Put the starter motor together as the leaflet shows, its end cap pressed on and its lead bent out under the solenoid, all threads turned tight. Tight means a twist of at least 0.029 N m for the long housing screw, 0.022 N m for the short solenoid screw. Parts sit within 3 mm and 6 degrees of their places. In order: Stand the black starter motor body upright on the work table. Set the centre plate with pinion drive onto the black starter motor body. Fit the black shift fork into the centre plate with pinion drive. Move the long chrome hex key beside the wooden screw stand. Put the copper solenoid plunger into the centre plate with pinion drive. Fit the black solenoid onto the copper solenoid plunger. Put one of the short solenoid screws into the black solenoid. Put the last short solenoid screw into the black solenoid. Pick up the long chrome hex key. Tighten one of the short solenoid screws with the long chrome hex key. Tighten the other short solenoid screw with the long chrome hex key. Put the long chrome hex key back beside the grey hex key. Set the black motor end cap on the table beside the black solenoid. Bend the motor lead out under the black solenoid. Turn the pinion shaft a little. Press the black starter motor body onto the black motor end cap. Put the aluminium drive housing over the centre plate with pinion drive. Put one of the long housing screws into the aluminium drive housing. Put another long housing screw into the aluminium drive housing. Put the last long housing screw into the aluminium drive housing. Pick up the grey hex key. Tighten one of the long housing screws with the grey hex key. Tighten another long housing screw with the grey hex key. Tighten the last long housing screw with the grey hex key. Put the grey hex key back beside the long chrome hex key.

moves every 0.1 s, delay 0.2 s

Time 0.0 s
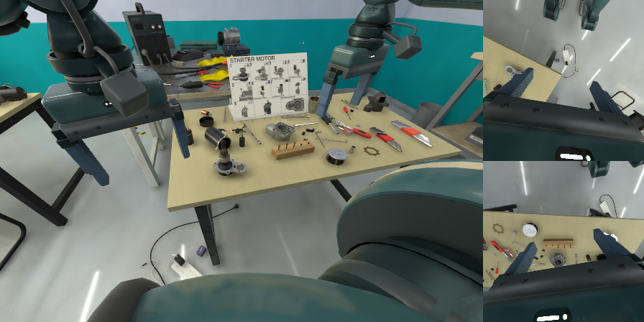C544 R558551350500600500413500451110e607500293 L462550302500600500413500451110e401507260

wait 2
R499501501500500501500
R497503502501500502500
R495505504502501504500
R494506505502501505500e503505500
R492507507503501506500e503505500
R489507508504502508500e504507500
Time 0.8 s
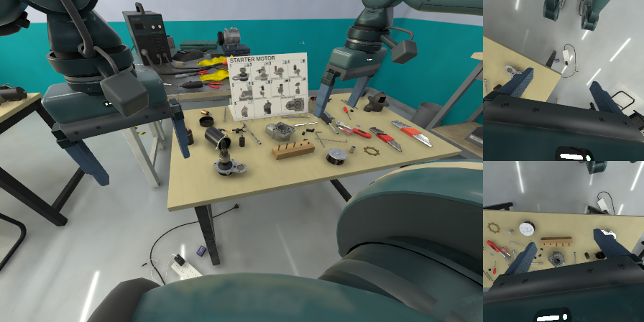C544 R557552351496600502413497451110e608502293 L462550302500600500413500451110e401507260

R487508509504502510500e505510501
R484510511505502511500e506512502
R482510512505503512500e506513502
R479509512505503514500e506515502
R476508513506503516500e506517503
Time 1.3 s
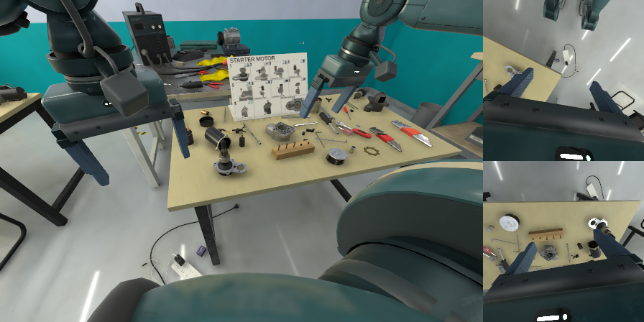C544 R549557357479597510412486454110e610506294 L462550302500600500413500451110e401507260

R474507514506504517500e506518503
R472505514506504518500e505519504
R469502514506504520500e505521505
R467499514506505521500
R466497513506505522500
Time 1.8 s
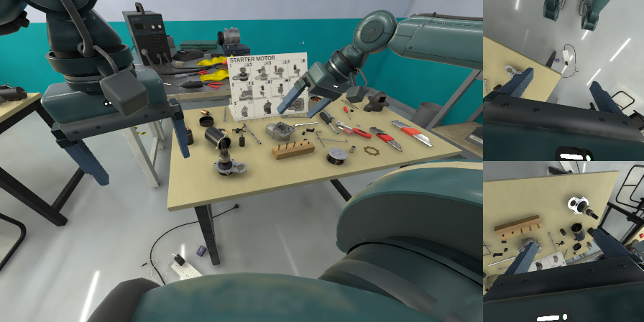C544 R535561364450584522418463457110e613516296 L462550302500600500413500451110e401507260

R464494512506505523500
R464489511506505524500
R465484510507504525500e499527509
R467480510508504525500
R467475509510504525500
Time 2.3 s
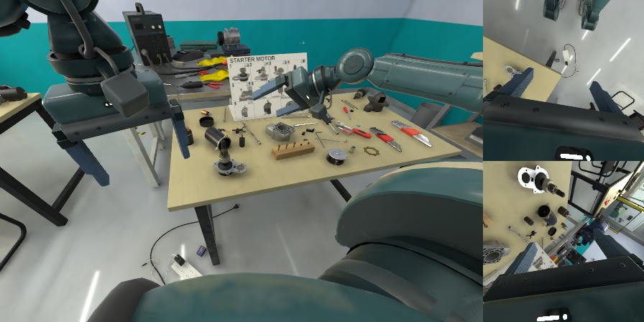C544 R515557370423552536437435458110e614528300 L462550302500600500413500451110e401507260

R472470508514504524500
R476461507521503522500
R480453504531502518500e490520513
R485449499538502512500e490513513
R490450491541502507500e492508510
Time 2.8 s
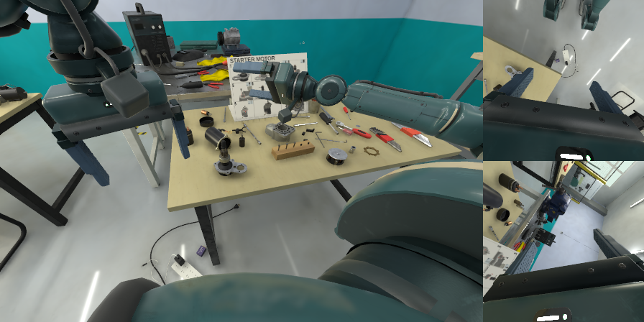C544 R500540375412501548466428439110e611542306 L462550302500600500413500451110e401507260

R494456486542503503500e493505508
R495460481543503500500e494503507
R495465476543503499500e495501506
R493471471543502498500e494501507
R492476466543501498500e494500507
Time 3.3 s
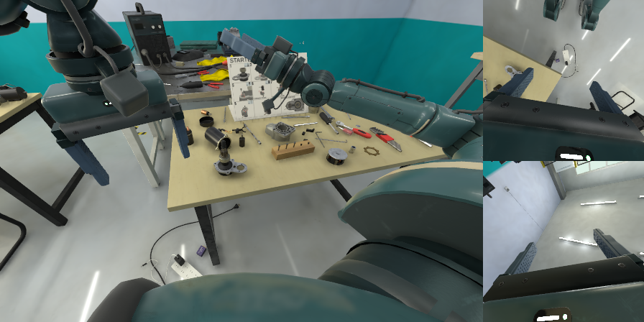C544 R495515368415459533467491406110e606547312 L462550302500600500413500451110e401507260

R491482463543501498500e494499507
R491490461543500498500
R491498459542498497500
R490505459542497496500
R490512462542497496500
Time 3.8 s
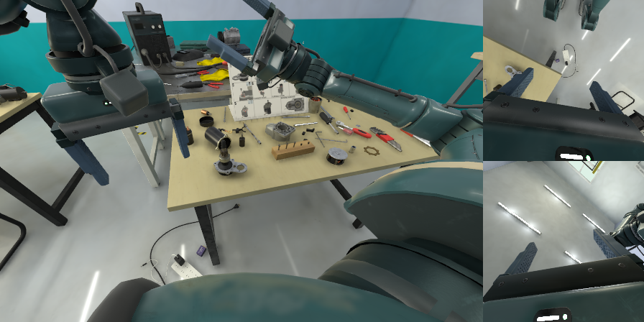C544 R491505350414449498467558426110e603546315 L462550302500600500413500451110e401507260

R491520464541496495500e493494507
R492526466541494494500e495492506
R493531470540493493500e493494507
R495536474540492492500e492492508
R498541477540489491500e492489508
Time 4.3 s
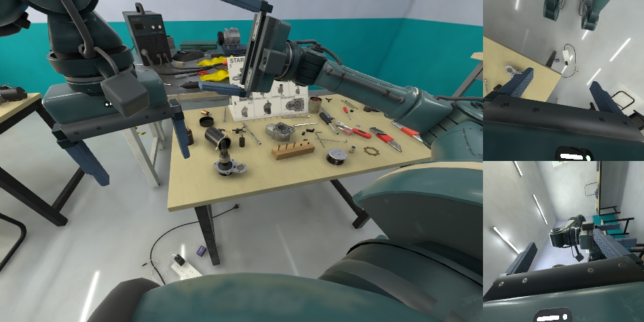C544 R485515327413479456478597498110e599545319 L462550302500600500413500451110e401507260

R501544481539487490500e492489508
R505544487538486489500e491487508
R509542493535485488500e491485507 Le499499499
R512539498532486488500e492483505
R515533503528487488500e492483504
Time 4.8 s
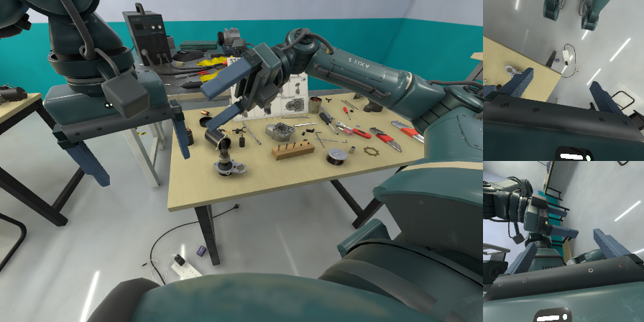C544 R485536317425529441486580558110e595540323 L462550302500600500413500451110e401507260

R518529508526487487500e493482503
R519525512524488487500e494483502
R519521514522489487500e496485501
R520517516520490487500e495486501
R521513518519491487500e495485500
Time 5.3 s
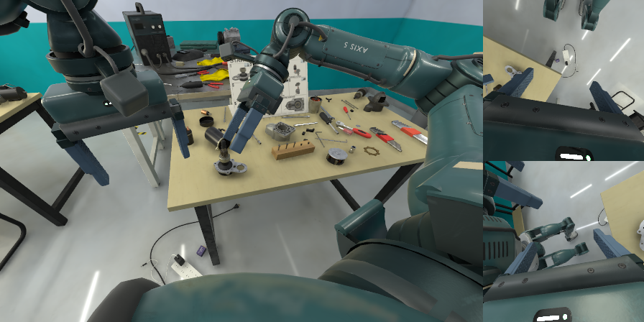C544 R495555321455577456480540590110e591530325 L462550302500600500413500451110e401506260

R521509519518493487500e496485499
R519506518515494488500e499487498
R518503517513494489500e499488498
R517501516512495490500e499490498
R515500514511497491500e499491498
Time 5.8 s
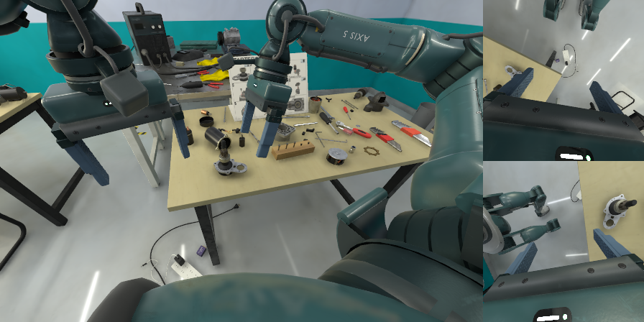C544 R506561330479595478474516595110e589522325 L462550302500600500413500451110e401506260

R514499512509497492500e499492498
R512498511507497493500e499492498
R509498509505498495500
R507498507504499496500
R505499504503500497500
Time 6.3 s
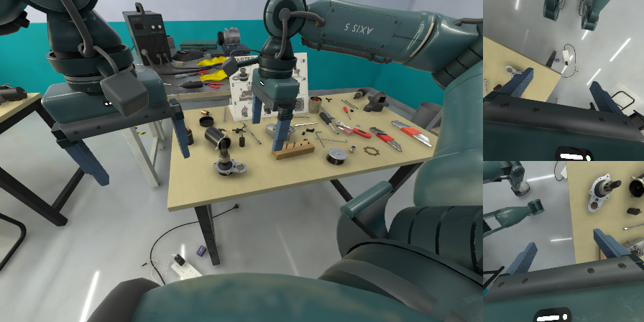C544 R515560338497600496468502595110e589517324 L462550302500600500413500451110e401506260

hold
hold
R513500503
R526500506
R531500507500499500500
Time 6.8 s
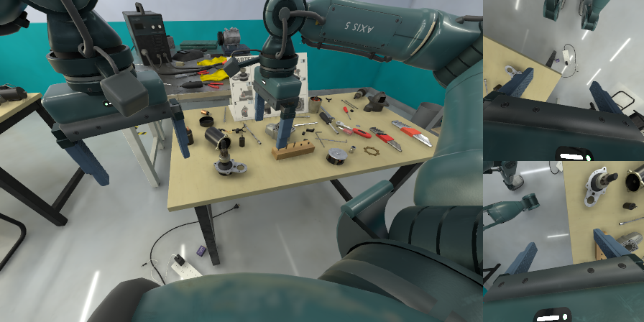C544 R517560340500600500467500595110e589516324 L462550302500600500413500451110e401506260

R529500507
R517500504
R505500501
hold
hold
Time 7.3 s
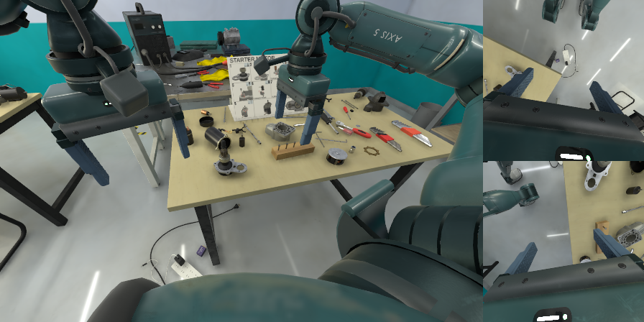C544 R530560343500600500467500594110e598523318 L462550302500600500413500451110e401506260

hold
B502497497
B506491492
B510485486
B514479480
B517474475
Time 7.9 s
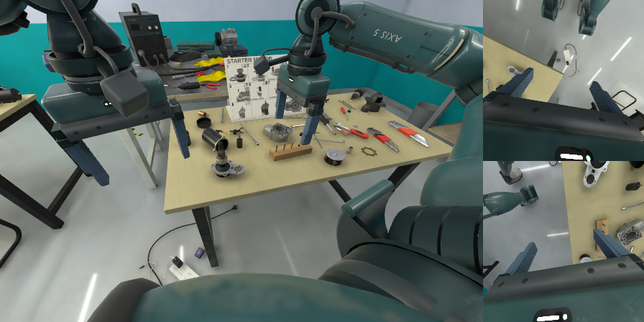C544 R530560343500600500467500594110e598523318 L462550302500600500413500451110e401506259

B519470472
B521467469
B522466468
B522465467
B522466468
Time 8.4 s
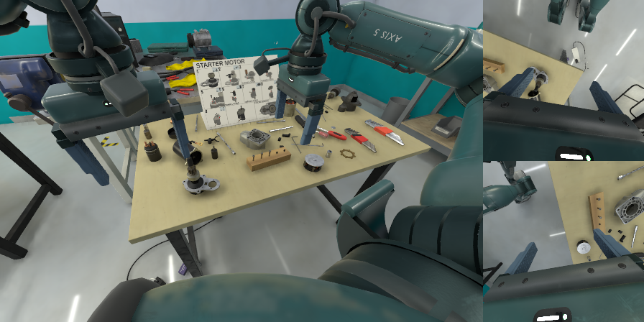C544 R530560343500600500467500594110e596523317 L462550302500600500413500451110e400506256

B521468469
B518471472
B516475476
B513480481
B509486486
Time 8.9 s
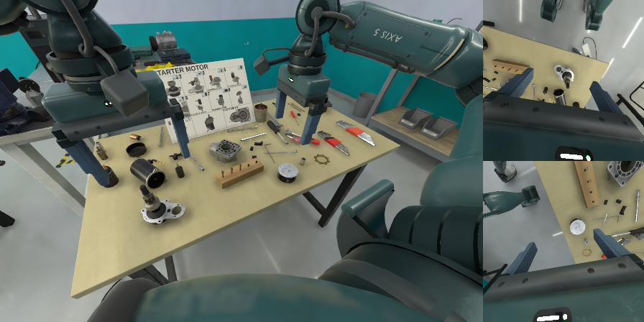C544 R530560343500600500467500594110e597523317 L462550301500600500413500451110e400506257

B505492492
hold
hold
L487515512504497506469
L475530525507494512500
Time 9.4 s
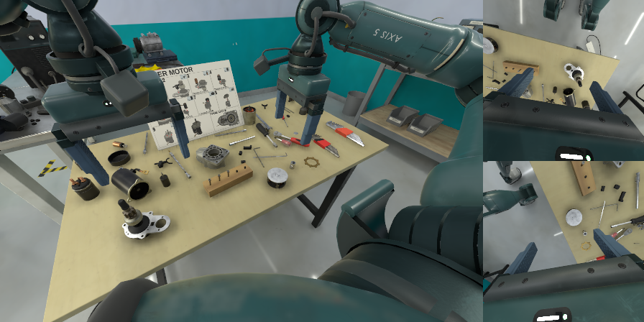C544 R530560343500600500467500594110e598523318 L462550301500600500413500451110e401506260

L471536530508493514500
L470535529509493515500
L471534528509493515500
L471534529509493514500
L470534529509493514500
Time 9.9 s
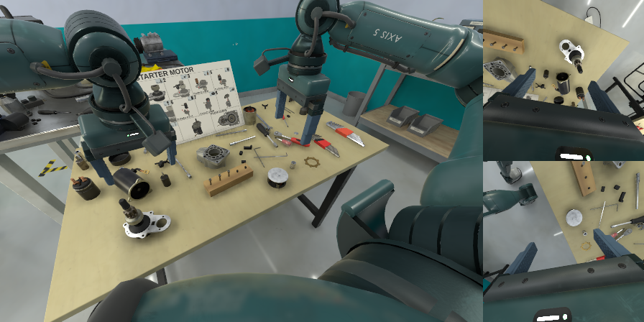C544 R530560343500600500467500594110e598523318 L448566315477597512420488441098e402510262

L470534529509493515500
L471533528509493514500
L472533528509493514500
L472532528508493514500
L474530526508494513500
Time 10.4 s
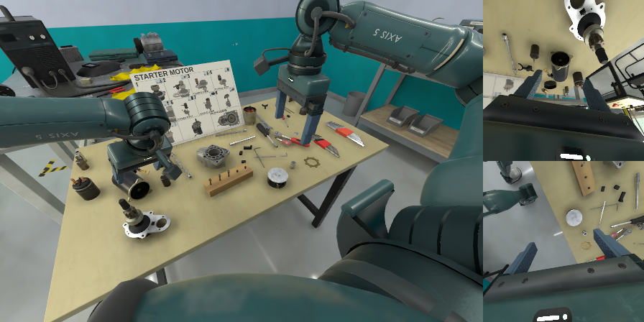C544 R530560343500600500467500594110e598523318 L433584329452585520433479429079e407517269

L484519516506496509500
L495506505
hold
hold
hold
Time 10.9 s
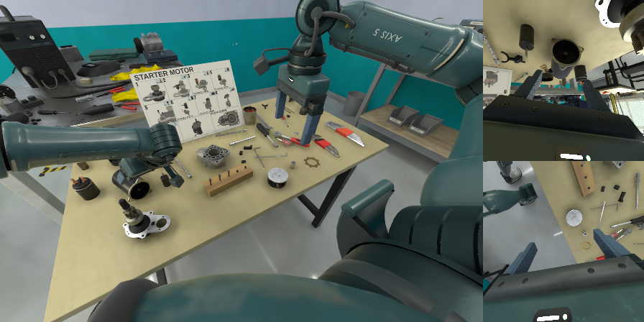C544 R530560343500600500467500594110e598523318 L423596339435572524444475421079e414525275

hold
L500500501
L501500502
hold
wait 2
L495514499501500501500
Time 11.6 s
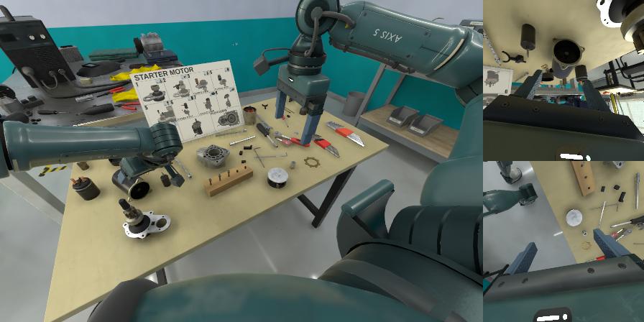C544 R530560343500600500467500594110e598523318 L423596340435572524444476421079e414525275

L489527499502500503500
L486529501502500503500
L485523504
L484519506
L483518506
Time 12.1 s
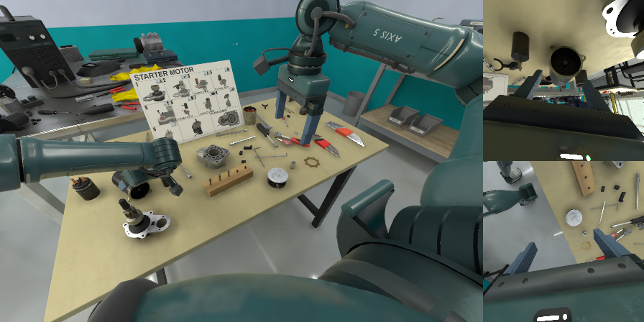C544 R530560343500600500467500594110e598523318 L419605340433570525445475420079e414530276

L484516506501501500500
L486515505
L491509504
hold
L500500500
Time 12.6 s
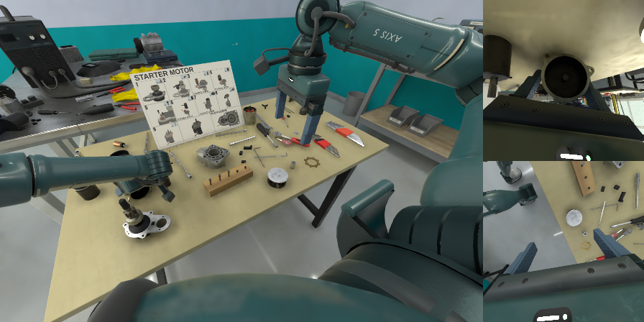C544 R530560343500600500467500594110e598523318 L411614343433569526444476420079e412537276

L501500500500500500460
L500500500500500500460
L500500500500500500460
L500500500500500500460
L500499500500500500490
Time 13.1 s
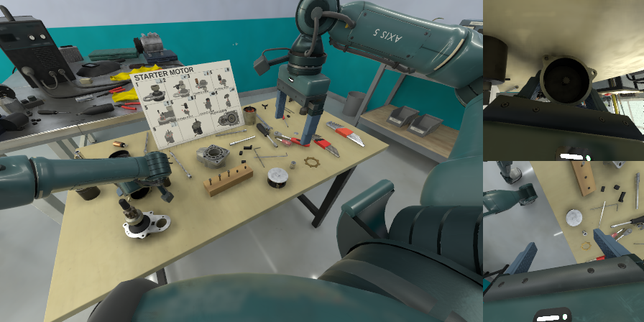C544 R530560343500600500467500594110e598523318 L410615343433569526444476421067e412538276

L500499500500500500490
L500499500500500500490
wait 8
L500485500
L500473499500499500500
L502468500505496499500
L505472500509493498500
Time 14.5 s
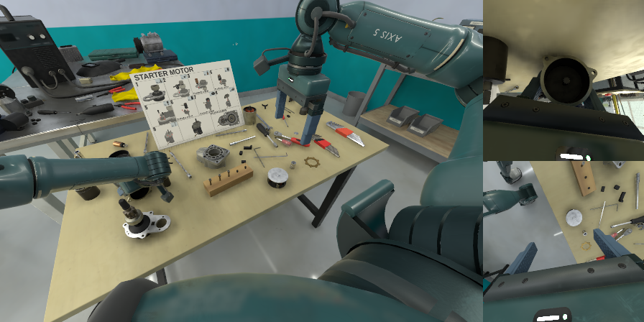C544 R530560343500600500467500594110e599523318 L410615343433570526444476421066e412537275

L508475500511491497500
L508480499513489496500
L509484499514488496500
L509487499513488496500
L510486499513488495500
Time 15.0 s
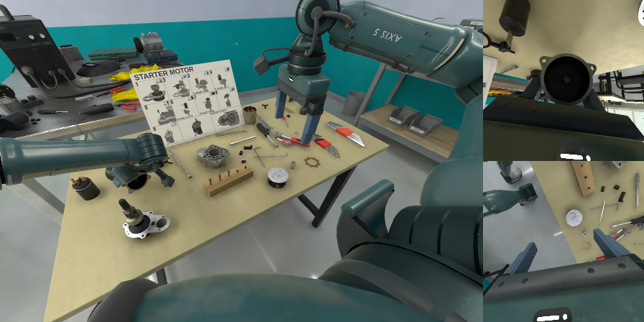C544 R530560343500600500467500594110e599523318 L413602343435571527455493411064e409530273

L509486498513488495500
L508486498513488496500
L509487499513488496500
L509486499514488495500
L509486498513489495500
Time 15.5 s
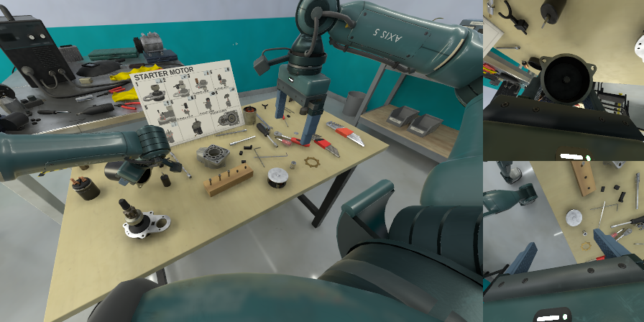C544 R530560343500600500467500594110e599523318 L417596342436571529478519404064e409529273

L509487498513488495500
L509487498513488495500
L509487499513488495500
L509486498513488495500
L509486498512488495500
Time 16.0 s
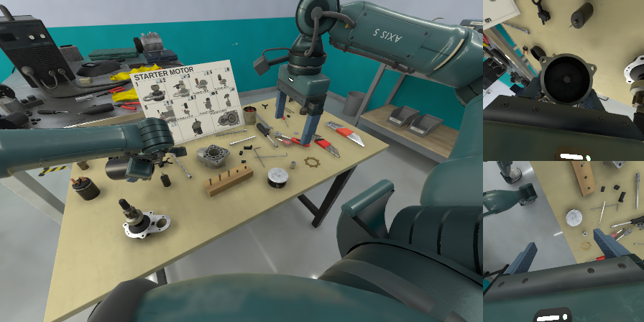C544 R530560343500600500467500594110e599523318 L421591342437571531502541409064e408528272

L509486498512488495500
L509486499512488495500e503496501
L509487499512488494500e503495501
L509486498513488494500
L509487498513488495500
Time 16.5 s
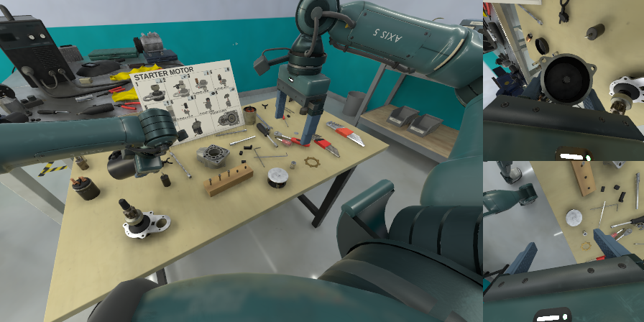C544 R530560343500600500467500594110e599523318 L426585341439572533531560426064e408527272

L509488498512488494500
L510490498512488494500
L509492498512488494500
L510495498512488494500
L510497498512488494500
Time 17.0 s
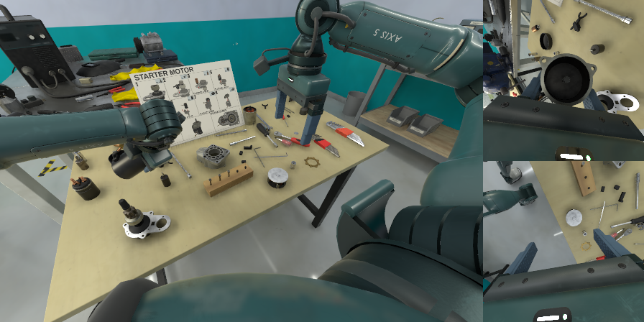C544 R530560343500600500467500594110e599523318 L431580340440572535555569452064e409527272

L510499498511488494500
L511502498511488494500
L511504498512488494500
L510505498512488494500
L510505498511488494500
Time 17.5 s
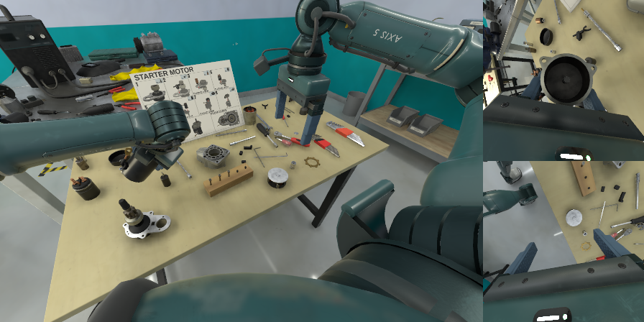C544 R530560343500600500467500594110e599523318 L436581340442572537572567482064e410531274

L511505498511488493500
L511504498512488493500
L511504497512488494500
L511505497511488494500
L510505498511488493500e504504502
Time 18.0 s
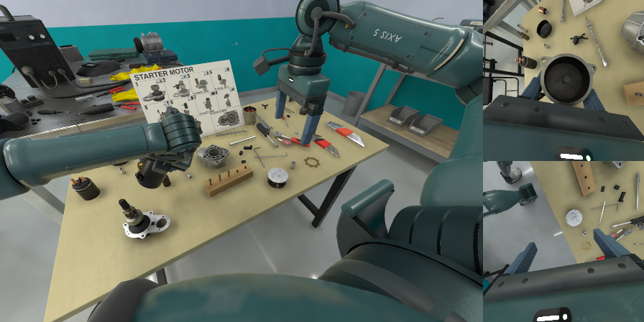C544 R530560343500600500467500594110e599523318 L441586339443572540582556515064e412537275

L510505498511488492500e504499502
L511504498511488493500e505503502
L511505498511488493500e505507502
L510505498511488492500e506501503
L510505497511488492500e505500502
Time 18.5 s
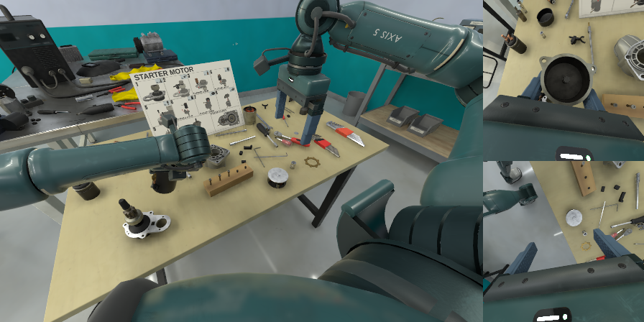C544 R530560343500600500467500594110e599523318 L447591338445572541582537545064e415541277

L511504497511488492500e507504503
L511505497511488492500e506506502
L510506498511488493500e507501503
L509504498511488493500e507498503
L506501498506493496500e503501501
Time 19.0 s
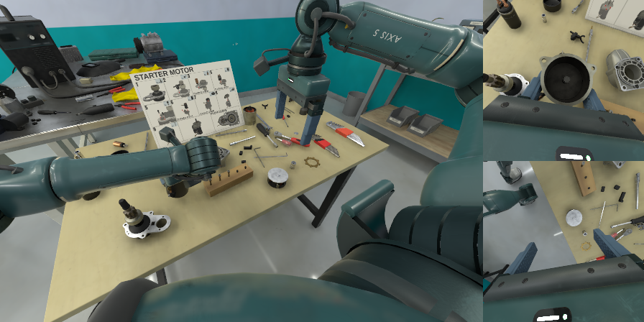C544 R530560343500600500467500594110e599523318 L452595338446572543574515566064e417544278

Le502499501
hold
L501496499501500500500
L501495499
hold
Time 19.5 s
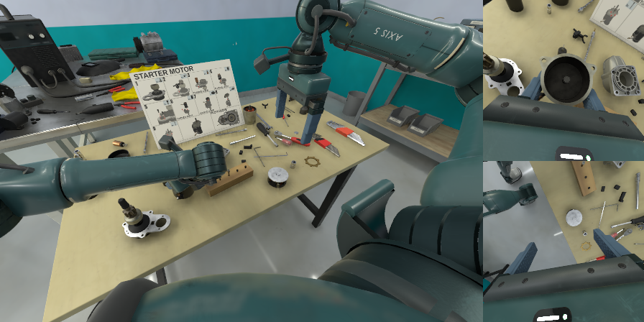C544 R530559343500600500467500594110e598523318 L454597337447572544565501576064e419543278

L501497500
L502502499498504499500
L503507499496508496500
L503510499496508496500
L503510499496507496500
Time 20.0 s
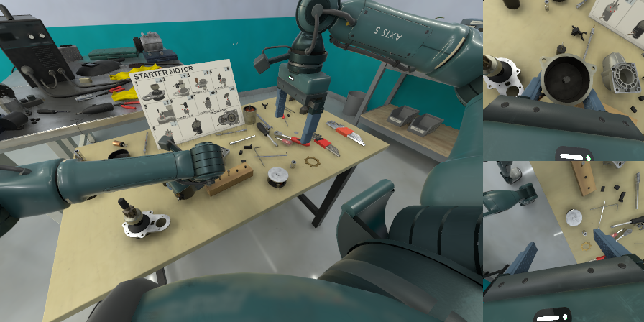C544 R530559343500600500467500594110e598522318 L455599337450574545568501574064e418544278

L502509498
L501505498
L501502499
hold
hold
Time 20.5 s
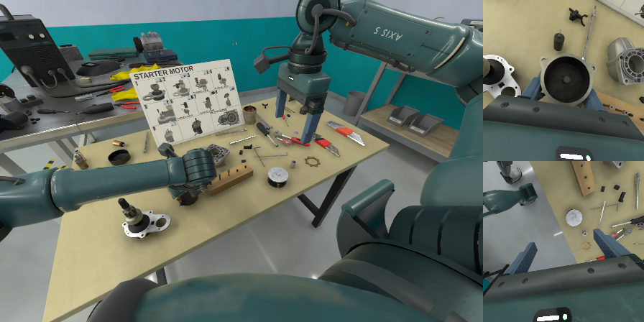C544 R530559343500600500467500594110e598522318 L455605337458579545573500568064e415547276

L500500500500501500515
hold
hold
hold
hold
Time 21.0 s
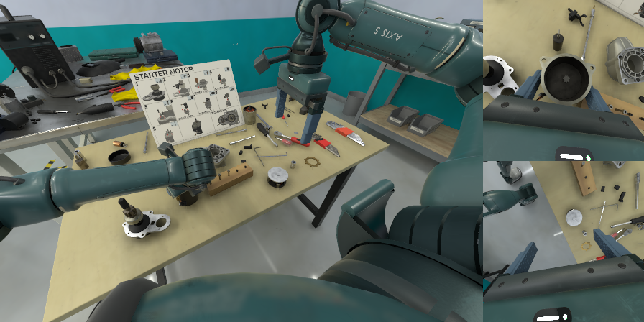C544 R530559343500600500467500594110e598523318 L455605338458579545574500567079e415547276

hold
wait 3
L500501499
hold
hold
hold
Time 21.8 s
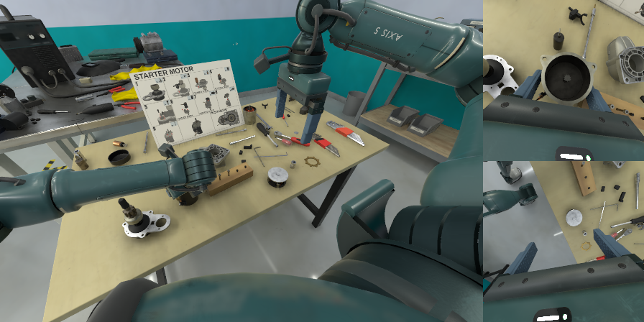C544 R530559343500600500467500594110e598523318 L455605337458579545574500567079e415547276

L507488493
L513475486
L515470483
L512471483499500499466
L497475481494501495500
L479479480488503491500
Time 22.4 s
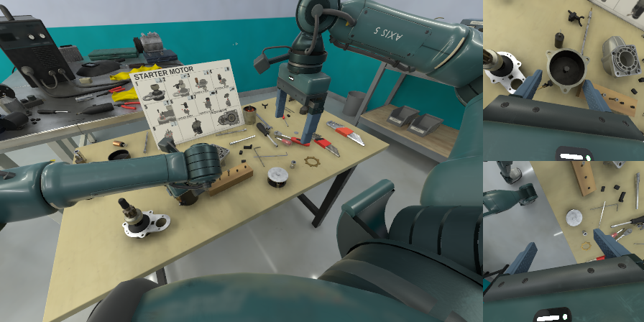C544 R530559343500600500467500594110e598523318 L459598333458579545574500567079e415543277

L467481480484505488500
L461482479482505486500e456492470
L459482479482505486500
L460483479483505486500
L460483479482505486500
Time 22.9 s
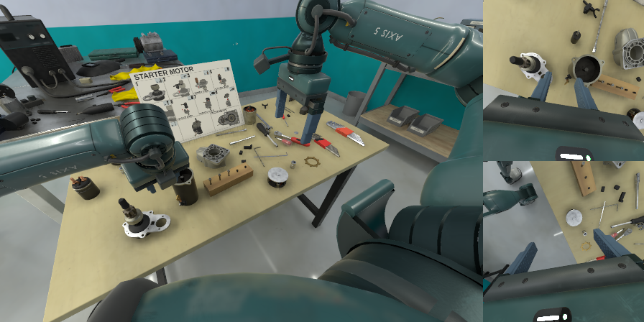C544 R530560343500600500467500594110e598523318 L448585321476593528578501562045e398539267

Re500501500 L462483480483505487500e479494475
L477489487490503493500e490492487
L493496496497501498500
hold
hold
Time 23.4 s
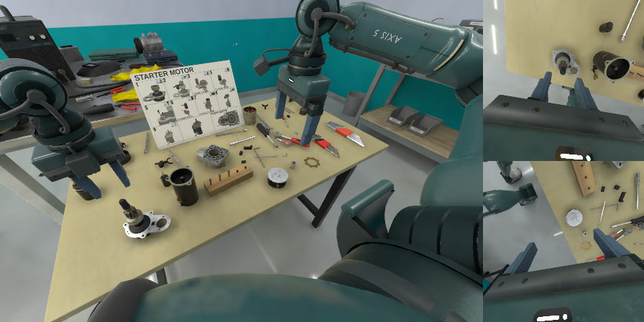C544 R530560343500600500467500594110e599523318 L429577311500600501584499555045e385537252

hold
hold
L501512499499500500500
L501523498
L501527498
L501526498
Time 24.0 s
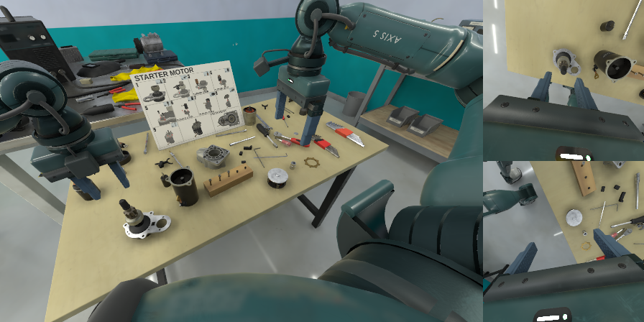C544 R530560343500600500467500594110e598523318 L429579311500600500584500555045e384538252

L502527498
L501525498
L501515499
hold
hold
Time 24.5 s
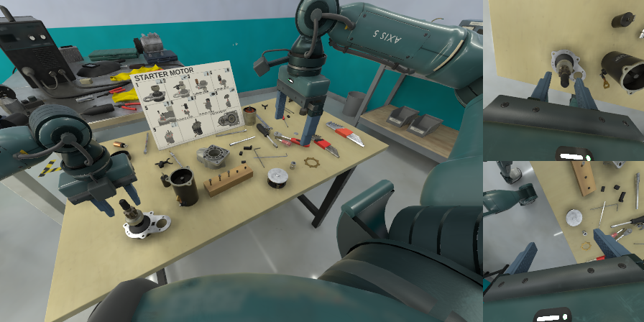C544 R530560343500600500467500594110e599523318 L430594309500600500584500555045e384545251

L500499500500500500460
L500500500500500500460
L500500500500500500460
hold
hold
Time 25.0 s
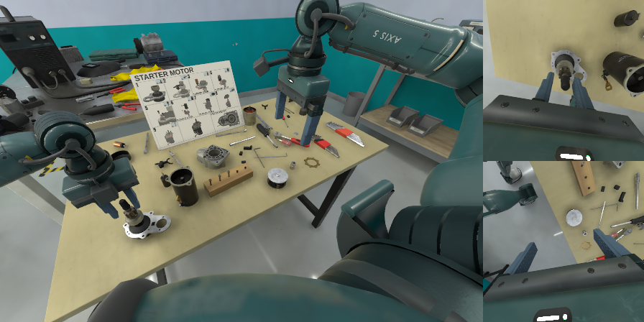C544 R530560343500600500467500594110e599523318 L430595309500600500584500555032e384546251

hold
hold
hold
L499483500
L500468501500501500500
L503465503501509500500
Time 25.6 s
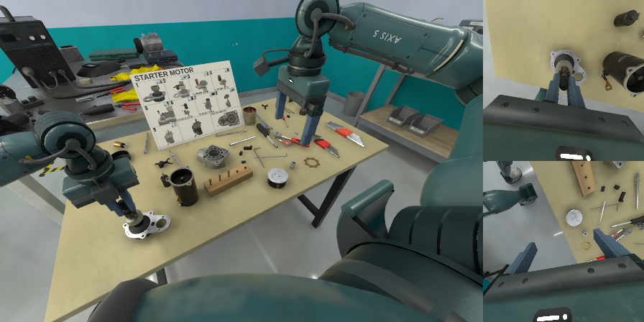C544 R530560343500600500467500594110e598523318 L430595309500600500584500555016e384546251

L506470505501517500500
L506476506500520500500
L506479506500521500500
L506481506501521500500
L506481506501522500500e506484506
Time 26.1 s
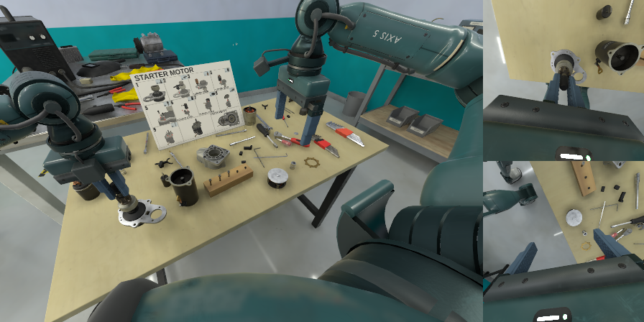C544 R530560343500600500467500594110e599523318 L432580311500600499593500536016e386538254

L506482506500521500500e507479506
L507481506500521500500e508483507
L507481506501522500500e507489506
L506482506501522500500e507484504
L506481506501521500500e508480504
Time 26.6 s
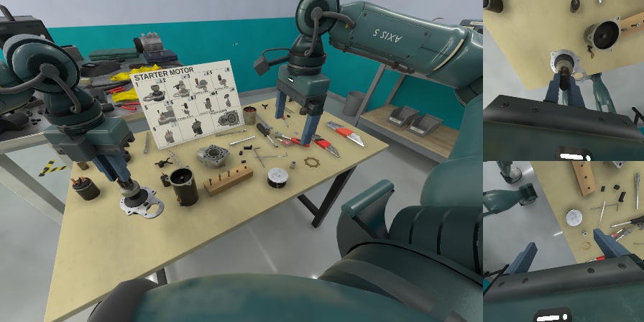C544 R530560343500600500467500594110e599523318 L435571314500600499600500499016e390530258

L506481506501521500500e508483504
L506481506500522500500e509486505
L506481506500522500500e510483504
L506481506501521500500e510483504
L506482506500521500500e510488505
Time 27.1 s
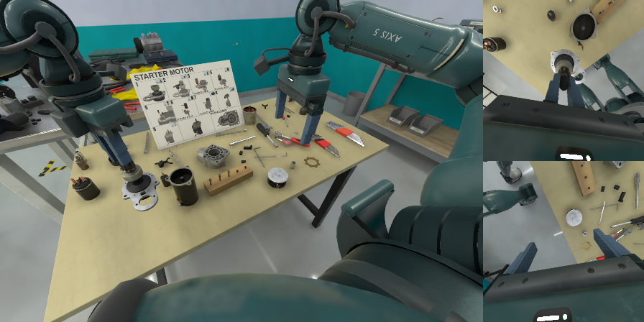C544 R530560343500600500467500594110e599523318 L439561318500600500589500454016e394522260

L507482507500521500500e511485504
L508483507501522500500e512485504
L508486508501522500500e511491505
L509489509500521500500e513495508
L510491510500521500500e514497510
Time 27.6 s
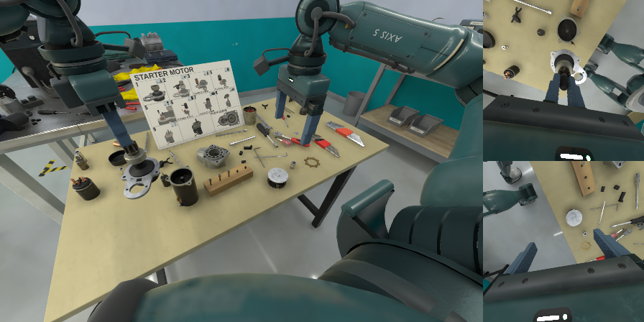C544 R530560343500600500467500594110e598523318 L442552321500600500566500425016e400514262

L512494511500522500500e515494508
L513496512500522500500e517491507
L513497513501521500500e518495510
L514498513501521500500e517499510
L514499513500522500500
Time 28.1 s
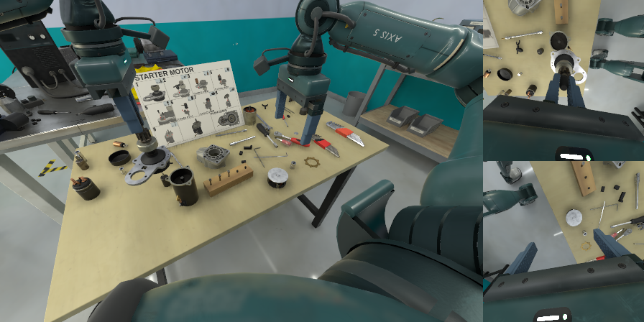C544 R530560343500600500467500594110e598523318 L448548328500600500526500403016e408511267

L513498513500522500500
L512498512500520500500
L508498507500512500500
hold
hold
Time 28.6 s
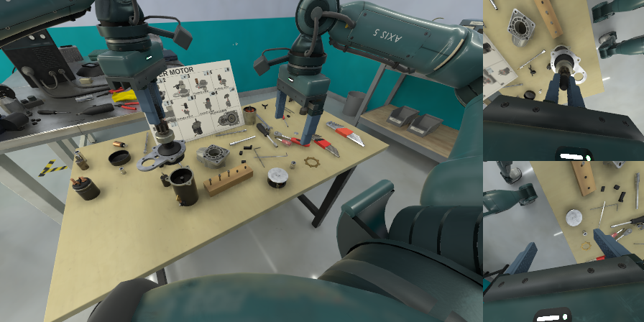C544 R530560343500600500467500594110e598523318 L456548335500600500485500401016e418512273

hold
L499510500
L498522501500501500500
L497526501500501500500
L498524501
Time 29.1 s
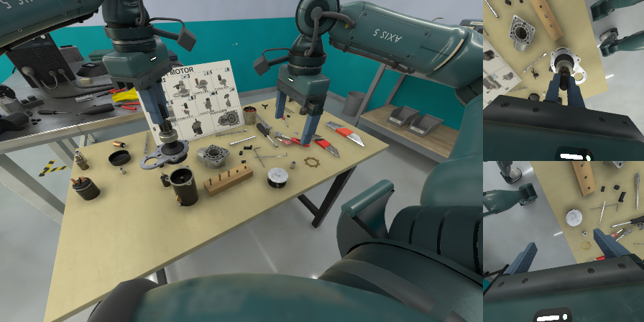C544 R530560343500600500467500594110e598523318 L456550336500600500482500402016e418513273

L499524501501500500500
L498523501
L499513500
hold
hold
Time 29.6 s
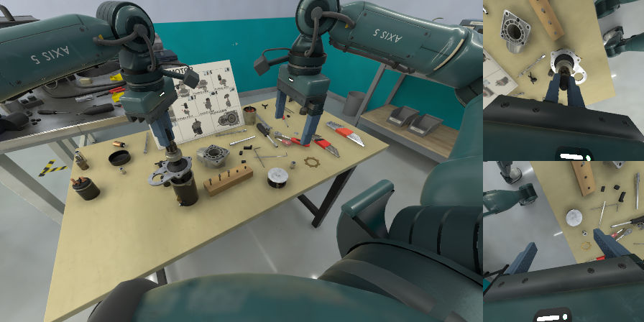C544 R530560343500600500467500594110e599523318 L455565336500600501481501402016e414520274

hold
hold
L500497500
hold
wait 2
L501499500500498500500
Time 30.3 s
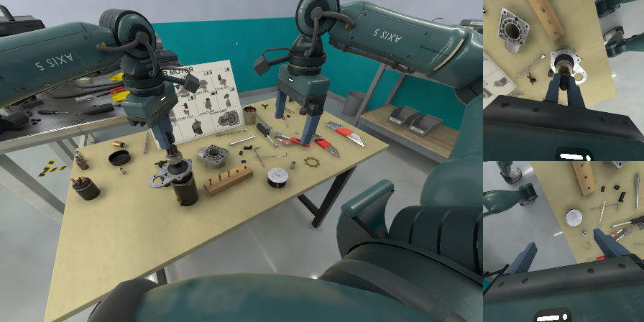C544 R530560343500600500467500594110e598523318 L455566337500600501481501402016e414521274

L501502500500496500500
L501506500500497500500
L500507499
L500504499
hold
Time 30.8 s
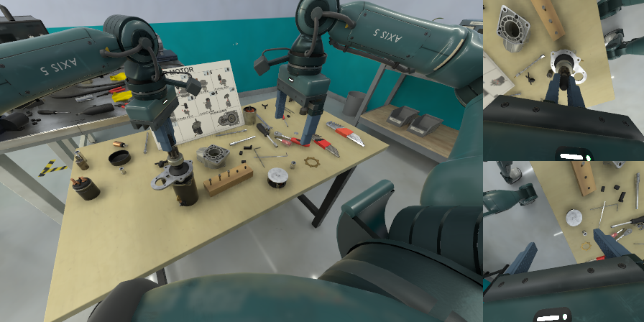C544 R530560343500600500467500594110e598523318 L455568337500600501485501401016e414521274

hold
L501502500
L500506500
L500507500
L500507500500500500530
L500504499
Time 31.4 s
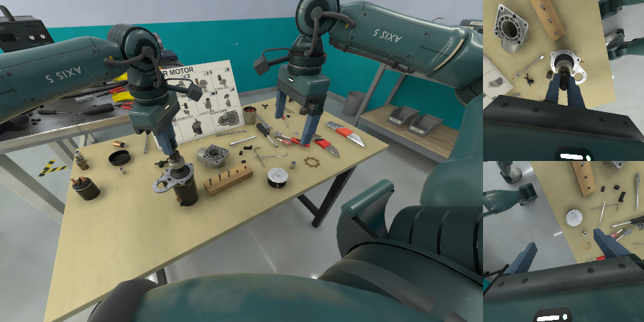C544 R530560343500600500467500594110e598523318 L455571337500600501485501401016e414523274

hold
hold
L500501500
hold
hold
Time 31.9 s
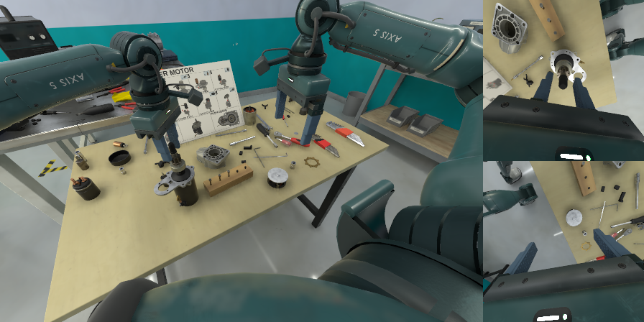C544 R530560343500600500467500594110e598523318 L455573337500600501485501401044e413524275

hold
hold
hold
L500501500
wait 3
L500485500
L500470500
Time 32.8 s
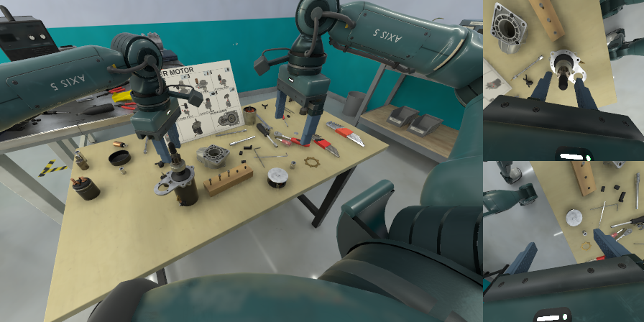C544 R530560343500600500467500594110e598523318 L455574337500600501485501401046e413524275

L500465500
L500468500
L500481500
hold
hold
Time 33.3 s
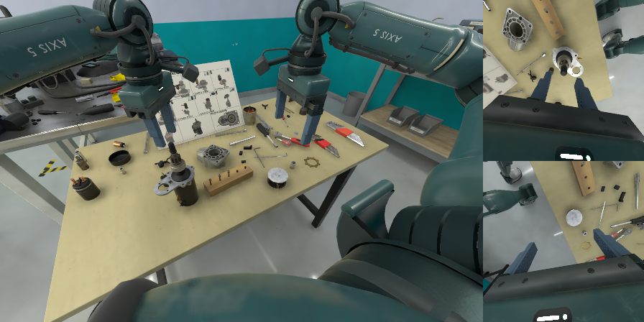C544 R530560343500600500467500594110e598523318 L455560337500600501485501401046e416518274

hold
L484501482500493500500
L468502465499486500500
L461501459500484500500
L463501459500485500500e456498463
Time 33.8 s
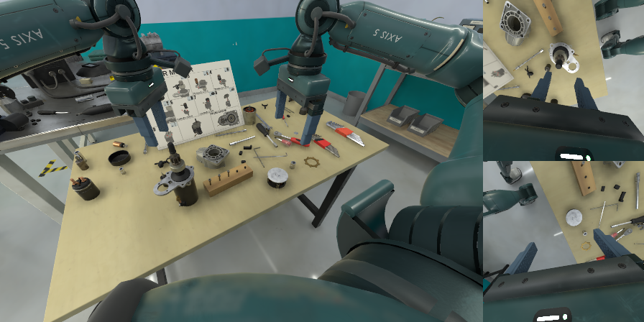C544 R530560343500600500467500594110e598523318 L450559331500600501492501400046e411517272

L463502458499484500500e459499460
L462502457499484499500e463500458
L461501457499484499500e466503456
L463501459499484500500e471505456
L463502459499484500500e474506453
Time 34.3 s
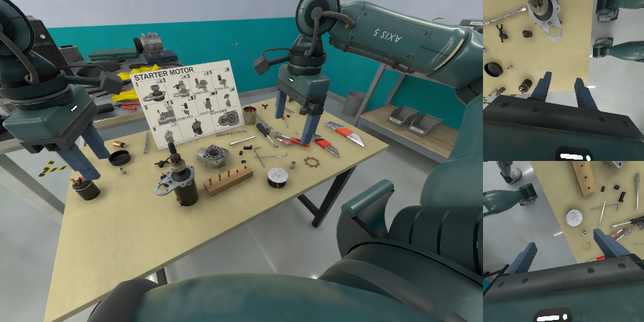C544 R530560343500600500467500594110e599523318 L430559308500600501521501402046e388517251

L462502458499485500500e478506451
L462502459499485500500
L463501459499485500500
L464501459499485500500
L466502461499485500500
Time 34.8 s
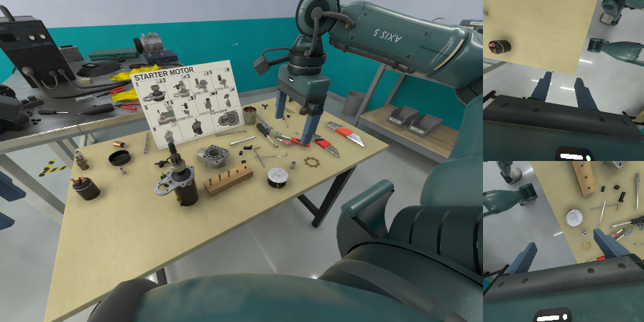C544 R530560343500600500467500594110e598523318 L409561286500600501549500413046e374520224

L479501477500491500500
hold
L500500501
hold
hold
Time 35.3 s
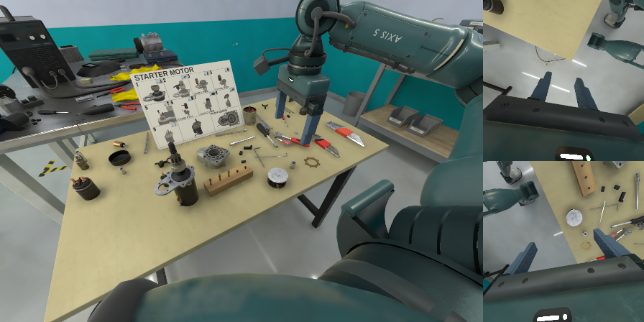C544 R530560343500600500467500594110e598523318 L398561272500600501563500423046e371525205

hold
B503499504
B510498517
B518498535
B525498551
B529498558
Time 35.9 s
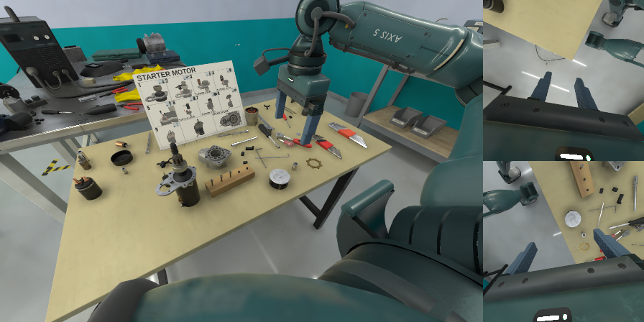C544 R530560343500600500467500594110e598523318 L398561273500600501563500423046e370525206

B530497557
B526497550
B518498536
B508500517
hold
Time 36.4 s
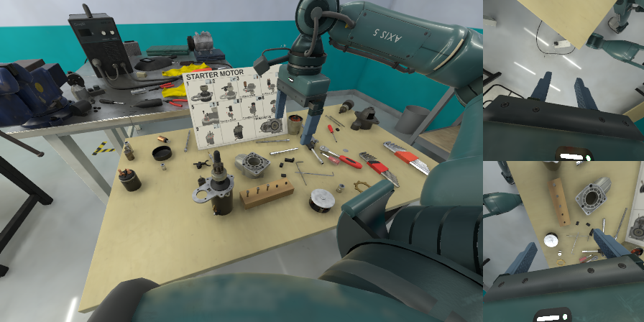C544 R530560343500600500467500594110e596523321 L398561273500600500563500422046e371525204

hold
hold
hold
hold
R482513507499492499460
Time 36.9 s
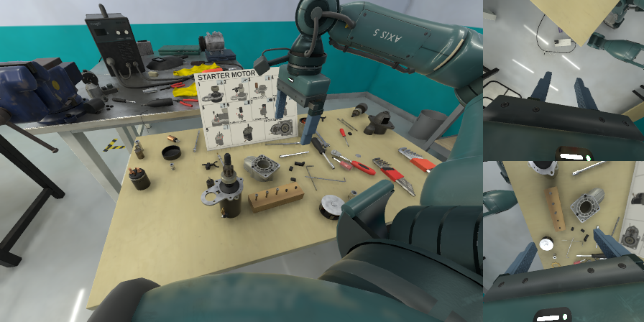C544 R530560343500600500467500594110e598523318 L398561273500600500563500422046e371525206

R464525514499483498460
R457530516499481497460
R458529516499481497460
R458530516499480497460
R457530516499480498460
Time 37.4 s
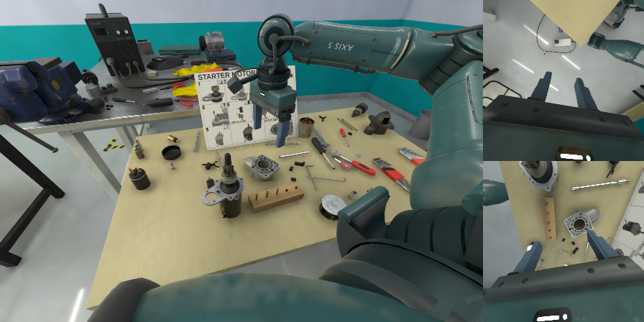C544 R515570348504600498446504584083e587520326 L398561273500600500563500422046e371525206

R457529516498481498460e451503517
R458529516498481498465
R457530516498481498500
R457530517498481498500
R458529517498481498500
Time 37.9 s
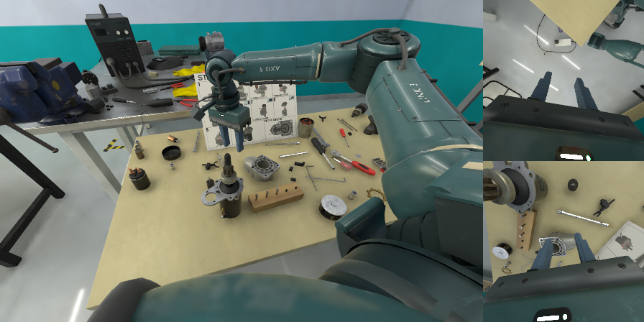C544 R492587357510599497419510558038e560522337 L398561273500600500563500422046e371525206

R458529516498480498500
R458529516497480498500
R461527515498482498500
R476517509499489499500
R492506504500496500500
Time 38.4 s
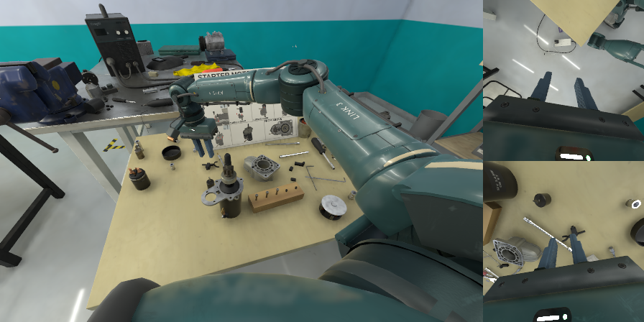C544 R468603366516599496405517524026e530533338 L398561273500600500563500422046e371525206

hold
hold
R504513499500499500500
R508525498
R509529498500499500500
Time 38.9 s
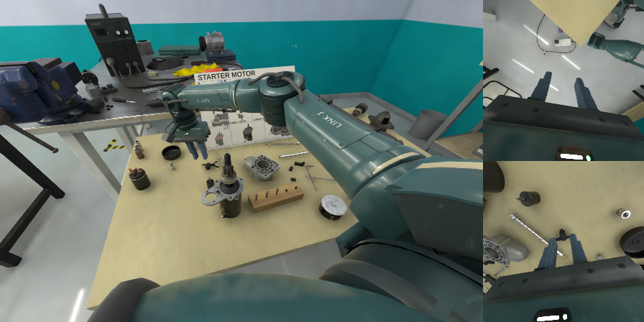C544 R464606368517598497403517518026e520537335 L398561273500600500563500422046e371525206

R507524499501499500500
R504519499
R503515499
R502509500
hold
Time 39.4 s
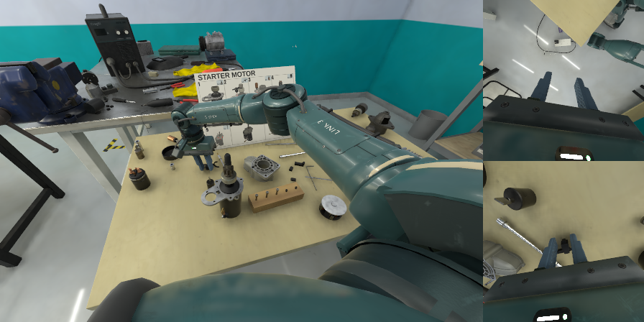C544 R468619367517598497403518516026e523543336 L398561273500600500563500422046e371525206

hold
R501502500500500500474
R501500500
hold
R500499501
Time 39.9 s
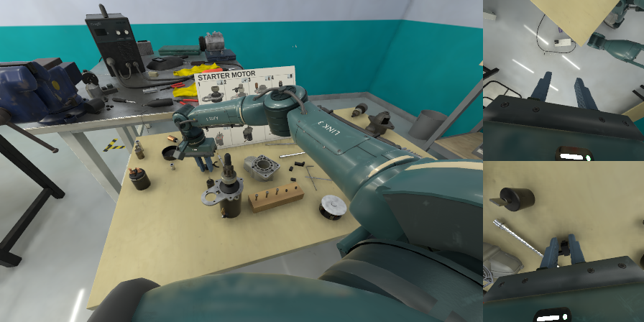C544 R468620367516599498403517516016e524544336 L398561273500600500563500422046e371525206

hold
hold
hold
R500485500
R500473500
R500480500
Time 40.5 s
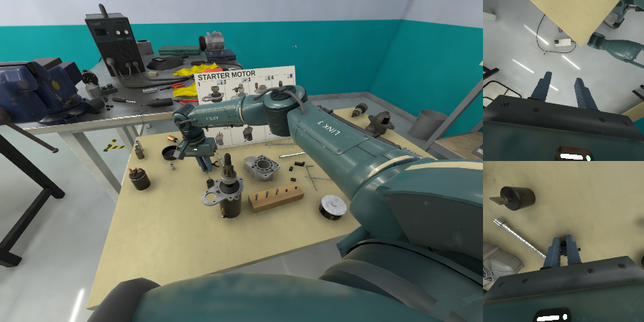C544 R468620367517599498403517516013e524544336 L398561273500600500563500422046e371525206

R500494499
hold
hold
R513486492501508501500
R525472485502517502500e541473508
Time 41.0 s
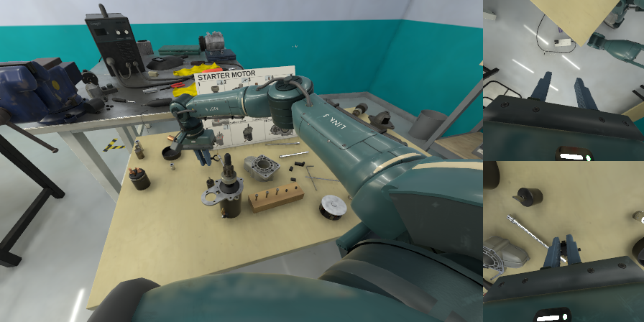C544 R468612367517599498403517516013e525540337 L398561273500600500563500422046e371525205

R531466483502520503500
R531467482502520502500
R530467482502520502500
R530467482502520502500
R531466482502520503500
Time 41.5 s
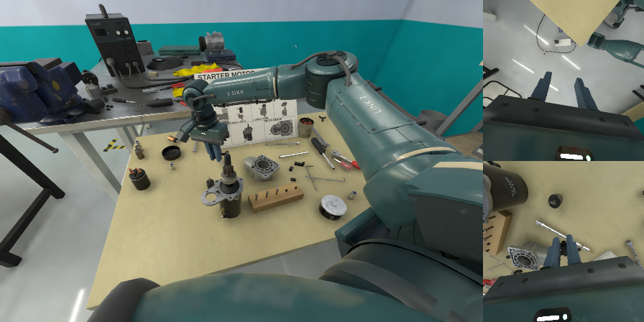C544 R481599360512599498410512542013e544529339 L398561273500600500563500422046e371525206

R530466482502520503500
R530467482501520502500
R531467482501520502500
R531467482501520502500
R530467482501520503500
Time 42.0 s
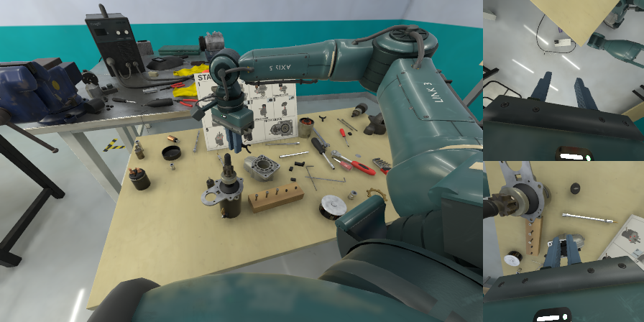C544 R497581350506600499432505573013e567520335 L398561273500600500563500422046e371525206

R531466482501521503500e535493480
R529468483500519502500
R517481489500512501500
R506494497
hold
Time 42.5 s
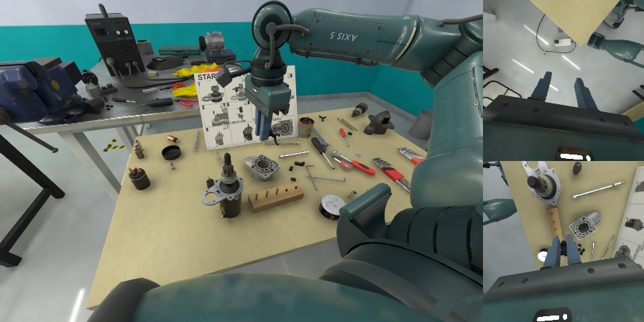C544 R514562340500600500464500593013e587517325 L398561273500600500563500422046e371525206

hold
B499500499
B495501489
B487501473
B479502456
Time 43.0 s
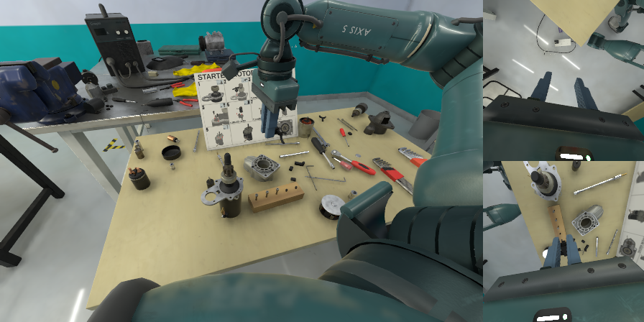C544 R515561339500600500467500594013e588517324 L398561273500600500563500422046e371525206

B473504444
B472504440
B474504445
B479503456
B487501473
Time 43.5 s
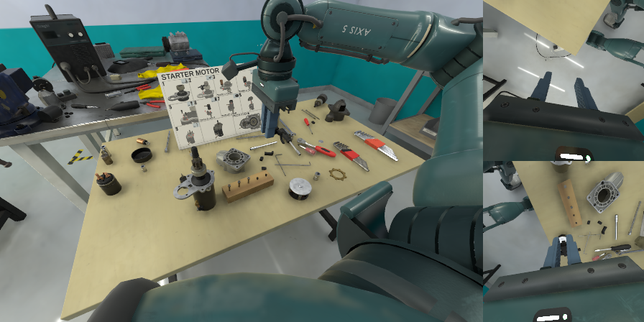C544 R515561339500600500467500594013e588517324 L398561273500600500563500422046e371525206

hold
hold
hold
hold
hold
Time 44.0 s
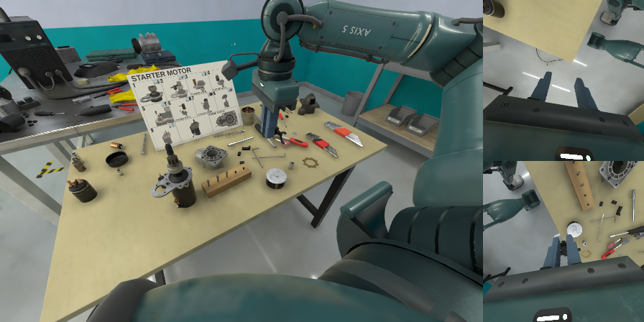C544 R515561339500600500467500594013e588517324 L398561273500600500563500422046e371525206

hold
R480496494504485502500 L507501514501493488491
R461491488507470505500 L515502528503487475500
R453489485509465506500 L516503534503485471500
R454489485509466506500e473487508 L516501534502485471500
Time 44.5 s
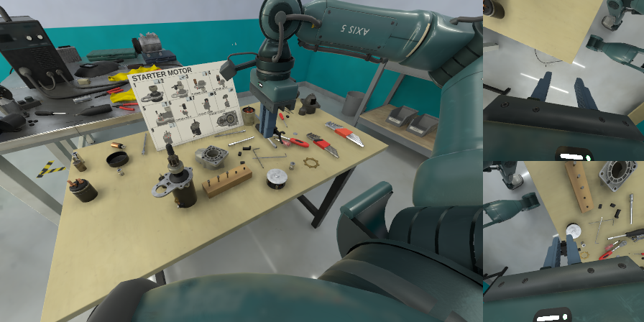C544 R512560338499600502459497591013e586516325 L399561275507600501566496425043e370526207

R455489485509466505500e470486507 L517500534501485471500
R454489486510466504500e469487507 L516500533500486470500
R454491486512466503500 L516499533499487470500
R455492486513466503500 L515498534498488470500
R456498486514468502500 L514498533497489470500
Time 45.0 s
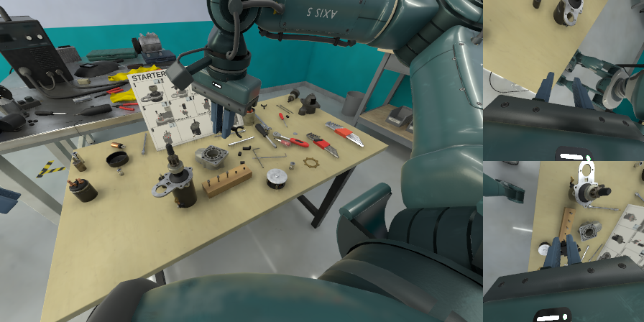C544 R489555331486598513416481550013e570508330 L407562292553584511573462443037e370532214

R456504486515468501500 L513497530496490472500
R457510486516468500500e464497501 L507498518498494483500
R458514487517468499500e464498499 L502500506500498494500
R458516486518469498500e462500499
R457518486519469498500e461501497
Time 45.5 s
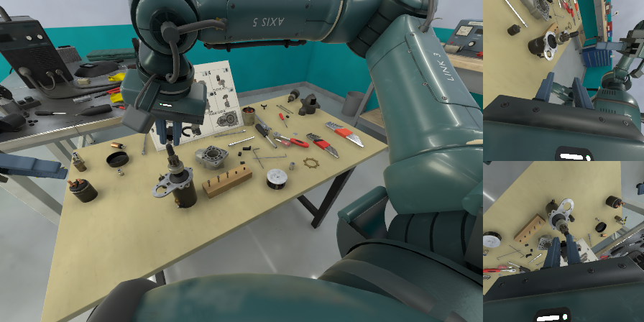C544 R464554323471592525405474484013e550506332 L415561309586546522551424460037e371542223

R457518487519470497500
R458517487520471496500
R459517487521472496500
R461516487521474496500
R476509493513484498500
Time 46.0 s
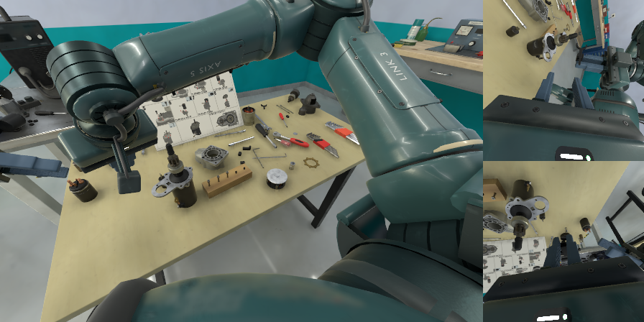C544 R438564315457583536436499424013e528506330 L415560310587544523550423460037e371542223

R493503499
R501500501
hold
hold
hold
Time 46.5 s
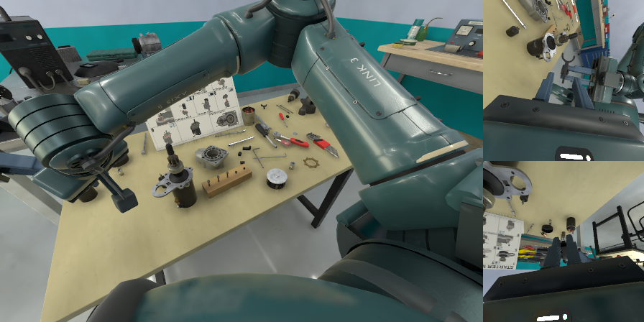C544 R427568311450577540457518411013e517507326 L415560310587544523550423460037e371542223

R500500501
R500500501 L500499499
hold
hold
hold
L508504501500499499500
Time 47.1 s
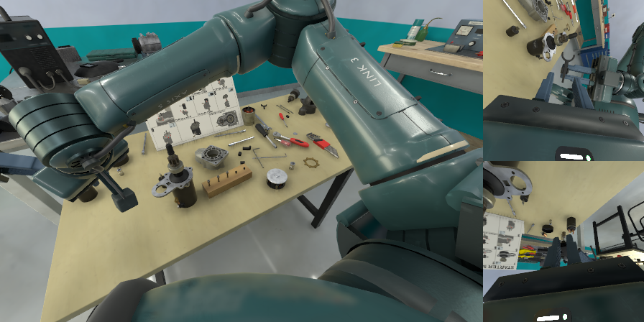C544 R427568311450577540457518411013e518507327 L415560309587544523550423460037e371542222

L517508502e500502500
L517509502500499499500e500500501
L514507503500500499500
L512505503
L510505502
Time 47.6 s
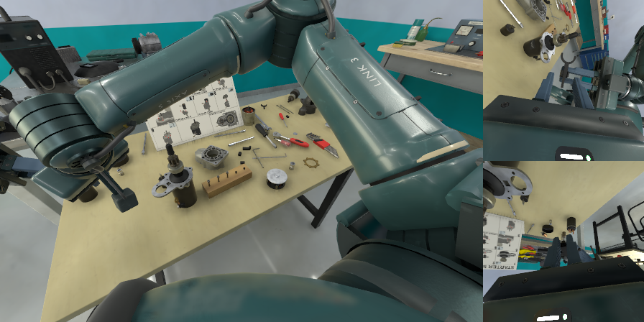C544 R427568311450577540457518411013e517507327 L421563310587543524549422461037e371542222

L505503501
hold
L501501500500500500464
hold
hold
hold
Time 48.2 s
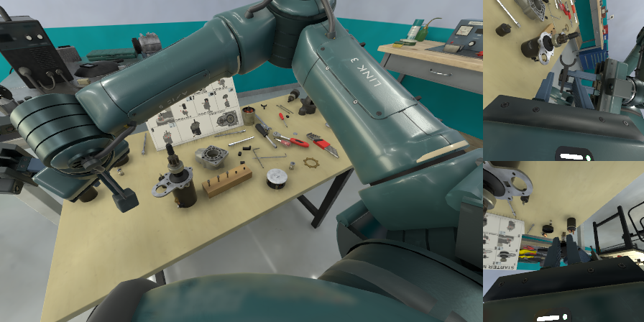C544 R427569311450577540457518411013e518507327 L424565311587543524549422460035e371543223

hold
hold
hold
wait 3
R500500501500500500517
hold
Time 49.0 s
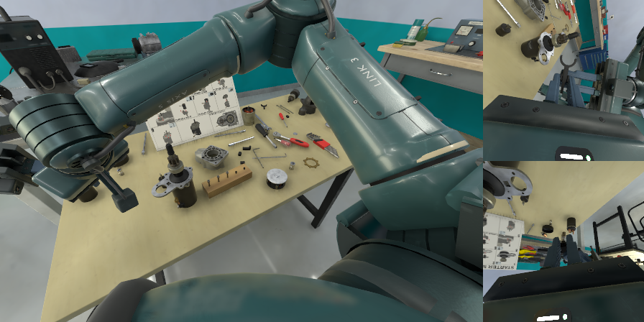C544 R427568311450577540457518411013e518507327 L424565311587543524549422460015e371543223

hold
hold
hold
hold
R507487491 L491495498500500501500
R517476487498501501500 L484492496501500505500
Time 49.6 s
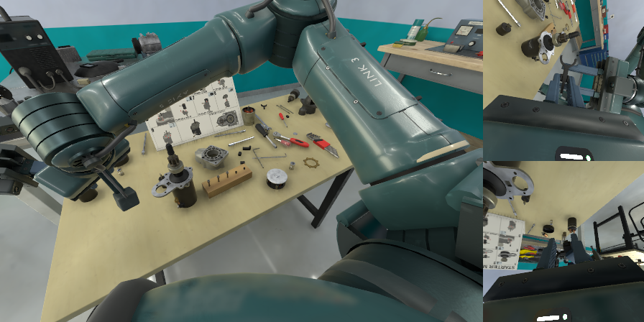C544 R428568312450577540457518412029e518507327 L424565311587543524549422460015e371543223

R528480496492511502500 L498502501505502517500
R536492508485521503500 L519516508507504528500
R541498515481526504500e535501511 L529522511507505532500
R542500516479528504500 L528521510506505533500
R542501516479530503500 L527520509505507533500
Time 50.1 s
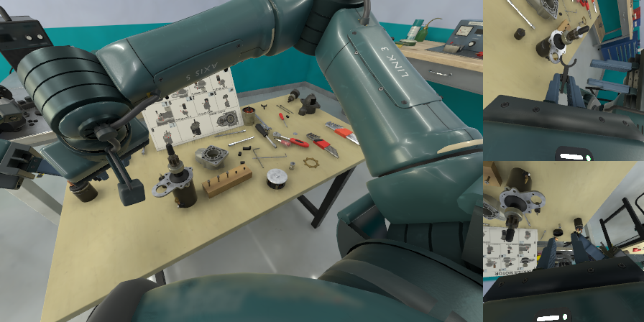C544 R441561311455581538438502421030e527503328 L426568312572565524568443453015e372538225

R542502516480531503500 L526520510504508532500
R542501516482531502500 L524522510503507530500
R542500516483531501500 L521522509502506525500
R541500516484532501500e538505498 L513522508501504514500
R541501517484533500500e537505496 L507521506e508502513
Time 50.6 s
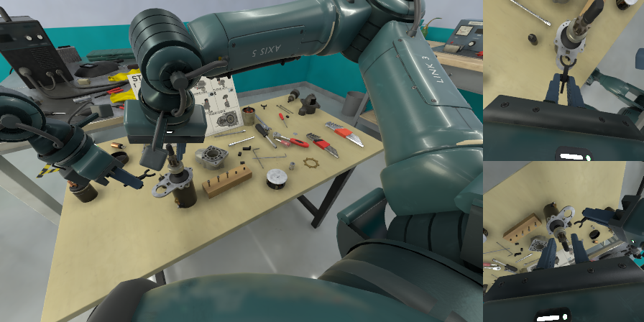C544 R465561320469591527407476473030e550508333 L440580317526593524580493440015e380525243

R542500516485534499500e536507495 L502514503500500500500
R542500516486534498500e534508494
R542500516488533497500e531506492
R542499517489534496500
R542500517490535495500
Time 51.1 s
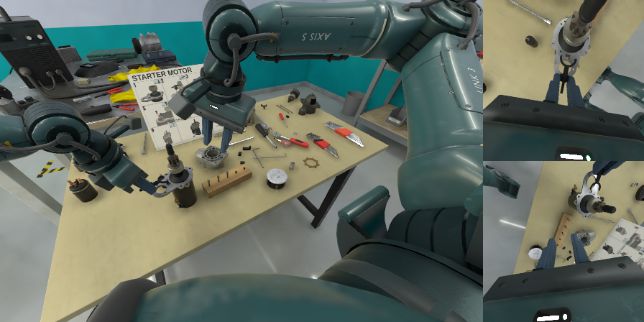C544 R488561329483597515412478542030e570512331 L443587320519595524579500438015e385524250

R542500516491535495500
R542500516491535495500
R539499514492532495500
R523500508495519496500
R507500503
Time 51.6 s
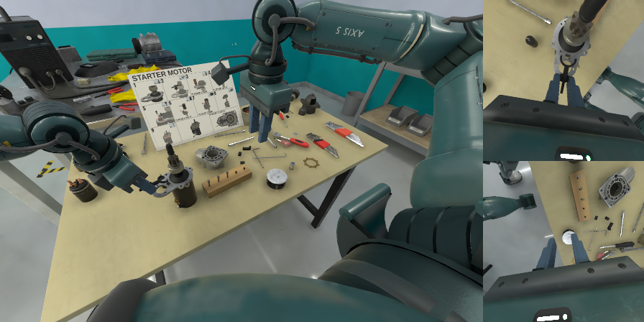C544 R512561338498600503457496590030e585517326 L443587320519595524579500438015e385524250

L500500500
hold
R499500500500500500500
hold
R500500500 L502501503501500500500
L507503509501501499500
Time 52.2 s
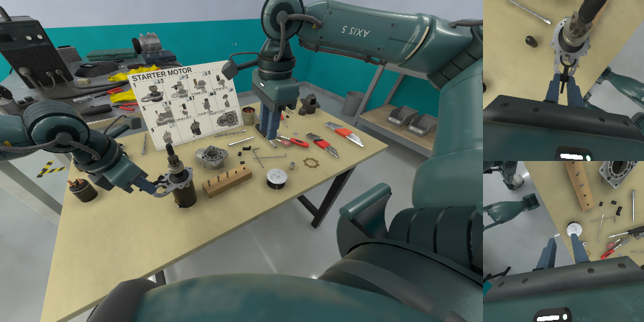C544 R515561339500600500467500594030e588518325 L443587320519595524579500438015e385524250

L510504512501501499500
L510503511
L506501508
L503500503
hold
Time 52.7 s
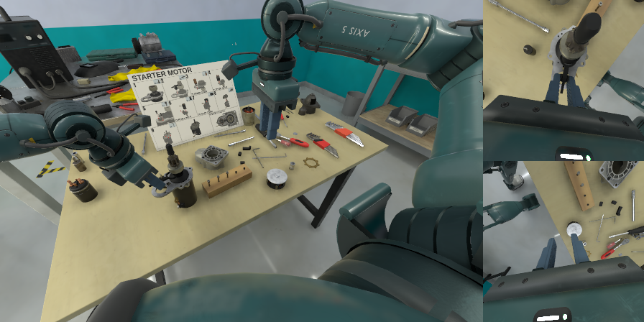C544 R516561339500600500467500594030e588518324 L447588324520595525578500437015e388525254

hold
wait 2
L500500502
L501500503499500499500
L502500503
L503500503500500500500
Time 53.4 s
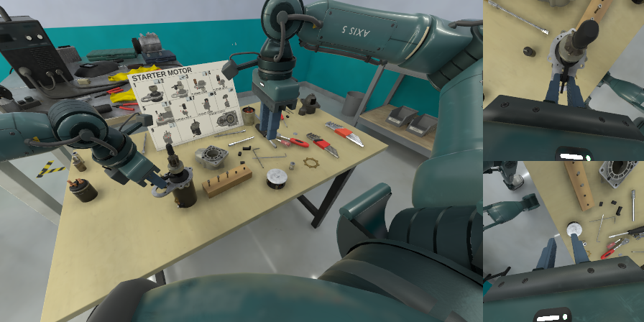C544 R516561339500600500467500594030e588518325 L447588325520595525578500438015e389525255

L503500503
L502500503
L501500502
L501500501
hold
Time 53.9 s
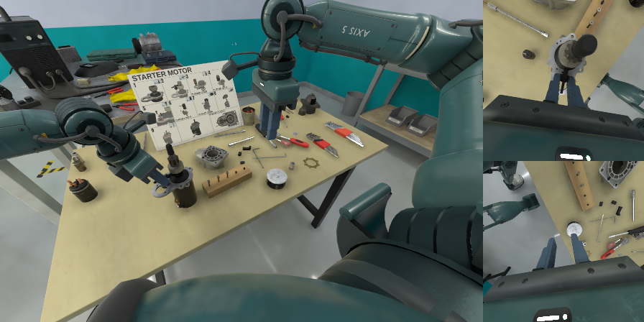C544 R516561339500600500467500594030e588518324 L449588327521595525578499438015e390525257

hold
L500500500502500498500
L500500500504500497500
L500500500505500496500
L501499501505500496500
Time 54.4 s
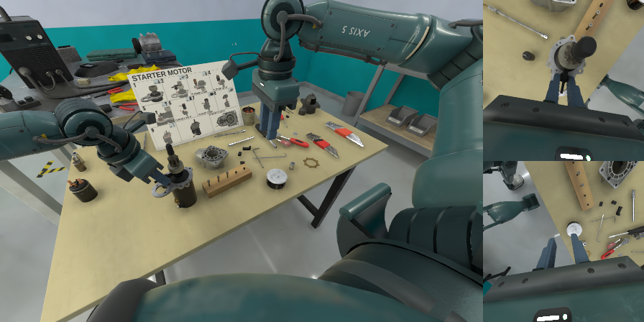C544 R516561339500600500467500594030e588518324 L449588327522594527578499438015e389526257

L501499501505500496500
L501499501505500496500
L501500501
L501500502
L500500502
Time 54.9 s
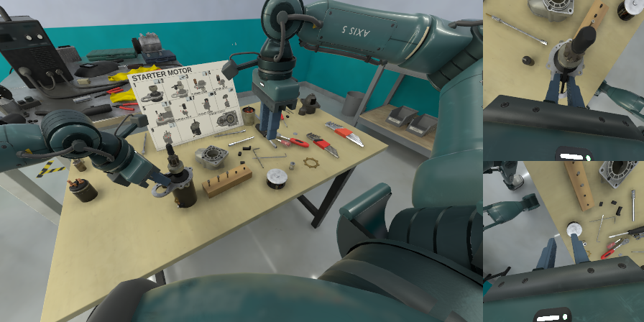C544 R516561339500600500467500594030e588518324 L449588328529589535578499438015e386528253

L499500502
hold
hold
L500500500
L501500499
L502501498
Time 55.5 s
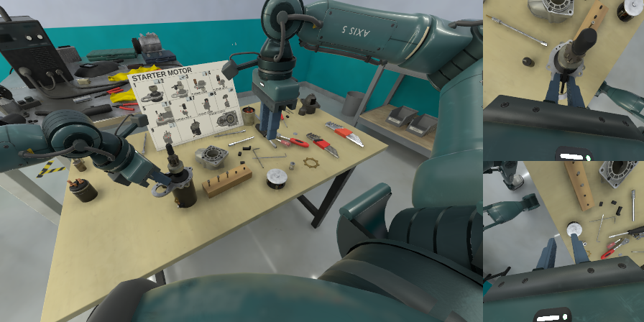C544 R516561339500600500467500594030e588518325 L449589328529589535578499437015e386529253

hold
hold
hold
hold
L499500500
L499501501
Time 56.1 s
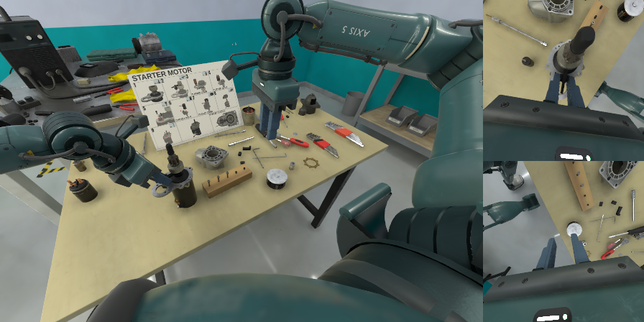C544 R516561339500600500467500594030e588518324 L450589328529589535578499438015e386529253

L498501502
hold
hold
L500501500
hold
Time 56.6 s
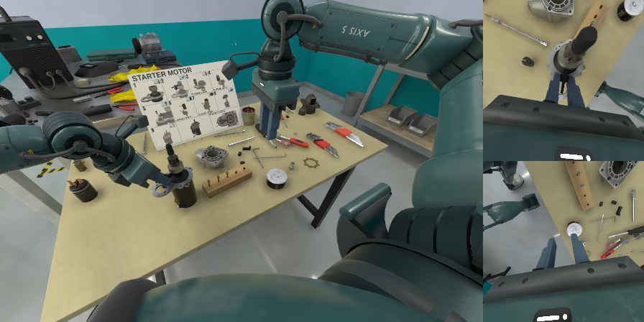C544 R516561339500600500467500594030e588518325 L449589328529589535578499437015e386529253

L501501500
L501501501
L502501501501500499500
L501501501
L501501501502500499500
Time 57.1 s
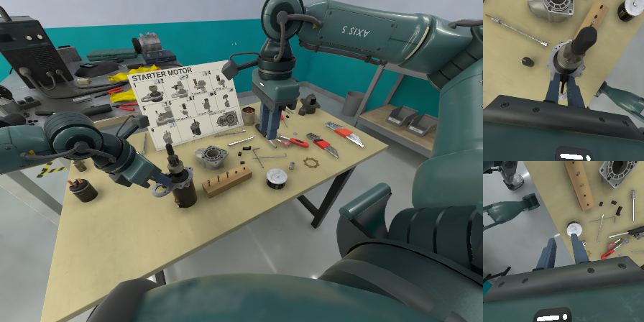C544 R516561339500600500467500594030e588518325 L450589328529589535578499438015e386529253

L500501500502500498500
L500502499503500498500
L499502499503500498500
L499501499
hold
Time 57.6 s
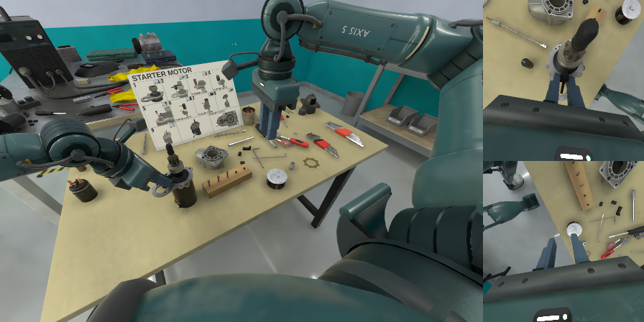C544 R516561339500600500467500594030e588518324 L450590328531587539578500438015e384530251

hold
L500500500500500500515
hold
hold
hold
hold
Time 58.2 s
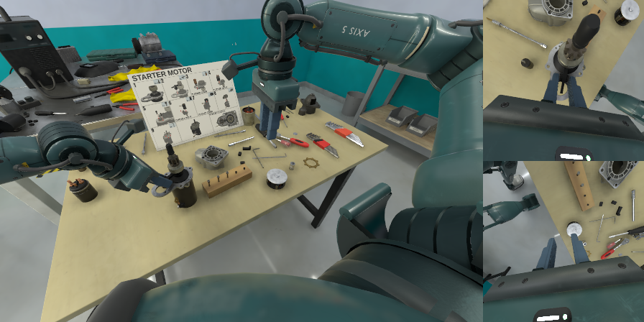C544 R516561339500600500467500594030e588518325 L450590328532586540578499438024e384531250

hold
R507515515499502506494 L495486493
R513531530498504511500 L488472486499500500500
R517536534497505513500e524523488 L481470479498501502500e490483477
R516536534497505513500 L474476473496503505500e489484474
R515534534498505513500 L468482466493504507500e489486471
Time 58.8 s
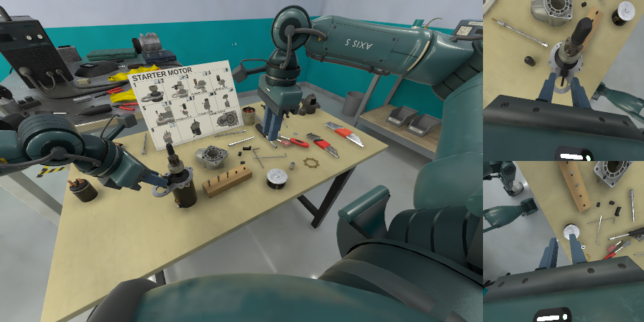C544 R518565344494600499469500595024e593523323 L448586326532586540578499438030e382528247

R516534535498505513500 L464485462491504508500
R516534534498505512500 L462486460491505509500
R516534534498506512500 L461486459491505509500
R516534535498506513500 L460485459490505509500
R516534535498505513500 L461485460490505509500
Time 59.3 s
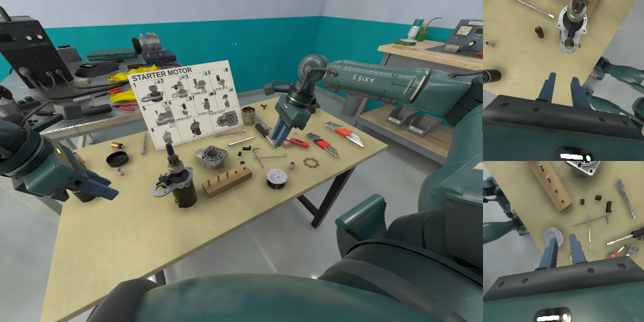C544 R527587365467594494479499598024e601533318 L429573306523594527574501432030e375521229

R516534535498505513500 L460485460490505509500e497494470
R515531532498505512500 L460485459490505509500
R509518520499503507500 L460485459491505510500
R502506507 L462486462491505509500
L476491476494503506500
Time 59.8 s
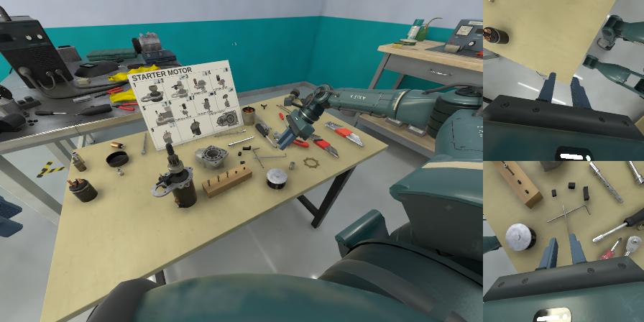C544 R536605384445583494490500599024e597539321 L408565283509599509567501426030e372519212

L492497492
hold
L500500501499500500500
hold
L500501500
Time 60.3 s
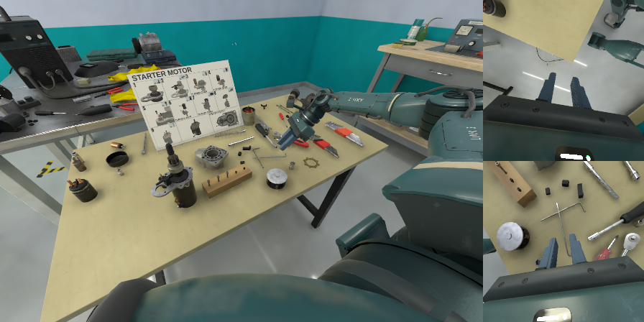C544 R536607385443582494490500600024e596540322 L397561273500600500563500423030e372520204

hold
hold
hold
R499500499
hold
hold
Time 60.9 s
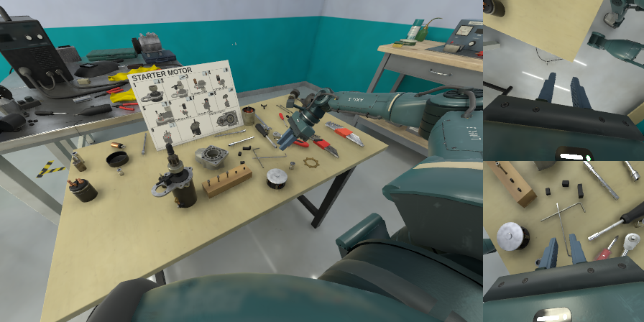C544 R536607385443582494490500600024e596540322 L397561273500600500563500423030e372520205

hold
R496511499500499500500
R491522497
R488523497500499500500
R490518498
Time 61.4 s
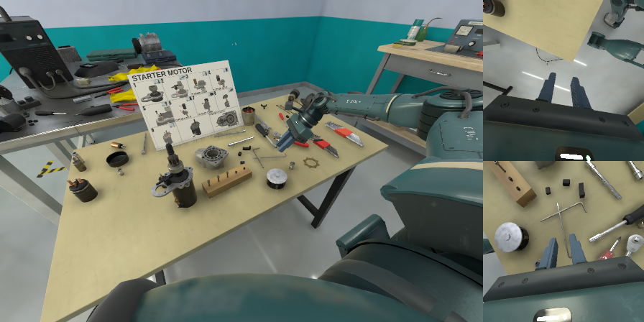C544 R535610385443582494489500599024e596541323 L397561273500600500563500423030e372520205

R491514499e493502505
R493511499e493502506
R496506500e496500503
hold
hold
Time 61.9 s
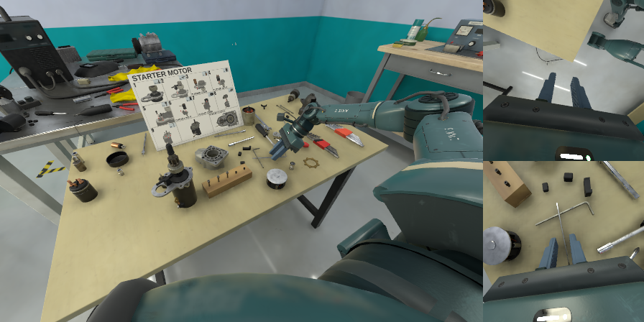C544 R530619384443582493489500599024e592543325 L397561273500600500563500423030e372520205

hold
R500500500500500500476
hold
hold
hold
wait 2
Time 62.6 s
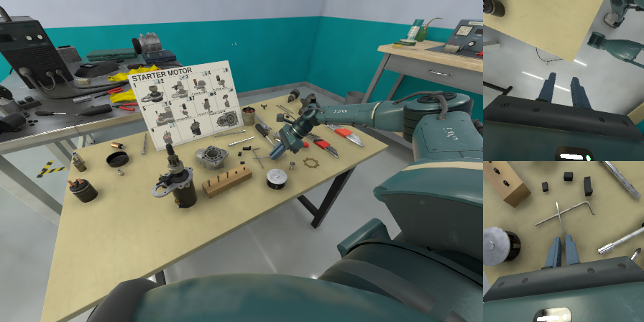C544 R530619384443582494489500599010e591543326 L397561273500600500563500423030e372520205

hold
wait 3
R500484500
R499468500501499501500
R494467498506494501500
R488475496512488502500
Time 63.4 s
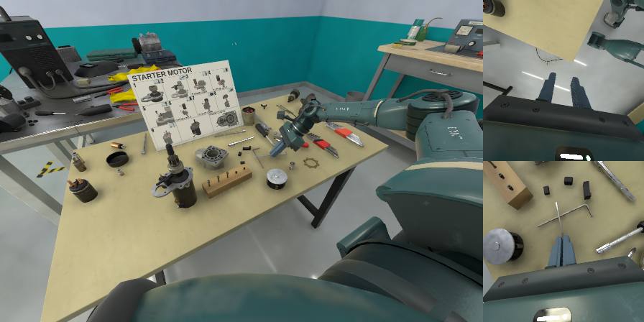C544 R530614384443582494489499599002e592542325 L397561273500600500563500423030e372520204

R482482494519482503500
R479487492523478503500
R476489492525476503500
R476490492526477503500
R476490492526477502500
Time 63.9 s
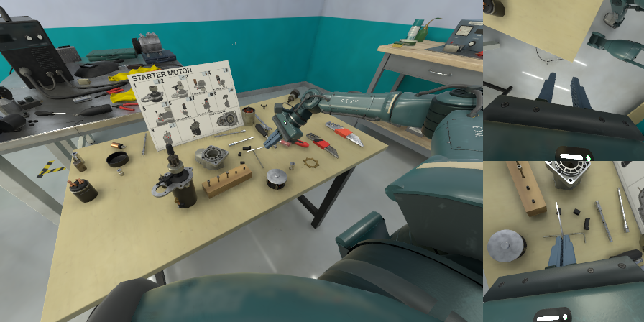C544 R521603381440580502460468586002e597539321 L397561273500600500563500423030e372520205

R477489492527477501500
R476489492528477500500
R477490492527478500500
R476489492527478499500
R476489492528479498500e498496502 Le500500499
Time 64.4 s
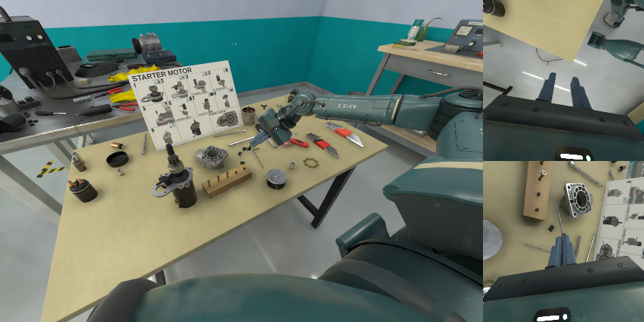C544 R508597376435574515433434534002e599540320 L397561273500600500563500423030e372520205

R477489491529480497500
R477489491529480496500
R477490492529481495500
R476489492529481494500
R477489492529482493500
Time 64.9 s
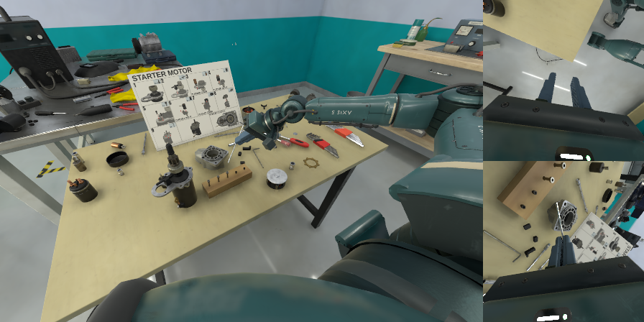C544 R494591372430567526429438468002e598538321 L397561273500600500563500423030e372520205

R476489492530482493500
R476489492530483492500
R478491492528484492500
R483499494523488494500
R488507496516492496500
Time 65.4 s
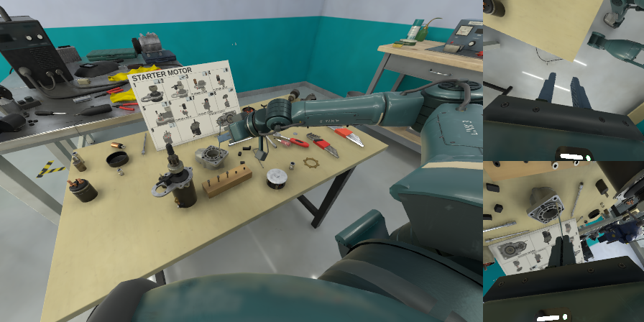C544 R481585367428558538443480420002e593538325 L397561273500600500563500423030e372520205

R494506498508496498500
R499502499502498499500
hold
hold
hold
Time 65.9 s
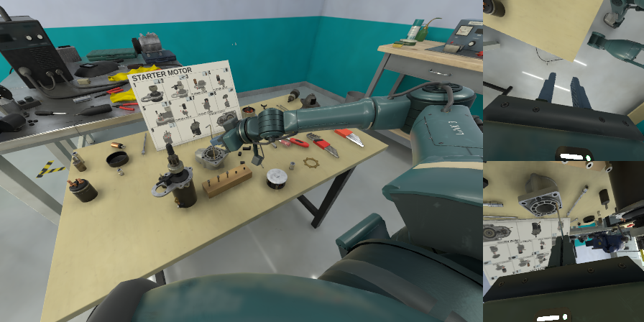C544 R477586365426554541452500412002e589540327 L397561273500600500563500423030e372520205

R500500500
R501502499
R502505497501500500500
R502507497
R502508498
R501508500
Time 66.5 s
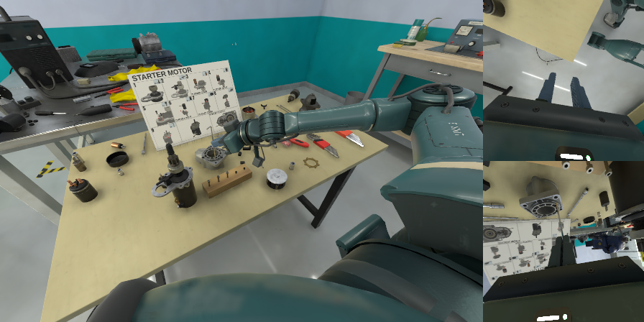C544 R478588364426554541452501412002e590540327 L397561273500600500563500423030e372520205

R500508500
R499506500
hold
R500501500
hold
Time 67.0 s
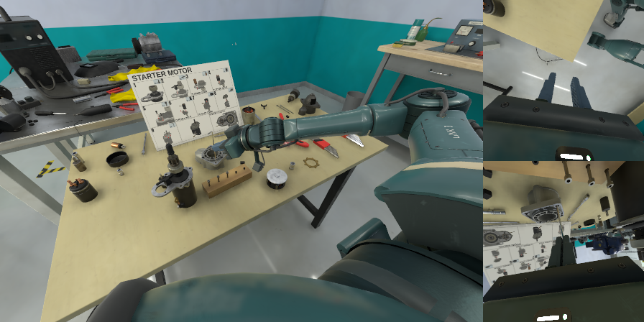C544 R478591364426554541452501412002e590542327 L397561273500600500563500423030e372520205

hold
R500508500
R500517500e496505502
R500521500
R501520500
R501515500
R500508500500500500524
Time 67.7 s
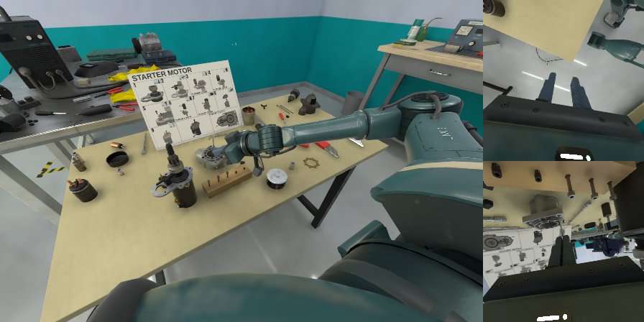C544 R478597364426554541452501412002e589545327 L397561273500600500563500423030e372520205

hold
hold
hold
R500500500
hold
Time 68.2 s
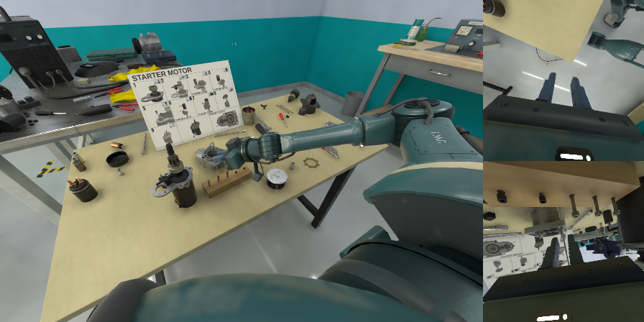C544 R478602364426554541452501412022e588547328 L397561273500600500563500423030e372520205

hold
hold
R512491493
R523482487498502500500
R524480487490509500500
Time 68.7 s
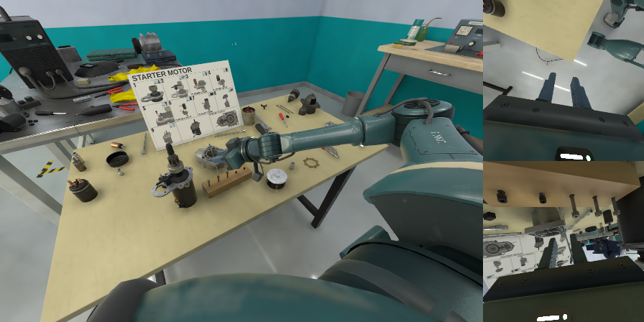C544 R478602364426554541452501412026e588547328 L397561273500600500563500423030e372520205

R519482489480516500500
R516483489474520500500
R515483489472522500500
R514483489472523500500
R514483489473524500500
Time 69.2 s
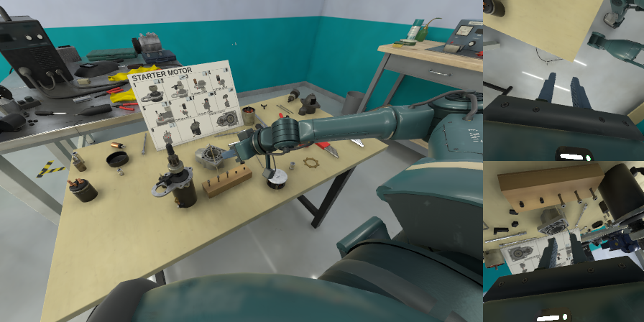C544 R489592358435565540434479427026e597541321 L397561273500600500563500423030e372520205

R514483489474525499500
R514482489476527498500
R515482489477529497500e493487504
R515483489479529496500
R515482490480530496500
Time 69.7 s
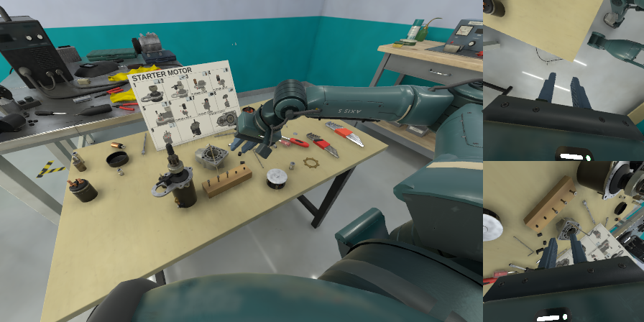C544 R498582352453583530412456484026e597536321 L397561273500600500563500423030e372520205

R515482490481530495500
R515481489483531494500
R515481489485532493500
R515482489487533491500
R515481489488533490500e489484505
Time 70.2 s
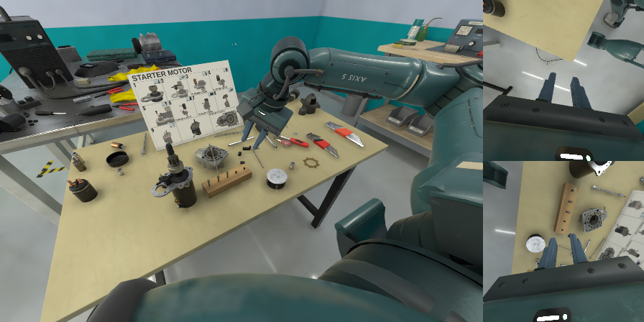C544 R506572346475595517419470550026e593530324 L397561273500600500563500423030e372520205

R515481489488533491500e490484503
R514482490489531491500
R509490493493518494500
R503497498498506498500
hold
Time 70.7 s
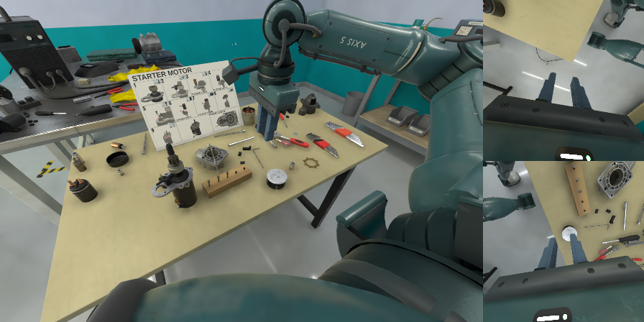C544 R515562340499600502462498592026e588523326 L397561273500600500563500423030e372520205

hold
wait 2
B502500497
B506501487
B512503472
B518504458
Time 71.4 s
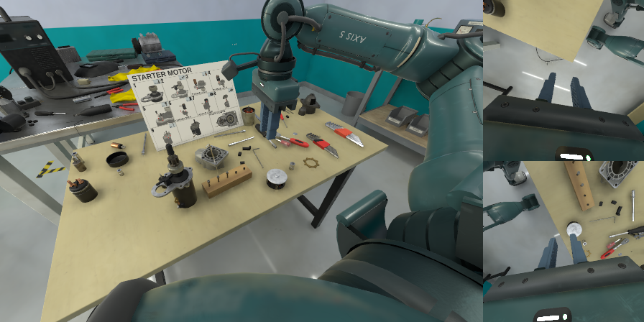C544 R515561339500600500467500594026e588522326 L397561273500600500563500423030e372520205

B523505447
B527506437
B530506431
B531506430
B530505431
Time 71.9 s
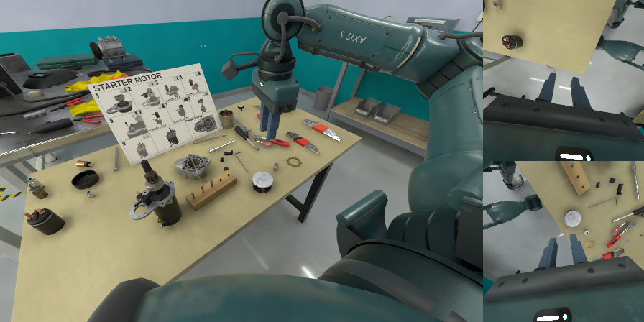C544 R515561339500600500467500594026e589522325 L397561273500600500563500423030e370520210

B528505434
B525505440
B521505451
B517504462
B511502475
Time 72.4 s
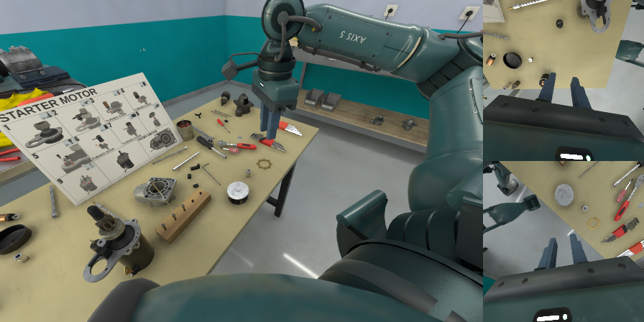C544 R515561339500600500467500594026e589522325 L397561273500600500563500423030e371520208

B504500489
hold
hold
hold
hold
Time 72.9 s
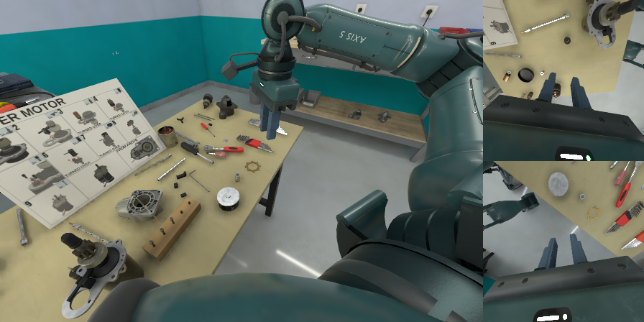C544 R515561339500600500467500594026e588522326 L397561273500600500563500423030e372520205

hold
L480513506498504503516
L460525512497507507500
L453530515496508508500
L454529514496508508500
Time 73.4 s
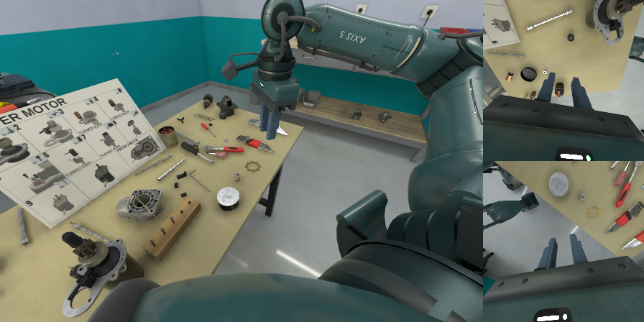C544 R515561339500600500467500594026e587522326 L391565275497600498560500420037e371521205

L454529514497508508500
L452530515497509508500
L453529515497509508500e500505514
L454528515497508508500e501504517
L453528515496508509500
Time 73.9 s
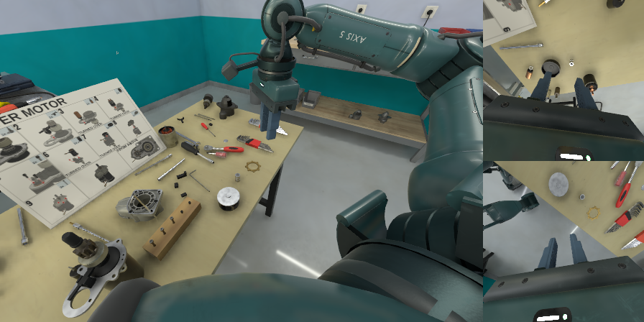C544 R515561339500600500467500594026e588522326 L366581283482598492547502412046e371526212

L453528515497509509500
L453529515497509508500
L454529515497508508500
L454528516497508509500
L456526515497508508500
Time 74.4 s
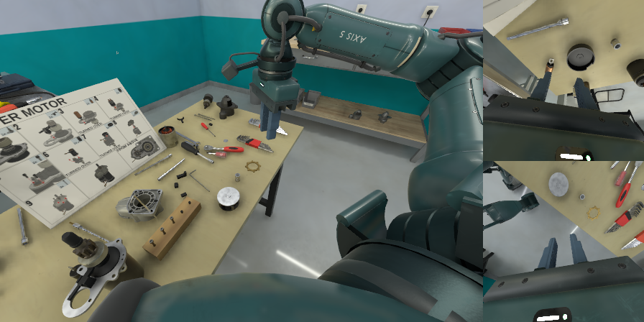C544 R515561339500600500467500594026e588522326 L343595290468594490534501406046e372530223

L473516509498506505500
hold
L499500501
hold
L499502500
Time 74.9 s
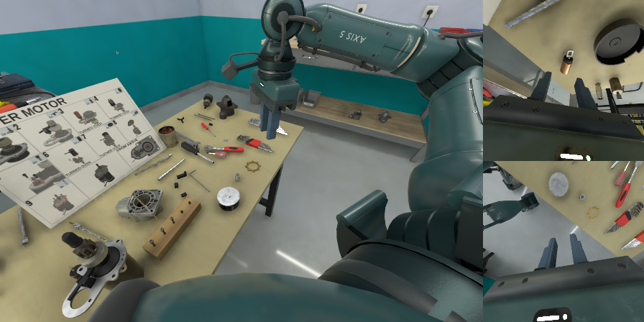C544 R515561339500600500467500594026e588522326 L326606295457590490523500403046e374537233

L494513498500499501500
L488524495499499502500
L485530494499500503500
L486527494499500503500
L492516496
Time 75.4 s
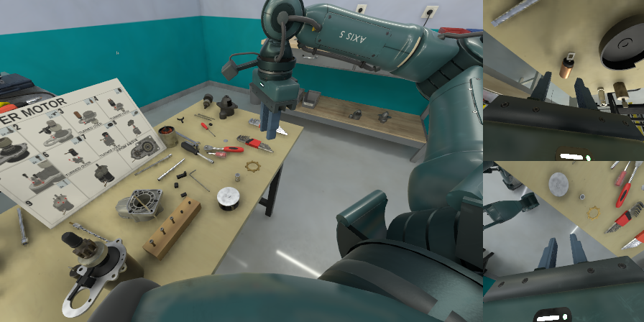C544 R515561339500600500467500594026e588522326 L323611294456589489524499403046e375540235

hold
hold
L500500500500500500460
L500500500500500500460
L500500500500500500460
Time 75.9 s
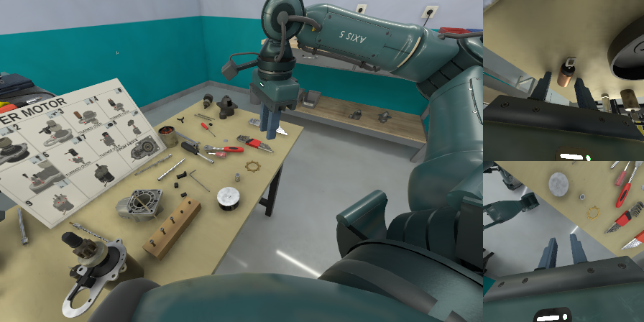C544 R515561339500600500467500594026e588522326 L319619293454588488524499403046e376544237

L500500500500500500465
L500500500
hold
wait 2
L500486500
L500473500
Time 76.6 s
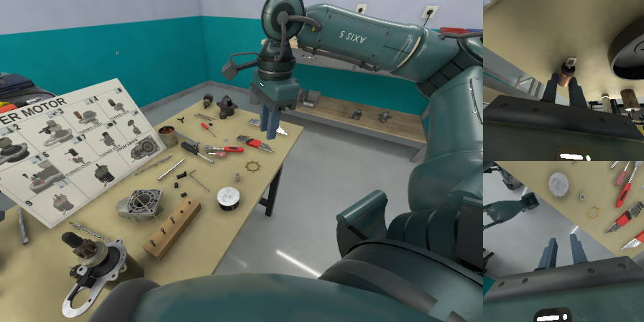C544 R515561339500600500467500594026e588522326 L319619292454588488524499403022e376544237

L500478500
L500493500
hold
hold
L522490504505498493500
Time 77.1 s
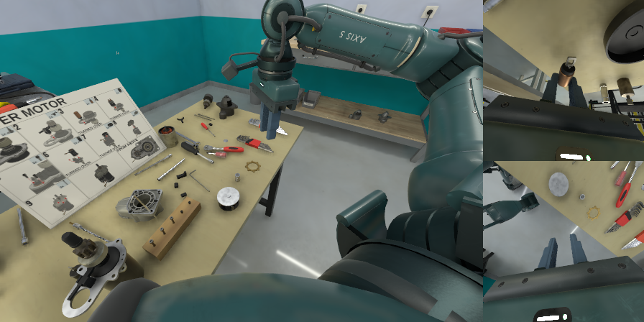C544 R515561339500600500467500594026e588522326 L319611293454588488524499403022e375540235

L543481508509497487500
L550476509510497485500e494482478
L552477509510496483500
L551477509510496483500
L551476510511497483500
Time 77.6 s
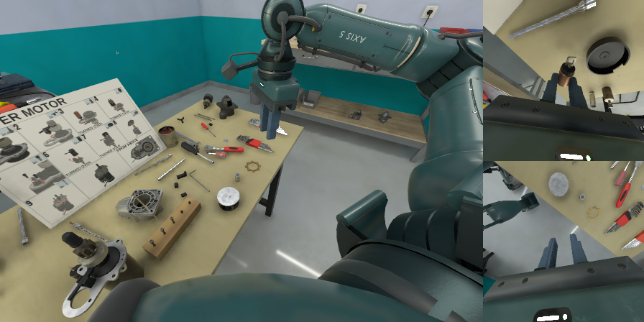C544 R515561339500600500467500594026e588522326 L334605295468595497527506404022e373535228

L552476510511497483500
L551476510510496484500
L551475510510496484500
L551474510510497483500
L551474510510497482500
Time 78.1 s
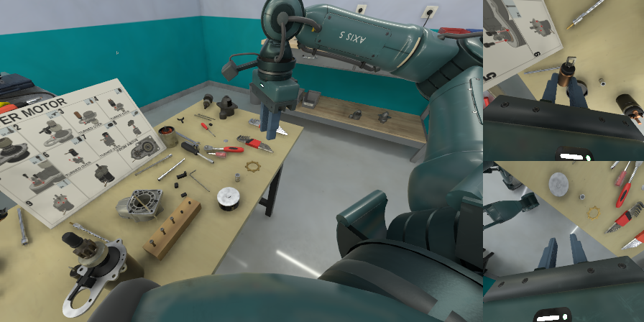C544 R515561339500600500467500594026e588522326 L362592301498599515537515408022e371532219

L551475509509497482500e500496493
L552475509508498482500e500496496
L551473509507498482500
L551473509506498481500
L551474509506498481500
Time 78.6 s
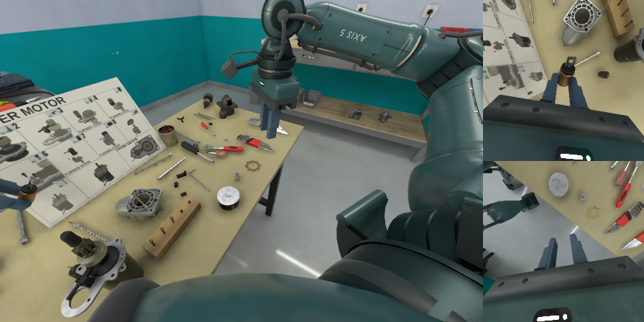C544 R515560339500600500467500594026e588522326 L390578306527591532547517413022e370531214

L550473509507498482500
L549473508507498482500
L549472508507498481500
L549472509506498481500e500501505
L548473508506498482500e501499508
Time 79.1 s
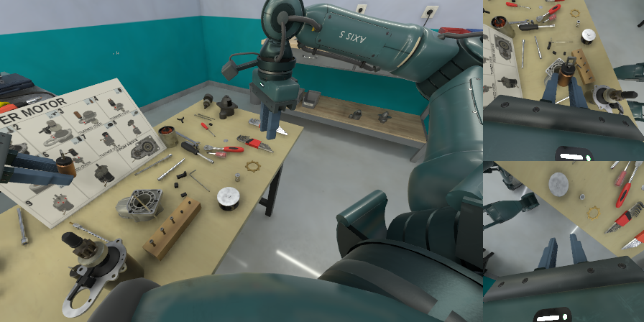C544 R515561339500600500467500594026e588522326 L418563311554572544555509417022e370533215

L545474507506498483500
L528483504504499489500
hold
hold
hold
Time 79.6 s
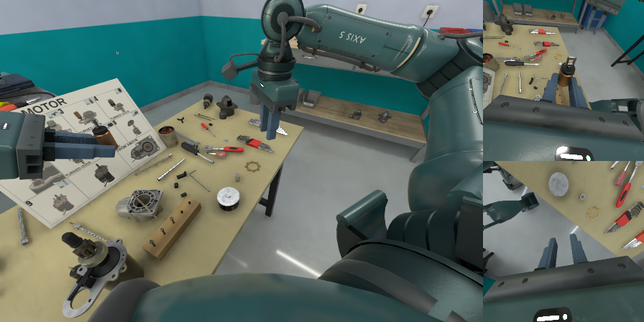C544 R515561339500600500467500594026e588522326 L441550315571548552560500420022e371533219

hold
hold
B498500504
B494499514
B488497528
B483495541
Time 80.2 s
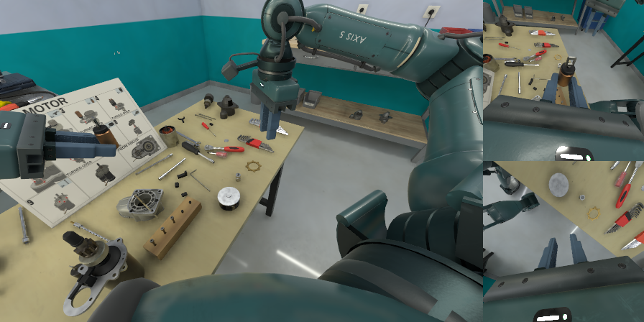C544 R515561339500600500467500594026e588522326 L441550315571547552560500420022e370534220

B478493553
B474492562
B472492568
B471492571
B471491571
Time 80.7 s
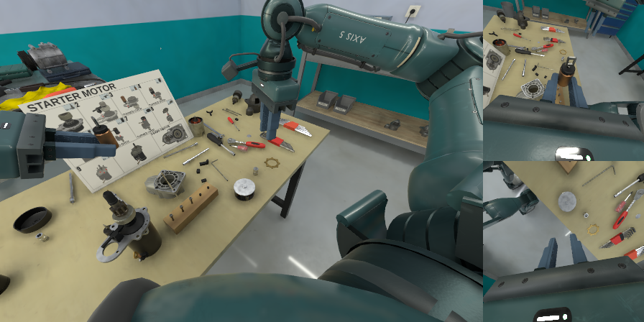C544 R515561339500600500467500594026e588522326 L441550315571547552560500420022e371534219

B472492566
L501500501 B475492561
B479494551
B484495540
B490497525
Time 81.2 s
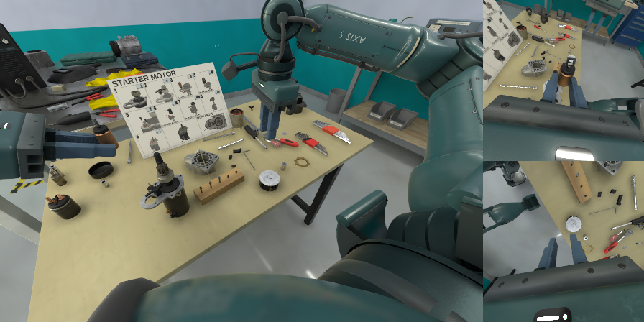C544 R515561339501600500467500594026e588522327 L441550315571547553560500420022e371534219

B495499512
hold
hold
hold
hold
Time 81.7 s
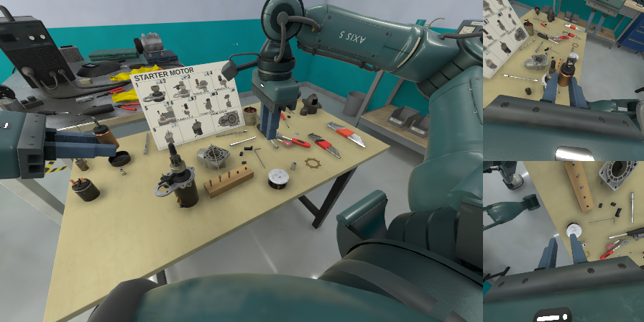C544 R515561339500600500467500594026e588522326 L441550315571547552560500420022e371534219

hold
L498522498
L496544496
L495553495
L496552495
L496551495
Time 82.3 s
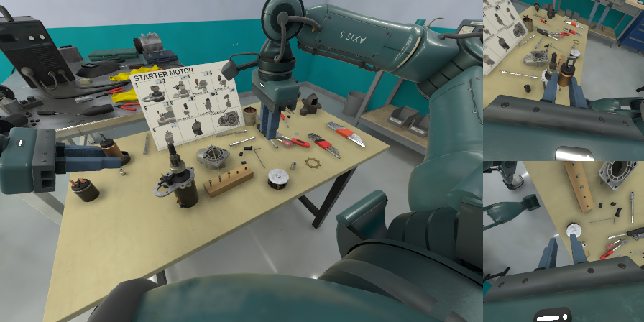C544 R515561339500600500467500594026e588522326 L440560314571547553560500420022e370538218

L496551495e501519495
L496551495
L496549497
L500547501
L504543505
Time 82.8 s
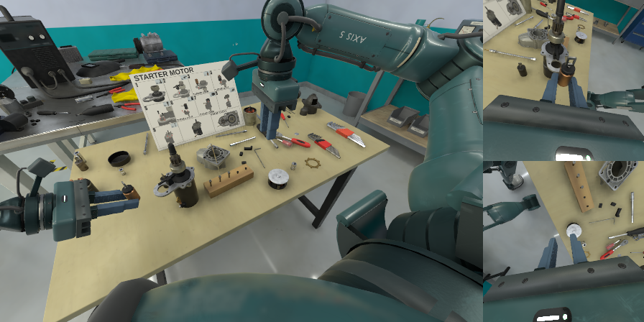C544 R515561339500600500467500594026e588522326 L438589311571547552559500420022e371551215

L507531508
L508521510
L505511507
hold
hold
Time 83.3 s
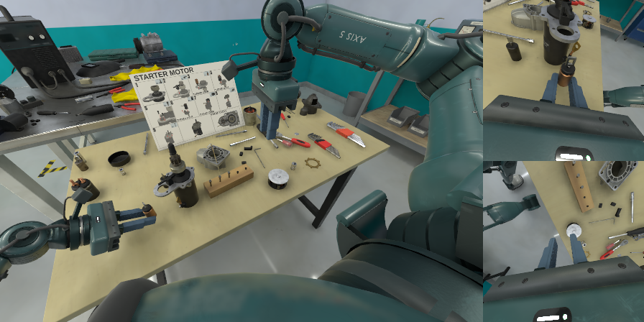C544 R515561339500600500467500594026e588522326 L440608314571547552559500420022e374562220

hold
L506499507
L512498515501501500500
L514498518501501501500
L513498517
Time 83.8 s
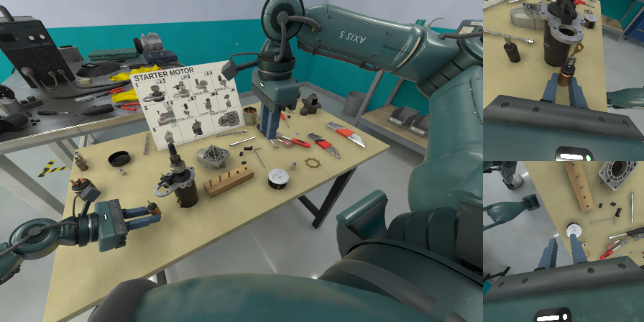C544 R515561339500600500467500594026e588522326 L443610317571547552559500419022e375563222

L511495513501500500500e504496516
L508491511502500498500e503498510
L505490507505500496500
L503490503508500494500
L502492502510500492500
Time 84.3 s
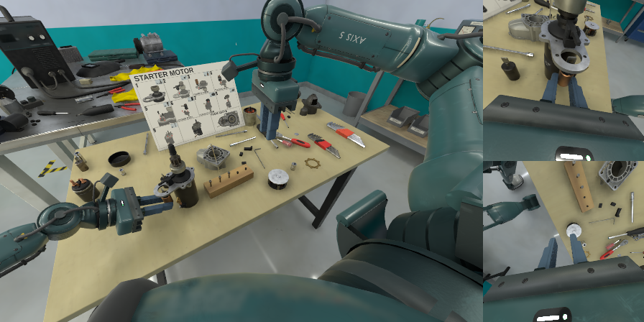C544 R515561339500600500467500594026e588522326 L449607325572545553559502419022e377563231

L502494502510500491500
L502496502510500491500
L501496502510500492500
L500497501506500495500
hold
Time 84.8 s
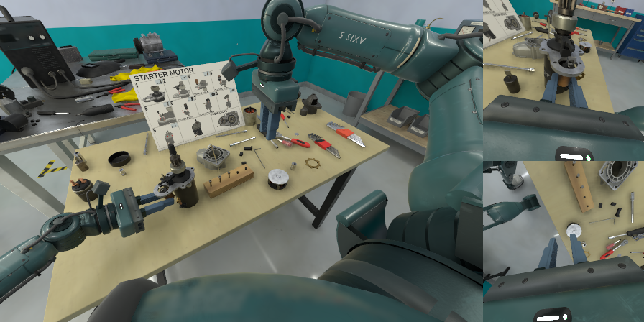C544 R515561339500600500467500594026e588522326 L450604326577523559559508420022e382576225

hold
hold
L501499501501500499500
L501497501501499499500
L501497501501499498500
L501497501501499498500
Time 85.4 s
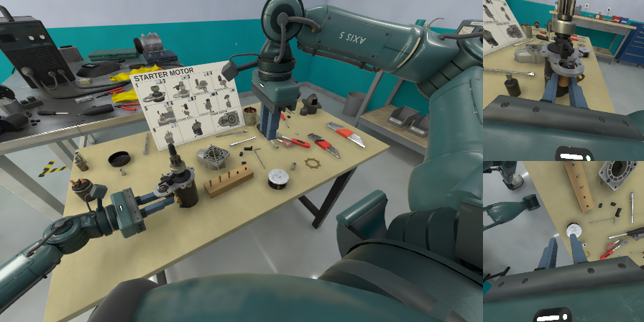C544 R515561339500600500467500594026e588522326 L450603326578518560559509420022e384581224

L501497500
L500495500
L500495500
L500496499
L500498499498500502500
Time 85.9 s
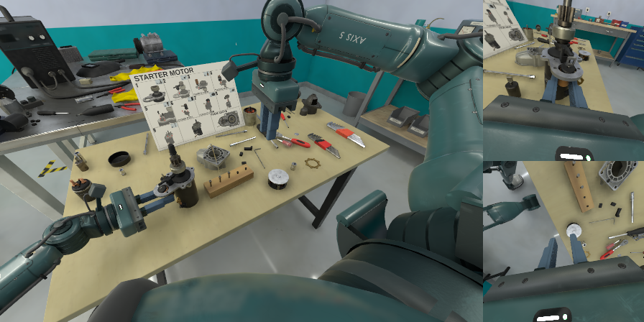C544 R515561339500600500467500594026e588522326 L450601327578516561561508421022e384581223

L499499499495500504500
L499500499494500505500
L499501499494500505500
L499501498493500506500
L499501498493500506500
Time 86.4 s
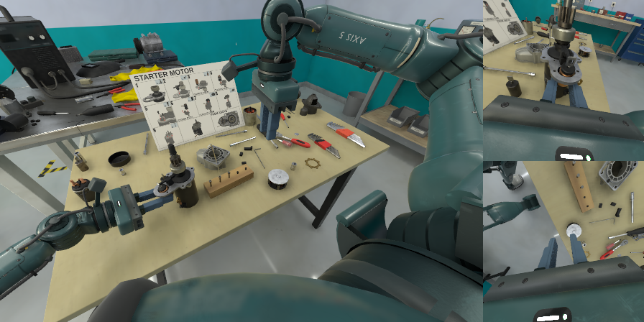C544 R515561339500600500467500594026e588522326 L450601326576525560560506421022e381575225

L499500498494500505500
L498500499494500504500
L499500499494500504500
L499500499495500505500
L499500499495500505500
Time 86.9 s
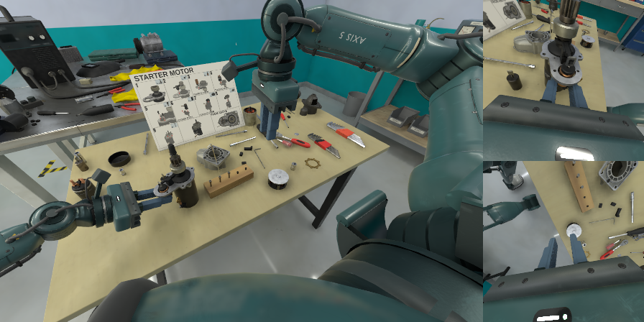C544 R515561339500600500467500594026e588522326 L449601325573539556560502420022e377564229

L499500498495500504500
L499501499
L500502500
L500503500
L500502500
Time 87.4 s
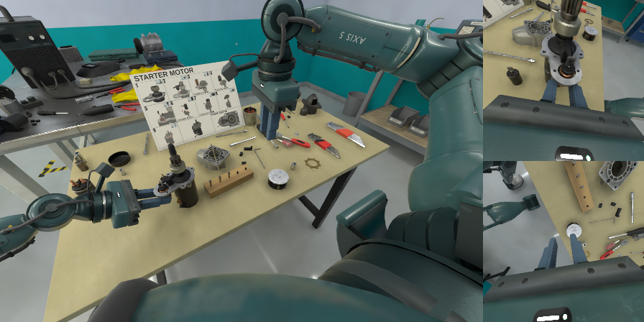C544 R515561339500600500467500594026e588522326 L449601325570548553560500420022e376556232

L500501500
hold
hold
L500501500499500500518
hold
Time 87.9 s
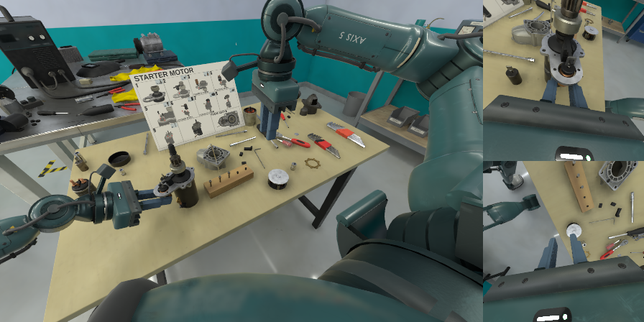C544 R515561339500600500467500594026e588522326 L449602325570548553560500420022e376557232

hold
hold
hold
hold
hold
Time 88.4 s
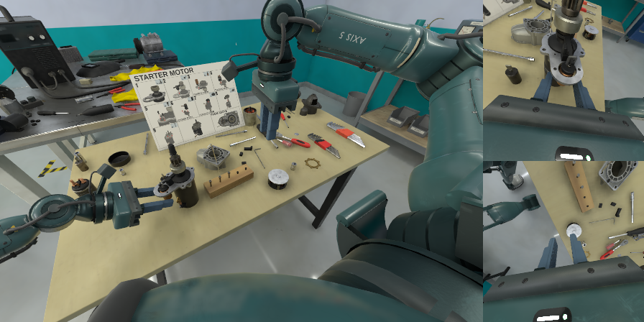C544 R515561339500600500467500594026e588522326 L449602325570548553560500420040e376557233

hold
R484510515500494500500 L488492491
R468520529500489500500 L475483482
R462524534500487500500 L470481478498500502500e488481470
R462524534500487500500 L472480475496500506500
R462524535501487500500 L471476470491500512500
R462524535501487501500 L468475466485500518500
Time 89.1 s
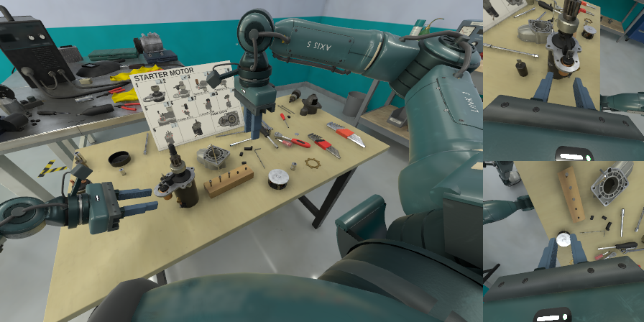C544 R505568349501600500455500589026e577523332 L440597318569550552560500420040e373552223

R463524534500487501500 L467474464483500520500
R463524534501487501500e455507507 L466473463483500521500
R462524535501486501500 L465472462483499522500
R463523534501487500500 L466472463483499521500
R466521531501488500500 L469474467485499519500
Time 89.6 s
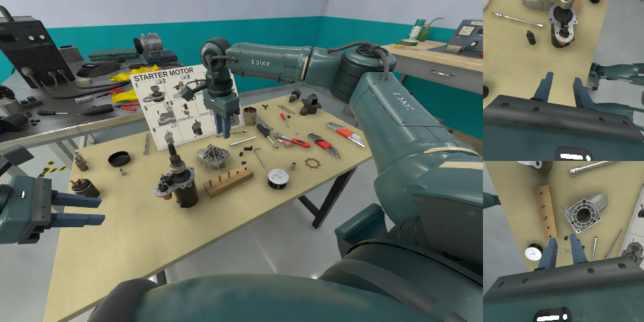C544 R486580366500600499436501577026e553528339 L425584302552576539561499421040e370532210

R470518527501489501500 L472477471487500517500
R476514521501492501500 L472476470486500517500e504482497
R488508512501496500500 L469472466485499519500e505480497
L472474470486499517500
R500499501 L485484483492500510500
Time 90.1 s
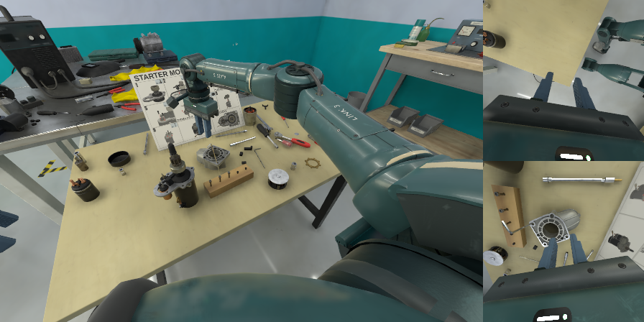C544 R466592384500600499420501560026e525535336 L406568281516598513562500422040e371522205

L496496496
hold
hold
hold
hold
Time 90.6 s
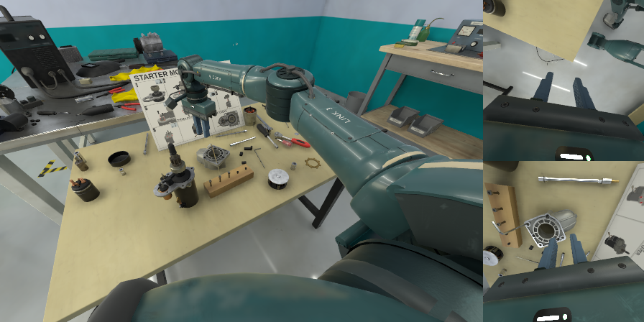C544 R466592384500600500419500559026e523535336 L398561273500600500563500422040e372518204

R501500500 L500501501
hold
L500500501
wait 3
B501501505
B502503517
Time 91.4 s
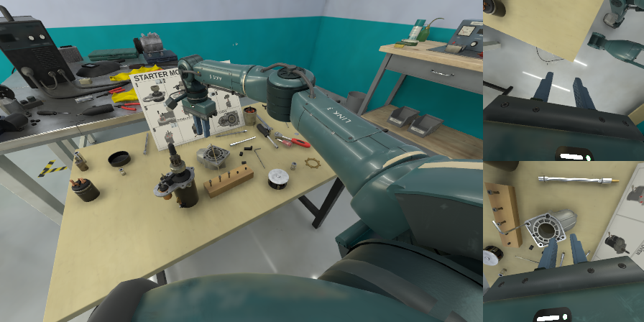C544 R466592385500600500419500559026e523535336 L398561273500600500563500422040e372518204

B502506532
R499500500 B503508545
L499500499 B504510555
B505512564
B505513569
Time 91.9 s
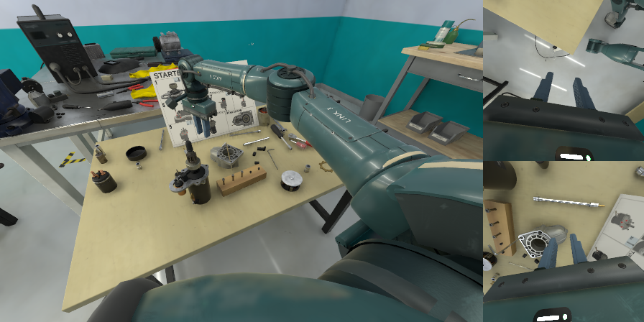C544 R466592385500600500419500559026e523535336 L398561273500600500563500422040e372518204

B505513571
B505513569
B505512565
B504511558
B503509548
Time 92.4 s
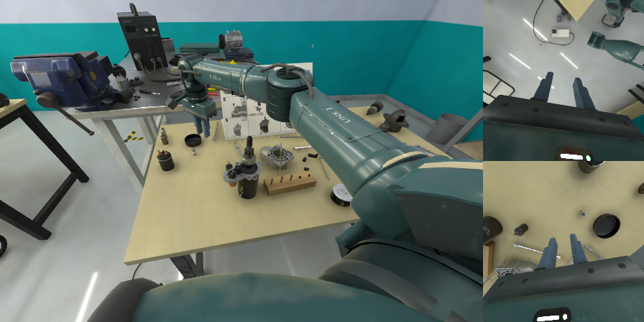C544 R466592385500600500419500559026e519535336 L398561273500600500563500422040e372518201

B503506536
B502504523
B501502509
hold
hold
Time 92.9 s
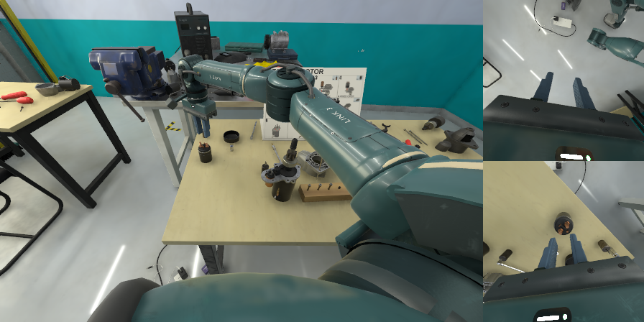C544 R466592385501600500419500559026e523535336 L398561273500600500563500422040e373518204

hold
hold
R497500500500500500540
R496500499500499500540
R497500499500499500540
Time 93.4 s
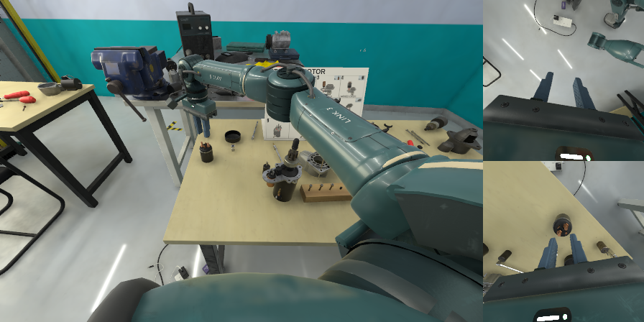C544 R466592385500600500419500559026e523535336 L398561273500600500563500422040e372518204

R499500500500500500537
hold
hold
hold
hold
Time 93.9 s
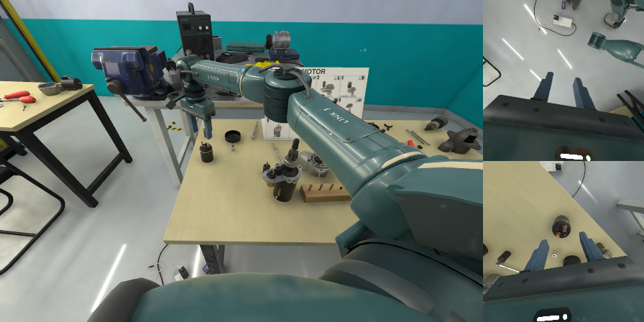C544 R465592385500600500419500559064e521535335 L398561273500600500563500422040e372518204

R501511500500498500500
R502523499499496500500
R502528499499495499500
R502527499500495499500
R502526498500495500500
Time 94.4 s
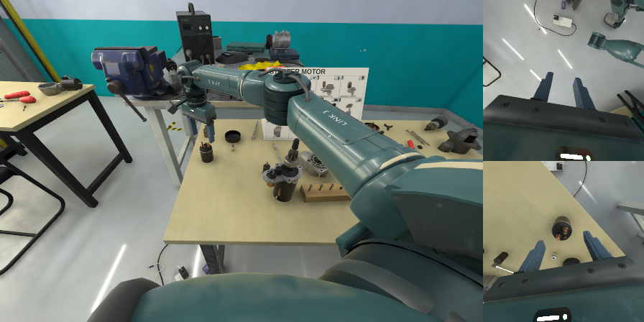C544 R465596384500600500418500557074e522538336 L398561273500600500563500422040e372518204

R502524499500496500500
R502516500
R500505500500499500500
hold
R500499499500500500460
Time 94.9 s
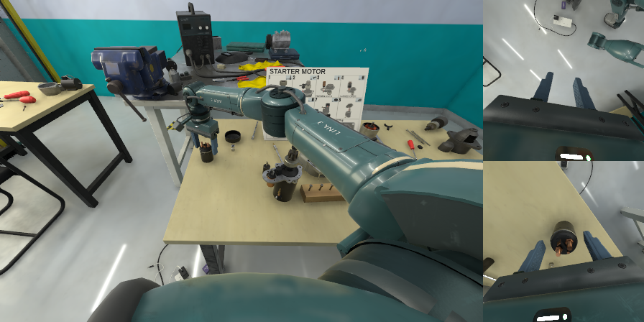C544 R466610384501600499413502550074e521544335 L398561273500600500563500422040e372518204

R500500500500500500460
R500500500500500500460
R500500500500500500460
R500500500500500500460
R500500500500500500460
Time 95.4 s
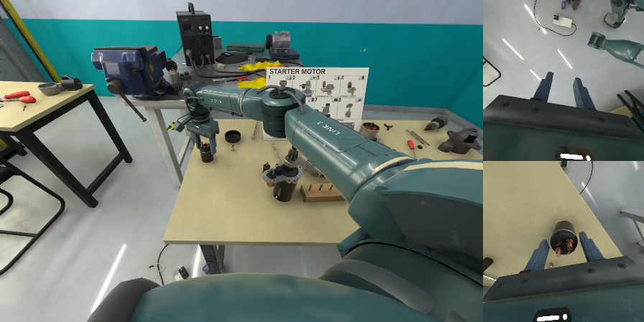C544 R466610384501600499413502549055e521544335 L398561273500600500563500422040e372518204

R500500500500500500490
R500500500500500500490
R500500500500500500490
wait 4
R500485500
R500473500
R500476501
R500490499
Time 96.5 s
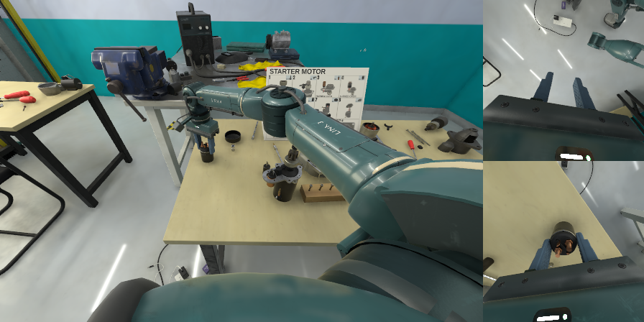C544 R466608383502600499413502549048e522543335 L398561273500600500563500422040e372518204

R500496500
hold
hold
R499498500
R493494490499498501500 L493500493
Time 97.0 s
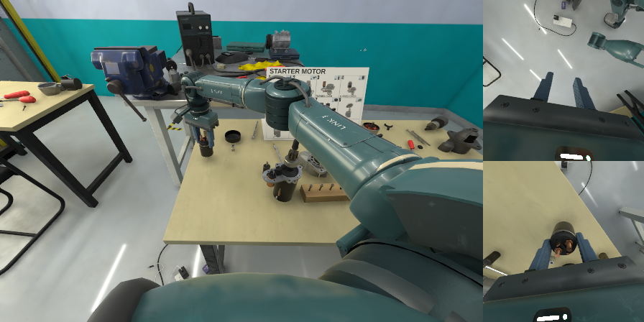C544 R466602384501600499413502549048e523540336 L398561273500600500563500422040e372518204

R482485473498493504500 L480500481
R474478461498490507500 L471499472
R473477457498490507500 L469499469
R474478458497490507500 L470500470
R473478458497489507500 L469500470
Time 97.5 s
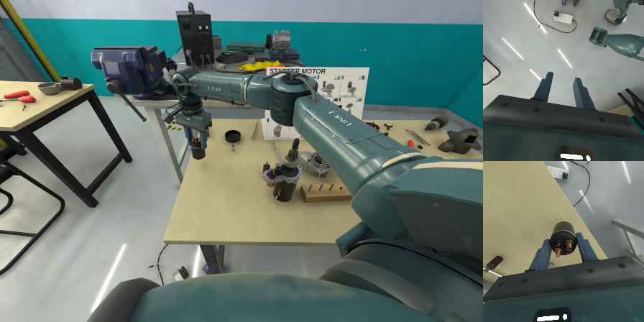C544 R459597373496600497409497541048e526538337 L391561266500600500563500422040e372522196

R472478458497489507500 L476500477
R472478457497489507500 L489500489
R473478458498489508500
R473478458498490508500
R474478458497490507500
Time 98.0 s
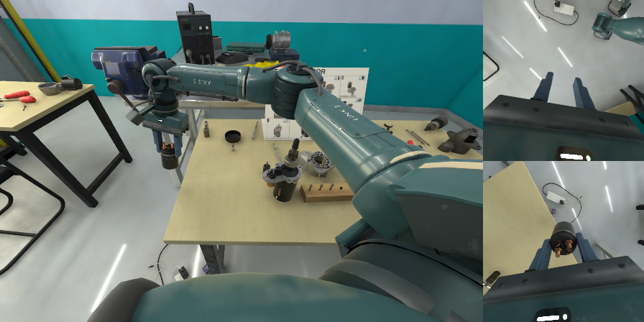C544 R446587353485598491404488524048e526534337 L378561254500600501563500422040e374530183

R473477458497489507500
R473477458498489507500e485493493
R474478458498490507500e483492492
R474478458497490507500e482494491
R474478459497490507500e481496490
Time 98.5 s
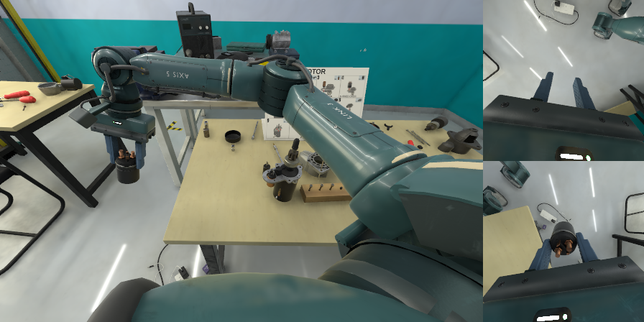C544 R429575326474595482404474503048e518531334 L378561254500600500563500422040e374530183

R480482468498492506500e484496491
R491491485499496503500e495498496
hold
R501499501
hold
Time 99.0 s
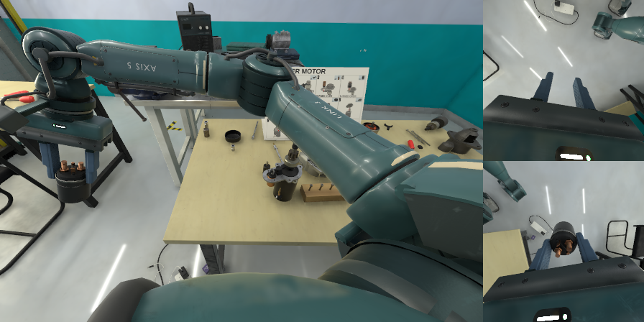C544 R418566308468591474407464489048e510529330 L378561254500600500563500422040e374530183

hold
hold
L501499499
hold
hold
hold
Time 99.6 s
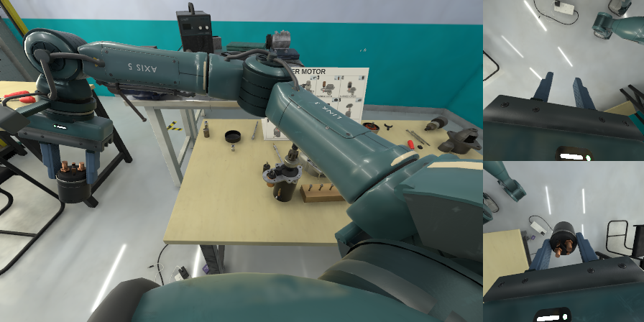C544 R418566308468591473407464490048e510529329 L378561254500600500563500422040e374530183

B500499496
B499497486
L500500500 B497495472
B495492458
B494489446
B493488437
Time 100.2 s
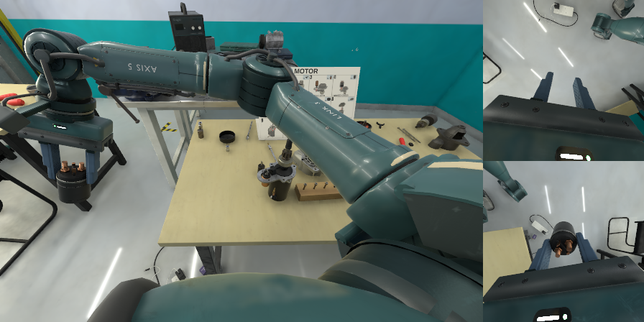C544 R418566308468591474407464490048e512529329 L378561253500600500563500422040e374530185

B493487433
B493487430
B493487430
B493487433
B493489442
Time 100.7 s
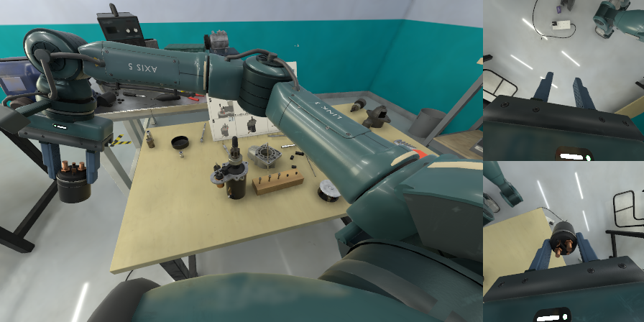C544 R418566309468591474407464490048e514529329 L378561253500600500563500422040e374530187

B494491450
B496493463
B498495477
hold
R500498500
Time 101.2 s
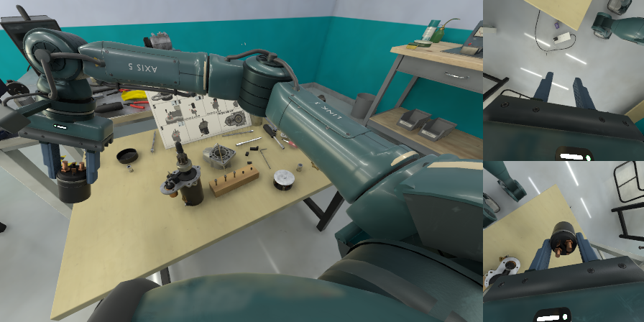C544 R418566309467591473407464490048e511529329 L378561253500600500563500422040e373530184

hold
hold
hold
hold
hold
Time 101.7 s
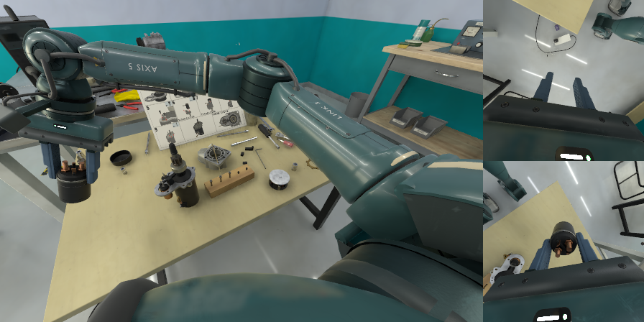C544 R418566309468591473407464490048e510529329 L378561253500600500563500422040e374530183

R503498502 L506502507504485495534
R506498503500501501500 L512504515508470490500
L513504517508465489500
L513504517508465488500
L513504517507465487500
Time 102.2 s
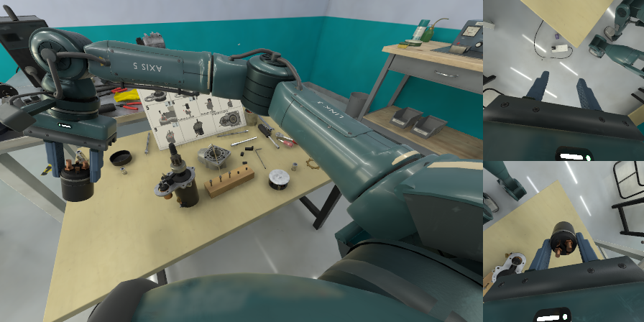C544 R419566309467591474407463490048e511529330 L381562258508599509583498444060e374531182

L513503517506465485500
L514503517505466483500
L513503517504467482500
L513503517503468481500
L513503518503468479500
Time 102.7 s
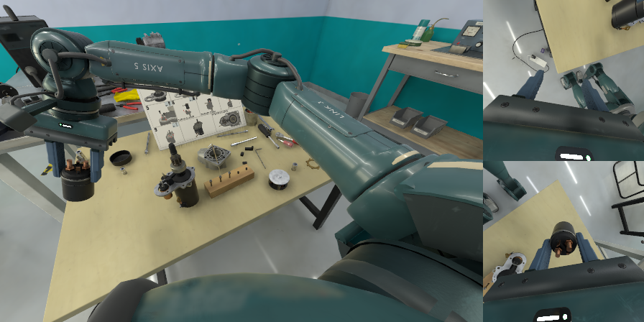C544 R419566309467591474407463490048e512529330 L388564267523593530597474506074e374533179

L513503517501469478500
L513503516500470476500
L513502517500471475500
L513502517499472474500
L512502516497474473500
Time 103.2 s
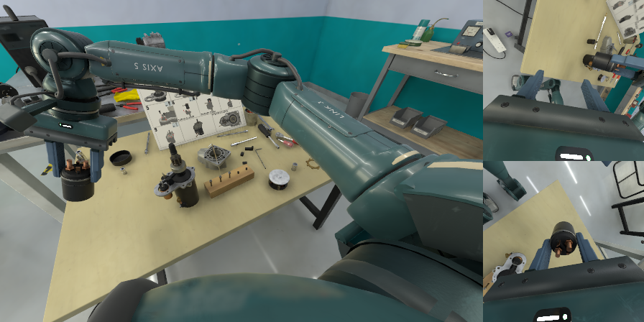C544 R419566309467591474407463490048e512529330 L395566277535579550559440554074e375536177

L512502516497476472500
L513502516497477470500
L512502516496478469500
L512501516495479468500
L512501515494481468500
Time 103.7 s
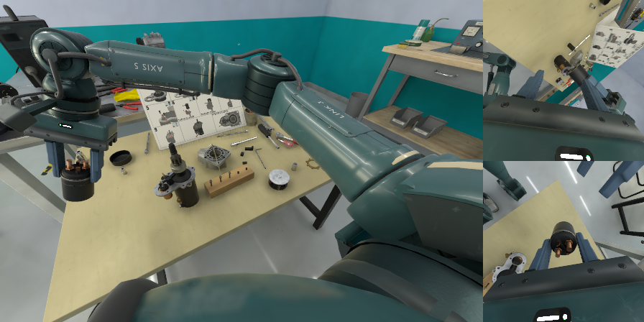C544 R419566309467591474407463490048e512529330 L402567286546560566490430571074e376538176

L512501515493483467500
Re500500499 L512501516493485466500e496497510
L512502516494486466500
R501498500 L510501515495487469500
L506502508496492480500
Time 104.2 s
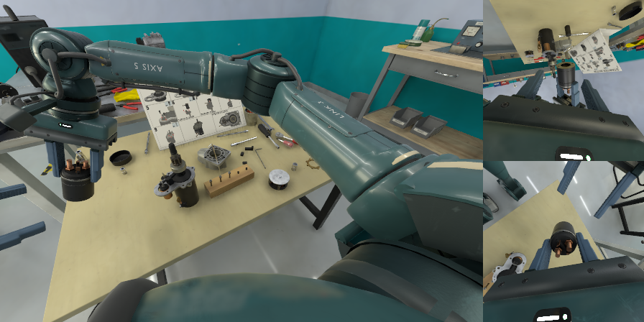C544 R419566309467591474407463490048e512529330 L409568295553537577431466564074e374538179

hold
L501499500500500499500
hold
L500499500
hold
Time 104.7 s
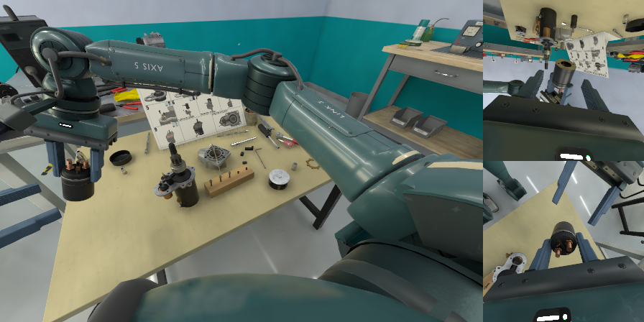C544 R420566309467591474407463490048e512529331 L411568299553527580419488558074e373538182

hold
hold
R500498499 L500499499
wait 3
L506501508500502501500
L510502515499503501500
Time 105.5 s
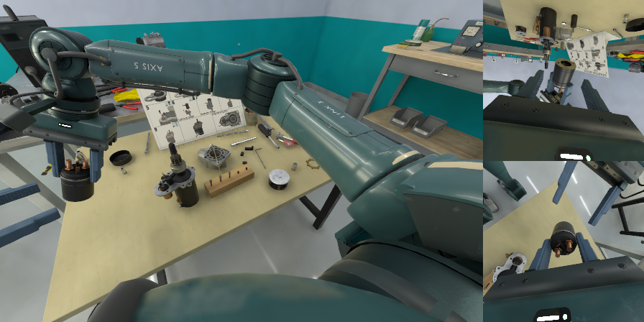C544 R420566309467591474407463490048e512529330 L411568298553527580419487558074e373538182

R500499501 L511503517498503500500
L511503515499503500500
L509503512
L507503509
L506502508
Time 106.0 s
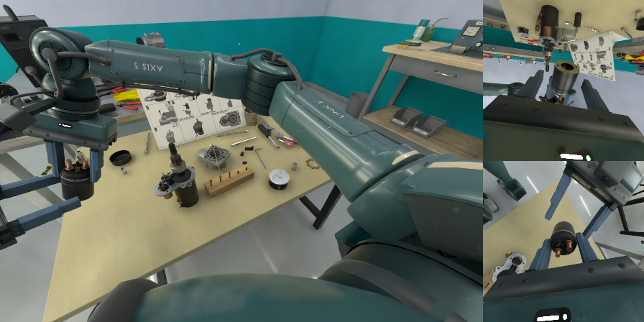C544 R419566309467591474407463490048e512529330 L416569306557529577423488562074e371536191

L506503508
hold
L501500501
hold
L500500500500500500460
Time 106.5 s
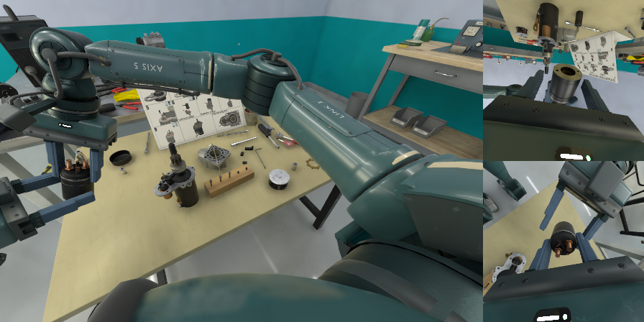C544 R419566309467591474407463490048e512529330 L419570310557529577422488562074e370537197

L500500500500500500460
L500500499500500500460
L500500499500500500460
L500500500500500500460
R500498501500501500500 L501500499500500500490
L501500499500500500490
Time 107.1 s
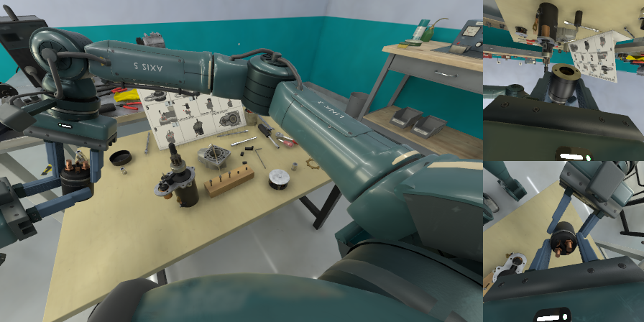C544 R420566309467591474407464490048e512529330 L419570310557529577422488562048e370537197

L501500499500500501490
hold
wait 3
R499499501500501500526
hold
hold
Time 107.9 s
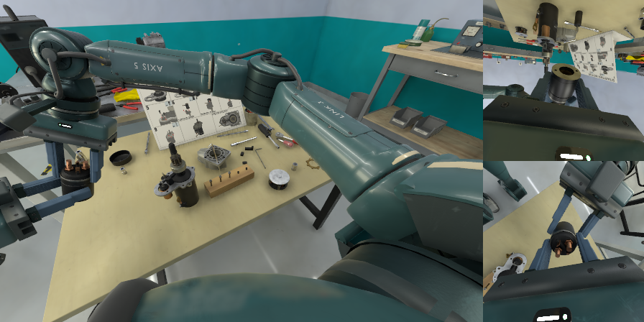C544 R420566309467591474407463490049e512529330 L419570310557529577422488562047e370536197

R501501499
hold
hold
hold
hold
R506484505 L495497491504502503500
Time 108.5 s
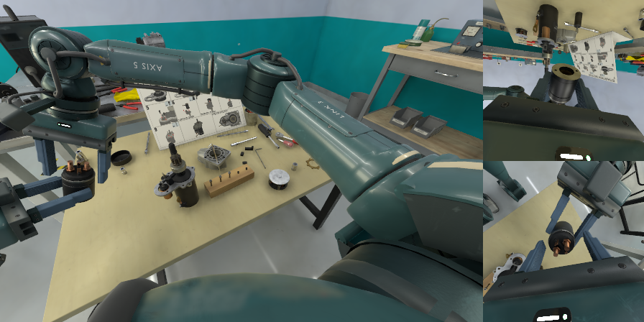C544 R419565309467591474407463491074e512529330 L419571310556530577422487562047e370536197

R512469509500500500466 L491497484508505508500
R517467512500503498500 L497503490516510517500
R522475516501508495500 L507511500523515526500
R531493523501517489500 L511515505526516529500
R541509527502527483500 L512515505528516528500
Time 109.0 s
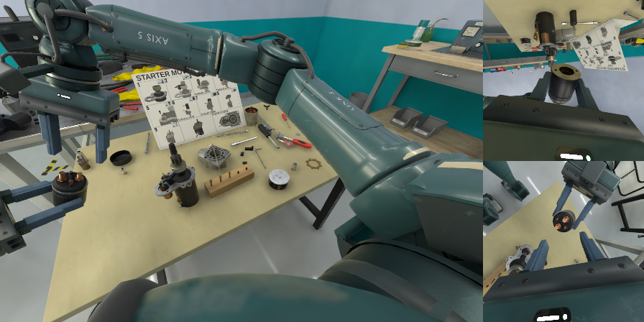C544 R424555313467591475407465493061e515524331 L417571306559528576431468565047e371539193

R546516530503532481500 L511515504529516528500
R546516531504533482500 L511515504529515528500e500515510
R546516531506533483500 L511514504530514528500
R543514528507531484500e519488501 L511515504531514527500
R526508516504519490500e510492500 L511515504531514526500
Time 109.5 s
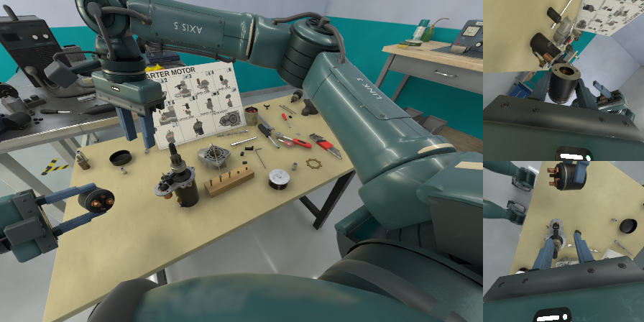C544 R448559330489599493411493545040e527518334 L424581308568524570490409540047e370548199

R509502505 L511515504532514526500
L511515504533514526500
L511514504533513524500
L511514504533512524500
L511515504534512524500
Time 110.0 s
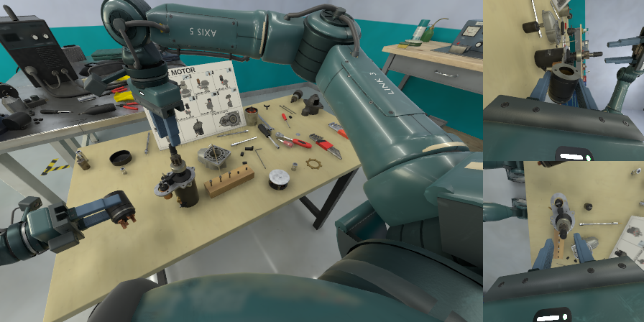C544 R458563336500600500423500564040e533516335 L429590311575519563541412478047e373561205

L510515504535512523500
L510514504535512522500e511522510
L511514504535511521500e511520511
R500500500 L513514505533510520500
L517511509521507513500
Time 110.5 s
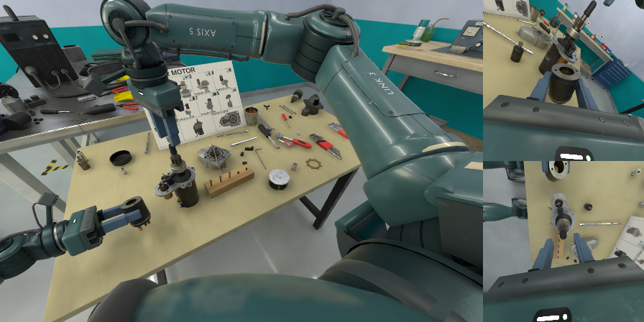C544 R458563336500600500423500564040e533516335 L435599313582515556557469424047e378574210

L520505512509503505500
L514501508
hold
hold
hold
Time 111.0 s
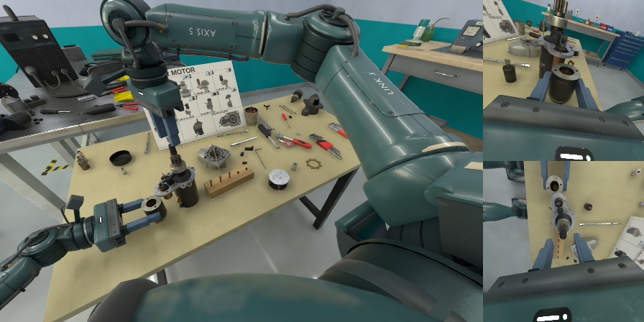C544 R458563336500600500423500564040e533516335 L443604317584514552553500415047e383582216

R501511500 L500499500498500501500
R502522500 L500500500497500503500
R502526500501500500500 L500500500496500504500
R502523500501500500460 L500500500496500503500
R501514500 L500500500496500503500
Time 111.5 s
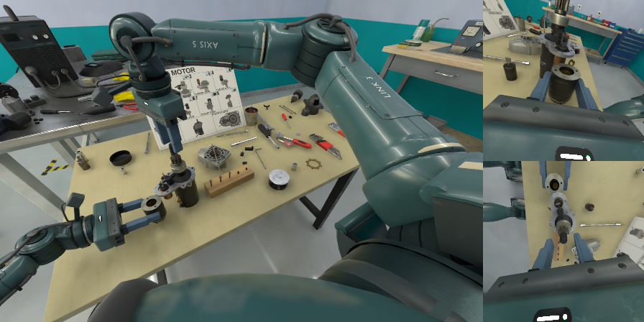C544 R458569336500600500423500564040e533518336 L443604317583519552553499415047e382580217

R500504500 L500500500496500503500
R500497500 L499500500496500504500
R500493500 L499500500496500504500
R500491499 L500500499496500503500
R499489498 L500500499496500503500
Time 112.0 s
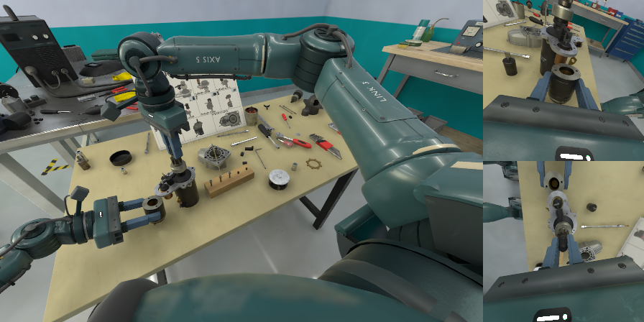C544 R459574336500600500423500564016e534521336 L443605317582529550553495415047e380575219

R499491498 L500500500496500504500
L500500500496500504500
hold
R500495499
hold
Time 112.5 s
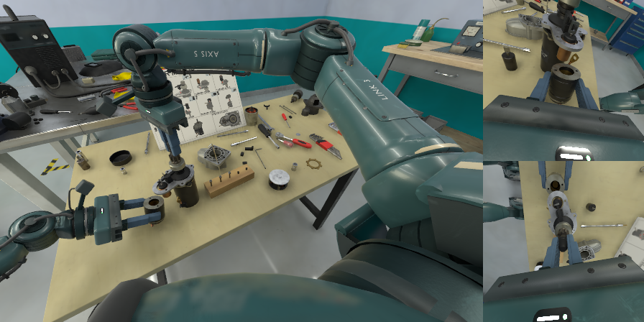C544 R458571335500600501423500564016e534520336 L443606317579539547554492416047e378570221

hold
hold
L503498503
L507499506501499500500
L508499508
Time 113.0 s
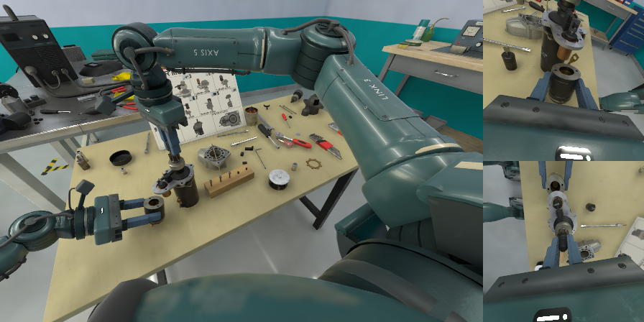C544 R458571335500600501423500564016e534519336 L443606317579538547554492416047e378570221

L507499508
L507498508
L507499507501499500500
L505499505
L503498503
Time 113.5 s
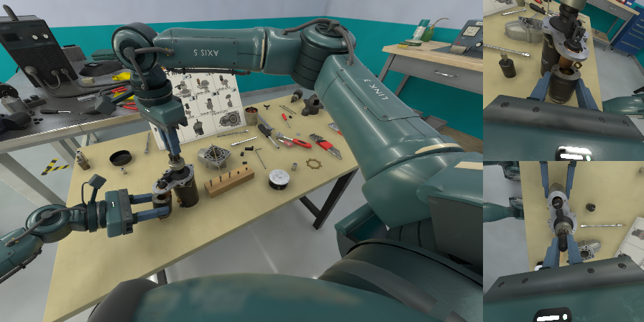C544 R458571335500600501423500564016e534519336 L447606322579538548555493417047e379571226

L502498503
L503498503
L502497502502500498500
L501497500503500497500
L500497500504500497500
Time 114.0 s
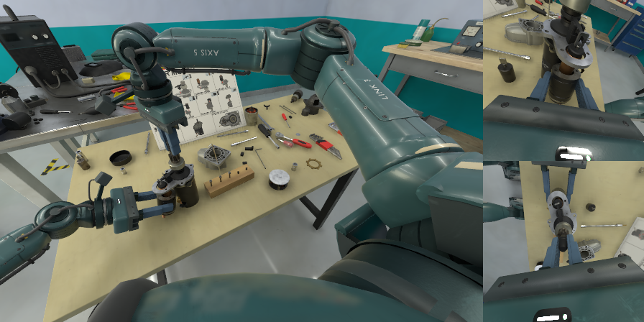C544 R458571335500600501423500564016e534519336 L449606324579538549555494417047e380572228

L500497500504500497500
L501496500504500496500
L501496500505500496500
L501496500505500496500
L500496500505500496500
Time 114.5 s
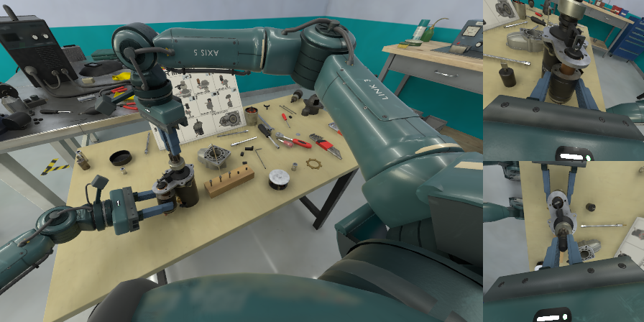C544 R458571335500600501423500564016e534519336 L449604324581529551555496416047e382576226

L500497500504500497500
hold
hold
L501498499502500498500
L501497499503500496500
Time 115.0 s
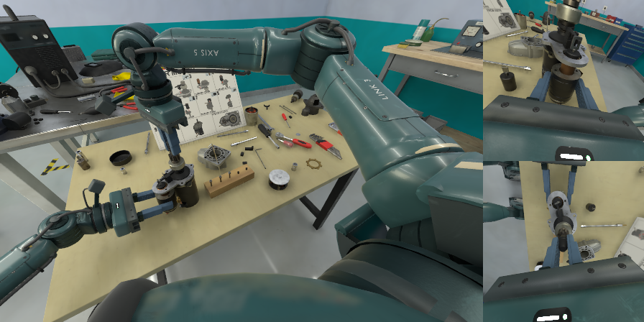C544 R458571335500600501423500564016e534519336 L449604325582522553555499416047e384580224

L500497499504501496500
L500496499504501497500
L500495499503500498500
L501494499
L500493500
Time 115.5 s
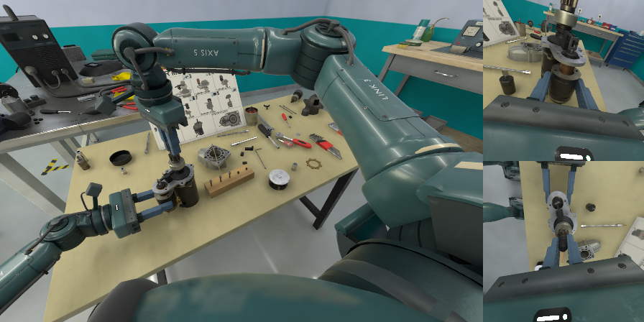C544 R458571335500600501423500564016e534519336 L449603324583515553554501416047e386584223

L500494500
L500494500
L501493500
L501493500
L501494499
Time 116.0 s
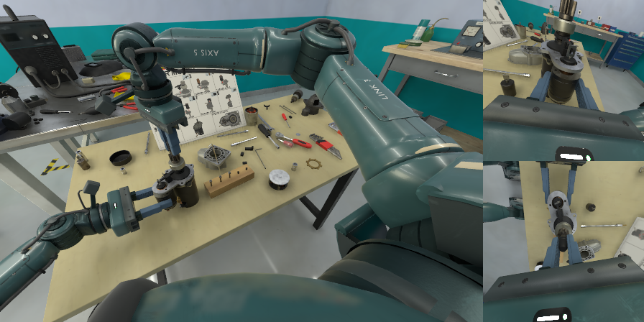C544 R458571335500600501423500564016e534519336 L449600325583514554554501416047e386583223

L500496499
hold
hold
L501497501
L501496502
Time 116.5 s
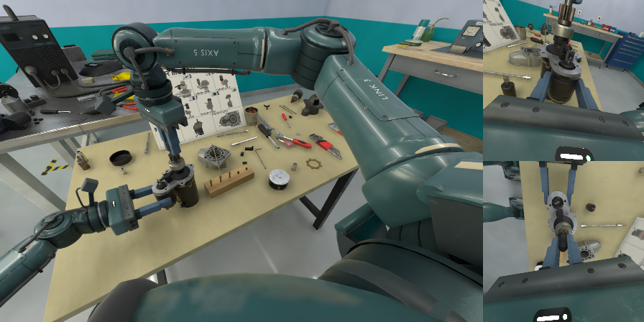C544 R458571335500600501423500564016e534519336 L449598324583514554554501416047e385582223

R500500500 L500498501501499500500
R500502500 L500501500
R501504500 L501503500
R501504499 L500503500
R500504499 L500504500
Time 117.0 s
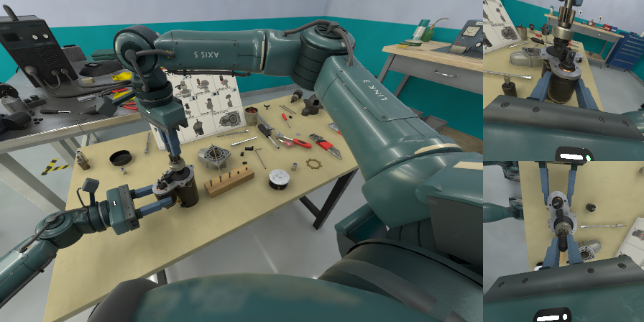C544 R458572335500600500423500564016e534520336 L449599325583514554555501416047e385582223

R500505500 L500504500e500500501
Le499499501
L500499499
hold
hold
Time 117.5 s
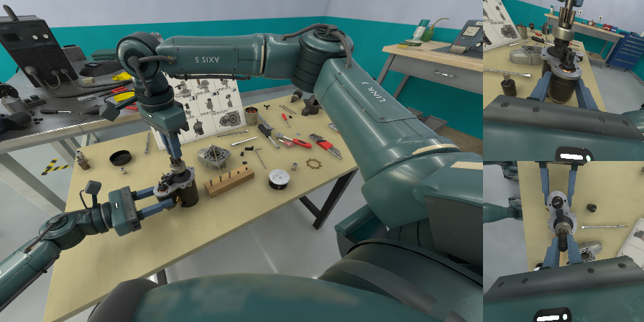C544 R458574335500600500423500564016e534521336 L449601325583514554555501416047e386583224

R501502499500500500517
hold
hold
hold
hold
hold
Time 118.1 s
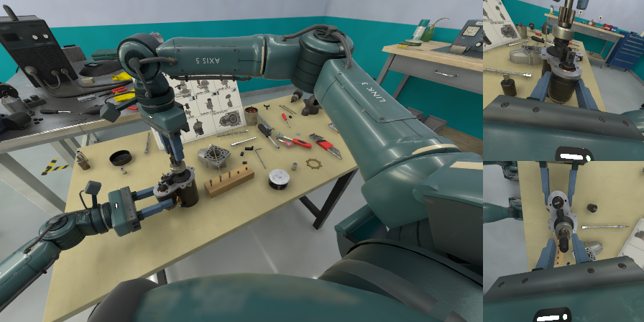C544 R458574335500600500423500564033e534521336 L449601325583514554555501416047e385583224

R500499500 L501498500499501500500
L501498500498501501500
hold
L500497500
L501497500
hold
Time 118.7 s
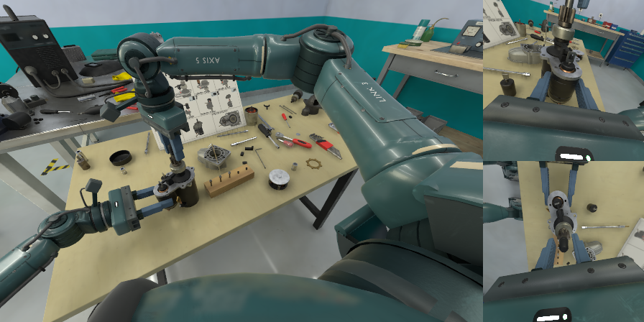C544 R458574335500600500423500564033e534521336 L449601325583516553554500416047e385582224

hold
L501498500501499499500
L501498501
L501498501500499499500
R500500500 L501497501
hold
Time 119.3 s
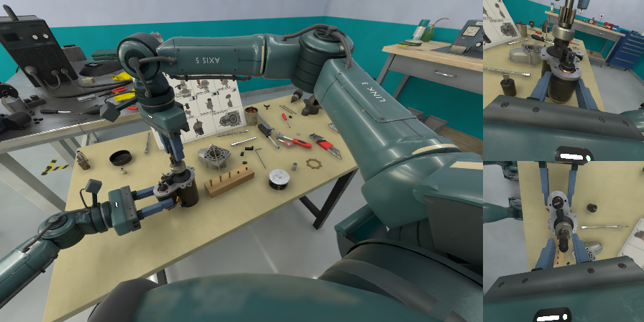C544 R458574335500600500423500564033e534521336 L450600325582516554555501416047e385582224

L501497501501500499500
hold
hold
R500483500
R502467501500501500486
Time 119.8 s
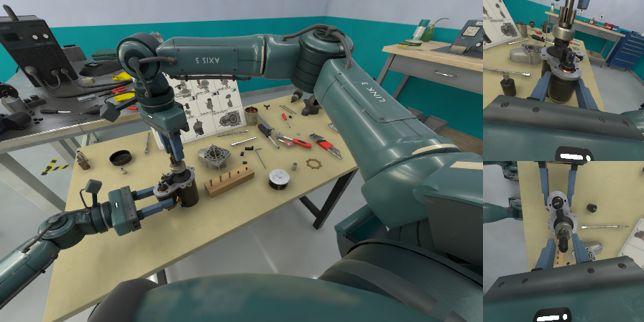C544 R458574335500600500423500564033e534521336 L450600325582516555555500417047e385582224

R513469506501508502500
R527480514501517504500
R538491520502525506500e546495502
R544501524502531507500
R544512525501534508500
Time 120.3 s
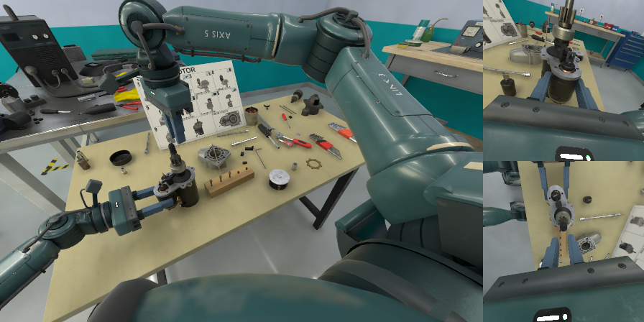C544 R462563338498600501429498571019e541516336 L450600325582516555555500417047e385582224

R541523523501535508500
R535534519500534508500
R530542517499533509500
R528544516499533510500
R527544515498531510500
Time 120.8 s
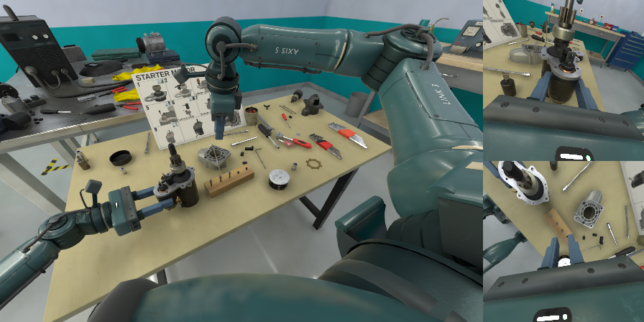C544 R485569350486599509484489598019e569522335 L450601325582516555555500417047e385582224

R526544515497531510500e529517488
R525544515497530510500
R518539511498521508500
R510532505499511504500
R504518502
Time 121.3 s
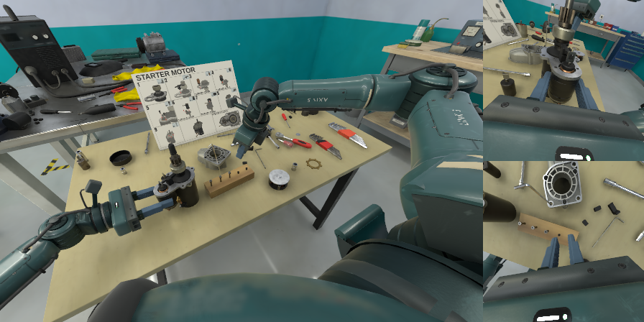C544 R501596360474595518550497586019e587534329 L450601325582516555555500417047e385582224

R501505500
hold
hold
R501506499
R502512498
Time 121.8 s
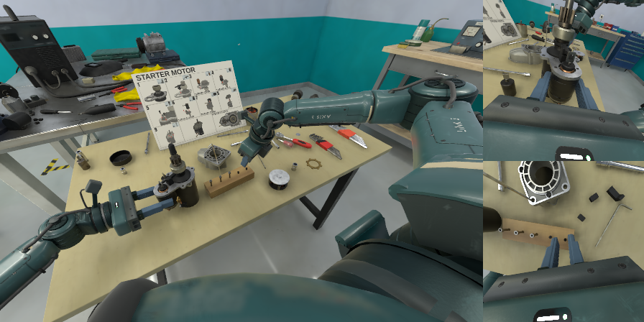C544 R503605361473594520558500581019e589538328 L450601325582516555555500417047e385582224

R503515498
R503514498
R502513498
R501509499
R500505500
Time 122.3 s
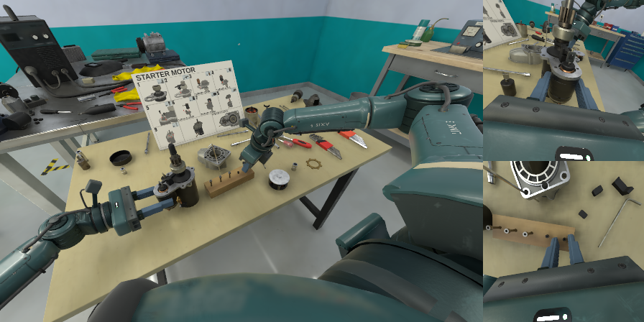C544 R504612360473594520558500581019e589540328 L450601325582516555555500417047e385582224

hold
hold
R500502500
R500500500500500500482
hold
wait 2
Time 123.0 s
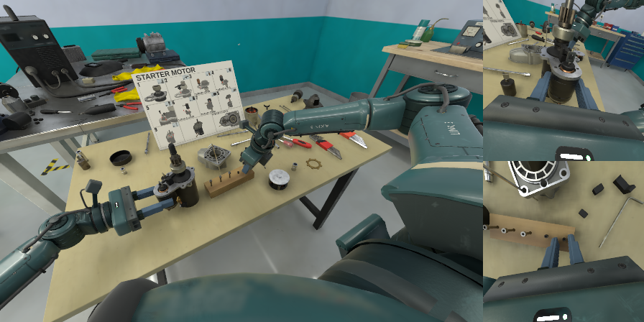C544 R504612360472594520558500581016e589540328 L450601325582516555555500417047e385582224

R500500499
hold
hold
hold
hold
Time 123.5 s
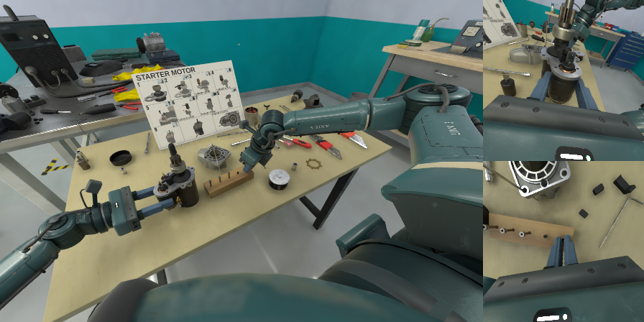C544 R504612360472594520558500581006e589540328 L450601325582516555555500417047e385582224

hold
hold
hold
hold
hold
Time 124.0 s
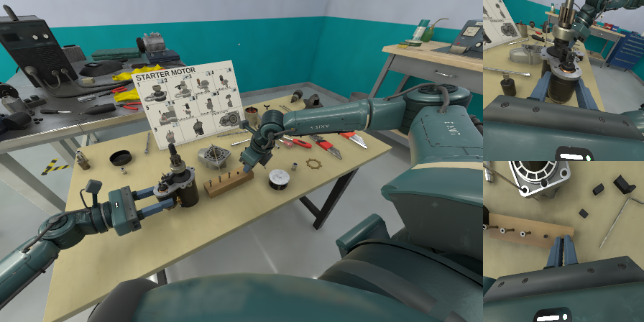C544 R504612360472594520558500581006e589540328 L450601325582516555555500417047e385582224

hold
R500484500
R498468498
R487464489500501500500
R476468480e486485508
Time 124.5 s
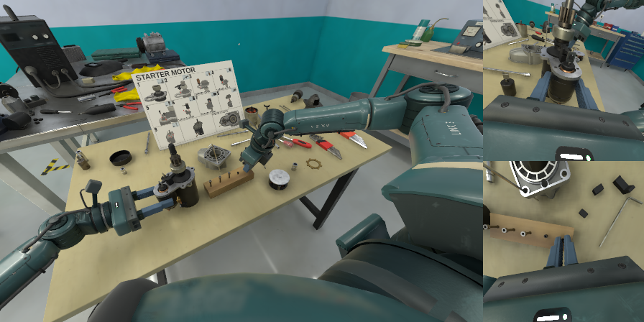C544 R504610360472594520558500581006e589539327 L450601325582516554555500417047e385582224

R470469476500501500500
R469468474499501500500
R468469473499501500500
R467471473500502500500
R466475472
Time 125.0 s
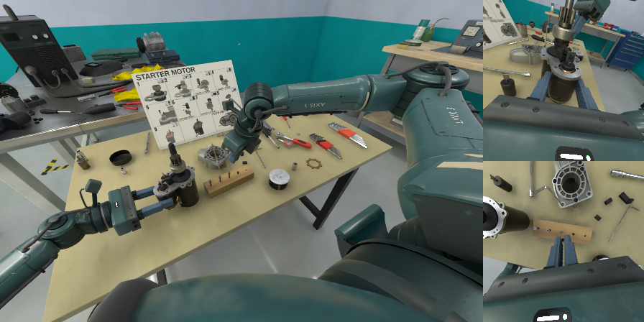C544 R494593351473594521560500580006e582532331 L450600325582516555555500417047e385582224

R464480470500501500500
R462488469e456485508
R461494467500502501500e452486505
R461498467
R462501469499501500500
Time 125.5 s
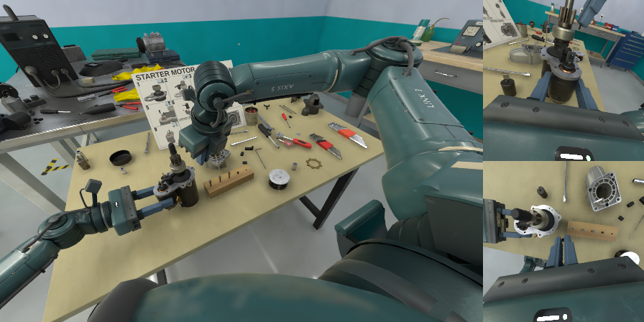C544 R472579334474594522562499579006e560524337 L450600325582516555555500417047e385582224

R468508478499501500500
R476516488
R485521497
R492521502
R497512503
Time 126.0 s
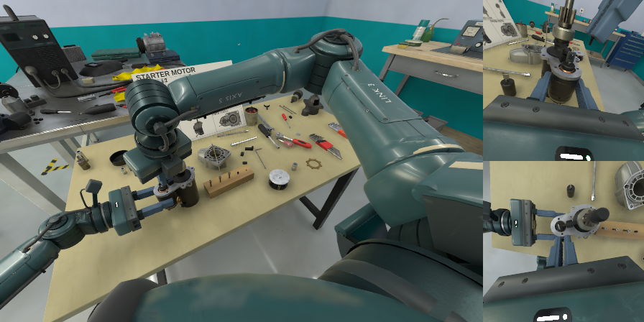C544 R454582320474594522564500577006e537523337 L450601325582516555555500417047e385582224

R500504501
hold
hold
R501501500504500504500
R502502500508500508500
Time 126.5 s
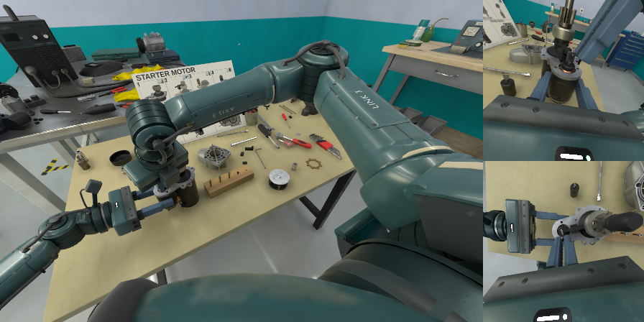C544 R451588321474594521564500577006e535526338 L450601325582516555555500417047e385582224

R503502499509500509500
R502502499508500509500
R502502499508500509500e506500501
R503502499507500508500
R502502500504500505500
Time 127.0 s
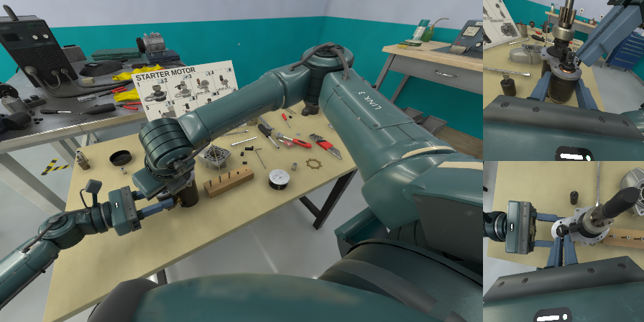C544 R452589321462587532564499577006e538527338 L450601325582516555555500417047e385582224

R501503500
R500502500
R500502499
hold
R502501499
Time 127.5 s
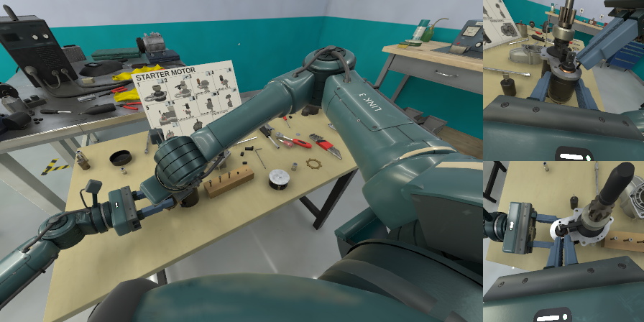C544 R453590320455581538564499577006e540528339 L450601325582516555555500417047e385582224

R502501499
R502500499
R501500499499500498500
R500500499498500496500
R499500500497500496500
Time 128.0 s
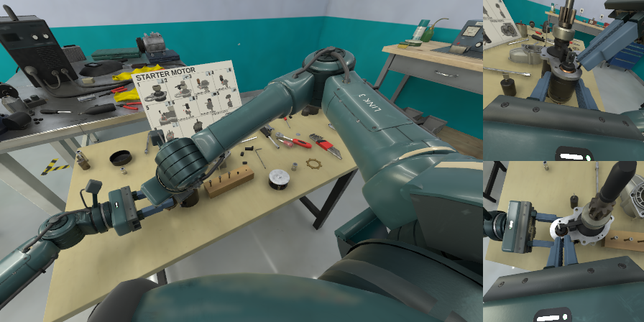C544 R453591320455581538564499577006e540529339 L450601325582516555555500417047e385582224

R499499500496500497500
R499499500497500497500
R499499500497500496500
R499499500497500496500
R500500500497500497500
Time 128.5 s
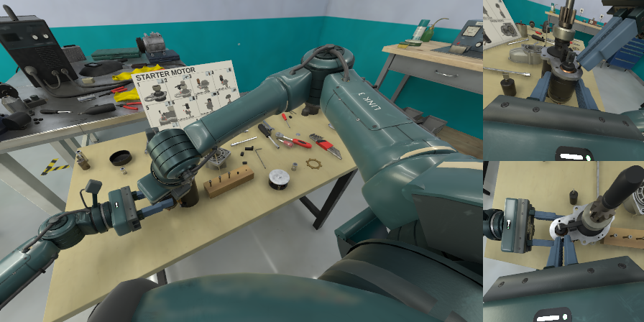C544 R453591320461586534564499577006e538527338 L450601325582516555555500417047e385582224

R500500500497500497500
R500500500497500496500
R499500500497500497500
R499501500497500497500
R499501500497500497500
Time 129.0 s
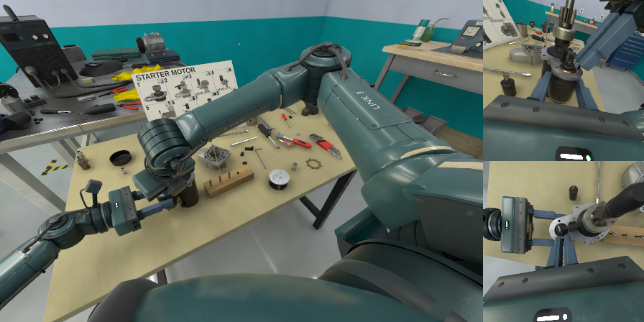C544 R453591320467590529564499577006e536527338 L450601325582516555555500417047e385582224

R500500500497500497500
R500500500
hold
hold
hold
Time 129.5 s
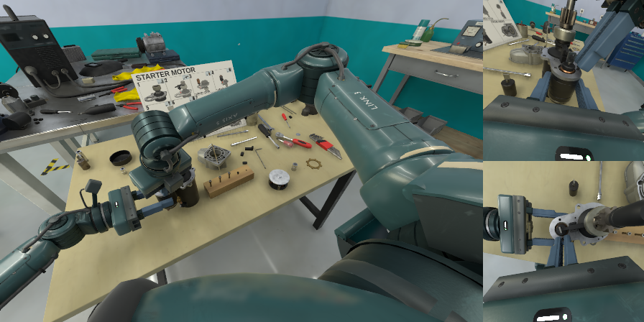C544 R452591321473593524564499577005e535527338 L450600325582516555555500417047e385582224

R500501501500500500511
hold
hold
hold
hold
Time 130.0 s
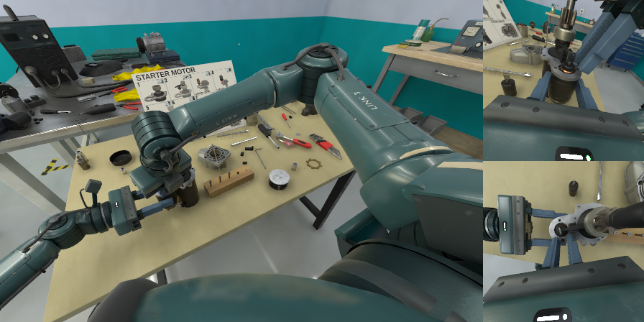C544 R452592321473593523564499577016e535527338 L450600325582515555555500417047e385582224

hold
R505484495
R509467492500497499503
R511460497500485496500e515477497
R513461505500473493500
R523476518500468492500
R533493530500466492500
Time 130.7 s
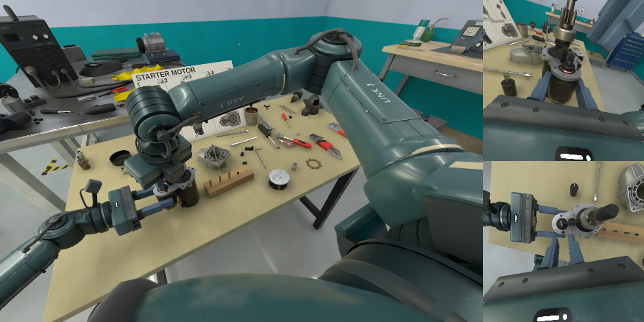C544 R455582319473594522560498580019e539521337 L450600325582516555555500417047e385582224

R539506535499465494500
R539514534499465495500
R536522531499465496500
R534529529499464497500
R532532528499465498500
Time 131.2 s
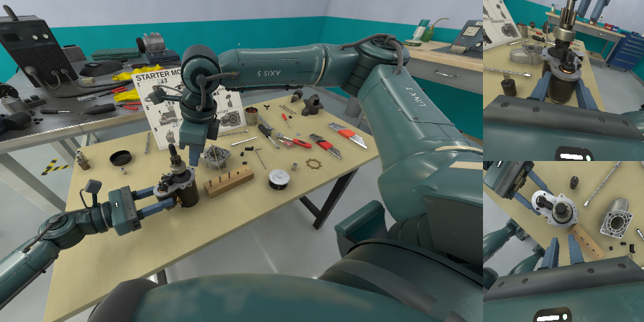C544 R473577334478597504494495600019e560525337 L449600325582515555555500417047e385582224

R532533528498465499500
R532533527498466500500e512513497
R531533526498467501500e508512498
R522532518499476501500
R511528509500488500500
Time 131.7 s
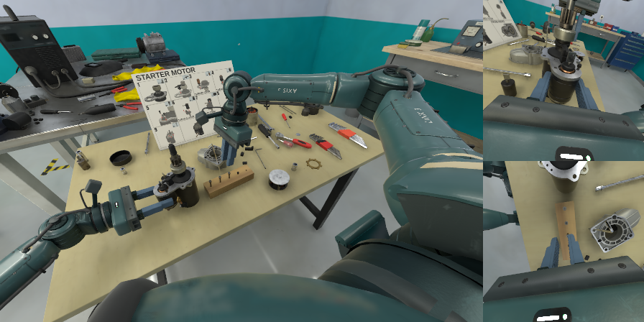C544 R491594350484598487434499575019e572536336 L450600325582515555555500417047e385582224

R505517504500495500500
R501505501500498500500
hold
hold
R500505500
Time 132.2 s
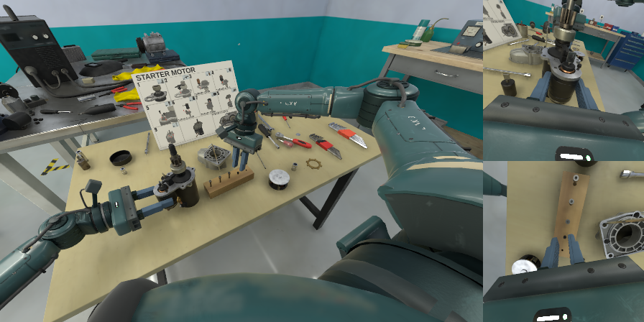C544 R497606355487597481418500557019e572541335 L450600325582516555555500417047e385582224

R500510500
R501512500
R501511500
R501510500
R500508500
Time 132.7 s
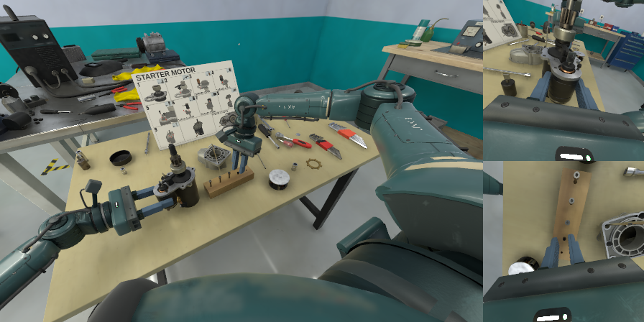C544 R497610355487597481418500557019e572542336 L450600325582516555555500417047e385582224

R500505500
hold
hold
R501501500
R501500500500500500481
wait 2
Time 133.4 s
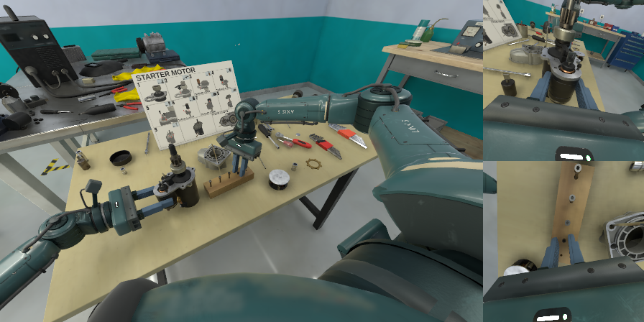C544 R497613356487597481418500557019e572544336 L450600325582516555555500417047e385582224

hold
hold
hold
hold
hold
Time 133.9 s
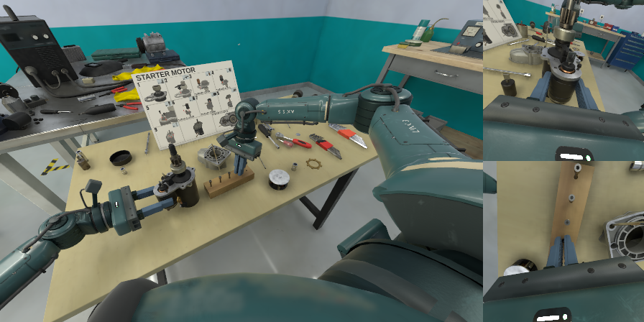C544 R497613356487597481418500557006e572544336 L450600325582516555555500417047e385582224

hold
hold
R500483499
R497466498500498500500
R487460494501492500500
R476460488501484500500
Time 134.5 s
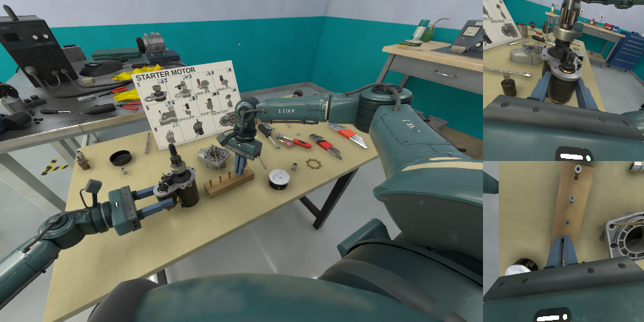C544 R497612355487597481418500557006e572543335 L450600325582516555555500417047e385582224

R471459485501480499500
R471459485501480499500e469481506
R471459485501480500500e468479504
R471459485501480500500e467480502
R471460485501480500500e466481500
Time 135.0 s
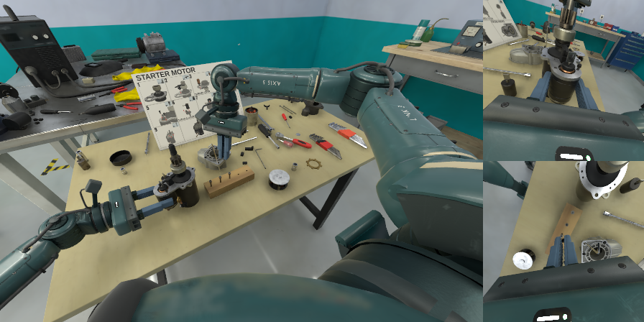C544 R485587350494598481405500532006e561534338 L450601325582516555555500417047e385582224

R470460484501480500500e462481498
R468464483501479500500e460482495
R464468482501478500500e456483492
R460478480500479500500e452487489
R457488478500479500500
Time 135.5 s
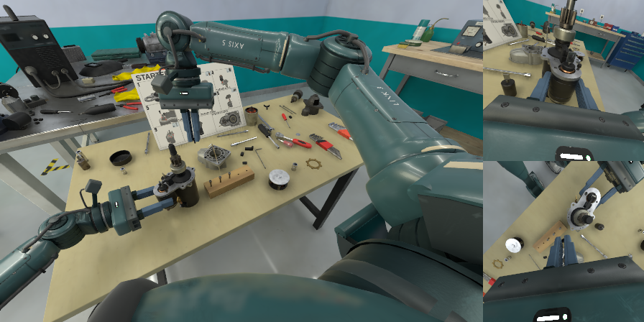C544 R468565341502598482400500492006e541523338 L450600325582516555555500417047e385582224

R456502478499477500500
R461516481499476500500
R476533488498477500500
R490545494498479500500
R499546498499485500500
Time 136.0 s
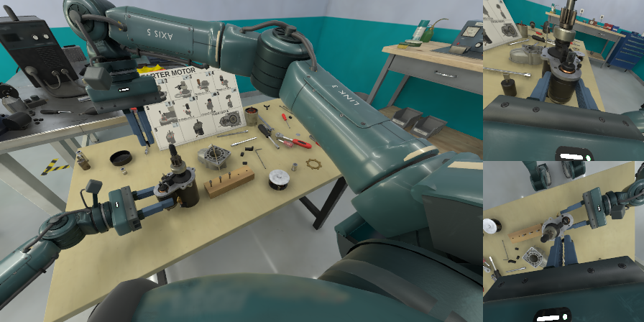C544 R447561331510598483411501455006e513521330 L450601325582516555555500417047e385582224

R503540497499490500500
R504532496500495500500
R504525496
R503514498
R502504500
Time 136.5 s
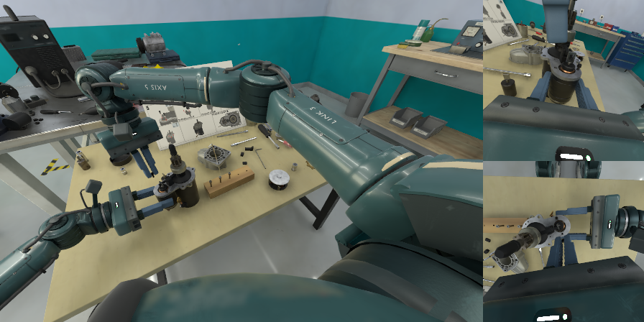C544 R444585327516597484429500430006e510533330 L450601325582516555555500417047e385582224

hold
hold
R500500500497500497500
R500502500493500493500
R501503501492500492500
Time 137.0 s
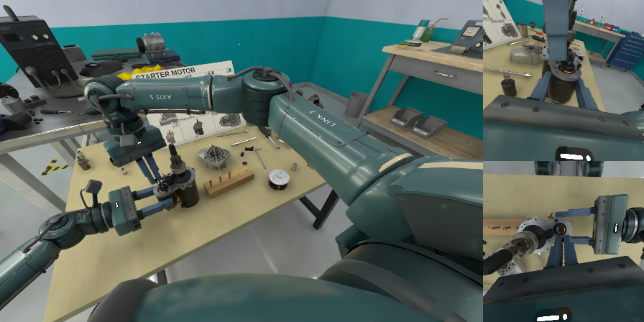C544 R444589327516597484428500430006e511535331 L450601325582516555555500417047e385582224

R501502501493500492500
R501502501493500492500
R500502501493500492500
R500502500496500495500
R500503499
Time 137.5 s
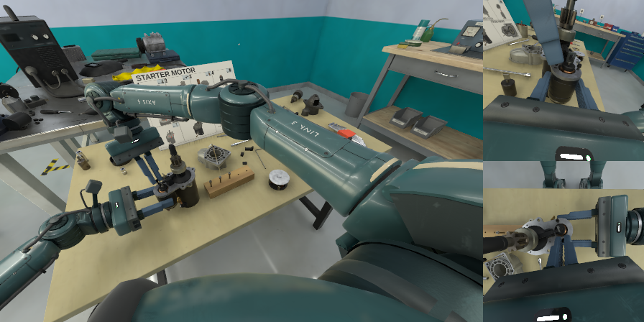C544 R444590327530591471428501430006e501538325 L450601325582516555555500417047e385582224

R501503500
R501502500
R500502501
hold
R499500501
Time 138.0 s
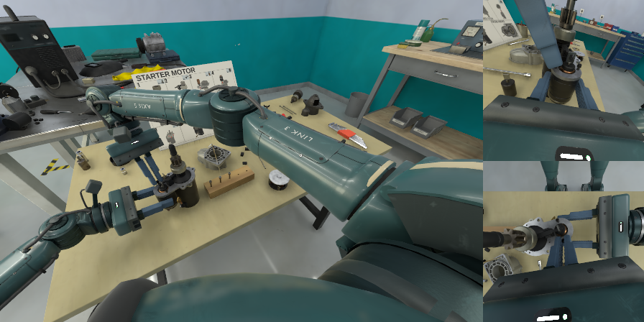C544 R444591328534588468428502430006e498539322 L450601325582516555555500417047e385582224

hold
R499500501502500502500
R499500501504500504500
R499500501504500504500
R500500501504500504500
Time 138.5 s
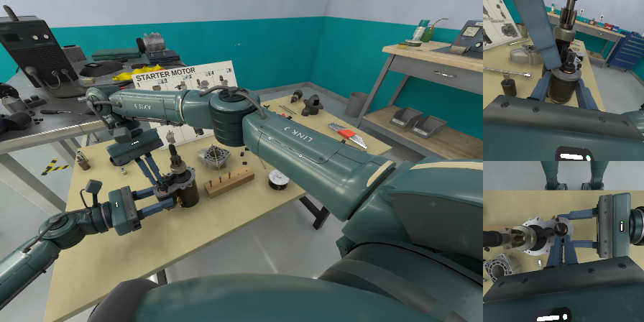C544 R444592328533589469429502430006e497540322 L449601325582516555555500417047e385582224

R500500500504500504500
R500500500504500504500
R500499500504500504500
R500499500504500504500
R500499499504500504500
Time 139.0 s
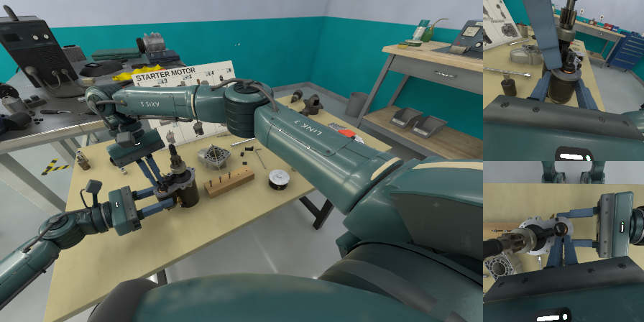C544 R444592328527593476429502430006e503538326 L450601325582516555555500417047e385582224

R500500499503500504500
R501500499503500504500
R501500499503500503500
R501500499503500503500
R501500500503500503500
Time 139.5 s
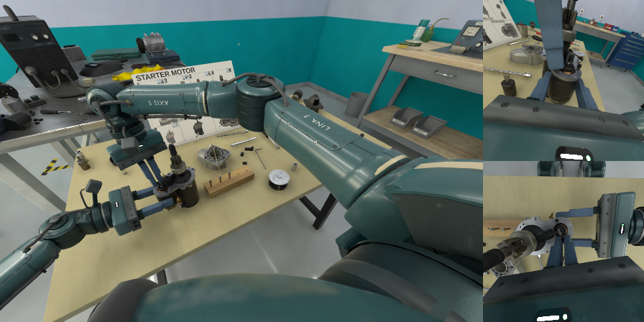C544 R445592327519596482429501430006e509537329 L450601325582515555555500417047e385582224

hold
hold
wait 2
R500501500
R500501500500500500510
hold
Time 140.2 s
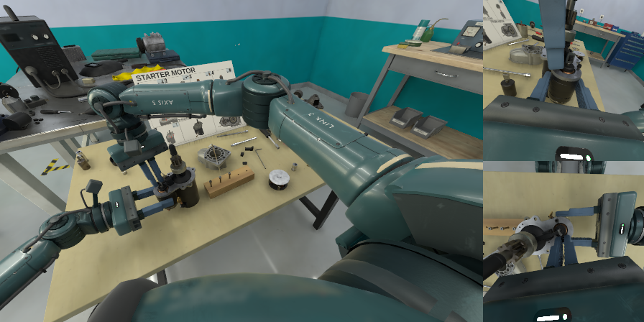C544 R445592327516597485429501430006e511536331 L450601325582516555555500417047e385582224

hold
hold
R501500499
hold
hold
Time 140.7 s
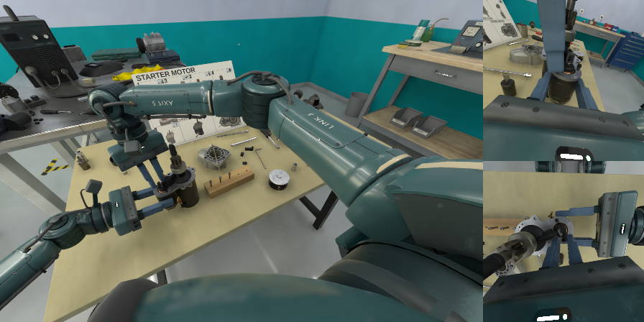C544 R445592327517597485429501430016e511536331 L450601325582516555555500417047e385582224

hold
R497484502
R495468504501502500510
R496459503503509500500
R499455502504516500500e502472497
R502453503505521500500
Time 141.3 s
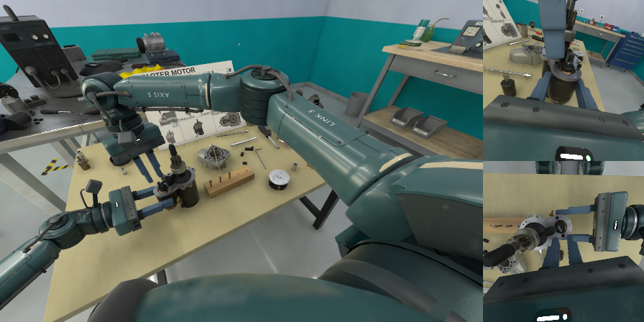C544 R444585328516598485428502431017e510533330 L450601325582516555555500417047e385582224

R506454507506525500500
R516465517506527500500
R527479527506527500500
R534495533505526501500
R534507533505524501500
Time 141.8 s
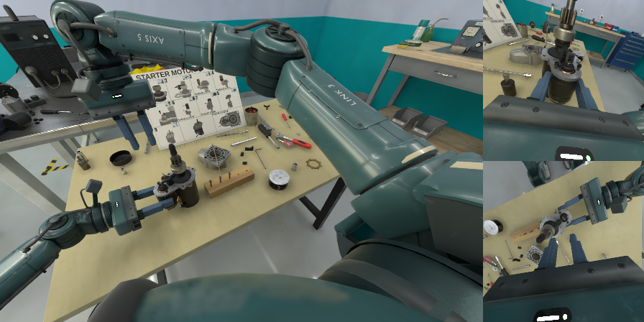C544 R447562333511599490406507466026e515519330 L450601325582516555555500417047e385582224

R532516532504523501500
R531522531504524502500
R531526530504524502500
R530527529503523502500
R530528530503523502500e529510504
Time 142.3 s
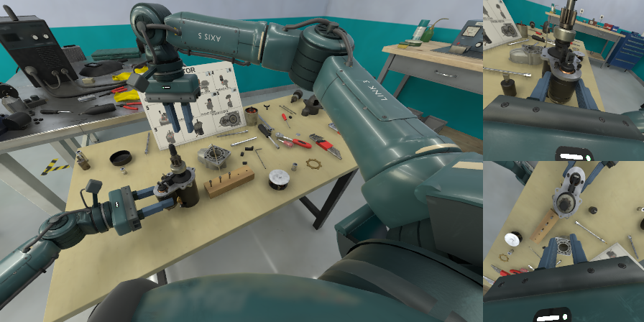C544 R465566350504600495401505514026e535521337 L450601325582516555555500417047e385582224

R527525527503521501500
R517515517502513501500
R506504505
R500499500501500500500
hold
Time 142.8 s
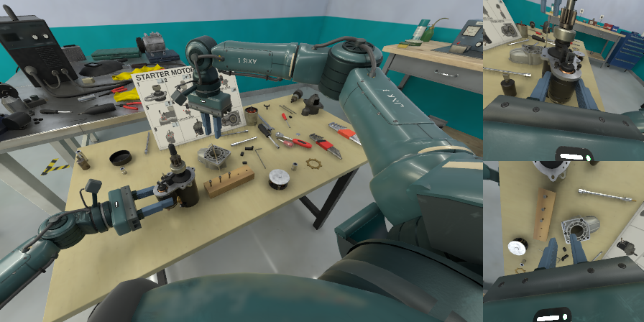C544 R479579365500600499414500550026e549526338 L450600325582516555555500417047e385582224

R500500499
R499505498501500497500
R497509498503500494500
R496511497504500493500
R497511497503500494500
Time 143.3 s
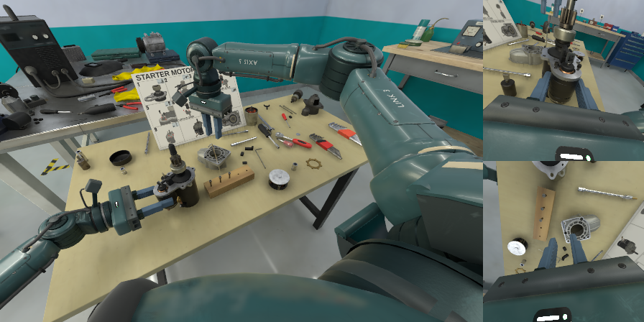C544 R479580364502600501414501551026e549526339 L450600325582516555555500417047e385582224

R498512497502500495500
R499513498502500495500
R501514499
R502514500
R503515501
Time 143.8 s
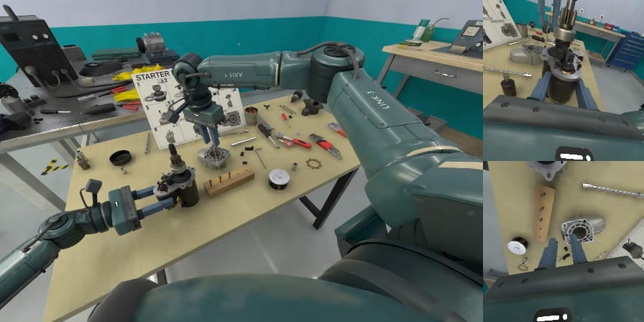C544 R477587363513599506414508551026e542527339 L450600325582516555555500417047e385582224

R502514501
R501508500
hold
hold
R501500500500500500474
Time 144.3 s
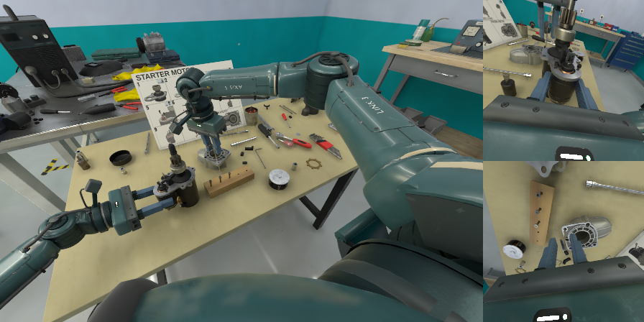C544 R478594364514599506414509551026e542530339 L450600325582516555555500417047e385582224

hold
hold
hold
hold
hold
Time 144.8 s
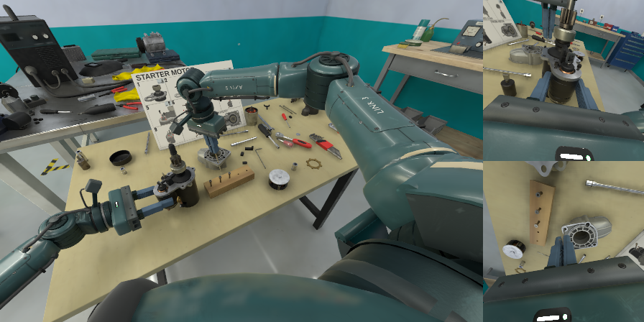C544 R478594364514599506414509551003e542530339 L450600325582516555555500417047e385582224

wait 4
R497482498
R495466497
R495460497500499500500
R496460498500498500500
R497455499499492500500
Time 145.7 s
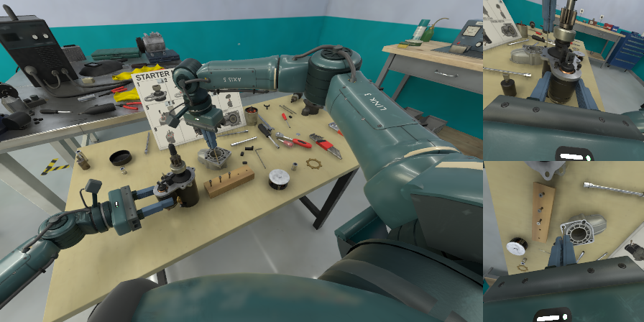C544 R477587363514599506414508551002e542527339 L450600325582516555555500417047e385582224

R498450499497485501500
R499448499497482501500
R500447499497481501500e496474492
R499447497497480501500e494468488
R497447494497479501500e492466485
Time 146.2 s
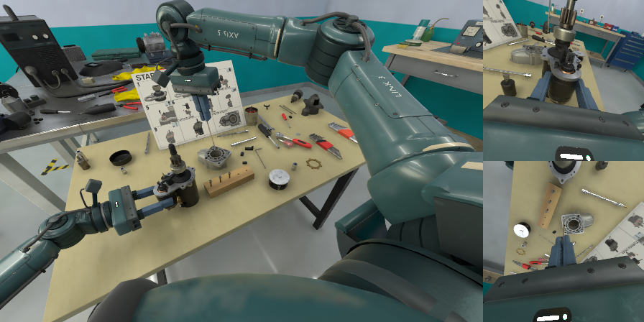C544 R475564363512599506407509536002e540517336 L450600325582516555555500417047e385582224

R489456482497477501500e490471484
R482467468497476502500e490474485
R477483459498477502500e491482488
R475495455498479502500
R473500452498480501500
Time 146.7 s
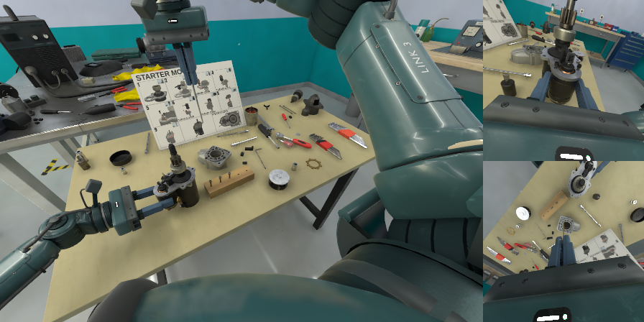C544 R471536354507600504401508491002e535500328 L450600325582516555555500417047e385582224

R473500453498481501500
R475506454498479502500
R477515458497478502500
R484531472497478502500e492512505
R492545487498479502500e500518511
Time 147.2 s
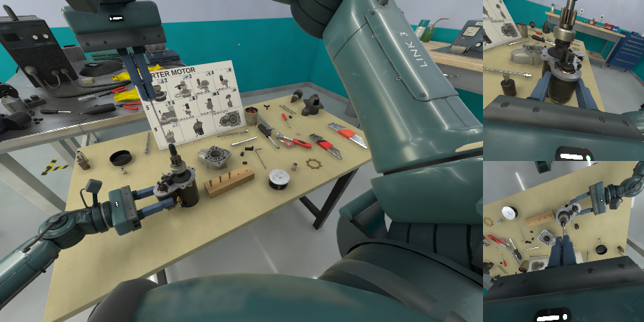C544 R457535331504600503410505456002e528498325 L450600325582516555555500417047e385582224

R498546496499484502500
R500538499499490501500
R501522500
R501506500
hold
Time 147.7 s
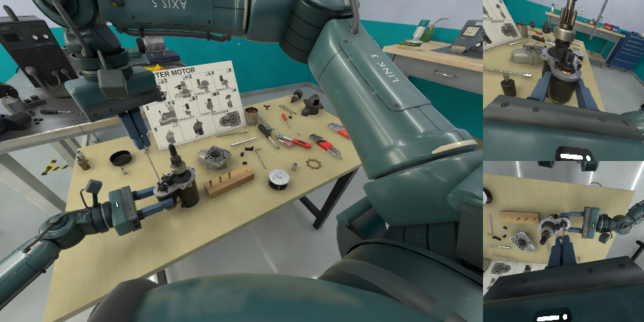C544 R451555321501600500432500427002e526508330 L450601325582516555555500417047e385582224

R500500500
R500500500501499500500
R500501498502494499500
R500502497504490498500
R500503496504488498500
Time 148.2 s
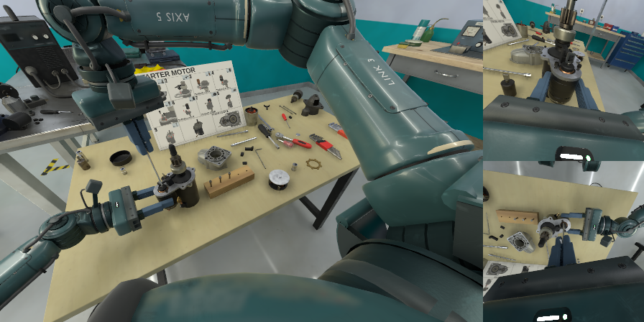C544 R451559321500600500434500425002e526508330 L450601325582516555555500417047e385582224

R500503496504488498500
R500503496504488498500
R500502496505487497500
R500502496504487497500
R499503496504488498500
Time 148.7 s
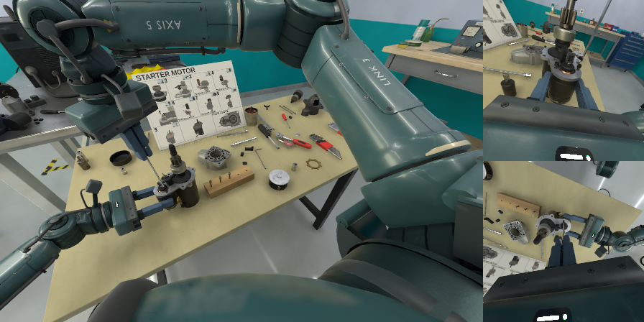C544 R451561319504600509454510412002e523508329 L450601325582516555555500417047e385582224

R499504496505489498500
R499504495506490497500
R499506492509494497500e489492491
R498508490511498497500
R498505492507500498500
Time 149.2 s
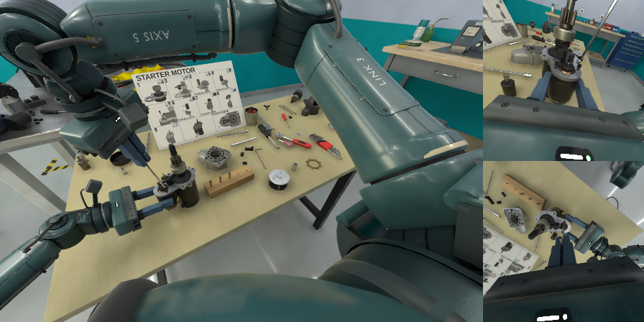C544 R451563316507598520475521406002e520507327 L450601325582516555555500417047e385582224

hold
hold
R501501500
R501502500501500500500
R501502500
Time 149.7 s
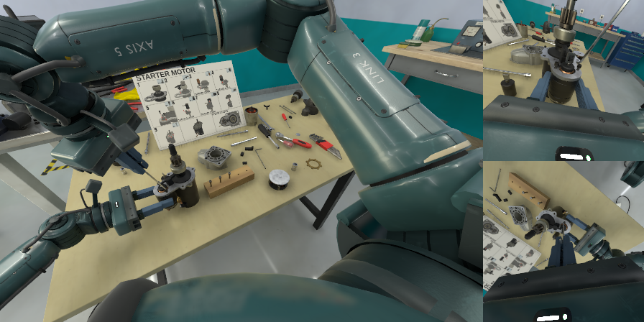C544 R450565314509595528476530408002e515505324 L450600325582516555555500417047e385582224

R500502500
R500501499
R500501497
R499502496
R500501497499500500500
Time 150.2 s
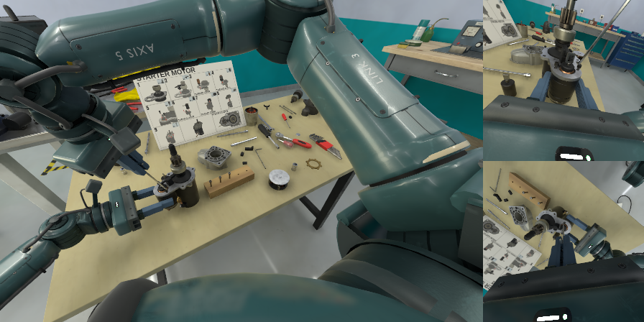C544 R450565314509595530476531408002e515505324 L450600325582516555555500417047e385582224

R501500502495500501500
R502499507491500503500
R502499509489500503500
R502499508490500503500
R502499508491500503500
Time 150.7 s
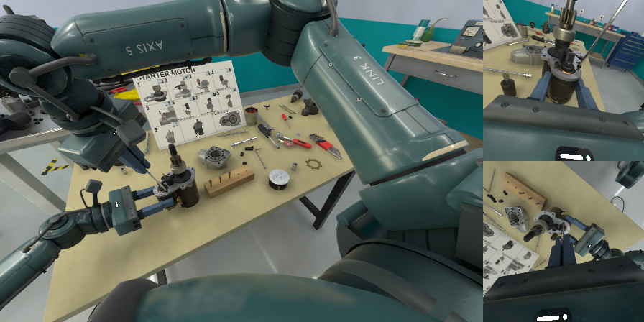C544 R450565315507597522475523406002e517506326 L450600325582515555555500417047e385582224

R502500507491500503500
R502500507492500502500
R502500506493500502500
R502500505495500502500
R501500503
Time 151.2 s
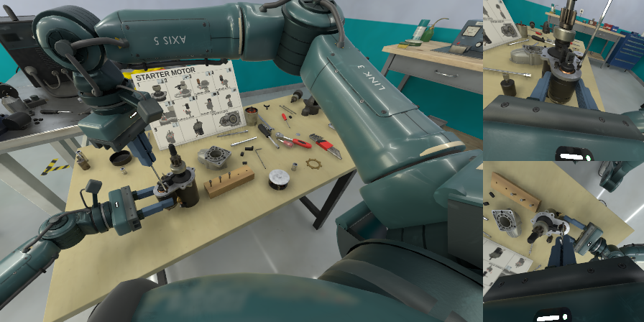C544 R451565320503600505475506403002e524511331 L450600325582515555555500417047e385582224

R500500502499500500500
hold
R501500501
hold
hold
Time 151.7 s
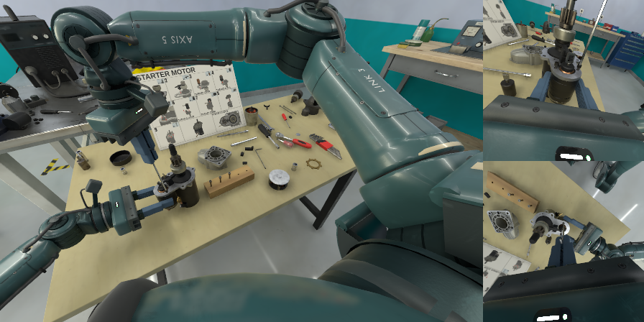C544 R452565321502600501475501403002e525513332 L450600325582516555555500417047e385582224

hold
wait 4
R500500501500523500500
R500500501500547500500e499490496
R500500500501554500500
R500500500501554500500
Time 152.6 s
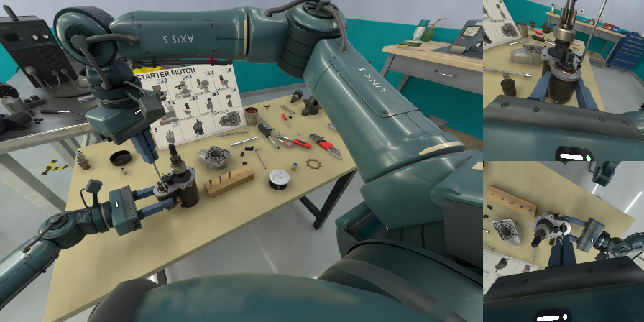C544 R452565321502600500452501412002e526513332 L450600325582516555555500417047e385582224

R499500500500555500500
R499500501500556500500e500489495
R499500501500555500500
R499500500500554500500
R499500500500555500500e501487494
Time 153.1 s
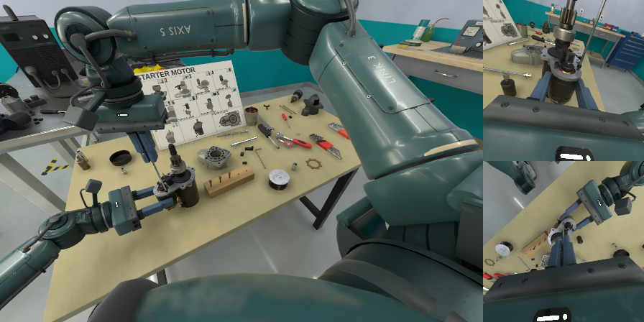C544 R452565321501600499400501498002e526507330 L450600325582515555555500417047e385582224

R500500500500555500500
R500499500500555501500
R500499500500554501500
R499499501500554500500e500486491
R499499501500555500500
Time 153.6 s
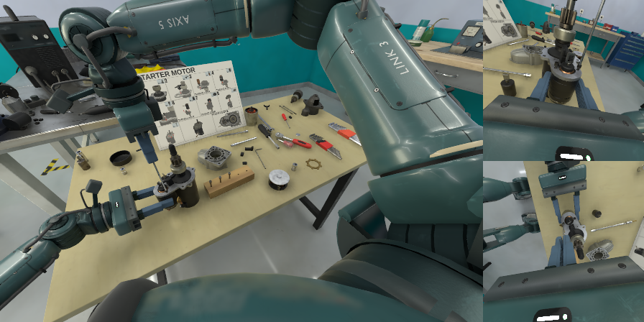C544 R452565322500600498449502586002e526501327 L450601325582515555555500417047e385582224

R500499500501555501500
R500499500501554501500e500484488
R500499500501554500500
R500499500500554500500
R500499500500554501500
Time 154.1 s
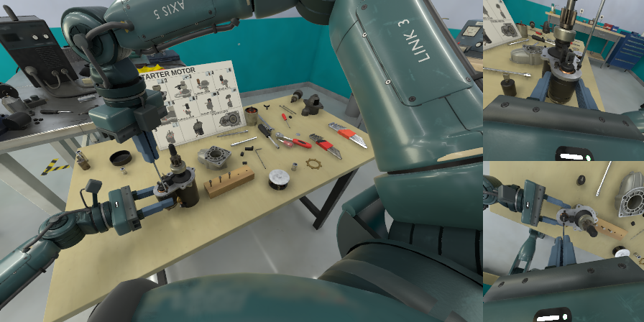C544 R452565322499600499549502587002e526493321 L450600325582516555555500417047e385582224

R500499499501555501500e495483482
R500499499501555500500e495487485
R500499499500554500500e497493492
R500499500500554501500e498497496
R499499499500554501500e499499498
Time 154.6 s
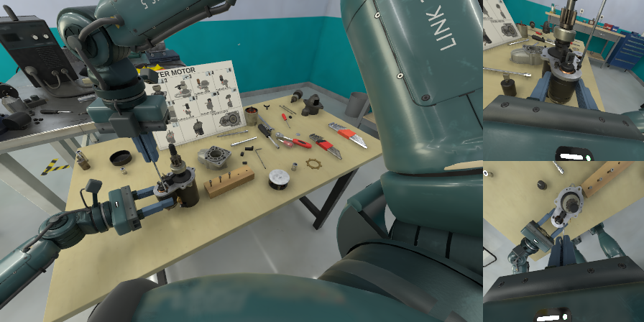C544 R453565322500600501600500501002e524486313 L450600325582516555555500417047e385582224

R499499499500555501500e499501500
R499499499500551501500
R499499499500531501500
R499499500500511501500e501500501
R499499500
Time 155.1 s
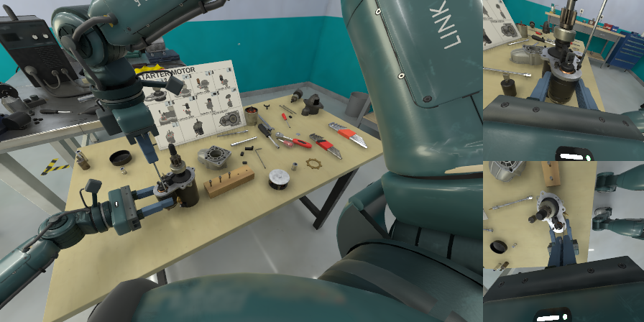C544 R453565321501600502561500421002e522484311 L450600325582515555555500417047e385582224

hold
R499500500500499502540
R499500500500499502540
R500500499500500501540
R501500499500500500540
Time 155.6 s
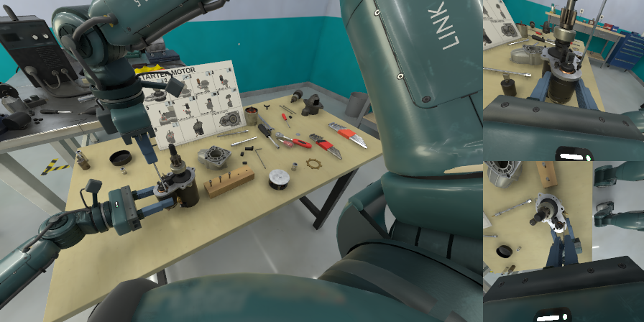C544 R452565322501600501553501415011e522484311 L450600325582516555555500417047e385582224

hold
hold
hold
R500499500
R500499500500499500500
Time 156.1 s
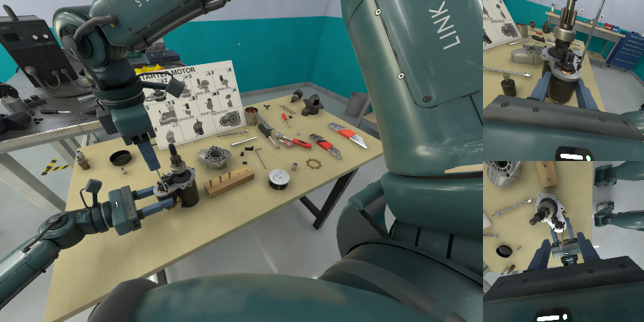C544 R452565321500600501553501415055e522484311 L450600325582516555555500417047e385582224

R500500500500493500500
R499500500499484500500
R500500500499469500500
R500500500500455500500
R501500500500450501500
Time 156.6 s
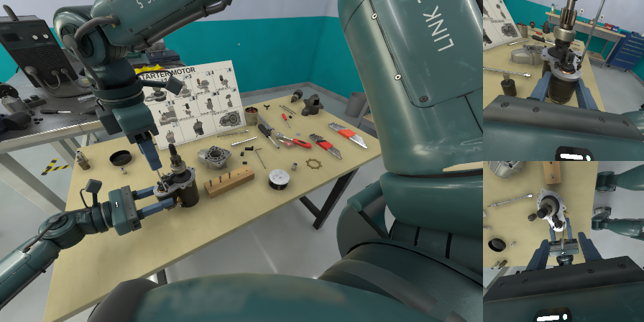C544 R452565322500600500568500427056e523486313 L450600325582516555555500417047e385582224

R501500500500449501500
R501500500501448500500
R500500499501448500500e502511509
R500499499500448500500
R501500500500448500500
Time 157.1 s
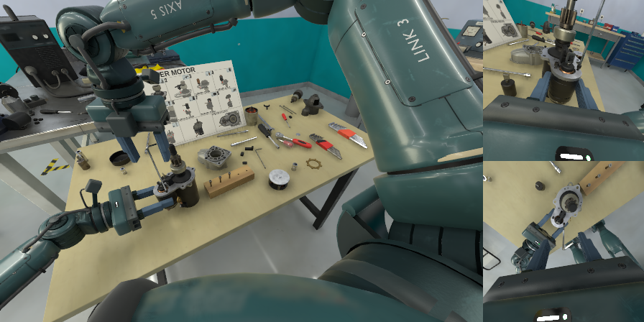C544 R452565322500600500599500515056e526493321 L450600325582516555555500417047e385582224

R501500500500449501500
R500500500500448501500
R500500500501448500500e500509506
R500500500501449500500
R501500499500448500500
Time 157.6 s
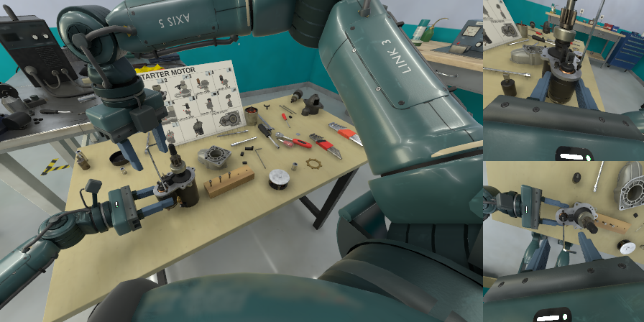C544 R452565322500600500549500587056e527501326 L450600325582516555555500417047e385582224

R501500500500448500500
R500500500500448501500
R500500499500447501500e501509504
R501500499500448500500
R501499500501448500500
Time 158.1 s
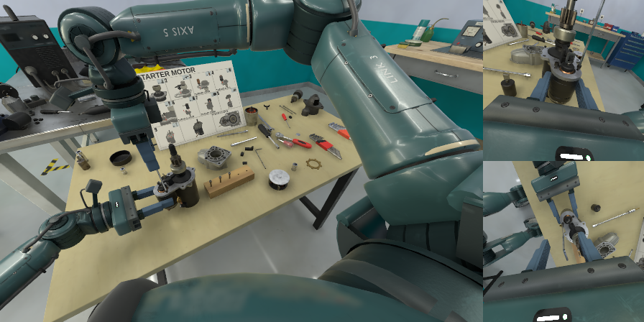C544 R452565322500600500445500584056e527507330 L450600325582516555555500417047e385582224

R500499500500449501500
R501500499500448500500e499507503
R500500500500448500500
R500500499500448500500
R500500500500448501500
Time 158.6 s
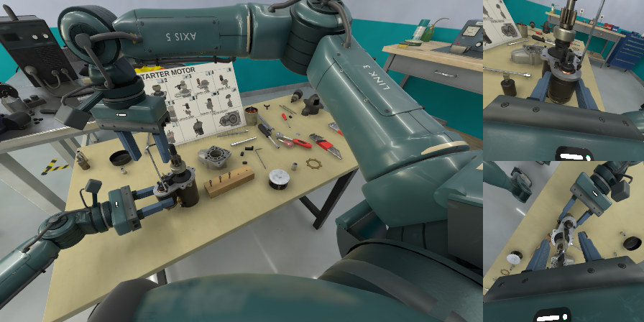C544 R452565322500600500400500499056e527512332 L450600325582516555555500417047e385582224

R501500500500448501500
R501500500501447500500e499504501
R500500499501448500500
R500499499500448501500
R500500500500451500500
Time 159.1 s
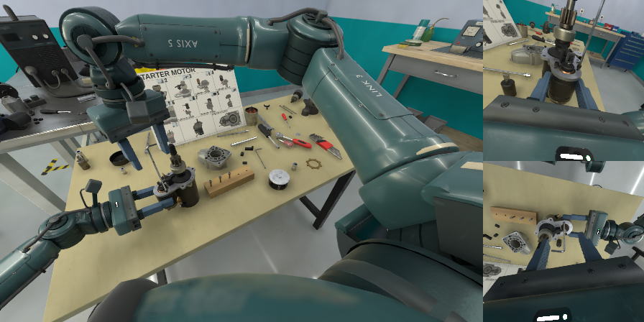C544 R452565322500600500446500416056e526516333 L450600325582516555555500417047e385582224

R500500500500470500500
R500500499
R501500500500499500500
R501500500500500500460
R500500500500500500460
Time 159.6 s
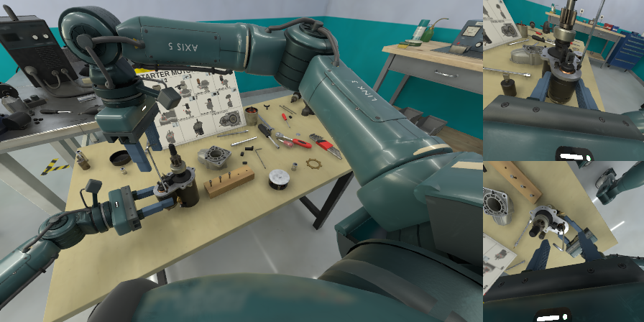C544 R452565322500600500501500400056e526519334 L450600325582516555555500417047e385582224

R500500499500500500460
R500500499500500500460
R500500499500500500466
hold
R501499500
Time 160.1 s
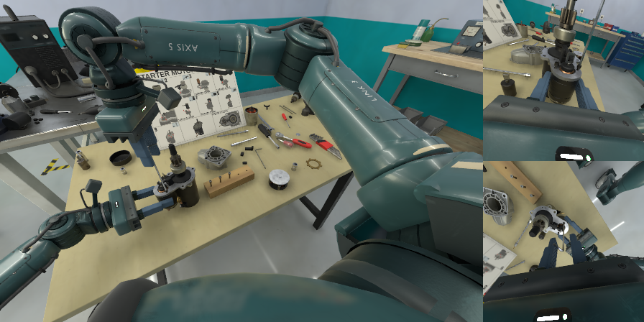C544 R452565322500600500501500400021e526519334 L450600325582516555555500417047e385582224

hold
hold
hold
R500500500501502500500
R500500500501508500500
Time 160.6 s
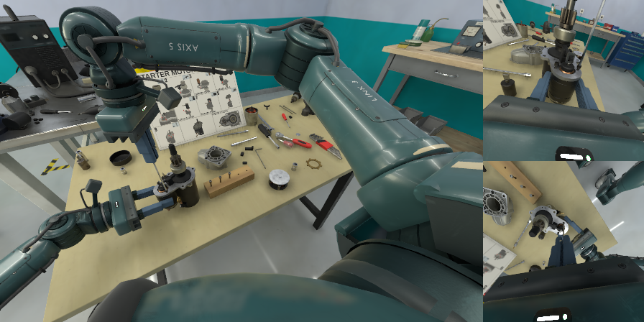C544 R452565322500600499501499400002e526519334 L450600325582516555555500417047e385582224

R500500500501517500500
R500500500500532500500
R500500500500545500500e501491498
R500500500501551500500
R500500500501552500500
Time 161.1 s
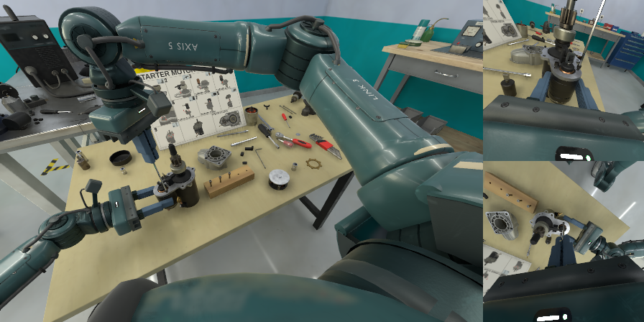C544 R452565321500600499464499407002e526519334 L450600325582516555555500417047e385582224

R500500501500552500500
R500500501500552500500
R500500500501552500500e501489496
R500500500501552500500
R500500500501553500500
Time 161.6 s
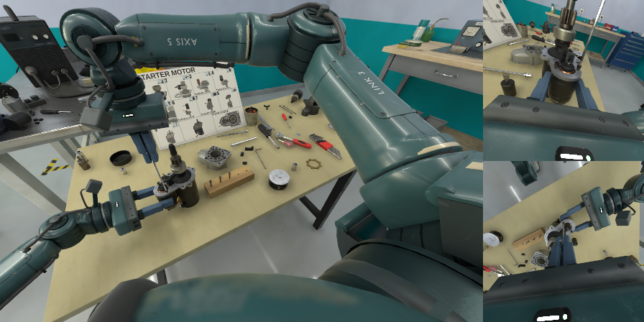C544 R452565322500600499402500479002e526515333 L450600325582516555555500417047e385582224

R500499500500552500500
R500499500500552500500e501487495
R500499500501552500500
R500499500501552500500
R499499500500553500500
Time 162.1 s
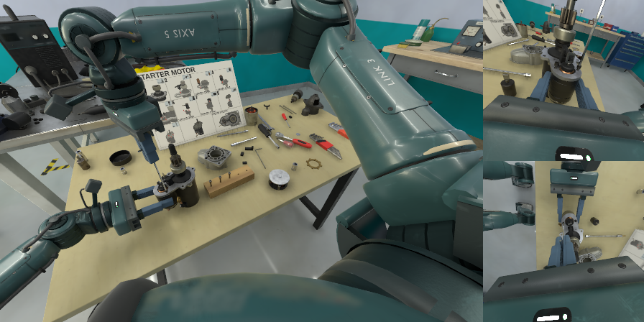C544 R452565321500600499423501563002e527509331 L450600325582516555555500417047e385582224

R499499500500552500500
R499499500501552500500
R500499500501552501500e501486493
R500499500501552501500
R500499500501552500500
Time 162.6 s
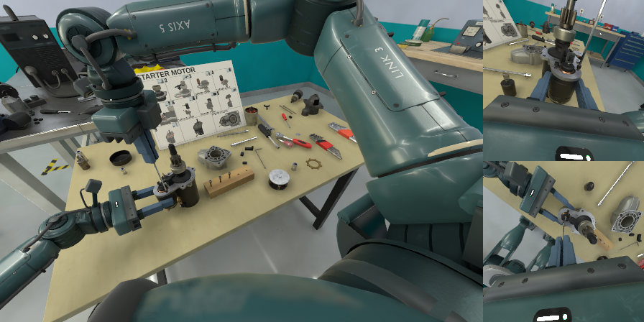C544 R452565321501600499521500598002e526504328 L450600325582516555555500417047e385582224

R499499500500552500500
R499499501500552500500e499486490
R499499500501552500500
R500499500501552500500
R500499500501552501500
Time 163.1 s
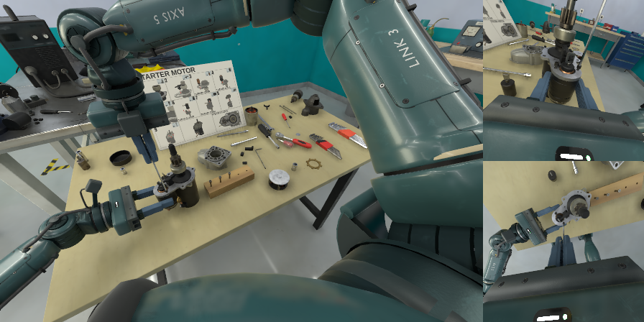C544 R452566322501600499594500535002e526497323 L450600325582516555555500417047e385582224

R500499500501551501500
R499499500501552500500
R499499500500552500500e494485483
R499499500500549501500
R499499500501530501500
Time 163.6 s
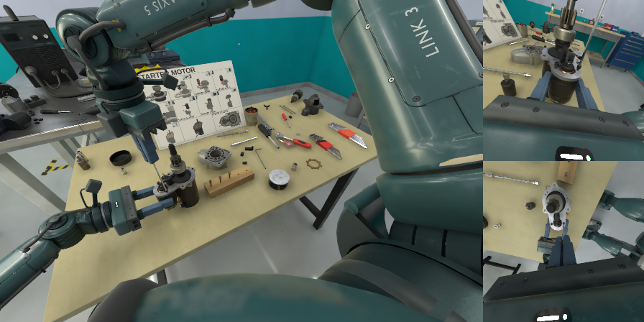C544 R452566322501600499580499441002e524490317 L450600325582516555555500417047e385582224

R499499500501510501500
hold
hold
R499499500500499501540
R499499500500499501540
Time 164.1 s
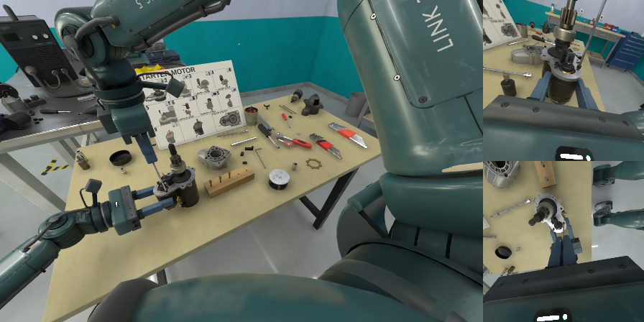C544 R452566322501600500553499415002e522486313 L450600325582516555555500417047e385582224

R501499499501499501540
R501500499501499501540
hold
R500500500
hold
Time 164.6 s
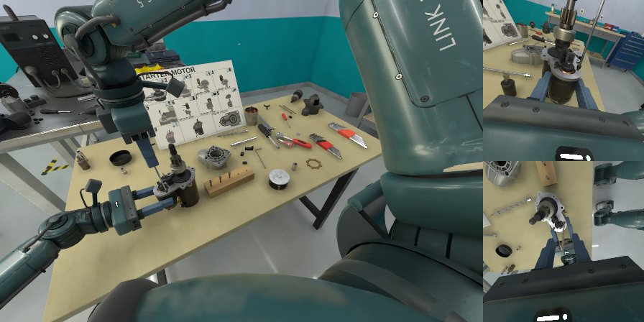C544 R452565322500600500553500415038e523485312 L450600325582516555555500417047e385582224

hold
R501500500500496500500
R501500500500477500500
R501500499500458500500
R501500500500449500500
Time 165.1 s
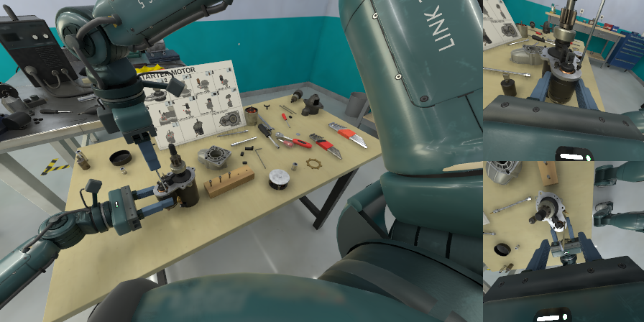C544 R452565322500600500556500417056e523486313 L450600325582516555555500417047e385582224

R500500500501447500500
R500500500501447500500
R500500499500447500500
R501499500500446500500
R501500500501447501500e503510509
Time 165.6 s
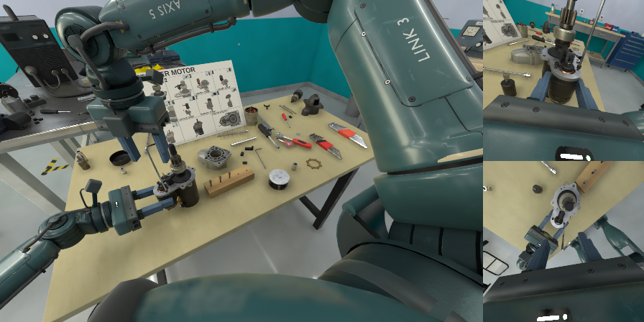C544 R452565322500600500600500494056e525493320 L450600325582516555555500417047e385582224

R501500500500447501500
R500500499500447500500
R500500500501446500500
R501500500500447501500
R501500499500448500500e501510505
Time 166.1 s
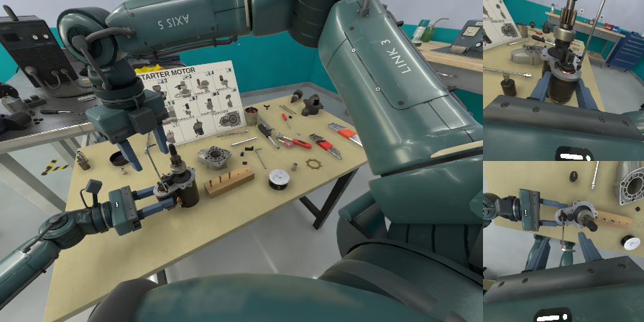C544 R452566322500600500547500588056e526500326 L450601325582515555555500417047e385582224

R500500499501448500500
R500499499500446501500
R501500500500446500500
R500500500500447500500e499508504
R500500500500447500500
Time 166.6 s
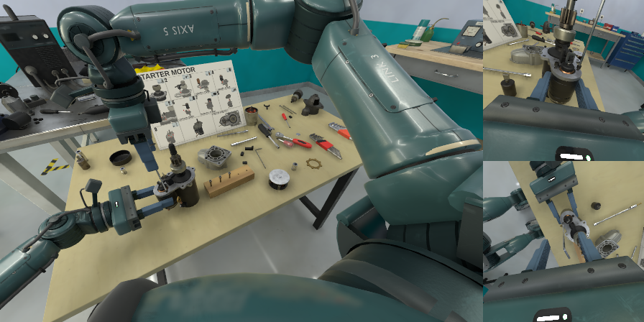C544 R452565322500600500450500587056e527507330 L450600325582516555555500417047e385582224

R501500500500446501500
R501501500500447501500
R500500499500447500500
R500499499501446500500e498506501
R500500500501446501500
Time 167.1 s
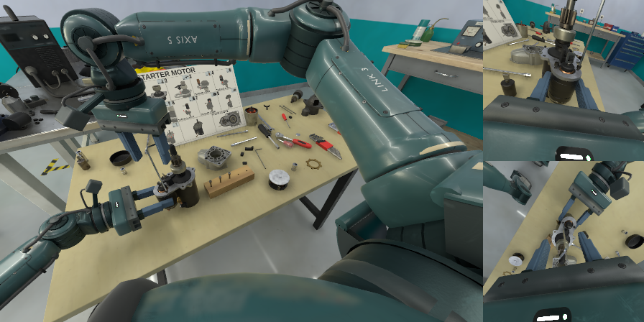C544 R452566322500600500400500503056e527513332 L450601325582516555555500417047e385582224

R501500500500447500500
R501500500500446500500
R500500499500447500500e500506502
R500500499500448500500
R500500500500450501500
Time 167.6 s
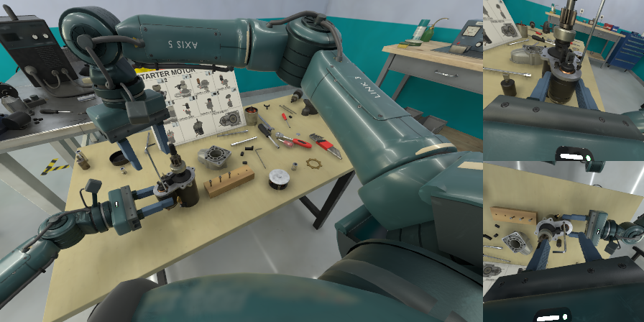C544 R452565322500600500446500416056e526517334 L450600325582516555555500417047e385582224

R500500500500469501500
R501500500500490500500
R500499499
R500499499501500500460
R500499499501500500460
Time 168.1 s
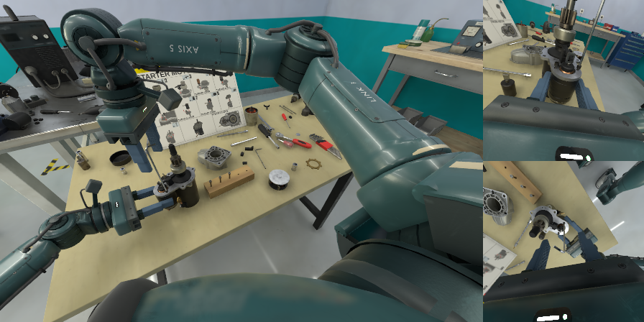C544 R452566322500600500501500400056e526520334 L450600325582516555555500417047e385582224

R500500500500500500460
R500500500500501500460
R501500500500501500463
R501500500500500500500
hold
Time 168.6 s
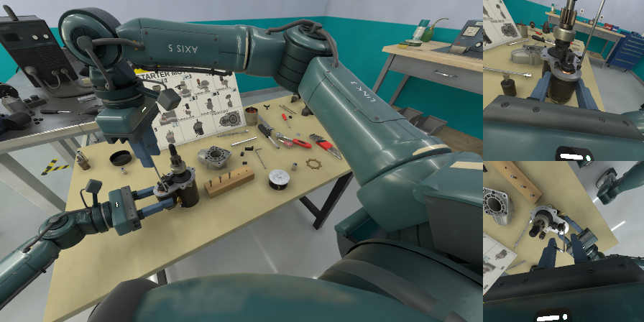C544 R452565322500600500500500400023e526520334 L450600325582516555555500417047e385582224

hold
hold
hold
R500499500500501500500
R500500500501508500500
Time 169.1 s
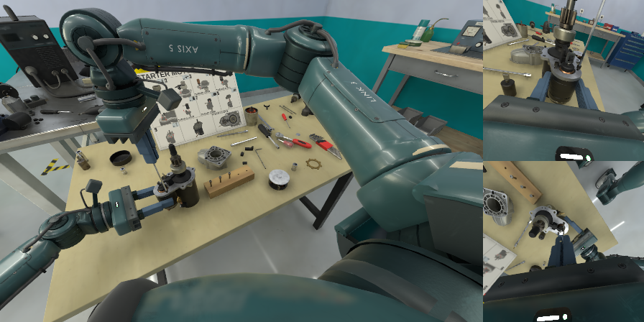C544 R452566322500600500501500400002e526520334 L450600325582516555555500417047e385582224

R500500500501517500500
R500500500501532500500e501492498
R500500500501545500500
R500500500501550500500
R500500501500551500500
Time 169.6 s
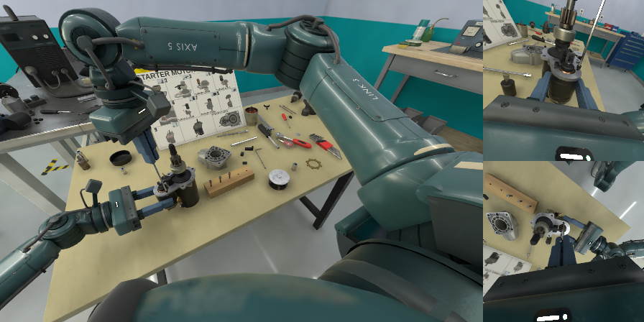C544 R452566321501600500464500407002e526518334 L450600325582516555555500417047e385582224

R500500501500552500500
R500500501501552500500e502490497
R500500500501552500500
R500500500501552500500
R500500500501552500500
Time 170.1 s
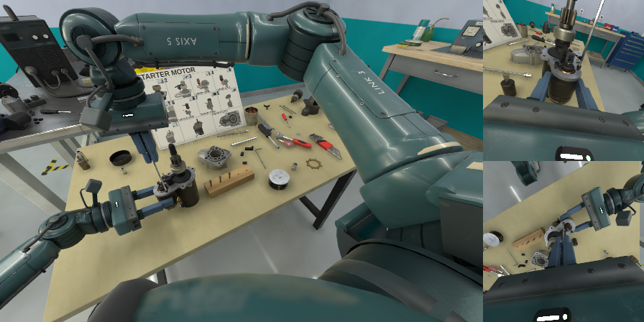C544 R452565322500600499402500479002e526514333 L450600325582516555555500417047e385582224

R500500500501552500500e501488496
R500500500501552500500
R500499500501552500500
R500499500500552500500
R500499501500552500500
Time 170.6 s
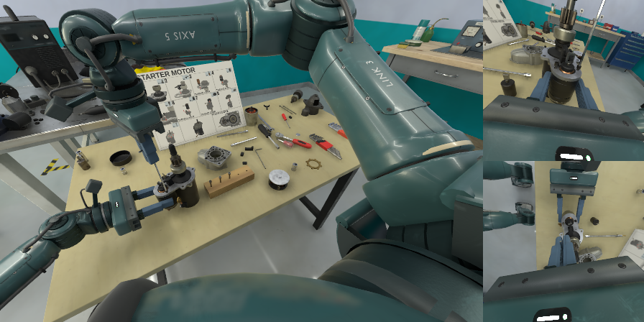C544 R452566321500600500429500571002e527509331 L450601325582516555555500417047e385582224

R499499500500552500500e500487493
R499499500501553500500
R499499500501552500500
R500499500501552501500
R500499500501552501500
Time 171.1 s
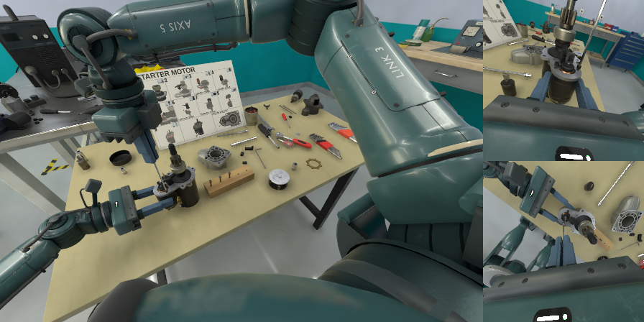C544 R452565321501600499521500598002e527503328 L450600325582516555555500417047e385582224

R499499500501552500500e499485491
R499499500500552500500
R499499500501553500500
R500499500501552500500
R500499500500552501500e498485488
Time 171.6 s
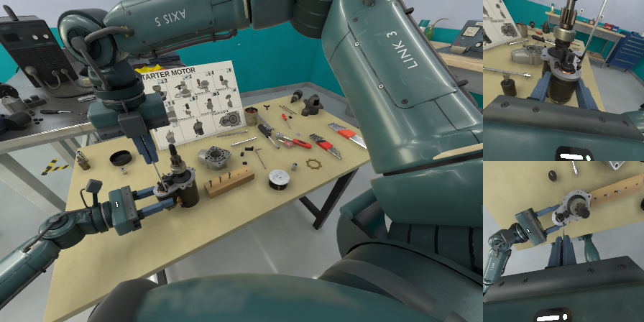C544 R452566321501600499594500535002e526497324 L450601325582516555555500417047e385582224

R500499500500553501500
R499499500501551500500
R499499500501551500500
R499499500500548501500
R499499500500531501500
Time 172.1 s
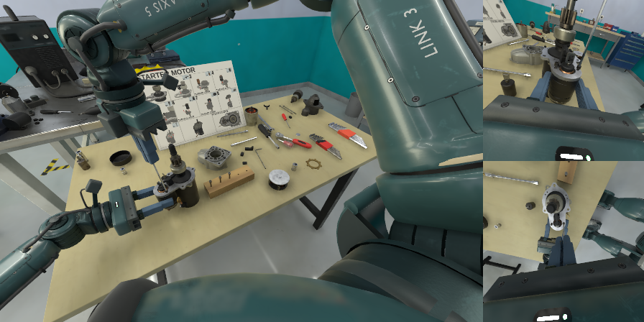C544 R452566322501600500581499441002e524490318 L450601325582516555555500417047e385582224

hold
hold
hold
R499499500501499501540
R499499500501499501540
R500499500500500501540
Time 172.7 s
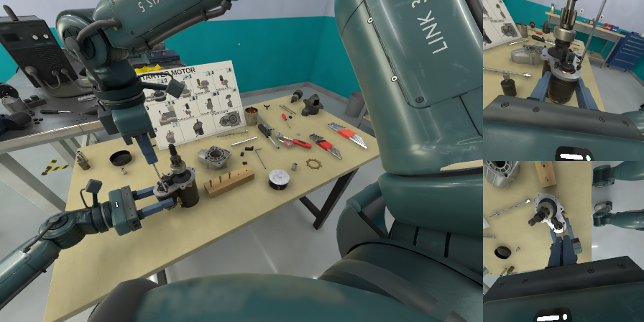C544 R452566322501600499553499415002e523487314 L450601325582516555555500417047e385582224

R501500499500500501540
R501500499500499501533
hold
R500500500500500500500
hold
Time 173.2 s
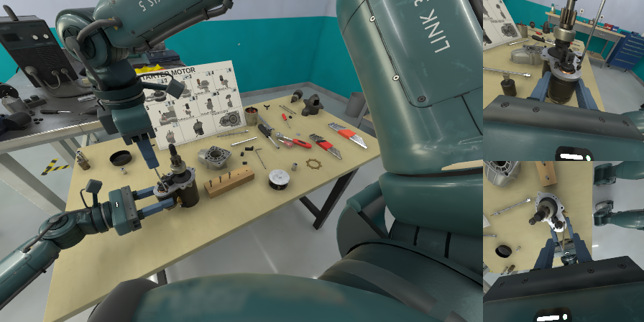C544 R452566322500600500553500415041e523486314 L450601325582516555555500417047e385582224

hold
hold
R501499499500488500500
R501500499500466500500
R501500500500451500500
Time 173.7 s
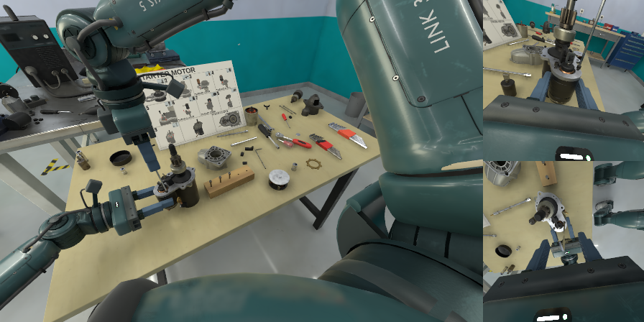C544 R452566322500600500553500415056e523487314 L450601325582516555555500417047e385582224

R501500500501447500500
R500500500501447501500
R500500500500447501500e503511510
R501500500500448500500
R500499499501447500500
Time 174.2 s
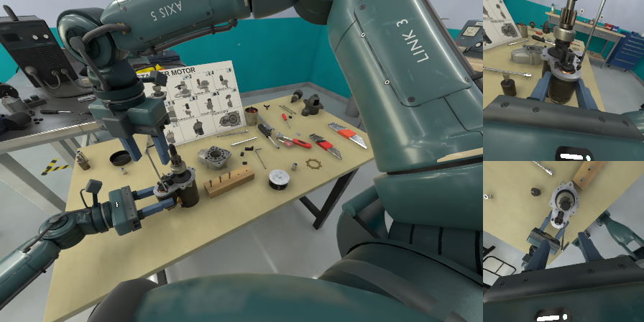C544 R452566322500600500600500495056e525493321 L450601325582516555555500417047e385582224

R500500500501447500500
R501500500500447500500
R501500499500447501500
R500500499500447501500
R500500500500446500500e500510505
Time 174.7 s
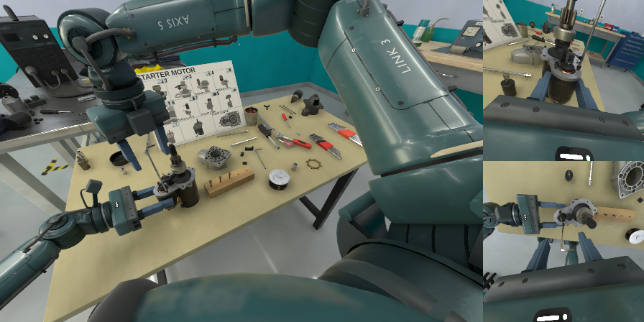C544 R452566322501600500565500576056e526500326 L450601325582516555555500417047e385582224

R500500500500447500500
R500499499501447501500
R501500500500447501500
R501500500500447500500
R501500500501447500500e499508503
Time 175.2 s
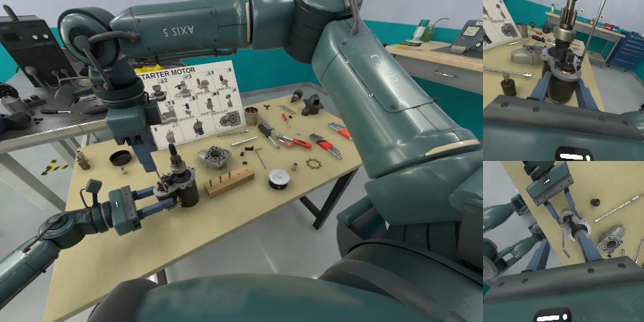C544 R452565322500600500459500591056e527507330 L450600325582516555555500417047e385582224

R500500499500447500500
R500500500500447500500
R500500500500447501500
R501500500500447501500e500507503
R501500499500446500500
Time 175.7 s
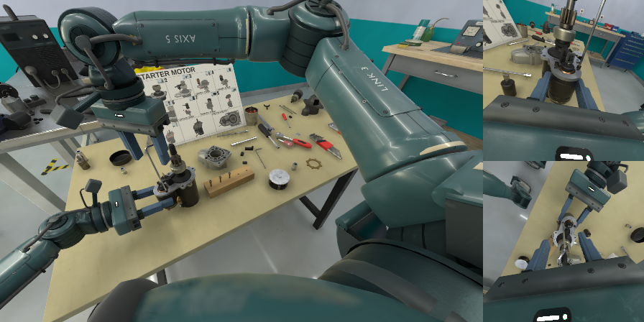C544 R452565322500600500401500513056e527512332 L450600325582516555555500417047e385582224

R500500499501446500500
R500500499501446501500
R501500500500447500500e499505501
R500499500500448500500
R500500499500446500500
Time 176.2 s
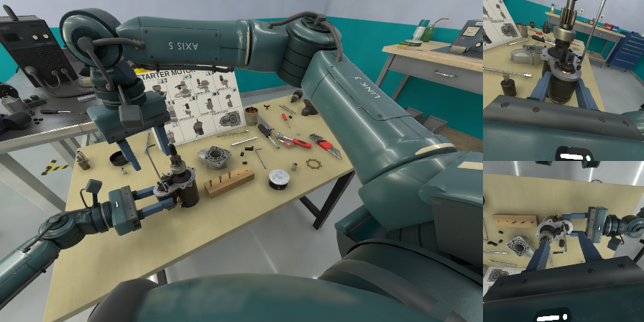C544 R452566322500600500430500428056e526517334 L450600325582516555555500417047e385582224

R501500499500459500500
R500500500500481500500
hold
hold
R501499500500500501460
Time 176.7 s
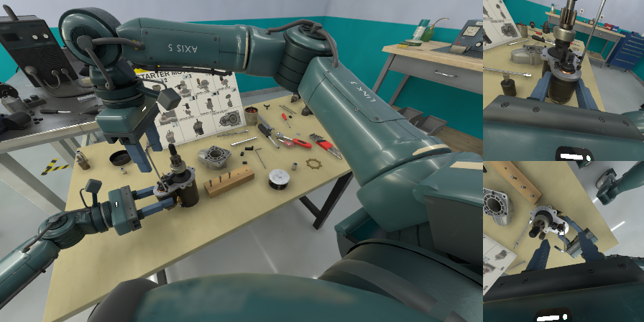C544 R452565322500600500501500400056e526520334 L450600325582516555555500417047e385582224

R501499500500500501460
R500500499500500500460
R500500499500500500460
R500500500500500500463
hold
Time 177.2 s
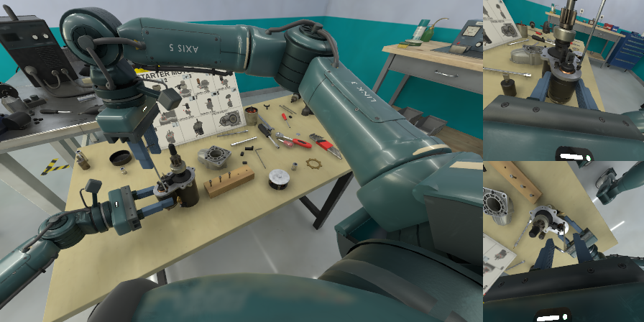C544 R452565322500600500501500400033e526520334 L450600325582516555555500417047e385582224

hold
hold
hold
hold
R501500500501504500500
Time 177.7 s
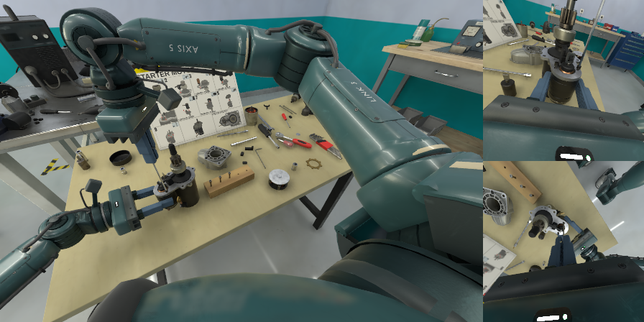C544 R452565322500600499501499400003e526520334 L450600325582516555555500417047e385582224

R501500500501512500500
R500500500501525500500
R500500500500540499500e500492498
R500500500500548499500
R500500500501551500500
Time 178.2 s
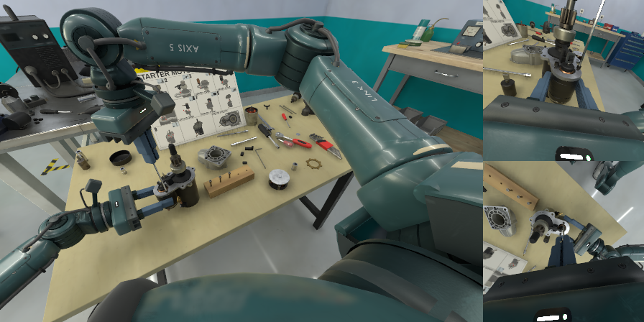C544 R452565321500600500480500402002e526520334 L450600325582516555555500417047e385582224

R500500500501551500500
R500500501500552500500
R500500501500553500500e502490497
R500500500501552500500
R500500500501552500500
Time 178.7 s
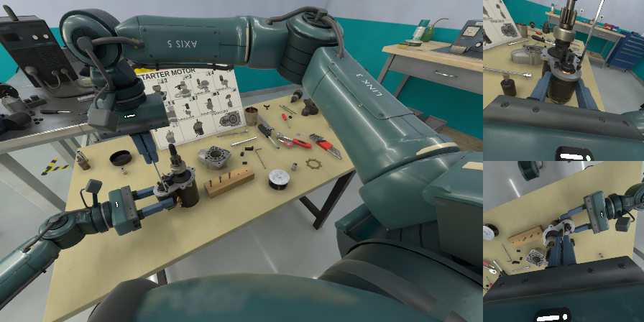C544 R452566322500600499405500470002e526516333 L450600325582515555555500417047e385582224

R500500500500551500500
R500500500500552500500
R500499500501552500500e501487495
R500499500501552500500
R500499500500552500500
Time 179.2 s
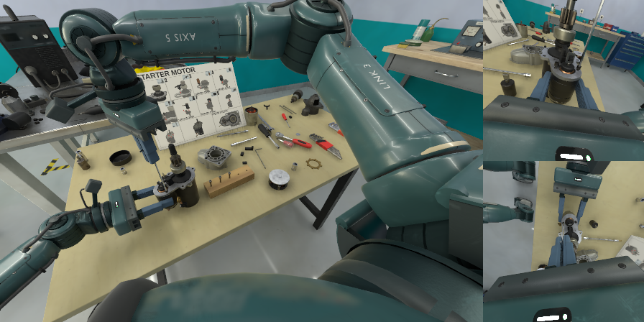C544 R452566322501600499423501564002e527511332 L450600325582515555555500417047e385582224

R499499500500552500500
R499499500501552500500
R499499500501552500500e500486493
R499499500501552501500
R499499500501552501500
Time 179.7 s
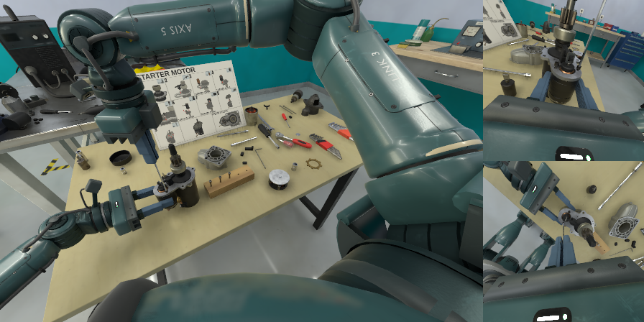C544 R452566321501600499511501599002e526505329 L450600325582516555555500417047e385582224

R500499500501551501500
R500499500501552500500
R500499500500552500500e498485490
R499499500500552500500
R499499500501552500500
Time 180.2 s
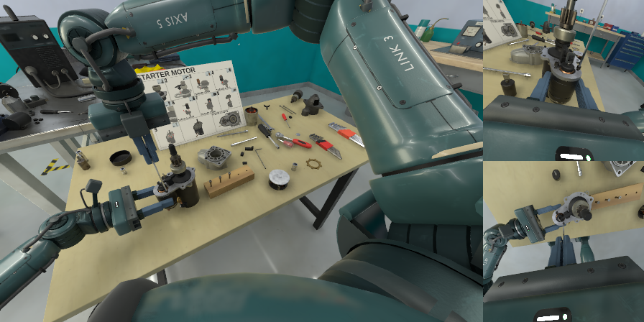C544 R452566321501600499585500553002e526499325 L450600325582516555555500417047e385582224

R500499500501552500500
R500499500501552501500
R500499500500551501500
R499499500500551500500e495486484
R499499500501540500500
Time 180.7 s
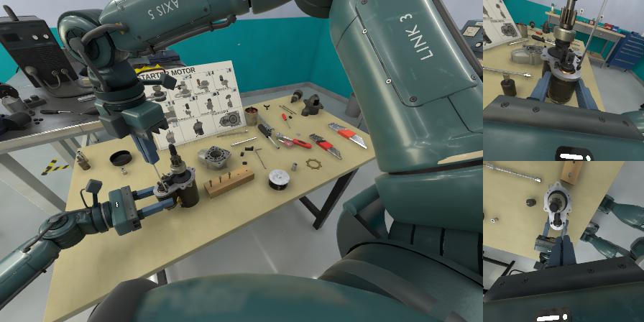C544 R452566322501600500586499448002e525491319 L450601325582516555555500417047e385582224

R499499500501519501500
hold
R499499500
hold
R499499500500500501540
R499499500500500501540
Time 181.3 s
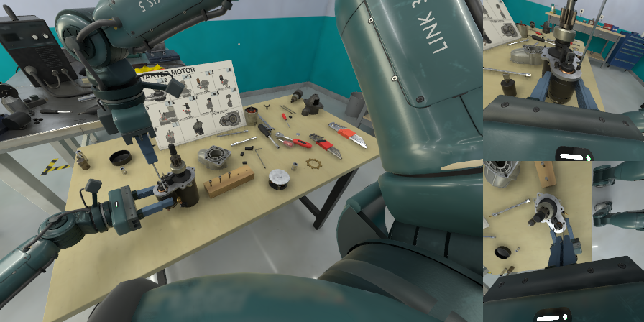C544 R452566322501600500553499415002e523487314 L450600325582516555555500417047e385582224

R499499500501499502540
R499499500501499502540
R500499500500499501540
R501500499500499500540
R501500499500500500532
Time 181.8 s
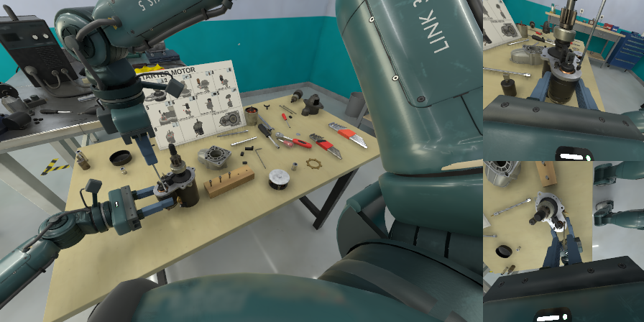C544 R452566322500600500553500415019e523487314 L450600325582516555555500417047e385582224

hold
hold
hold
hold
hold
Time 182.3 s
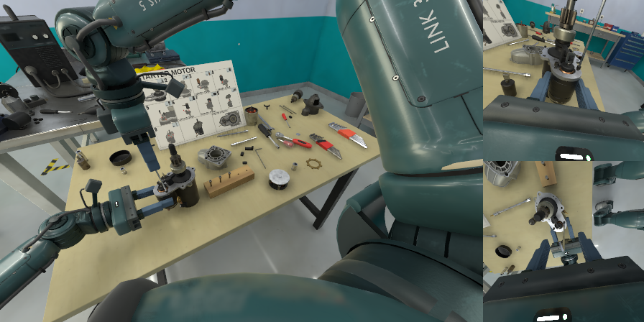C544 R452566322500600500553500415056e523487314 L450600325582516555555500417047e385582224

R501500500500487500500
R501500500500466500500
R500500500500452500500
R500500500500448501500
R501500500500446501500
R501500499501447500500
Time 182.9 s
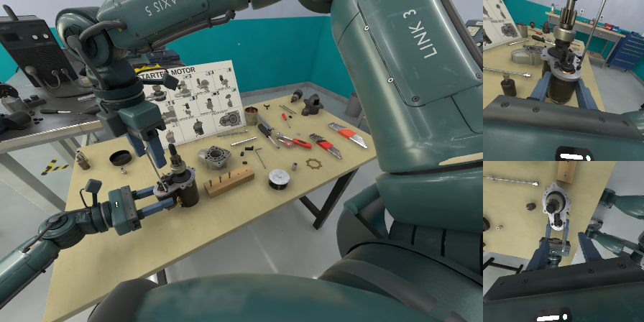C544 R452566322500600500590500456056e524490318 L450600325582516555555500417047e385582224

R500500499501447500500
R500500500500447500500e502510508
R501500500500446501500
R501500499501447501500
R501500500501447500500
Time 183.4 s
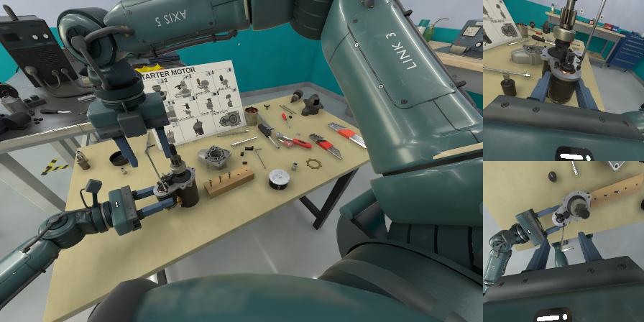C544 R452566322500600500585500553056e526498324 L450600325582516555555500417047e385582224

R500500500500447500500
R500500500500446500500
R500500500500447500500e500510505
R500500499500447501500
R501500499500447501500
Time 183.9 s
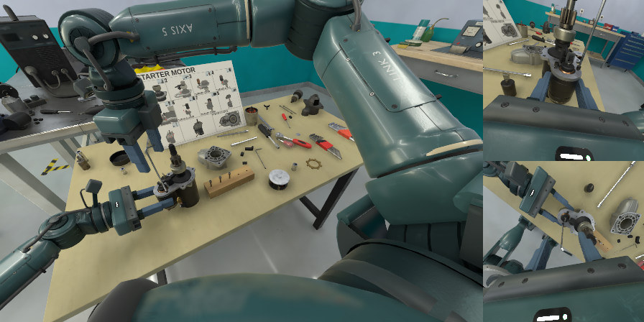C544 R452566322500600500498500600056e527505329 L450600325582516555555500417047e385582224

R501500500500447500500
R500499500501447500500e499508503
R500500500501447501500
R501500499500447500500
R501500500500447500500e499507502
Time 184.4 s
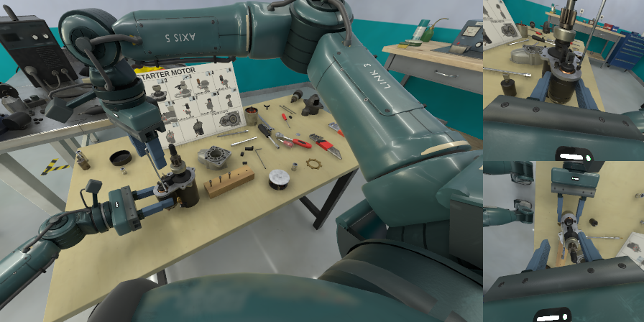C544 R452566322500600500414500551056e527511331 L450600325582515555555500417047e385582224

R500500499500447500500
R500500499500447500500
R500500500500447500500
R500500500500446501500
R501500500500447501500e500505502
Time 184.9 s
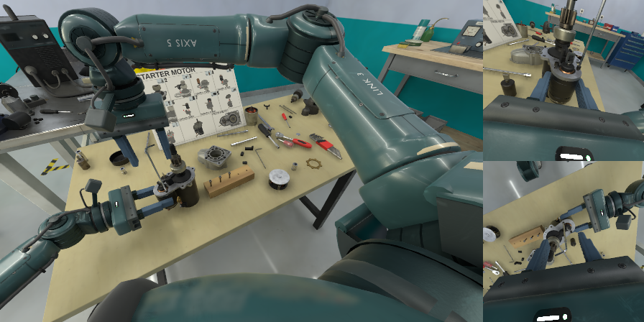C544 R452566322500600500411500454056e526515333 L450600325582516555555500417047e385582224

R501500499500446500500
R500500499501447500500
R500500500500459501500
R500499500500480500500
R500499500
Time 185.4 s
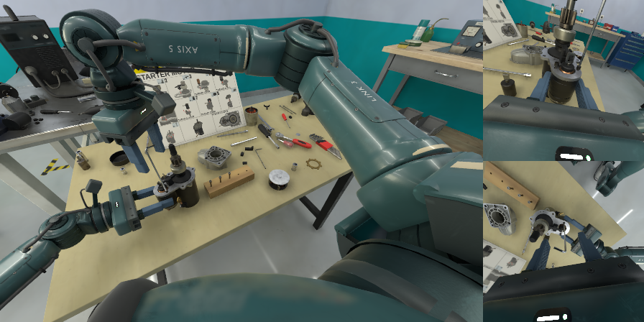C544 R452566322500600500491500400056e526520334 L450600325582516555555500417047e385582224

hold
R501500500500500500460
R501500500500500500460
R501500499500500500460
R500500499500500500460
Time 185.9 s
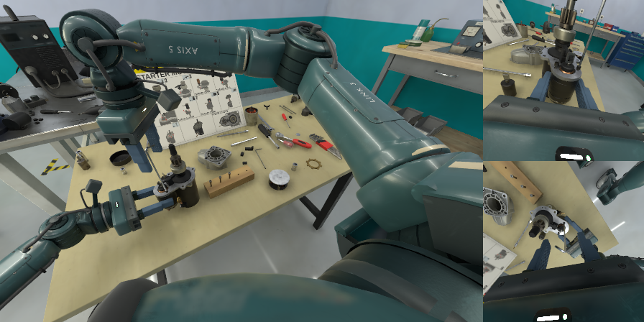C544 R452566322500600500501500400049e526520334 L450600325582516555555500417047e385582224

R500499500500500500465
hold
hold
hold
hold
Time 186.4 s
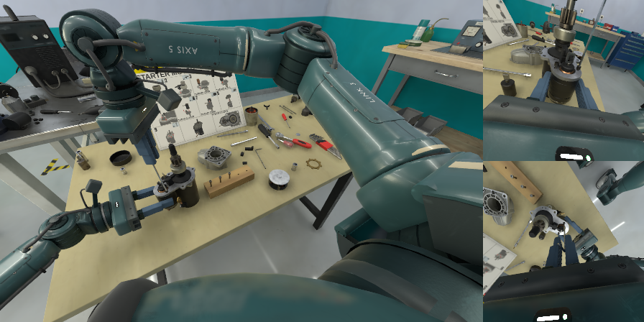C544 R452566322500600500501500400004e526520334 L450600325582516555555500417047e385582224

hold
R500500500501505501500
R500500500501512500500
R500501500500524500500
R500501500500540500500
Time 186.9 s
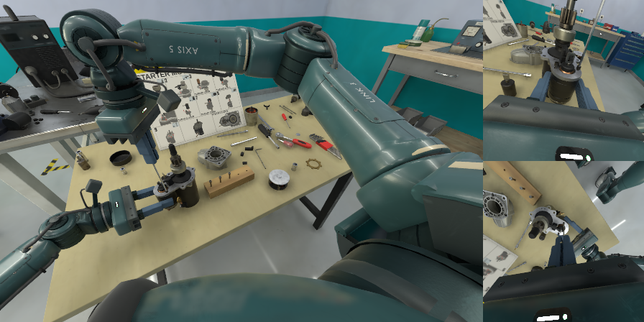C544 R452566321500600500495500400002e526521334 L450600325582516555555500417047e385582224

R500500500501549500500e502491498
R500500500501552500500
R500500501501552500500
R500500501500551500500
R500500501501553500500e502490497
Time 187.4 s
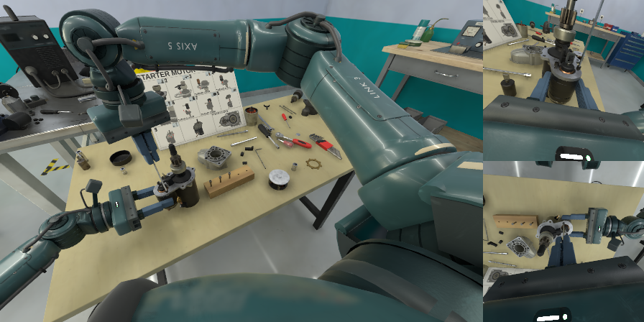C544 R452566321500600499424500435002e526517334 L450600325582515555555500417047e385582224

R500500500501552500500
R500500500501552500500
R500500500501552500500
R500500500501552500500e500489496
R500500500501551500500
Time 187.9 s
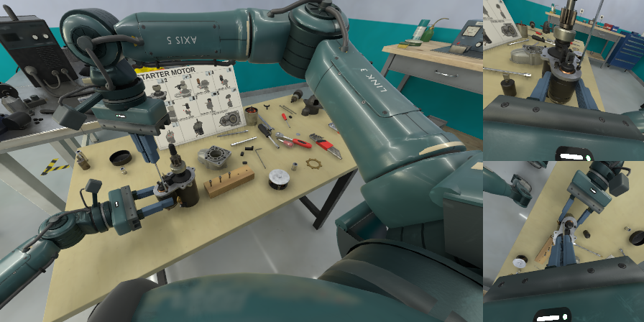C544 R452566322500600499402500519002e527513332 L450600325582516555555500417047e385582224

R500500500500552500500
R500500500500552500500
R499500500500552500500e500487494
R499500500501552500500
R499500500501552500500
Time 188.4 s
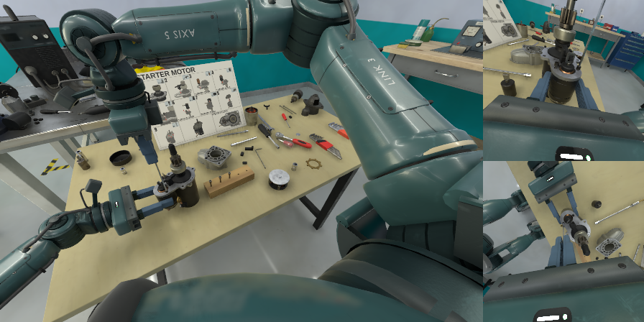C544 R452566321500600499472501596002e527508330 L450600325582516555555500417047e385582224

R500500500501552500500
R500499500501552501500
R500499500501552501500
R499499501500552500500e499486491
R499499501500552500500
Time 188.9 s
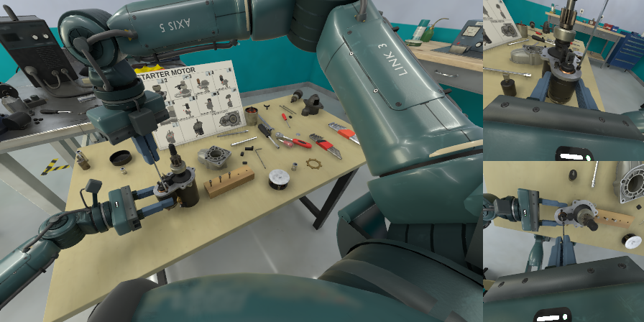C544 R452566321501600500558500582002e527502327 L450600325582515555555500417047e385582224

R499499500501552500500
R500499500501552500500
R500499500501552500500
R499499500501552500500
R499499500501552500500e496484485
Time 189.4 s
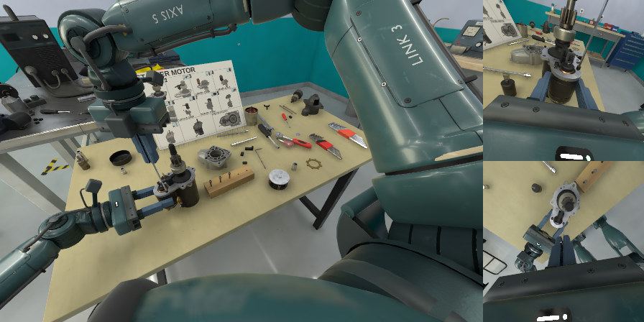C544 R452566322501600499599499486002e525495322 L450600325582516555555500417047e385582224

R499499500501551501500
R500499500501540501500
R499499500500519501500
R499499500
hold
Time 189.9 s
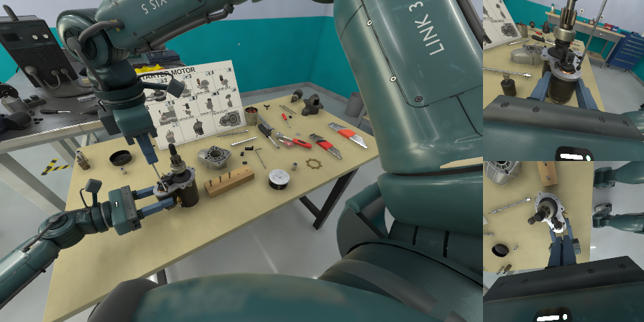C544 R452566322501600500554499416002e523488316 L450600325582516555555500417047e385582224

hold
R499499500501499501540
R499499500501499501540
R500499499500499501540
R501500499500500501540
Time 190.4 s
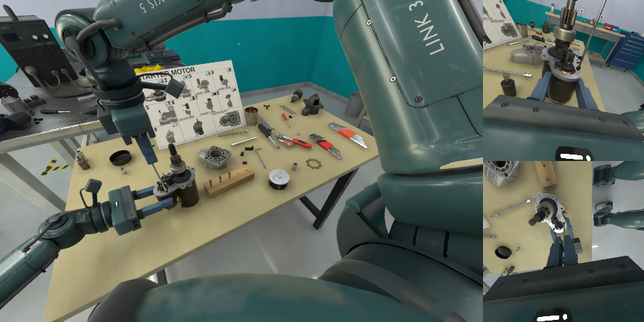C544 R452566322501600500553500415010e523488315 L450600325582516555555500417047e385582224

R501500500500500501532
hold
hold
hold
hold
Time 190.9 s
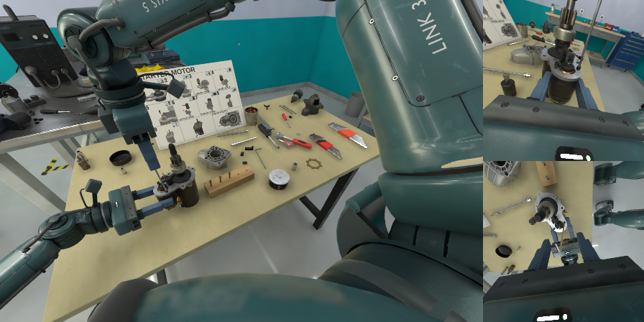C544 R452566322500600500553500415051e524488315 L450600325582516555555500417047e385582224

hold
R500500499500488500500
R500500499500466500500
R501500500501452500500
R501500500501447500500
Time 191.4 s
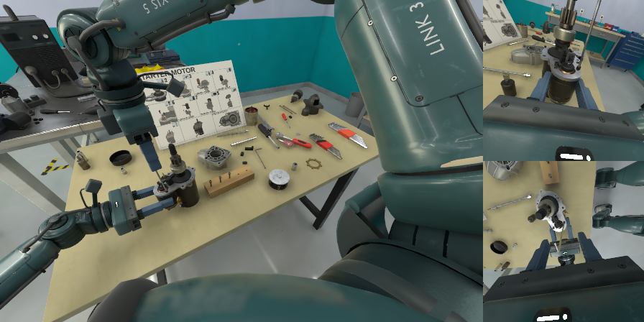C544 R452566322500600500565500424056e524488316 L450600325582516555555500417047e385582224

R501500500500447500500
R500500500500447500500
R500500500501447501500e502510509
R501500500501446501500
R501500499500447500500
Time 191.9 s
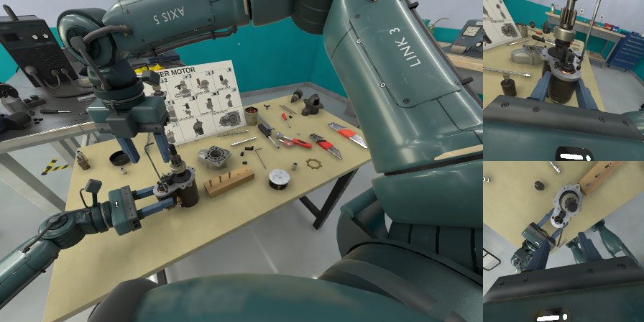C544 R452566322500600500600500504056e526496323 L450600325582516555555500417047e385582224

R500500499500446500500
R500499500500446500500
R501500500500447500500
R501500500500448501500e501509505
R500500499501446501500
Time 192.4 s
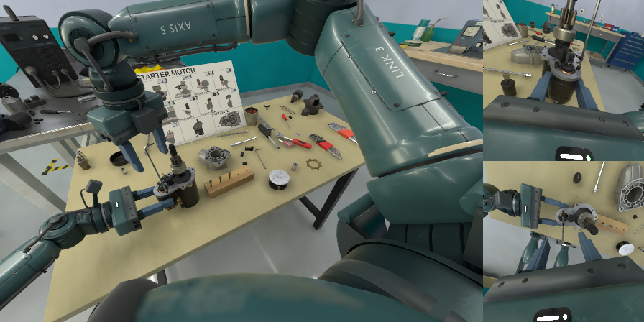C544 R452566322500600500539500592056e527503328 L450601325582515555555500417047e385582224

R500500499501446500500
R501500500500448500500
R501500500500448500500
R500500500500446501500e500508503
R500500500500446501500
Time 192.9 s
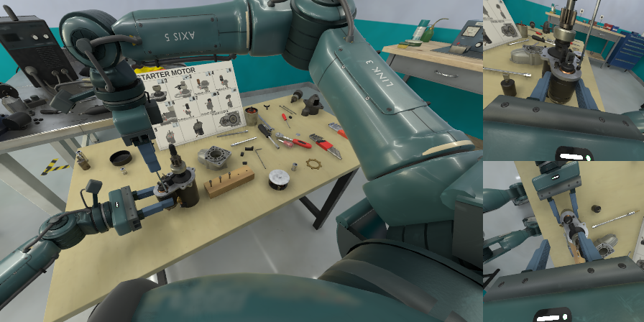C544 R452566322500600500451500587056e527509331 L450601325582515555555500417047e385582224

R500499499500447500500
R501500499500447500500
R500500499500447500500
R500500500500447500500e499507502
R500500500500447501500
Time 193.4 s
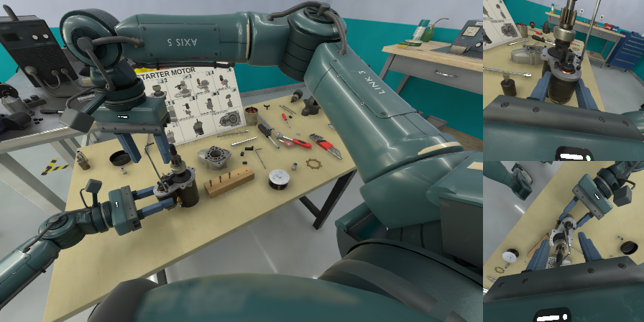C544 R452566322500600500400500492056e527514333 L450600325582516555555500417047e385582224

R501500500501447501500
R501500500501447500500
R500500499500447500500e499504501
R500499499500447500500
R501500500500459500500
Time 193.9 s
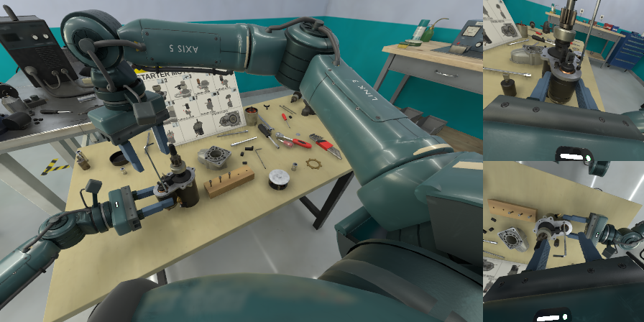C544 R452566322500600500455500411056e526519334 L450600325582516555555500417047e385582224

R500500500500481500500
hold
hold
R501500499500500500460
R501500499500500500460
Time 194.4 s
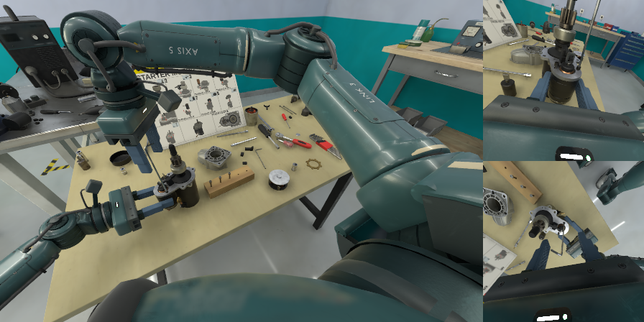C544 R452566322500600500500500400056e526521334 L450601325582516555555500417047e385582224

R500500500500500500460
R500500500500500500460
R500500500500500500464
hold
hold
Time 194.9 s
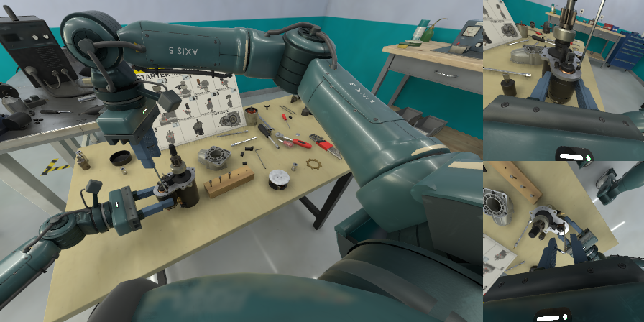C544 R452566322500600500501500400023e526521334 L450601325582516555555500417047e385582224

hold
hold
hold
R501500500501504500500
R501500500501512500500
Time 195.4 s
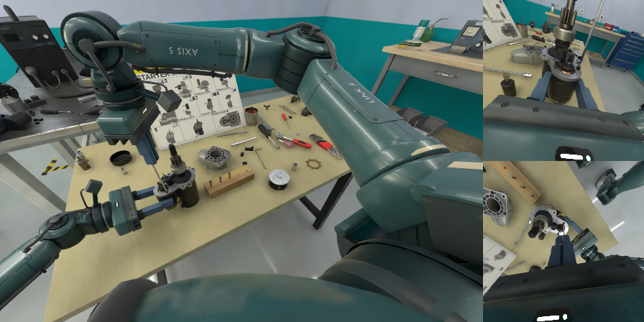C544 R452566322500600499501499400002e525521334 L450601325582516555555500417047e385582224

R500500500500524500500
R500500500500539500500
R500500500501549500500
R500500500501552500500e501489497
R500500501500552500500
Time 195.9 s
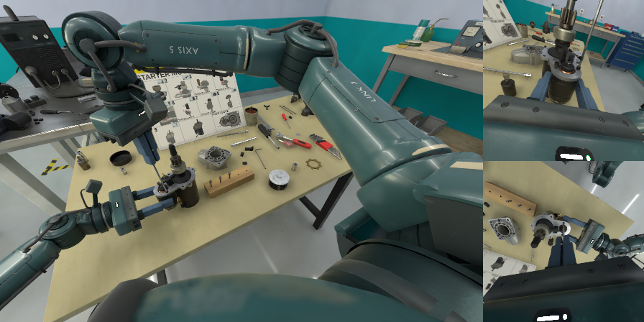C544 R452566321500600499464499407002e526520334 L450601325582516555555500417047e385582224

R500500501500551500500
R500500500501552500500
R500500500501552500500
R500500500501552500500
R500500500501552499500e500489496
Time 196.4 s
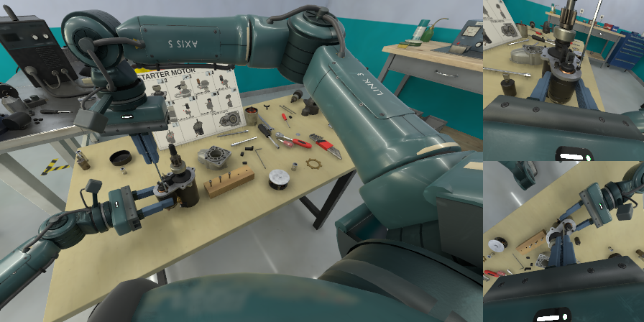C544 R452566321500600499401500489002e527515333 L450600325582516555555500417047e385582224

R500500500501552500500
R500500500501552500500
R500499501500552500500
R500499501500552500500e500488495
R500499500501552500500
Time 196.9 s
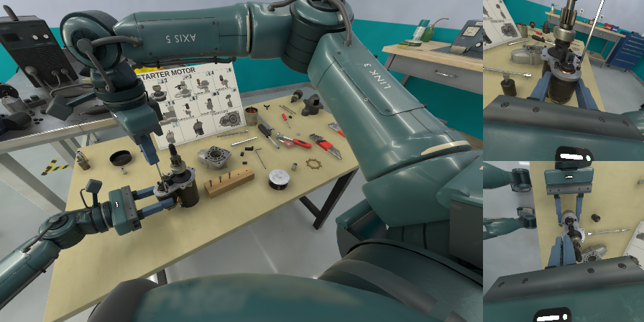C544 R452566321500600500437501577002e527511331 L450600325582516555555500417047e385582224

R499499500501552500500
R499499500501552500500
R499499500501552500500
R500499500501552501500e501486493
R500499500501552501500
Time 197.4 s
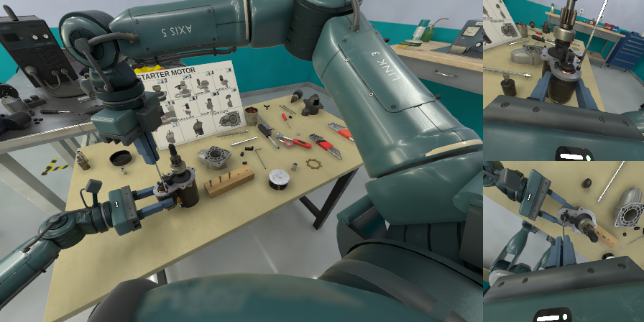C544 R452566321501600499521501598002e526505329 L450600325582516555555500417047e385582224

R499499500501552500500
R499499500500551500500
R500499501500552501500e499486490
R500499500501552500500
R499499500501551500500
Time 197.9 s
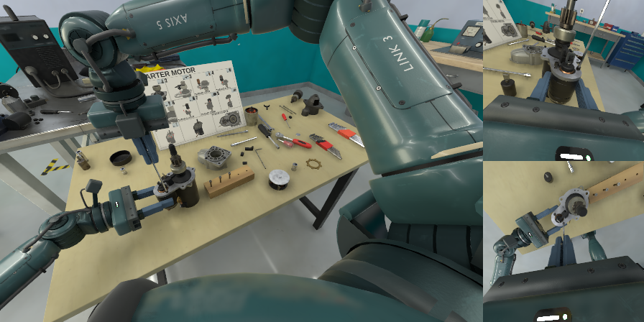C544 R452566321501600499594500535002e526499325 L450600325582516555555500417047e385582224

R499499500501552500500
R499499500501552500500
R499499500501552501500
R500499500500540501500
R500499500500519501500
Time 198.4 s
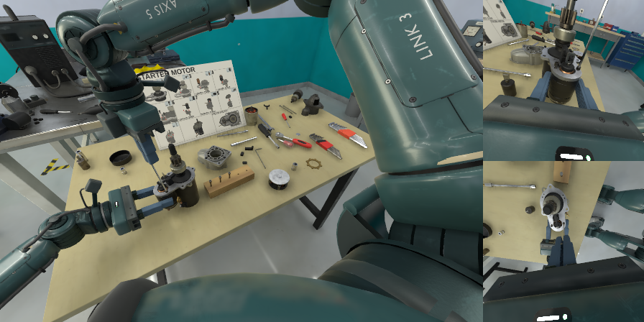C544 R452566322501600500574499433002e524491319 L450600325582516555555500417047e385582224

hold
hold
R499499500501500501540
R499499500501500501540
R500500499500500501540
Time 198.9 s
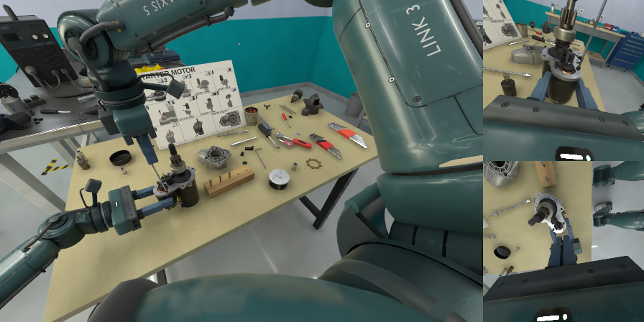C544 R452566322501600499553499415003e524489316 L450600325582516555555500417047e385582224

R501500499500500500540
hold
hold
hold
hold
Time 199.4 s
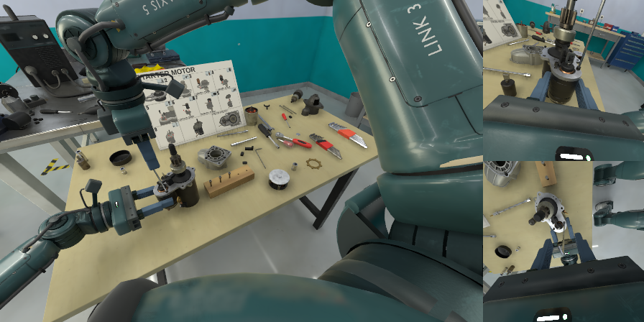C544 R452566322500600500553500415048e524489316 L450600325582516555555500417047e385582224

R500500500500496500500
R500500500500477500500
R501500500500457501500
R501500500500449501500
R501500499501447500500e503511510
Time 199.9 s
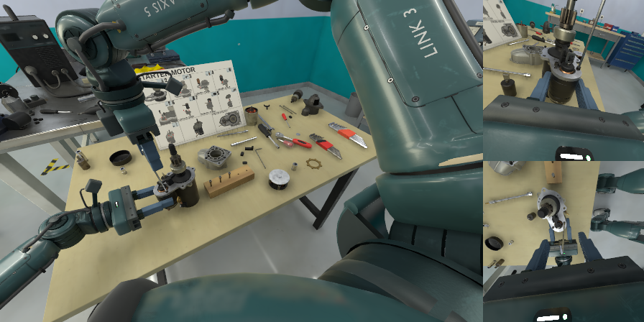C544 R452566322500600500572500431056e524490318 L450600325582516555555500417047e385582224

R500500500501446500500
R500500499500446500500
R501500500500447500500
R501499500500448501500
R500500499500447501500e502510507
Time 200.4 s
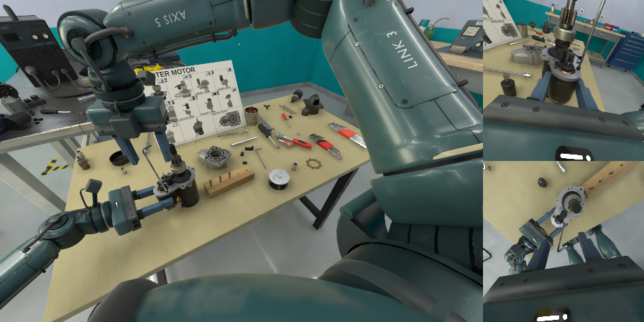C544 R452566321500600500597500526056e526497324 L450600325582516555555500417047e385582224

R500500500501447500500
R501500500501447500500
R501500500500446500500
R500500499500447500500
R500500500500447501500e500508504
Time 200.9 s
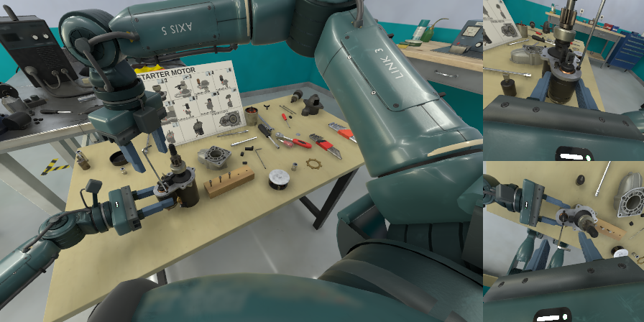C544 R452566322500600500529500596056e527504328 L450600325582516555555500417047e385582224

R501500500500447501500
R501500499500447500500
R500500500500447500500
R500500500500448501500
R500499500500447501500
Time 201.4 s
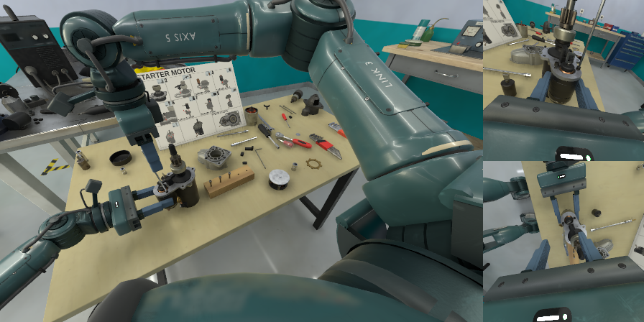C544 R452566321500600500433500575056e527510331 L450600325582516555555500417047e385582224

R500500499501447500500e499506502
R500500499501446500500
R501500499500447500500
R501500500500447500500
R500500500500447501500
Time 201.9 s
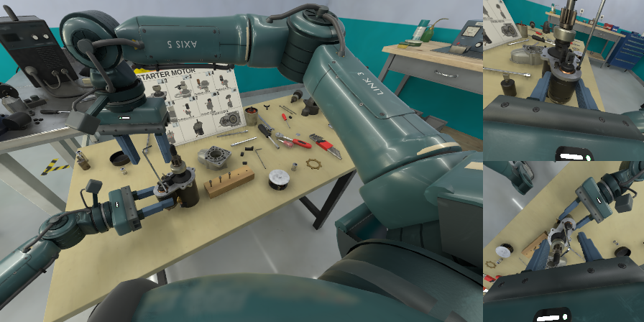C544 R452566322500600500402500482056e526515333 L450601325582516555555500417047e385582224

R500500500500447501500e500504501
R500500500500447500500
R500499500501446500500
R501500499501450500500
R501500499500469500500
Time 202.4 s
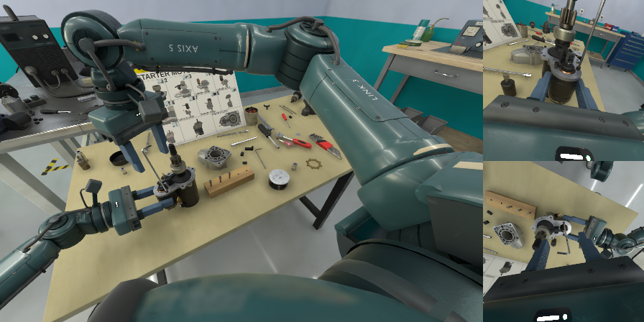C544 R452566322500600500454500411056e526519334 L450600325582516555555500417047e385582224

hold
hold
R500500500500500500460
R500500500500500500460
R501500499500500500460
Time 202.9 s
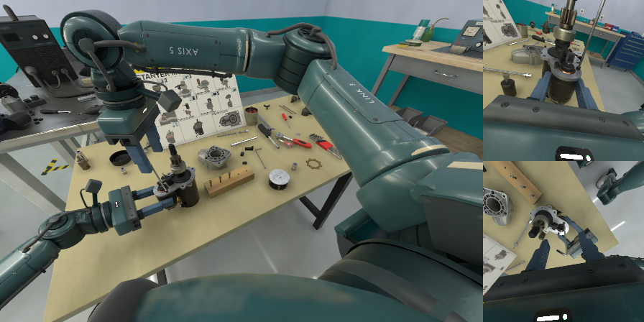C544 R452566322500600500501500400056e526521334 L450600325582516555555500417047e385582224

R501500499500500500460
R500499500500500500463
hold
hold
hold
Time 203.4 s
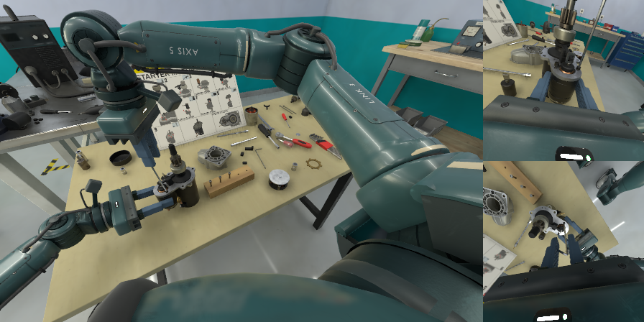C544 R452566322500600500501500400015e526521334 L450600325582516555555500417047e385582224

hold
hold
R501500500501502500500
R501500500501508500500
R500501500500517500500
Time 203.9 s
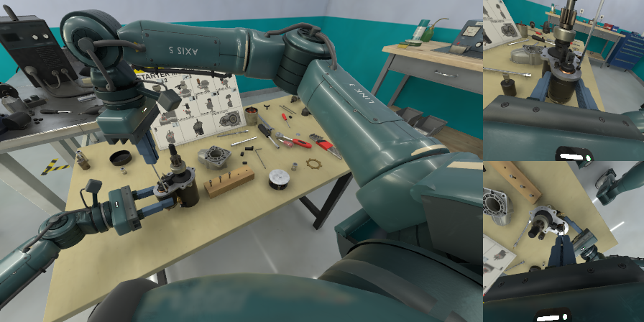C544 R452566321500600499501499400002e525521334 L450600325582516555555500417047e385582224

R500501501500532500500
R500501500501545500500
R500501500501551500500e501490498
R500500500500552500500
R500500501500552500500
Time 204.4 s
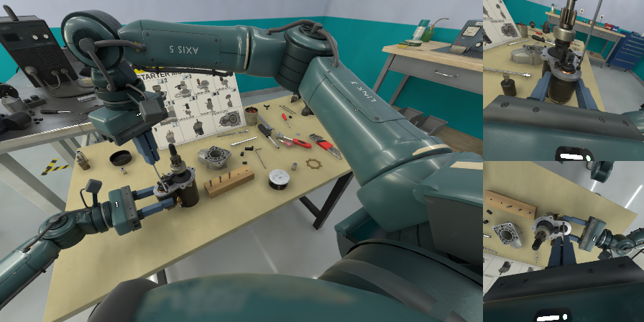C544 R452566321500600500447500415002e526520334 L450600325582516555555500417047e385582224

R500500500501552500500
R500500500501553499500
R500500500501552500500e501491497
R500500501500552500500
R500500501500552500500
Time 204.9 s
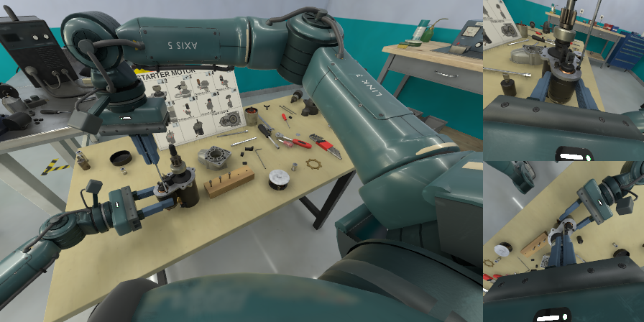C544 R452566321500600499400500499002e526516333 L450601325582515555555500417047e385582224

R500500500501553500500e500488496
R500500500501552499500
R500500500501552500500
R500500500501552500500
R500500500501553500500e500488494
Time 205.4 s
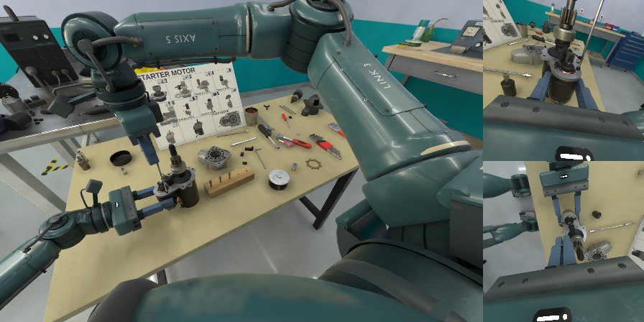C544 R452566322501600499445501583002e527511331 L450601325582516555555500417047e385582224

R499500500500552500500
R499500500500552500500
R499500500501552500500
R499500500501551500500
R500499500501552501500e501485492
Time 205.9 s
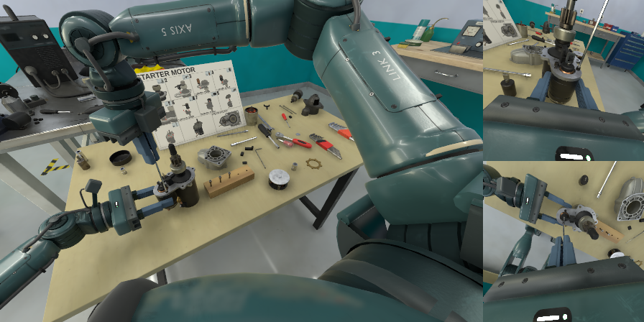C544 R452566321501600499541501591002e526505329 L450600325582515555555500417047e385582224

R500499500501551501500
R500499500501552500500
R499499501501552500500
R499499501501552500500
R500499500501552500500
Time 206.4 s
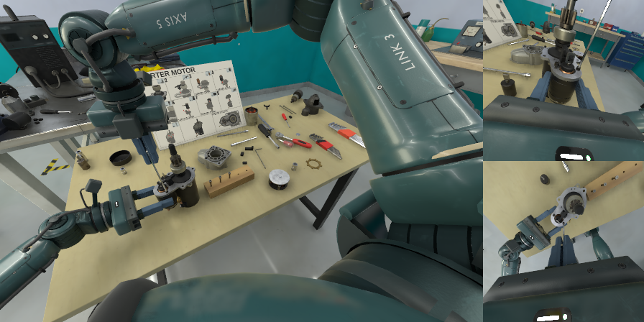C544 R452566321501600499599499516002e526498325 L450600325582516555555500417047e385582224

R500499500501552501500e498484487
R499499500501551500500
R499499500500549500500
R499499500500530501500
hold
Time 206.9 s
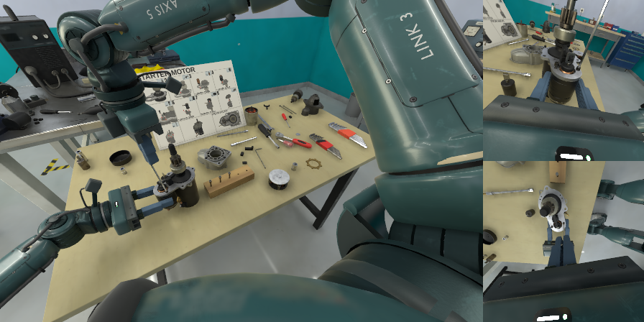C544 R452566322501600499567499426002e524491319 L450600325582516555555500417047e385582224

R499499500501501501500
hold
R499499500501499501540
R500499500500499501540
R500500500500500501540
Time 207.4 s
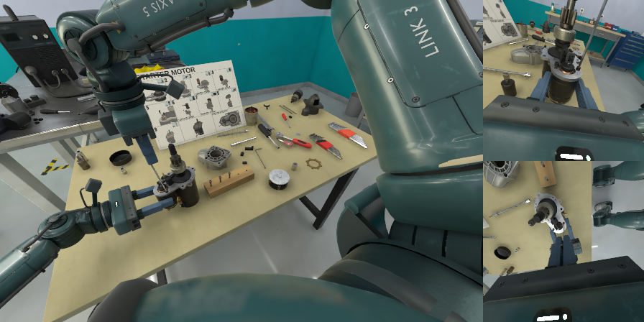C544 R452566322501600500553499415003e523489317 L450600325582516555555500417047e385582224

R501500500500500501540
hold
hold
hold
hold
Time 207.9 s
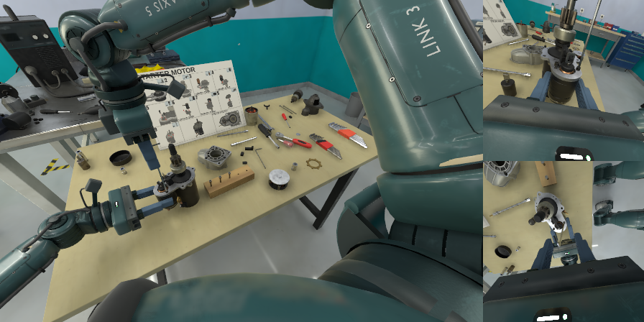C544 R452566322500600500553500415047e524489317 L450600325582516555555500417047e385582224

R500500499500496500500
R500500499501479500500
R500500500501462500500
R501500500500454500500
R501500500500452500500
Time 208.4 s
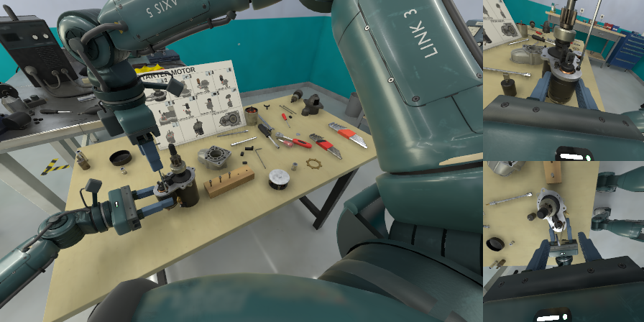C544 R452566322500600500565500424056e524490318 L450600325582516555555500417047e385582224

R500500500500452500500
R500500499501451500500e502510508
R500500500501453501500
R501500500500452501500
R501500500500452500500
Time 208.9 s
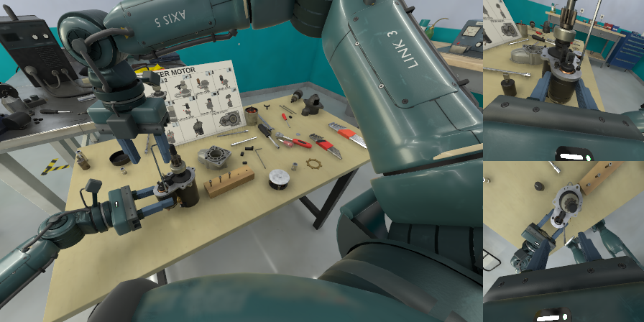C544 R452566322500600500599500513056e526497324 L450600325582516555555500417047e385582224

R500500499500452500500
R500500499500452500500e500508505
R501500500501452500500
R500499500500452501500
R500500500500455500500
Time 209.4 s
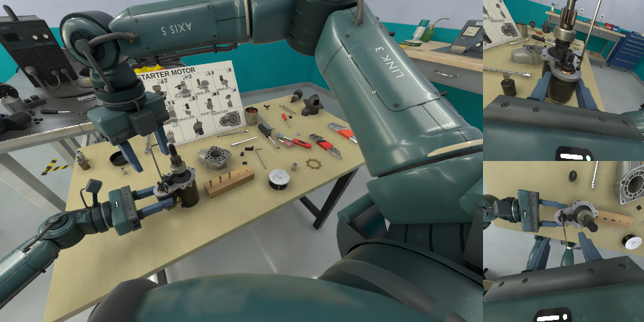C544 R452566322500600500550500587056e527503328 L450601325582516555555500417047e385582224

R501500500500472500500
R500500499500491500500
R500500499
R500500500500500500460
R501499500500500500460
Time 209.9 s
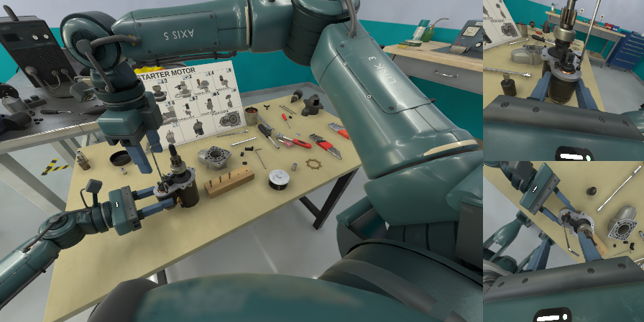C544 R452567322500600500499500600056e527507330 L450601325582516555555500417047e385582224

R501499500500501500460
R500500499500501500460
R500500499500500500465
hold
hold
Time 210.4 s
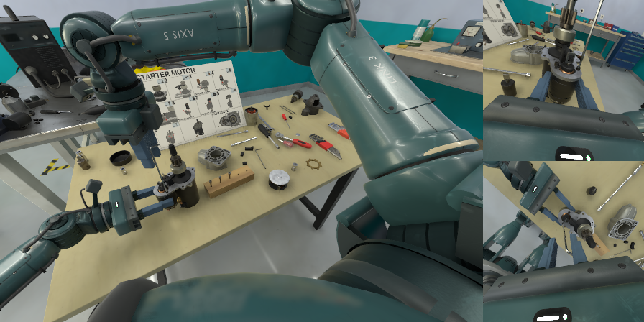C544 R452566322500600500500500600022e527507330 L450601325582516555555500417047e385582224

hold
hold
hold
R500500500500501501500
R500500500500508500500
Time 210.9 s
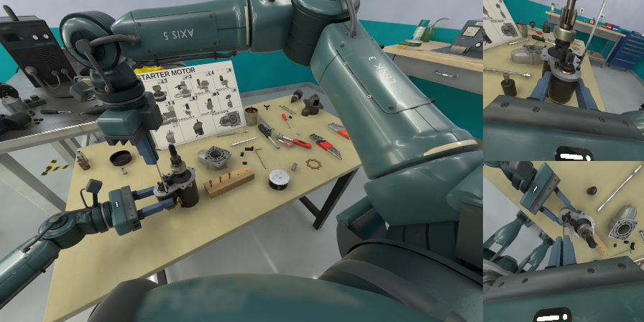C544 R452566321500600500499500600002e527507330 L450601325582516555555500417047e385582224

R500500500501517500500
R500500500501528500500
R500500500500538500500e500489494
R500500500500542500500
R500500500501543500500
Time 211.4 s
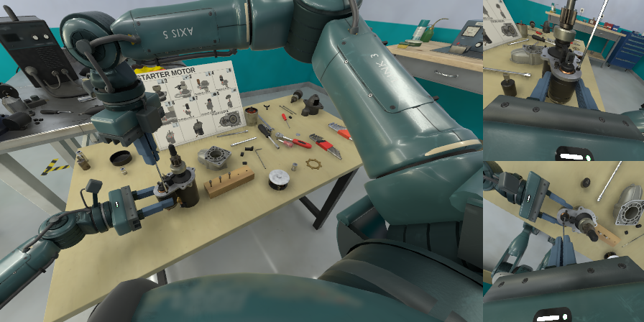C544 R452566321500600499532500595002e527506329 L450601325582516555555501417047e385582224

R500500500501544500500
R500500500500540500500
R500500500500524500500
R500500500500509500500
hold
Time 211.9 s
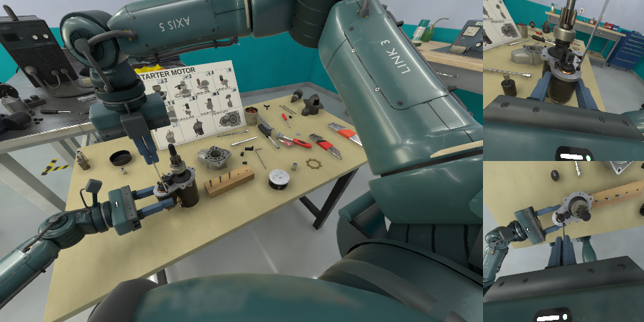C544 R452566322500600499589500546002e526501326 L450600325582516555555501417047e385582224

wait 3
R500499499
hold
hold
R500499499500523500500
R500499499500541500500
R500499499500529500500
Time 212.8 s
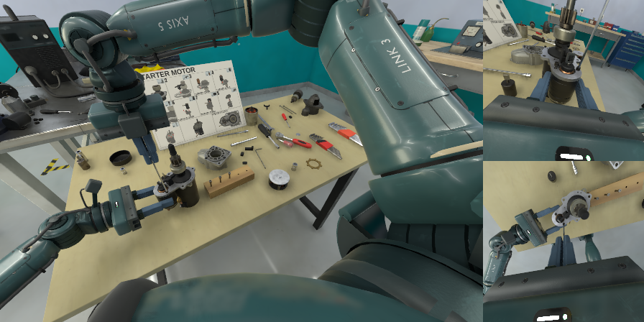C544 R452566322500600499592500539002e526500326 L450600325582516555555501417047e385582224

R500499499500511500500
hold
hold
R500499499500493500500
R500499499500485500500
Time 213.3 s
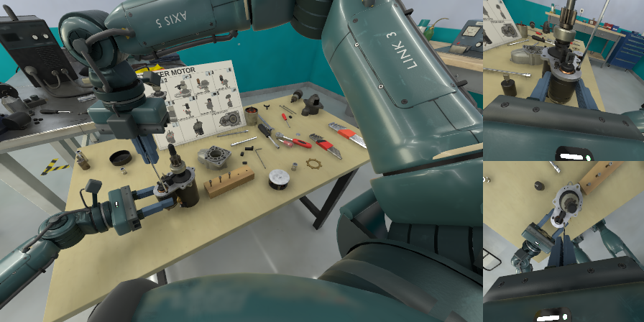C544 R452566322500600500600500504003e526498324 L450600325582516555555501417047e385582224

R500500499500483500500
R500498499500485501500e501500500
R501488500500490501500
R500478500500494501500
R499474500500486501500
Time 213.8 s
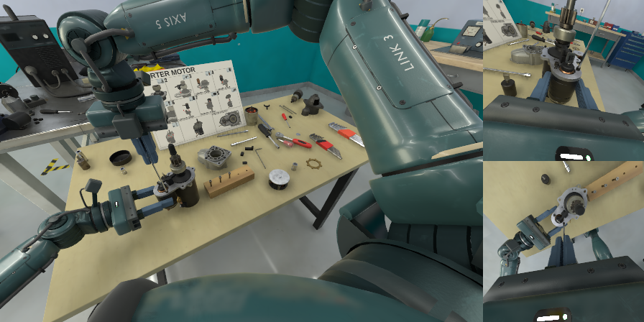C544 R452566321501600500596499529002e526499325 L450600325582516555555500417047e385582224

R497478500500472501500 L500505499
R496486502500459501500
R496485502500451501500
R498495502500448500500
R497501503500447500500e497513507
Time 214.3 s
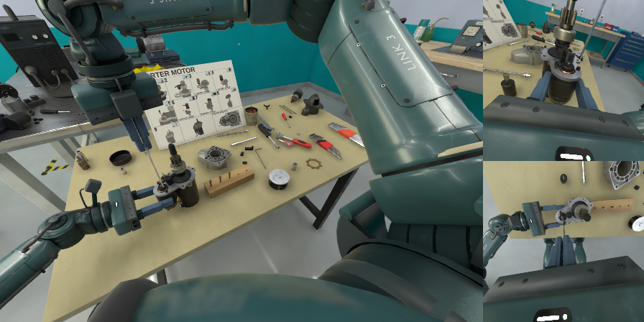C544 R451557322500600500570500572002e526499325 L450600325582516555556500417047e385582224

R497503503500446500500
R496501502500446500500e497513505
R496501502500446501500e496510503
R496501502501447501500e496510503
R496501503501447501500e496510503
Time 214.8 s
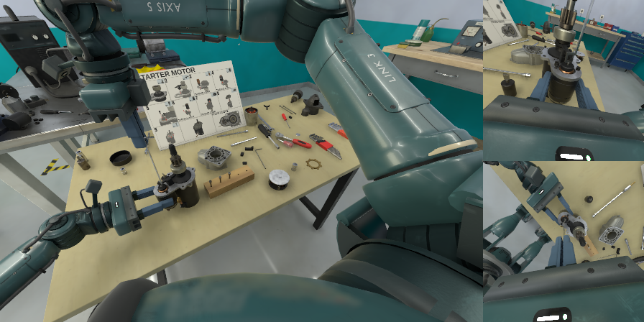C544 R449557324500600500486500599002e524506328 L450600325582516555556500417047e385582224

R496500504501447501500e497509503
R495500504501447502500e497510503
R494500505502447503500e498508502
R494501504502447503500e498506501
R494500504501447503500e499508502
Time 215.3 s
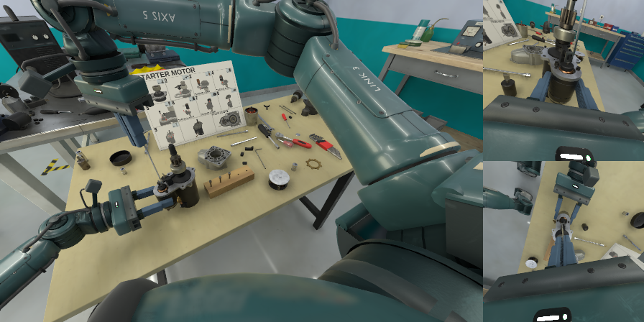C544 R447557325502600498405503530003e521512330 L449600325582515555555500417047e385582224

R496500503500447501500e497507501
R497500502500450501500e497506501
R498500501501469500500
R500500500
R500500499500499500500
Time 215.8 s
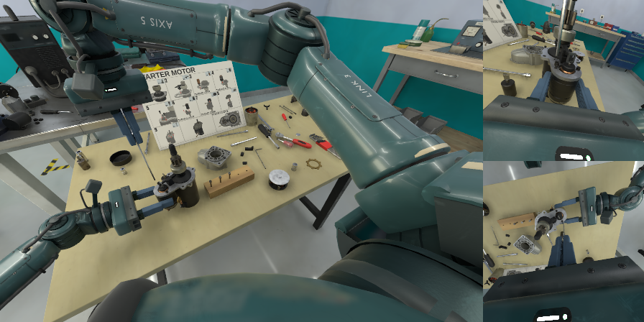C544 R444557327500600500420500440002e519515330 L450600325582516555556500417047e385582224

hold
R500500500500500500500
R500503498503498498500
R499506495507495496500
R498508493508494495500
R498508493508495495500
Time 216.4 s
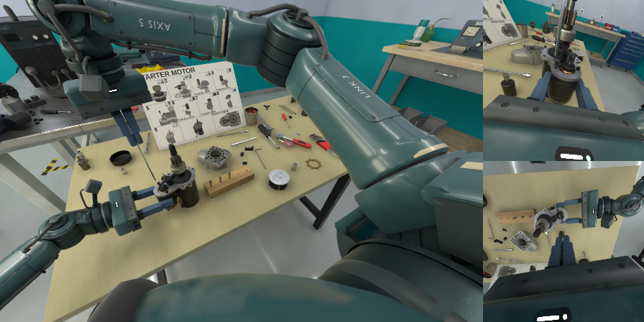C544 R444558327501600501422501437002e518516330 L450600325582516555556500417047e385582224

R497508493508496494500
R497510494508497493500
R496513494508498492500
R496515495507499492500
R498513498504500494500
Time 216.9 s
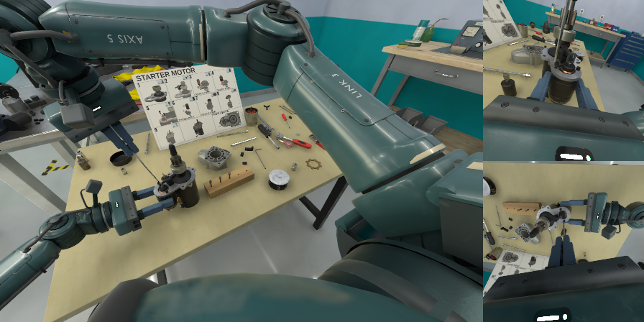C544 R442561323509598516430518431002e510513326 L450601326582516555555500417047e385582224

hold
hold
R503510502
R503511502
R503512502
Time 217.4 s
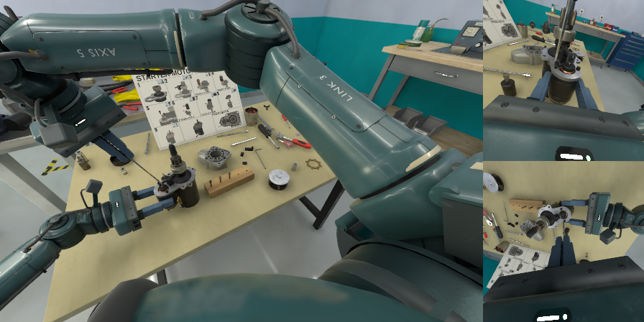C544 R440563321517595525433530432002e505513322 L450601326582515555555500417047e385582224

R503512502498501498500
R504512502
R504513502
hold
R504515503
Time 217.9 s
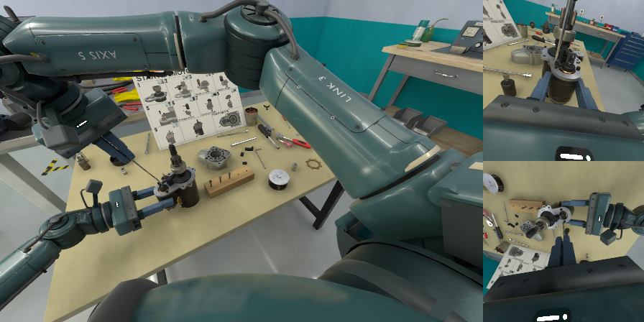C544 R441563321517595525433530433002e505513322 L450601326582515555555500417047e385582224

R504516502
hold
R503517502
R502517502
R501517501
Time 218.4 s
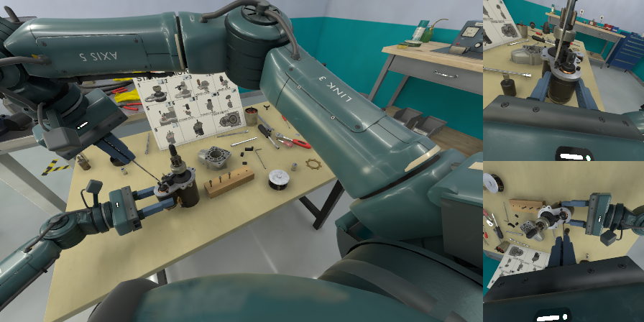C544 R441564321517595526433531433002e505513322 L450601326582515555555500417047e385583225

R501516501496501499500
R504515504494500503500
R507514507491500506500
R507509506489500508500
R507507505489500508500
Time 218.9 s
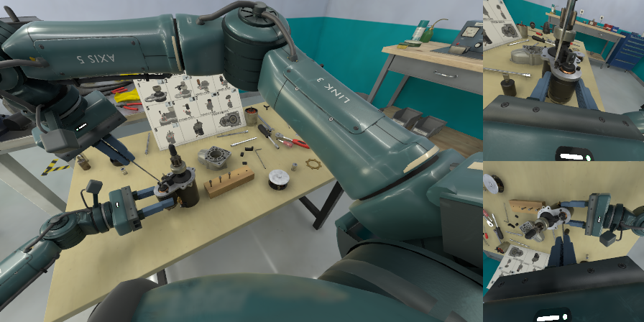C544 R441565321517595525432530433003e505514323 L450601326582515555556500417047e385582224

R506508505490500507500e521509514
R506509504491500506500e519509512
R505509503492500506500e518512512
R505510503492500506500e517512511
R503510502493500504500e512510508
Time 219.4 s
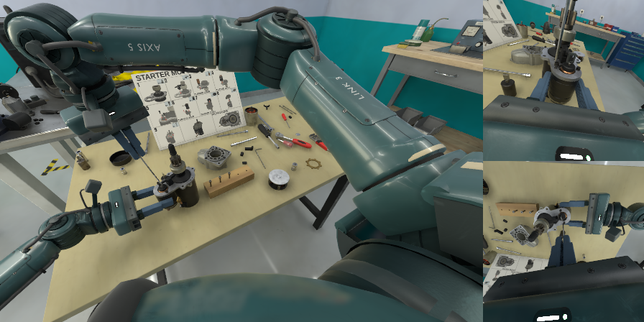C544 R444564324506599513430513430002e516516330 L449600326582515555556500417047e385582224

R502511500e507509505
R501511500496500501500e504508504
R501511500e505509504
Re503507503
hold
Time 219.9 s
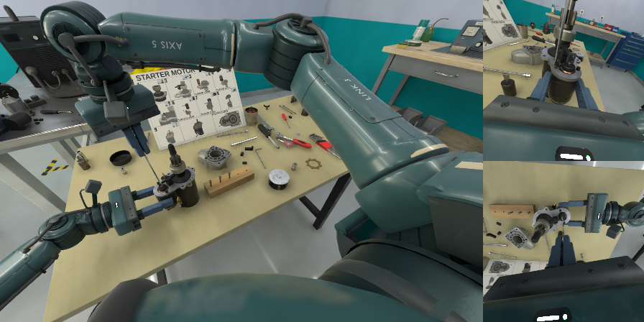C544 R446564326498600506429503429002e521518333 L449600326582515555556500417047e385582224

hold
hold
R500509499
R501507499
R501504499
R500502498
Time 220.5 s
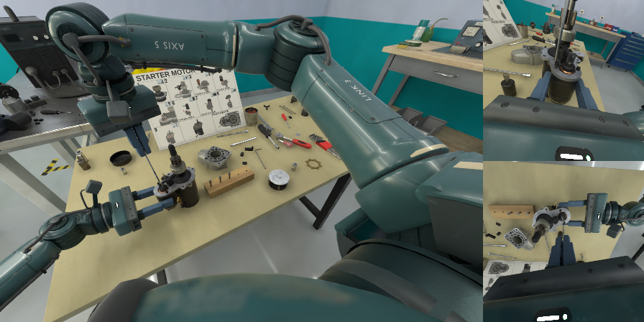C544 R446564326498600505429502429002e521519333 L450601325582515555556500417047e385582224

R497503495502500496500
R494504493506500492500
R493505491508500491500
R494506492508500491500
R494506492508500491500
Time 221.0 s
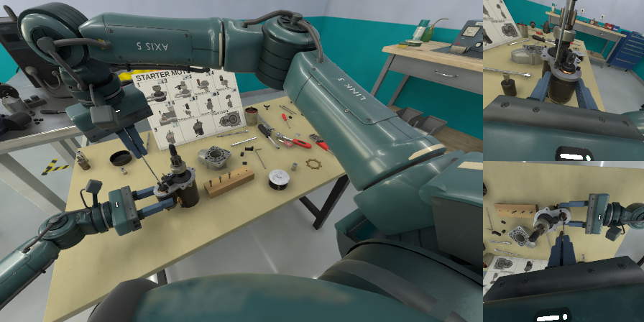C544 R444564324506599512430512430002e517517330 L450601325582516555556500417047e385582224

R494506493507500491500
R497505496504501494500
hold
hold
R502505500499500499500
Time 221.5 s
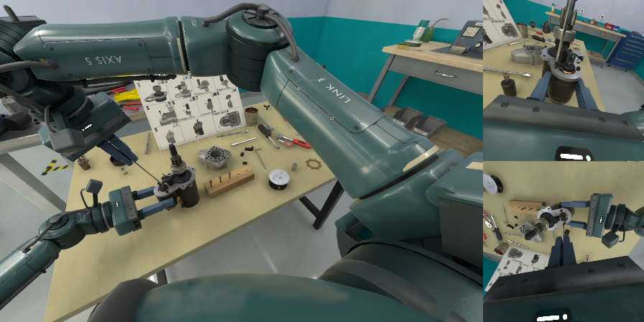C544 R441565321518595524433530432002e505514323 L450601325582516555556500417047e385582224

R502506499
hold
R502506499499500499500
hold
hold
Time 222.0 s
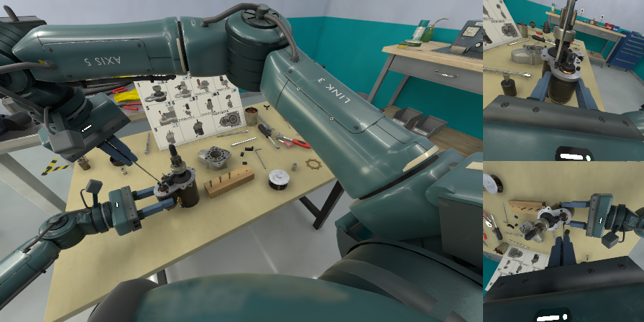C544 R441565321518595525433530433002e505514323 L450601325582516555556500417047e385582224

R502504500
R502503500
R502502500e501497499
R501501500e501495498
R501499500e501495498
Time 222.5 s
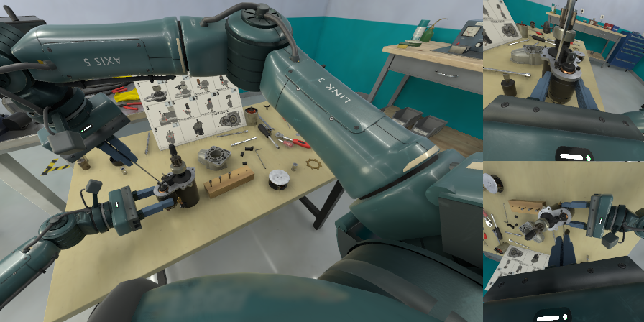C544 R441565321518595525433531432002e505514323 L450601325582516555556500417047e385582224

R501498500e501494498
R500497500e501495498
R500497499e501497499
R499499498e500499499
R499500498e499500499
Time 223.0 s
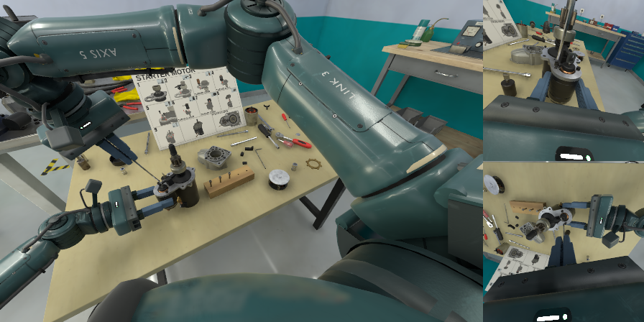C544 R441565321519595524433530432002e505511321 L450600325582516555555501417047e385582224

R498501498e499501499
R499500498500500501500e500502501
R502499501497500504500e509502507
R505499505494500506500
R507498506493500507500
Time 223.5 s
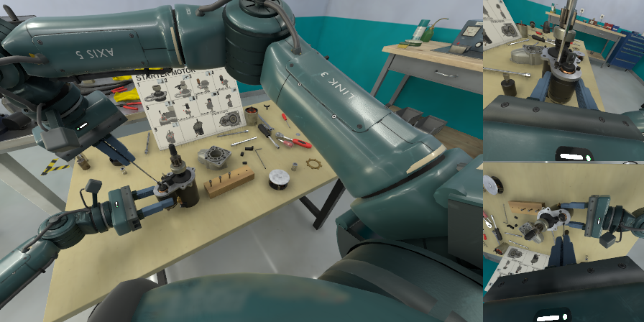C544 R441564320518596523433529432002e505511321 L450600325582516555555500417047e385582224

R506498506493500507500
R506498506494500506500e519504512
R506499505494500506500e517503510
R506500504494500506500e518505510
R505500504495500505500e515505508
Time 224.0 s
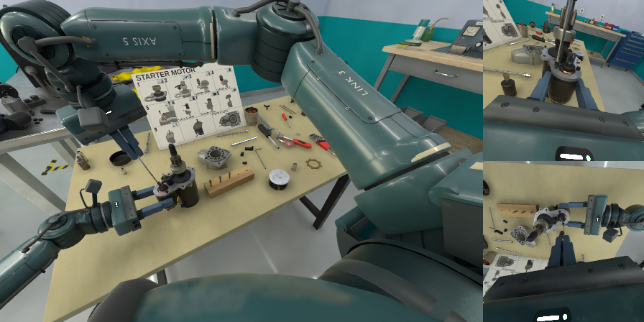C544 R444564323505599511430511429002e515513328 L450600325582516555555500417047e385582224

R503500503497500503500e510504505
R502500502498500502500
R502500502
R502500501
R501500500500500500500
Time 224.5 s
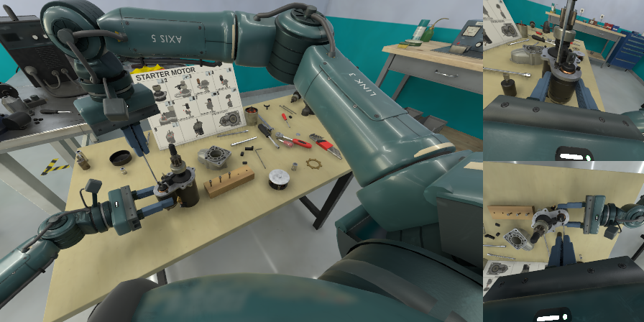C544 R446564325498600504430502429002e522515331 L450600325582516555555501417047e385582224

hold
hold
R500496500
R501492500
R501489500
R500488500
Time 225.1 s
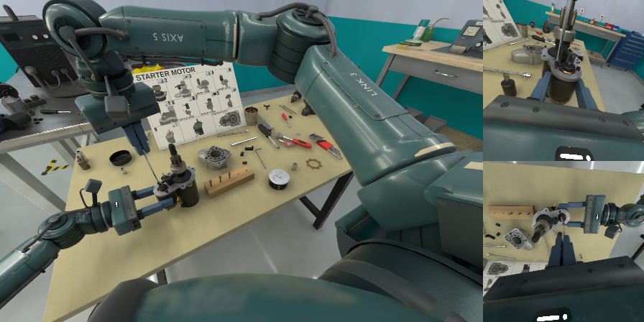C544 R446563326498600504430501429002e522515332 L450600325582516555555501417047e385582224

R500491499
hold
hold
R500500500
R500500500500501500500
R497502498502505498500e493497496
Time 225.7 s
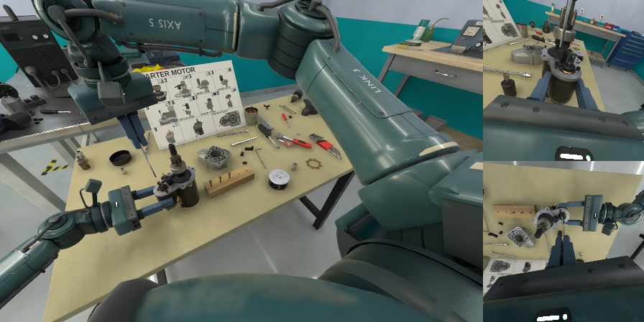C544 R446559326498600504430501429002e522513331 L450600325582516555555501417047e385582224

R495504496504508495500
R494505496505510494500
R494505496505511494500
R494505496506510493500
R493505495506508493500
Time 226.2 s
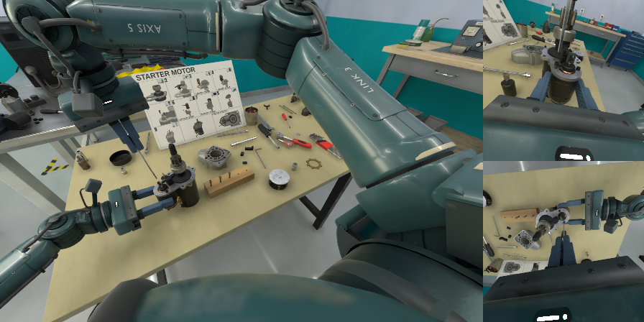C544 R445560325505600508423509437002e517512328 L450600325582516555555501417047e385582224

R492507494506505491500
R491508494506501491500
R494506496504500494500
hold
hold
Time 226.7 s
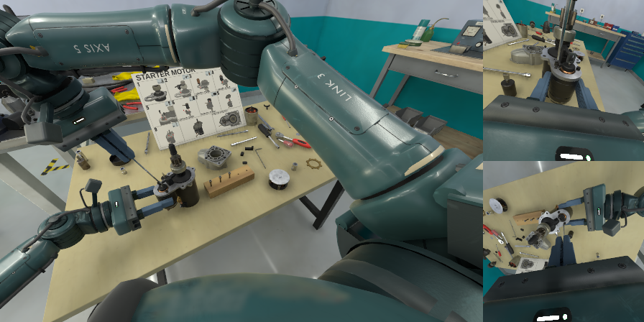C544 R440564322521596518418528449002e503511320 L450600325582516555555500417047e385582224

hold
R500501499
R500502499500499500500
R500502500
R500502500
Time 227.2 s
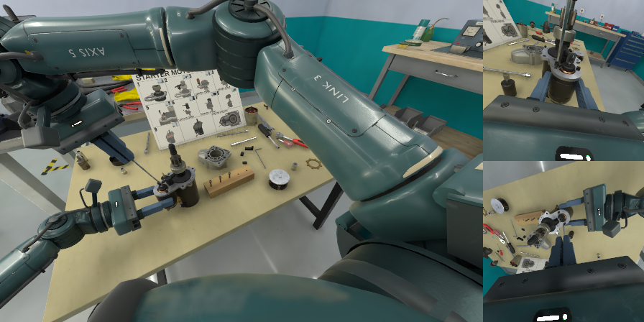C544 R440564322523595519419530450002e502512319 L450600325582516555555500417047e385582224

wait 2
R501500500
hold
R501498500
hold
R500497500
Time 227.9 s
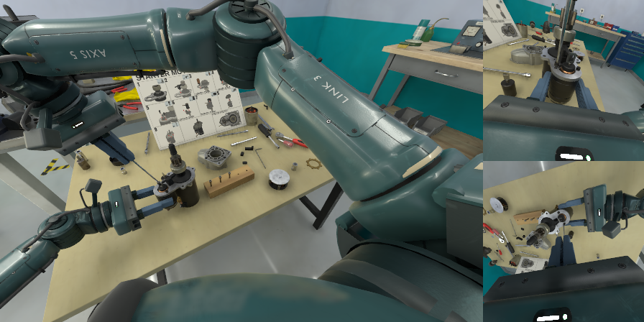C544 R440565322523595519419530449002e502512319 L450600325582516555555500417047e385582224

hold
R499498499
R498500498
R498500498
R499501498
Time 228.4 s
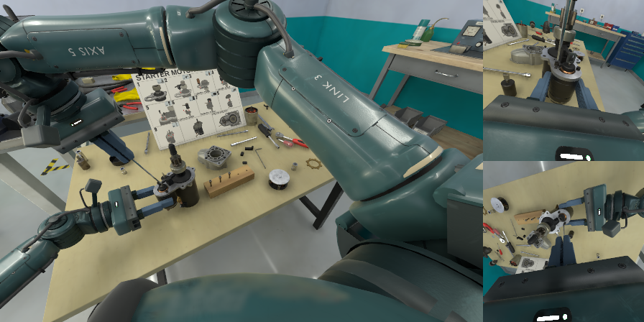C544 R440564322523595519419530449002e502512319 L450600325582516555555501417047e385582224

R502499501498500504500
R506498503496500507500
R508497505495500509500
R508498505495500509500e524500516
R507499504495500508500e522502514
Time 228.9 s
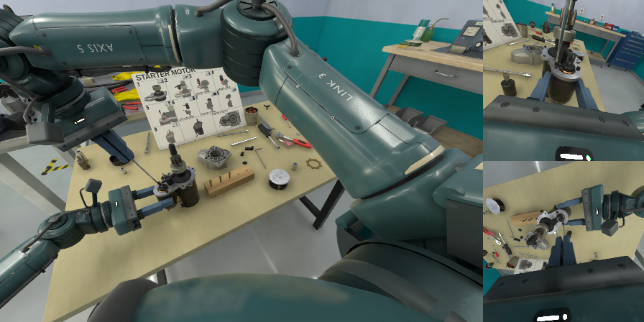C544 R440564322518597517418524448002e505512322 L450600325582516555555501417047e385582224

R507499504495500507500e519504512
R507499504496500506500e519503510
R506499503496500506500e518503509
R504500502497500504500e512503506
R503500502e506502503
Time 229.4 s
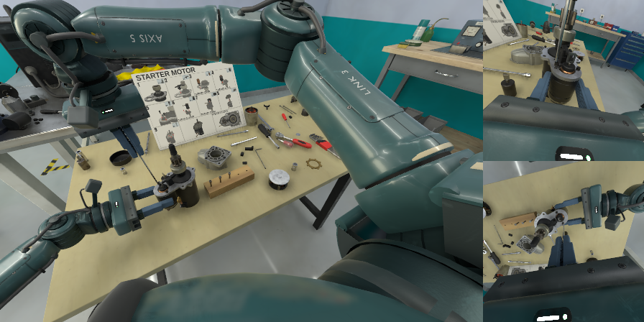C544 R444563324503600508416507447002e517513329 L450600325582516555555501417047e385582224

R502500501500500501500e504501502
R502500501500500501500e505501502
Re502501501
Re501500500
hold
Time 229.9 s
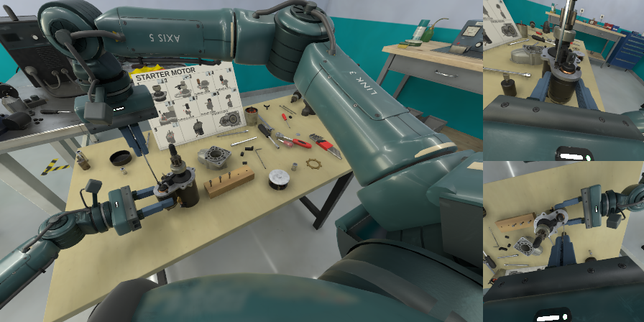C544 R446564325498600505415501447002e521514331 L450600325582516555555500417047e385582224

hold
R500498500
R500496499
R497498497503500496500
R493501495505500491500
R491503494507500489500
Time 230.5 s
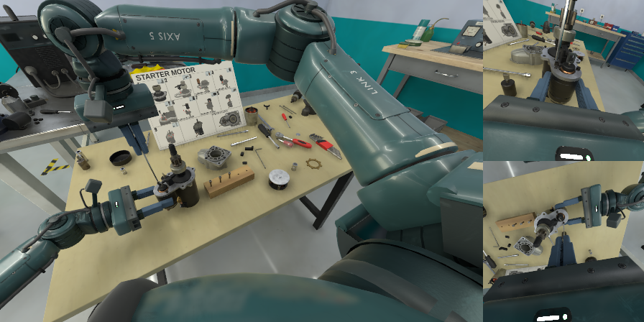C544 R446563326498600505415501447002e521514331 L450600325582516555555500417047e385582224

R491503494507500489500
R491502494507500489500
R492501494506500490500
R495501496504500494500
hold
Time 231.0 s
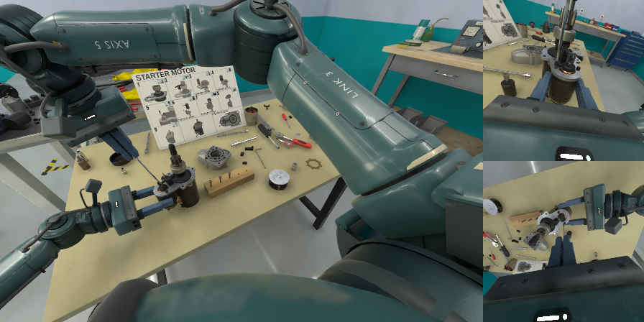C544 R442564323516598515417521448002e506512322 L450600325582516555555500417047e385582224

hold
R501501500
R500502500
R500503500
R500502500
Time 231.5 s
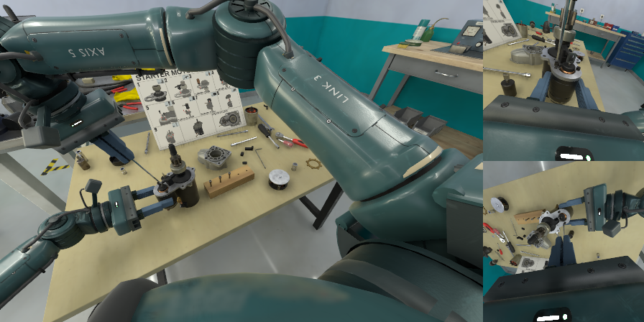C544 R440564322523595520419530449002e502512319 L450600325582516555555500417047e385582224

R501501500
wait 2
R500500500
R500498500
R500497500
R500496500
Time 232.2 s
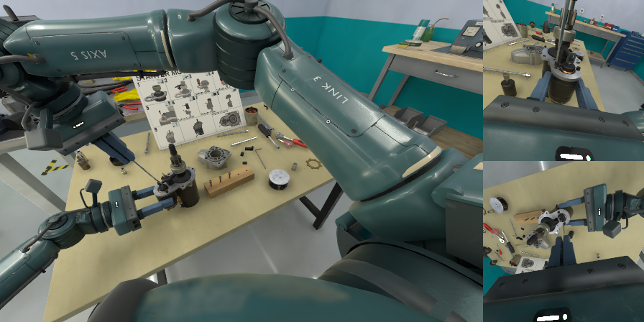C544 R440565322523595520419530449002e502512319 L450600325582516555555500417047e385582224

R500498499e500498499
R499500498e499499499
R498501498e498500498
Re498501499
R502499501498500504500
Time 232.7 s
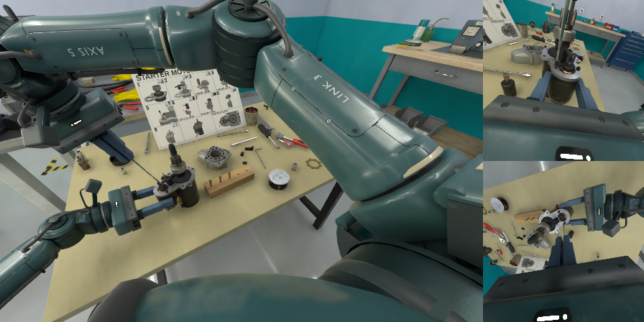C544 R439564322523595520419530449002e502512319 L450600325582516555555500417047e385582224

R506498503496500507500
R508497505495500509500
R508498505495500509500
R508499504495500508500e522502514
R507499503495500507500e520502511
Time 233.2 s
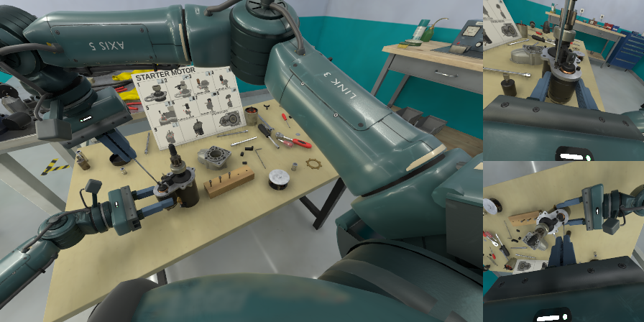C544 R441564323514598515417520448002e508512323 L450600325582516555555500417047e385582224

R507499503496500506500e518503510
R507499503496500506500e518505510
R504500503497500504500e512503506
R502500502e506500502
R502500500500500501500e504500502
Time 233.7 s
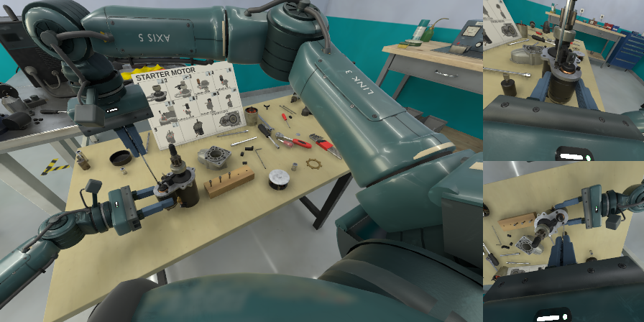C544 R445563325500600506415504447002e519513330 L450600325582516555555500417047e385582224

R502500500e504501502
R501500501e502501501
R500500500499500500500e501500500
Re501500500
hold
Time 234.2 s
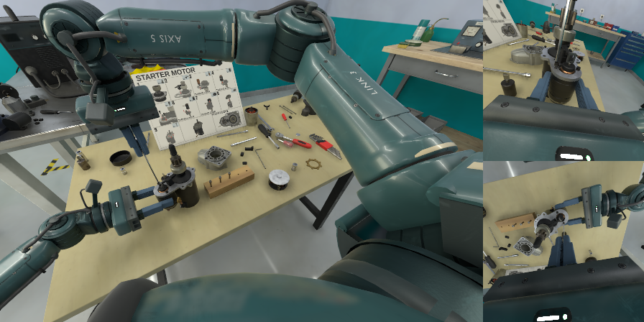C544 R446564325498600505415501447002e522514331 L450601325582516555555500417047e385582224

hold
R499499499502500498500
R497498497503500496500
R495499496504500494500
R494501495505500492500
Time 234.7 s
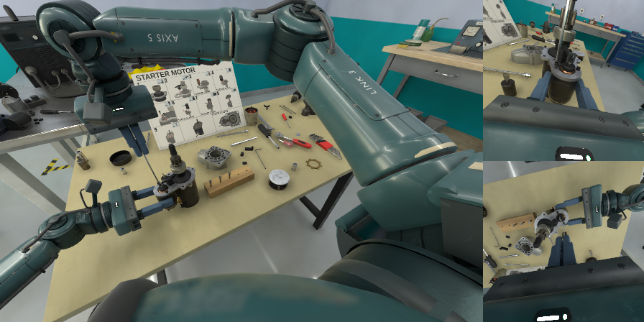C544 R445564325500600506415503447002e521514331 L450600325582516555555500417047e385582224

R492501494506500491500
R491501494506500491500
R491502494506500490500
R492502494506500491500
R495501496504500495500
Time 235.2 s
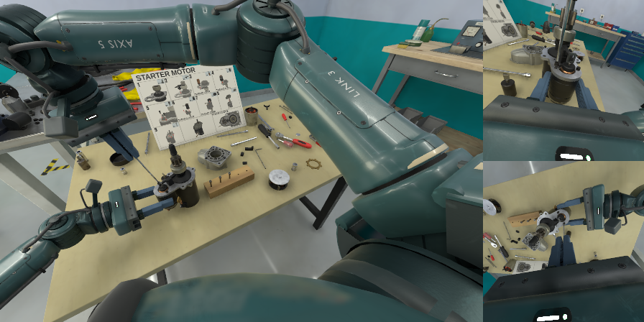C544 R442564323514598514417520448002e509512324 L450600325582516555555500417047e385582224

hold
hold
hold
R501500501
R501501501
R501503501
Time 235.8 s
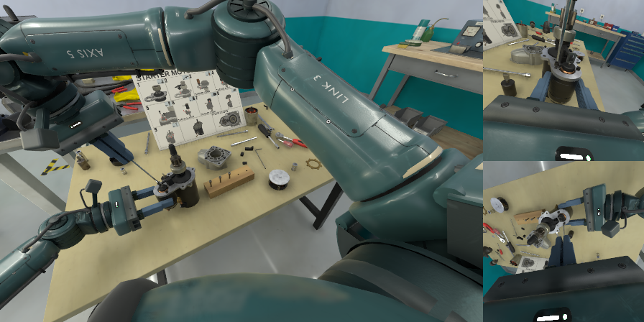C544 R439565321523595520419530449002e502512319 L450600325582516555555500417047e385582224

R500503500
R499501499
R498502499
R498502498
R498502498499500501500
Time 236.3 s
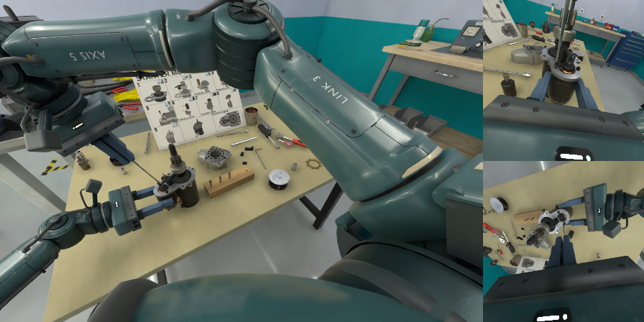C544 R440565322523595520419530450002e502512319 L450600325582516555555500417047e385582224

R501501500497500504500
R506499503495500508500
R508498505494500510500
R508498505494500510500
R507499504495500508500
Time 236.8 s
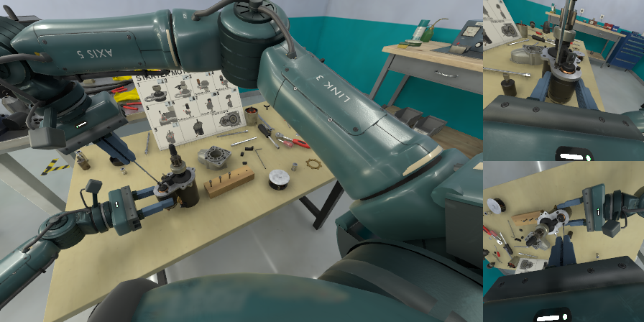C544 R440565322519597517418525449002e505512322 L450600325582516555555500417047e385582224

R506499504496500507500e520502511
R506500504496500507500e519502510
R506499504496500507500e520503510
R505500503498500505500e514503507
R503500501499500502500e507502503
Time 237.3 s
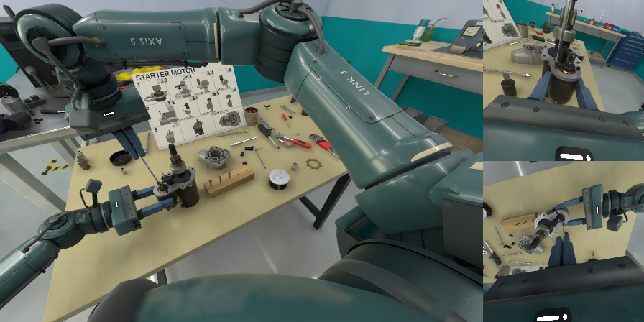C544 R444565324505600508415509447002e517513329 L450600325582516555555500417047e385582224

R502500501e503500501
R501500501500500501500e503500501
R501500501e502500501
Re501501501
hold
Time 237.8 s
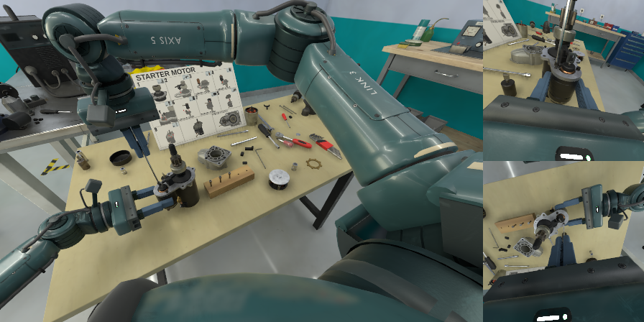C544 R446565325499600504415501447002e522514331 L450600325582516555555500417047e385582224

hold
R499499500500524500500e496496497
R497499500500548500500
R495499500501556499500e491491493
R495499501501556500500e491491493
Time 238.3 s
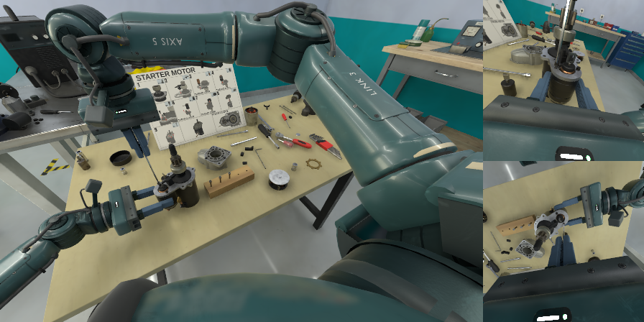C544 R446565326498600504413501451002e521514331 L450600325582516555555500417047e385582224

R496499502501556500500e494492494
R497499503501557501500e495493495
R497499504501556501500e496493495
R498499505501557500500e497494495
R498499505501557500500e498494496
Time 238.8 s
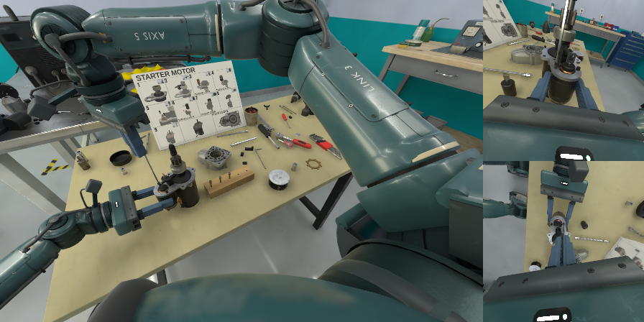C544 R444565326504600502421502561002e517510328 L450600325582516555555500417047e385582224

R499499505502556501500e501492497
R501499505502555501500e503491497
R502499505501556501500e504491498
R502499505501556500500e505490497
R503499504502557500500e505489497
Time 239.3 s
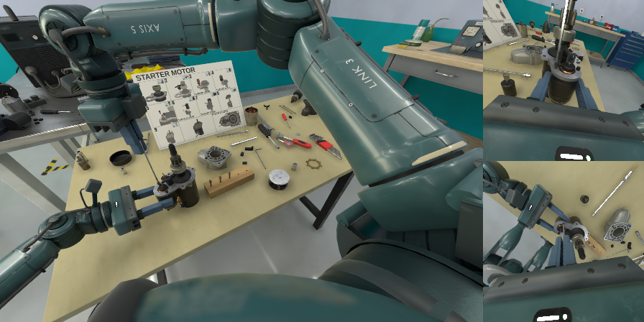C544 R443565328505600497517502598002e516507326 L450600325582516555555500417047e385582224

R504499503502557500500e507487496
R505499502501557500500e507487496
R505499501500556499500e506486494
R505499499500556499500e504485492
R505499498501556499500e503483490
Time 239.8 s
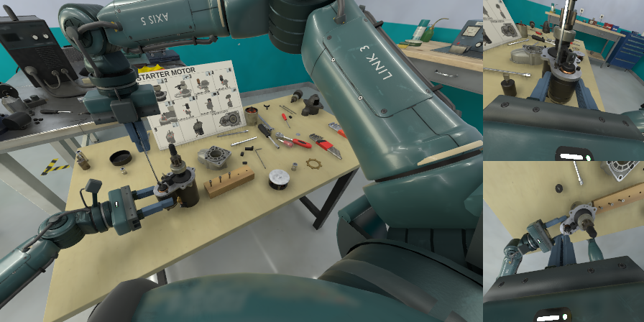C544 R445565330500600495595502531002e520501324 L450600325582516555555500417047e385582224

R504499497500556500500e502483489
R503499497500557500500e500483487
R502499496500552500500
R500499497500532500500
hold
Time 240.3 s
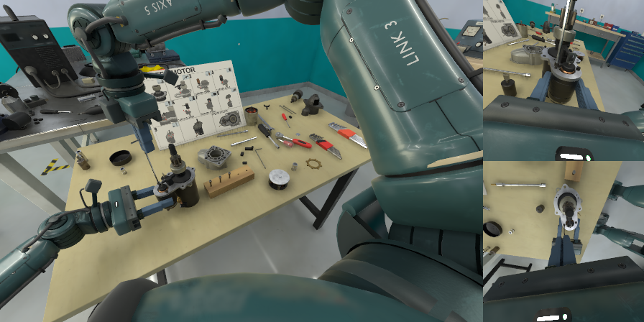C544 R448565329497600498572501431002e522492318 L450600325582516555555500417047e385582224

hold
R500500500
R500506500501500501540
R500506500501500501540
R500502500500500501540
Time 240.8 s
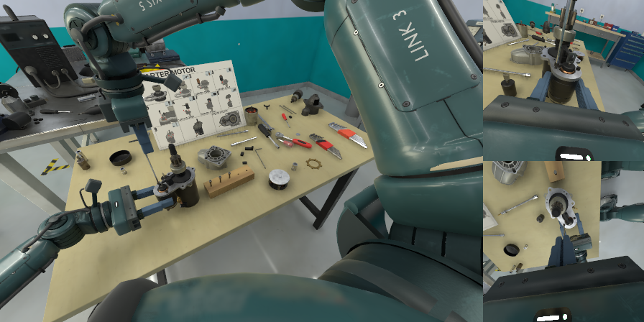C544 R448565329497600499550500413002e521490316 L450600325582516555555500417047e385582224

R500499500500500501540
hold
hold
hold
hold
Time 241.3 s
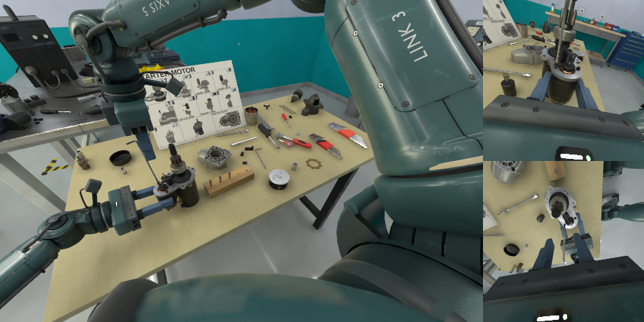C544 R448566329496600499550501413043e521490317 L450600325582516555555500417047e385582224

R500499499500499499500
R496499498501493498500
R492500497502485496500
R495501498502469497500
R499500499501455499500
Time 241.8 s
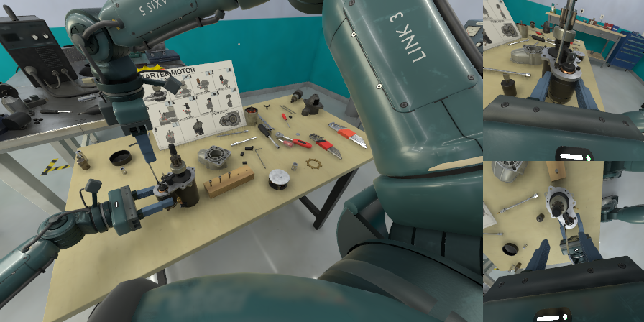C544 R447566328497600500554501416056e520491316 L450600325582516555555500417047e385582224

R501500500500450500500
R500500500500449500500e503509509
R500500500500448500500
R500499500500447500500
R501500500501448500500
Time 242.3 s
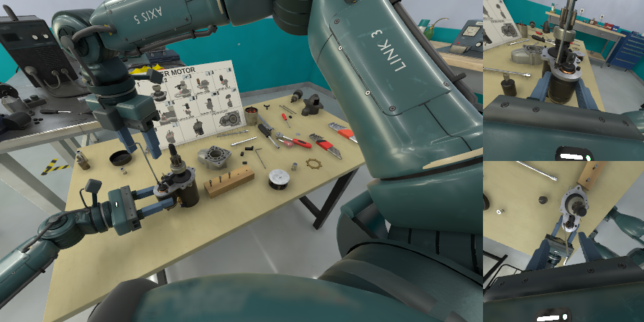C544 R445566328500600500595500470056e519496320 L450600325582516555555500417047e385582224

R501500500501448501500
R501500499500448500500
R500500500500447500500
R500500500500448500500e501508504
R500500500500448500500
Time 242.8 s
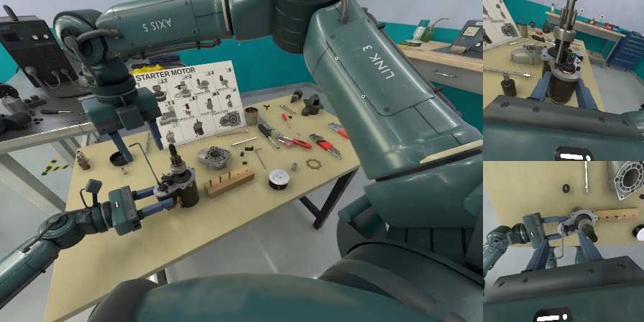C544 R446566328500600500569500572056e520503325 L450600325582516555555500417047e385582224

R500499499501448500500
R501500500500448500500
R501500500500448500500
R500500500500448500500
R500500499500448500500e500506503
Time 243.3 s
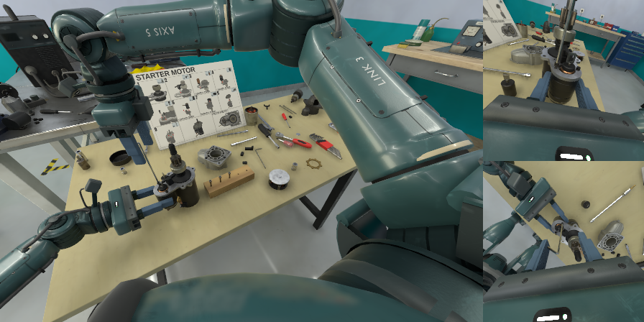C544 R445566328500600500477500597056e521508328 L450600325582516555555500417047e385582224

R500500499500447500500
R500500499500447501500
R500500500500448501500
R501500500501448500500
R501500500501449500500e499504501
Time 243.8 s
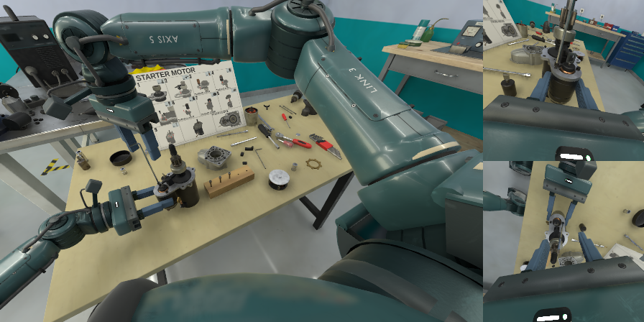C544 R445566328500600500406500533056e521513330 L450600325582516555555500417047e385582224

R500500500500448500500
R500500500500448500500
R500500499500448500500
R501500500501448500500
R501500500500448500500
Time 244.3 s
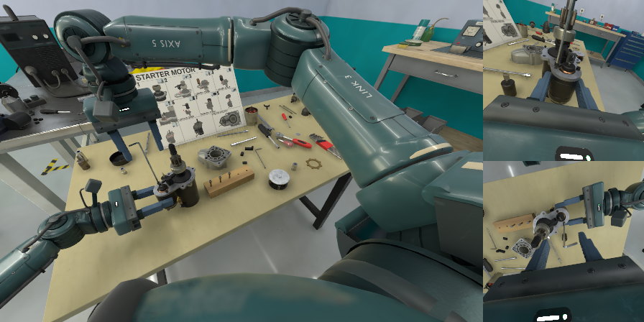C544 R445566328500600500421500438056e521517331 L450600325582516555555500417047e385582224

R500500500500452500500e499501500
R500499499500470500500
R500499499
hold
R500500500500500500460
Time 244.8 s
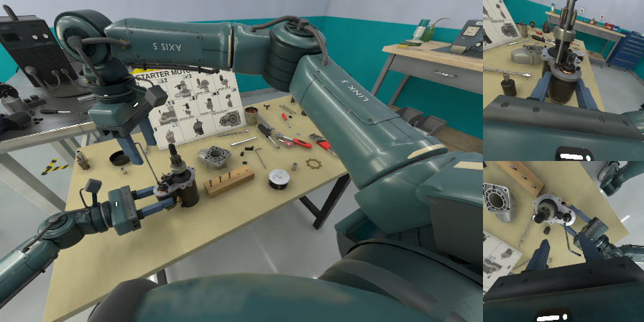C544 R445566328500600500495500400056e520519332 L450600325582516555555500417047e385582224

R500500500500500500460
R500500500500500500460
hold
R501499499500500500460
R501499499500500500460
R500500500501500500463
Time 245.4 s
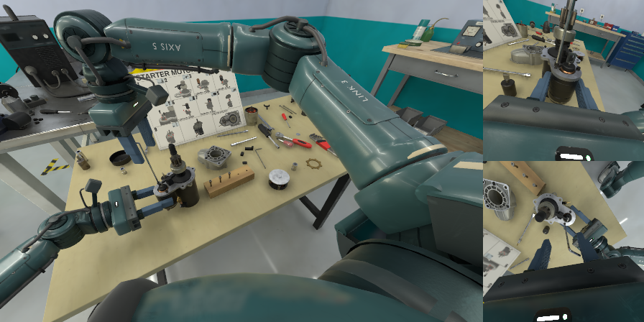C544 R445566328500600500496500400050e520519332 L450600325582516555555500417047e385582224

R500500500
hold
hold
hold
hold
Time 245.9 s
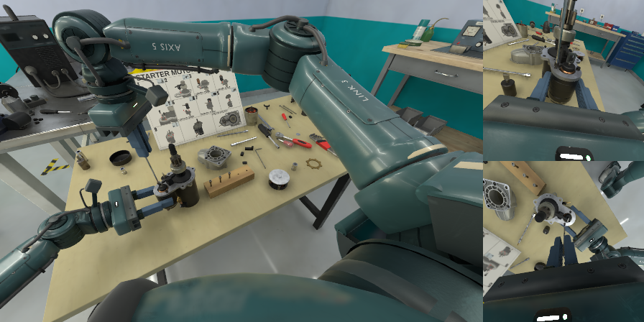C544 R445566328500600501497501400004e520519332 L450600325582516555555500417047e385582224

R500499501500502500500
R500500501501508500500
R501500501501517500500
R501500501501532500500
R500500501501545500500
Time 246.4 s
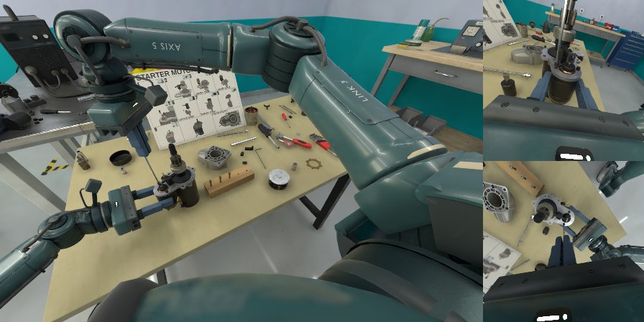C544 R445566328500600499494499400002e520519332 L450600325582516555555500417047e385582224

R500500501501552500500
R500500501501553500500
R500500501502553500500
R500500502502553499500
R500500502501552500500e500490497
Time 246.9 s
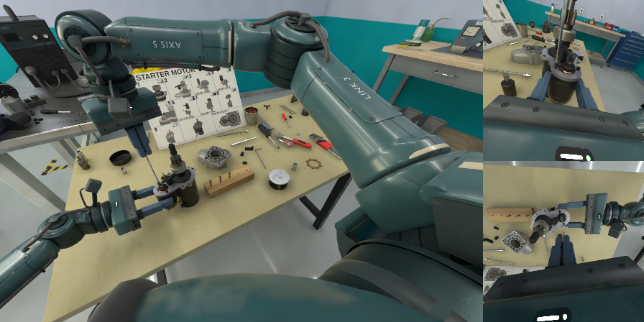C544 R445566328500600499422499438002e521517332 L450600325582516555555500417047e385582224

R500500502501552500500
R501500501501553500500
R500500501501553499500
R500500501501553499500
R500500501501553500500e500488495
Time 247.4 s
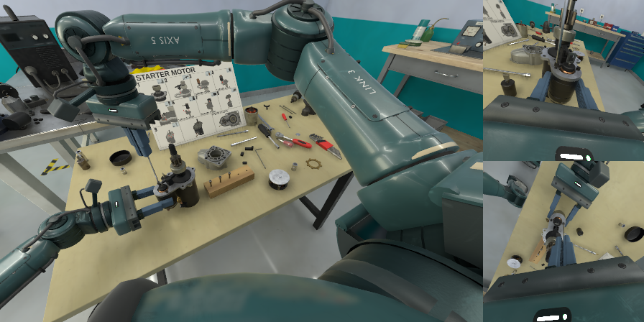C544 R445566328500600499405500532002e521513330 L450600325582516555555500417047e385582224

R500499501501553500500
R500499501501552500500
R500500501501552500500
R500500500502552500500
R499499500502552499500
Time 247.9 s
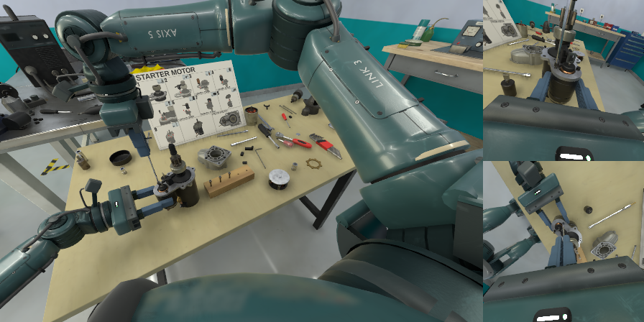C544 R446566328500600499476501597002e521508328 L450600325582516555555500417047e385582224

R499499501501552500500e498487493
R500499501501553500500
R500499501501552500500
R500499501502552500500
R500499501502553500500
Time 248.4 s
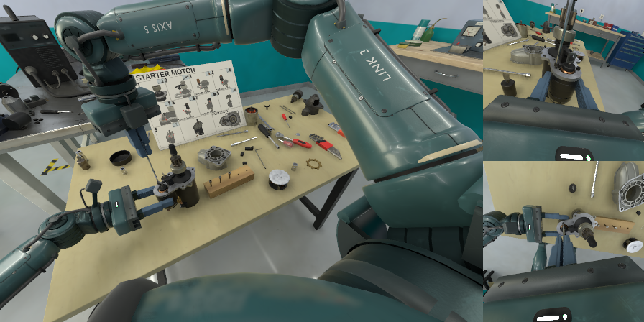C544 R446567328500600499569501572002e520503325 L450600325582516555555500417047e385582224

R500499501501552500500e497486489
R500499501501552500500
R499499501501552500500
R499499501501552500500
R499499501501552500500
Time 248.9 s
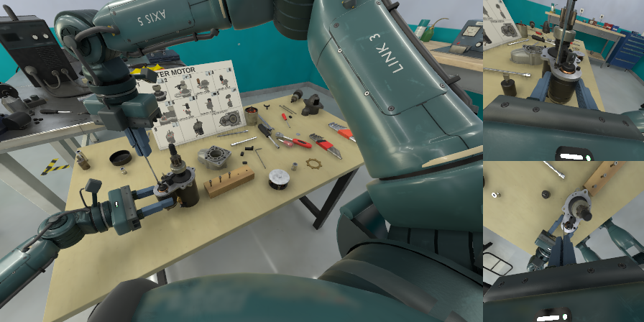C544 R446566328500600499598500482002e519497321 L450600325582516555555500417047e385582224

R499499501501548500500
R500499501501530500500
R500499501501511501500
hold
hold
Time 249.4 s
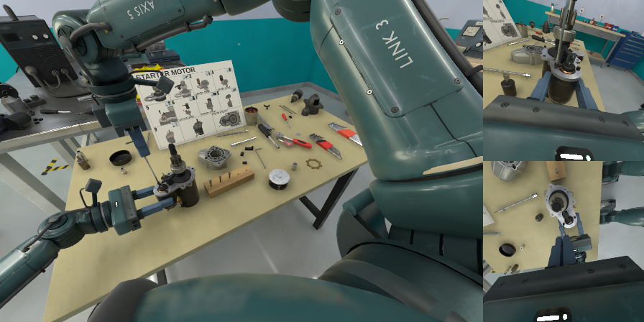C544 R446566328501600499551499414002e517492316 L450600325582516555555500417047e385582224

R499499500502499500540
R499499500502499500540
R500500500501499501540
R501501500500500501540
R501500500500500500532
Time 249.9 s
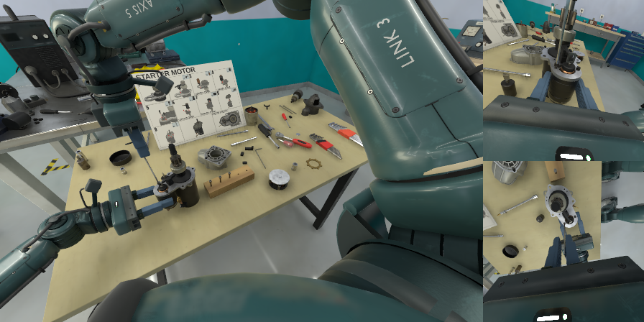C544 R445566328501600500549500413015e517492315 L450600325582516555555500417047e385582224

hold
hold
R500500499
R500499499500496500500
R500497499500477500500
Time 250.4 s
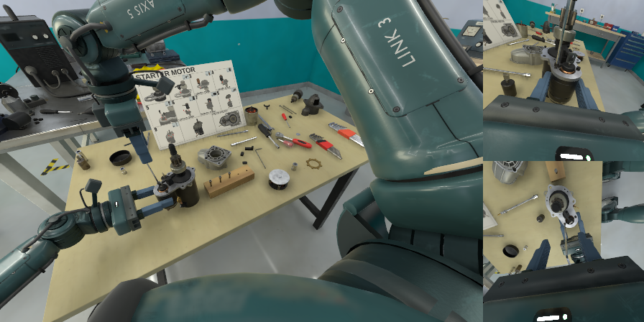C544 R446566328500600500550500413055e517491316 L450600325582516555555500417047e385582224

R500496500500457500500
R500497500501449500500
R501499500501448500500e504508509
R501500500500447500500
R500500500500447500500
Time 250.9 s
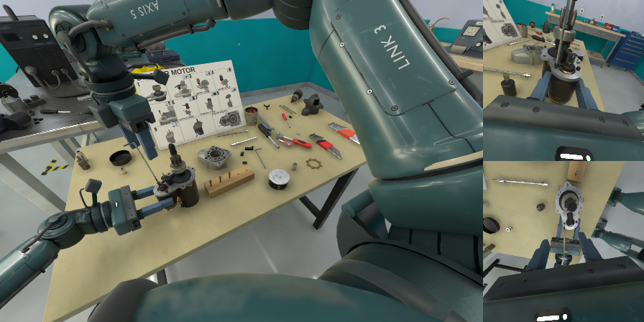C544 R445565328500600501588500452056e519495319 L450600325582516555555500417047e385582224

R500500500500448500500
R500500499500447500500
R501500499500446500500
R501500500501447500500e502508505
R500500500501447501500
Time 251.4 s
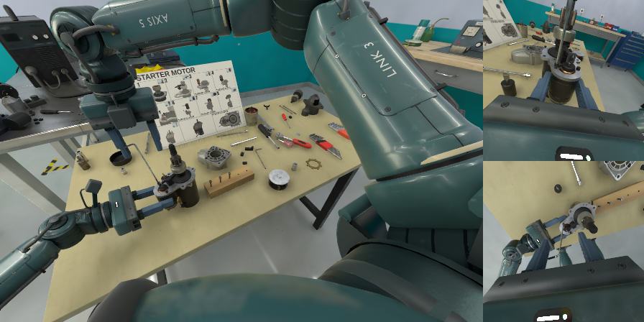C544 R445565328500600500587500549056e520501324 L450600325582516555555500417047e385582224

R500500499500446500500
R501500500500447500500
R501500500500447500500
R500499499500447500500e500506503
R500499499500446500500
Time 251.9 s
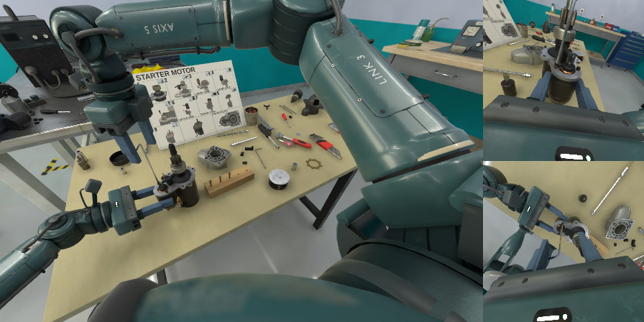C544 R445565328500600500503500600056e521507328 L450600325582516555555500417047e385582224

R500500500500447500500
R501501500500447500500
R500500500500448501500
R500500499500447501500
R500500500501446500500e500504501
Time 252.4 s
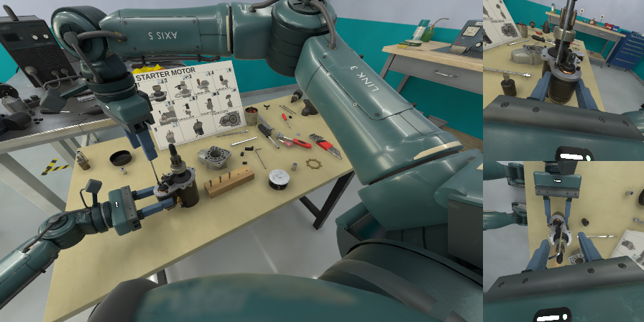C544 R445565328500600500416500555056e521512330 L450600325582516555555500417047e385582224

R501500500501447500500
R501499500500447500500
R500500500500447500500
R500500500500447500500
R500500499501446500500
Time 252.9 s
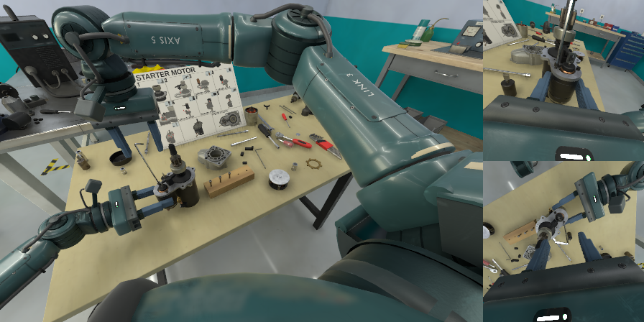C544 R446565328500600500410500457056e521516331 L450600325582516555555501417047e385582224

R500500499500447500500e501504501
R500499500500450500460
R500499500500469500460
R500500499500489500460
hold
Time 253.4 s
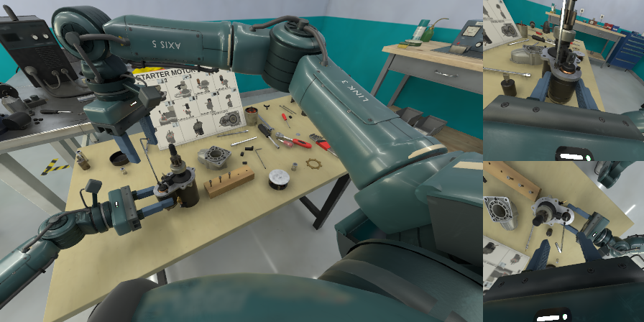C544 R445565328500600500487500401056e520519332 L450600325582516555555500417047e385582224

hold
hold
R501500500500500500460
R501500500500500500460
R500500500500500500467
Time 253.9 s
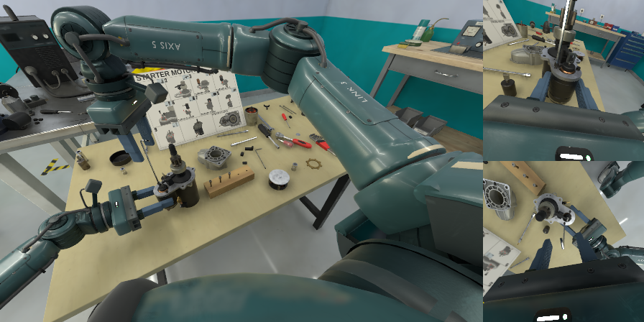C544 R445565328500600500496500400042e520519332 L450600325582516555555501417047e385582224

hold
hold
hold
R501500501501502500500
R501500501501508500500
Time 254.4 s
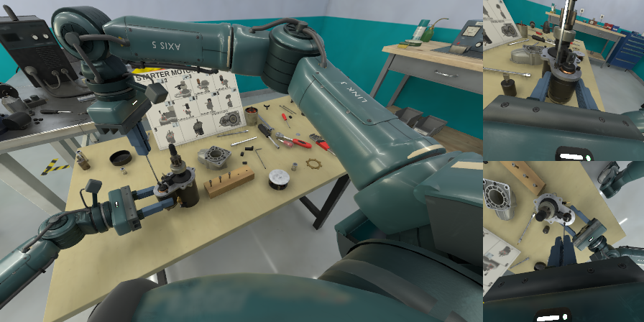C544 R445565328500600500497500400003e520519332 L450600325582516555555500417047e385582224

R501500501501517500500
R500500501501533500500
R500500501501546500500
R500500501501551500500
R500500501501553500500e502491498
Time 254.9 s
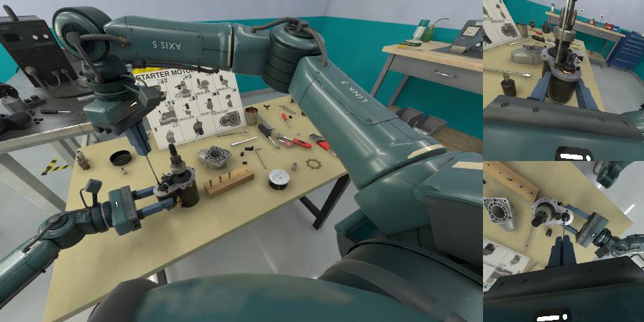C544 R445565328500600499469499405002e520519332 L450600325582516555555501417047e385582224

R500500501502553500500
R500500501502553500500
R500500502501552500500
R500500502501554500500
R500500501501553499500e500490496
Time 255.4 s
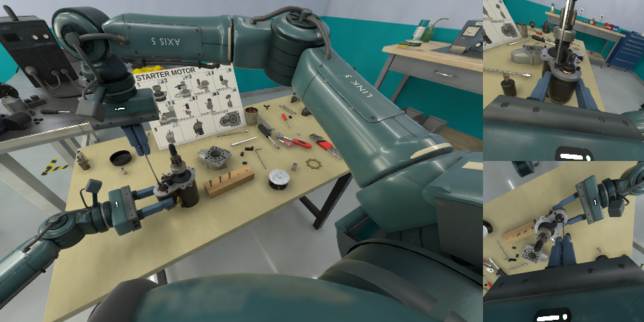C544 R445565328500600500404500473002e521516331 L450600325582516555555501417047e385582224

R500500501501552499500
R501500501501552500500
R501500500501552500500
R500499500501552500500e500488495
R499499500501552500500
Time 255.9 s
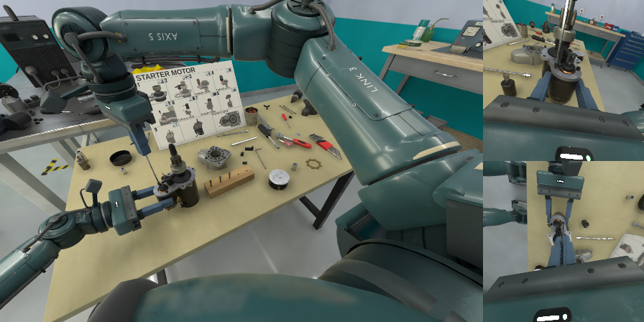C544 R445566328500600499426501567002e521512330 L450600325582516555555500417047e385582224

R499499501501552500500
R500499501501551500500
R500499501501552501500
R499499501502553501500e500487493
R499499501501551500500
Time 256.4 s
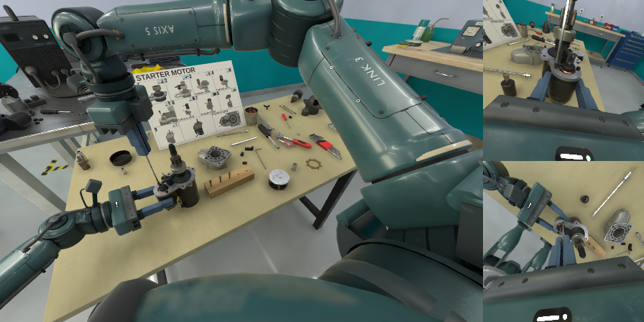C544 R446566328501600499515501599002e520507327 L450600325582516555555500417047e385582224

R499499501501552500500
R500499501501553500500
R500499500502552500500
R500499500501551500500e497485490
R500499501501552500500
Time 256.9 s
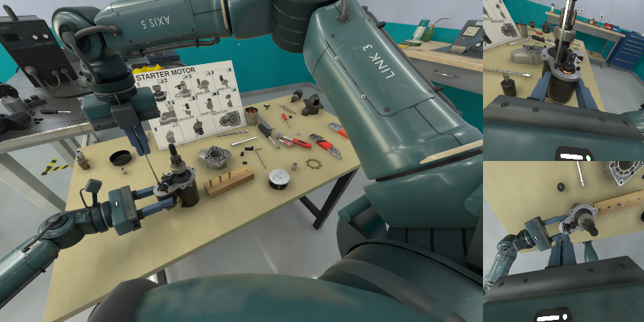C544 R445566328500600499592500540002e520501324 L450600325582516555555500417047e385582224

R500499500501552500500
R500499500501551500500
R499499500500551500500
R499499501500548500500
R499498500501531501500
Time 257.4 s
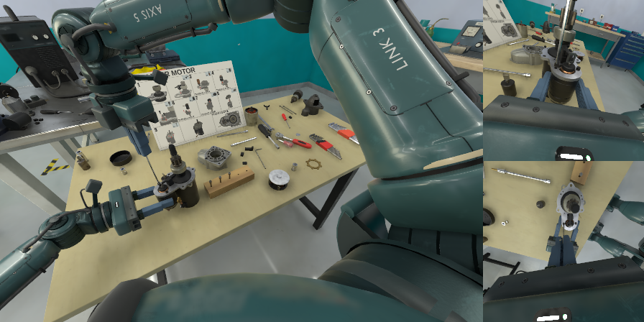C544 R446566328500600500583500445002e519495319 L450601325582516555555500417047e385582224

hold
R499499500501501501500
hold
R499500500501499501540
R499500500501499501540
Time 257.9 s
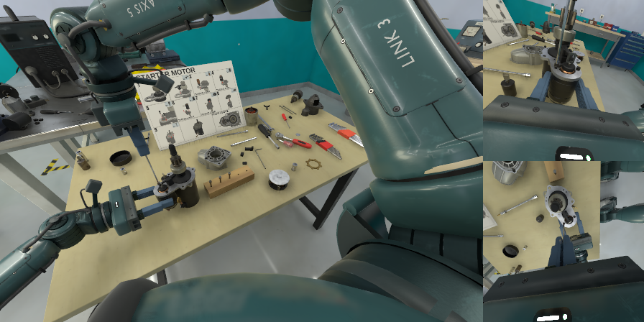C544 R446566328501600500549499413002e517492316 L450601325582516555555500417047e385582224

R500500500501499501540
R501500500500500500540
R501500500500500500500
R500500499
hold
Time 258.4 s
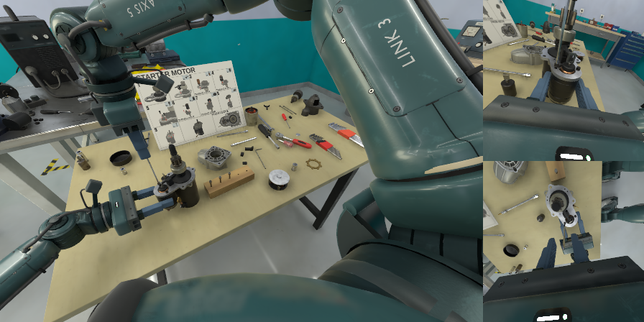C544 R445566328500600500549500413034e517492316 L450601325582516555555500417047e385582224

hold
R500500500500496500500
R500500500500477500500
R501500500500457500500
R501499499500448500500
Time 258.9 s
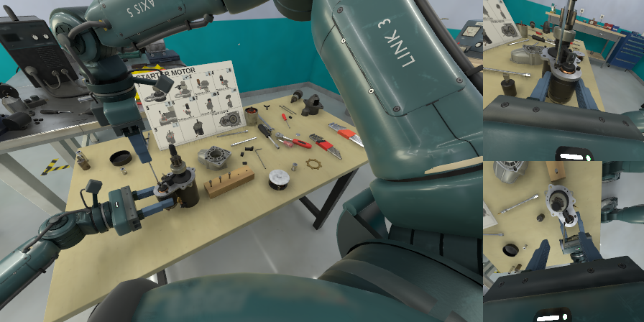C544 R445566328500600500552500414056e517492316 L450601325582516555555501417047e385582224

R500500500501447500500
R500500500501447500500e503509507
R501500500500447500500
R501500499500447500500
R500500500500447500500
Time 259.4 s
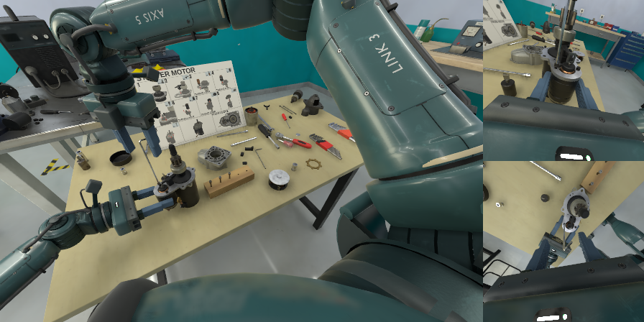C544 R445566328500600501600500491056e519498322 L450600325582516555555500417047e385582224

R500500500500448500500
R500500500500447501500
R500500499501447501500e502507505
R501500499501447500500
R501499500500447500500
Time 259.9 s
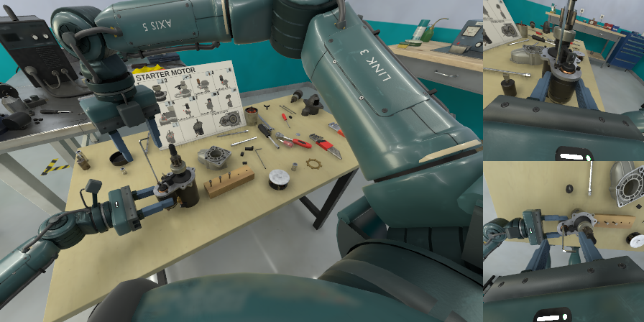C544 R445566328500600500560500580056e521504326 L450600325582516555555500417047e385582224

R500500500500447500500
R500500500500447500500
R500500499500446500500
R501500500500446500500e500506502
R501500500501447500500
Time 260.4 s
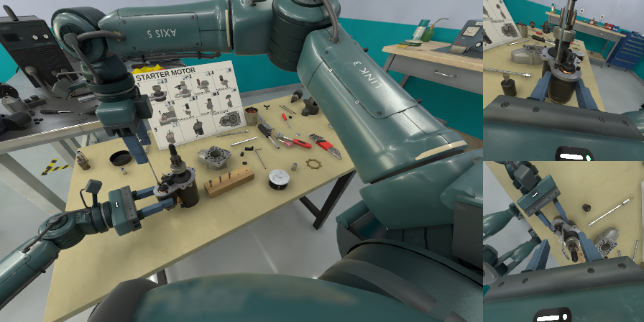C544 R445566328500600500464500593056e521510329 L450600325582516555555500417047e385582224

R500499499501447501500
R500500499500447500500
R500500500500447500500
R500500500500446500500
R501500500500446500500e501505502
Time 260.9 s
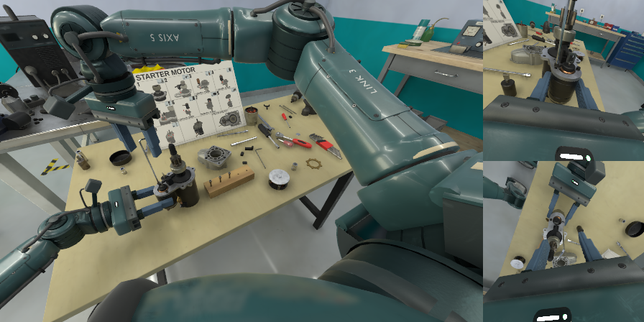C544 R445565328500600501402500518056e521514331 L450600325582516555555500417047e385582224

R501500500500447500500
R500500500501447500500
R500500499500447500500
R500500499500446500500
R500499500500450500500
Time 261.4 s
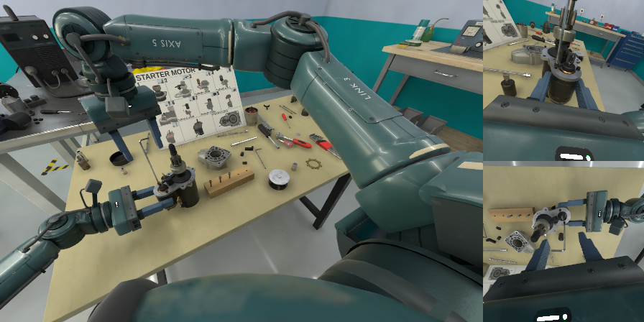C544 R445565328500600501434500425056e520518332 L450600325582516555555500417047e385582224

R500500500500470500500
hold
R501500499500499500500
R501499499500500500460
R500499500500500500460
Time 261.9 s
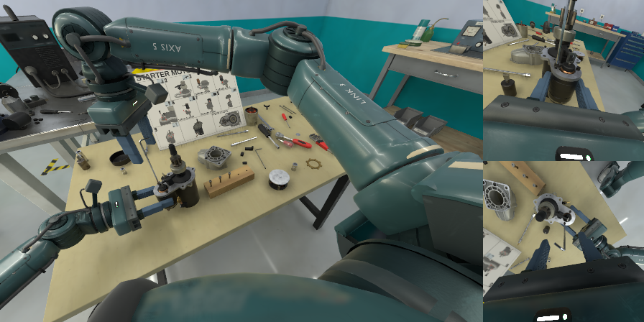C544 R445566328500600500496500400056e520520332 L450600325582516555555500417047e385582224

R500499500501500500460
R500500500501500500460
R500500500500500500461
hold
hold
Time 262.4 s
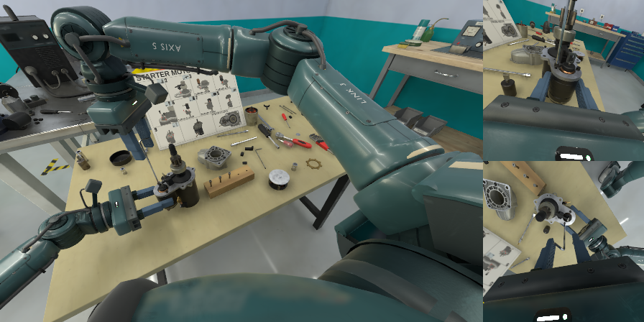C544 R445565328500600501496501400030e520520332 L450600325582516555555500417047e385582224

hold
hold
R501500501
R501500501501502500500e503497500
R501500501501508500500e502495499
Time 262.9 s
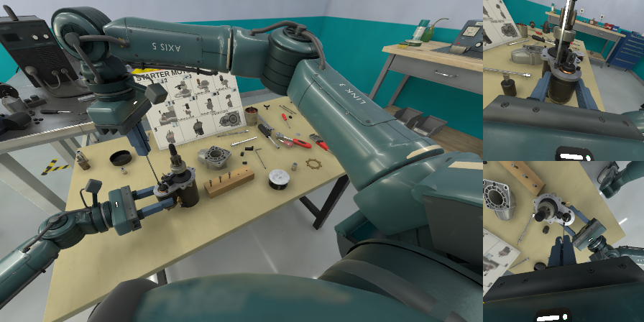C544 R445565328500600500496500400003e520520332 L450600325582516555555500417047e385582224

R500500501501517500500
R500500501501532500500
R500500501501545500500
R500500501501552500500
R500500501501553500500
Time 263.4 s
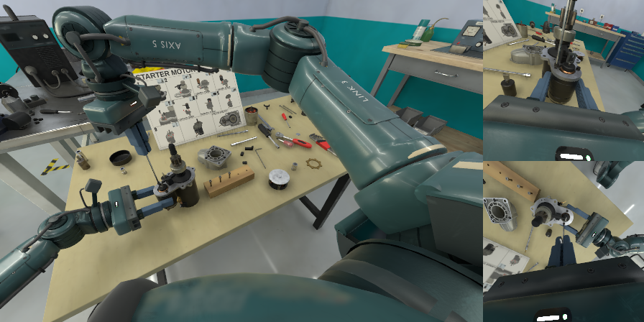C544 R445565328500600499469499405002e520519332 L450600325582516555555501417047e385582224

R500500501502553500500
R500500501502552499500e500490497
R500500501501552499500
R500500501501553500500
R500500501501553500500
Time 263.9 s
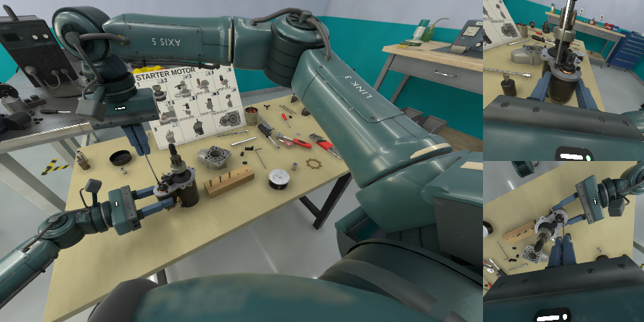C544 R445565328500600499407500464002e521516331 L450600325582516555555500417047e385582224

R500500501501552500500e501490496
R500500501501551500500
R500500501501551500500
R500500501501552500500
R500500501501552500500
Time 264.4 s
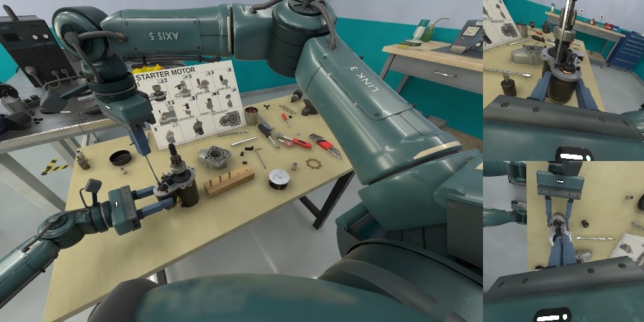C544 R445565328500600499426500567002e521511330 L450600325582516555555500417047e385582224

R500500500501552500500e499488495
R499500500501552500500
R499499500501552500500
R499499501501552500500
R499499501501553500500
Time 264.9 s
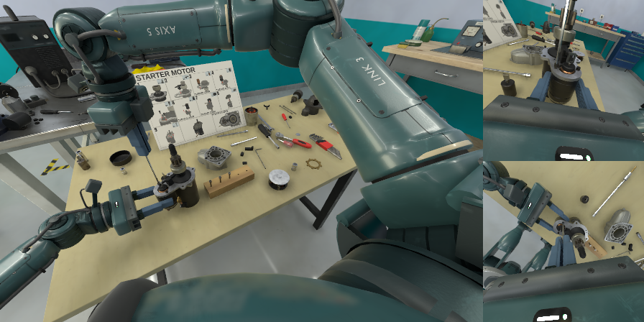C544 R446566328500600499516501599002e521507328 L450600325582516555555500417047e385582224

R500499501502551500500e499487492
R500499501502552500500
R500499501501552500500
R500499501501552500500
R500499500501552500500
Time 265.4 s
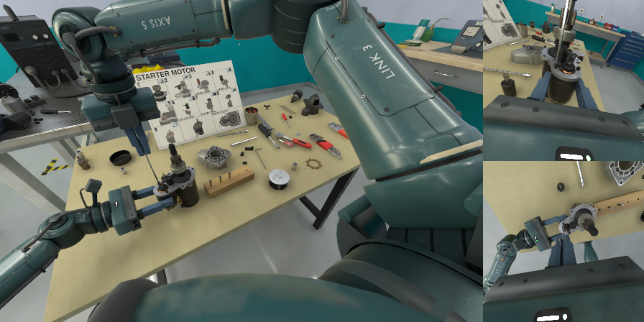C544 R446566328500600499592500540002e520501324 L450600325582516555555500417047e385582224

R500499500501551500500e496486489
R499499500501551500500
R499499500500552500500
R499499500500549500500
R499499500501530501500
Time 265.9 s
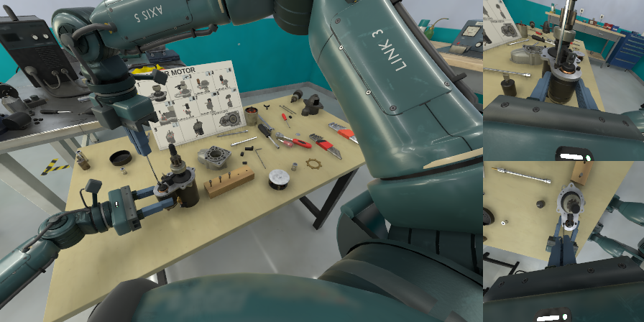C544 R446566328500600500584500445002e519495320 L450600325582516555555500417047e385582224

R499499500501509501500
R499499500501501501500
hold
R499499500501499501540
R499499500501499501540
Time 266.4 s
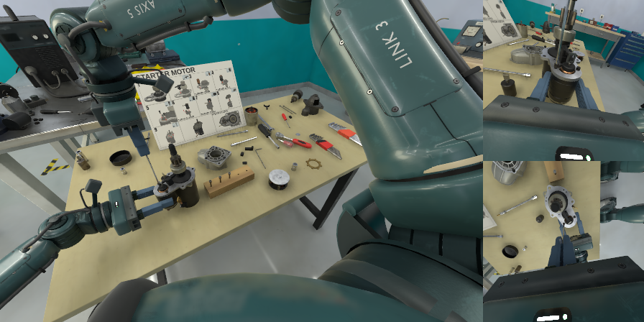C544 R446566328501600500549499413002e517493317 L450600325582516555555500417047e385582224

R500499500501499501540
R501500500500500501540
R500500500500500501534
R500500499
hold
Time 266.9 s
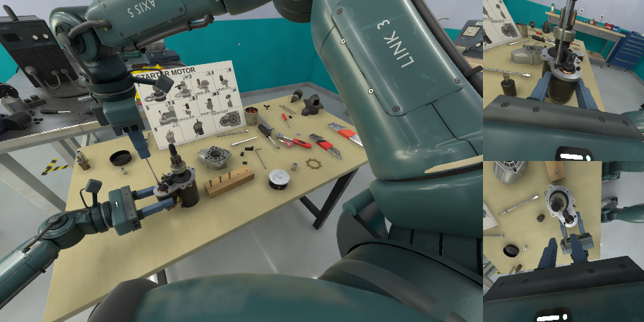C544 R445566328500600500549500413031e518492317 L450600325582516555555501417047e385582224

hold
R500500500500496500500
R500500500500477500500
R501500500500457500500
R501500500501449500500
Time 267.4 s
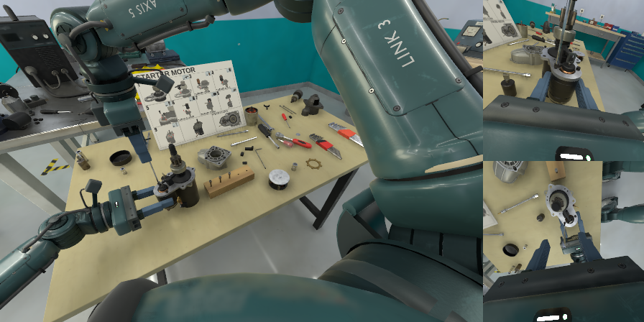C544 R445566328500600500550501414056e518492317 L450600325582516555555500417047e385582224

R500500500501448500500
R501500499501446500500e502509507
R501500500500447500500
R500500500500446500500
R500500500501446500500
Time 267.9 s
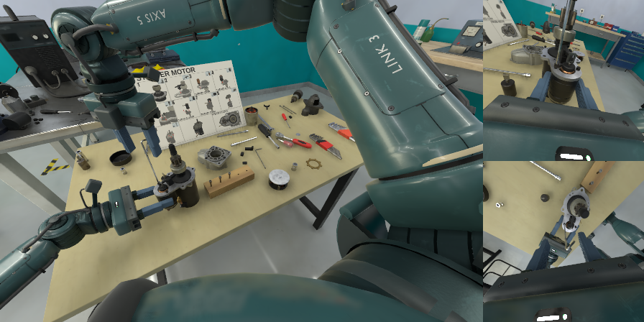C544 R445566328500600500599500490056e520498322 L450600325582516555555500417047e385582224

R501499500501448500500
R501500499500447500500
R500500500500447500500e501508505
R500500500501447500500
R500500499501447500500
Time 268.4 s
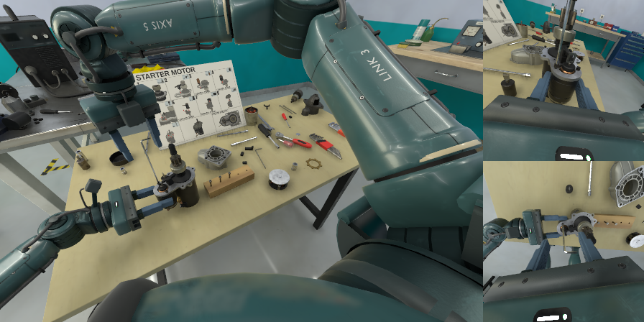C544 R445565328500600500560500580056e521505326 L450600325582516555555501417047e385582224

R501500500500447500500
R501500500500447500500
R500500500500448500500
R500500499500446500500e500505502
R500500500500446501500
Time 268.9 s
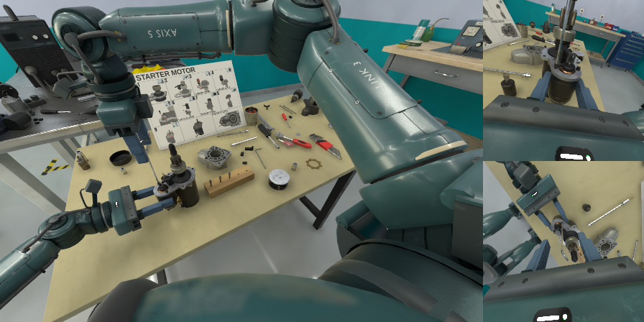C544 R446566328500600501464500593056e521510329 L450600325582516555555500417047e385582224

R500500499500447500500
R500500499500447500500
R500499500500447500500
R501500500501447500500
R500500500501447500500
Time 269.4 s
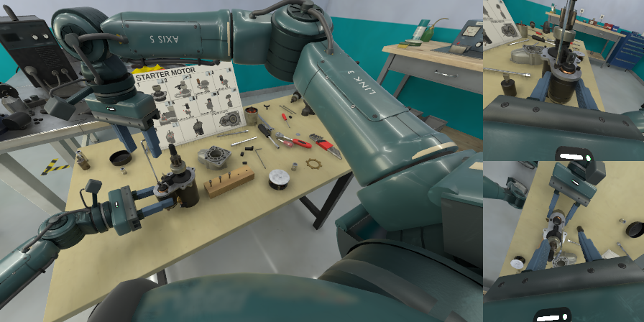C544 R445566328500600500402500517056e521514331 L450600325582516555555501417047e385582224

R500500500500446500500e500504501
R500500499500446500500
R501500499500447500500
R501500500500447500500
R500499500500450500500
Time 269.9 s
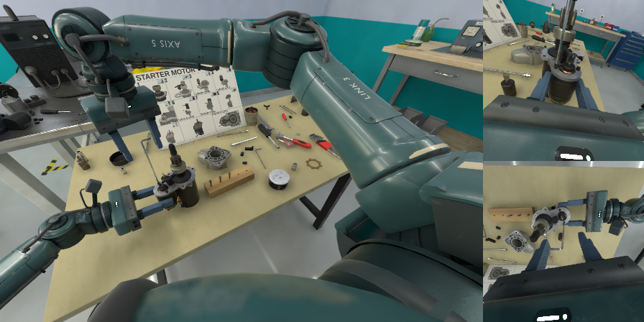C544 R445566328500600501434500425056e520518332 L450600325582516555555501417047e385582224

R500500500500469500500
R500500500500489500500
hold
R500499499500500500460
R500500499500501500460
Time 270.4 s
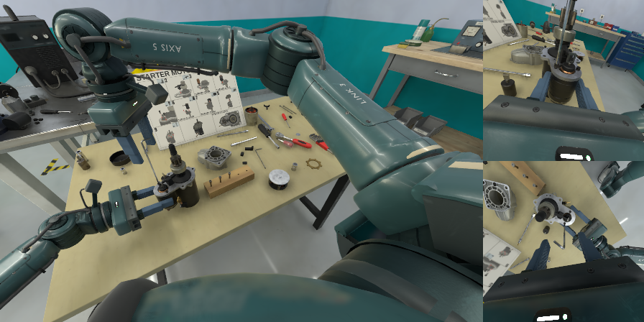C544 R445566328500600500496500400056e520520332 L450600325582516555555500417047e385582224

R501500500500501500460
R501500500500500500460
R500500500500500500465
hold
hold
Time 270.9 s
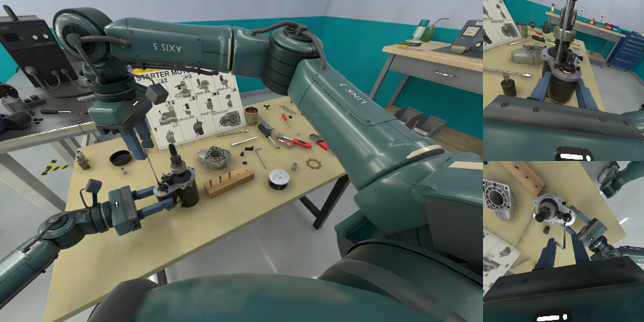C544 R445566328500600500496500400026e520520332 L450600325582516555555501417047e385582224

hold
R501499500
hold
R500499501501501500500
R500500501501508500500
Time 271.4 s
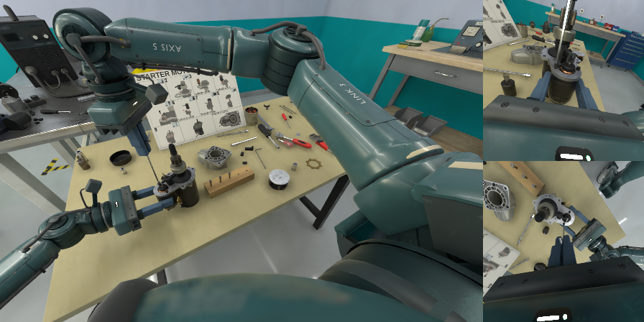C544 R445566328500600499496499400003e520520332 L450600325582516555555500417047e385582224

R500500500502517500500
R500500500502532500500
R500500501501545500500e501491498
R500500501501551500500
R500500501501553500500
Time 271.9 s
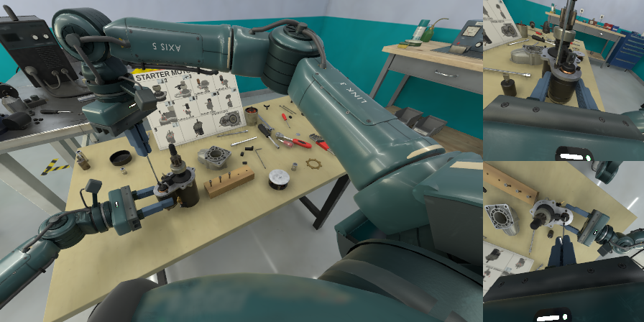C544 R445566328500600499460500408002e520520332 L450600325582516555555500417047e385582224

R500500501502553500500
R500500502502553500500
R500500502501553500500
R501500501501553500500
R500500501501552499500e500489496
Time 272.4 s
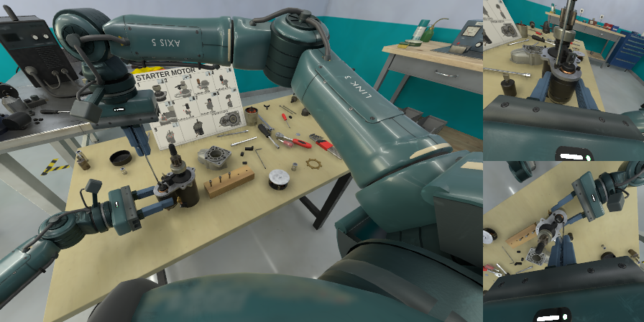C544 R445566328500600499401500483002e521516331 L450600325582516555555500417047e385582224

R500499501501552499500
R500499500501552500500
R500499500501552500500
R500499500501552500500
R500499500501552500500
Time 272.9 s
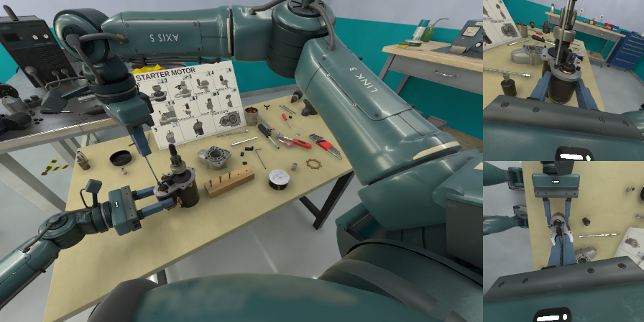C544 R445566328500600499426501567002e521512330 L450600325582516555555500417047e385582224

R500499500501552500500e500489495
R499499501501552500500
R499499501501551500500
R499499501502552501500
R499499501502552501500e501487493
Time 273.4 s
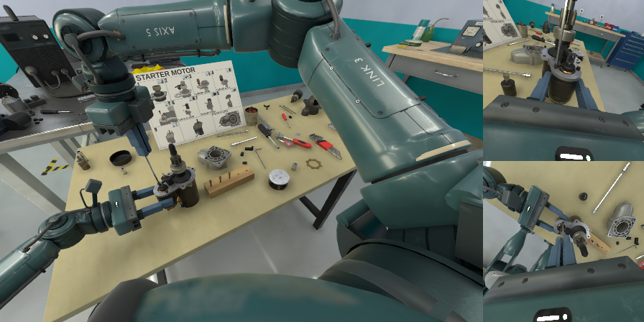C544 R446566328501600499516501599002e520508328 L450600325582516555555500417047e385582224

R500499501501552500500
R500499501501553500500
R500499501502552500500
R500499500502552500500
R500499500501552500500
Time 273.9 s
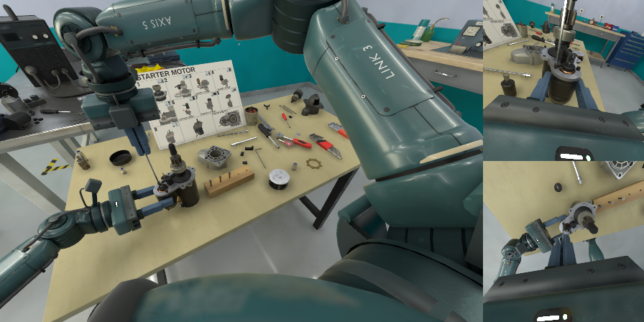C544 R446566328500600499595500531002e520502325 L450600325582516555555500417047e385582224

R499499501500552500500e496486489
R499499501500552500500
R499499500501551500500
R500499500501548500500
R499499500501530501500
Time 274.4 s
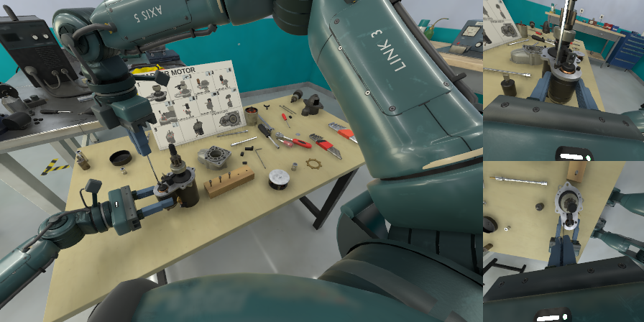C544 R446566328500600499577499437002e519496320 L450600325582516555555500417047e385582224

hold
R499499500501501501500
hold
R499499500501499501540
R499499500501499501540
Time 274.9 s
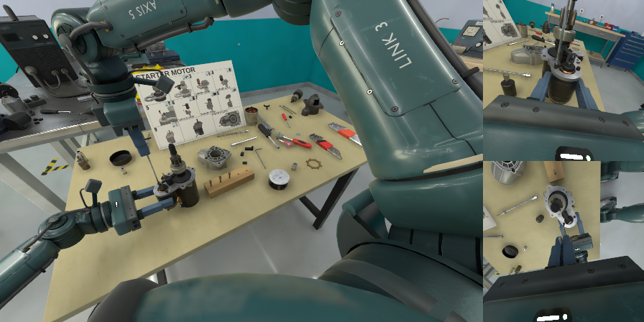C544 R446566328501600499549499413002e518493317 L450600325582516555555500417047e385582224

R500499500501499501540
R501500499501500500540
R500500499500500500533
hold
hold
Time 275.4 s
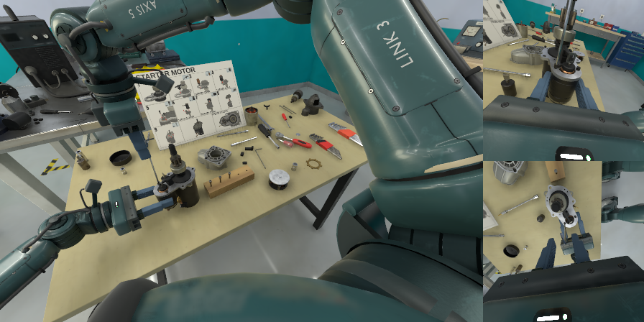C544 R445566328500600501549500413036e518493317 L450600325582516555555500417047e385582224

hold
R501500500500496500500
R501500500500477500500
R500500500501457500500
R500500500501448500500
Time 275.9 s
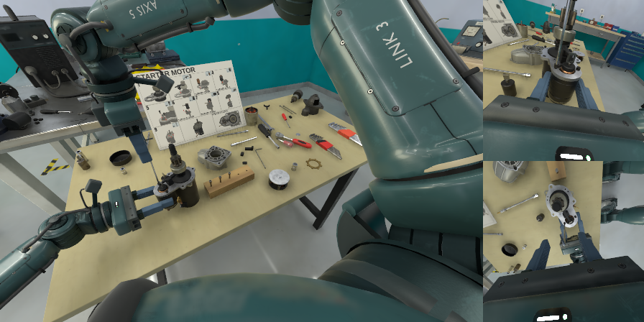C544 R445566328500600500555500417056e518493317 L450600325582516555555500417047e385582224

R501500499500447500500
R501500500500448500500
R500500500501447500500
R500499500501446500500e502508506
R500499500500447500500
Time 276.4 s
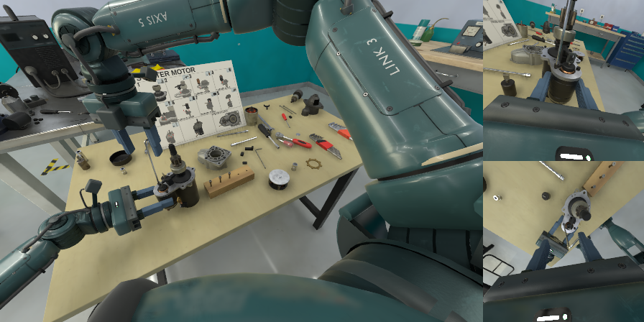C544 R446566328500600500599500490056e520499323 L450600325582516555555501417047e385582224

R501500499500447500500
R501501500500446500500
R500500500500447500500
R500500500500447500500
R501500500501446500500e501507504
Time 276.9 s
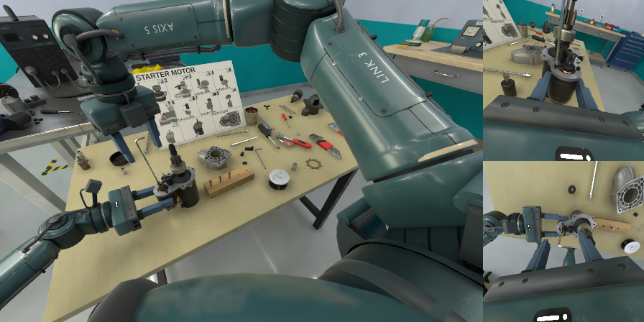C544 R445566328500600500552500586056e521505327 L450600325582516555555500417047e385582224

R501500499500447501500
R500499499500448500500
R500500500500447500500
R500500499500446500500
R500500500500447500500e500504501
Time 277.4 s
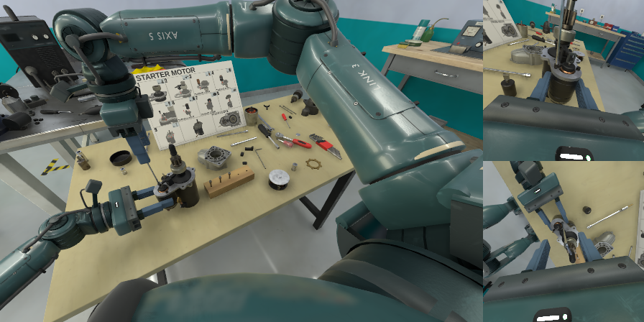C544 R445566328500600500454500589056e521510329 L450600325582516555555501417047e385582224

R500500500501447500500
R500500500501447501500
R501500499500446500500
R501500500500446500500
R500500500500447500500
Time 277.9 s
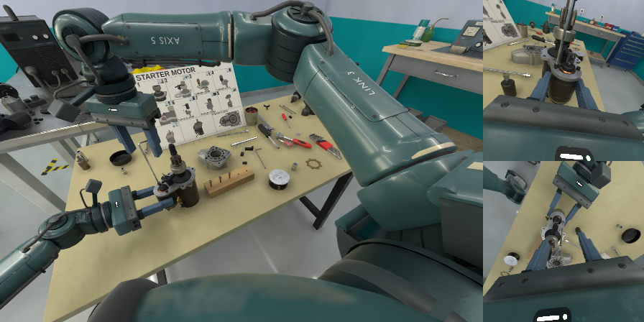C544 R445566328500600501400500507056e521514331 L450600325582516555555501417047e385582224

R500500500500447500500
R500499499500447500500
R500500500500447500500e499502500
R500500500501446500500
R501499499501451500500
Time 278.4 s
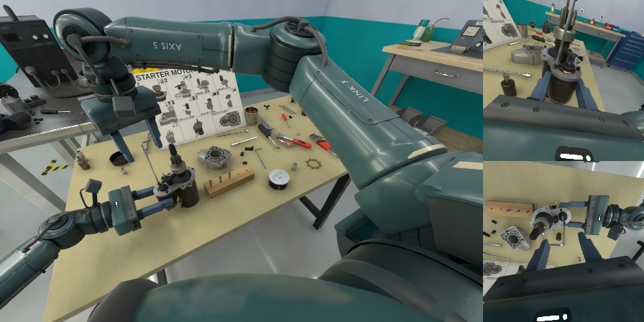C544 R445566328500600500442500419056e520519332 L450600325582516555555501417047e385582224

R501500499500470500500
R500500500
R500500500500499500500
R500499500500500500460
R500500500500500500460
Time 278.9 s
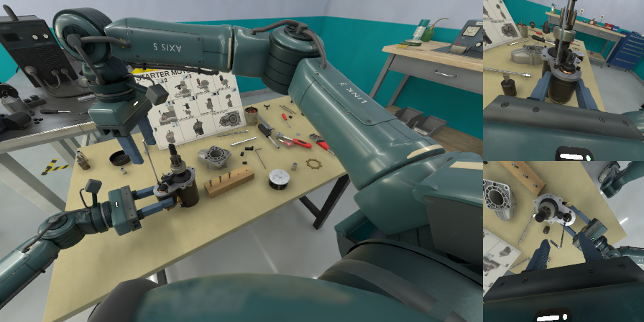C544 R445566328500600500496500400056e520520332 L450600325582516555555501417047e385582224

R500500499500500500460
R500500499500500500460
R500499500500500500466
hold
hold
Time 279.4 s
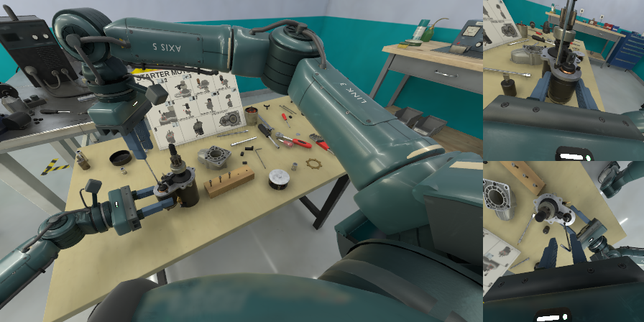C544 R445566328500600500496500400021e520520332 L450600325582516555555501417047e385582224

R501500499
hold
hold
R500500501501502500500
R500500501501508500500
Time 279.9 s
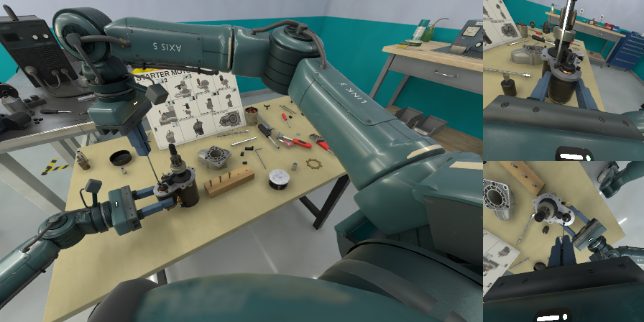C544 R445566328500600500496500400002e520520332 L450600325582516555555500417047e385582224

R500501501501517500500
R500501501501532500500
R500501501501546500500
R500501501501551500500
R500501501501552500500
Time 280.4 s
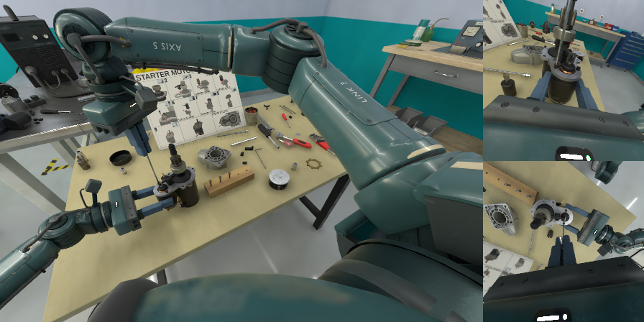C544 R445566328500600499469499405002e520520332 L450600325582516555555500417047e385582224

R500500501501553500500e501491498
R500500501501553499500
R500500501501552499500
R501500501502552500500
R501500501502553500500
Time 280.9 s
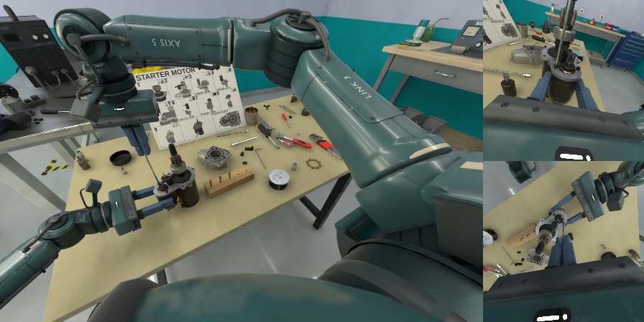C544 R445566328500600499401500483002e520516331 L450600325582516555555500417047e385582224

R500500501501552499500e500490496
R500500501500552499500
R500500500501553500500
R500500500501552500500
R500500500501552500500
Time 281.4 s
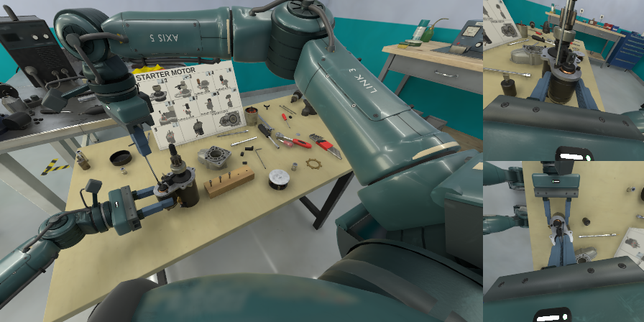C544 R446566328500600499433501574002e521513330 L450600325582516555555500417047e385582224

R499500500501552500500e500489495
R499500500501552500500
R499500501501552500500
R499500501502553501500
R499500501502552501500
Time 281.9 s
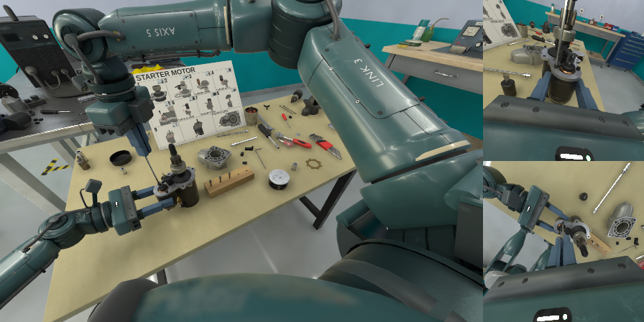C544 R446566328501600499526501597002e520508328 L450600325582516555555500417047e385582224

R500500501501552500500e500487493
R500499501501552500500
R500499501501552500500
R500499501501552500500
R500499500501552499500
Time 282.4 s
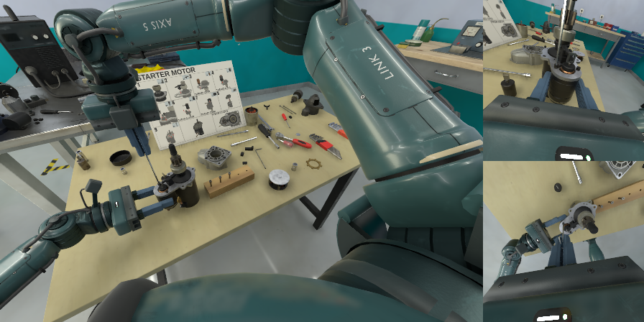C544 R446566328500600499595500530002e520502325 L450600325582516555555500417047e385582224

R499499500501552499500
R499499500501551500500
R500499500501552500500e497485488
R500499500501549501500
R499499500501530501500
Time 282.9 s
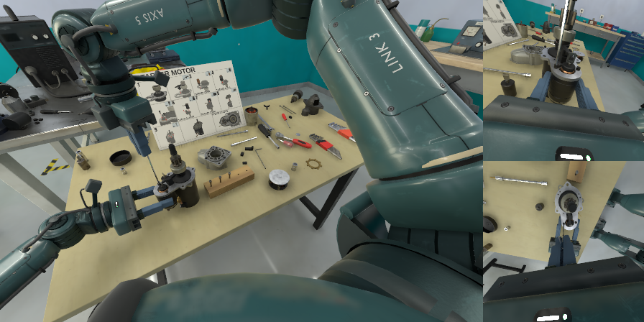C544 R446566328501600499584499445002e519497321 L450600325582516555555500417047e385582224

hold
R499499501
hold
R499499501501500501540
R499499501501500501540
R500500500501499501540
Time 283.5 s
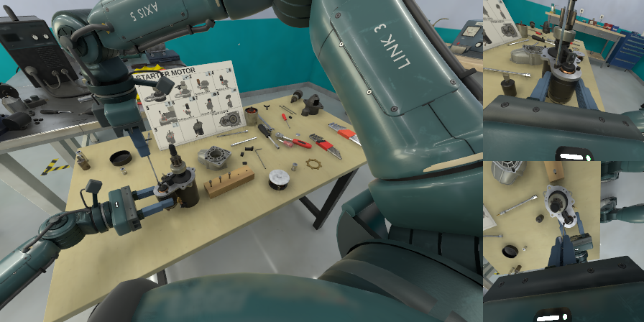C544 R446566328501600500549499413002e518494318 L450601325582516555555500417047e385582224

R501500499500499500540
R501499499500500500532
R500500499
R500500500
hold
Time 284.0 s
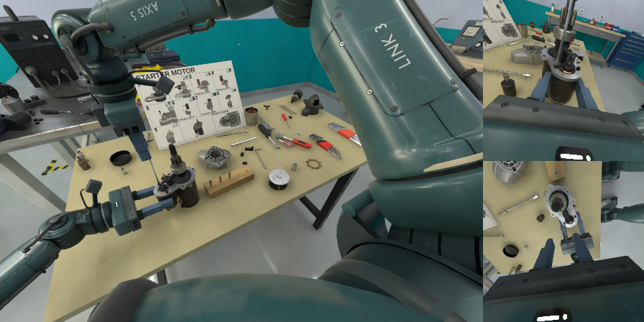C544 R445566328500600500550500413037e518493318 L450601325582516555555501417047e385582224

R500500500500496500500
R501500499500477500500
R501500499500457500500
R500500500501448500500
R500500500501447500500
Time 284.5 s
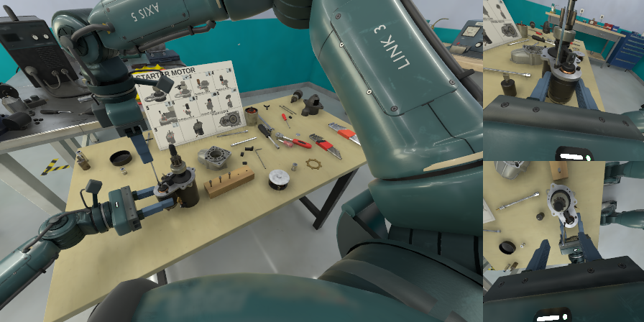C544 R446566328500600500562500422056e518494319 L450601325582516555555500417047e385582224

R500499500500446500500
R501499500500446500500
R501500500501447500500e502509506
R500500499501447500500
R500500499500447500500
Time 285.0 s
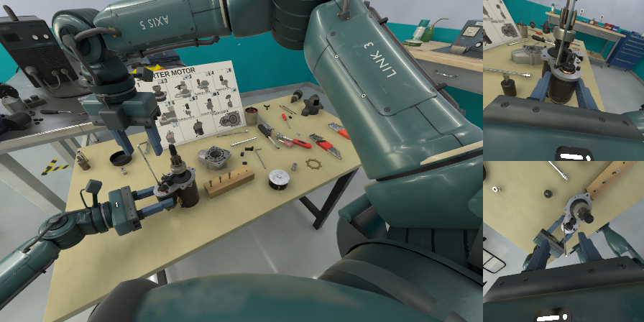C544 R445566328500600500599500511056e520501324 L450601325582516555555501417047e385582224

R500500500500447500500
R500500500500447500500
R501500500500447500500e501507504
R501500500500447501500
R500500499500446500500
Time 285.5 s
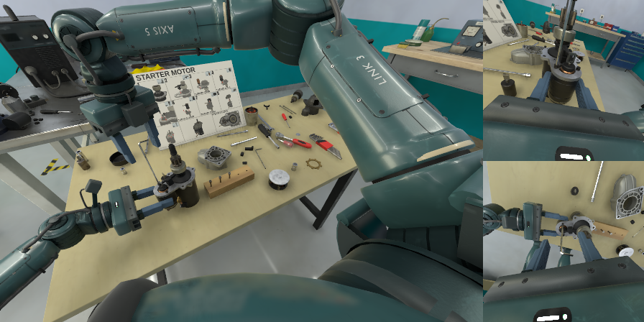C544 R445566328500600500543499590056e520507328 L450600325582516555555501417047e385582224

R500500499501446500500
R500500500501447500500
R501500500500447500500
R500500499500448500500e500506502
R500499500500447500500
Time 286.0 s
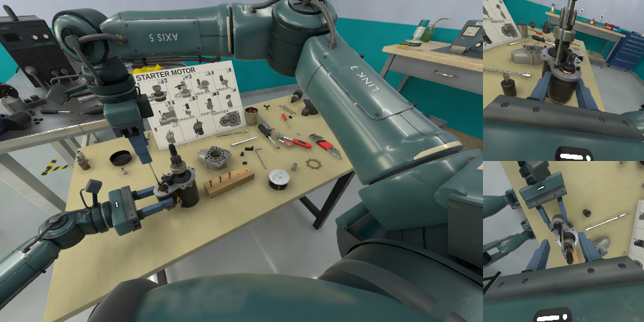C544 R445566328500600501445499583056e521512330 L450600325582516555555501417047e385582224

R500500500500446500500
R500500500500447500500
R501500499500447500500
R501500499500447500500e500503501
R501500500500446500500
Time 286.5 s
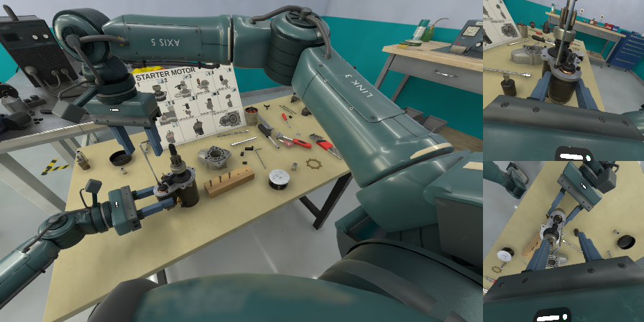C544 R445566328500600500400500497056e520516331 L450600325582516555555501417047e385582224

R500499500500447501500
R500500500500447501500
R500500500501447500500
R500500499501450500500
R500500499500469500500
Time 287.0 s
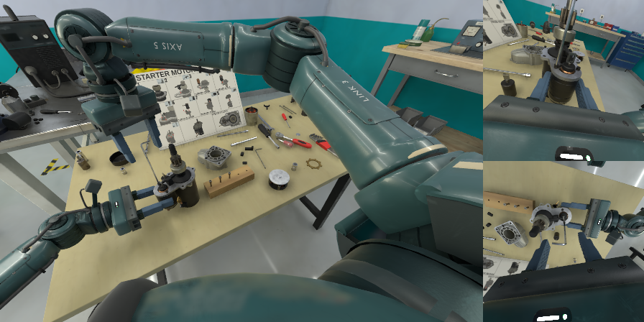C544 R445566328499600500450500413056e521519332 L450600325582516555555501417047e385582224

R501500500500490500500
hold
R500499500500500500460
R500499500500500500460
R500500499500500500460
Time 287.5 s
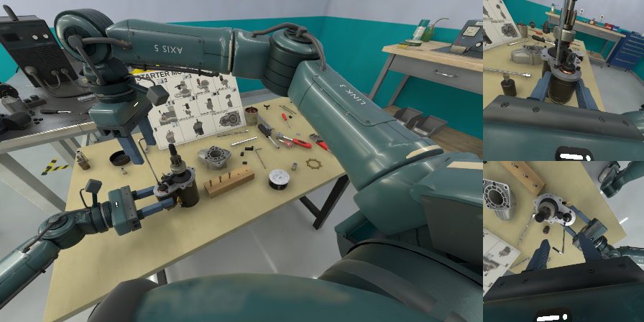C544 R445566328500600500496500400056e520521333 L450600325582516555555501417047e385582224

R500500499500500500460
R500500500500500500467
hold
hold
hold
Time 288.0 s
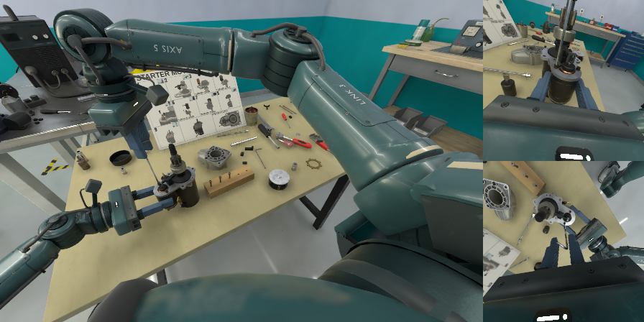C544 R445566328500600500496500400015e520521333 L450600325582516555555500417047e385582224

hold
hold
R501500501501502500500
R501500501501508500500
R500500501501517500500
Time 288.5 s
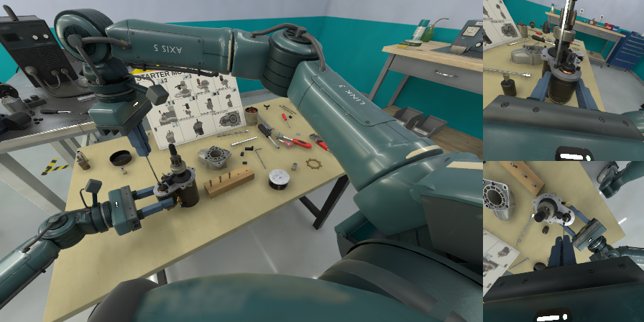C544 R445566328500600499496499400002e520521333 L450600325582516555555500417047e385582224

R500500501501532499500
R500500500501545499500e501492498
R500500500502552500500
R500500501502552500500
R500500502501552500500
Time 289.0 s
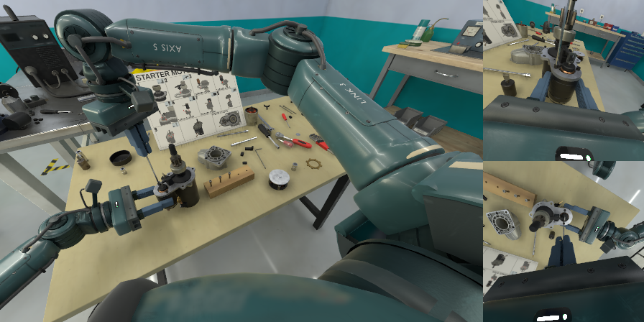C544 R445566328500600499452499413002e520520332 L450600325582516555555501417047e385582224

R500500502501553500500
R501500501501553500500e500489497
R501500500501552499500
R500500500501552499500
R500500501501552499500
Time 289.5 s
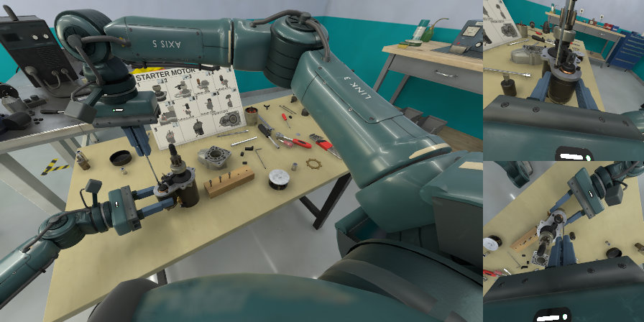C544 R445566328500600499400500494002e521516331 L450600325582516555555500417047e385582224

R500500501501552500500
R500500501501552500500
R500499500501551500500
R500499500501552500500
R500499500501552500500e501488495
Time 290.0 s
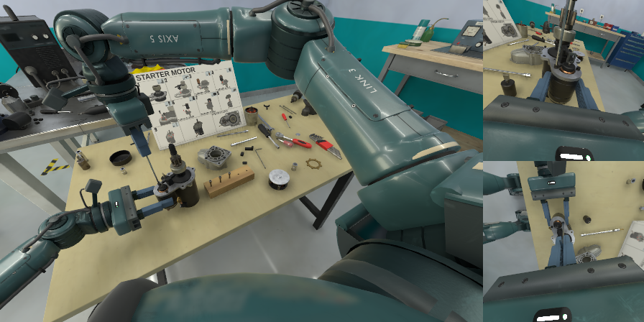C544 R445566328500600499433501574002e521512330 L450600325582516555555500417047e385582224

R500499501501553500500
R499499501501552500500
R499499501502551500500
R499499501502552500500
R500499501502552501500
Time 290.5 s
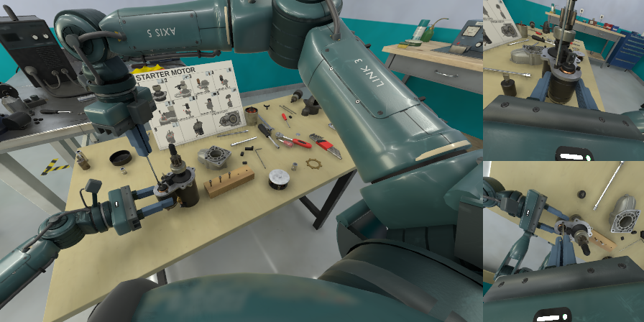C544 R446566328501600499535501594002e521508328 L450600325582516555555500417047e385582224

R500499501501552500500e500487493
R500499501501552500500
R500499500501552500500
R500499500501552500500
R500499500501552500500
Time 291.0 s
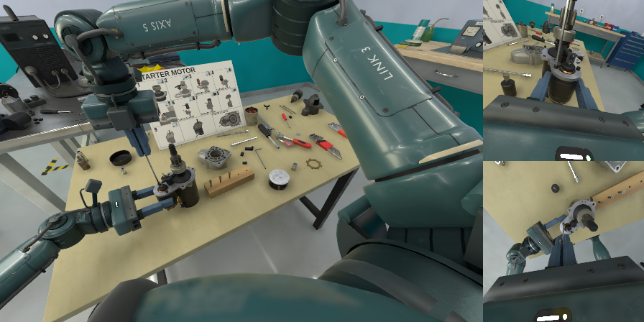C544 R445566328500600499598500522002e520502325 L450600325582516555555500417047e385582224

R499499500501552500500
R499499501500553500500e496486488
R499499501500549500500
R500499500501530501500
hold
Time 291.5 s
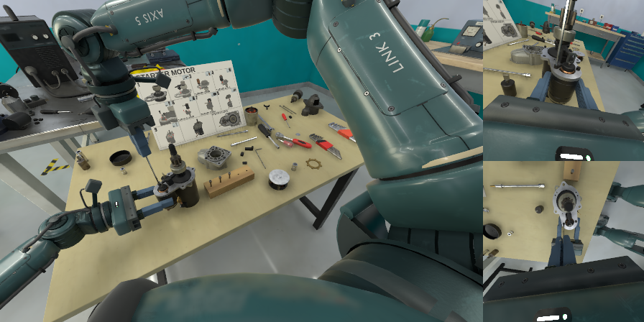C544 R446566328501600499571499429002e519496320 L450600325582516555555500417047e385582224

R499499500501501501500
hold
R499499501501500501540
R499499501501500501540
R500499499501499501540
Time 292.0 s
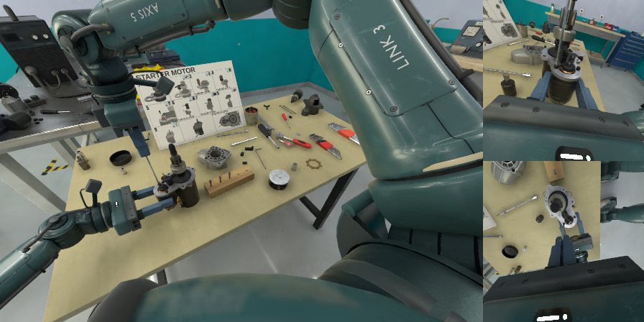C544 R446566328501600500549499413002e518494318 L450600325582516555555500417047e385582224

R501500499500499500540
hold
hold
hold
hold
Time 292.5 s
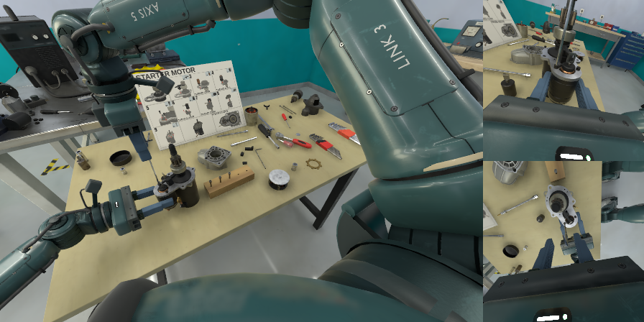C544 R446566328500600500550500413043e518494318 L450600325582516555555501417047e385582224

R500500499500496500500
R500500499500477500500
R500499500501457500500
R500499501501449501500
R501500500500447500500
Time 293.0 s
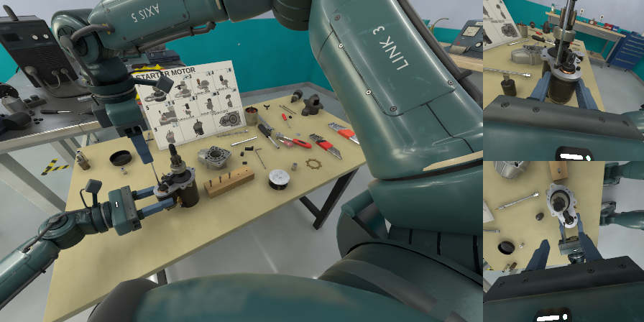C544 R445566328500600500563500422056e518495319 L450600325582516555555501417047e385582224

R501501499500447500500
R500500499500448500500
R501500500501448500500
R500500500501447500500
R500500499500447500500e501508504
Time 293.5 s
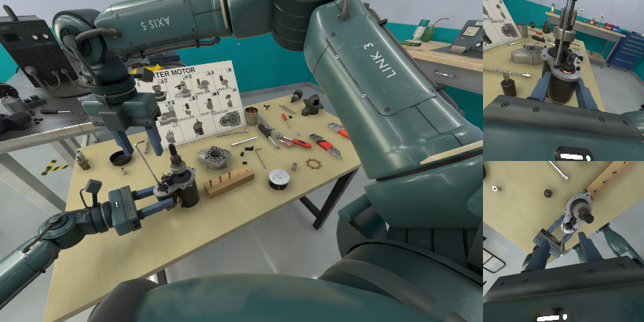C544 R445566328500600500600500501056e520502325 L450600325582516555555501417047e385582224

R500500500500446500500
R500500500500447500500
R501500500500447500500
R501499500500447501500
R501500499500447501500
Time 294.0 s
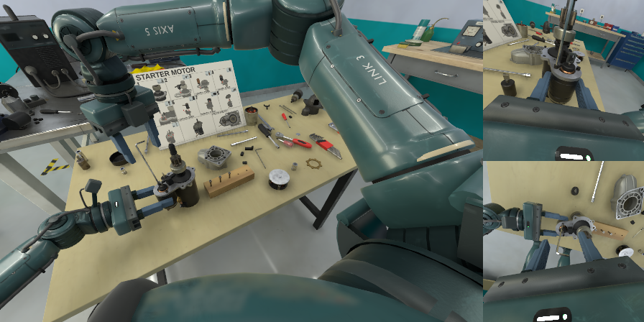C544 R445566328500600500542500591056e520507328 L450600325582516555555501417047e385582224

R500500499501447500500e499506503
R500500500501447500500
R500500500500447500500
R500500500500447500500
R500500500500447500500
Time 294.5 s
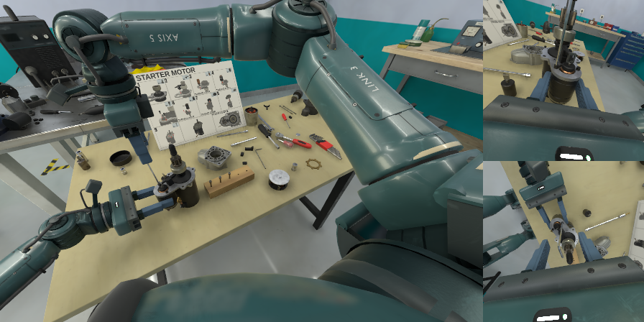C544 R445566328500600501453499589056e521512330 L450601325582516555555500417047e385582224

R501500500500447500500e500504501
R501500499500447500500
R500499499500447501500
R500500500500446500500
R501500500501447500500
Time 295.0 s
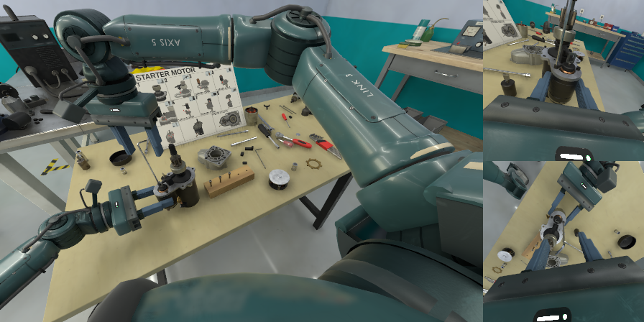C544 R445566328500600500400500497056e521516331 L450600325582516555555501417047e385582224

R500500499501447500500
R500500500500447500500
R500500500500448500500e500504501
R500500500500451501500
R500499499500469500500
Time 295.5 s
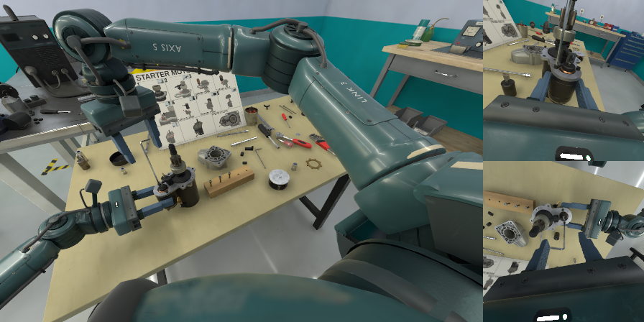C544 R445566328500600500451500413056e520520332 L450600325582516555555501417047e385582224

R500500499500489500500
hold
R501500500500500500460
R501499500500500500460
R501499500500500500460
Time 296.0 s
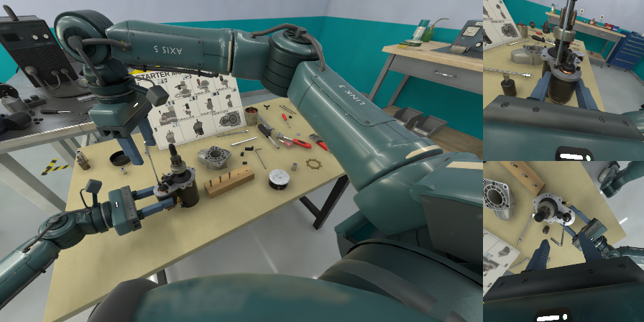C544 R445566328500600500496500400056e520521333 L450600325582516555555501417047e385582224

R500500500500501500460
R500500500500501500461
hold
hold
hold
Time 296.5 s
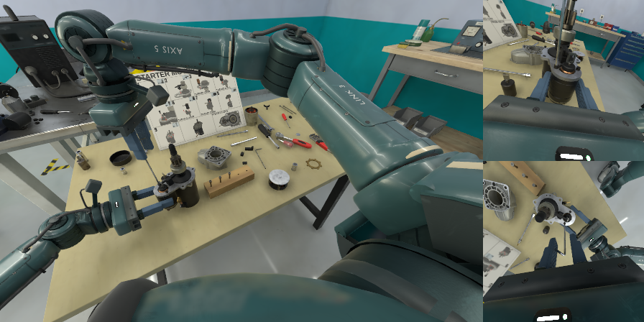C544 R445566328500600500496500400021e520521333 L450600325582516555555500417047e385582224

hold
R500500501501500500500
R500500501501501500500
R500500501501508500500
R500500501501517500500
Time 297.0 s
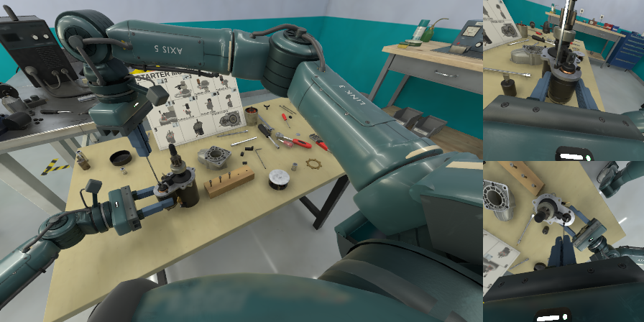C544 R445566328500600499496499400002e520521333 L450600325582516555555500417047e385582224

R500500500501529500500
R500500500502539500500
R500500501502544500500e501492498
R500500501501545500500
R500500502501544500500
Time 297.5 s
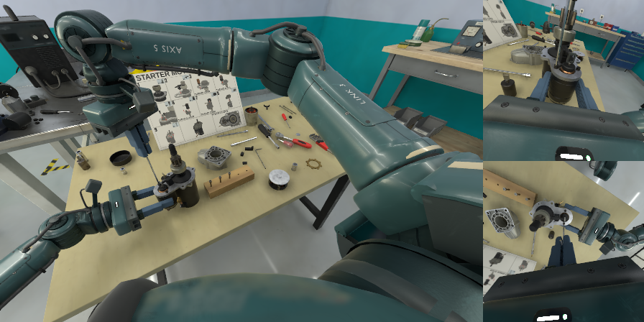C544 R445566328500600499456500410002e520520332 L450600325582516555555500417047e385582224

R500500501501544500500
R500500501501545500500
R500500501501544500500
R501500501501544499500e502492498
R501499501501542499500
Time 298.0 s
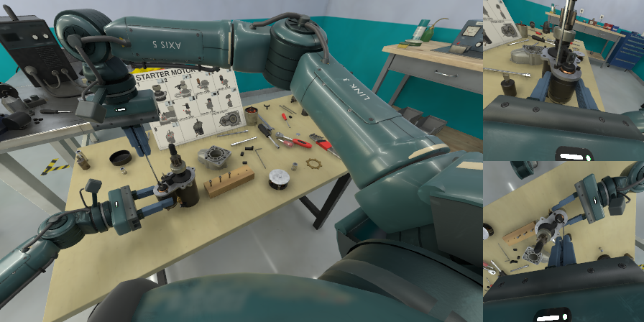C544 R445566328500600499403500475002e521517332 L450600325582516555555500417047e385582224

R500499501501526500500
hold
hold
hold
R500500500501522500500
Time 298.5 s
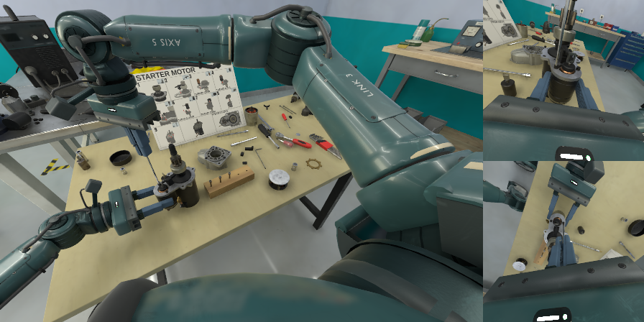C544 R445566328500600499405500531002e521515331 L450600325582516555555500417047e385582224

R500500500501541499500
R500500500501529500500
R501500500501510500500
hold
hold
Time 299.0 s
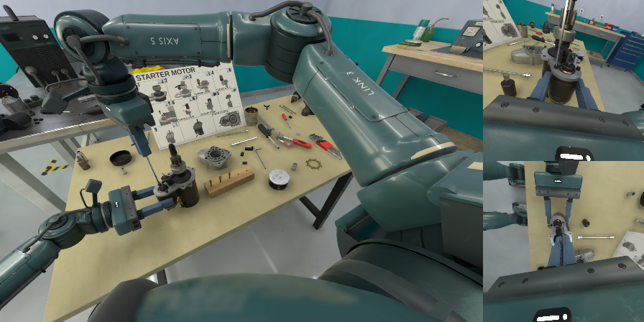C544 R445566328500600499422501563002e521514331 L450600325582516555555500417047e385582224

R500499501501522500500
R500499501501541500500e500490496
R500499500501529500500
R500499500501510500500
hold
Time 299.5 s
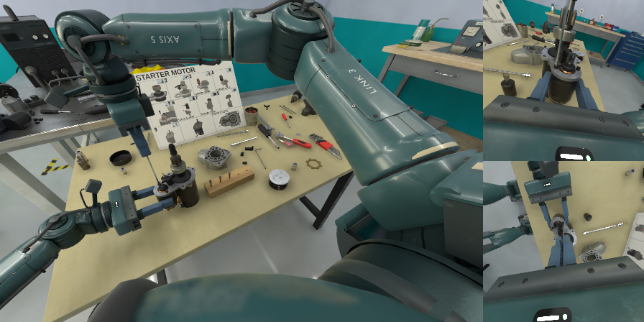C544 R446566328500600499448501585002e521512330 L450600325582516555555500417047e385582224

hold
R500499500501522500500
R500500500501541500500
R500500501501529500500
R500500501501510500500
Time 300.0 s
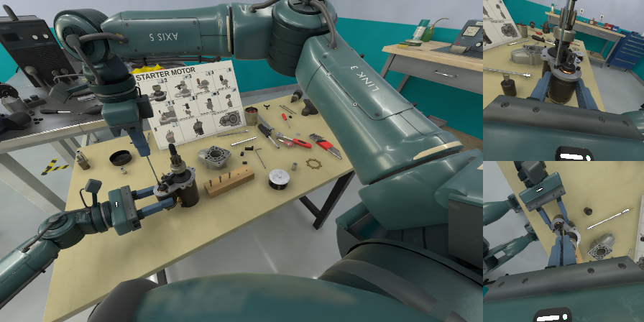C544 R446566328500600499469501595002e521511329 L450600325582516555555501417047e385582224

hold
hold
R500499500502521501500
R500499500502540500500
R499499501501530500500
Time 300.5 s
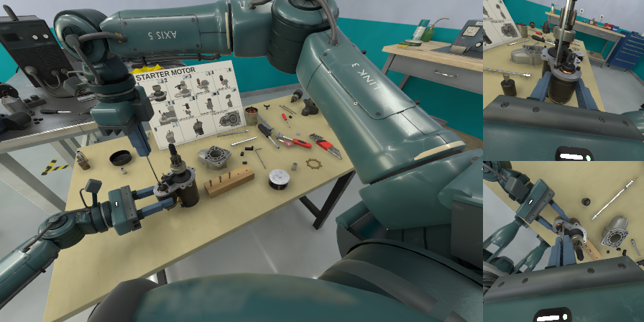C544 R446566328501600499495501600002e521510329 L450600325582516555555501417047e385582224

hold
R500499501502502501500
hold
hold
R500499501501522500500
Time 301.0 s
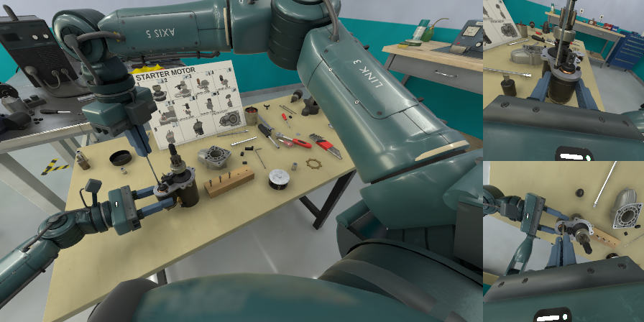C544 R445566328501600499534500594002e520508328 L450600325582516555555500417047e385582224

R500499501501540500500e500489495
R500499501501529500500
hold
hold
hold
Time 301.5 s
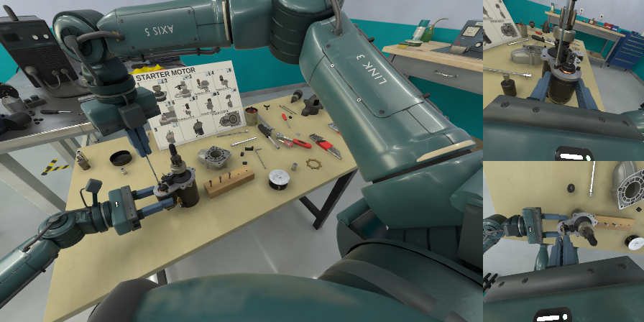C544 R445566328501600499565500576002e520506327 L450600325582516554555500417047e385582224

R501500501501523501500
R500499501501541500500
R500499501501531500500
hold
hold
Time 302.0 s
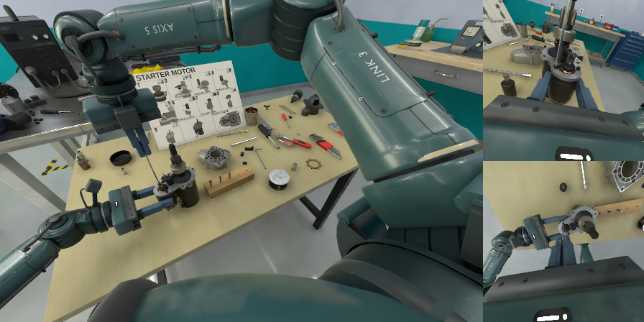C544 R445566328500600500587500549002e520504326 L450600325582516554555500417047e385582224

hold
R501500501501523501500
R500499501500542500500
R500499500500531500500
hold
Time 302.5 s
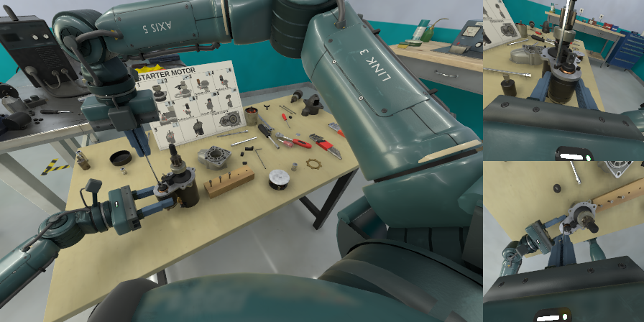C544 R445566328500600500596500529003e520503325 L450600325582516554555500416047e385582224

hold
hold
R500499501500524501500
R500499501500542501500e499489492
R500499500500531501500
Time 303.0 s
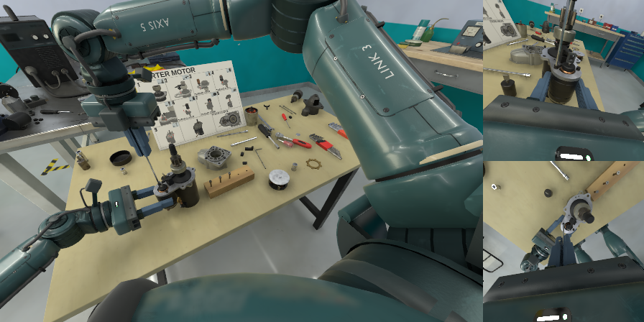C544 R445566328501600500600499503003e520502324 L450600325583516554555500416047e385582224

R500499500500513501500
hold
hold
R500500500501494501500
R500500501501487501500
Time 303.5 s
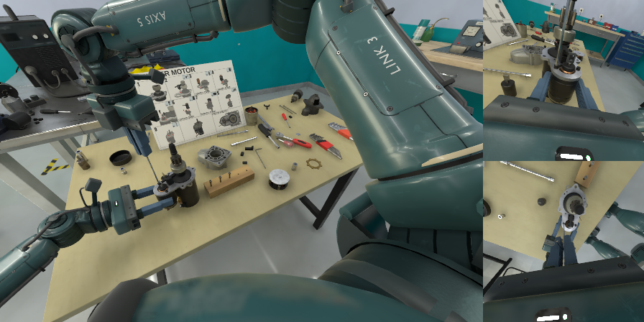C544 R446566328500600500593500463005e519498322 L450600325583516554555500416047e385582224

R500500501500484501500
R500499501500485501500
R500496501500491500500
R500491500
R500483500501501501500
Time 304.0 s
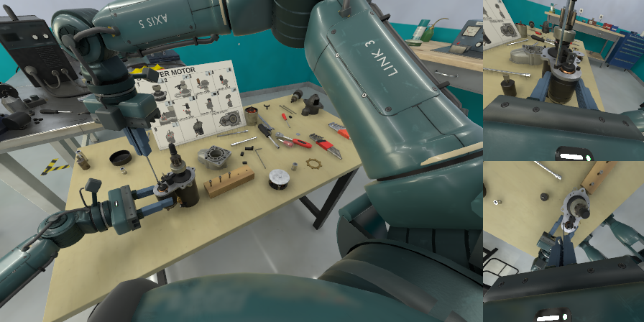C544 R446566328500600500599499486003e520500323 L450600325583516554555500416047e385582224

R500475499 L500500499500499499510
R500468499
R500466500
R500475499
R498485499501500501500 L501504497
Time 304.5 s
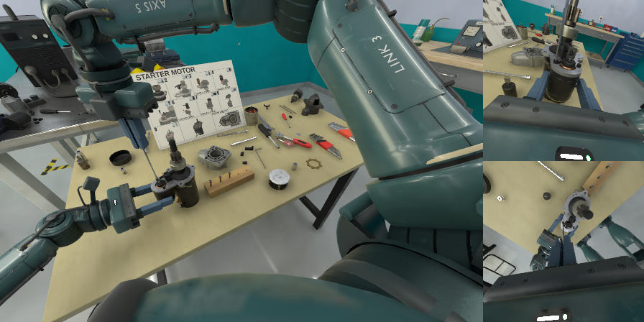C544 R446560328500600500599500488003e521498322 L450598326582515555555501417058e385581224

R500491500
hold
hold
hold
hold
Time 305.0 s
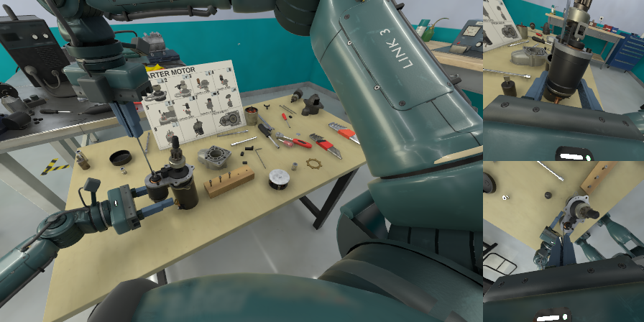C544 R445554328500600500599500488002e521496321 L450599325582515555555500417057e385582224

L498499497500500501515
L496496496500501501500
L495493496500502501500
L495493497500504502500
L496493498500506504500
R501496499500500498500 L498493499499507505500
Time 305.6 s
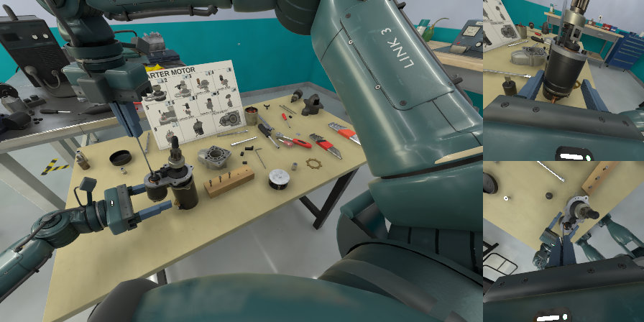C544 R445554328499600501599501488002e521496321 L448598324583516553554500416072e384580223

L499494499499508504500
L498494498499508504500
L498493498499508505500
L499493499499508505500
L499493499499508504500
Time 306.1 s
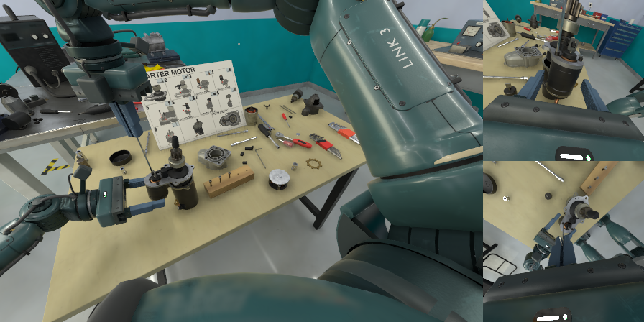C544 R445554328500600500599500488002e520496321 L447594323588523542542502409072e382575228

L498494498499507504500
L498496499
L500498500500501501500
hold
hold
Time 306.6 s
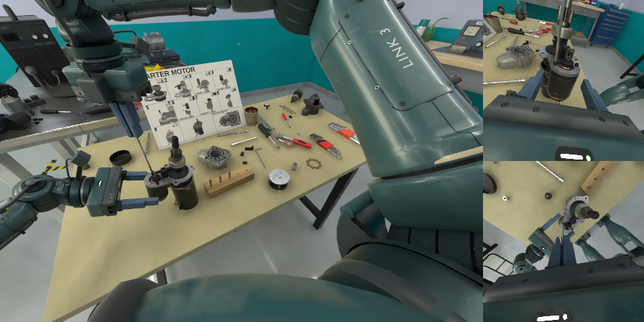C544 R445554328500600500599500488002e520496321 L446591323591530530530503405072e382571233

L502499501501500500500
L504499502501500500460
L503500502501500500460
L501500500501500500460
L500499499500500500460
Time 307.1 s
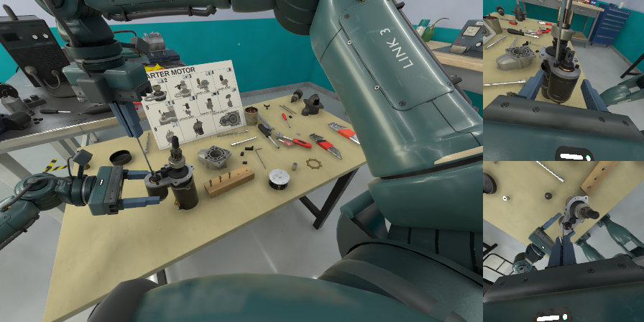C544 R445554328500600500599500488002e521496321 L447591324591530530530504405069e382571234

L500499499500500500460
L500499500500500500490
L500500500500500500490
L500500499500500500490
hold
hold
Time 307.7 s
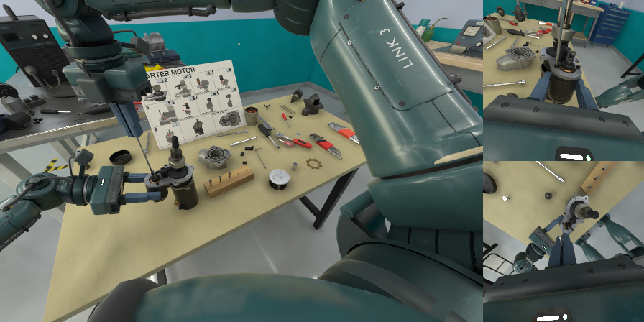C544 R445554328500600500599500488002e520496321 L447591324591530530530505405047e382571234

hold
hold
L500499500
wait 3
L501499499500499498500
L502499499500499496500
L502499499501500495500
L502499500500500495500
L502499500500500495500
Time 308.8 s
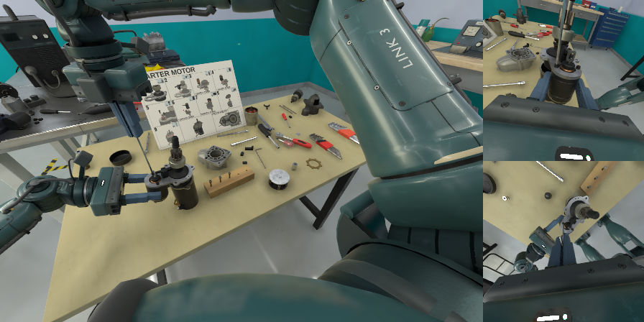C544 R445554328500600500599500488002e520496321 L447591324591527531531504405047e382572234

L502498499500500495500
L502498499500501495500
L502498500500501495500
L502499500500500495500
L502499500500500495500
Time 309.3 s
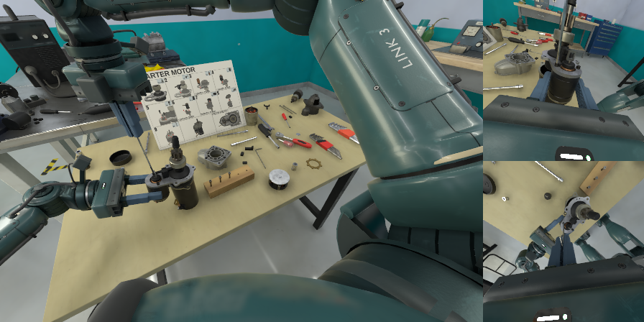C544 R445553328501600500599499488002e520496321 L448590324593518531531502405047e384575233

hold
hold
L500499499499500499500
hold
hold
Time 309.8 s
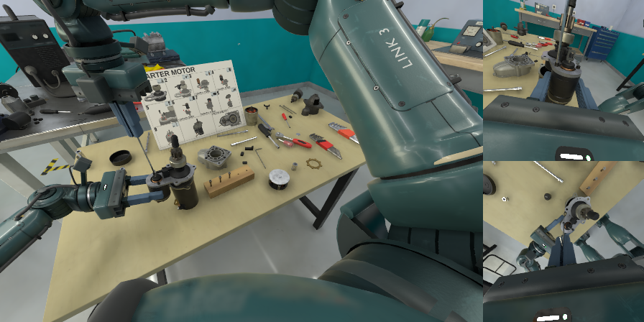C544 R445554328501600501599499488002e520496321 L448590324594514531531501405047e385577233

R500496498500497500500 L501499499500498499500
R499496498500495500500 L500499498500496499500
R498496497500495500500 L500499498500495499500
R499496497500495500500 L500499498500495499500
R499496497500494500500 L500499498500495499500
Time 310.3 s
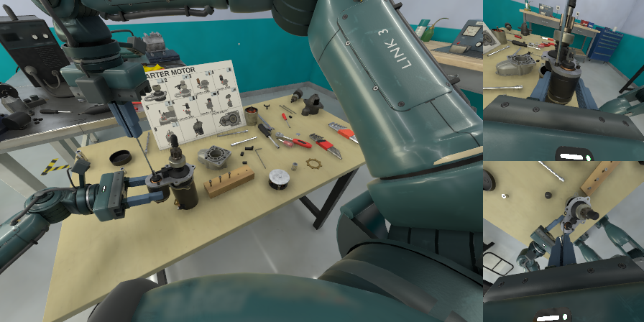C544 R445554327501600500600499492002e520496321 L448590324592514536536501407047e385577231

R499497498500494500500 L500500499500495499500e497498493
R499498499500495500500 L500500500500496499500
R500498499500495500500 L500500500500496499500
R500498499500494500500 L501500500500495498500
R500497499500495500500 L500500500500495499500
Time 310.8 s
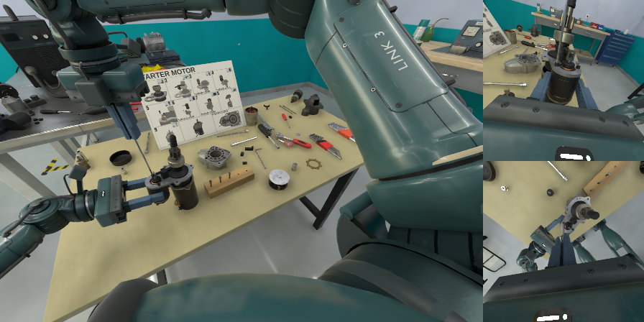C544 R444554327501600501600499502002e519497321 L448591323588514545545501411047e383577226

R500497499500497500500 L500499500
L501499499500500499500
hold
hold
R501497500 L501499500
R501498500500499500500 L501501500
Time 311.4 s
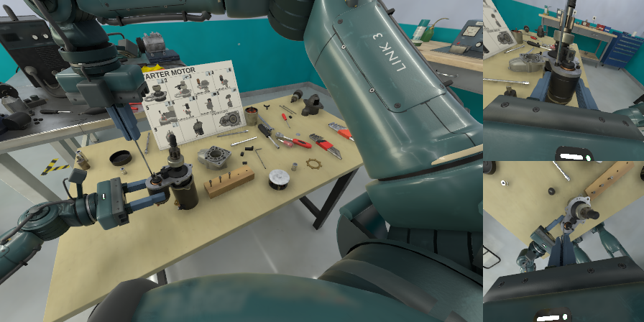C544 R444555327501600501600499508002e519497321 L448591323586514550550501414047e382577224

R501499500 L501501500500500499500
R501499499 L501501500
R501499499 L501501500500500499500
R501499499500499500500 L502501500
R502498500 L502500500
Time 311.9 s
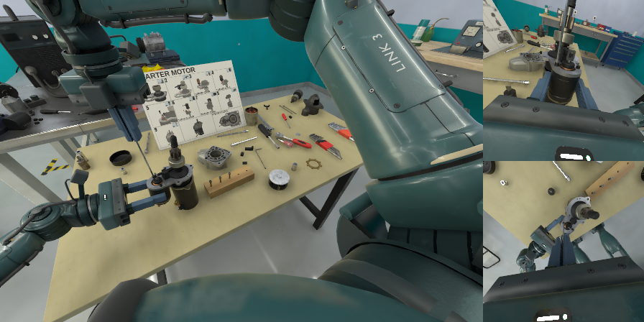C544 R445556327501600501600499509002e519498322 L448592324585515550550501414047e382578224

R502498500 L502499500
R502498500 L502500501
R502498500 L502500501
R501499500 L502500500
R501499500 L502501500
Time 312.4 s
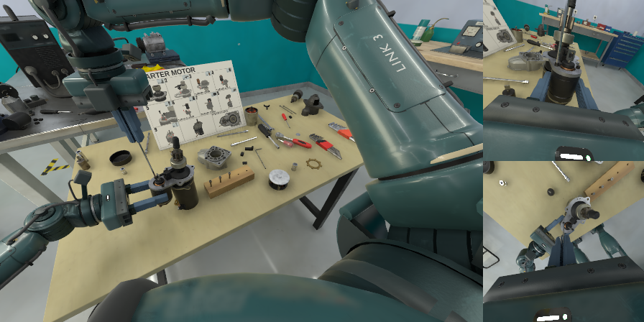C544 R445556327501600501600499509002e520498322 L449593324585515550551501414047e383578225

R500500500 L501501500
L501501500
R501499499 L502501500
R501500499 L502501500
hold
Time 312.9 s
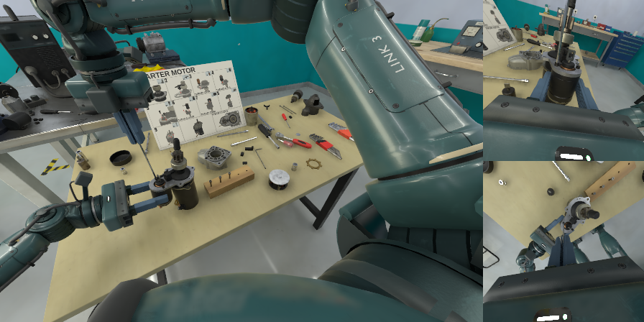C544 R445557327501600500600499509002e520499322 L449594324585515550551501414047e383579225

L502501500500500499500
hold
hold
R500499501 L501501501
R500500502 L501501502
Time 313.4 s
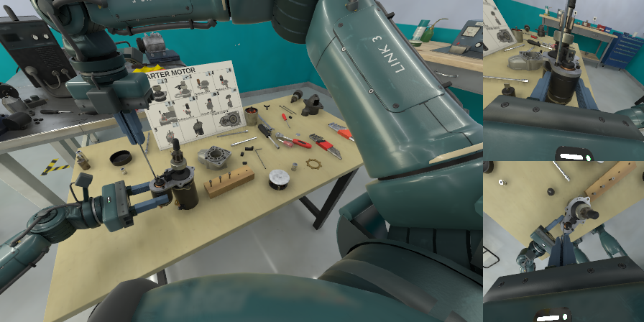C544 R445558327501600501600499509002e520499323 L449595324585514550551501414047e384580224

R501500501 L502501502
hold
R502500500 L503502501
R502501500
R501501500
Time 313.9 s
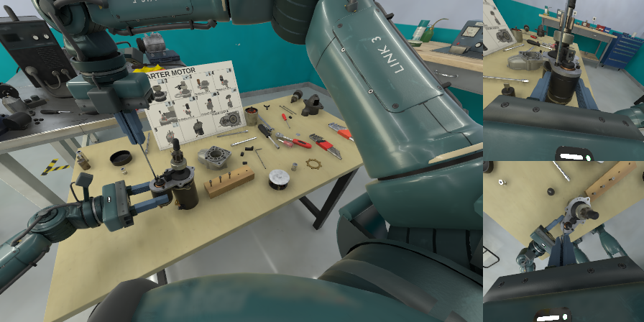C544 R445558327501600500600499509002e520499323 L449595324586513550550501414047e384580225

R500501501 L502502501
R500502500 L502503501
hold
L502503500
hold
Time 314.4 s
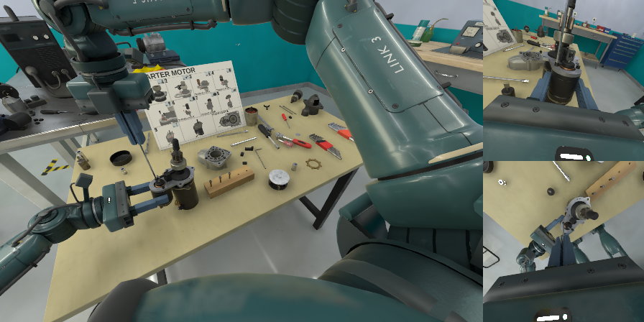C544 R445558327501600501600499509002e520499323 L449595324585513550551501414047e384580225

hold
R500500500 L502501500
R500498500 L501499500
R500496499 L501497500
R500494499 L501495500
R499493498 L501494499
R498492497501500499500 L500493499502500497500
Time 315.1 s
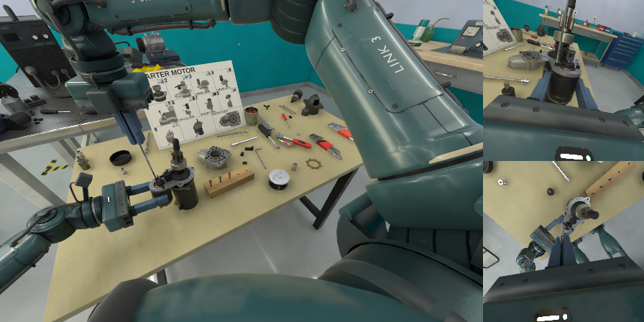C544 R445558327501600500600499509002e520499322 L449595324585514550551501414047e383579224

R496493496501500498500 L500494499502500496500
R495495496501499498500 L500496499502500495500
R495496496501499498500 L500497500503500495500
R496496496501500498500 L501497500503500495500
R495497496501500498500 L501497500502500495500
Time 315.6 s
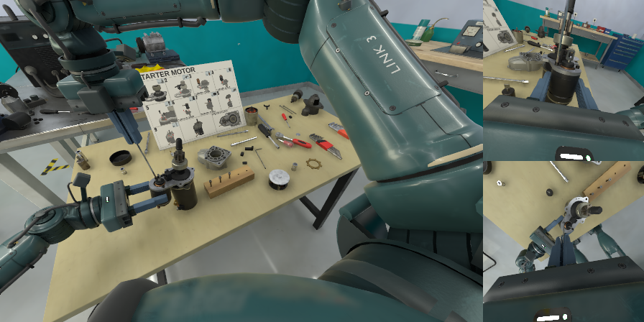C544 R444557326505600502599495509002e517498320 L449594324585513551551500414047e384580223

R495497496501500498500 L501498499502500495500
R495497496501500498500 L501498499502500495500
R496497496501499498500 L501497500502500496500
R497497497 L502497500
hold
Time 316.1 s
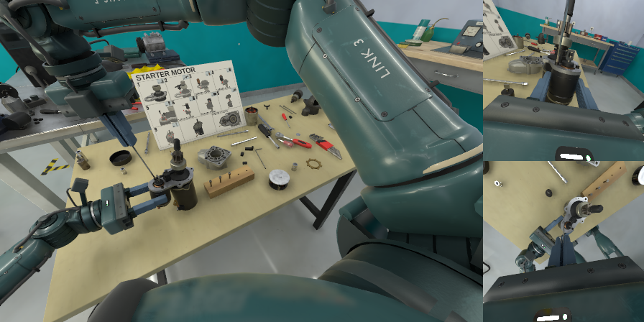C544 R442557325511599505599489509002e511499318 L448594323586505551551500414047e386584222

hold
R499494498
R499491498
R498489498
R500494500 L502497501501500498500
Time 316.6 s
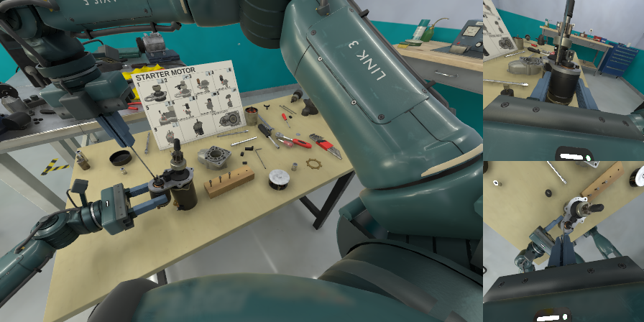C544 R441556324512599506599487510002e510499317 L448594323586504551551500414047e386584222

R500497500
hold
hold
hold
R501482500
R501463500500497501500
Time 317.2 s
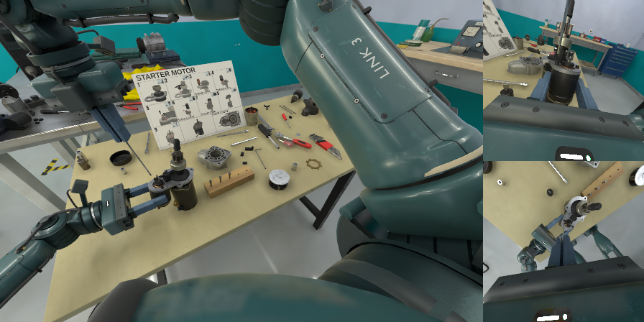C544 R441554324511599506599488510002e510498316 L448594323586503551551499414047e386584222

R501452499499491503500
R503450502498485504500
R516457511498481505500
R530470520498480505500
R540485526499481505500e549496519
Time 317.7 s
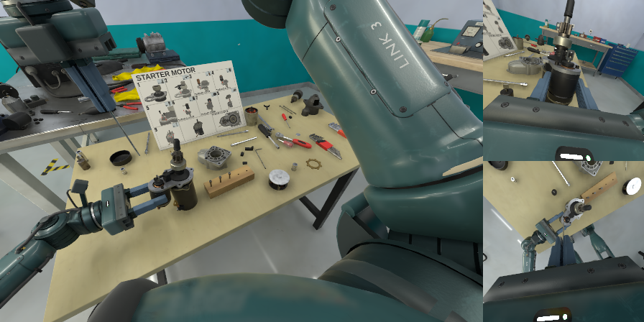C544 R441535325507600505597492523002e511493313 L448594323586503551551499414047e386584223

R544495529499482505500e555502521
R546500530499483505500e553507520
R545501530500484504500e550511516
R544506529500483504500e549516514
R543512529500482504500e548520512
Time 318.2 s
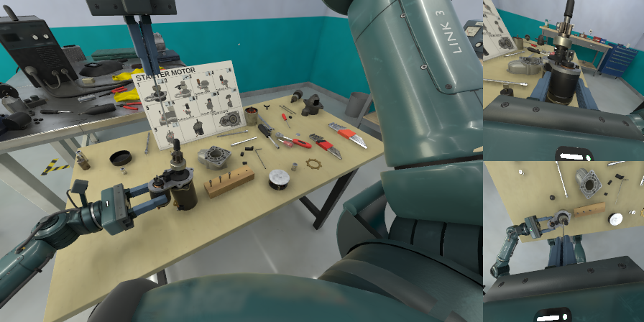C544 R460526337496600504585501553002e536492323 L448594323586503551551499414047e386584222

R541521528501482505500e547524511
R538529526501483505500e545526508
R536534524502483505500e542528505
R534535522502484505500e538529503
R534535522502484505500e536528500
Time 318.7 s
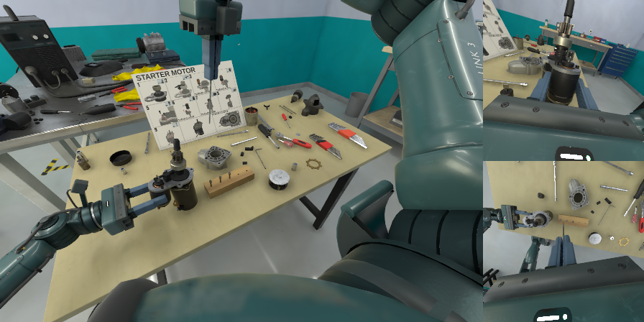C544 R485535354485599501560508580002e561503329 L448594323586503551551499414047e386584222

R534535523502484505500e533526497
R534536523503484505500e531526495
R534536522504483505500e527524494
R534535522504483505500e525523492
R534535523504484506500e522522492
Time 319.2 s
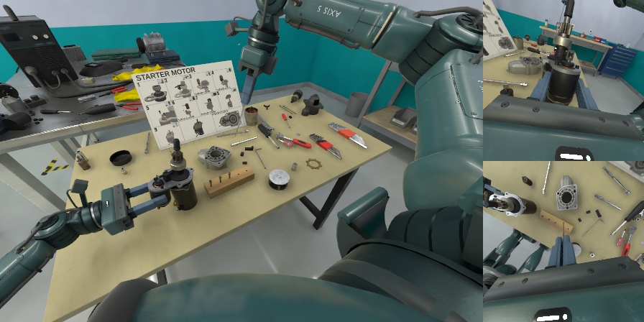C544 R504556367475597498531509595002e581518329 L448594323586503551551499414047e386584222

R534536523504484506500e519521492
R535536523505484505500e515519493
R534536523505484505500e510517495
R531532521505485505500e506512497
R520520513503491503500e503507498
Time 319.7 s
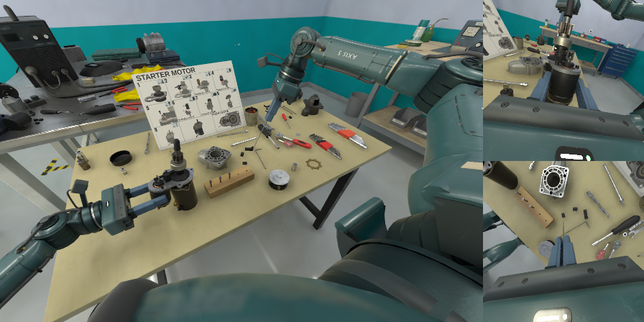C544 R521574378466594496502505600002e592530325 L448594323586503551551499414047e386584222

R506506504501497501500e500502500
hold
R500499499
R501501499500500500508
R500507500
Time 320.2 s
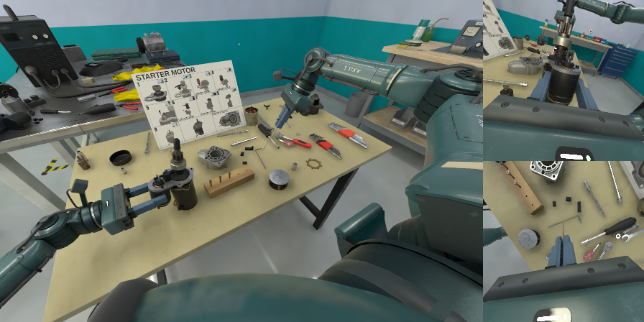C544 R532585386462592495485499599002e593533325 L448594323586503551551499414047e386584222

R500515500
R500519500
R501517500500500500508
R500510500
R502504500
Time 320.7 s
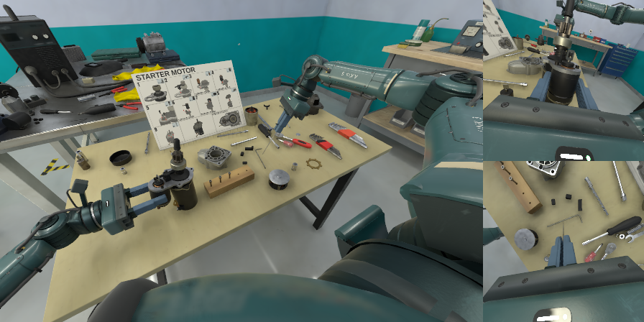C544 R532590385462592495485500599003e593535325 L448594323586503551551499414047e386584222

R510506499503500498500
R519511498506500496500
R523514498507500495500
R522517499506501495500
R520519500506501495500
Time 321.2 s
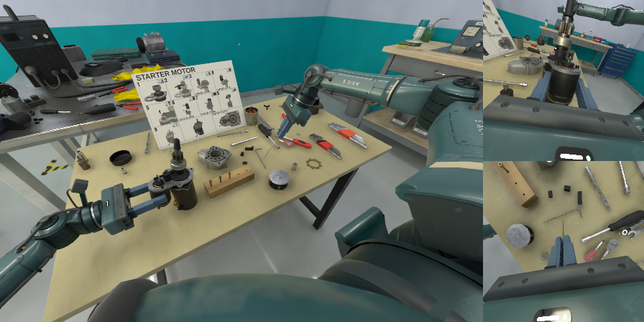C544 R534594385464593498485497599003e596536323 L448594323586503551551499414047e386584223

R517521501507500494500
R516522502507500494500
R514521502507501495500
R511519502506501496500
R509517503505501496500
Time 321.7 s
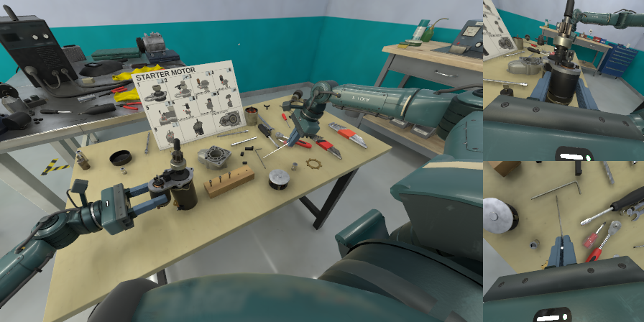C544 R546605385474596511485484598003e602539317 L448594323586503551551499414047e386584223

R506514503504501496500
R504512503503501497500
R503511503503501498500
R504511503503501498500
R502507501502500498500
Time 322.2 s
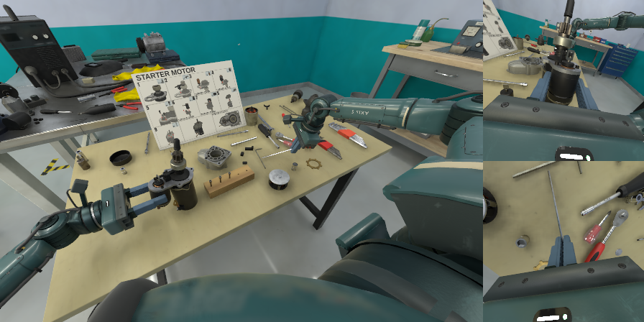C544 R550614387480596520485477596003e603540316 L448594323586503551551499414047e386584223

hold
hold
hold
R500503500500500501519
hold
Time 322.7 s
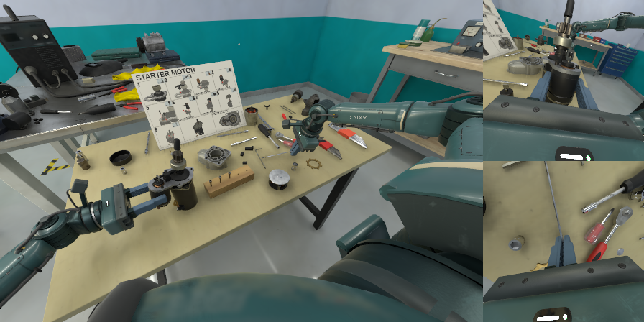C544 R551617388483596523485474595003e602541317 L448594323586503551551499414047e386584223

hold
hold
hold
hold
hold
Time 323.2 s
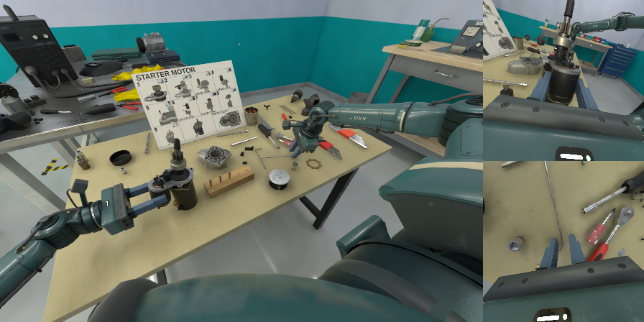C544 R551618388482596523485474595022e602541317 L448594323586503551551499414047e386584223

hold
hold
Re500496502
R501500501
hold
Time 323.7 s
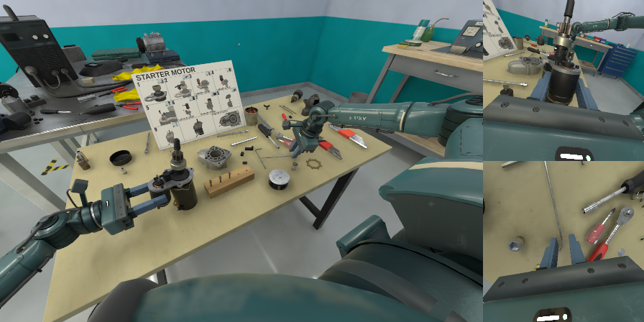C544 R551618388482595523485474595022e602541317 L448594323586503551551499414047e386584222

hold
R500500500
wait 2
R501499498
R502498496
R505498497
R508499500
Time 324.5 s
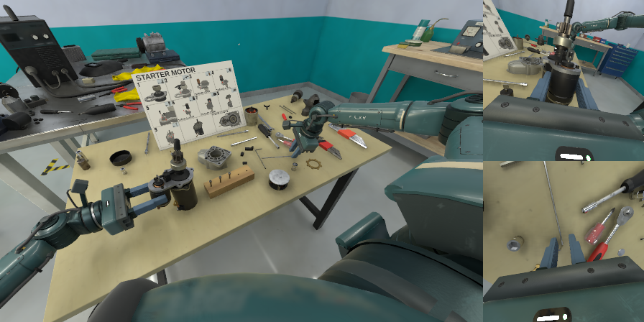C544 R551618388482596523485474595022e602540317 L448594323586503551551499414047e386584222

R506499502
R503500503
R501500504
R500500505500500500495
R499500505
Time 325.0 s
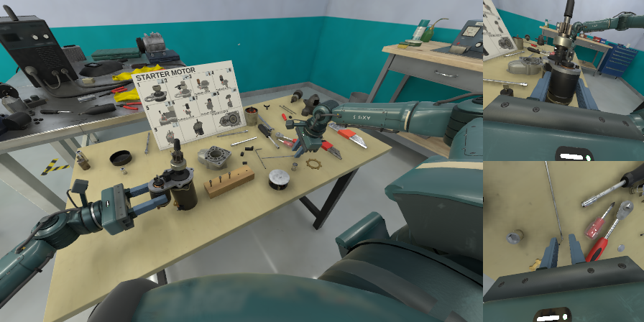C544 R554618388482595523485474595022e603540316 L448594323586503551551499414047e386584223

R500500505
R500499505
R500497505
R500488503
R500479501
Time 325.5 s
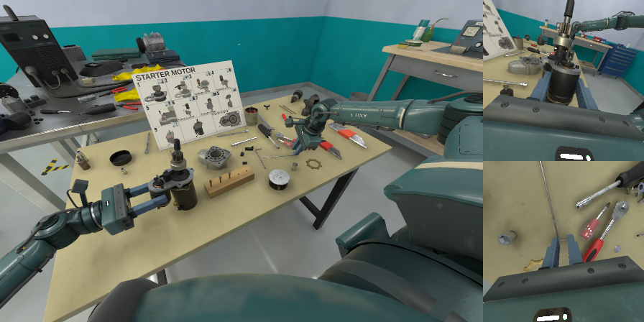C544 R554618390482596523485474595017e602540317 L448594323586503551551499414047e386584222

R500474500
R500476499
R500485499
hold
hold
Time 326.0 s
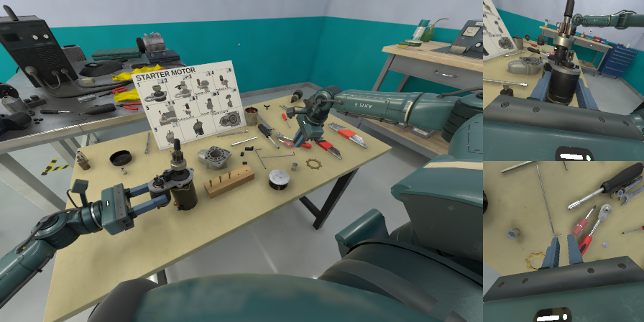C544 R554607391482595524485474595017e603539316 L448594323586503551551499414047e386584223

hold
R485484491499497500523
R469469482497493499500
R463462478497491498500
R464464478497492498500
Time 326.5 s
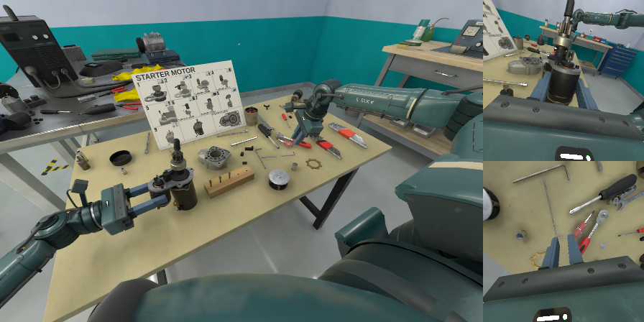C544 R551603390482596522484474595017e603538316 L448594323586503551551499414047e386584222

R465465478497492499500e489487509
R464464477497492499500
R465464478497492498500
R465464478497491498500
R464464478497491499500
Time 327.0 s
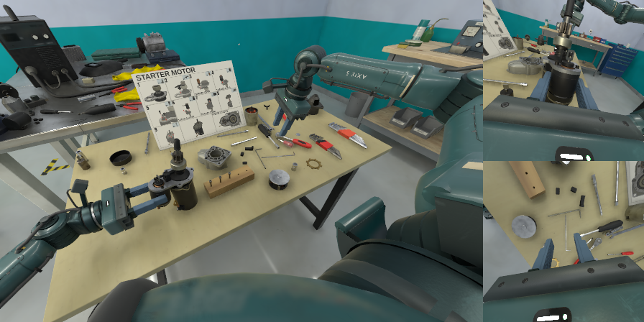C544 R529581376482597514466481592040e598532320 L448594323586503551551499414047e386584223

R464466478497492499500
R461469476497492498500
R459476475497492499500e469481513
R456484473496491499500e468483512
R454492472496491500500e465487512
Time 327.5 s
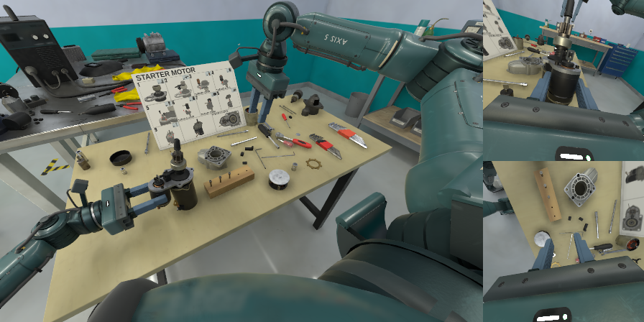C544 R508562364484599506451487586040e586524328 L448594323586503551551499414047e386584223

R453498472497492500500e463491511
R453500472497492500500e462492509
R453500471497492500500
R453500471497492500500
R453500472497492500500
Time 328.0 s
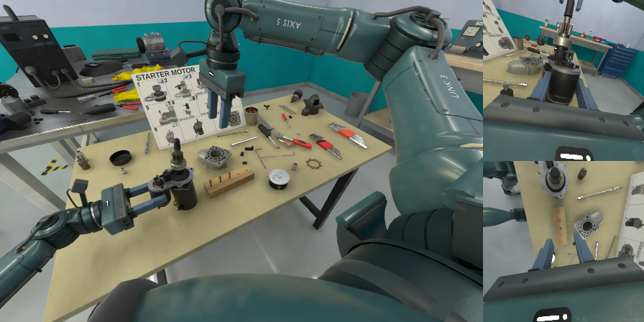C544 R482559348486599497438493578040e566516334 L448594323586503551551499414047e386584223

R457500473497492500500
R475500484
R492499495
R500499500500500501500
hold
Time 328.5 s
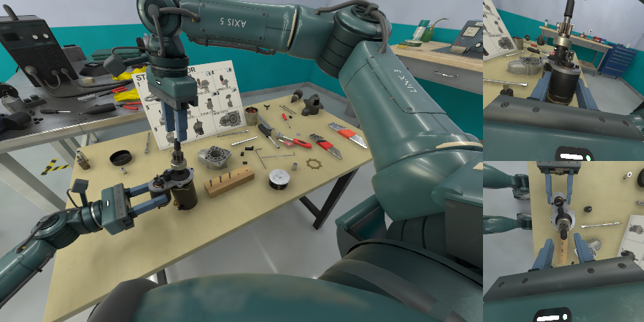C544 R462559336487599491429497570040e544514336 L448594323586503551551499414047e386584223

R501502500
R501508500
R500515500
R499518500499500500500
R499517499e500503501
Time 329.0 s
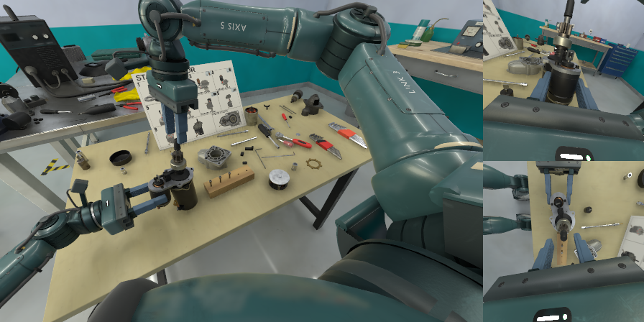C544 R462562336487599491429496570040e544515336 L448594323586503551551499414047e386584223

R499515499e499503501
R499513498
R499508499
R500502500
hold
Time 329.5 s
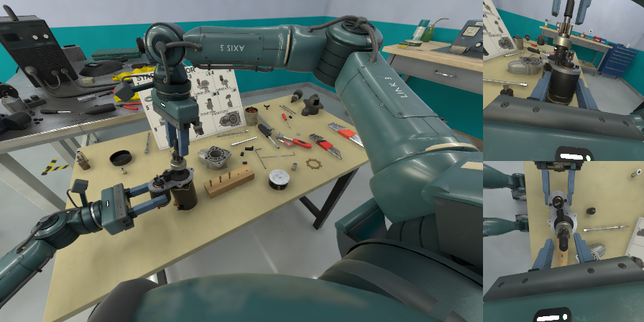C544 R461570335487599490429497570040e544519337 L448594323586503551551499414047e386584222

R501499500500500500460
hold
hold
R500500500
hold
hold
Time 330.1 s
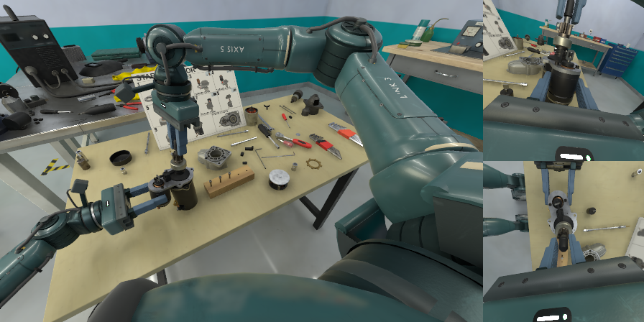C544 R461570335487599490429497570018e544519337 L448594323586503551551499414047e386584223

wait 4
R500497499501500499500 L501495500500500500500
R499494498502500498500 L501493500499500502500
R497492497502500498500 L501493500499500503500
R496492495503500497500
R496496495503499496500 L502498500500500502500
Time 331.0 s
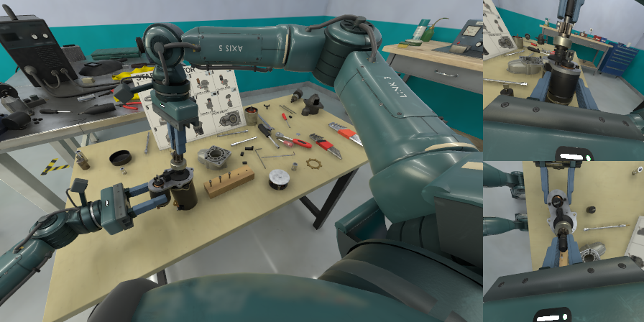C544 R461570335488599492429498570016e543518336 L448593323586505551551499414047e386583222

R495496496502499496500 L502499501499500503500
R495496495502500497500
R495496495503500497500 L501498500500501503500
R495496494502500497500 L502498500499500503500
R496496495502500497500
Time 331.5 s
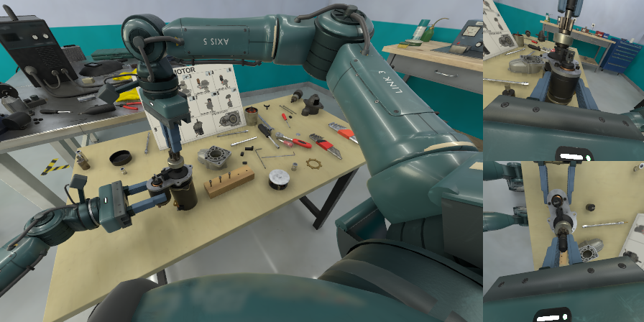C544 R460568334496600497428499570016e537515335 L448593323585509551552500414047e384581223

R497497496 L502498500500500501500
hold
hold
R497499498500499500500 L501498501
R495499498500499499500 L500499501501499499500
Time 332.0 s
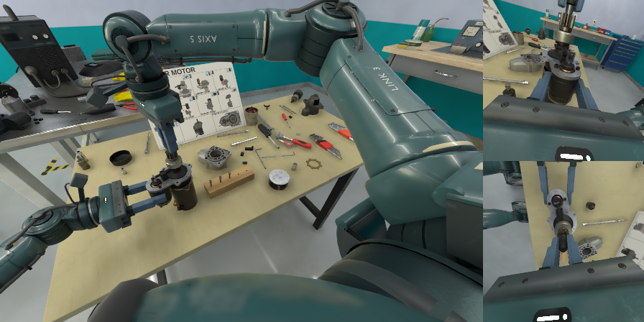C544 R458567333500600501429500570016e534513334 L448593323585512551552501414047e383580223

R495500498500499498500 L500500501501499498500
R496501498500498498500 L501500501501499498500
R498501499 L502500501
R499501499 L502500501
R500501498 L502500501
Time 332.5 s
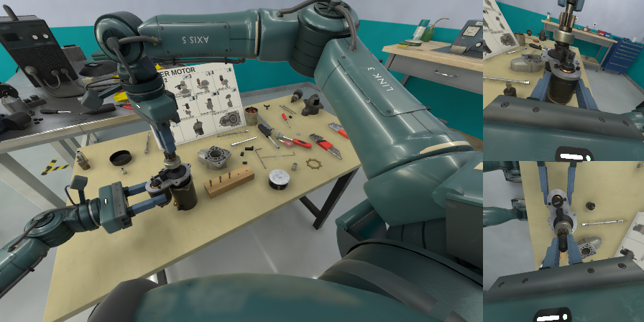C544 R457567333504600502427501569016e530513333 L448594323585509553553500415047e384582222

R500501498 L502500500
R500500497 L503499499
R501500497 L504498499
R502500496 L504499498
R502500496 L504499498
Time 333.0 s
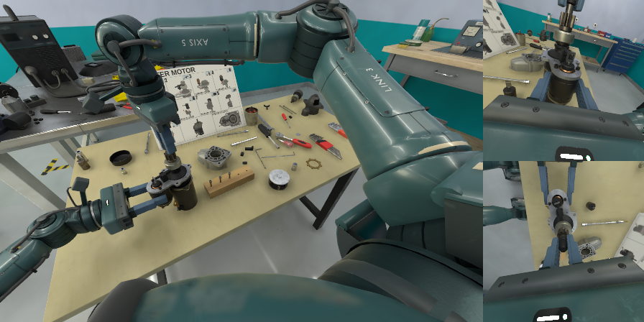C544 R457568333504600502427501568016e530513333 L448595324584509553553500415047e385582222

L504499499
hold
R500500498 L502499500
R499500499 L501499501
R498500500 L500499502
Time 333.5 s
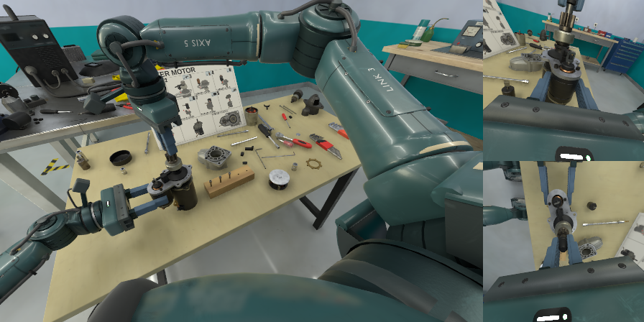C544 R458568333503600502427501568016e531513334 L449595323584509553553501415047e385582222

R497500500
hold
R499500498 L501499500
R499501498
R499502498 L501500500
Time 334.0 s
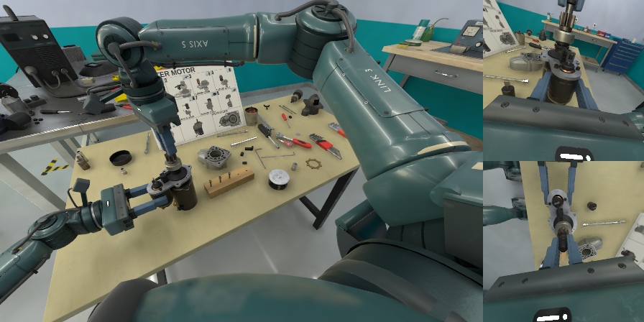C544 R457569333504600502427502568016e530514333 L448595323585509553553500415047e385582222

R499502498 L501500500
R499502498 L501500500
L501499500
hold
hold
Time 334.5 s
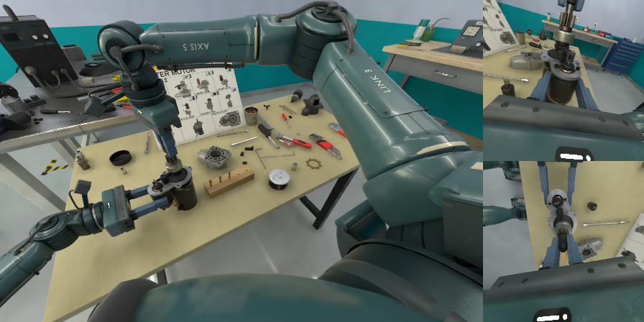C544 R457570333504600502427502568016e530514334 L448596323584509553553500415047e385583222

R499503498 L501501500
R499506498 L501505500
R499508498 L501506500
R499507498 L501505500
L501503500
hold
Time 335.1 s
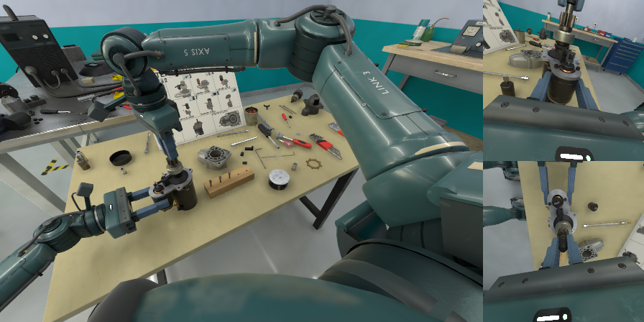C544 R457572333504600502427502568016e530515334 L448598323584509553553500415047e386584222

R499499498
hold
R499499498500500501519 L501497500500500500510
hold
hold
hold
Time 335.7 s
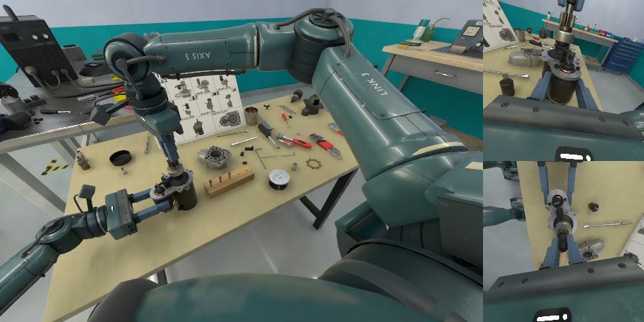C544 R457574333504600502427501568016e531516334 L448600323584509553553500415047e386585222

hold
hold
hold
hold
hold
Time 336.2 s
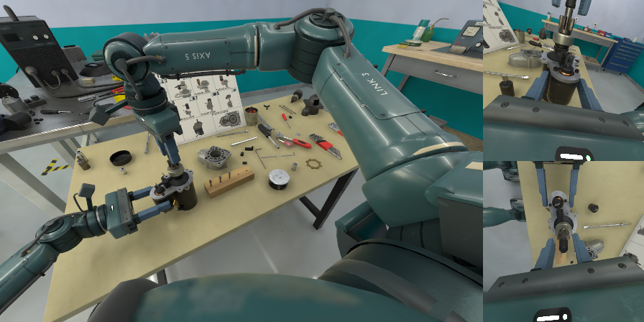C544 R457573332503600502427501568035e531516334 L448599323584509553553500415057e386585222

hold
hold
hold
L499501501
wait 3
R500483500 L486499491
R501469502500502500500 L471497481
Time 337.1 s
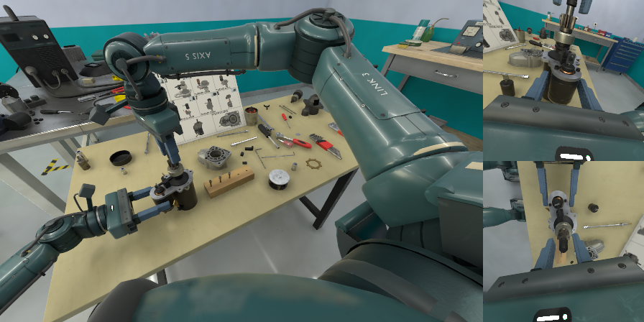C544 R457573333503600502427501568035e531516334 L448600323584509553553500415057e386585222

R505472511502511500500 L467493477498500504500
R510484523503522500500e508488497 L469489476494500509500e477467477
R513493531504529501500 L471481473487500517500e471447478
R515498535506533501500 L471474468481500525500e473436478
R517500537506535501500 L471472465478499529500e481439480
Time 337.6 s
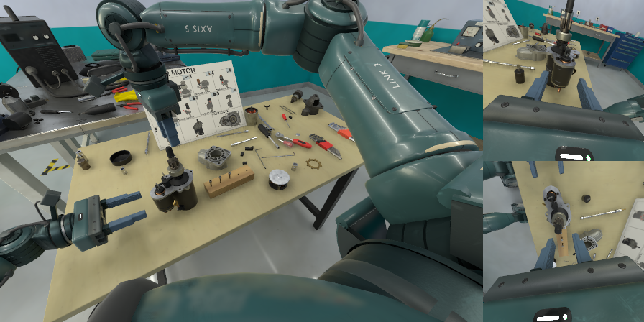C544 R459563338503600504440499580035e533510333 L435597314583517553553500415057e379576212

R516500537506536502500 L470472465478499529500
R516500537507535503500 L468471465479499529500
R516501536507535503500 L467470465479498530500
R515505536507536504500 L466468464479497531500
R514510535507535505500 L466466464479497531500
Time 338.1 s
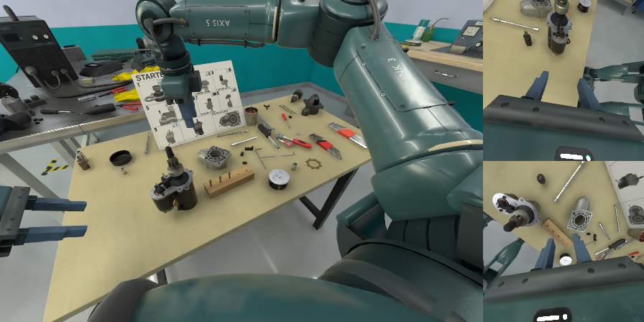C544 R468562358505599513503487599035e538509333 L418581295558573536556496418057e370547203

R514515532507534505500 L466466464479497530500
R513520530507534506500 L468467466480498528500
R513522530507535507500 L480478478487499518500
R513523530507535507500 L494492493495500507500
R513523530508535508500e500508503
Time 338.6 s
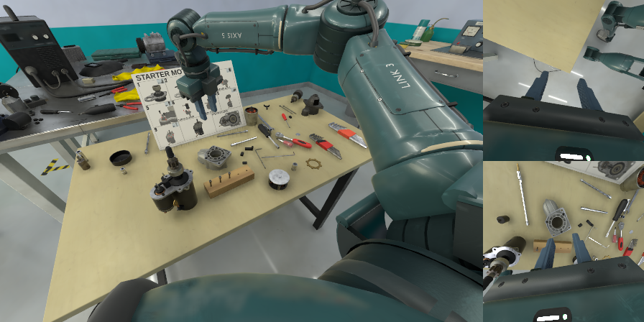C544 R475567375507598521560479577035e541512335 L401565277511599508563499422057e370533208

R513524529508534508500
R513523529508534509500
R512523530508534510500
R513523530509534510500
R512522527508531509500
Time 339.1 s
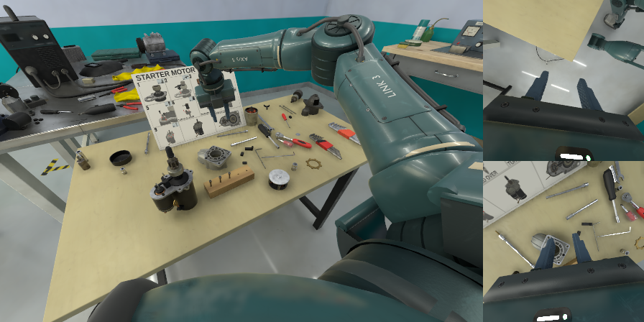C544 R483582393509595530598486513035e541518337 L398561273500600500563500423057e370532209

R507513517505519506500
hold
R501499500
R500499500500500500500
R500500500
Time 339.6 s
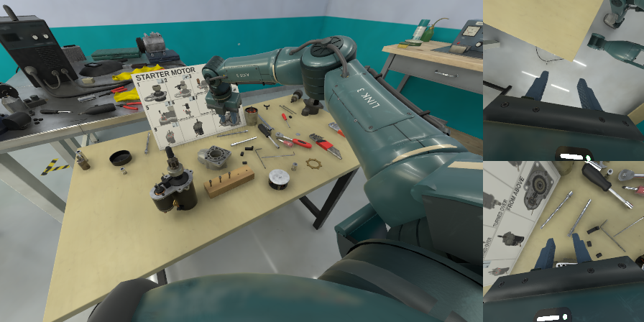C544 R488590404511593536595500470035e539524338 L398561273500600500563500423057e370532209

B500500501
B502501508
B506503521
B511505536
B515507548
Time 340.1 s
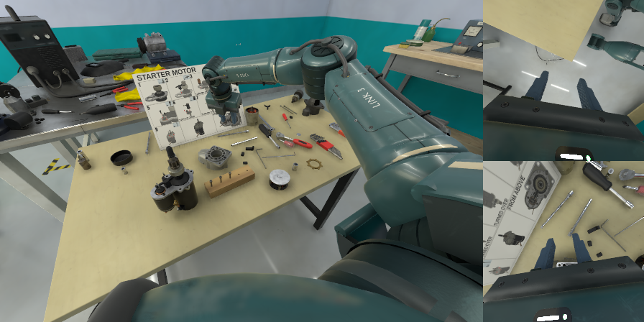C544 R488590404511593536595500470035e539524338 L398561273500600500563500423057e370532209

B518509559
B519510565
B520511570
B520511570
B520510567
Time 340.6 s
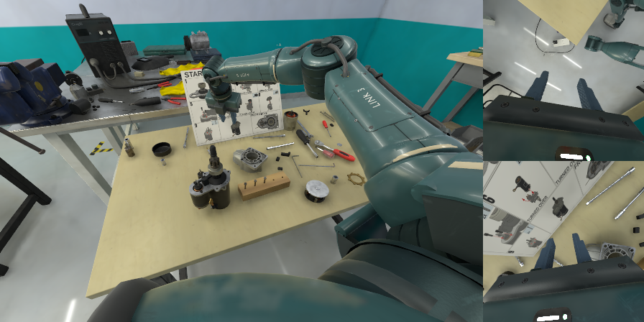C544 R488590404511593536595500470035e539524338 L398561273500600500563500423057e370532209

B518509561
B516508553
B512506541
B508504528
B504502513
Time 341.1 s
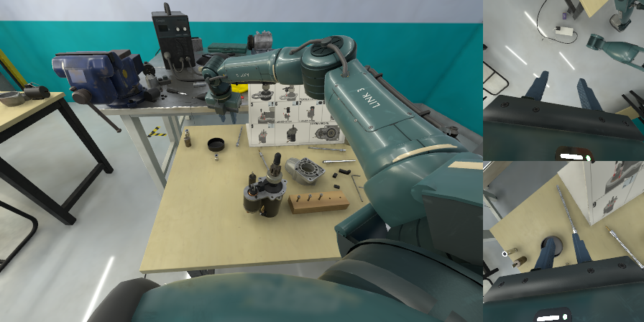C544 R488590404511593536595500470035e536524339 L398561273500600500563500423057e369532207

hold
hold
hold
hold
R499520498500500500540
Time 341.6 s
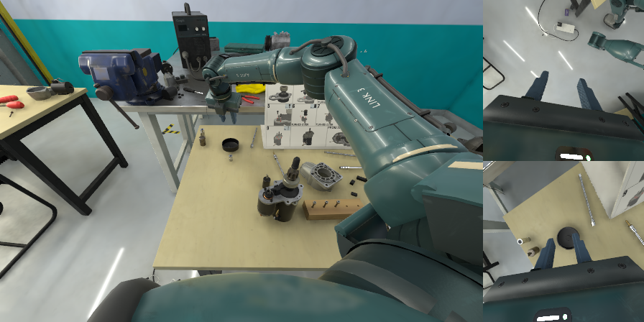C544 R488590404511593536595500470035e539524338 L398561273500600500563500423057e370532209

R500537495500500500540
R500529496499500500540
R500508499500500500540
R499500500500500500540
R500500500500500500540
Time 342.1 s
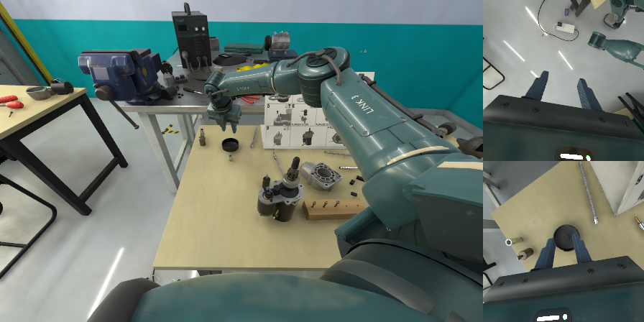C544 R488600403511593535595500470035e539529339 L398561273500600500563500423057e370532209

R500500500500500500539
hold
hold
hold
hold
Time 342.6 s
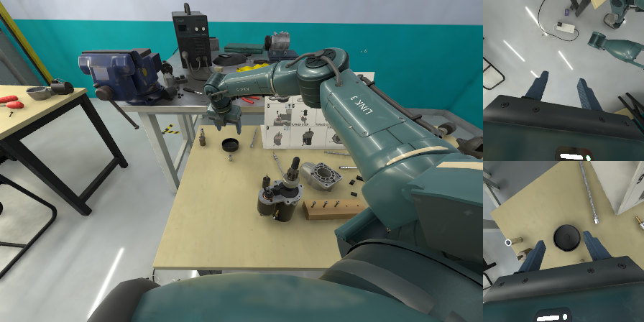C544 R488600403511593536595500470078e539529339 L398561273500600500563500423057e370532209

R500511499
R500523498500501500500
R500528498
R500527498500501500500
R500527498500501500500
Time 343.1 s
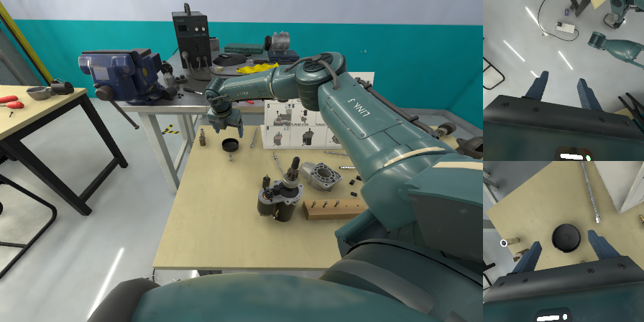C544 R488604403511593536595500470090e538531339 L398561273500600500563500423057e370532209

R500525498500501500500
R499515499500501500500
R500504500
R500500500
R500500500500500500495
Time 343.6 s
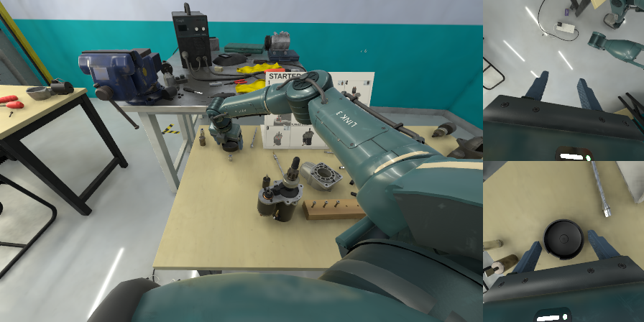C544 R488618402512593535595500467090e535539339 L398561273500600500563500423057e370532209

hold
hold
R500500500500500500495
hold
R500500500500500500495
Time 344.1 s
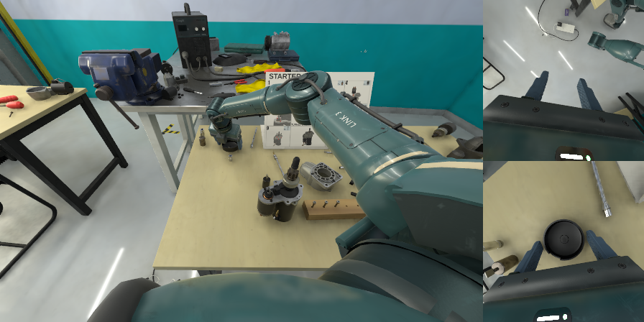C544 R488618402512593535594500467085e535539339 L398561273500600500563500423057e370532209

hold
R500500500500500500495
hold
R500500500500500500495
hold
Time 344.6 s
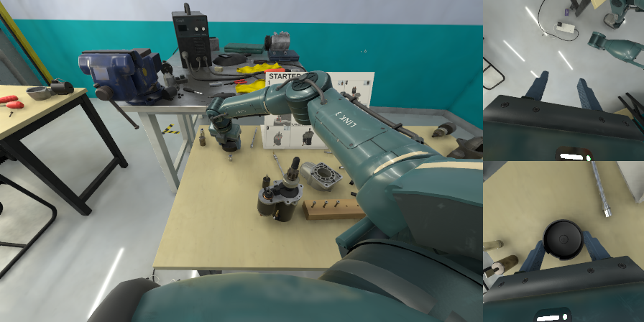C544 R488618402512593535594500467072e535539339 L398561273500600500563500423057e370532209

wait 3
R500486500
R500473500
R500479500
R500494500
R500500500
hold
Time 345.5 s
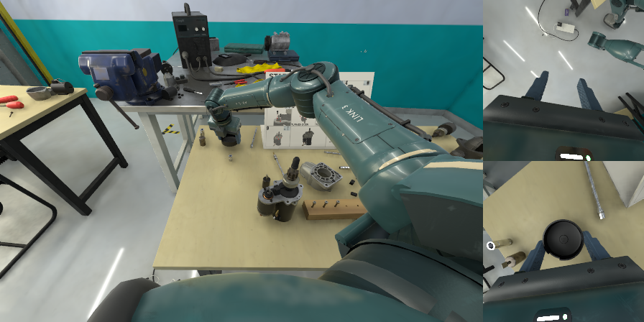C544 R488611402512593535594500467072e537535339 L398561273500600500563500423057e370532209

R498498497500500500490 L498500497
R488493483500497500500 L485500486
R478487467500495500500 L472500473
R473482459500494500500e498478497 L466501465
R473483459500494500500 L468501468
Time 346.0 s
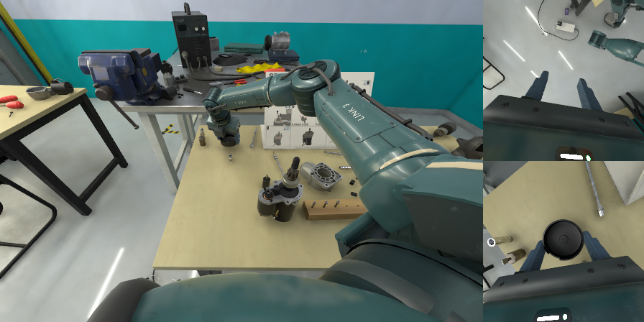C544 R487610400512593535595500468072e537533339 L397561272500600500563500422057e370532206

R474485460500494500500 L481500482
R474485460500494500500 L494500494
R474484460499494500500
R473484460499494500500
R473484459500494500500
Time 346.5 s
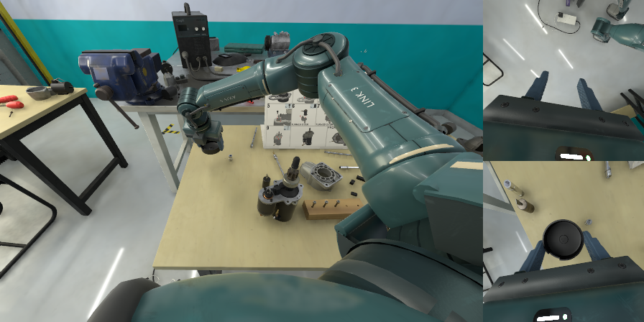C544 R471600376507592537598500480072e535523337 L383561258500600500563500423057e371534190

R473484459500494500500
R473484460500494500500
R474484460499493500500e478486489
R474484459499493500500e478487488
R473484459500494500500
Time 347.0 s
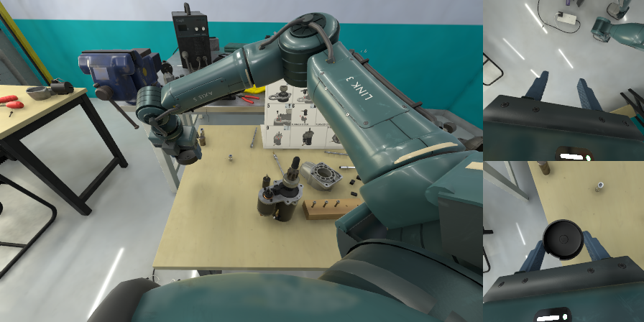C544 R456592354503593538600500492072e526516333 L383561258500600500563500423057e371534190

R473484460500494500500
R473484460500494500500
R474484459500494500500
R474484460500494500500
R473484459500494500500
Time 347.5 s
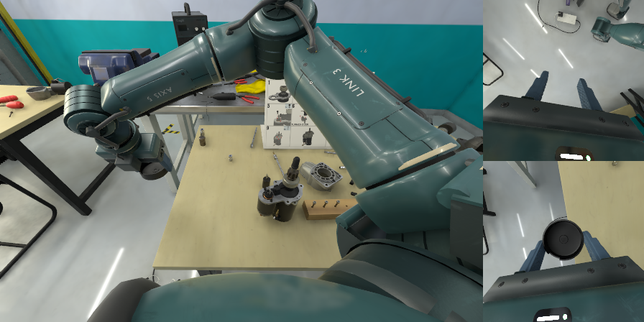C544 R443584333499593537600500503072e513511326 L383561258500600500563500423057e371535190

R475485462500494501500
R485491477
R496497493499499500500
hold
R500500501500500500500
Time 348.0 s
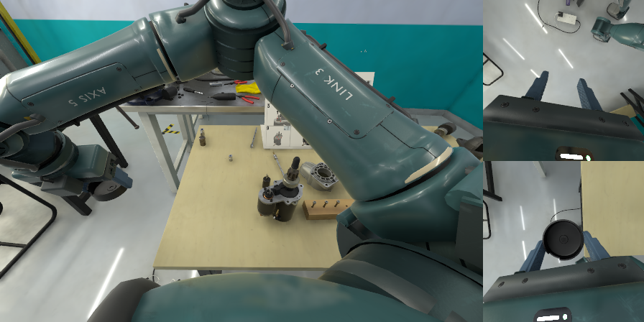C544 R429575312495593538599500514072e501508316 L383561258500600500563500423057e371535191

R500500500 L500500500 B500500499
B498499492
B494498480
B489496466
B486495453
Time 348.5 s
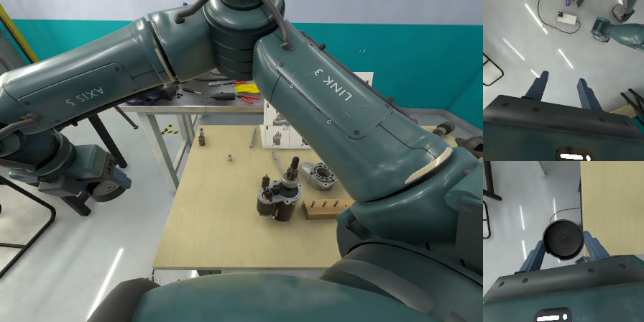C544 R429575311495593537599500514072e501508316 L383561258500600500563500423057e371534191

B483494442
B480494435
B478493430
B479493429
B479493429
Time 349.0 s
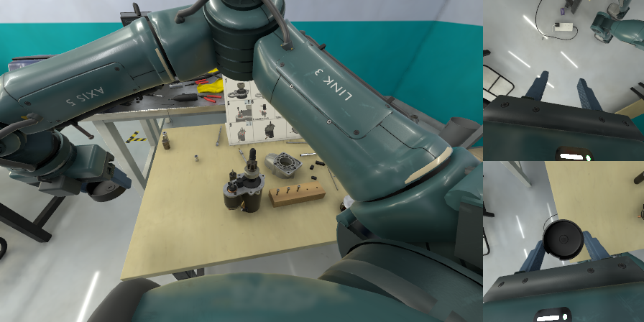C544 R429575311495593537599500514072e501508316 L383561258500600500563500423057e371534190

B481494435
B483495442
B486495453
B489496463
B493498477
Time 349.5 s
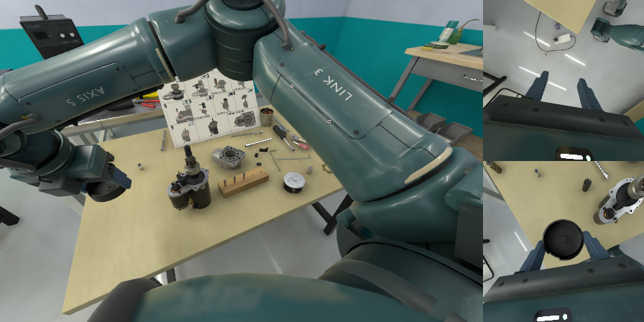C544 R429575311495593537599500514072e503508316 L383561258500600500563500423057e371534193

B497499491
hold
hold
hold
R500500500
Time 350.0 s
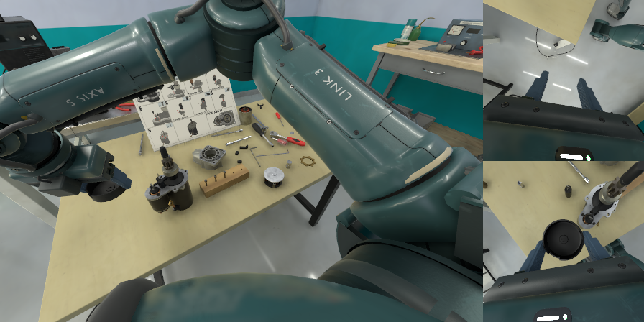C544 R429575311495593537599500514072e501508316 L383561258500600500563500423057e371534191

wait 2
B500502502
B500509508
B501518516
B501524522
B500525523
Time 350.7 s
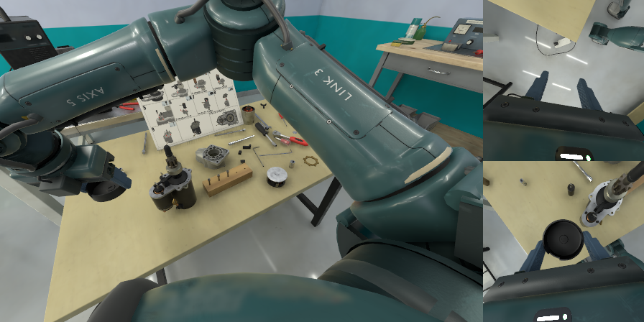C544 R429575311495593537599500514072e502508317 L383561258500600500563500423057e371534192

B500521519
R501499500 B501513512
hold
hold
hold
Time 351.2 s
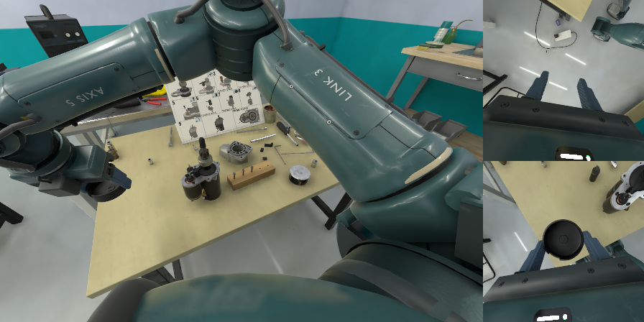C544 R429575312495593537599500514072e501508316 L383561258500600500563500423057e372535191

hold
hold
hold
R508518503500501500505
R515536506499503500500
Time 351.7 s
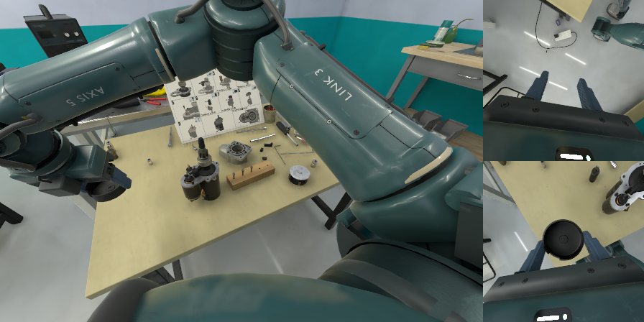C544 R429575311495593537599500514072e501508316 L383561258500600500563500423057e371535191

R518543507499503500500
R518541507499503500500
R518542507499503500500
R518541507499503500500
R517538509
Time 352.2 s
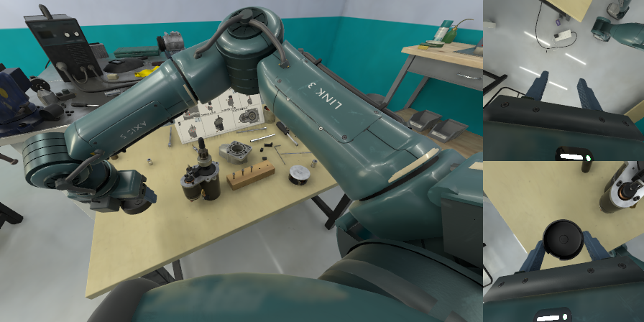C544 R437595315497593536600500509072e503515322 L383561258500600500563500423057e371535191

R514532511500501501500
R512526510
R509521509
R505518506
R502513503
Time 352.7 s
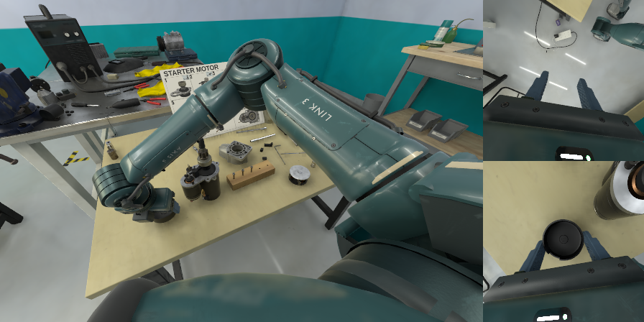C544 R445613320497594535600501507072e507524327 L383561258500600500563500423057e371534190

R501507501
R500502500
hold
hold
R500501500500500500514
hold
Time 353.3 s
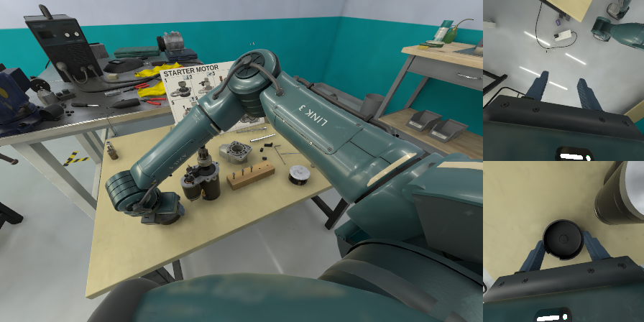C544 R446618321497594535600501507072e507528328 L383561258500600500563500423057e371535191

hold
hold
hold
hold
R500484494e501487498
R501469489e503478497
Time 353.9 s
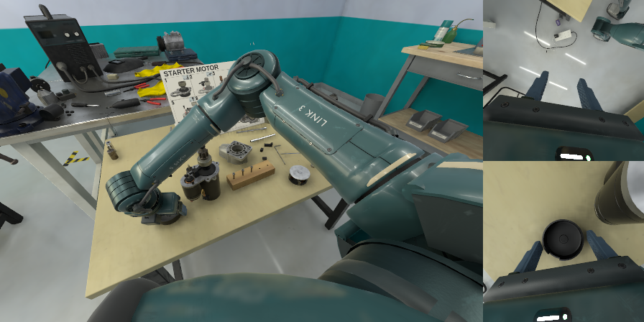C544 R446618321497594535600501507086e507528328 L383561258500600500563500423057e371535191

R502464487e505476497
R504465489499498499500 L503501502500501500468
R512463495498492497500 L517506512503505500500
R521462502497486495500 L533512523505509500500
R527461508497482494500 L540514529506511500500
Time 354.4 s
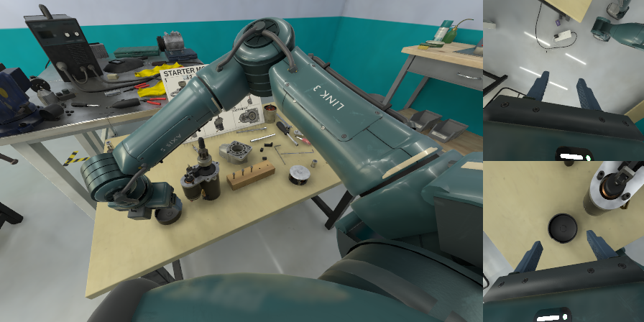C544 R448602316497594534600500510086e509518327 L384561259500600501562501422050e371534191

R529460509497480493500 L540515529506511500500
R529459509496480493500 L541515528506511500500
R530460509496480494500 L541514528506511500500e499500532
R531460510496479494500 L541514528507511500500
R530461509497479494500 L540514528507510500500
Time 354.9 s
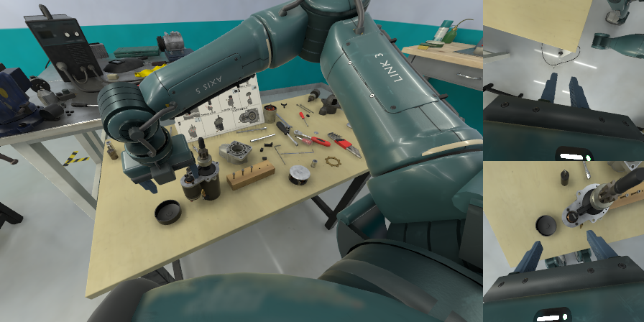C544 R463579320497596527589491544086e530506331 L406570275501599512544510411025e370536205

R529460509497479494500 L540515528506511500500
R529460510496479495500e537493495 L540514528506511501500
R530460510496480495500 L540514528507511501500
R532461510497479495500 L540514529507511501500
R536469511496477495500 L539514528507510502500
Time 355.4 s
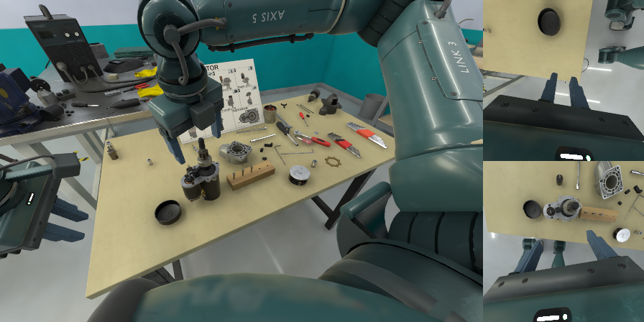C544 R478559325497598520567487573086e553502330 L426577289503598522527520406025e372538227

R542479513496475496500 L540514528507510503500e519503540
R545495515496475497500e542519495 L540513529507510503500
R546509515496477497500 L540513529507510502500
R545517515496478497500 L540514528507511502500
R545521515497478498500 L540514528507511503500
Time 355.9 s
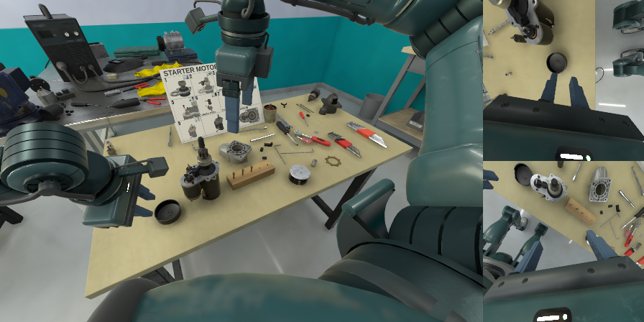C544 R502546332497599511523490597086e575507327 L451585307504594535505535406025e382541250

R546521514497478498500 L540514528507510503500
R545520514497479498500 L537513525506509502500
R545520515496479498500 L522508516504506501500
R542519514496480498500 L506502505
R525511508498488498500
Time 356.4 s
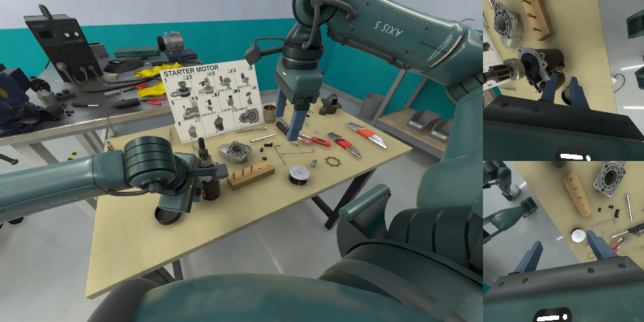C544 R527557340498600503482497598086e596523320 L472593321508589544485545412025e399545267

R508503502500496499500
hold
hold
hold
hold
L498508505500499500500
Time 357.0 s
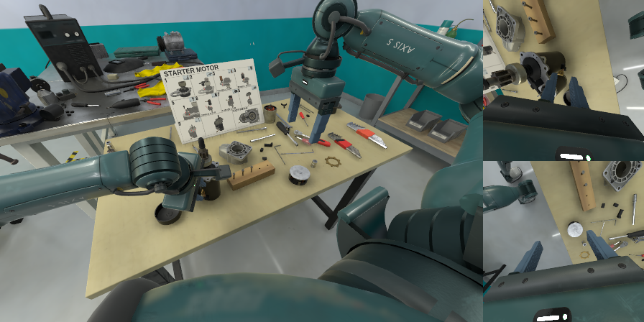C544 R537561343500600500467500595086e603529315 L473593322508589545485546412025e400545268

L496516510500498500500
L497517511500498500500
L500513508
L501512507
L500512505
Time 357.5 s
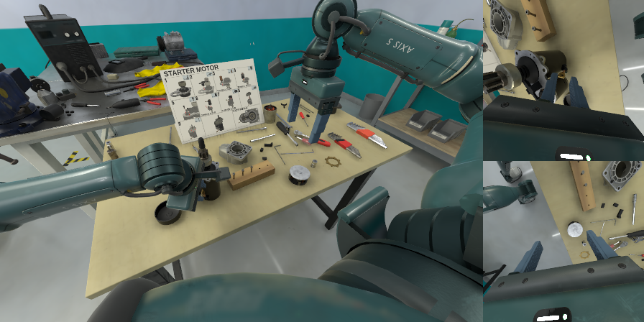C544 R537561343500600500468500595086e603529315 L472599326507589545487545412025e401548268

L499510497499500500500
L498509490498500500500
L496511486497500501500
L497509486497500500500
L497509487497500500500
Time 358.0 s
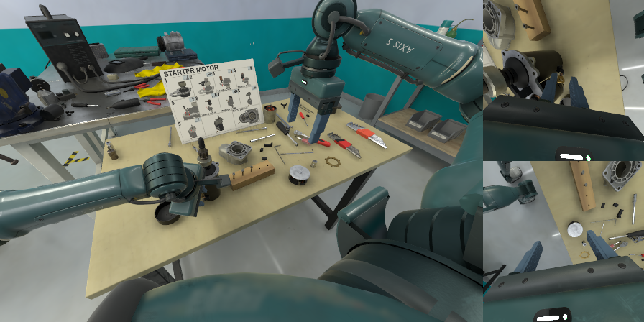C544 R537561343500600500468500595086e603529315 L471604324506590544487544411025e401551268

L497511488
L498513490498500501500
L499513492497500501500
L500514494497500500500
L500515495498500500500
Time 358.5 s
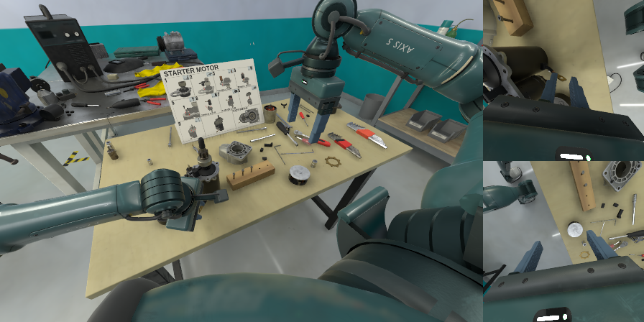C544 R537561343500600500468500595086e603529315 L470610318506592539486540409025e399554266

L499512497498500500500
L500509499
L500508500499500500500
L500508501499500501500
hold
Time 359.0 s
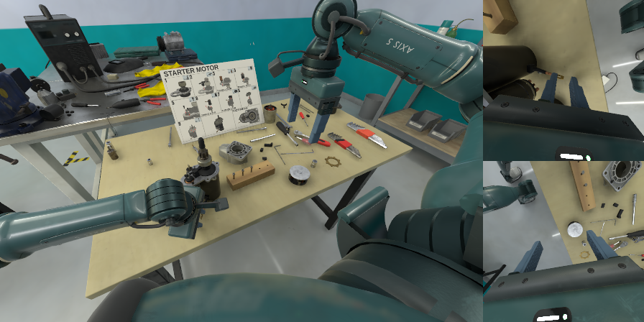C544 R537561343500600500468500595086e603529315 L470617316506593536486537408025e399557265

L500503500499500500500
hold
hold
R479494500500496500460e486487511 L499488495500500499500
R459487500500492500460e470476522 L499472491500499497537
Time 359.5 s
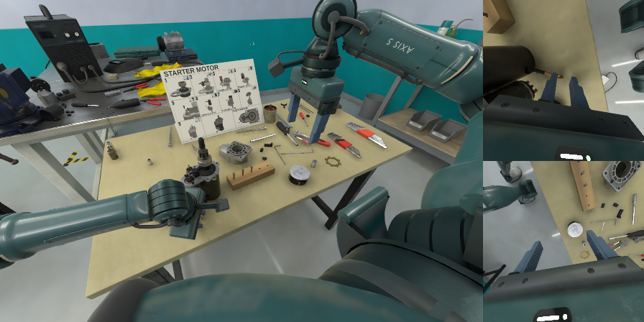C544 R537561343500600500468500595086e603529315 L470618316505593536486536408025e400558265

R452484499500491499460 L501458495502497487500
R452486499500491500465 L505451499503494477500
R452489499500490501500 L503449503504493471500
R451493499500490501500 L499450506504493469500
R452500499500491500500e459487514 L488461511502494468500
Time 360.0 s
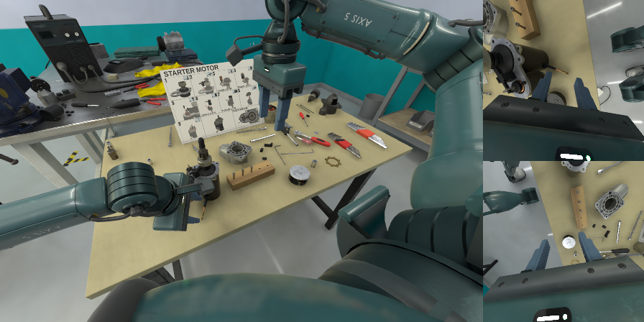C544 R514554343500600500454500589052e588519325 L471598314526588540502541409049e392554259

R452507499500491500500e458490512 L477471517501494466500
R453511499501491501500e459495510 L468484522500495467500
R453514499501490501500e458499509 L463495523499497468500
R454516500500491500500e457501507 L470511519498498467500
R457516500500492500500 L480525513497499467500
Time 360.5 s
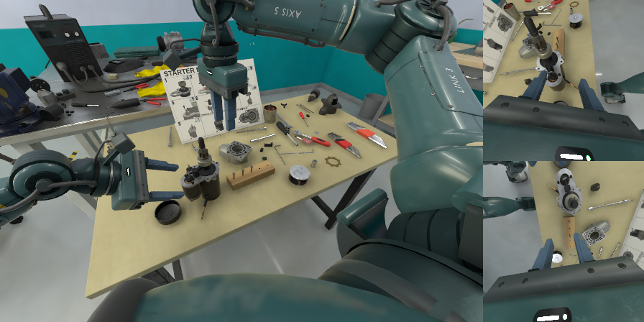C544 R487557342500600500438500579040e564513333 L460582322567558546535531411062e380561239

R474510499500495501500 L490537507496501468500
R492503500 L499540502496502471500
L503525499498501483500
R501500500
L500500500500500500500
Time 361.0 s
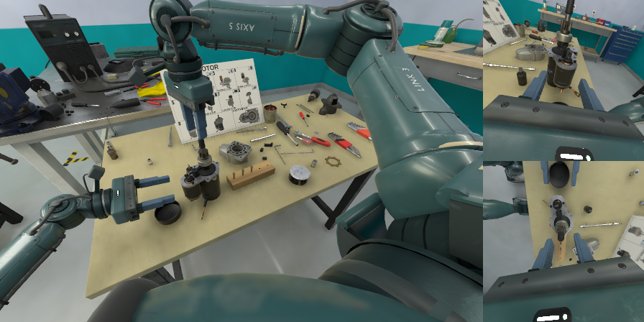C544 R473562342500600500431500572040e548514336 L452598327589515544544501410062e390586230

hold
R501501500 L502500501
R505509499 L511502504500501500500
R508517499 L520505507500502500500
R506519499 L523506509
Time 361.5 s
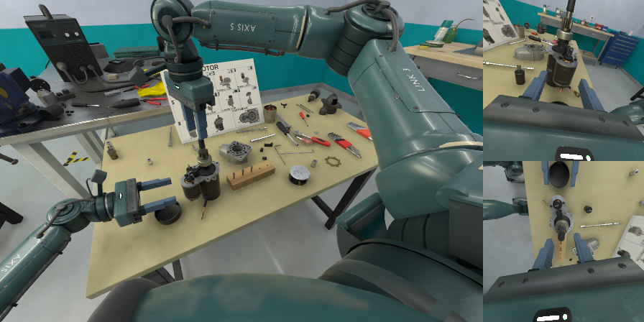C544 R473562342500600500431500572040e548514336 L453598327589514544544500410062e392588229

R502517499 L520504508
R500515500 L517502507
R500514500 L515503507
R500509500 L509502505
hold
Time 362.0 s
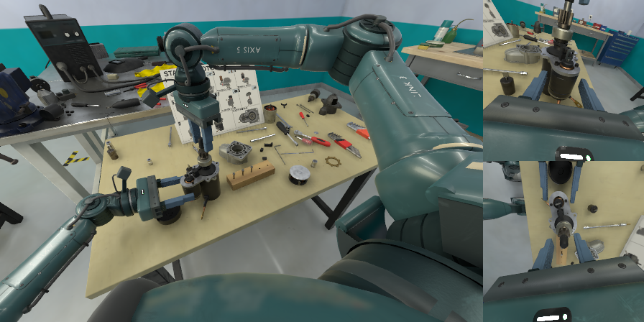C544 R475572341500600500431500572040e551518337 L464600332590514542543500409062e397590236

hold
hold
R500500500500500500460 L500500500500500500460
L500500500500500500460
L500500500500500500460
L500500499500500500460
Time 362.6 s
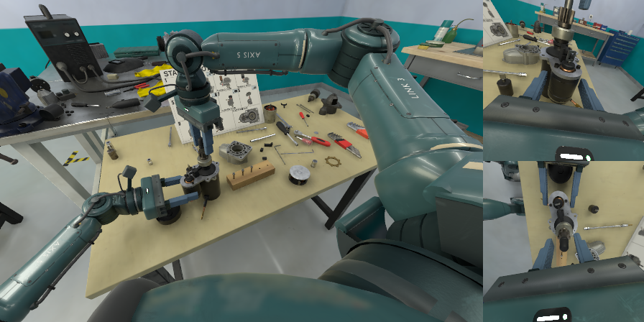C544 R475574341500600500431500572035e551519337 L465601332590514542543500410057e398591237

L500500499500500500490
L500500500500500500490
L500500500499500500490
hold
hold
hold
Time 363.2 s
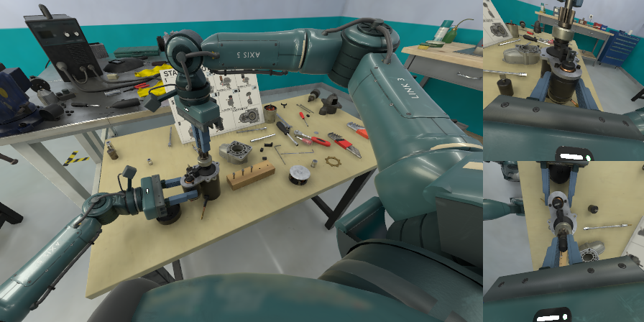C544 R475574342500600500431500572016e551519337 L465601332590514542543500410047e398591237

R501496499 L500496499
R501492499 L500492499
R501488499 L500488500
R500485499 L500485500
R500486499 L500487500
R500488499 L500487500
R500486499 L500487499
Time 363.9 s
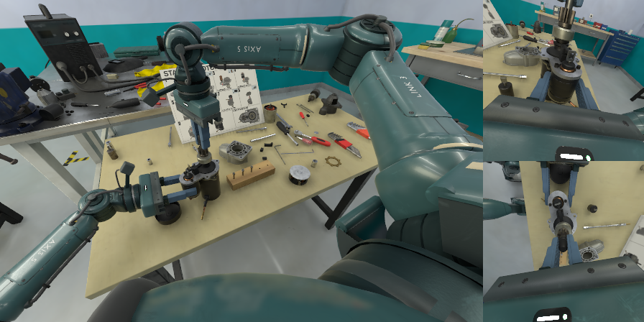C544 R475570342500600499431500572016e551518337 L465597332589515542543500410047e396589237

R500487499 L500488499
R500492499
L500498500
hold
hold
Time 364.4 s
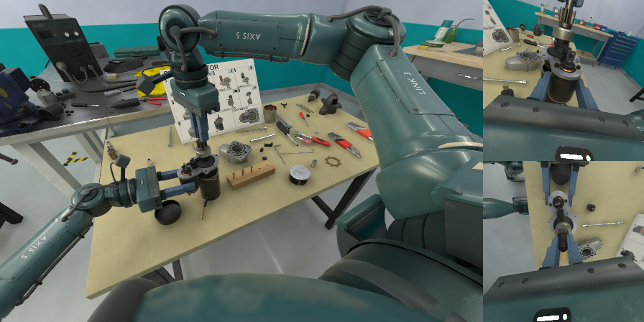C544 R475565341500600499431501572016e550516336 L465592332589514542543500410047e395587237

hold
hold
R500497499
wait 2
R498498498500495500500 L500501497500495500500
R497500498500490500500 L501502495500489500500
R498499498500487501500 L502501494500487499500
R500498499500487501500 L504499495500488500500
R501497499501487501500e502497499 L505499496500488500500
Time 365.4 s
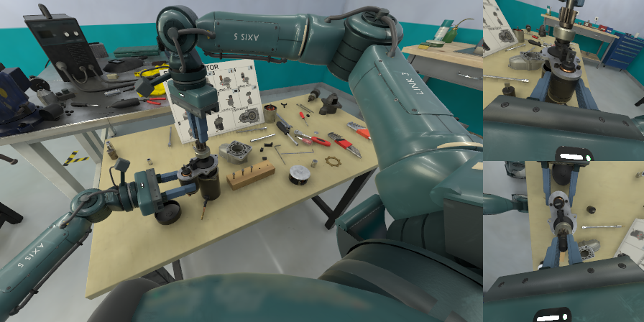C544 R475566341501600499426501567016e549516336 L466593331585514550550500414047e394588234

R500497499501488500500 L505499496500488500500
R500497499500490500500 L504499497500490500500
R500498500500492501500 L506497496501494499500e487477507
R501497500500493501500 L507495496502496498500e486466515
R501498500500492501500 L505498498501493500500e486459521
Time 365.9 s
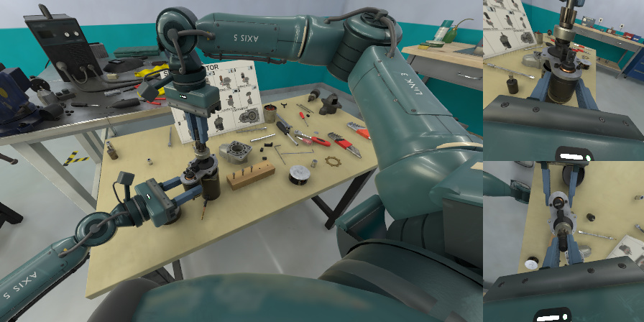C544 R475566341500600499412501548016e549516336 L468593330572514568569500428047e387582230

R501499502501490501500 L504500499500490502500e494465522
R501499502501491500500 L504502499500490502500e500478518
R500498501500495500500 Le501489510
R500497500
hold
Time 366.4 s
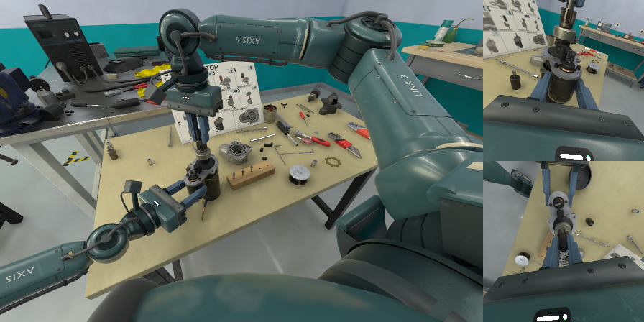C544 R475567341500600499405500532016e550517336 L470593329559514579580500440047e382564240

hold
R499497501500499500500 L499500500500499500500
R499498502500498500500 L499500501500498500500
R499498502501498500500 L499500501500498501500
R499497501501498500500 L499500501501498501500
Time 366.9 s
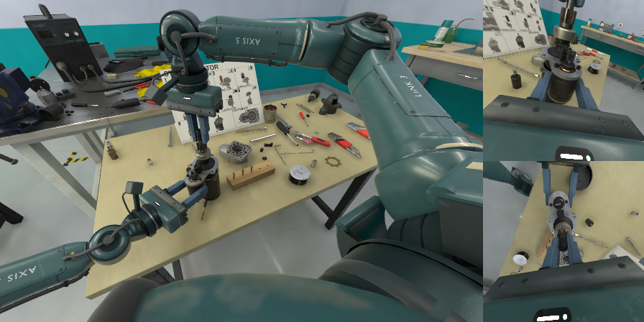C544 R475567341500600499405500530016e550518337 L470594329558514580581500441047e382563241

R499498501 L500501500
R500499501 L500501500
L501501500500500500500
R501499500 L501501500
R502499500 L502501499
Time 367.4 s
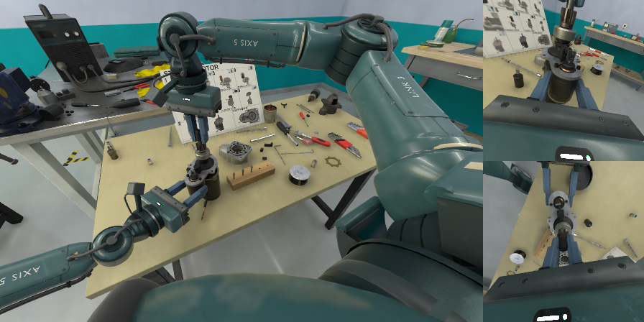C544 R474568342500600500404500528016e549518337 L470594330556514582582500443047e383563242

R503498500 L503500499
R504498499 L504500499
R504498499500500500500 L504501499
R503498500 L503501499
hold
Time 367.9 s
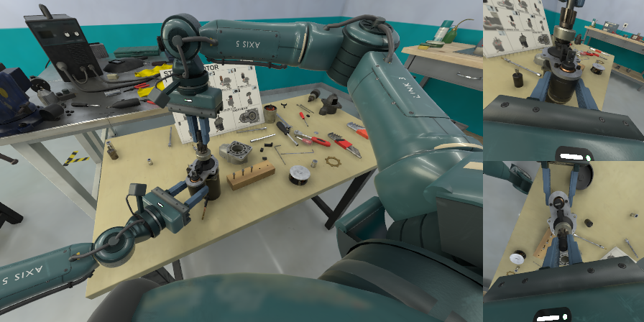C544 R475568342499600500404499528016e550519337 L471595330556514582583501444047e383563243

R500498501 L501500500
R499498501 L499500500
R498498501 L498500500
R498497501 L498500500
R499497500
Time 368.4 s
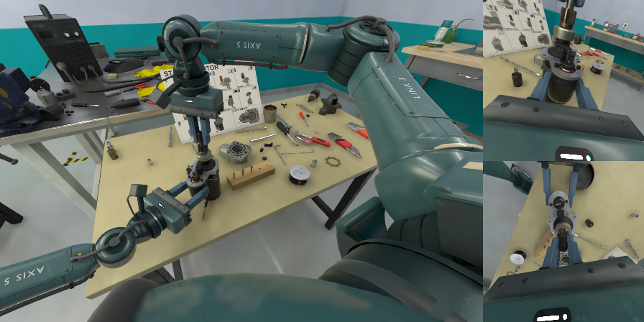C544 R475569342499600499404500528016e550519337 L471595330556514582583501444047e383564243

R500497500 L500500499
R500498500 L500501499
R500499500 L500502499
R500500500 L500503499
R500499500
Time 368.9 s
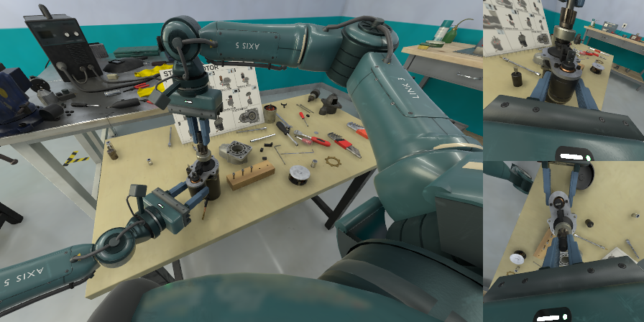C544 R475569342500600499404500528016e550519337 L471596330556514582582500443047e383565242

L499500499
hold
hold
R500500500 L500503499
R500504500 L500506499
R500505500 L500508499
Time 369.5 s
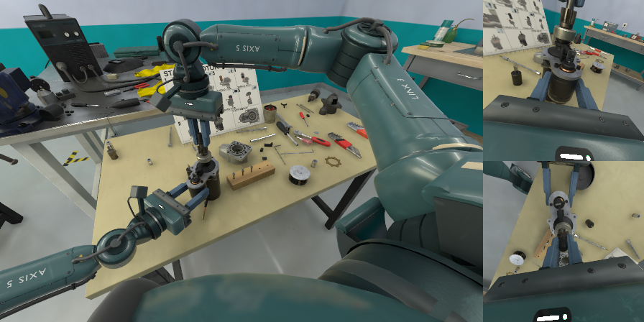C544 R475570342500600499404500528016e550519337 L471597330556514581582500443047e383565242

R500504500 L499507499
hold
R500498500
R500497500
hold
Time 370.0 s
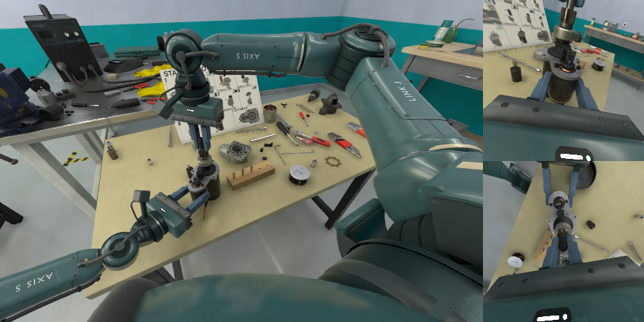C544 R475573342500600499404500528016e550521337 L471600330556514581582500443047e384569241

R500499500500500500517
hold
hold
hold
hold
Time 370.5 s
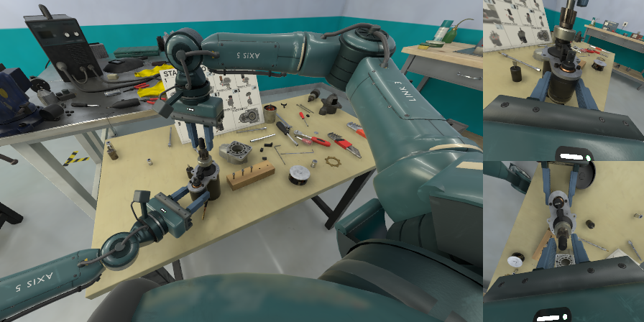C544 R475573342499600499404499528030e550521338 L470600330556514581582501443047e384569241

hold
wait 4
R499486500
R500472501499500500540
R506472507494502504540
R511484515488505508540
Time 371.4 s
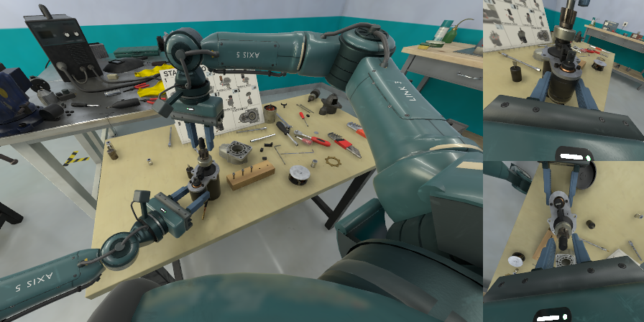C544 R475571342499600499404500528033e550520337 L471600330556514581582501443047e384569241

R512505517480507511539
R508524513475507513500
R506536509474508514500
R504540505474508513500e514535501
R503542504474507512500
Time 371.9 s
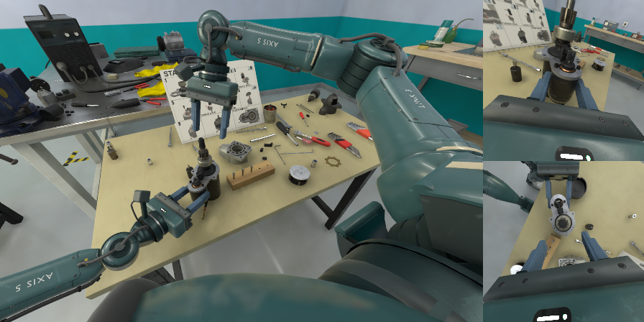C544 R479569348482594471407494537072e559527338 L471600330556514581582501443047e384569241

R503542505474507511500
R503541505473507511500
R503537504475506510500
R502524503484503506500
R500507501495501502500
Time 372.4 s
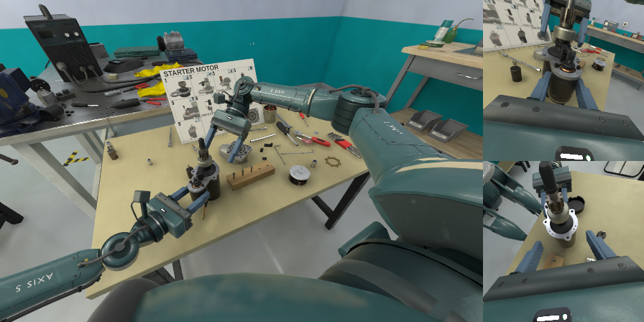C544 R481591351457562435415497553084e561548338 L470601330556514581582501443047e384569241

hold
hold
hold
hold
R500499500
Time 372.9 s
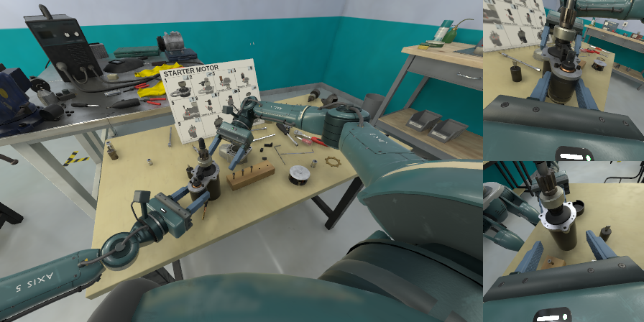C544 R482597352452550428417500556084e558555337 L471601330556514581582501443047e384569241

hold
R500499500
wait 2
R496504493500499500500
R491509485
R489512482500499500500
R490511483500499500500
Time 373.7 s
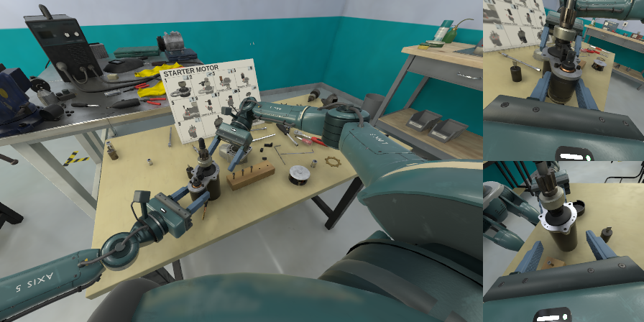C544 R481598351452550428417500555084e558555337 L470601330556514581582501443047e384569241

R491509485
R493508487
R493508489
R493507490
R496504494
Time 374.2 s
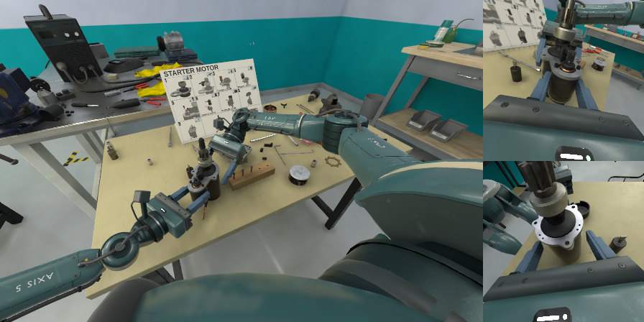C544 R475604341453550427416500554084e559558336 L471601330556514581582501443047e384569241

hold
hold
hold
R500500500500500500460
R500500500500500500460
R500500499500500500460
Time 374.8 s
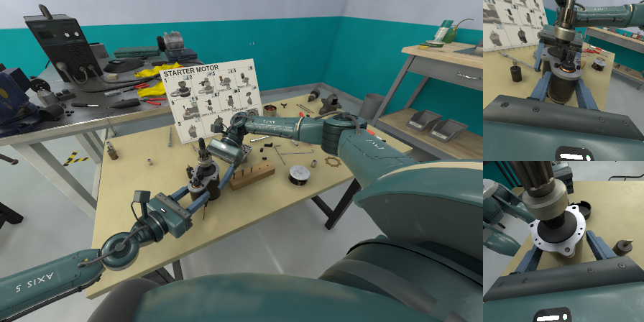C544 R474605339453550427416500554084e558559336 L471601330556514581582501443047e384569241

R500499499500500500460
R501499499500499500490
R500499499500499500490
R500499499500500500490
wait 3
R501489499e503492502 L500489499
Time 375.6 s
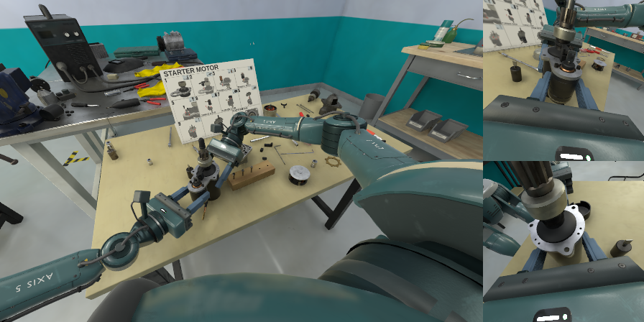C544 R474605339453550427416500554065e559559336 L471601330556514581582501443047e384569241

R500479499 L499479499500500500500
R495470497500501501500 L494471498502502500500
R490472494500504501500 L489473495503504499500
R486479491500506501500 L483482491502506498500
R482487488499508501500 L480489489502508499500
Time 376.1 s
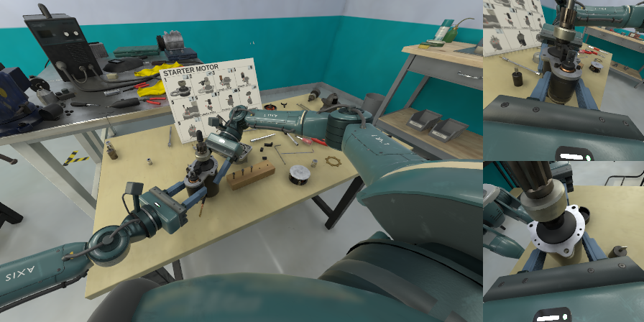C544 R473599338452551428417500556065e560556336 L469593328559516580581500441047e382562241

R481492487499509501500 L478494489502508499500
R481494487500509501500 L477497488501508499500
R481494486500509501500 L476497488501508499500
R480494486499510501500 L475498488501508499500
R480494486499510501500 L476498489501508499500
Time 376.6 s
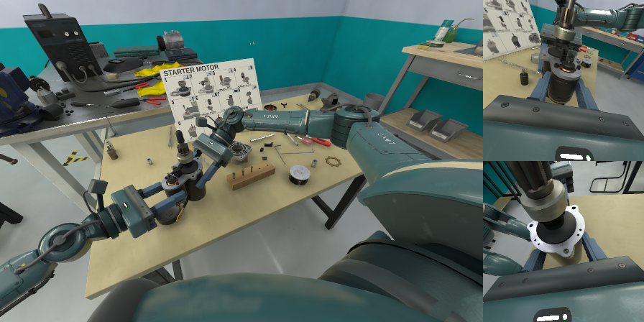C544 R464595332443551436426501567065e563555336 L459591323570515570571500429047e380575222

R481494487499509501500e498497501 L477498490501508499500
R482494487499508501500e495496502 L477498490501507499500
R481495486500509501500e494496502 L477498489501508500500
R481495486500509501500e494495502 L477498490501508500500
R482494487500508501500e492496502 L478498491501507500500
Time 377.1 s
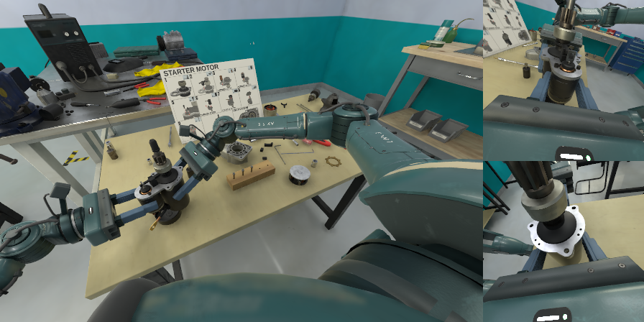C544 R451596324431552449441501581065e562554337 L444591316582514555555500417047e383581213

R489494492500505502500e496498501 L486497494501504500500
Re500499500
hold
L500497501
hold
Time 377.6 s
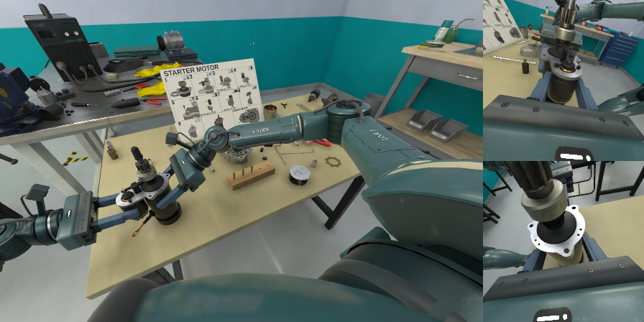C544 R445596319426552457450501586065e559552337 L437592312588514546546500411047e382580212

R501495500 L499499501500498499500
R501497501499498501500 L500500502500497499500
R501498501 L500502502501496499500
R501498501500498502500 L500502501
R501498500 L499501501501497500500
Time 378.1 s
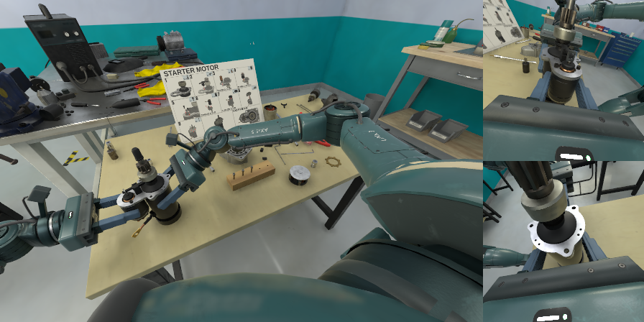C544 R445597319427552456449501586065e558553337 L437593312587514547547500412047e382581212

R501498500 L499501502
R501497501 L499500502
R501496501 L499499503
L499498502
R500494499 L498497500
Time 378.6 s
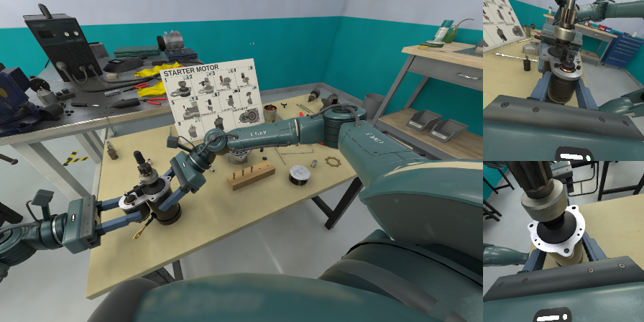C544 R444600320427552455447501585065e558555337 L437595312586514548549500413047e383581211

R500494498 L498497499
R501493498 L500497499
R503494498 L501497500
R504494499 L502497500
R504494500 L502497502
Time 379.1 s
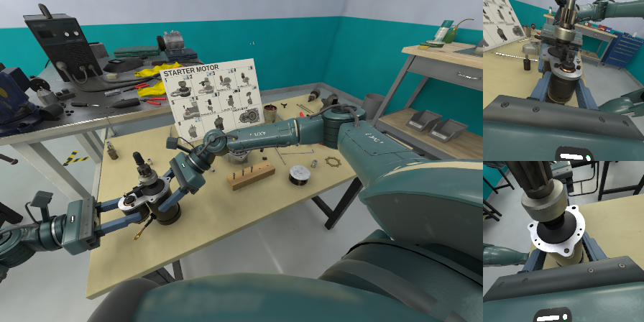C544 R444600319427552455447501585065e557555337 L436595312586514549549500413047e383582211

R503494502 L501497503
L500497504
R501494502 L499497504
R500494502 L498497503
R499494501 L497497502
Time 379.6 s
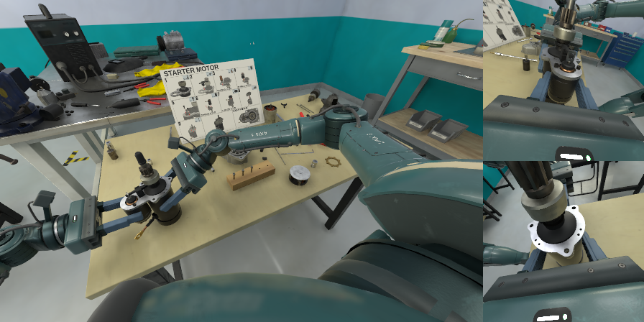C544 R445600320427552455447501585065e558555337 L437595312586514548549500413047e383582211

R500495499 L498498501
L500499500
R502497498 L500500500
R502498499 L500501500
R502499499 L500502501
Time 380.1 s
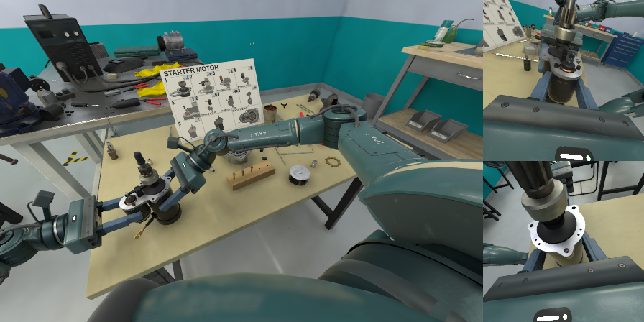C544 R444600320427552455447500585065e558555337 L437596312586514549549501413047e383582211

R502500499 L500502501
L500502501
hold
hold
R502497500 L500499502498499500500
R502494500 L501496501
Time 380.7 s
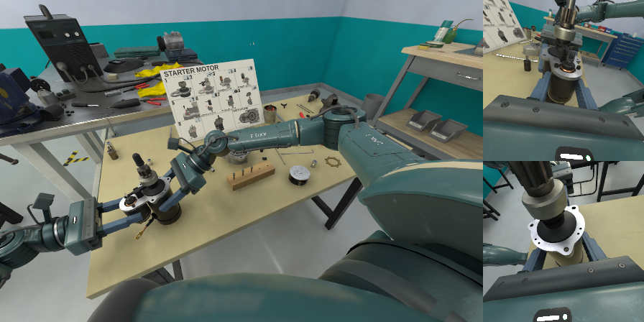C544 R444600320427551455447499585065e558556337 L436596312586513549549502413047e383583211

R503492499 L501493501
R502489499 L501491501
R502489500 L500492501
L500495501
hold
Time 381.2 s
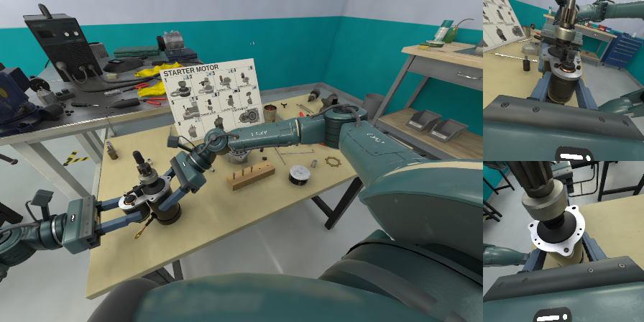C544 R445599319427551454447501585065e558555337 L437594312586514548549500413047e382582211

hold
R500496500 L499498501
R500497501 L498500502
R500498501 L499500502
R501498500 L499500502
R501497500
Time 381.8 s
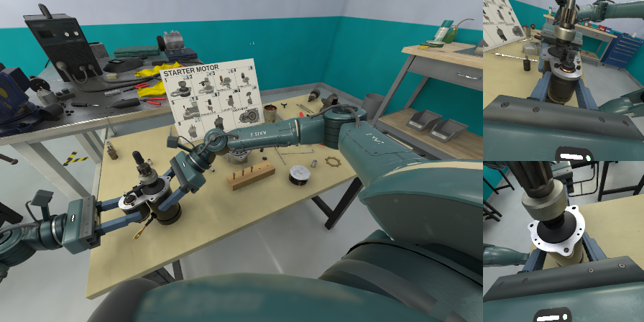C544 R444599320427551454447501585065e558555337 L437595312586514548549500413047e383582211

L499499502
L499499501
R501497499 L499499500
R502497499 L500499500
R503497499 L501499501
R503497500
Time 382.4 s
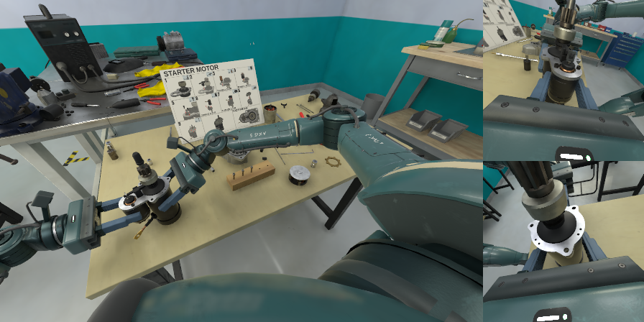C544 R444600320427551455447500585065e557556337 L436596312586514549549501413047e383582211

R502497501 L501500502
R502498500 L500500502
R501498500
R501500500 L499502501
R501501500 L500504501
R502503500 L500505501
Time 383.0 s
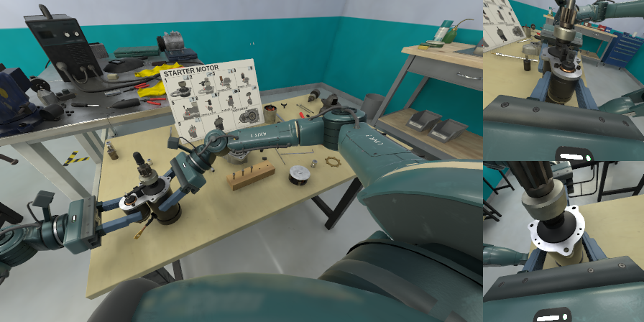C544 R444600320427551455447500585065e558556337 L436596312586514549549501413047e383582211

R502504500 L499506501
R501504500 L499507501
hold
hold
R502501500499500499500 L499502501499498501500
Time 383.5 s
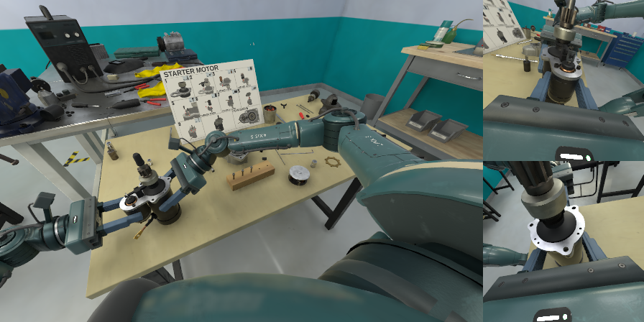C544 R444600320426550455447498585065e558557337 L436596313586513549549502413047e383583212

R502498499500500500500 L500499500
R502497499
L499498501
L499498501500499499500
hold
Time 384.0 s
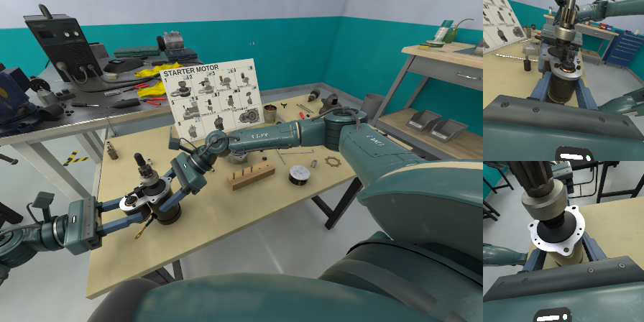C544 R444600320426550455447498585065e558556337 L437596312586515549549503413047e383582211

hold
R502497499 L500498500
R502497499500500501500 L501499500501499499500
R503497498 L501499499
R503497498 L501499499501499499500
R503496498 L501498499
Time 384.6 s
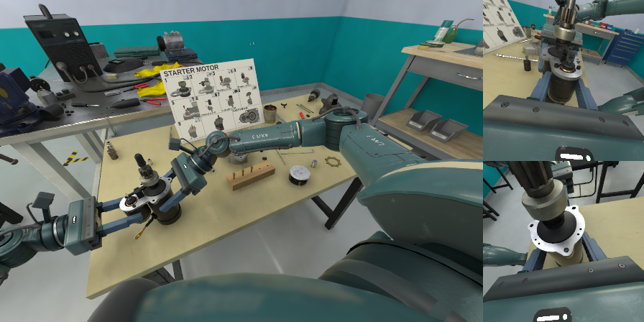C544 R445600319426550456447497585065e559556337 L437596312586515549549504413047e383582211

R502493498 L501495499
L500495500501498499500
R501494500
R500494501500500500500 L498496503500499499500
R500494501499500500500e499497501
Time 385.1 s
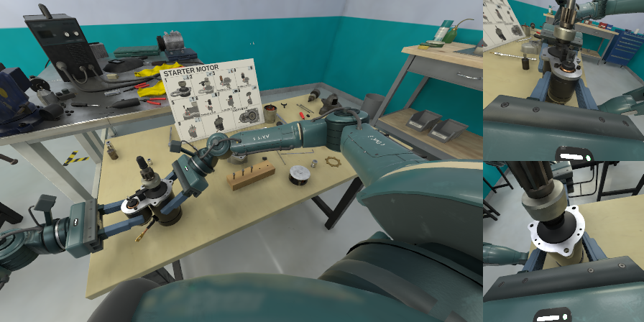C544 R446601318426551455447498585065e560556336 L438597311586515549549503413047e383582210

R500494501e498497501 L498496502501498498500
R500494501 L498496502501498498500
R499493501499500501500
R500494501499500500500 L498496503500498498500
hold
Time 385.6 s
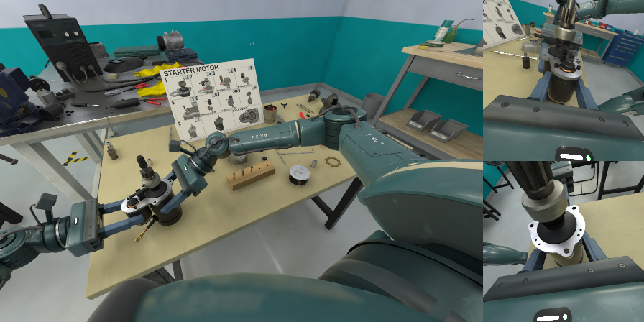C544 R445602319427551455447500585065e558556337 L437597311586515548549501413047e383582210

R500493500
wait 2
R500496500 L499496501
R501498500 L499498501
R501500500 L499498501
R501501500 L499498501
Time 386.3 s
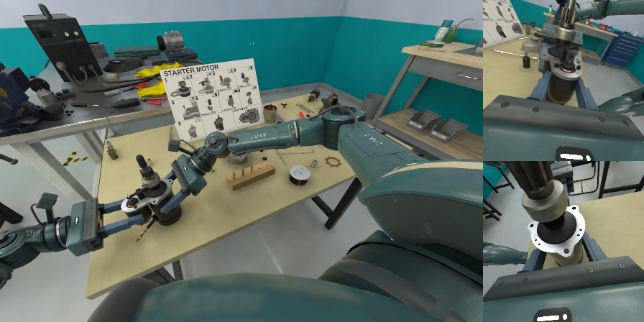C544 R445602319428552454447501585065e558556337 L437598312586515549549500413047e383582211

R501502500 L499497501502499498500
R501503500 L499498501
hold
hold
R501506500
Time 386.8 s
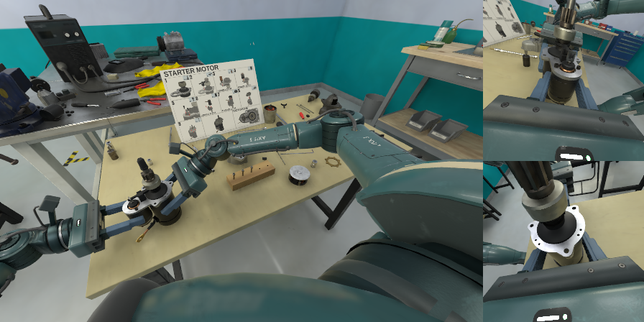C544 R444604320427551454447500585065e557558337 L437599312586515549549500413047e384583211

R501509500 L499498502
R501512500
R502514500 L500498502
R501516500
R501519500
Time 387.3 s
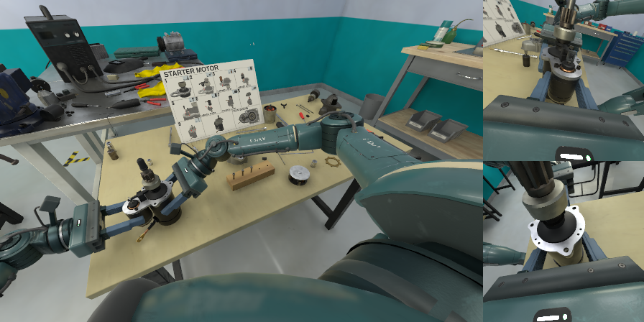C544 R444604320427550454447500585065e557559337 L436600312586515548549500413047e384584212

R501521501 L499498502
R501521501
R501519501
hold
hold
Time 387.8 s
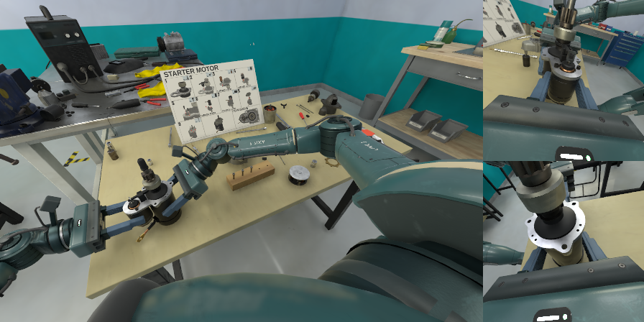C544 R444606320427548453446500584065e557561336 L436600312586515549549501413047e384584212

R501512501
R501508501
R501505501
R501501501
R501498501
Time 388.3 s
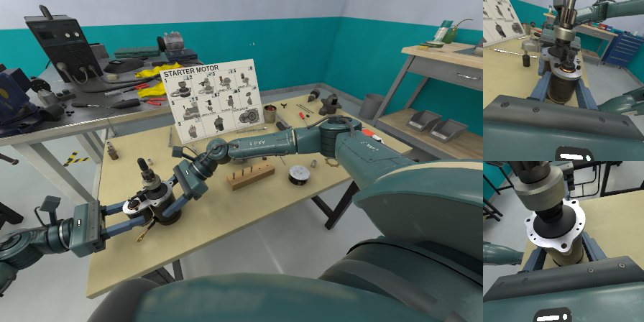C544 R444606320427549453446500584065e557561336 L437600312586514548549501413047e384584212

R501495501
R501492501 L499496501
R501490500 L499495501
R501488500 L499493501
R500487500 L499492501
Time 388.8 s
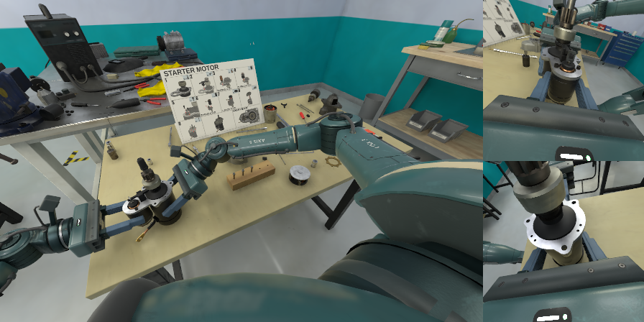C544 R445606319428552454446501584065e557559336 L437599312587514548548500412047e384583211

R500487500 L498492501
R500487500 L498492501
hold
hold
hold
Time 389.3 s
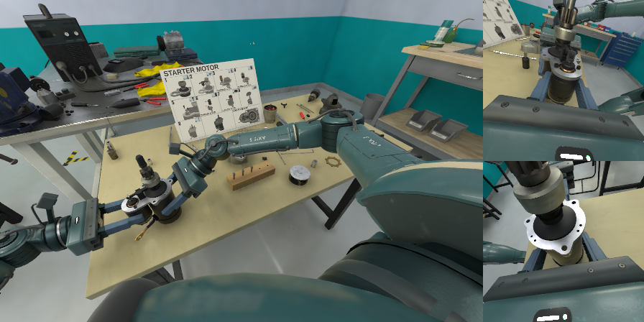C544 R445604319428552454447501585064e557557337 L437597312587514548548500412047e383583211

R500494500 L499499500
R500497500 L499500500
R500498500 L498501501
R500498500 L498501501
R500498500 L499501500
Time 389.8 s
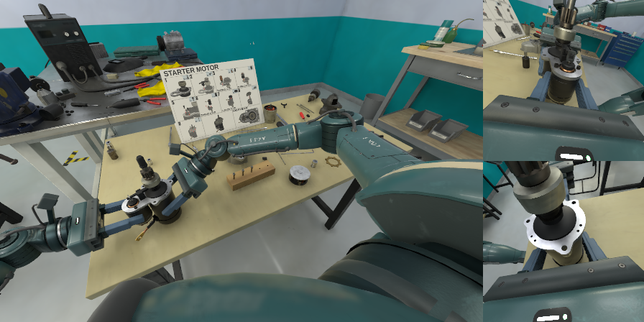C544 R445605319428552454446501584064e557558336 L437598312587514548548500412047e384583211

R501498500 L499500500
R501497500
hold
hold
R499500499500501501518
hold
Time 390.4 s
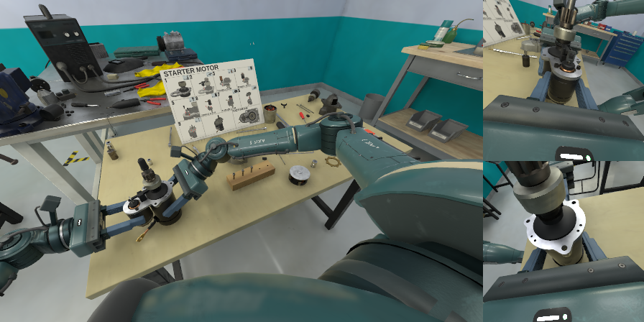C544 R445606319428552454446500584064e557559336 L437600312587514548548500413047e384584212

hold
hold
hold
hold
hold
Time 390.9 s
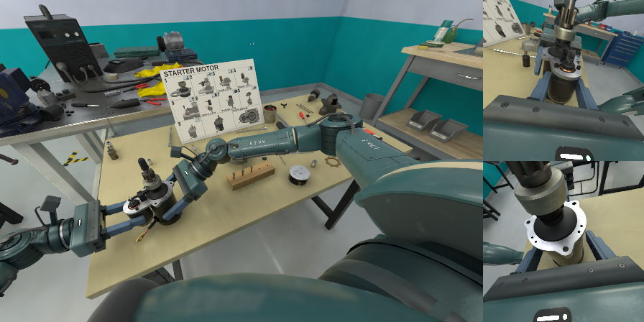C544 R444606319427551455447500585082e557560336 L437600312586514548549501413047e384584212

hold
R512492507
R523484515
R526481518e524485499
R525484518499501497522e521483499
R526489527498507488500
R527494537497513480500
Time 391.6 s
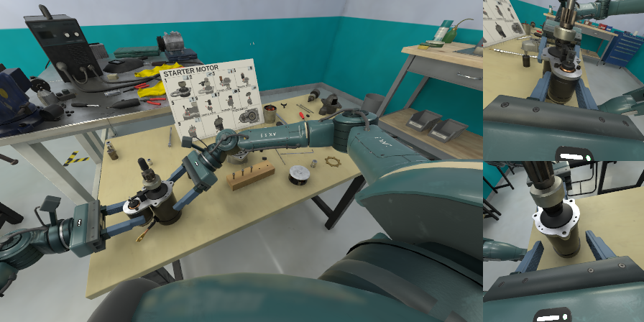C544 R452601325427551455447500585082e565556336 L437599312586514549549501413047e384584211

R527497542497516475500
R527498543497517473500
R528498544498518472500
R529499544499519473500
R529498545500521474500
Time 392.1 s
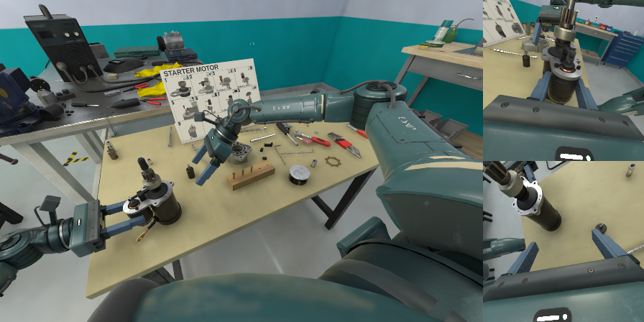C544 R466597342438571466469517593104e569541337 L437599312586514549549501413047e384584211

R529497544502522476500e485476501
R529496545505523477500
R529496544506523478500
R530496544506524478500
R528496541506522479500
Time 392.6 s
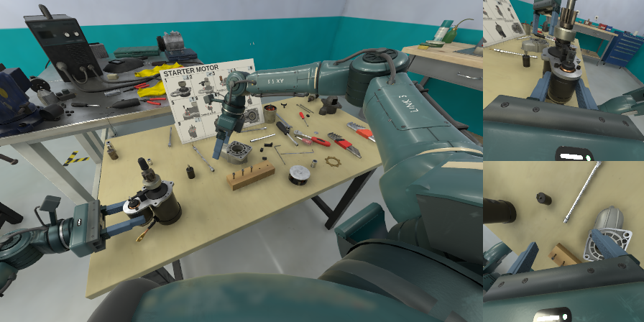C544 R484596370473596487523519595104e561528338 L437599312586515549549501413047e384584211

R516498525504514487500
R505500508502504495500
hold
hold
hold
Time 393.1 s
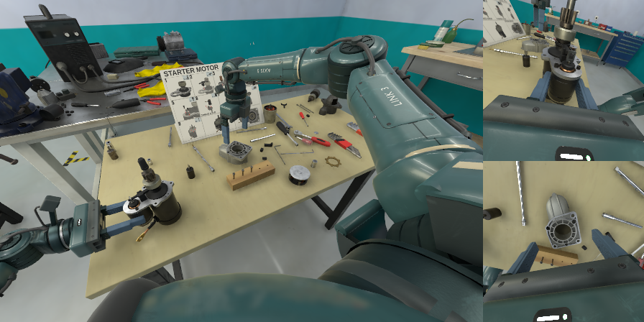C544 R495594386499600500555501584104e551524338 L437599312586514549549501413047e384584211

hold
R499500499
R499501499
hold
hold
hold
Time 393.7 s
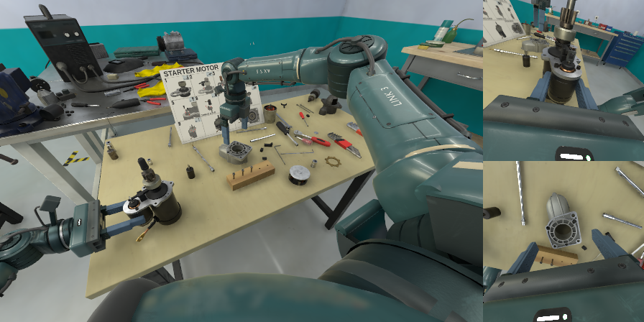C544 R495595386500600500554500584104e551524338 L437599312586514549549501413047e384584211

R500511499
R500522498500499500500
R500527498
R500526498501499501500
R500526497
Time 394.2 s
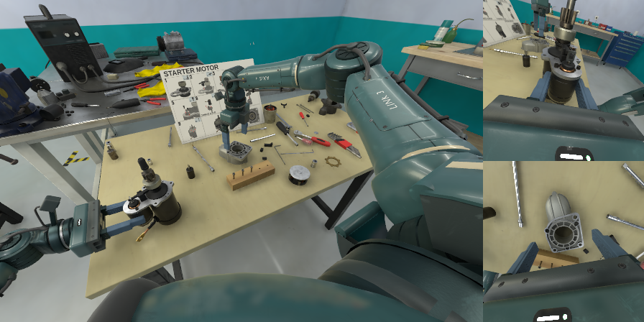C544 R495600385500600500553500585104e551526339 L437599312586514549549501413047e384584211

R500524498500499500500
R499515499
R500504499500499500500
R500499500
R500499500500500500460
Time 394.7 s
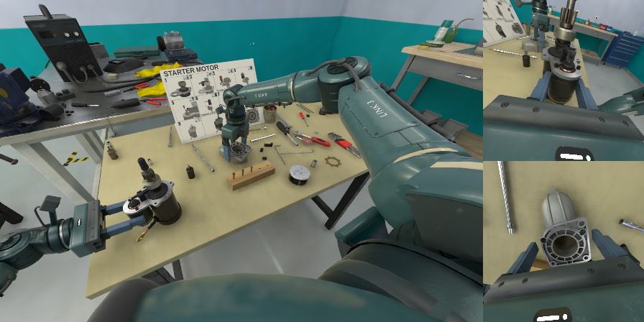C544 R495612384499600500552500586104e550532339 L437599312586514549549501413047e384584211

R500500500500500500460
R500500500500500500460
R500500500500500500460
R499500499500500500460
R499500499500500500490
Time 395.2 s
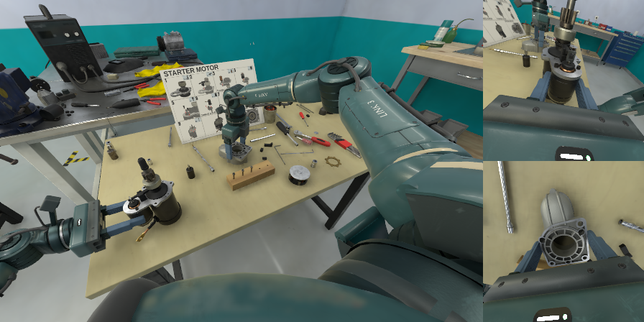C544 R495612385499600500551500586085e550532339 L437599312586514549549501413047e384584211

R500500500500500500490
R500500500500500500490
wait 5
R500484500e502488498
R499467499500499501500
R493457493500494501500
R488458485500489500500
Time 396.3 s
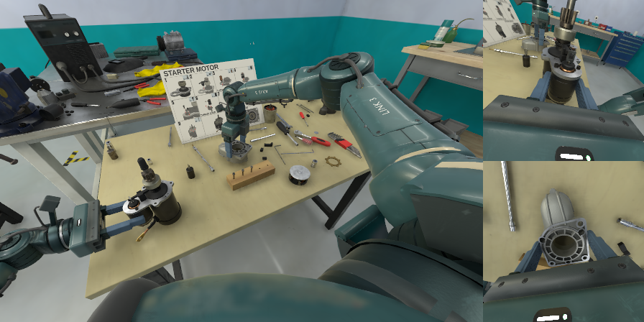C544 R495610384500600500551500586085e550531339 L437599312586514549549501413047e384584211

R484456479500486500500
R483456477500484500500
R481455477500483500500
R481456476500483500500
R482457476500483500500e493478493
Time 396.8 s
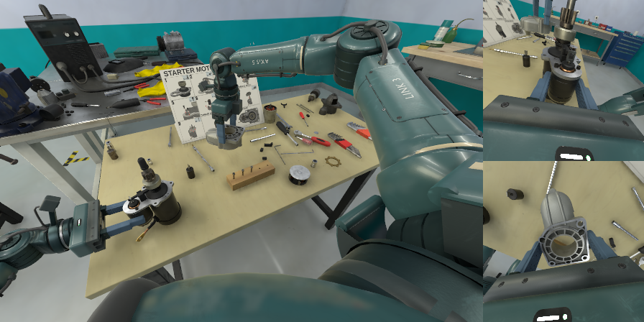C544 R488587376499600500532500595085e552519337 L437599312586514549549501413047e384584211

R482456476500483500500
R482457477500484500500
R482457477500483500500
R481457476500483500500
R480460474500483500500
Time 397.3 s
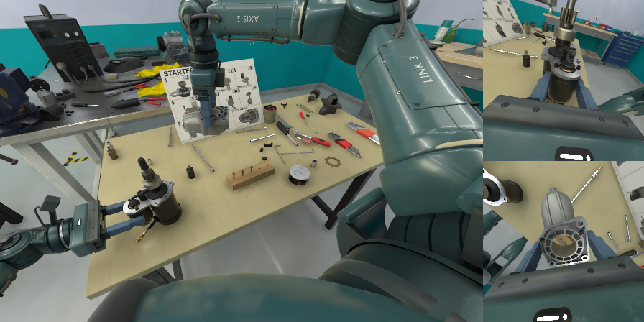C544 R478563363499600500500500600085e548508333 L437599312586514549549501413047e384584211

R476470469500482500500
R473482465500481500500e480488491
R470494461500481500500
R469504460500482500500
R469510460500483500500
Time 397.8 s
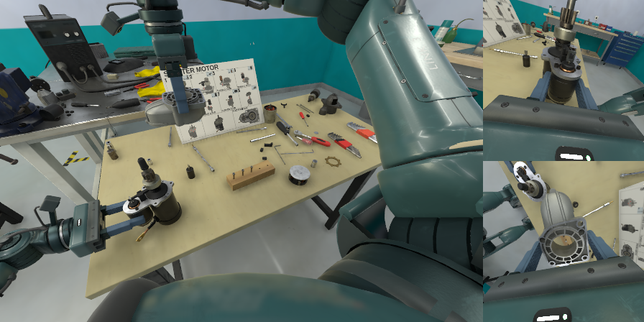C544 R464545345500600500463500593085e538500329 L437599312586514549549501413047e384584211

R470511460500484500500
R469511460500484501500
R471510463500485501500
R483506477500491500500e483500493
Re495498496
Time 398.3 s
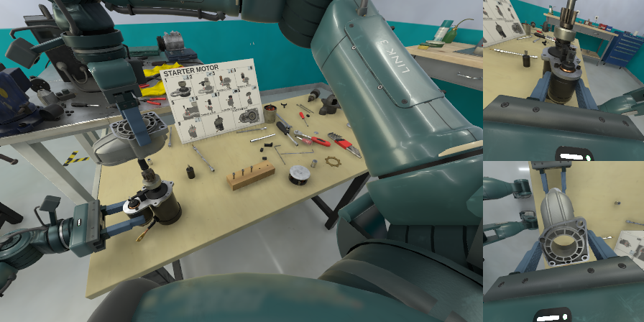C544 R447551323500600500435500576085e524500325 L437599312586514549549501413047e384584211

hold
R501499501
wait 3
R500499501
hold
hold
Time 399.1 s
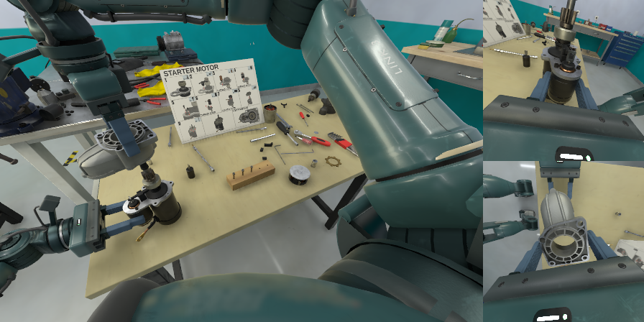C544 R444552319500600500431500572085e520500324 L437599312586514549549501413047e384584211

hold
R502505500500499500500
R504512501
R503518501
R501521500
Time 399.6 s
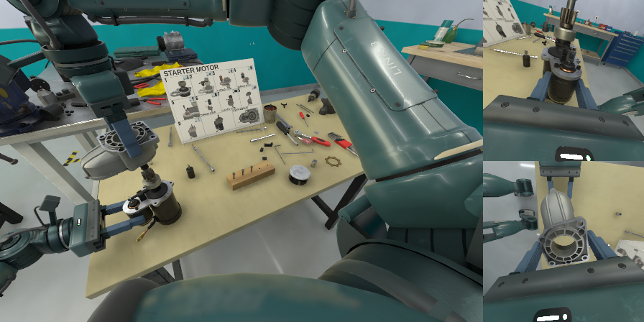C544 R445554320500600500430500572085e520501324 L437599312586514549549501413047e384584211

R499523500
R500523500
R500523500
R500522500
R500512500
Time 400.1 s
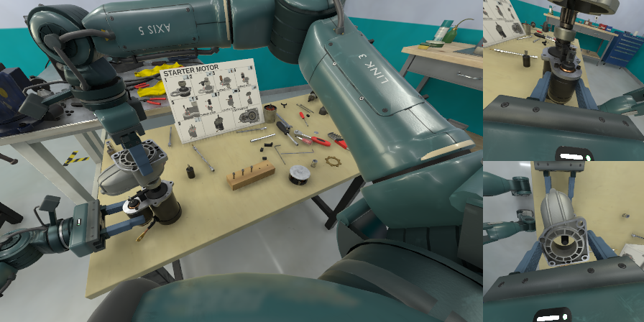C544 R446566320500600500430500572085e520506327 L437599312586514549549501413047e384584211

hold
hold
R500499499
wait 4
R499501500
R499504501
R499508501e498501500
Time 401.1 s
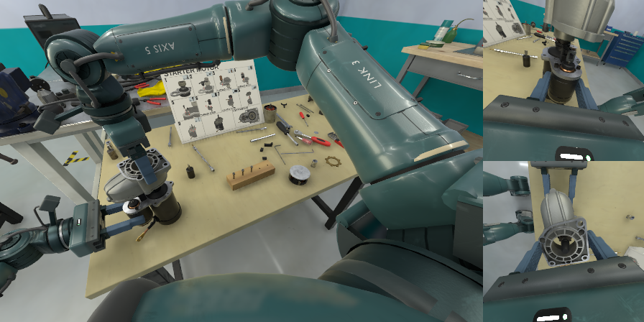C544 R445571320500600500430500572085e520509328 L437599312586514549549501413047e384584211

R500511500e498501500
R500512499
R500511500
R500511500
R500511500
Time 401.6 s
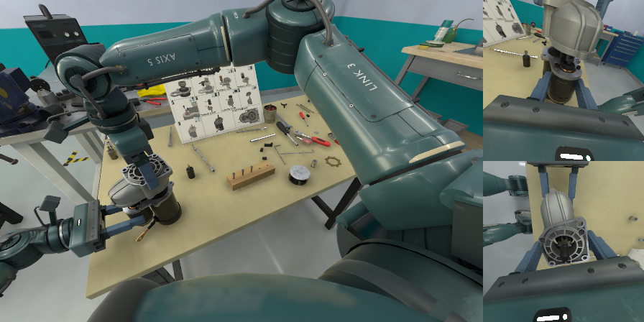C544 R445576320500600500430500572085e519510329 L437599312586514549549501413047e384584211

R500506500
hold
hold
hold
hold
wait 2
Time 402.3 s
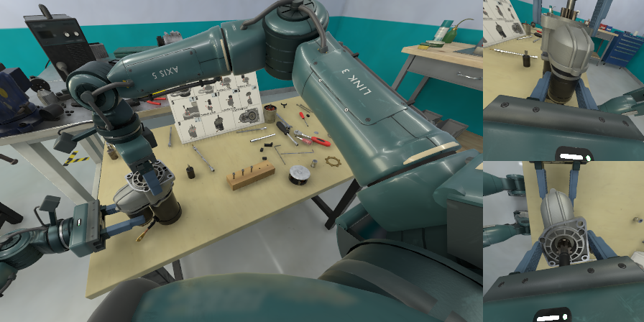C544 R445581320500600500430500572085e519512329 L437599312586514549549501413047e384584211

hold
R500500500
R500501501
R500502500
R500501500
R501501500
R500501500
R500503500
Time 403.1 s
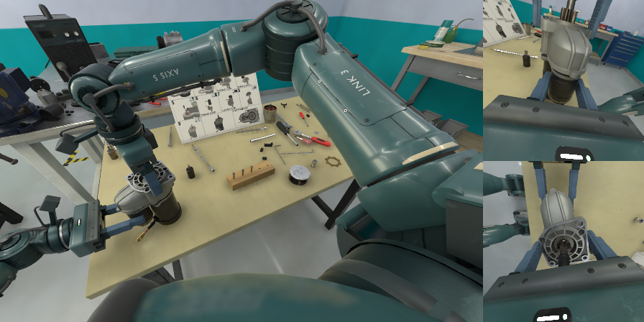C544 R445582320500600500430500572085e519513329 L437599312586514549549501413047e384584211

R500504500500500500500
hold
hold
hold
R500501499502500499500
R500500499503500498500
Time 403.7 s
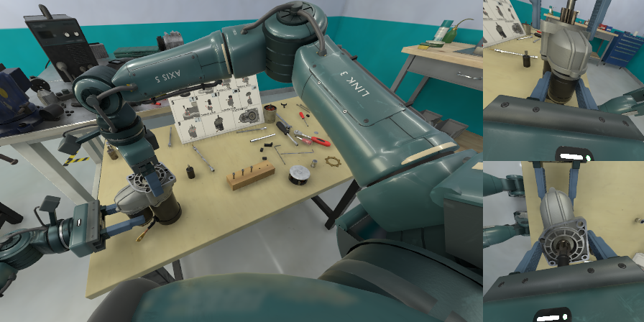C544 R445583321499600499430500572085e519513330 L437599312586514549549501413047e384584211

R500499499503500497500
R500498499503500497500
R501499499
R501500499
R502500498
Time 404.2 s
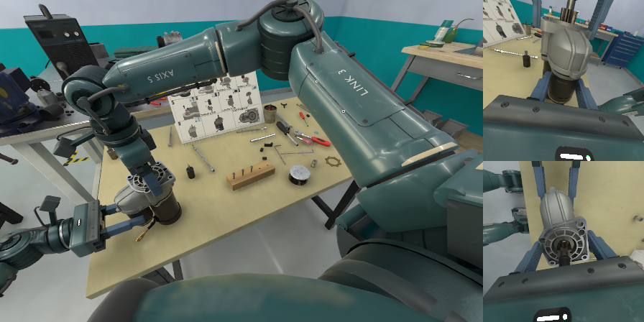C544 R445582320503600503430500572085e517512328 L437599312586514549549501413047e384584211

R501499498
R501500499
R500501499
hold
hold
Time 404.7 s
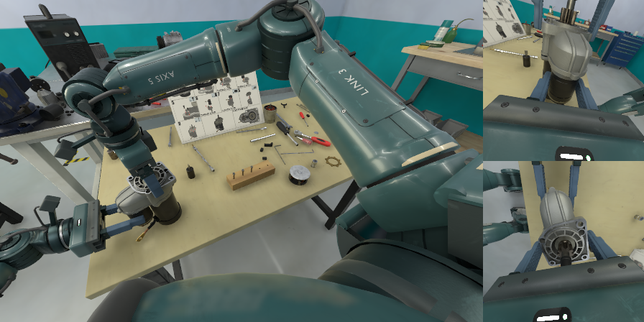C544 R446583320503600504431499572085e517512328 L437599312586514549549501413047e384584211

hold
hold
R499499500
R499500500499499499500
hold
R500502500
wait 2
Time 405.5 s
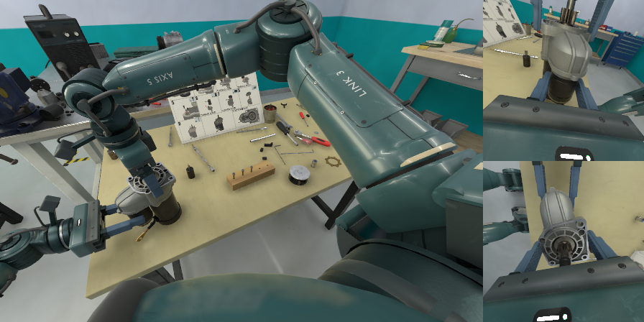C544 R445583320503600503430500571085e516513328 L437599312586514549549501413047e384584211

hold
R500500500
R500499500
hold
hold
hold
R500500500
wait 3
R500498500
hold
R500497500
R500497500500501500500
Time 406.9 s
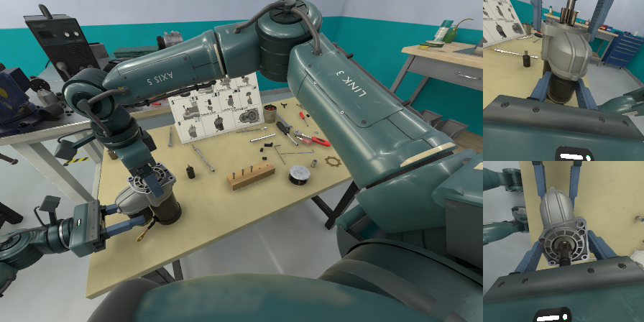C544 R445583320504600503430501571085e516513328 L437599312586514549549501413047e384584211

hold
R500500500
hold
R500501500
R500501500
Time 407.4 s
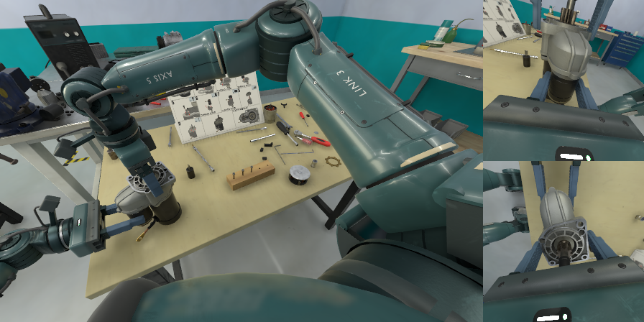C544 R445583320504600503431501572085e516513328 L437599312586514549549501413047e384584211

hold
hold
R500501500501500500517
hold
hold
hold
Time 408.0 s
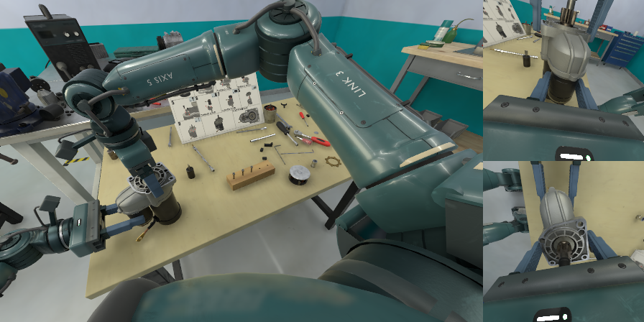C544 R445583320504600503431500572089e516513328 L437599312586514549549501413047e384584211

hold
hold
R500484499
R500468499
R500462500
R502467501499500500460
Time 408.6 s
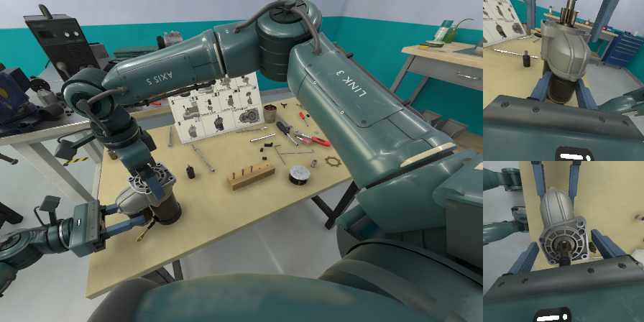C544 R445581320504600504431500572102e517512328 L437599312586514549549501413047e384584211

R511480507499504500460
R523496514500509501460e524493506
R532512520500512501460
R536521522500514501460
R537525522499515501460
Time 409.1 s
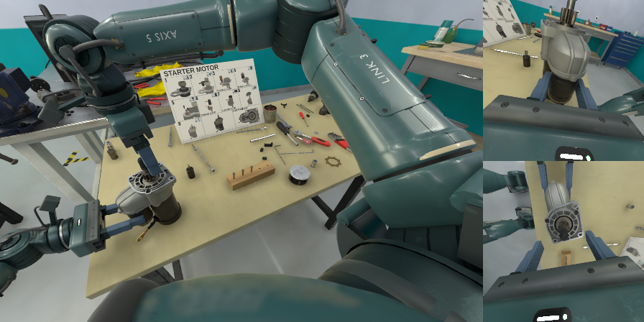C544 R449567322504600503434500575082e523505328 L437599312586514549549501413047e384584211

R537525522499515501460
R536525522500514500467
R536525523500514500500e533509505
R537525523499514501500e533510504
R537525522499514501500
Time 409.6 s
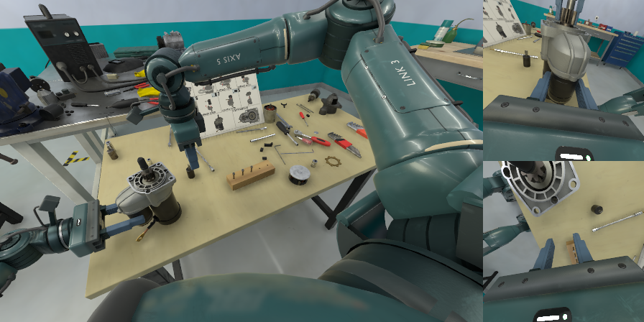C544 R471581336502600501459500591033e544511334 L437599312586514549549501413047e384584211

R537525522500514501500
R535525521500513500500
R523526514500509500500
R511524507500505500500
R504515502
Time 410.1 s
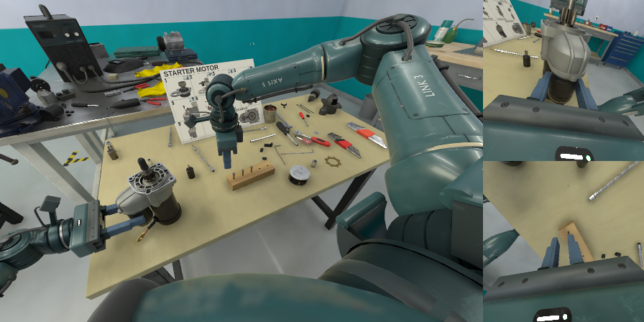C544 R489594347500600500482500598018e562518335 L437600312586514549549501413047e384584211

hold
hold
hold
R500505500
R500511500
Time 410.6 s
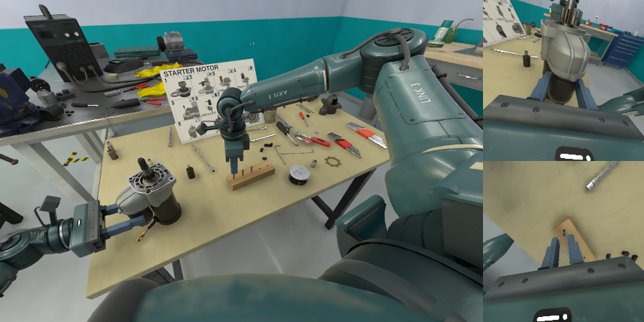C544 R494602350500600500489500599018e563521336 L437600312586514549549501413047e384584211

R500513500
R500512500e496502501
R500510500
R500507500
hold
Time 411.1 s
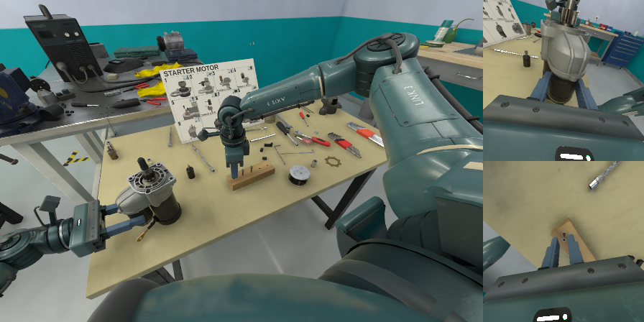C544 R494608350500600500489500599018e562523337 L437599312586514549549501413047e384584211

R500501500
R500500500501500500482
hold
R500499500500500500500
hold
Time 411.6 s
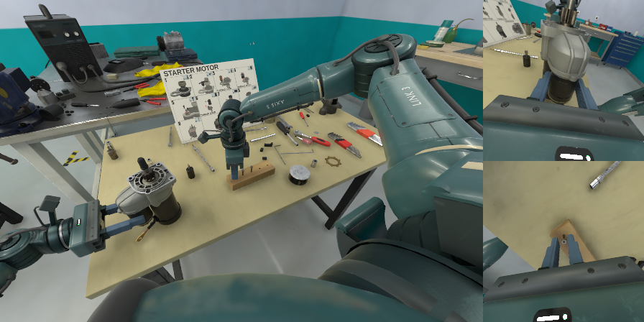C544 R494609350500600500489500599017e562524337 L437599312586514549549501413047e384584211

hold
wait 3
R500483499
R500467499
R499462499
R496462498499501500500
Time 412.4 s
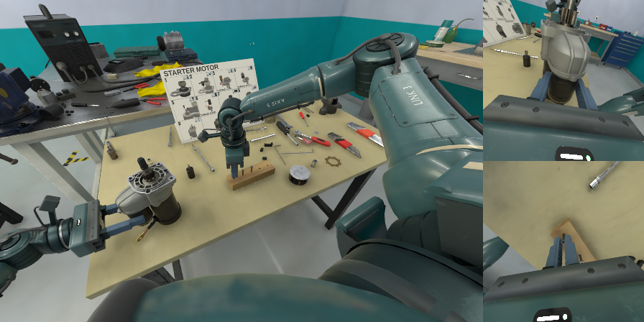C544 R494608350500600500489500599008e563522336 L437599312586514549549501413047e384584211

R487462494499503500500e493481496
R476462489500505500500
R469461485500507500500
R467461484500508500500
R466461484500508500500
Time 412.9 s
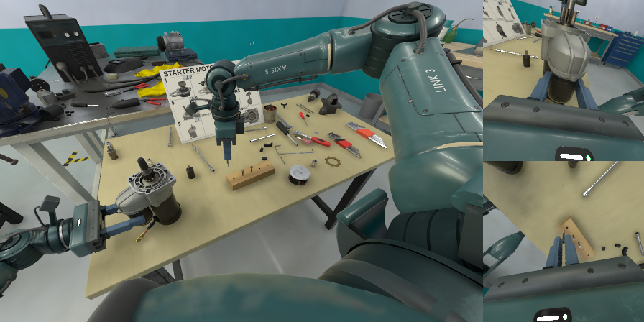C544 R488585347500600500493500600008e561513334 L437599312586514549549501413047e384584211

R466462484500507500500
R464466483500507500500
R461472482500508500500e462483488
R457481481500508500500e459487487
R453488478500508500500e455493487
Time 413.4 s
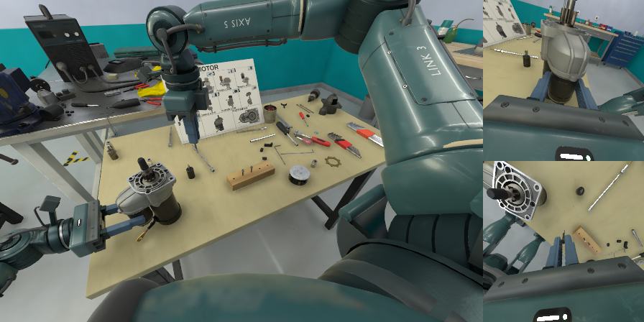C544 R471566339500600500507500600008e544503331 L437599312586514549549501413047e384584211

R453495478500508501500e455498486
R453500478500508501500
R463509483500506500500
R473517488500504500500
R487522494500502501500
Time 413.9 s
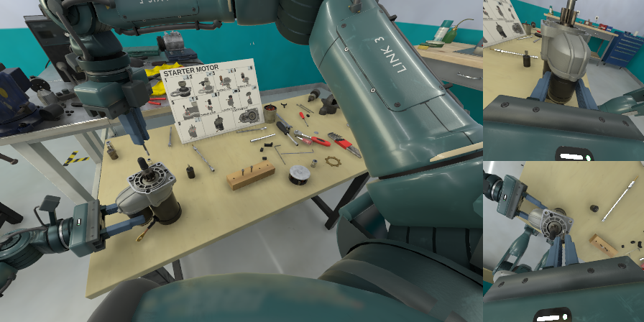C544 R444558327500600500524500597008e519499323 L437599312586514549549501413047e384584211

R497523499
R500515500
hold
hold
hold
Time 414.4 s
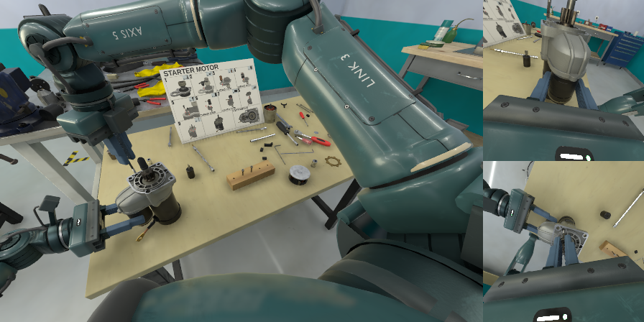C544 R437568324500600500528500596008e512504322 L437599312586514549549501413047e384584211

R501503501499500500500
R501507501498500500500
R500509501
R500508500499500500500
R500505499
hold
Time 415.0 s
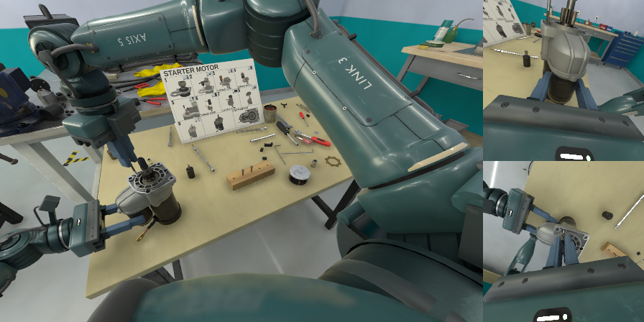C544 R437570324500600498527502596008e512506323 L437599312586514549549501413047e384584211

R500500500
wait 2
R500501500
R500502500
R500503500
R500503500
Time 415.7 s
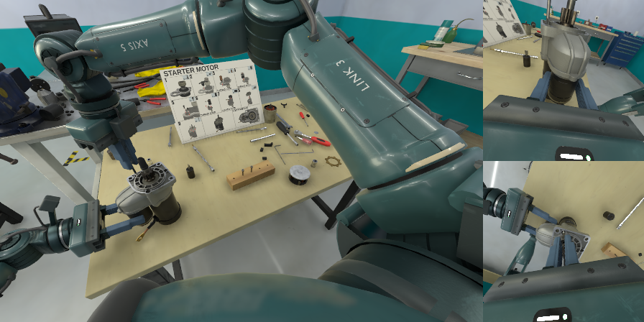C544 R437572324500600497527503596008e512507323 L437599312586514549549501413047e384584211

R500502500
R500502500
hold
hold
hold
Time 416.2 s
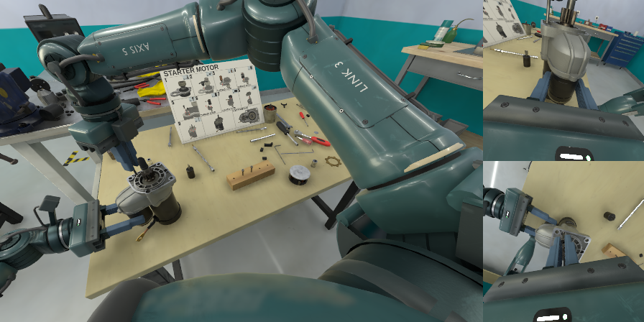C544 R437573324500600497527503596008e512507324 L437599312586514549549501413047e384584211

R500504499
R500508499
R500509500
R500509500
R499509499
R499508499500500500510
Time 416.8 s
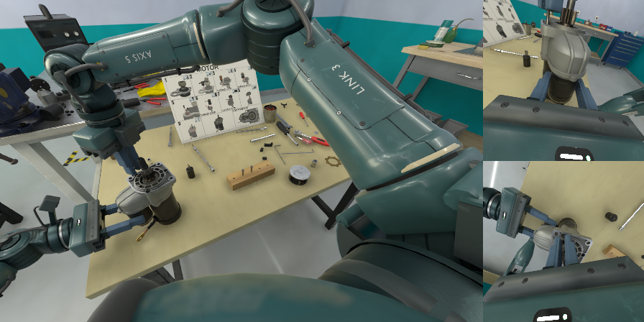C544 R437577324500600497527503596008e511509324 L437599312586514549549501413047e384584211

R500505500500500500509
hold
hold
hold
hold
R501485501
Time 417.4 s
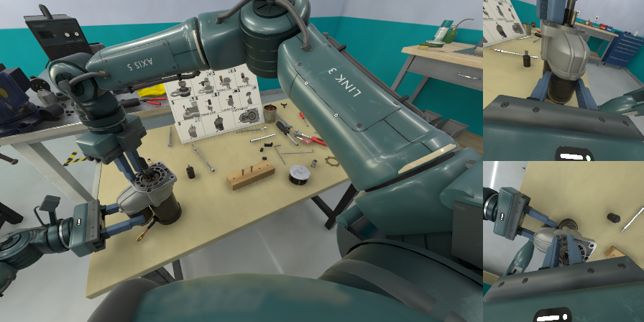C544 R437579323500600497527503596016e511510324 L437599312586514549549501413047e384584212

R501467501
R502459501e506480493
R508462503500501500500
R524471511500504500500
R540480518500506500500
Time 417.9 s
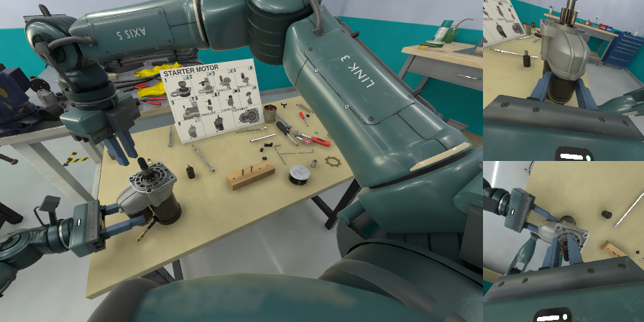C544 R437568324500600497528503596017e512505323 L437599312586514549549501413047e384584211

R547484522501507500500
R548486523501507499500
R549494523500507499500
R548505522500507500500e545500506
R543520520500508499500e539505505
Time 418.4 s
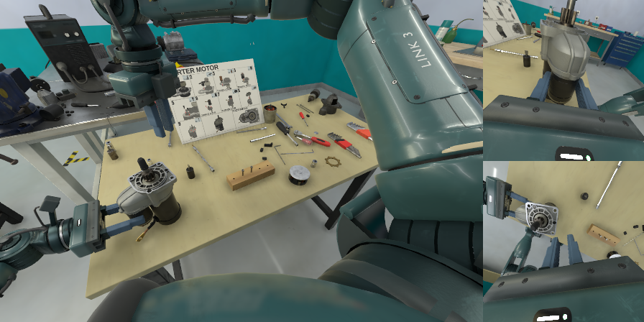C544 R461556335499600499539501592017e533498327 L437599312586514549549501413047e384584211

R537532518500508499500e532512507
R534541516500507499500e529516507
R532543515501507500500
R531542515501507500500
R532543515501507499500
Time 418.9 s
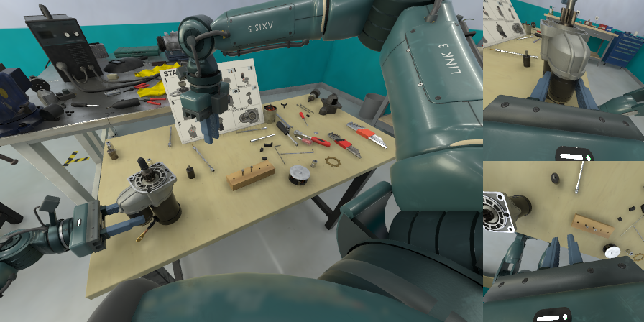C544 R483571345500600499552501585017e554503330 L437599312586514549549501413047e384584211

R532543515501507499500
R530542514500506500500e522529505
R521538510500505500500e517529505
R512532505e507525505
R504519502e503515503
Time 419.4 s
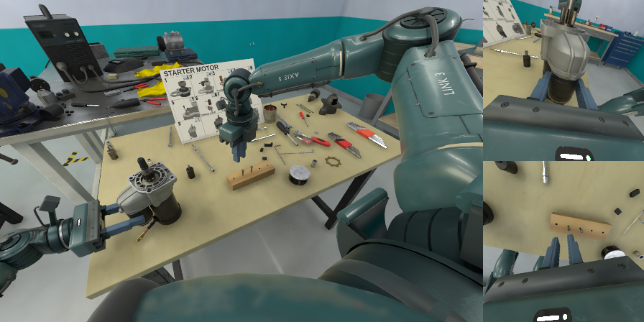C544 R500595353500600499562501578017e568515333 L437599312586514549549501413047e384584211

Re501505501
hold
hold
R500505499
R500511499
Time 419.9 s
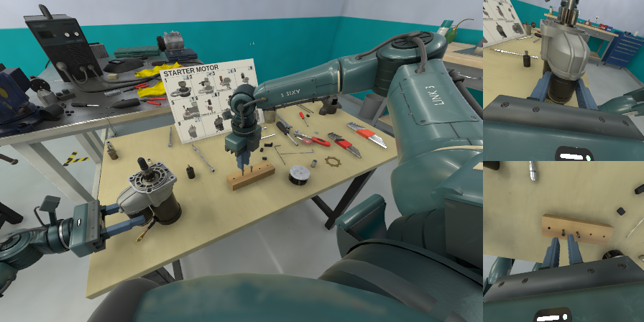C544 R502602354500600500563500577017e570522334 L437599312586514549549501413047e384584211

R499514499
R499513499
R500510500
R500508500
R500504500
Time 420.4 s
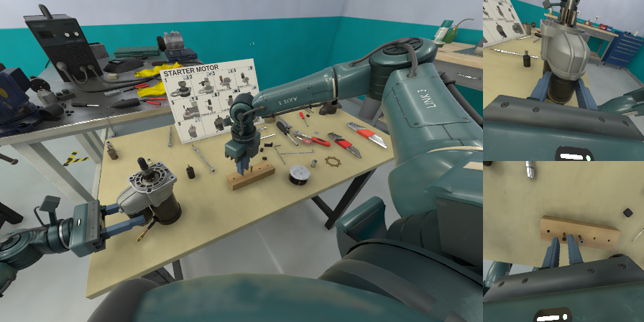C544 R501608353500600500563500578017e569524335 L437599312586514549549501413047e384584211

hold
hold
R500499500500501500484
hold
R500500500
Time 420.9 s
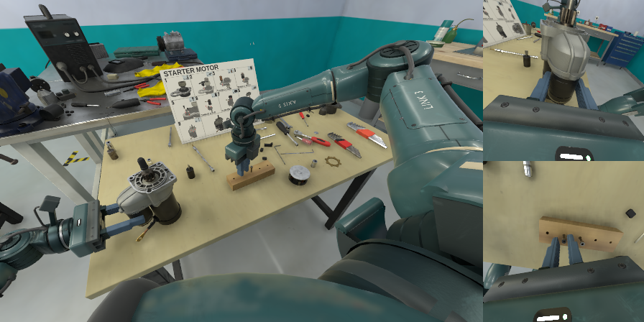C544 R501609354500600500563500577017e569525335 L437599312586514549549501413047e384584211

hold
hold
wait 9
R500484500
R500467499
R499459498500499500500
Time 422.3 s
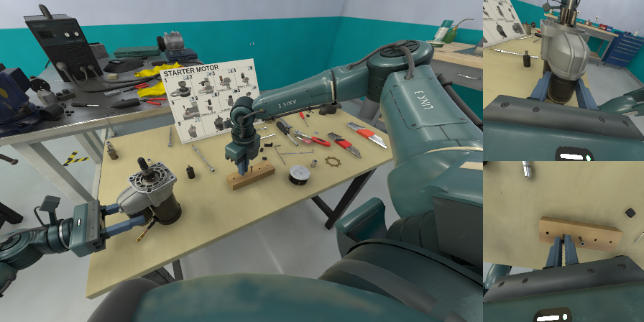C544 R501609354500600500564500577007e569525335 L437599312586514549549501413047e384584211

R496461496
R486461490500496500500e493481497
R477460482500494500500e484478498
R471462477500493500500e479480499
R470462475500492500500e476480498
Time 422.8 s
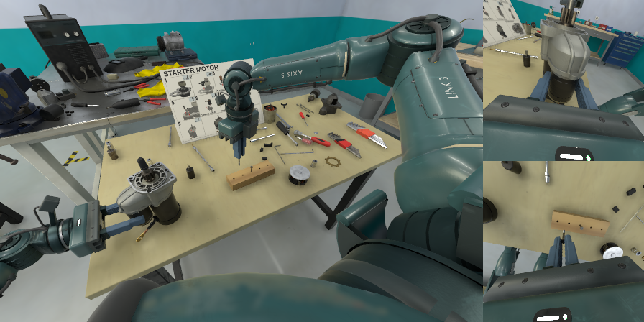C544 R497586350500600500560500580007e570517333 L437599312586514549549501413047e384584211

R469462475500492500500
R468462475499492500500
R466466473499492500500
R464472471500492500500
R461481468500491500500
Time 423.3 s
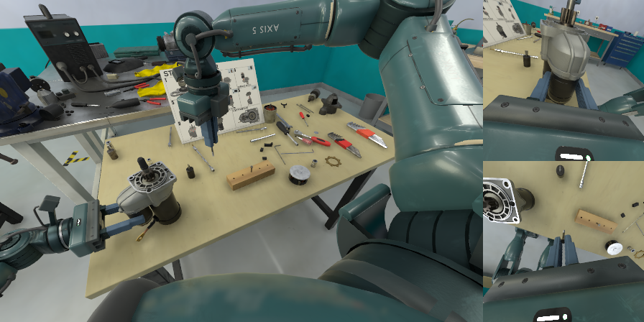C544 R480565337500600500548500588007e557506332 L437599312586514549549501413047e384584211

R459490467500491501500e460489492
R457496466500492501500e457491490
R458500467500493500500e457496489
R466508472500494500500
R475516480500495501500
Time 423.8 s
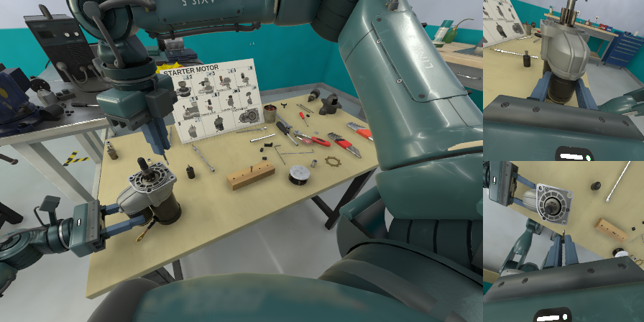C544 R458558319500600500533500594007e535499328 L437599312586514549549501413047e384584211

R487522490
R496523497
R500515500
hold
hold
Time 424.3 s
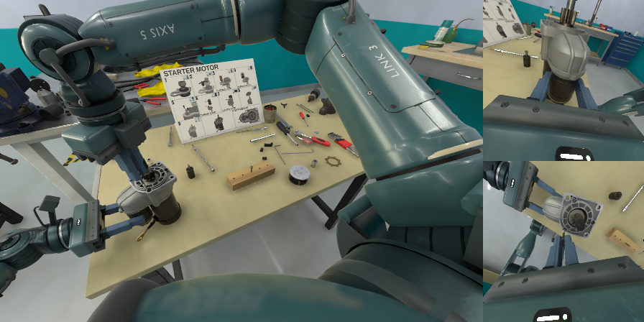C544 R449568311500600500528500596007e522502326 L437599312586514549549501413047e384584211

hold
R501503501498500500500
R502506502497500501500
R502508502497500501500
R501508501
R500505500
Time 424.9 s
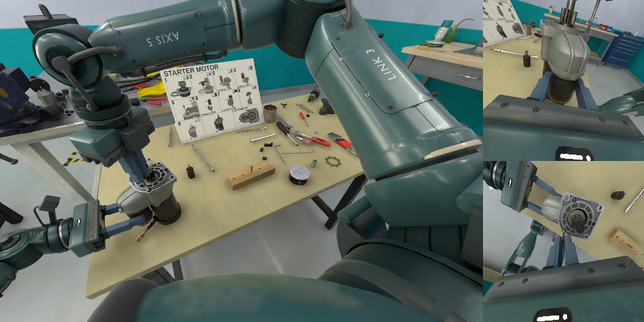C544 R449569312499600498528503596007e523504327 L437599312586514549549501413047e384584211

hold
hold
hold
R500501500
R500503500
R500503500
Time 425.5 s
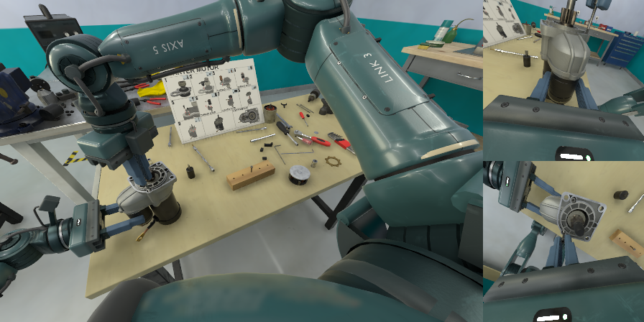C544 R449572312499600496528504596007e523506328 L437599312586514549549501413047e384584211

R500503500
R500504500
R500505500
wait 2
R500503500
R500500500
R501496500
R501492499
R500489499
R500489500
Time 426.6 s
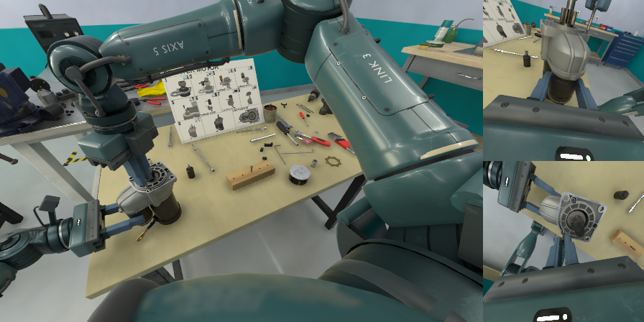C544 R449572312499600496528504596007e523506328 L437599312586514549549501413047e384584211

R500493500
hold
hold
hold
R500504500501500500500
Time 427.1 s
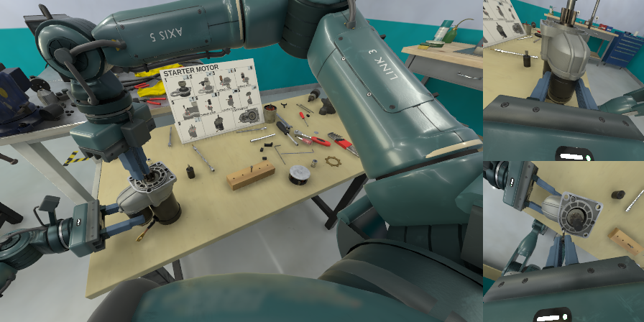C544 R449568312499600496528504596007e524504327 L437599312586514549549501413047e384584211

R499508500502500501500
R499509499
R500508499501500500500
R500506500
R500502500
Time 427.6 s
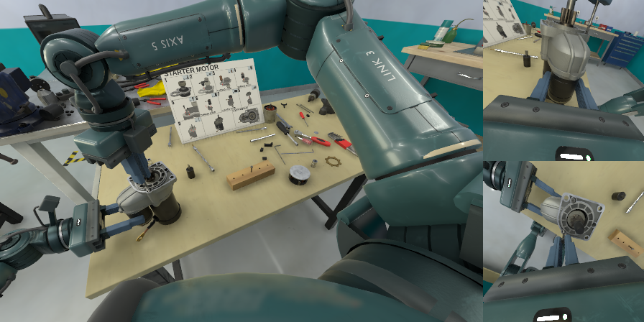C544 R449571312498600498528502596007e523505328 L437599312586514549549501413047e384584211

hold
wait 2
R500501500
R500502500
R500503500
R500503500
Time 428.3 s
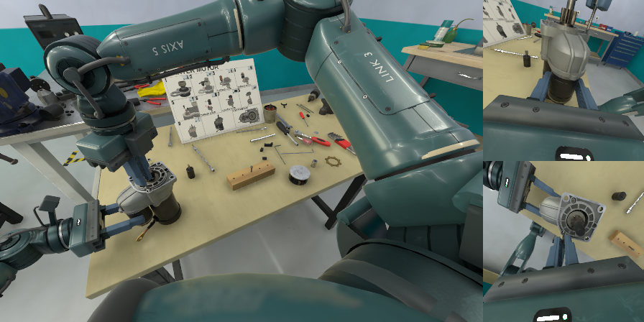C544 R449572312498600499528502596007e523505328 L437599312586514549549501413047e384584211

R500504500
R501505500
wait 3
R500502500
R500500499
R500496499
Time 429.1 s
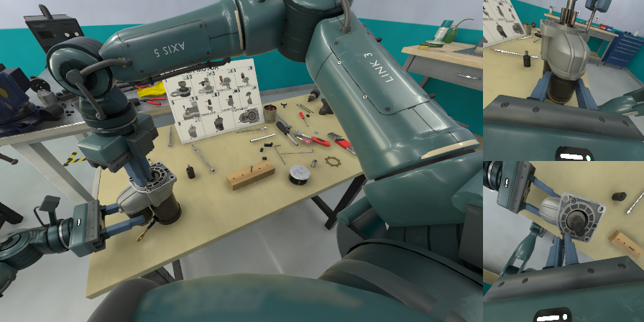C544 R449572312498600499528502596007e523506328 L437599312586514549549501413047e384584211

R500492499
R500489500e501493497
R500489500e501493497
R500493500e501496498
hold
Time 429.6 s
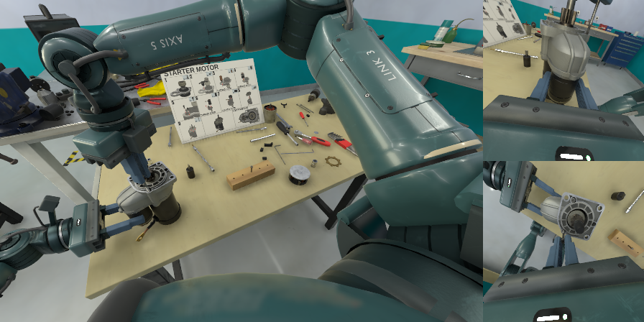C544 R449569312498600499528502596007e523504327 L437599312586514549549501413047e384584211

hold
hold
R501503500501500501500
R501506500502500502500
R502506500502500504500
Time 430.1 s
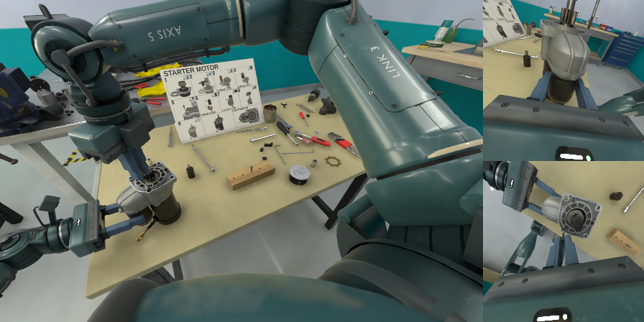C544 R449568312498600499528502596007e523503327 L437599312586514549549501413047e384584211

R502506499502500507500
R503506499502500507500
R503505499502500506500
R501503500501500504500
R500501500
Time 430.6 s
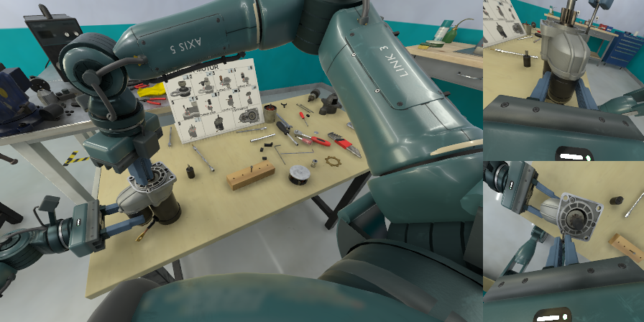C544 R450571312488599503528501596007e528503328 L437599312586514549549501413047e384584211

hold
hold
R500501500
R500502500
R501503499
R501503499
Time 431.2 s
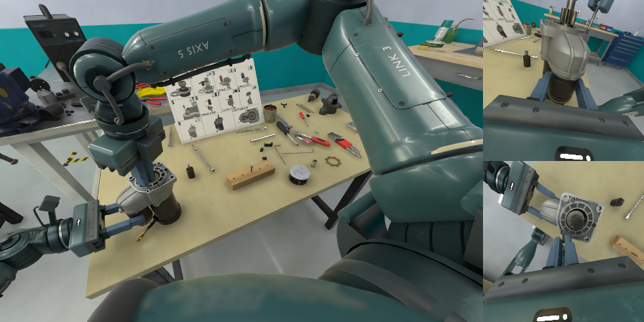C544 R450572312486599503527501596007e530503329 L437599312586514549549501413047e384584211

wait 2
R501503499
hold
R500503500499500496500
R498504501497500492500
R496504501497500490500
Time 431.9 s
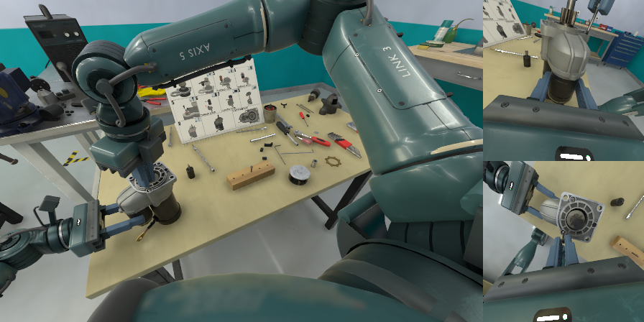C544 R450572312485599504528501596007e530503329 L437599312586514549549501413047e384584211

R496505501498500491500
R498505500499499495500
hold
hold
R501502500
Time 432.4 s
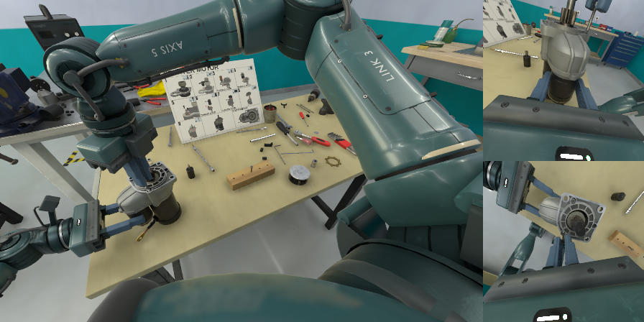C544 R449572312499600500528500596007e523505327 L437599312586514549550501413047e384584211

R501499500
R500496500
R500492500
R500489500
R500488500
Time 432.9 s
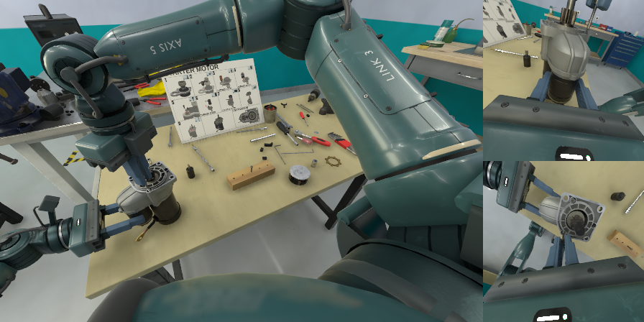C544 R449572312499600500527501596007e523505327 L437599312586514549550501413047e384584211

R500493499
hold
R500500500
hold
hold
R501504500
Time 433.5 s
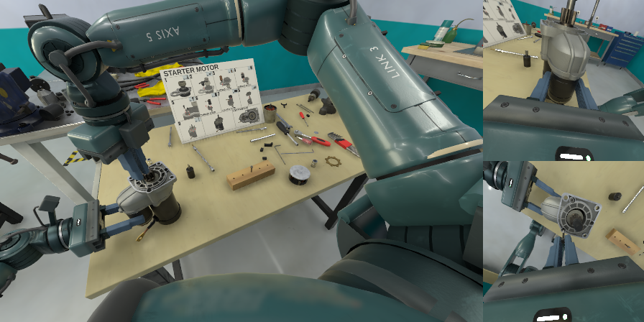C544 R449567312499600500527501596007e523503327 L437599312586514549550501413047e384584211

R501508500499500501500
R500509500
R500508501
hold
R500501500
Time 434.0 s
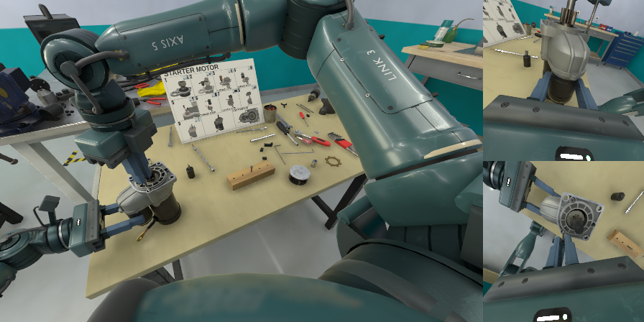C544 R449571312498600499527502596007e523504327 L437599312586514549550501413047e384584211

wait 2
R500501499
R500502500
R500503500
R499503500
R499503499
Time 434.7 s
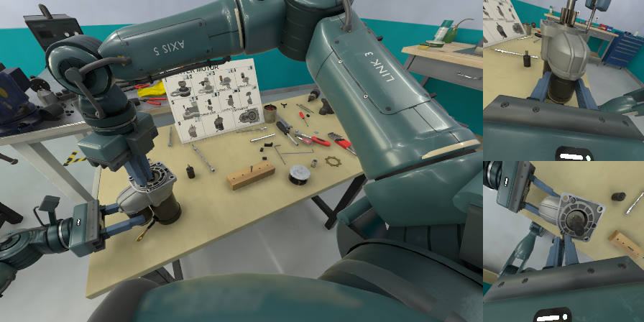C544 R449572313498600499527502596007e523505328 L437599312586514549550501413047e384584211

R500504499
hold
hold
R500502500
R500499500
R501495499
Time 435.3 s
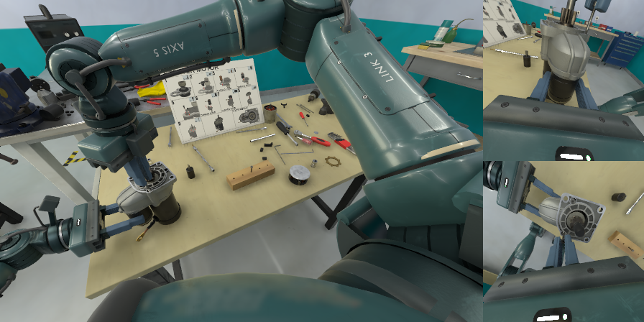C544 R449572313498600499527501596007e523505328 L436599312586514549550501413047e384584211

R501491499
R500489500
R500489500
R500493499
hold
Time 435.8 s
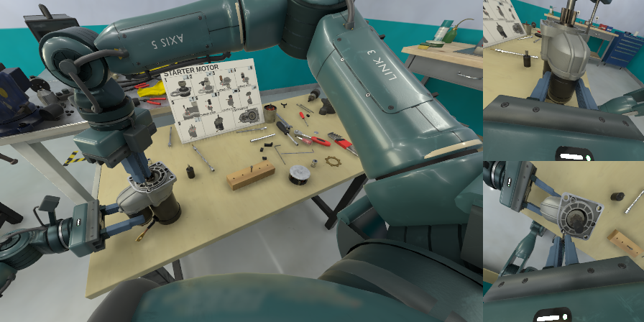C544 R449569312498600499527502596007e524504327 L437599312586514549550501413047e384584211

R500500500
hold
hold
R500504500
R500508500501500501500e501499500
R500510500
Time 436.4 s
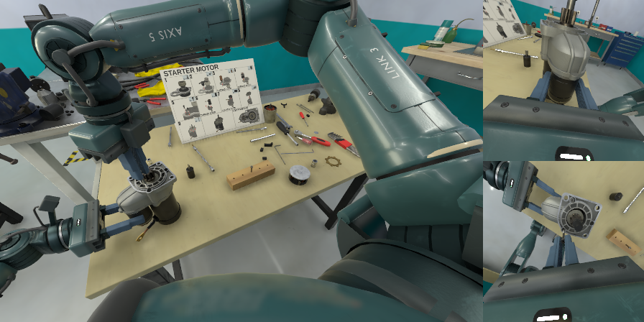C544 R449567312498600499527502596007e524503327 L437599312586514549550501413047e384584211

R500508500500500501500
R500505499
hold
R500500500
R500500500
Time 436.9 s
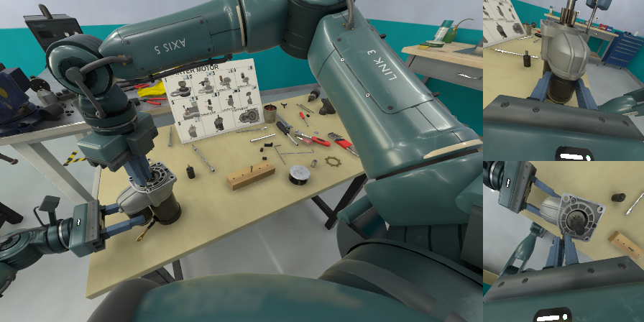C544 R449572312497600499527502596007e524504328 L437599312586514549550501413047e384584211

hold
R500501499
R500502499
R500503500
R500503500
R500503500
R500504500
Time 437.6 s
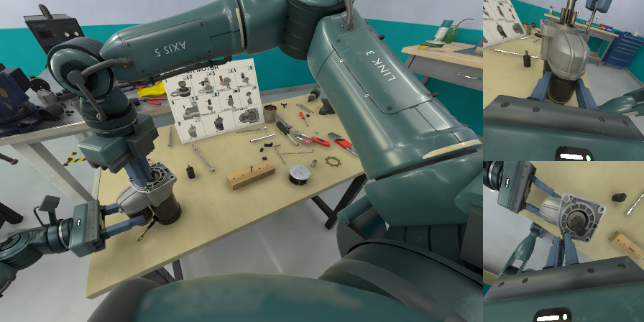C544 R449572312497600499527502596007e524505328 L437599312586514549550501413047e384584211

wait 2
R500502500
R500499500
R500495501
R500492501
R501490500
R500489499
R500492500
R500497500
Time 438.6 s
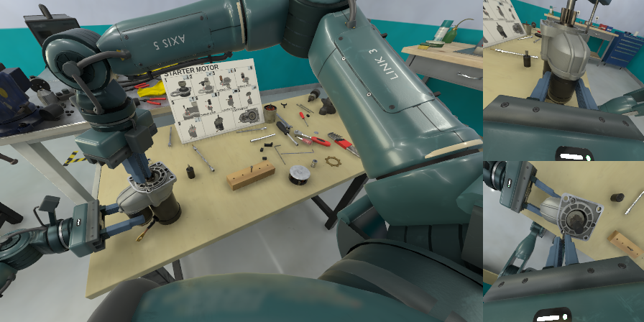C544 R449570312497600499527502596007e524504327 L437599312586514549550501413047e384584211

hold
hold
R500503499500500501500
R501506499501500502500
R502507499501501505500
R502507499502500507500
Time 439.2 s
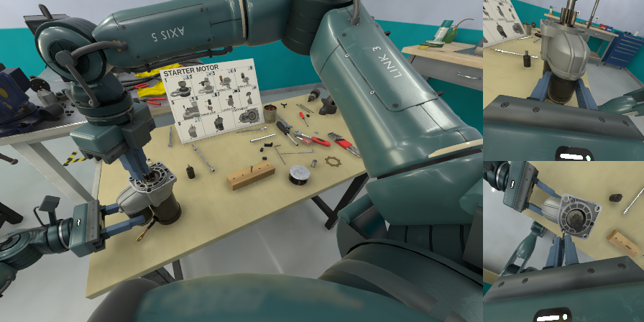C544 R449568312496600499527502596007e524503327 L437599312586514549550501413047e384584211

R502506500502500507500
R502505499502500506500
R502503499501500504500
hold
hold
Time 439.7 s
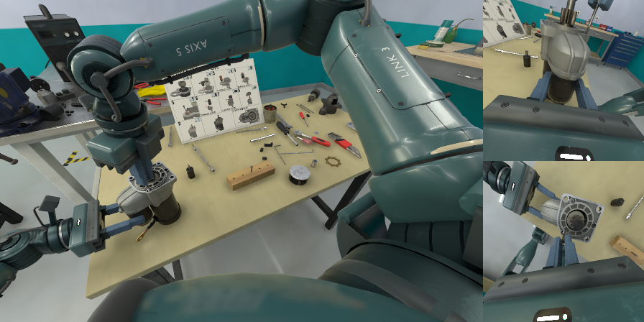C544 R450572312485599502527502596007e530504329 L437599312586514549550501413047e384584211

hold
R500502500
R500503500
R500503500
R500503499
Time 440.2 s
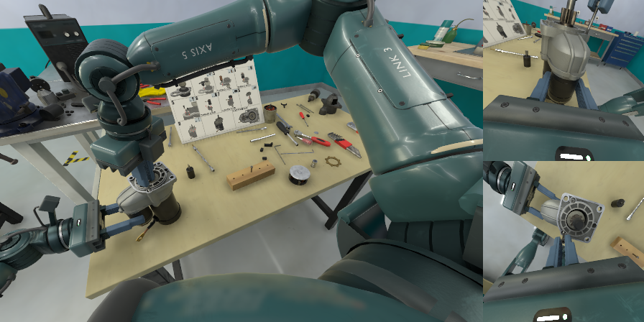C544 R450572312484599503527502596007e531504329 L437599312586514549550501413047e384584211

hold
hold
R501503499
hold
R499504500499500496500
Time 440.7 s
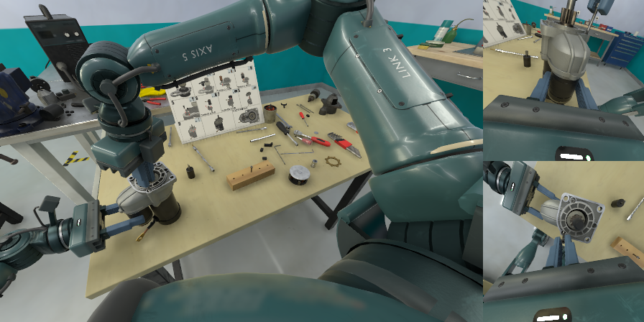C544 R450573312484599503527502596007e531504330 L436599312586514549550501413047e384584211

R497504501498500492500
R496505501497500491500
R497505501497500492500
R498505500498500494500
hold
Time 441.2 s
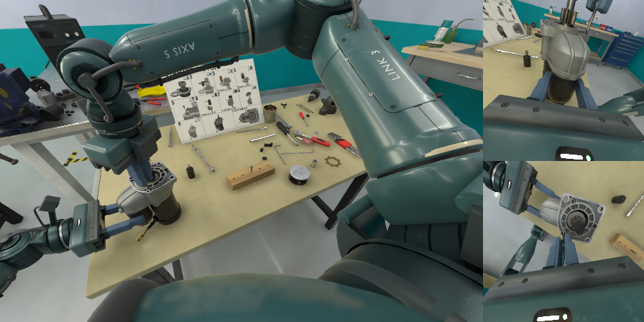C544 R449572312494600500528502596007e526505329 L436599312586514549550501413047e384584211

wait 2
R501503500
R501501500
R501498499
R501497499
hold
R500500499
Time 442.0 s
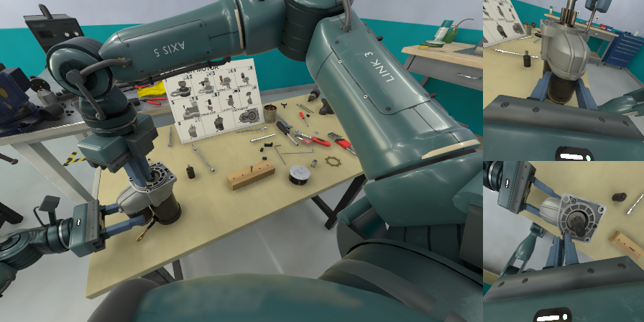C544 R449572312497600499528502596007e523505328 L437599312586514549550501413047e384584211

R500501500
R500501500
hold
hold
hold
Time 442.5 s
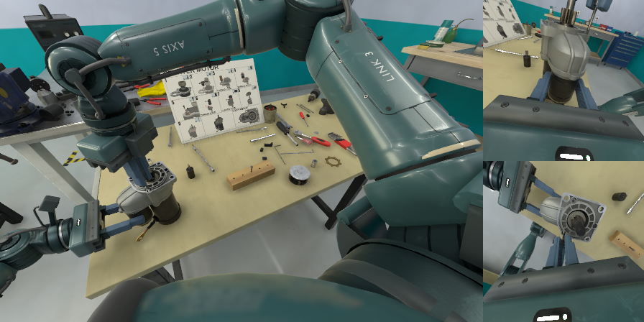C544 R449572312497600499528502596007e523505328 L437599312586514549550501413047e384584211

R500501500
R500502500
R500502500
R500503500
R500503500
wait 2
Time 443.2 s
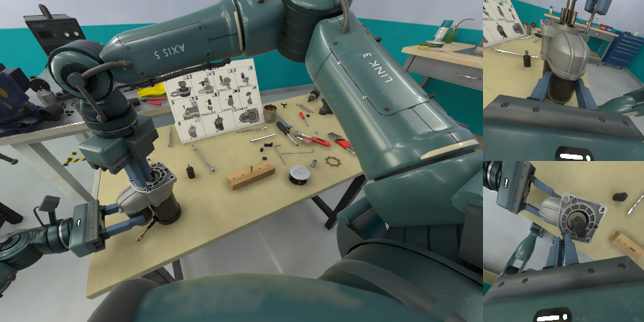C544 R449573312497600499528502596007e523506328 L437599312586514549550501413047e384584211

R500505499
R500511499
R500513500e497502500
R500512500
R500507499
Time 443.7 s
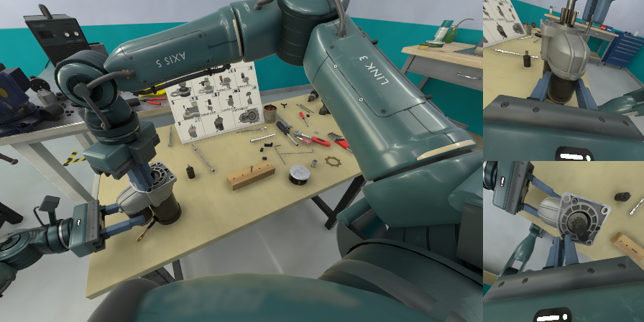C544 R449577312498600499528502596007e523507328 L437599312586514549550501413047e384584211

R499502499
R499500499
R499500499
R499500499
hold
hold
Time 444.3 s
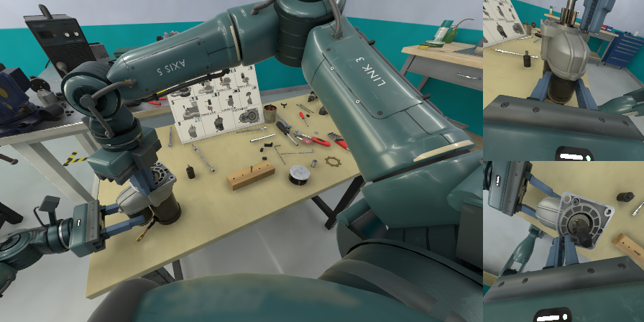C544 R449579312498600499528502596007e522507328 L436599312586514549550501413047e384584211

R499500499
R499500498
R499500498
hold
R499500499
hold
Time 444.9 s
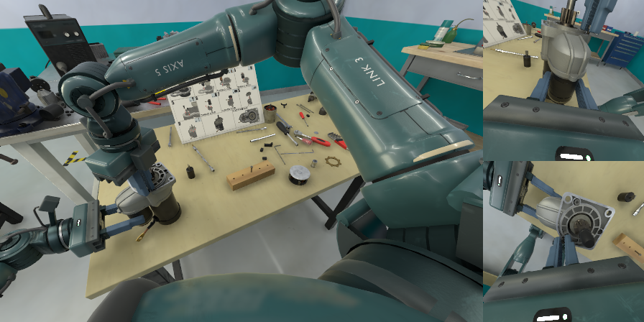C544 R448579311498600499528502596007e521507328 L436599312586514549550501413047e384584211

hold
R499500499500500501510
R499500499500500501509
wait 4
R500483500
R501466501
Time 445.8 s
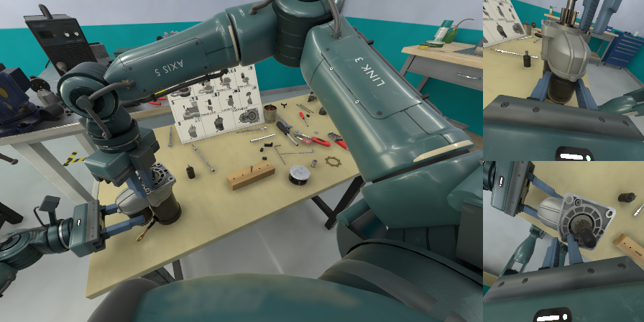C544 R448579311497600499528502596016e521507328 L437599312586514549550501413047e384584211

R503460502
R507465505
R521478516
R536491527
R543498532500500499500
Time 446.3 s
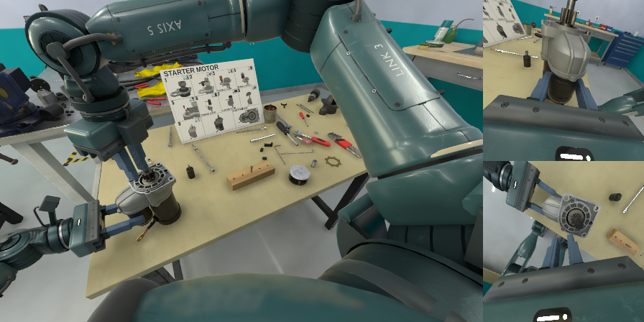C544 R449564312497600499528502596016e525501326 L437599312586514549550501413047e384584211

R543501533e543503507
R542505532
R542509532
R540518530501500499500
R538526528
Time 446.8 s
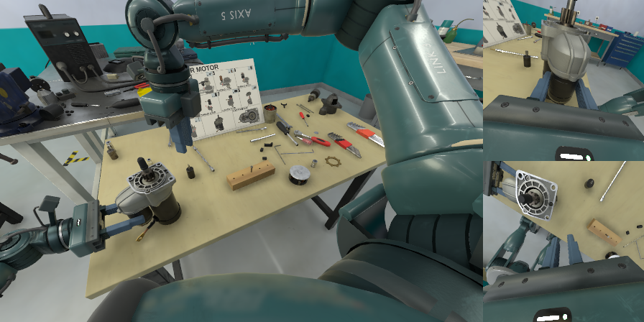C544 R472562329498600499528502596016e548503331 L437599312586514549550501413047e384584211

R534532526500501499500
R533536525500501499500e525518501
R532537525
R532535524501500499500
R533536524
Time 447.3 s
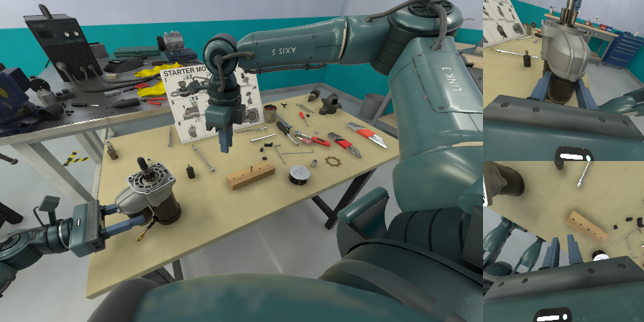C544 R490575343498600499529501596016e567513333 L437599312586514549550501413047e384584211

R530536523
R521534516
R511529508
R504517503
R501505501
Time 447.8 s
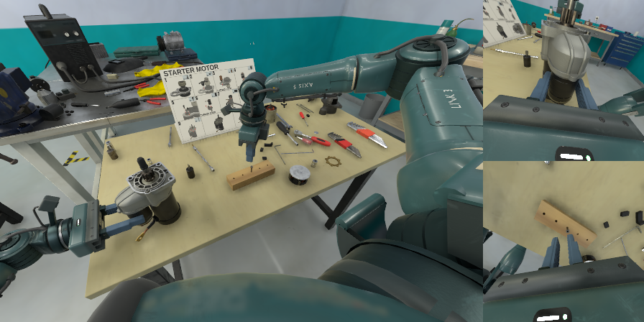C544 R508597357499600499529501596016e577524332 L436599312586514549550501413047e384584211

Re498496500
hold
hold
hold
hold
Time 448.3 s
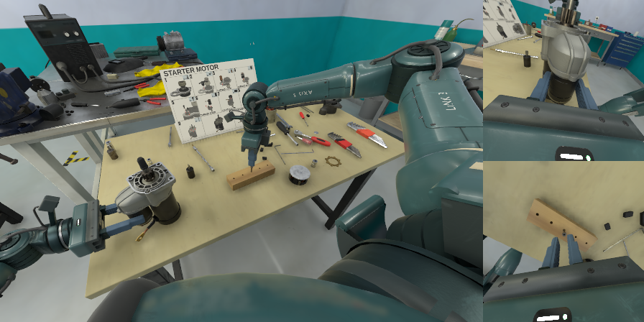C544 R509602358500600500529500596016e577525332 L437599312586514549550501413047e384584211

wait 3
R500505500
R500511500
R500514500
R500513500
R500510500
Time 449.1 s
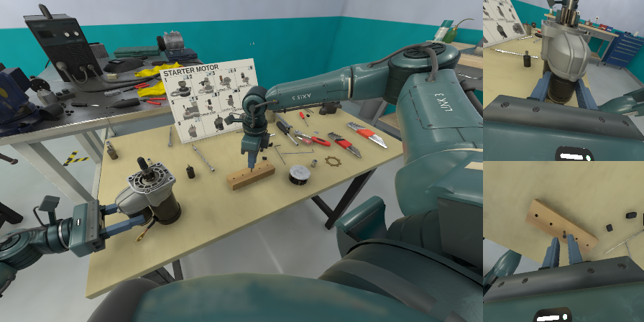C544 R509605357500600500529500596016e576526333 L437599312586514549550501413047e384584211

R501507500
R501504500
hold
hold
R500500500500501499484
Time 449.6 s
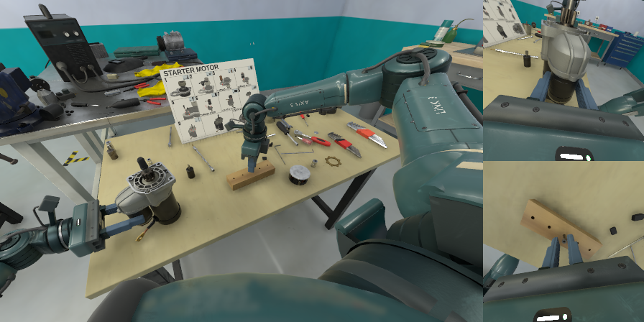C544 R509609358499600500529500596016e576528333 L437599312586514549550501413047e384584211

hold
R500500499500500500500
hold
hold
hold
hold
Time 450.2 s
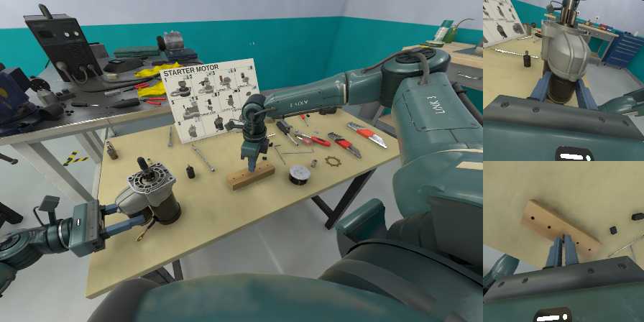C544 R509609357500600500529500596008e575528333 L437599312586514549550501413047e384584211

hold
R500484500
R500468500
R499462499
R496464498500498500500
R485468492500494500500e492485500
R473473485500489500500e482483503
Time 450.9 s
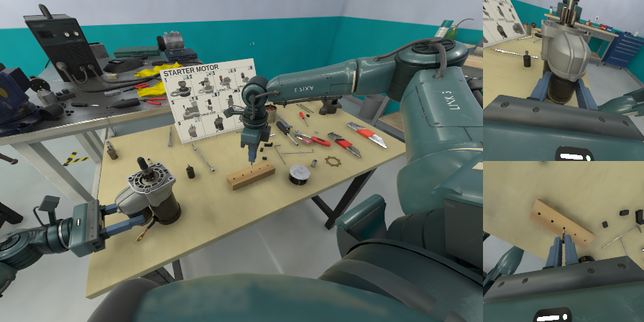C544 R509596357500600500529500596008e577524332 L437599312586514549550501413047e384584211

R465474481500485500500e474484505
R462476479500484500500e470486505
R460476478500484500500e467486504
R460477478500484500500e466487503
R460476479500484501500e465487501
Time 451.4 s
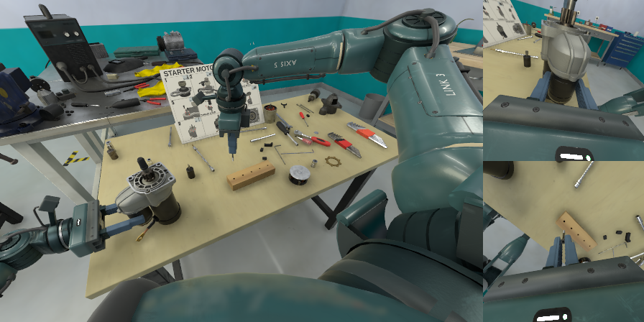C544 R492581348500600500505500600008e567516334 L437599312586514549550501413047e384584211

R461477479500484501500
R461476478500484500500
R461476479500484500500
R460476479500483500500
R462479479500484501500
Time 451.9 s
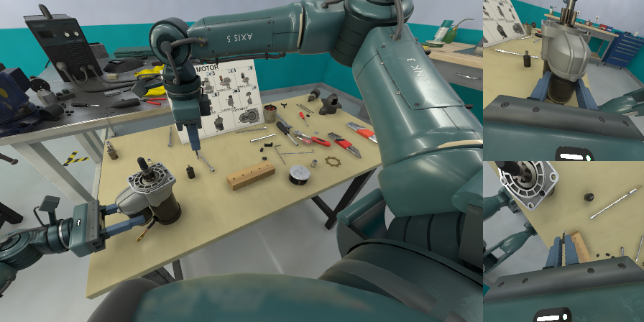C544 R470568336500600500474500597008e547509334 L437599312586514549550501413047e384584211

R470491483500488501500
R480505488500491500500
R489516494e488504499
R497520499
R500514500
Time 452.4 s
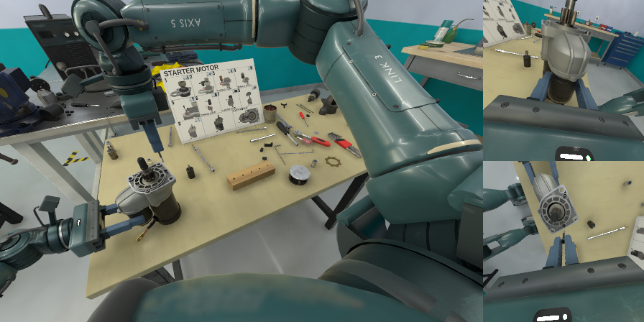C544 R453563327500600500451500587008e529507331 L437599312586514549550501413047e384584211

hold
hold
hold
R501502501498500500500
R501506501496500500500
R500508501
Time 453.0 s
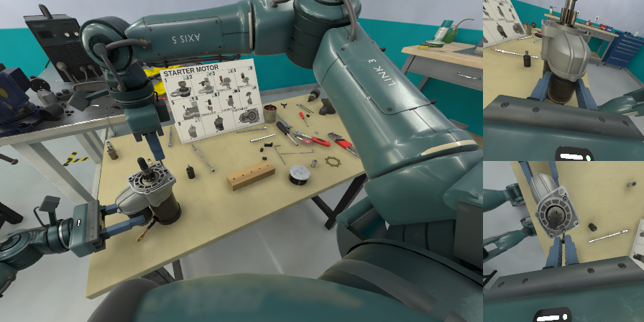C544 R453568327500600500452500588008e528509331 L437599312586514549550501413047e384584211

R500508500
R500505500
hold
hold
hold
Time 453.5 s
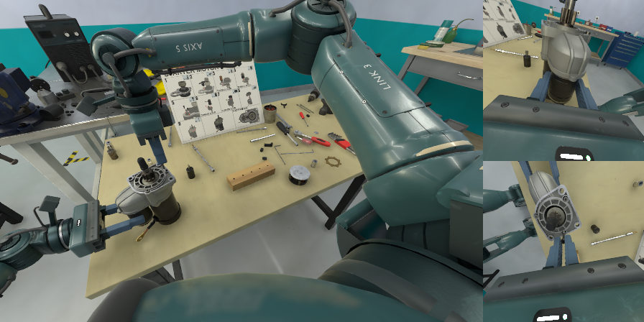C544 R453572328500600497452503587008e528511332 L437599312586514549550501413047e384584211

R501500499
hold
R501501500
R500503500
R500504500
R500503500
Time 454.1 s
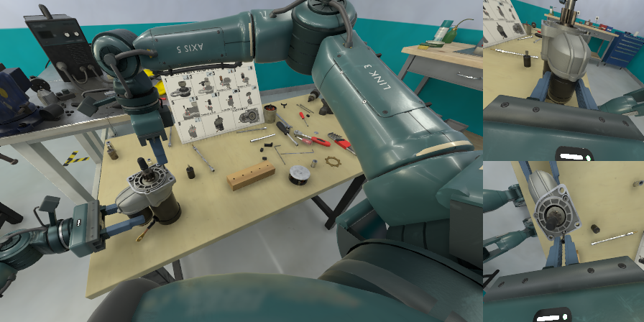C544 R453572328500600497452503588008e529511332 L437599312586514549550501413047e384584211

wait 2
R500500499
hold
R500501500
R500505500
R500510500
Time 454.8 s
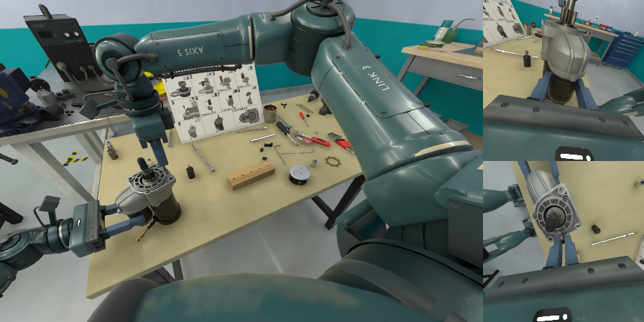C544 R453573328500600497452503588008e528512332 L437599312586514549550501413047e384584211

R500513499
R500512500
R500507500
R500502500
R500500501
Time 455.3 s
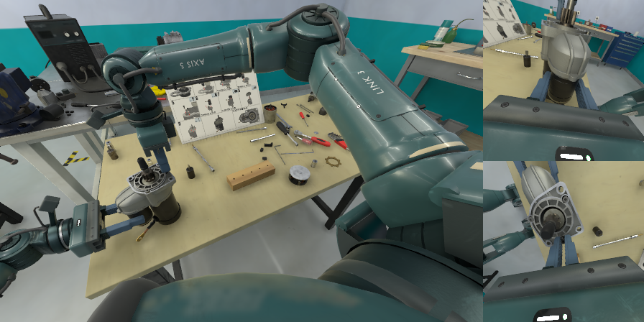C544 R453579328500600497452503587008e528514333 L437599312586514549550501413047e384584211

hold
R500499501
hold
hold
hold
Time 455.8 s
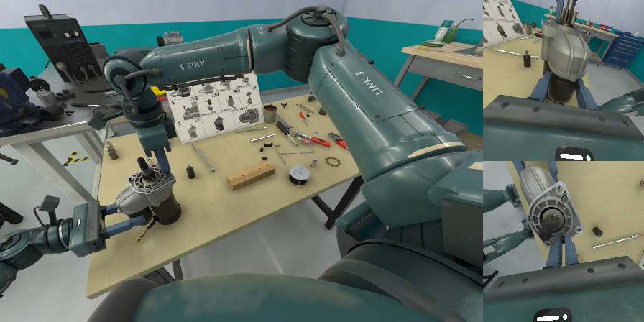C544 R453579328500600497452503587008e528515333 L437599312586514549550501413047e384584211

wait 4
R500500501
hold
R500500500
hold
hold
hold
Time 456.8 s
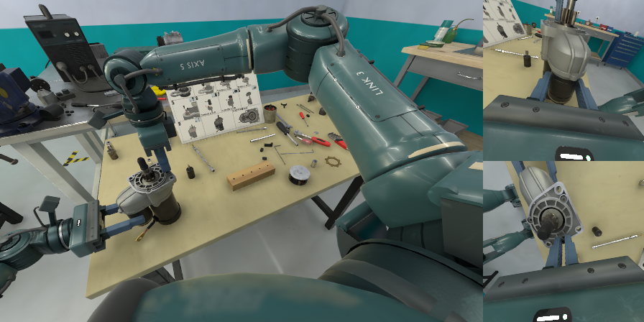C544 R453579328500600497452503587008e528515333 L437599312586514549550501413047e384584211

R500500499
hold
hold
hold
R499500499
hold
hold
R500500499
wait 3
R499500498499500500510
R499500498499500500509
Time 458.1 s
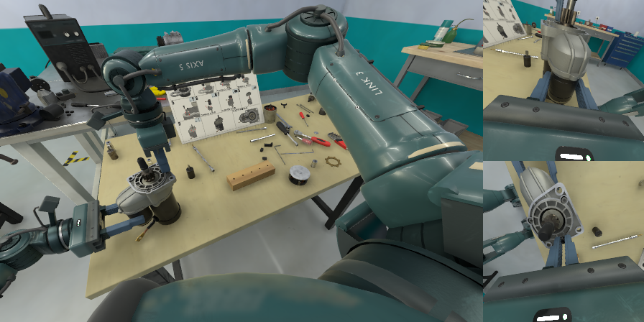C544 R453579328500600497452503587008e528515333 L436599312586514549550501413047e384584211

R500500499
hold
hold
hold
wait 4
R501501500
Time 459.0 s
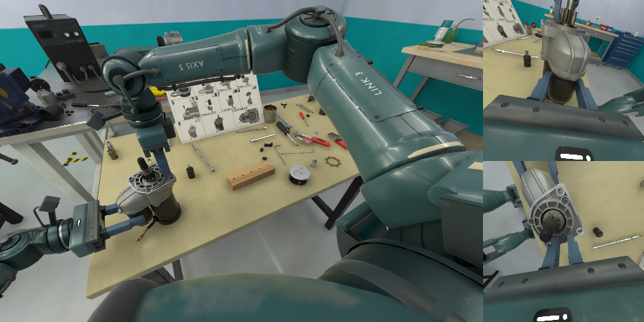C544 R453579328500600496452503587017e528515333 L437599312586514549550501413047e384584211

R501502500
hold
hold
hold
R501502499
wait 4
R501502499
R502502499
hold
hold
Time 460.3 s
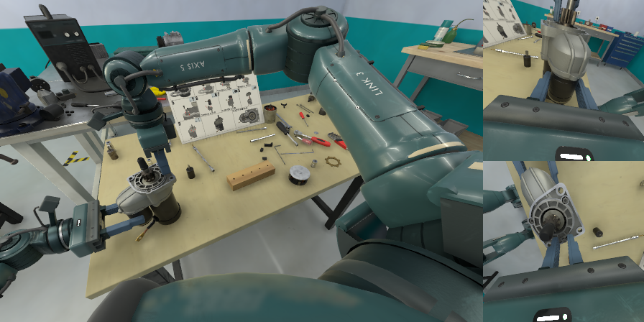C544 R453579328500600496452503587017e528515333 L437599312586514549550501413047e384584211

R501502499
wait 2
R502499499500499500500
R502496500500497500500
R503496503501493500500
R504498506502489500500
R505500507502487500500
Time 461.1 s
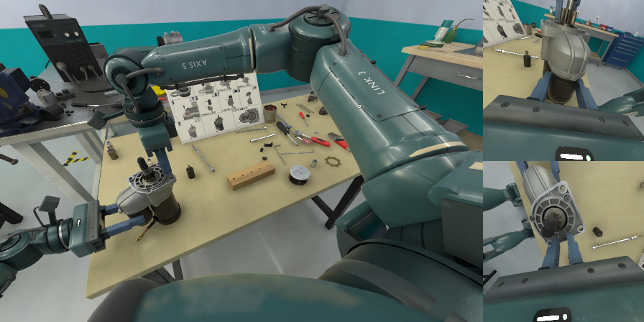C544 R454578328500600497449503586017e529515334 L436599312586514549550501413047e384584211

R505500506502487500500
R504502505501490500500
R503505504501492500500
R501508503
R500509501
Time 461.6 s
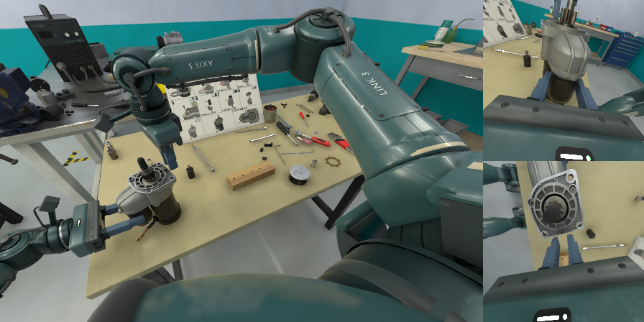C544 R456579331500600499431500573017e531516334 L436599312586514549550501413047e384584211

R500506499
R499502498
hold
R499500499
hold
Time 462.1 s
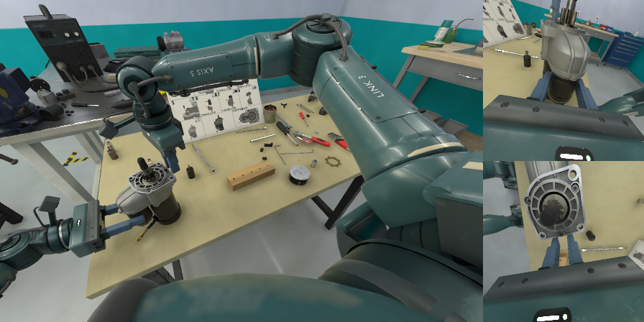C544 R456582331500600500430500571017e531517335 L437599312586514549550501413047e384584211

hold
hold
R501497501
R502494501e501493498
R500491500e500491497
R498490498e498495498
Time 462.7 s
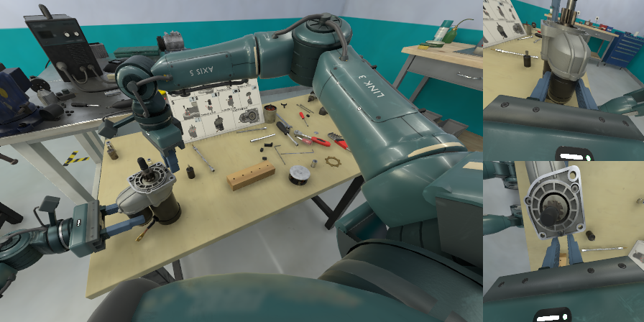C544 R456581331500600500430500571017e531517335 L437599312586514549550501413047e384584211

R494493495
R492498492
R493502493
R495504495
hold
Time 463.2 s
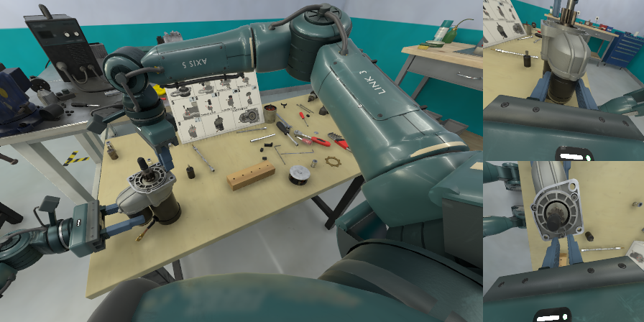C544 R454578329500600500430500571017e529514334 L437599312586514549550501413047e384584211

hold
hold
R500500499500500500497
hold
R501500499
R501500500500500500497
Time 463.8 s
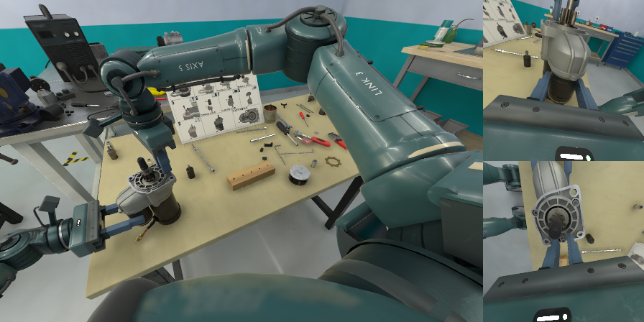C544 R453579328500600500430500571013e527515333 L437599312586514549550501413047e384584211

hold
R500499500500500500497
hold
R500500500500500500497
hold
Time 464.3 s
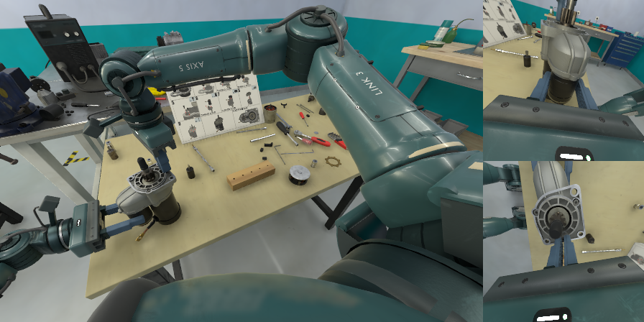C544 R453579328500600500430500571005e528515333 L437599312586514549550501413047e384584211

hold
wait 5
R501499500
hold
hold
hold
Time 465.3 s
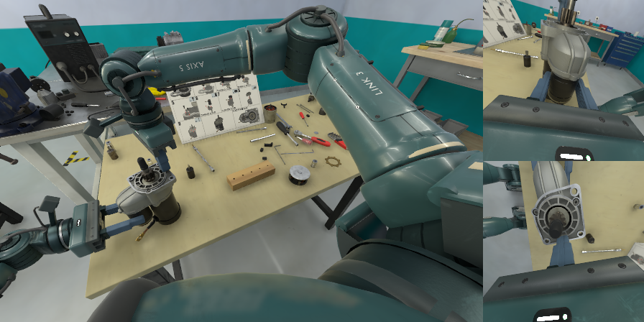C544 R453579328500600500430500571000e528515333 L437599312586514549550501413047e384584211

R500494500500500500524
R500487500
R500485500
R500486500
R500491500
hold
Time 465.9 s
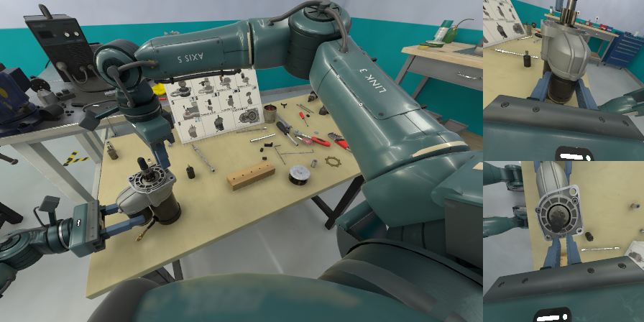C544 R453574328500600500430500571017e528513333 L436599312586514549550501413047e384584211

hold
hold
R504505504
R508511508
R508513509
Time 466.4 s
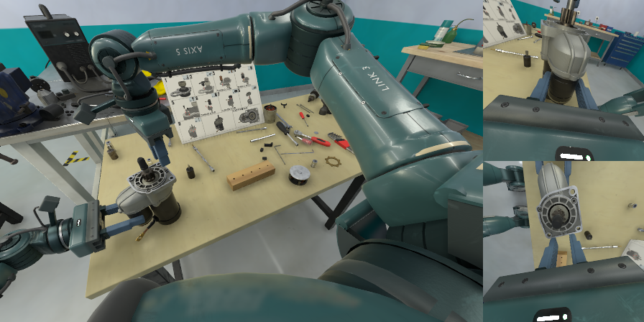C544 R453572328500600500430500571024e528512332 L437599312586514549550501413047e384584211

R506513506
R503514503
R501513501
R499508499
R498504497
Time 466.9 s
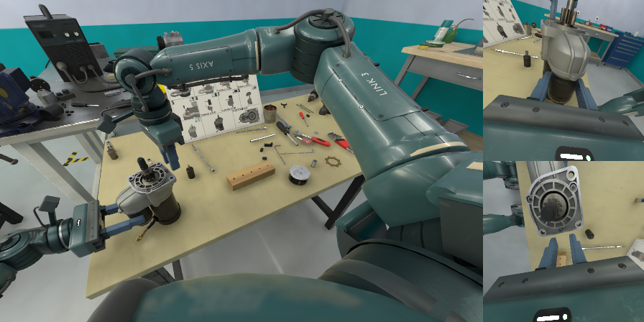C544 R456579332500600500430500571024e531516334 L436599312586514549550501413047e384584211

hold
R499501499
R499500499
hold
hold
R499499499
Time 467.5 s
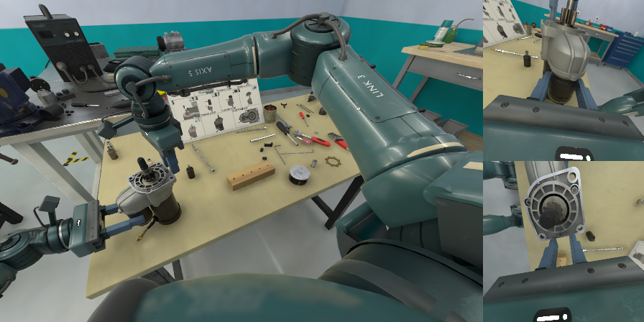C544 R456582331500600500430500571024e530517335 L436599312586514549550501413047e384584211

hold
R499499498
hold
hold
hold
L500499501
hold
L501499501
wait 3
L501499502
L502499502
hold
L502499503500499499500
hold
hold
L502499502
L501499501
hold
L500499501
L500499500500498499500
hold
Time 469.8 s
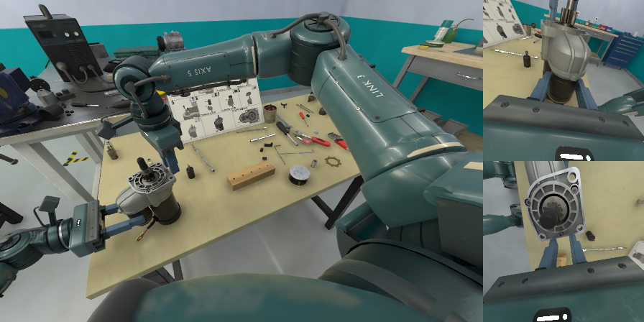C544 R456582331500600500430500571024e530517335 L436599312586514549549501413047e384584211

R499500498 L500499500500498499500
hold
L500499500500498499500
L501499500500497499500
hold
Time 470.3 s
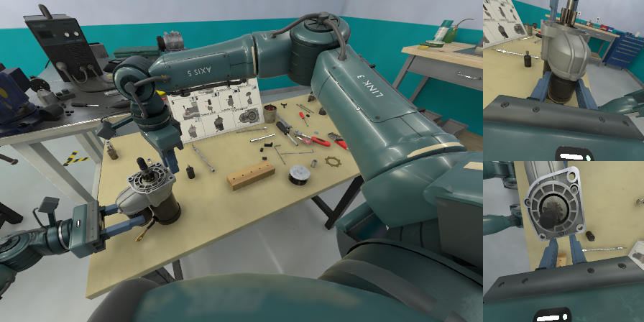C544 R455582331500600500430500571024e530517334 L436599312585514550551501414047e384584211

hold
hold
L500499501500500499500
hold
L500499501500500499500
L500499501500501499500
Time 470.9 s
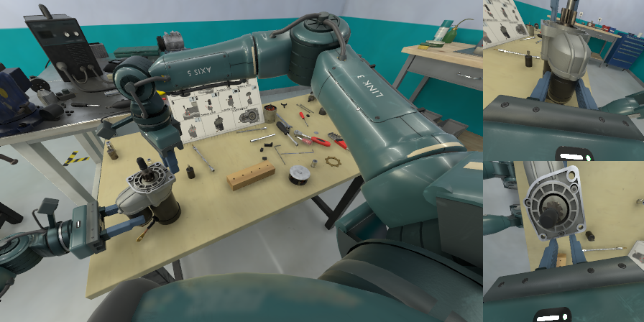C544 R455582331500600500430500571024e530517334 L436599312585514551552501414047e384584210

hold
hold
L500499501500500499500
L500499501500501499500
hold
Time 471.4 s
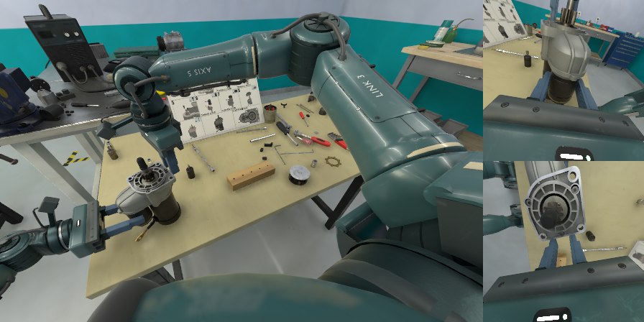C544 R456582331500600500430500571024e530517335 L436599312585514550550501414047e384584211

hold
R500500500
R500500501
R501500502
R502500503
R502500502
L500499500
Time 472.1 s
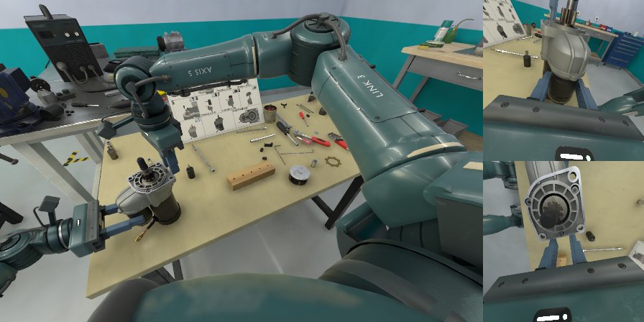C544 R456582331500600500430500571024e530517335 L436599312586514549549501413047e384584211

hold
L499499500
hold
L499499499
L499499499501499499500
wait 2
R500500499500500500540
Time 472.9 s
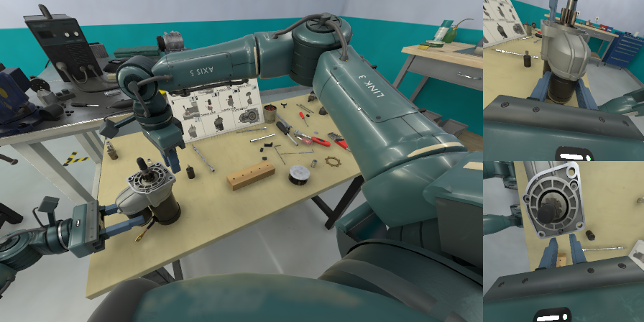C544 R456582332500600500430500571024e531517335 L436599312586514549550501413047e384584211

R501500499500499500540 L500499500
R501500500500499500540
R500499500500500500540
R500500500500500500540
R499500499500500500540
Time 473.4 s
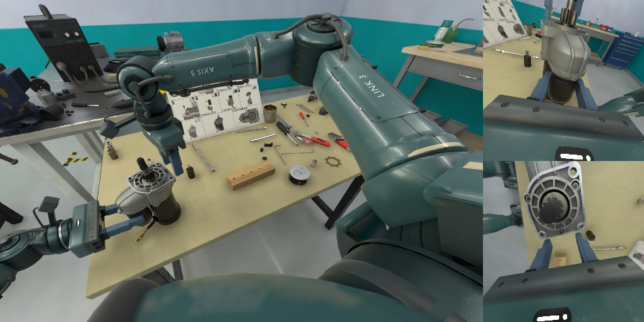C544 R456582332500600500429500571051e531517335 L436599312586514550550501413047e384584211

R494500494500500500538
R489500489
R487500487
R488500487
R493500492
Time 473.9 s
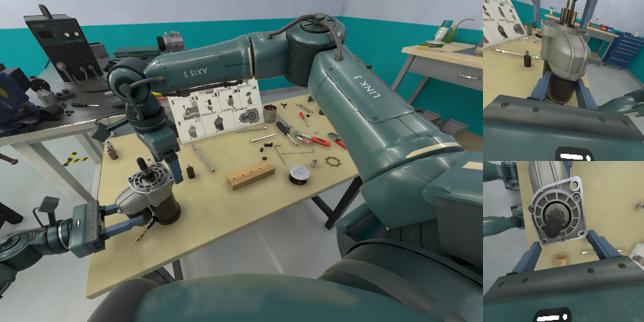C544 R453582328500600500429500571096e528517334 L436599312586514550550501413047e384584211

hold
R500499500
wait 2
R500500500
R500500500500500500496
R499500501
hold
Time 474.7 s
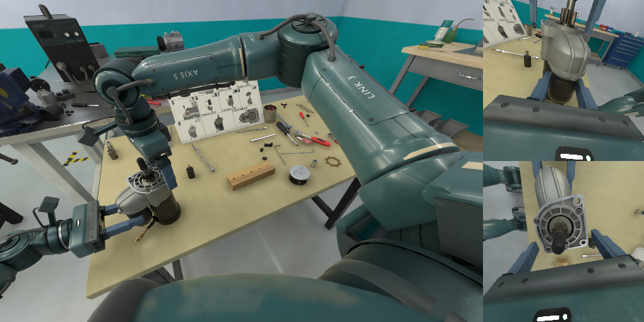C544 R451582326500600500429500571102e525517333 L436599312586514550550501413047e384584211

R499500500500500500496
R500500500
R501500501500500500496
hold
R500500500500500500496
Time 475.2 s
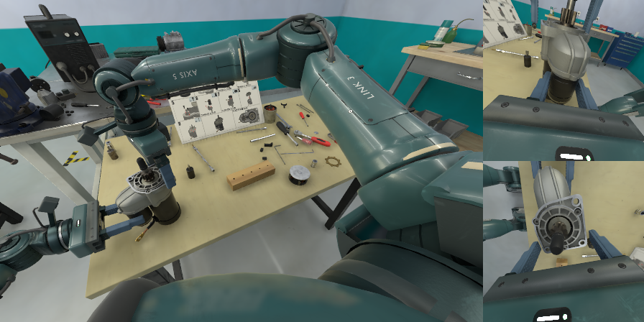C544 R450582326500600500429500571091e525517333 L436599312586514550550501413047e384584211

R500500500e500497499
R501500501500500500496e500496499
hold
hold
hold
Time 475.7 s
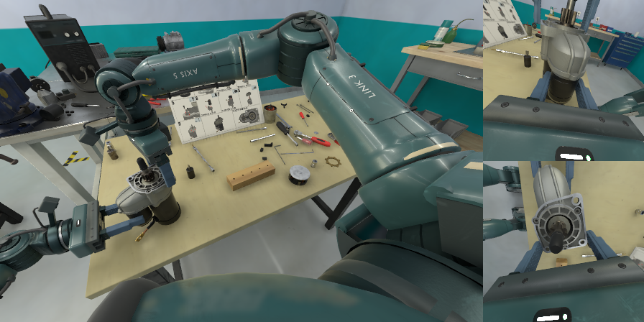C544 R451582326500600500429500571085e525516333 L436599312586514550550501413047e384584211

R500500500500500500490
R501500501500500500490
R501500500500501500490
hold
hold
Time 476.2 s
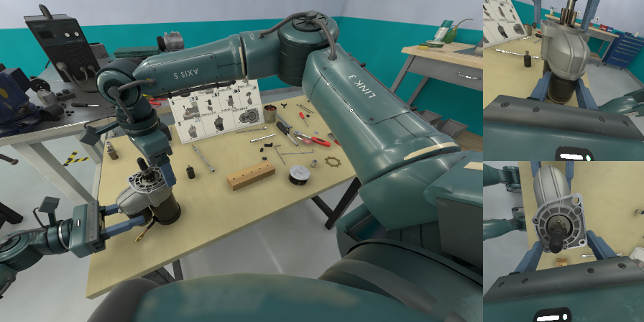C544 R451582326500600499429500571085e525516333 L436599312586514550550501413047e384584211

R501500500501501500500
hold
R501500500500501500500
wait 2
R501500499501502500500
hold
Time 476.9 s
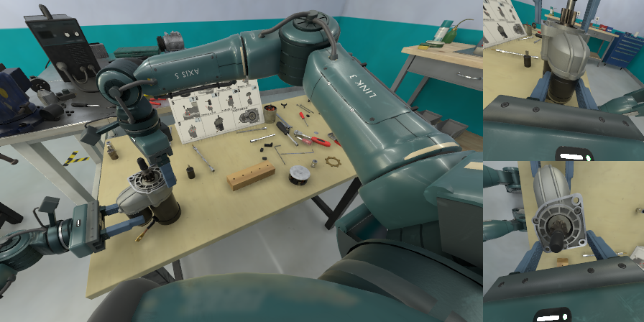C544 R451582326500600500430500572085e525516333 L436599312586514549550501413047e384584211

L500499500500499499500
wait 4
R501500499500502500500
hold
hold
R500500498
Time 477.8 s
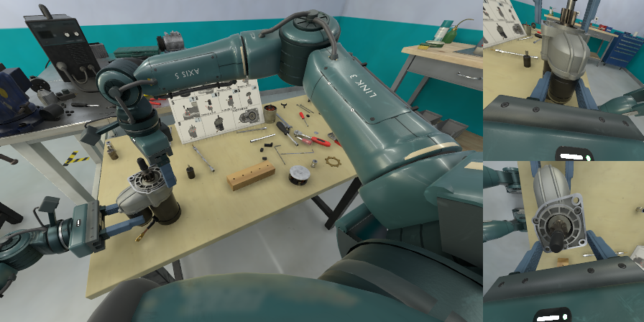C544 R451582326500600500431500572085e526516333 L436599312586514549549501413047e384584211

hold
R500500498500503500500
hold
R500500498
R500500497
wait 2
R499500498500502500500
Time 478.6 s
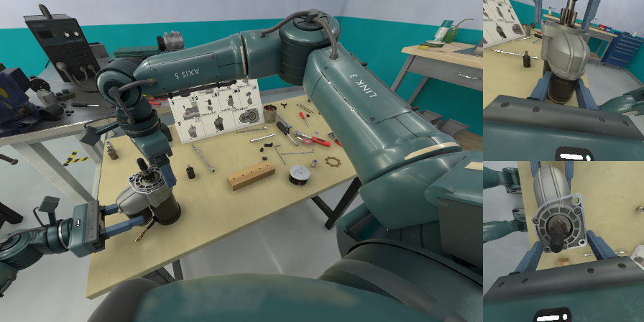C544 R451582326500600500431500573085e525516333 L436599312586514548549501413047e384584211

R498500498500501500500
hold
R498500498500500500500
R497500498
R497500498500499501500
R498500498500499501500
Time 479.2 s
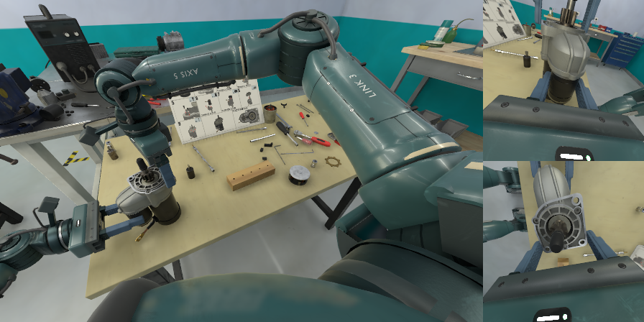C544 R451582326500600500431500572085e525516333 L436599312586513549550501413047e384584211

R498500498
hold
R497500499500499501500
hold
hold
R497500499500499501500
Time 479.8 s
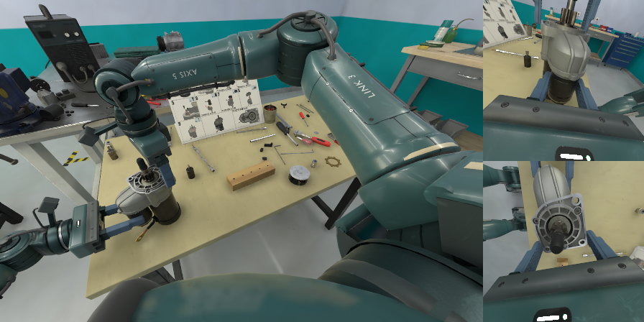C544 R450582326500600500429500571085e524516333 L436599312586513550550501413047e384584211

hold
hold
hold
R497500499500499501500
hold
hold
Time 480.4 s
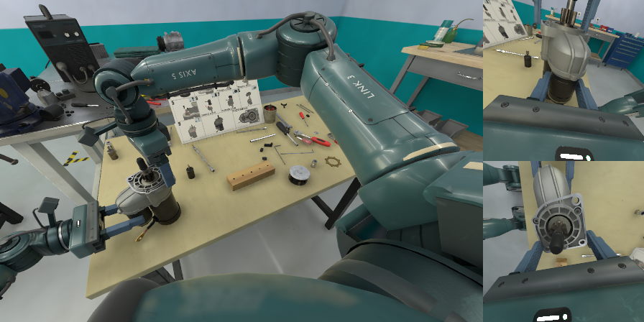C544 R450582326501600500429501570085e524516333 L436599312585513550551501414047e384584211

R498500498500500501500
hold
R498500498500501501500
hold
R499500498500501501500
R499500498500502501500
hold
R499500497
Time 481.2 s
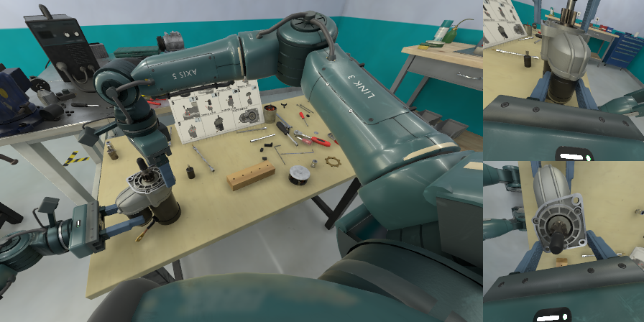C544 R450582326500600500429500571085e525516333 L436599312586514550550501413047e384584211

R499500497500502500500
hold
R499500497500502501500
hold
R499500497500502501500
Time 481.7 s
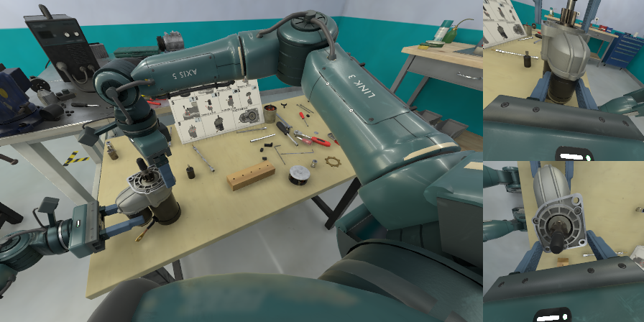C544 R451582326501600500431500572085e525516333 L436599312586513549550501413047e384584211

hold
hold
hold
R498500498500500501500
hold
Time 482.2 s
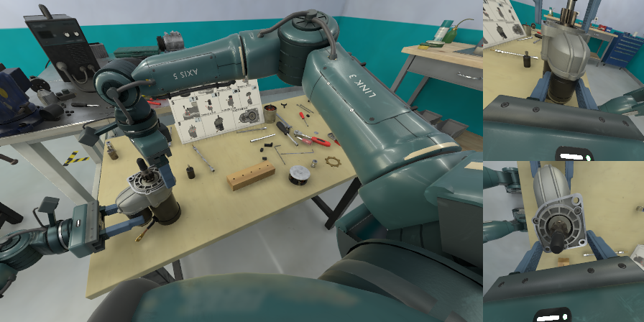C544 R451582326500600500431500573085e525516333 L436599312586513549549501413047e384584211

R498500498500499501500
R497500499
R497500499500499500511
hold
R498500498500500501500
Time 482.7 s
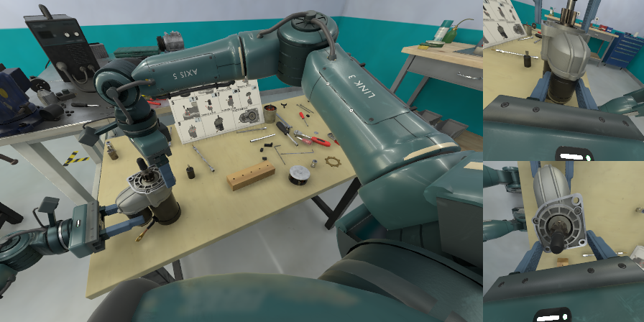C544 R451582326501600500430500572085e525516333 L436599312586514550550501413047e384584211

hold
hold
hold
R502496501
R503493503
R504492503
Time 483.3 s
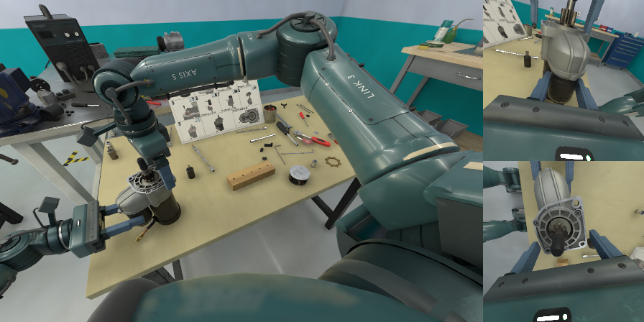C544 R450582326500600500430500571096e524516333 L436599312586514550550501413047e384584211

R504493503
R504495504
R505497505
R506498505
R506499505
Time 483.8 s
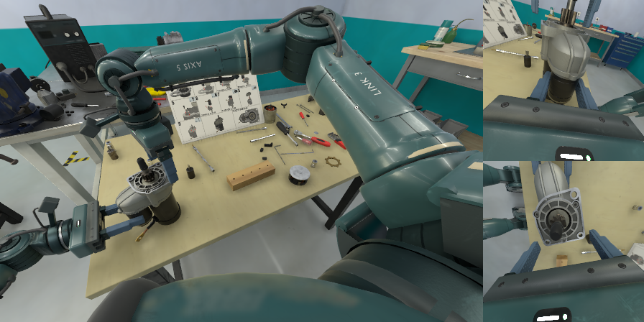C544 R452578327500600500430500571096e527515333 L436599312586514550550501413047e384584211

R504499504
hold
hold
R500500499500499500460
R500500499500499500460
R500500500500500500460
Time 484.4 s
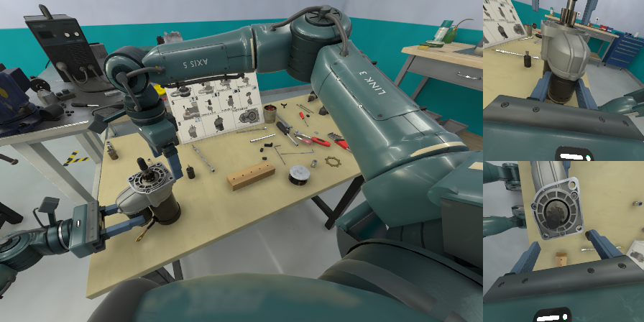C544 R454578330500600500430500572096e529515334 L436599312586514550550501413047e384584211

R500500500500500500460
R500500500500500500460
R500500500500500500460
R500500500500500500460
R500500500500500500468
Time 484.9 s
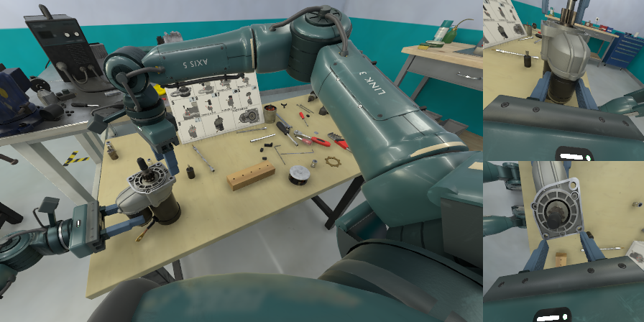C544 R454578330500600500430500571057e529515334 L436599312586514550550501413047e384584211

hold
hold
hold
hold
hold
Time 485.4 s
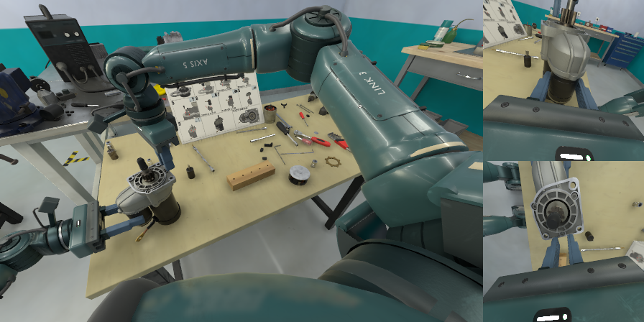C544 R454578330500600500430500571016e529515334 L436599312586514550550501413047e384584211

R500502500
R500503500
hold
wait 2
R499501498
R498501498
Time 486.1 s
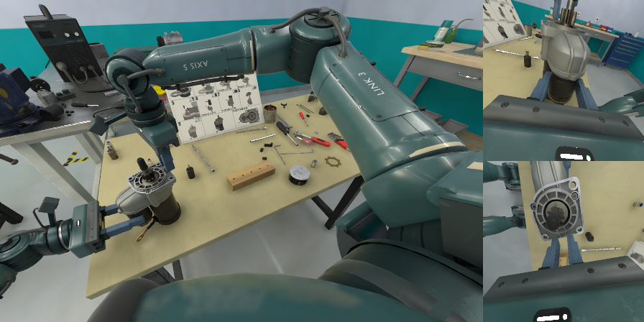C544 R454579330500600500430500571016e529515334 L436599312586514550550501413047e384584211

R498503499
R499503499
R500502500
hold
R500500500500500500496
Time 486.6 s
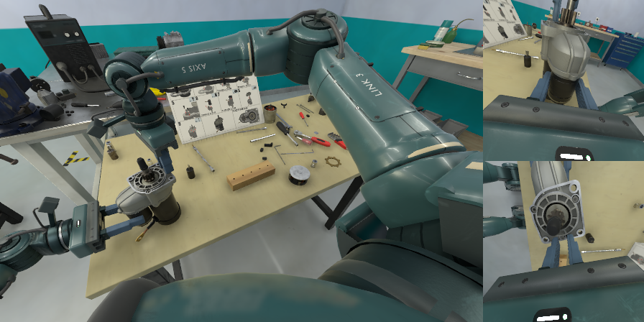C544 R454580329500600500430500571016e528516334 L436599312586514550550501413047e384584211

hold
R500500500500500500497
hold
R500500500500500500497
hold
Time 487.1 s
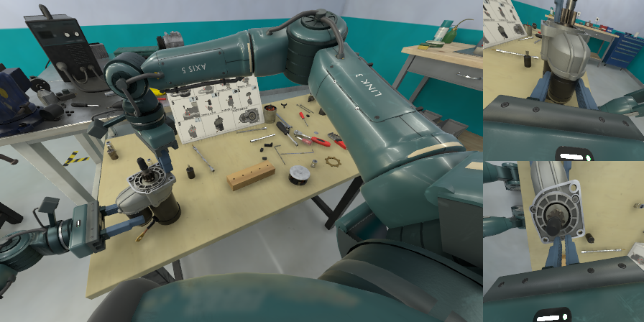C544 R454580329500600500430500571009e528516334 L436599312586514550550501413047e384584211

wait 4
R500499500
R501498500
R501498500499500501500
R500499500498500502500
R500500500497500503500
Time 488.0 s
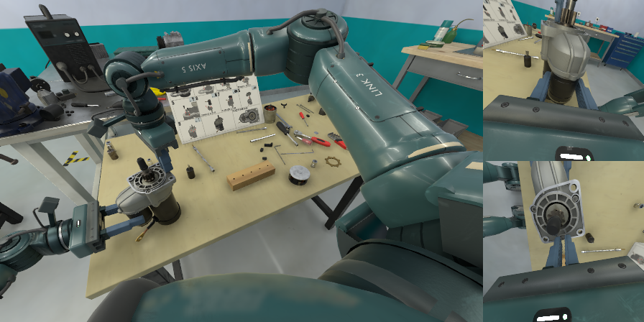C544 R454579329500600500430500571007e528516334 L436599312586514550550501413047e384584211

R500500500497500503500
R500501500
R500502500
R500502500
hold
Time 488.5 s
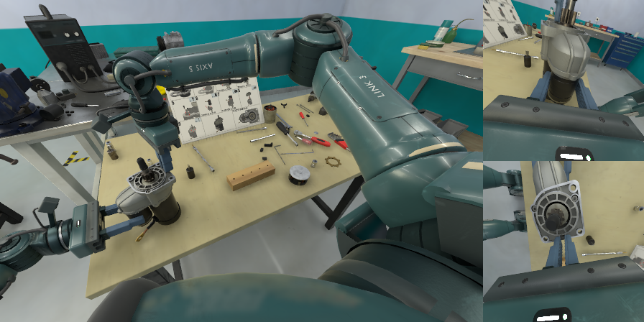C544 R454580329496600496429500571007e531517335 L436599312586514550550501414047e384584211

R500501499
hold
R500500500
hold
R500500500500500500511
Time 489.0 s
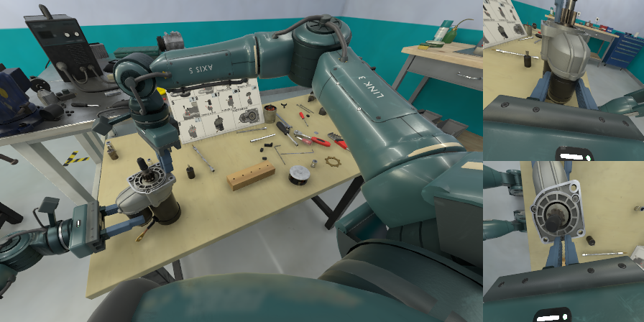C544 R454580329496600496429500571007e531518335 L436599312586514550550501414047e384584211

hold
hold
hold
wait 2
R500484500
R501467500
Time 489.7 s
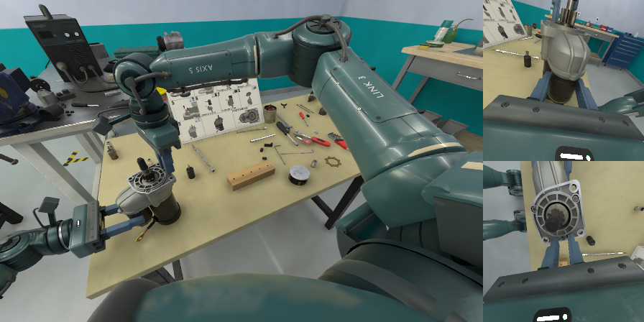C544 R454580329496600496429500571018e531518335 L436599312586514550550501413047e384584211

R502461501500501500500
R505468504499504500504e506483495
R517487514498513499500
R530506524498522497500
R537517530497526496500
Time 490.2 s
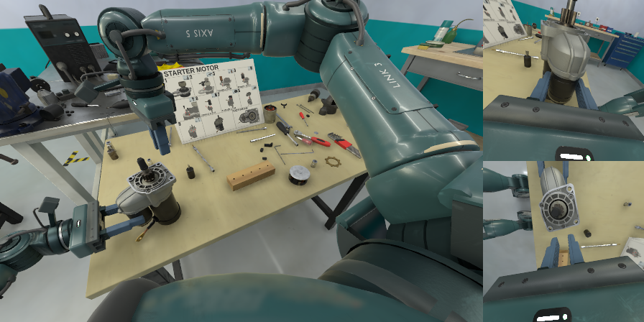C544 R456565331496600495434501575022e533511333 L436600312586513550550501413047e384584211

R538519531496527497500
R538519530497527497500
R537519530497527496500
R536520530497526496500
R538520531497527495500e522508500
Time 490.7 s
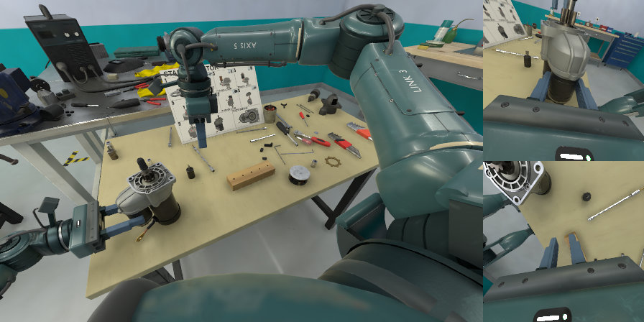C544 R476574347498600491478509597022e549515336 L436600312586514550550501414047e384584211

R537519530498527495500e519506499
R537518530498527495500e517507499
R538519531498527495500
R537519531498526494500
R537519530498526494500
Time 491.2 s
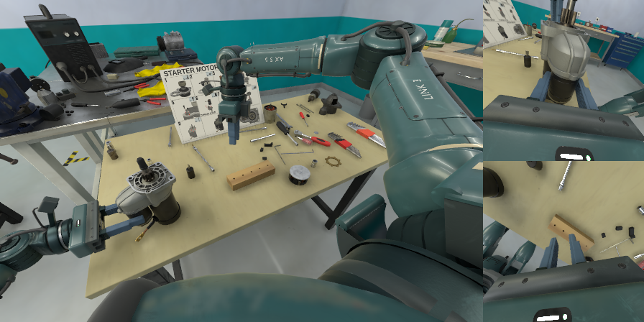C544 R497584364501599486531514594022e561519336 L436599312586514550550501414047e384584211

R537519530499527494500
R538519530499526494500
R537519531499526493500
R537519530499526493500
R537519530499526493500
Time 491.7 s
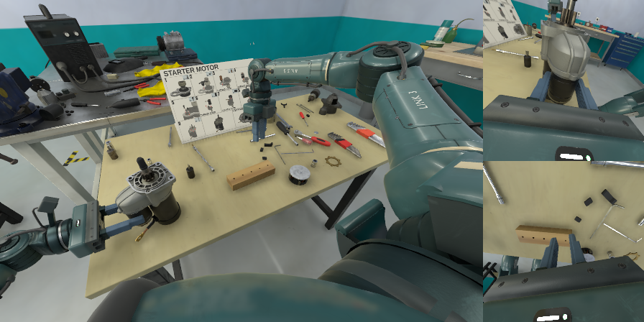C544 R518595381503598481575510566022e565526336 L436599312586514550550501414047e384584211

R535518528499525494500
R532517527499523494500
R522511519500516495500
R508504507
hold
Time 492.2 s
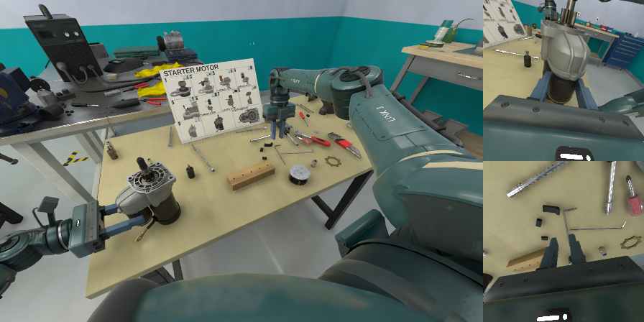C544 R535604395505597476596502527022e558536339 L436599312586514550550501414047e384584211

hold
R499513498500499500500
R499525495
R499527494500499500500
R500522495
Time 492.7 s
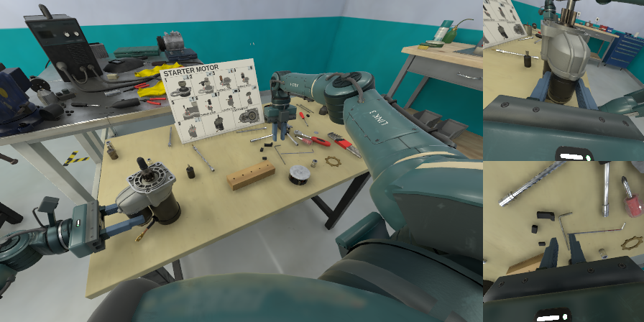C544 R537609397506597476597500523022e556539339 L436599312586514550550501413047e384584211

R500518496
R500514497
R500508498
hold
hold
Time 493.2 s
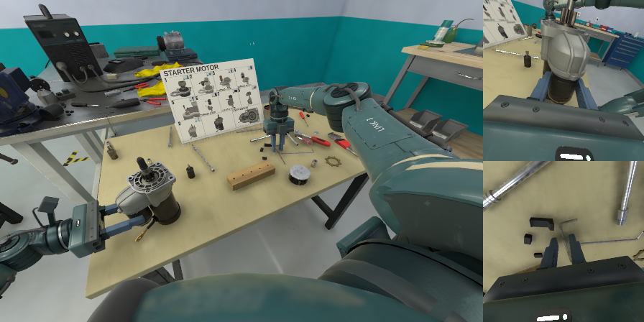C544 R537620394506597476597500523022e557544339 L436599312586514550550501414047e384584211

R500501500
R500502500
R500503500
hold
hold
R500501500
R500500500500500500478
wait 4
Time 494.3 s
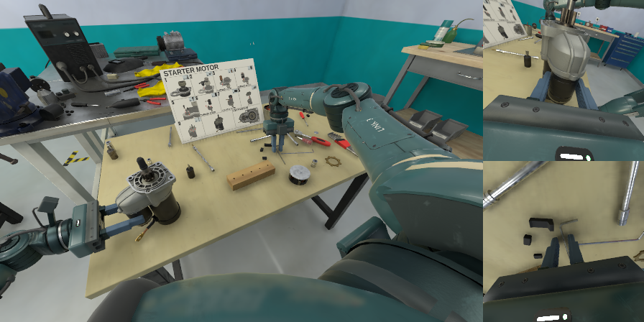C544 R537620394506597477597500523014e557544339 L436599312586514550550501414047e384584211

hold
hold
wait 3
L500500500500500500513
hold
hold
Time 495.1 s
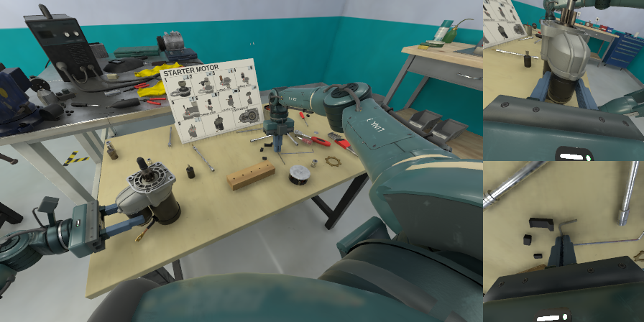C544 R537620394506597477597500523003e557544339 L436599312586514550550501414047e384584211

L500501500
hold
hold
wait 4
R500483500e503487500 L487498492e495492493
R499467499500499501500e510478499 L474496484500500500470
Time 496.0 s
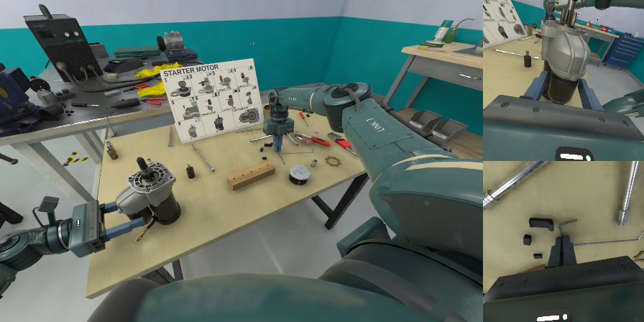C544 R537620394506597477597500523003e557544339 L436599312586513550550501414060e384584211

R492461493500496504500e516475498 L469491482
R483464487499493508500e519476496 L473485485500501500500
R474466480498489512500 L482470491500502500500
R467467474497486515500 L490456495500503500500
R465468471497486516500 L494451496499503500500
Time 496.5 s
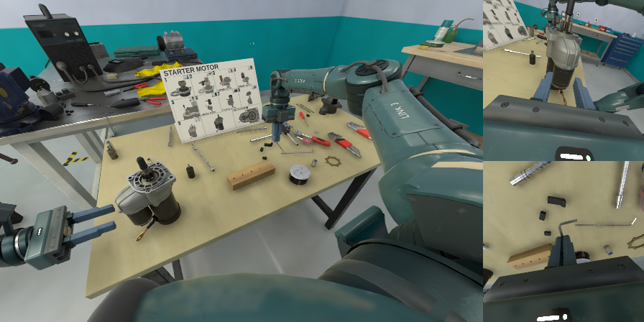C544 R532603390499597476595508531003e564534338 L423593305586514549550501413036e380579204

R464467471498486517500 L494449497500503500500
R464466471498485517500 L494450497500503500500
R463466472498485516500 L494453498500503500500
R464467472498486516500 L497472499
R464466472500486517500 L499491500
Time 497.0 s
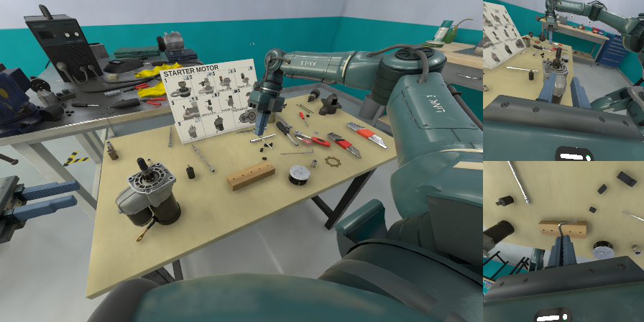C544 R512585374478593470576536555003e573527334 L420566303588514544545500411030e375568204

R464466472502487518500e504492497
R464466472503488518500
R465466472503488518500 L500500500
R465466472504488518500
R465467473504489518500
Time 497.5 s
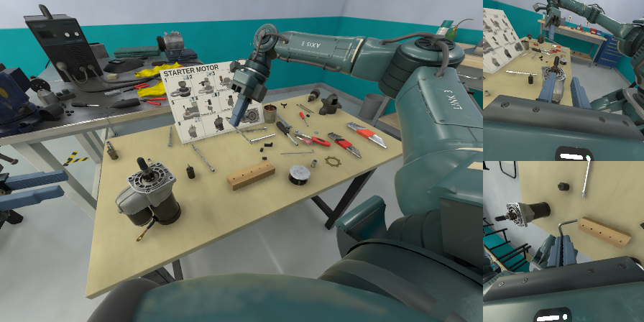C544 R492566358457583464544554572003e575524333 L419562303589514543544500410030e374566205

R465467472504489518500
R464470471505489519500
R461474470506489519500
R459482468507490519500e489500504
R458489467508492519500
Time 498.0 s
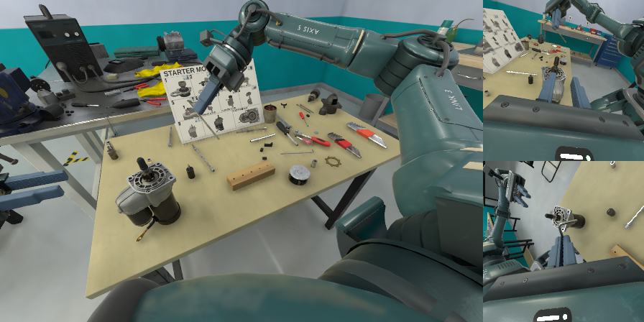C544 R474549344441570460511556582003e573523334 L419562303589514543544500410030e374566205

R457494466509493519500
R457497467509494519500
R457498467509494519500
R457498466510494519500
R457498466510494519500
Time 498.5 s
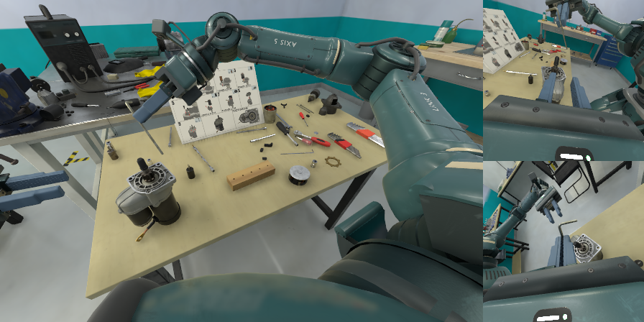C544 R448543324424550458476538589003e565526337 L419562303589514543544500410030e374566205

R459501467510494519500e469513505
R469518476511495520500e480527504
R482532487511497520500
R493524495507499513500
R498509499
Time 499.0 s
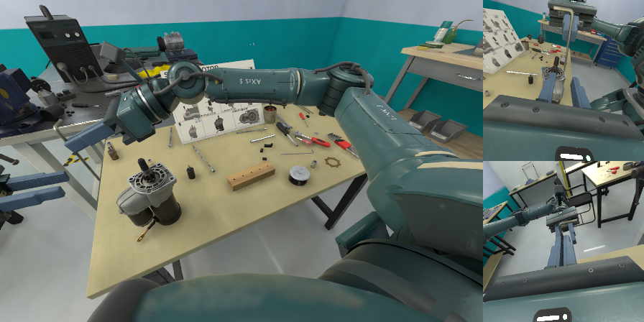C544 R428548307414528457457507590003e551536340 L419562303589514543544500410030e374566205

hold
R500501500
hold
hold
L507501505
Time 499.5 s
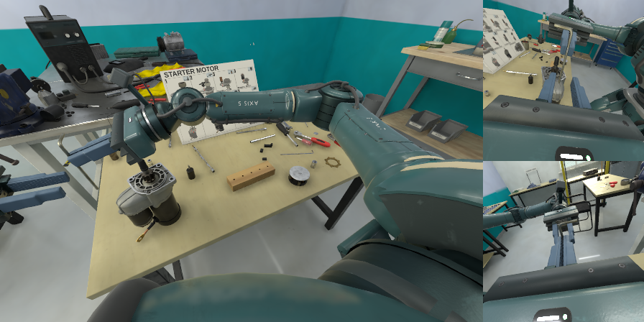C544 R427552307412523458456500590003e550544340 L419563303589514543544500410030e374566205

L515502510
L518503510
L517503509
L516502508
L514502507
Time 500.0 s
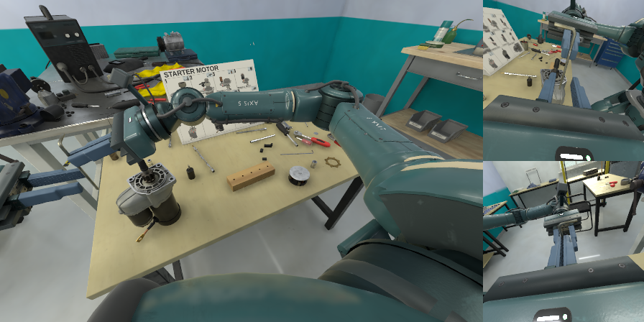C544 R427552307412523458456500590003e550544340 L425564306589514543544500410030e375568209

L509501504
hold
hold
L500500500500500500470
hold
hold
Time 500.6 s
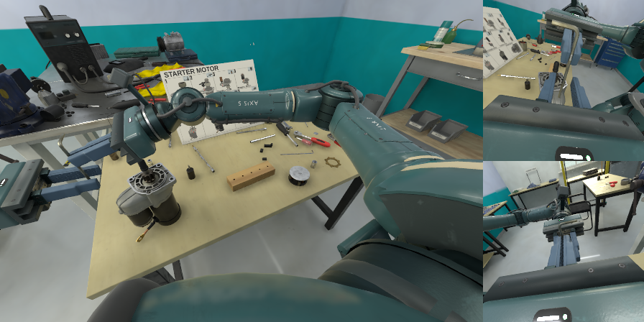C544 R427552307412523458456500590003e550544340 L430564309589514543544500410030e376570212

hold
hold
hold
hold
hold
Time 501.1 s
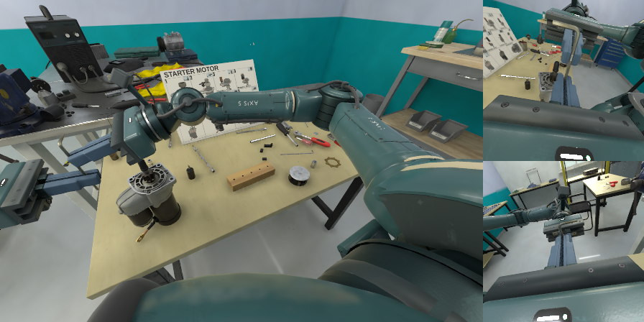C544 R427552306413523458456500590003e550544340 L430564309589514544544500410003e376570212

hold
hold
R500500500500500500523
hold
R500500500
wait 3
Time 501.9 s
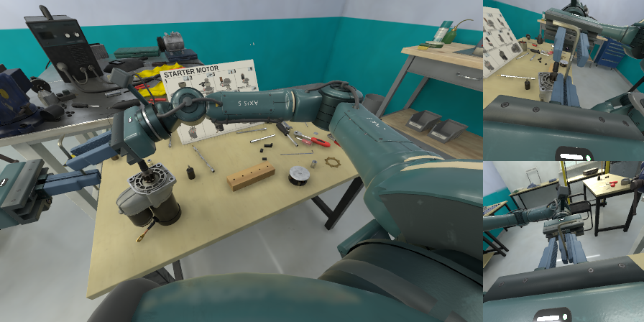C544 R427552307413523458456500590026e550544340 L430564309589514543544500410003e376570212

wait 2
R515496507
R527492513499500498503
R520490510495504487500
R505489503490509475500
R497489498488512469500
R496489498488514467500
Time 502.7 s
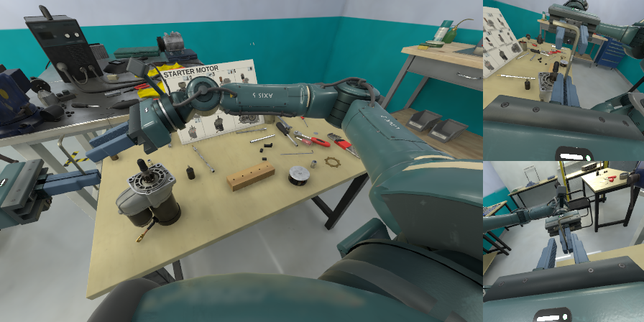C544 R435549310414529459459507591029e557539339 L430564309589514543544500410003e376570212

R496489498488516468500
R496488497490518468500e470446477
R496488497492520469500e467449471
R497488497494522470500 Le498497500
R496489497495524471500
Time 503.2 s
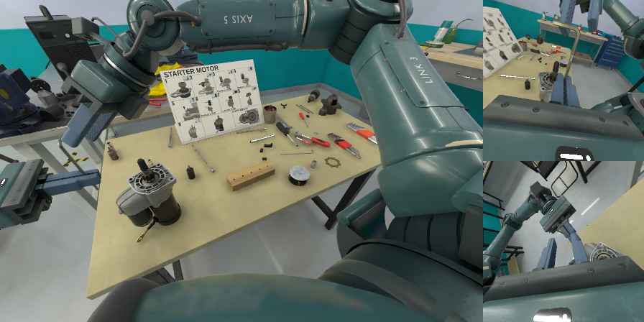C544 R433543310434569470501540591029e544505332 L430564309589514543544500410003e376569212

R495492497497525472500
R493496496500526472500
R492499495502527474500
R491501494504527475500
R491501494504526477500
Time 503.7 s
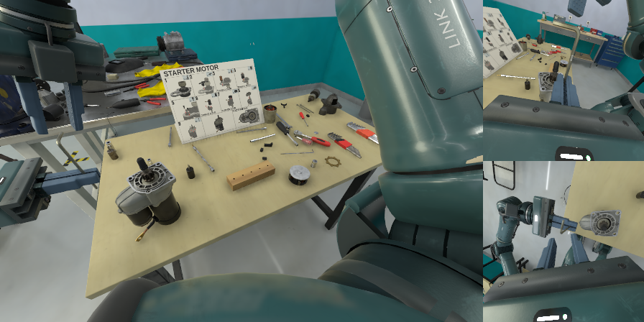C544 R430538308471595487562529573029e521486313 L430563309589514543544500410003e375568212

R494501496503516486500
hold
R501500501
hold
R499500500500500500500
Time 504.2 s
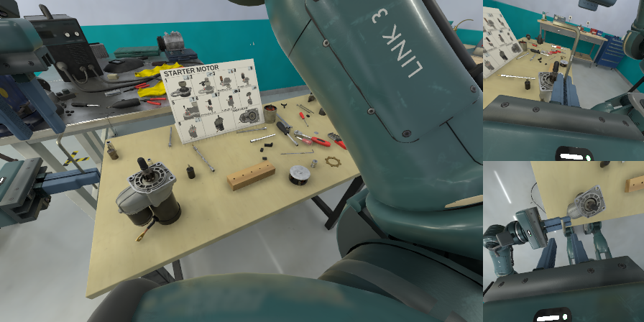C544 R427538306500600498589501546029e502488299 L430563309589514543544500410003e375568212

R500500500
R501504501
R500511503501501500500
R500516504
R500518502501501500500
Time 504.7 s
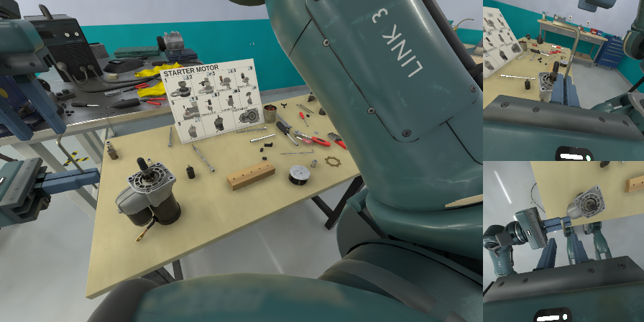C544 R427539306500600498589501546029e502488299 L430563309589514543544500410003e375568212

R500519501
R500520501
R500515501
R500506500
hold
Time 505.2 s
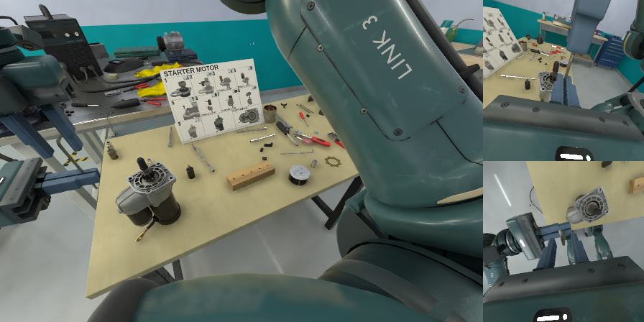C544 R427548307500600500589500545029e502490302 L430563309589514543544500410003e375568212

hold
R500500500500500500471
hold
hold
hold
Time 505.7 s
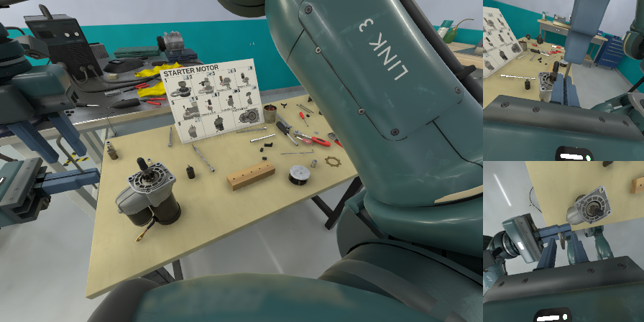C544 R427550307500600500589500545029e502490302 L430563309589514543544500410003e375568212

hold
hold
hold
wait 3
L500500500500500500527
hold
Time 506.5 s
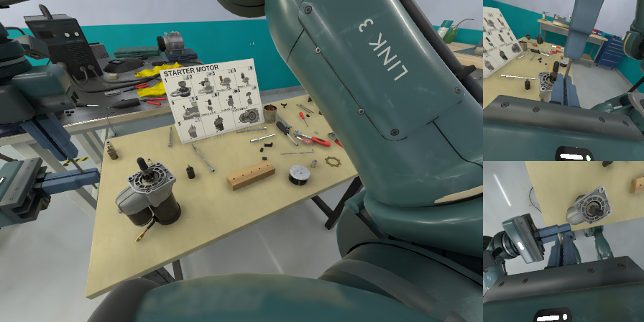C544 R427550308500600500589500545003e502490302 L430563309589514543544500410003e375568212

hold
hold
hold
hold
hold
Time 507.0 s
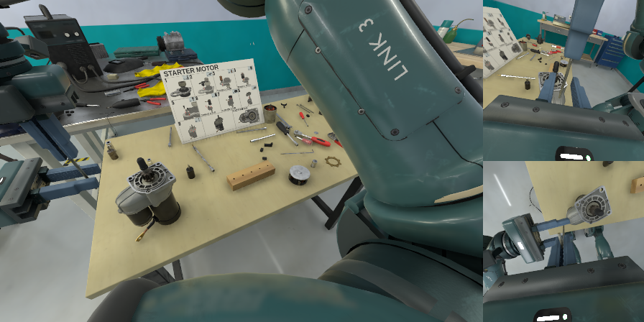C544 R427550307500600500589500545003e502490302 L430563309589514543544500410030e375568212

hold
R501484501500497500500 L485498493
R502469502500491500500 L472500487500500500532
R506469504501475500500e505494498 L480519489
R510476507501458500500e508497504 L495540496
R513481510500451500500e511500510 L504551501
R514484511500450500500e512501513 L507554503
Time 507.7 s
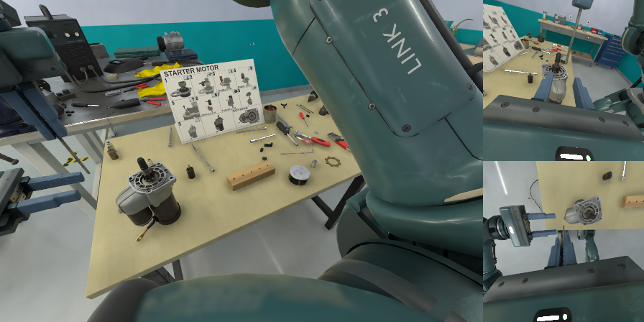C544 R429539309500600500574500568003e503488302 L422569305589514544544500410043e375568207

R516490513500451500500e515501516 L507554502
R518496515500451500500e517503518 L506550502
R520499516500450500500e519505519 L504532501
R521500516500450500500e520506519
R521500515500450500500 L500500500
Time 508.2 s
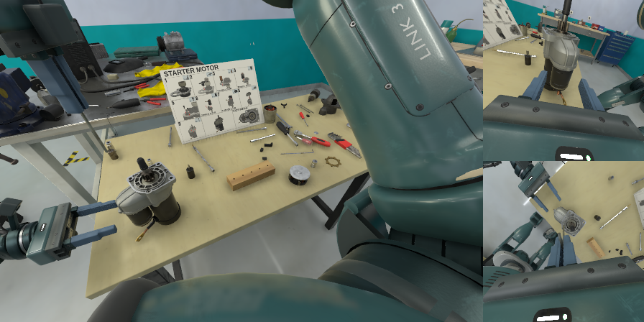C544 R437533315500600500497500600003e511489309 L425595306589514543544500410062e381579208

R520502515500450500500
R516509513500450500500
R513515510500450500500 L500500500
R510520507500450500500e512514515
R508523506500450501500e510515514
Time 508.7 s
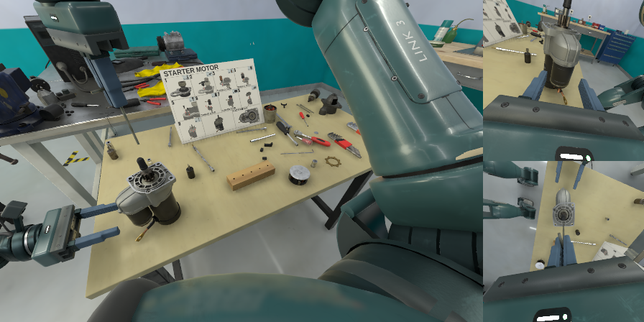C544 R448536324500600500412500547003e521494320 L426597306589514543544500410062e381580208

R507525506500451501500e509518514
R507525506500453500500e508519514
R505526504501462500500e506517512
R503525502501474500500e505513508
R502516501500487500500e503509505
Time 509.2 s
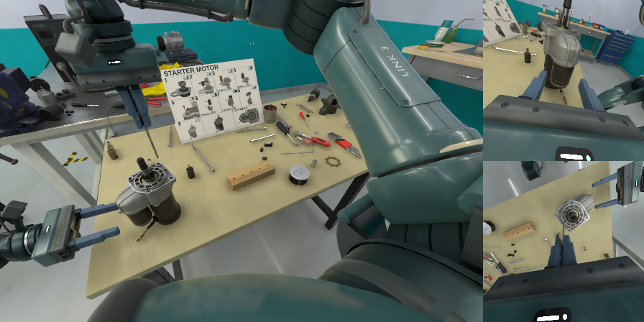C544 R453549327500600500409500458003e527503328 L426598306589514543544500410062e381580208

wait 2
R500500500500500500500
hold
L501500501
L508502505500499500500
L516503510
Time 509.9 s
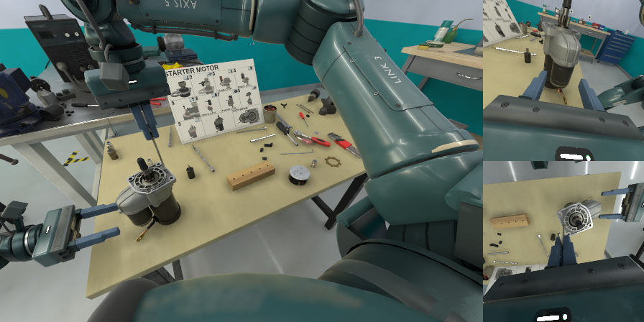C544 R453555328500600500418500443003e528508331 L426598306589514543544500410062e381580208

L518503510
L516502508
L514502507
L513502507
L508501504
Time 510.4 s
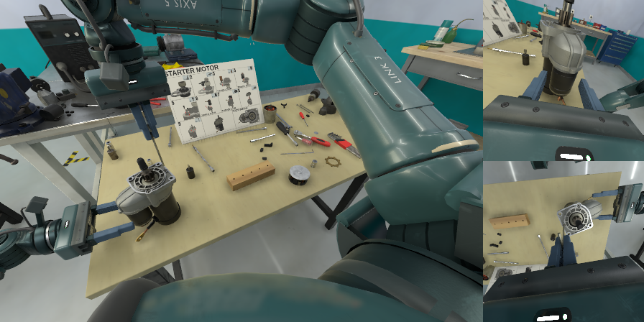C544 R453555328500600500418500443003e528507331 L432599310589514544545500410062e383582212

L503500501
hold
L500500500500499500460
L500500500500500500460
L499500500500500500460
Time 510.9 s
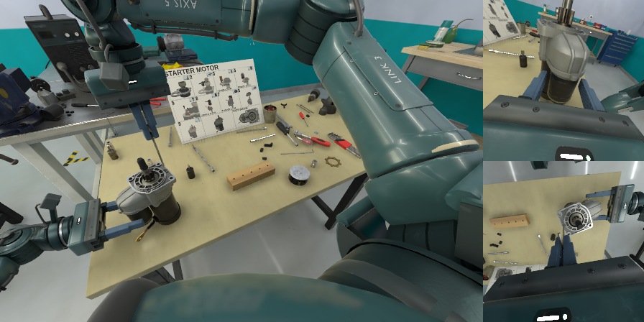C544 R453554328500600500418500443003e528507331 L437599312589514544544500410062e384584214

L500500500500500500460
L500500499500500500490
L500500499500500500490
L500500499500500500490
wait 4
R502502502497501505500
R505504505494502509500
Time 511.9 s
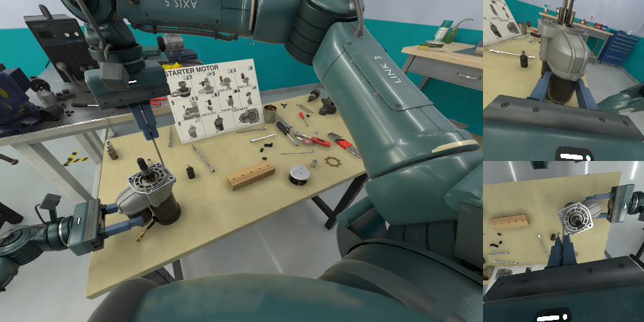C544 R453555328500600500418500443003e528507331 L436599312588514545545500411047e384584213

R507505506493502511500
R507506505493501511500
R507507506493501510500
R507507505494501509500
R505504503496500506500
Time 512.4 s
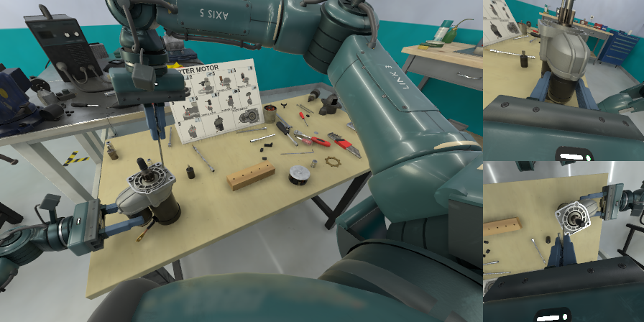C544 R455556329486599492418484446003e539513335 L436599312588514545545500411047e384584213

hold
hold
hold
R500502499
R499503499
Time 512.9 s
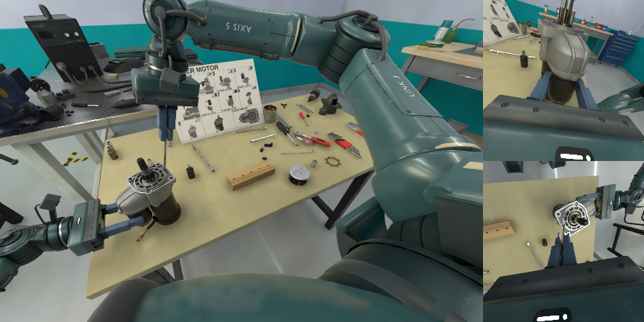C544 R458559331475596484420471448003e546518337 L436599312588514545545500411047e384584213

R499504499
R499503499
R500502499
hold
hold
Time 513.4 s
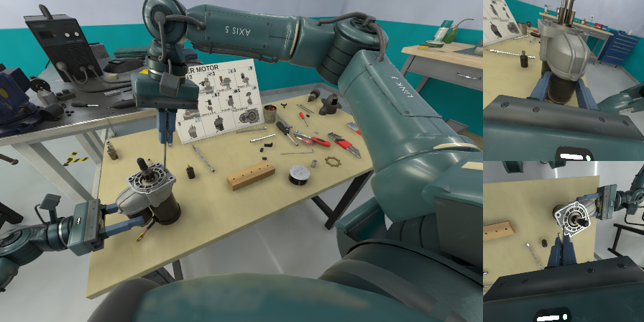C544 R457560331475596484420471448003e546518337 L436599312588514545545500411047e384584213

hold
R500500500
R500501500
hold
R500501500
hold
hold
R500500500
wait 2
R500501500
hold
R501501501
R502501501
R503501501
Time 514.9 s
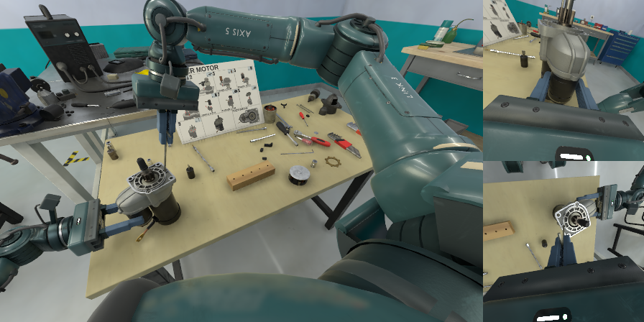C544 R458561331475596484420471448003e546518337 L436599312588514545545500411047e384584213

R503501501
R502501501501500498500
R499501500503500495500
R496500498505500491500
R495500497506500490500
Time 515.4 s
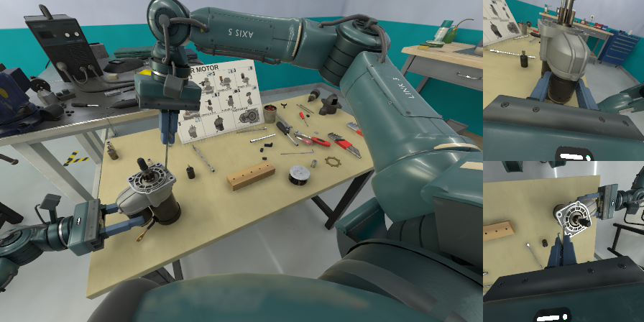C544 R458561331475596485420471448003e547519337 L436599312588514545545500411047e384584213

R495500496506500490500
R495501496506500491500
R495501496505500491500
R495502497504500492500e481490492
R496502497504500493500
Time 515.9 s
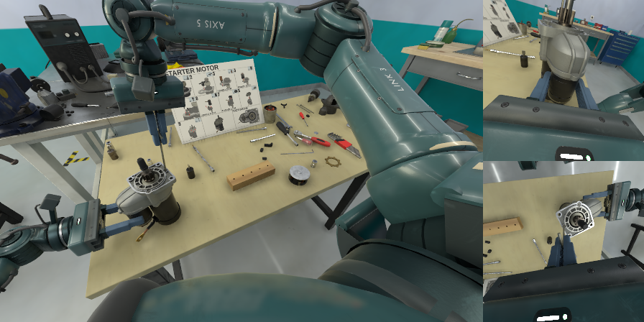C544 R455560329491599495417489446003e536513335 L436599312588514545545500411047e384584213

R497503497503500495500
R498504498501500497500
R498504499500500498500
R498504499500500498500
R499505499
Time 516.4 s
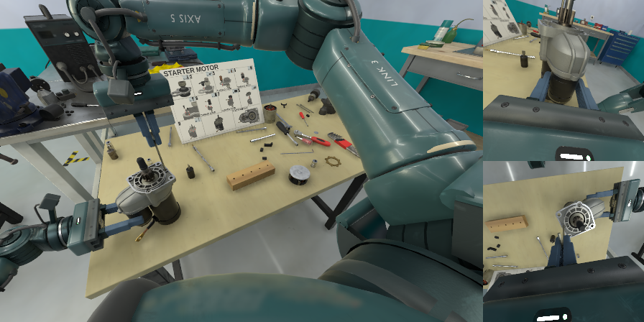C544 R453559328499600500416499445003e529509332 L436599312588514545545500411047e384584213

hold
hold
R499504499
R499503499
R499503499500505500500
R499503499499511500500
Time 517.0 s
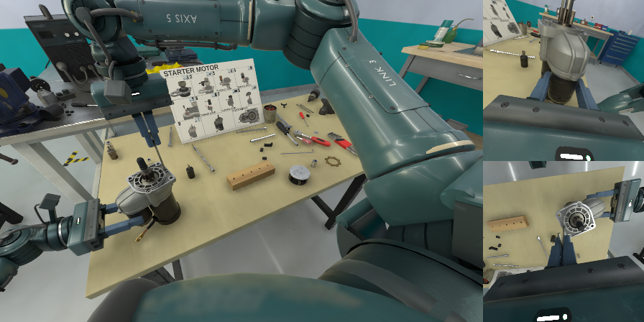C544 R453559328500600500416501446003e527509331 L436599312588514545545500411047e384584213

R499503499499514500500
R499503499499513500500
R499503499500508500500
hold
hold
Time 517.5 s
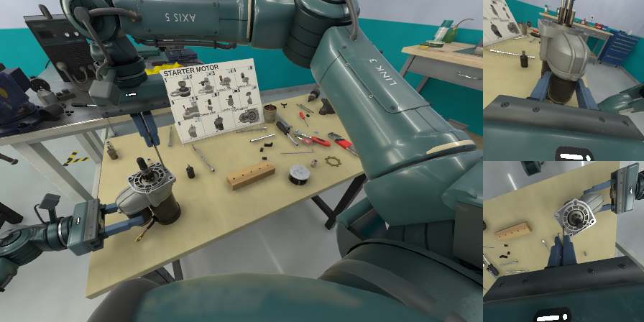C544 R452559328501600500408501462003e527509331 L436599312588514545545500411047e384584213

R499502500499523500500
R498502500499547500500
R497501501500555500500e499490495
R497501501500555500500
R498501502500555500500
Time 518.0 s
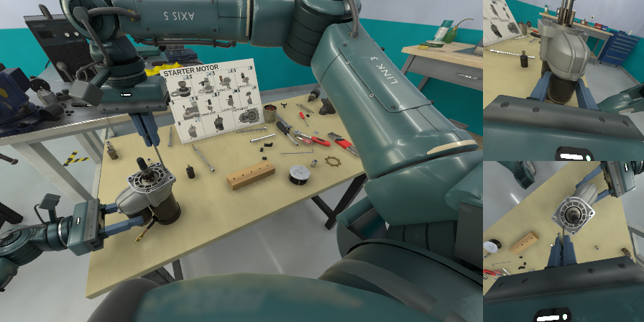C544 R452559328501600500400501498003e527507330 L436599312588514545545500411047e384584213

R499501502500556500500e501488494
R500501502500555500500
R500501502500554500500
R500501502500555500500
R501501502500555500500e500486491
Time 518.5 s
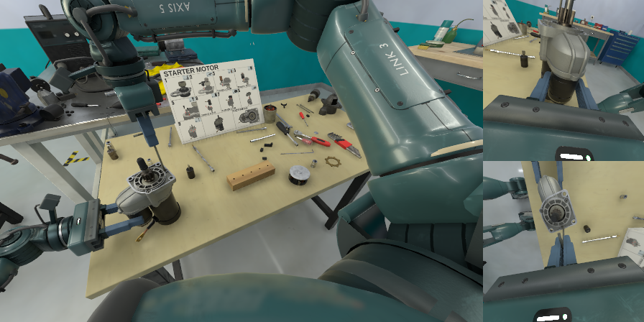C544 R452560329500600500440501580003e527502327 L436599312588514545546500411047e384584213

R501501502500556500500
R501501501501555499500
R502501501501555499500
R502501501500555499500
R502501501500554499500e497485487
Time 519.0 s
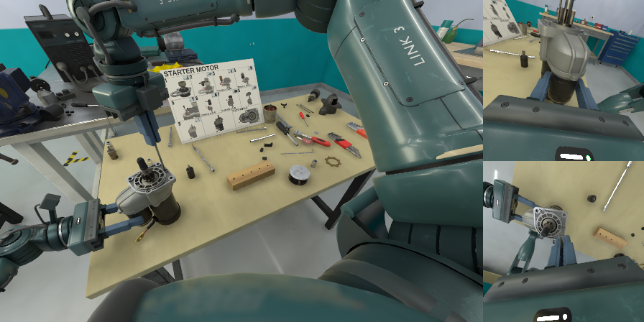C544 R452560329499600499549501587003e527495323 L436599312588514545546500411047e384584213

R502501500500555499500
R502501499501555499500
R502501499500555499500e498492491
R501501498500555499500e500498498
R501501498500555499500e500499499
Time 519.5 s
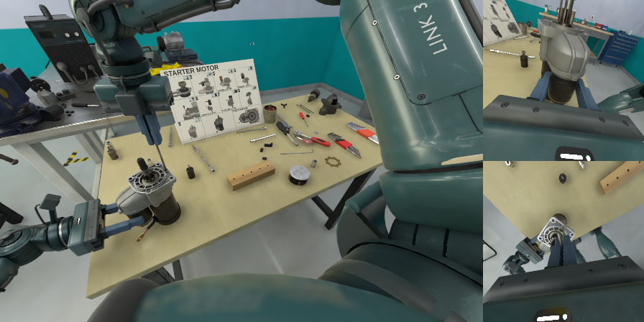C544 R453560329499600500600501501003e526488316 L436599312588514545546500411047e384584213

R501501498499554499500e499499498
R500501498499550500500
R499501498499531500500
hold
R500501499500502500500
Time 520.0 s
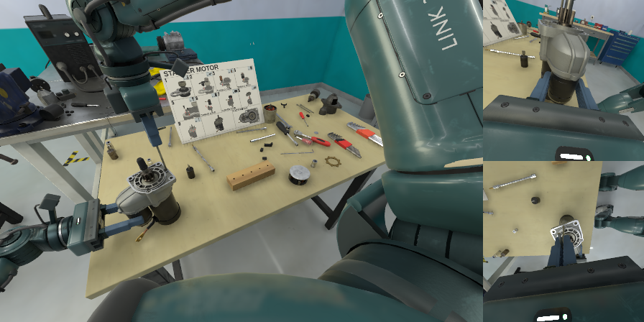C544 R454560329500600501559501419003e525485314 L436599312588514545546500411047e384584213

R500501499500500500500
hold
R499500499
R500498499
R500496499499499500500
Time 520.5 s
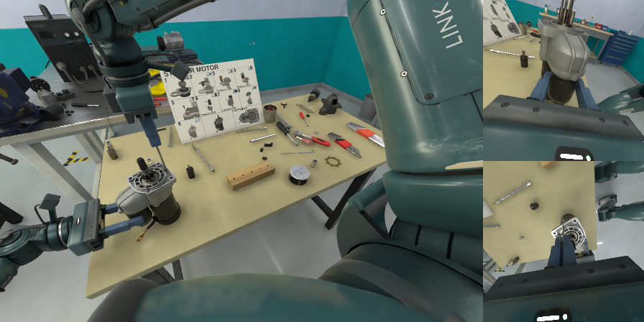C544 R454560329500600501543501410003e525485313 L436599312588514545545500411047e384584213

R499495501497499499500
R497497503494499497500
R496499505492499496500
R496500506491500496500
R497501506491500496500
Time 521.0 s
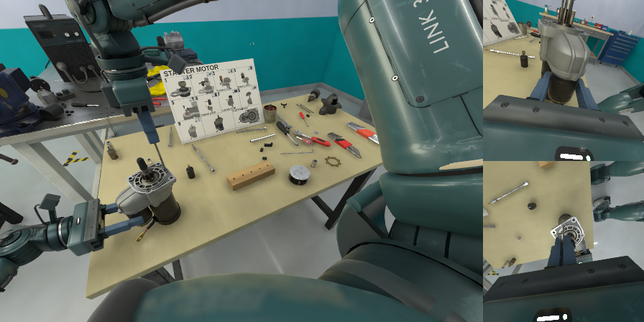C544 R453558329503600494544493410003e523487314 L436599312588514545545500411047e384584213

R497502506491499495500e486522511
R496503506491500495500e486526513
R497505506492500496500
R499504503495500498500
hold
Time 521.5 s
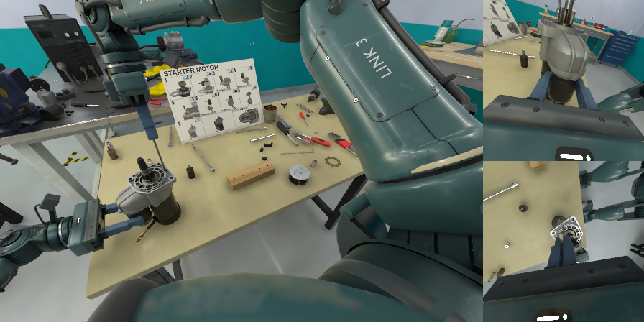C544 R451559333512597477543474413003e516498320 L436599312588514545545500411047e384584213

hold
R499500501
R499501501500500499500
R499501500500499498500
R499501500
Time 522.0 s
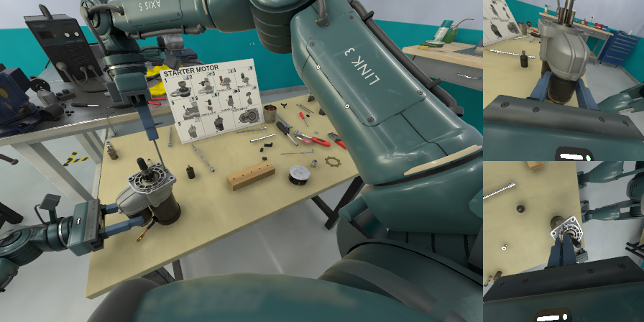C544 R451560333513596474542471414003e514501321 L436599312588514545545500411047e384584213

R499502500500500499500
R499502500
R499501501
hold
R499501502
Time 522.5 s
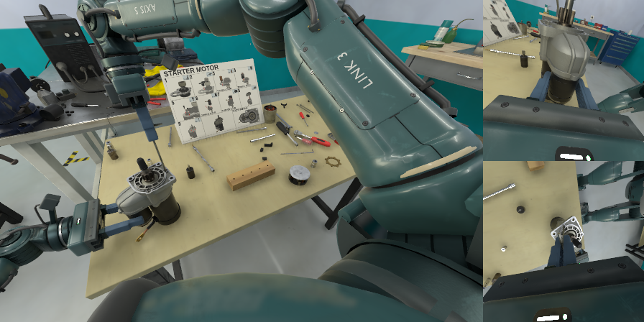C544 R450561334515595474542470414003e512502321 L436599312588514545545500411047e384584213

R499501502
R499501502
R499501503
hold
hold
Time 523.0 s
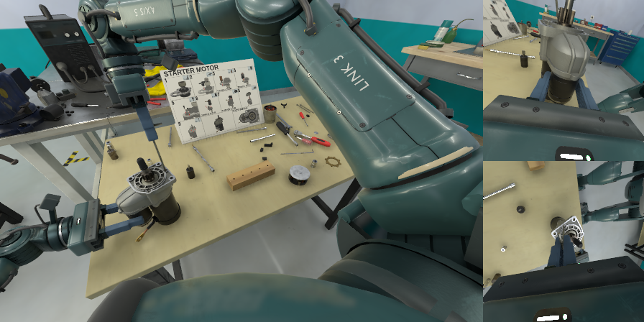C544 R450561334516595473542469415003e511503321 L436599312588514545545500411047e384584213

hold
R500500500503500502500
R501500499505500502500
R501500499506500503500
R501501499506500503500
R501501498506500502500
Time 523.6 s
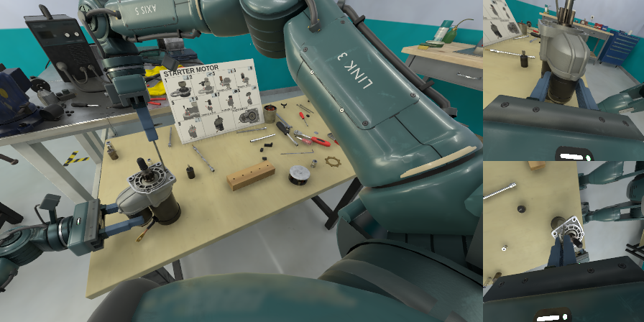C544 R450561334514596475543471414003e512502321 L436599312588514545546500411047e384584213

R501501498506500502500
R501501498506500503500
R501501498506500503500
R501501498506500503500
R501501498505500503500
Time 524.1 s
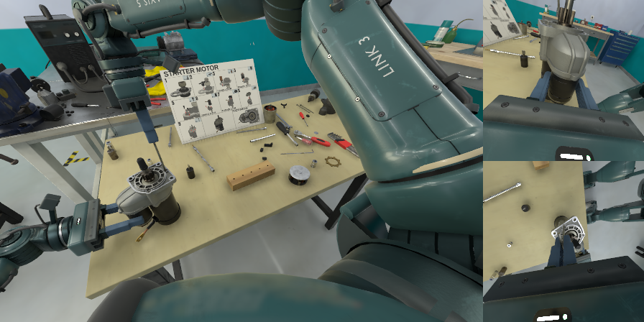C544 R451561332510598484544481412003e517497320 L436599312588514545546500411047e384584213

R500501499504500502500
hold
hold
hold
R500501500503500502500
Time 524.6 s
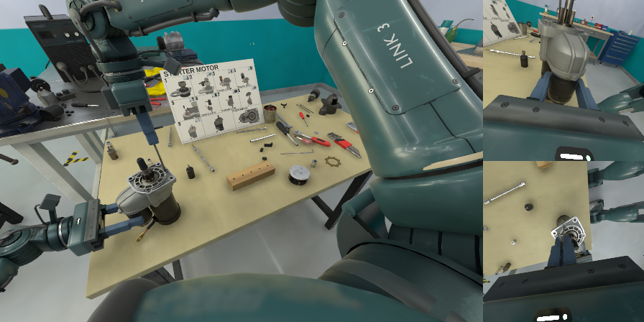C544 R451560331508599490544488411003e519493319 L436599312588514545546500411047e384584213

R501501498505500503500
R502501497506500503500
R501501497505500503500
R501500498504500502500
R501501498
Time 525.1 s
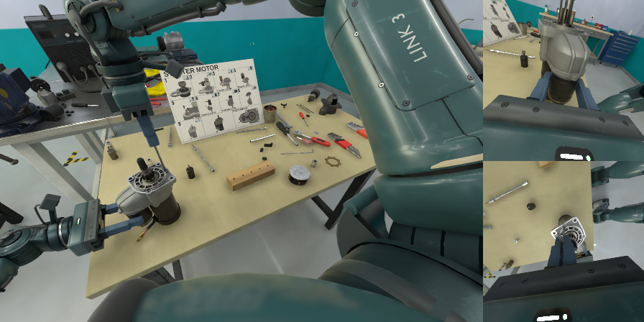C544 R452561329504600496545494411003e522491318 L436599312588514545546500411047e384584213

R501501498502500501500
R501501498502500501500
hold
hold
hold
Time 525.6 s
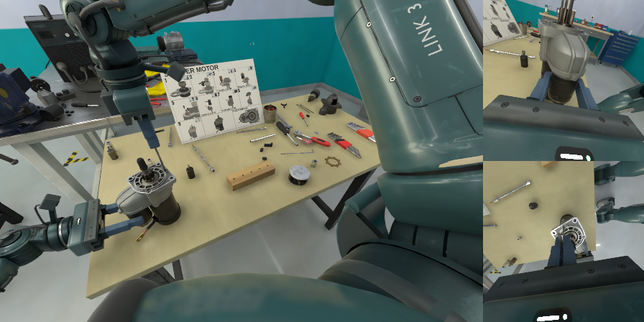C544 R453561328502600500545499411003e524489316 L436599312588514545546500411047e384584213

R500501500500500500540
R500501500500500500540
R500501500500500500540
R500500500500500500540
R500500500500500500540
R500499499500500500538
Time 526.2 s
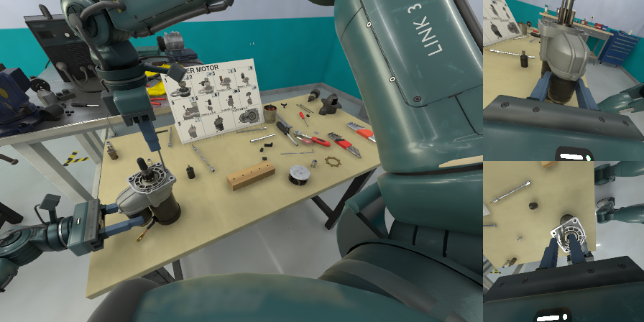C544 R453561328502600500545499411027e524489316 L436599312588514545546500411047e384584213

hold
R500500500
hold
hold
R500500500500496501500
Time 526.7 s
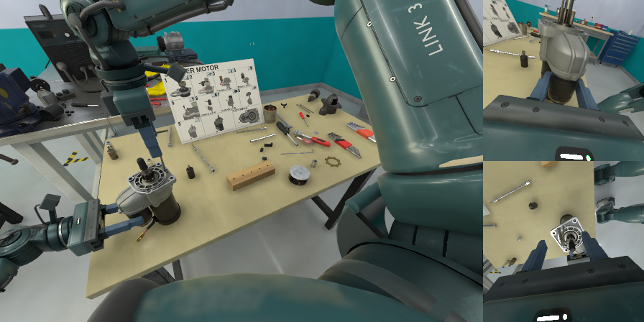C544 R453561328502600500545499411068e524488316 L436599312588514545545500411047e384584213

R499500499500490502500
R499500499500477502500
R500500499500461501500
R500500500500451500500
R500500500500449500500
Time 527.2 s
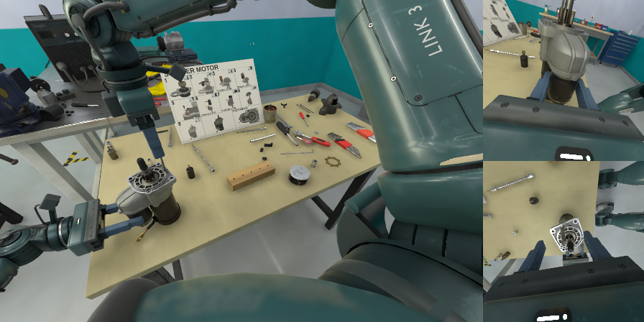C544 R453561328500600500555500417074e525490318 L436599312588514545545500411047e384584213

R500500500501448500500e503510508
R501500500501448500500
R501500500500449500500
R500501500500448500500
R500500500500447501500
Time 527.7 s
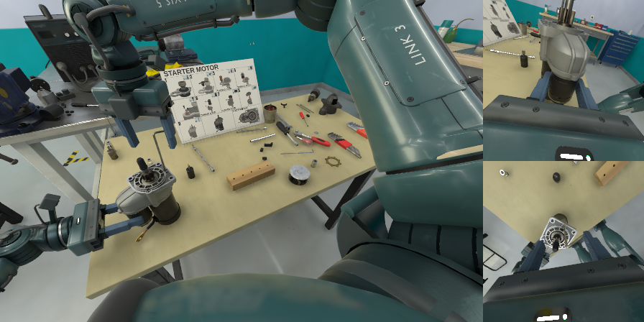C544 R453561328500600500600500505074e527496324 L436599312588514545545500411047e384584213

R500500500500448501500e502509506
R500500500500448500500
R500500500501448500500
R500500500501448501500
R500500500500448500500
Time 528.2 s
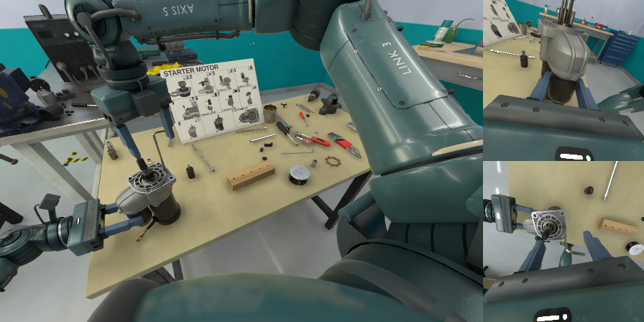C544 R453561328500600500558500582074e528502328 L436599312588514545545500411047e384584213

R500500500500448500500
R500501499500448500500e500507503
R500501499500448500500
R500500500500447500500
R500500500500447501500
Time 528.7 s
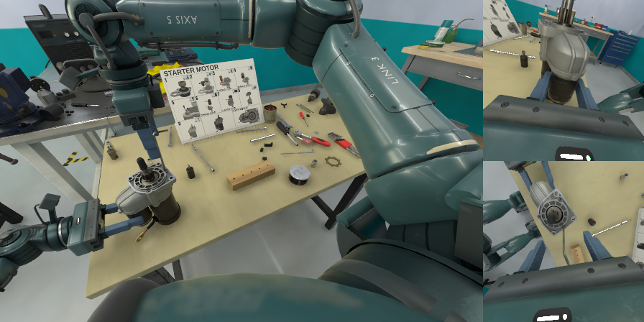C544 R453561328500600500463500593074e528508331 L436599312588514545545500411047e384584213

R500500500500449501500
R500500500500449500500e499505502
R500500500501448500500
R500500500501448501500
R500500500500448500500
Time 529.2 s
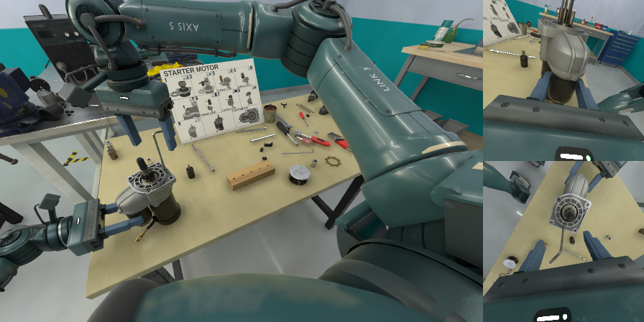C544 R453561328500600500400500509074e527513333 L436599312588514545545500411047e384584213

R500500500500448500500
R500500500500449500500
R501500500500448500500e500504501
R500501500500447501500
R500500500500459501500
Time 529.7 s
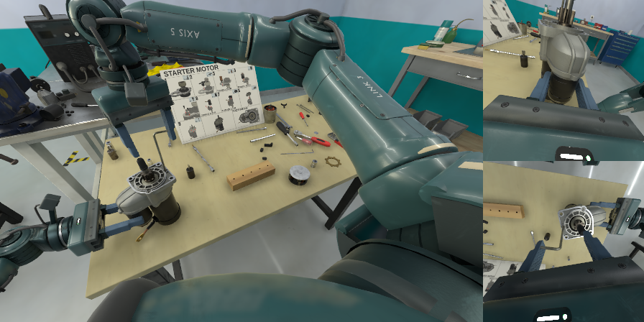C544 R453561328500600500438500421074e527517334 L436599312588514545545500411047e384584213

R500500500501481500500
hold
hold
R500500500500501500460
R500500500500501500460
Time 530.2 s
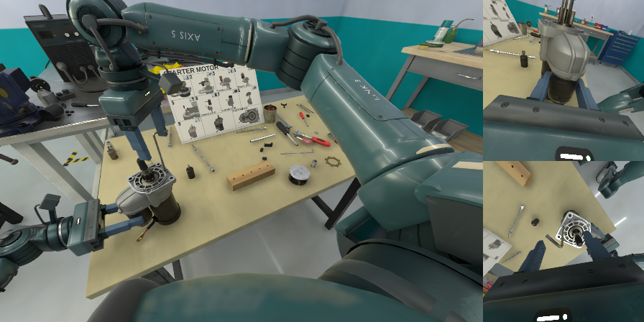C544 R453561328500600500492500400074e527519334 L436599312588514545545500411047e384584213

R500500500500500500460
R500500500500500500460
R500500500500500500460
R500500500500500500460
R500500500500500500465
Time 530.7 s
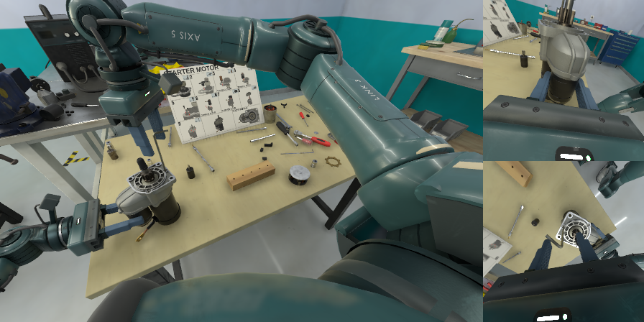C544 R453561328500600500491500400044e527519334 L436599312588514545545500411047e384584213

hold
hold
hold
hold
hold
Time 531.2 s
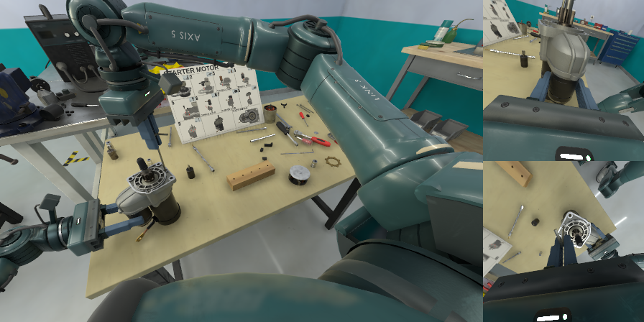C544 R453561328500600500491500400004e527519334 L436599312588514545545500411047e384584213

R500500500500504500500
R500500500500512500500
R500500500500525500500
R500500500499539500500
R500500500499548500500
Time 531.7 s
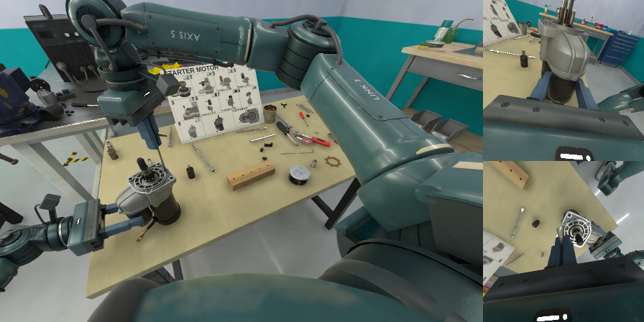C544 R452561328500600500482500402003e527519334 L436599312588514545545500411047e384584213

R500500499500552500500e502491498
R500500499500552499500
R500500500500552499500
R500500500499552500500
R500500500499553500500e502491497
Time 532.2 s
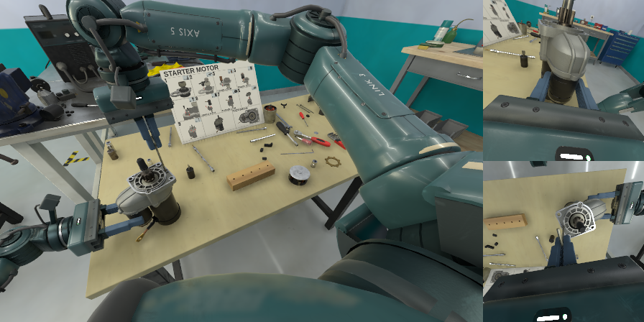C544 R453561328500600500413500451003e527516333 L436600312588514545545500411047e384584213

R500500499500552500500
R500500499500551500500
R500500499500552500500
R499500500499552500500
R499500500499552500500
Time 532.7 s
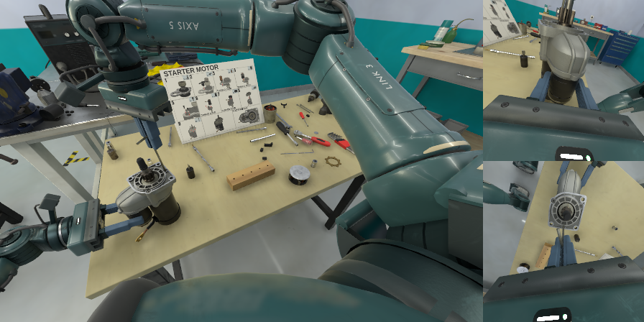C544 R453561328500600500412500547003e528511332 L436599312588514545545500411047e384584213

R499500500500552500500e500488495
R499500499500552500500
R500499499500552500500
R500499500500552500500
R500499500499552500500
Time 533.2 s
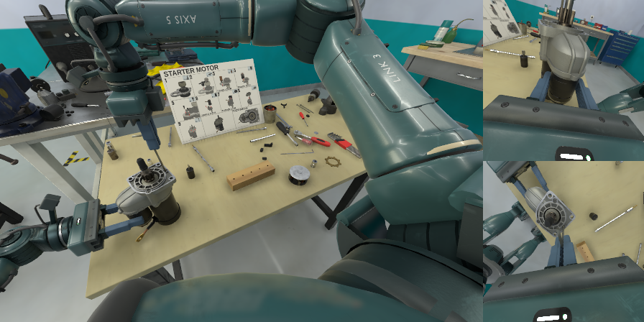C544 R453561328500600500491500600003e528506330 L436600312588514545545500411047e384584213

R499499500499552500500e499488493
R499499500500552500500
R499499499500551500500
R500499500500552500500
R500499500500552500500
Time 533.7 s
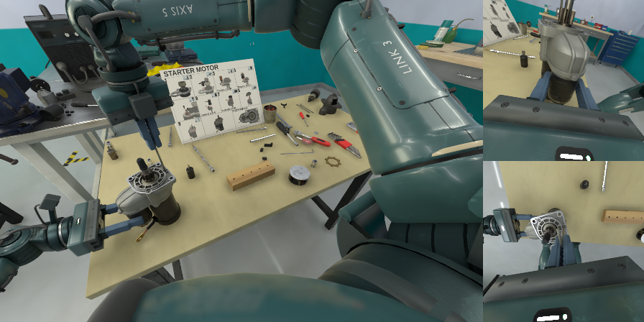C544 R453561328500600500579500561003e528500327 L436599312588514545545500411047e384584213

R500499500499552500500e498487490
R499499499499552500500
R499499499500552500500
R499499499500552500500
R499499500499552500500
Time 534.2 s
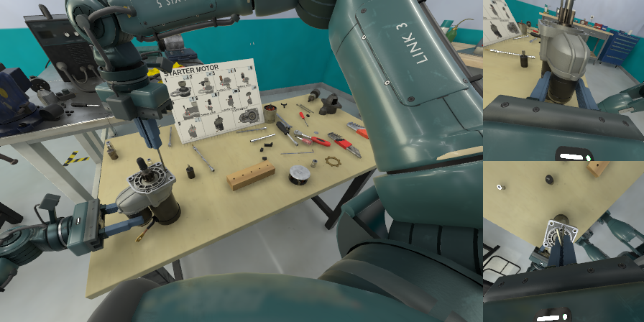C544 R453561328500600500595500467003e526494322 L436599312588514545545500411047e384584213

R499499500499540501500
R500499500500519501500
hold
hold
R499499500500500500540
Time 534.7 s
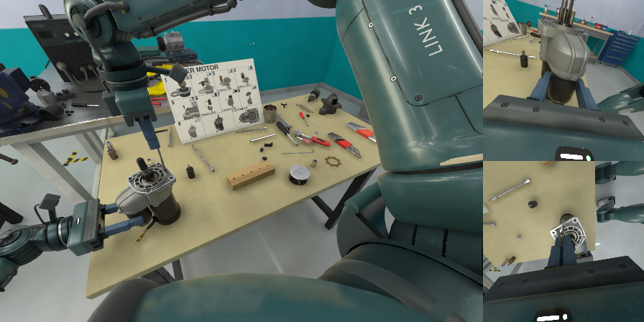C544 R453561328500600500546500411003e525489317 L436599312588514545545500411047e384584213

R499499500500500500540
R500500499500499500540
R501501500500499500540
R500501500500500500540
R500500500500500500539
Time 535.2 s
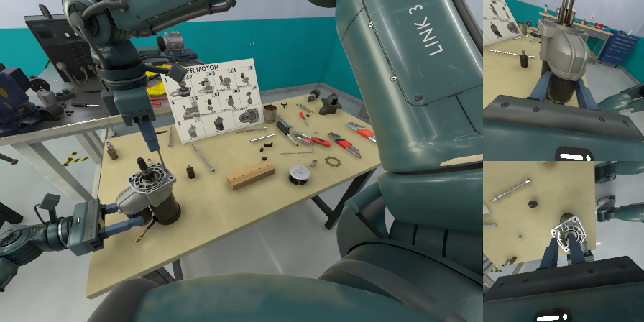C544 R452561328500600500545500411026e525489317 L436599312588514545545500411047e384584213

hold
hold
hold
hold
R500500500500497500500
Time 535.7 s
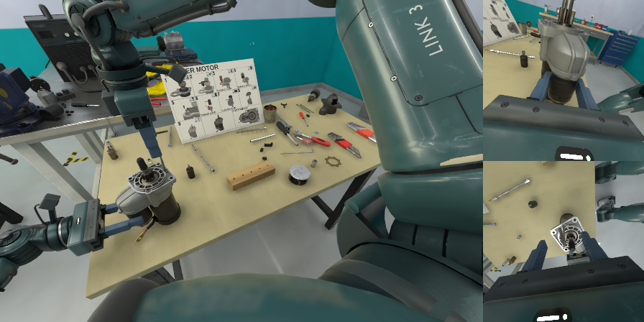C544 R453561328500600500545500411071e525489317 L436599312588514545545500411047e384584213

R500500500500478500500
R500500500500457501500
R501501500500449501500
R501501500501447500500
R500500500501446500500e501510508
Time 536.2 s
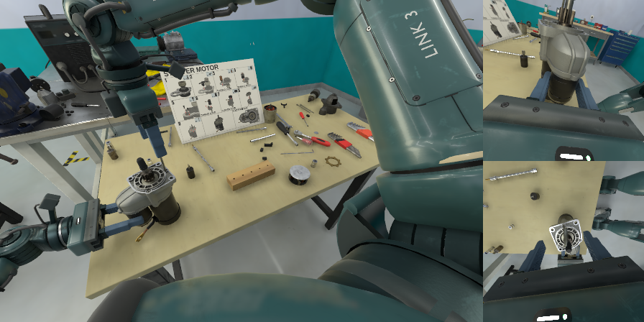C544 R452561328500600500565500424074e526491320 L436599312588514545545500411047e384584213

R500500500500447500500
R500500500500446500500
R500500500501446501500
R500500500501447501500
R500500500500447500500
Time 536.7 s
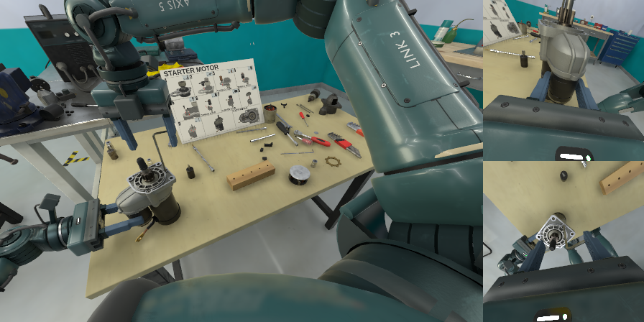C544 R453561328500600500599500515074e527498325 L436599312588514545545500411047e384584213

R500500500500448500500e500509505
R500500500500447500500
R500500500501446500500
R500501500500446501500
R501501500500447500500
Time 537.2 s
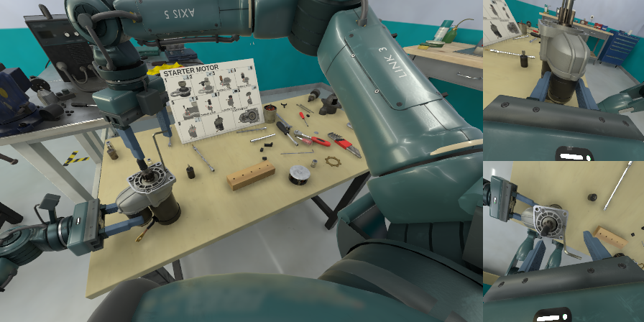C544 R453561328500600500529500596074e528504329 L436599312588514545545500411047e384584213

R500500500500447500500e500507503
R500500500500447500500
R500500499500446501500
R500500500500447501500
R500500500500447500500
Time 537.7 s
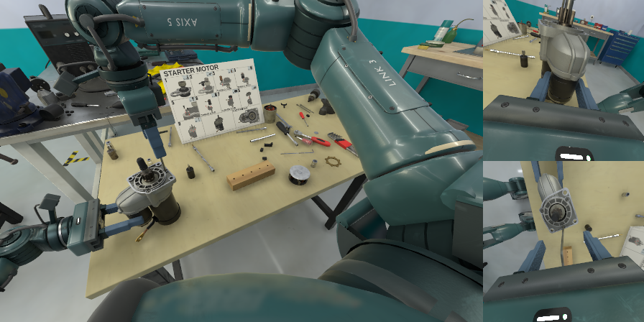C544 R453561328500600500433500574074e528510331 L436599312588514545545500411047e384584213

R500500500501447500500e500506502
R500500500500446501500
R500500500500446500500
R500501500501448500500
R500500500500448501500e499504501
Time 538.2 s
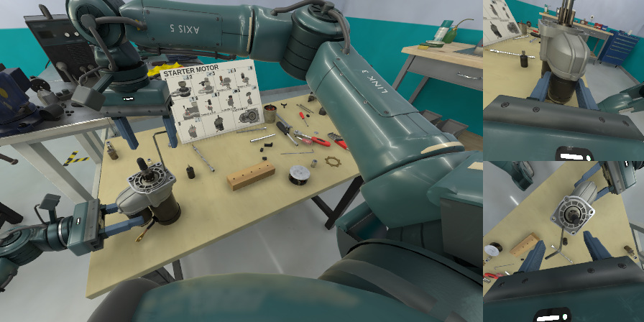C544 R453561328500600500402500481074e527515333 L436599312588514545545500411047e384584213

R500500500500447500500
R500500500501447500500
R500500499500450500500
R500500500500469500500
R500500500500490500500
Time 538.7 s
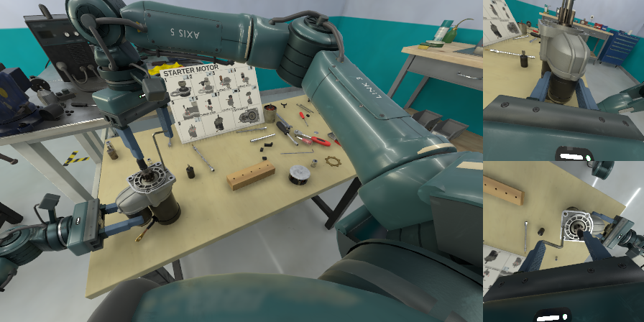C544 R453561328500600500464500407074e527518334 L436599312588514545545500411047e384584213

hold
R500500500500500500460
R500500500500500500460
R500500500500501500460
R500500500500501500460
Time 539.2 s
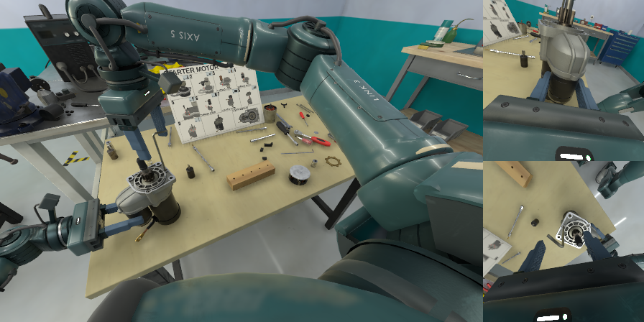C544 R453561328500600500491500400071e526519334 L436599312588514545545500411047e384584213

R500500500500500500460
R500500500500500500460
R500500500500500500465
hold
hold
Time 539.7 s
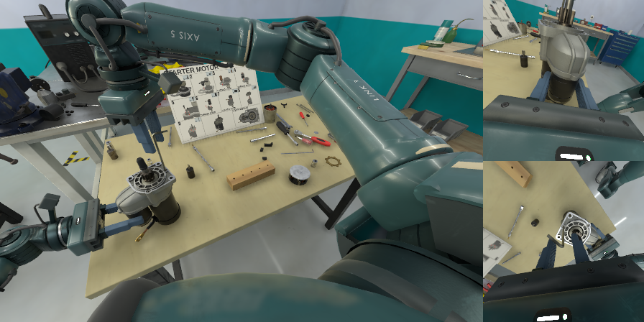C544 R453561328500600500491500400026e526519334 L436599312588514545545500411047e384584213

hold
hold
hold
R500500500500501500500
R500500500500508500500
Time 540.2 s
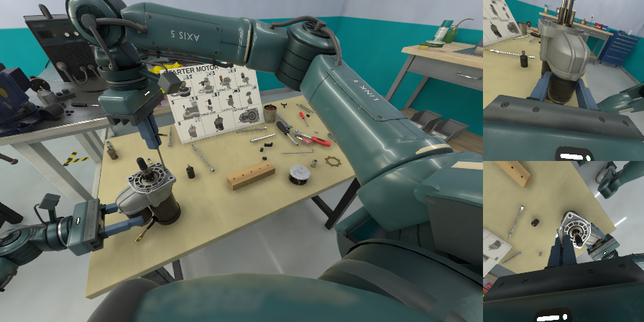C544 R453561328500600500491500400003e526519334 L436599312588514545545500411047e384583213

R500501500500517500500
R500501500500532500500
R500501500500545500500e503493499
R500501500500551500500
R500500500500552500500
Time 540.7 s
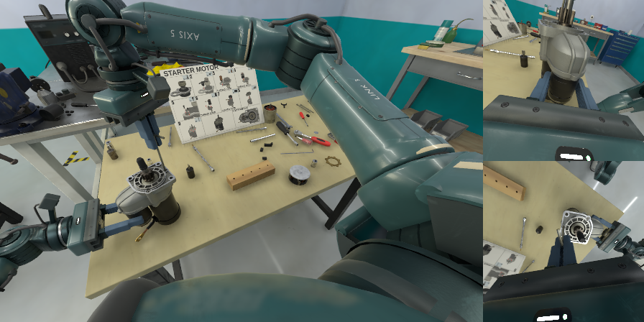C544 R453561328500600500455500411003e526519334 L436599312588514545545500411047e384584213

R500500500500553500500
R500500500500552500500
R500500500500551500500e501491497
R500500500500552500500
R500500500500552499500
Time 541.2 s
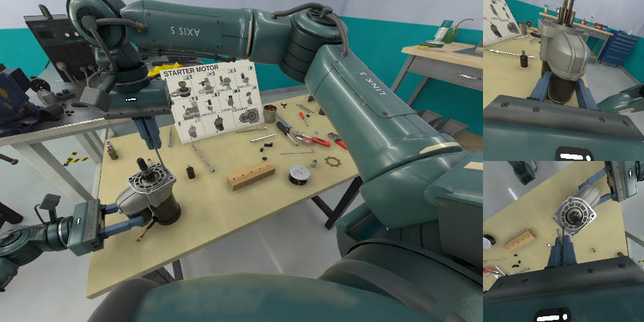C544 R453561328500600500401500489003e527515333 L436599312588514545545500411047e384584213

R500500500499552499500
R500500500500552500500e501491497
R500500500500552500500
R500500500500552500500
R500500500500552499500e500489495
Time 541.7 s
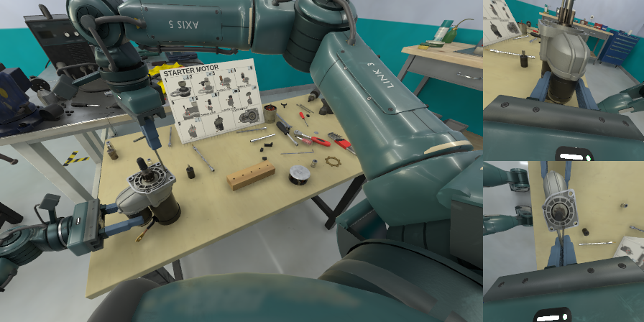C544 R453561328500600500437500578003e528511332 L436599312588514545545500411047e384584213

R500500500500552499500
R500500500500551499500
R500500500500552500500
R500500500500552500500e500488493
R499499500499552500500
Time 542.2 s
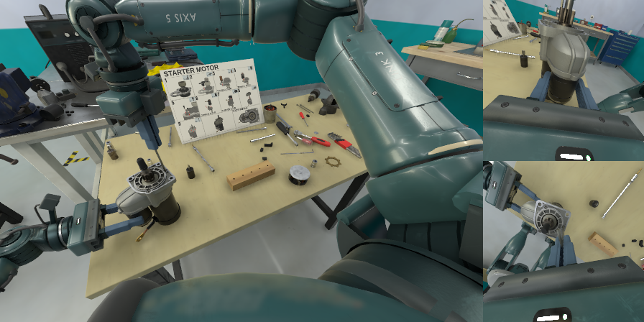C544 R453561328500600500531500595003e528505330 L436599312588514545545500411047e384584213

R499499500499552499500
R499499499500552500500
R500499499500553500500
R500499500499552500500e498486491
R499499500499551500500
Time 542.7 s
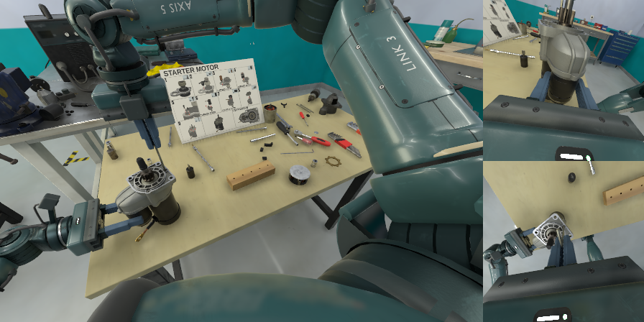C544 R453561328500600501597500526003e527499326 L436599312588514545545500411047e384583213

R499499499500552500500
R499499499500552500500
R499499499499552501500
R499499499499549501500
R499499500500529501500
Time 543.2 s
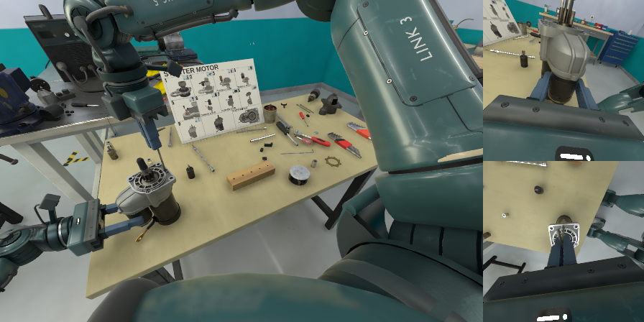C544 R453562328501600500574500433003e526492321 L436599312588514545545500411047e384584213

R499499500500510501500
hold
hold
R499499500500500501540
R499499500500500501540
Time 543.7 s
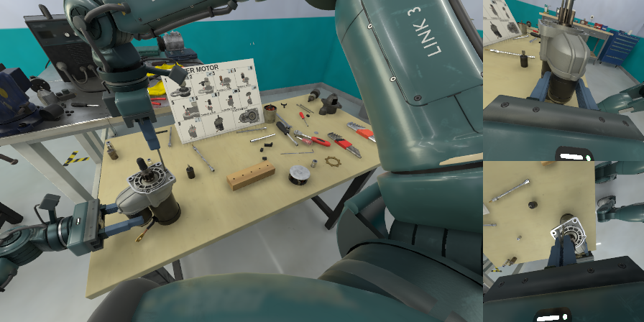C544 R453561328500600500545500411003e525490318 L436599312588514545545500411047e384584213

R500500500500499500540
R501500500500499500540
R501501500500500500540
R500500500500500500539
R500500500
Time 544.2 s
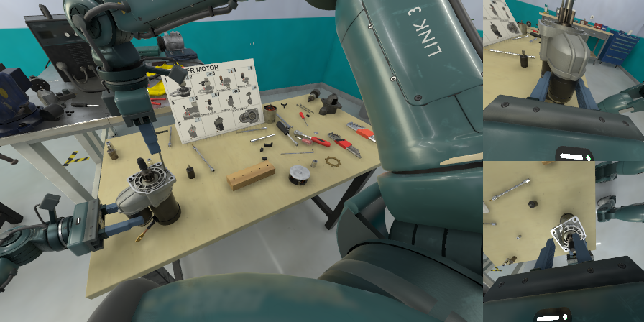C544 R453561328500600500545500411040e525490318 L436599312588514545545500411047e384584213

hold
hold
hold
R500500500500497500500
R500500500500478500500
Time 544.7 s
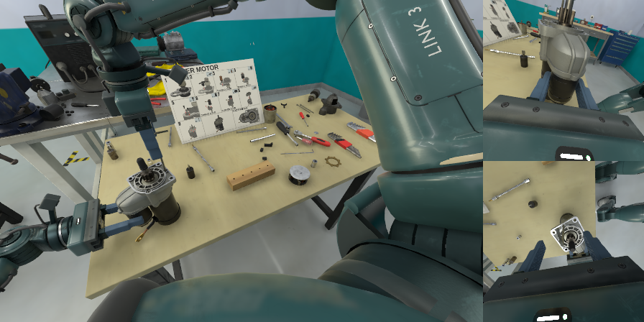C544 R453561328500600500545500411074e525490318 L436599312588514545545500411047e384584213

R500500500500457500500
R500500500500448500500
R500500500500447500500
R500500500501448500500e503510508
R501500500501447501500
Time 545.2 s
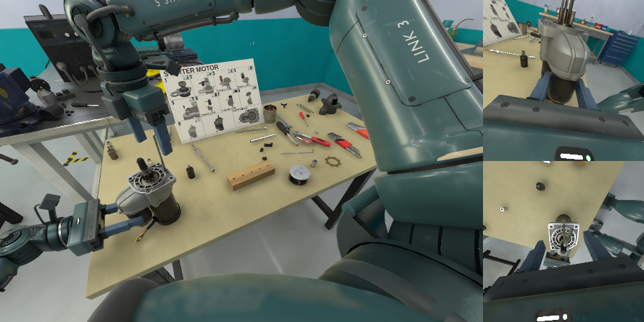C544 R452561328500600500590500456074e526494322 L436599312588514545545500411047e384584213

R501501500500447500500
R500501500500447500500
R499500500500447501500e501509506
R500500500500447500500
R501500500501447500500
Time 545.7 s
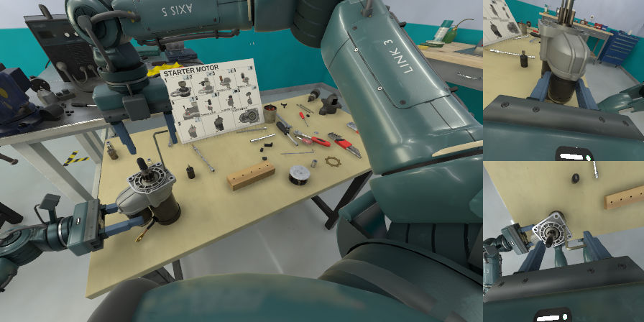C544 R452561328500600500584500554074e528501327 L436599312588514545545500411047e384584213

R500500500500447501500
R500500500500446500500
R500500500501446500500
R500500500500448501500e500507503
R500500500500447500500
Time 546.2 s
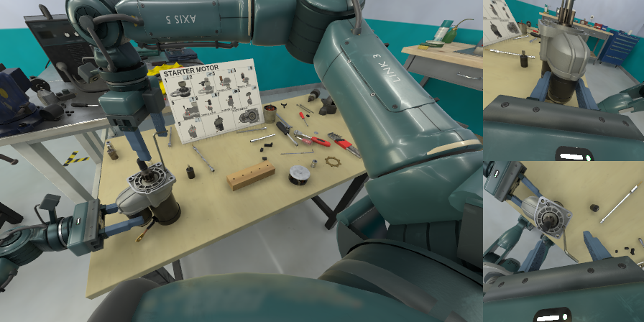C544 R452561328500600500498500600074e528507330 L436599312588514545545500411047e384584213

R500500500500447500500
R500501499500447500500
R501501500500447501500
R500500500500446501500
R500500500501446500500e499506502
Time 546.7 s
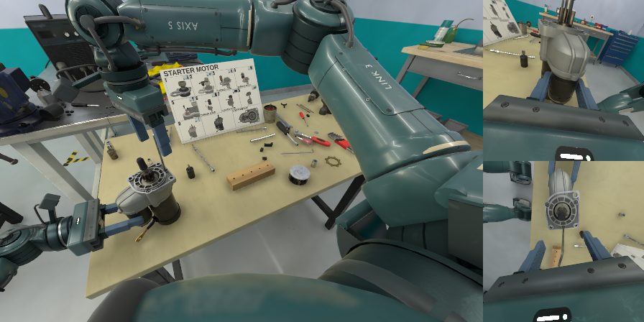C544 R453561328500600500414500551074e527511332 L436599312588514545545500411047e384584213

R500500500501447500500
R500500500500447500500
R500500500500448500500
R500500500500447500500e499504501
R500500500500446500500
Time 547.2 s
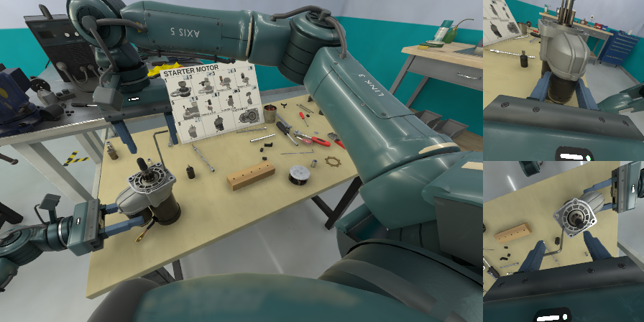C544 R453561328500600500412500453074e527516334 L436599312588514545545500411047e384584213

R500500500500447500500
R500500500500451501500
R500500500500470501500
R500500500500490500500
hold
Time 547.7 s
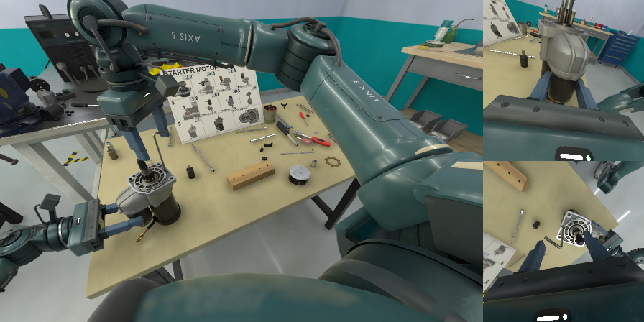C544 R453561328500600500487500401074e527520334 L436599312588514545545500411047e384584213

R500500500500500500460
R500500500500500500460
R500500500500500500460
R500500500500500500460
R500500500500500500460
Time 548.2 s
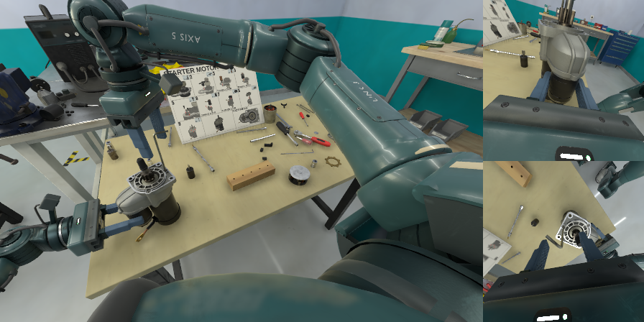C544 R453561328500600500491500400055e526520335 L436599312588514545545500411047e384584213

R500500500500501500460
hold
hold
hold
hold
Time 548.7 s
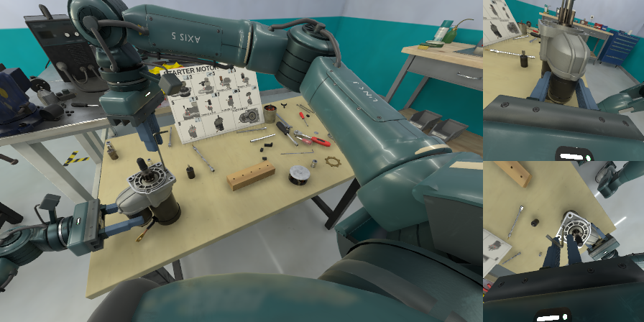C544 R453561328500600500491500400014e526520335 L436599312588514545545500411047e384584213

hold
hold
R500500500500501500500
R500500500500507500500
R500501500500517500500
R500501500500532500500
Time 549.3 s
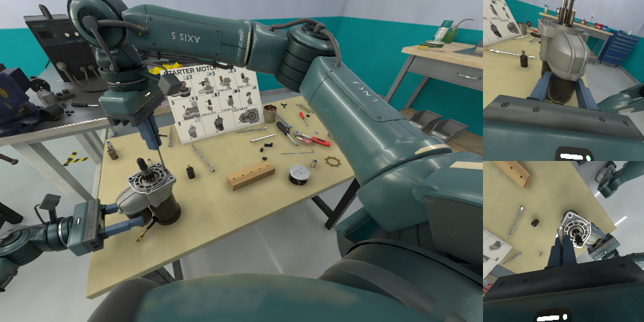C544 R453561328500600500490500401003e526520335 L436599312588514545545500411047e384584213

R500501500500545500500e502492498
R500501500500551500500
R500501500500552500500
R500501500500552499500
R500501500500553499500
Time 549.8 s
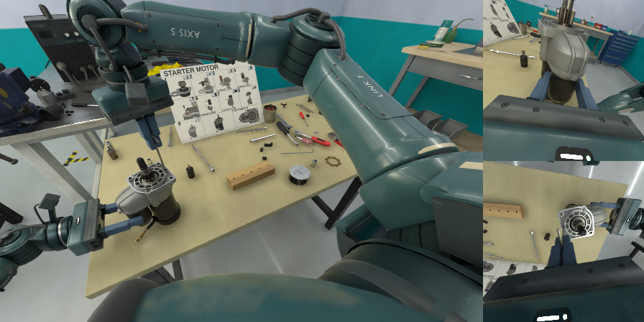C544 R453561328500600500424500435003e527517334 L436599312588514545545500411047e384584213

R500500500500552500500
R500500500500551500500e502492498
R500500500500552500500
R500500500500552500500
R500500500500551500500e501490496
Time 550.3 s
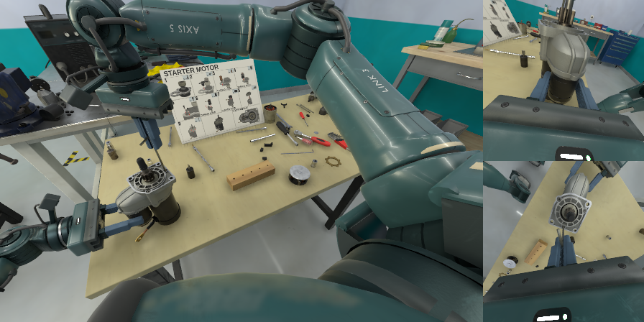C544 R453561328500600500404500529003e527514333 L436599312588514545545500411047e384584213

R500500500500552500500
R499500500500552500500
R499500500500551500500
R499500500500552500500
R499500500500552500500e500488495
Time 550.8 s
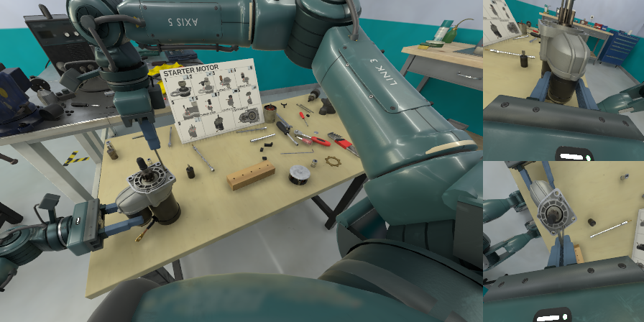C544 R453561328500600500462500593003e528509331 L436599312588514545545500411047e384584213

R499500500500553500500
R500500500500551500500
R500500500500552500500
R500500500500552500500
R499500500500552500500e499487492
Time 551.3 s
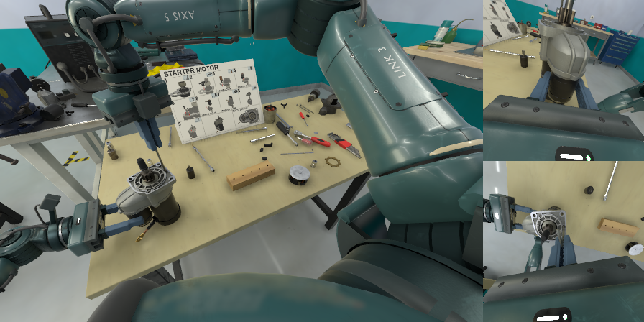C544 R453562328500600500565500576003e528504329 L436599312588514545545500411047e384584213

R499499500500551500500
R499499500500552500500
R500499500500552500500
R500499500500552500500
R499499500500552500500e498486488
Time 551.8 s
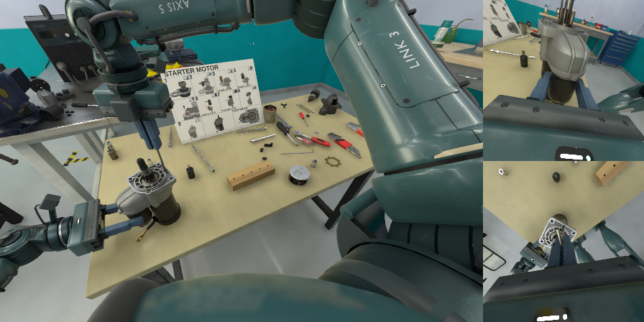C544 R453562328501600500599500486003e527497325 L436599312588514545545500411047e384584213

R499499500500552500500
R499499500500548501500
R499499500500530501500
hold
hold
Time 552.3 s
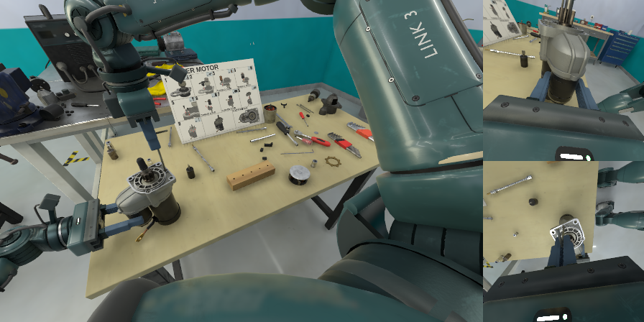C544 R453562328501600500548500412003e525491319 L436599312588514545545500411047e384584213

R499499500500500501500
R499499500500500501540
R499499500500500501540
R500500500500500501540
R501501500500500500540
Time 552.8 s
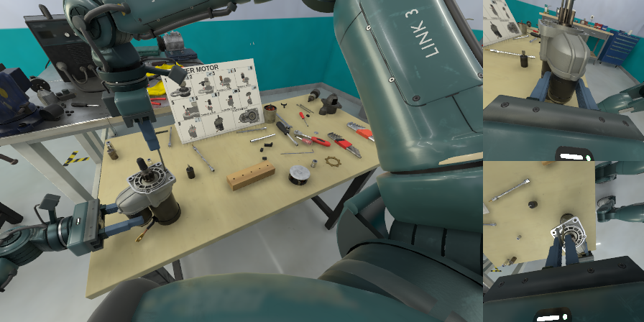C544 R452561328500600500545500411013e525490318 L436599312588514545545500411047e384584213

R501500500500500500540
R500500500500500500539
hold
hold
hold
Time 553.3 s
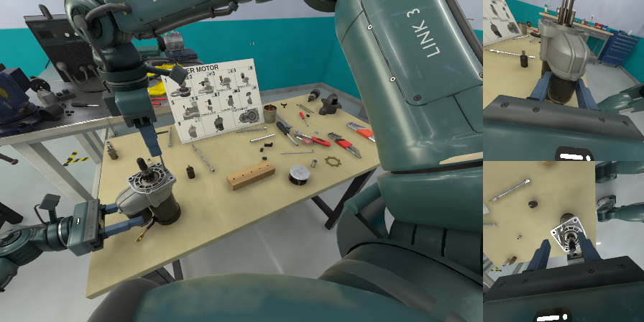C544 R452561328500600500545500411058e525490318 L436599312588514545545500411047e384584213

hold
R500500499500496500500
R500500499500477500500
R500500500500457500500
R501500501500449500500
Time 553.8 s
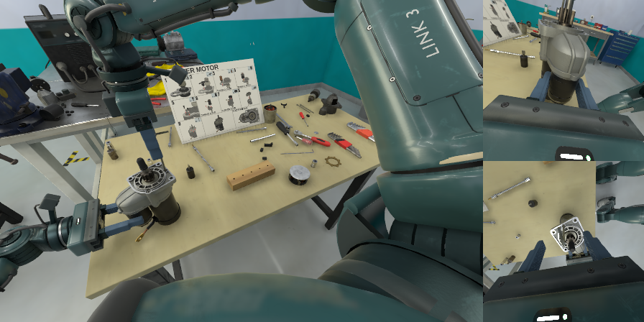C544 R452561328500600500547500412074e525490319 L436599312588514545545500411047e384584213

R501501501501447500500
R500500500501447501500
R500500500500446500500e502510507
R500500500500447500500
R500500500500447500500
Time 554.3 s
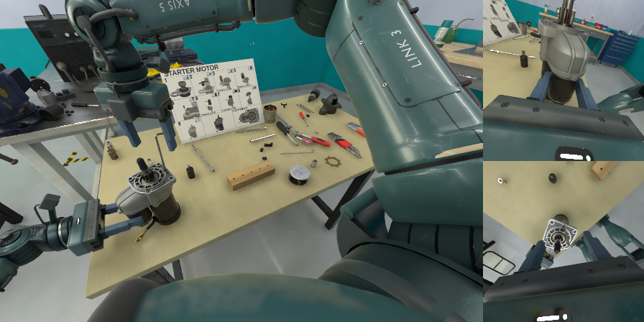C544 R452561328500600500600500495074e527497324 L436599312588514545545500411047e384584213

R500500500500447500500
R500501500501447501500
R500501500501448501500
R500500500500447500500e500508504
R500500500500447500500
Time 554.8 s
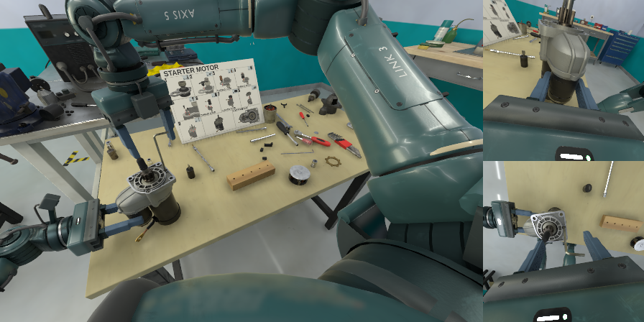C544 R452561328500600500556500583074e528503328 L436599312588514545545500411047e384584213

R500500499500447500500
R501500500500446500500
R500500500500447501500
R500500500500447501500
R500500500501447500500e499506502
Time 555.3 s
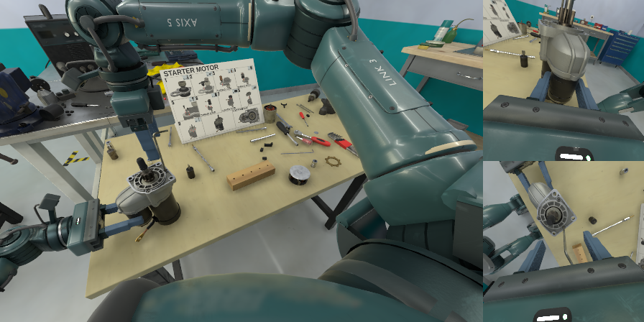C544 R453561328500600500458500591074e528509331 L436599312588514545545500411047e384584213

R500500500501447500500
R500501500500446500500
R500501500500447500500
R500500500500447500500e500505502
R501500500500447500500
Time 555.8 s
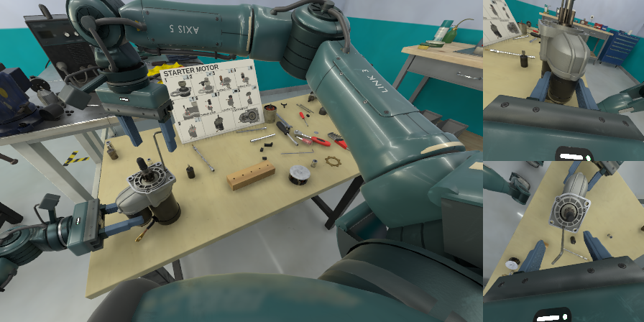C544 R453561328500600500401500512074e527514333 L436599312588514545545500411047e384584213

R500500500500447501500
R500500500500447501500
R500500500500446500500
R500500500501446500500
R500500500501451500500e499502500
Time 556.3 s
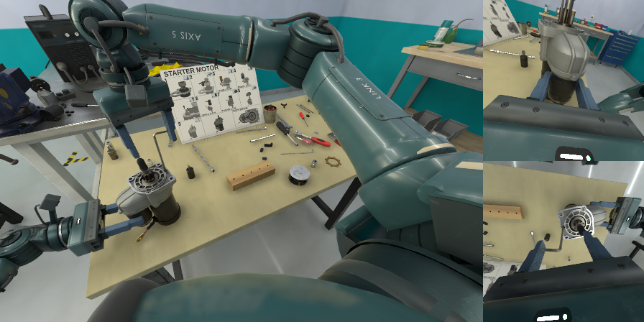C544 R453562328500600500438500422074e527518334 L436600312588514545545500411047e384584213

R500500500500470500500
hold
R500500500500498500500
R500500500500500500460
R500500500500501500460
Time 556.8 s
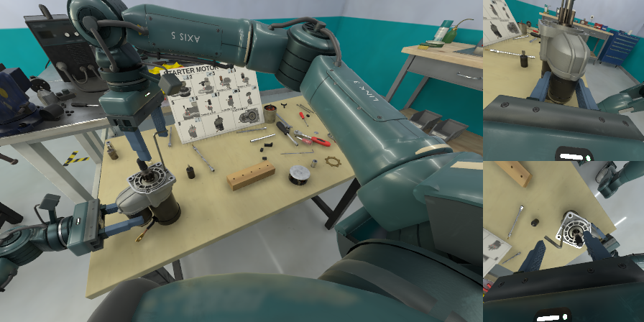C544 R452561328500600500491500400074e526520334 L436599312588514545545500411047e384584213

R500500500500501500460
R500500500500500500460
R500500500500500500460
R500500500500500500460
R500500500500500500465
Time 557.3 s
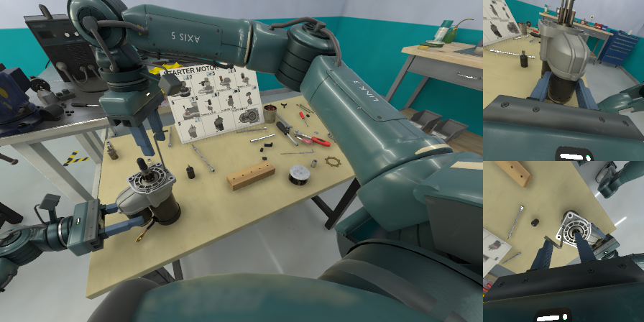C544 R453561328500600500491500400040e526520334 L436599312588514545545500411047e384584213

hold
hold
hold
hold
hold
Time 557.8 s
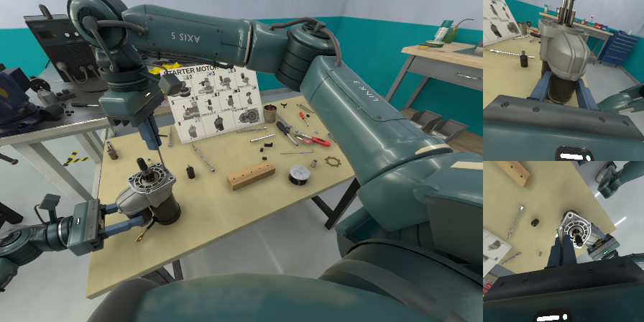C544 R452561328500600500491500400004e526520334 L436599312588514545545500411047e384584213

R500500500500501500500
R500501500500508500500
R500501500500517500500
R500501500500532500500
R500501500500545500500
R500501500500550500500
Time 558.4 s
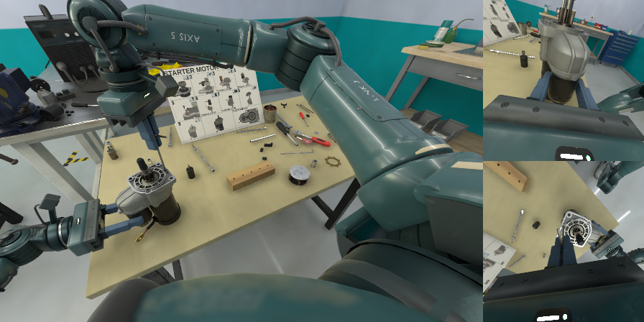C544 R452561328500600500478500403003e526519334 L436599312588514545545500411047e384584213

R500501500500551500500
R500501500500552500500e502491498
R500501500499552500500
R500501500499553500500
R500501500500553499500
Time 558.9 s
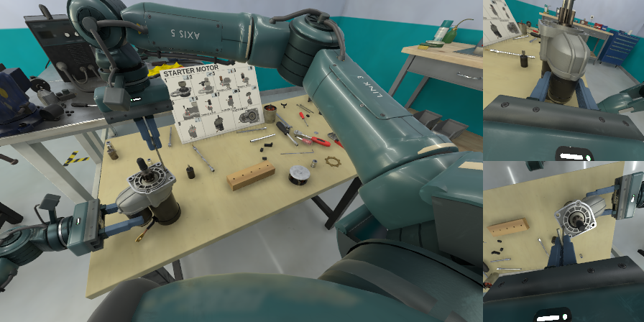C544 R453562328500600500413500451003e527516334 L436599312588514545545500411047e384584213

R500501500500551499500
R500500500500551500500e501491497
R500500500500552500500
R499500500500553500500
R499500500500552500500
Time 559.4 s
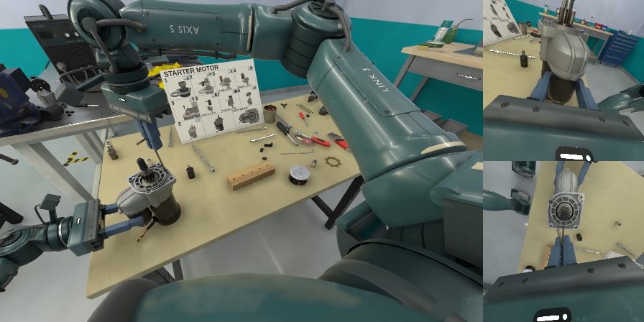C544 R453562328500600500416500555003e528512332 L436599312588514545545500411047e384584213

R499500500500551500500e501489495
R499500500500552500500
R499500500500552500500
R499500500500552500500
R499500500500551500500
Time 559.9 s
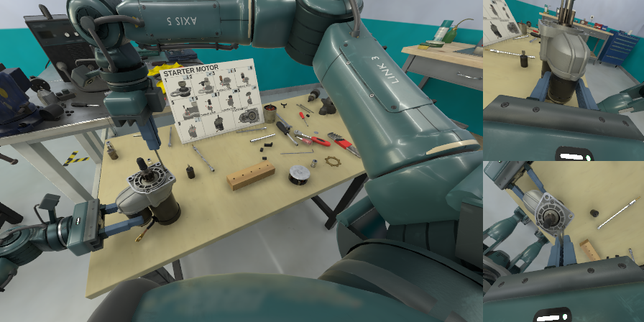C544 R453561328500600500501500600003e528507330 L436599312588514545545500411047e384584213

R500500500500552500500e501488494
R500500500500552500500
R499500500500552500500
R499500500500553500500
R499500500500552500500
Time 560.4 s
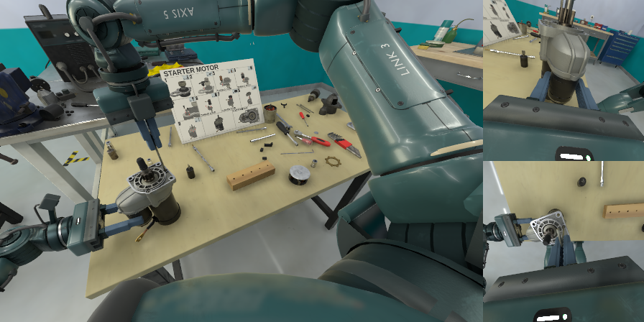C544 R453562328500600500584500554003e528502327 L436599312588514545545500411047e384584213

R499500500500552500500e499486491
R499499500500552500500
R499499500500552500500
R500499500500553501500
R500499500500549501500
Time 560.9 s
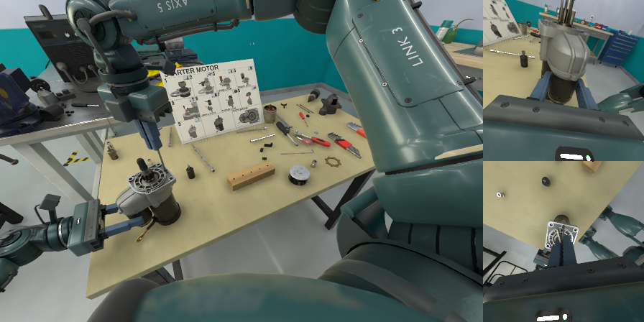C544 R453562328501600500591499458003e526495323 L436600312588514545545500411047e384584213

R499499500500529500500
R499499500500510500500
hold
hold
R499499500500500501540
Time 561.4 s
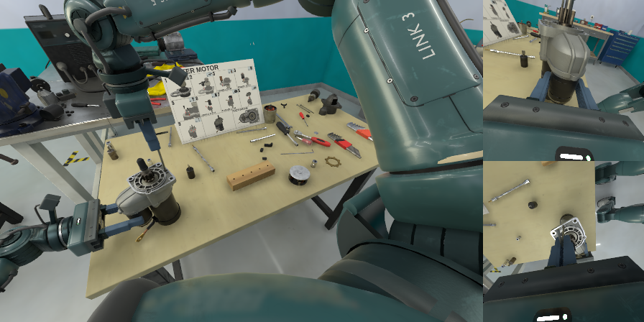C544 R453562328501600500545500411003e525491319 L436599312588514545545500411047e384584213

R499499500500500501540
R500499500500500501540
R501500500500500500540
R500501500500500500540
R500501500500499500540
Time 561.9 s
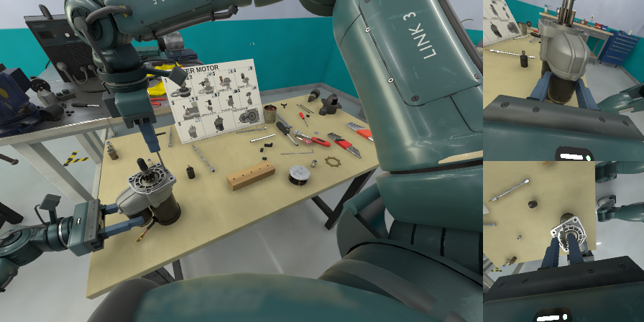C544 R452562328500600500545500411023e526491319 L436600312588514545545500411047e384584213

R501500500500499500533
hold
R500500500
hold
R500500500500497500500
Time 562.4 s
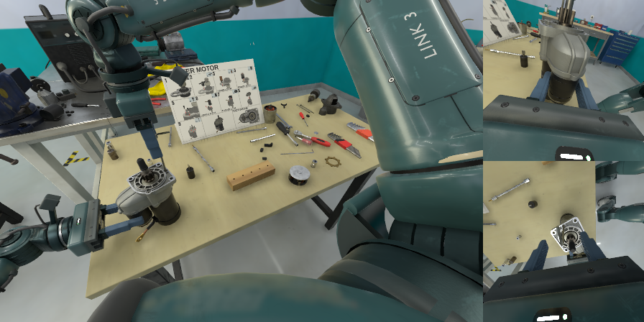C544 R453562328500600500545500411068e526491319 L436600312588514545545500411047e384584213

R500500500500478500500
R500500500500457500500
R500501500500448500500
R500500500501447500500e502511508
R500500500501447500500
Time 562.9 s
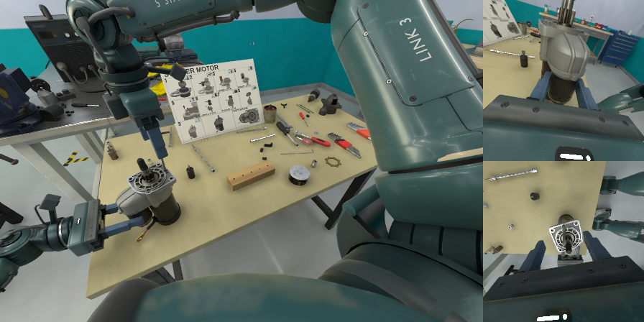C544 R453562328500600500573500431074e526494322 L436600312588514545545500411047e384584213

R500500500500446500500
R500500500500448500500
R500500500500448501500
R500501500500447501500e502509506
R501501500500447500500
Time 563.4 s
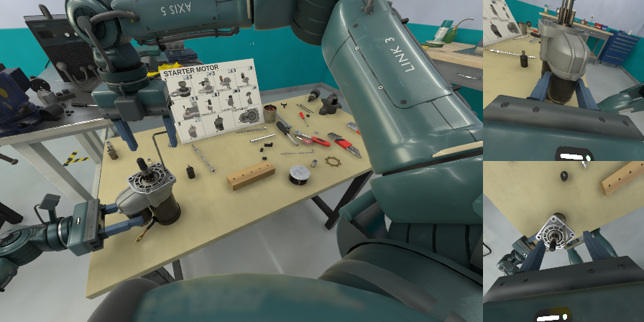C544 R452562328500600500597500526074e527500327 L436599312588514545545500411047e384584213

R500500499501446500500
R500500500500446501500
R500500500500447500500
R500500500501448500500
R500500500500447501500e500507503
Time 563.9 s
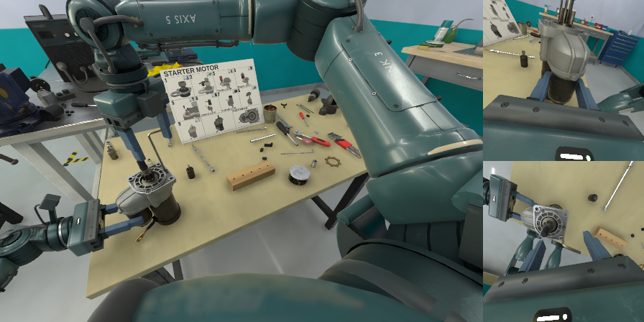C544 R453562328500600500528500596074e528506330 L436599312588514545545500411047e384584213

R501500500500447500500
R500500500500447500500
R499500500500446500500
R500500500500447501500
R500501500500447501500e500506502
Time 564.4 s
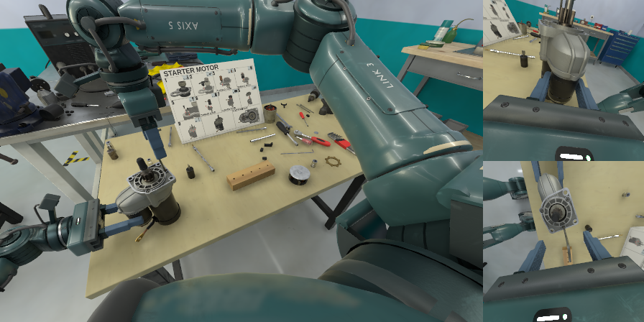C544 R453562328500600500433500574074e528511332 L436599312588514545545500411047e384584213

R500501500501446500500
R500500500501447500500
R500500500500447500500
R500500500500448500500
R500500500500447500500
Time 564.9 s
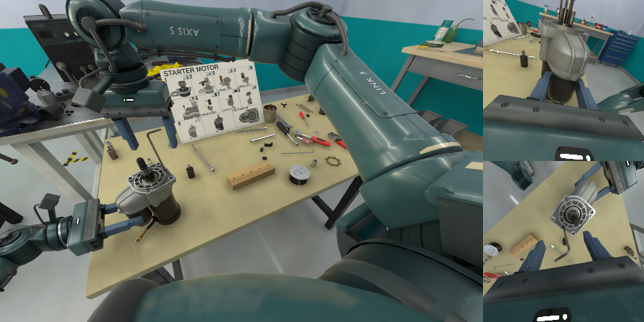C544 R452561328500600500402500481074e527515333 L436599312588514545545500411047e384583213

R501500500500447500500e499503501
R500500500500446501500
R500500499500450501500
R500500500500469500500
R500500500
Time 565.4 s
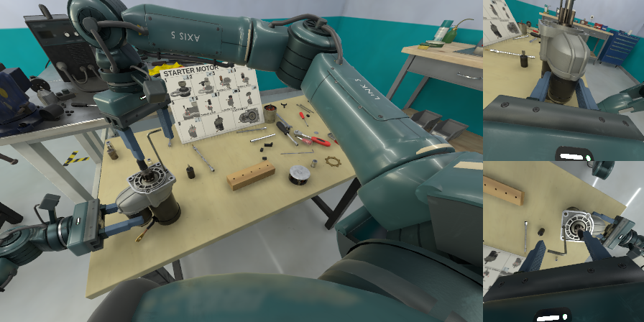C544 R452562328500600500464500407074e527519334 L436599312588514545545500411047e384584213

hold
R500500500500500500460
R500500500500500500460
R500500500500500500460
R500500500500500500460
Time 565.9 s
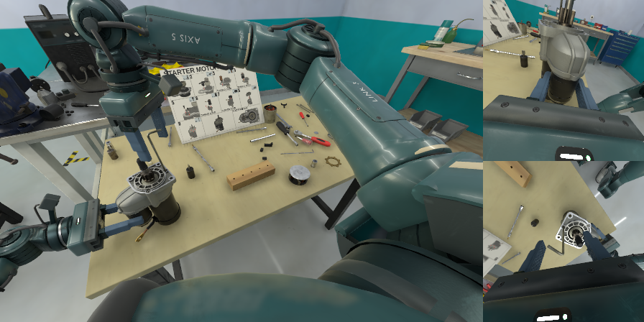C544 R453562328500600500491500400071e526520335 L436599312588514545545500411047e384584213

R500500500500500500460
R500500500500500500460
R500500500500500500466
hold
hold
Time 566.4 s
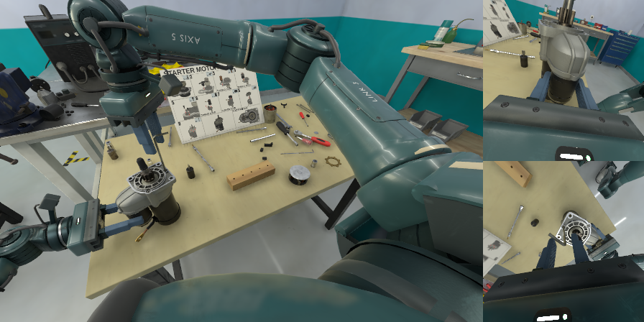C544 R453562328500600500491500400026e526520335 L436599312588514545545500411047e384584213

hold
hold
hold
R500500500500502500500
R500500500500508500500
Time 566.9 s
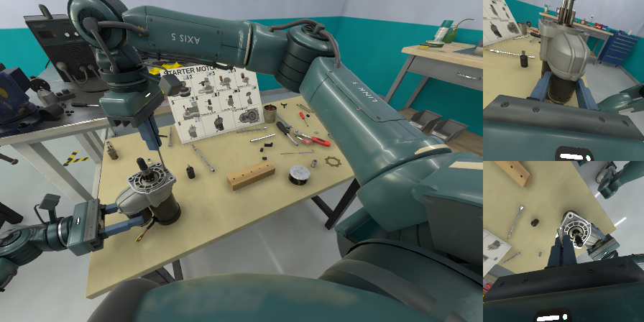C544 R453562328500600500491500400003e526520335 L436599312588514545545500411047e384584213

R500500500500517500500
R500501500500532500500
R500500500500545500500
R500500500500550500500
R500500500500551500500e502491498
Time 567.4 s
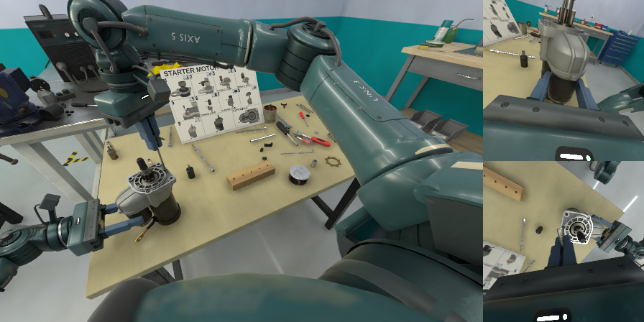C544 R452562328500600500455500411003e526520334 L436599312588514545545500411047e384584213

R500500500500551500500
R500500500500551500500
R500500500500551500500
R500500500500552500500
R500500500500551500500e501491497
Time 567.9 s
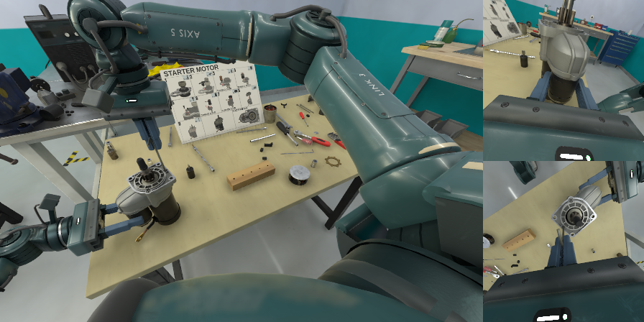C544 R453562328500600500403500478003e527516334 L436599312588514545545500411047e384584213

R500500500500551500500
R499500500500552500500
R499500500500552500500
R500500500500551500500
R500500500500551500500e501489496
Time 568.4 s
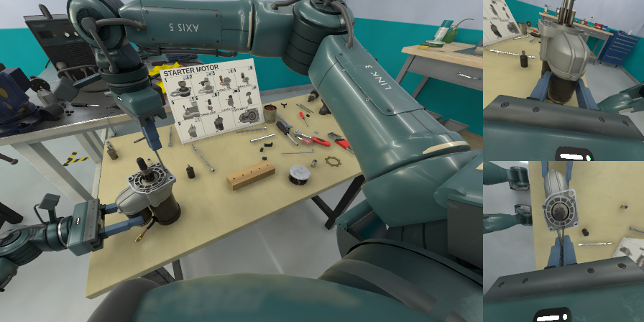C544 R453562328500600500435500576003e528512332 L436599312588514545545500411047e384584213

R500500500500552500500
R499500500500552500500
R499500500500552500500
R499499500500552500500
R499499500500551500500e500488494
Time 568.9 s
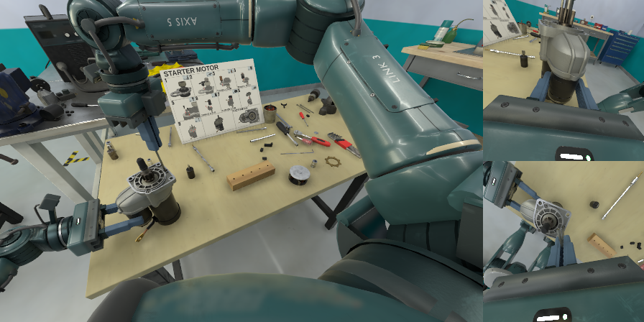C544 R453562328500600500527500596003e528507330 L436599312588514545545500411047e384584213

R500499500500551500500
R500499500500552500500
R500499500500551500500
R499499500500552500500
R499499500500551500500e498487490
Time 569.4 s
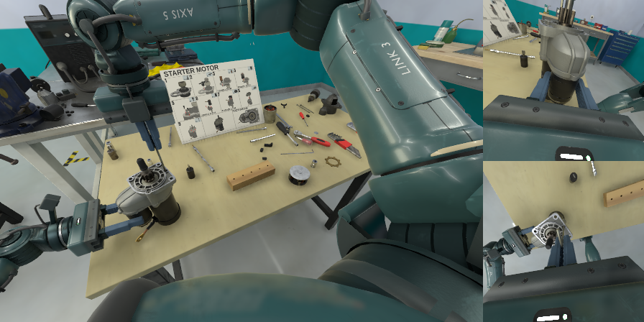C544 R453562328500600500595500530003e528502327 L436599312588514545545500411047e384584213

R499499500500551500500
R499499500500548500500
R500499500500530501500
R500499500500510501500
hold
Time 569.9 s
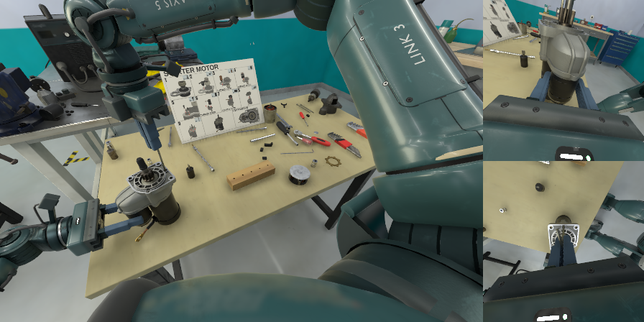C544 R453562328501600500585499447003e526495323 L436599312588514545545500411047e384583213

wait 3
R499499500
hold
hold
R499498500500519501500
R499498500500534501500
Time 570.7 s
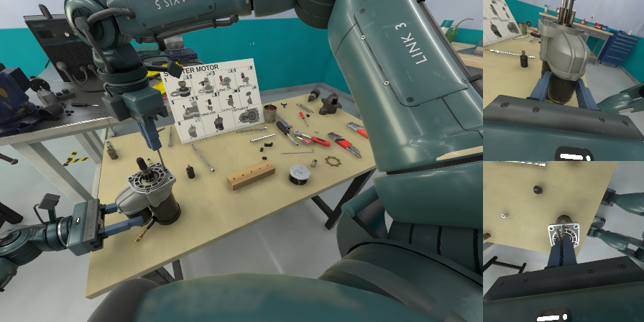C544 R453562328501600500580499440003e526494322 L436599312588514545545500411047e384583213

R499498500500524501500
R499498501500509501500
hold
hold
R499499500500517501500
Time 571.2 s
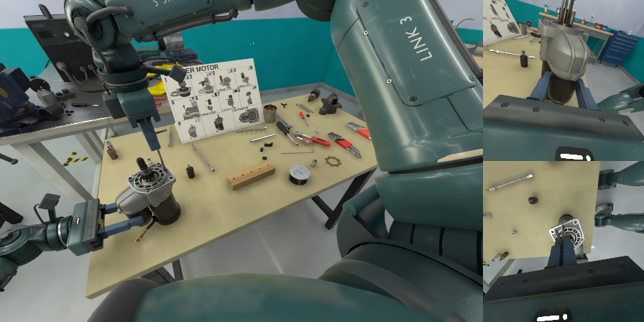C544 R453562328501600500556500417003e526492321 L436599312588514545545500411047e384583213

R499498500500530501500
R500498500500522501500
R500499501
R500499501500502500500
hold
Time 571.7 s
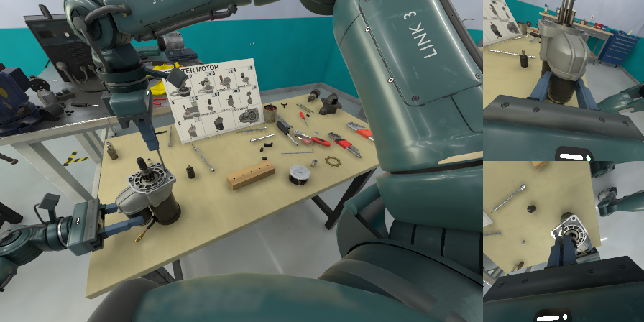C544 R452562328500600500531500405004e525491319 L436599312588514545545500411047e384583213

R501499501501501500540
R501499501501500500540
R500499501500500500540
R500500499500500500540
R500501499500500500540
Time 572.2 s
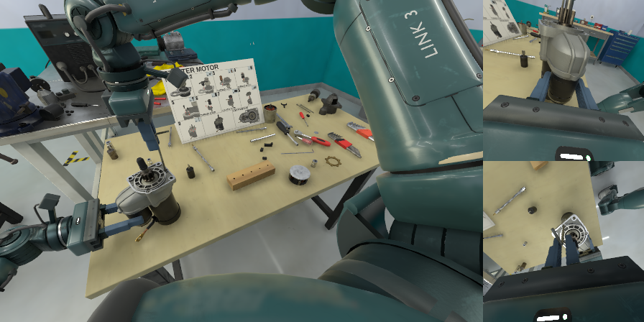C544 R452561328500600500529500404014e525490319 L436599312588514545545500411047e384583213

R500500500500500500540
R500500500500500500533
hold
hold
hold
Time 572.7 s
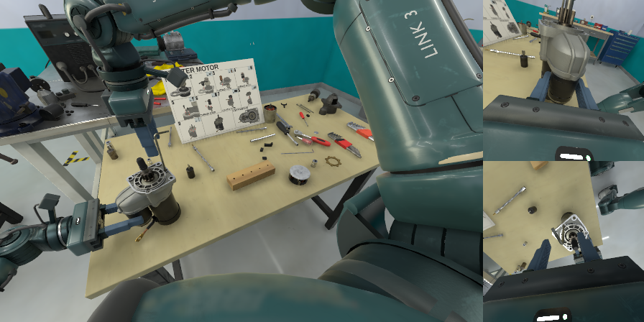C544 R452561328500600500529500404057e525490319 L436599312588514545545500411047e384583213

R500500500500496500500
R500500500500477500500
R501500500500458500500
R501500500500449500500e503510509
R500500500501447501500
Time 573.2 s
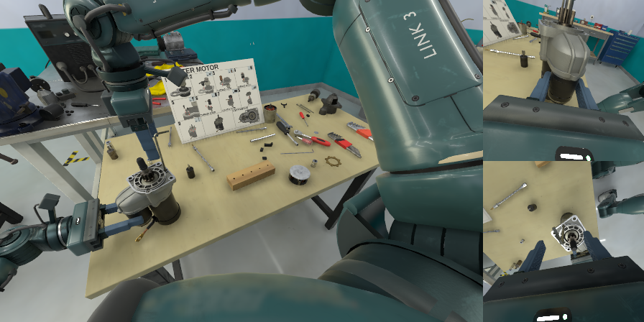C544 R452561328500600500543500410074e526492320 L436599312588514545545500411047e384583213

R500500500501447501500
R500501501500447500500
R500501500500447500500
R500500500501447500500
R500500500501447500500e501509506
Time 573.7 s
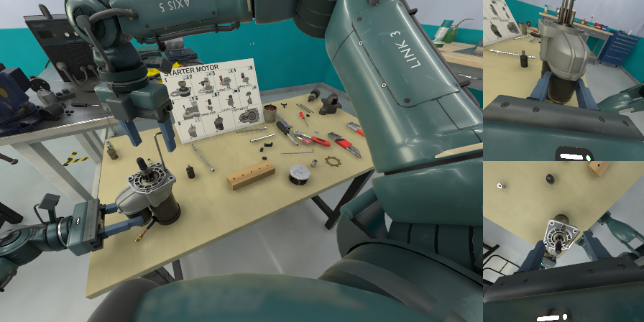C544 R452561328500600500599500488074e527498325 L436599312588514545545500411047e384584213

R500500500500447501500
R500500500500446500500
R500500500500447500500
R500500500500447500500
R501501500500447501500e501507504
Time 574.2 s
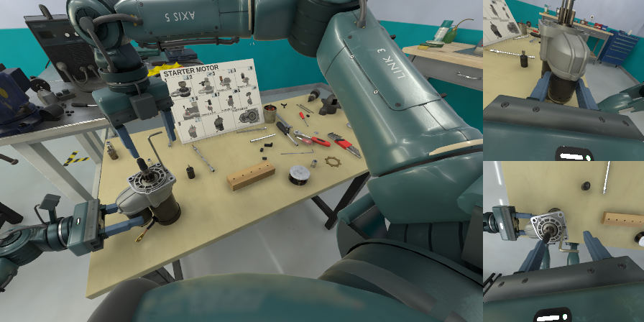C544 R452562328500600500562500579074e528505329 L436599312588514545545500411047e384584213

R500500500500447501500
R500500500501446501500
R500500500501446500500
R500500500500447500500
R500500500500446500500
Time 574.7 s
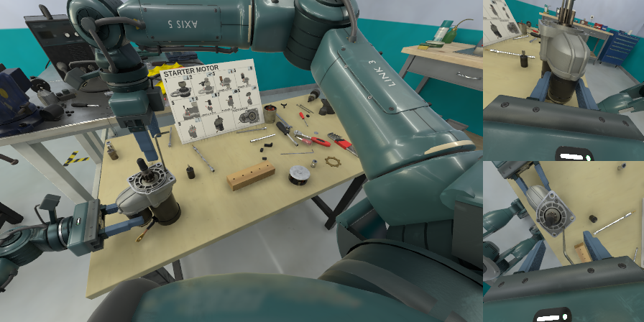C544 R452562328500600500475500597074e528510332 L436600312588514545545500411047e384584213

R500501500500447500500e500507502
R500500500500448500500
R500500500500447501500
R500500500500447501500
R500500500501447500500
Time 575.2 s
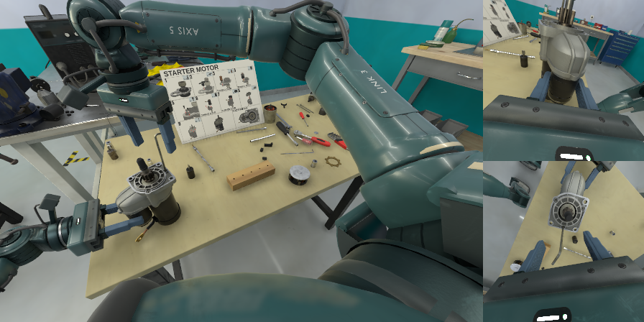C544 R452562328500600500402500519074e527515333 L436599312588514545545500411047e384584213

R500500500501447500500e500504501
R500500499500447500500
R500500500500447500500
R500500500500451500500
R501500500500470500500
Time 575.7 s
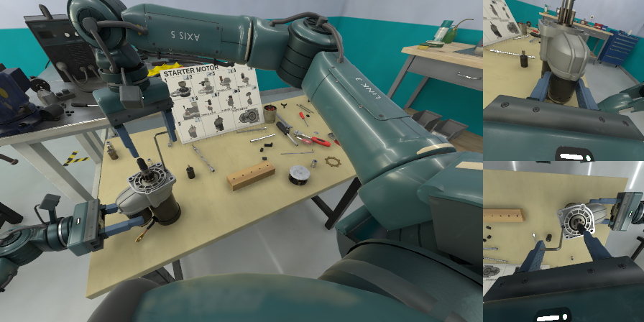C544 R452562328500600500433500426074e527518334 L436599312588514545545500411047e384584213

R500500500500490500500
hold
R500500500500500500460
R500500500500500500460
R500500500500500500460
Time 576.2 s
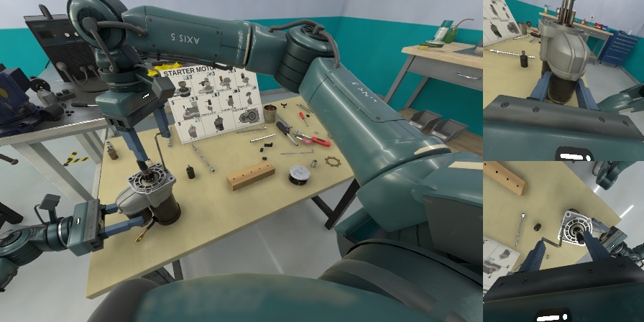C544 R452562328500600500474500403074e526520335 L436599312588514545545500411047e384584213

R500500500500500500460
R500500500500500500460
R500500500500500500460
R500500500500500500464
hold
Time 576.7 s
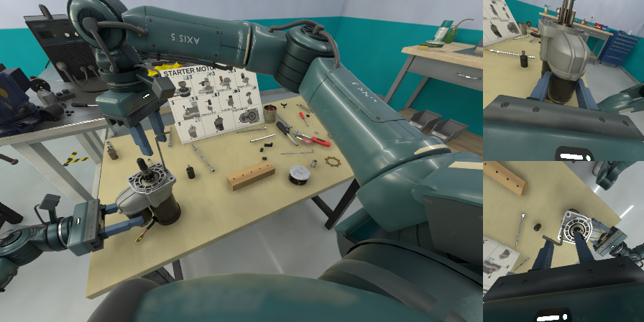C544 R452562328500600500474500403040e526520335 L436599312588514545545500411047e384584213

hold
hold
hold
hold
hold
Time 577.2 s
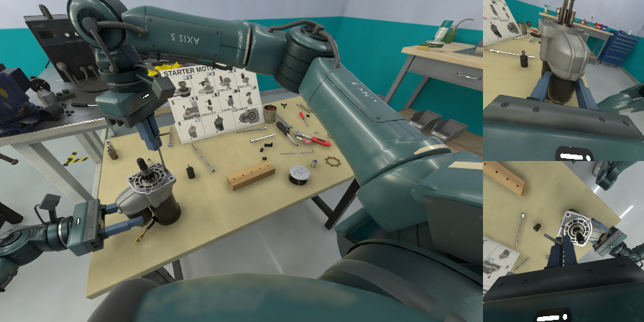C544 R452562328500600500474500403004e526520335 L436599312588514545545500411047e384584213

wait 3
R500501500
hold
hold
R501501500501519500500
R501501500500534500500e502494499
R500501501500525500500
hold
hold
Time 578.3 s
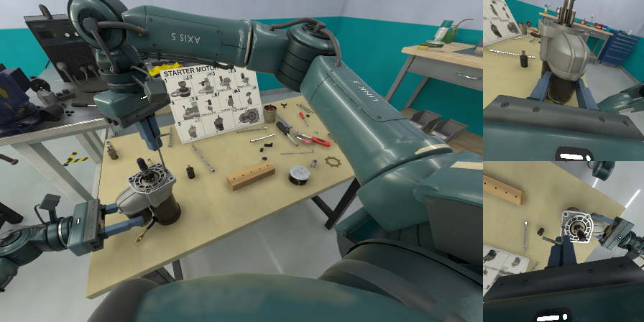C544 R453562328500600500450500413003e527519334 L436599312588514545545501411047e384584213

hold
R500501500501518500500
R500501500501534500500
R499501501501524500500
R499501501501508501500
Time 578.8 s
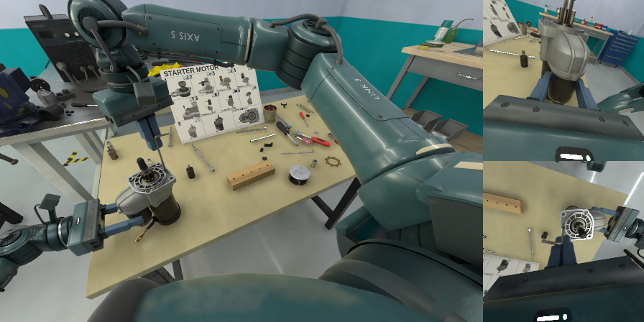C544 R453562328501600499435500424003e527518334 L436599312588514545545500411047e384584213

hold
hold
hold
hold
R499500501500500500500 L500500500
hold
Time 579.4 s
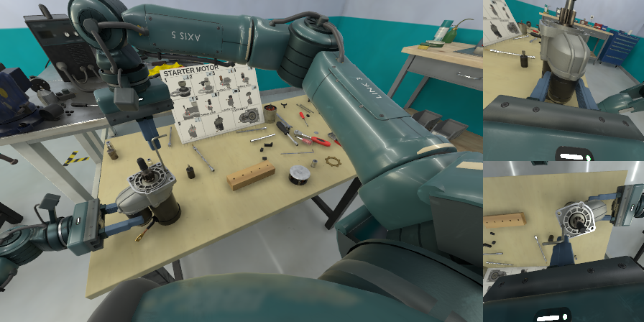C544 R452562328500600500420500440000e527518334 L436599312588514545545500411047e384584213

R499500502
R499500502500500500540
R499500501500500500540
R499500500500500500540
R500500500500500500540
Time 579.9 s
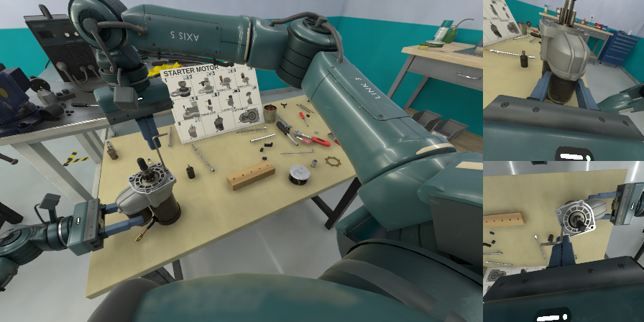C544 R452562329500600500420500440005e527518334 L436599312588514545545500411047e384584213

R500500500500500500540
R500500500500500500540
R500500500500500500538
hold
hold
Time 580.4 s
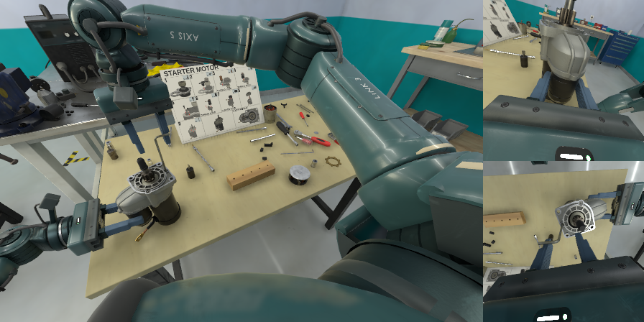C544 R452562329500600500420500440050e526518334 L436599312588514545545500411047e384584213

hold
hold
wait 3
R500500500500500500512
hold
hold
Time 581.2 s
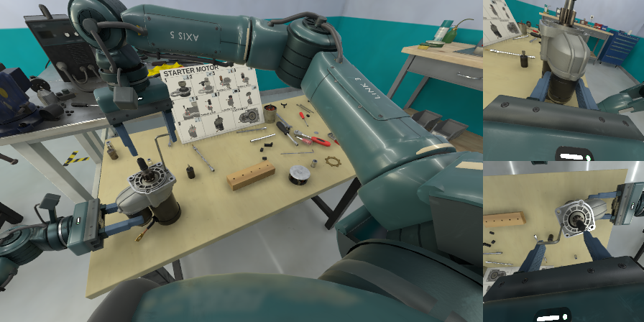C544 R452562329500600500420500440074e526518334 L436599312588514545545500411047e384584213

hold
R502500498
R507500495
R509500495500506500500
R507500496500516500500
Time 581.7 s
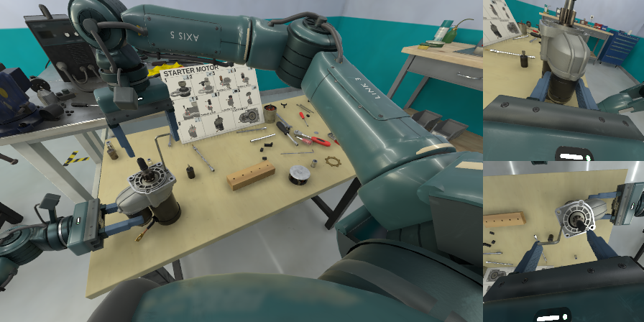C544 R452562329500600500420500440086e527518334 L436599312588514545545500411047e384584213

R503500497499526500500
R501500499498533500500
R500500500498538500500
R500499500499539500500
R499499500499538500500
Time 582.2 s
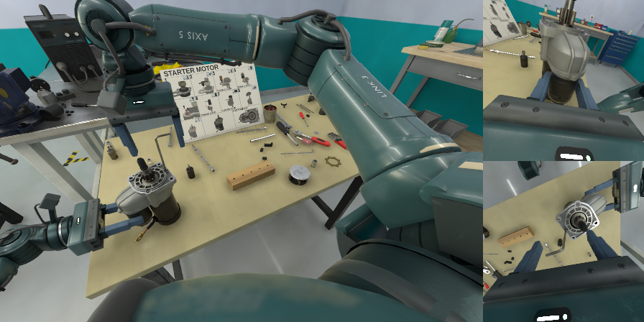C544 R455562327499600500406499466086e530517335 L436599312588514545545500411047e384584213

R499500500499539500500e503492498
R499500501499539500500
R499500502499539501500
R499500502498538501500
R499500501498538500500
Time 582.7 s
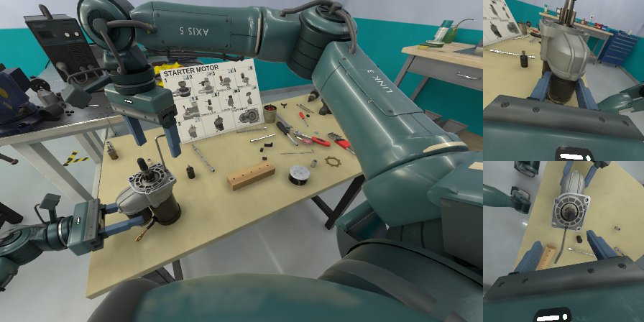C544 R455562327498600499411499546086e531514334 L436599312588514545545500411047e384584213

R499500501499530500500
R499500500500514500500
R500499500
R500500500500500500500
R500500500
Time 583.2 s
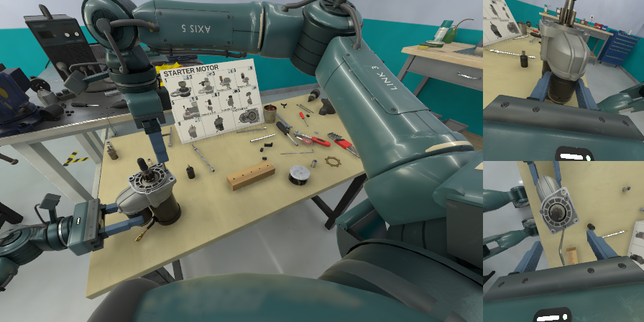C544 R454562328496600498450499587086e531512333 L436599312588514545545500411047e384584213

R501500501
R502500502499499501500
R502500503499499501460
R501500502499500501460
R500500500500500500460
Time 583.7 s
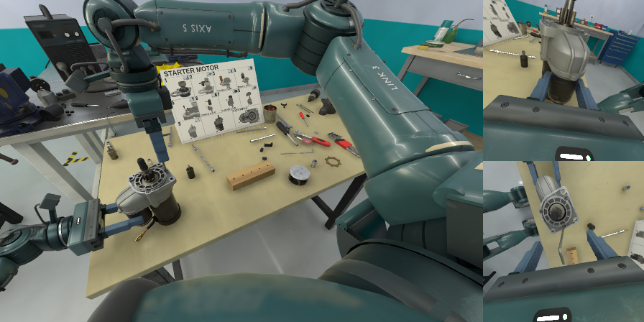C544 R455562328496600498450500587086e532513334 L436599312588514545545500411047e384584213

R500500499500500500460
R500500500500500500460
R500500501500500500460
R500500500500500500460
R500500500500500500463
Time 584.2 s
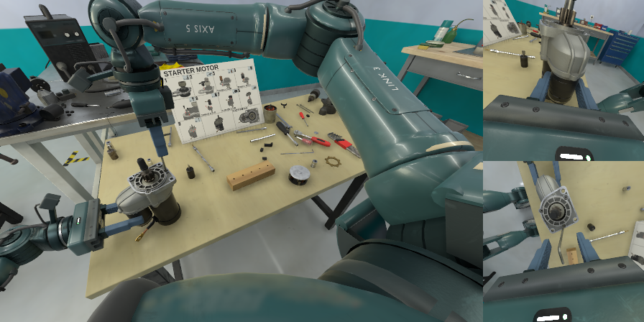C544 R455562328495600497450500586046e533513334 L436599312588514545545500411047e384584213

R500500500
hold
hold
hold
hold
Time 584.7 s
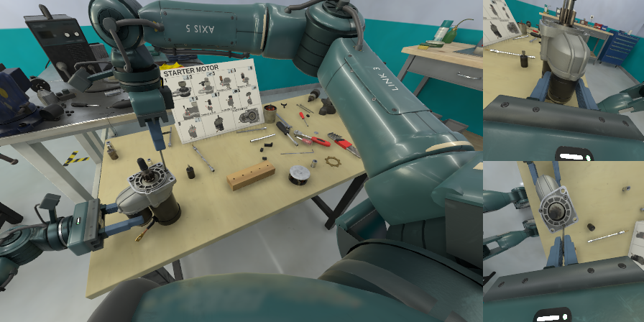C544 R455562328495600497450500586006e533513334 L436599312588514545545500411047e384584213

hold
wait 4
R501500499499509500500
R501500499499518500500
R500500499500513500500e501494498
R500500499500505500500
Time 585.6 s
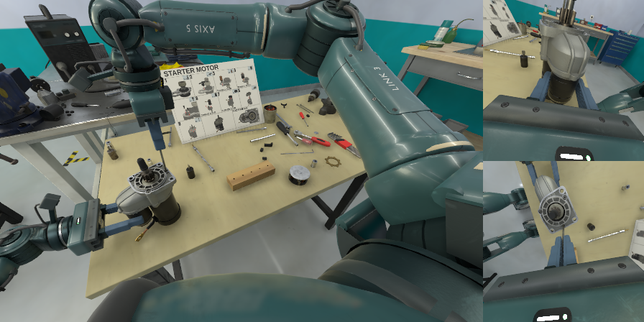C544 R455562328494600498454500589003e533513334 L436599312588514545545500411047e384584213

hold
hold
R501500499499510500500
R501500499499518500500
R501500499499514500500
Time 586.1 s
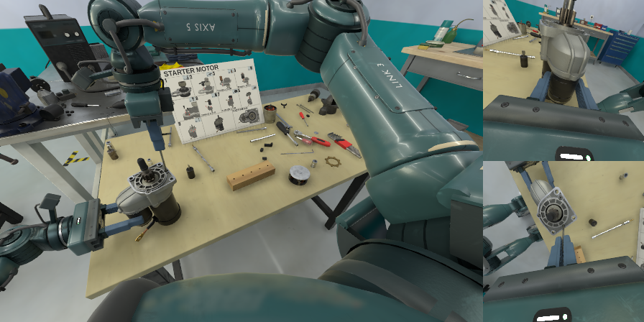C544 R455562328494600499465499594003e533511333 L436599312588514545545500411047e384584213

hold
R500500500
hold
R500500500500502500500
R501500500500510500500
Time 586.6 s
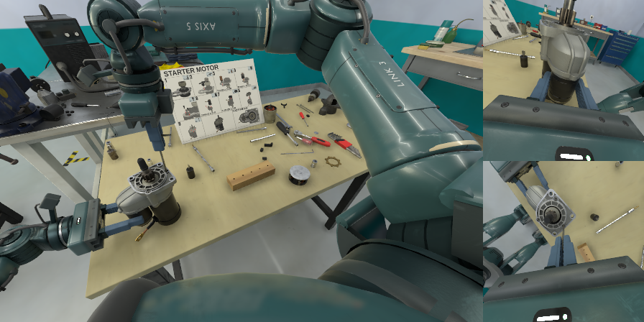C544 R455562328494600499482500598004e534510333 L436599312588514545545500411047e384584213

R501500499500517500500
R501500499500513500500
R500500500500506500500
hold
hold
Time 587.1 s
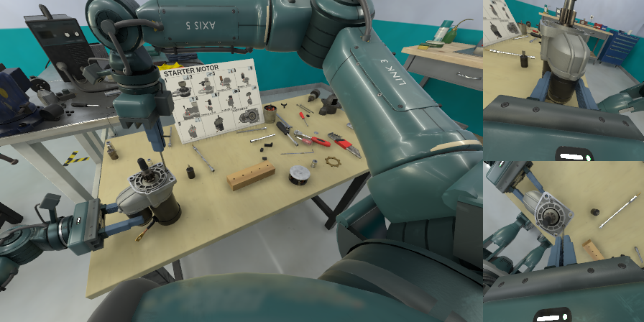C544 R455562327494600500498500600004e534509333 L436599312588514545545501411047e384584213

R501500500500505500500
R501500500500508501500
R501500500500506501500
hold
hold
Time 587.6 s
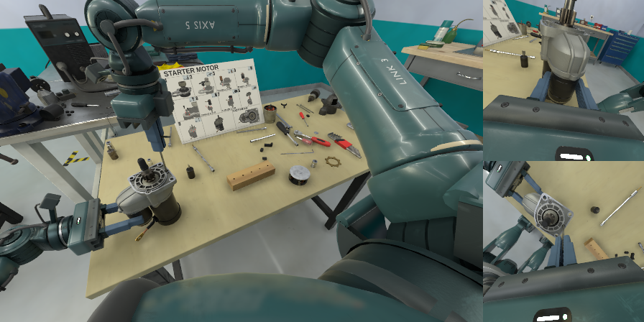C544 R455562327494600501505500600004e533509332 L436599312588514545545501411047e384584213

R500500500500505500500
R500500500500509500500
hold
hold
R501500500500505501500
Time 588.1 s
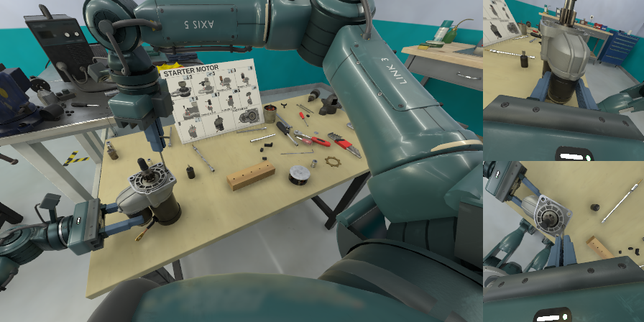C544 R455562327495600501512500599004e533509332 L436599312588514545545501411047e384584213

R501500500500509501500
hold
R501500500500503500500
hold
hold
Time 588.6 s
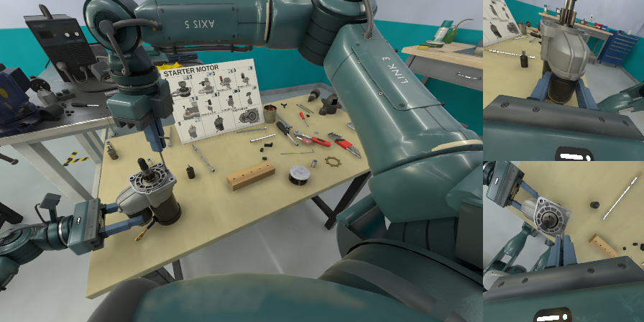C544 R455562327494600501519500598004e533508332 L436599312588514545545501411047e384584214

R501500500500505500500
R501500500500508500500
R501500500500507500500
hold
R501500500
hold
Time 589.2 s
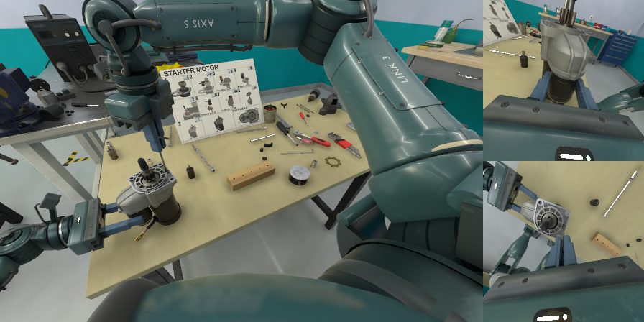C544 R455562327495600501526500597004e533508332 L436599312588514544545501411047e384584214

R501500500501500500500
R501500500501495501500
R501500501500490501500
R501500501500488500500
R501500501500488500500
R501500500500492500500
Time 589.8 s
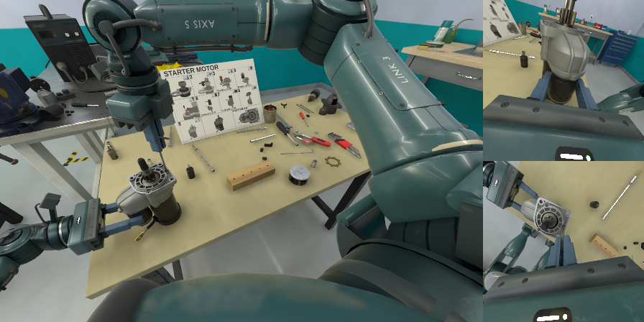C544 R455562327494600501518500598004e534508332 L436599312588514545545501411047e384584214

hold
hold
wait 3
R500500499
hold
hold
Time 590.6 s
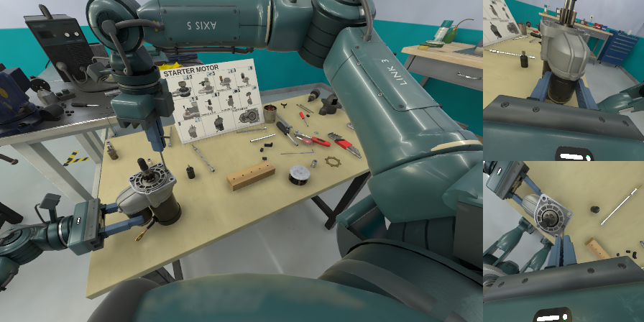C544 R455562327493600501507500600003e534509333 L436599312588514545545501411047e384584213

R500500500499496500500
R500499500499493500500
R500497499500495500500
R500494499500497500500e500494497
R500490499e501493497
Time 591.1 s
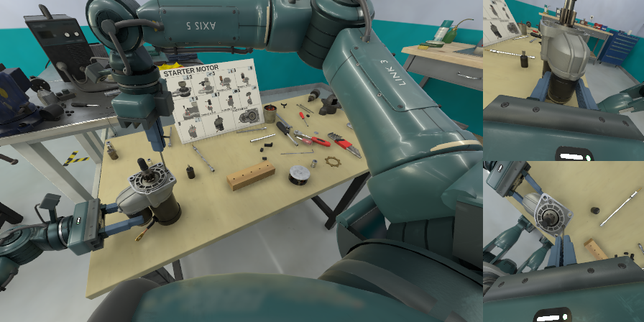C544 R455562327494600500502500600003e534510333 L436599312588514545545501411047e384584213

R501488499
R501487500
R501488500
hold
hold
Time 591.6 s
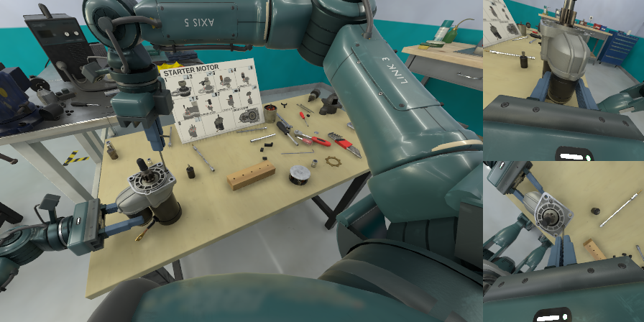C544 R455562327495600500500500600003e534508332 L437599312589513545545501411047e384584213

R500491500
R500493500
R500496500
R500498500
R499498499500500499500
R498498498501500498500
R497498498501500497500
R498499498501500497500
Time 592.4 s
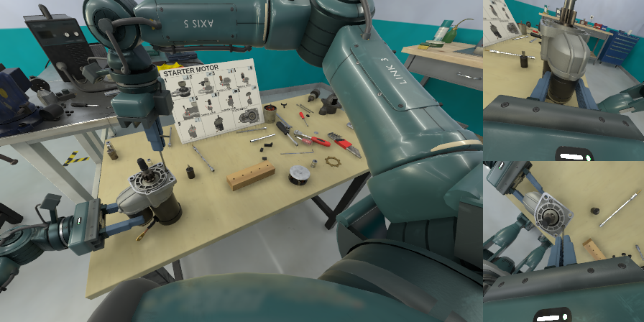C544 R455562327495600500500500600003e532508332 L437599312588514545545501411047e384584213

R498498499
R499496499
hold
hold
R500496500500497500500
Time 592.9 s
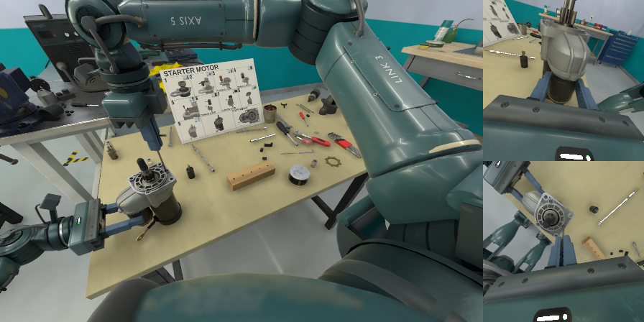C544 R454561327500600502500498600003e529507331 L437599312588513545545501411047e384584213

R500496500500494500500
R500495499
R501493499
R501492499
R501491499
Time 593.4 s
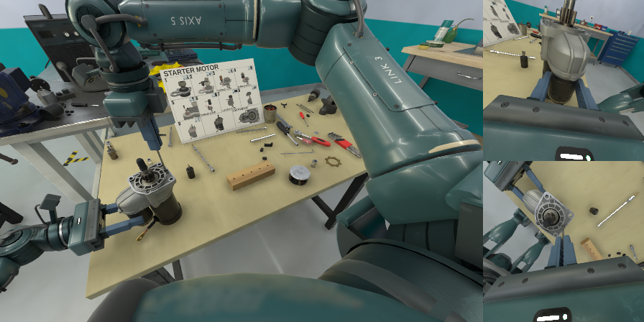C544 R454561327499600502495498600003e529508331 L437599312588513545545501411047e384584213

hold
R501491500
hold
hold
R501493499500500500500
R501495499500501500500
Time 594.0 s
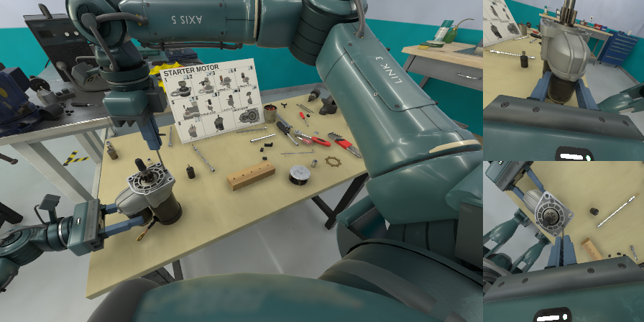C544 R454561327499600501495499600003e530508331 L436599312588513545545501411047e384584213

R501497499500502500500
R501499499501503499500
R500499499501502498500
R498499499500500497500
R498499499500500497500
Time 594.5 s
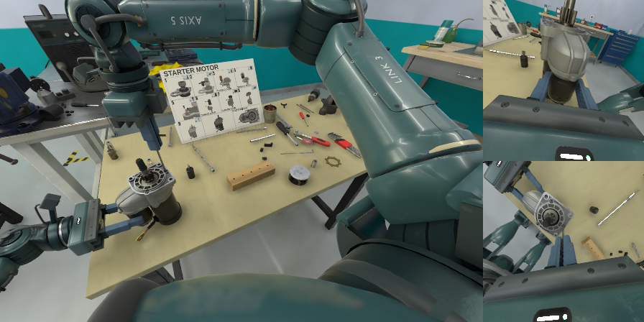C544 R454561327500600502499498600003e529508331 L436599312588514545545501411047e384584213

R498498499500500497500
R499497499
R500495499
R500494499
R500492499
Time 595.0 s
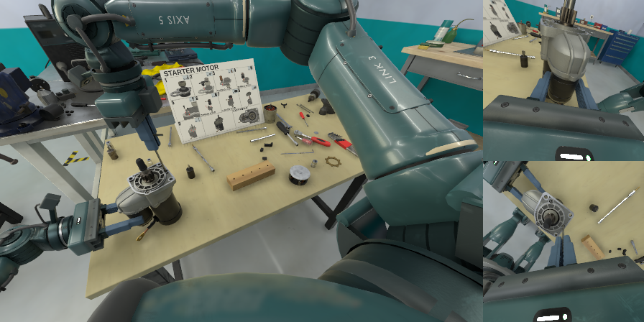C544 R453561327504600502499498600003e526507330 L437599312588514545545501411047e384584213

hold
hold
R501493500
hold
R501493500501500499500
R501494499501502499500
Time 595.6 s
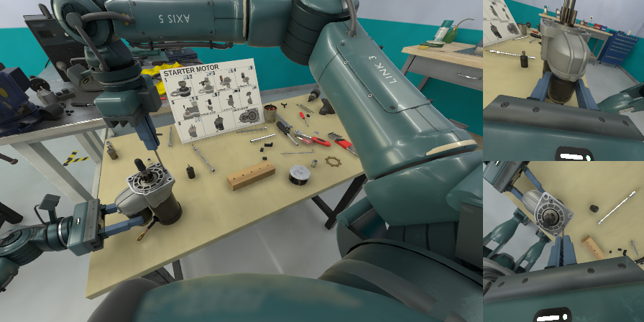C544 R453560326504600502499498600003e526507329 L436599312588513545545501411047e384584213

R501494499501504500500
R501499499500505500500
R501503500500505499500
R500502500500504499500
hold
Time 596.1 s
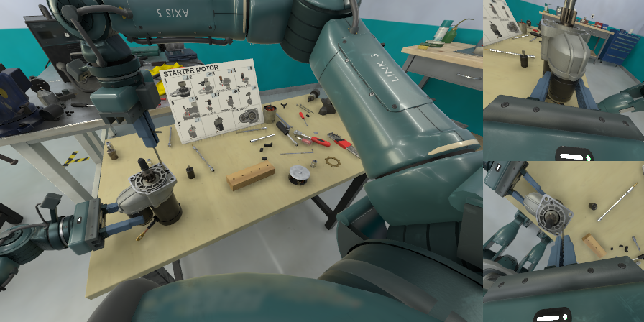C544 R453559327504600503505497600003e526506329 L437599312588515545545501411047e384583213

hold
R500492499
R500482499500498500500
R497481499499489500500
R494487499499478500500
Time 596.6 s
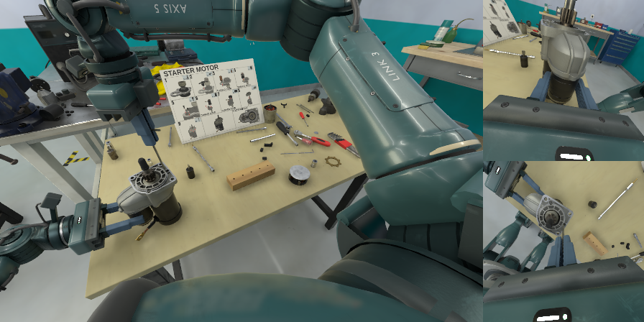C544 R453556326505600503507497600003e525505329 L437599312588515545545501411047e384583213

R491493499499466500500
R488498498498457501500
R487500497498454501500e489507499
R487500497498453501500e489506498
R487500497499453501500e488508499
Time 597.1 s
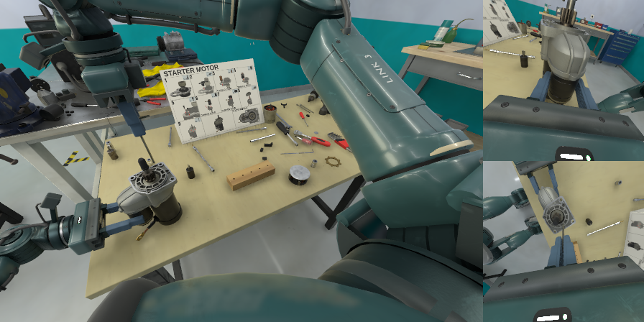C544 R448551326503600502451500587003e522506328 L437599312588515545545501411047e384583214

R487500498499452501500e488509499
R487500498499452501500e488508498
R488500498499453501500e488506497
R489501497499453501500e489506497
R490503498500452501500e491507498
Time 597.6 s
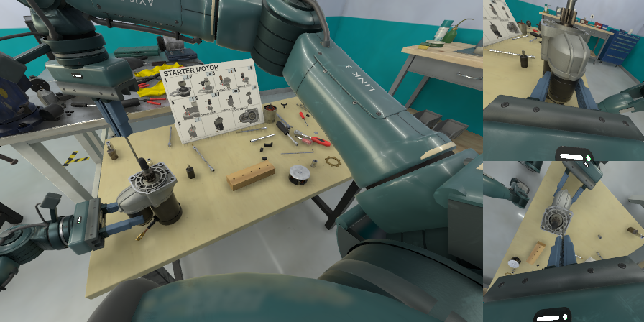C544 R442551325501600501403501524003e515510327 L437599312588515545545501411047e384583214

R493507499500453502500e495508501
R497509500500456502500
R500506500500473501500
R500502500500491500500
R500500500
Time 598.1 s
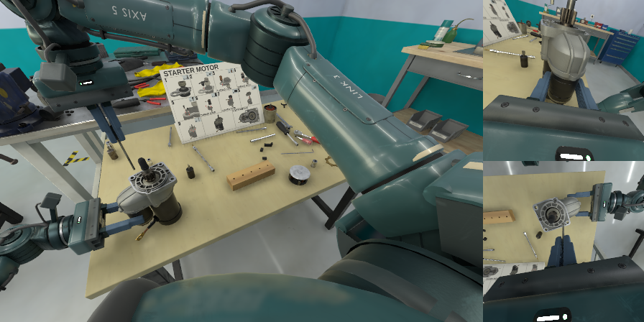C544 R438554324499600499423498436003e512515327 L437599312588515545545501411047e384583214

hold
R500500499
R498501499502503498500
R497503498504507496500
R496503498505509495500
R496503498505509495500
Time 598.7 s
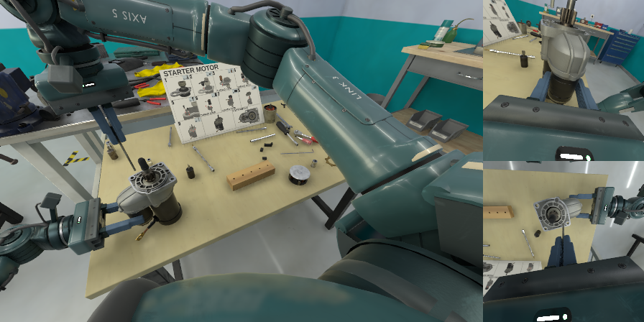C544 R438554324499600500425499434003e511515327 L437599312588515545545501411047e384583214

R496503497505508495500
R496504497505508494500
R495504497505507494500e485494486
R495505497506506493500e484492483
R494506497506503492500e480497481
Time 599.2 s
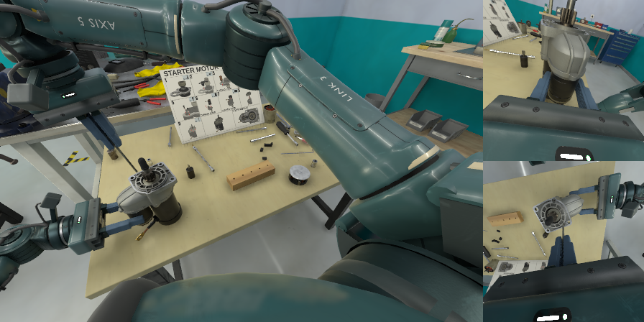C544 R435556323511599509415514449003e504513321 L437599312588515545545501411047e384583214

R493507497505501492500
R495505498503500495500
R499502499501500498500
hold
hold
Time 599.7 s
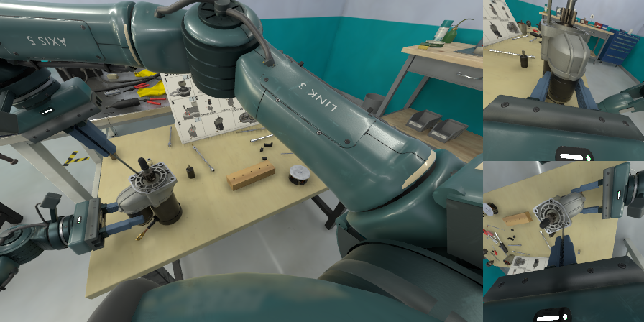C544 R432559321524596517415529456003e494513312 L437599312588515545545501411047e384583214

R499501500
R499502500
R499502500
R499502500
R499501499499500500500
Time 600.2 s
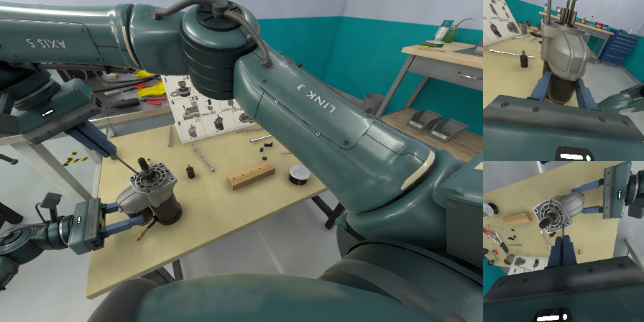C544 R432560321525595517415530456003e494513312 L437599312588515545545501411047e384583214

R499500499
R498500499
R498500498
R498501498
R498501498
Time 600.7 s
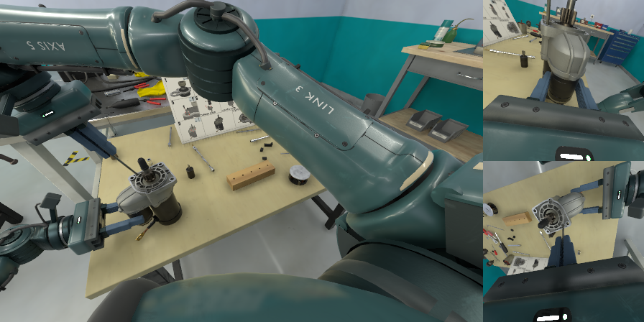C544 R432561321525595516415530456003e493513312 L437599312588514545545501411047e384583213

hold
hold
hold
R501500500497500504500
R503500501496500507500
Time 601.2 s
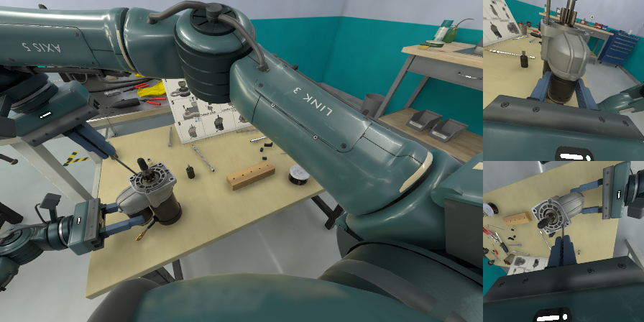C544 R431561321525595517415530456003e492514311 L437599312588514545545501411047e384584213

R504500502495500509500
R504500502495500508500
R504501502495500508500
R504501502496500508500
R504501501496500507500
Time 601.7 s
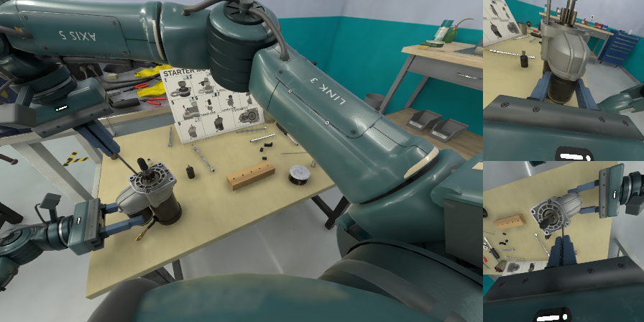C544 R433560322515598512413519455003e500513318 L436599312588514545545501411047e384584213

R503501501497500506500
R503501501497500505500
R503500501497500504500
R502500501498500503500
R502500501498500502500
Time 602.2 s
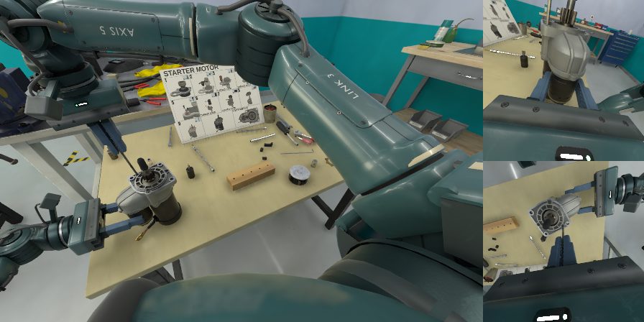C544 R436560323503600505411505454003e509513325 L437599312588514545545501411047e384584213

R502501501498500502500
R502501500499500502500
hold
R500500500
hold
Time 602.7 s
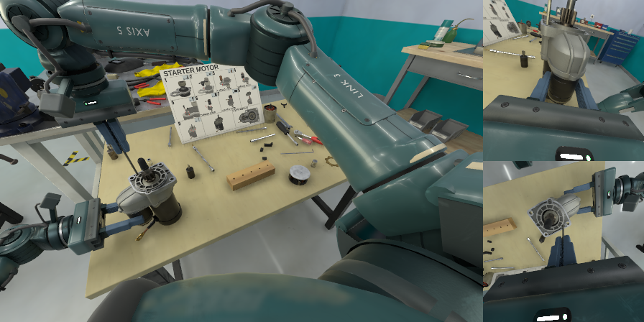C544 R437561324499600503411500454003e512514327 L437599312588515545545501411047e384583213

hold
R500500500500524500500
R500500500500548500500
R499500500499555499500
R499500500499556499500e496491494
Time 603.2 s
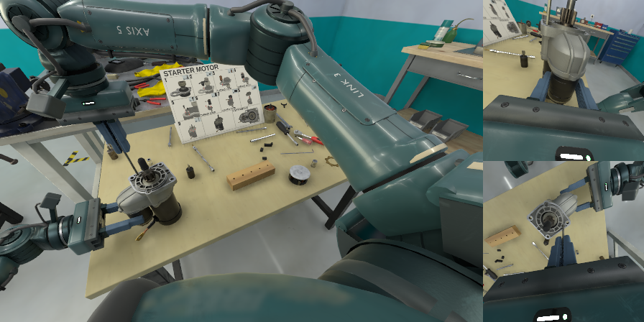C544 R437561324499600503403500478003e512514327 L437599312588515545545501411047e384583213

R500500500500556500500
R500500500500556500500
R500499500500556500500
R500499500500556500500
R500499500500556500500
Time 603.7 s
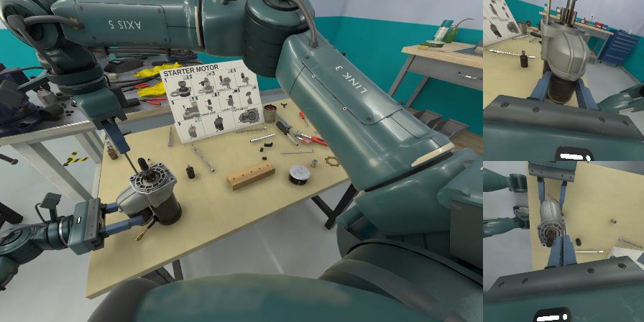C544 R437561324502600501433501575003e511510325 L437599312588515545545501411047e384583213

R500499500500555500500e500491496
R500499500500555499500
R500499500500556500500
R500499500500556500500
R500499500500556500500
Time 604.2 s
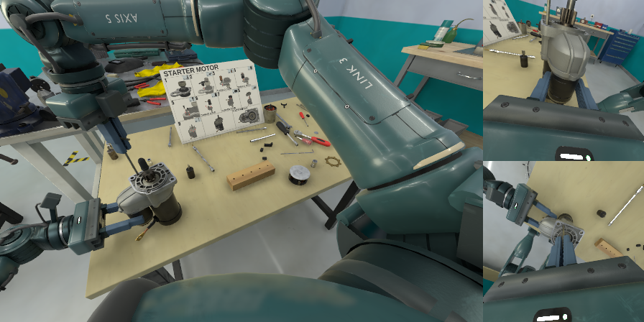C544 R437561324503600499534500594003e511506323 L437599312588515545545501411047e384583214

R500499500500556500500e502487493
R500499499500556500500
R500499499500556499500
R500499499500557499500
R500499499499557500500
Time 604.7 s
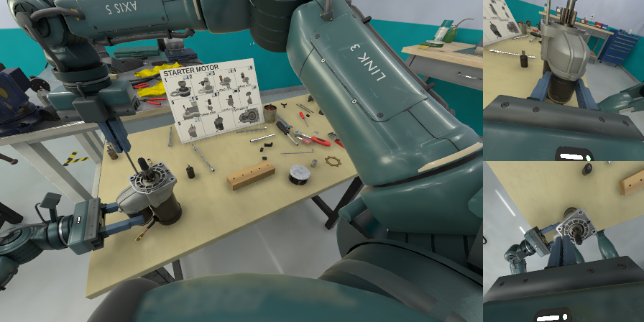C544 R438561324500600497599501516003e513500320 L437599312588515545545501411047e384583213

R500498499499556500500
R499499499499556500500
R499499499500551500500e497486486
R499498499500531500500
R499498499500511500500
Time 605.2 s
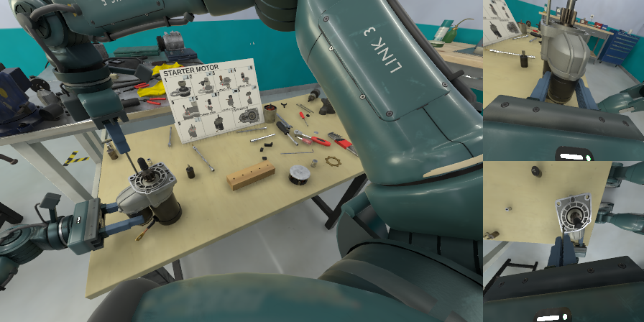C544 R438561324497600499561501421003e513494316 L437599312588514545545501411047e384583213

hold
hold
R500500500499500500540
R500500500499500500540
R500501500500499500540
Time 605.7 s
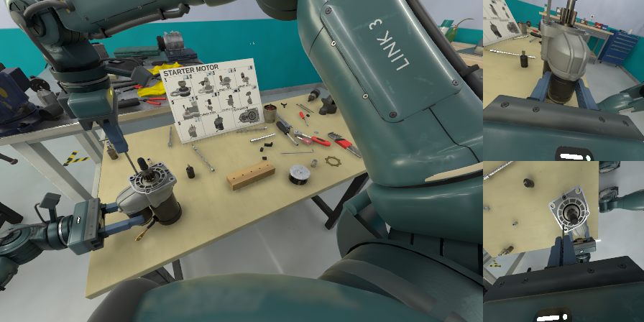C544 R438560324498600500545501411003e512491313 L437599312588514545545501411047e384583213

R500501500500499500540
R500500500500500500540
R500499500500500500540
R500500500500500500534
hold
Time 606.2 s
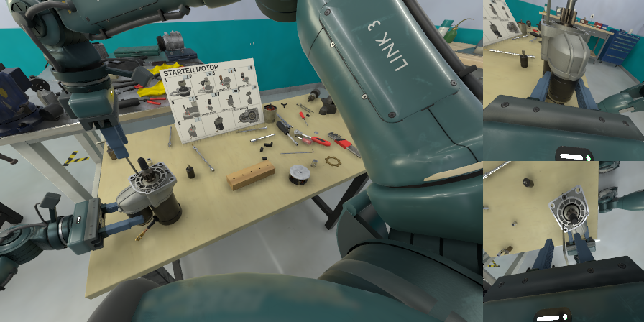C544 R438560324498600499546500411040e512492313 L437599312588515545545501411047e384583213

hold
hold
R500500500500499500500
R500500500501493499500
R499500500502485498500
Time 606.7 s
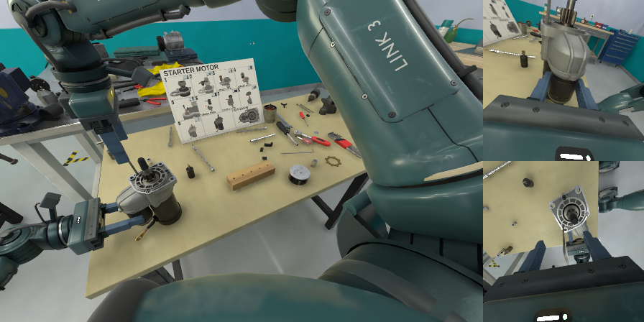C544 R438560324497600499546500411074e512492313 L437599312588515545545501411047e384583213

R499500500501469498500
R499500500501455499500
R500500500501450500500
R501500500500448500500
R500500500500447500500
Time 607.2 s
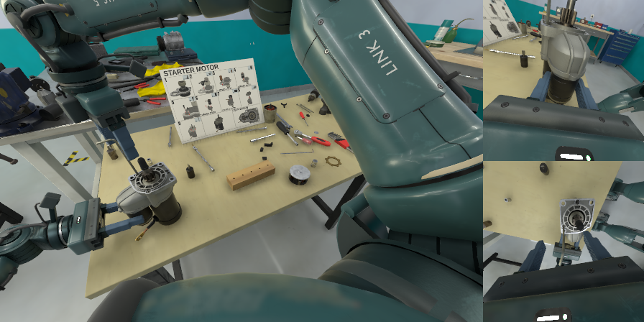C544 R437560324500600500585500448074e511495315 L437599312588515545545501411047e384583213

R500500500501448500500
R500500500501448500500
R500500499500448500500e501507506
R500500499500448500500
R500500500500448501500
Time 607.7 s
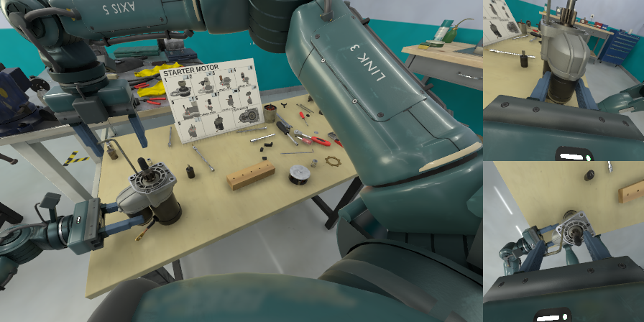C544 R437560324500600501594499535074e512501320 L437599312588515545545501411047e384583213

R500501500500448500500
R500500500500448500500
R499500499500449500500
R500500500500447501500
R500501500500447501500e500506503
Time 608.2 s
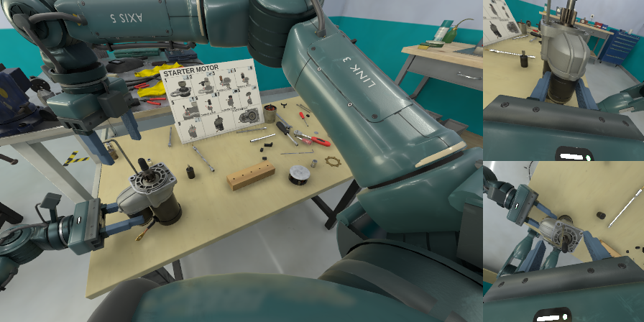C544 R438561324500600500512500599074e513506323 L437599312588515545545501411047e384583213

R500500500501449500500
R499500499501448500500
R500500500500447500500
R500500500500448500500
R500500500500448500500
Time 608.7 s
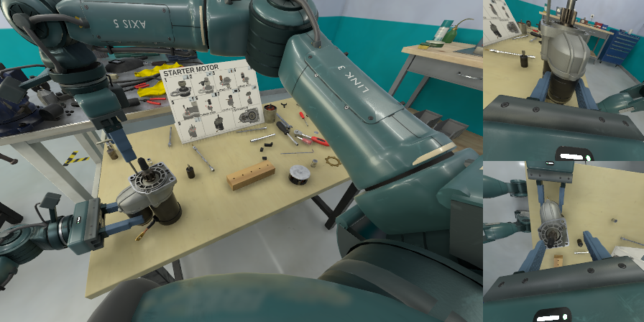C544 R437561324500600500422500563074e513510325 L437599312588515545545501411047e384583213

R500500500500449500500
R500500500500448501500e500504502
R500500500500448500500
R500500500501448500500
R500501500500448500500
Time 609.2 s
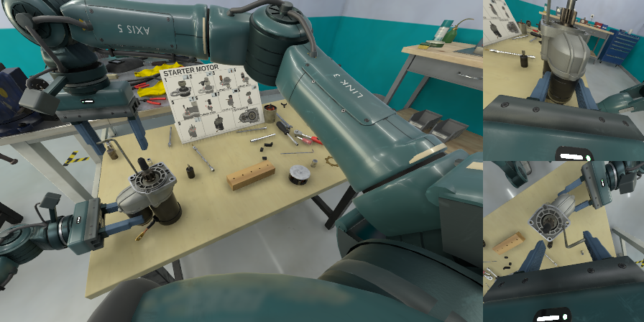C544 R437560324500600500405500469074e512514327 L437599312588515545545501411047e384583213

R500500500500448500500
R500500499500448500500
R500500499500451501500
R500500500500469500500
hold
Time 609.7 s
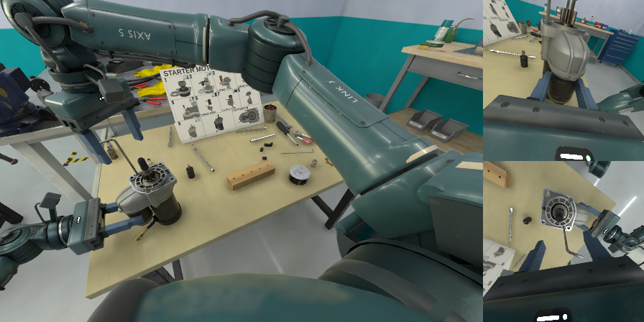C544 R437560324500600500474500403074e512517328 L437599312588515545545501411047e384583213

hold
R499500500500500500460
R499500500500500501460
R500500500500500500460
R501500500500500500460
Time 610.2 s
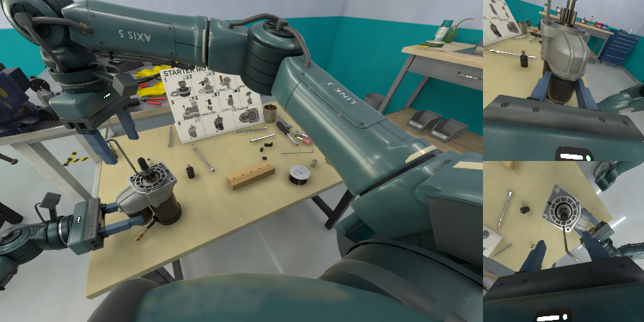C544 R437560324500600500492500400067e511518328 L437599312588515545545501411047e384583213

R500500500500500500460
R500500500500501500460
R500500499500500500465
hold
R499500500
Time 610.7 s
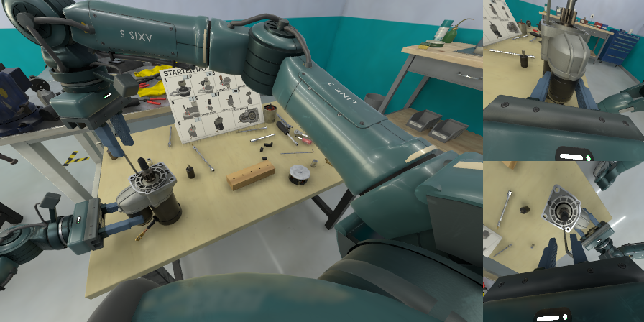C544 R438560324500600500491500400022e512518328 L437599312588515545545501411047e384583213

hold
hold
hold
R500500500500502500500
R500501500500508500500
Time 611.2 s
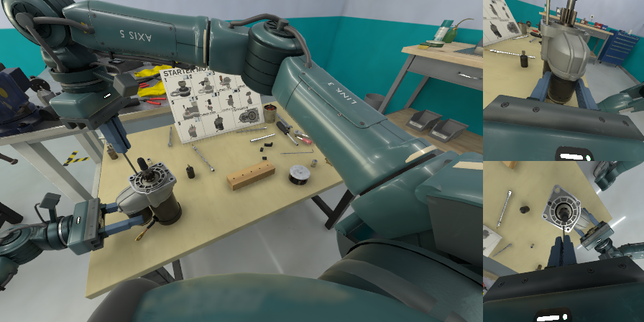C544 R437560324500600500492500400003e512518328 L436599312588514545545501411047e384583213

R500501500500517500500e500494499
R500501500500532500500
R499501500500546500500
R499501500500551499500
R499501500500552499500
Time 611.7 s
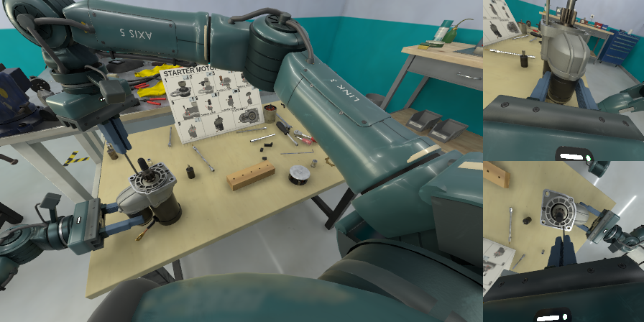C544 R438561324500600500455500410003e512517328 L436599312588515545545501411047e384583214

R500501501500552500500
R500501501500552500500
R500501501500553500500
R500501501500552500500
R500501501500552500500e501491497
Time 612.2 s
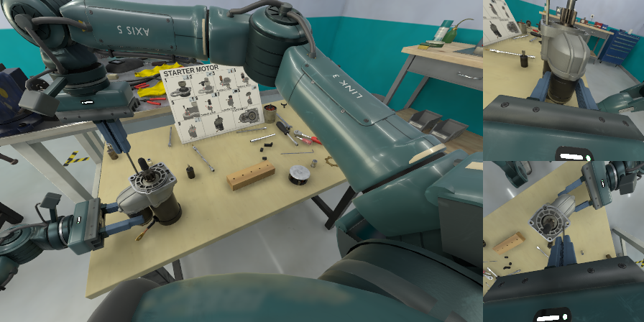C544 R437561324500600500401500488003e512514327 L437599312588515545545501411047e384583214

R500500501500553500500
R500500501500552500500
R501500501500553500500
R501500501500552500500
R501500501499552499500
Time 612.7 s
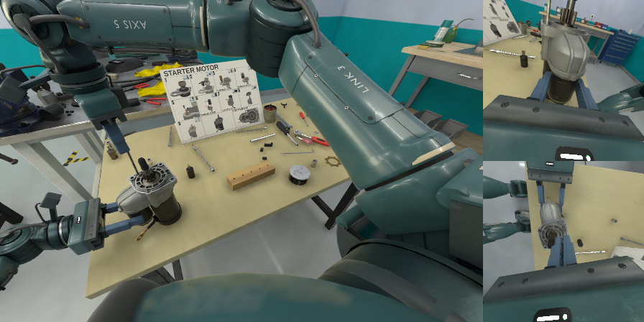C544 R437561324500600500436500577003e513510325 L437599312588515545545501411047e384583214

R501500501499552499500e500490495
R501500500500551500500
R501500499500552499500
R501500499500552499500
R501500499500552499500
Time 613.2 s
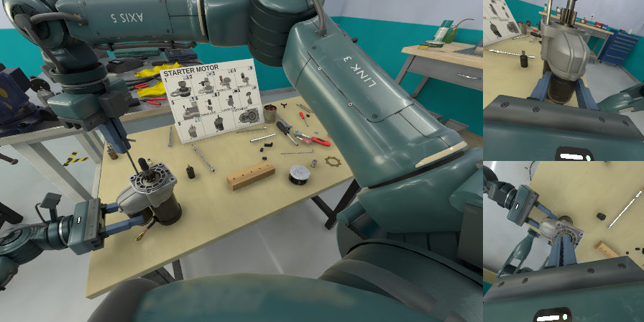C544 R437561324500600500530500595003e513506323 L437599312588515545545501411047e384583214

R501500499500551500500
R500500499500552500500
R500500499499552499500e498488491
R500500499499551499500
R500499498500552500500
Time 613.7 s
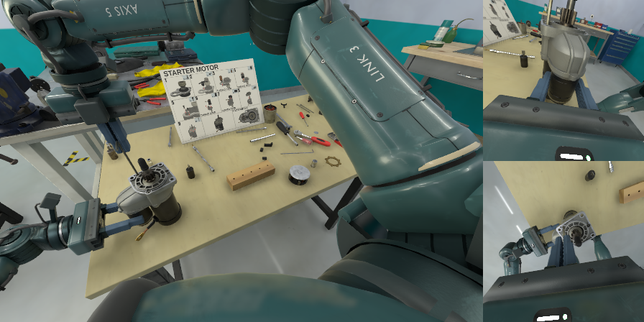C544 R437561324500600500596500526003e513501321 L436599312588515545545501411047e384583213

R500499498500552500500
R499499499499552500500
R499499499499551500500
R499499499499549500500
R499499499500530500500
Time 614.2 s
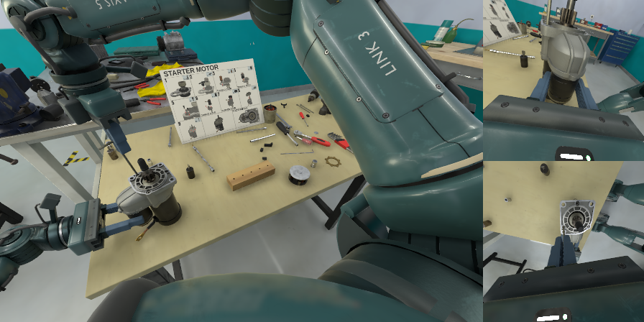C544 R438561324500600500575500433003e512495316 L436599312588514545545501411047e384584213

R499499500500510501500
hold
hold
hold
R499500499500499500540
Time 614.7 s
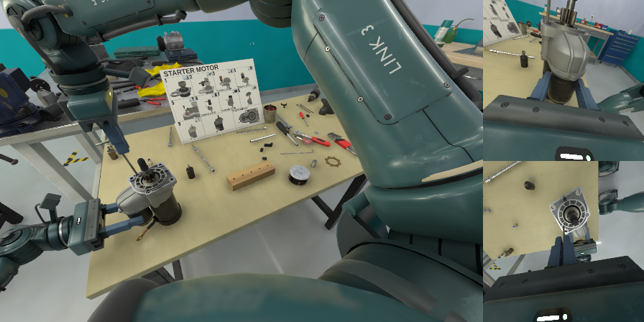C544 R438561324500600500545500411003e511493313 L436599312588514545545501411047e384584213

R499500499500499500540
R500500500500500501540
R500500501500500501540
R500500500500500500540
R500500499500500500540
R500500500500500500532
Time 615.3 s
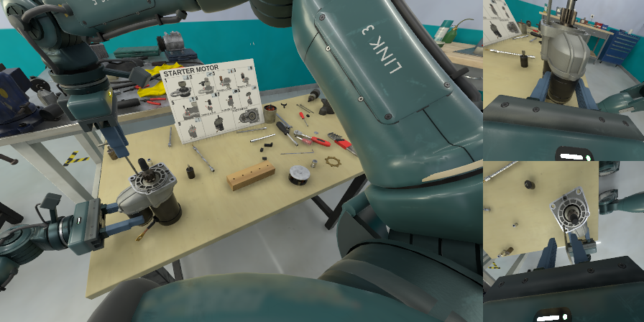C544 R437561324500600500546501411033e511493313 L436599312588515545545501411047e384584213

hold
hold
hold
R500500499500496500500
R500500499500478500500
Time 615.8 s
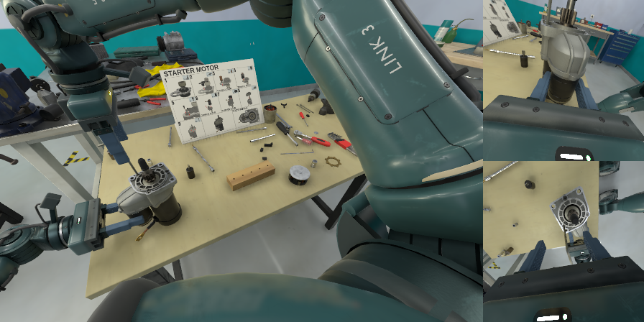C544 R437561324500600500546501411074e511493313 L437599312588515545545501411047e384583213

R500500500500458500500
R500500501500448500500
R500500500501447500500
R500500500501446500500e501508506
R500501500500447500500
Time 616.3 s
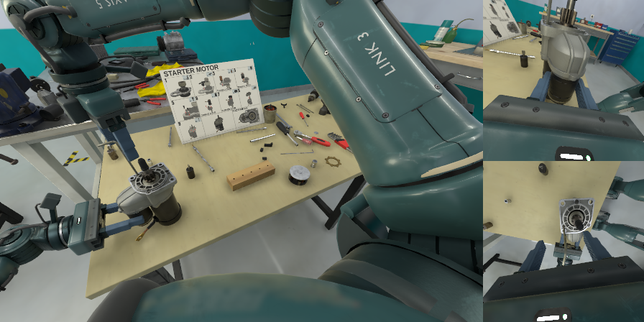C544 R437561324500600500585500447074e512496317 L437599312588515545545501411047e384583213

R500500500500447500500
R500500500501447500500
R500500500501447501500
R500501500500447500500
R500500500500447500500
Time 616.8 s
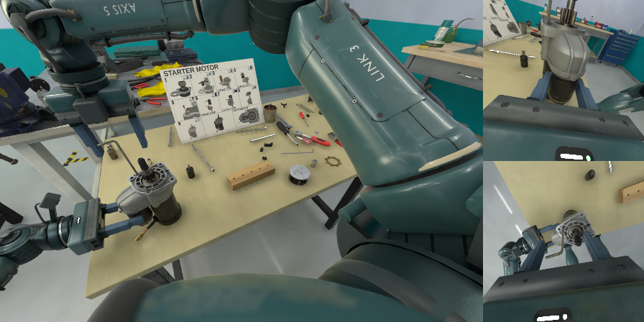C544 R437561324500600500589500545074e512502321 L436599312588515545545501411047e384583213

R500500500500447500500e500506504
R500500500500446500500
R500500500501447500500
R500501500501447501500
R500500500500447500500
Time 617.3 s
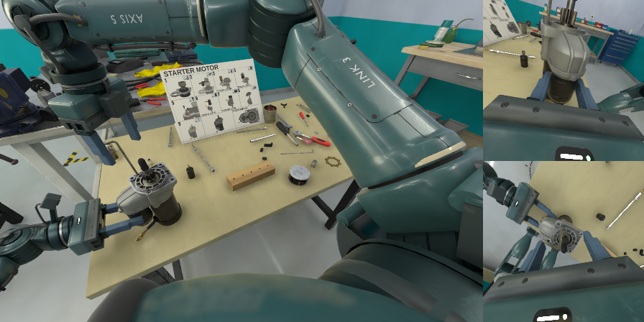C544 R437561324500600500507500600074e513507324 L436599312588515545545501411047e384584213

R500500500500447500500
R500500499500447500500
R500500500500446500500
R500500500500447500500e499504501
R500501500500447500500
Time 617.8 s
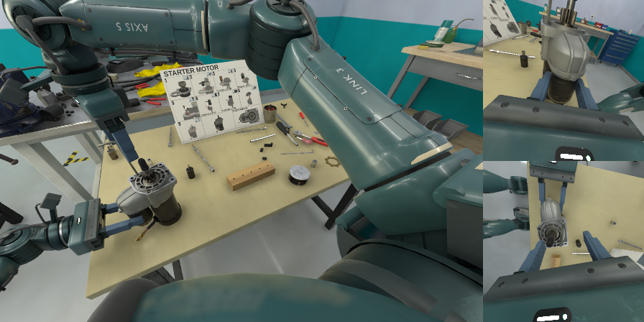C544 R438561324500600500419500558074e513512326 L436599312588515545545501411047e384583213

R500500500500447500500
R500500500500447501500
R500500500500446501500
R500501500501446500500
R499500499501447500500
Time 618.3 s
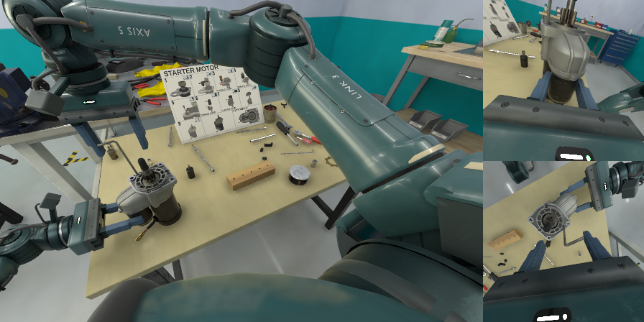C544 R438561324500600500408500462074e512515327 L437599312588515545545501411047e384583213

R499500499500447500500
R500500500500451500500
R500500500500469500500
R500500500500490500500
hold
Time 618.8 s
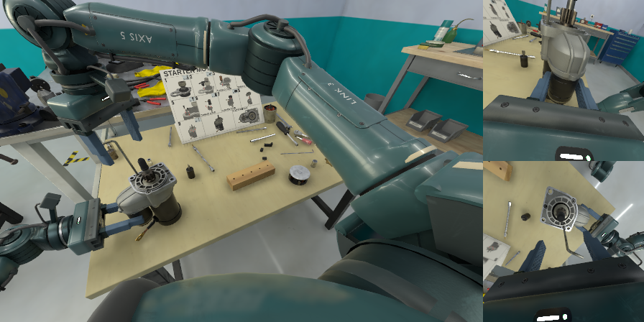C544 R437561324500600500482500402074e512519328 L437599312588515545545501411047e384583213

R500500500500500500460
R500500500500500500460
R500500500500500500460
R500500500500500500460
R500500500500500500460
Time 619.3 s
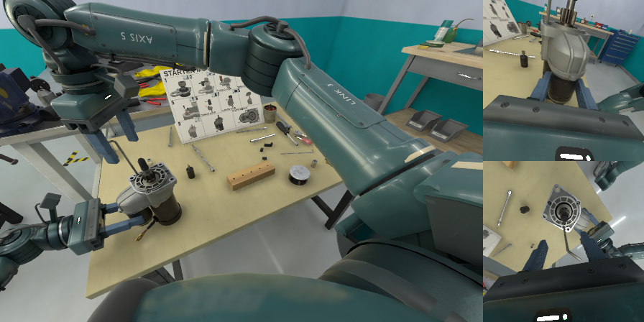C544 R437561324500600500492500400064e512519328 L436599312588515545545501411047e384583213

R500500500500501500460
R500500500500501500467e500496499
hold
hold
hold
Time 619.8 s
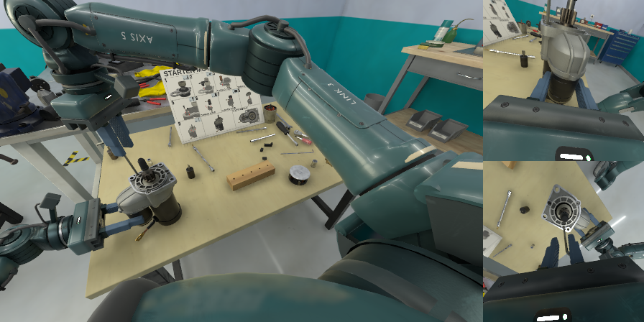C544 R437561324500600500491500400019e512518328 L436599312588515545545501411047e384583213

hold
hold
R499500499501501500500
R499500499501507500500
R500500500500517500500
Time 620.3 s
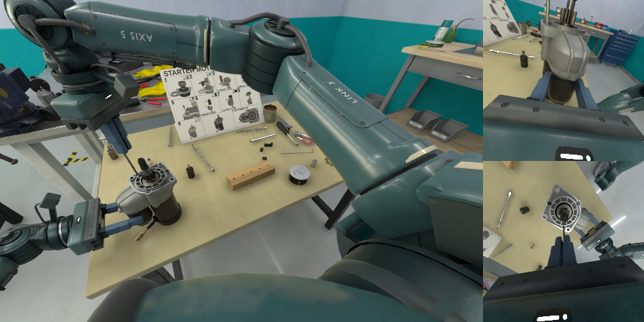C544 R438561324500600500491500400003e512518328 L436599312588514545545501411047e384583213

R500500500500532500500
R500500500500545500500
R500500500500551500500
R500500501500552500500
R500500501500552499500
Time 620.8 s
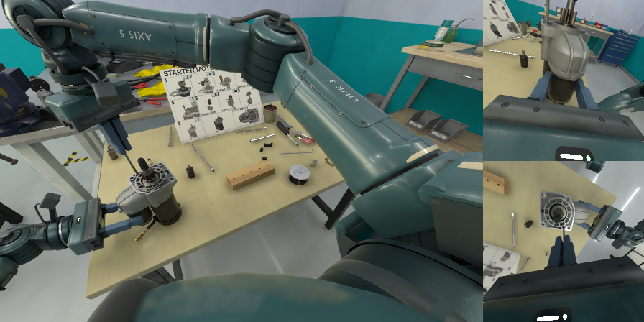C544 R437561324500600500455500410003e512517328 L436599312588515545545501411047e384583213

R500500501500552499500
R500500500501552499500e501491497
R500500500501552500500
R500500501500552499500
R500500501500552499500
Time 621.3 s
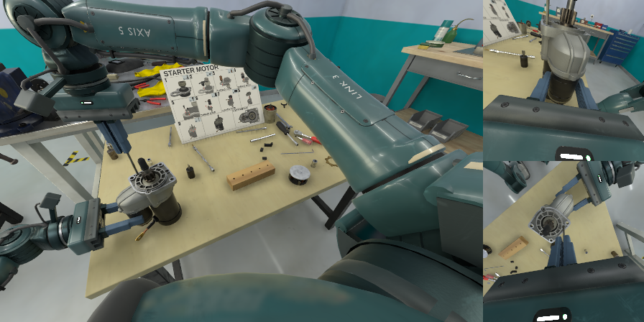C544 R437561324500600500401500488003e512514327 L436599312588515545545501411047e384583214

R500500501500552499500
R500500501500551499500e502491496
R501500501500552499500
R501500500500552499500
R501500500500552499500
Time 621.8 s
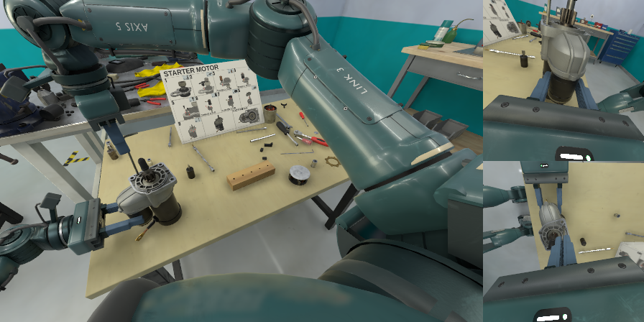C544 R437561324500600500444500583003e513510326 L437599312588515545545501411047e384583214

R501499500500553499500
R501499500500552499500
R501499500500552499500e500488493
R501499500500551500500
R500499499500551500500
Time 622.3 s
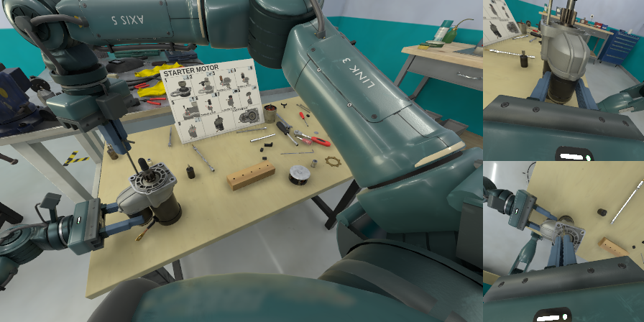C544 R437561324500600500540500592003e513506324 L437599312588515545545501411047e384583213

R500499499500552499500
R500499499499552499500
R500499499499552500500
R500499499500551500500e499488491
R500499499500552500500
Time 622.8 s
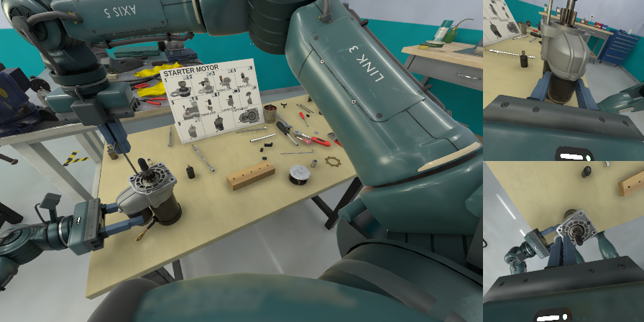C544 R437561324500600500597500526003e512501320 L437599312588514545545501411047e384583213

R499499499499552500500
R499499499499552500500
R499499499500548500500
R499499499500530500500
hold
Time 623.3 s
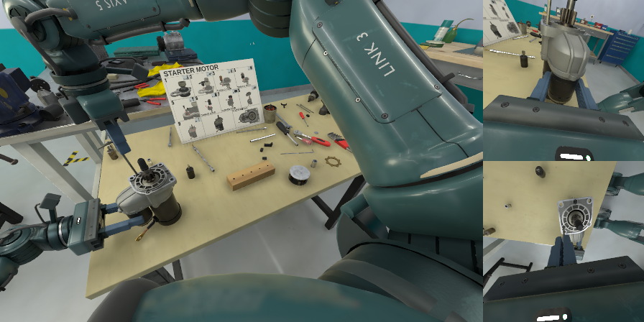C544 R438561324500600500567500426003e511495315 L436599312588514545545501411047e384584213

R499499500500501501500
hold
hold
R500499500500500501540
R500499500500500501540
R500499500500500500540
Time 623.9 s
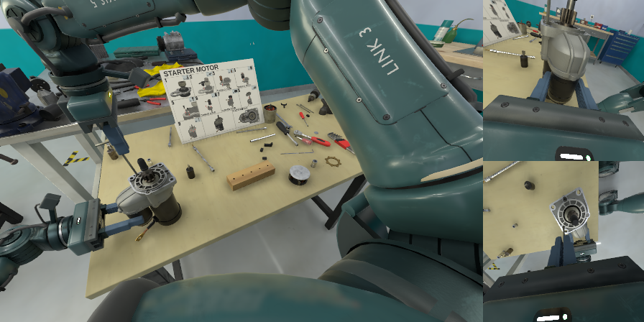C544 R438561324501600501546500411003e511494314 L436599312588514545545501411047e384584213

R500500500500500500540
R500500500500500500540
R500500500500500500540
R500500500500500500533
hold
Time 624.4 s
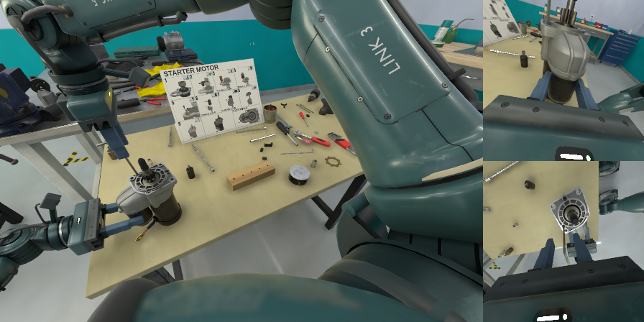C544 R437561324500600501545501411041e511494314 L436599312588514545545501411047e384584213

hold
hold
R500500500500496500500
R500500500500477500500
R500501500500457500500
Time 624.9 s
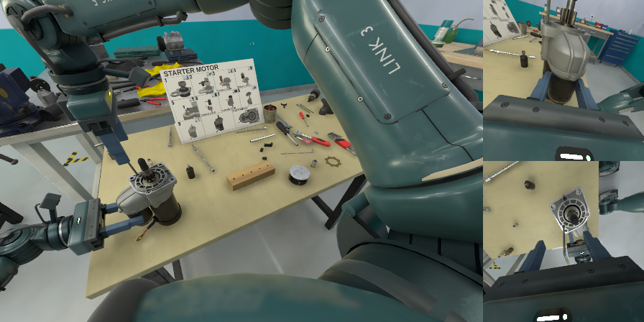C544 R437561324500600501545501411074e511494314 L436599312588514545545501411047e384584213

R500500500500449500500
R500500500500448500500e501508507
R500500500501447500500
R500500500501447500500
R500500500500447500500
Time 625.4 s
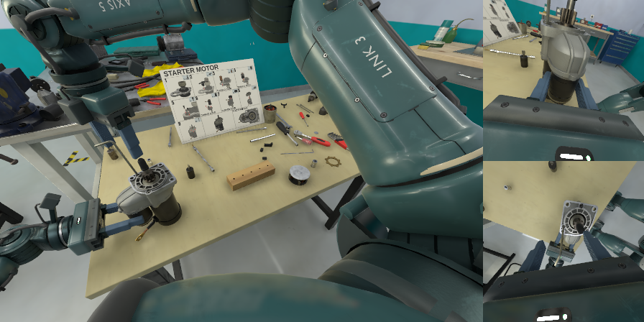C544 R437561324500600500594500466074e512498318 L436599312588514545545501411047e384584213

R500501500500446500500
R500501499500447500500
R500500499500448500500
R500500500500447500500
R500500500500447501500
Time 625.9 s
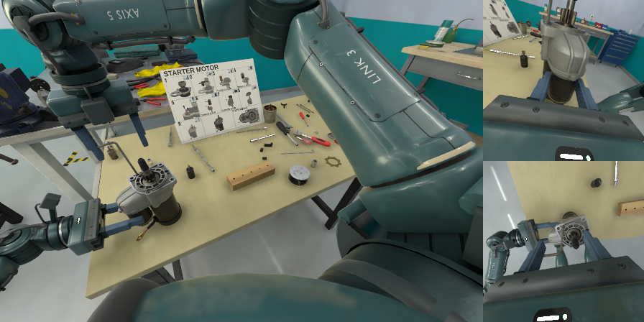C544 R438561324500600500578500563074e513504322 L436599312588514545545501411047e384583213

R500500500500447501500e500505503
R500500500501447500500
R499500500501447500500
R500501500500447500500
R500500500500446500500
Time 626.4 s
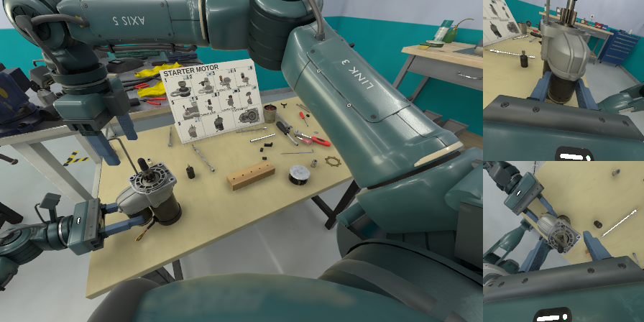C544 R438561324500600500487500599074e513508324 L436599312588514545545501411047e384583213

R500500500500447500500
R500500500500447500500
R500500500500447500500
R500500500500447500500
R500500500500447500500e500503501
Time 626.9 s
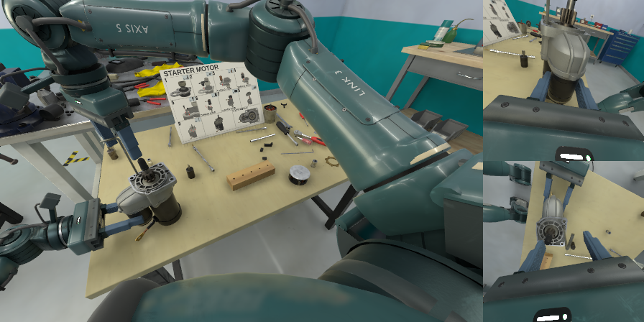C544 R437561324500600500409500541074e512513326 L436599312588514545545501411047e384583213

R500500500500446501500
R500501500500446501500
R500501500500447500500
R499500499501447500500
R500500499501446500500
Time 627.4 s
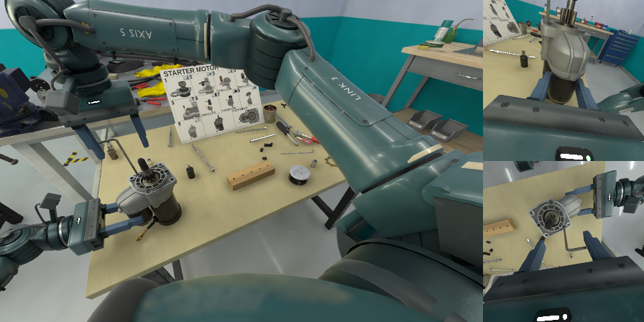C544 R438561324500600500412500452074e512516328 L436599312588514545545501411047e384584213

R500500500500450500500
R500500500500470500500
R500500500
R500500500500498500500
R500500500500500500460
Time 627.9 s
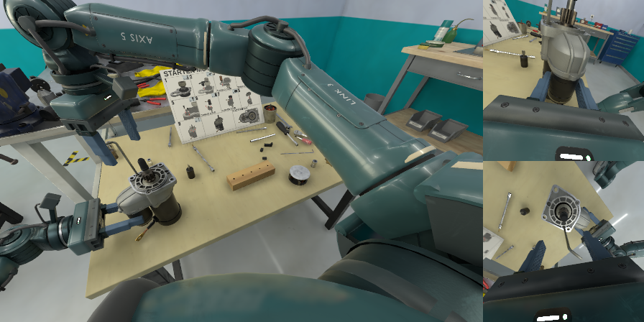C544 R437561324500600500490500400074e512519328 L436599312588514545545501411047e384583213

R500500500500501500460
R500500500500500500460
R500500500500500500460
R500500500500500500460
R500500500500500500460
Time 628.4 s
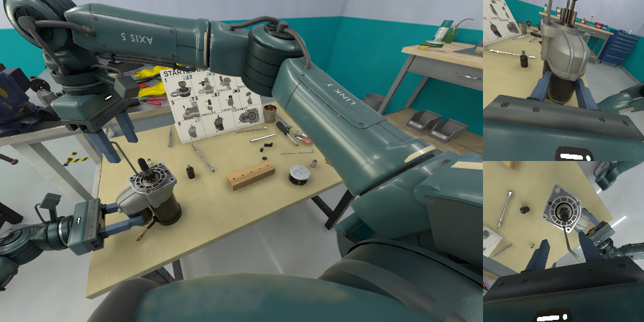C544 R438561324500600500492500400053e512519328 L436599312588514545545501411047e384583213

R500500500500500500466
hold
hold
hold
R499500500
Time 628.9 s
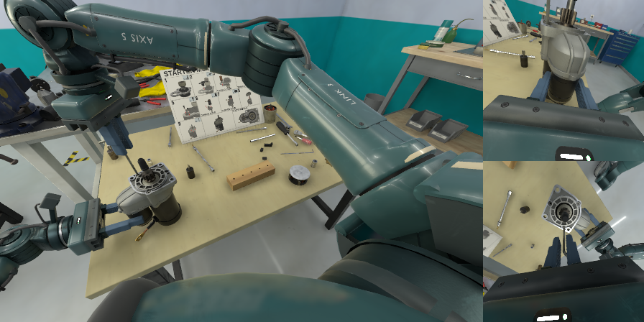C544 R438561324500600500492500400008e512519328 L436599312588514545545501411047e384583213

hold
R500500500500502500500
R500500500500508500500
R500501500500517500500
R499501500500532500500
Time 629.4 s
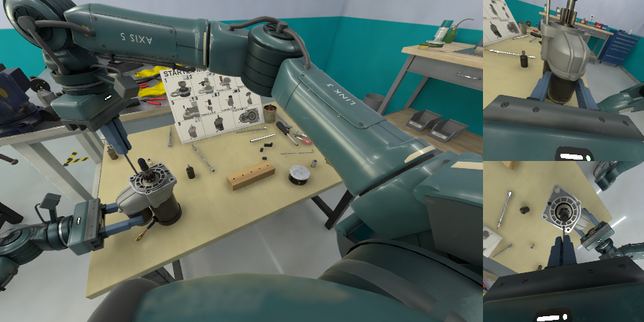C544 R438561324500600500490500400003e512519328 L436599312588514545545501411047e384584213

R499501500500545500500e501492498
R499501500500551500500
R500501501500552500500
R500501501500551500500
R500501501501552499500
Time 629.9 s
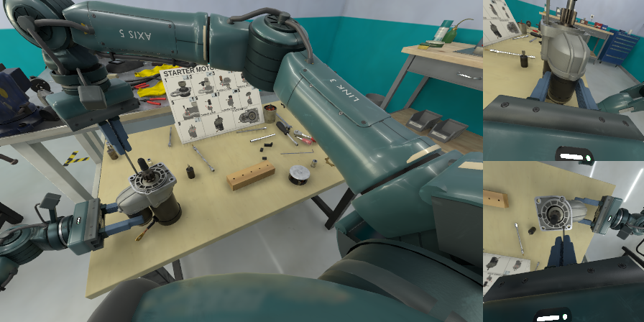C544 R437561324500600500431500428003e512516328 L436599312588514545545501411047e384584214

R500501501501552499500
R500500501500552499500
R500500501500552499500
R500500501501552499500
R501500501501552499500e503491497
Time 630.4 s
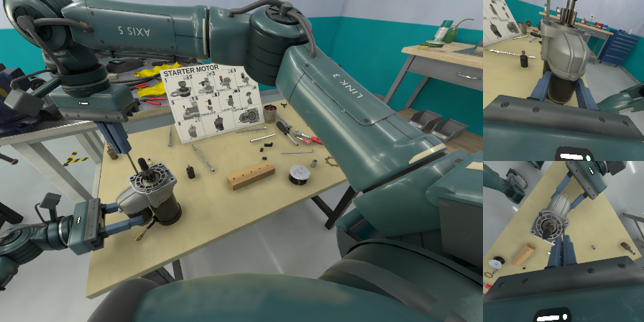C544 R437561324500600499402500518003e512514327 L436599312588514545545501411047e384583214

R501500501500552499500
R501500501500552499500
R501500501500553499500
R501500500500552499500e500489495
R501500500500551499500
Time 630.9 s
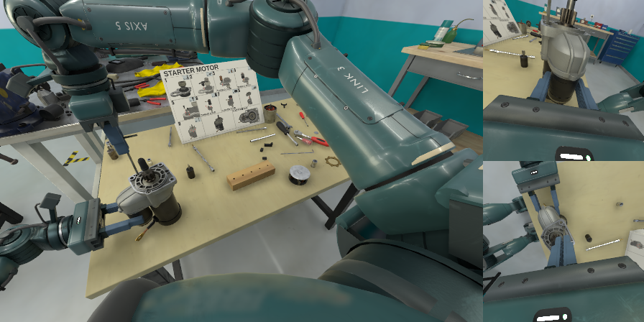C544 R437561324499600500462500593003e513510326 L437599312588514545545501411047e384583213

R501500500500552499500
R501500500500552499500
R501500500500552499500
R500500499500551499500
R500500499499552499500e498489492
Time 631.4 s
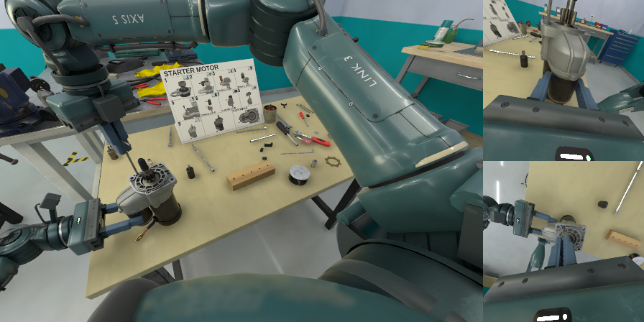C544 R437561324499600500558500582003e513505323 L436599312588514545545501411047e384584213

R500499499499552499500
R500499499499552499500
R500499499499552500500
R500499499499552500500
R499499499499552500500
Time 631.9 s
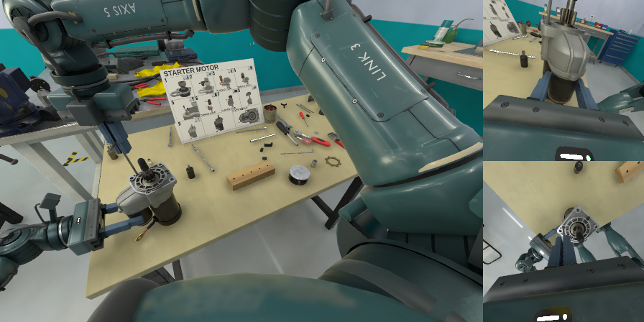C544 R437561324500600500600500497003e512500319 L436599312588514545545501411047e384583213

R499499499499552500500
R499499499500548500500
R499499499500531500500
R499499500
hold
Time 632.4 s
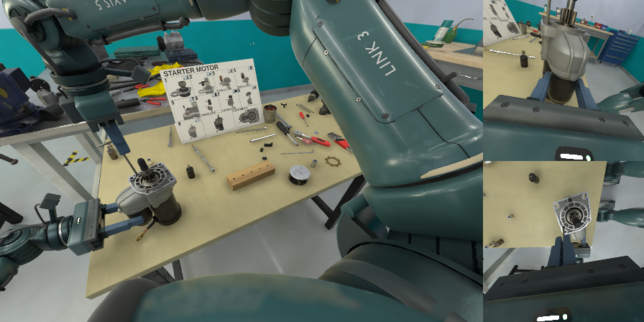C544 R438562324500600500561500421003e511495315 L436599312588514545545501411047e384584213

hold
R499500500500500501540
R499500500500500501540
R500500500500500501540
R500500500500500500540
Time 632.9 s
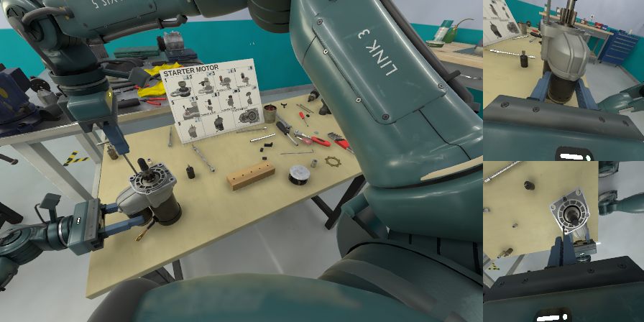C544 R437561324501600500545500411005e511494315 L436599312588514545545501411047e384584213

R500500500500500500540
R500500500500500500540
R500500500500500500533
hold
hold
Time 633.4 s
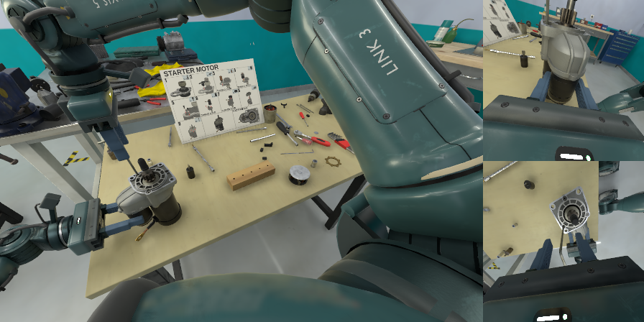C544 R437561324500600500545500411050e511494315 L436599312588514545545501411047e384583213

hold
R500500500500496500500
R500500500500477500500e501502502
R500500500500457500500
R500500500500449500500
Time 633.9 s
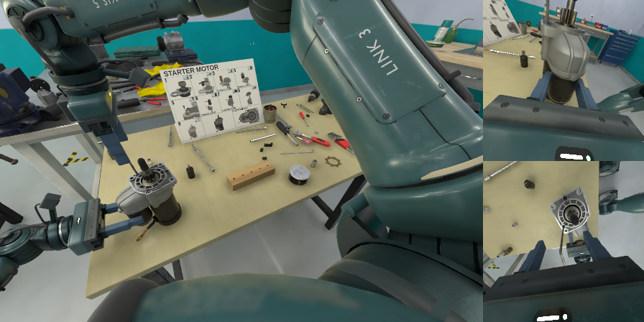C544 R437561324500600500548500412074e511495315 L436599312588514545545501411047e384584213

R501500500501447500500
R500500500501447500500
R500501500500446500500
R500501500500447500500
R500500500500447501500
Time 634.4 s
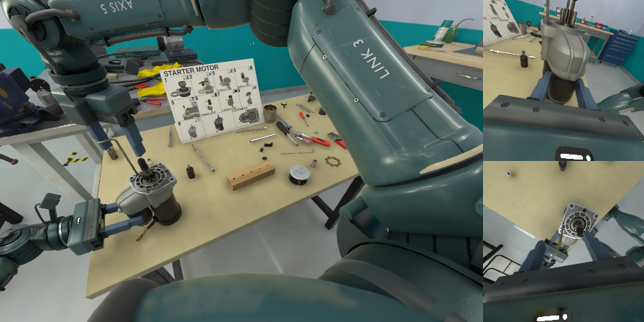C544 R438561324500600501597500475074e512499319 L436599312588514545545501411047e384584213

R500500500501446500500
R500500500501447500500e500507504
R500500500500447500500
R500500500500447500500
R500501500500447500500
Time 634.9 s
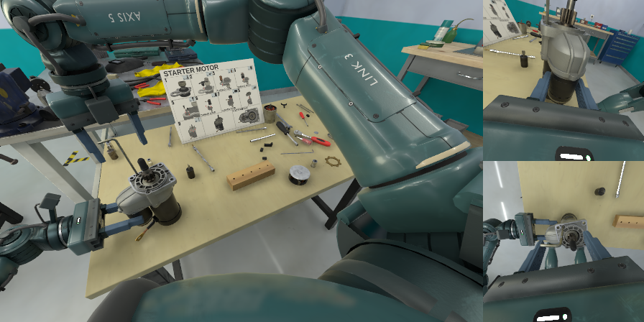C544 R437561324500600501564499577074e513505323 L436599312588514545545501411047e384583213

R500501500500447501500
R500500500500446501500
R500500500500446500500e500505502
R500500500501448500500
R500500500501447500500
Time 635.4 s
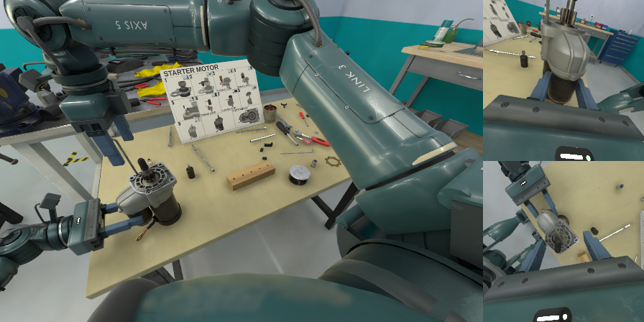C544 R437561324500600500477500597074e513510326 L436599312588514545545501411047e384583213

R500500500500447500500
R500500500500447500500
R500500500500446500500
R500500500500447500500
R500501500500447500500
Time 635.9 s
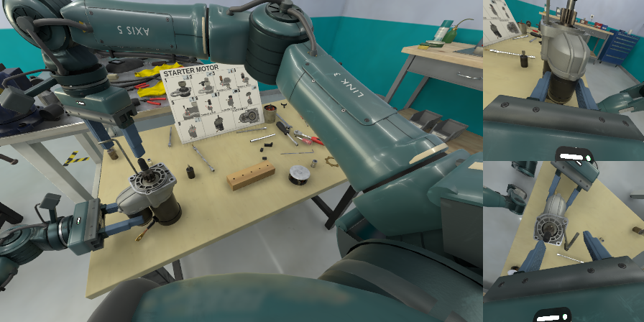C544 R437561324500600500402500522074e512514327 L436599312588514545545501411047e384584213

R500501500500447501500e499502501
R500500500500446500500
R500499500501447500500
R500500499500447500500
R500500500500451500500
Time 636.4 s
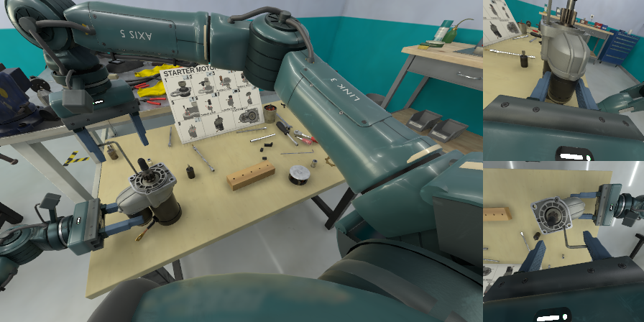C544 R437561324500600500430500428074e512516328 L436599312588514545545501411047e384584213

R500501500500469500500
R500500500500489500500
hold
R500500500500500500460
R500500500500500500460
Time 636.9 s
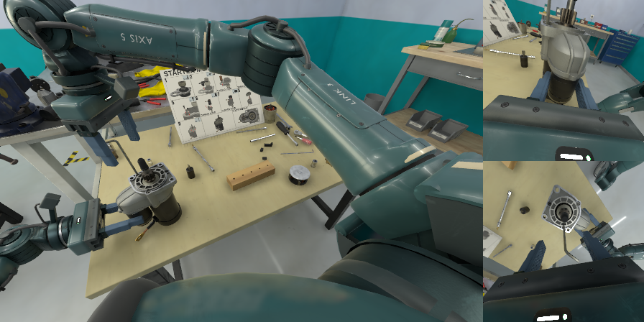C544 R438561324500600500492500400074e512519328 L436599312588514545545501411047e384584213

R500500500500501500460
R500500500500501500460
R500500500500500500460
R500500500500500500460
R500500500500500500466
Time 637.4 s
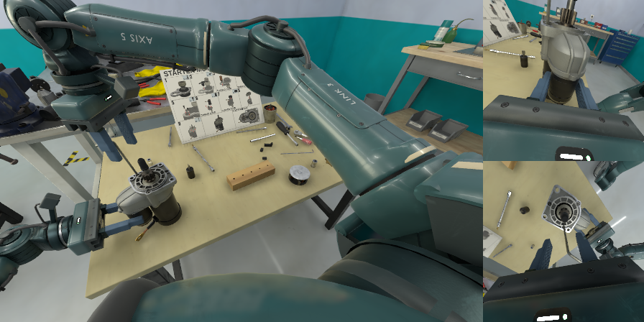C544 R438561324500600500491500400043e512519328 L436599312588514545545501411047e384584213

hold
hold
hold
hold
hold
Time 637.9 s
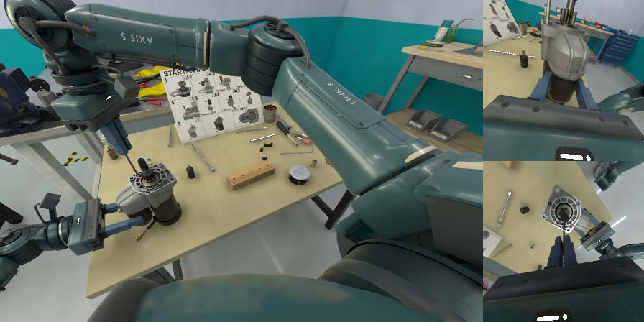C544 R438561324500600500491500400004e512519328 L436599312588514545545501411047e384584213

R499500500500501500500
R499501500500508500500
R500501500501517500500
R500501500501532500500
R500501501500546500500
R500501501500551500500
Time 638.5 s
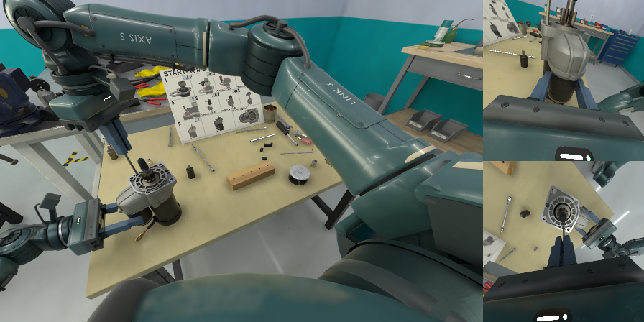C544 R437561324500600500483500401003e511519328 L436599312588514545545501411047e384584213

R500501501500551500500
R499501501501552500500e502492498
R500501501501553499500
R500501501501553499500
R500501501500553499500
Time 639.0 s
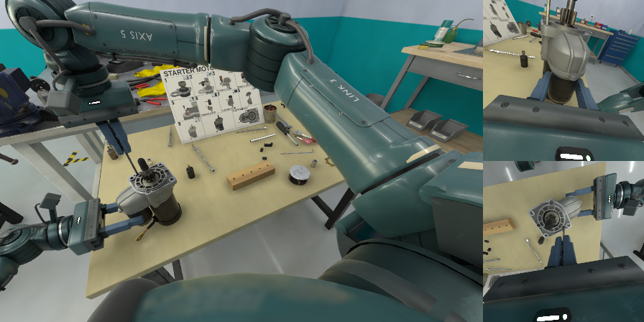C544 R437561324500600499413499450003e512516328 L436599312588514545545501411047e384584214

R500500501500551499500
R500500501501551499500
R501500501501553499500e501490496
R501500501501553499500
R501500501500552499500
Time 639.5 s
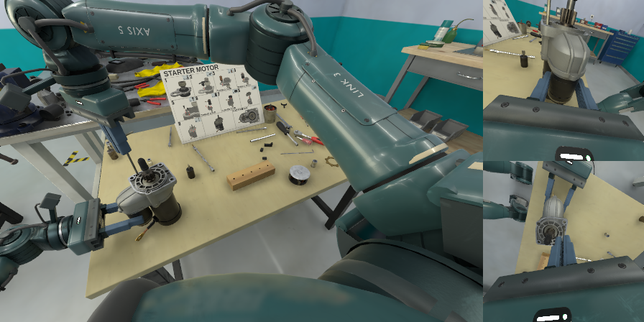C544 R437561324500600499411500546003e512513327 L436599312588514545545501411047e384584213

R501500501500551499500
R501500500500552499500
R500500500500552499500e499488494
R500500500500551499500
R500500500500552499500
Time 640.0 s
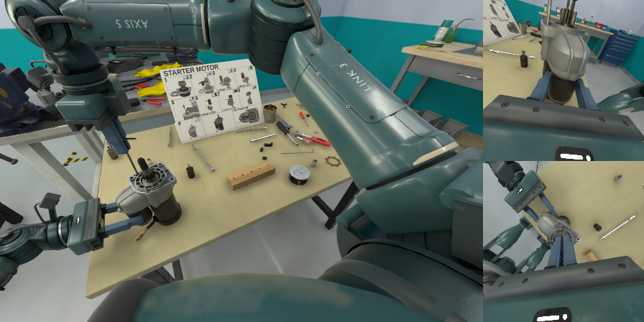C544 R437561324499600500501500600003e513509325 L436599312588514545545501411047e384583213

R500500500500552499500
R500500500500552499500
R500500500500552499500
R500500499500552500500
R500499499500551500500
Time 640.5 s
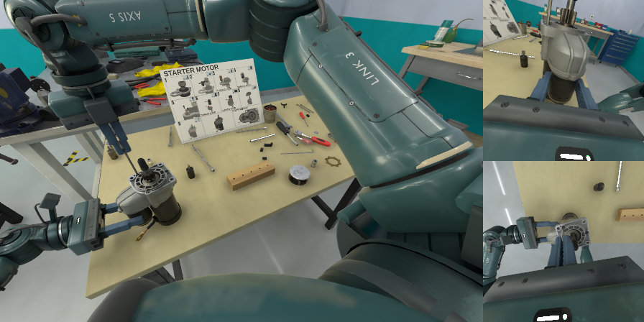C544 R437561324500600500584500554003e513504322 L436599312588514545545501411047e384583213

R500499500499553500500
R500499500499553500500e497488490
R499499499500552500500
R499499499500551499500
R499499500499548500500
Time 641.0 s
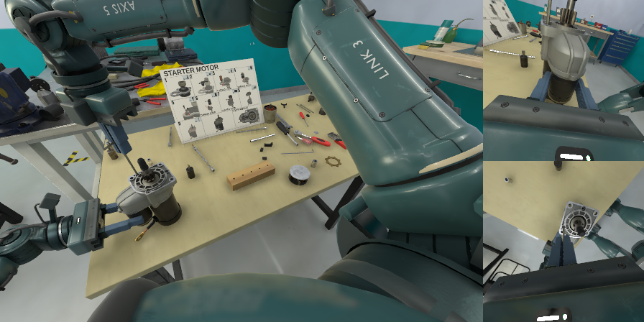C544 R438562324500600500594500467003e512498318 L436599312588514545545501411047e384583213

R499499500500530500500
hold
R500499500500501501500
R500499500
hold
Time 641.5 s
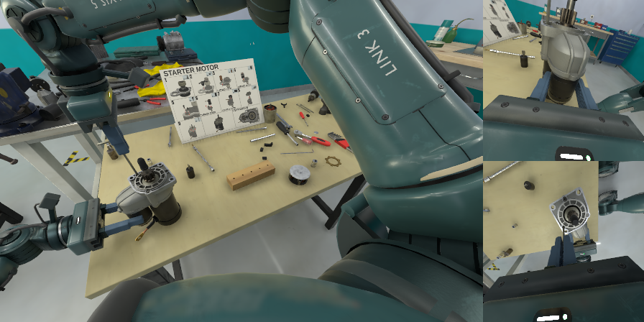C544 R437561324501600500545500411003e511494314 L436599312588514545545501411047e384583213

hold
hold
R499500500
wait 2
R499500500500500501540
R499500500500500501540
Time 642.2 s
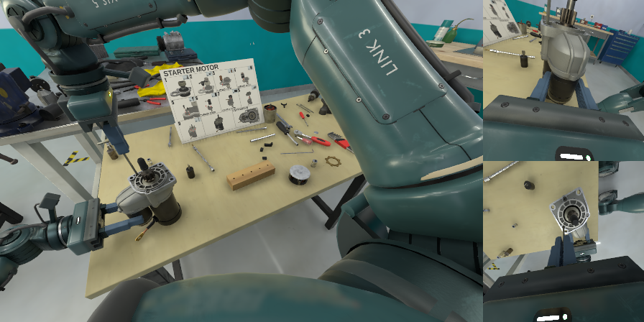C544 R438561324501600500546500411003e511494314 L436599312588514545545501411047e384583213

R499500500500500500540
R500500500500500500540
R500500500500500500540
R500500500500500500540
R500500500
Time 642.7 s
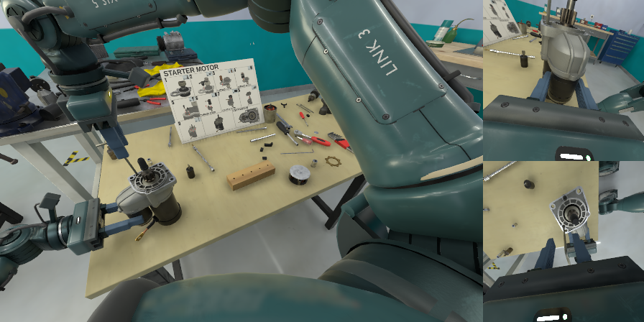C544 R437561324500600500546500411039e511494315 L436599312588514545545501411047e384583213

hold
hold
hold
R500500500500488500500
R500500500500466500500
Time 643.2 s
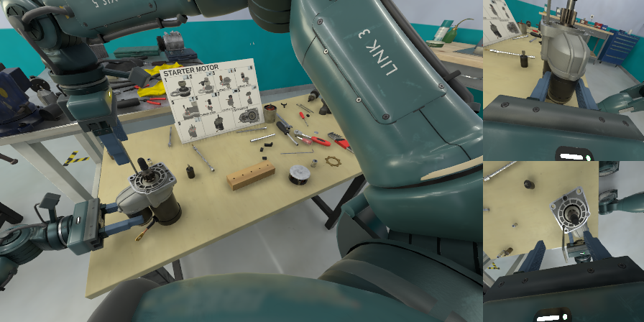C544 R437561324500600500546500411075e511494315 L436599312588514545545501411047e384583213

R500500500501452500500
R500500500501447500500
R500501500500447500500
R500501501500447500500
R501500500500447500500
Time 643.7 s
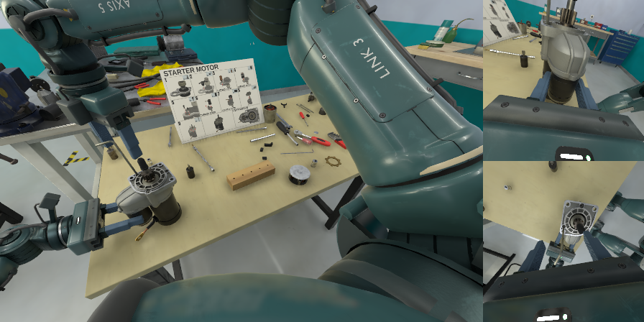C544 R437561324500600501590500457075e512498318 L436599312588514545545501411047e384583213

R500500500500448500500e501506505
R500500500501447500500
R500500500501447501500
R500501500500448500500
R500500500500447500500
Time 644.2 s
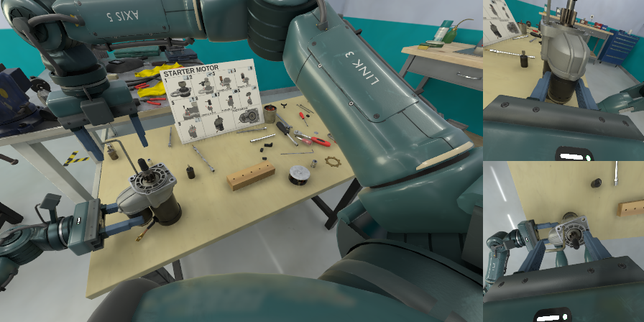C544 R437561324500600500584499554075e512503322 L436599312588514545545501411047e384584213

R500500500500446500500
R500500500500447500500
R500500500500447500500
R500501500500446501500
R500500500500447501500e501505502
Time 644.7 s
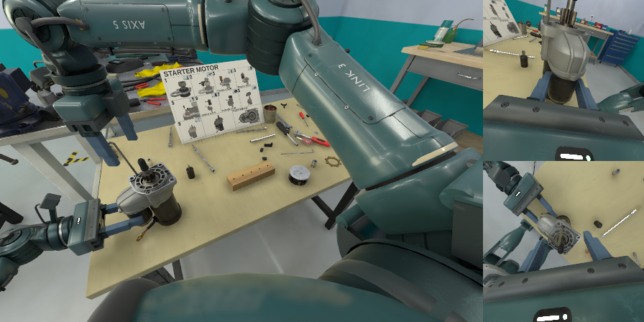C544 R437561324500600500498500600075e512509325 L436599312588514545545501411047e384584213

R500500500501447500500
R500500500501447500500
R500501500500446500500
R500500500500447500500
R500500500500447500500
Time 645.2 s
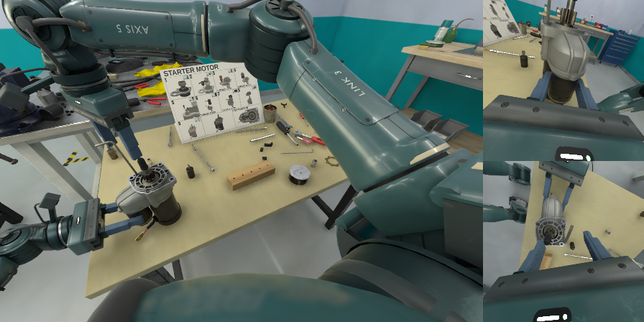C544 R437561324500600501409500541075e512513326 L436599312588514545545501411047e384583213

R500500500500447500500
R500501500500447500500
R500500500500446500500e501503501
R500500500500447500500
R500500500500448501500
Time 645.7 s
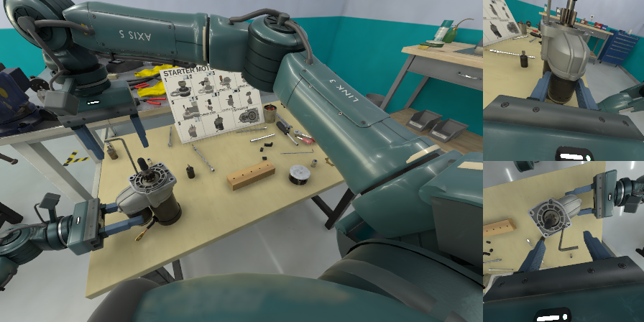C544 R437561324500600500418500443075e512517328 L436599312588514545545501411047e384583213

R500500499500447501500
R500500500501459500500
R500500500501480500500
hold
R500500500
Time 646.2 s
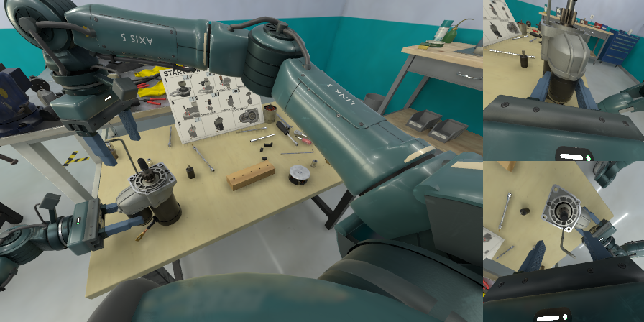C544 R437561324500600500487500401075e512519328 L436599312588514545545501411047e384584213

R500500500500500500460
R500500500500500500460
R500500500500500500460
R500500500500501500460
R500500500500501500460
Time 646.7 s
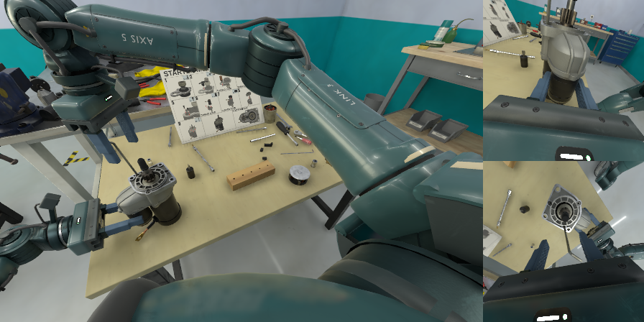C544 R437561324500600500492500400055e512519328 L436599312588514545545501411047e384584213

R500500500500500500460
hold
hold
hold
hold
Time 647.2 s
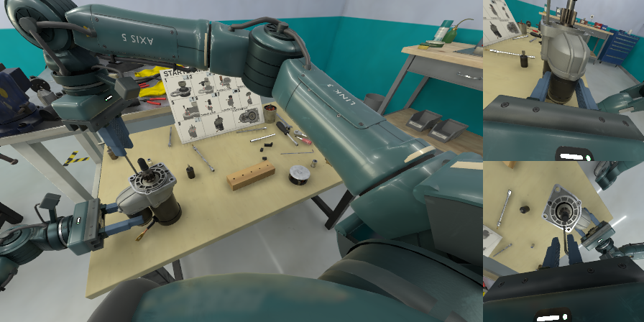C544 R437561324500600500491500400011e512519328 L436599312588514545545501411047e384584213

hold
hold
R499500500500507499500
R499500500500520499500
R500500500500529500500
R500500500500531500500
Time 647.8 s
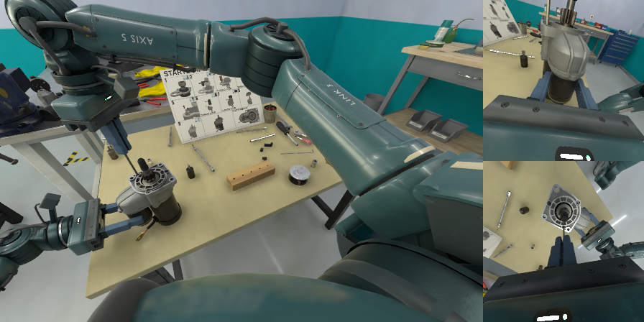C544 R437561324500600500487500401003e511519328 L436599312588514545545501411047e384584213

R500500500501524500500
R500500500501511500500
R500500501
hold
hold
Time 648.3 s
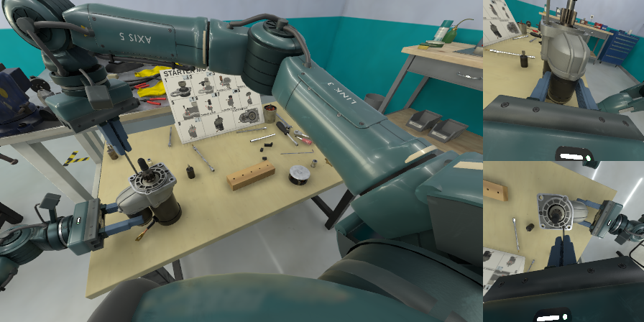C544 R437561324500600500447500415003e512518328 L436599312588514545545501411047e384584213

R500500501500519500500
R500500501500536500500e501494499
R500500500501526500500
hold
hold
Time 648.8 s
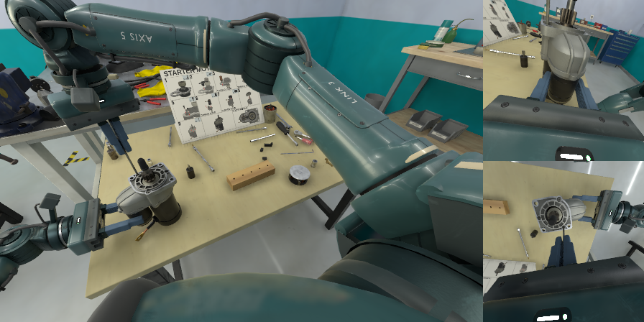C544 R437561324500600499425499434003e512517328 L436599312588514545545501411047e384584213

R500500501500500500500
hold
R500500501501502500500
R500500500501511500500
R500500501501520500500
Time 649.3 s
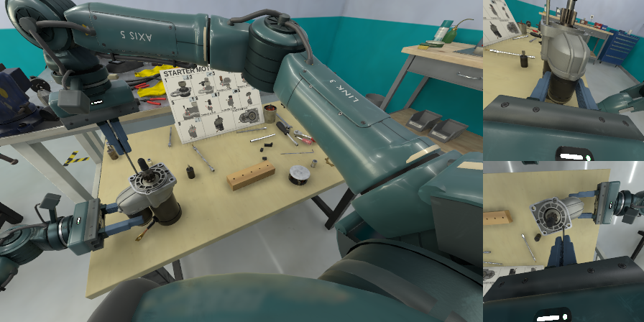C544 R437561324500600499420500439003e512517328 L436599312588514545545501411047e384584213

R500500501501515500500
hold
hold
R500500501501512500500
R500500501500521499500
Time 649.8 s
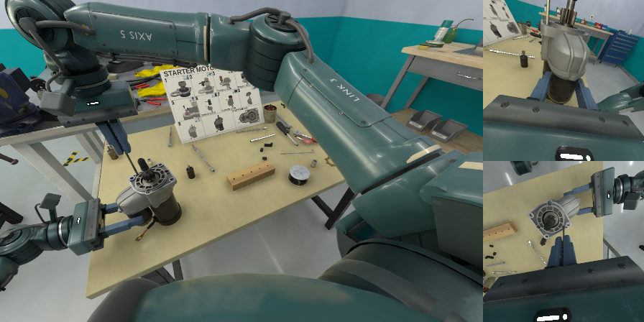C544 R437561324500600500410500457003e512516328 L436599312588514545545501411047e384584213

R500500501501515499500
R500500501501505500500
R500500501
hold
R500500501501502500500
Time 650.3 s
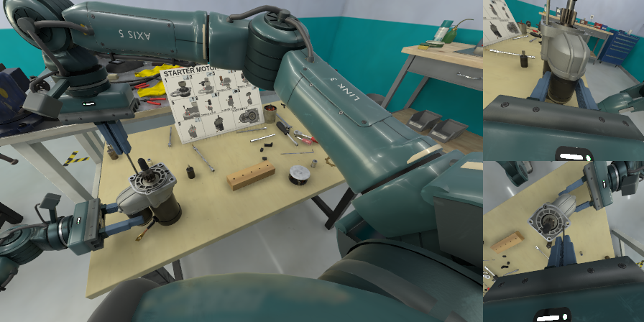C544 R437561324500600500403500476003e512516328 L436599312588514545545501411047e384584214

R500500501501512500500
R500500501500520500500
R500500501500515500500
hold
hold
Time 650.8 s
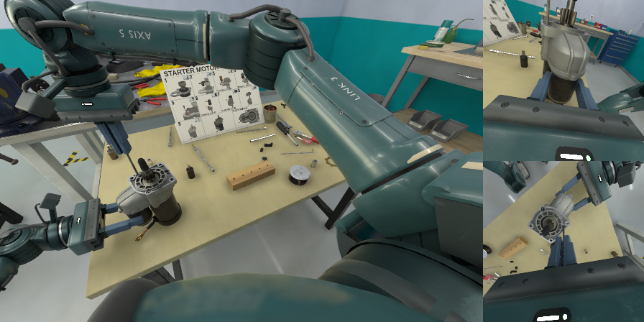C544 R437561324500600500400500492003e512516327 L436599312588514545545501411047e384584214

R500500501501512500500
R500500501500522500500
R500500501500516500500
hold
hold
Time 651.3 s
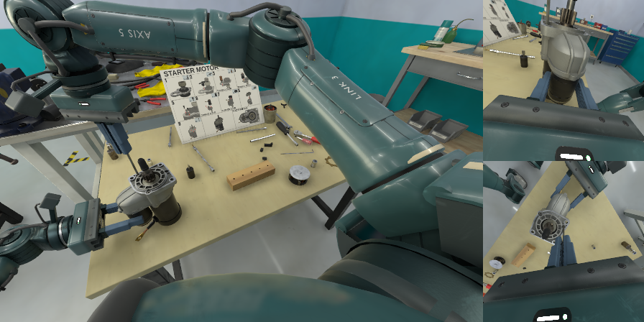C544 R437561324500600500401500513003e512515327 L436599312588514545545501411047e384584214

R500500501500512500500
R500500501500522500500e501494498
R500500500500516500500
hold
hold
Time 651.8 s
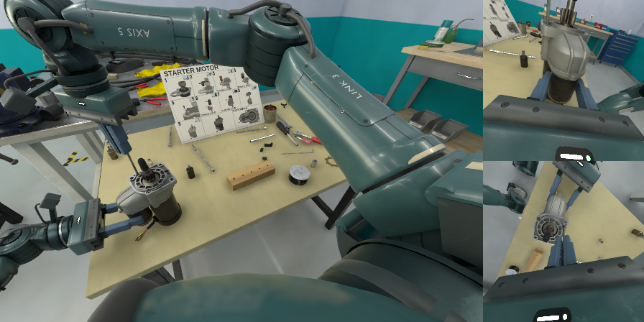C544 R437561324500600500406500533004e512514327 L436599312588514545545501411047e384584214

R499500500502497500500
R499500499503494499500
R499499498503493499500
R499499498503493500500
R500497498502494500500
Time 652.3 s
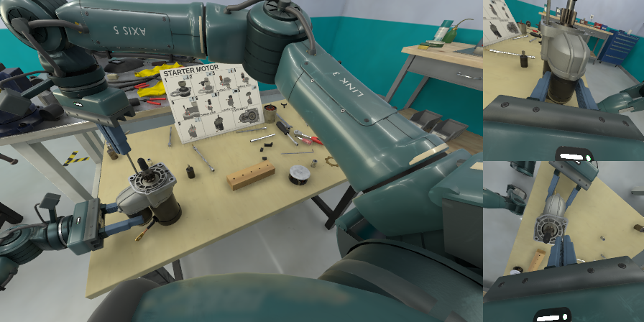C544 R437561324501600502406500533004e511513326 L436599312588514545545501411047e384583214

R500495499501495500500
R500496500501495500500
R500497500500496500500
R500498499
R500499500500499500500
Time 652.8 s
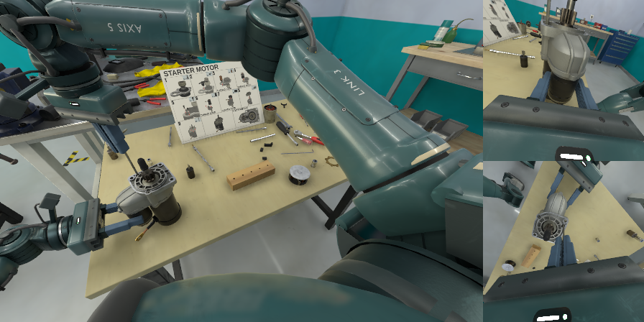C544 R437560323501600505403500523003e511512325 L436599312588514545545501411047e384583213

hold
hold
R500489499
R500479499500499500500
R502478497500494500500
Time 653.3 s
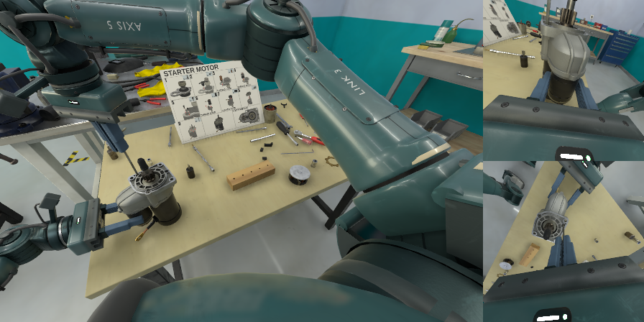C544 R437559323501600506402500520003e511512325 L436599312588514545545501411047e384583213

R506482494500487500500
R513490488500474500500
R519497481500461500500
R521500479500455500500
R520502480500453500500
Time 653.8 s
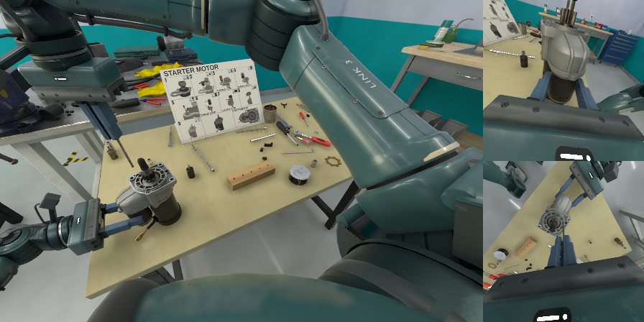C544 R440550320500600506400500497003e514508325 L436599312588514545545501411047e384583213

R516508485500453500500e513508509
R510514489501456500500
R504511494501474500500
hold
R500500500500499499500
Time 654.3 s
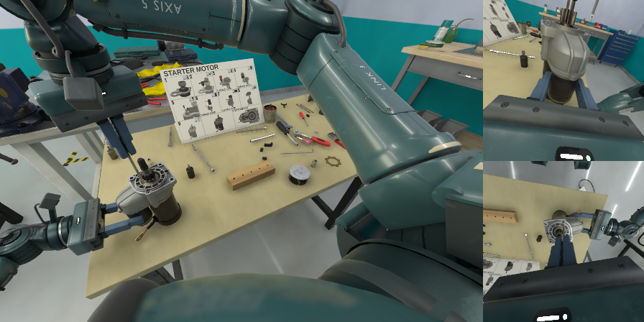C544 R449552311495600504432500427003e523512331 L436599312588514545545501411047e384584213

hold
R500500500500500500500
hold
R498502499503502498500
R495505498506504495500
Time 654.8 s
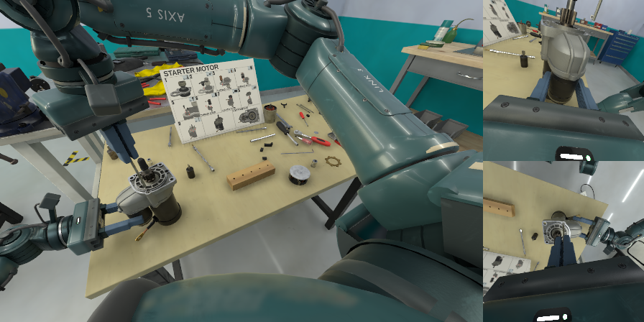C544 R450554310495600504444501417003e523513331 L436599312588514545545501411047e384583213

R494506497507505494500
R495507497507505494500
R495506496507504494500
R494506495507503494500e483489486
R495507495507501494500e484484483
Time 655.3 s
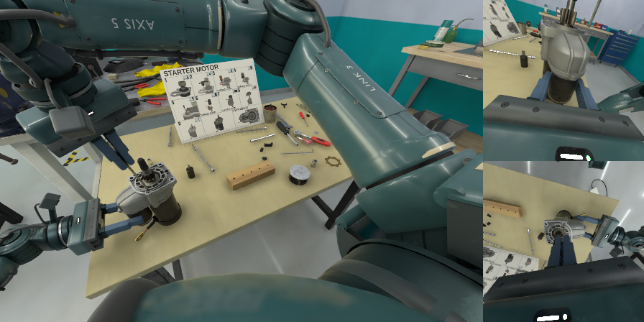C544 R447557309505599515439515423003e516511327 L436599312588514545545501411047e384584213

R496506495507500494500
R498503497505500496500
R499501499
hold
hold
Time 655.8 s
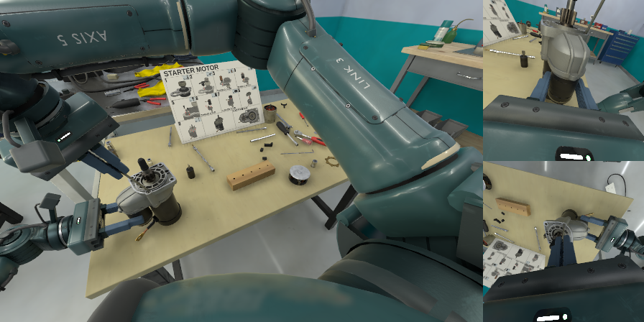C544 R445560307515595526439530426003e507506320 L436599312588514545545501411047e384584213

R500501500499500500500
R500502500
R500502500499500500500
R500502500
R499502499
hold
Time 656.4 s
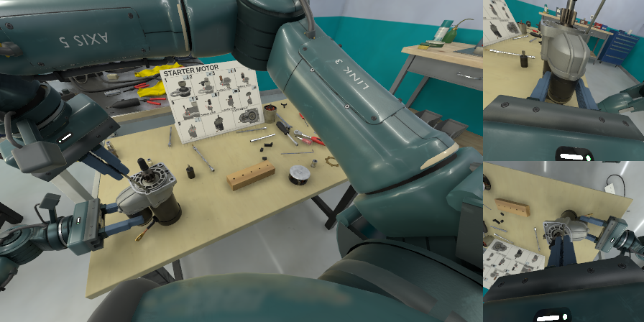C544 R445560307515596525439529426003e507506320 L436599312588514545545501411047e384584213

R498502498
R498502498
R498502498
R498502498
hold
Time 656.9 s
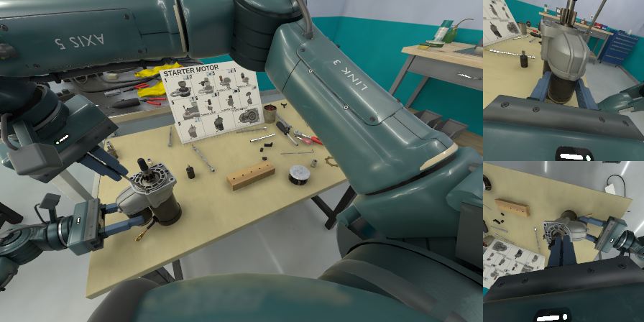C544 R445560306516595525439530426003e506506320 L436599312588514545545501411047e384584213

R499501498
hold
hold
R500501500496500504500
R502500503493500506500
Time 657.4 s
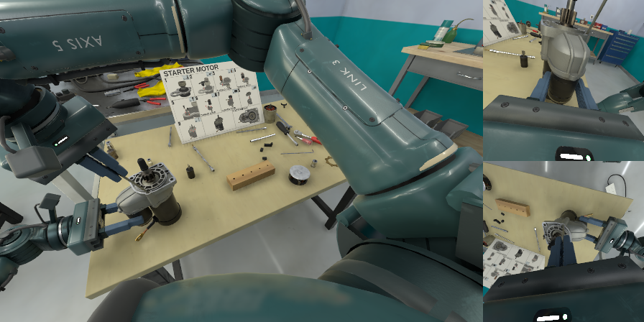C544 R445561306516595526439530426003e506506319 L436599312588514545545501411047e384584213

R503501504492499506500
R503501503492499506500
R503501503493500506500
R502501504493500506500
R502501503493500505500
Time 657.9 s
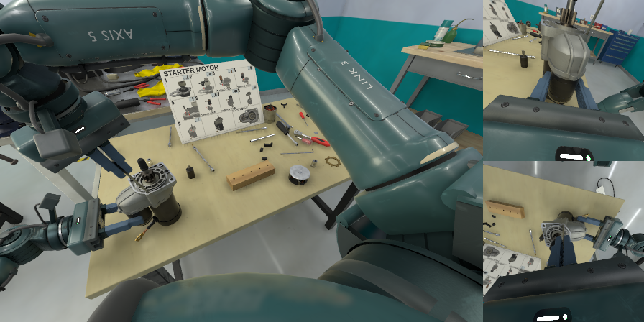C544 R446560308508598517438518424003e512508324 L436599312588514545545501411047e384584213

R502501503494500504500
R502501502495499504500
R502501502496499504500
R501501502497500503500
R501501502498500502500
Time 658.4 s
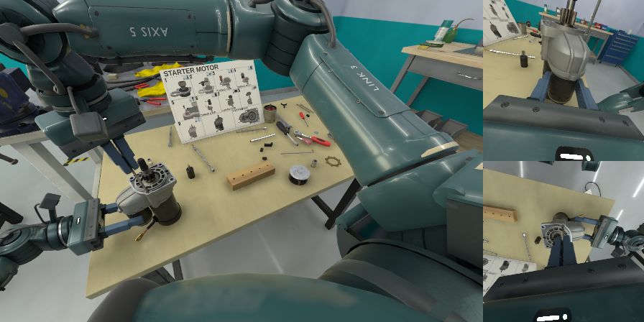C544 R448560310500600507437505423003e519511329 L436599312588514545545501411047e384584213

R501502502498500502500
R501502502
hold
R500502501500500500500
hold
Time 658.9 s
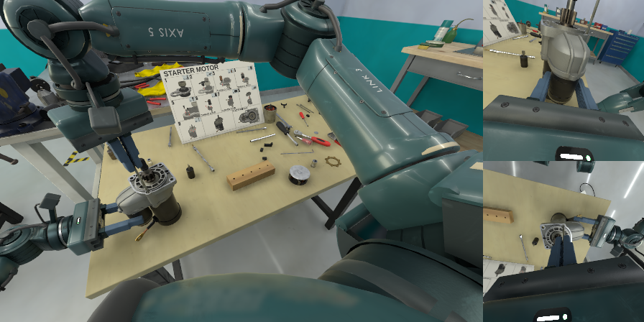C544 R449560311496600502437500422003e522513331 L436599312588514545545501411047e384584213

hold
R499502500500523500500
R499502499500546500500e498489495
R498502499500553500500
R498502499500553500500
R498501499500554500500
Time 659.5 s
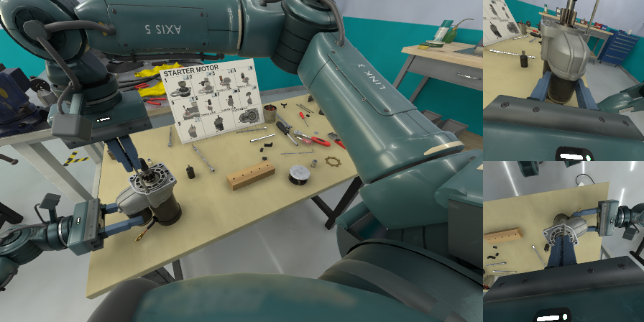C544 R449561311498600504410499457003e522511330 L436599312588514545545501411047e384584213

R498501500499554500500e497488493
R498501500499554500500
R498501500500553500500
R498501500500553500500
R498501500500554501500
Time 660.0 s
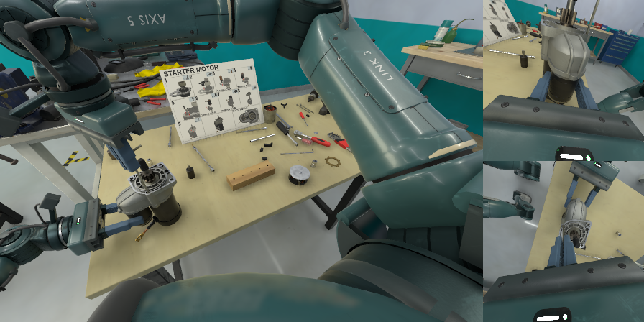C544 R448561311502600504411500546003e520504326 L436599312588514545545501411047e384584213

R498501501500553501500e499488492
R498501501500554501500
R498501501500553501500
R498501501500553501500
R499501501500553500500
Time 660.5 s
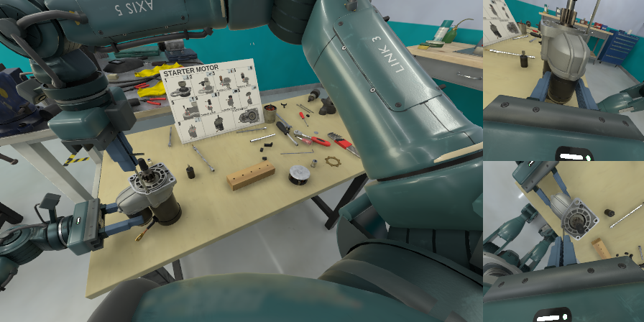C544 R447561311505600501503499600003e519499322 L436599312588514545545501411047e384584213

R499501501500554501500e502487491
R500501501500553501500
R500501501500553501500
R500500501500553501500
R500500500500553501500e502485487
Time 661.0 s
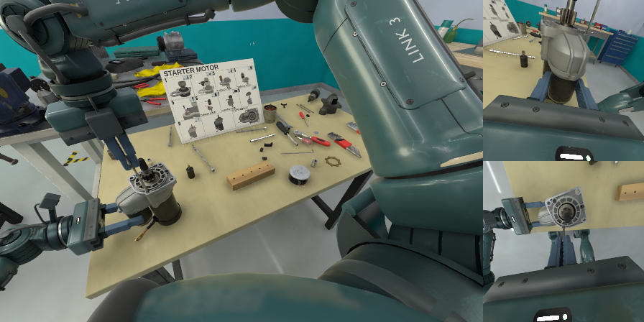C544 R448561312503600497587499550003e520493318 L436599312588514545545501411047e384584213

R500500500500553501500
R499500499499553501500
R499500499499554501500
R499500499500549501500
R499500499500531501500
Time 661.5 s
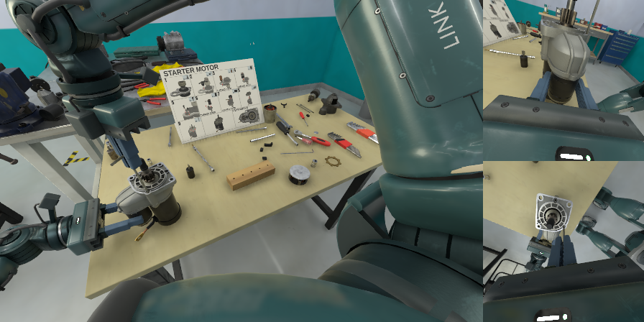C544 R448561312499600496588499452003e521485311 L436599312588514545545501411047e384583213

hold
hold
hold
R498500500500500501540
R498500500500500501540e500497497
R499500500500499501540
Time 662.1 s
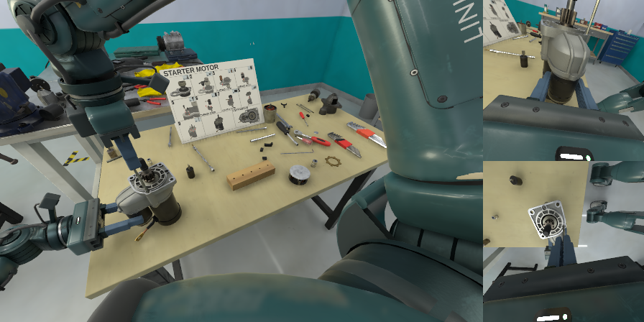C544 R449561312498600497564499423003e520481307 L436599312588514545545501411047e384583213

R500500500500499501540
R500500500500500501540
R500500500500500500540
R500500500501500500532
R500500500
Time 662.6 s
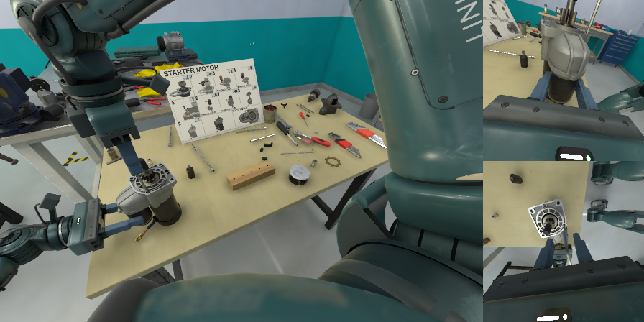C544 R448561312497600497564499423042e520481306 L436599312588514545545501411047e384584213

hold
hold
hold
hold
R500500499501496499500
R499500498502490498500
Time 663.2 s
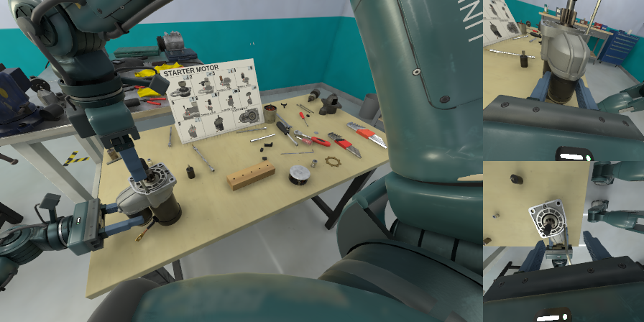C544 R448561312497600498564500423074e520480306 L436599312588514545545501411047e384584213

R498500498503477498500
R499500499502461499500
R500500500501451500500
R501500500500449500500
R501501500500449500500
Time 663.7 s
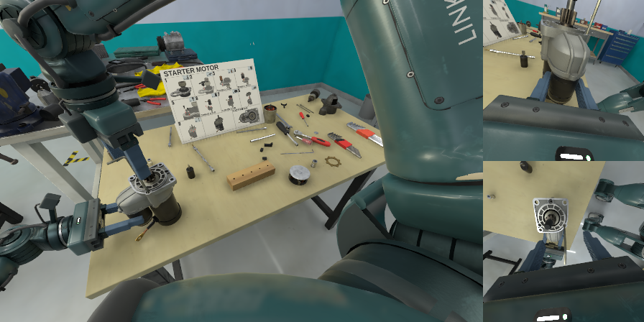C544 R448561312500600500587500451074e519483308 L436599312588514545545501411047e384584213

R500501500501449500500
R500500500501448500500
R500500500500448500500e501512511
R500500500500448500500
R500500500500448500500
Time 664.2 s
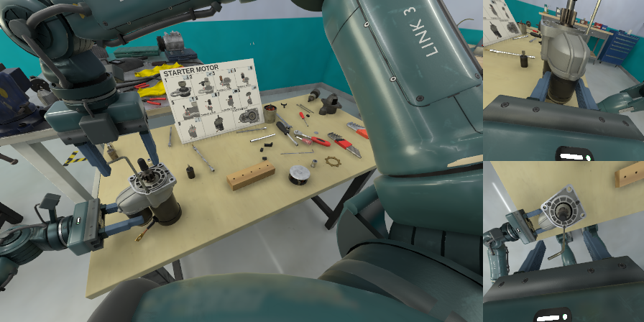C544 R448561312500600500589500546074e521491317 L436599312588514545545501411047e384584213

R500501500500449500500
R500501500500449501500
R500500500500448501500e501510507
R500500500501447500500
R500500500501448500500
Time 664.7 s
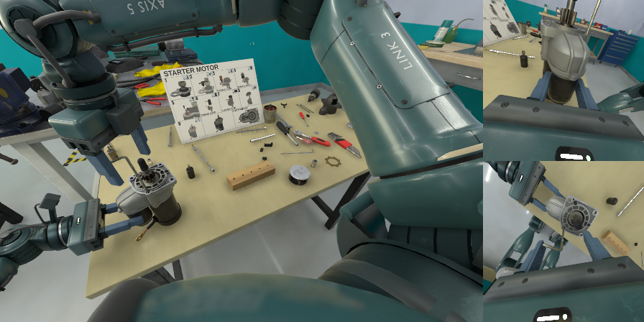C544 R448561312500600500510500600074e522498323 L436599312588514545545501411047e384584213

R500500500500449500500
R501500500500449500500
R500500500500448500500
R500501500500448500500e499509504
R500501500500448500500
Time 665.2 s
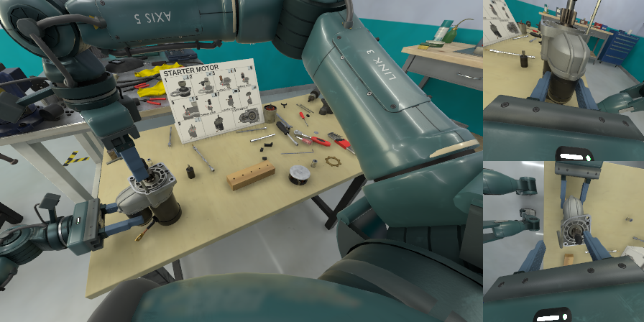C544 R448561312500600500421500561074e522505327 L436599312588514545545501411047e384584213

R500500500500449500500
R500500500500448500500
R500500500500447501500
R500500500500447501500e499507503
R500500500501448500500
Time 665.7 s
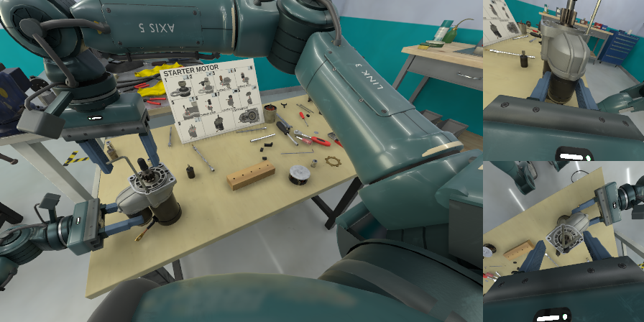C544 R448561312500600500406500467074e521511330 L436599312588514545545501411047e384583213

R500500499501449500500
R500501500500449500500
R500501500500448500500
R500500500500460500500
R500500500500480500500
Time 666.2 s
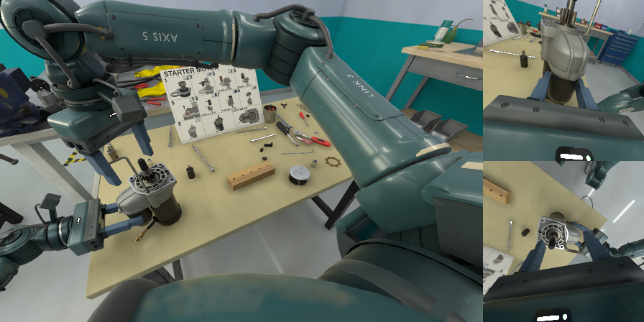C544 R448561311500600500468500405074e520516331 L436599312588514545545501411047e384584213

hold
hold
R500500500500500500460
R500500500500500500460
R500500500500501500460
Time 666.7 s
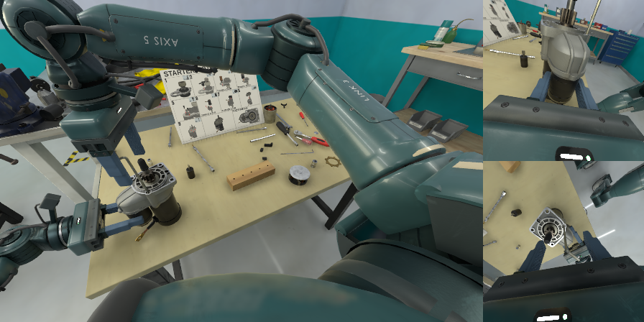C544 R448561312500600500514500401074e520518332 L436599312588514545545501411047e384584213

R500500500500501500460
R500500500500500500460
R500500500500500500460
hold
hold
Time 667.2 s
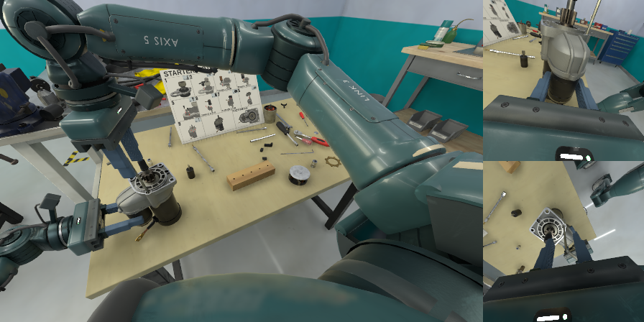C544 R448561312500600500513500401032e520518332 L436599312588514545545501411047e384584213

hold
hold
hold
hold
R500500500500504500500
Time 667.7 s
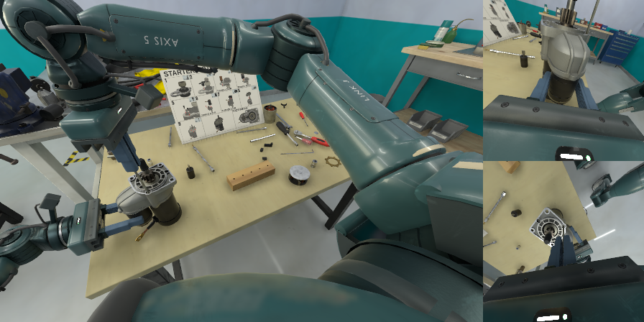C544 R448561312500600500513500401003e520518332 L436599312588514545545501411047e384584213

R500500500500511500500e501496499
R500500500500524500500
R500500500500540500500
R500500500500549500500
R500500500500551499500e501490497
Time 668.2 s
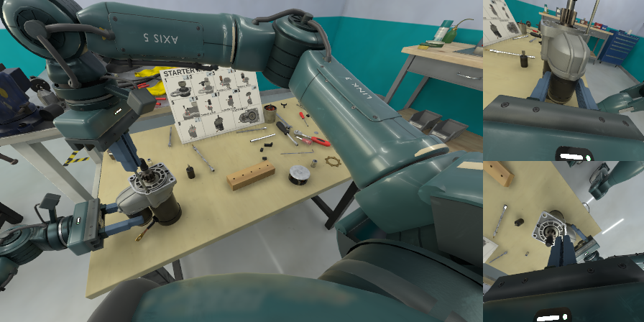C544 R448561312500600500494500400003e520517332 L436599312588514545545501411047e384584213

R499500500500552499500
R499500500500552500500
R500500500500552500500e502489496
R500500500500552500500
R499500500500553500500
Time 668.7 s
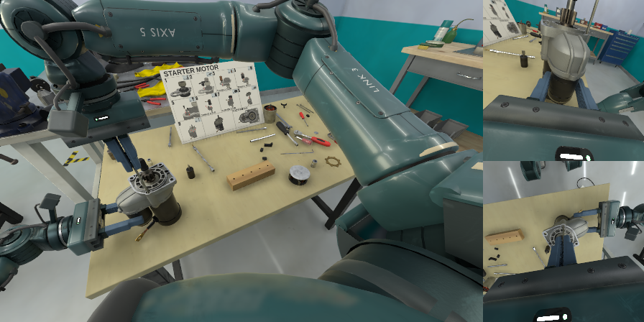C544 R448561312500600500410500457003e520512330 L436599312588514545545501411047e384584213

R499500500500552500500
R499500499500552501500
R499500499500551501500e503487495
R499500500500551501500
R499499500500552501500
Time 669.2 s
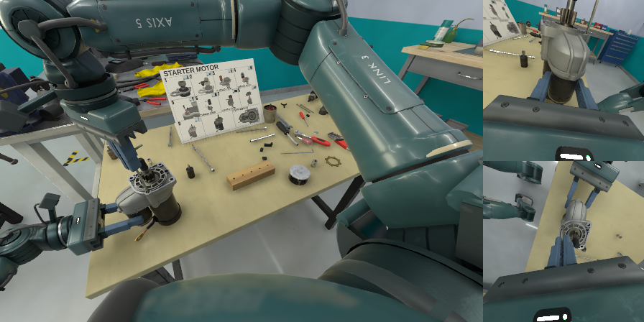C544 R448561312501600501415500553003e521507328 L436599312588514545545501411047e384584213

R499499500500553501500
R499499500500552501500e501486492
R498499500500552501500
R498499500500552501500
R499499500500551501500
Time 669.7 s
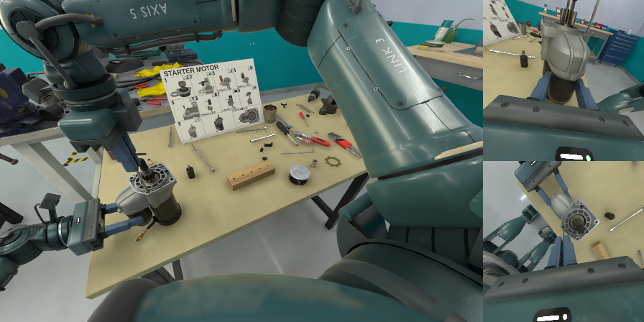C544 R448561312501600500489500599003e522500324 L436599312588514545545501411047e384584213

R499499500500552501500e501485489
R499499500500552501500
R499499499500551500500
R499499499500551500500
R499499499500552501500
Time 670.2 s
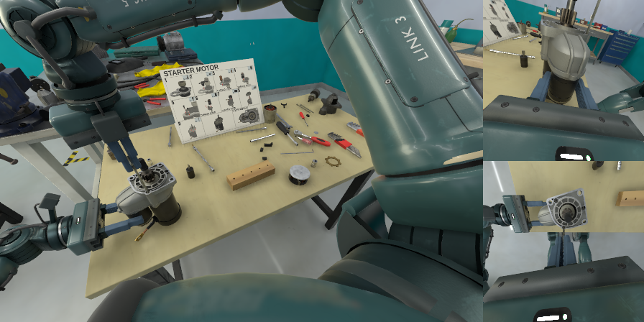C544 R448561312500600500584500555003e522492319 L436599312588514545545501411047e384584213

R499499499500552501500e498484484
R498499499499552501500
R498499499499551501500
R498499499499552501500
R498499499500540501500
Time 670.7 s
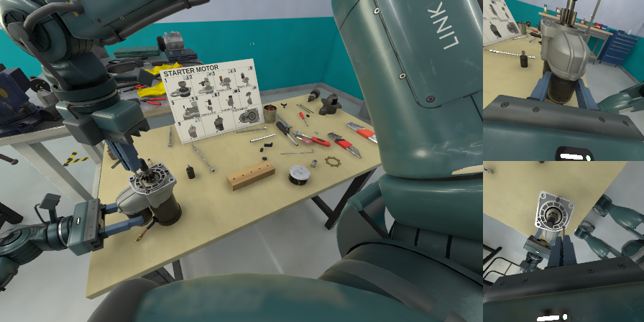C544 R448562312501600500592499460003e520485311 L436599312588514545545501411047e384584213

R498498500500519501500
hold
R499499500
hold
R499500500500500501540
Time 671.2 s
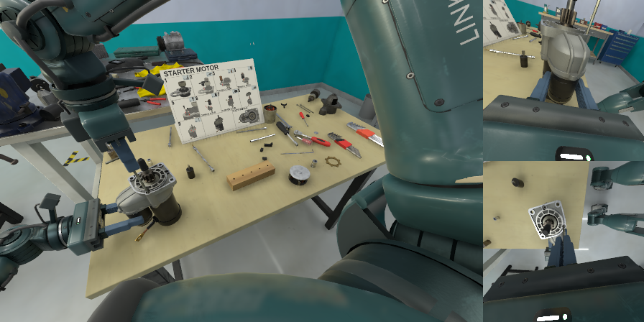C544 R448561312501600500564499423003e518481305 L436599312588514545545501411047e384584213

R499500500500500501540
R499500500500499501540
R500500500500499501540
R500500500500499500540
R500500500500500500540
R500500499500500500534
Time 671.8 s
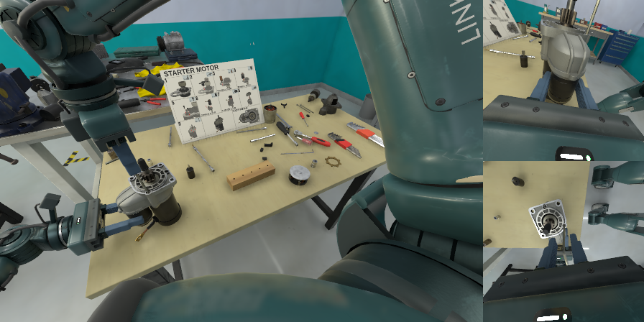C544 R448561312500600500564500423031e519481306 L436599312588514545545501411047e384584213

hold
R500500500
hold
hold
hold
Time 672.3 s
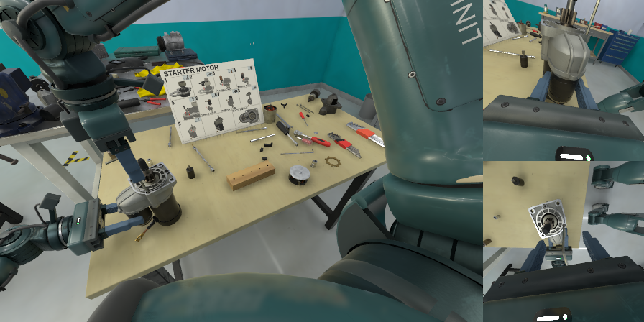C544 R448561312500600500564500423074e519481305 L436599312588514545545501411047e384584213

R500500500500488500500
R500500500500466500500
R500500500500452500500
R501500500500447500500e504512515
R501500500501447500500
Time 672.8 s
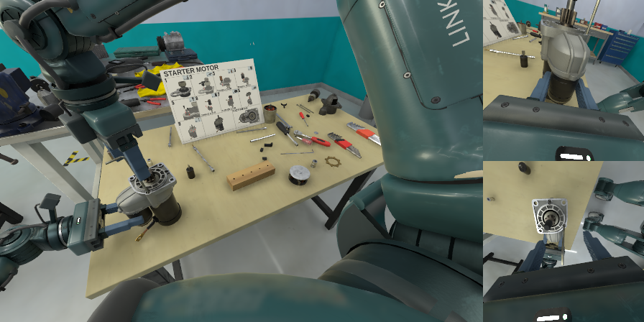C544 R448561312500600500586500449074e519483308 L436599312588514545545501411047e384584213

R500500500501446501500
R500500501500446500500
R500501500500448500500
R500501500500447500500
R500500500501447500500e501512510
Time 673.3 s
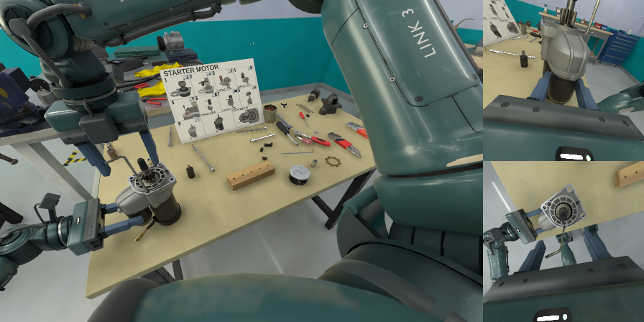C544 R448561312500600500593500537074e521490317 L436599312588514545545501411047e384583213

R500500500500447501500
R501500500500447500500
R500500501501446500500e500512508
R500500500500447500500
R500501500500447500500
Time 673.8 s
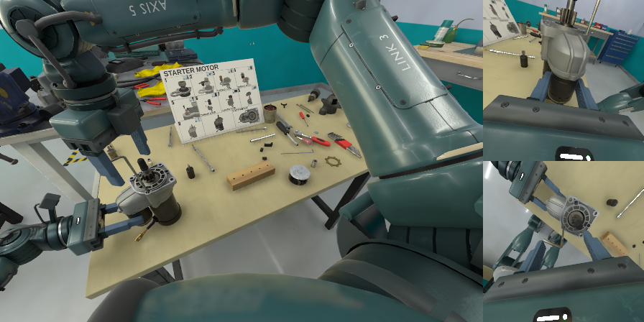C544 R448561312500600500506500600074e522498323 L436599312588514545545501411047e384583213

R500501500500447500500
R500500500500447500500e500510505
R500500500500447500500
R500500500500447500500
R500500500500446501500
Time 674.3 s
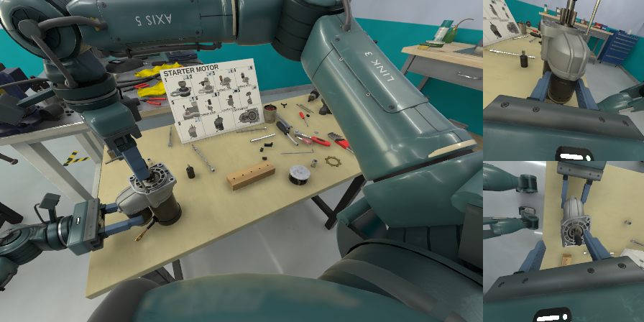C544 R448561312500600500418500558074e522505327 L436599312588514545545501411047e384583213

R500500500500447501500e500508504
R500501500500447500500
R500500500501447500500
R500500500500447500500
R500500500500446500500
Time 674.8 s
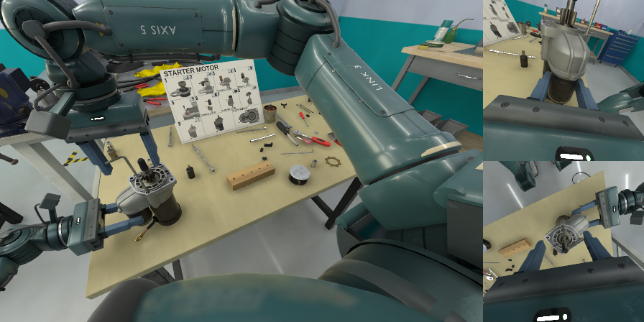C544 R448561312500600500408500460074e521511330 L436599312588514545545501411047e384584213

R500501500500447500500e499507502
R500501499500447500500
R500500499500447501500
R500500500501459501500
R500500501501481500500
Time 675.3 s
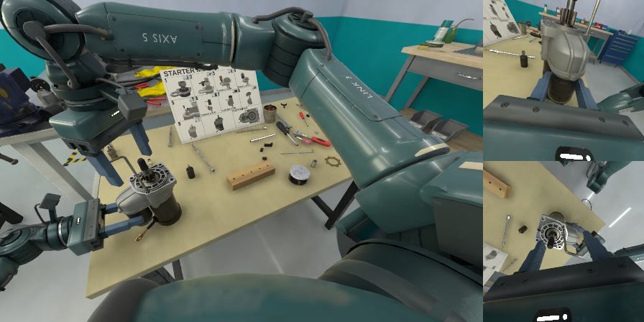C544 R448561312500600500476500403074e520516331 L436599312588514545545501411047e384584213

R500500500
R500500500500500500500
R500500500500500500460
R500500500500500500460
R500500500500500500460
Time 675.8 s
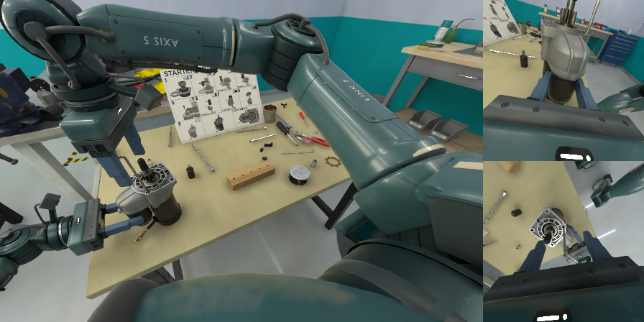C544 R448561312500600501514501401073e520518332 L436599312588514545545501411047e384584213

R500500500500500500460
R500500500500500500460
R500500500500500500460
R500500500500500500467
hold
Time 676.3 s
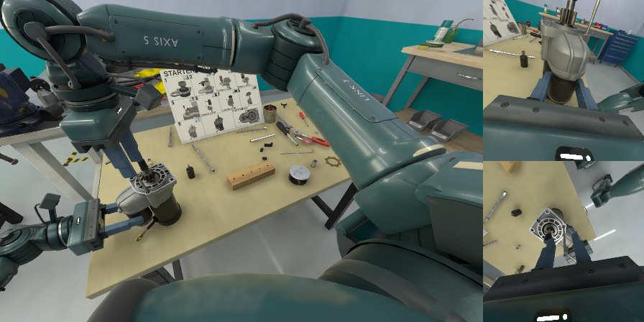C544 R448561312500600501514501401028e520518332 L436599312588514545545501411047e384584213

hold
hold
hold
hold
R500500500500505500500
R500500500500512500500
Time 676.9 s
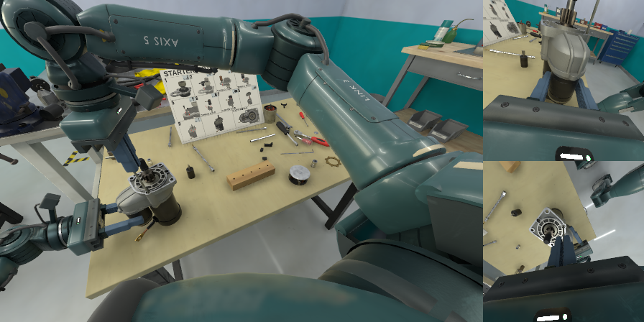C544 R448561311500600500514500401003e520518332 L436599312588514545545501411047e384584213

R500500500500524500500
R500500500500539500500e502492498
R500500500500548500500
R500500500500551500500
R499500500499552500500
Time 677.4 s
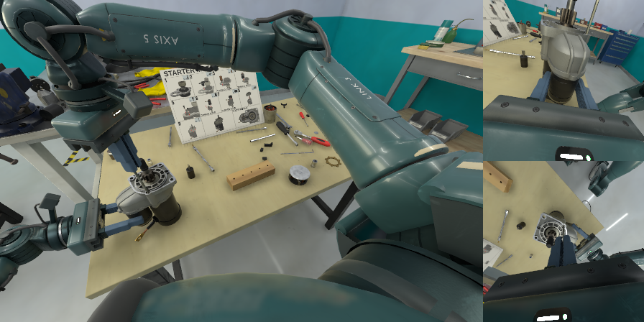C544 R448561311500600500476500403003e520516331 L436599312588514545545501411047e384583213

R499500500499553500500e501490497
R499500500500552500500
R499500500500551500500
R499500500500552500500
R499500500499552500500e502488495
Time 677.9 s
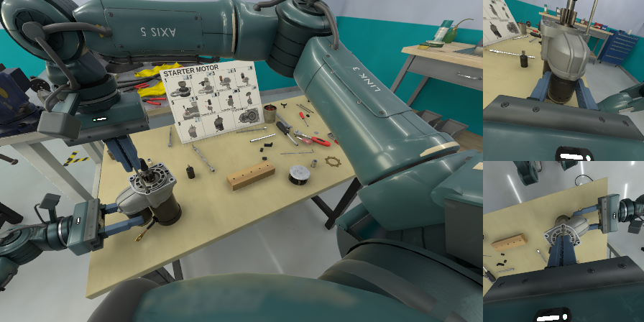C544 R448561312500600500406500467003e521511330 L436599312588514545545501411047e384584213

R499500500500552501500
R499500500500552501500
R499500500500552501500
R499500500500552501500
R499500500500552501500e502487494
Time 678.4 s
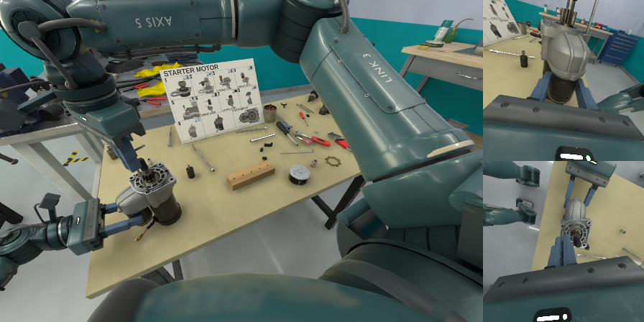C544 R448561312501600501421500561003e521505327 L436599312588514545545501411047e384583213

R499499500500552501500
R499499500500552501500
R499499500500551501500
R499499500500551501500e501485490
R499499500500553501500
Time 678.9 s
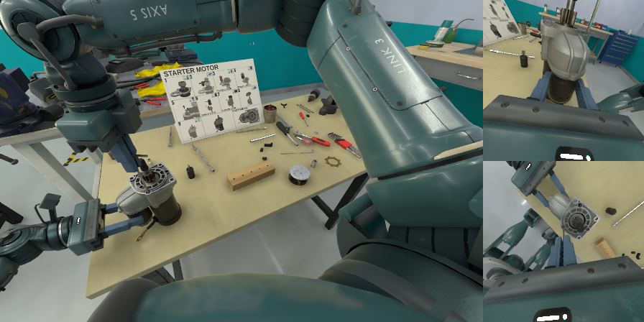C544 R448562312501600500499500600003e522499324 L436599312588514545545501411047e384584213

R499499500500552500500
R499499500500551500500
R499499500500552501500
R499499500500551501500e498484485
R499499499500552500500
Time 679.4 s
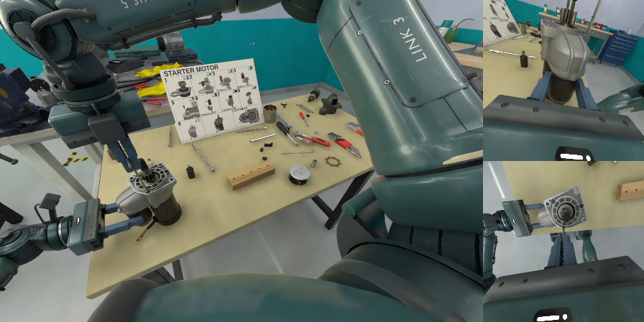C544 R448562312501600500583499555003e521492318 L436599312588514545545501411047e384584213

R498499499500552500500
R498499499500552501500
R499499499500552501500
R499499499500540501500
R498499500500518501500
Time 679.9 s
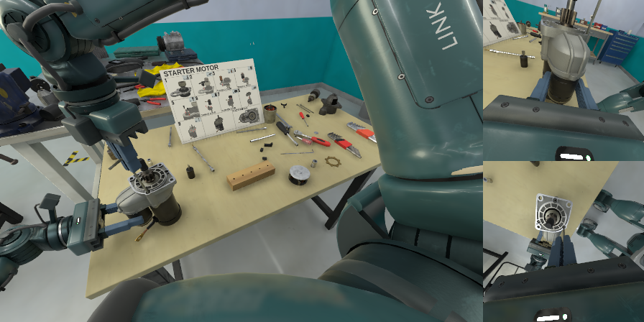C544 R448562312501600500592499460003e519484310 L436599312588514545545501411047e384584213

hold
hold
R499499500500500502500
hold
hold
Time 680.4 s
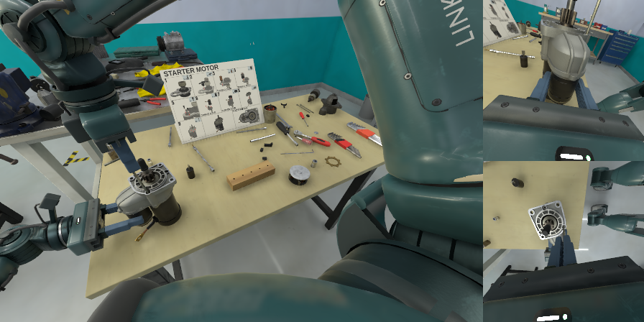C544 R448562312502600500564499423003e518482306 L436599312588514544545501411047e384584213

R498499500500499501540
R498499500500499501540
R500500499500499501540
R501500499500499501540
R501500500500500500540
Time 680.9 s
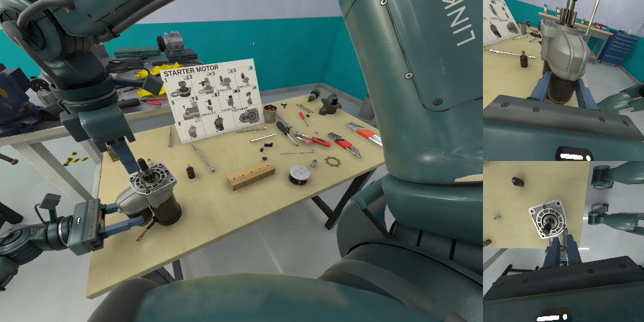C544 R448561312500600500564500423018e518482306 L436599312588514545545501411047e384584213

R500500500500500500538
hold
R500500500
hold
hold
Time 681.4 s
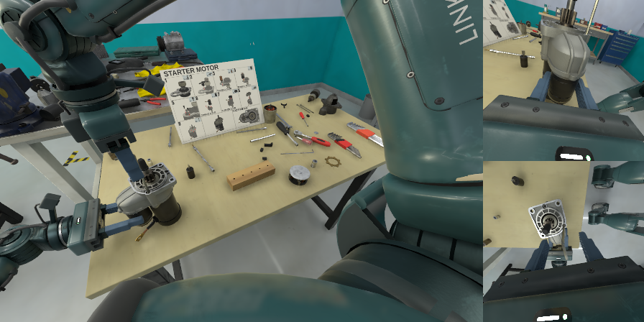C544 R448561311500600500564500423063e519482306 L436599312588514545545501411047e384584213

R500500500500488500500
R500500500500466500500
R500500500500451500500
R500500500501448500500
R501500500501448500500e503512513
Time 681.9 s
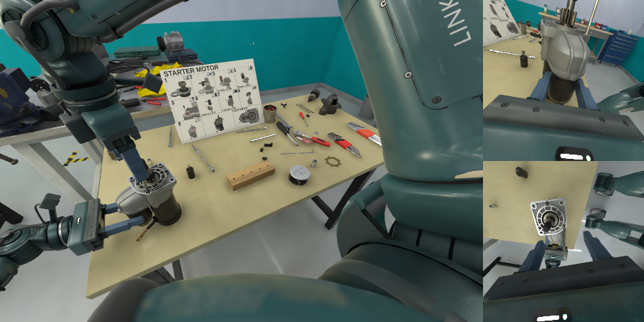C544 R448561312500600500581500441074e520484309 L436599312588514545545501411047e384584213

R501501500500447500500
R500501501500447500500
R500500501501447500500
R500500500501447500500
R500500499500447500500e501512510
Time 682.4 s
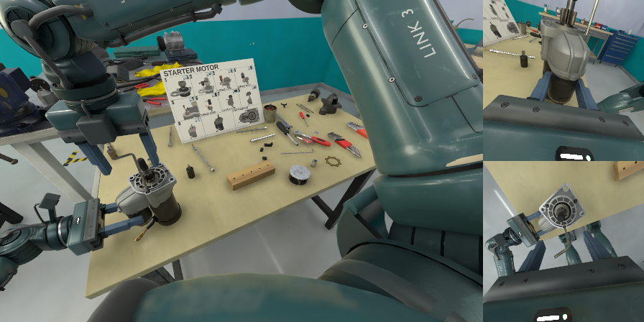C544 R448561312500600500593500538074e521491318 L436599312588514545545501411047e384583213

R500500500500447500500
R500500500500447500500
R500501500500448500500
R500501500500447500500e501511507
R501500500500447500500
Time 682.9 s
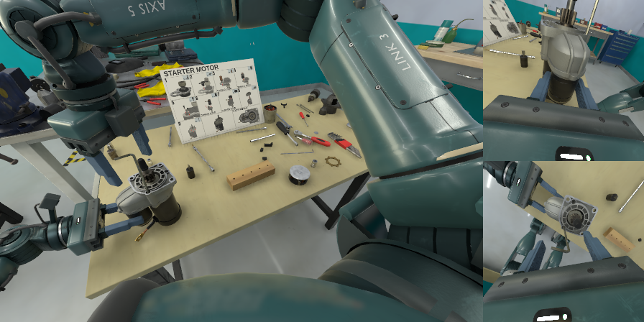C544 R448561312500600500516500599074e522499324 L436599312588514545545501411047e384584213

R501500500500446500500
R500500500500447501500
R499500500500448501500
R500500500500447500500e498508503
R500501500500447500500
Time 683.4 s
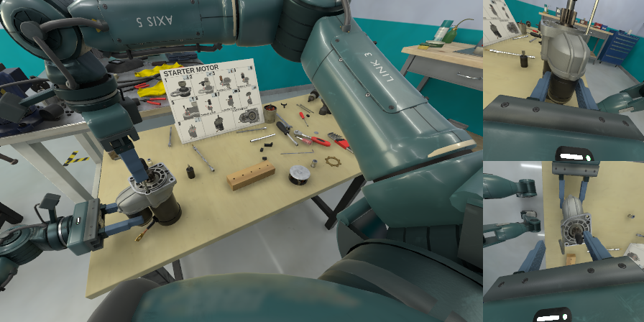C544 R448561312500600500424500565074e522506328 L436599312588514545545501411047e384584213

R500500500501446500500
R500500500501448500500
R500500499500446500500
R500501500500446500500e499508503
R500501500500447500500
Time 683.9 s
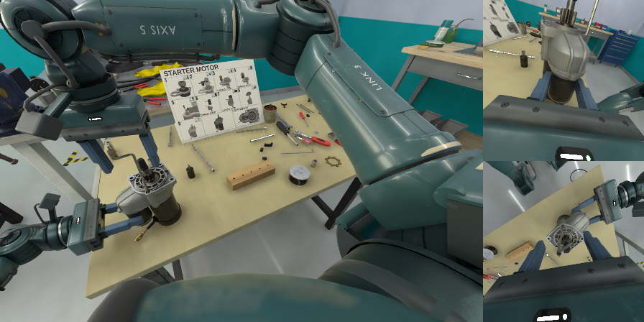C544 R448561312500600501405500470074e521512330 L436599312588514545545501411047e384584213

R500500500500447500500
R500500500500447500500
R500500500500446501500
R500500500500459500500
R500500500500481500500
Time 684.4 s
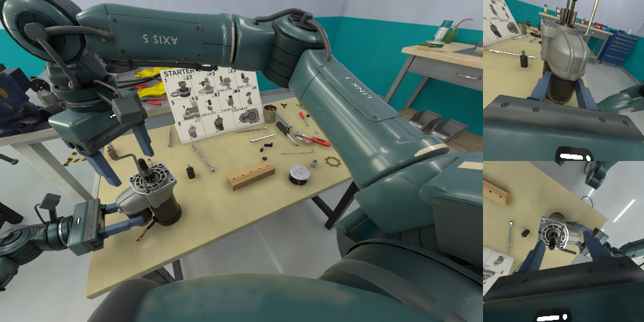C544 R448561312500600500476500403074e520517331 L436599312588514545545501411047e384584213

hold
hold
R500500500500500500460
R500500500501500500460
R500500500501500500460
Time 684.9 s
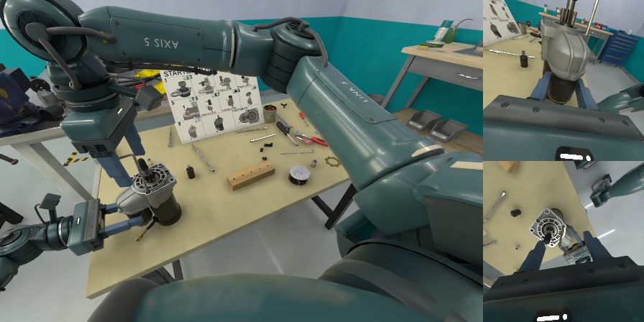C544 R448561311500600500514500401074e519519332 L436599312588514545545501411047e384584213

R500500500500500500460
R500500500499500500460
R500500500500500500460
R500500500500500500465
hold
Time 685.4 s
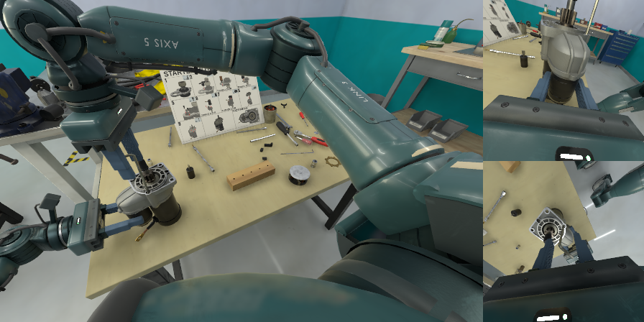C544 R448561312500600500514500401035e519519332 L436599312588514545545501411047e384584213

hold
hold
hold
hold
R500500500500505500500e501495499
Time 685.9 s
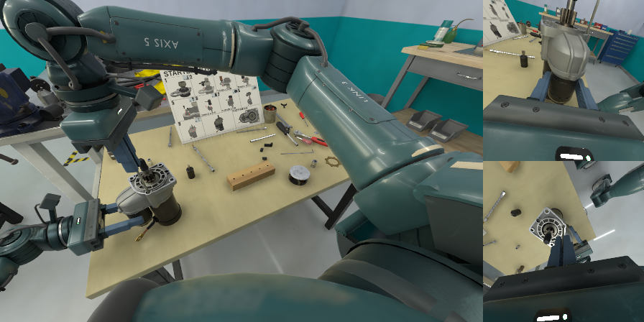C544 R448561311500600500514500401004e519519332 L436599312588514545545501411047e384584213

R500501500500512500500
R500501500500524500500
R500501500500539499500
R500501500500549499500
R500501500500552500500
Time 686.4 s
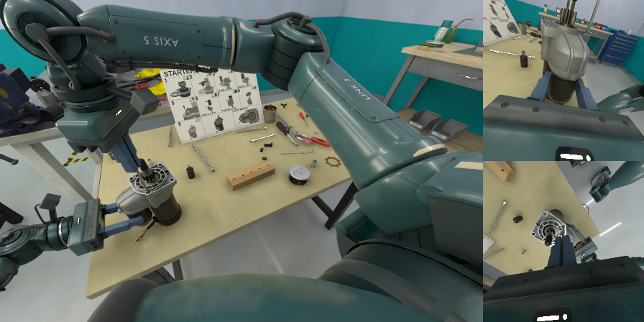C544 R448562311500600500500500400003e520517332 L436599312588514545545501411047e384584213

R500500500500552500500
R500500500500552500500e502490497
R500500500500552500500
R500500500500552500500
R500500500499552500500e502489496
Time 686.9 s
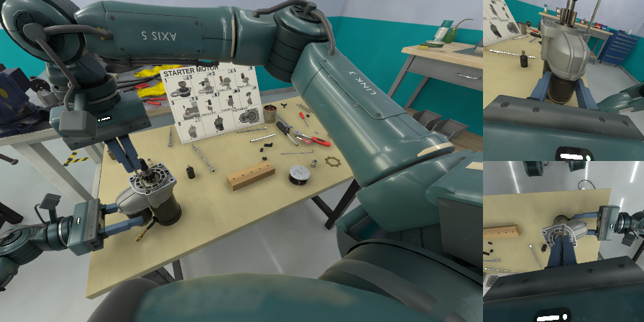C544 R448562312500600501414501449003e520513330 L436599312588514545545501411047e384584213

R499500500499551500500
R499500499500552500500
R499500499500552500500
R499500499500552501500
R499500499500553501500e503487494
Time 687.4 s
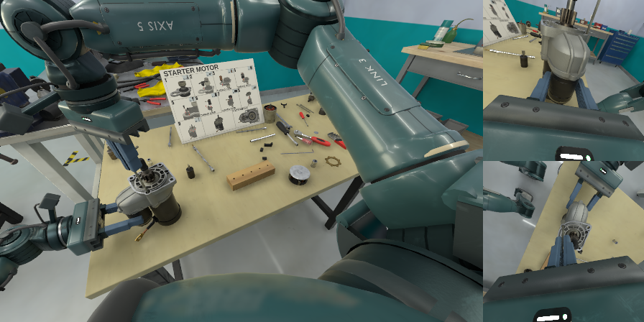C544 R448561312501600500410501545003e521507328 L436599312588514545545501411047e384584213

R499500500500552501500
R499500500500552501500
R499500500500552501500
R498500500500552501500e501485491
R498499500500552501500
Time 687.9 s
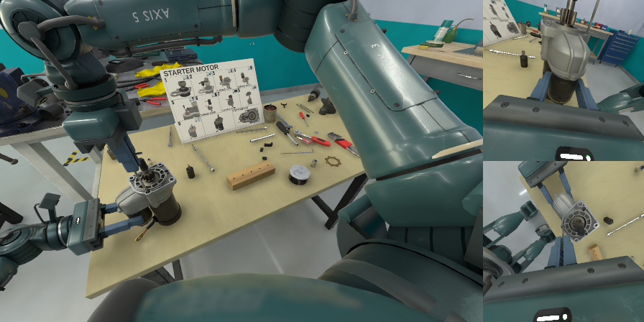C544 R448561312501600500479500598003e522501325 L436599312588514545545501411047e384583213

R499499500500551500500
R499499500500552500500
R499499500500552501500
R499499500500552501500e499484487
R499499500500553500500
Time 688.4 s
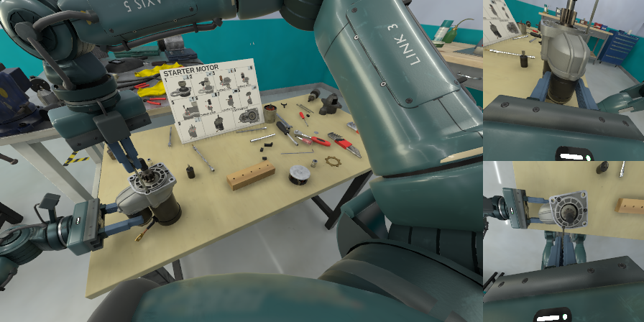C544 R448562312501600500577499563003e521494320 L436599312588514545545501411047e384584213

R498499500500551500500
R499499500500551501500
R499499499500552501500
R498499499500552501500
R498499500500540501500
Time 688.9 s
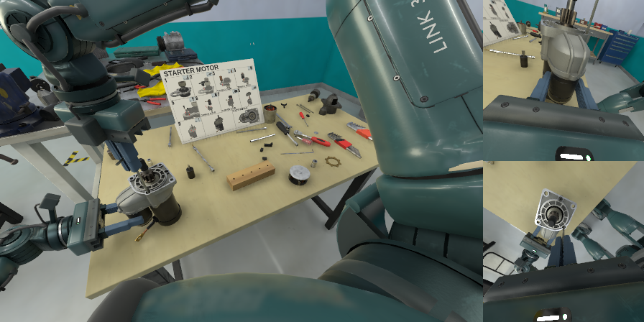C544 R448562312501600500595499469003e520486313 L436599312588514545545501411047e384584213

R498499500500519501500
hold
hold
hold
R499499500500499502540
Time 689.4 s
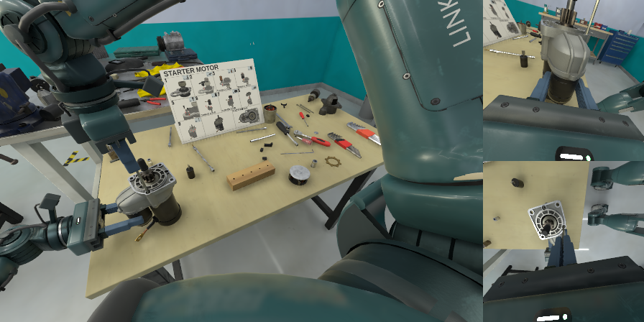C544 R448562311501600501563500423003e518483307 L436599312588514545545501411047e384584213

R499499500500499502540
R500499500500499501540
R500500500500500500540
R500500500500500500540
R500500500500500500540
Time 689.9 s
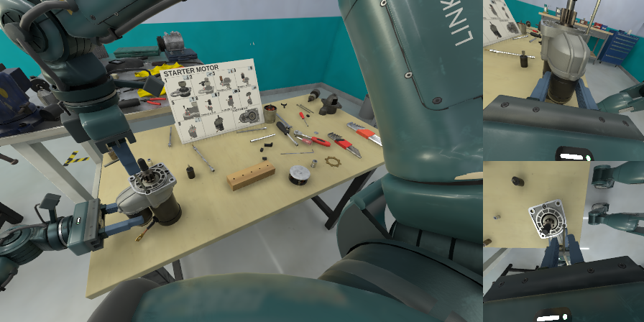C544 R448562311500600501564500423024e519482307 L436599312588514545545501411047e384584213

R501500501500500500532
hold
R500500500
hold
hold
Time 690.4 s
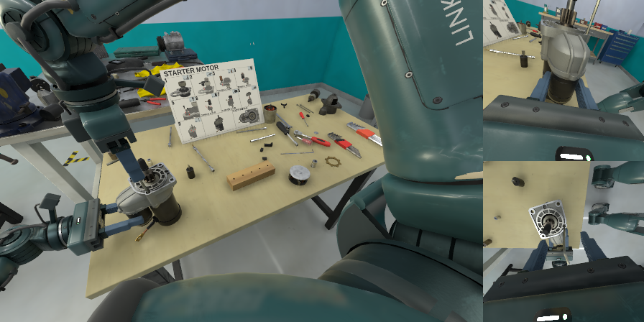C544 R448562312500600501564500423069e519482307 L436599312588514545545501411047e384584213

hold
R500501500500487500500
R500501500500466500500
R500500500500452500500e504511514
R500500500500447500500
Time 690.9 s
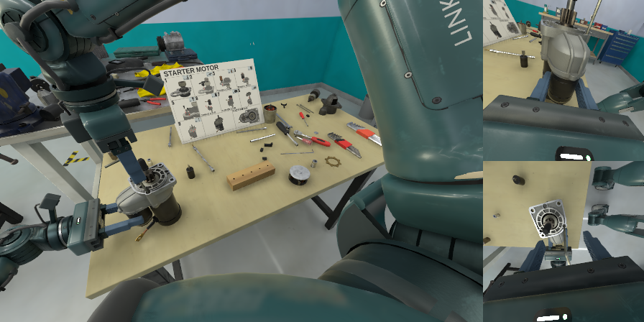C544 R448562312500600501570500428074e519483308 L436599312588514545545501411047e384584213

R500500500500446500500
R501500501501447500500
R501500500501447500500
R500500500500447500500
R500500500500447500500e501513511
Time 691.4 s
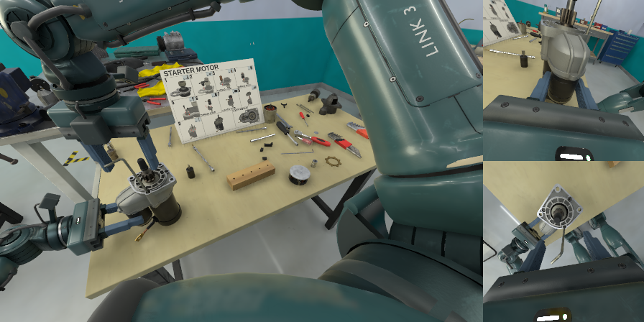C544 R448561312500600500598500518074e521490317 L436599312588514545545501411047e384583213

R500500500500448500500
R500501500500447500500
R500501500500446501500e501512508
R500500500500447501500
R500500500500447500500
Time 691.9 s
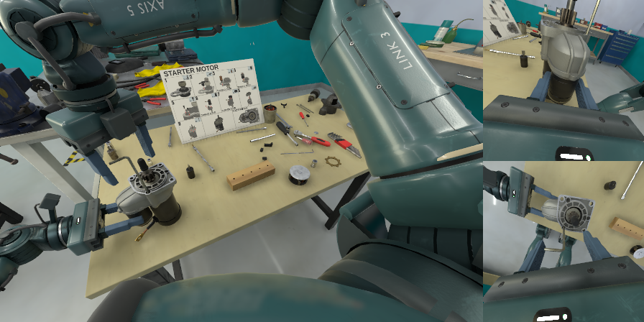C544 R448561312500600500545500589074e522498323 L436599312588514545545501411047e384584213

R500500501500447500500
R500500500501447500500
R500500500501447500500e499509505
R500501500500447500500
R501500500500447500500
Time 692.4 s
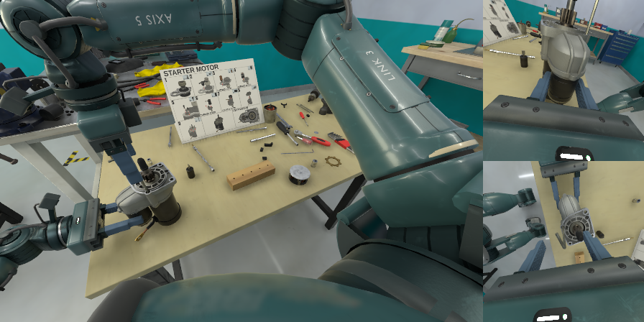C544 R448561312500600500439500579074e521505327 L436599312588514545545501411047e384583213

R500500500500447500500
R500500500500447500500e499509503
R500500500500447500500
R500500500500446500500
R500500500500447500500
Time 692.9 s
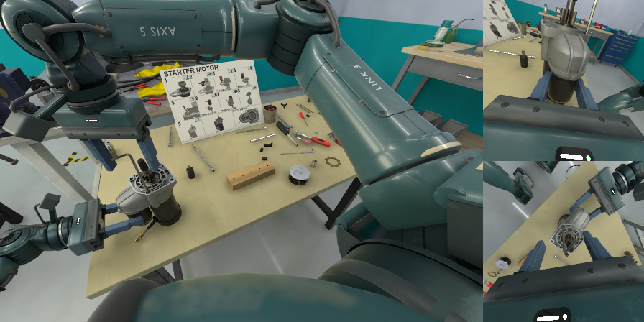C544 R448562312500600500400500490074e521511330 L436599312588514545545501411047e384584213

R500501500500447500500e499507502
R500501500500447500500
R500500499500446500500
R500500500500447501500
R500500500500459500500
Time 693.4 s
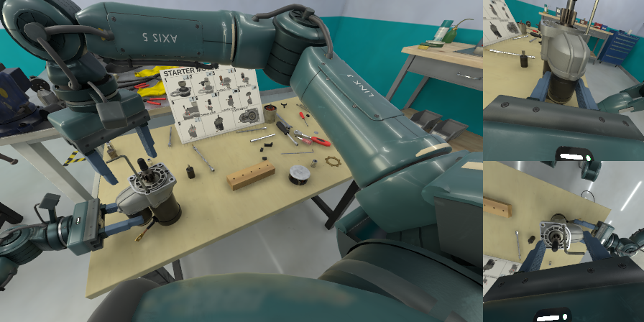C544 R448562312500600500457500410074e520516331 L436599312588514545545501411047e384583213

R500500500500481500500
hold
hold
R500500500500500500460
R500500500500500500460
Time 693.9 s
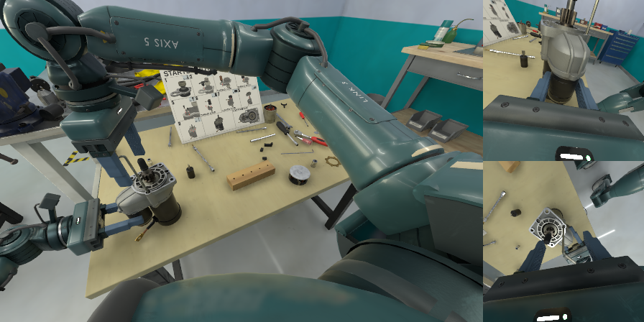C544 R448561312500600500514500401074e519519332 L436599312588514545545501411047e384583213

R500500500500501500460
R500500500500501500460
R500500500500500500460
R500500500500500500460
R500500500500500500462
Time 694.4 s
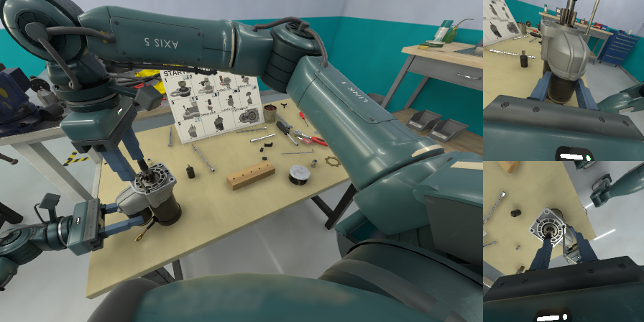C544 R448561311500600500513500401043e519519332 L436599312588514545545501411047e384583213

hold
hold
hold
hold
hold
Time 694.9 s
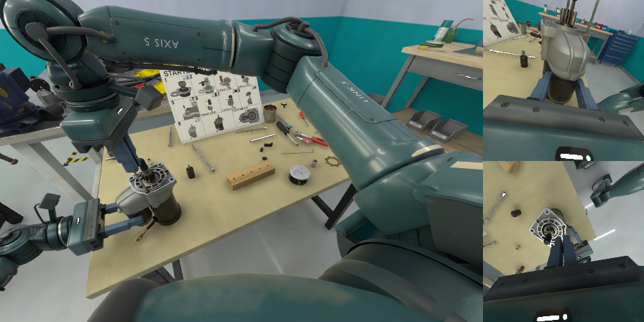C544 R448561311500600500513500401004e519519332 L436599312588514545545501411047e384584213

R500500500500504500500
R500501500500511500500
R500501500500524500500e502494499
R499501501500540500500
R499501501500549500500
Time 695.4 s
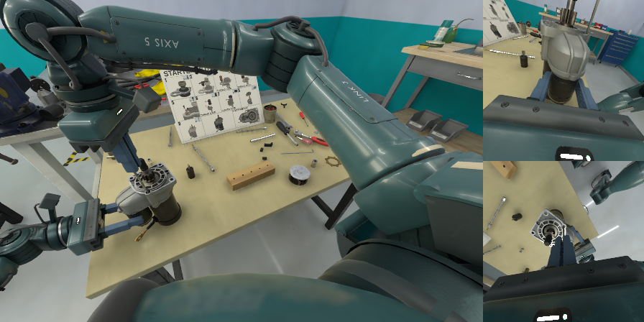C544 R448561311500600500500500400003e519519332 L436599312588514545545501411047e384584213

R499501500500552500500
R499501500500552500500
R499500501500552500500e502489497
R499500501500553500500
R500500500500553500500
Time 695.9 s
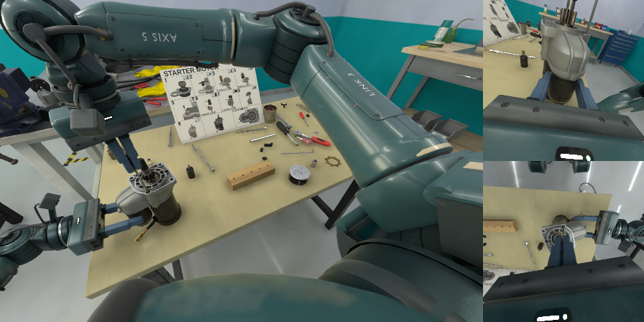C544 R448562311500600500420501440003e520515331 L436599312588514545545501411047e384584213

R500500500500552500500
R499500500500552501500e503489496
R499500500499552501500
R499500500499551500500
R499500500500551500500
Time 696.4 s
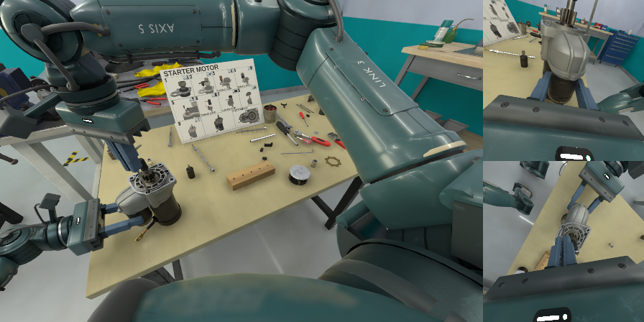C544 R448562311500600501407500536003e521509329 L436599312588514545545501411047e384583213

R499500500500552501500e502487494
R499500500500552501500
R499500500500552501500
R499500500500552501500
R499500500500552501500
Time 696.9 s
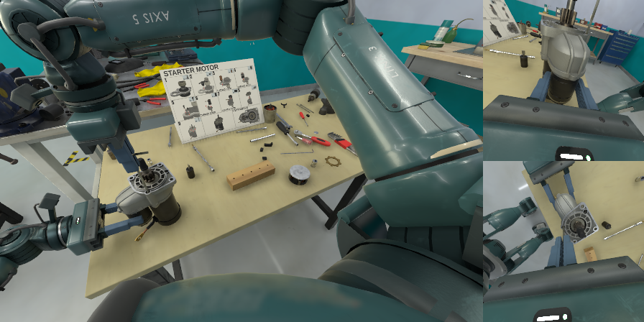C544 R448562312501600500469500595003e521503326 L436599312588514545545501411047e384583213

R499500500500553501500e501485491
R499499500500551500500
R499499500500551500500
R499499500500552501500
R500499500500552501500
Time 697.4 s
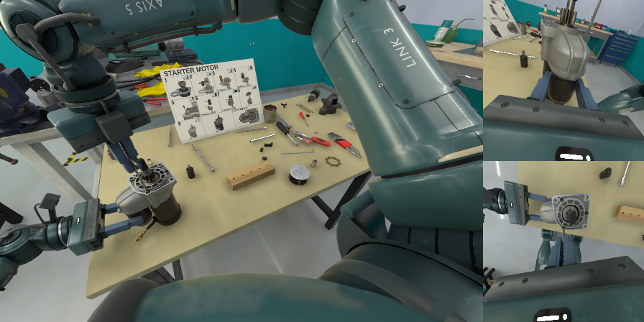C544 R448562312501600500570499571003e521496322 L436599312588514545545501411047e384584213

R499499500500553501500e499484486
R499499499500552500500
R499499499500551500500
R499499499499551501500
R498499499499552501500
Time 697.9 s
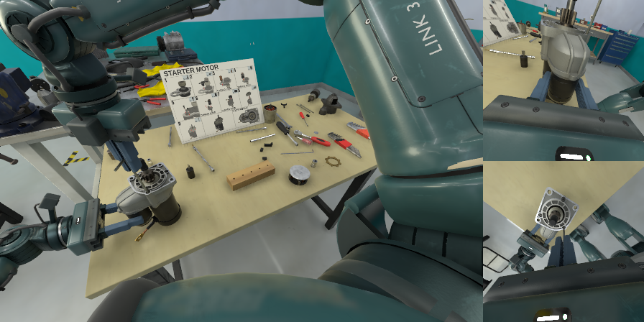C544 R448562312501600501598499479003e521488315 L436599312588514545545501411047e384584213

R498499499500540501500
R498499499500518501500
R499499500
hold
hold
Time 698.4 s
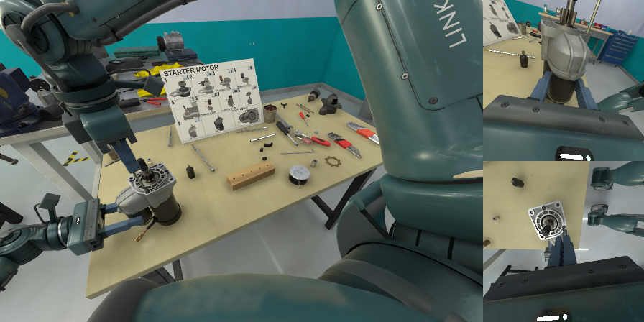C544 R448562312501600500564499423003e519483308 L436599312588514544545501411047e384584213

R498499500500500501540
R498499500500500501540
R499499499500499501540
R501500499500499501540
R501500500500499500540
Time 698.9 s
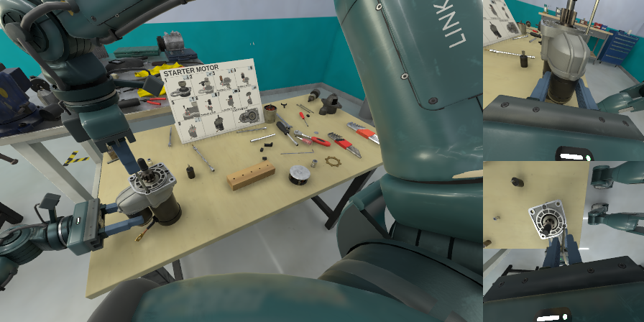C544 R448562312501600500563500422015e519483308 L436599312588514545545501411047e384584213

R500500500500500500540
R500500500500500500532
R500500500
hold
hold
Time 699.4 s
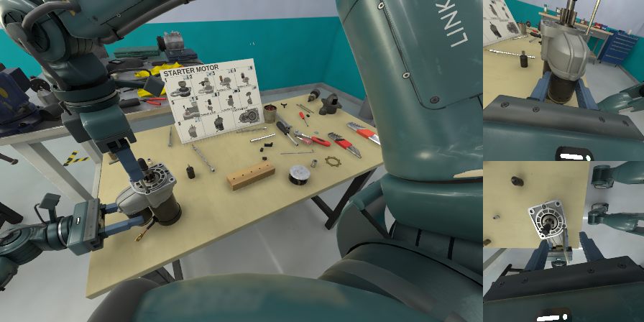C544 R448562312500600500564500423064e519483309 L436599312588514545545501411047e384584213

hold
hold
R500500500500489500500
R500500500500469500500
R500500501501457500500e503509512
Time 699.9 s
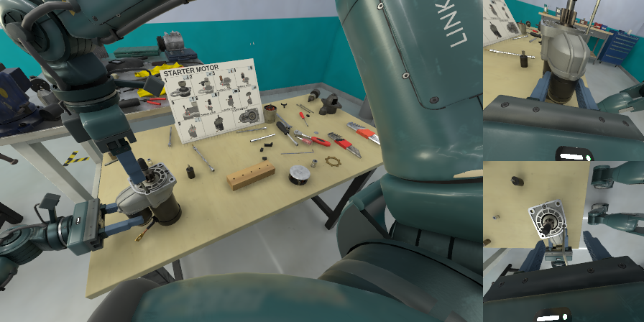C544 R448562312500600500566500425074e519483309 L436599312588514545545501411047e384584213

R501500501501453500500
R501500499500452500500
R500501500500452500500
R500501500500451500500
R500500500500453500500e502511510
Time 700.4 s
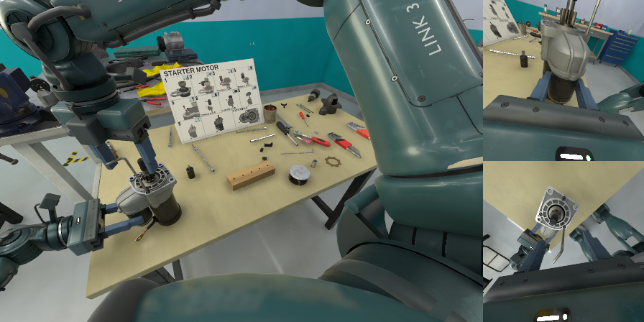C544 R448562311500600500600500498074e521489315 L436599312588514545545501411047e384584213

R500500500500452501500
R500500500500452500500
R500500501500452500500
R500500500500452500500
R501500500500453500500e501509506
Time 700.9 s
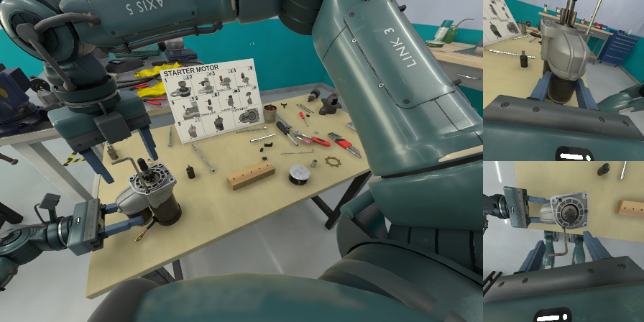C544 R448562312500600500569500573074e522496322 L436599312588514545545501411047e384584213

R500500500500452501500
R500500500501464501500
R500501500500482500500
hold
hold
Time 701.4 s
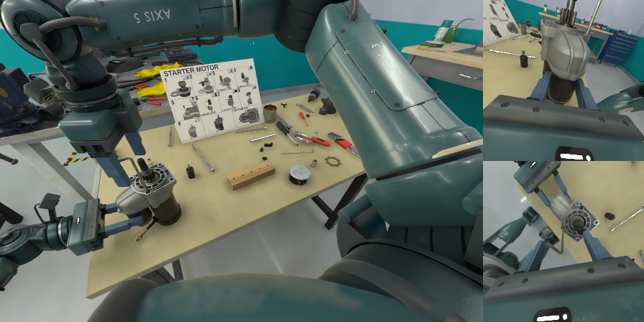C544 R448562312500600500488500599074e522502326 L436599312588514545545501411047e384584213

R500500499500501500460
R500500500500501500460
R500500500500500500460
R500500500500500500460
R500500500500500500460
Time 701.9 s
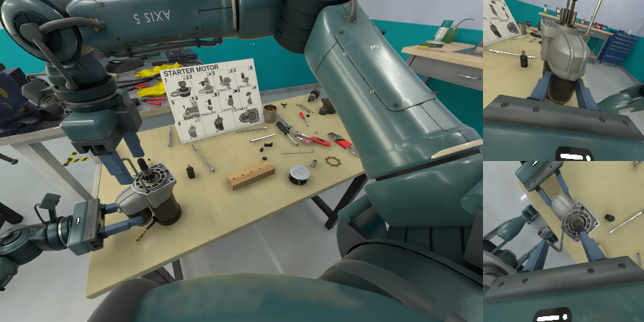C544 R448562312500600500487500599059e522502326 L436599312588514545545501411047e384584213

R500500500500500500460
R500500500500500500464
hold
hold
hold
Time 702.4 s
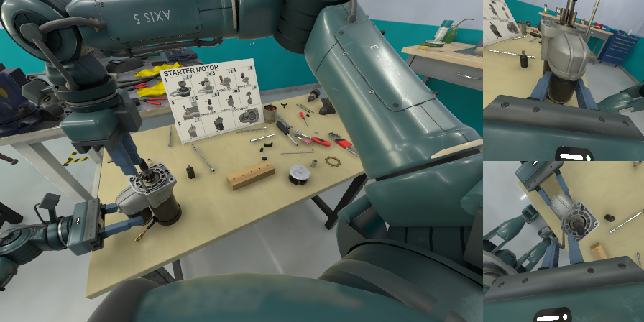C544 R448562312500600500486500599014e522502326 L436599312588514545545501411047e384584213

hold
hold
R500500500500510500500
R500500500500527500500
R500500500500538500500
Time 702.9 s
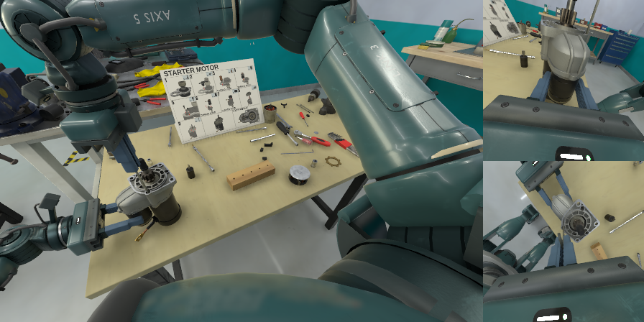C544 R448562312500600500488500599003e522502326 L436599312588514545545501411047e384584213

R500500500500541500500
R500500500500532500500e500489493
R500500500500515500500
hold
hold
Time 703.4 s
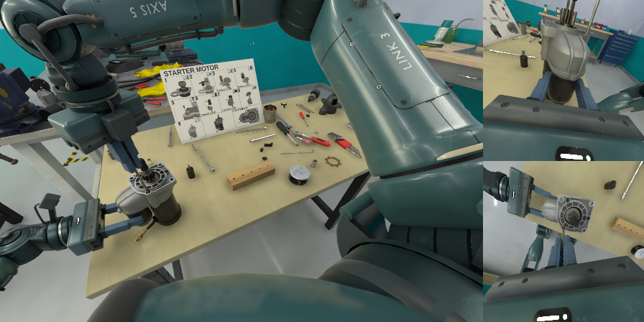C544 R448562312500600500548500588003e522498323 L436599312588514545545501411047e384584213

R499499500500519500500
R499499500500536500500
R500499500500526500500
hold
hold
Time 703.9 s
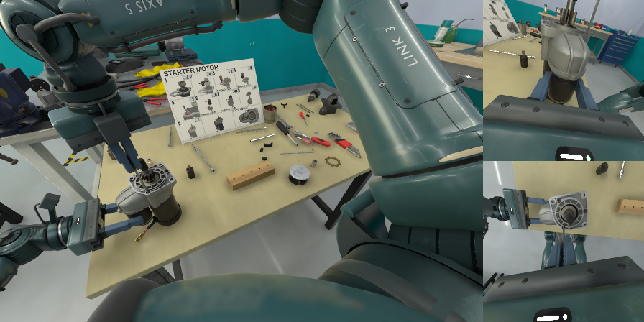C544 R448562312500600501574499568003e522496321 L436599312588514545545501411047e384584213

hold
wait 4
R500499500499512500500
R500499500499522500500
R500499499500516500500
hold
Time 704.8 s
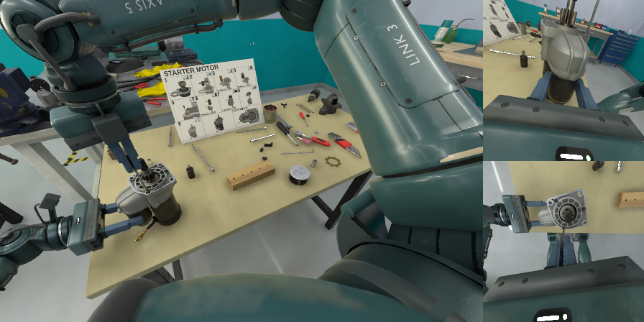C544 R448562312500600500580500560003e522495321 L436599312588514545545501411047e384584213

hold
hold
R500499500499512501500
R500499500499522501500
R499499500499516500500
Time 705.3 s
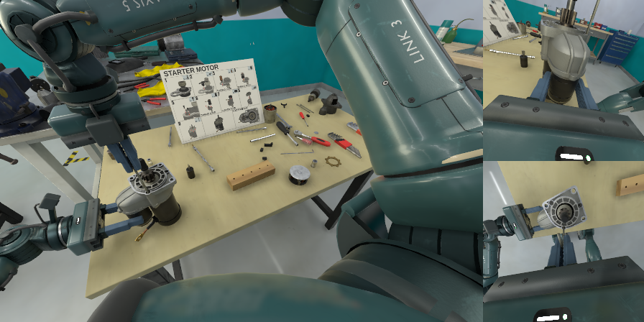C544 R448562312500600501588499547003e522494320 L436599312588514544545501411047e384584213

hold
hold
hold
R500499499500507501500
R500499499500511501500
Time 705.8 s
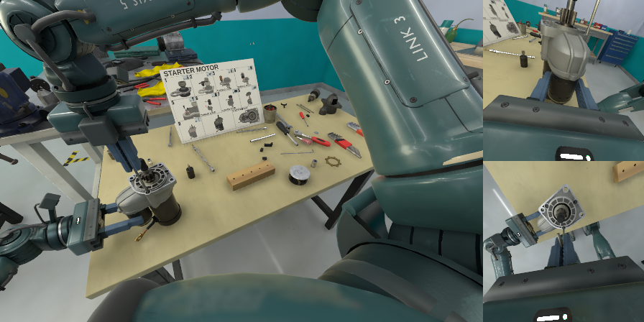C544 R448562312501600500595499530003e521492319 L436599312589514544545501411047e384584213

R499499500499508501500
R499499500
hold
R499499499500501501500
hold
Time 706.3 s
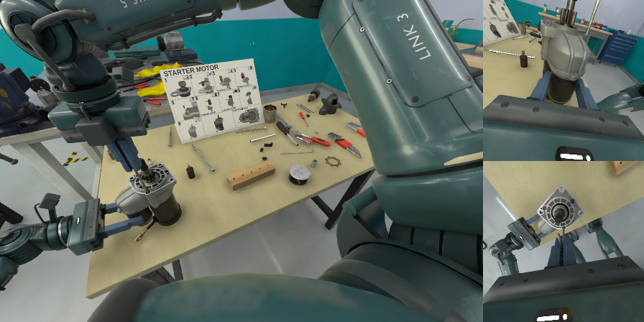C544 R448562312501600500598499520003e521492318 L436599312589514544545501411047e384584213

hold
R499499500499507501500
R499499500499511501500
R499499500499508501500
hold
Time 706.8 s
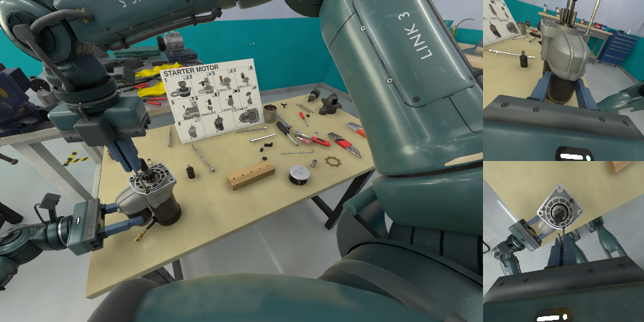C544 R448562312501600501599499516003e521491318 L436599312589514544545501410047e384584213

hold
R499499500500507501500
R499499500500512501500
R499499500499509501500
R499499500499504501500e501496497
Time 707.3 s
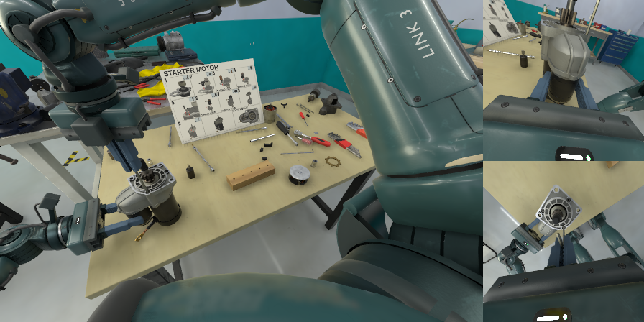C544 R448562312501600501600499504004e521491317 L436599312589514544544501410047e384584214

hold
hold
R499499500500507501500
R499499500500512501500
R499499500500509501500
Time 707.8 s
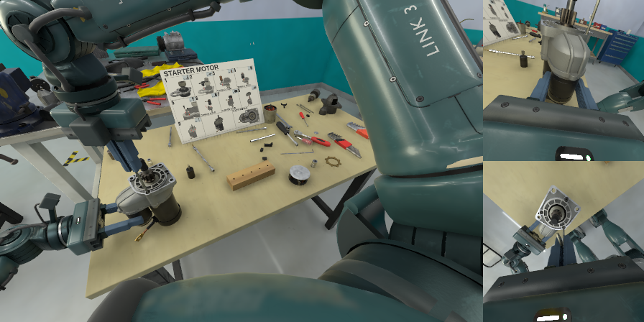C544 R448562312501600500600499498004e521489316 L436599312589514544544501410047e384584214

hold
hold
R499499500499507501500
R499499500500512501500
R499499500500510501500
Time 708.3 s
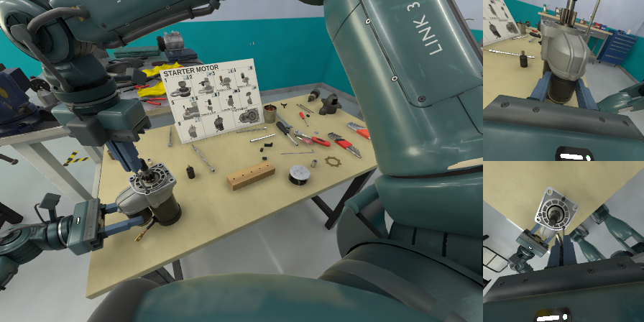C544 R448562312501600500599499488004e521488315 L436599312589514544544501410047e384584214

hold
hold
R499499501500497501500
R499499501500493501500
R499498501500493501500
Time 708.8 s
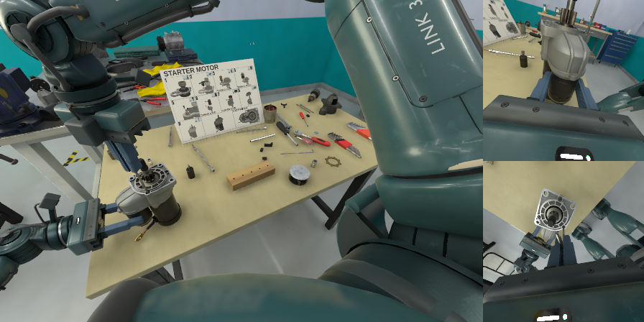C544 R448562311501600500598499479004e520488314 L436599312589514544544501410047e384584214

R499498501501494501500
R499496500501495502500
R499494500500495501500
R499493500500495501500
R500496500500495501500
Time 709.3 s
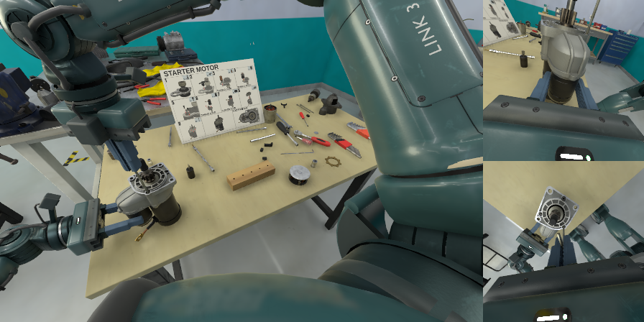C544 R448562312501600500599499490003e521489315 L436599312589514544545501411047e384584213

hold
hold
hold
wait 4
R501490500 L500500500500499500515
R501479500
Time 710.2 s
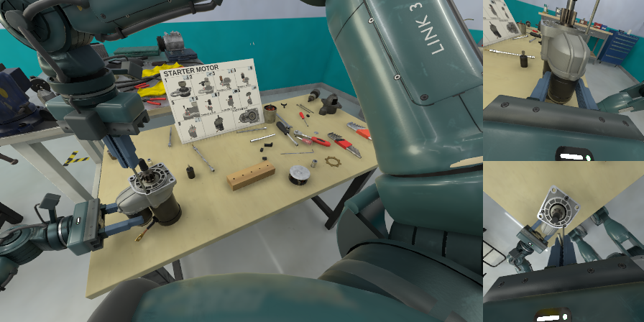C544 R448560312499600500600501496003e522489316 L436599312588514544545501411047e384584213

R500474500
R500476500
R500486500
hold
R500500500
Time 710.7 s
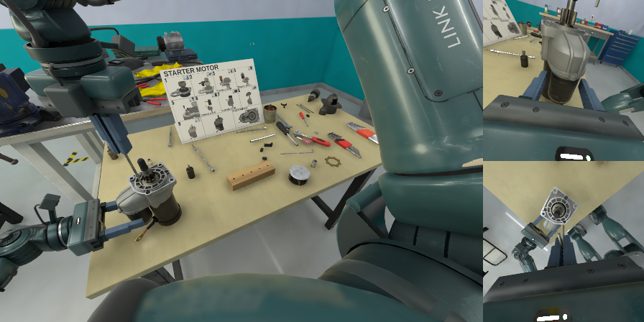C544 R448551312499600500600501496003e523486314 L436599312588514545546501411062e384584213

hold
R501499501 L499500499
R508495506499499500500 L492498495
R517492512498499500500 L484497492
R527502520497499500500 L480497490
R535516527496499499500 L479497490
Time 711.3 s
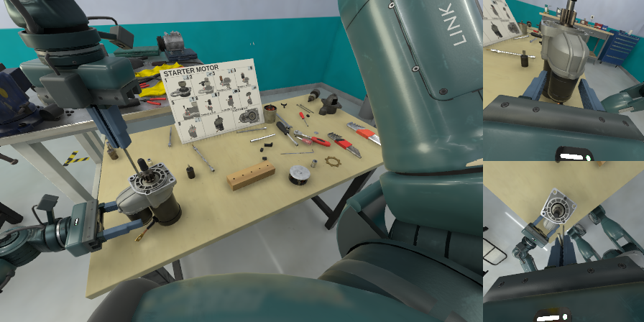C544 R450547313500600499600500497003e525486314 L435599311588514545546501411062e384583212

R540522530495499499500 L480495491
R540522529495498499500 L482492491
R539522528495498499500e533515514 L483484491
R539522529495498499500e533515511 L484477492
R539521529496498500500 L485472492
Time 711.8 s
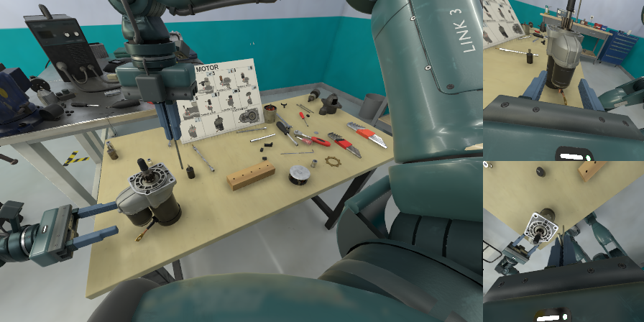C544 R466553325500600492600500499003e543492324 L425597306588514545546501411062e381580207

R539521529496499500500 L487473493
R539521528495499499500 L492483496
R539522529495498499500
R539522530496498499500e526526506
R540521529496498499500
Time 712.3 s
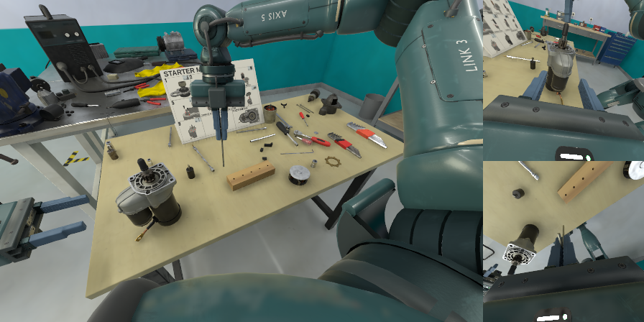C544 R490567342501598481600499502003e560502329 L416584302588514545546501411062e377573203

R539521529496498500500
R539521529496499500500
R540521528495499499500
R539521528495498499500e509521503
R539521529496498499500e506522504
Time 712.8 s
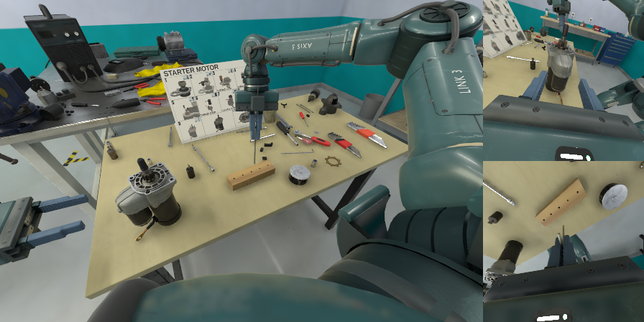C544 R512578359502596473600500506003e572515331 L417583302588514545546501411062e377573203

R540522529496498499500e501518504
R539521529496498500500e495514505
R536520527496498500500
R521511516
R507503505
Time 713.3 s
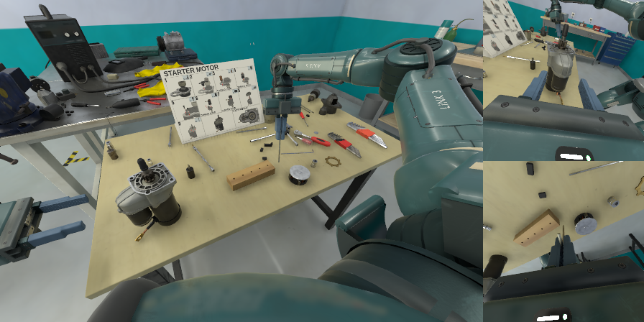C544 R532589373504593464600499509003e574525334 L417583302588514545546501411062e377573203

hold
R499500500
hold
R499500500
hold
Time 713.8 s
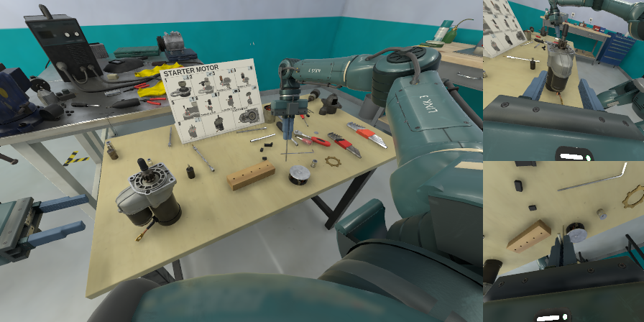C544 R540593379505592462599499511003e572528335 L417584302588514545546501411062e377573203

R498500501
hold
hold
hold
R500507500500500500508
R500514500
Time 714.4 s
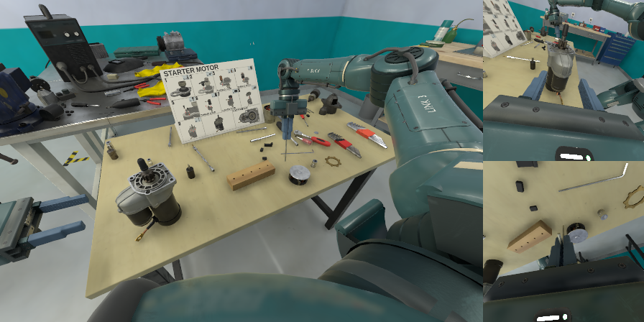C544 R540593379505592462599499511003e572528335 L417583302588514545546501411062e377573203

R500517500
R500516500
R500509500500500500508
R500504501501500499500
R497506510504500497500
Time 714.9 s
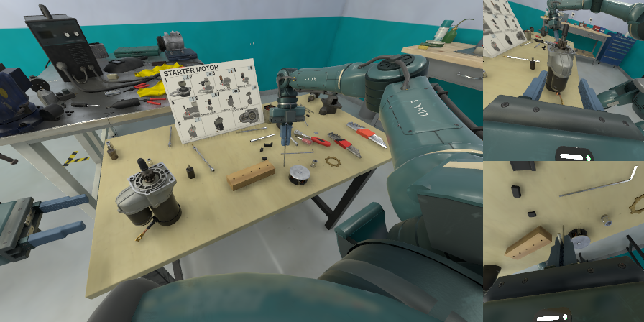C544 R540601379505592462599499511004e571531335 L417583302588514545546501411062e377573203

R494511519507500494500
R494516521509500492500
R495519520510499492500
R498521519510499493500e486512504
R499521517510499493500
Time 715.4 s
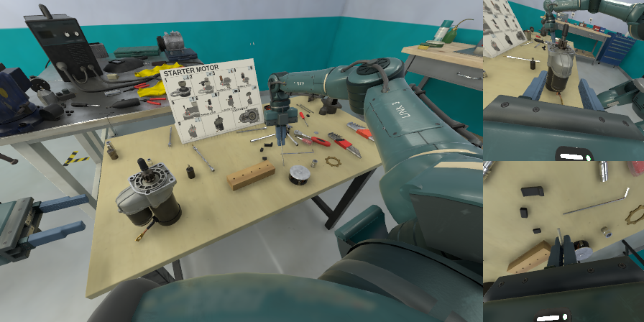C544 R538606387514595472599489510004e564532338 L417584302588514545546501411062e377573203

R500518512508499494500
R501514508506499496500
R502512507505499496500
R502511506504499496500
R501507503503499498500
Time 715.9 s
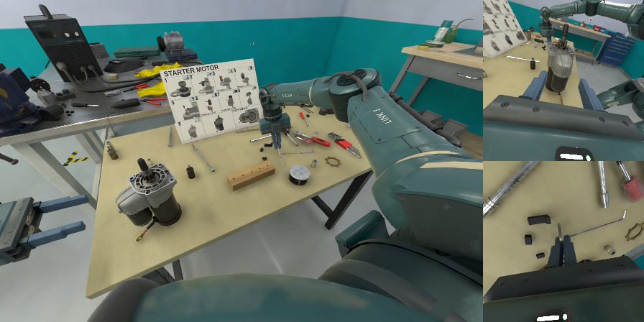C544 R537615393524596485597477510004e558537339 L417584302588514545546501411062e377573203

hold
R500500500
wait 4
R501500500
hold
hold
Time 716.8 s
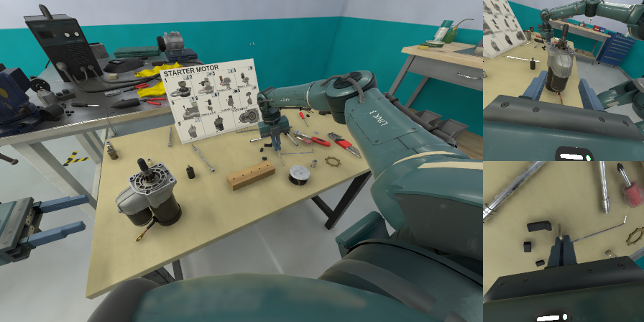C544 R538618395527596490596474510004e557539339 L417584302588514545546501411062e377573203

hold
R500500500500501500518
hold
hold
hold
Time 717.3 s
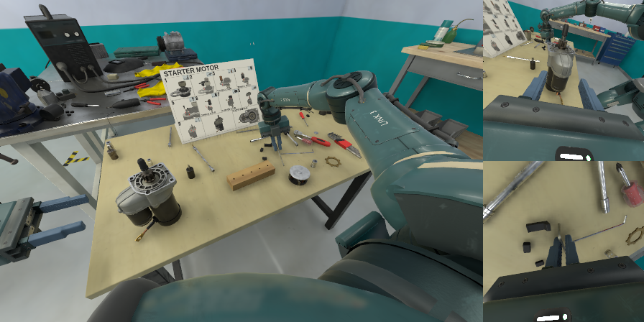C544 R538618395527596489596474509013e557539339 L417584302588514545546501411062e377573203

hold
hold
R498495501
R497490501
R496487501
R497488501
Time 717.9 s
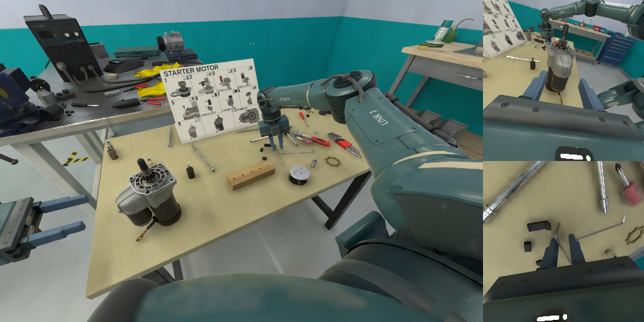C544 R538617395527596489596474509022e557538339 L417584302588514545546501411062e377573203

R497488501
R497486501
R497478501
R496469502
R496462501
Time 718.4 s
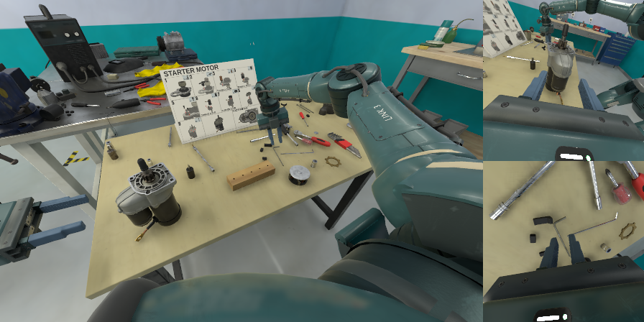C544 R536609396527596489596473509022e556535339 L417584302588514545546501411062e377573203

R496459501
R496460501
R496462502
R498477501
R499493500
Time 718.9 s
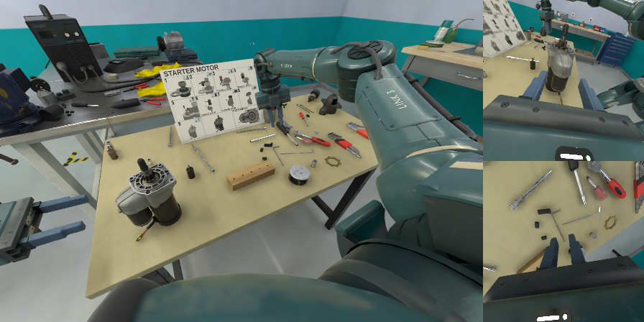C544 R533587397527596490596474509022e556526338 L417584302588514545546501411062e377573203

hold
hold
hold
hold
hold
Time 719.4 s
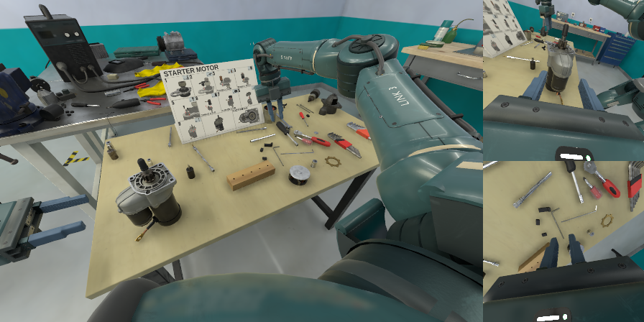C544 R533584397527596489596473509022e555524338 L417584302588514545546501411062e377573203

hold
hold
hold
hold
hold
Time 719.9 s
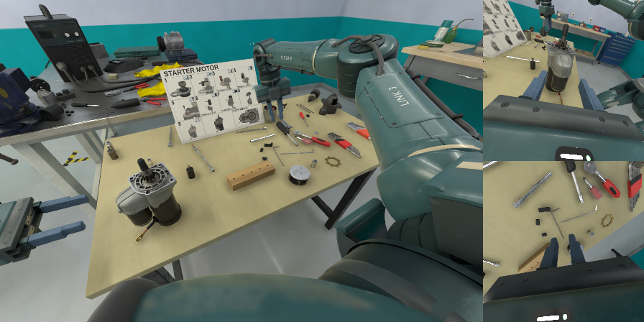C544 R533584397528596489596473509022e555524338 L417584302588514545546501411062e377573203

done
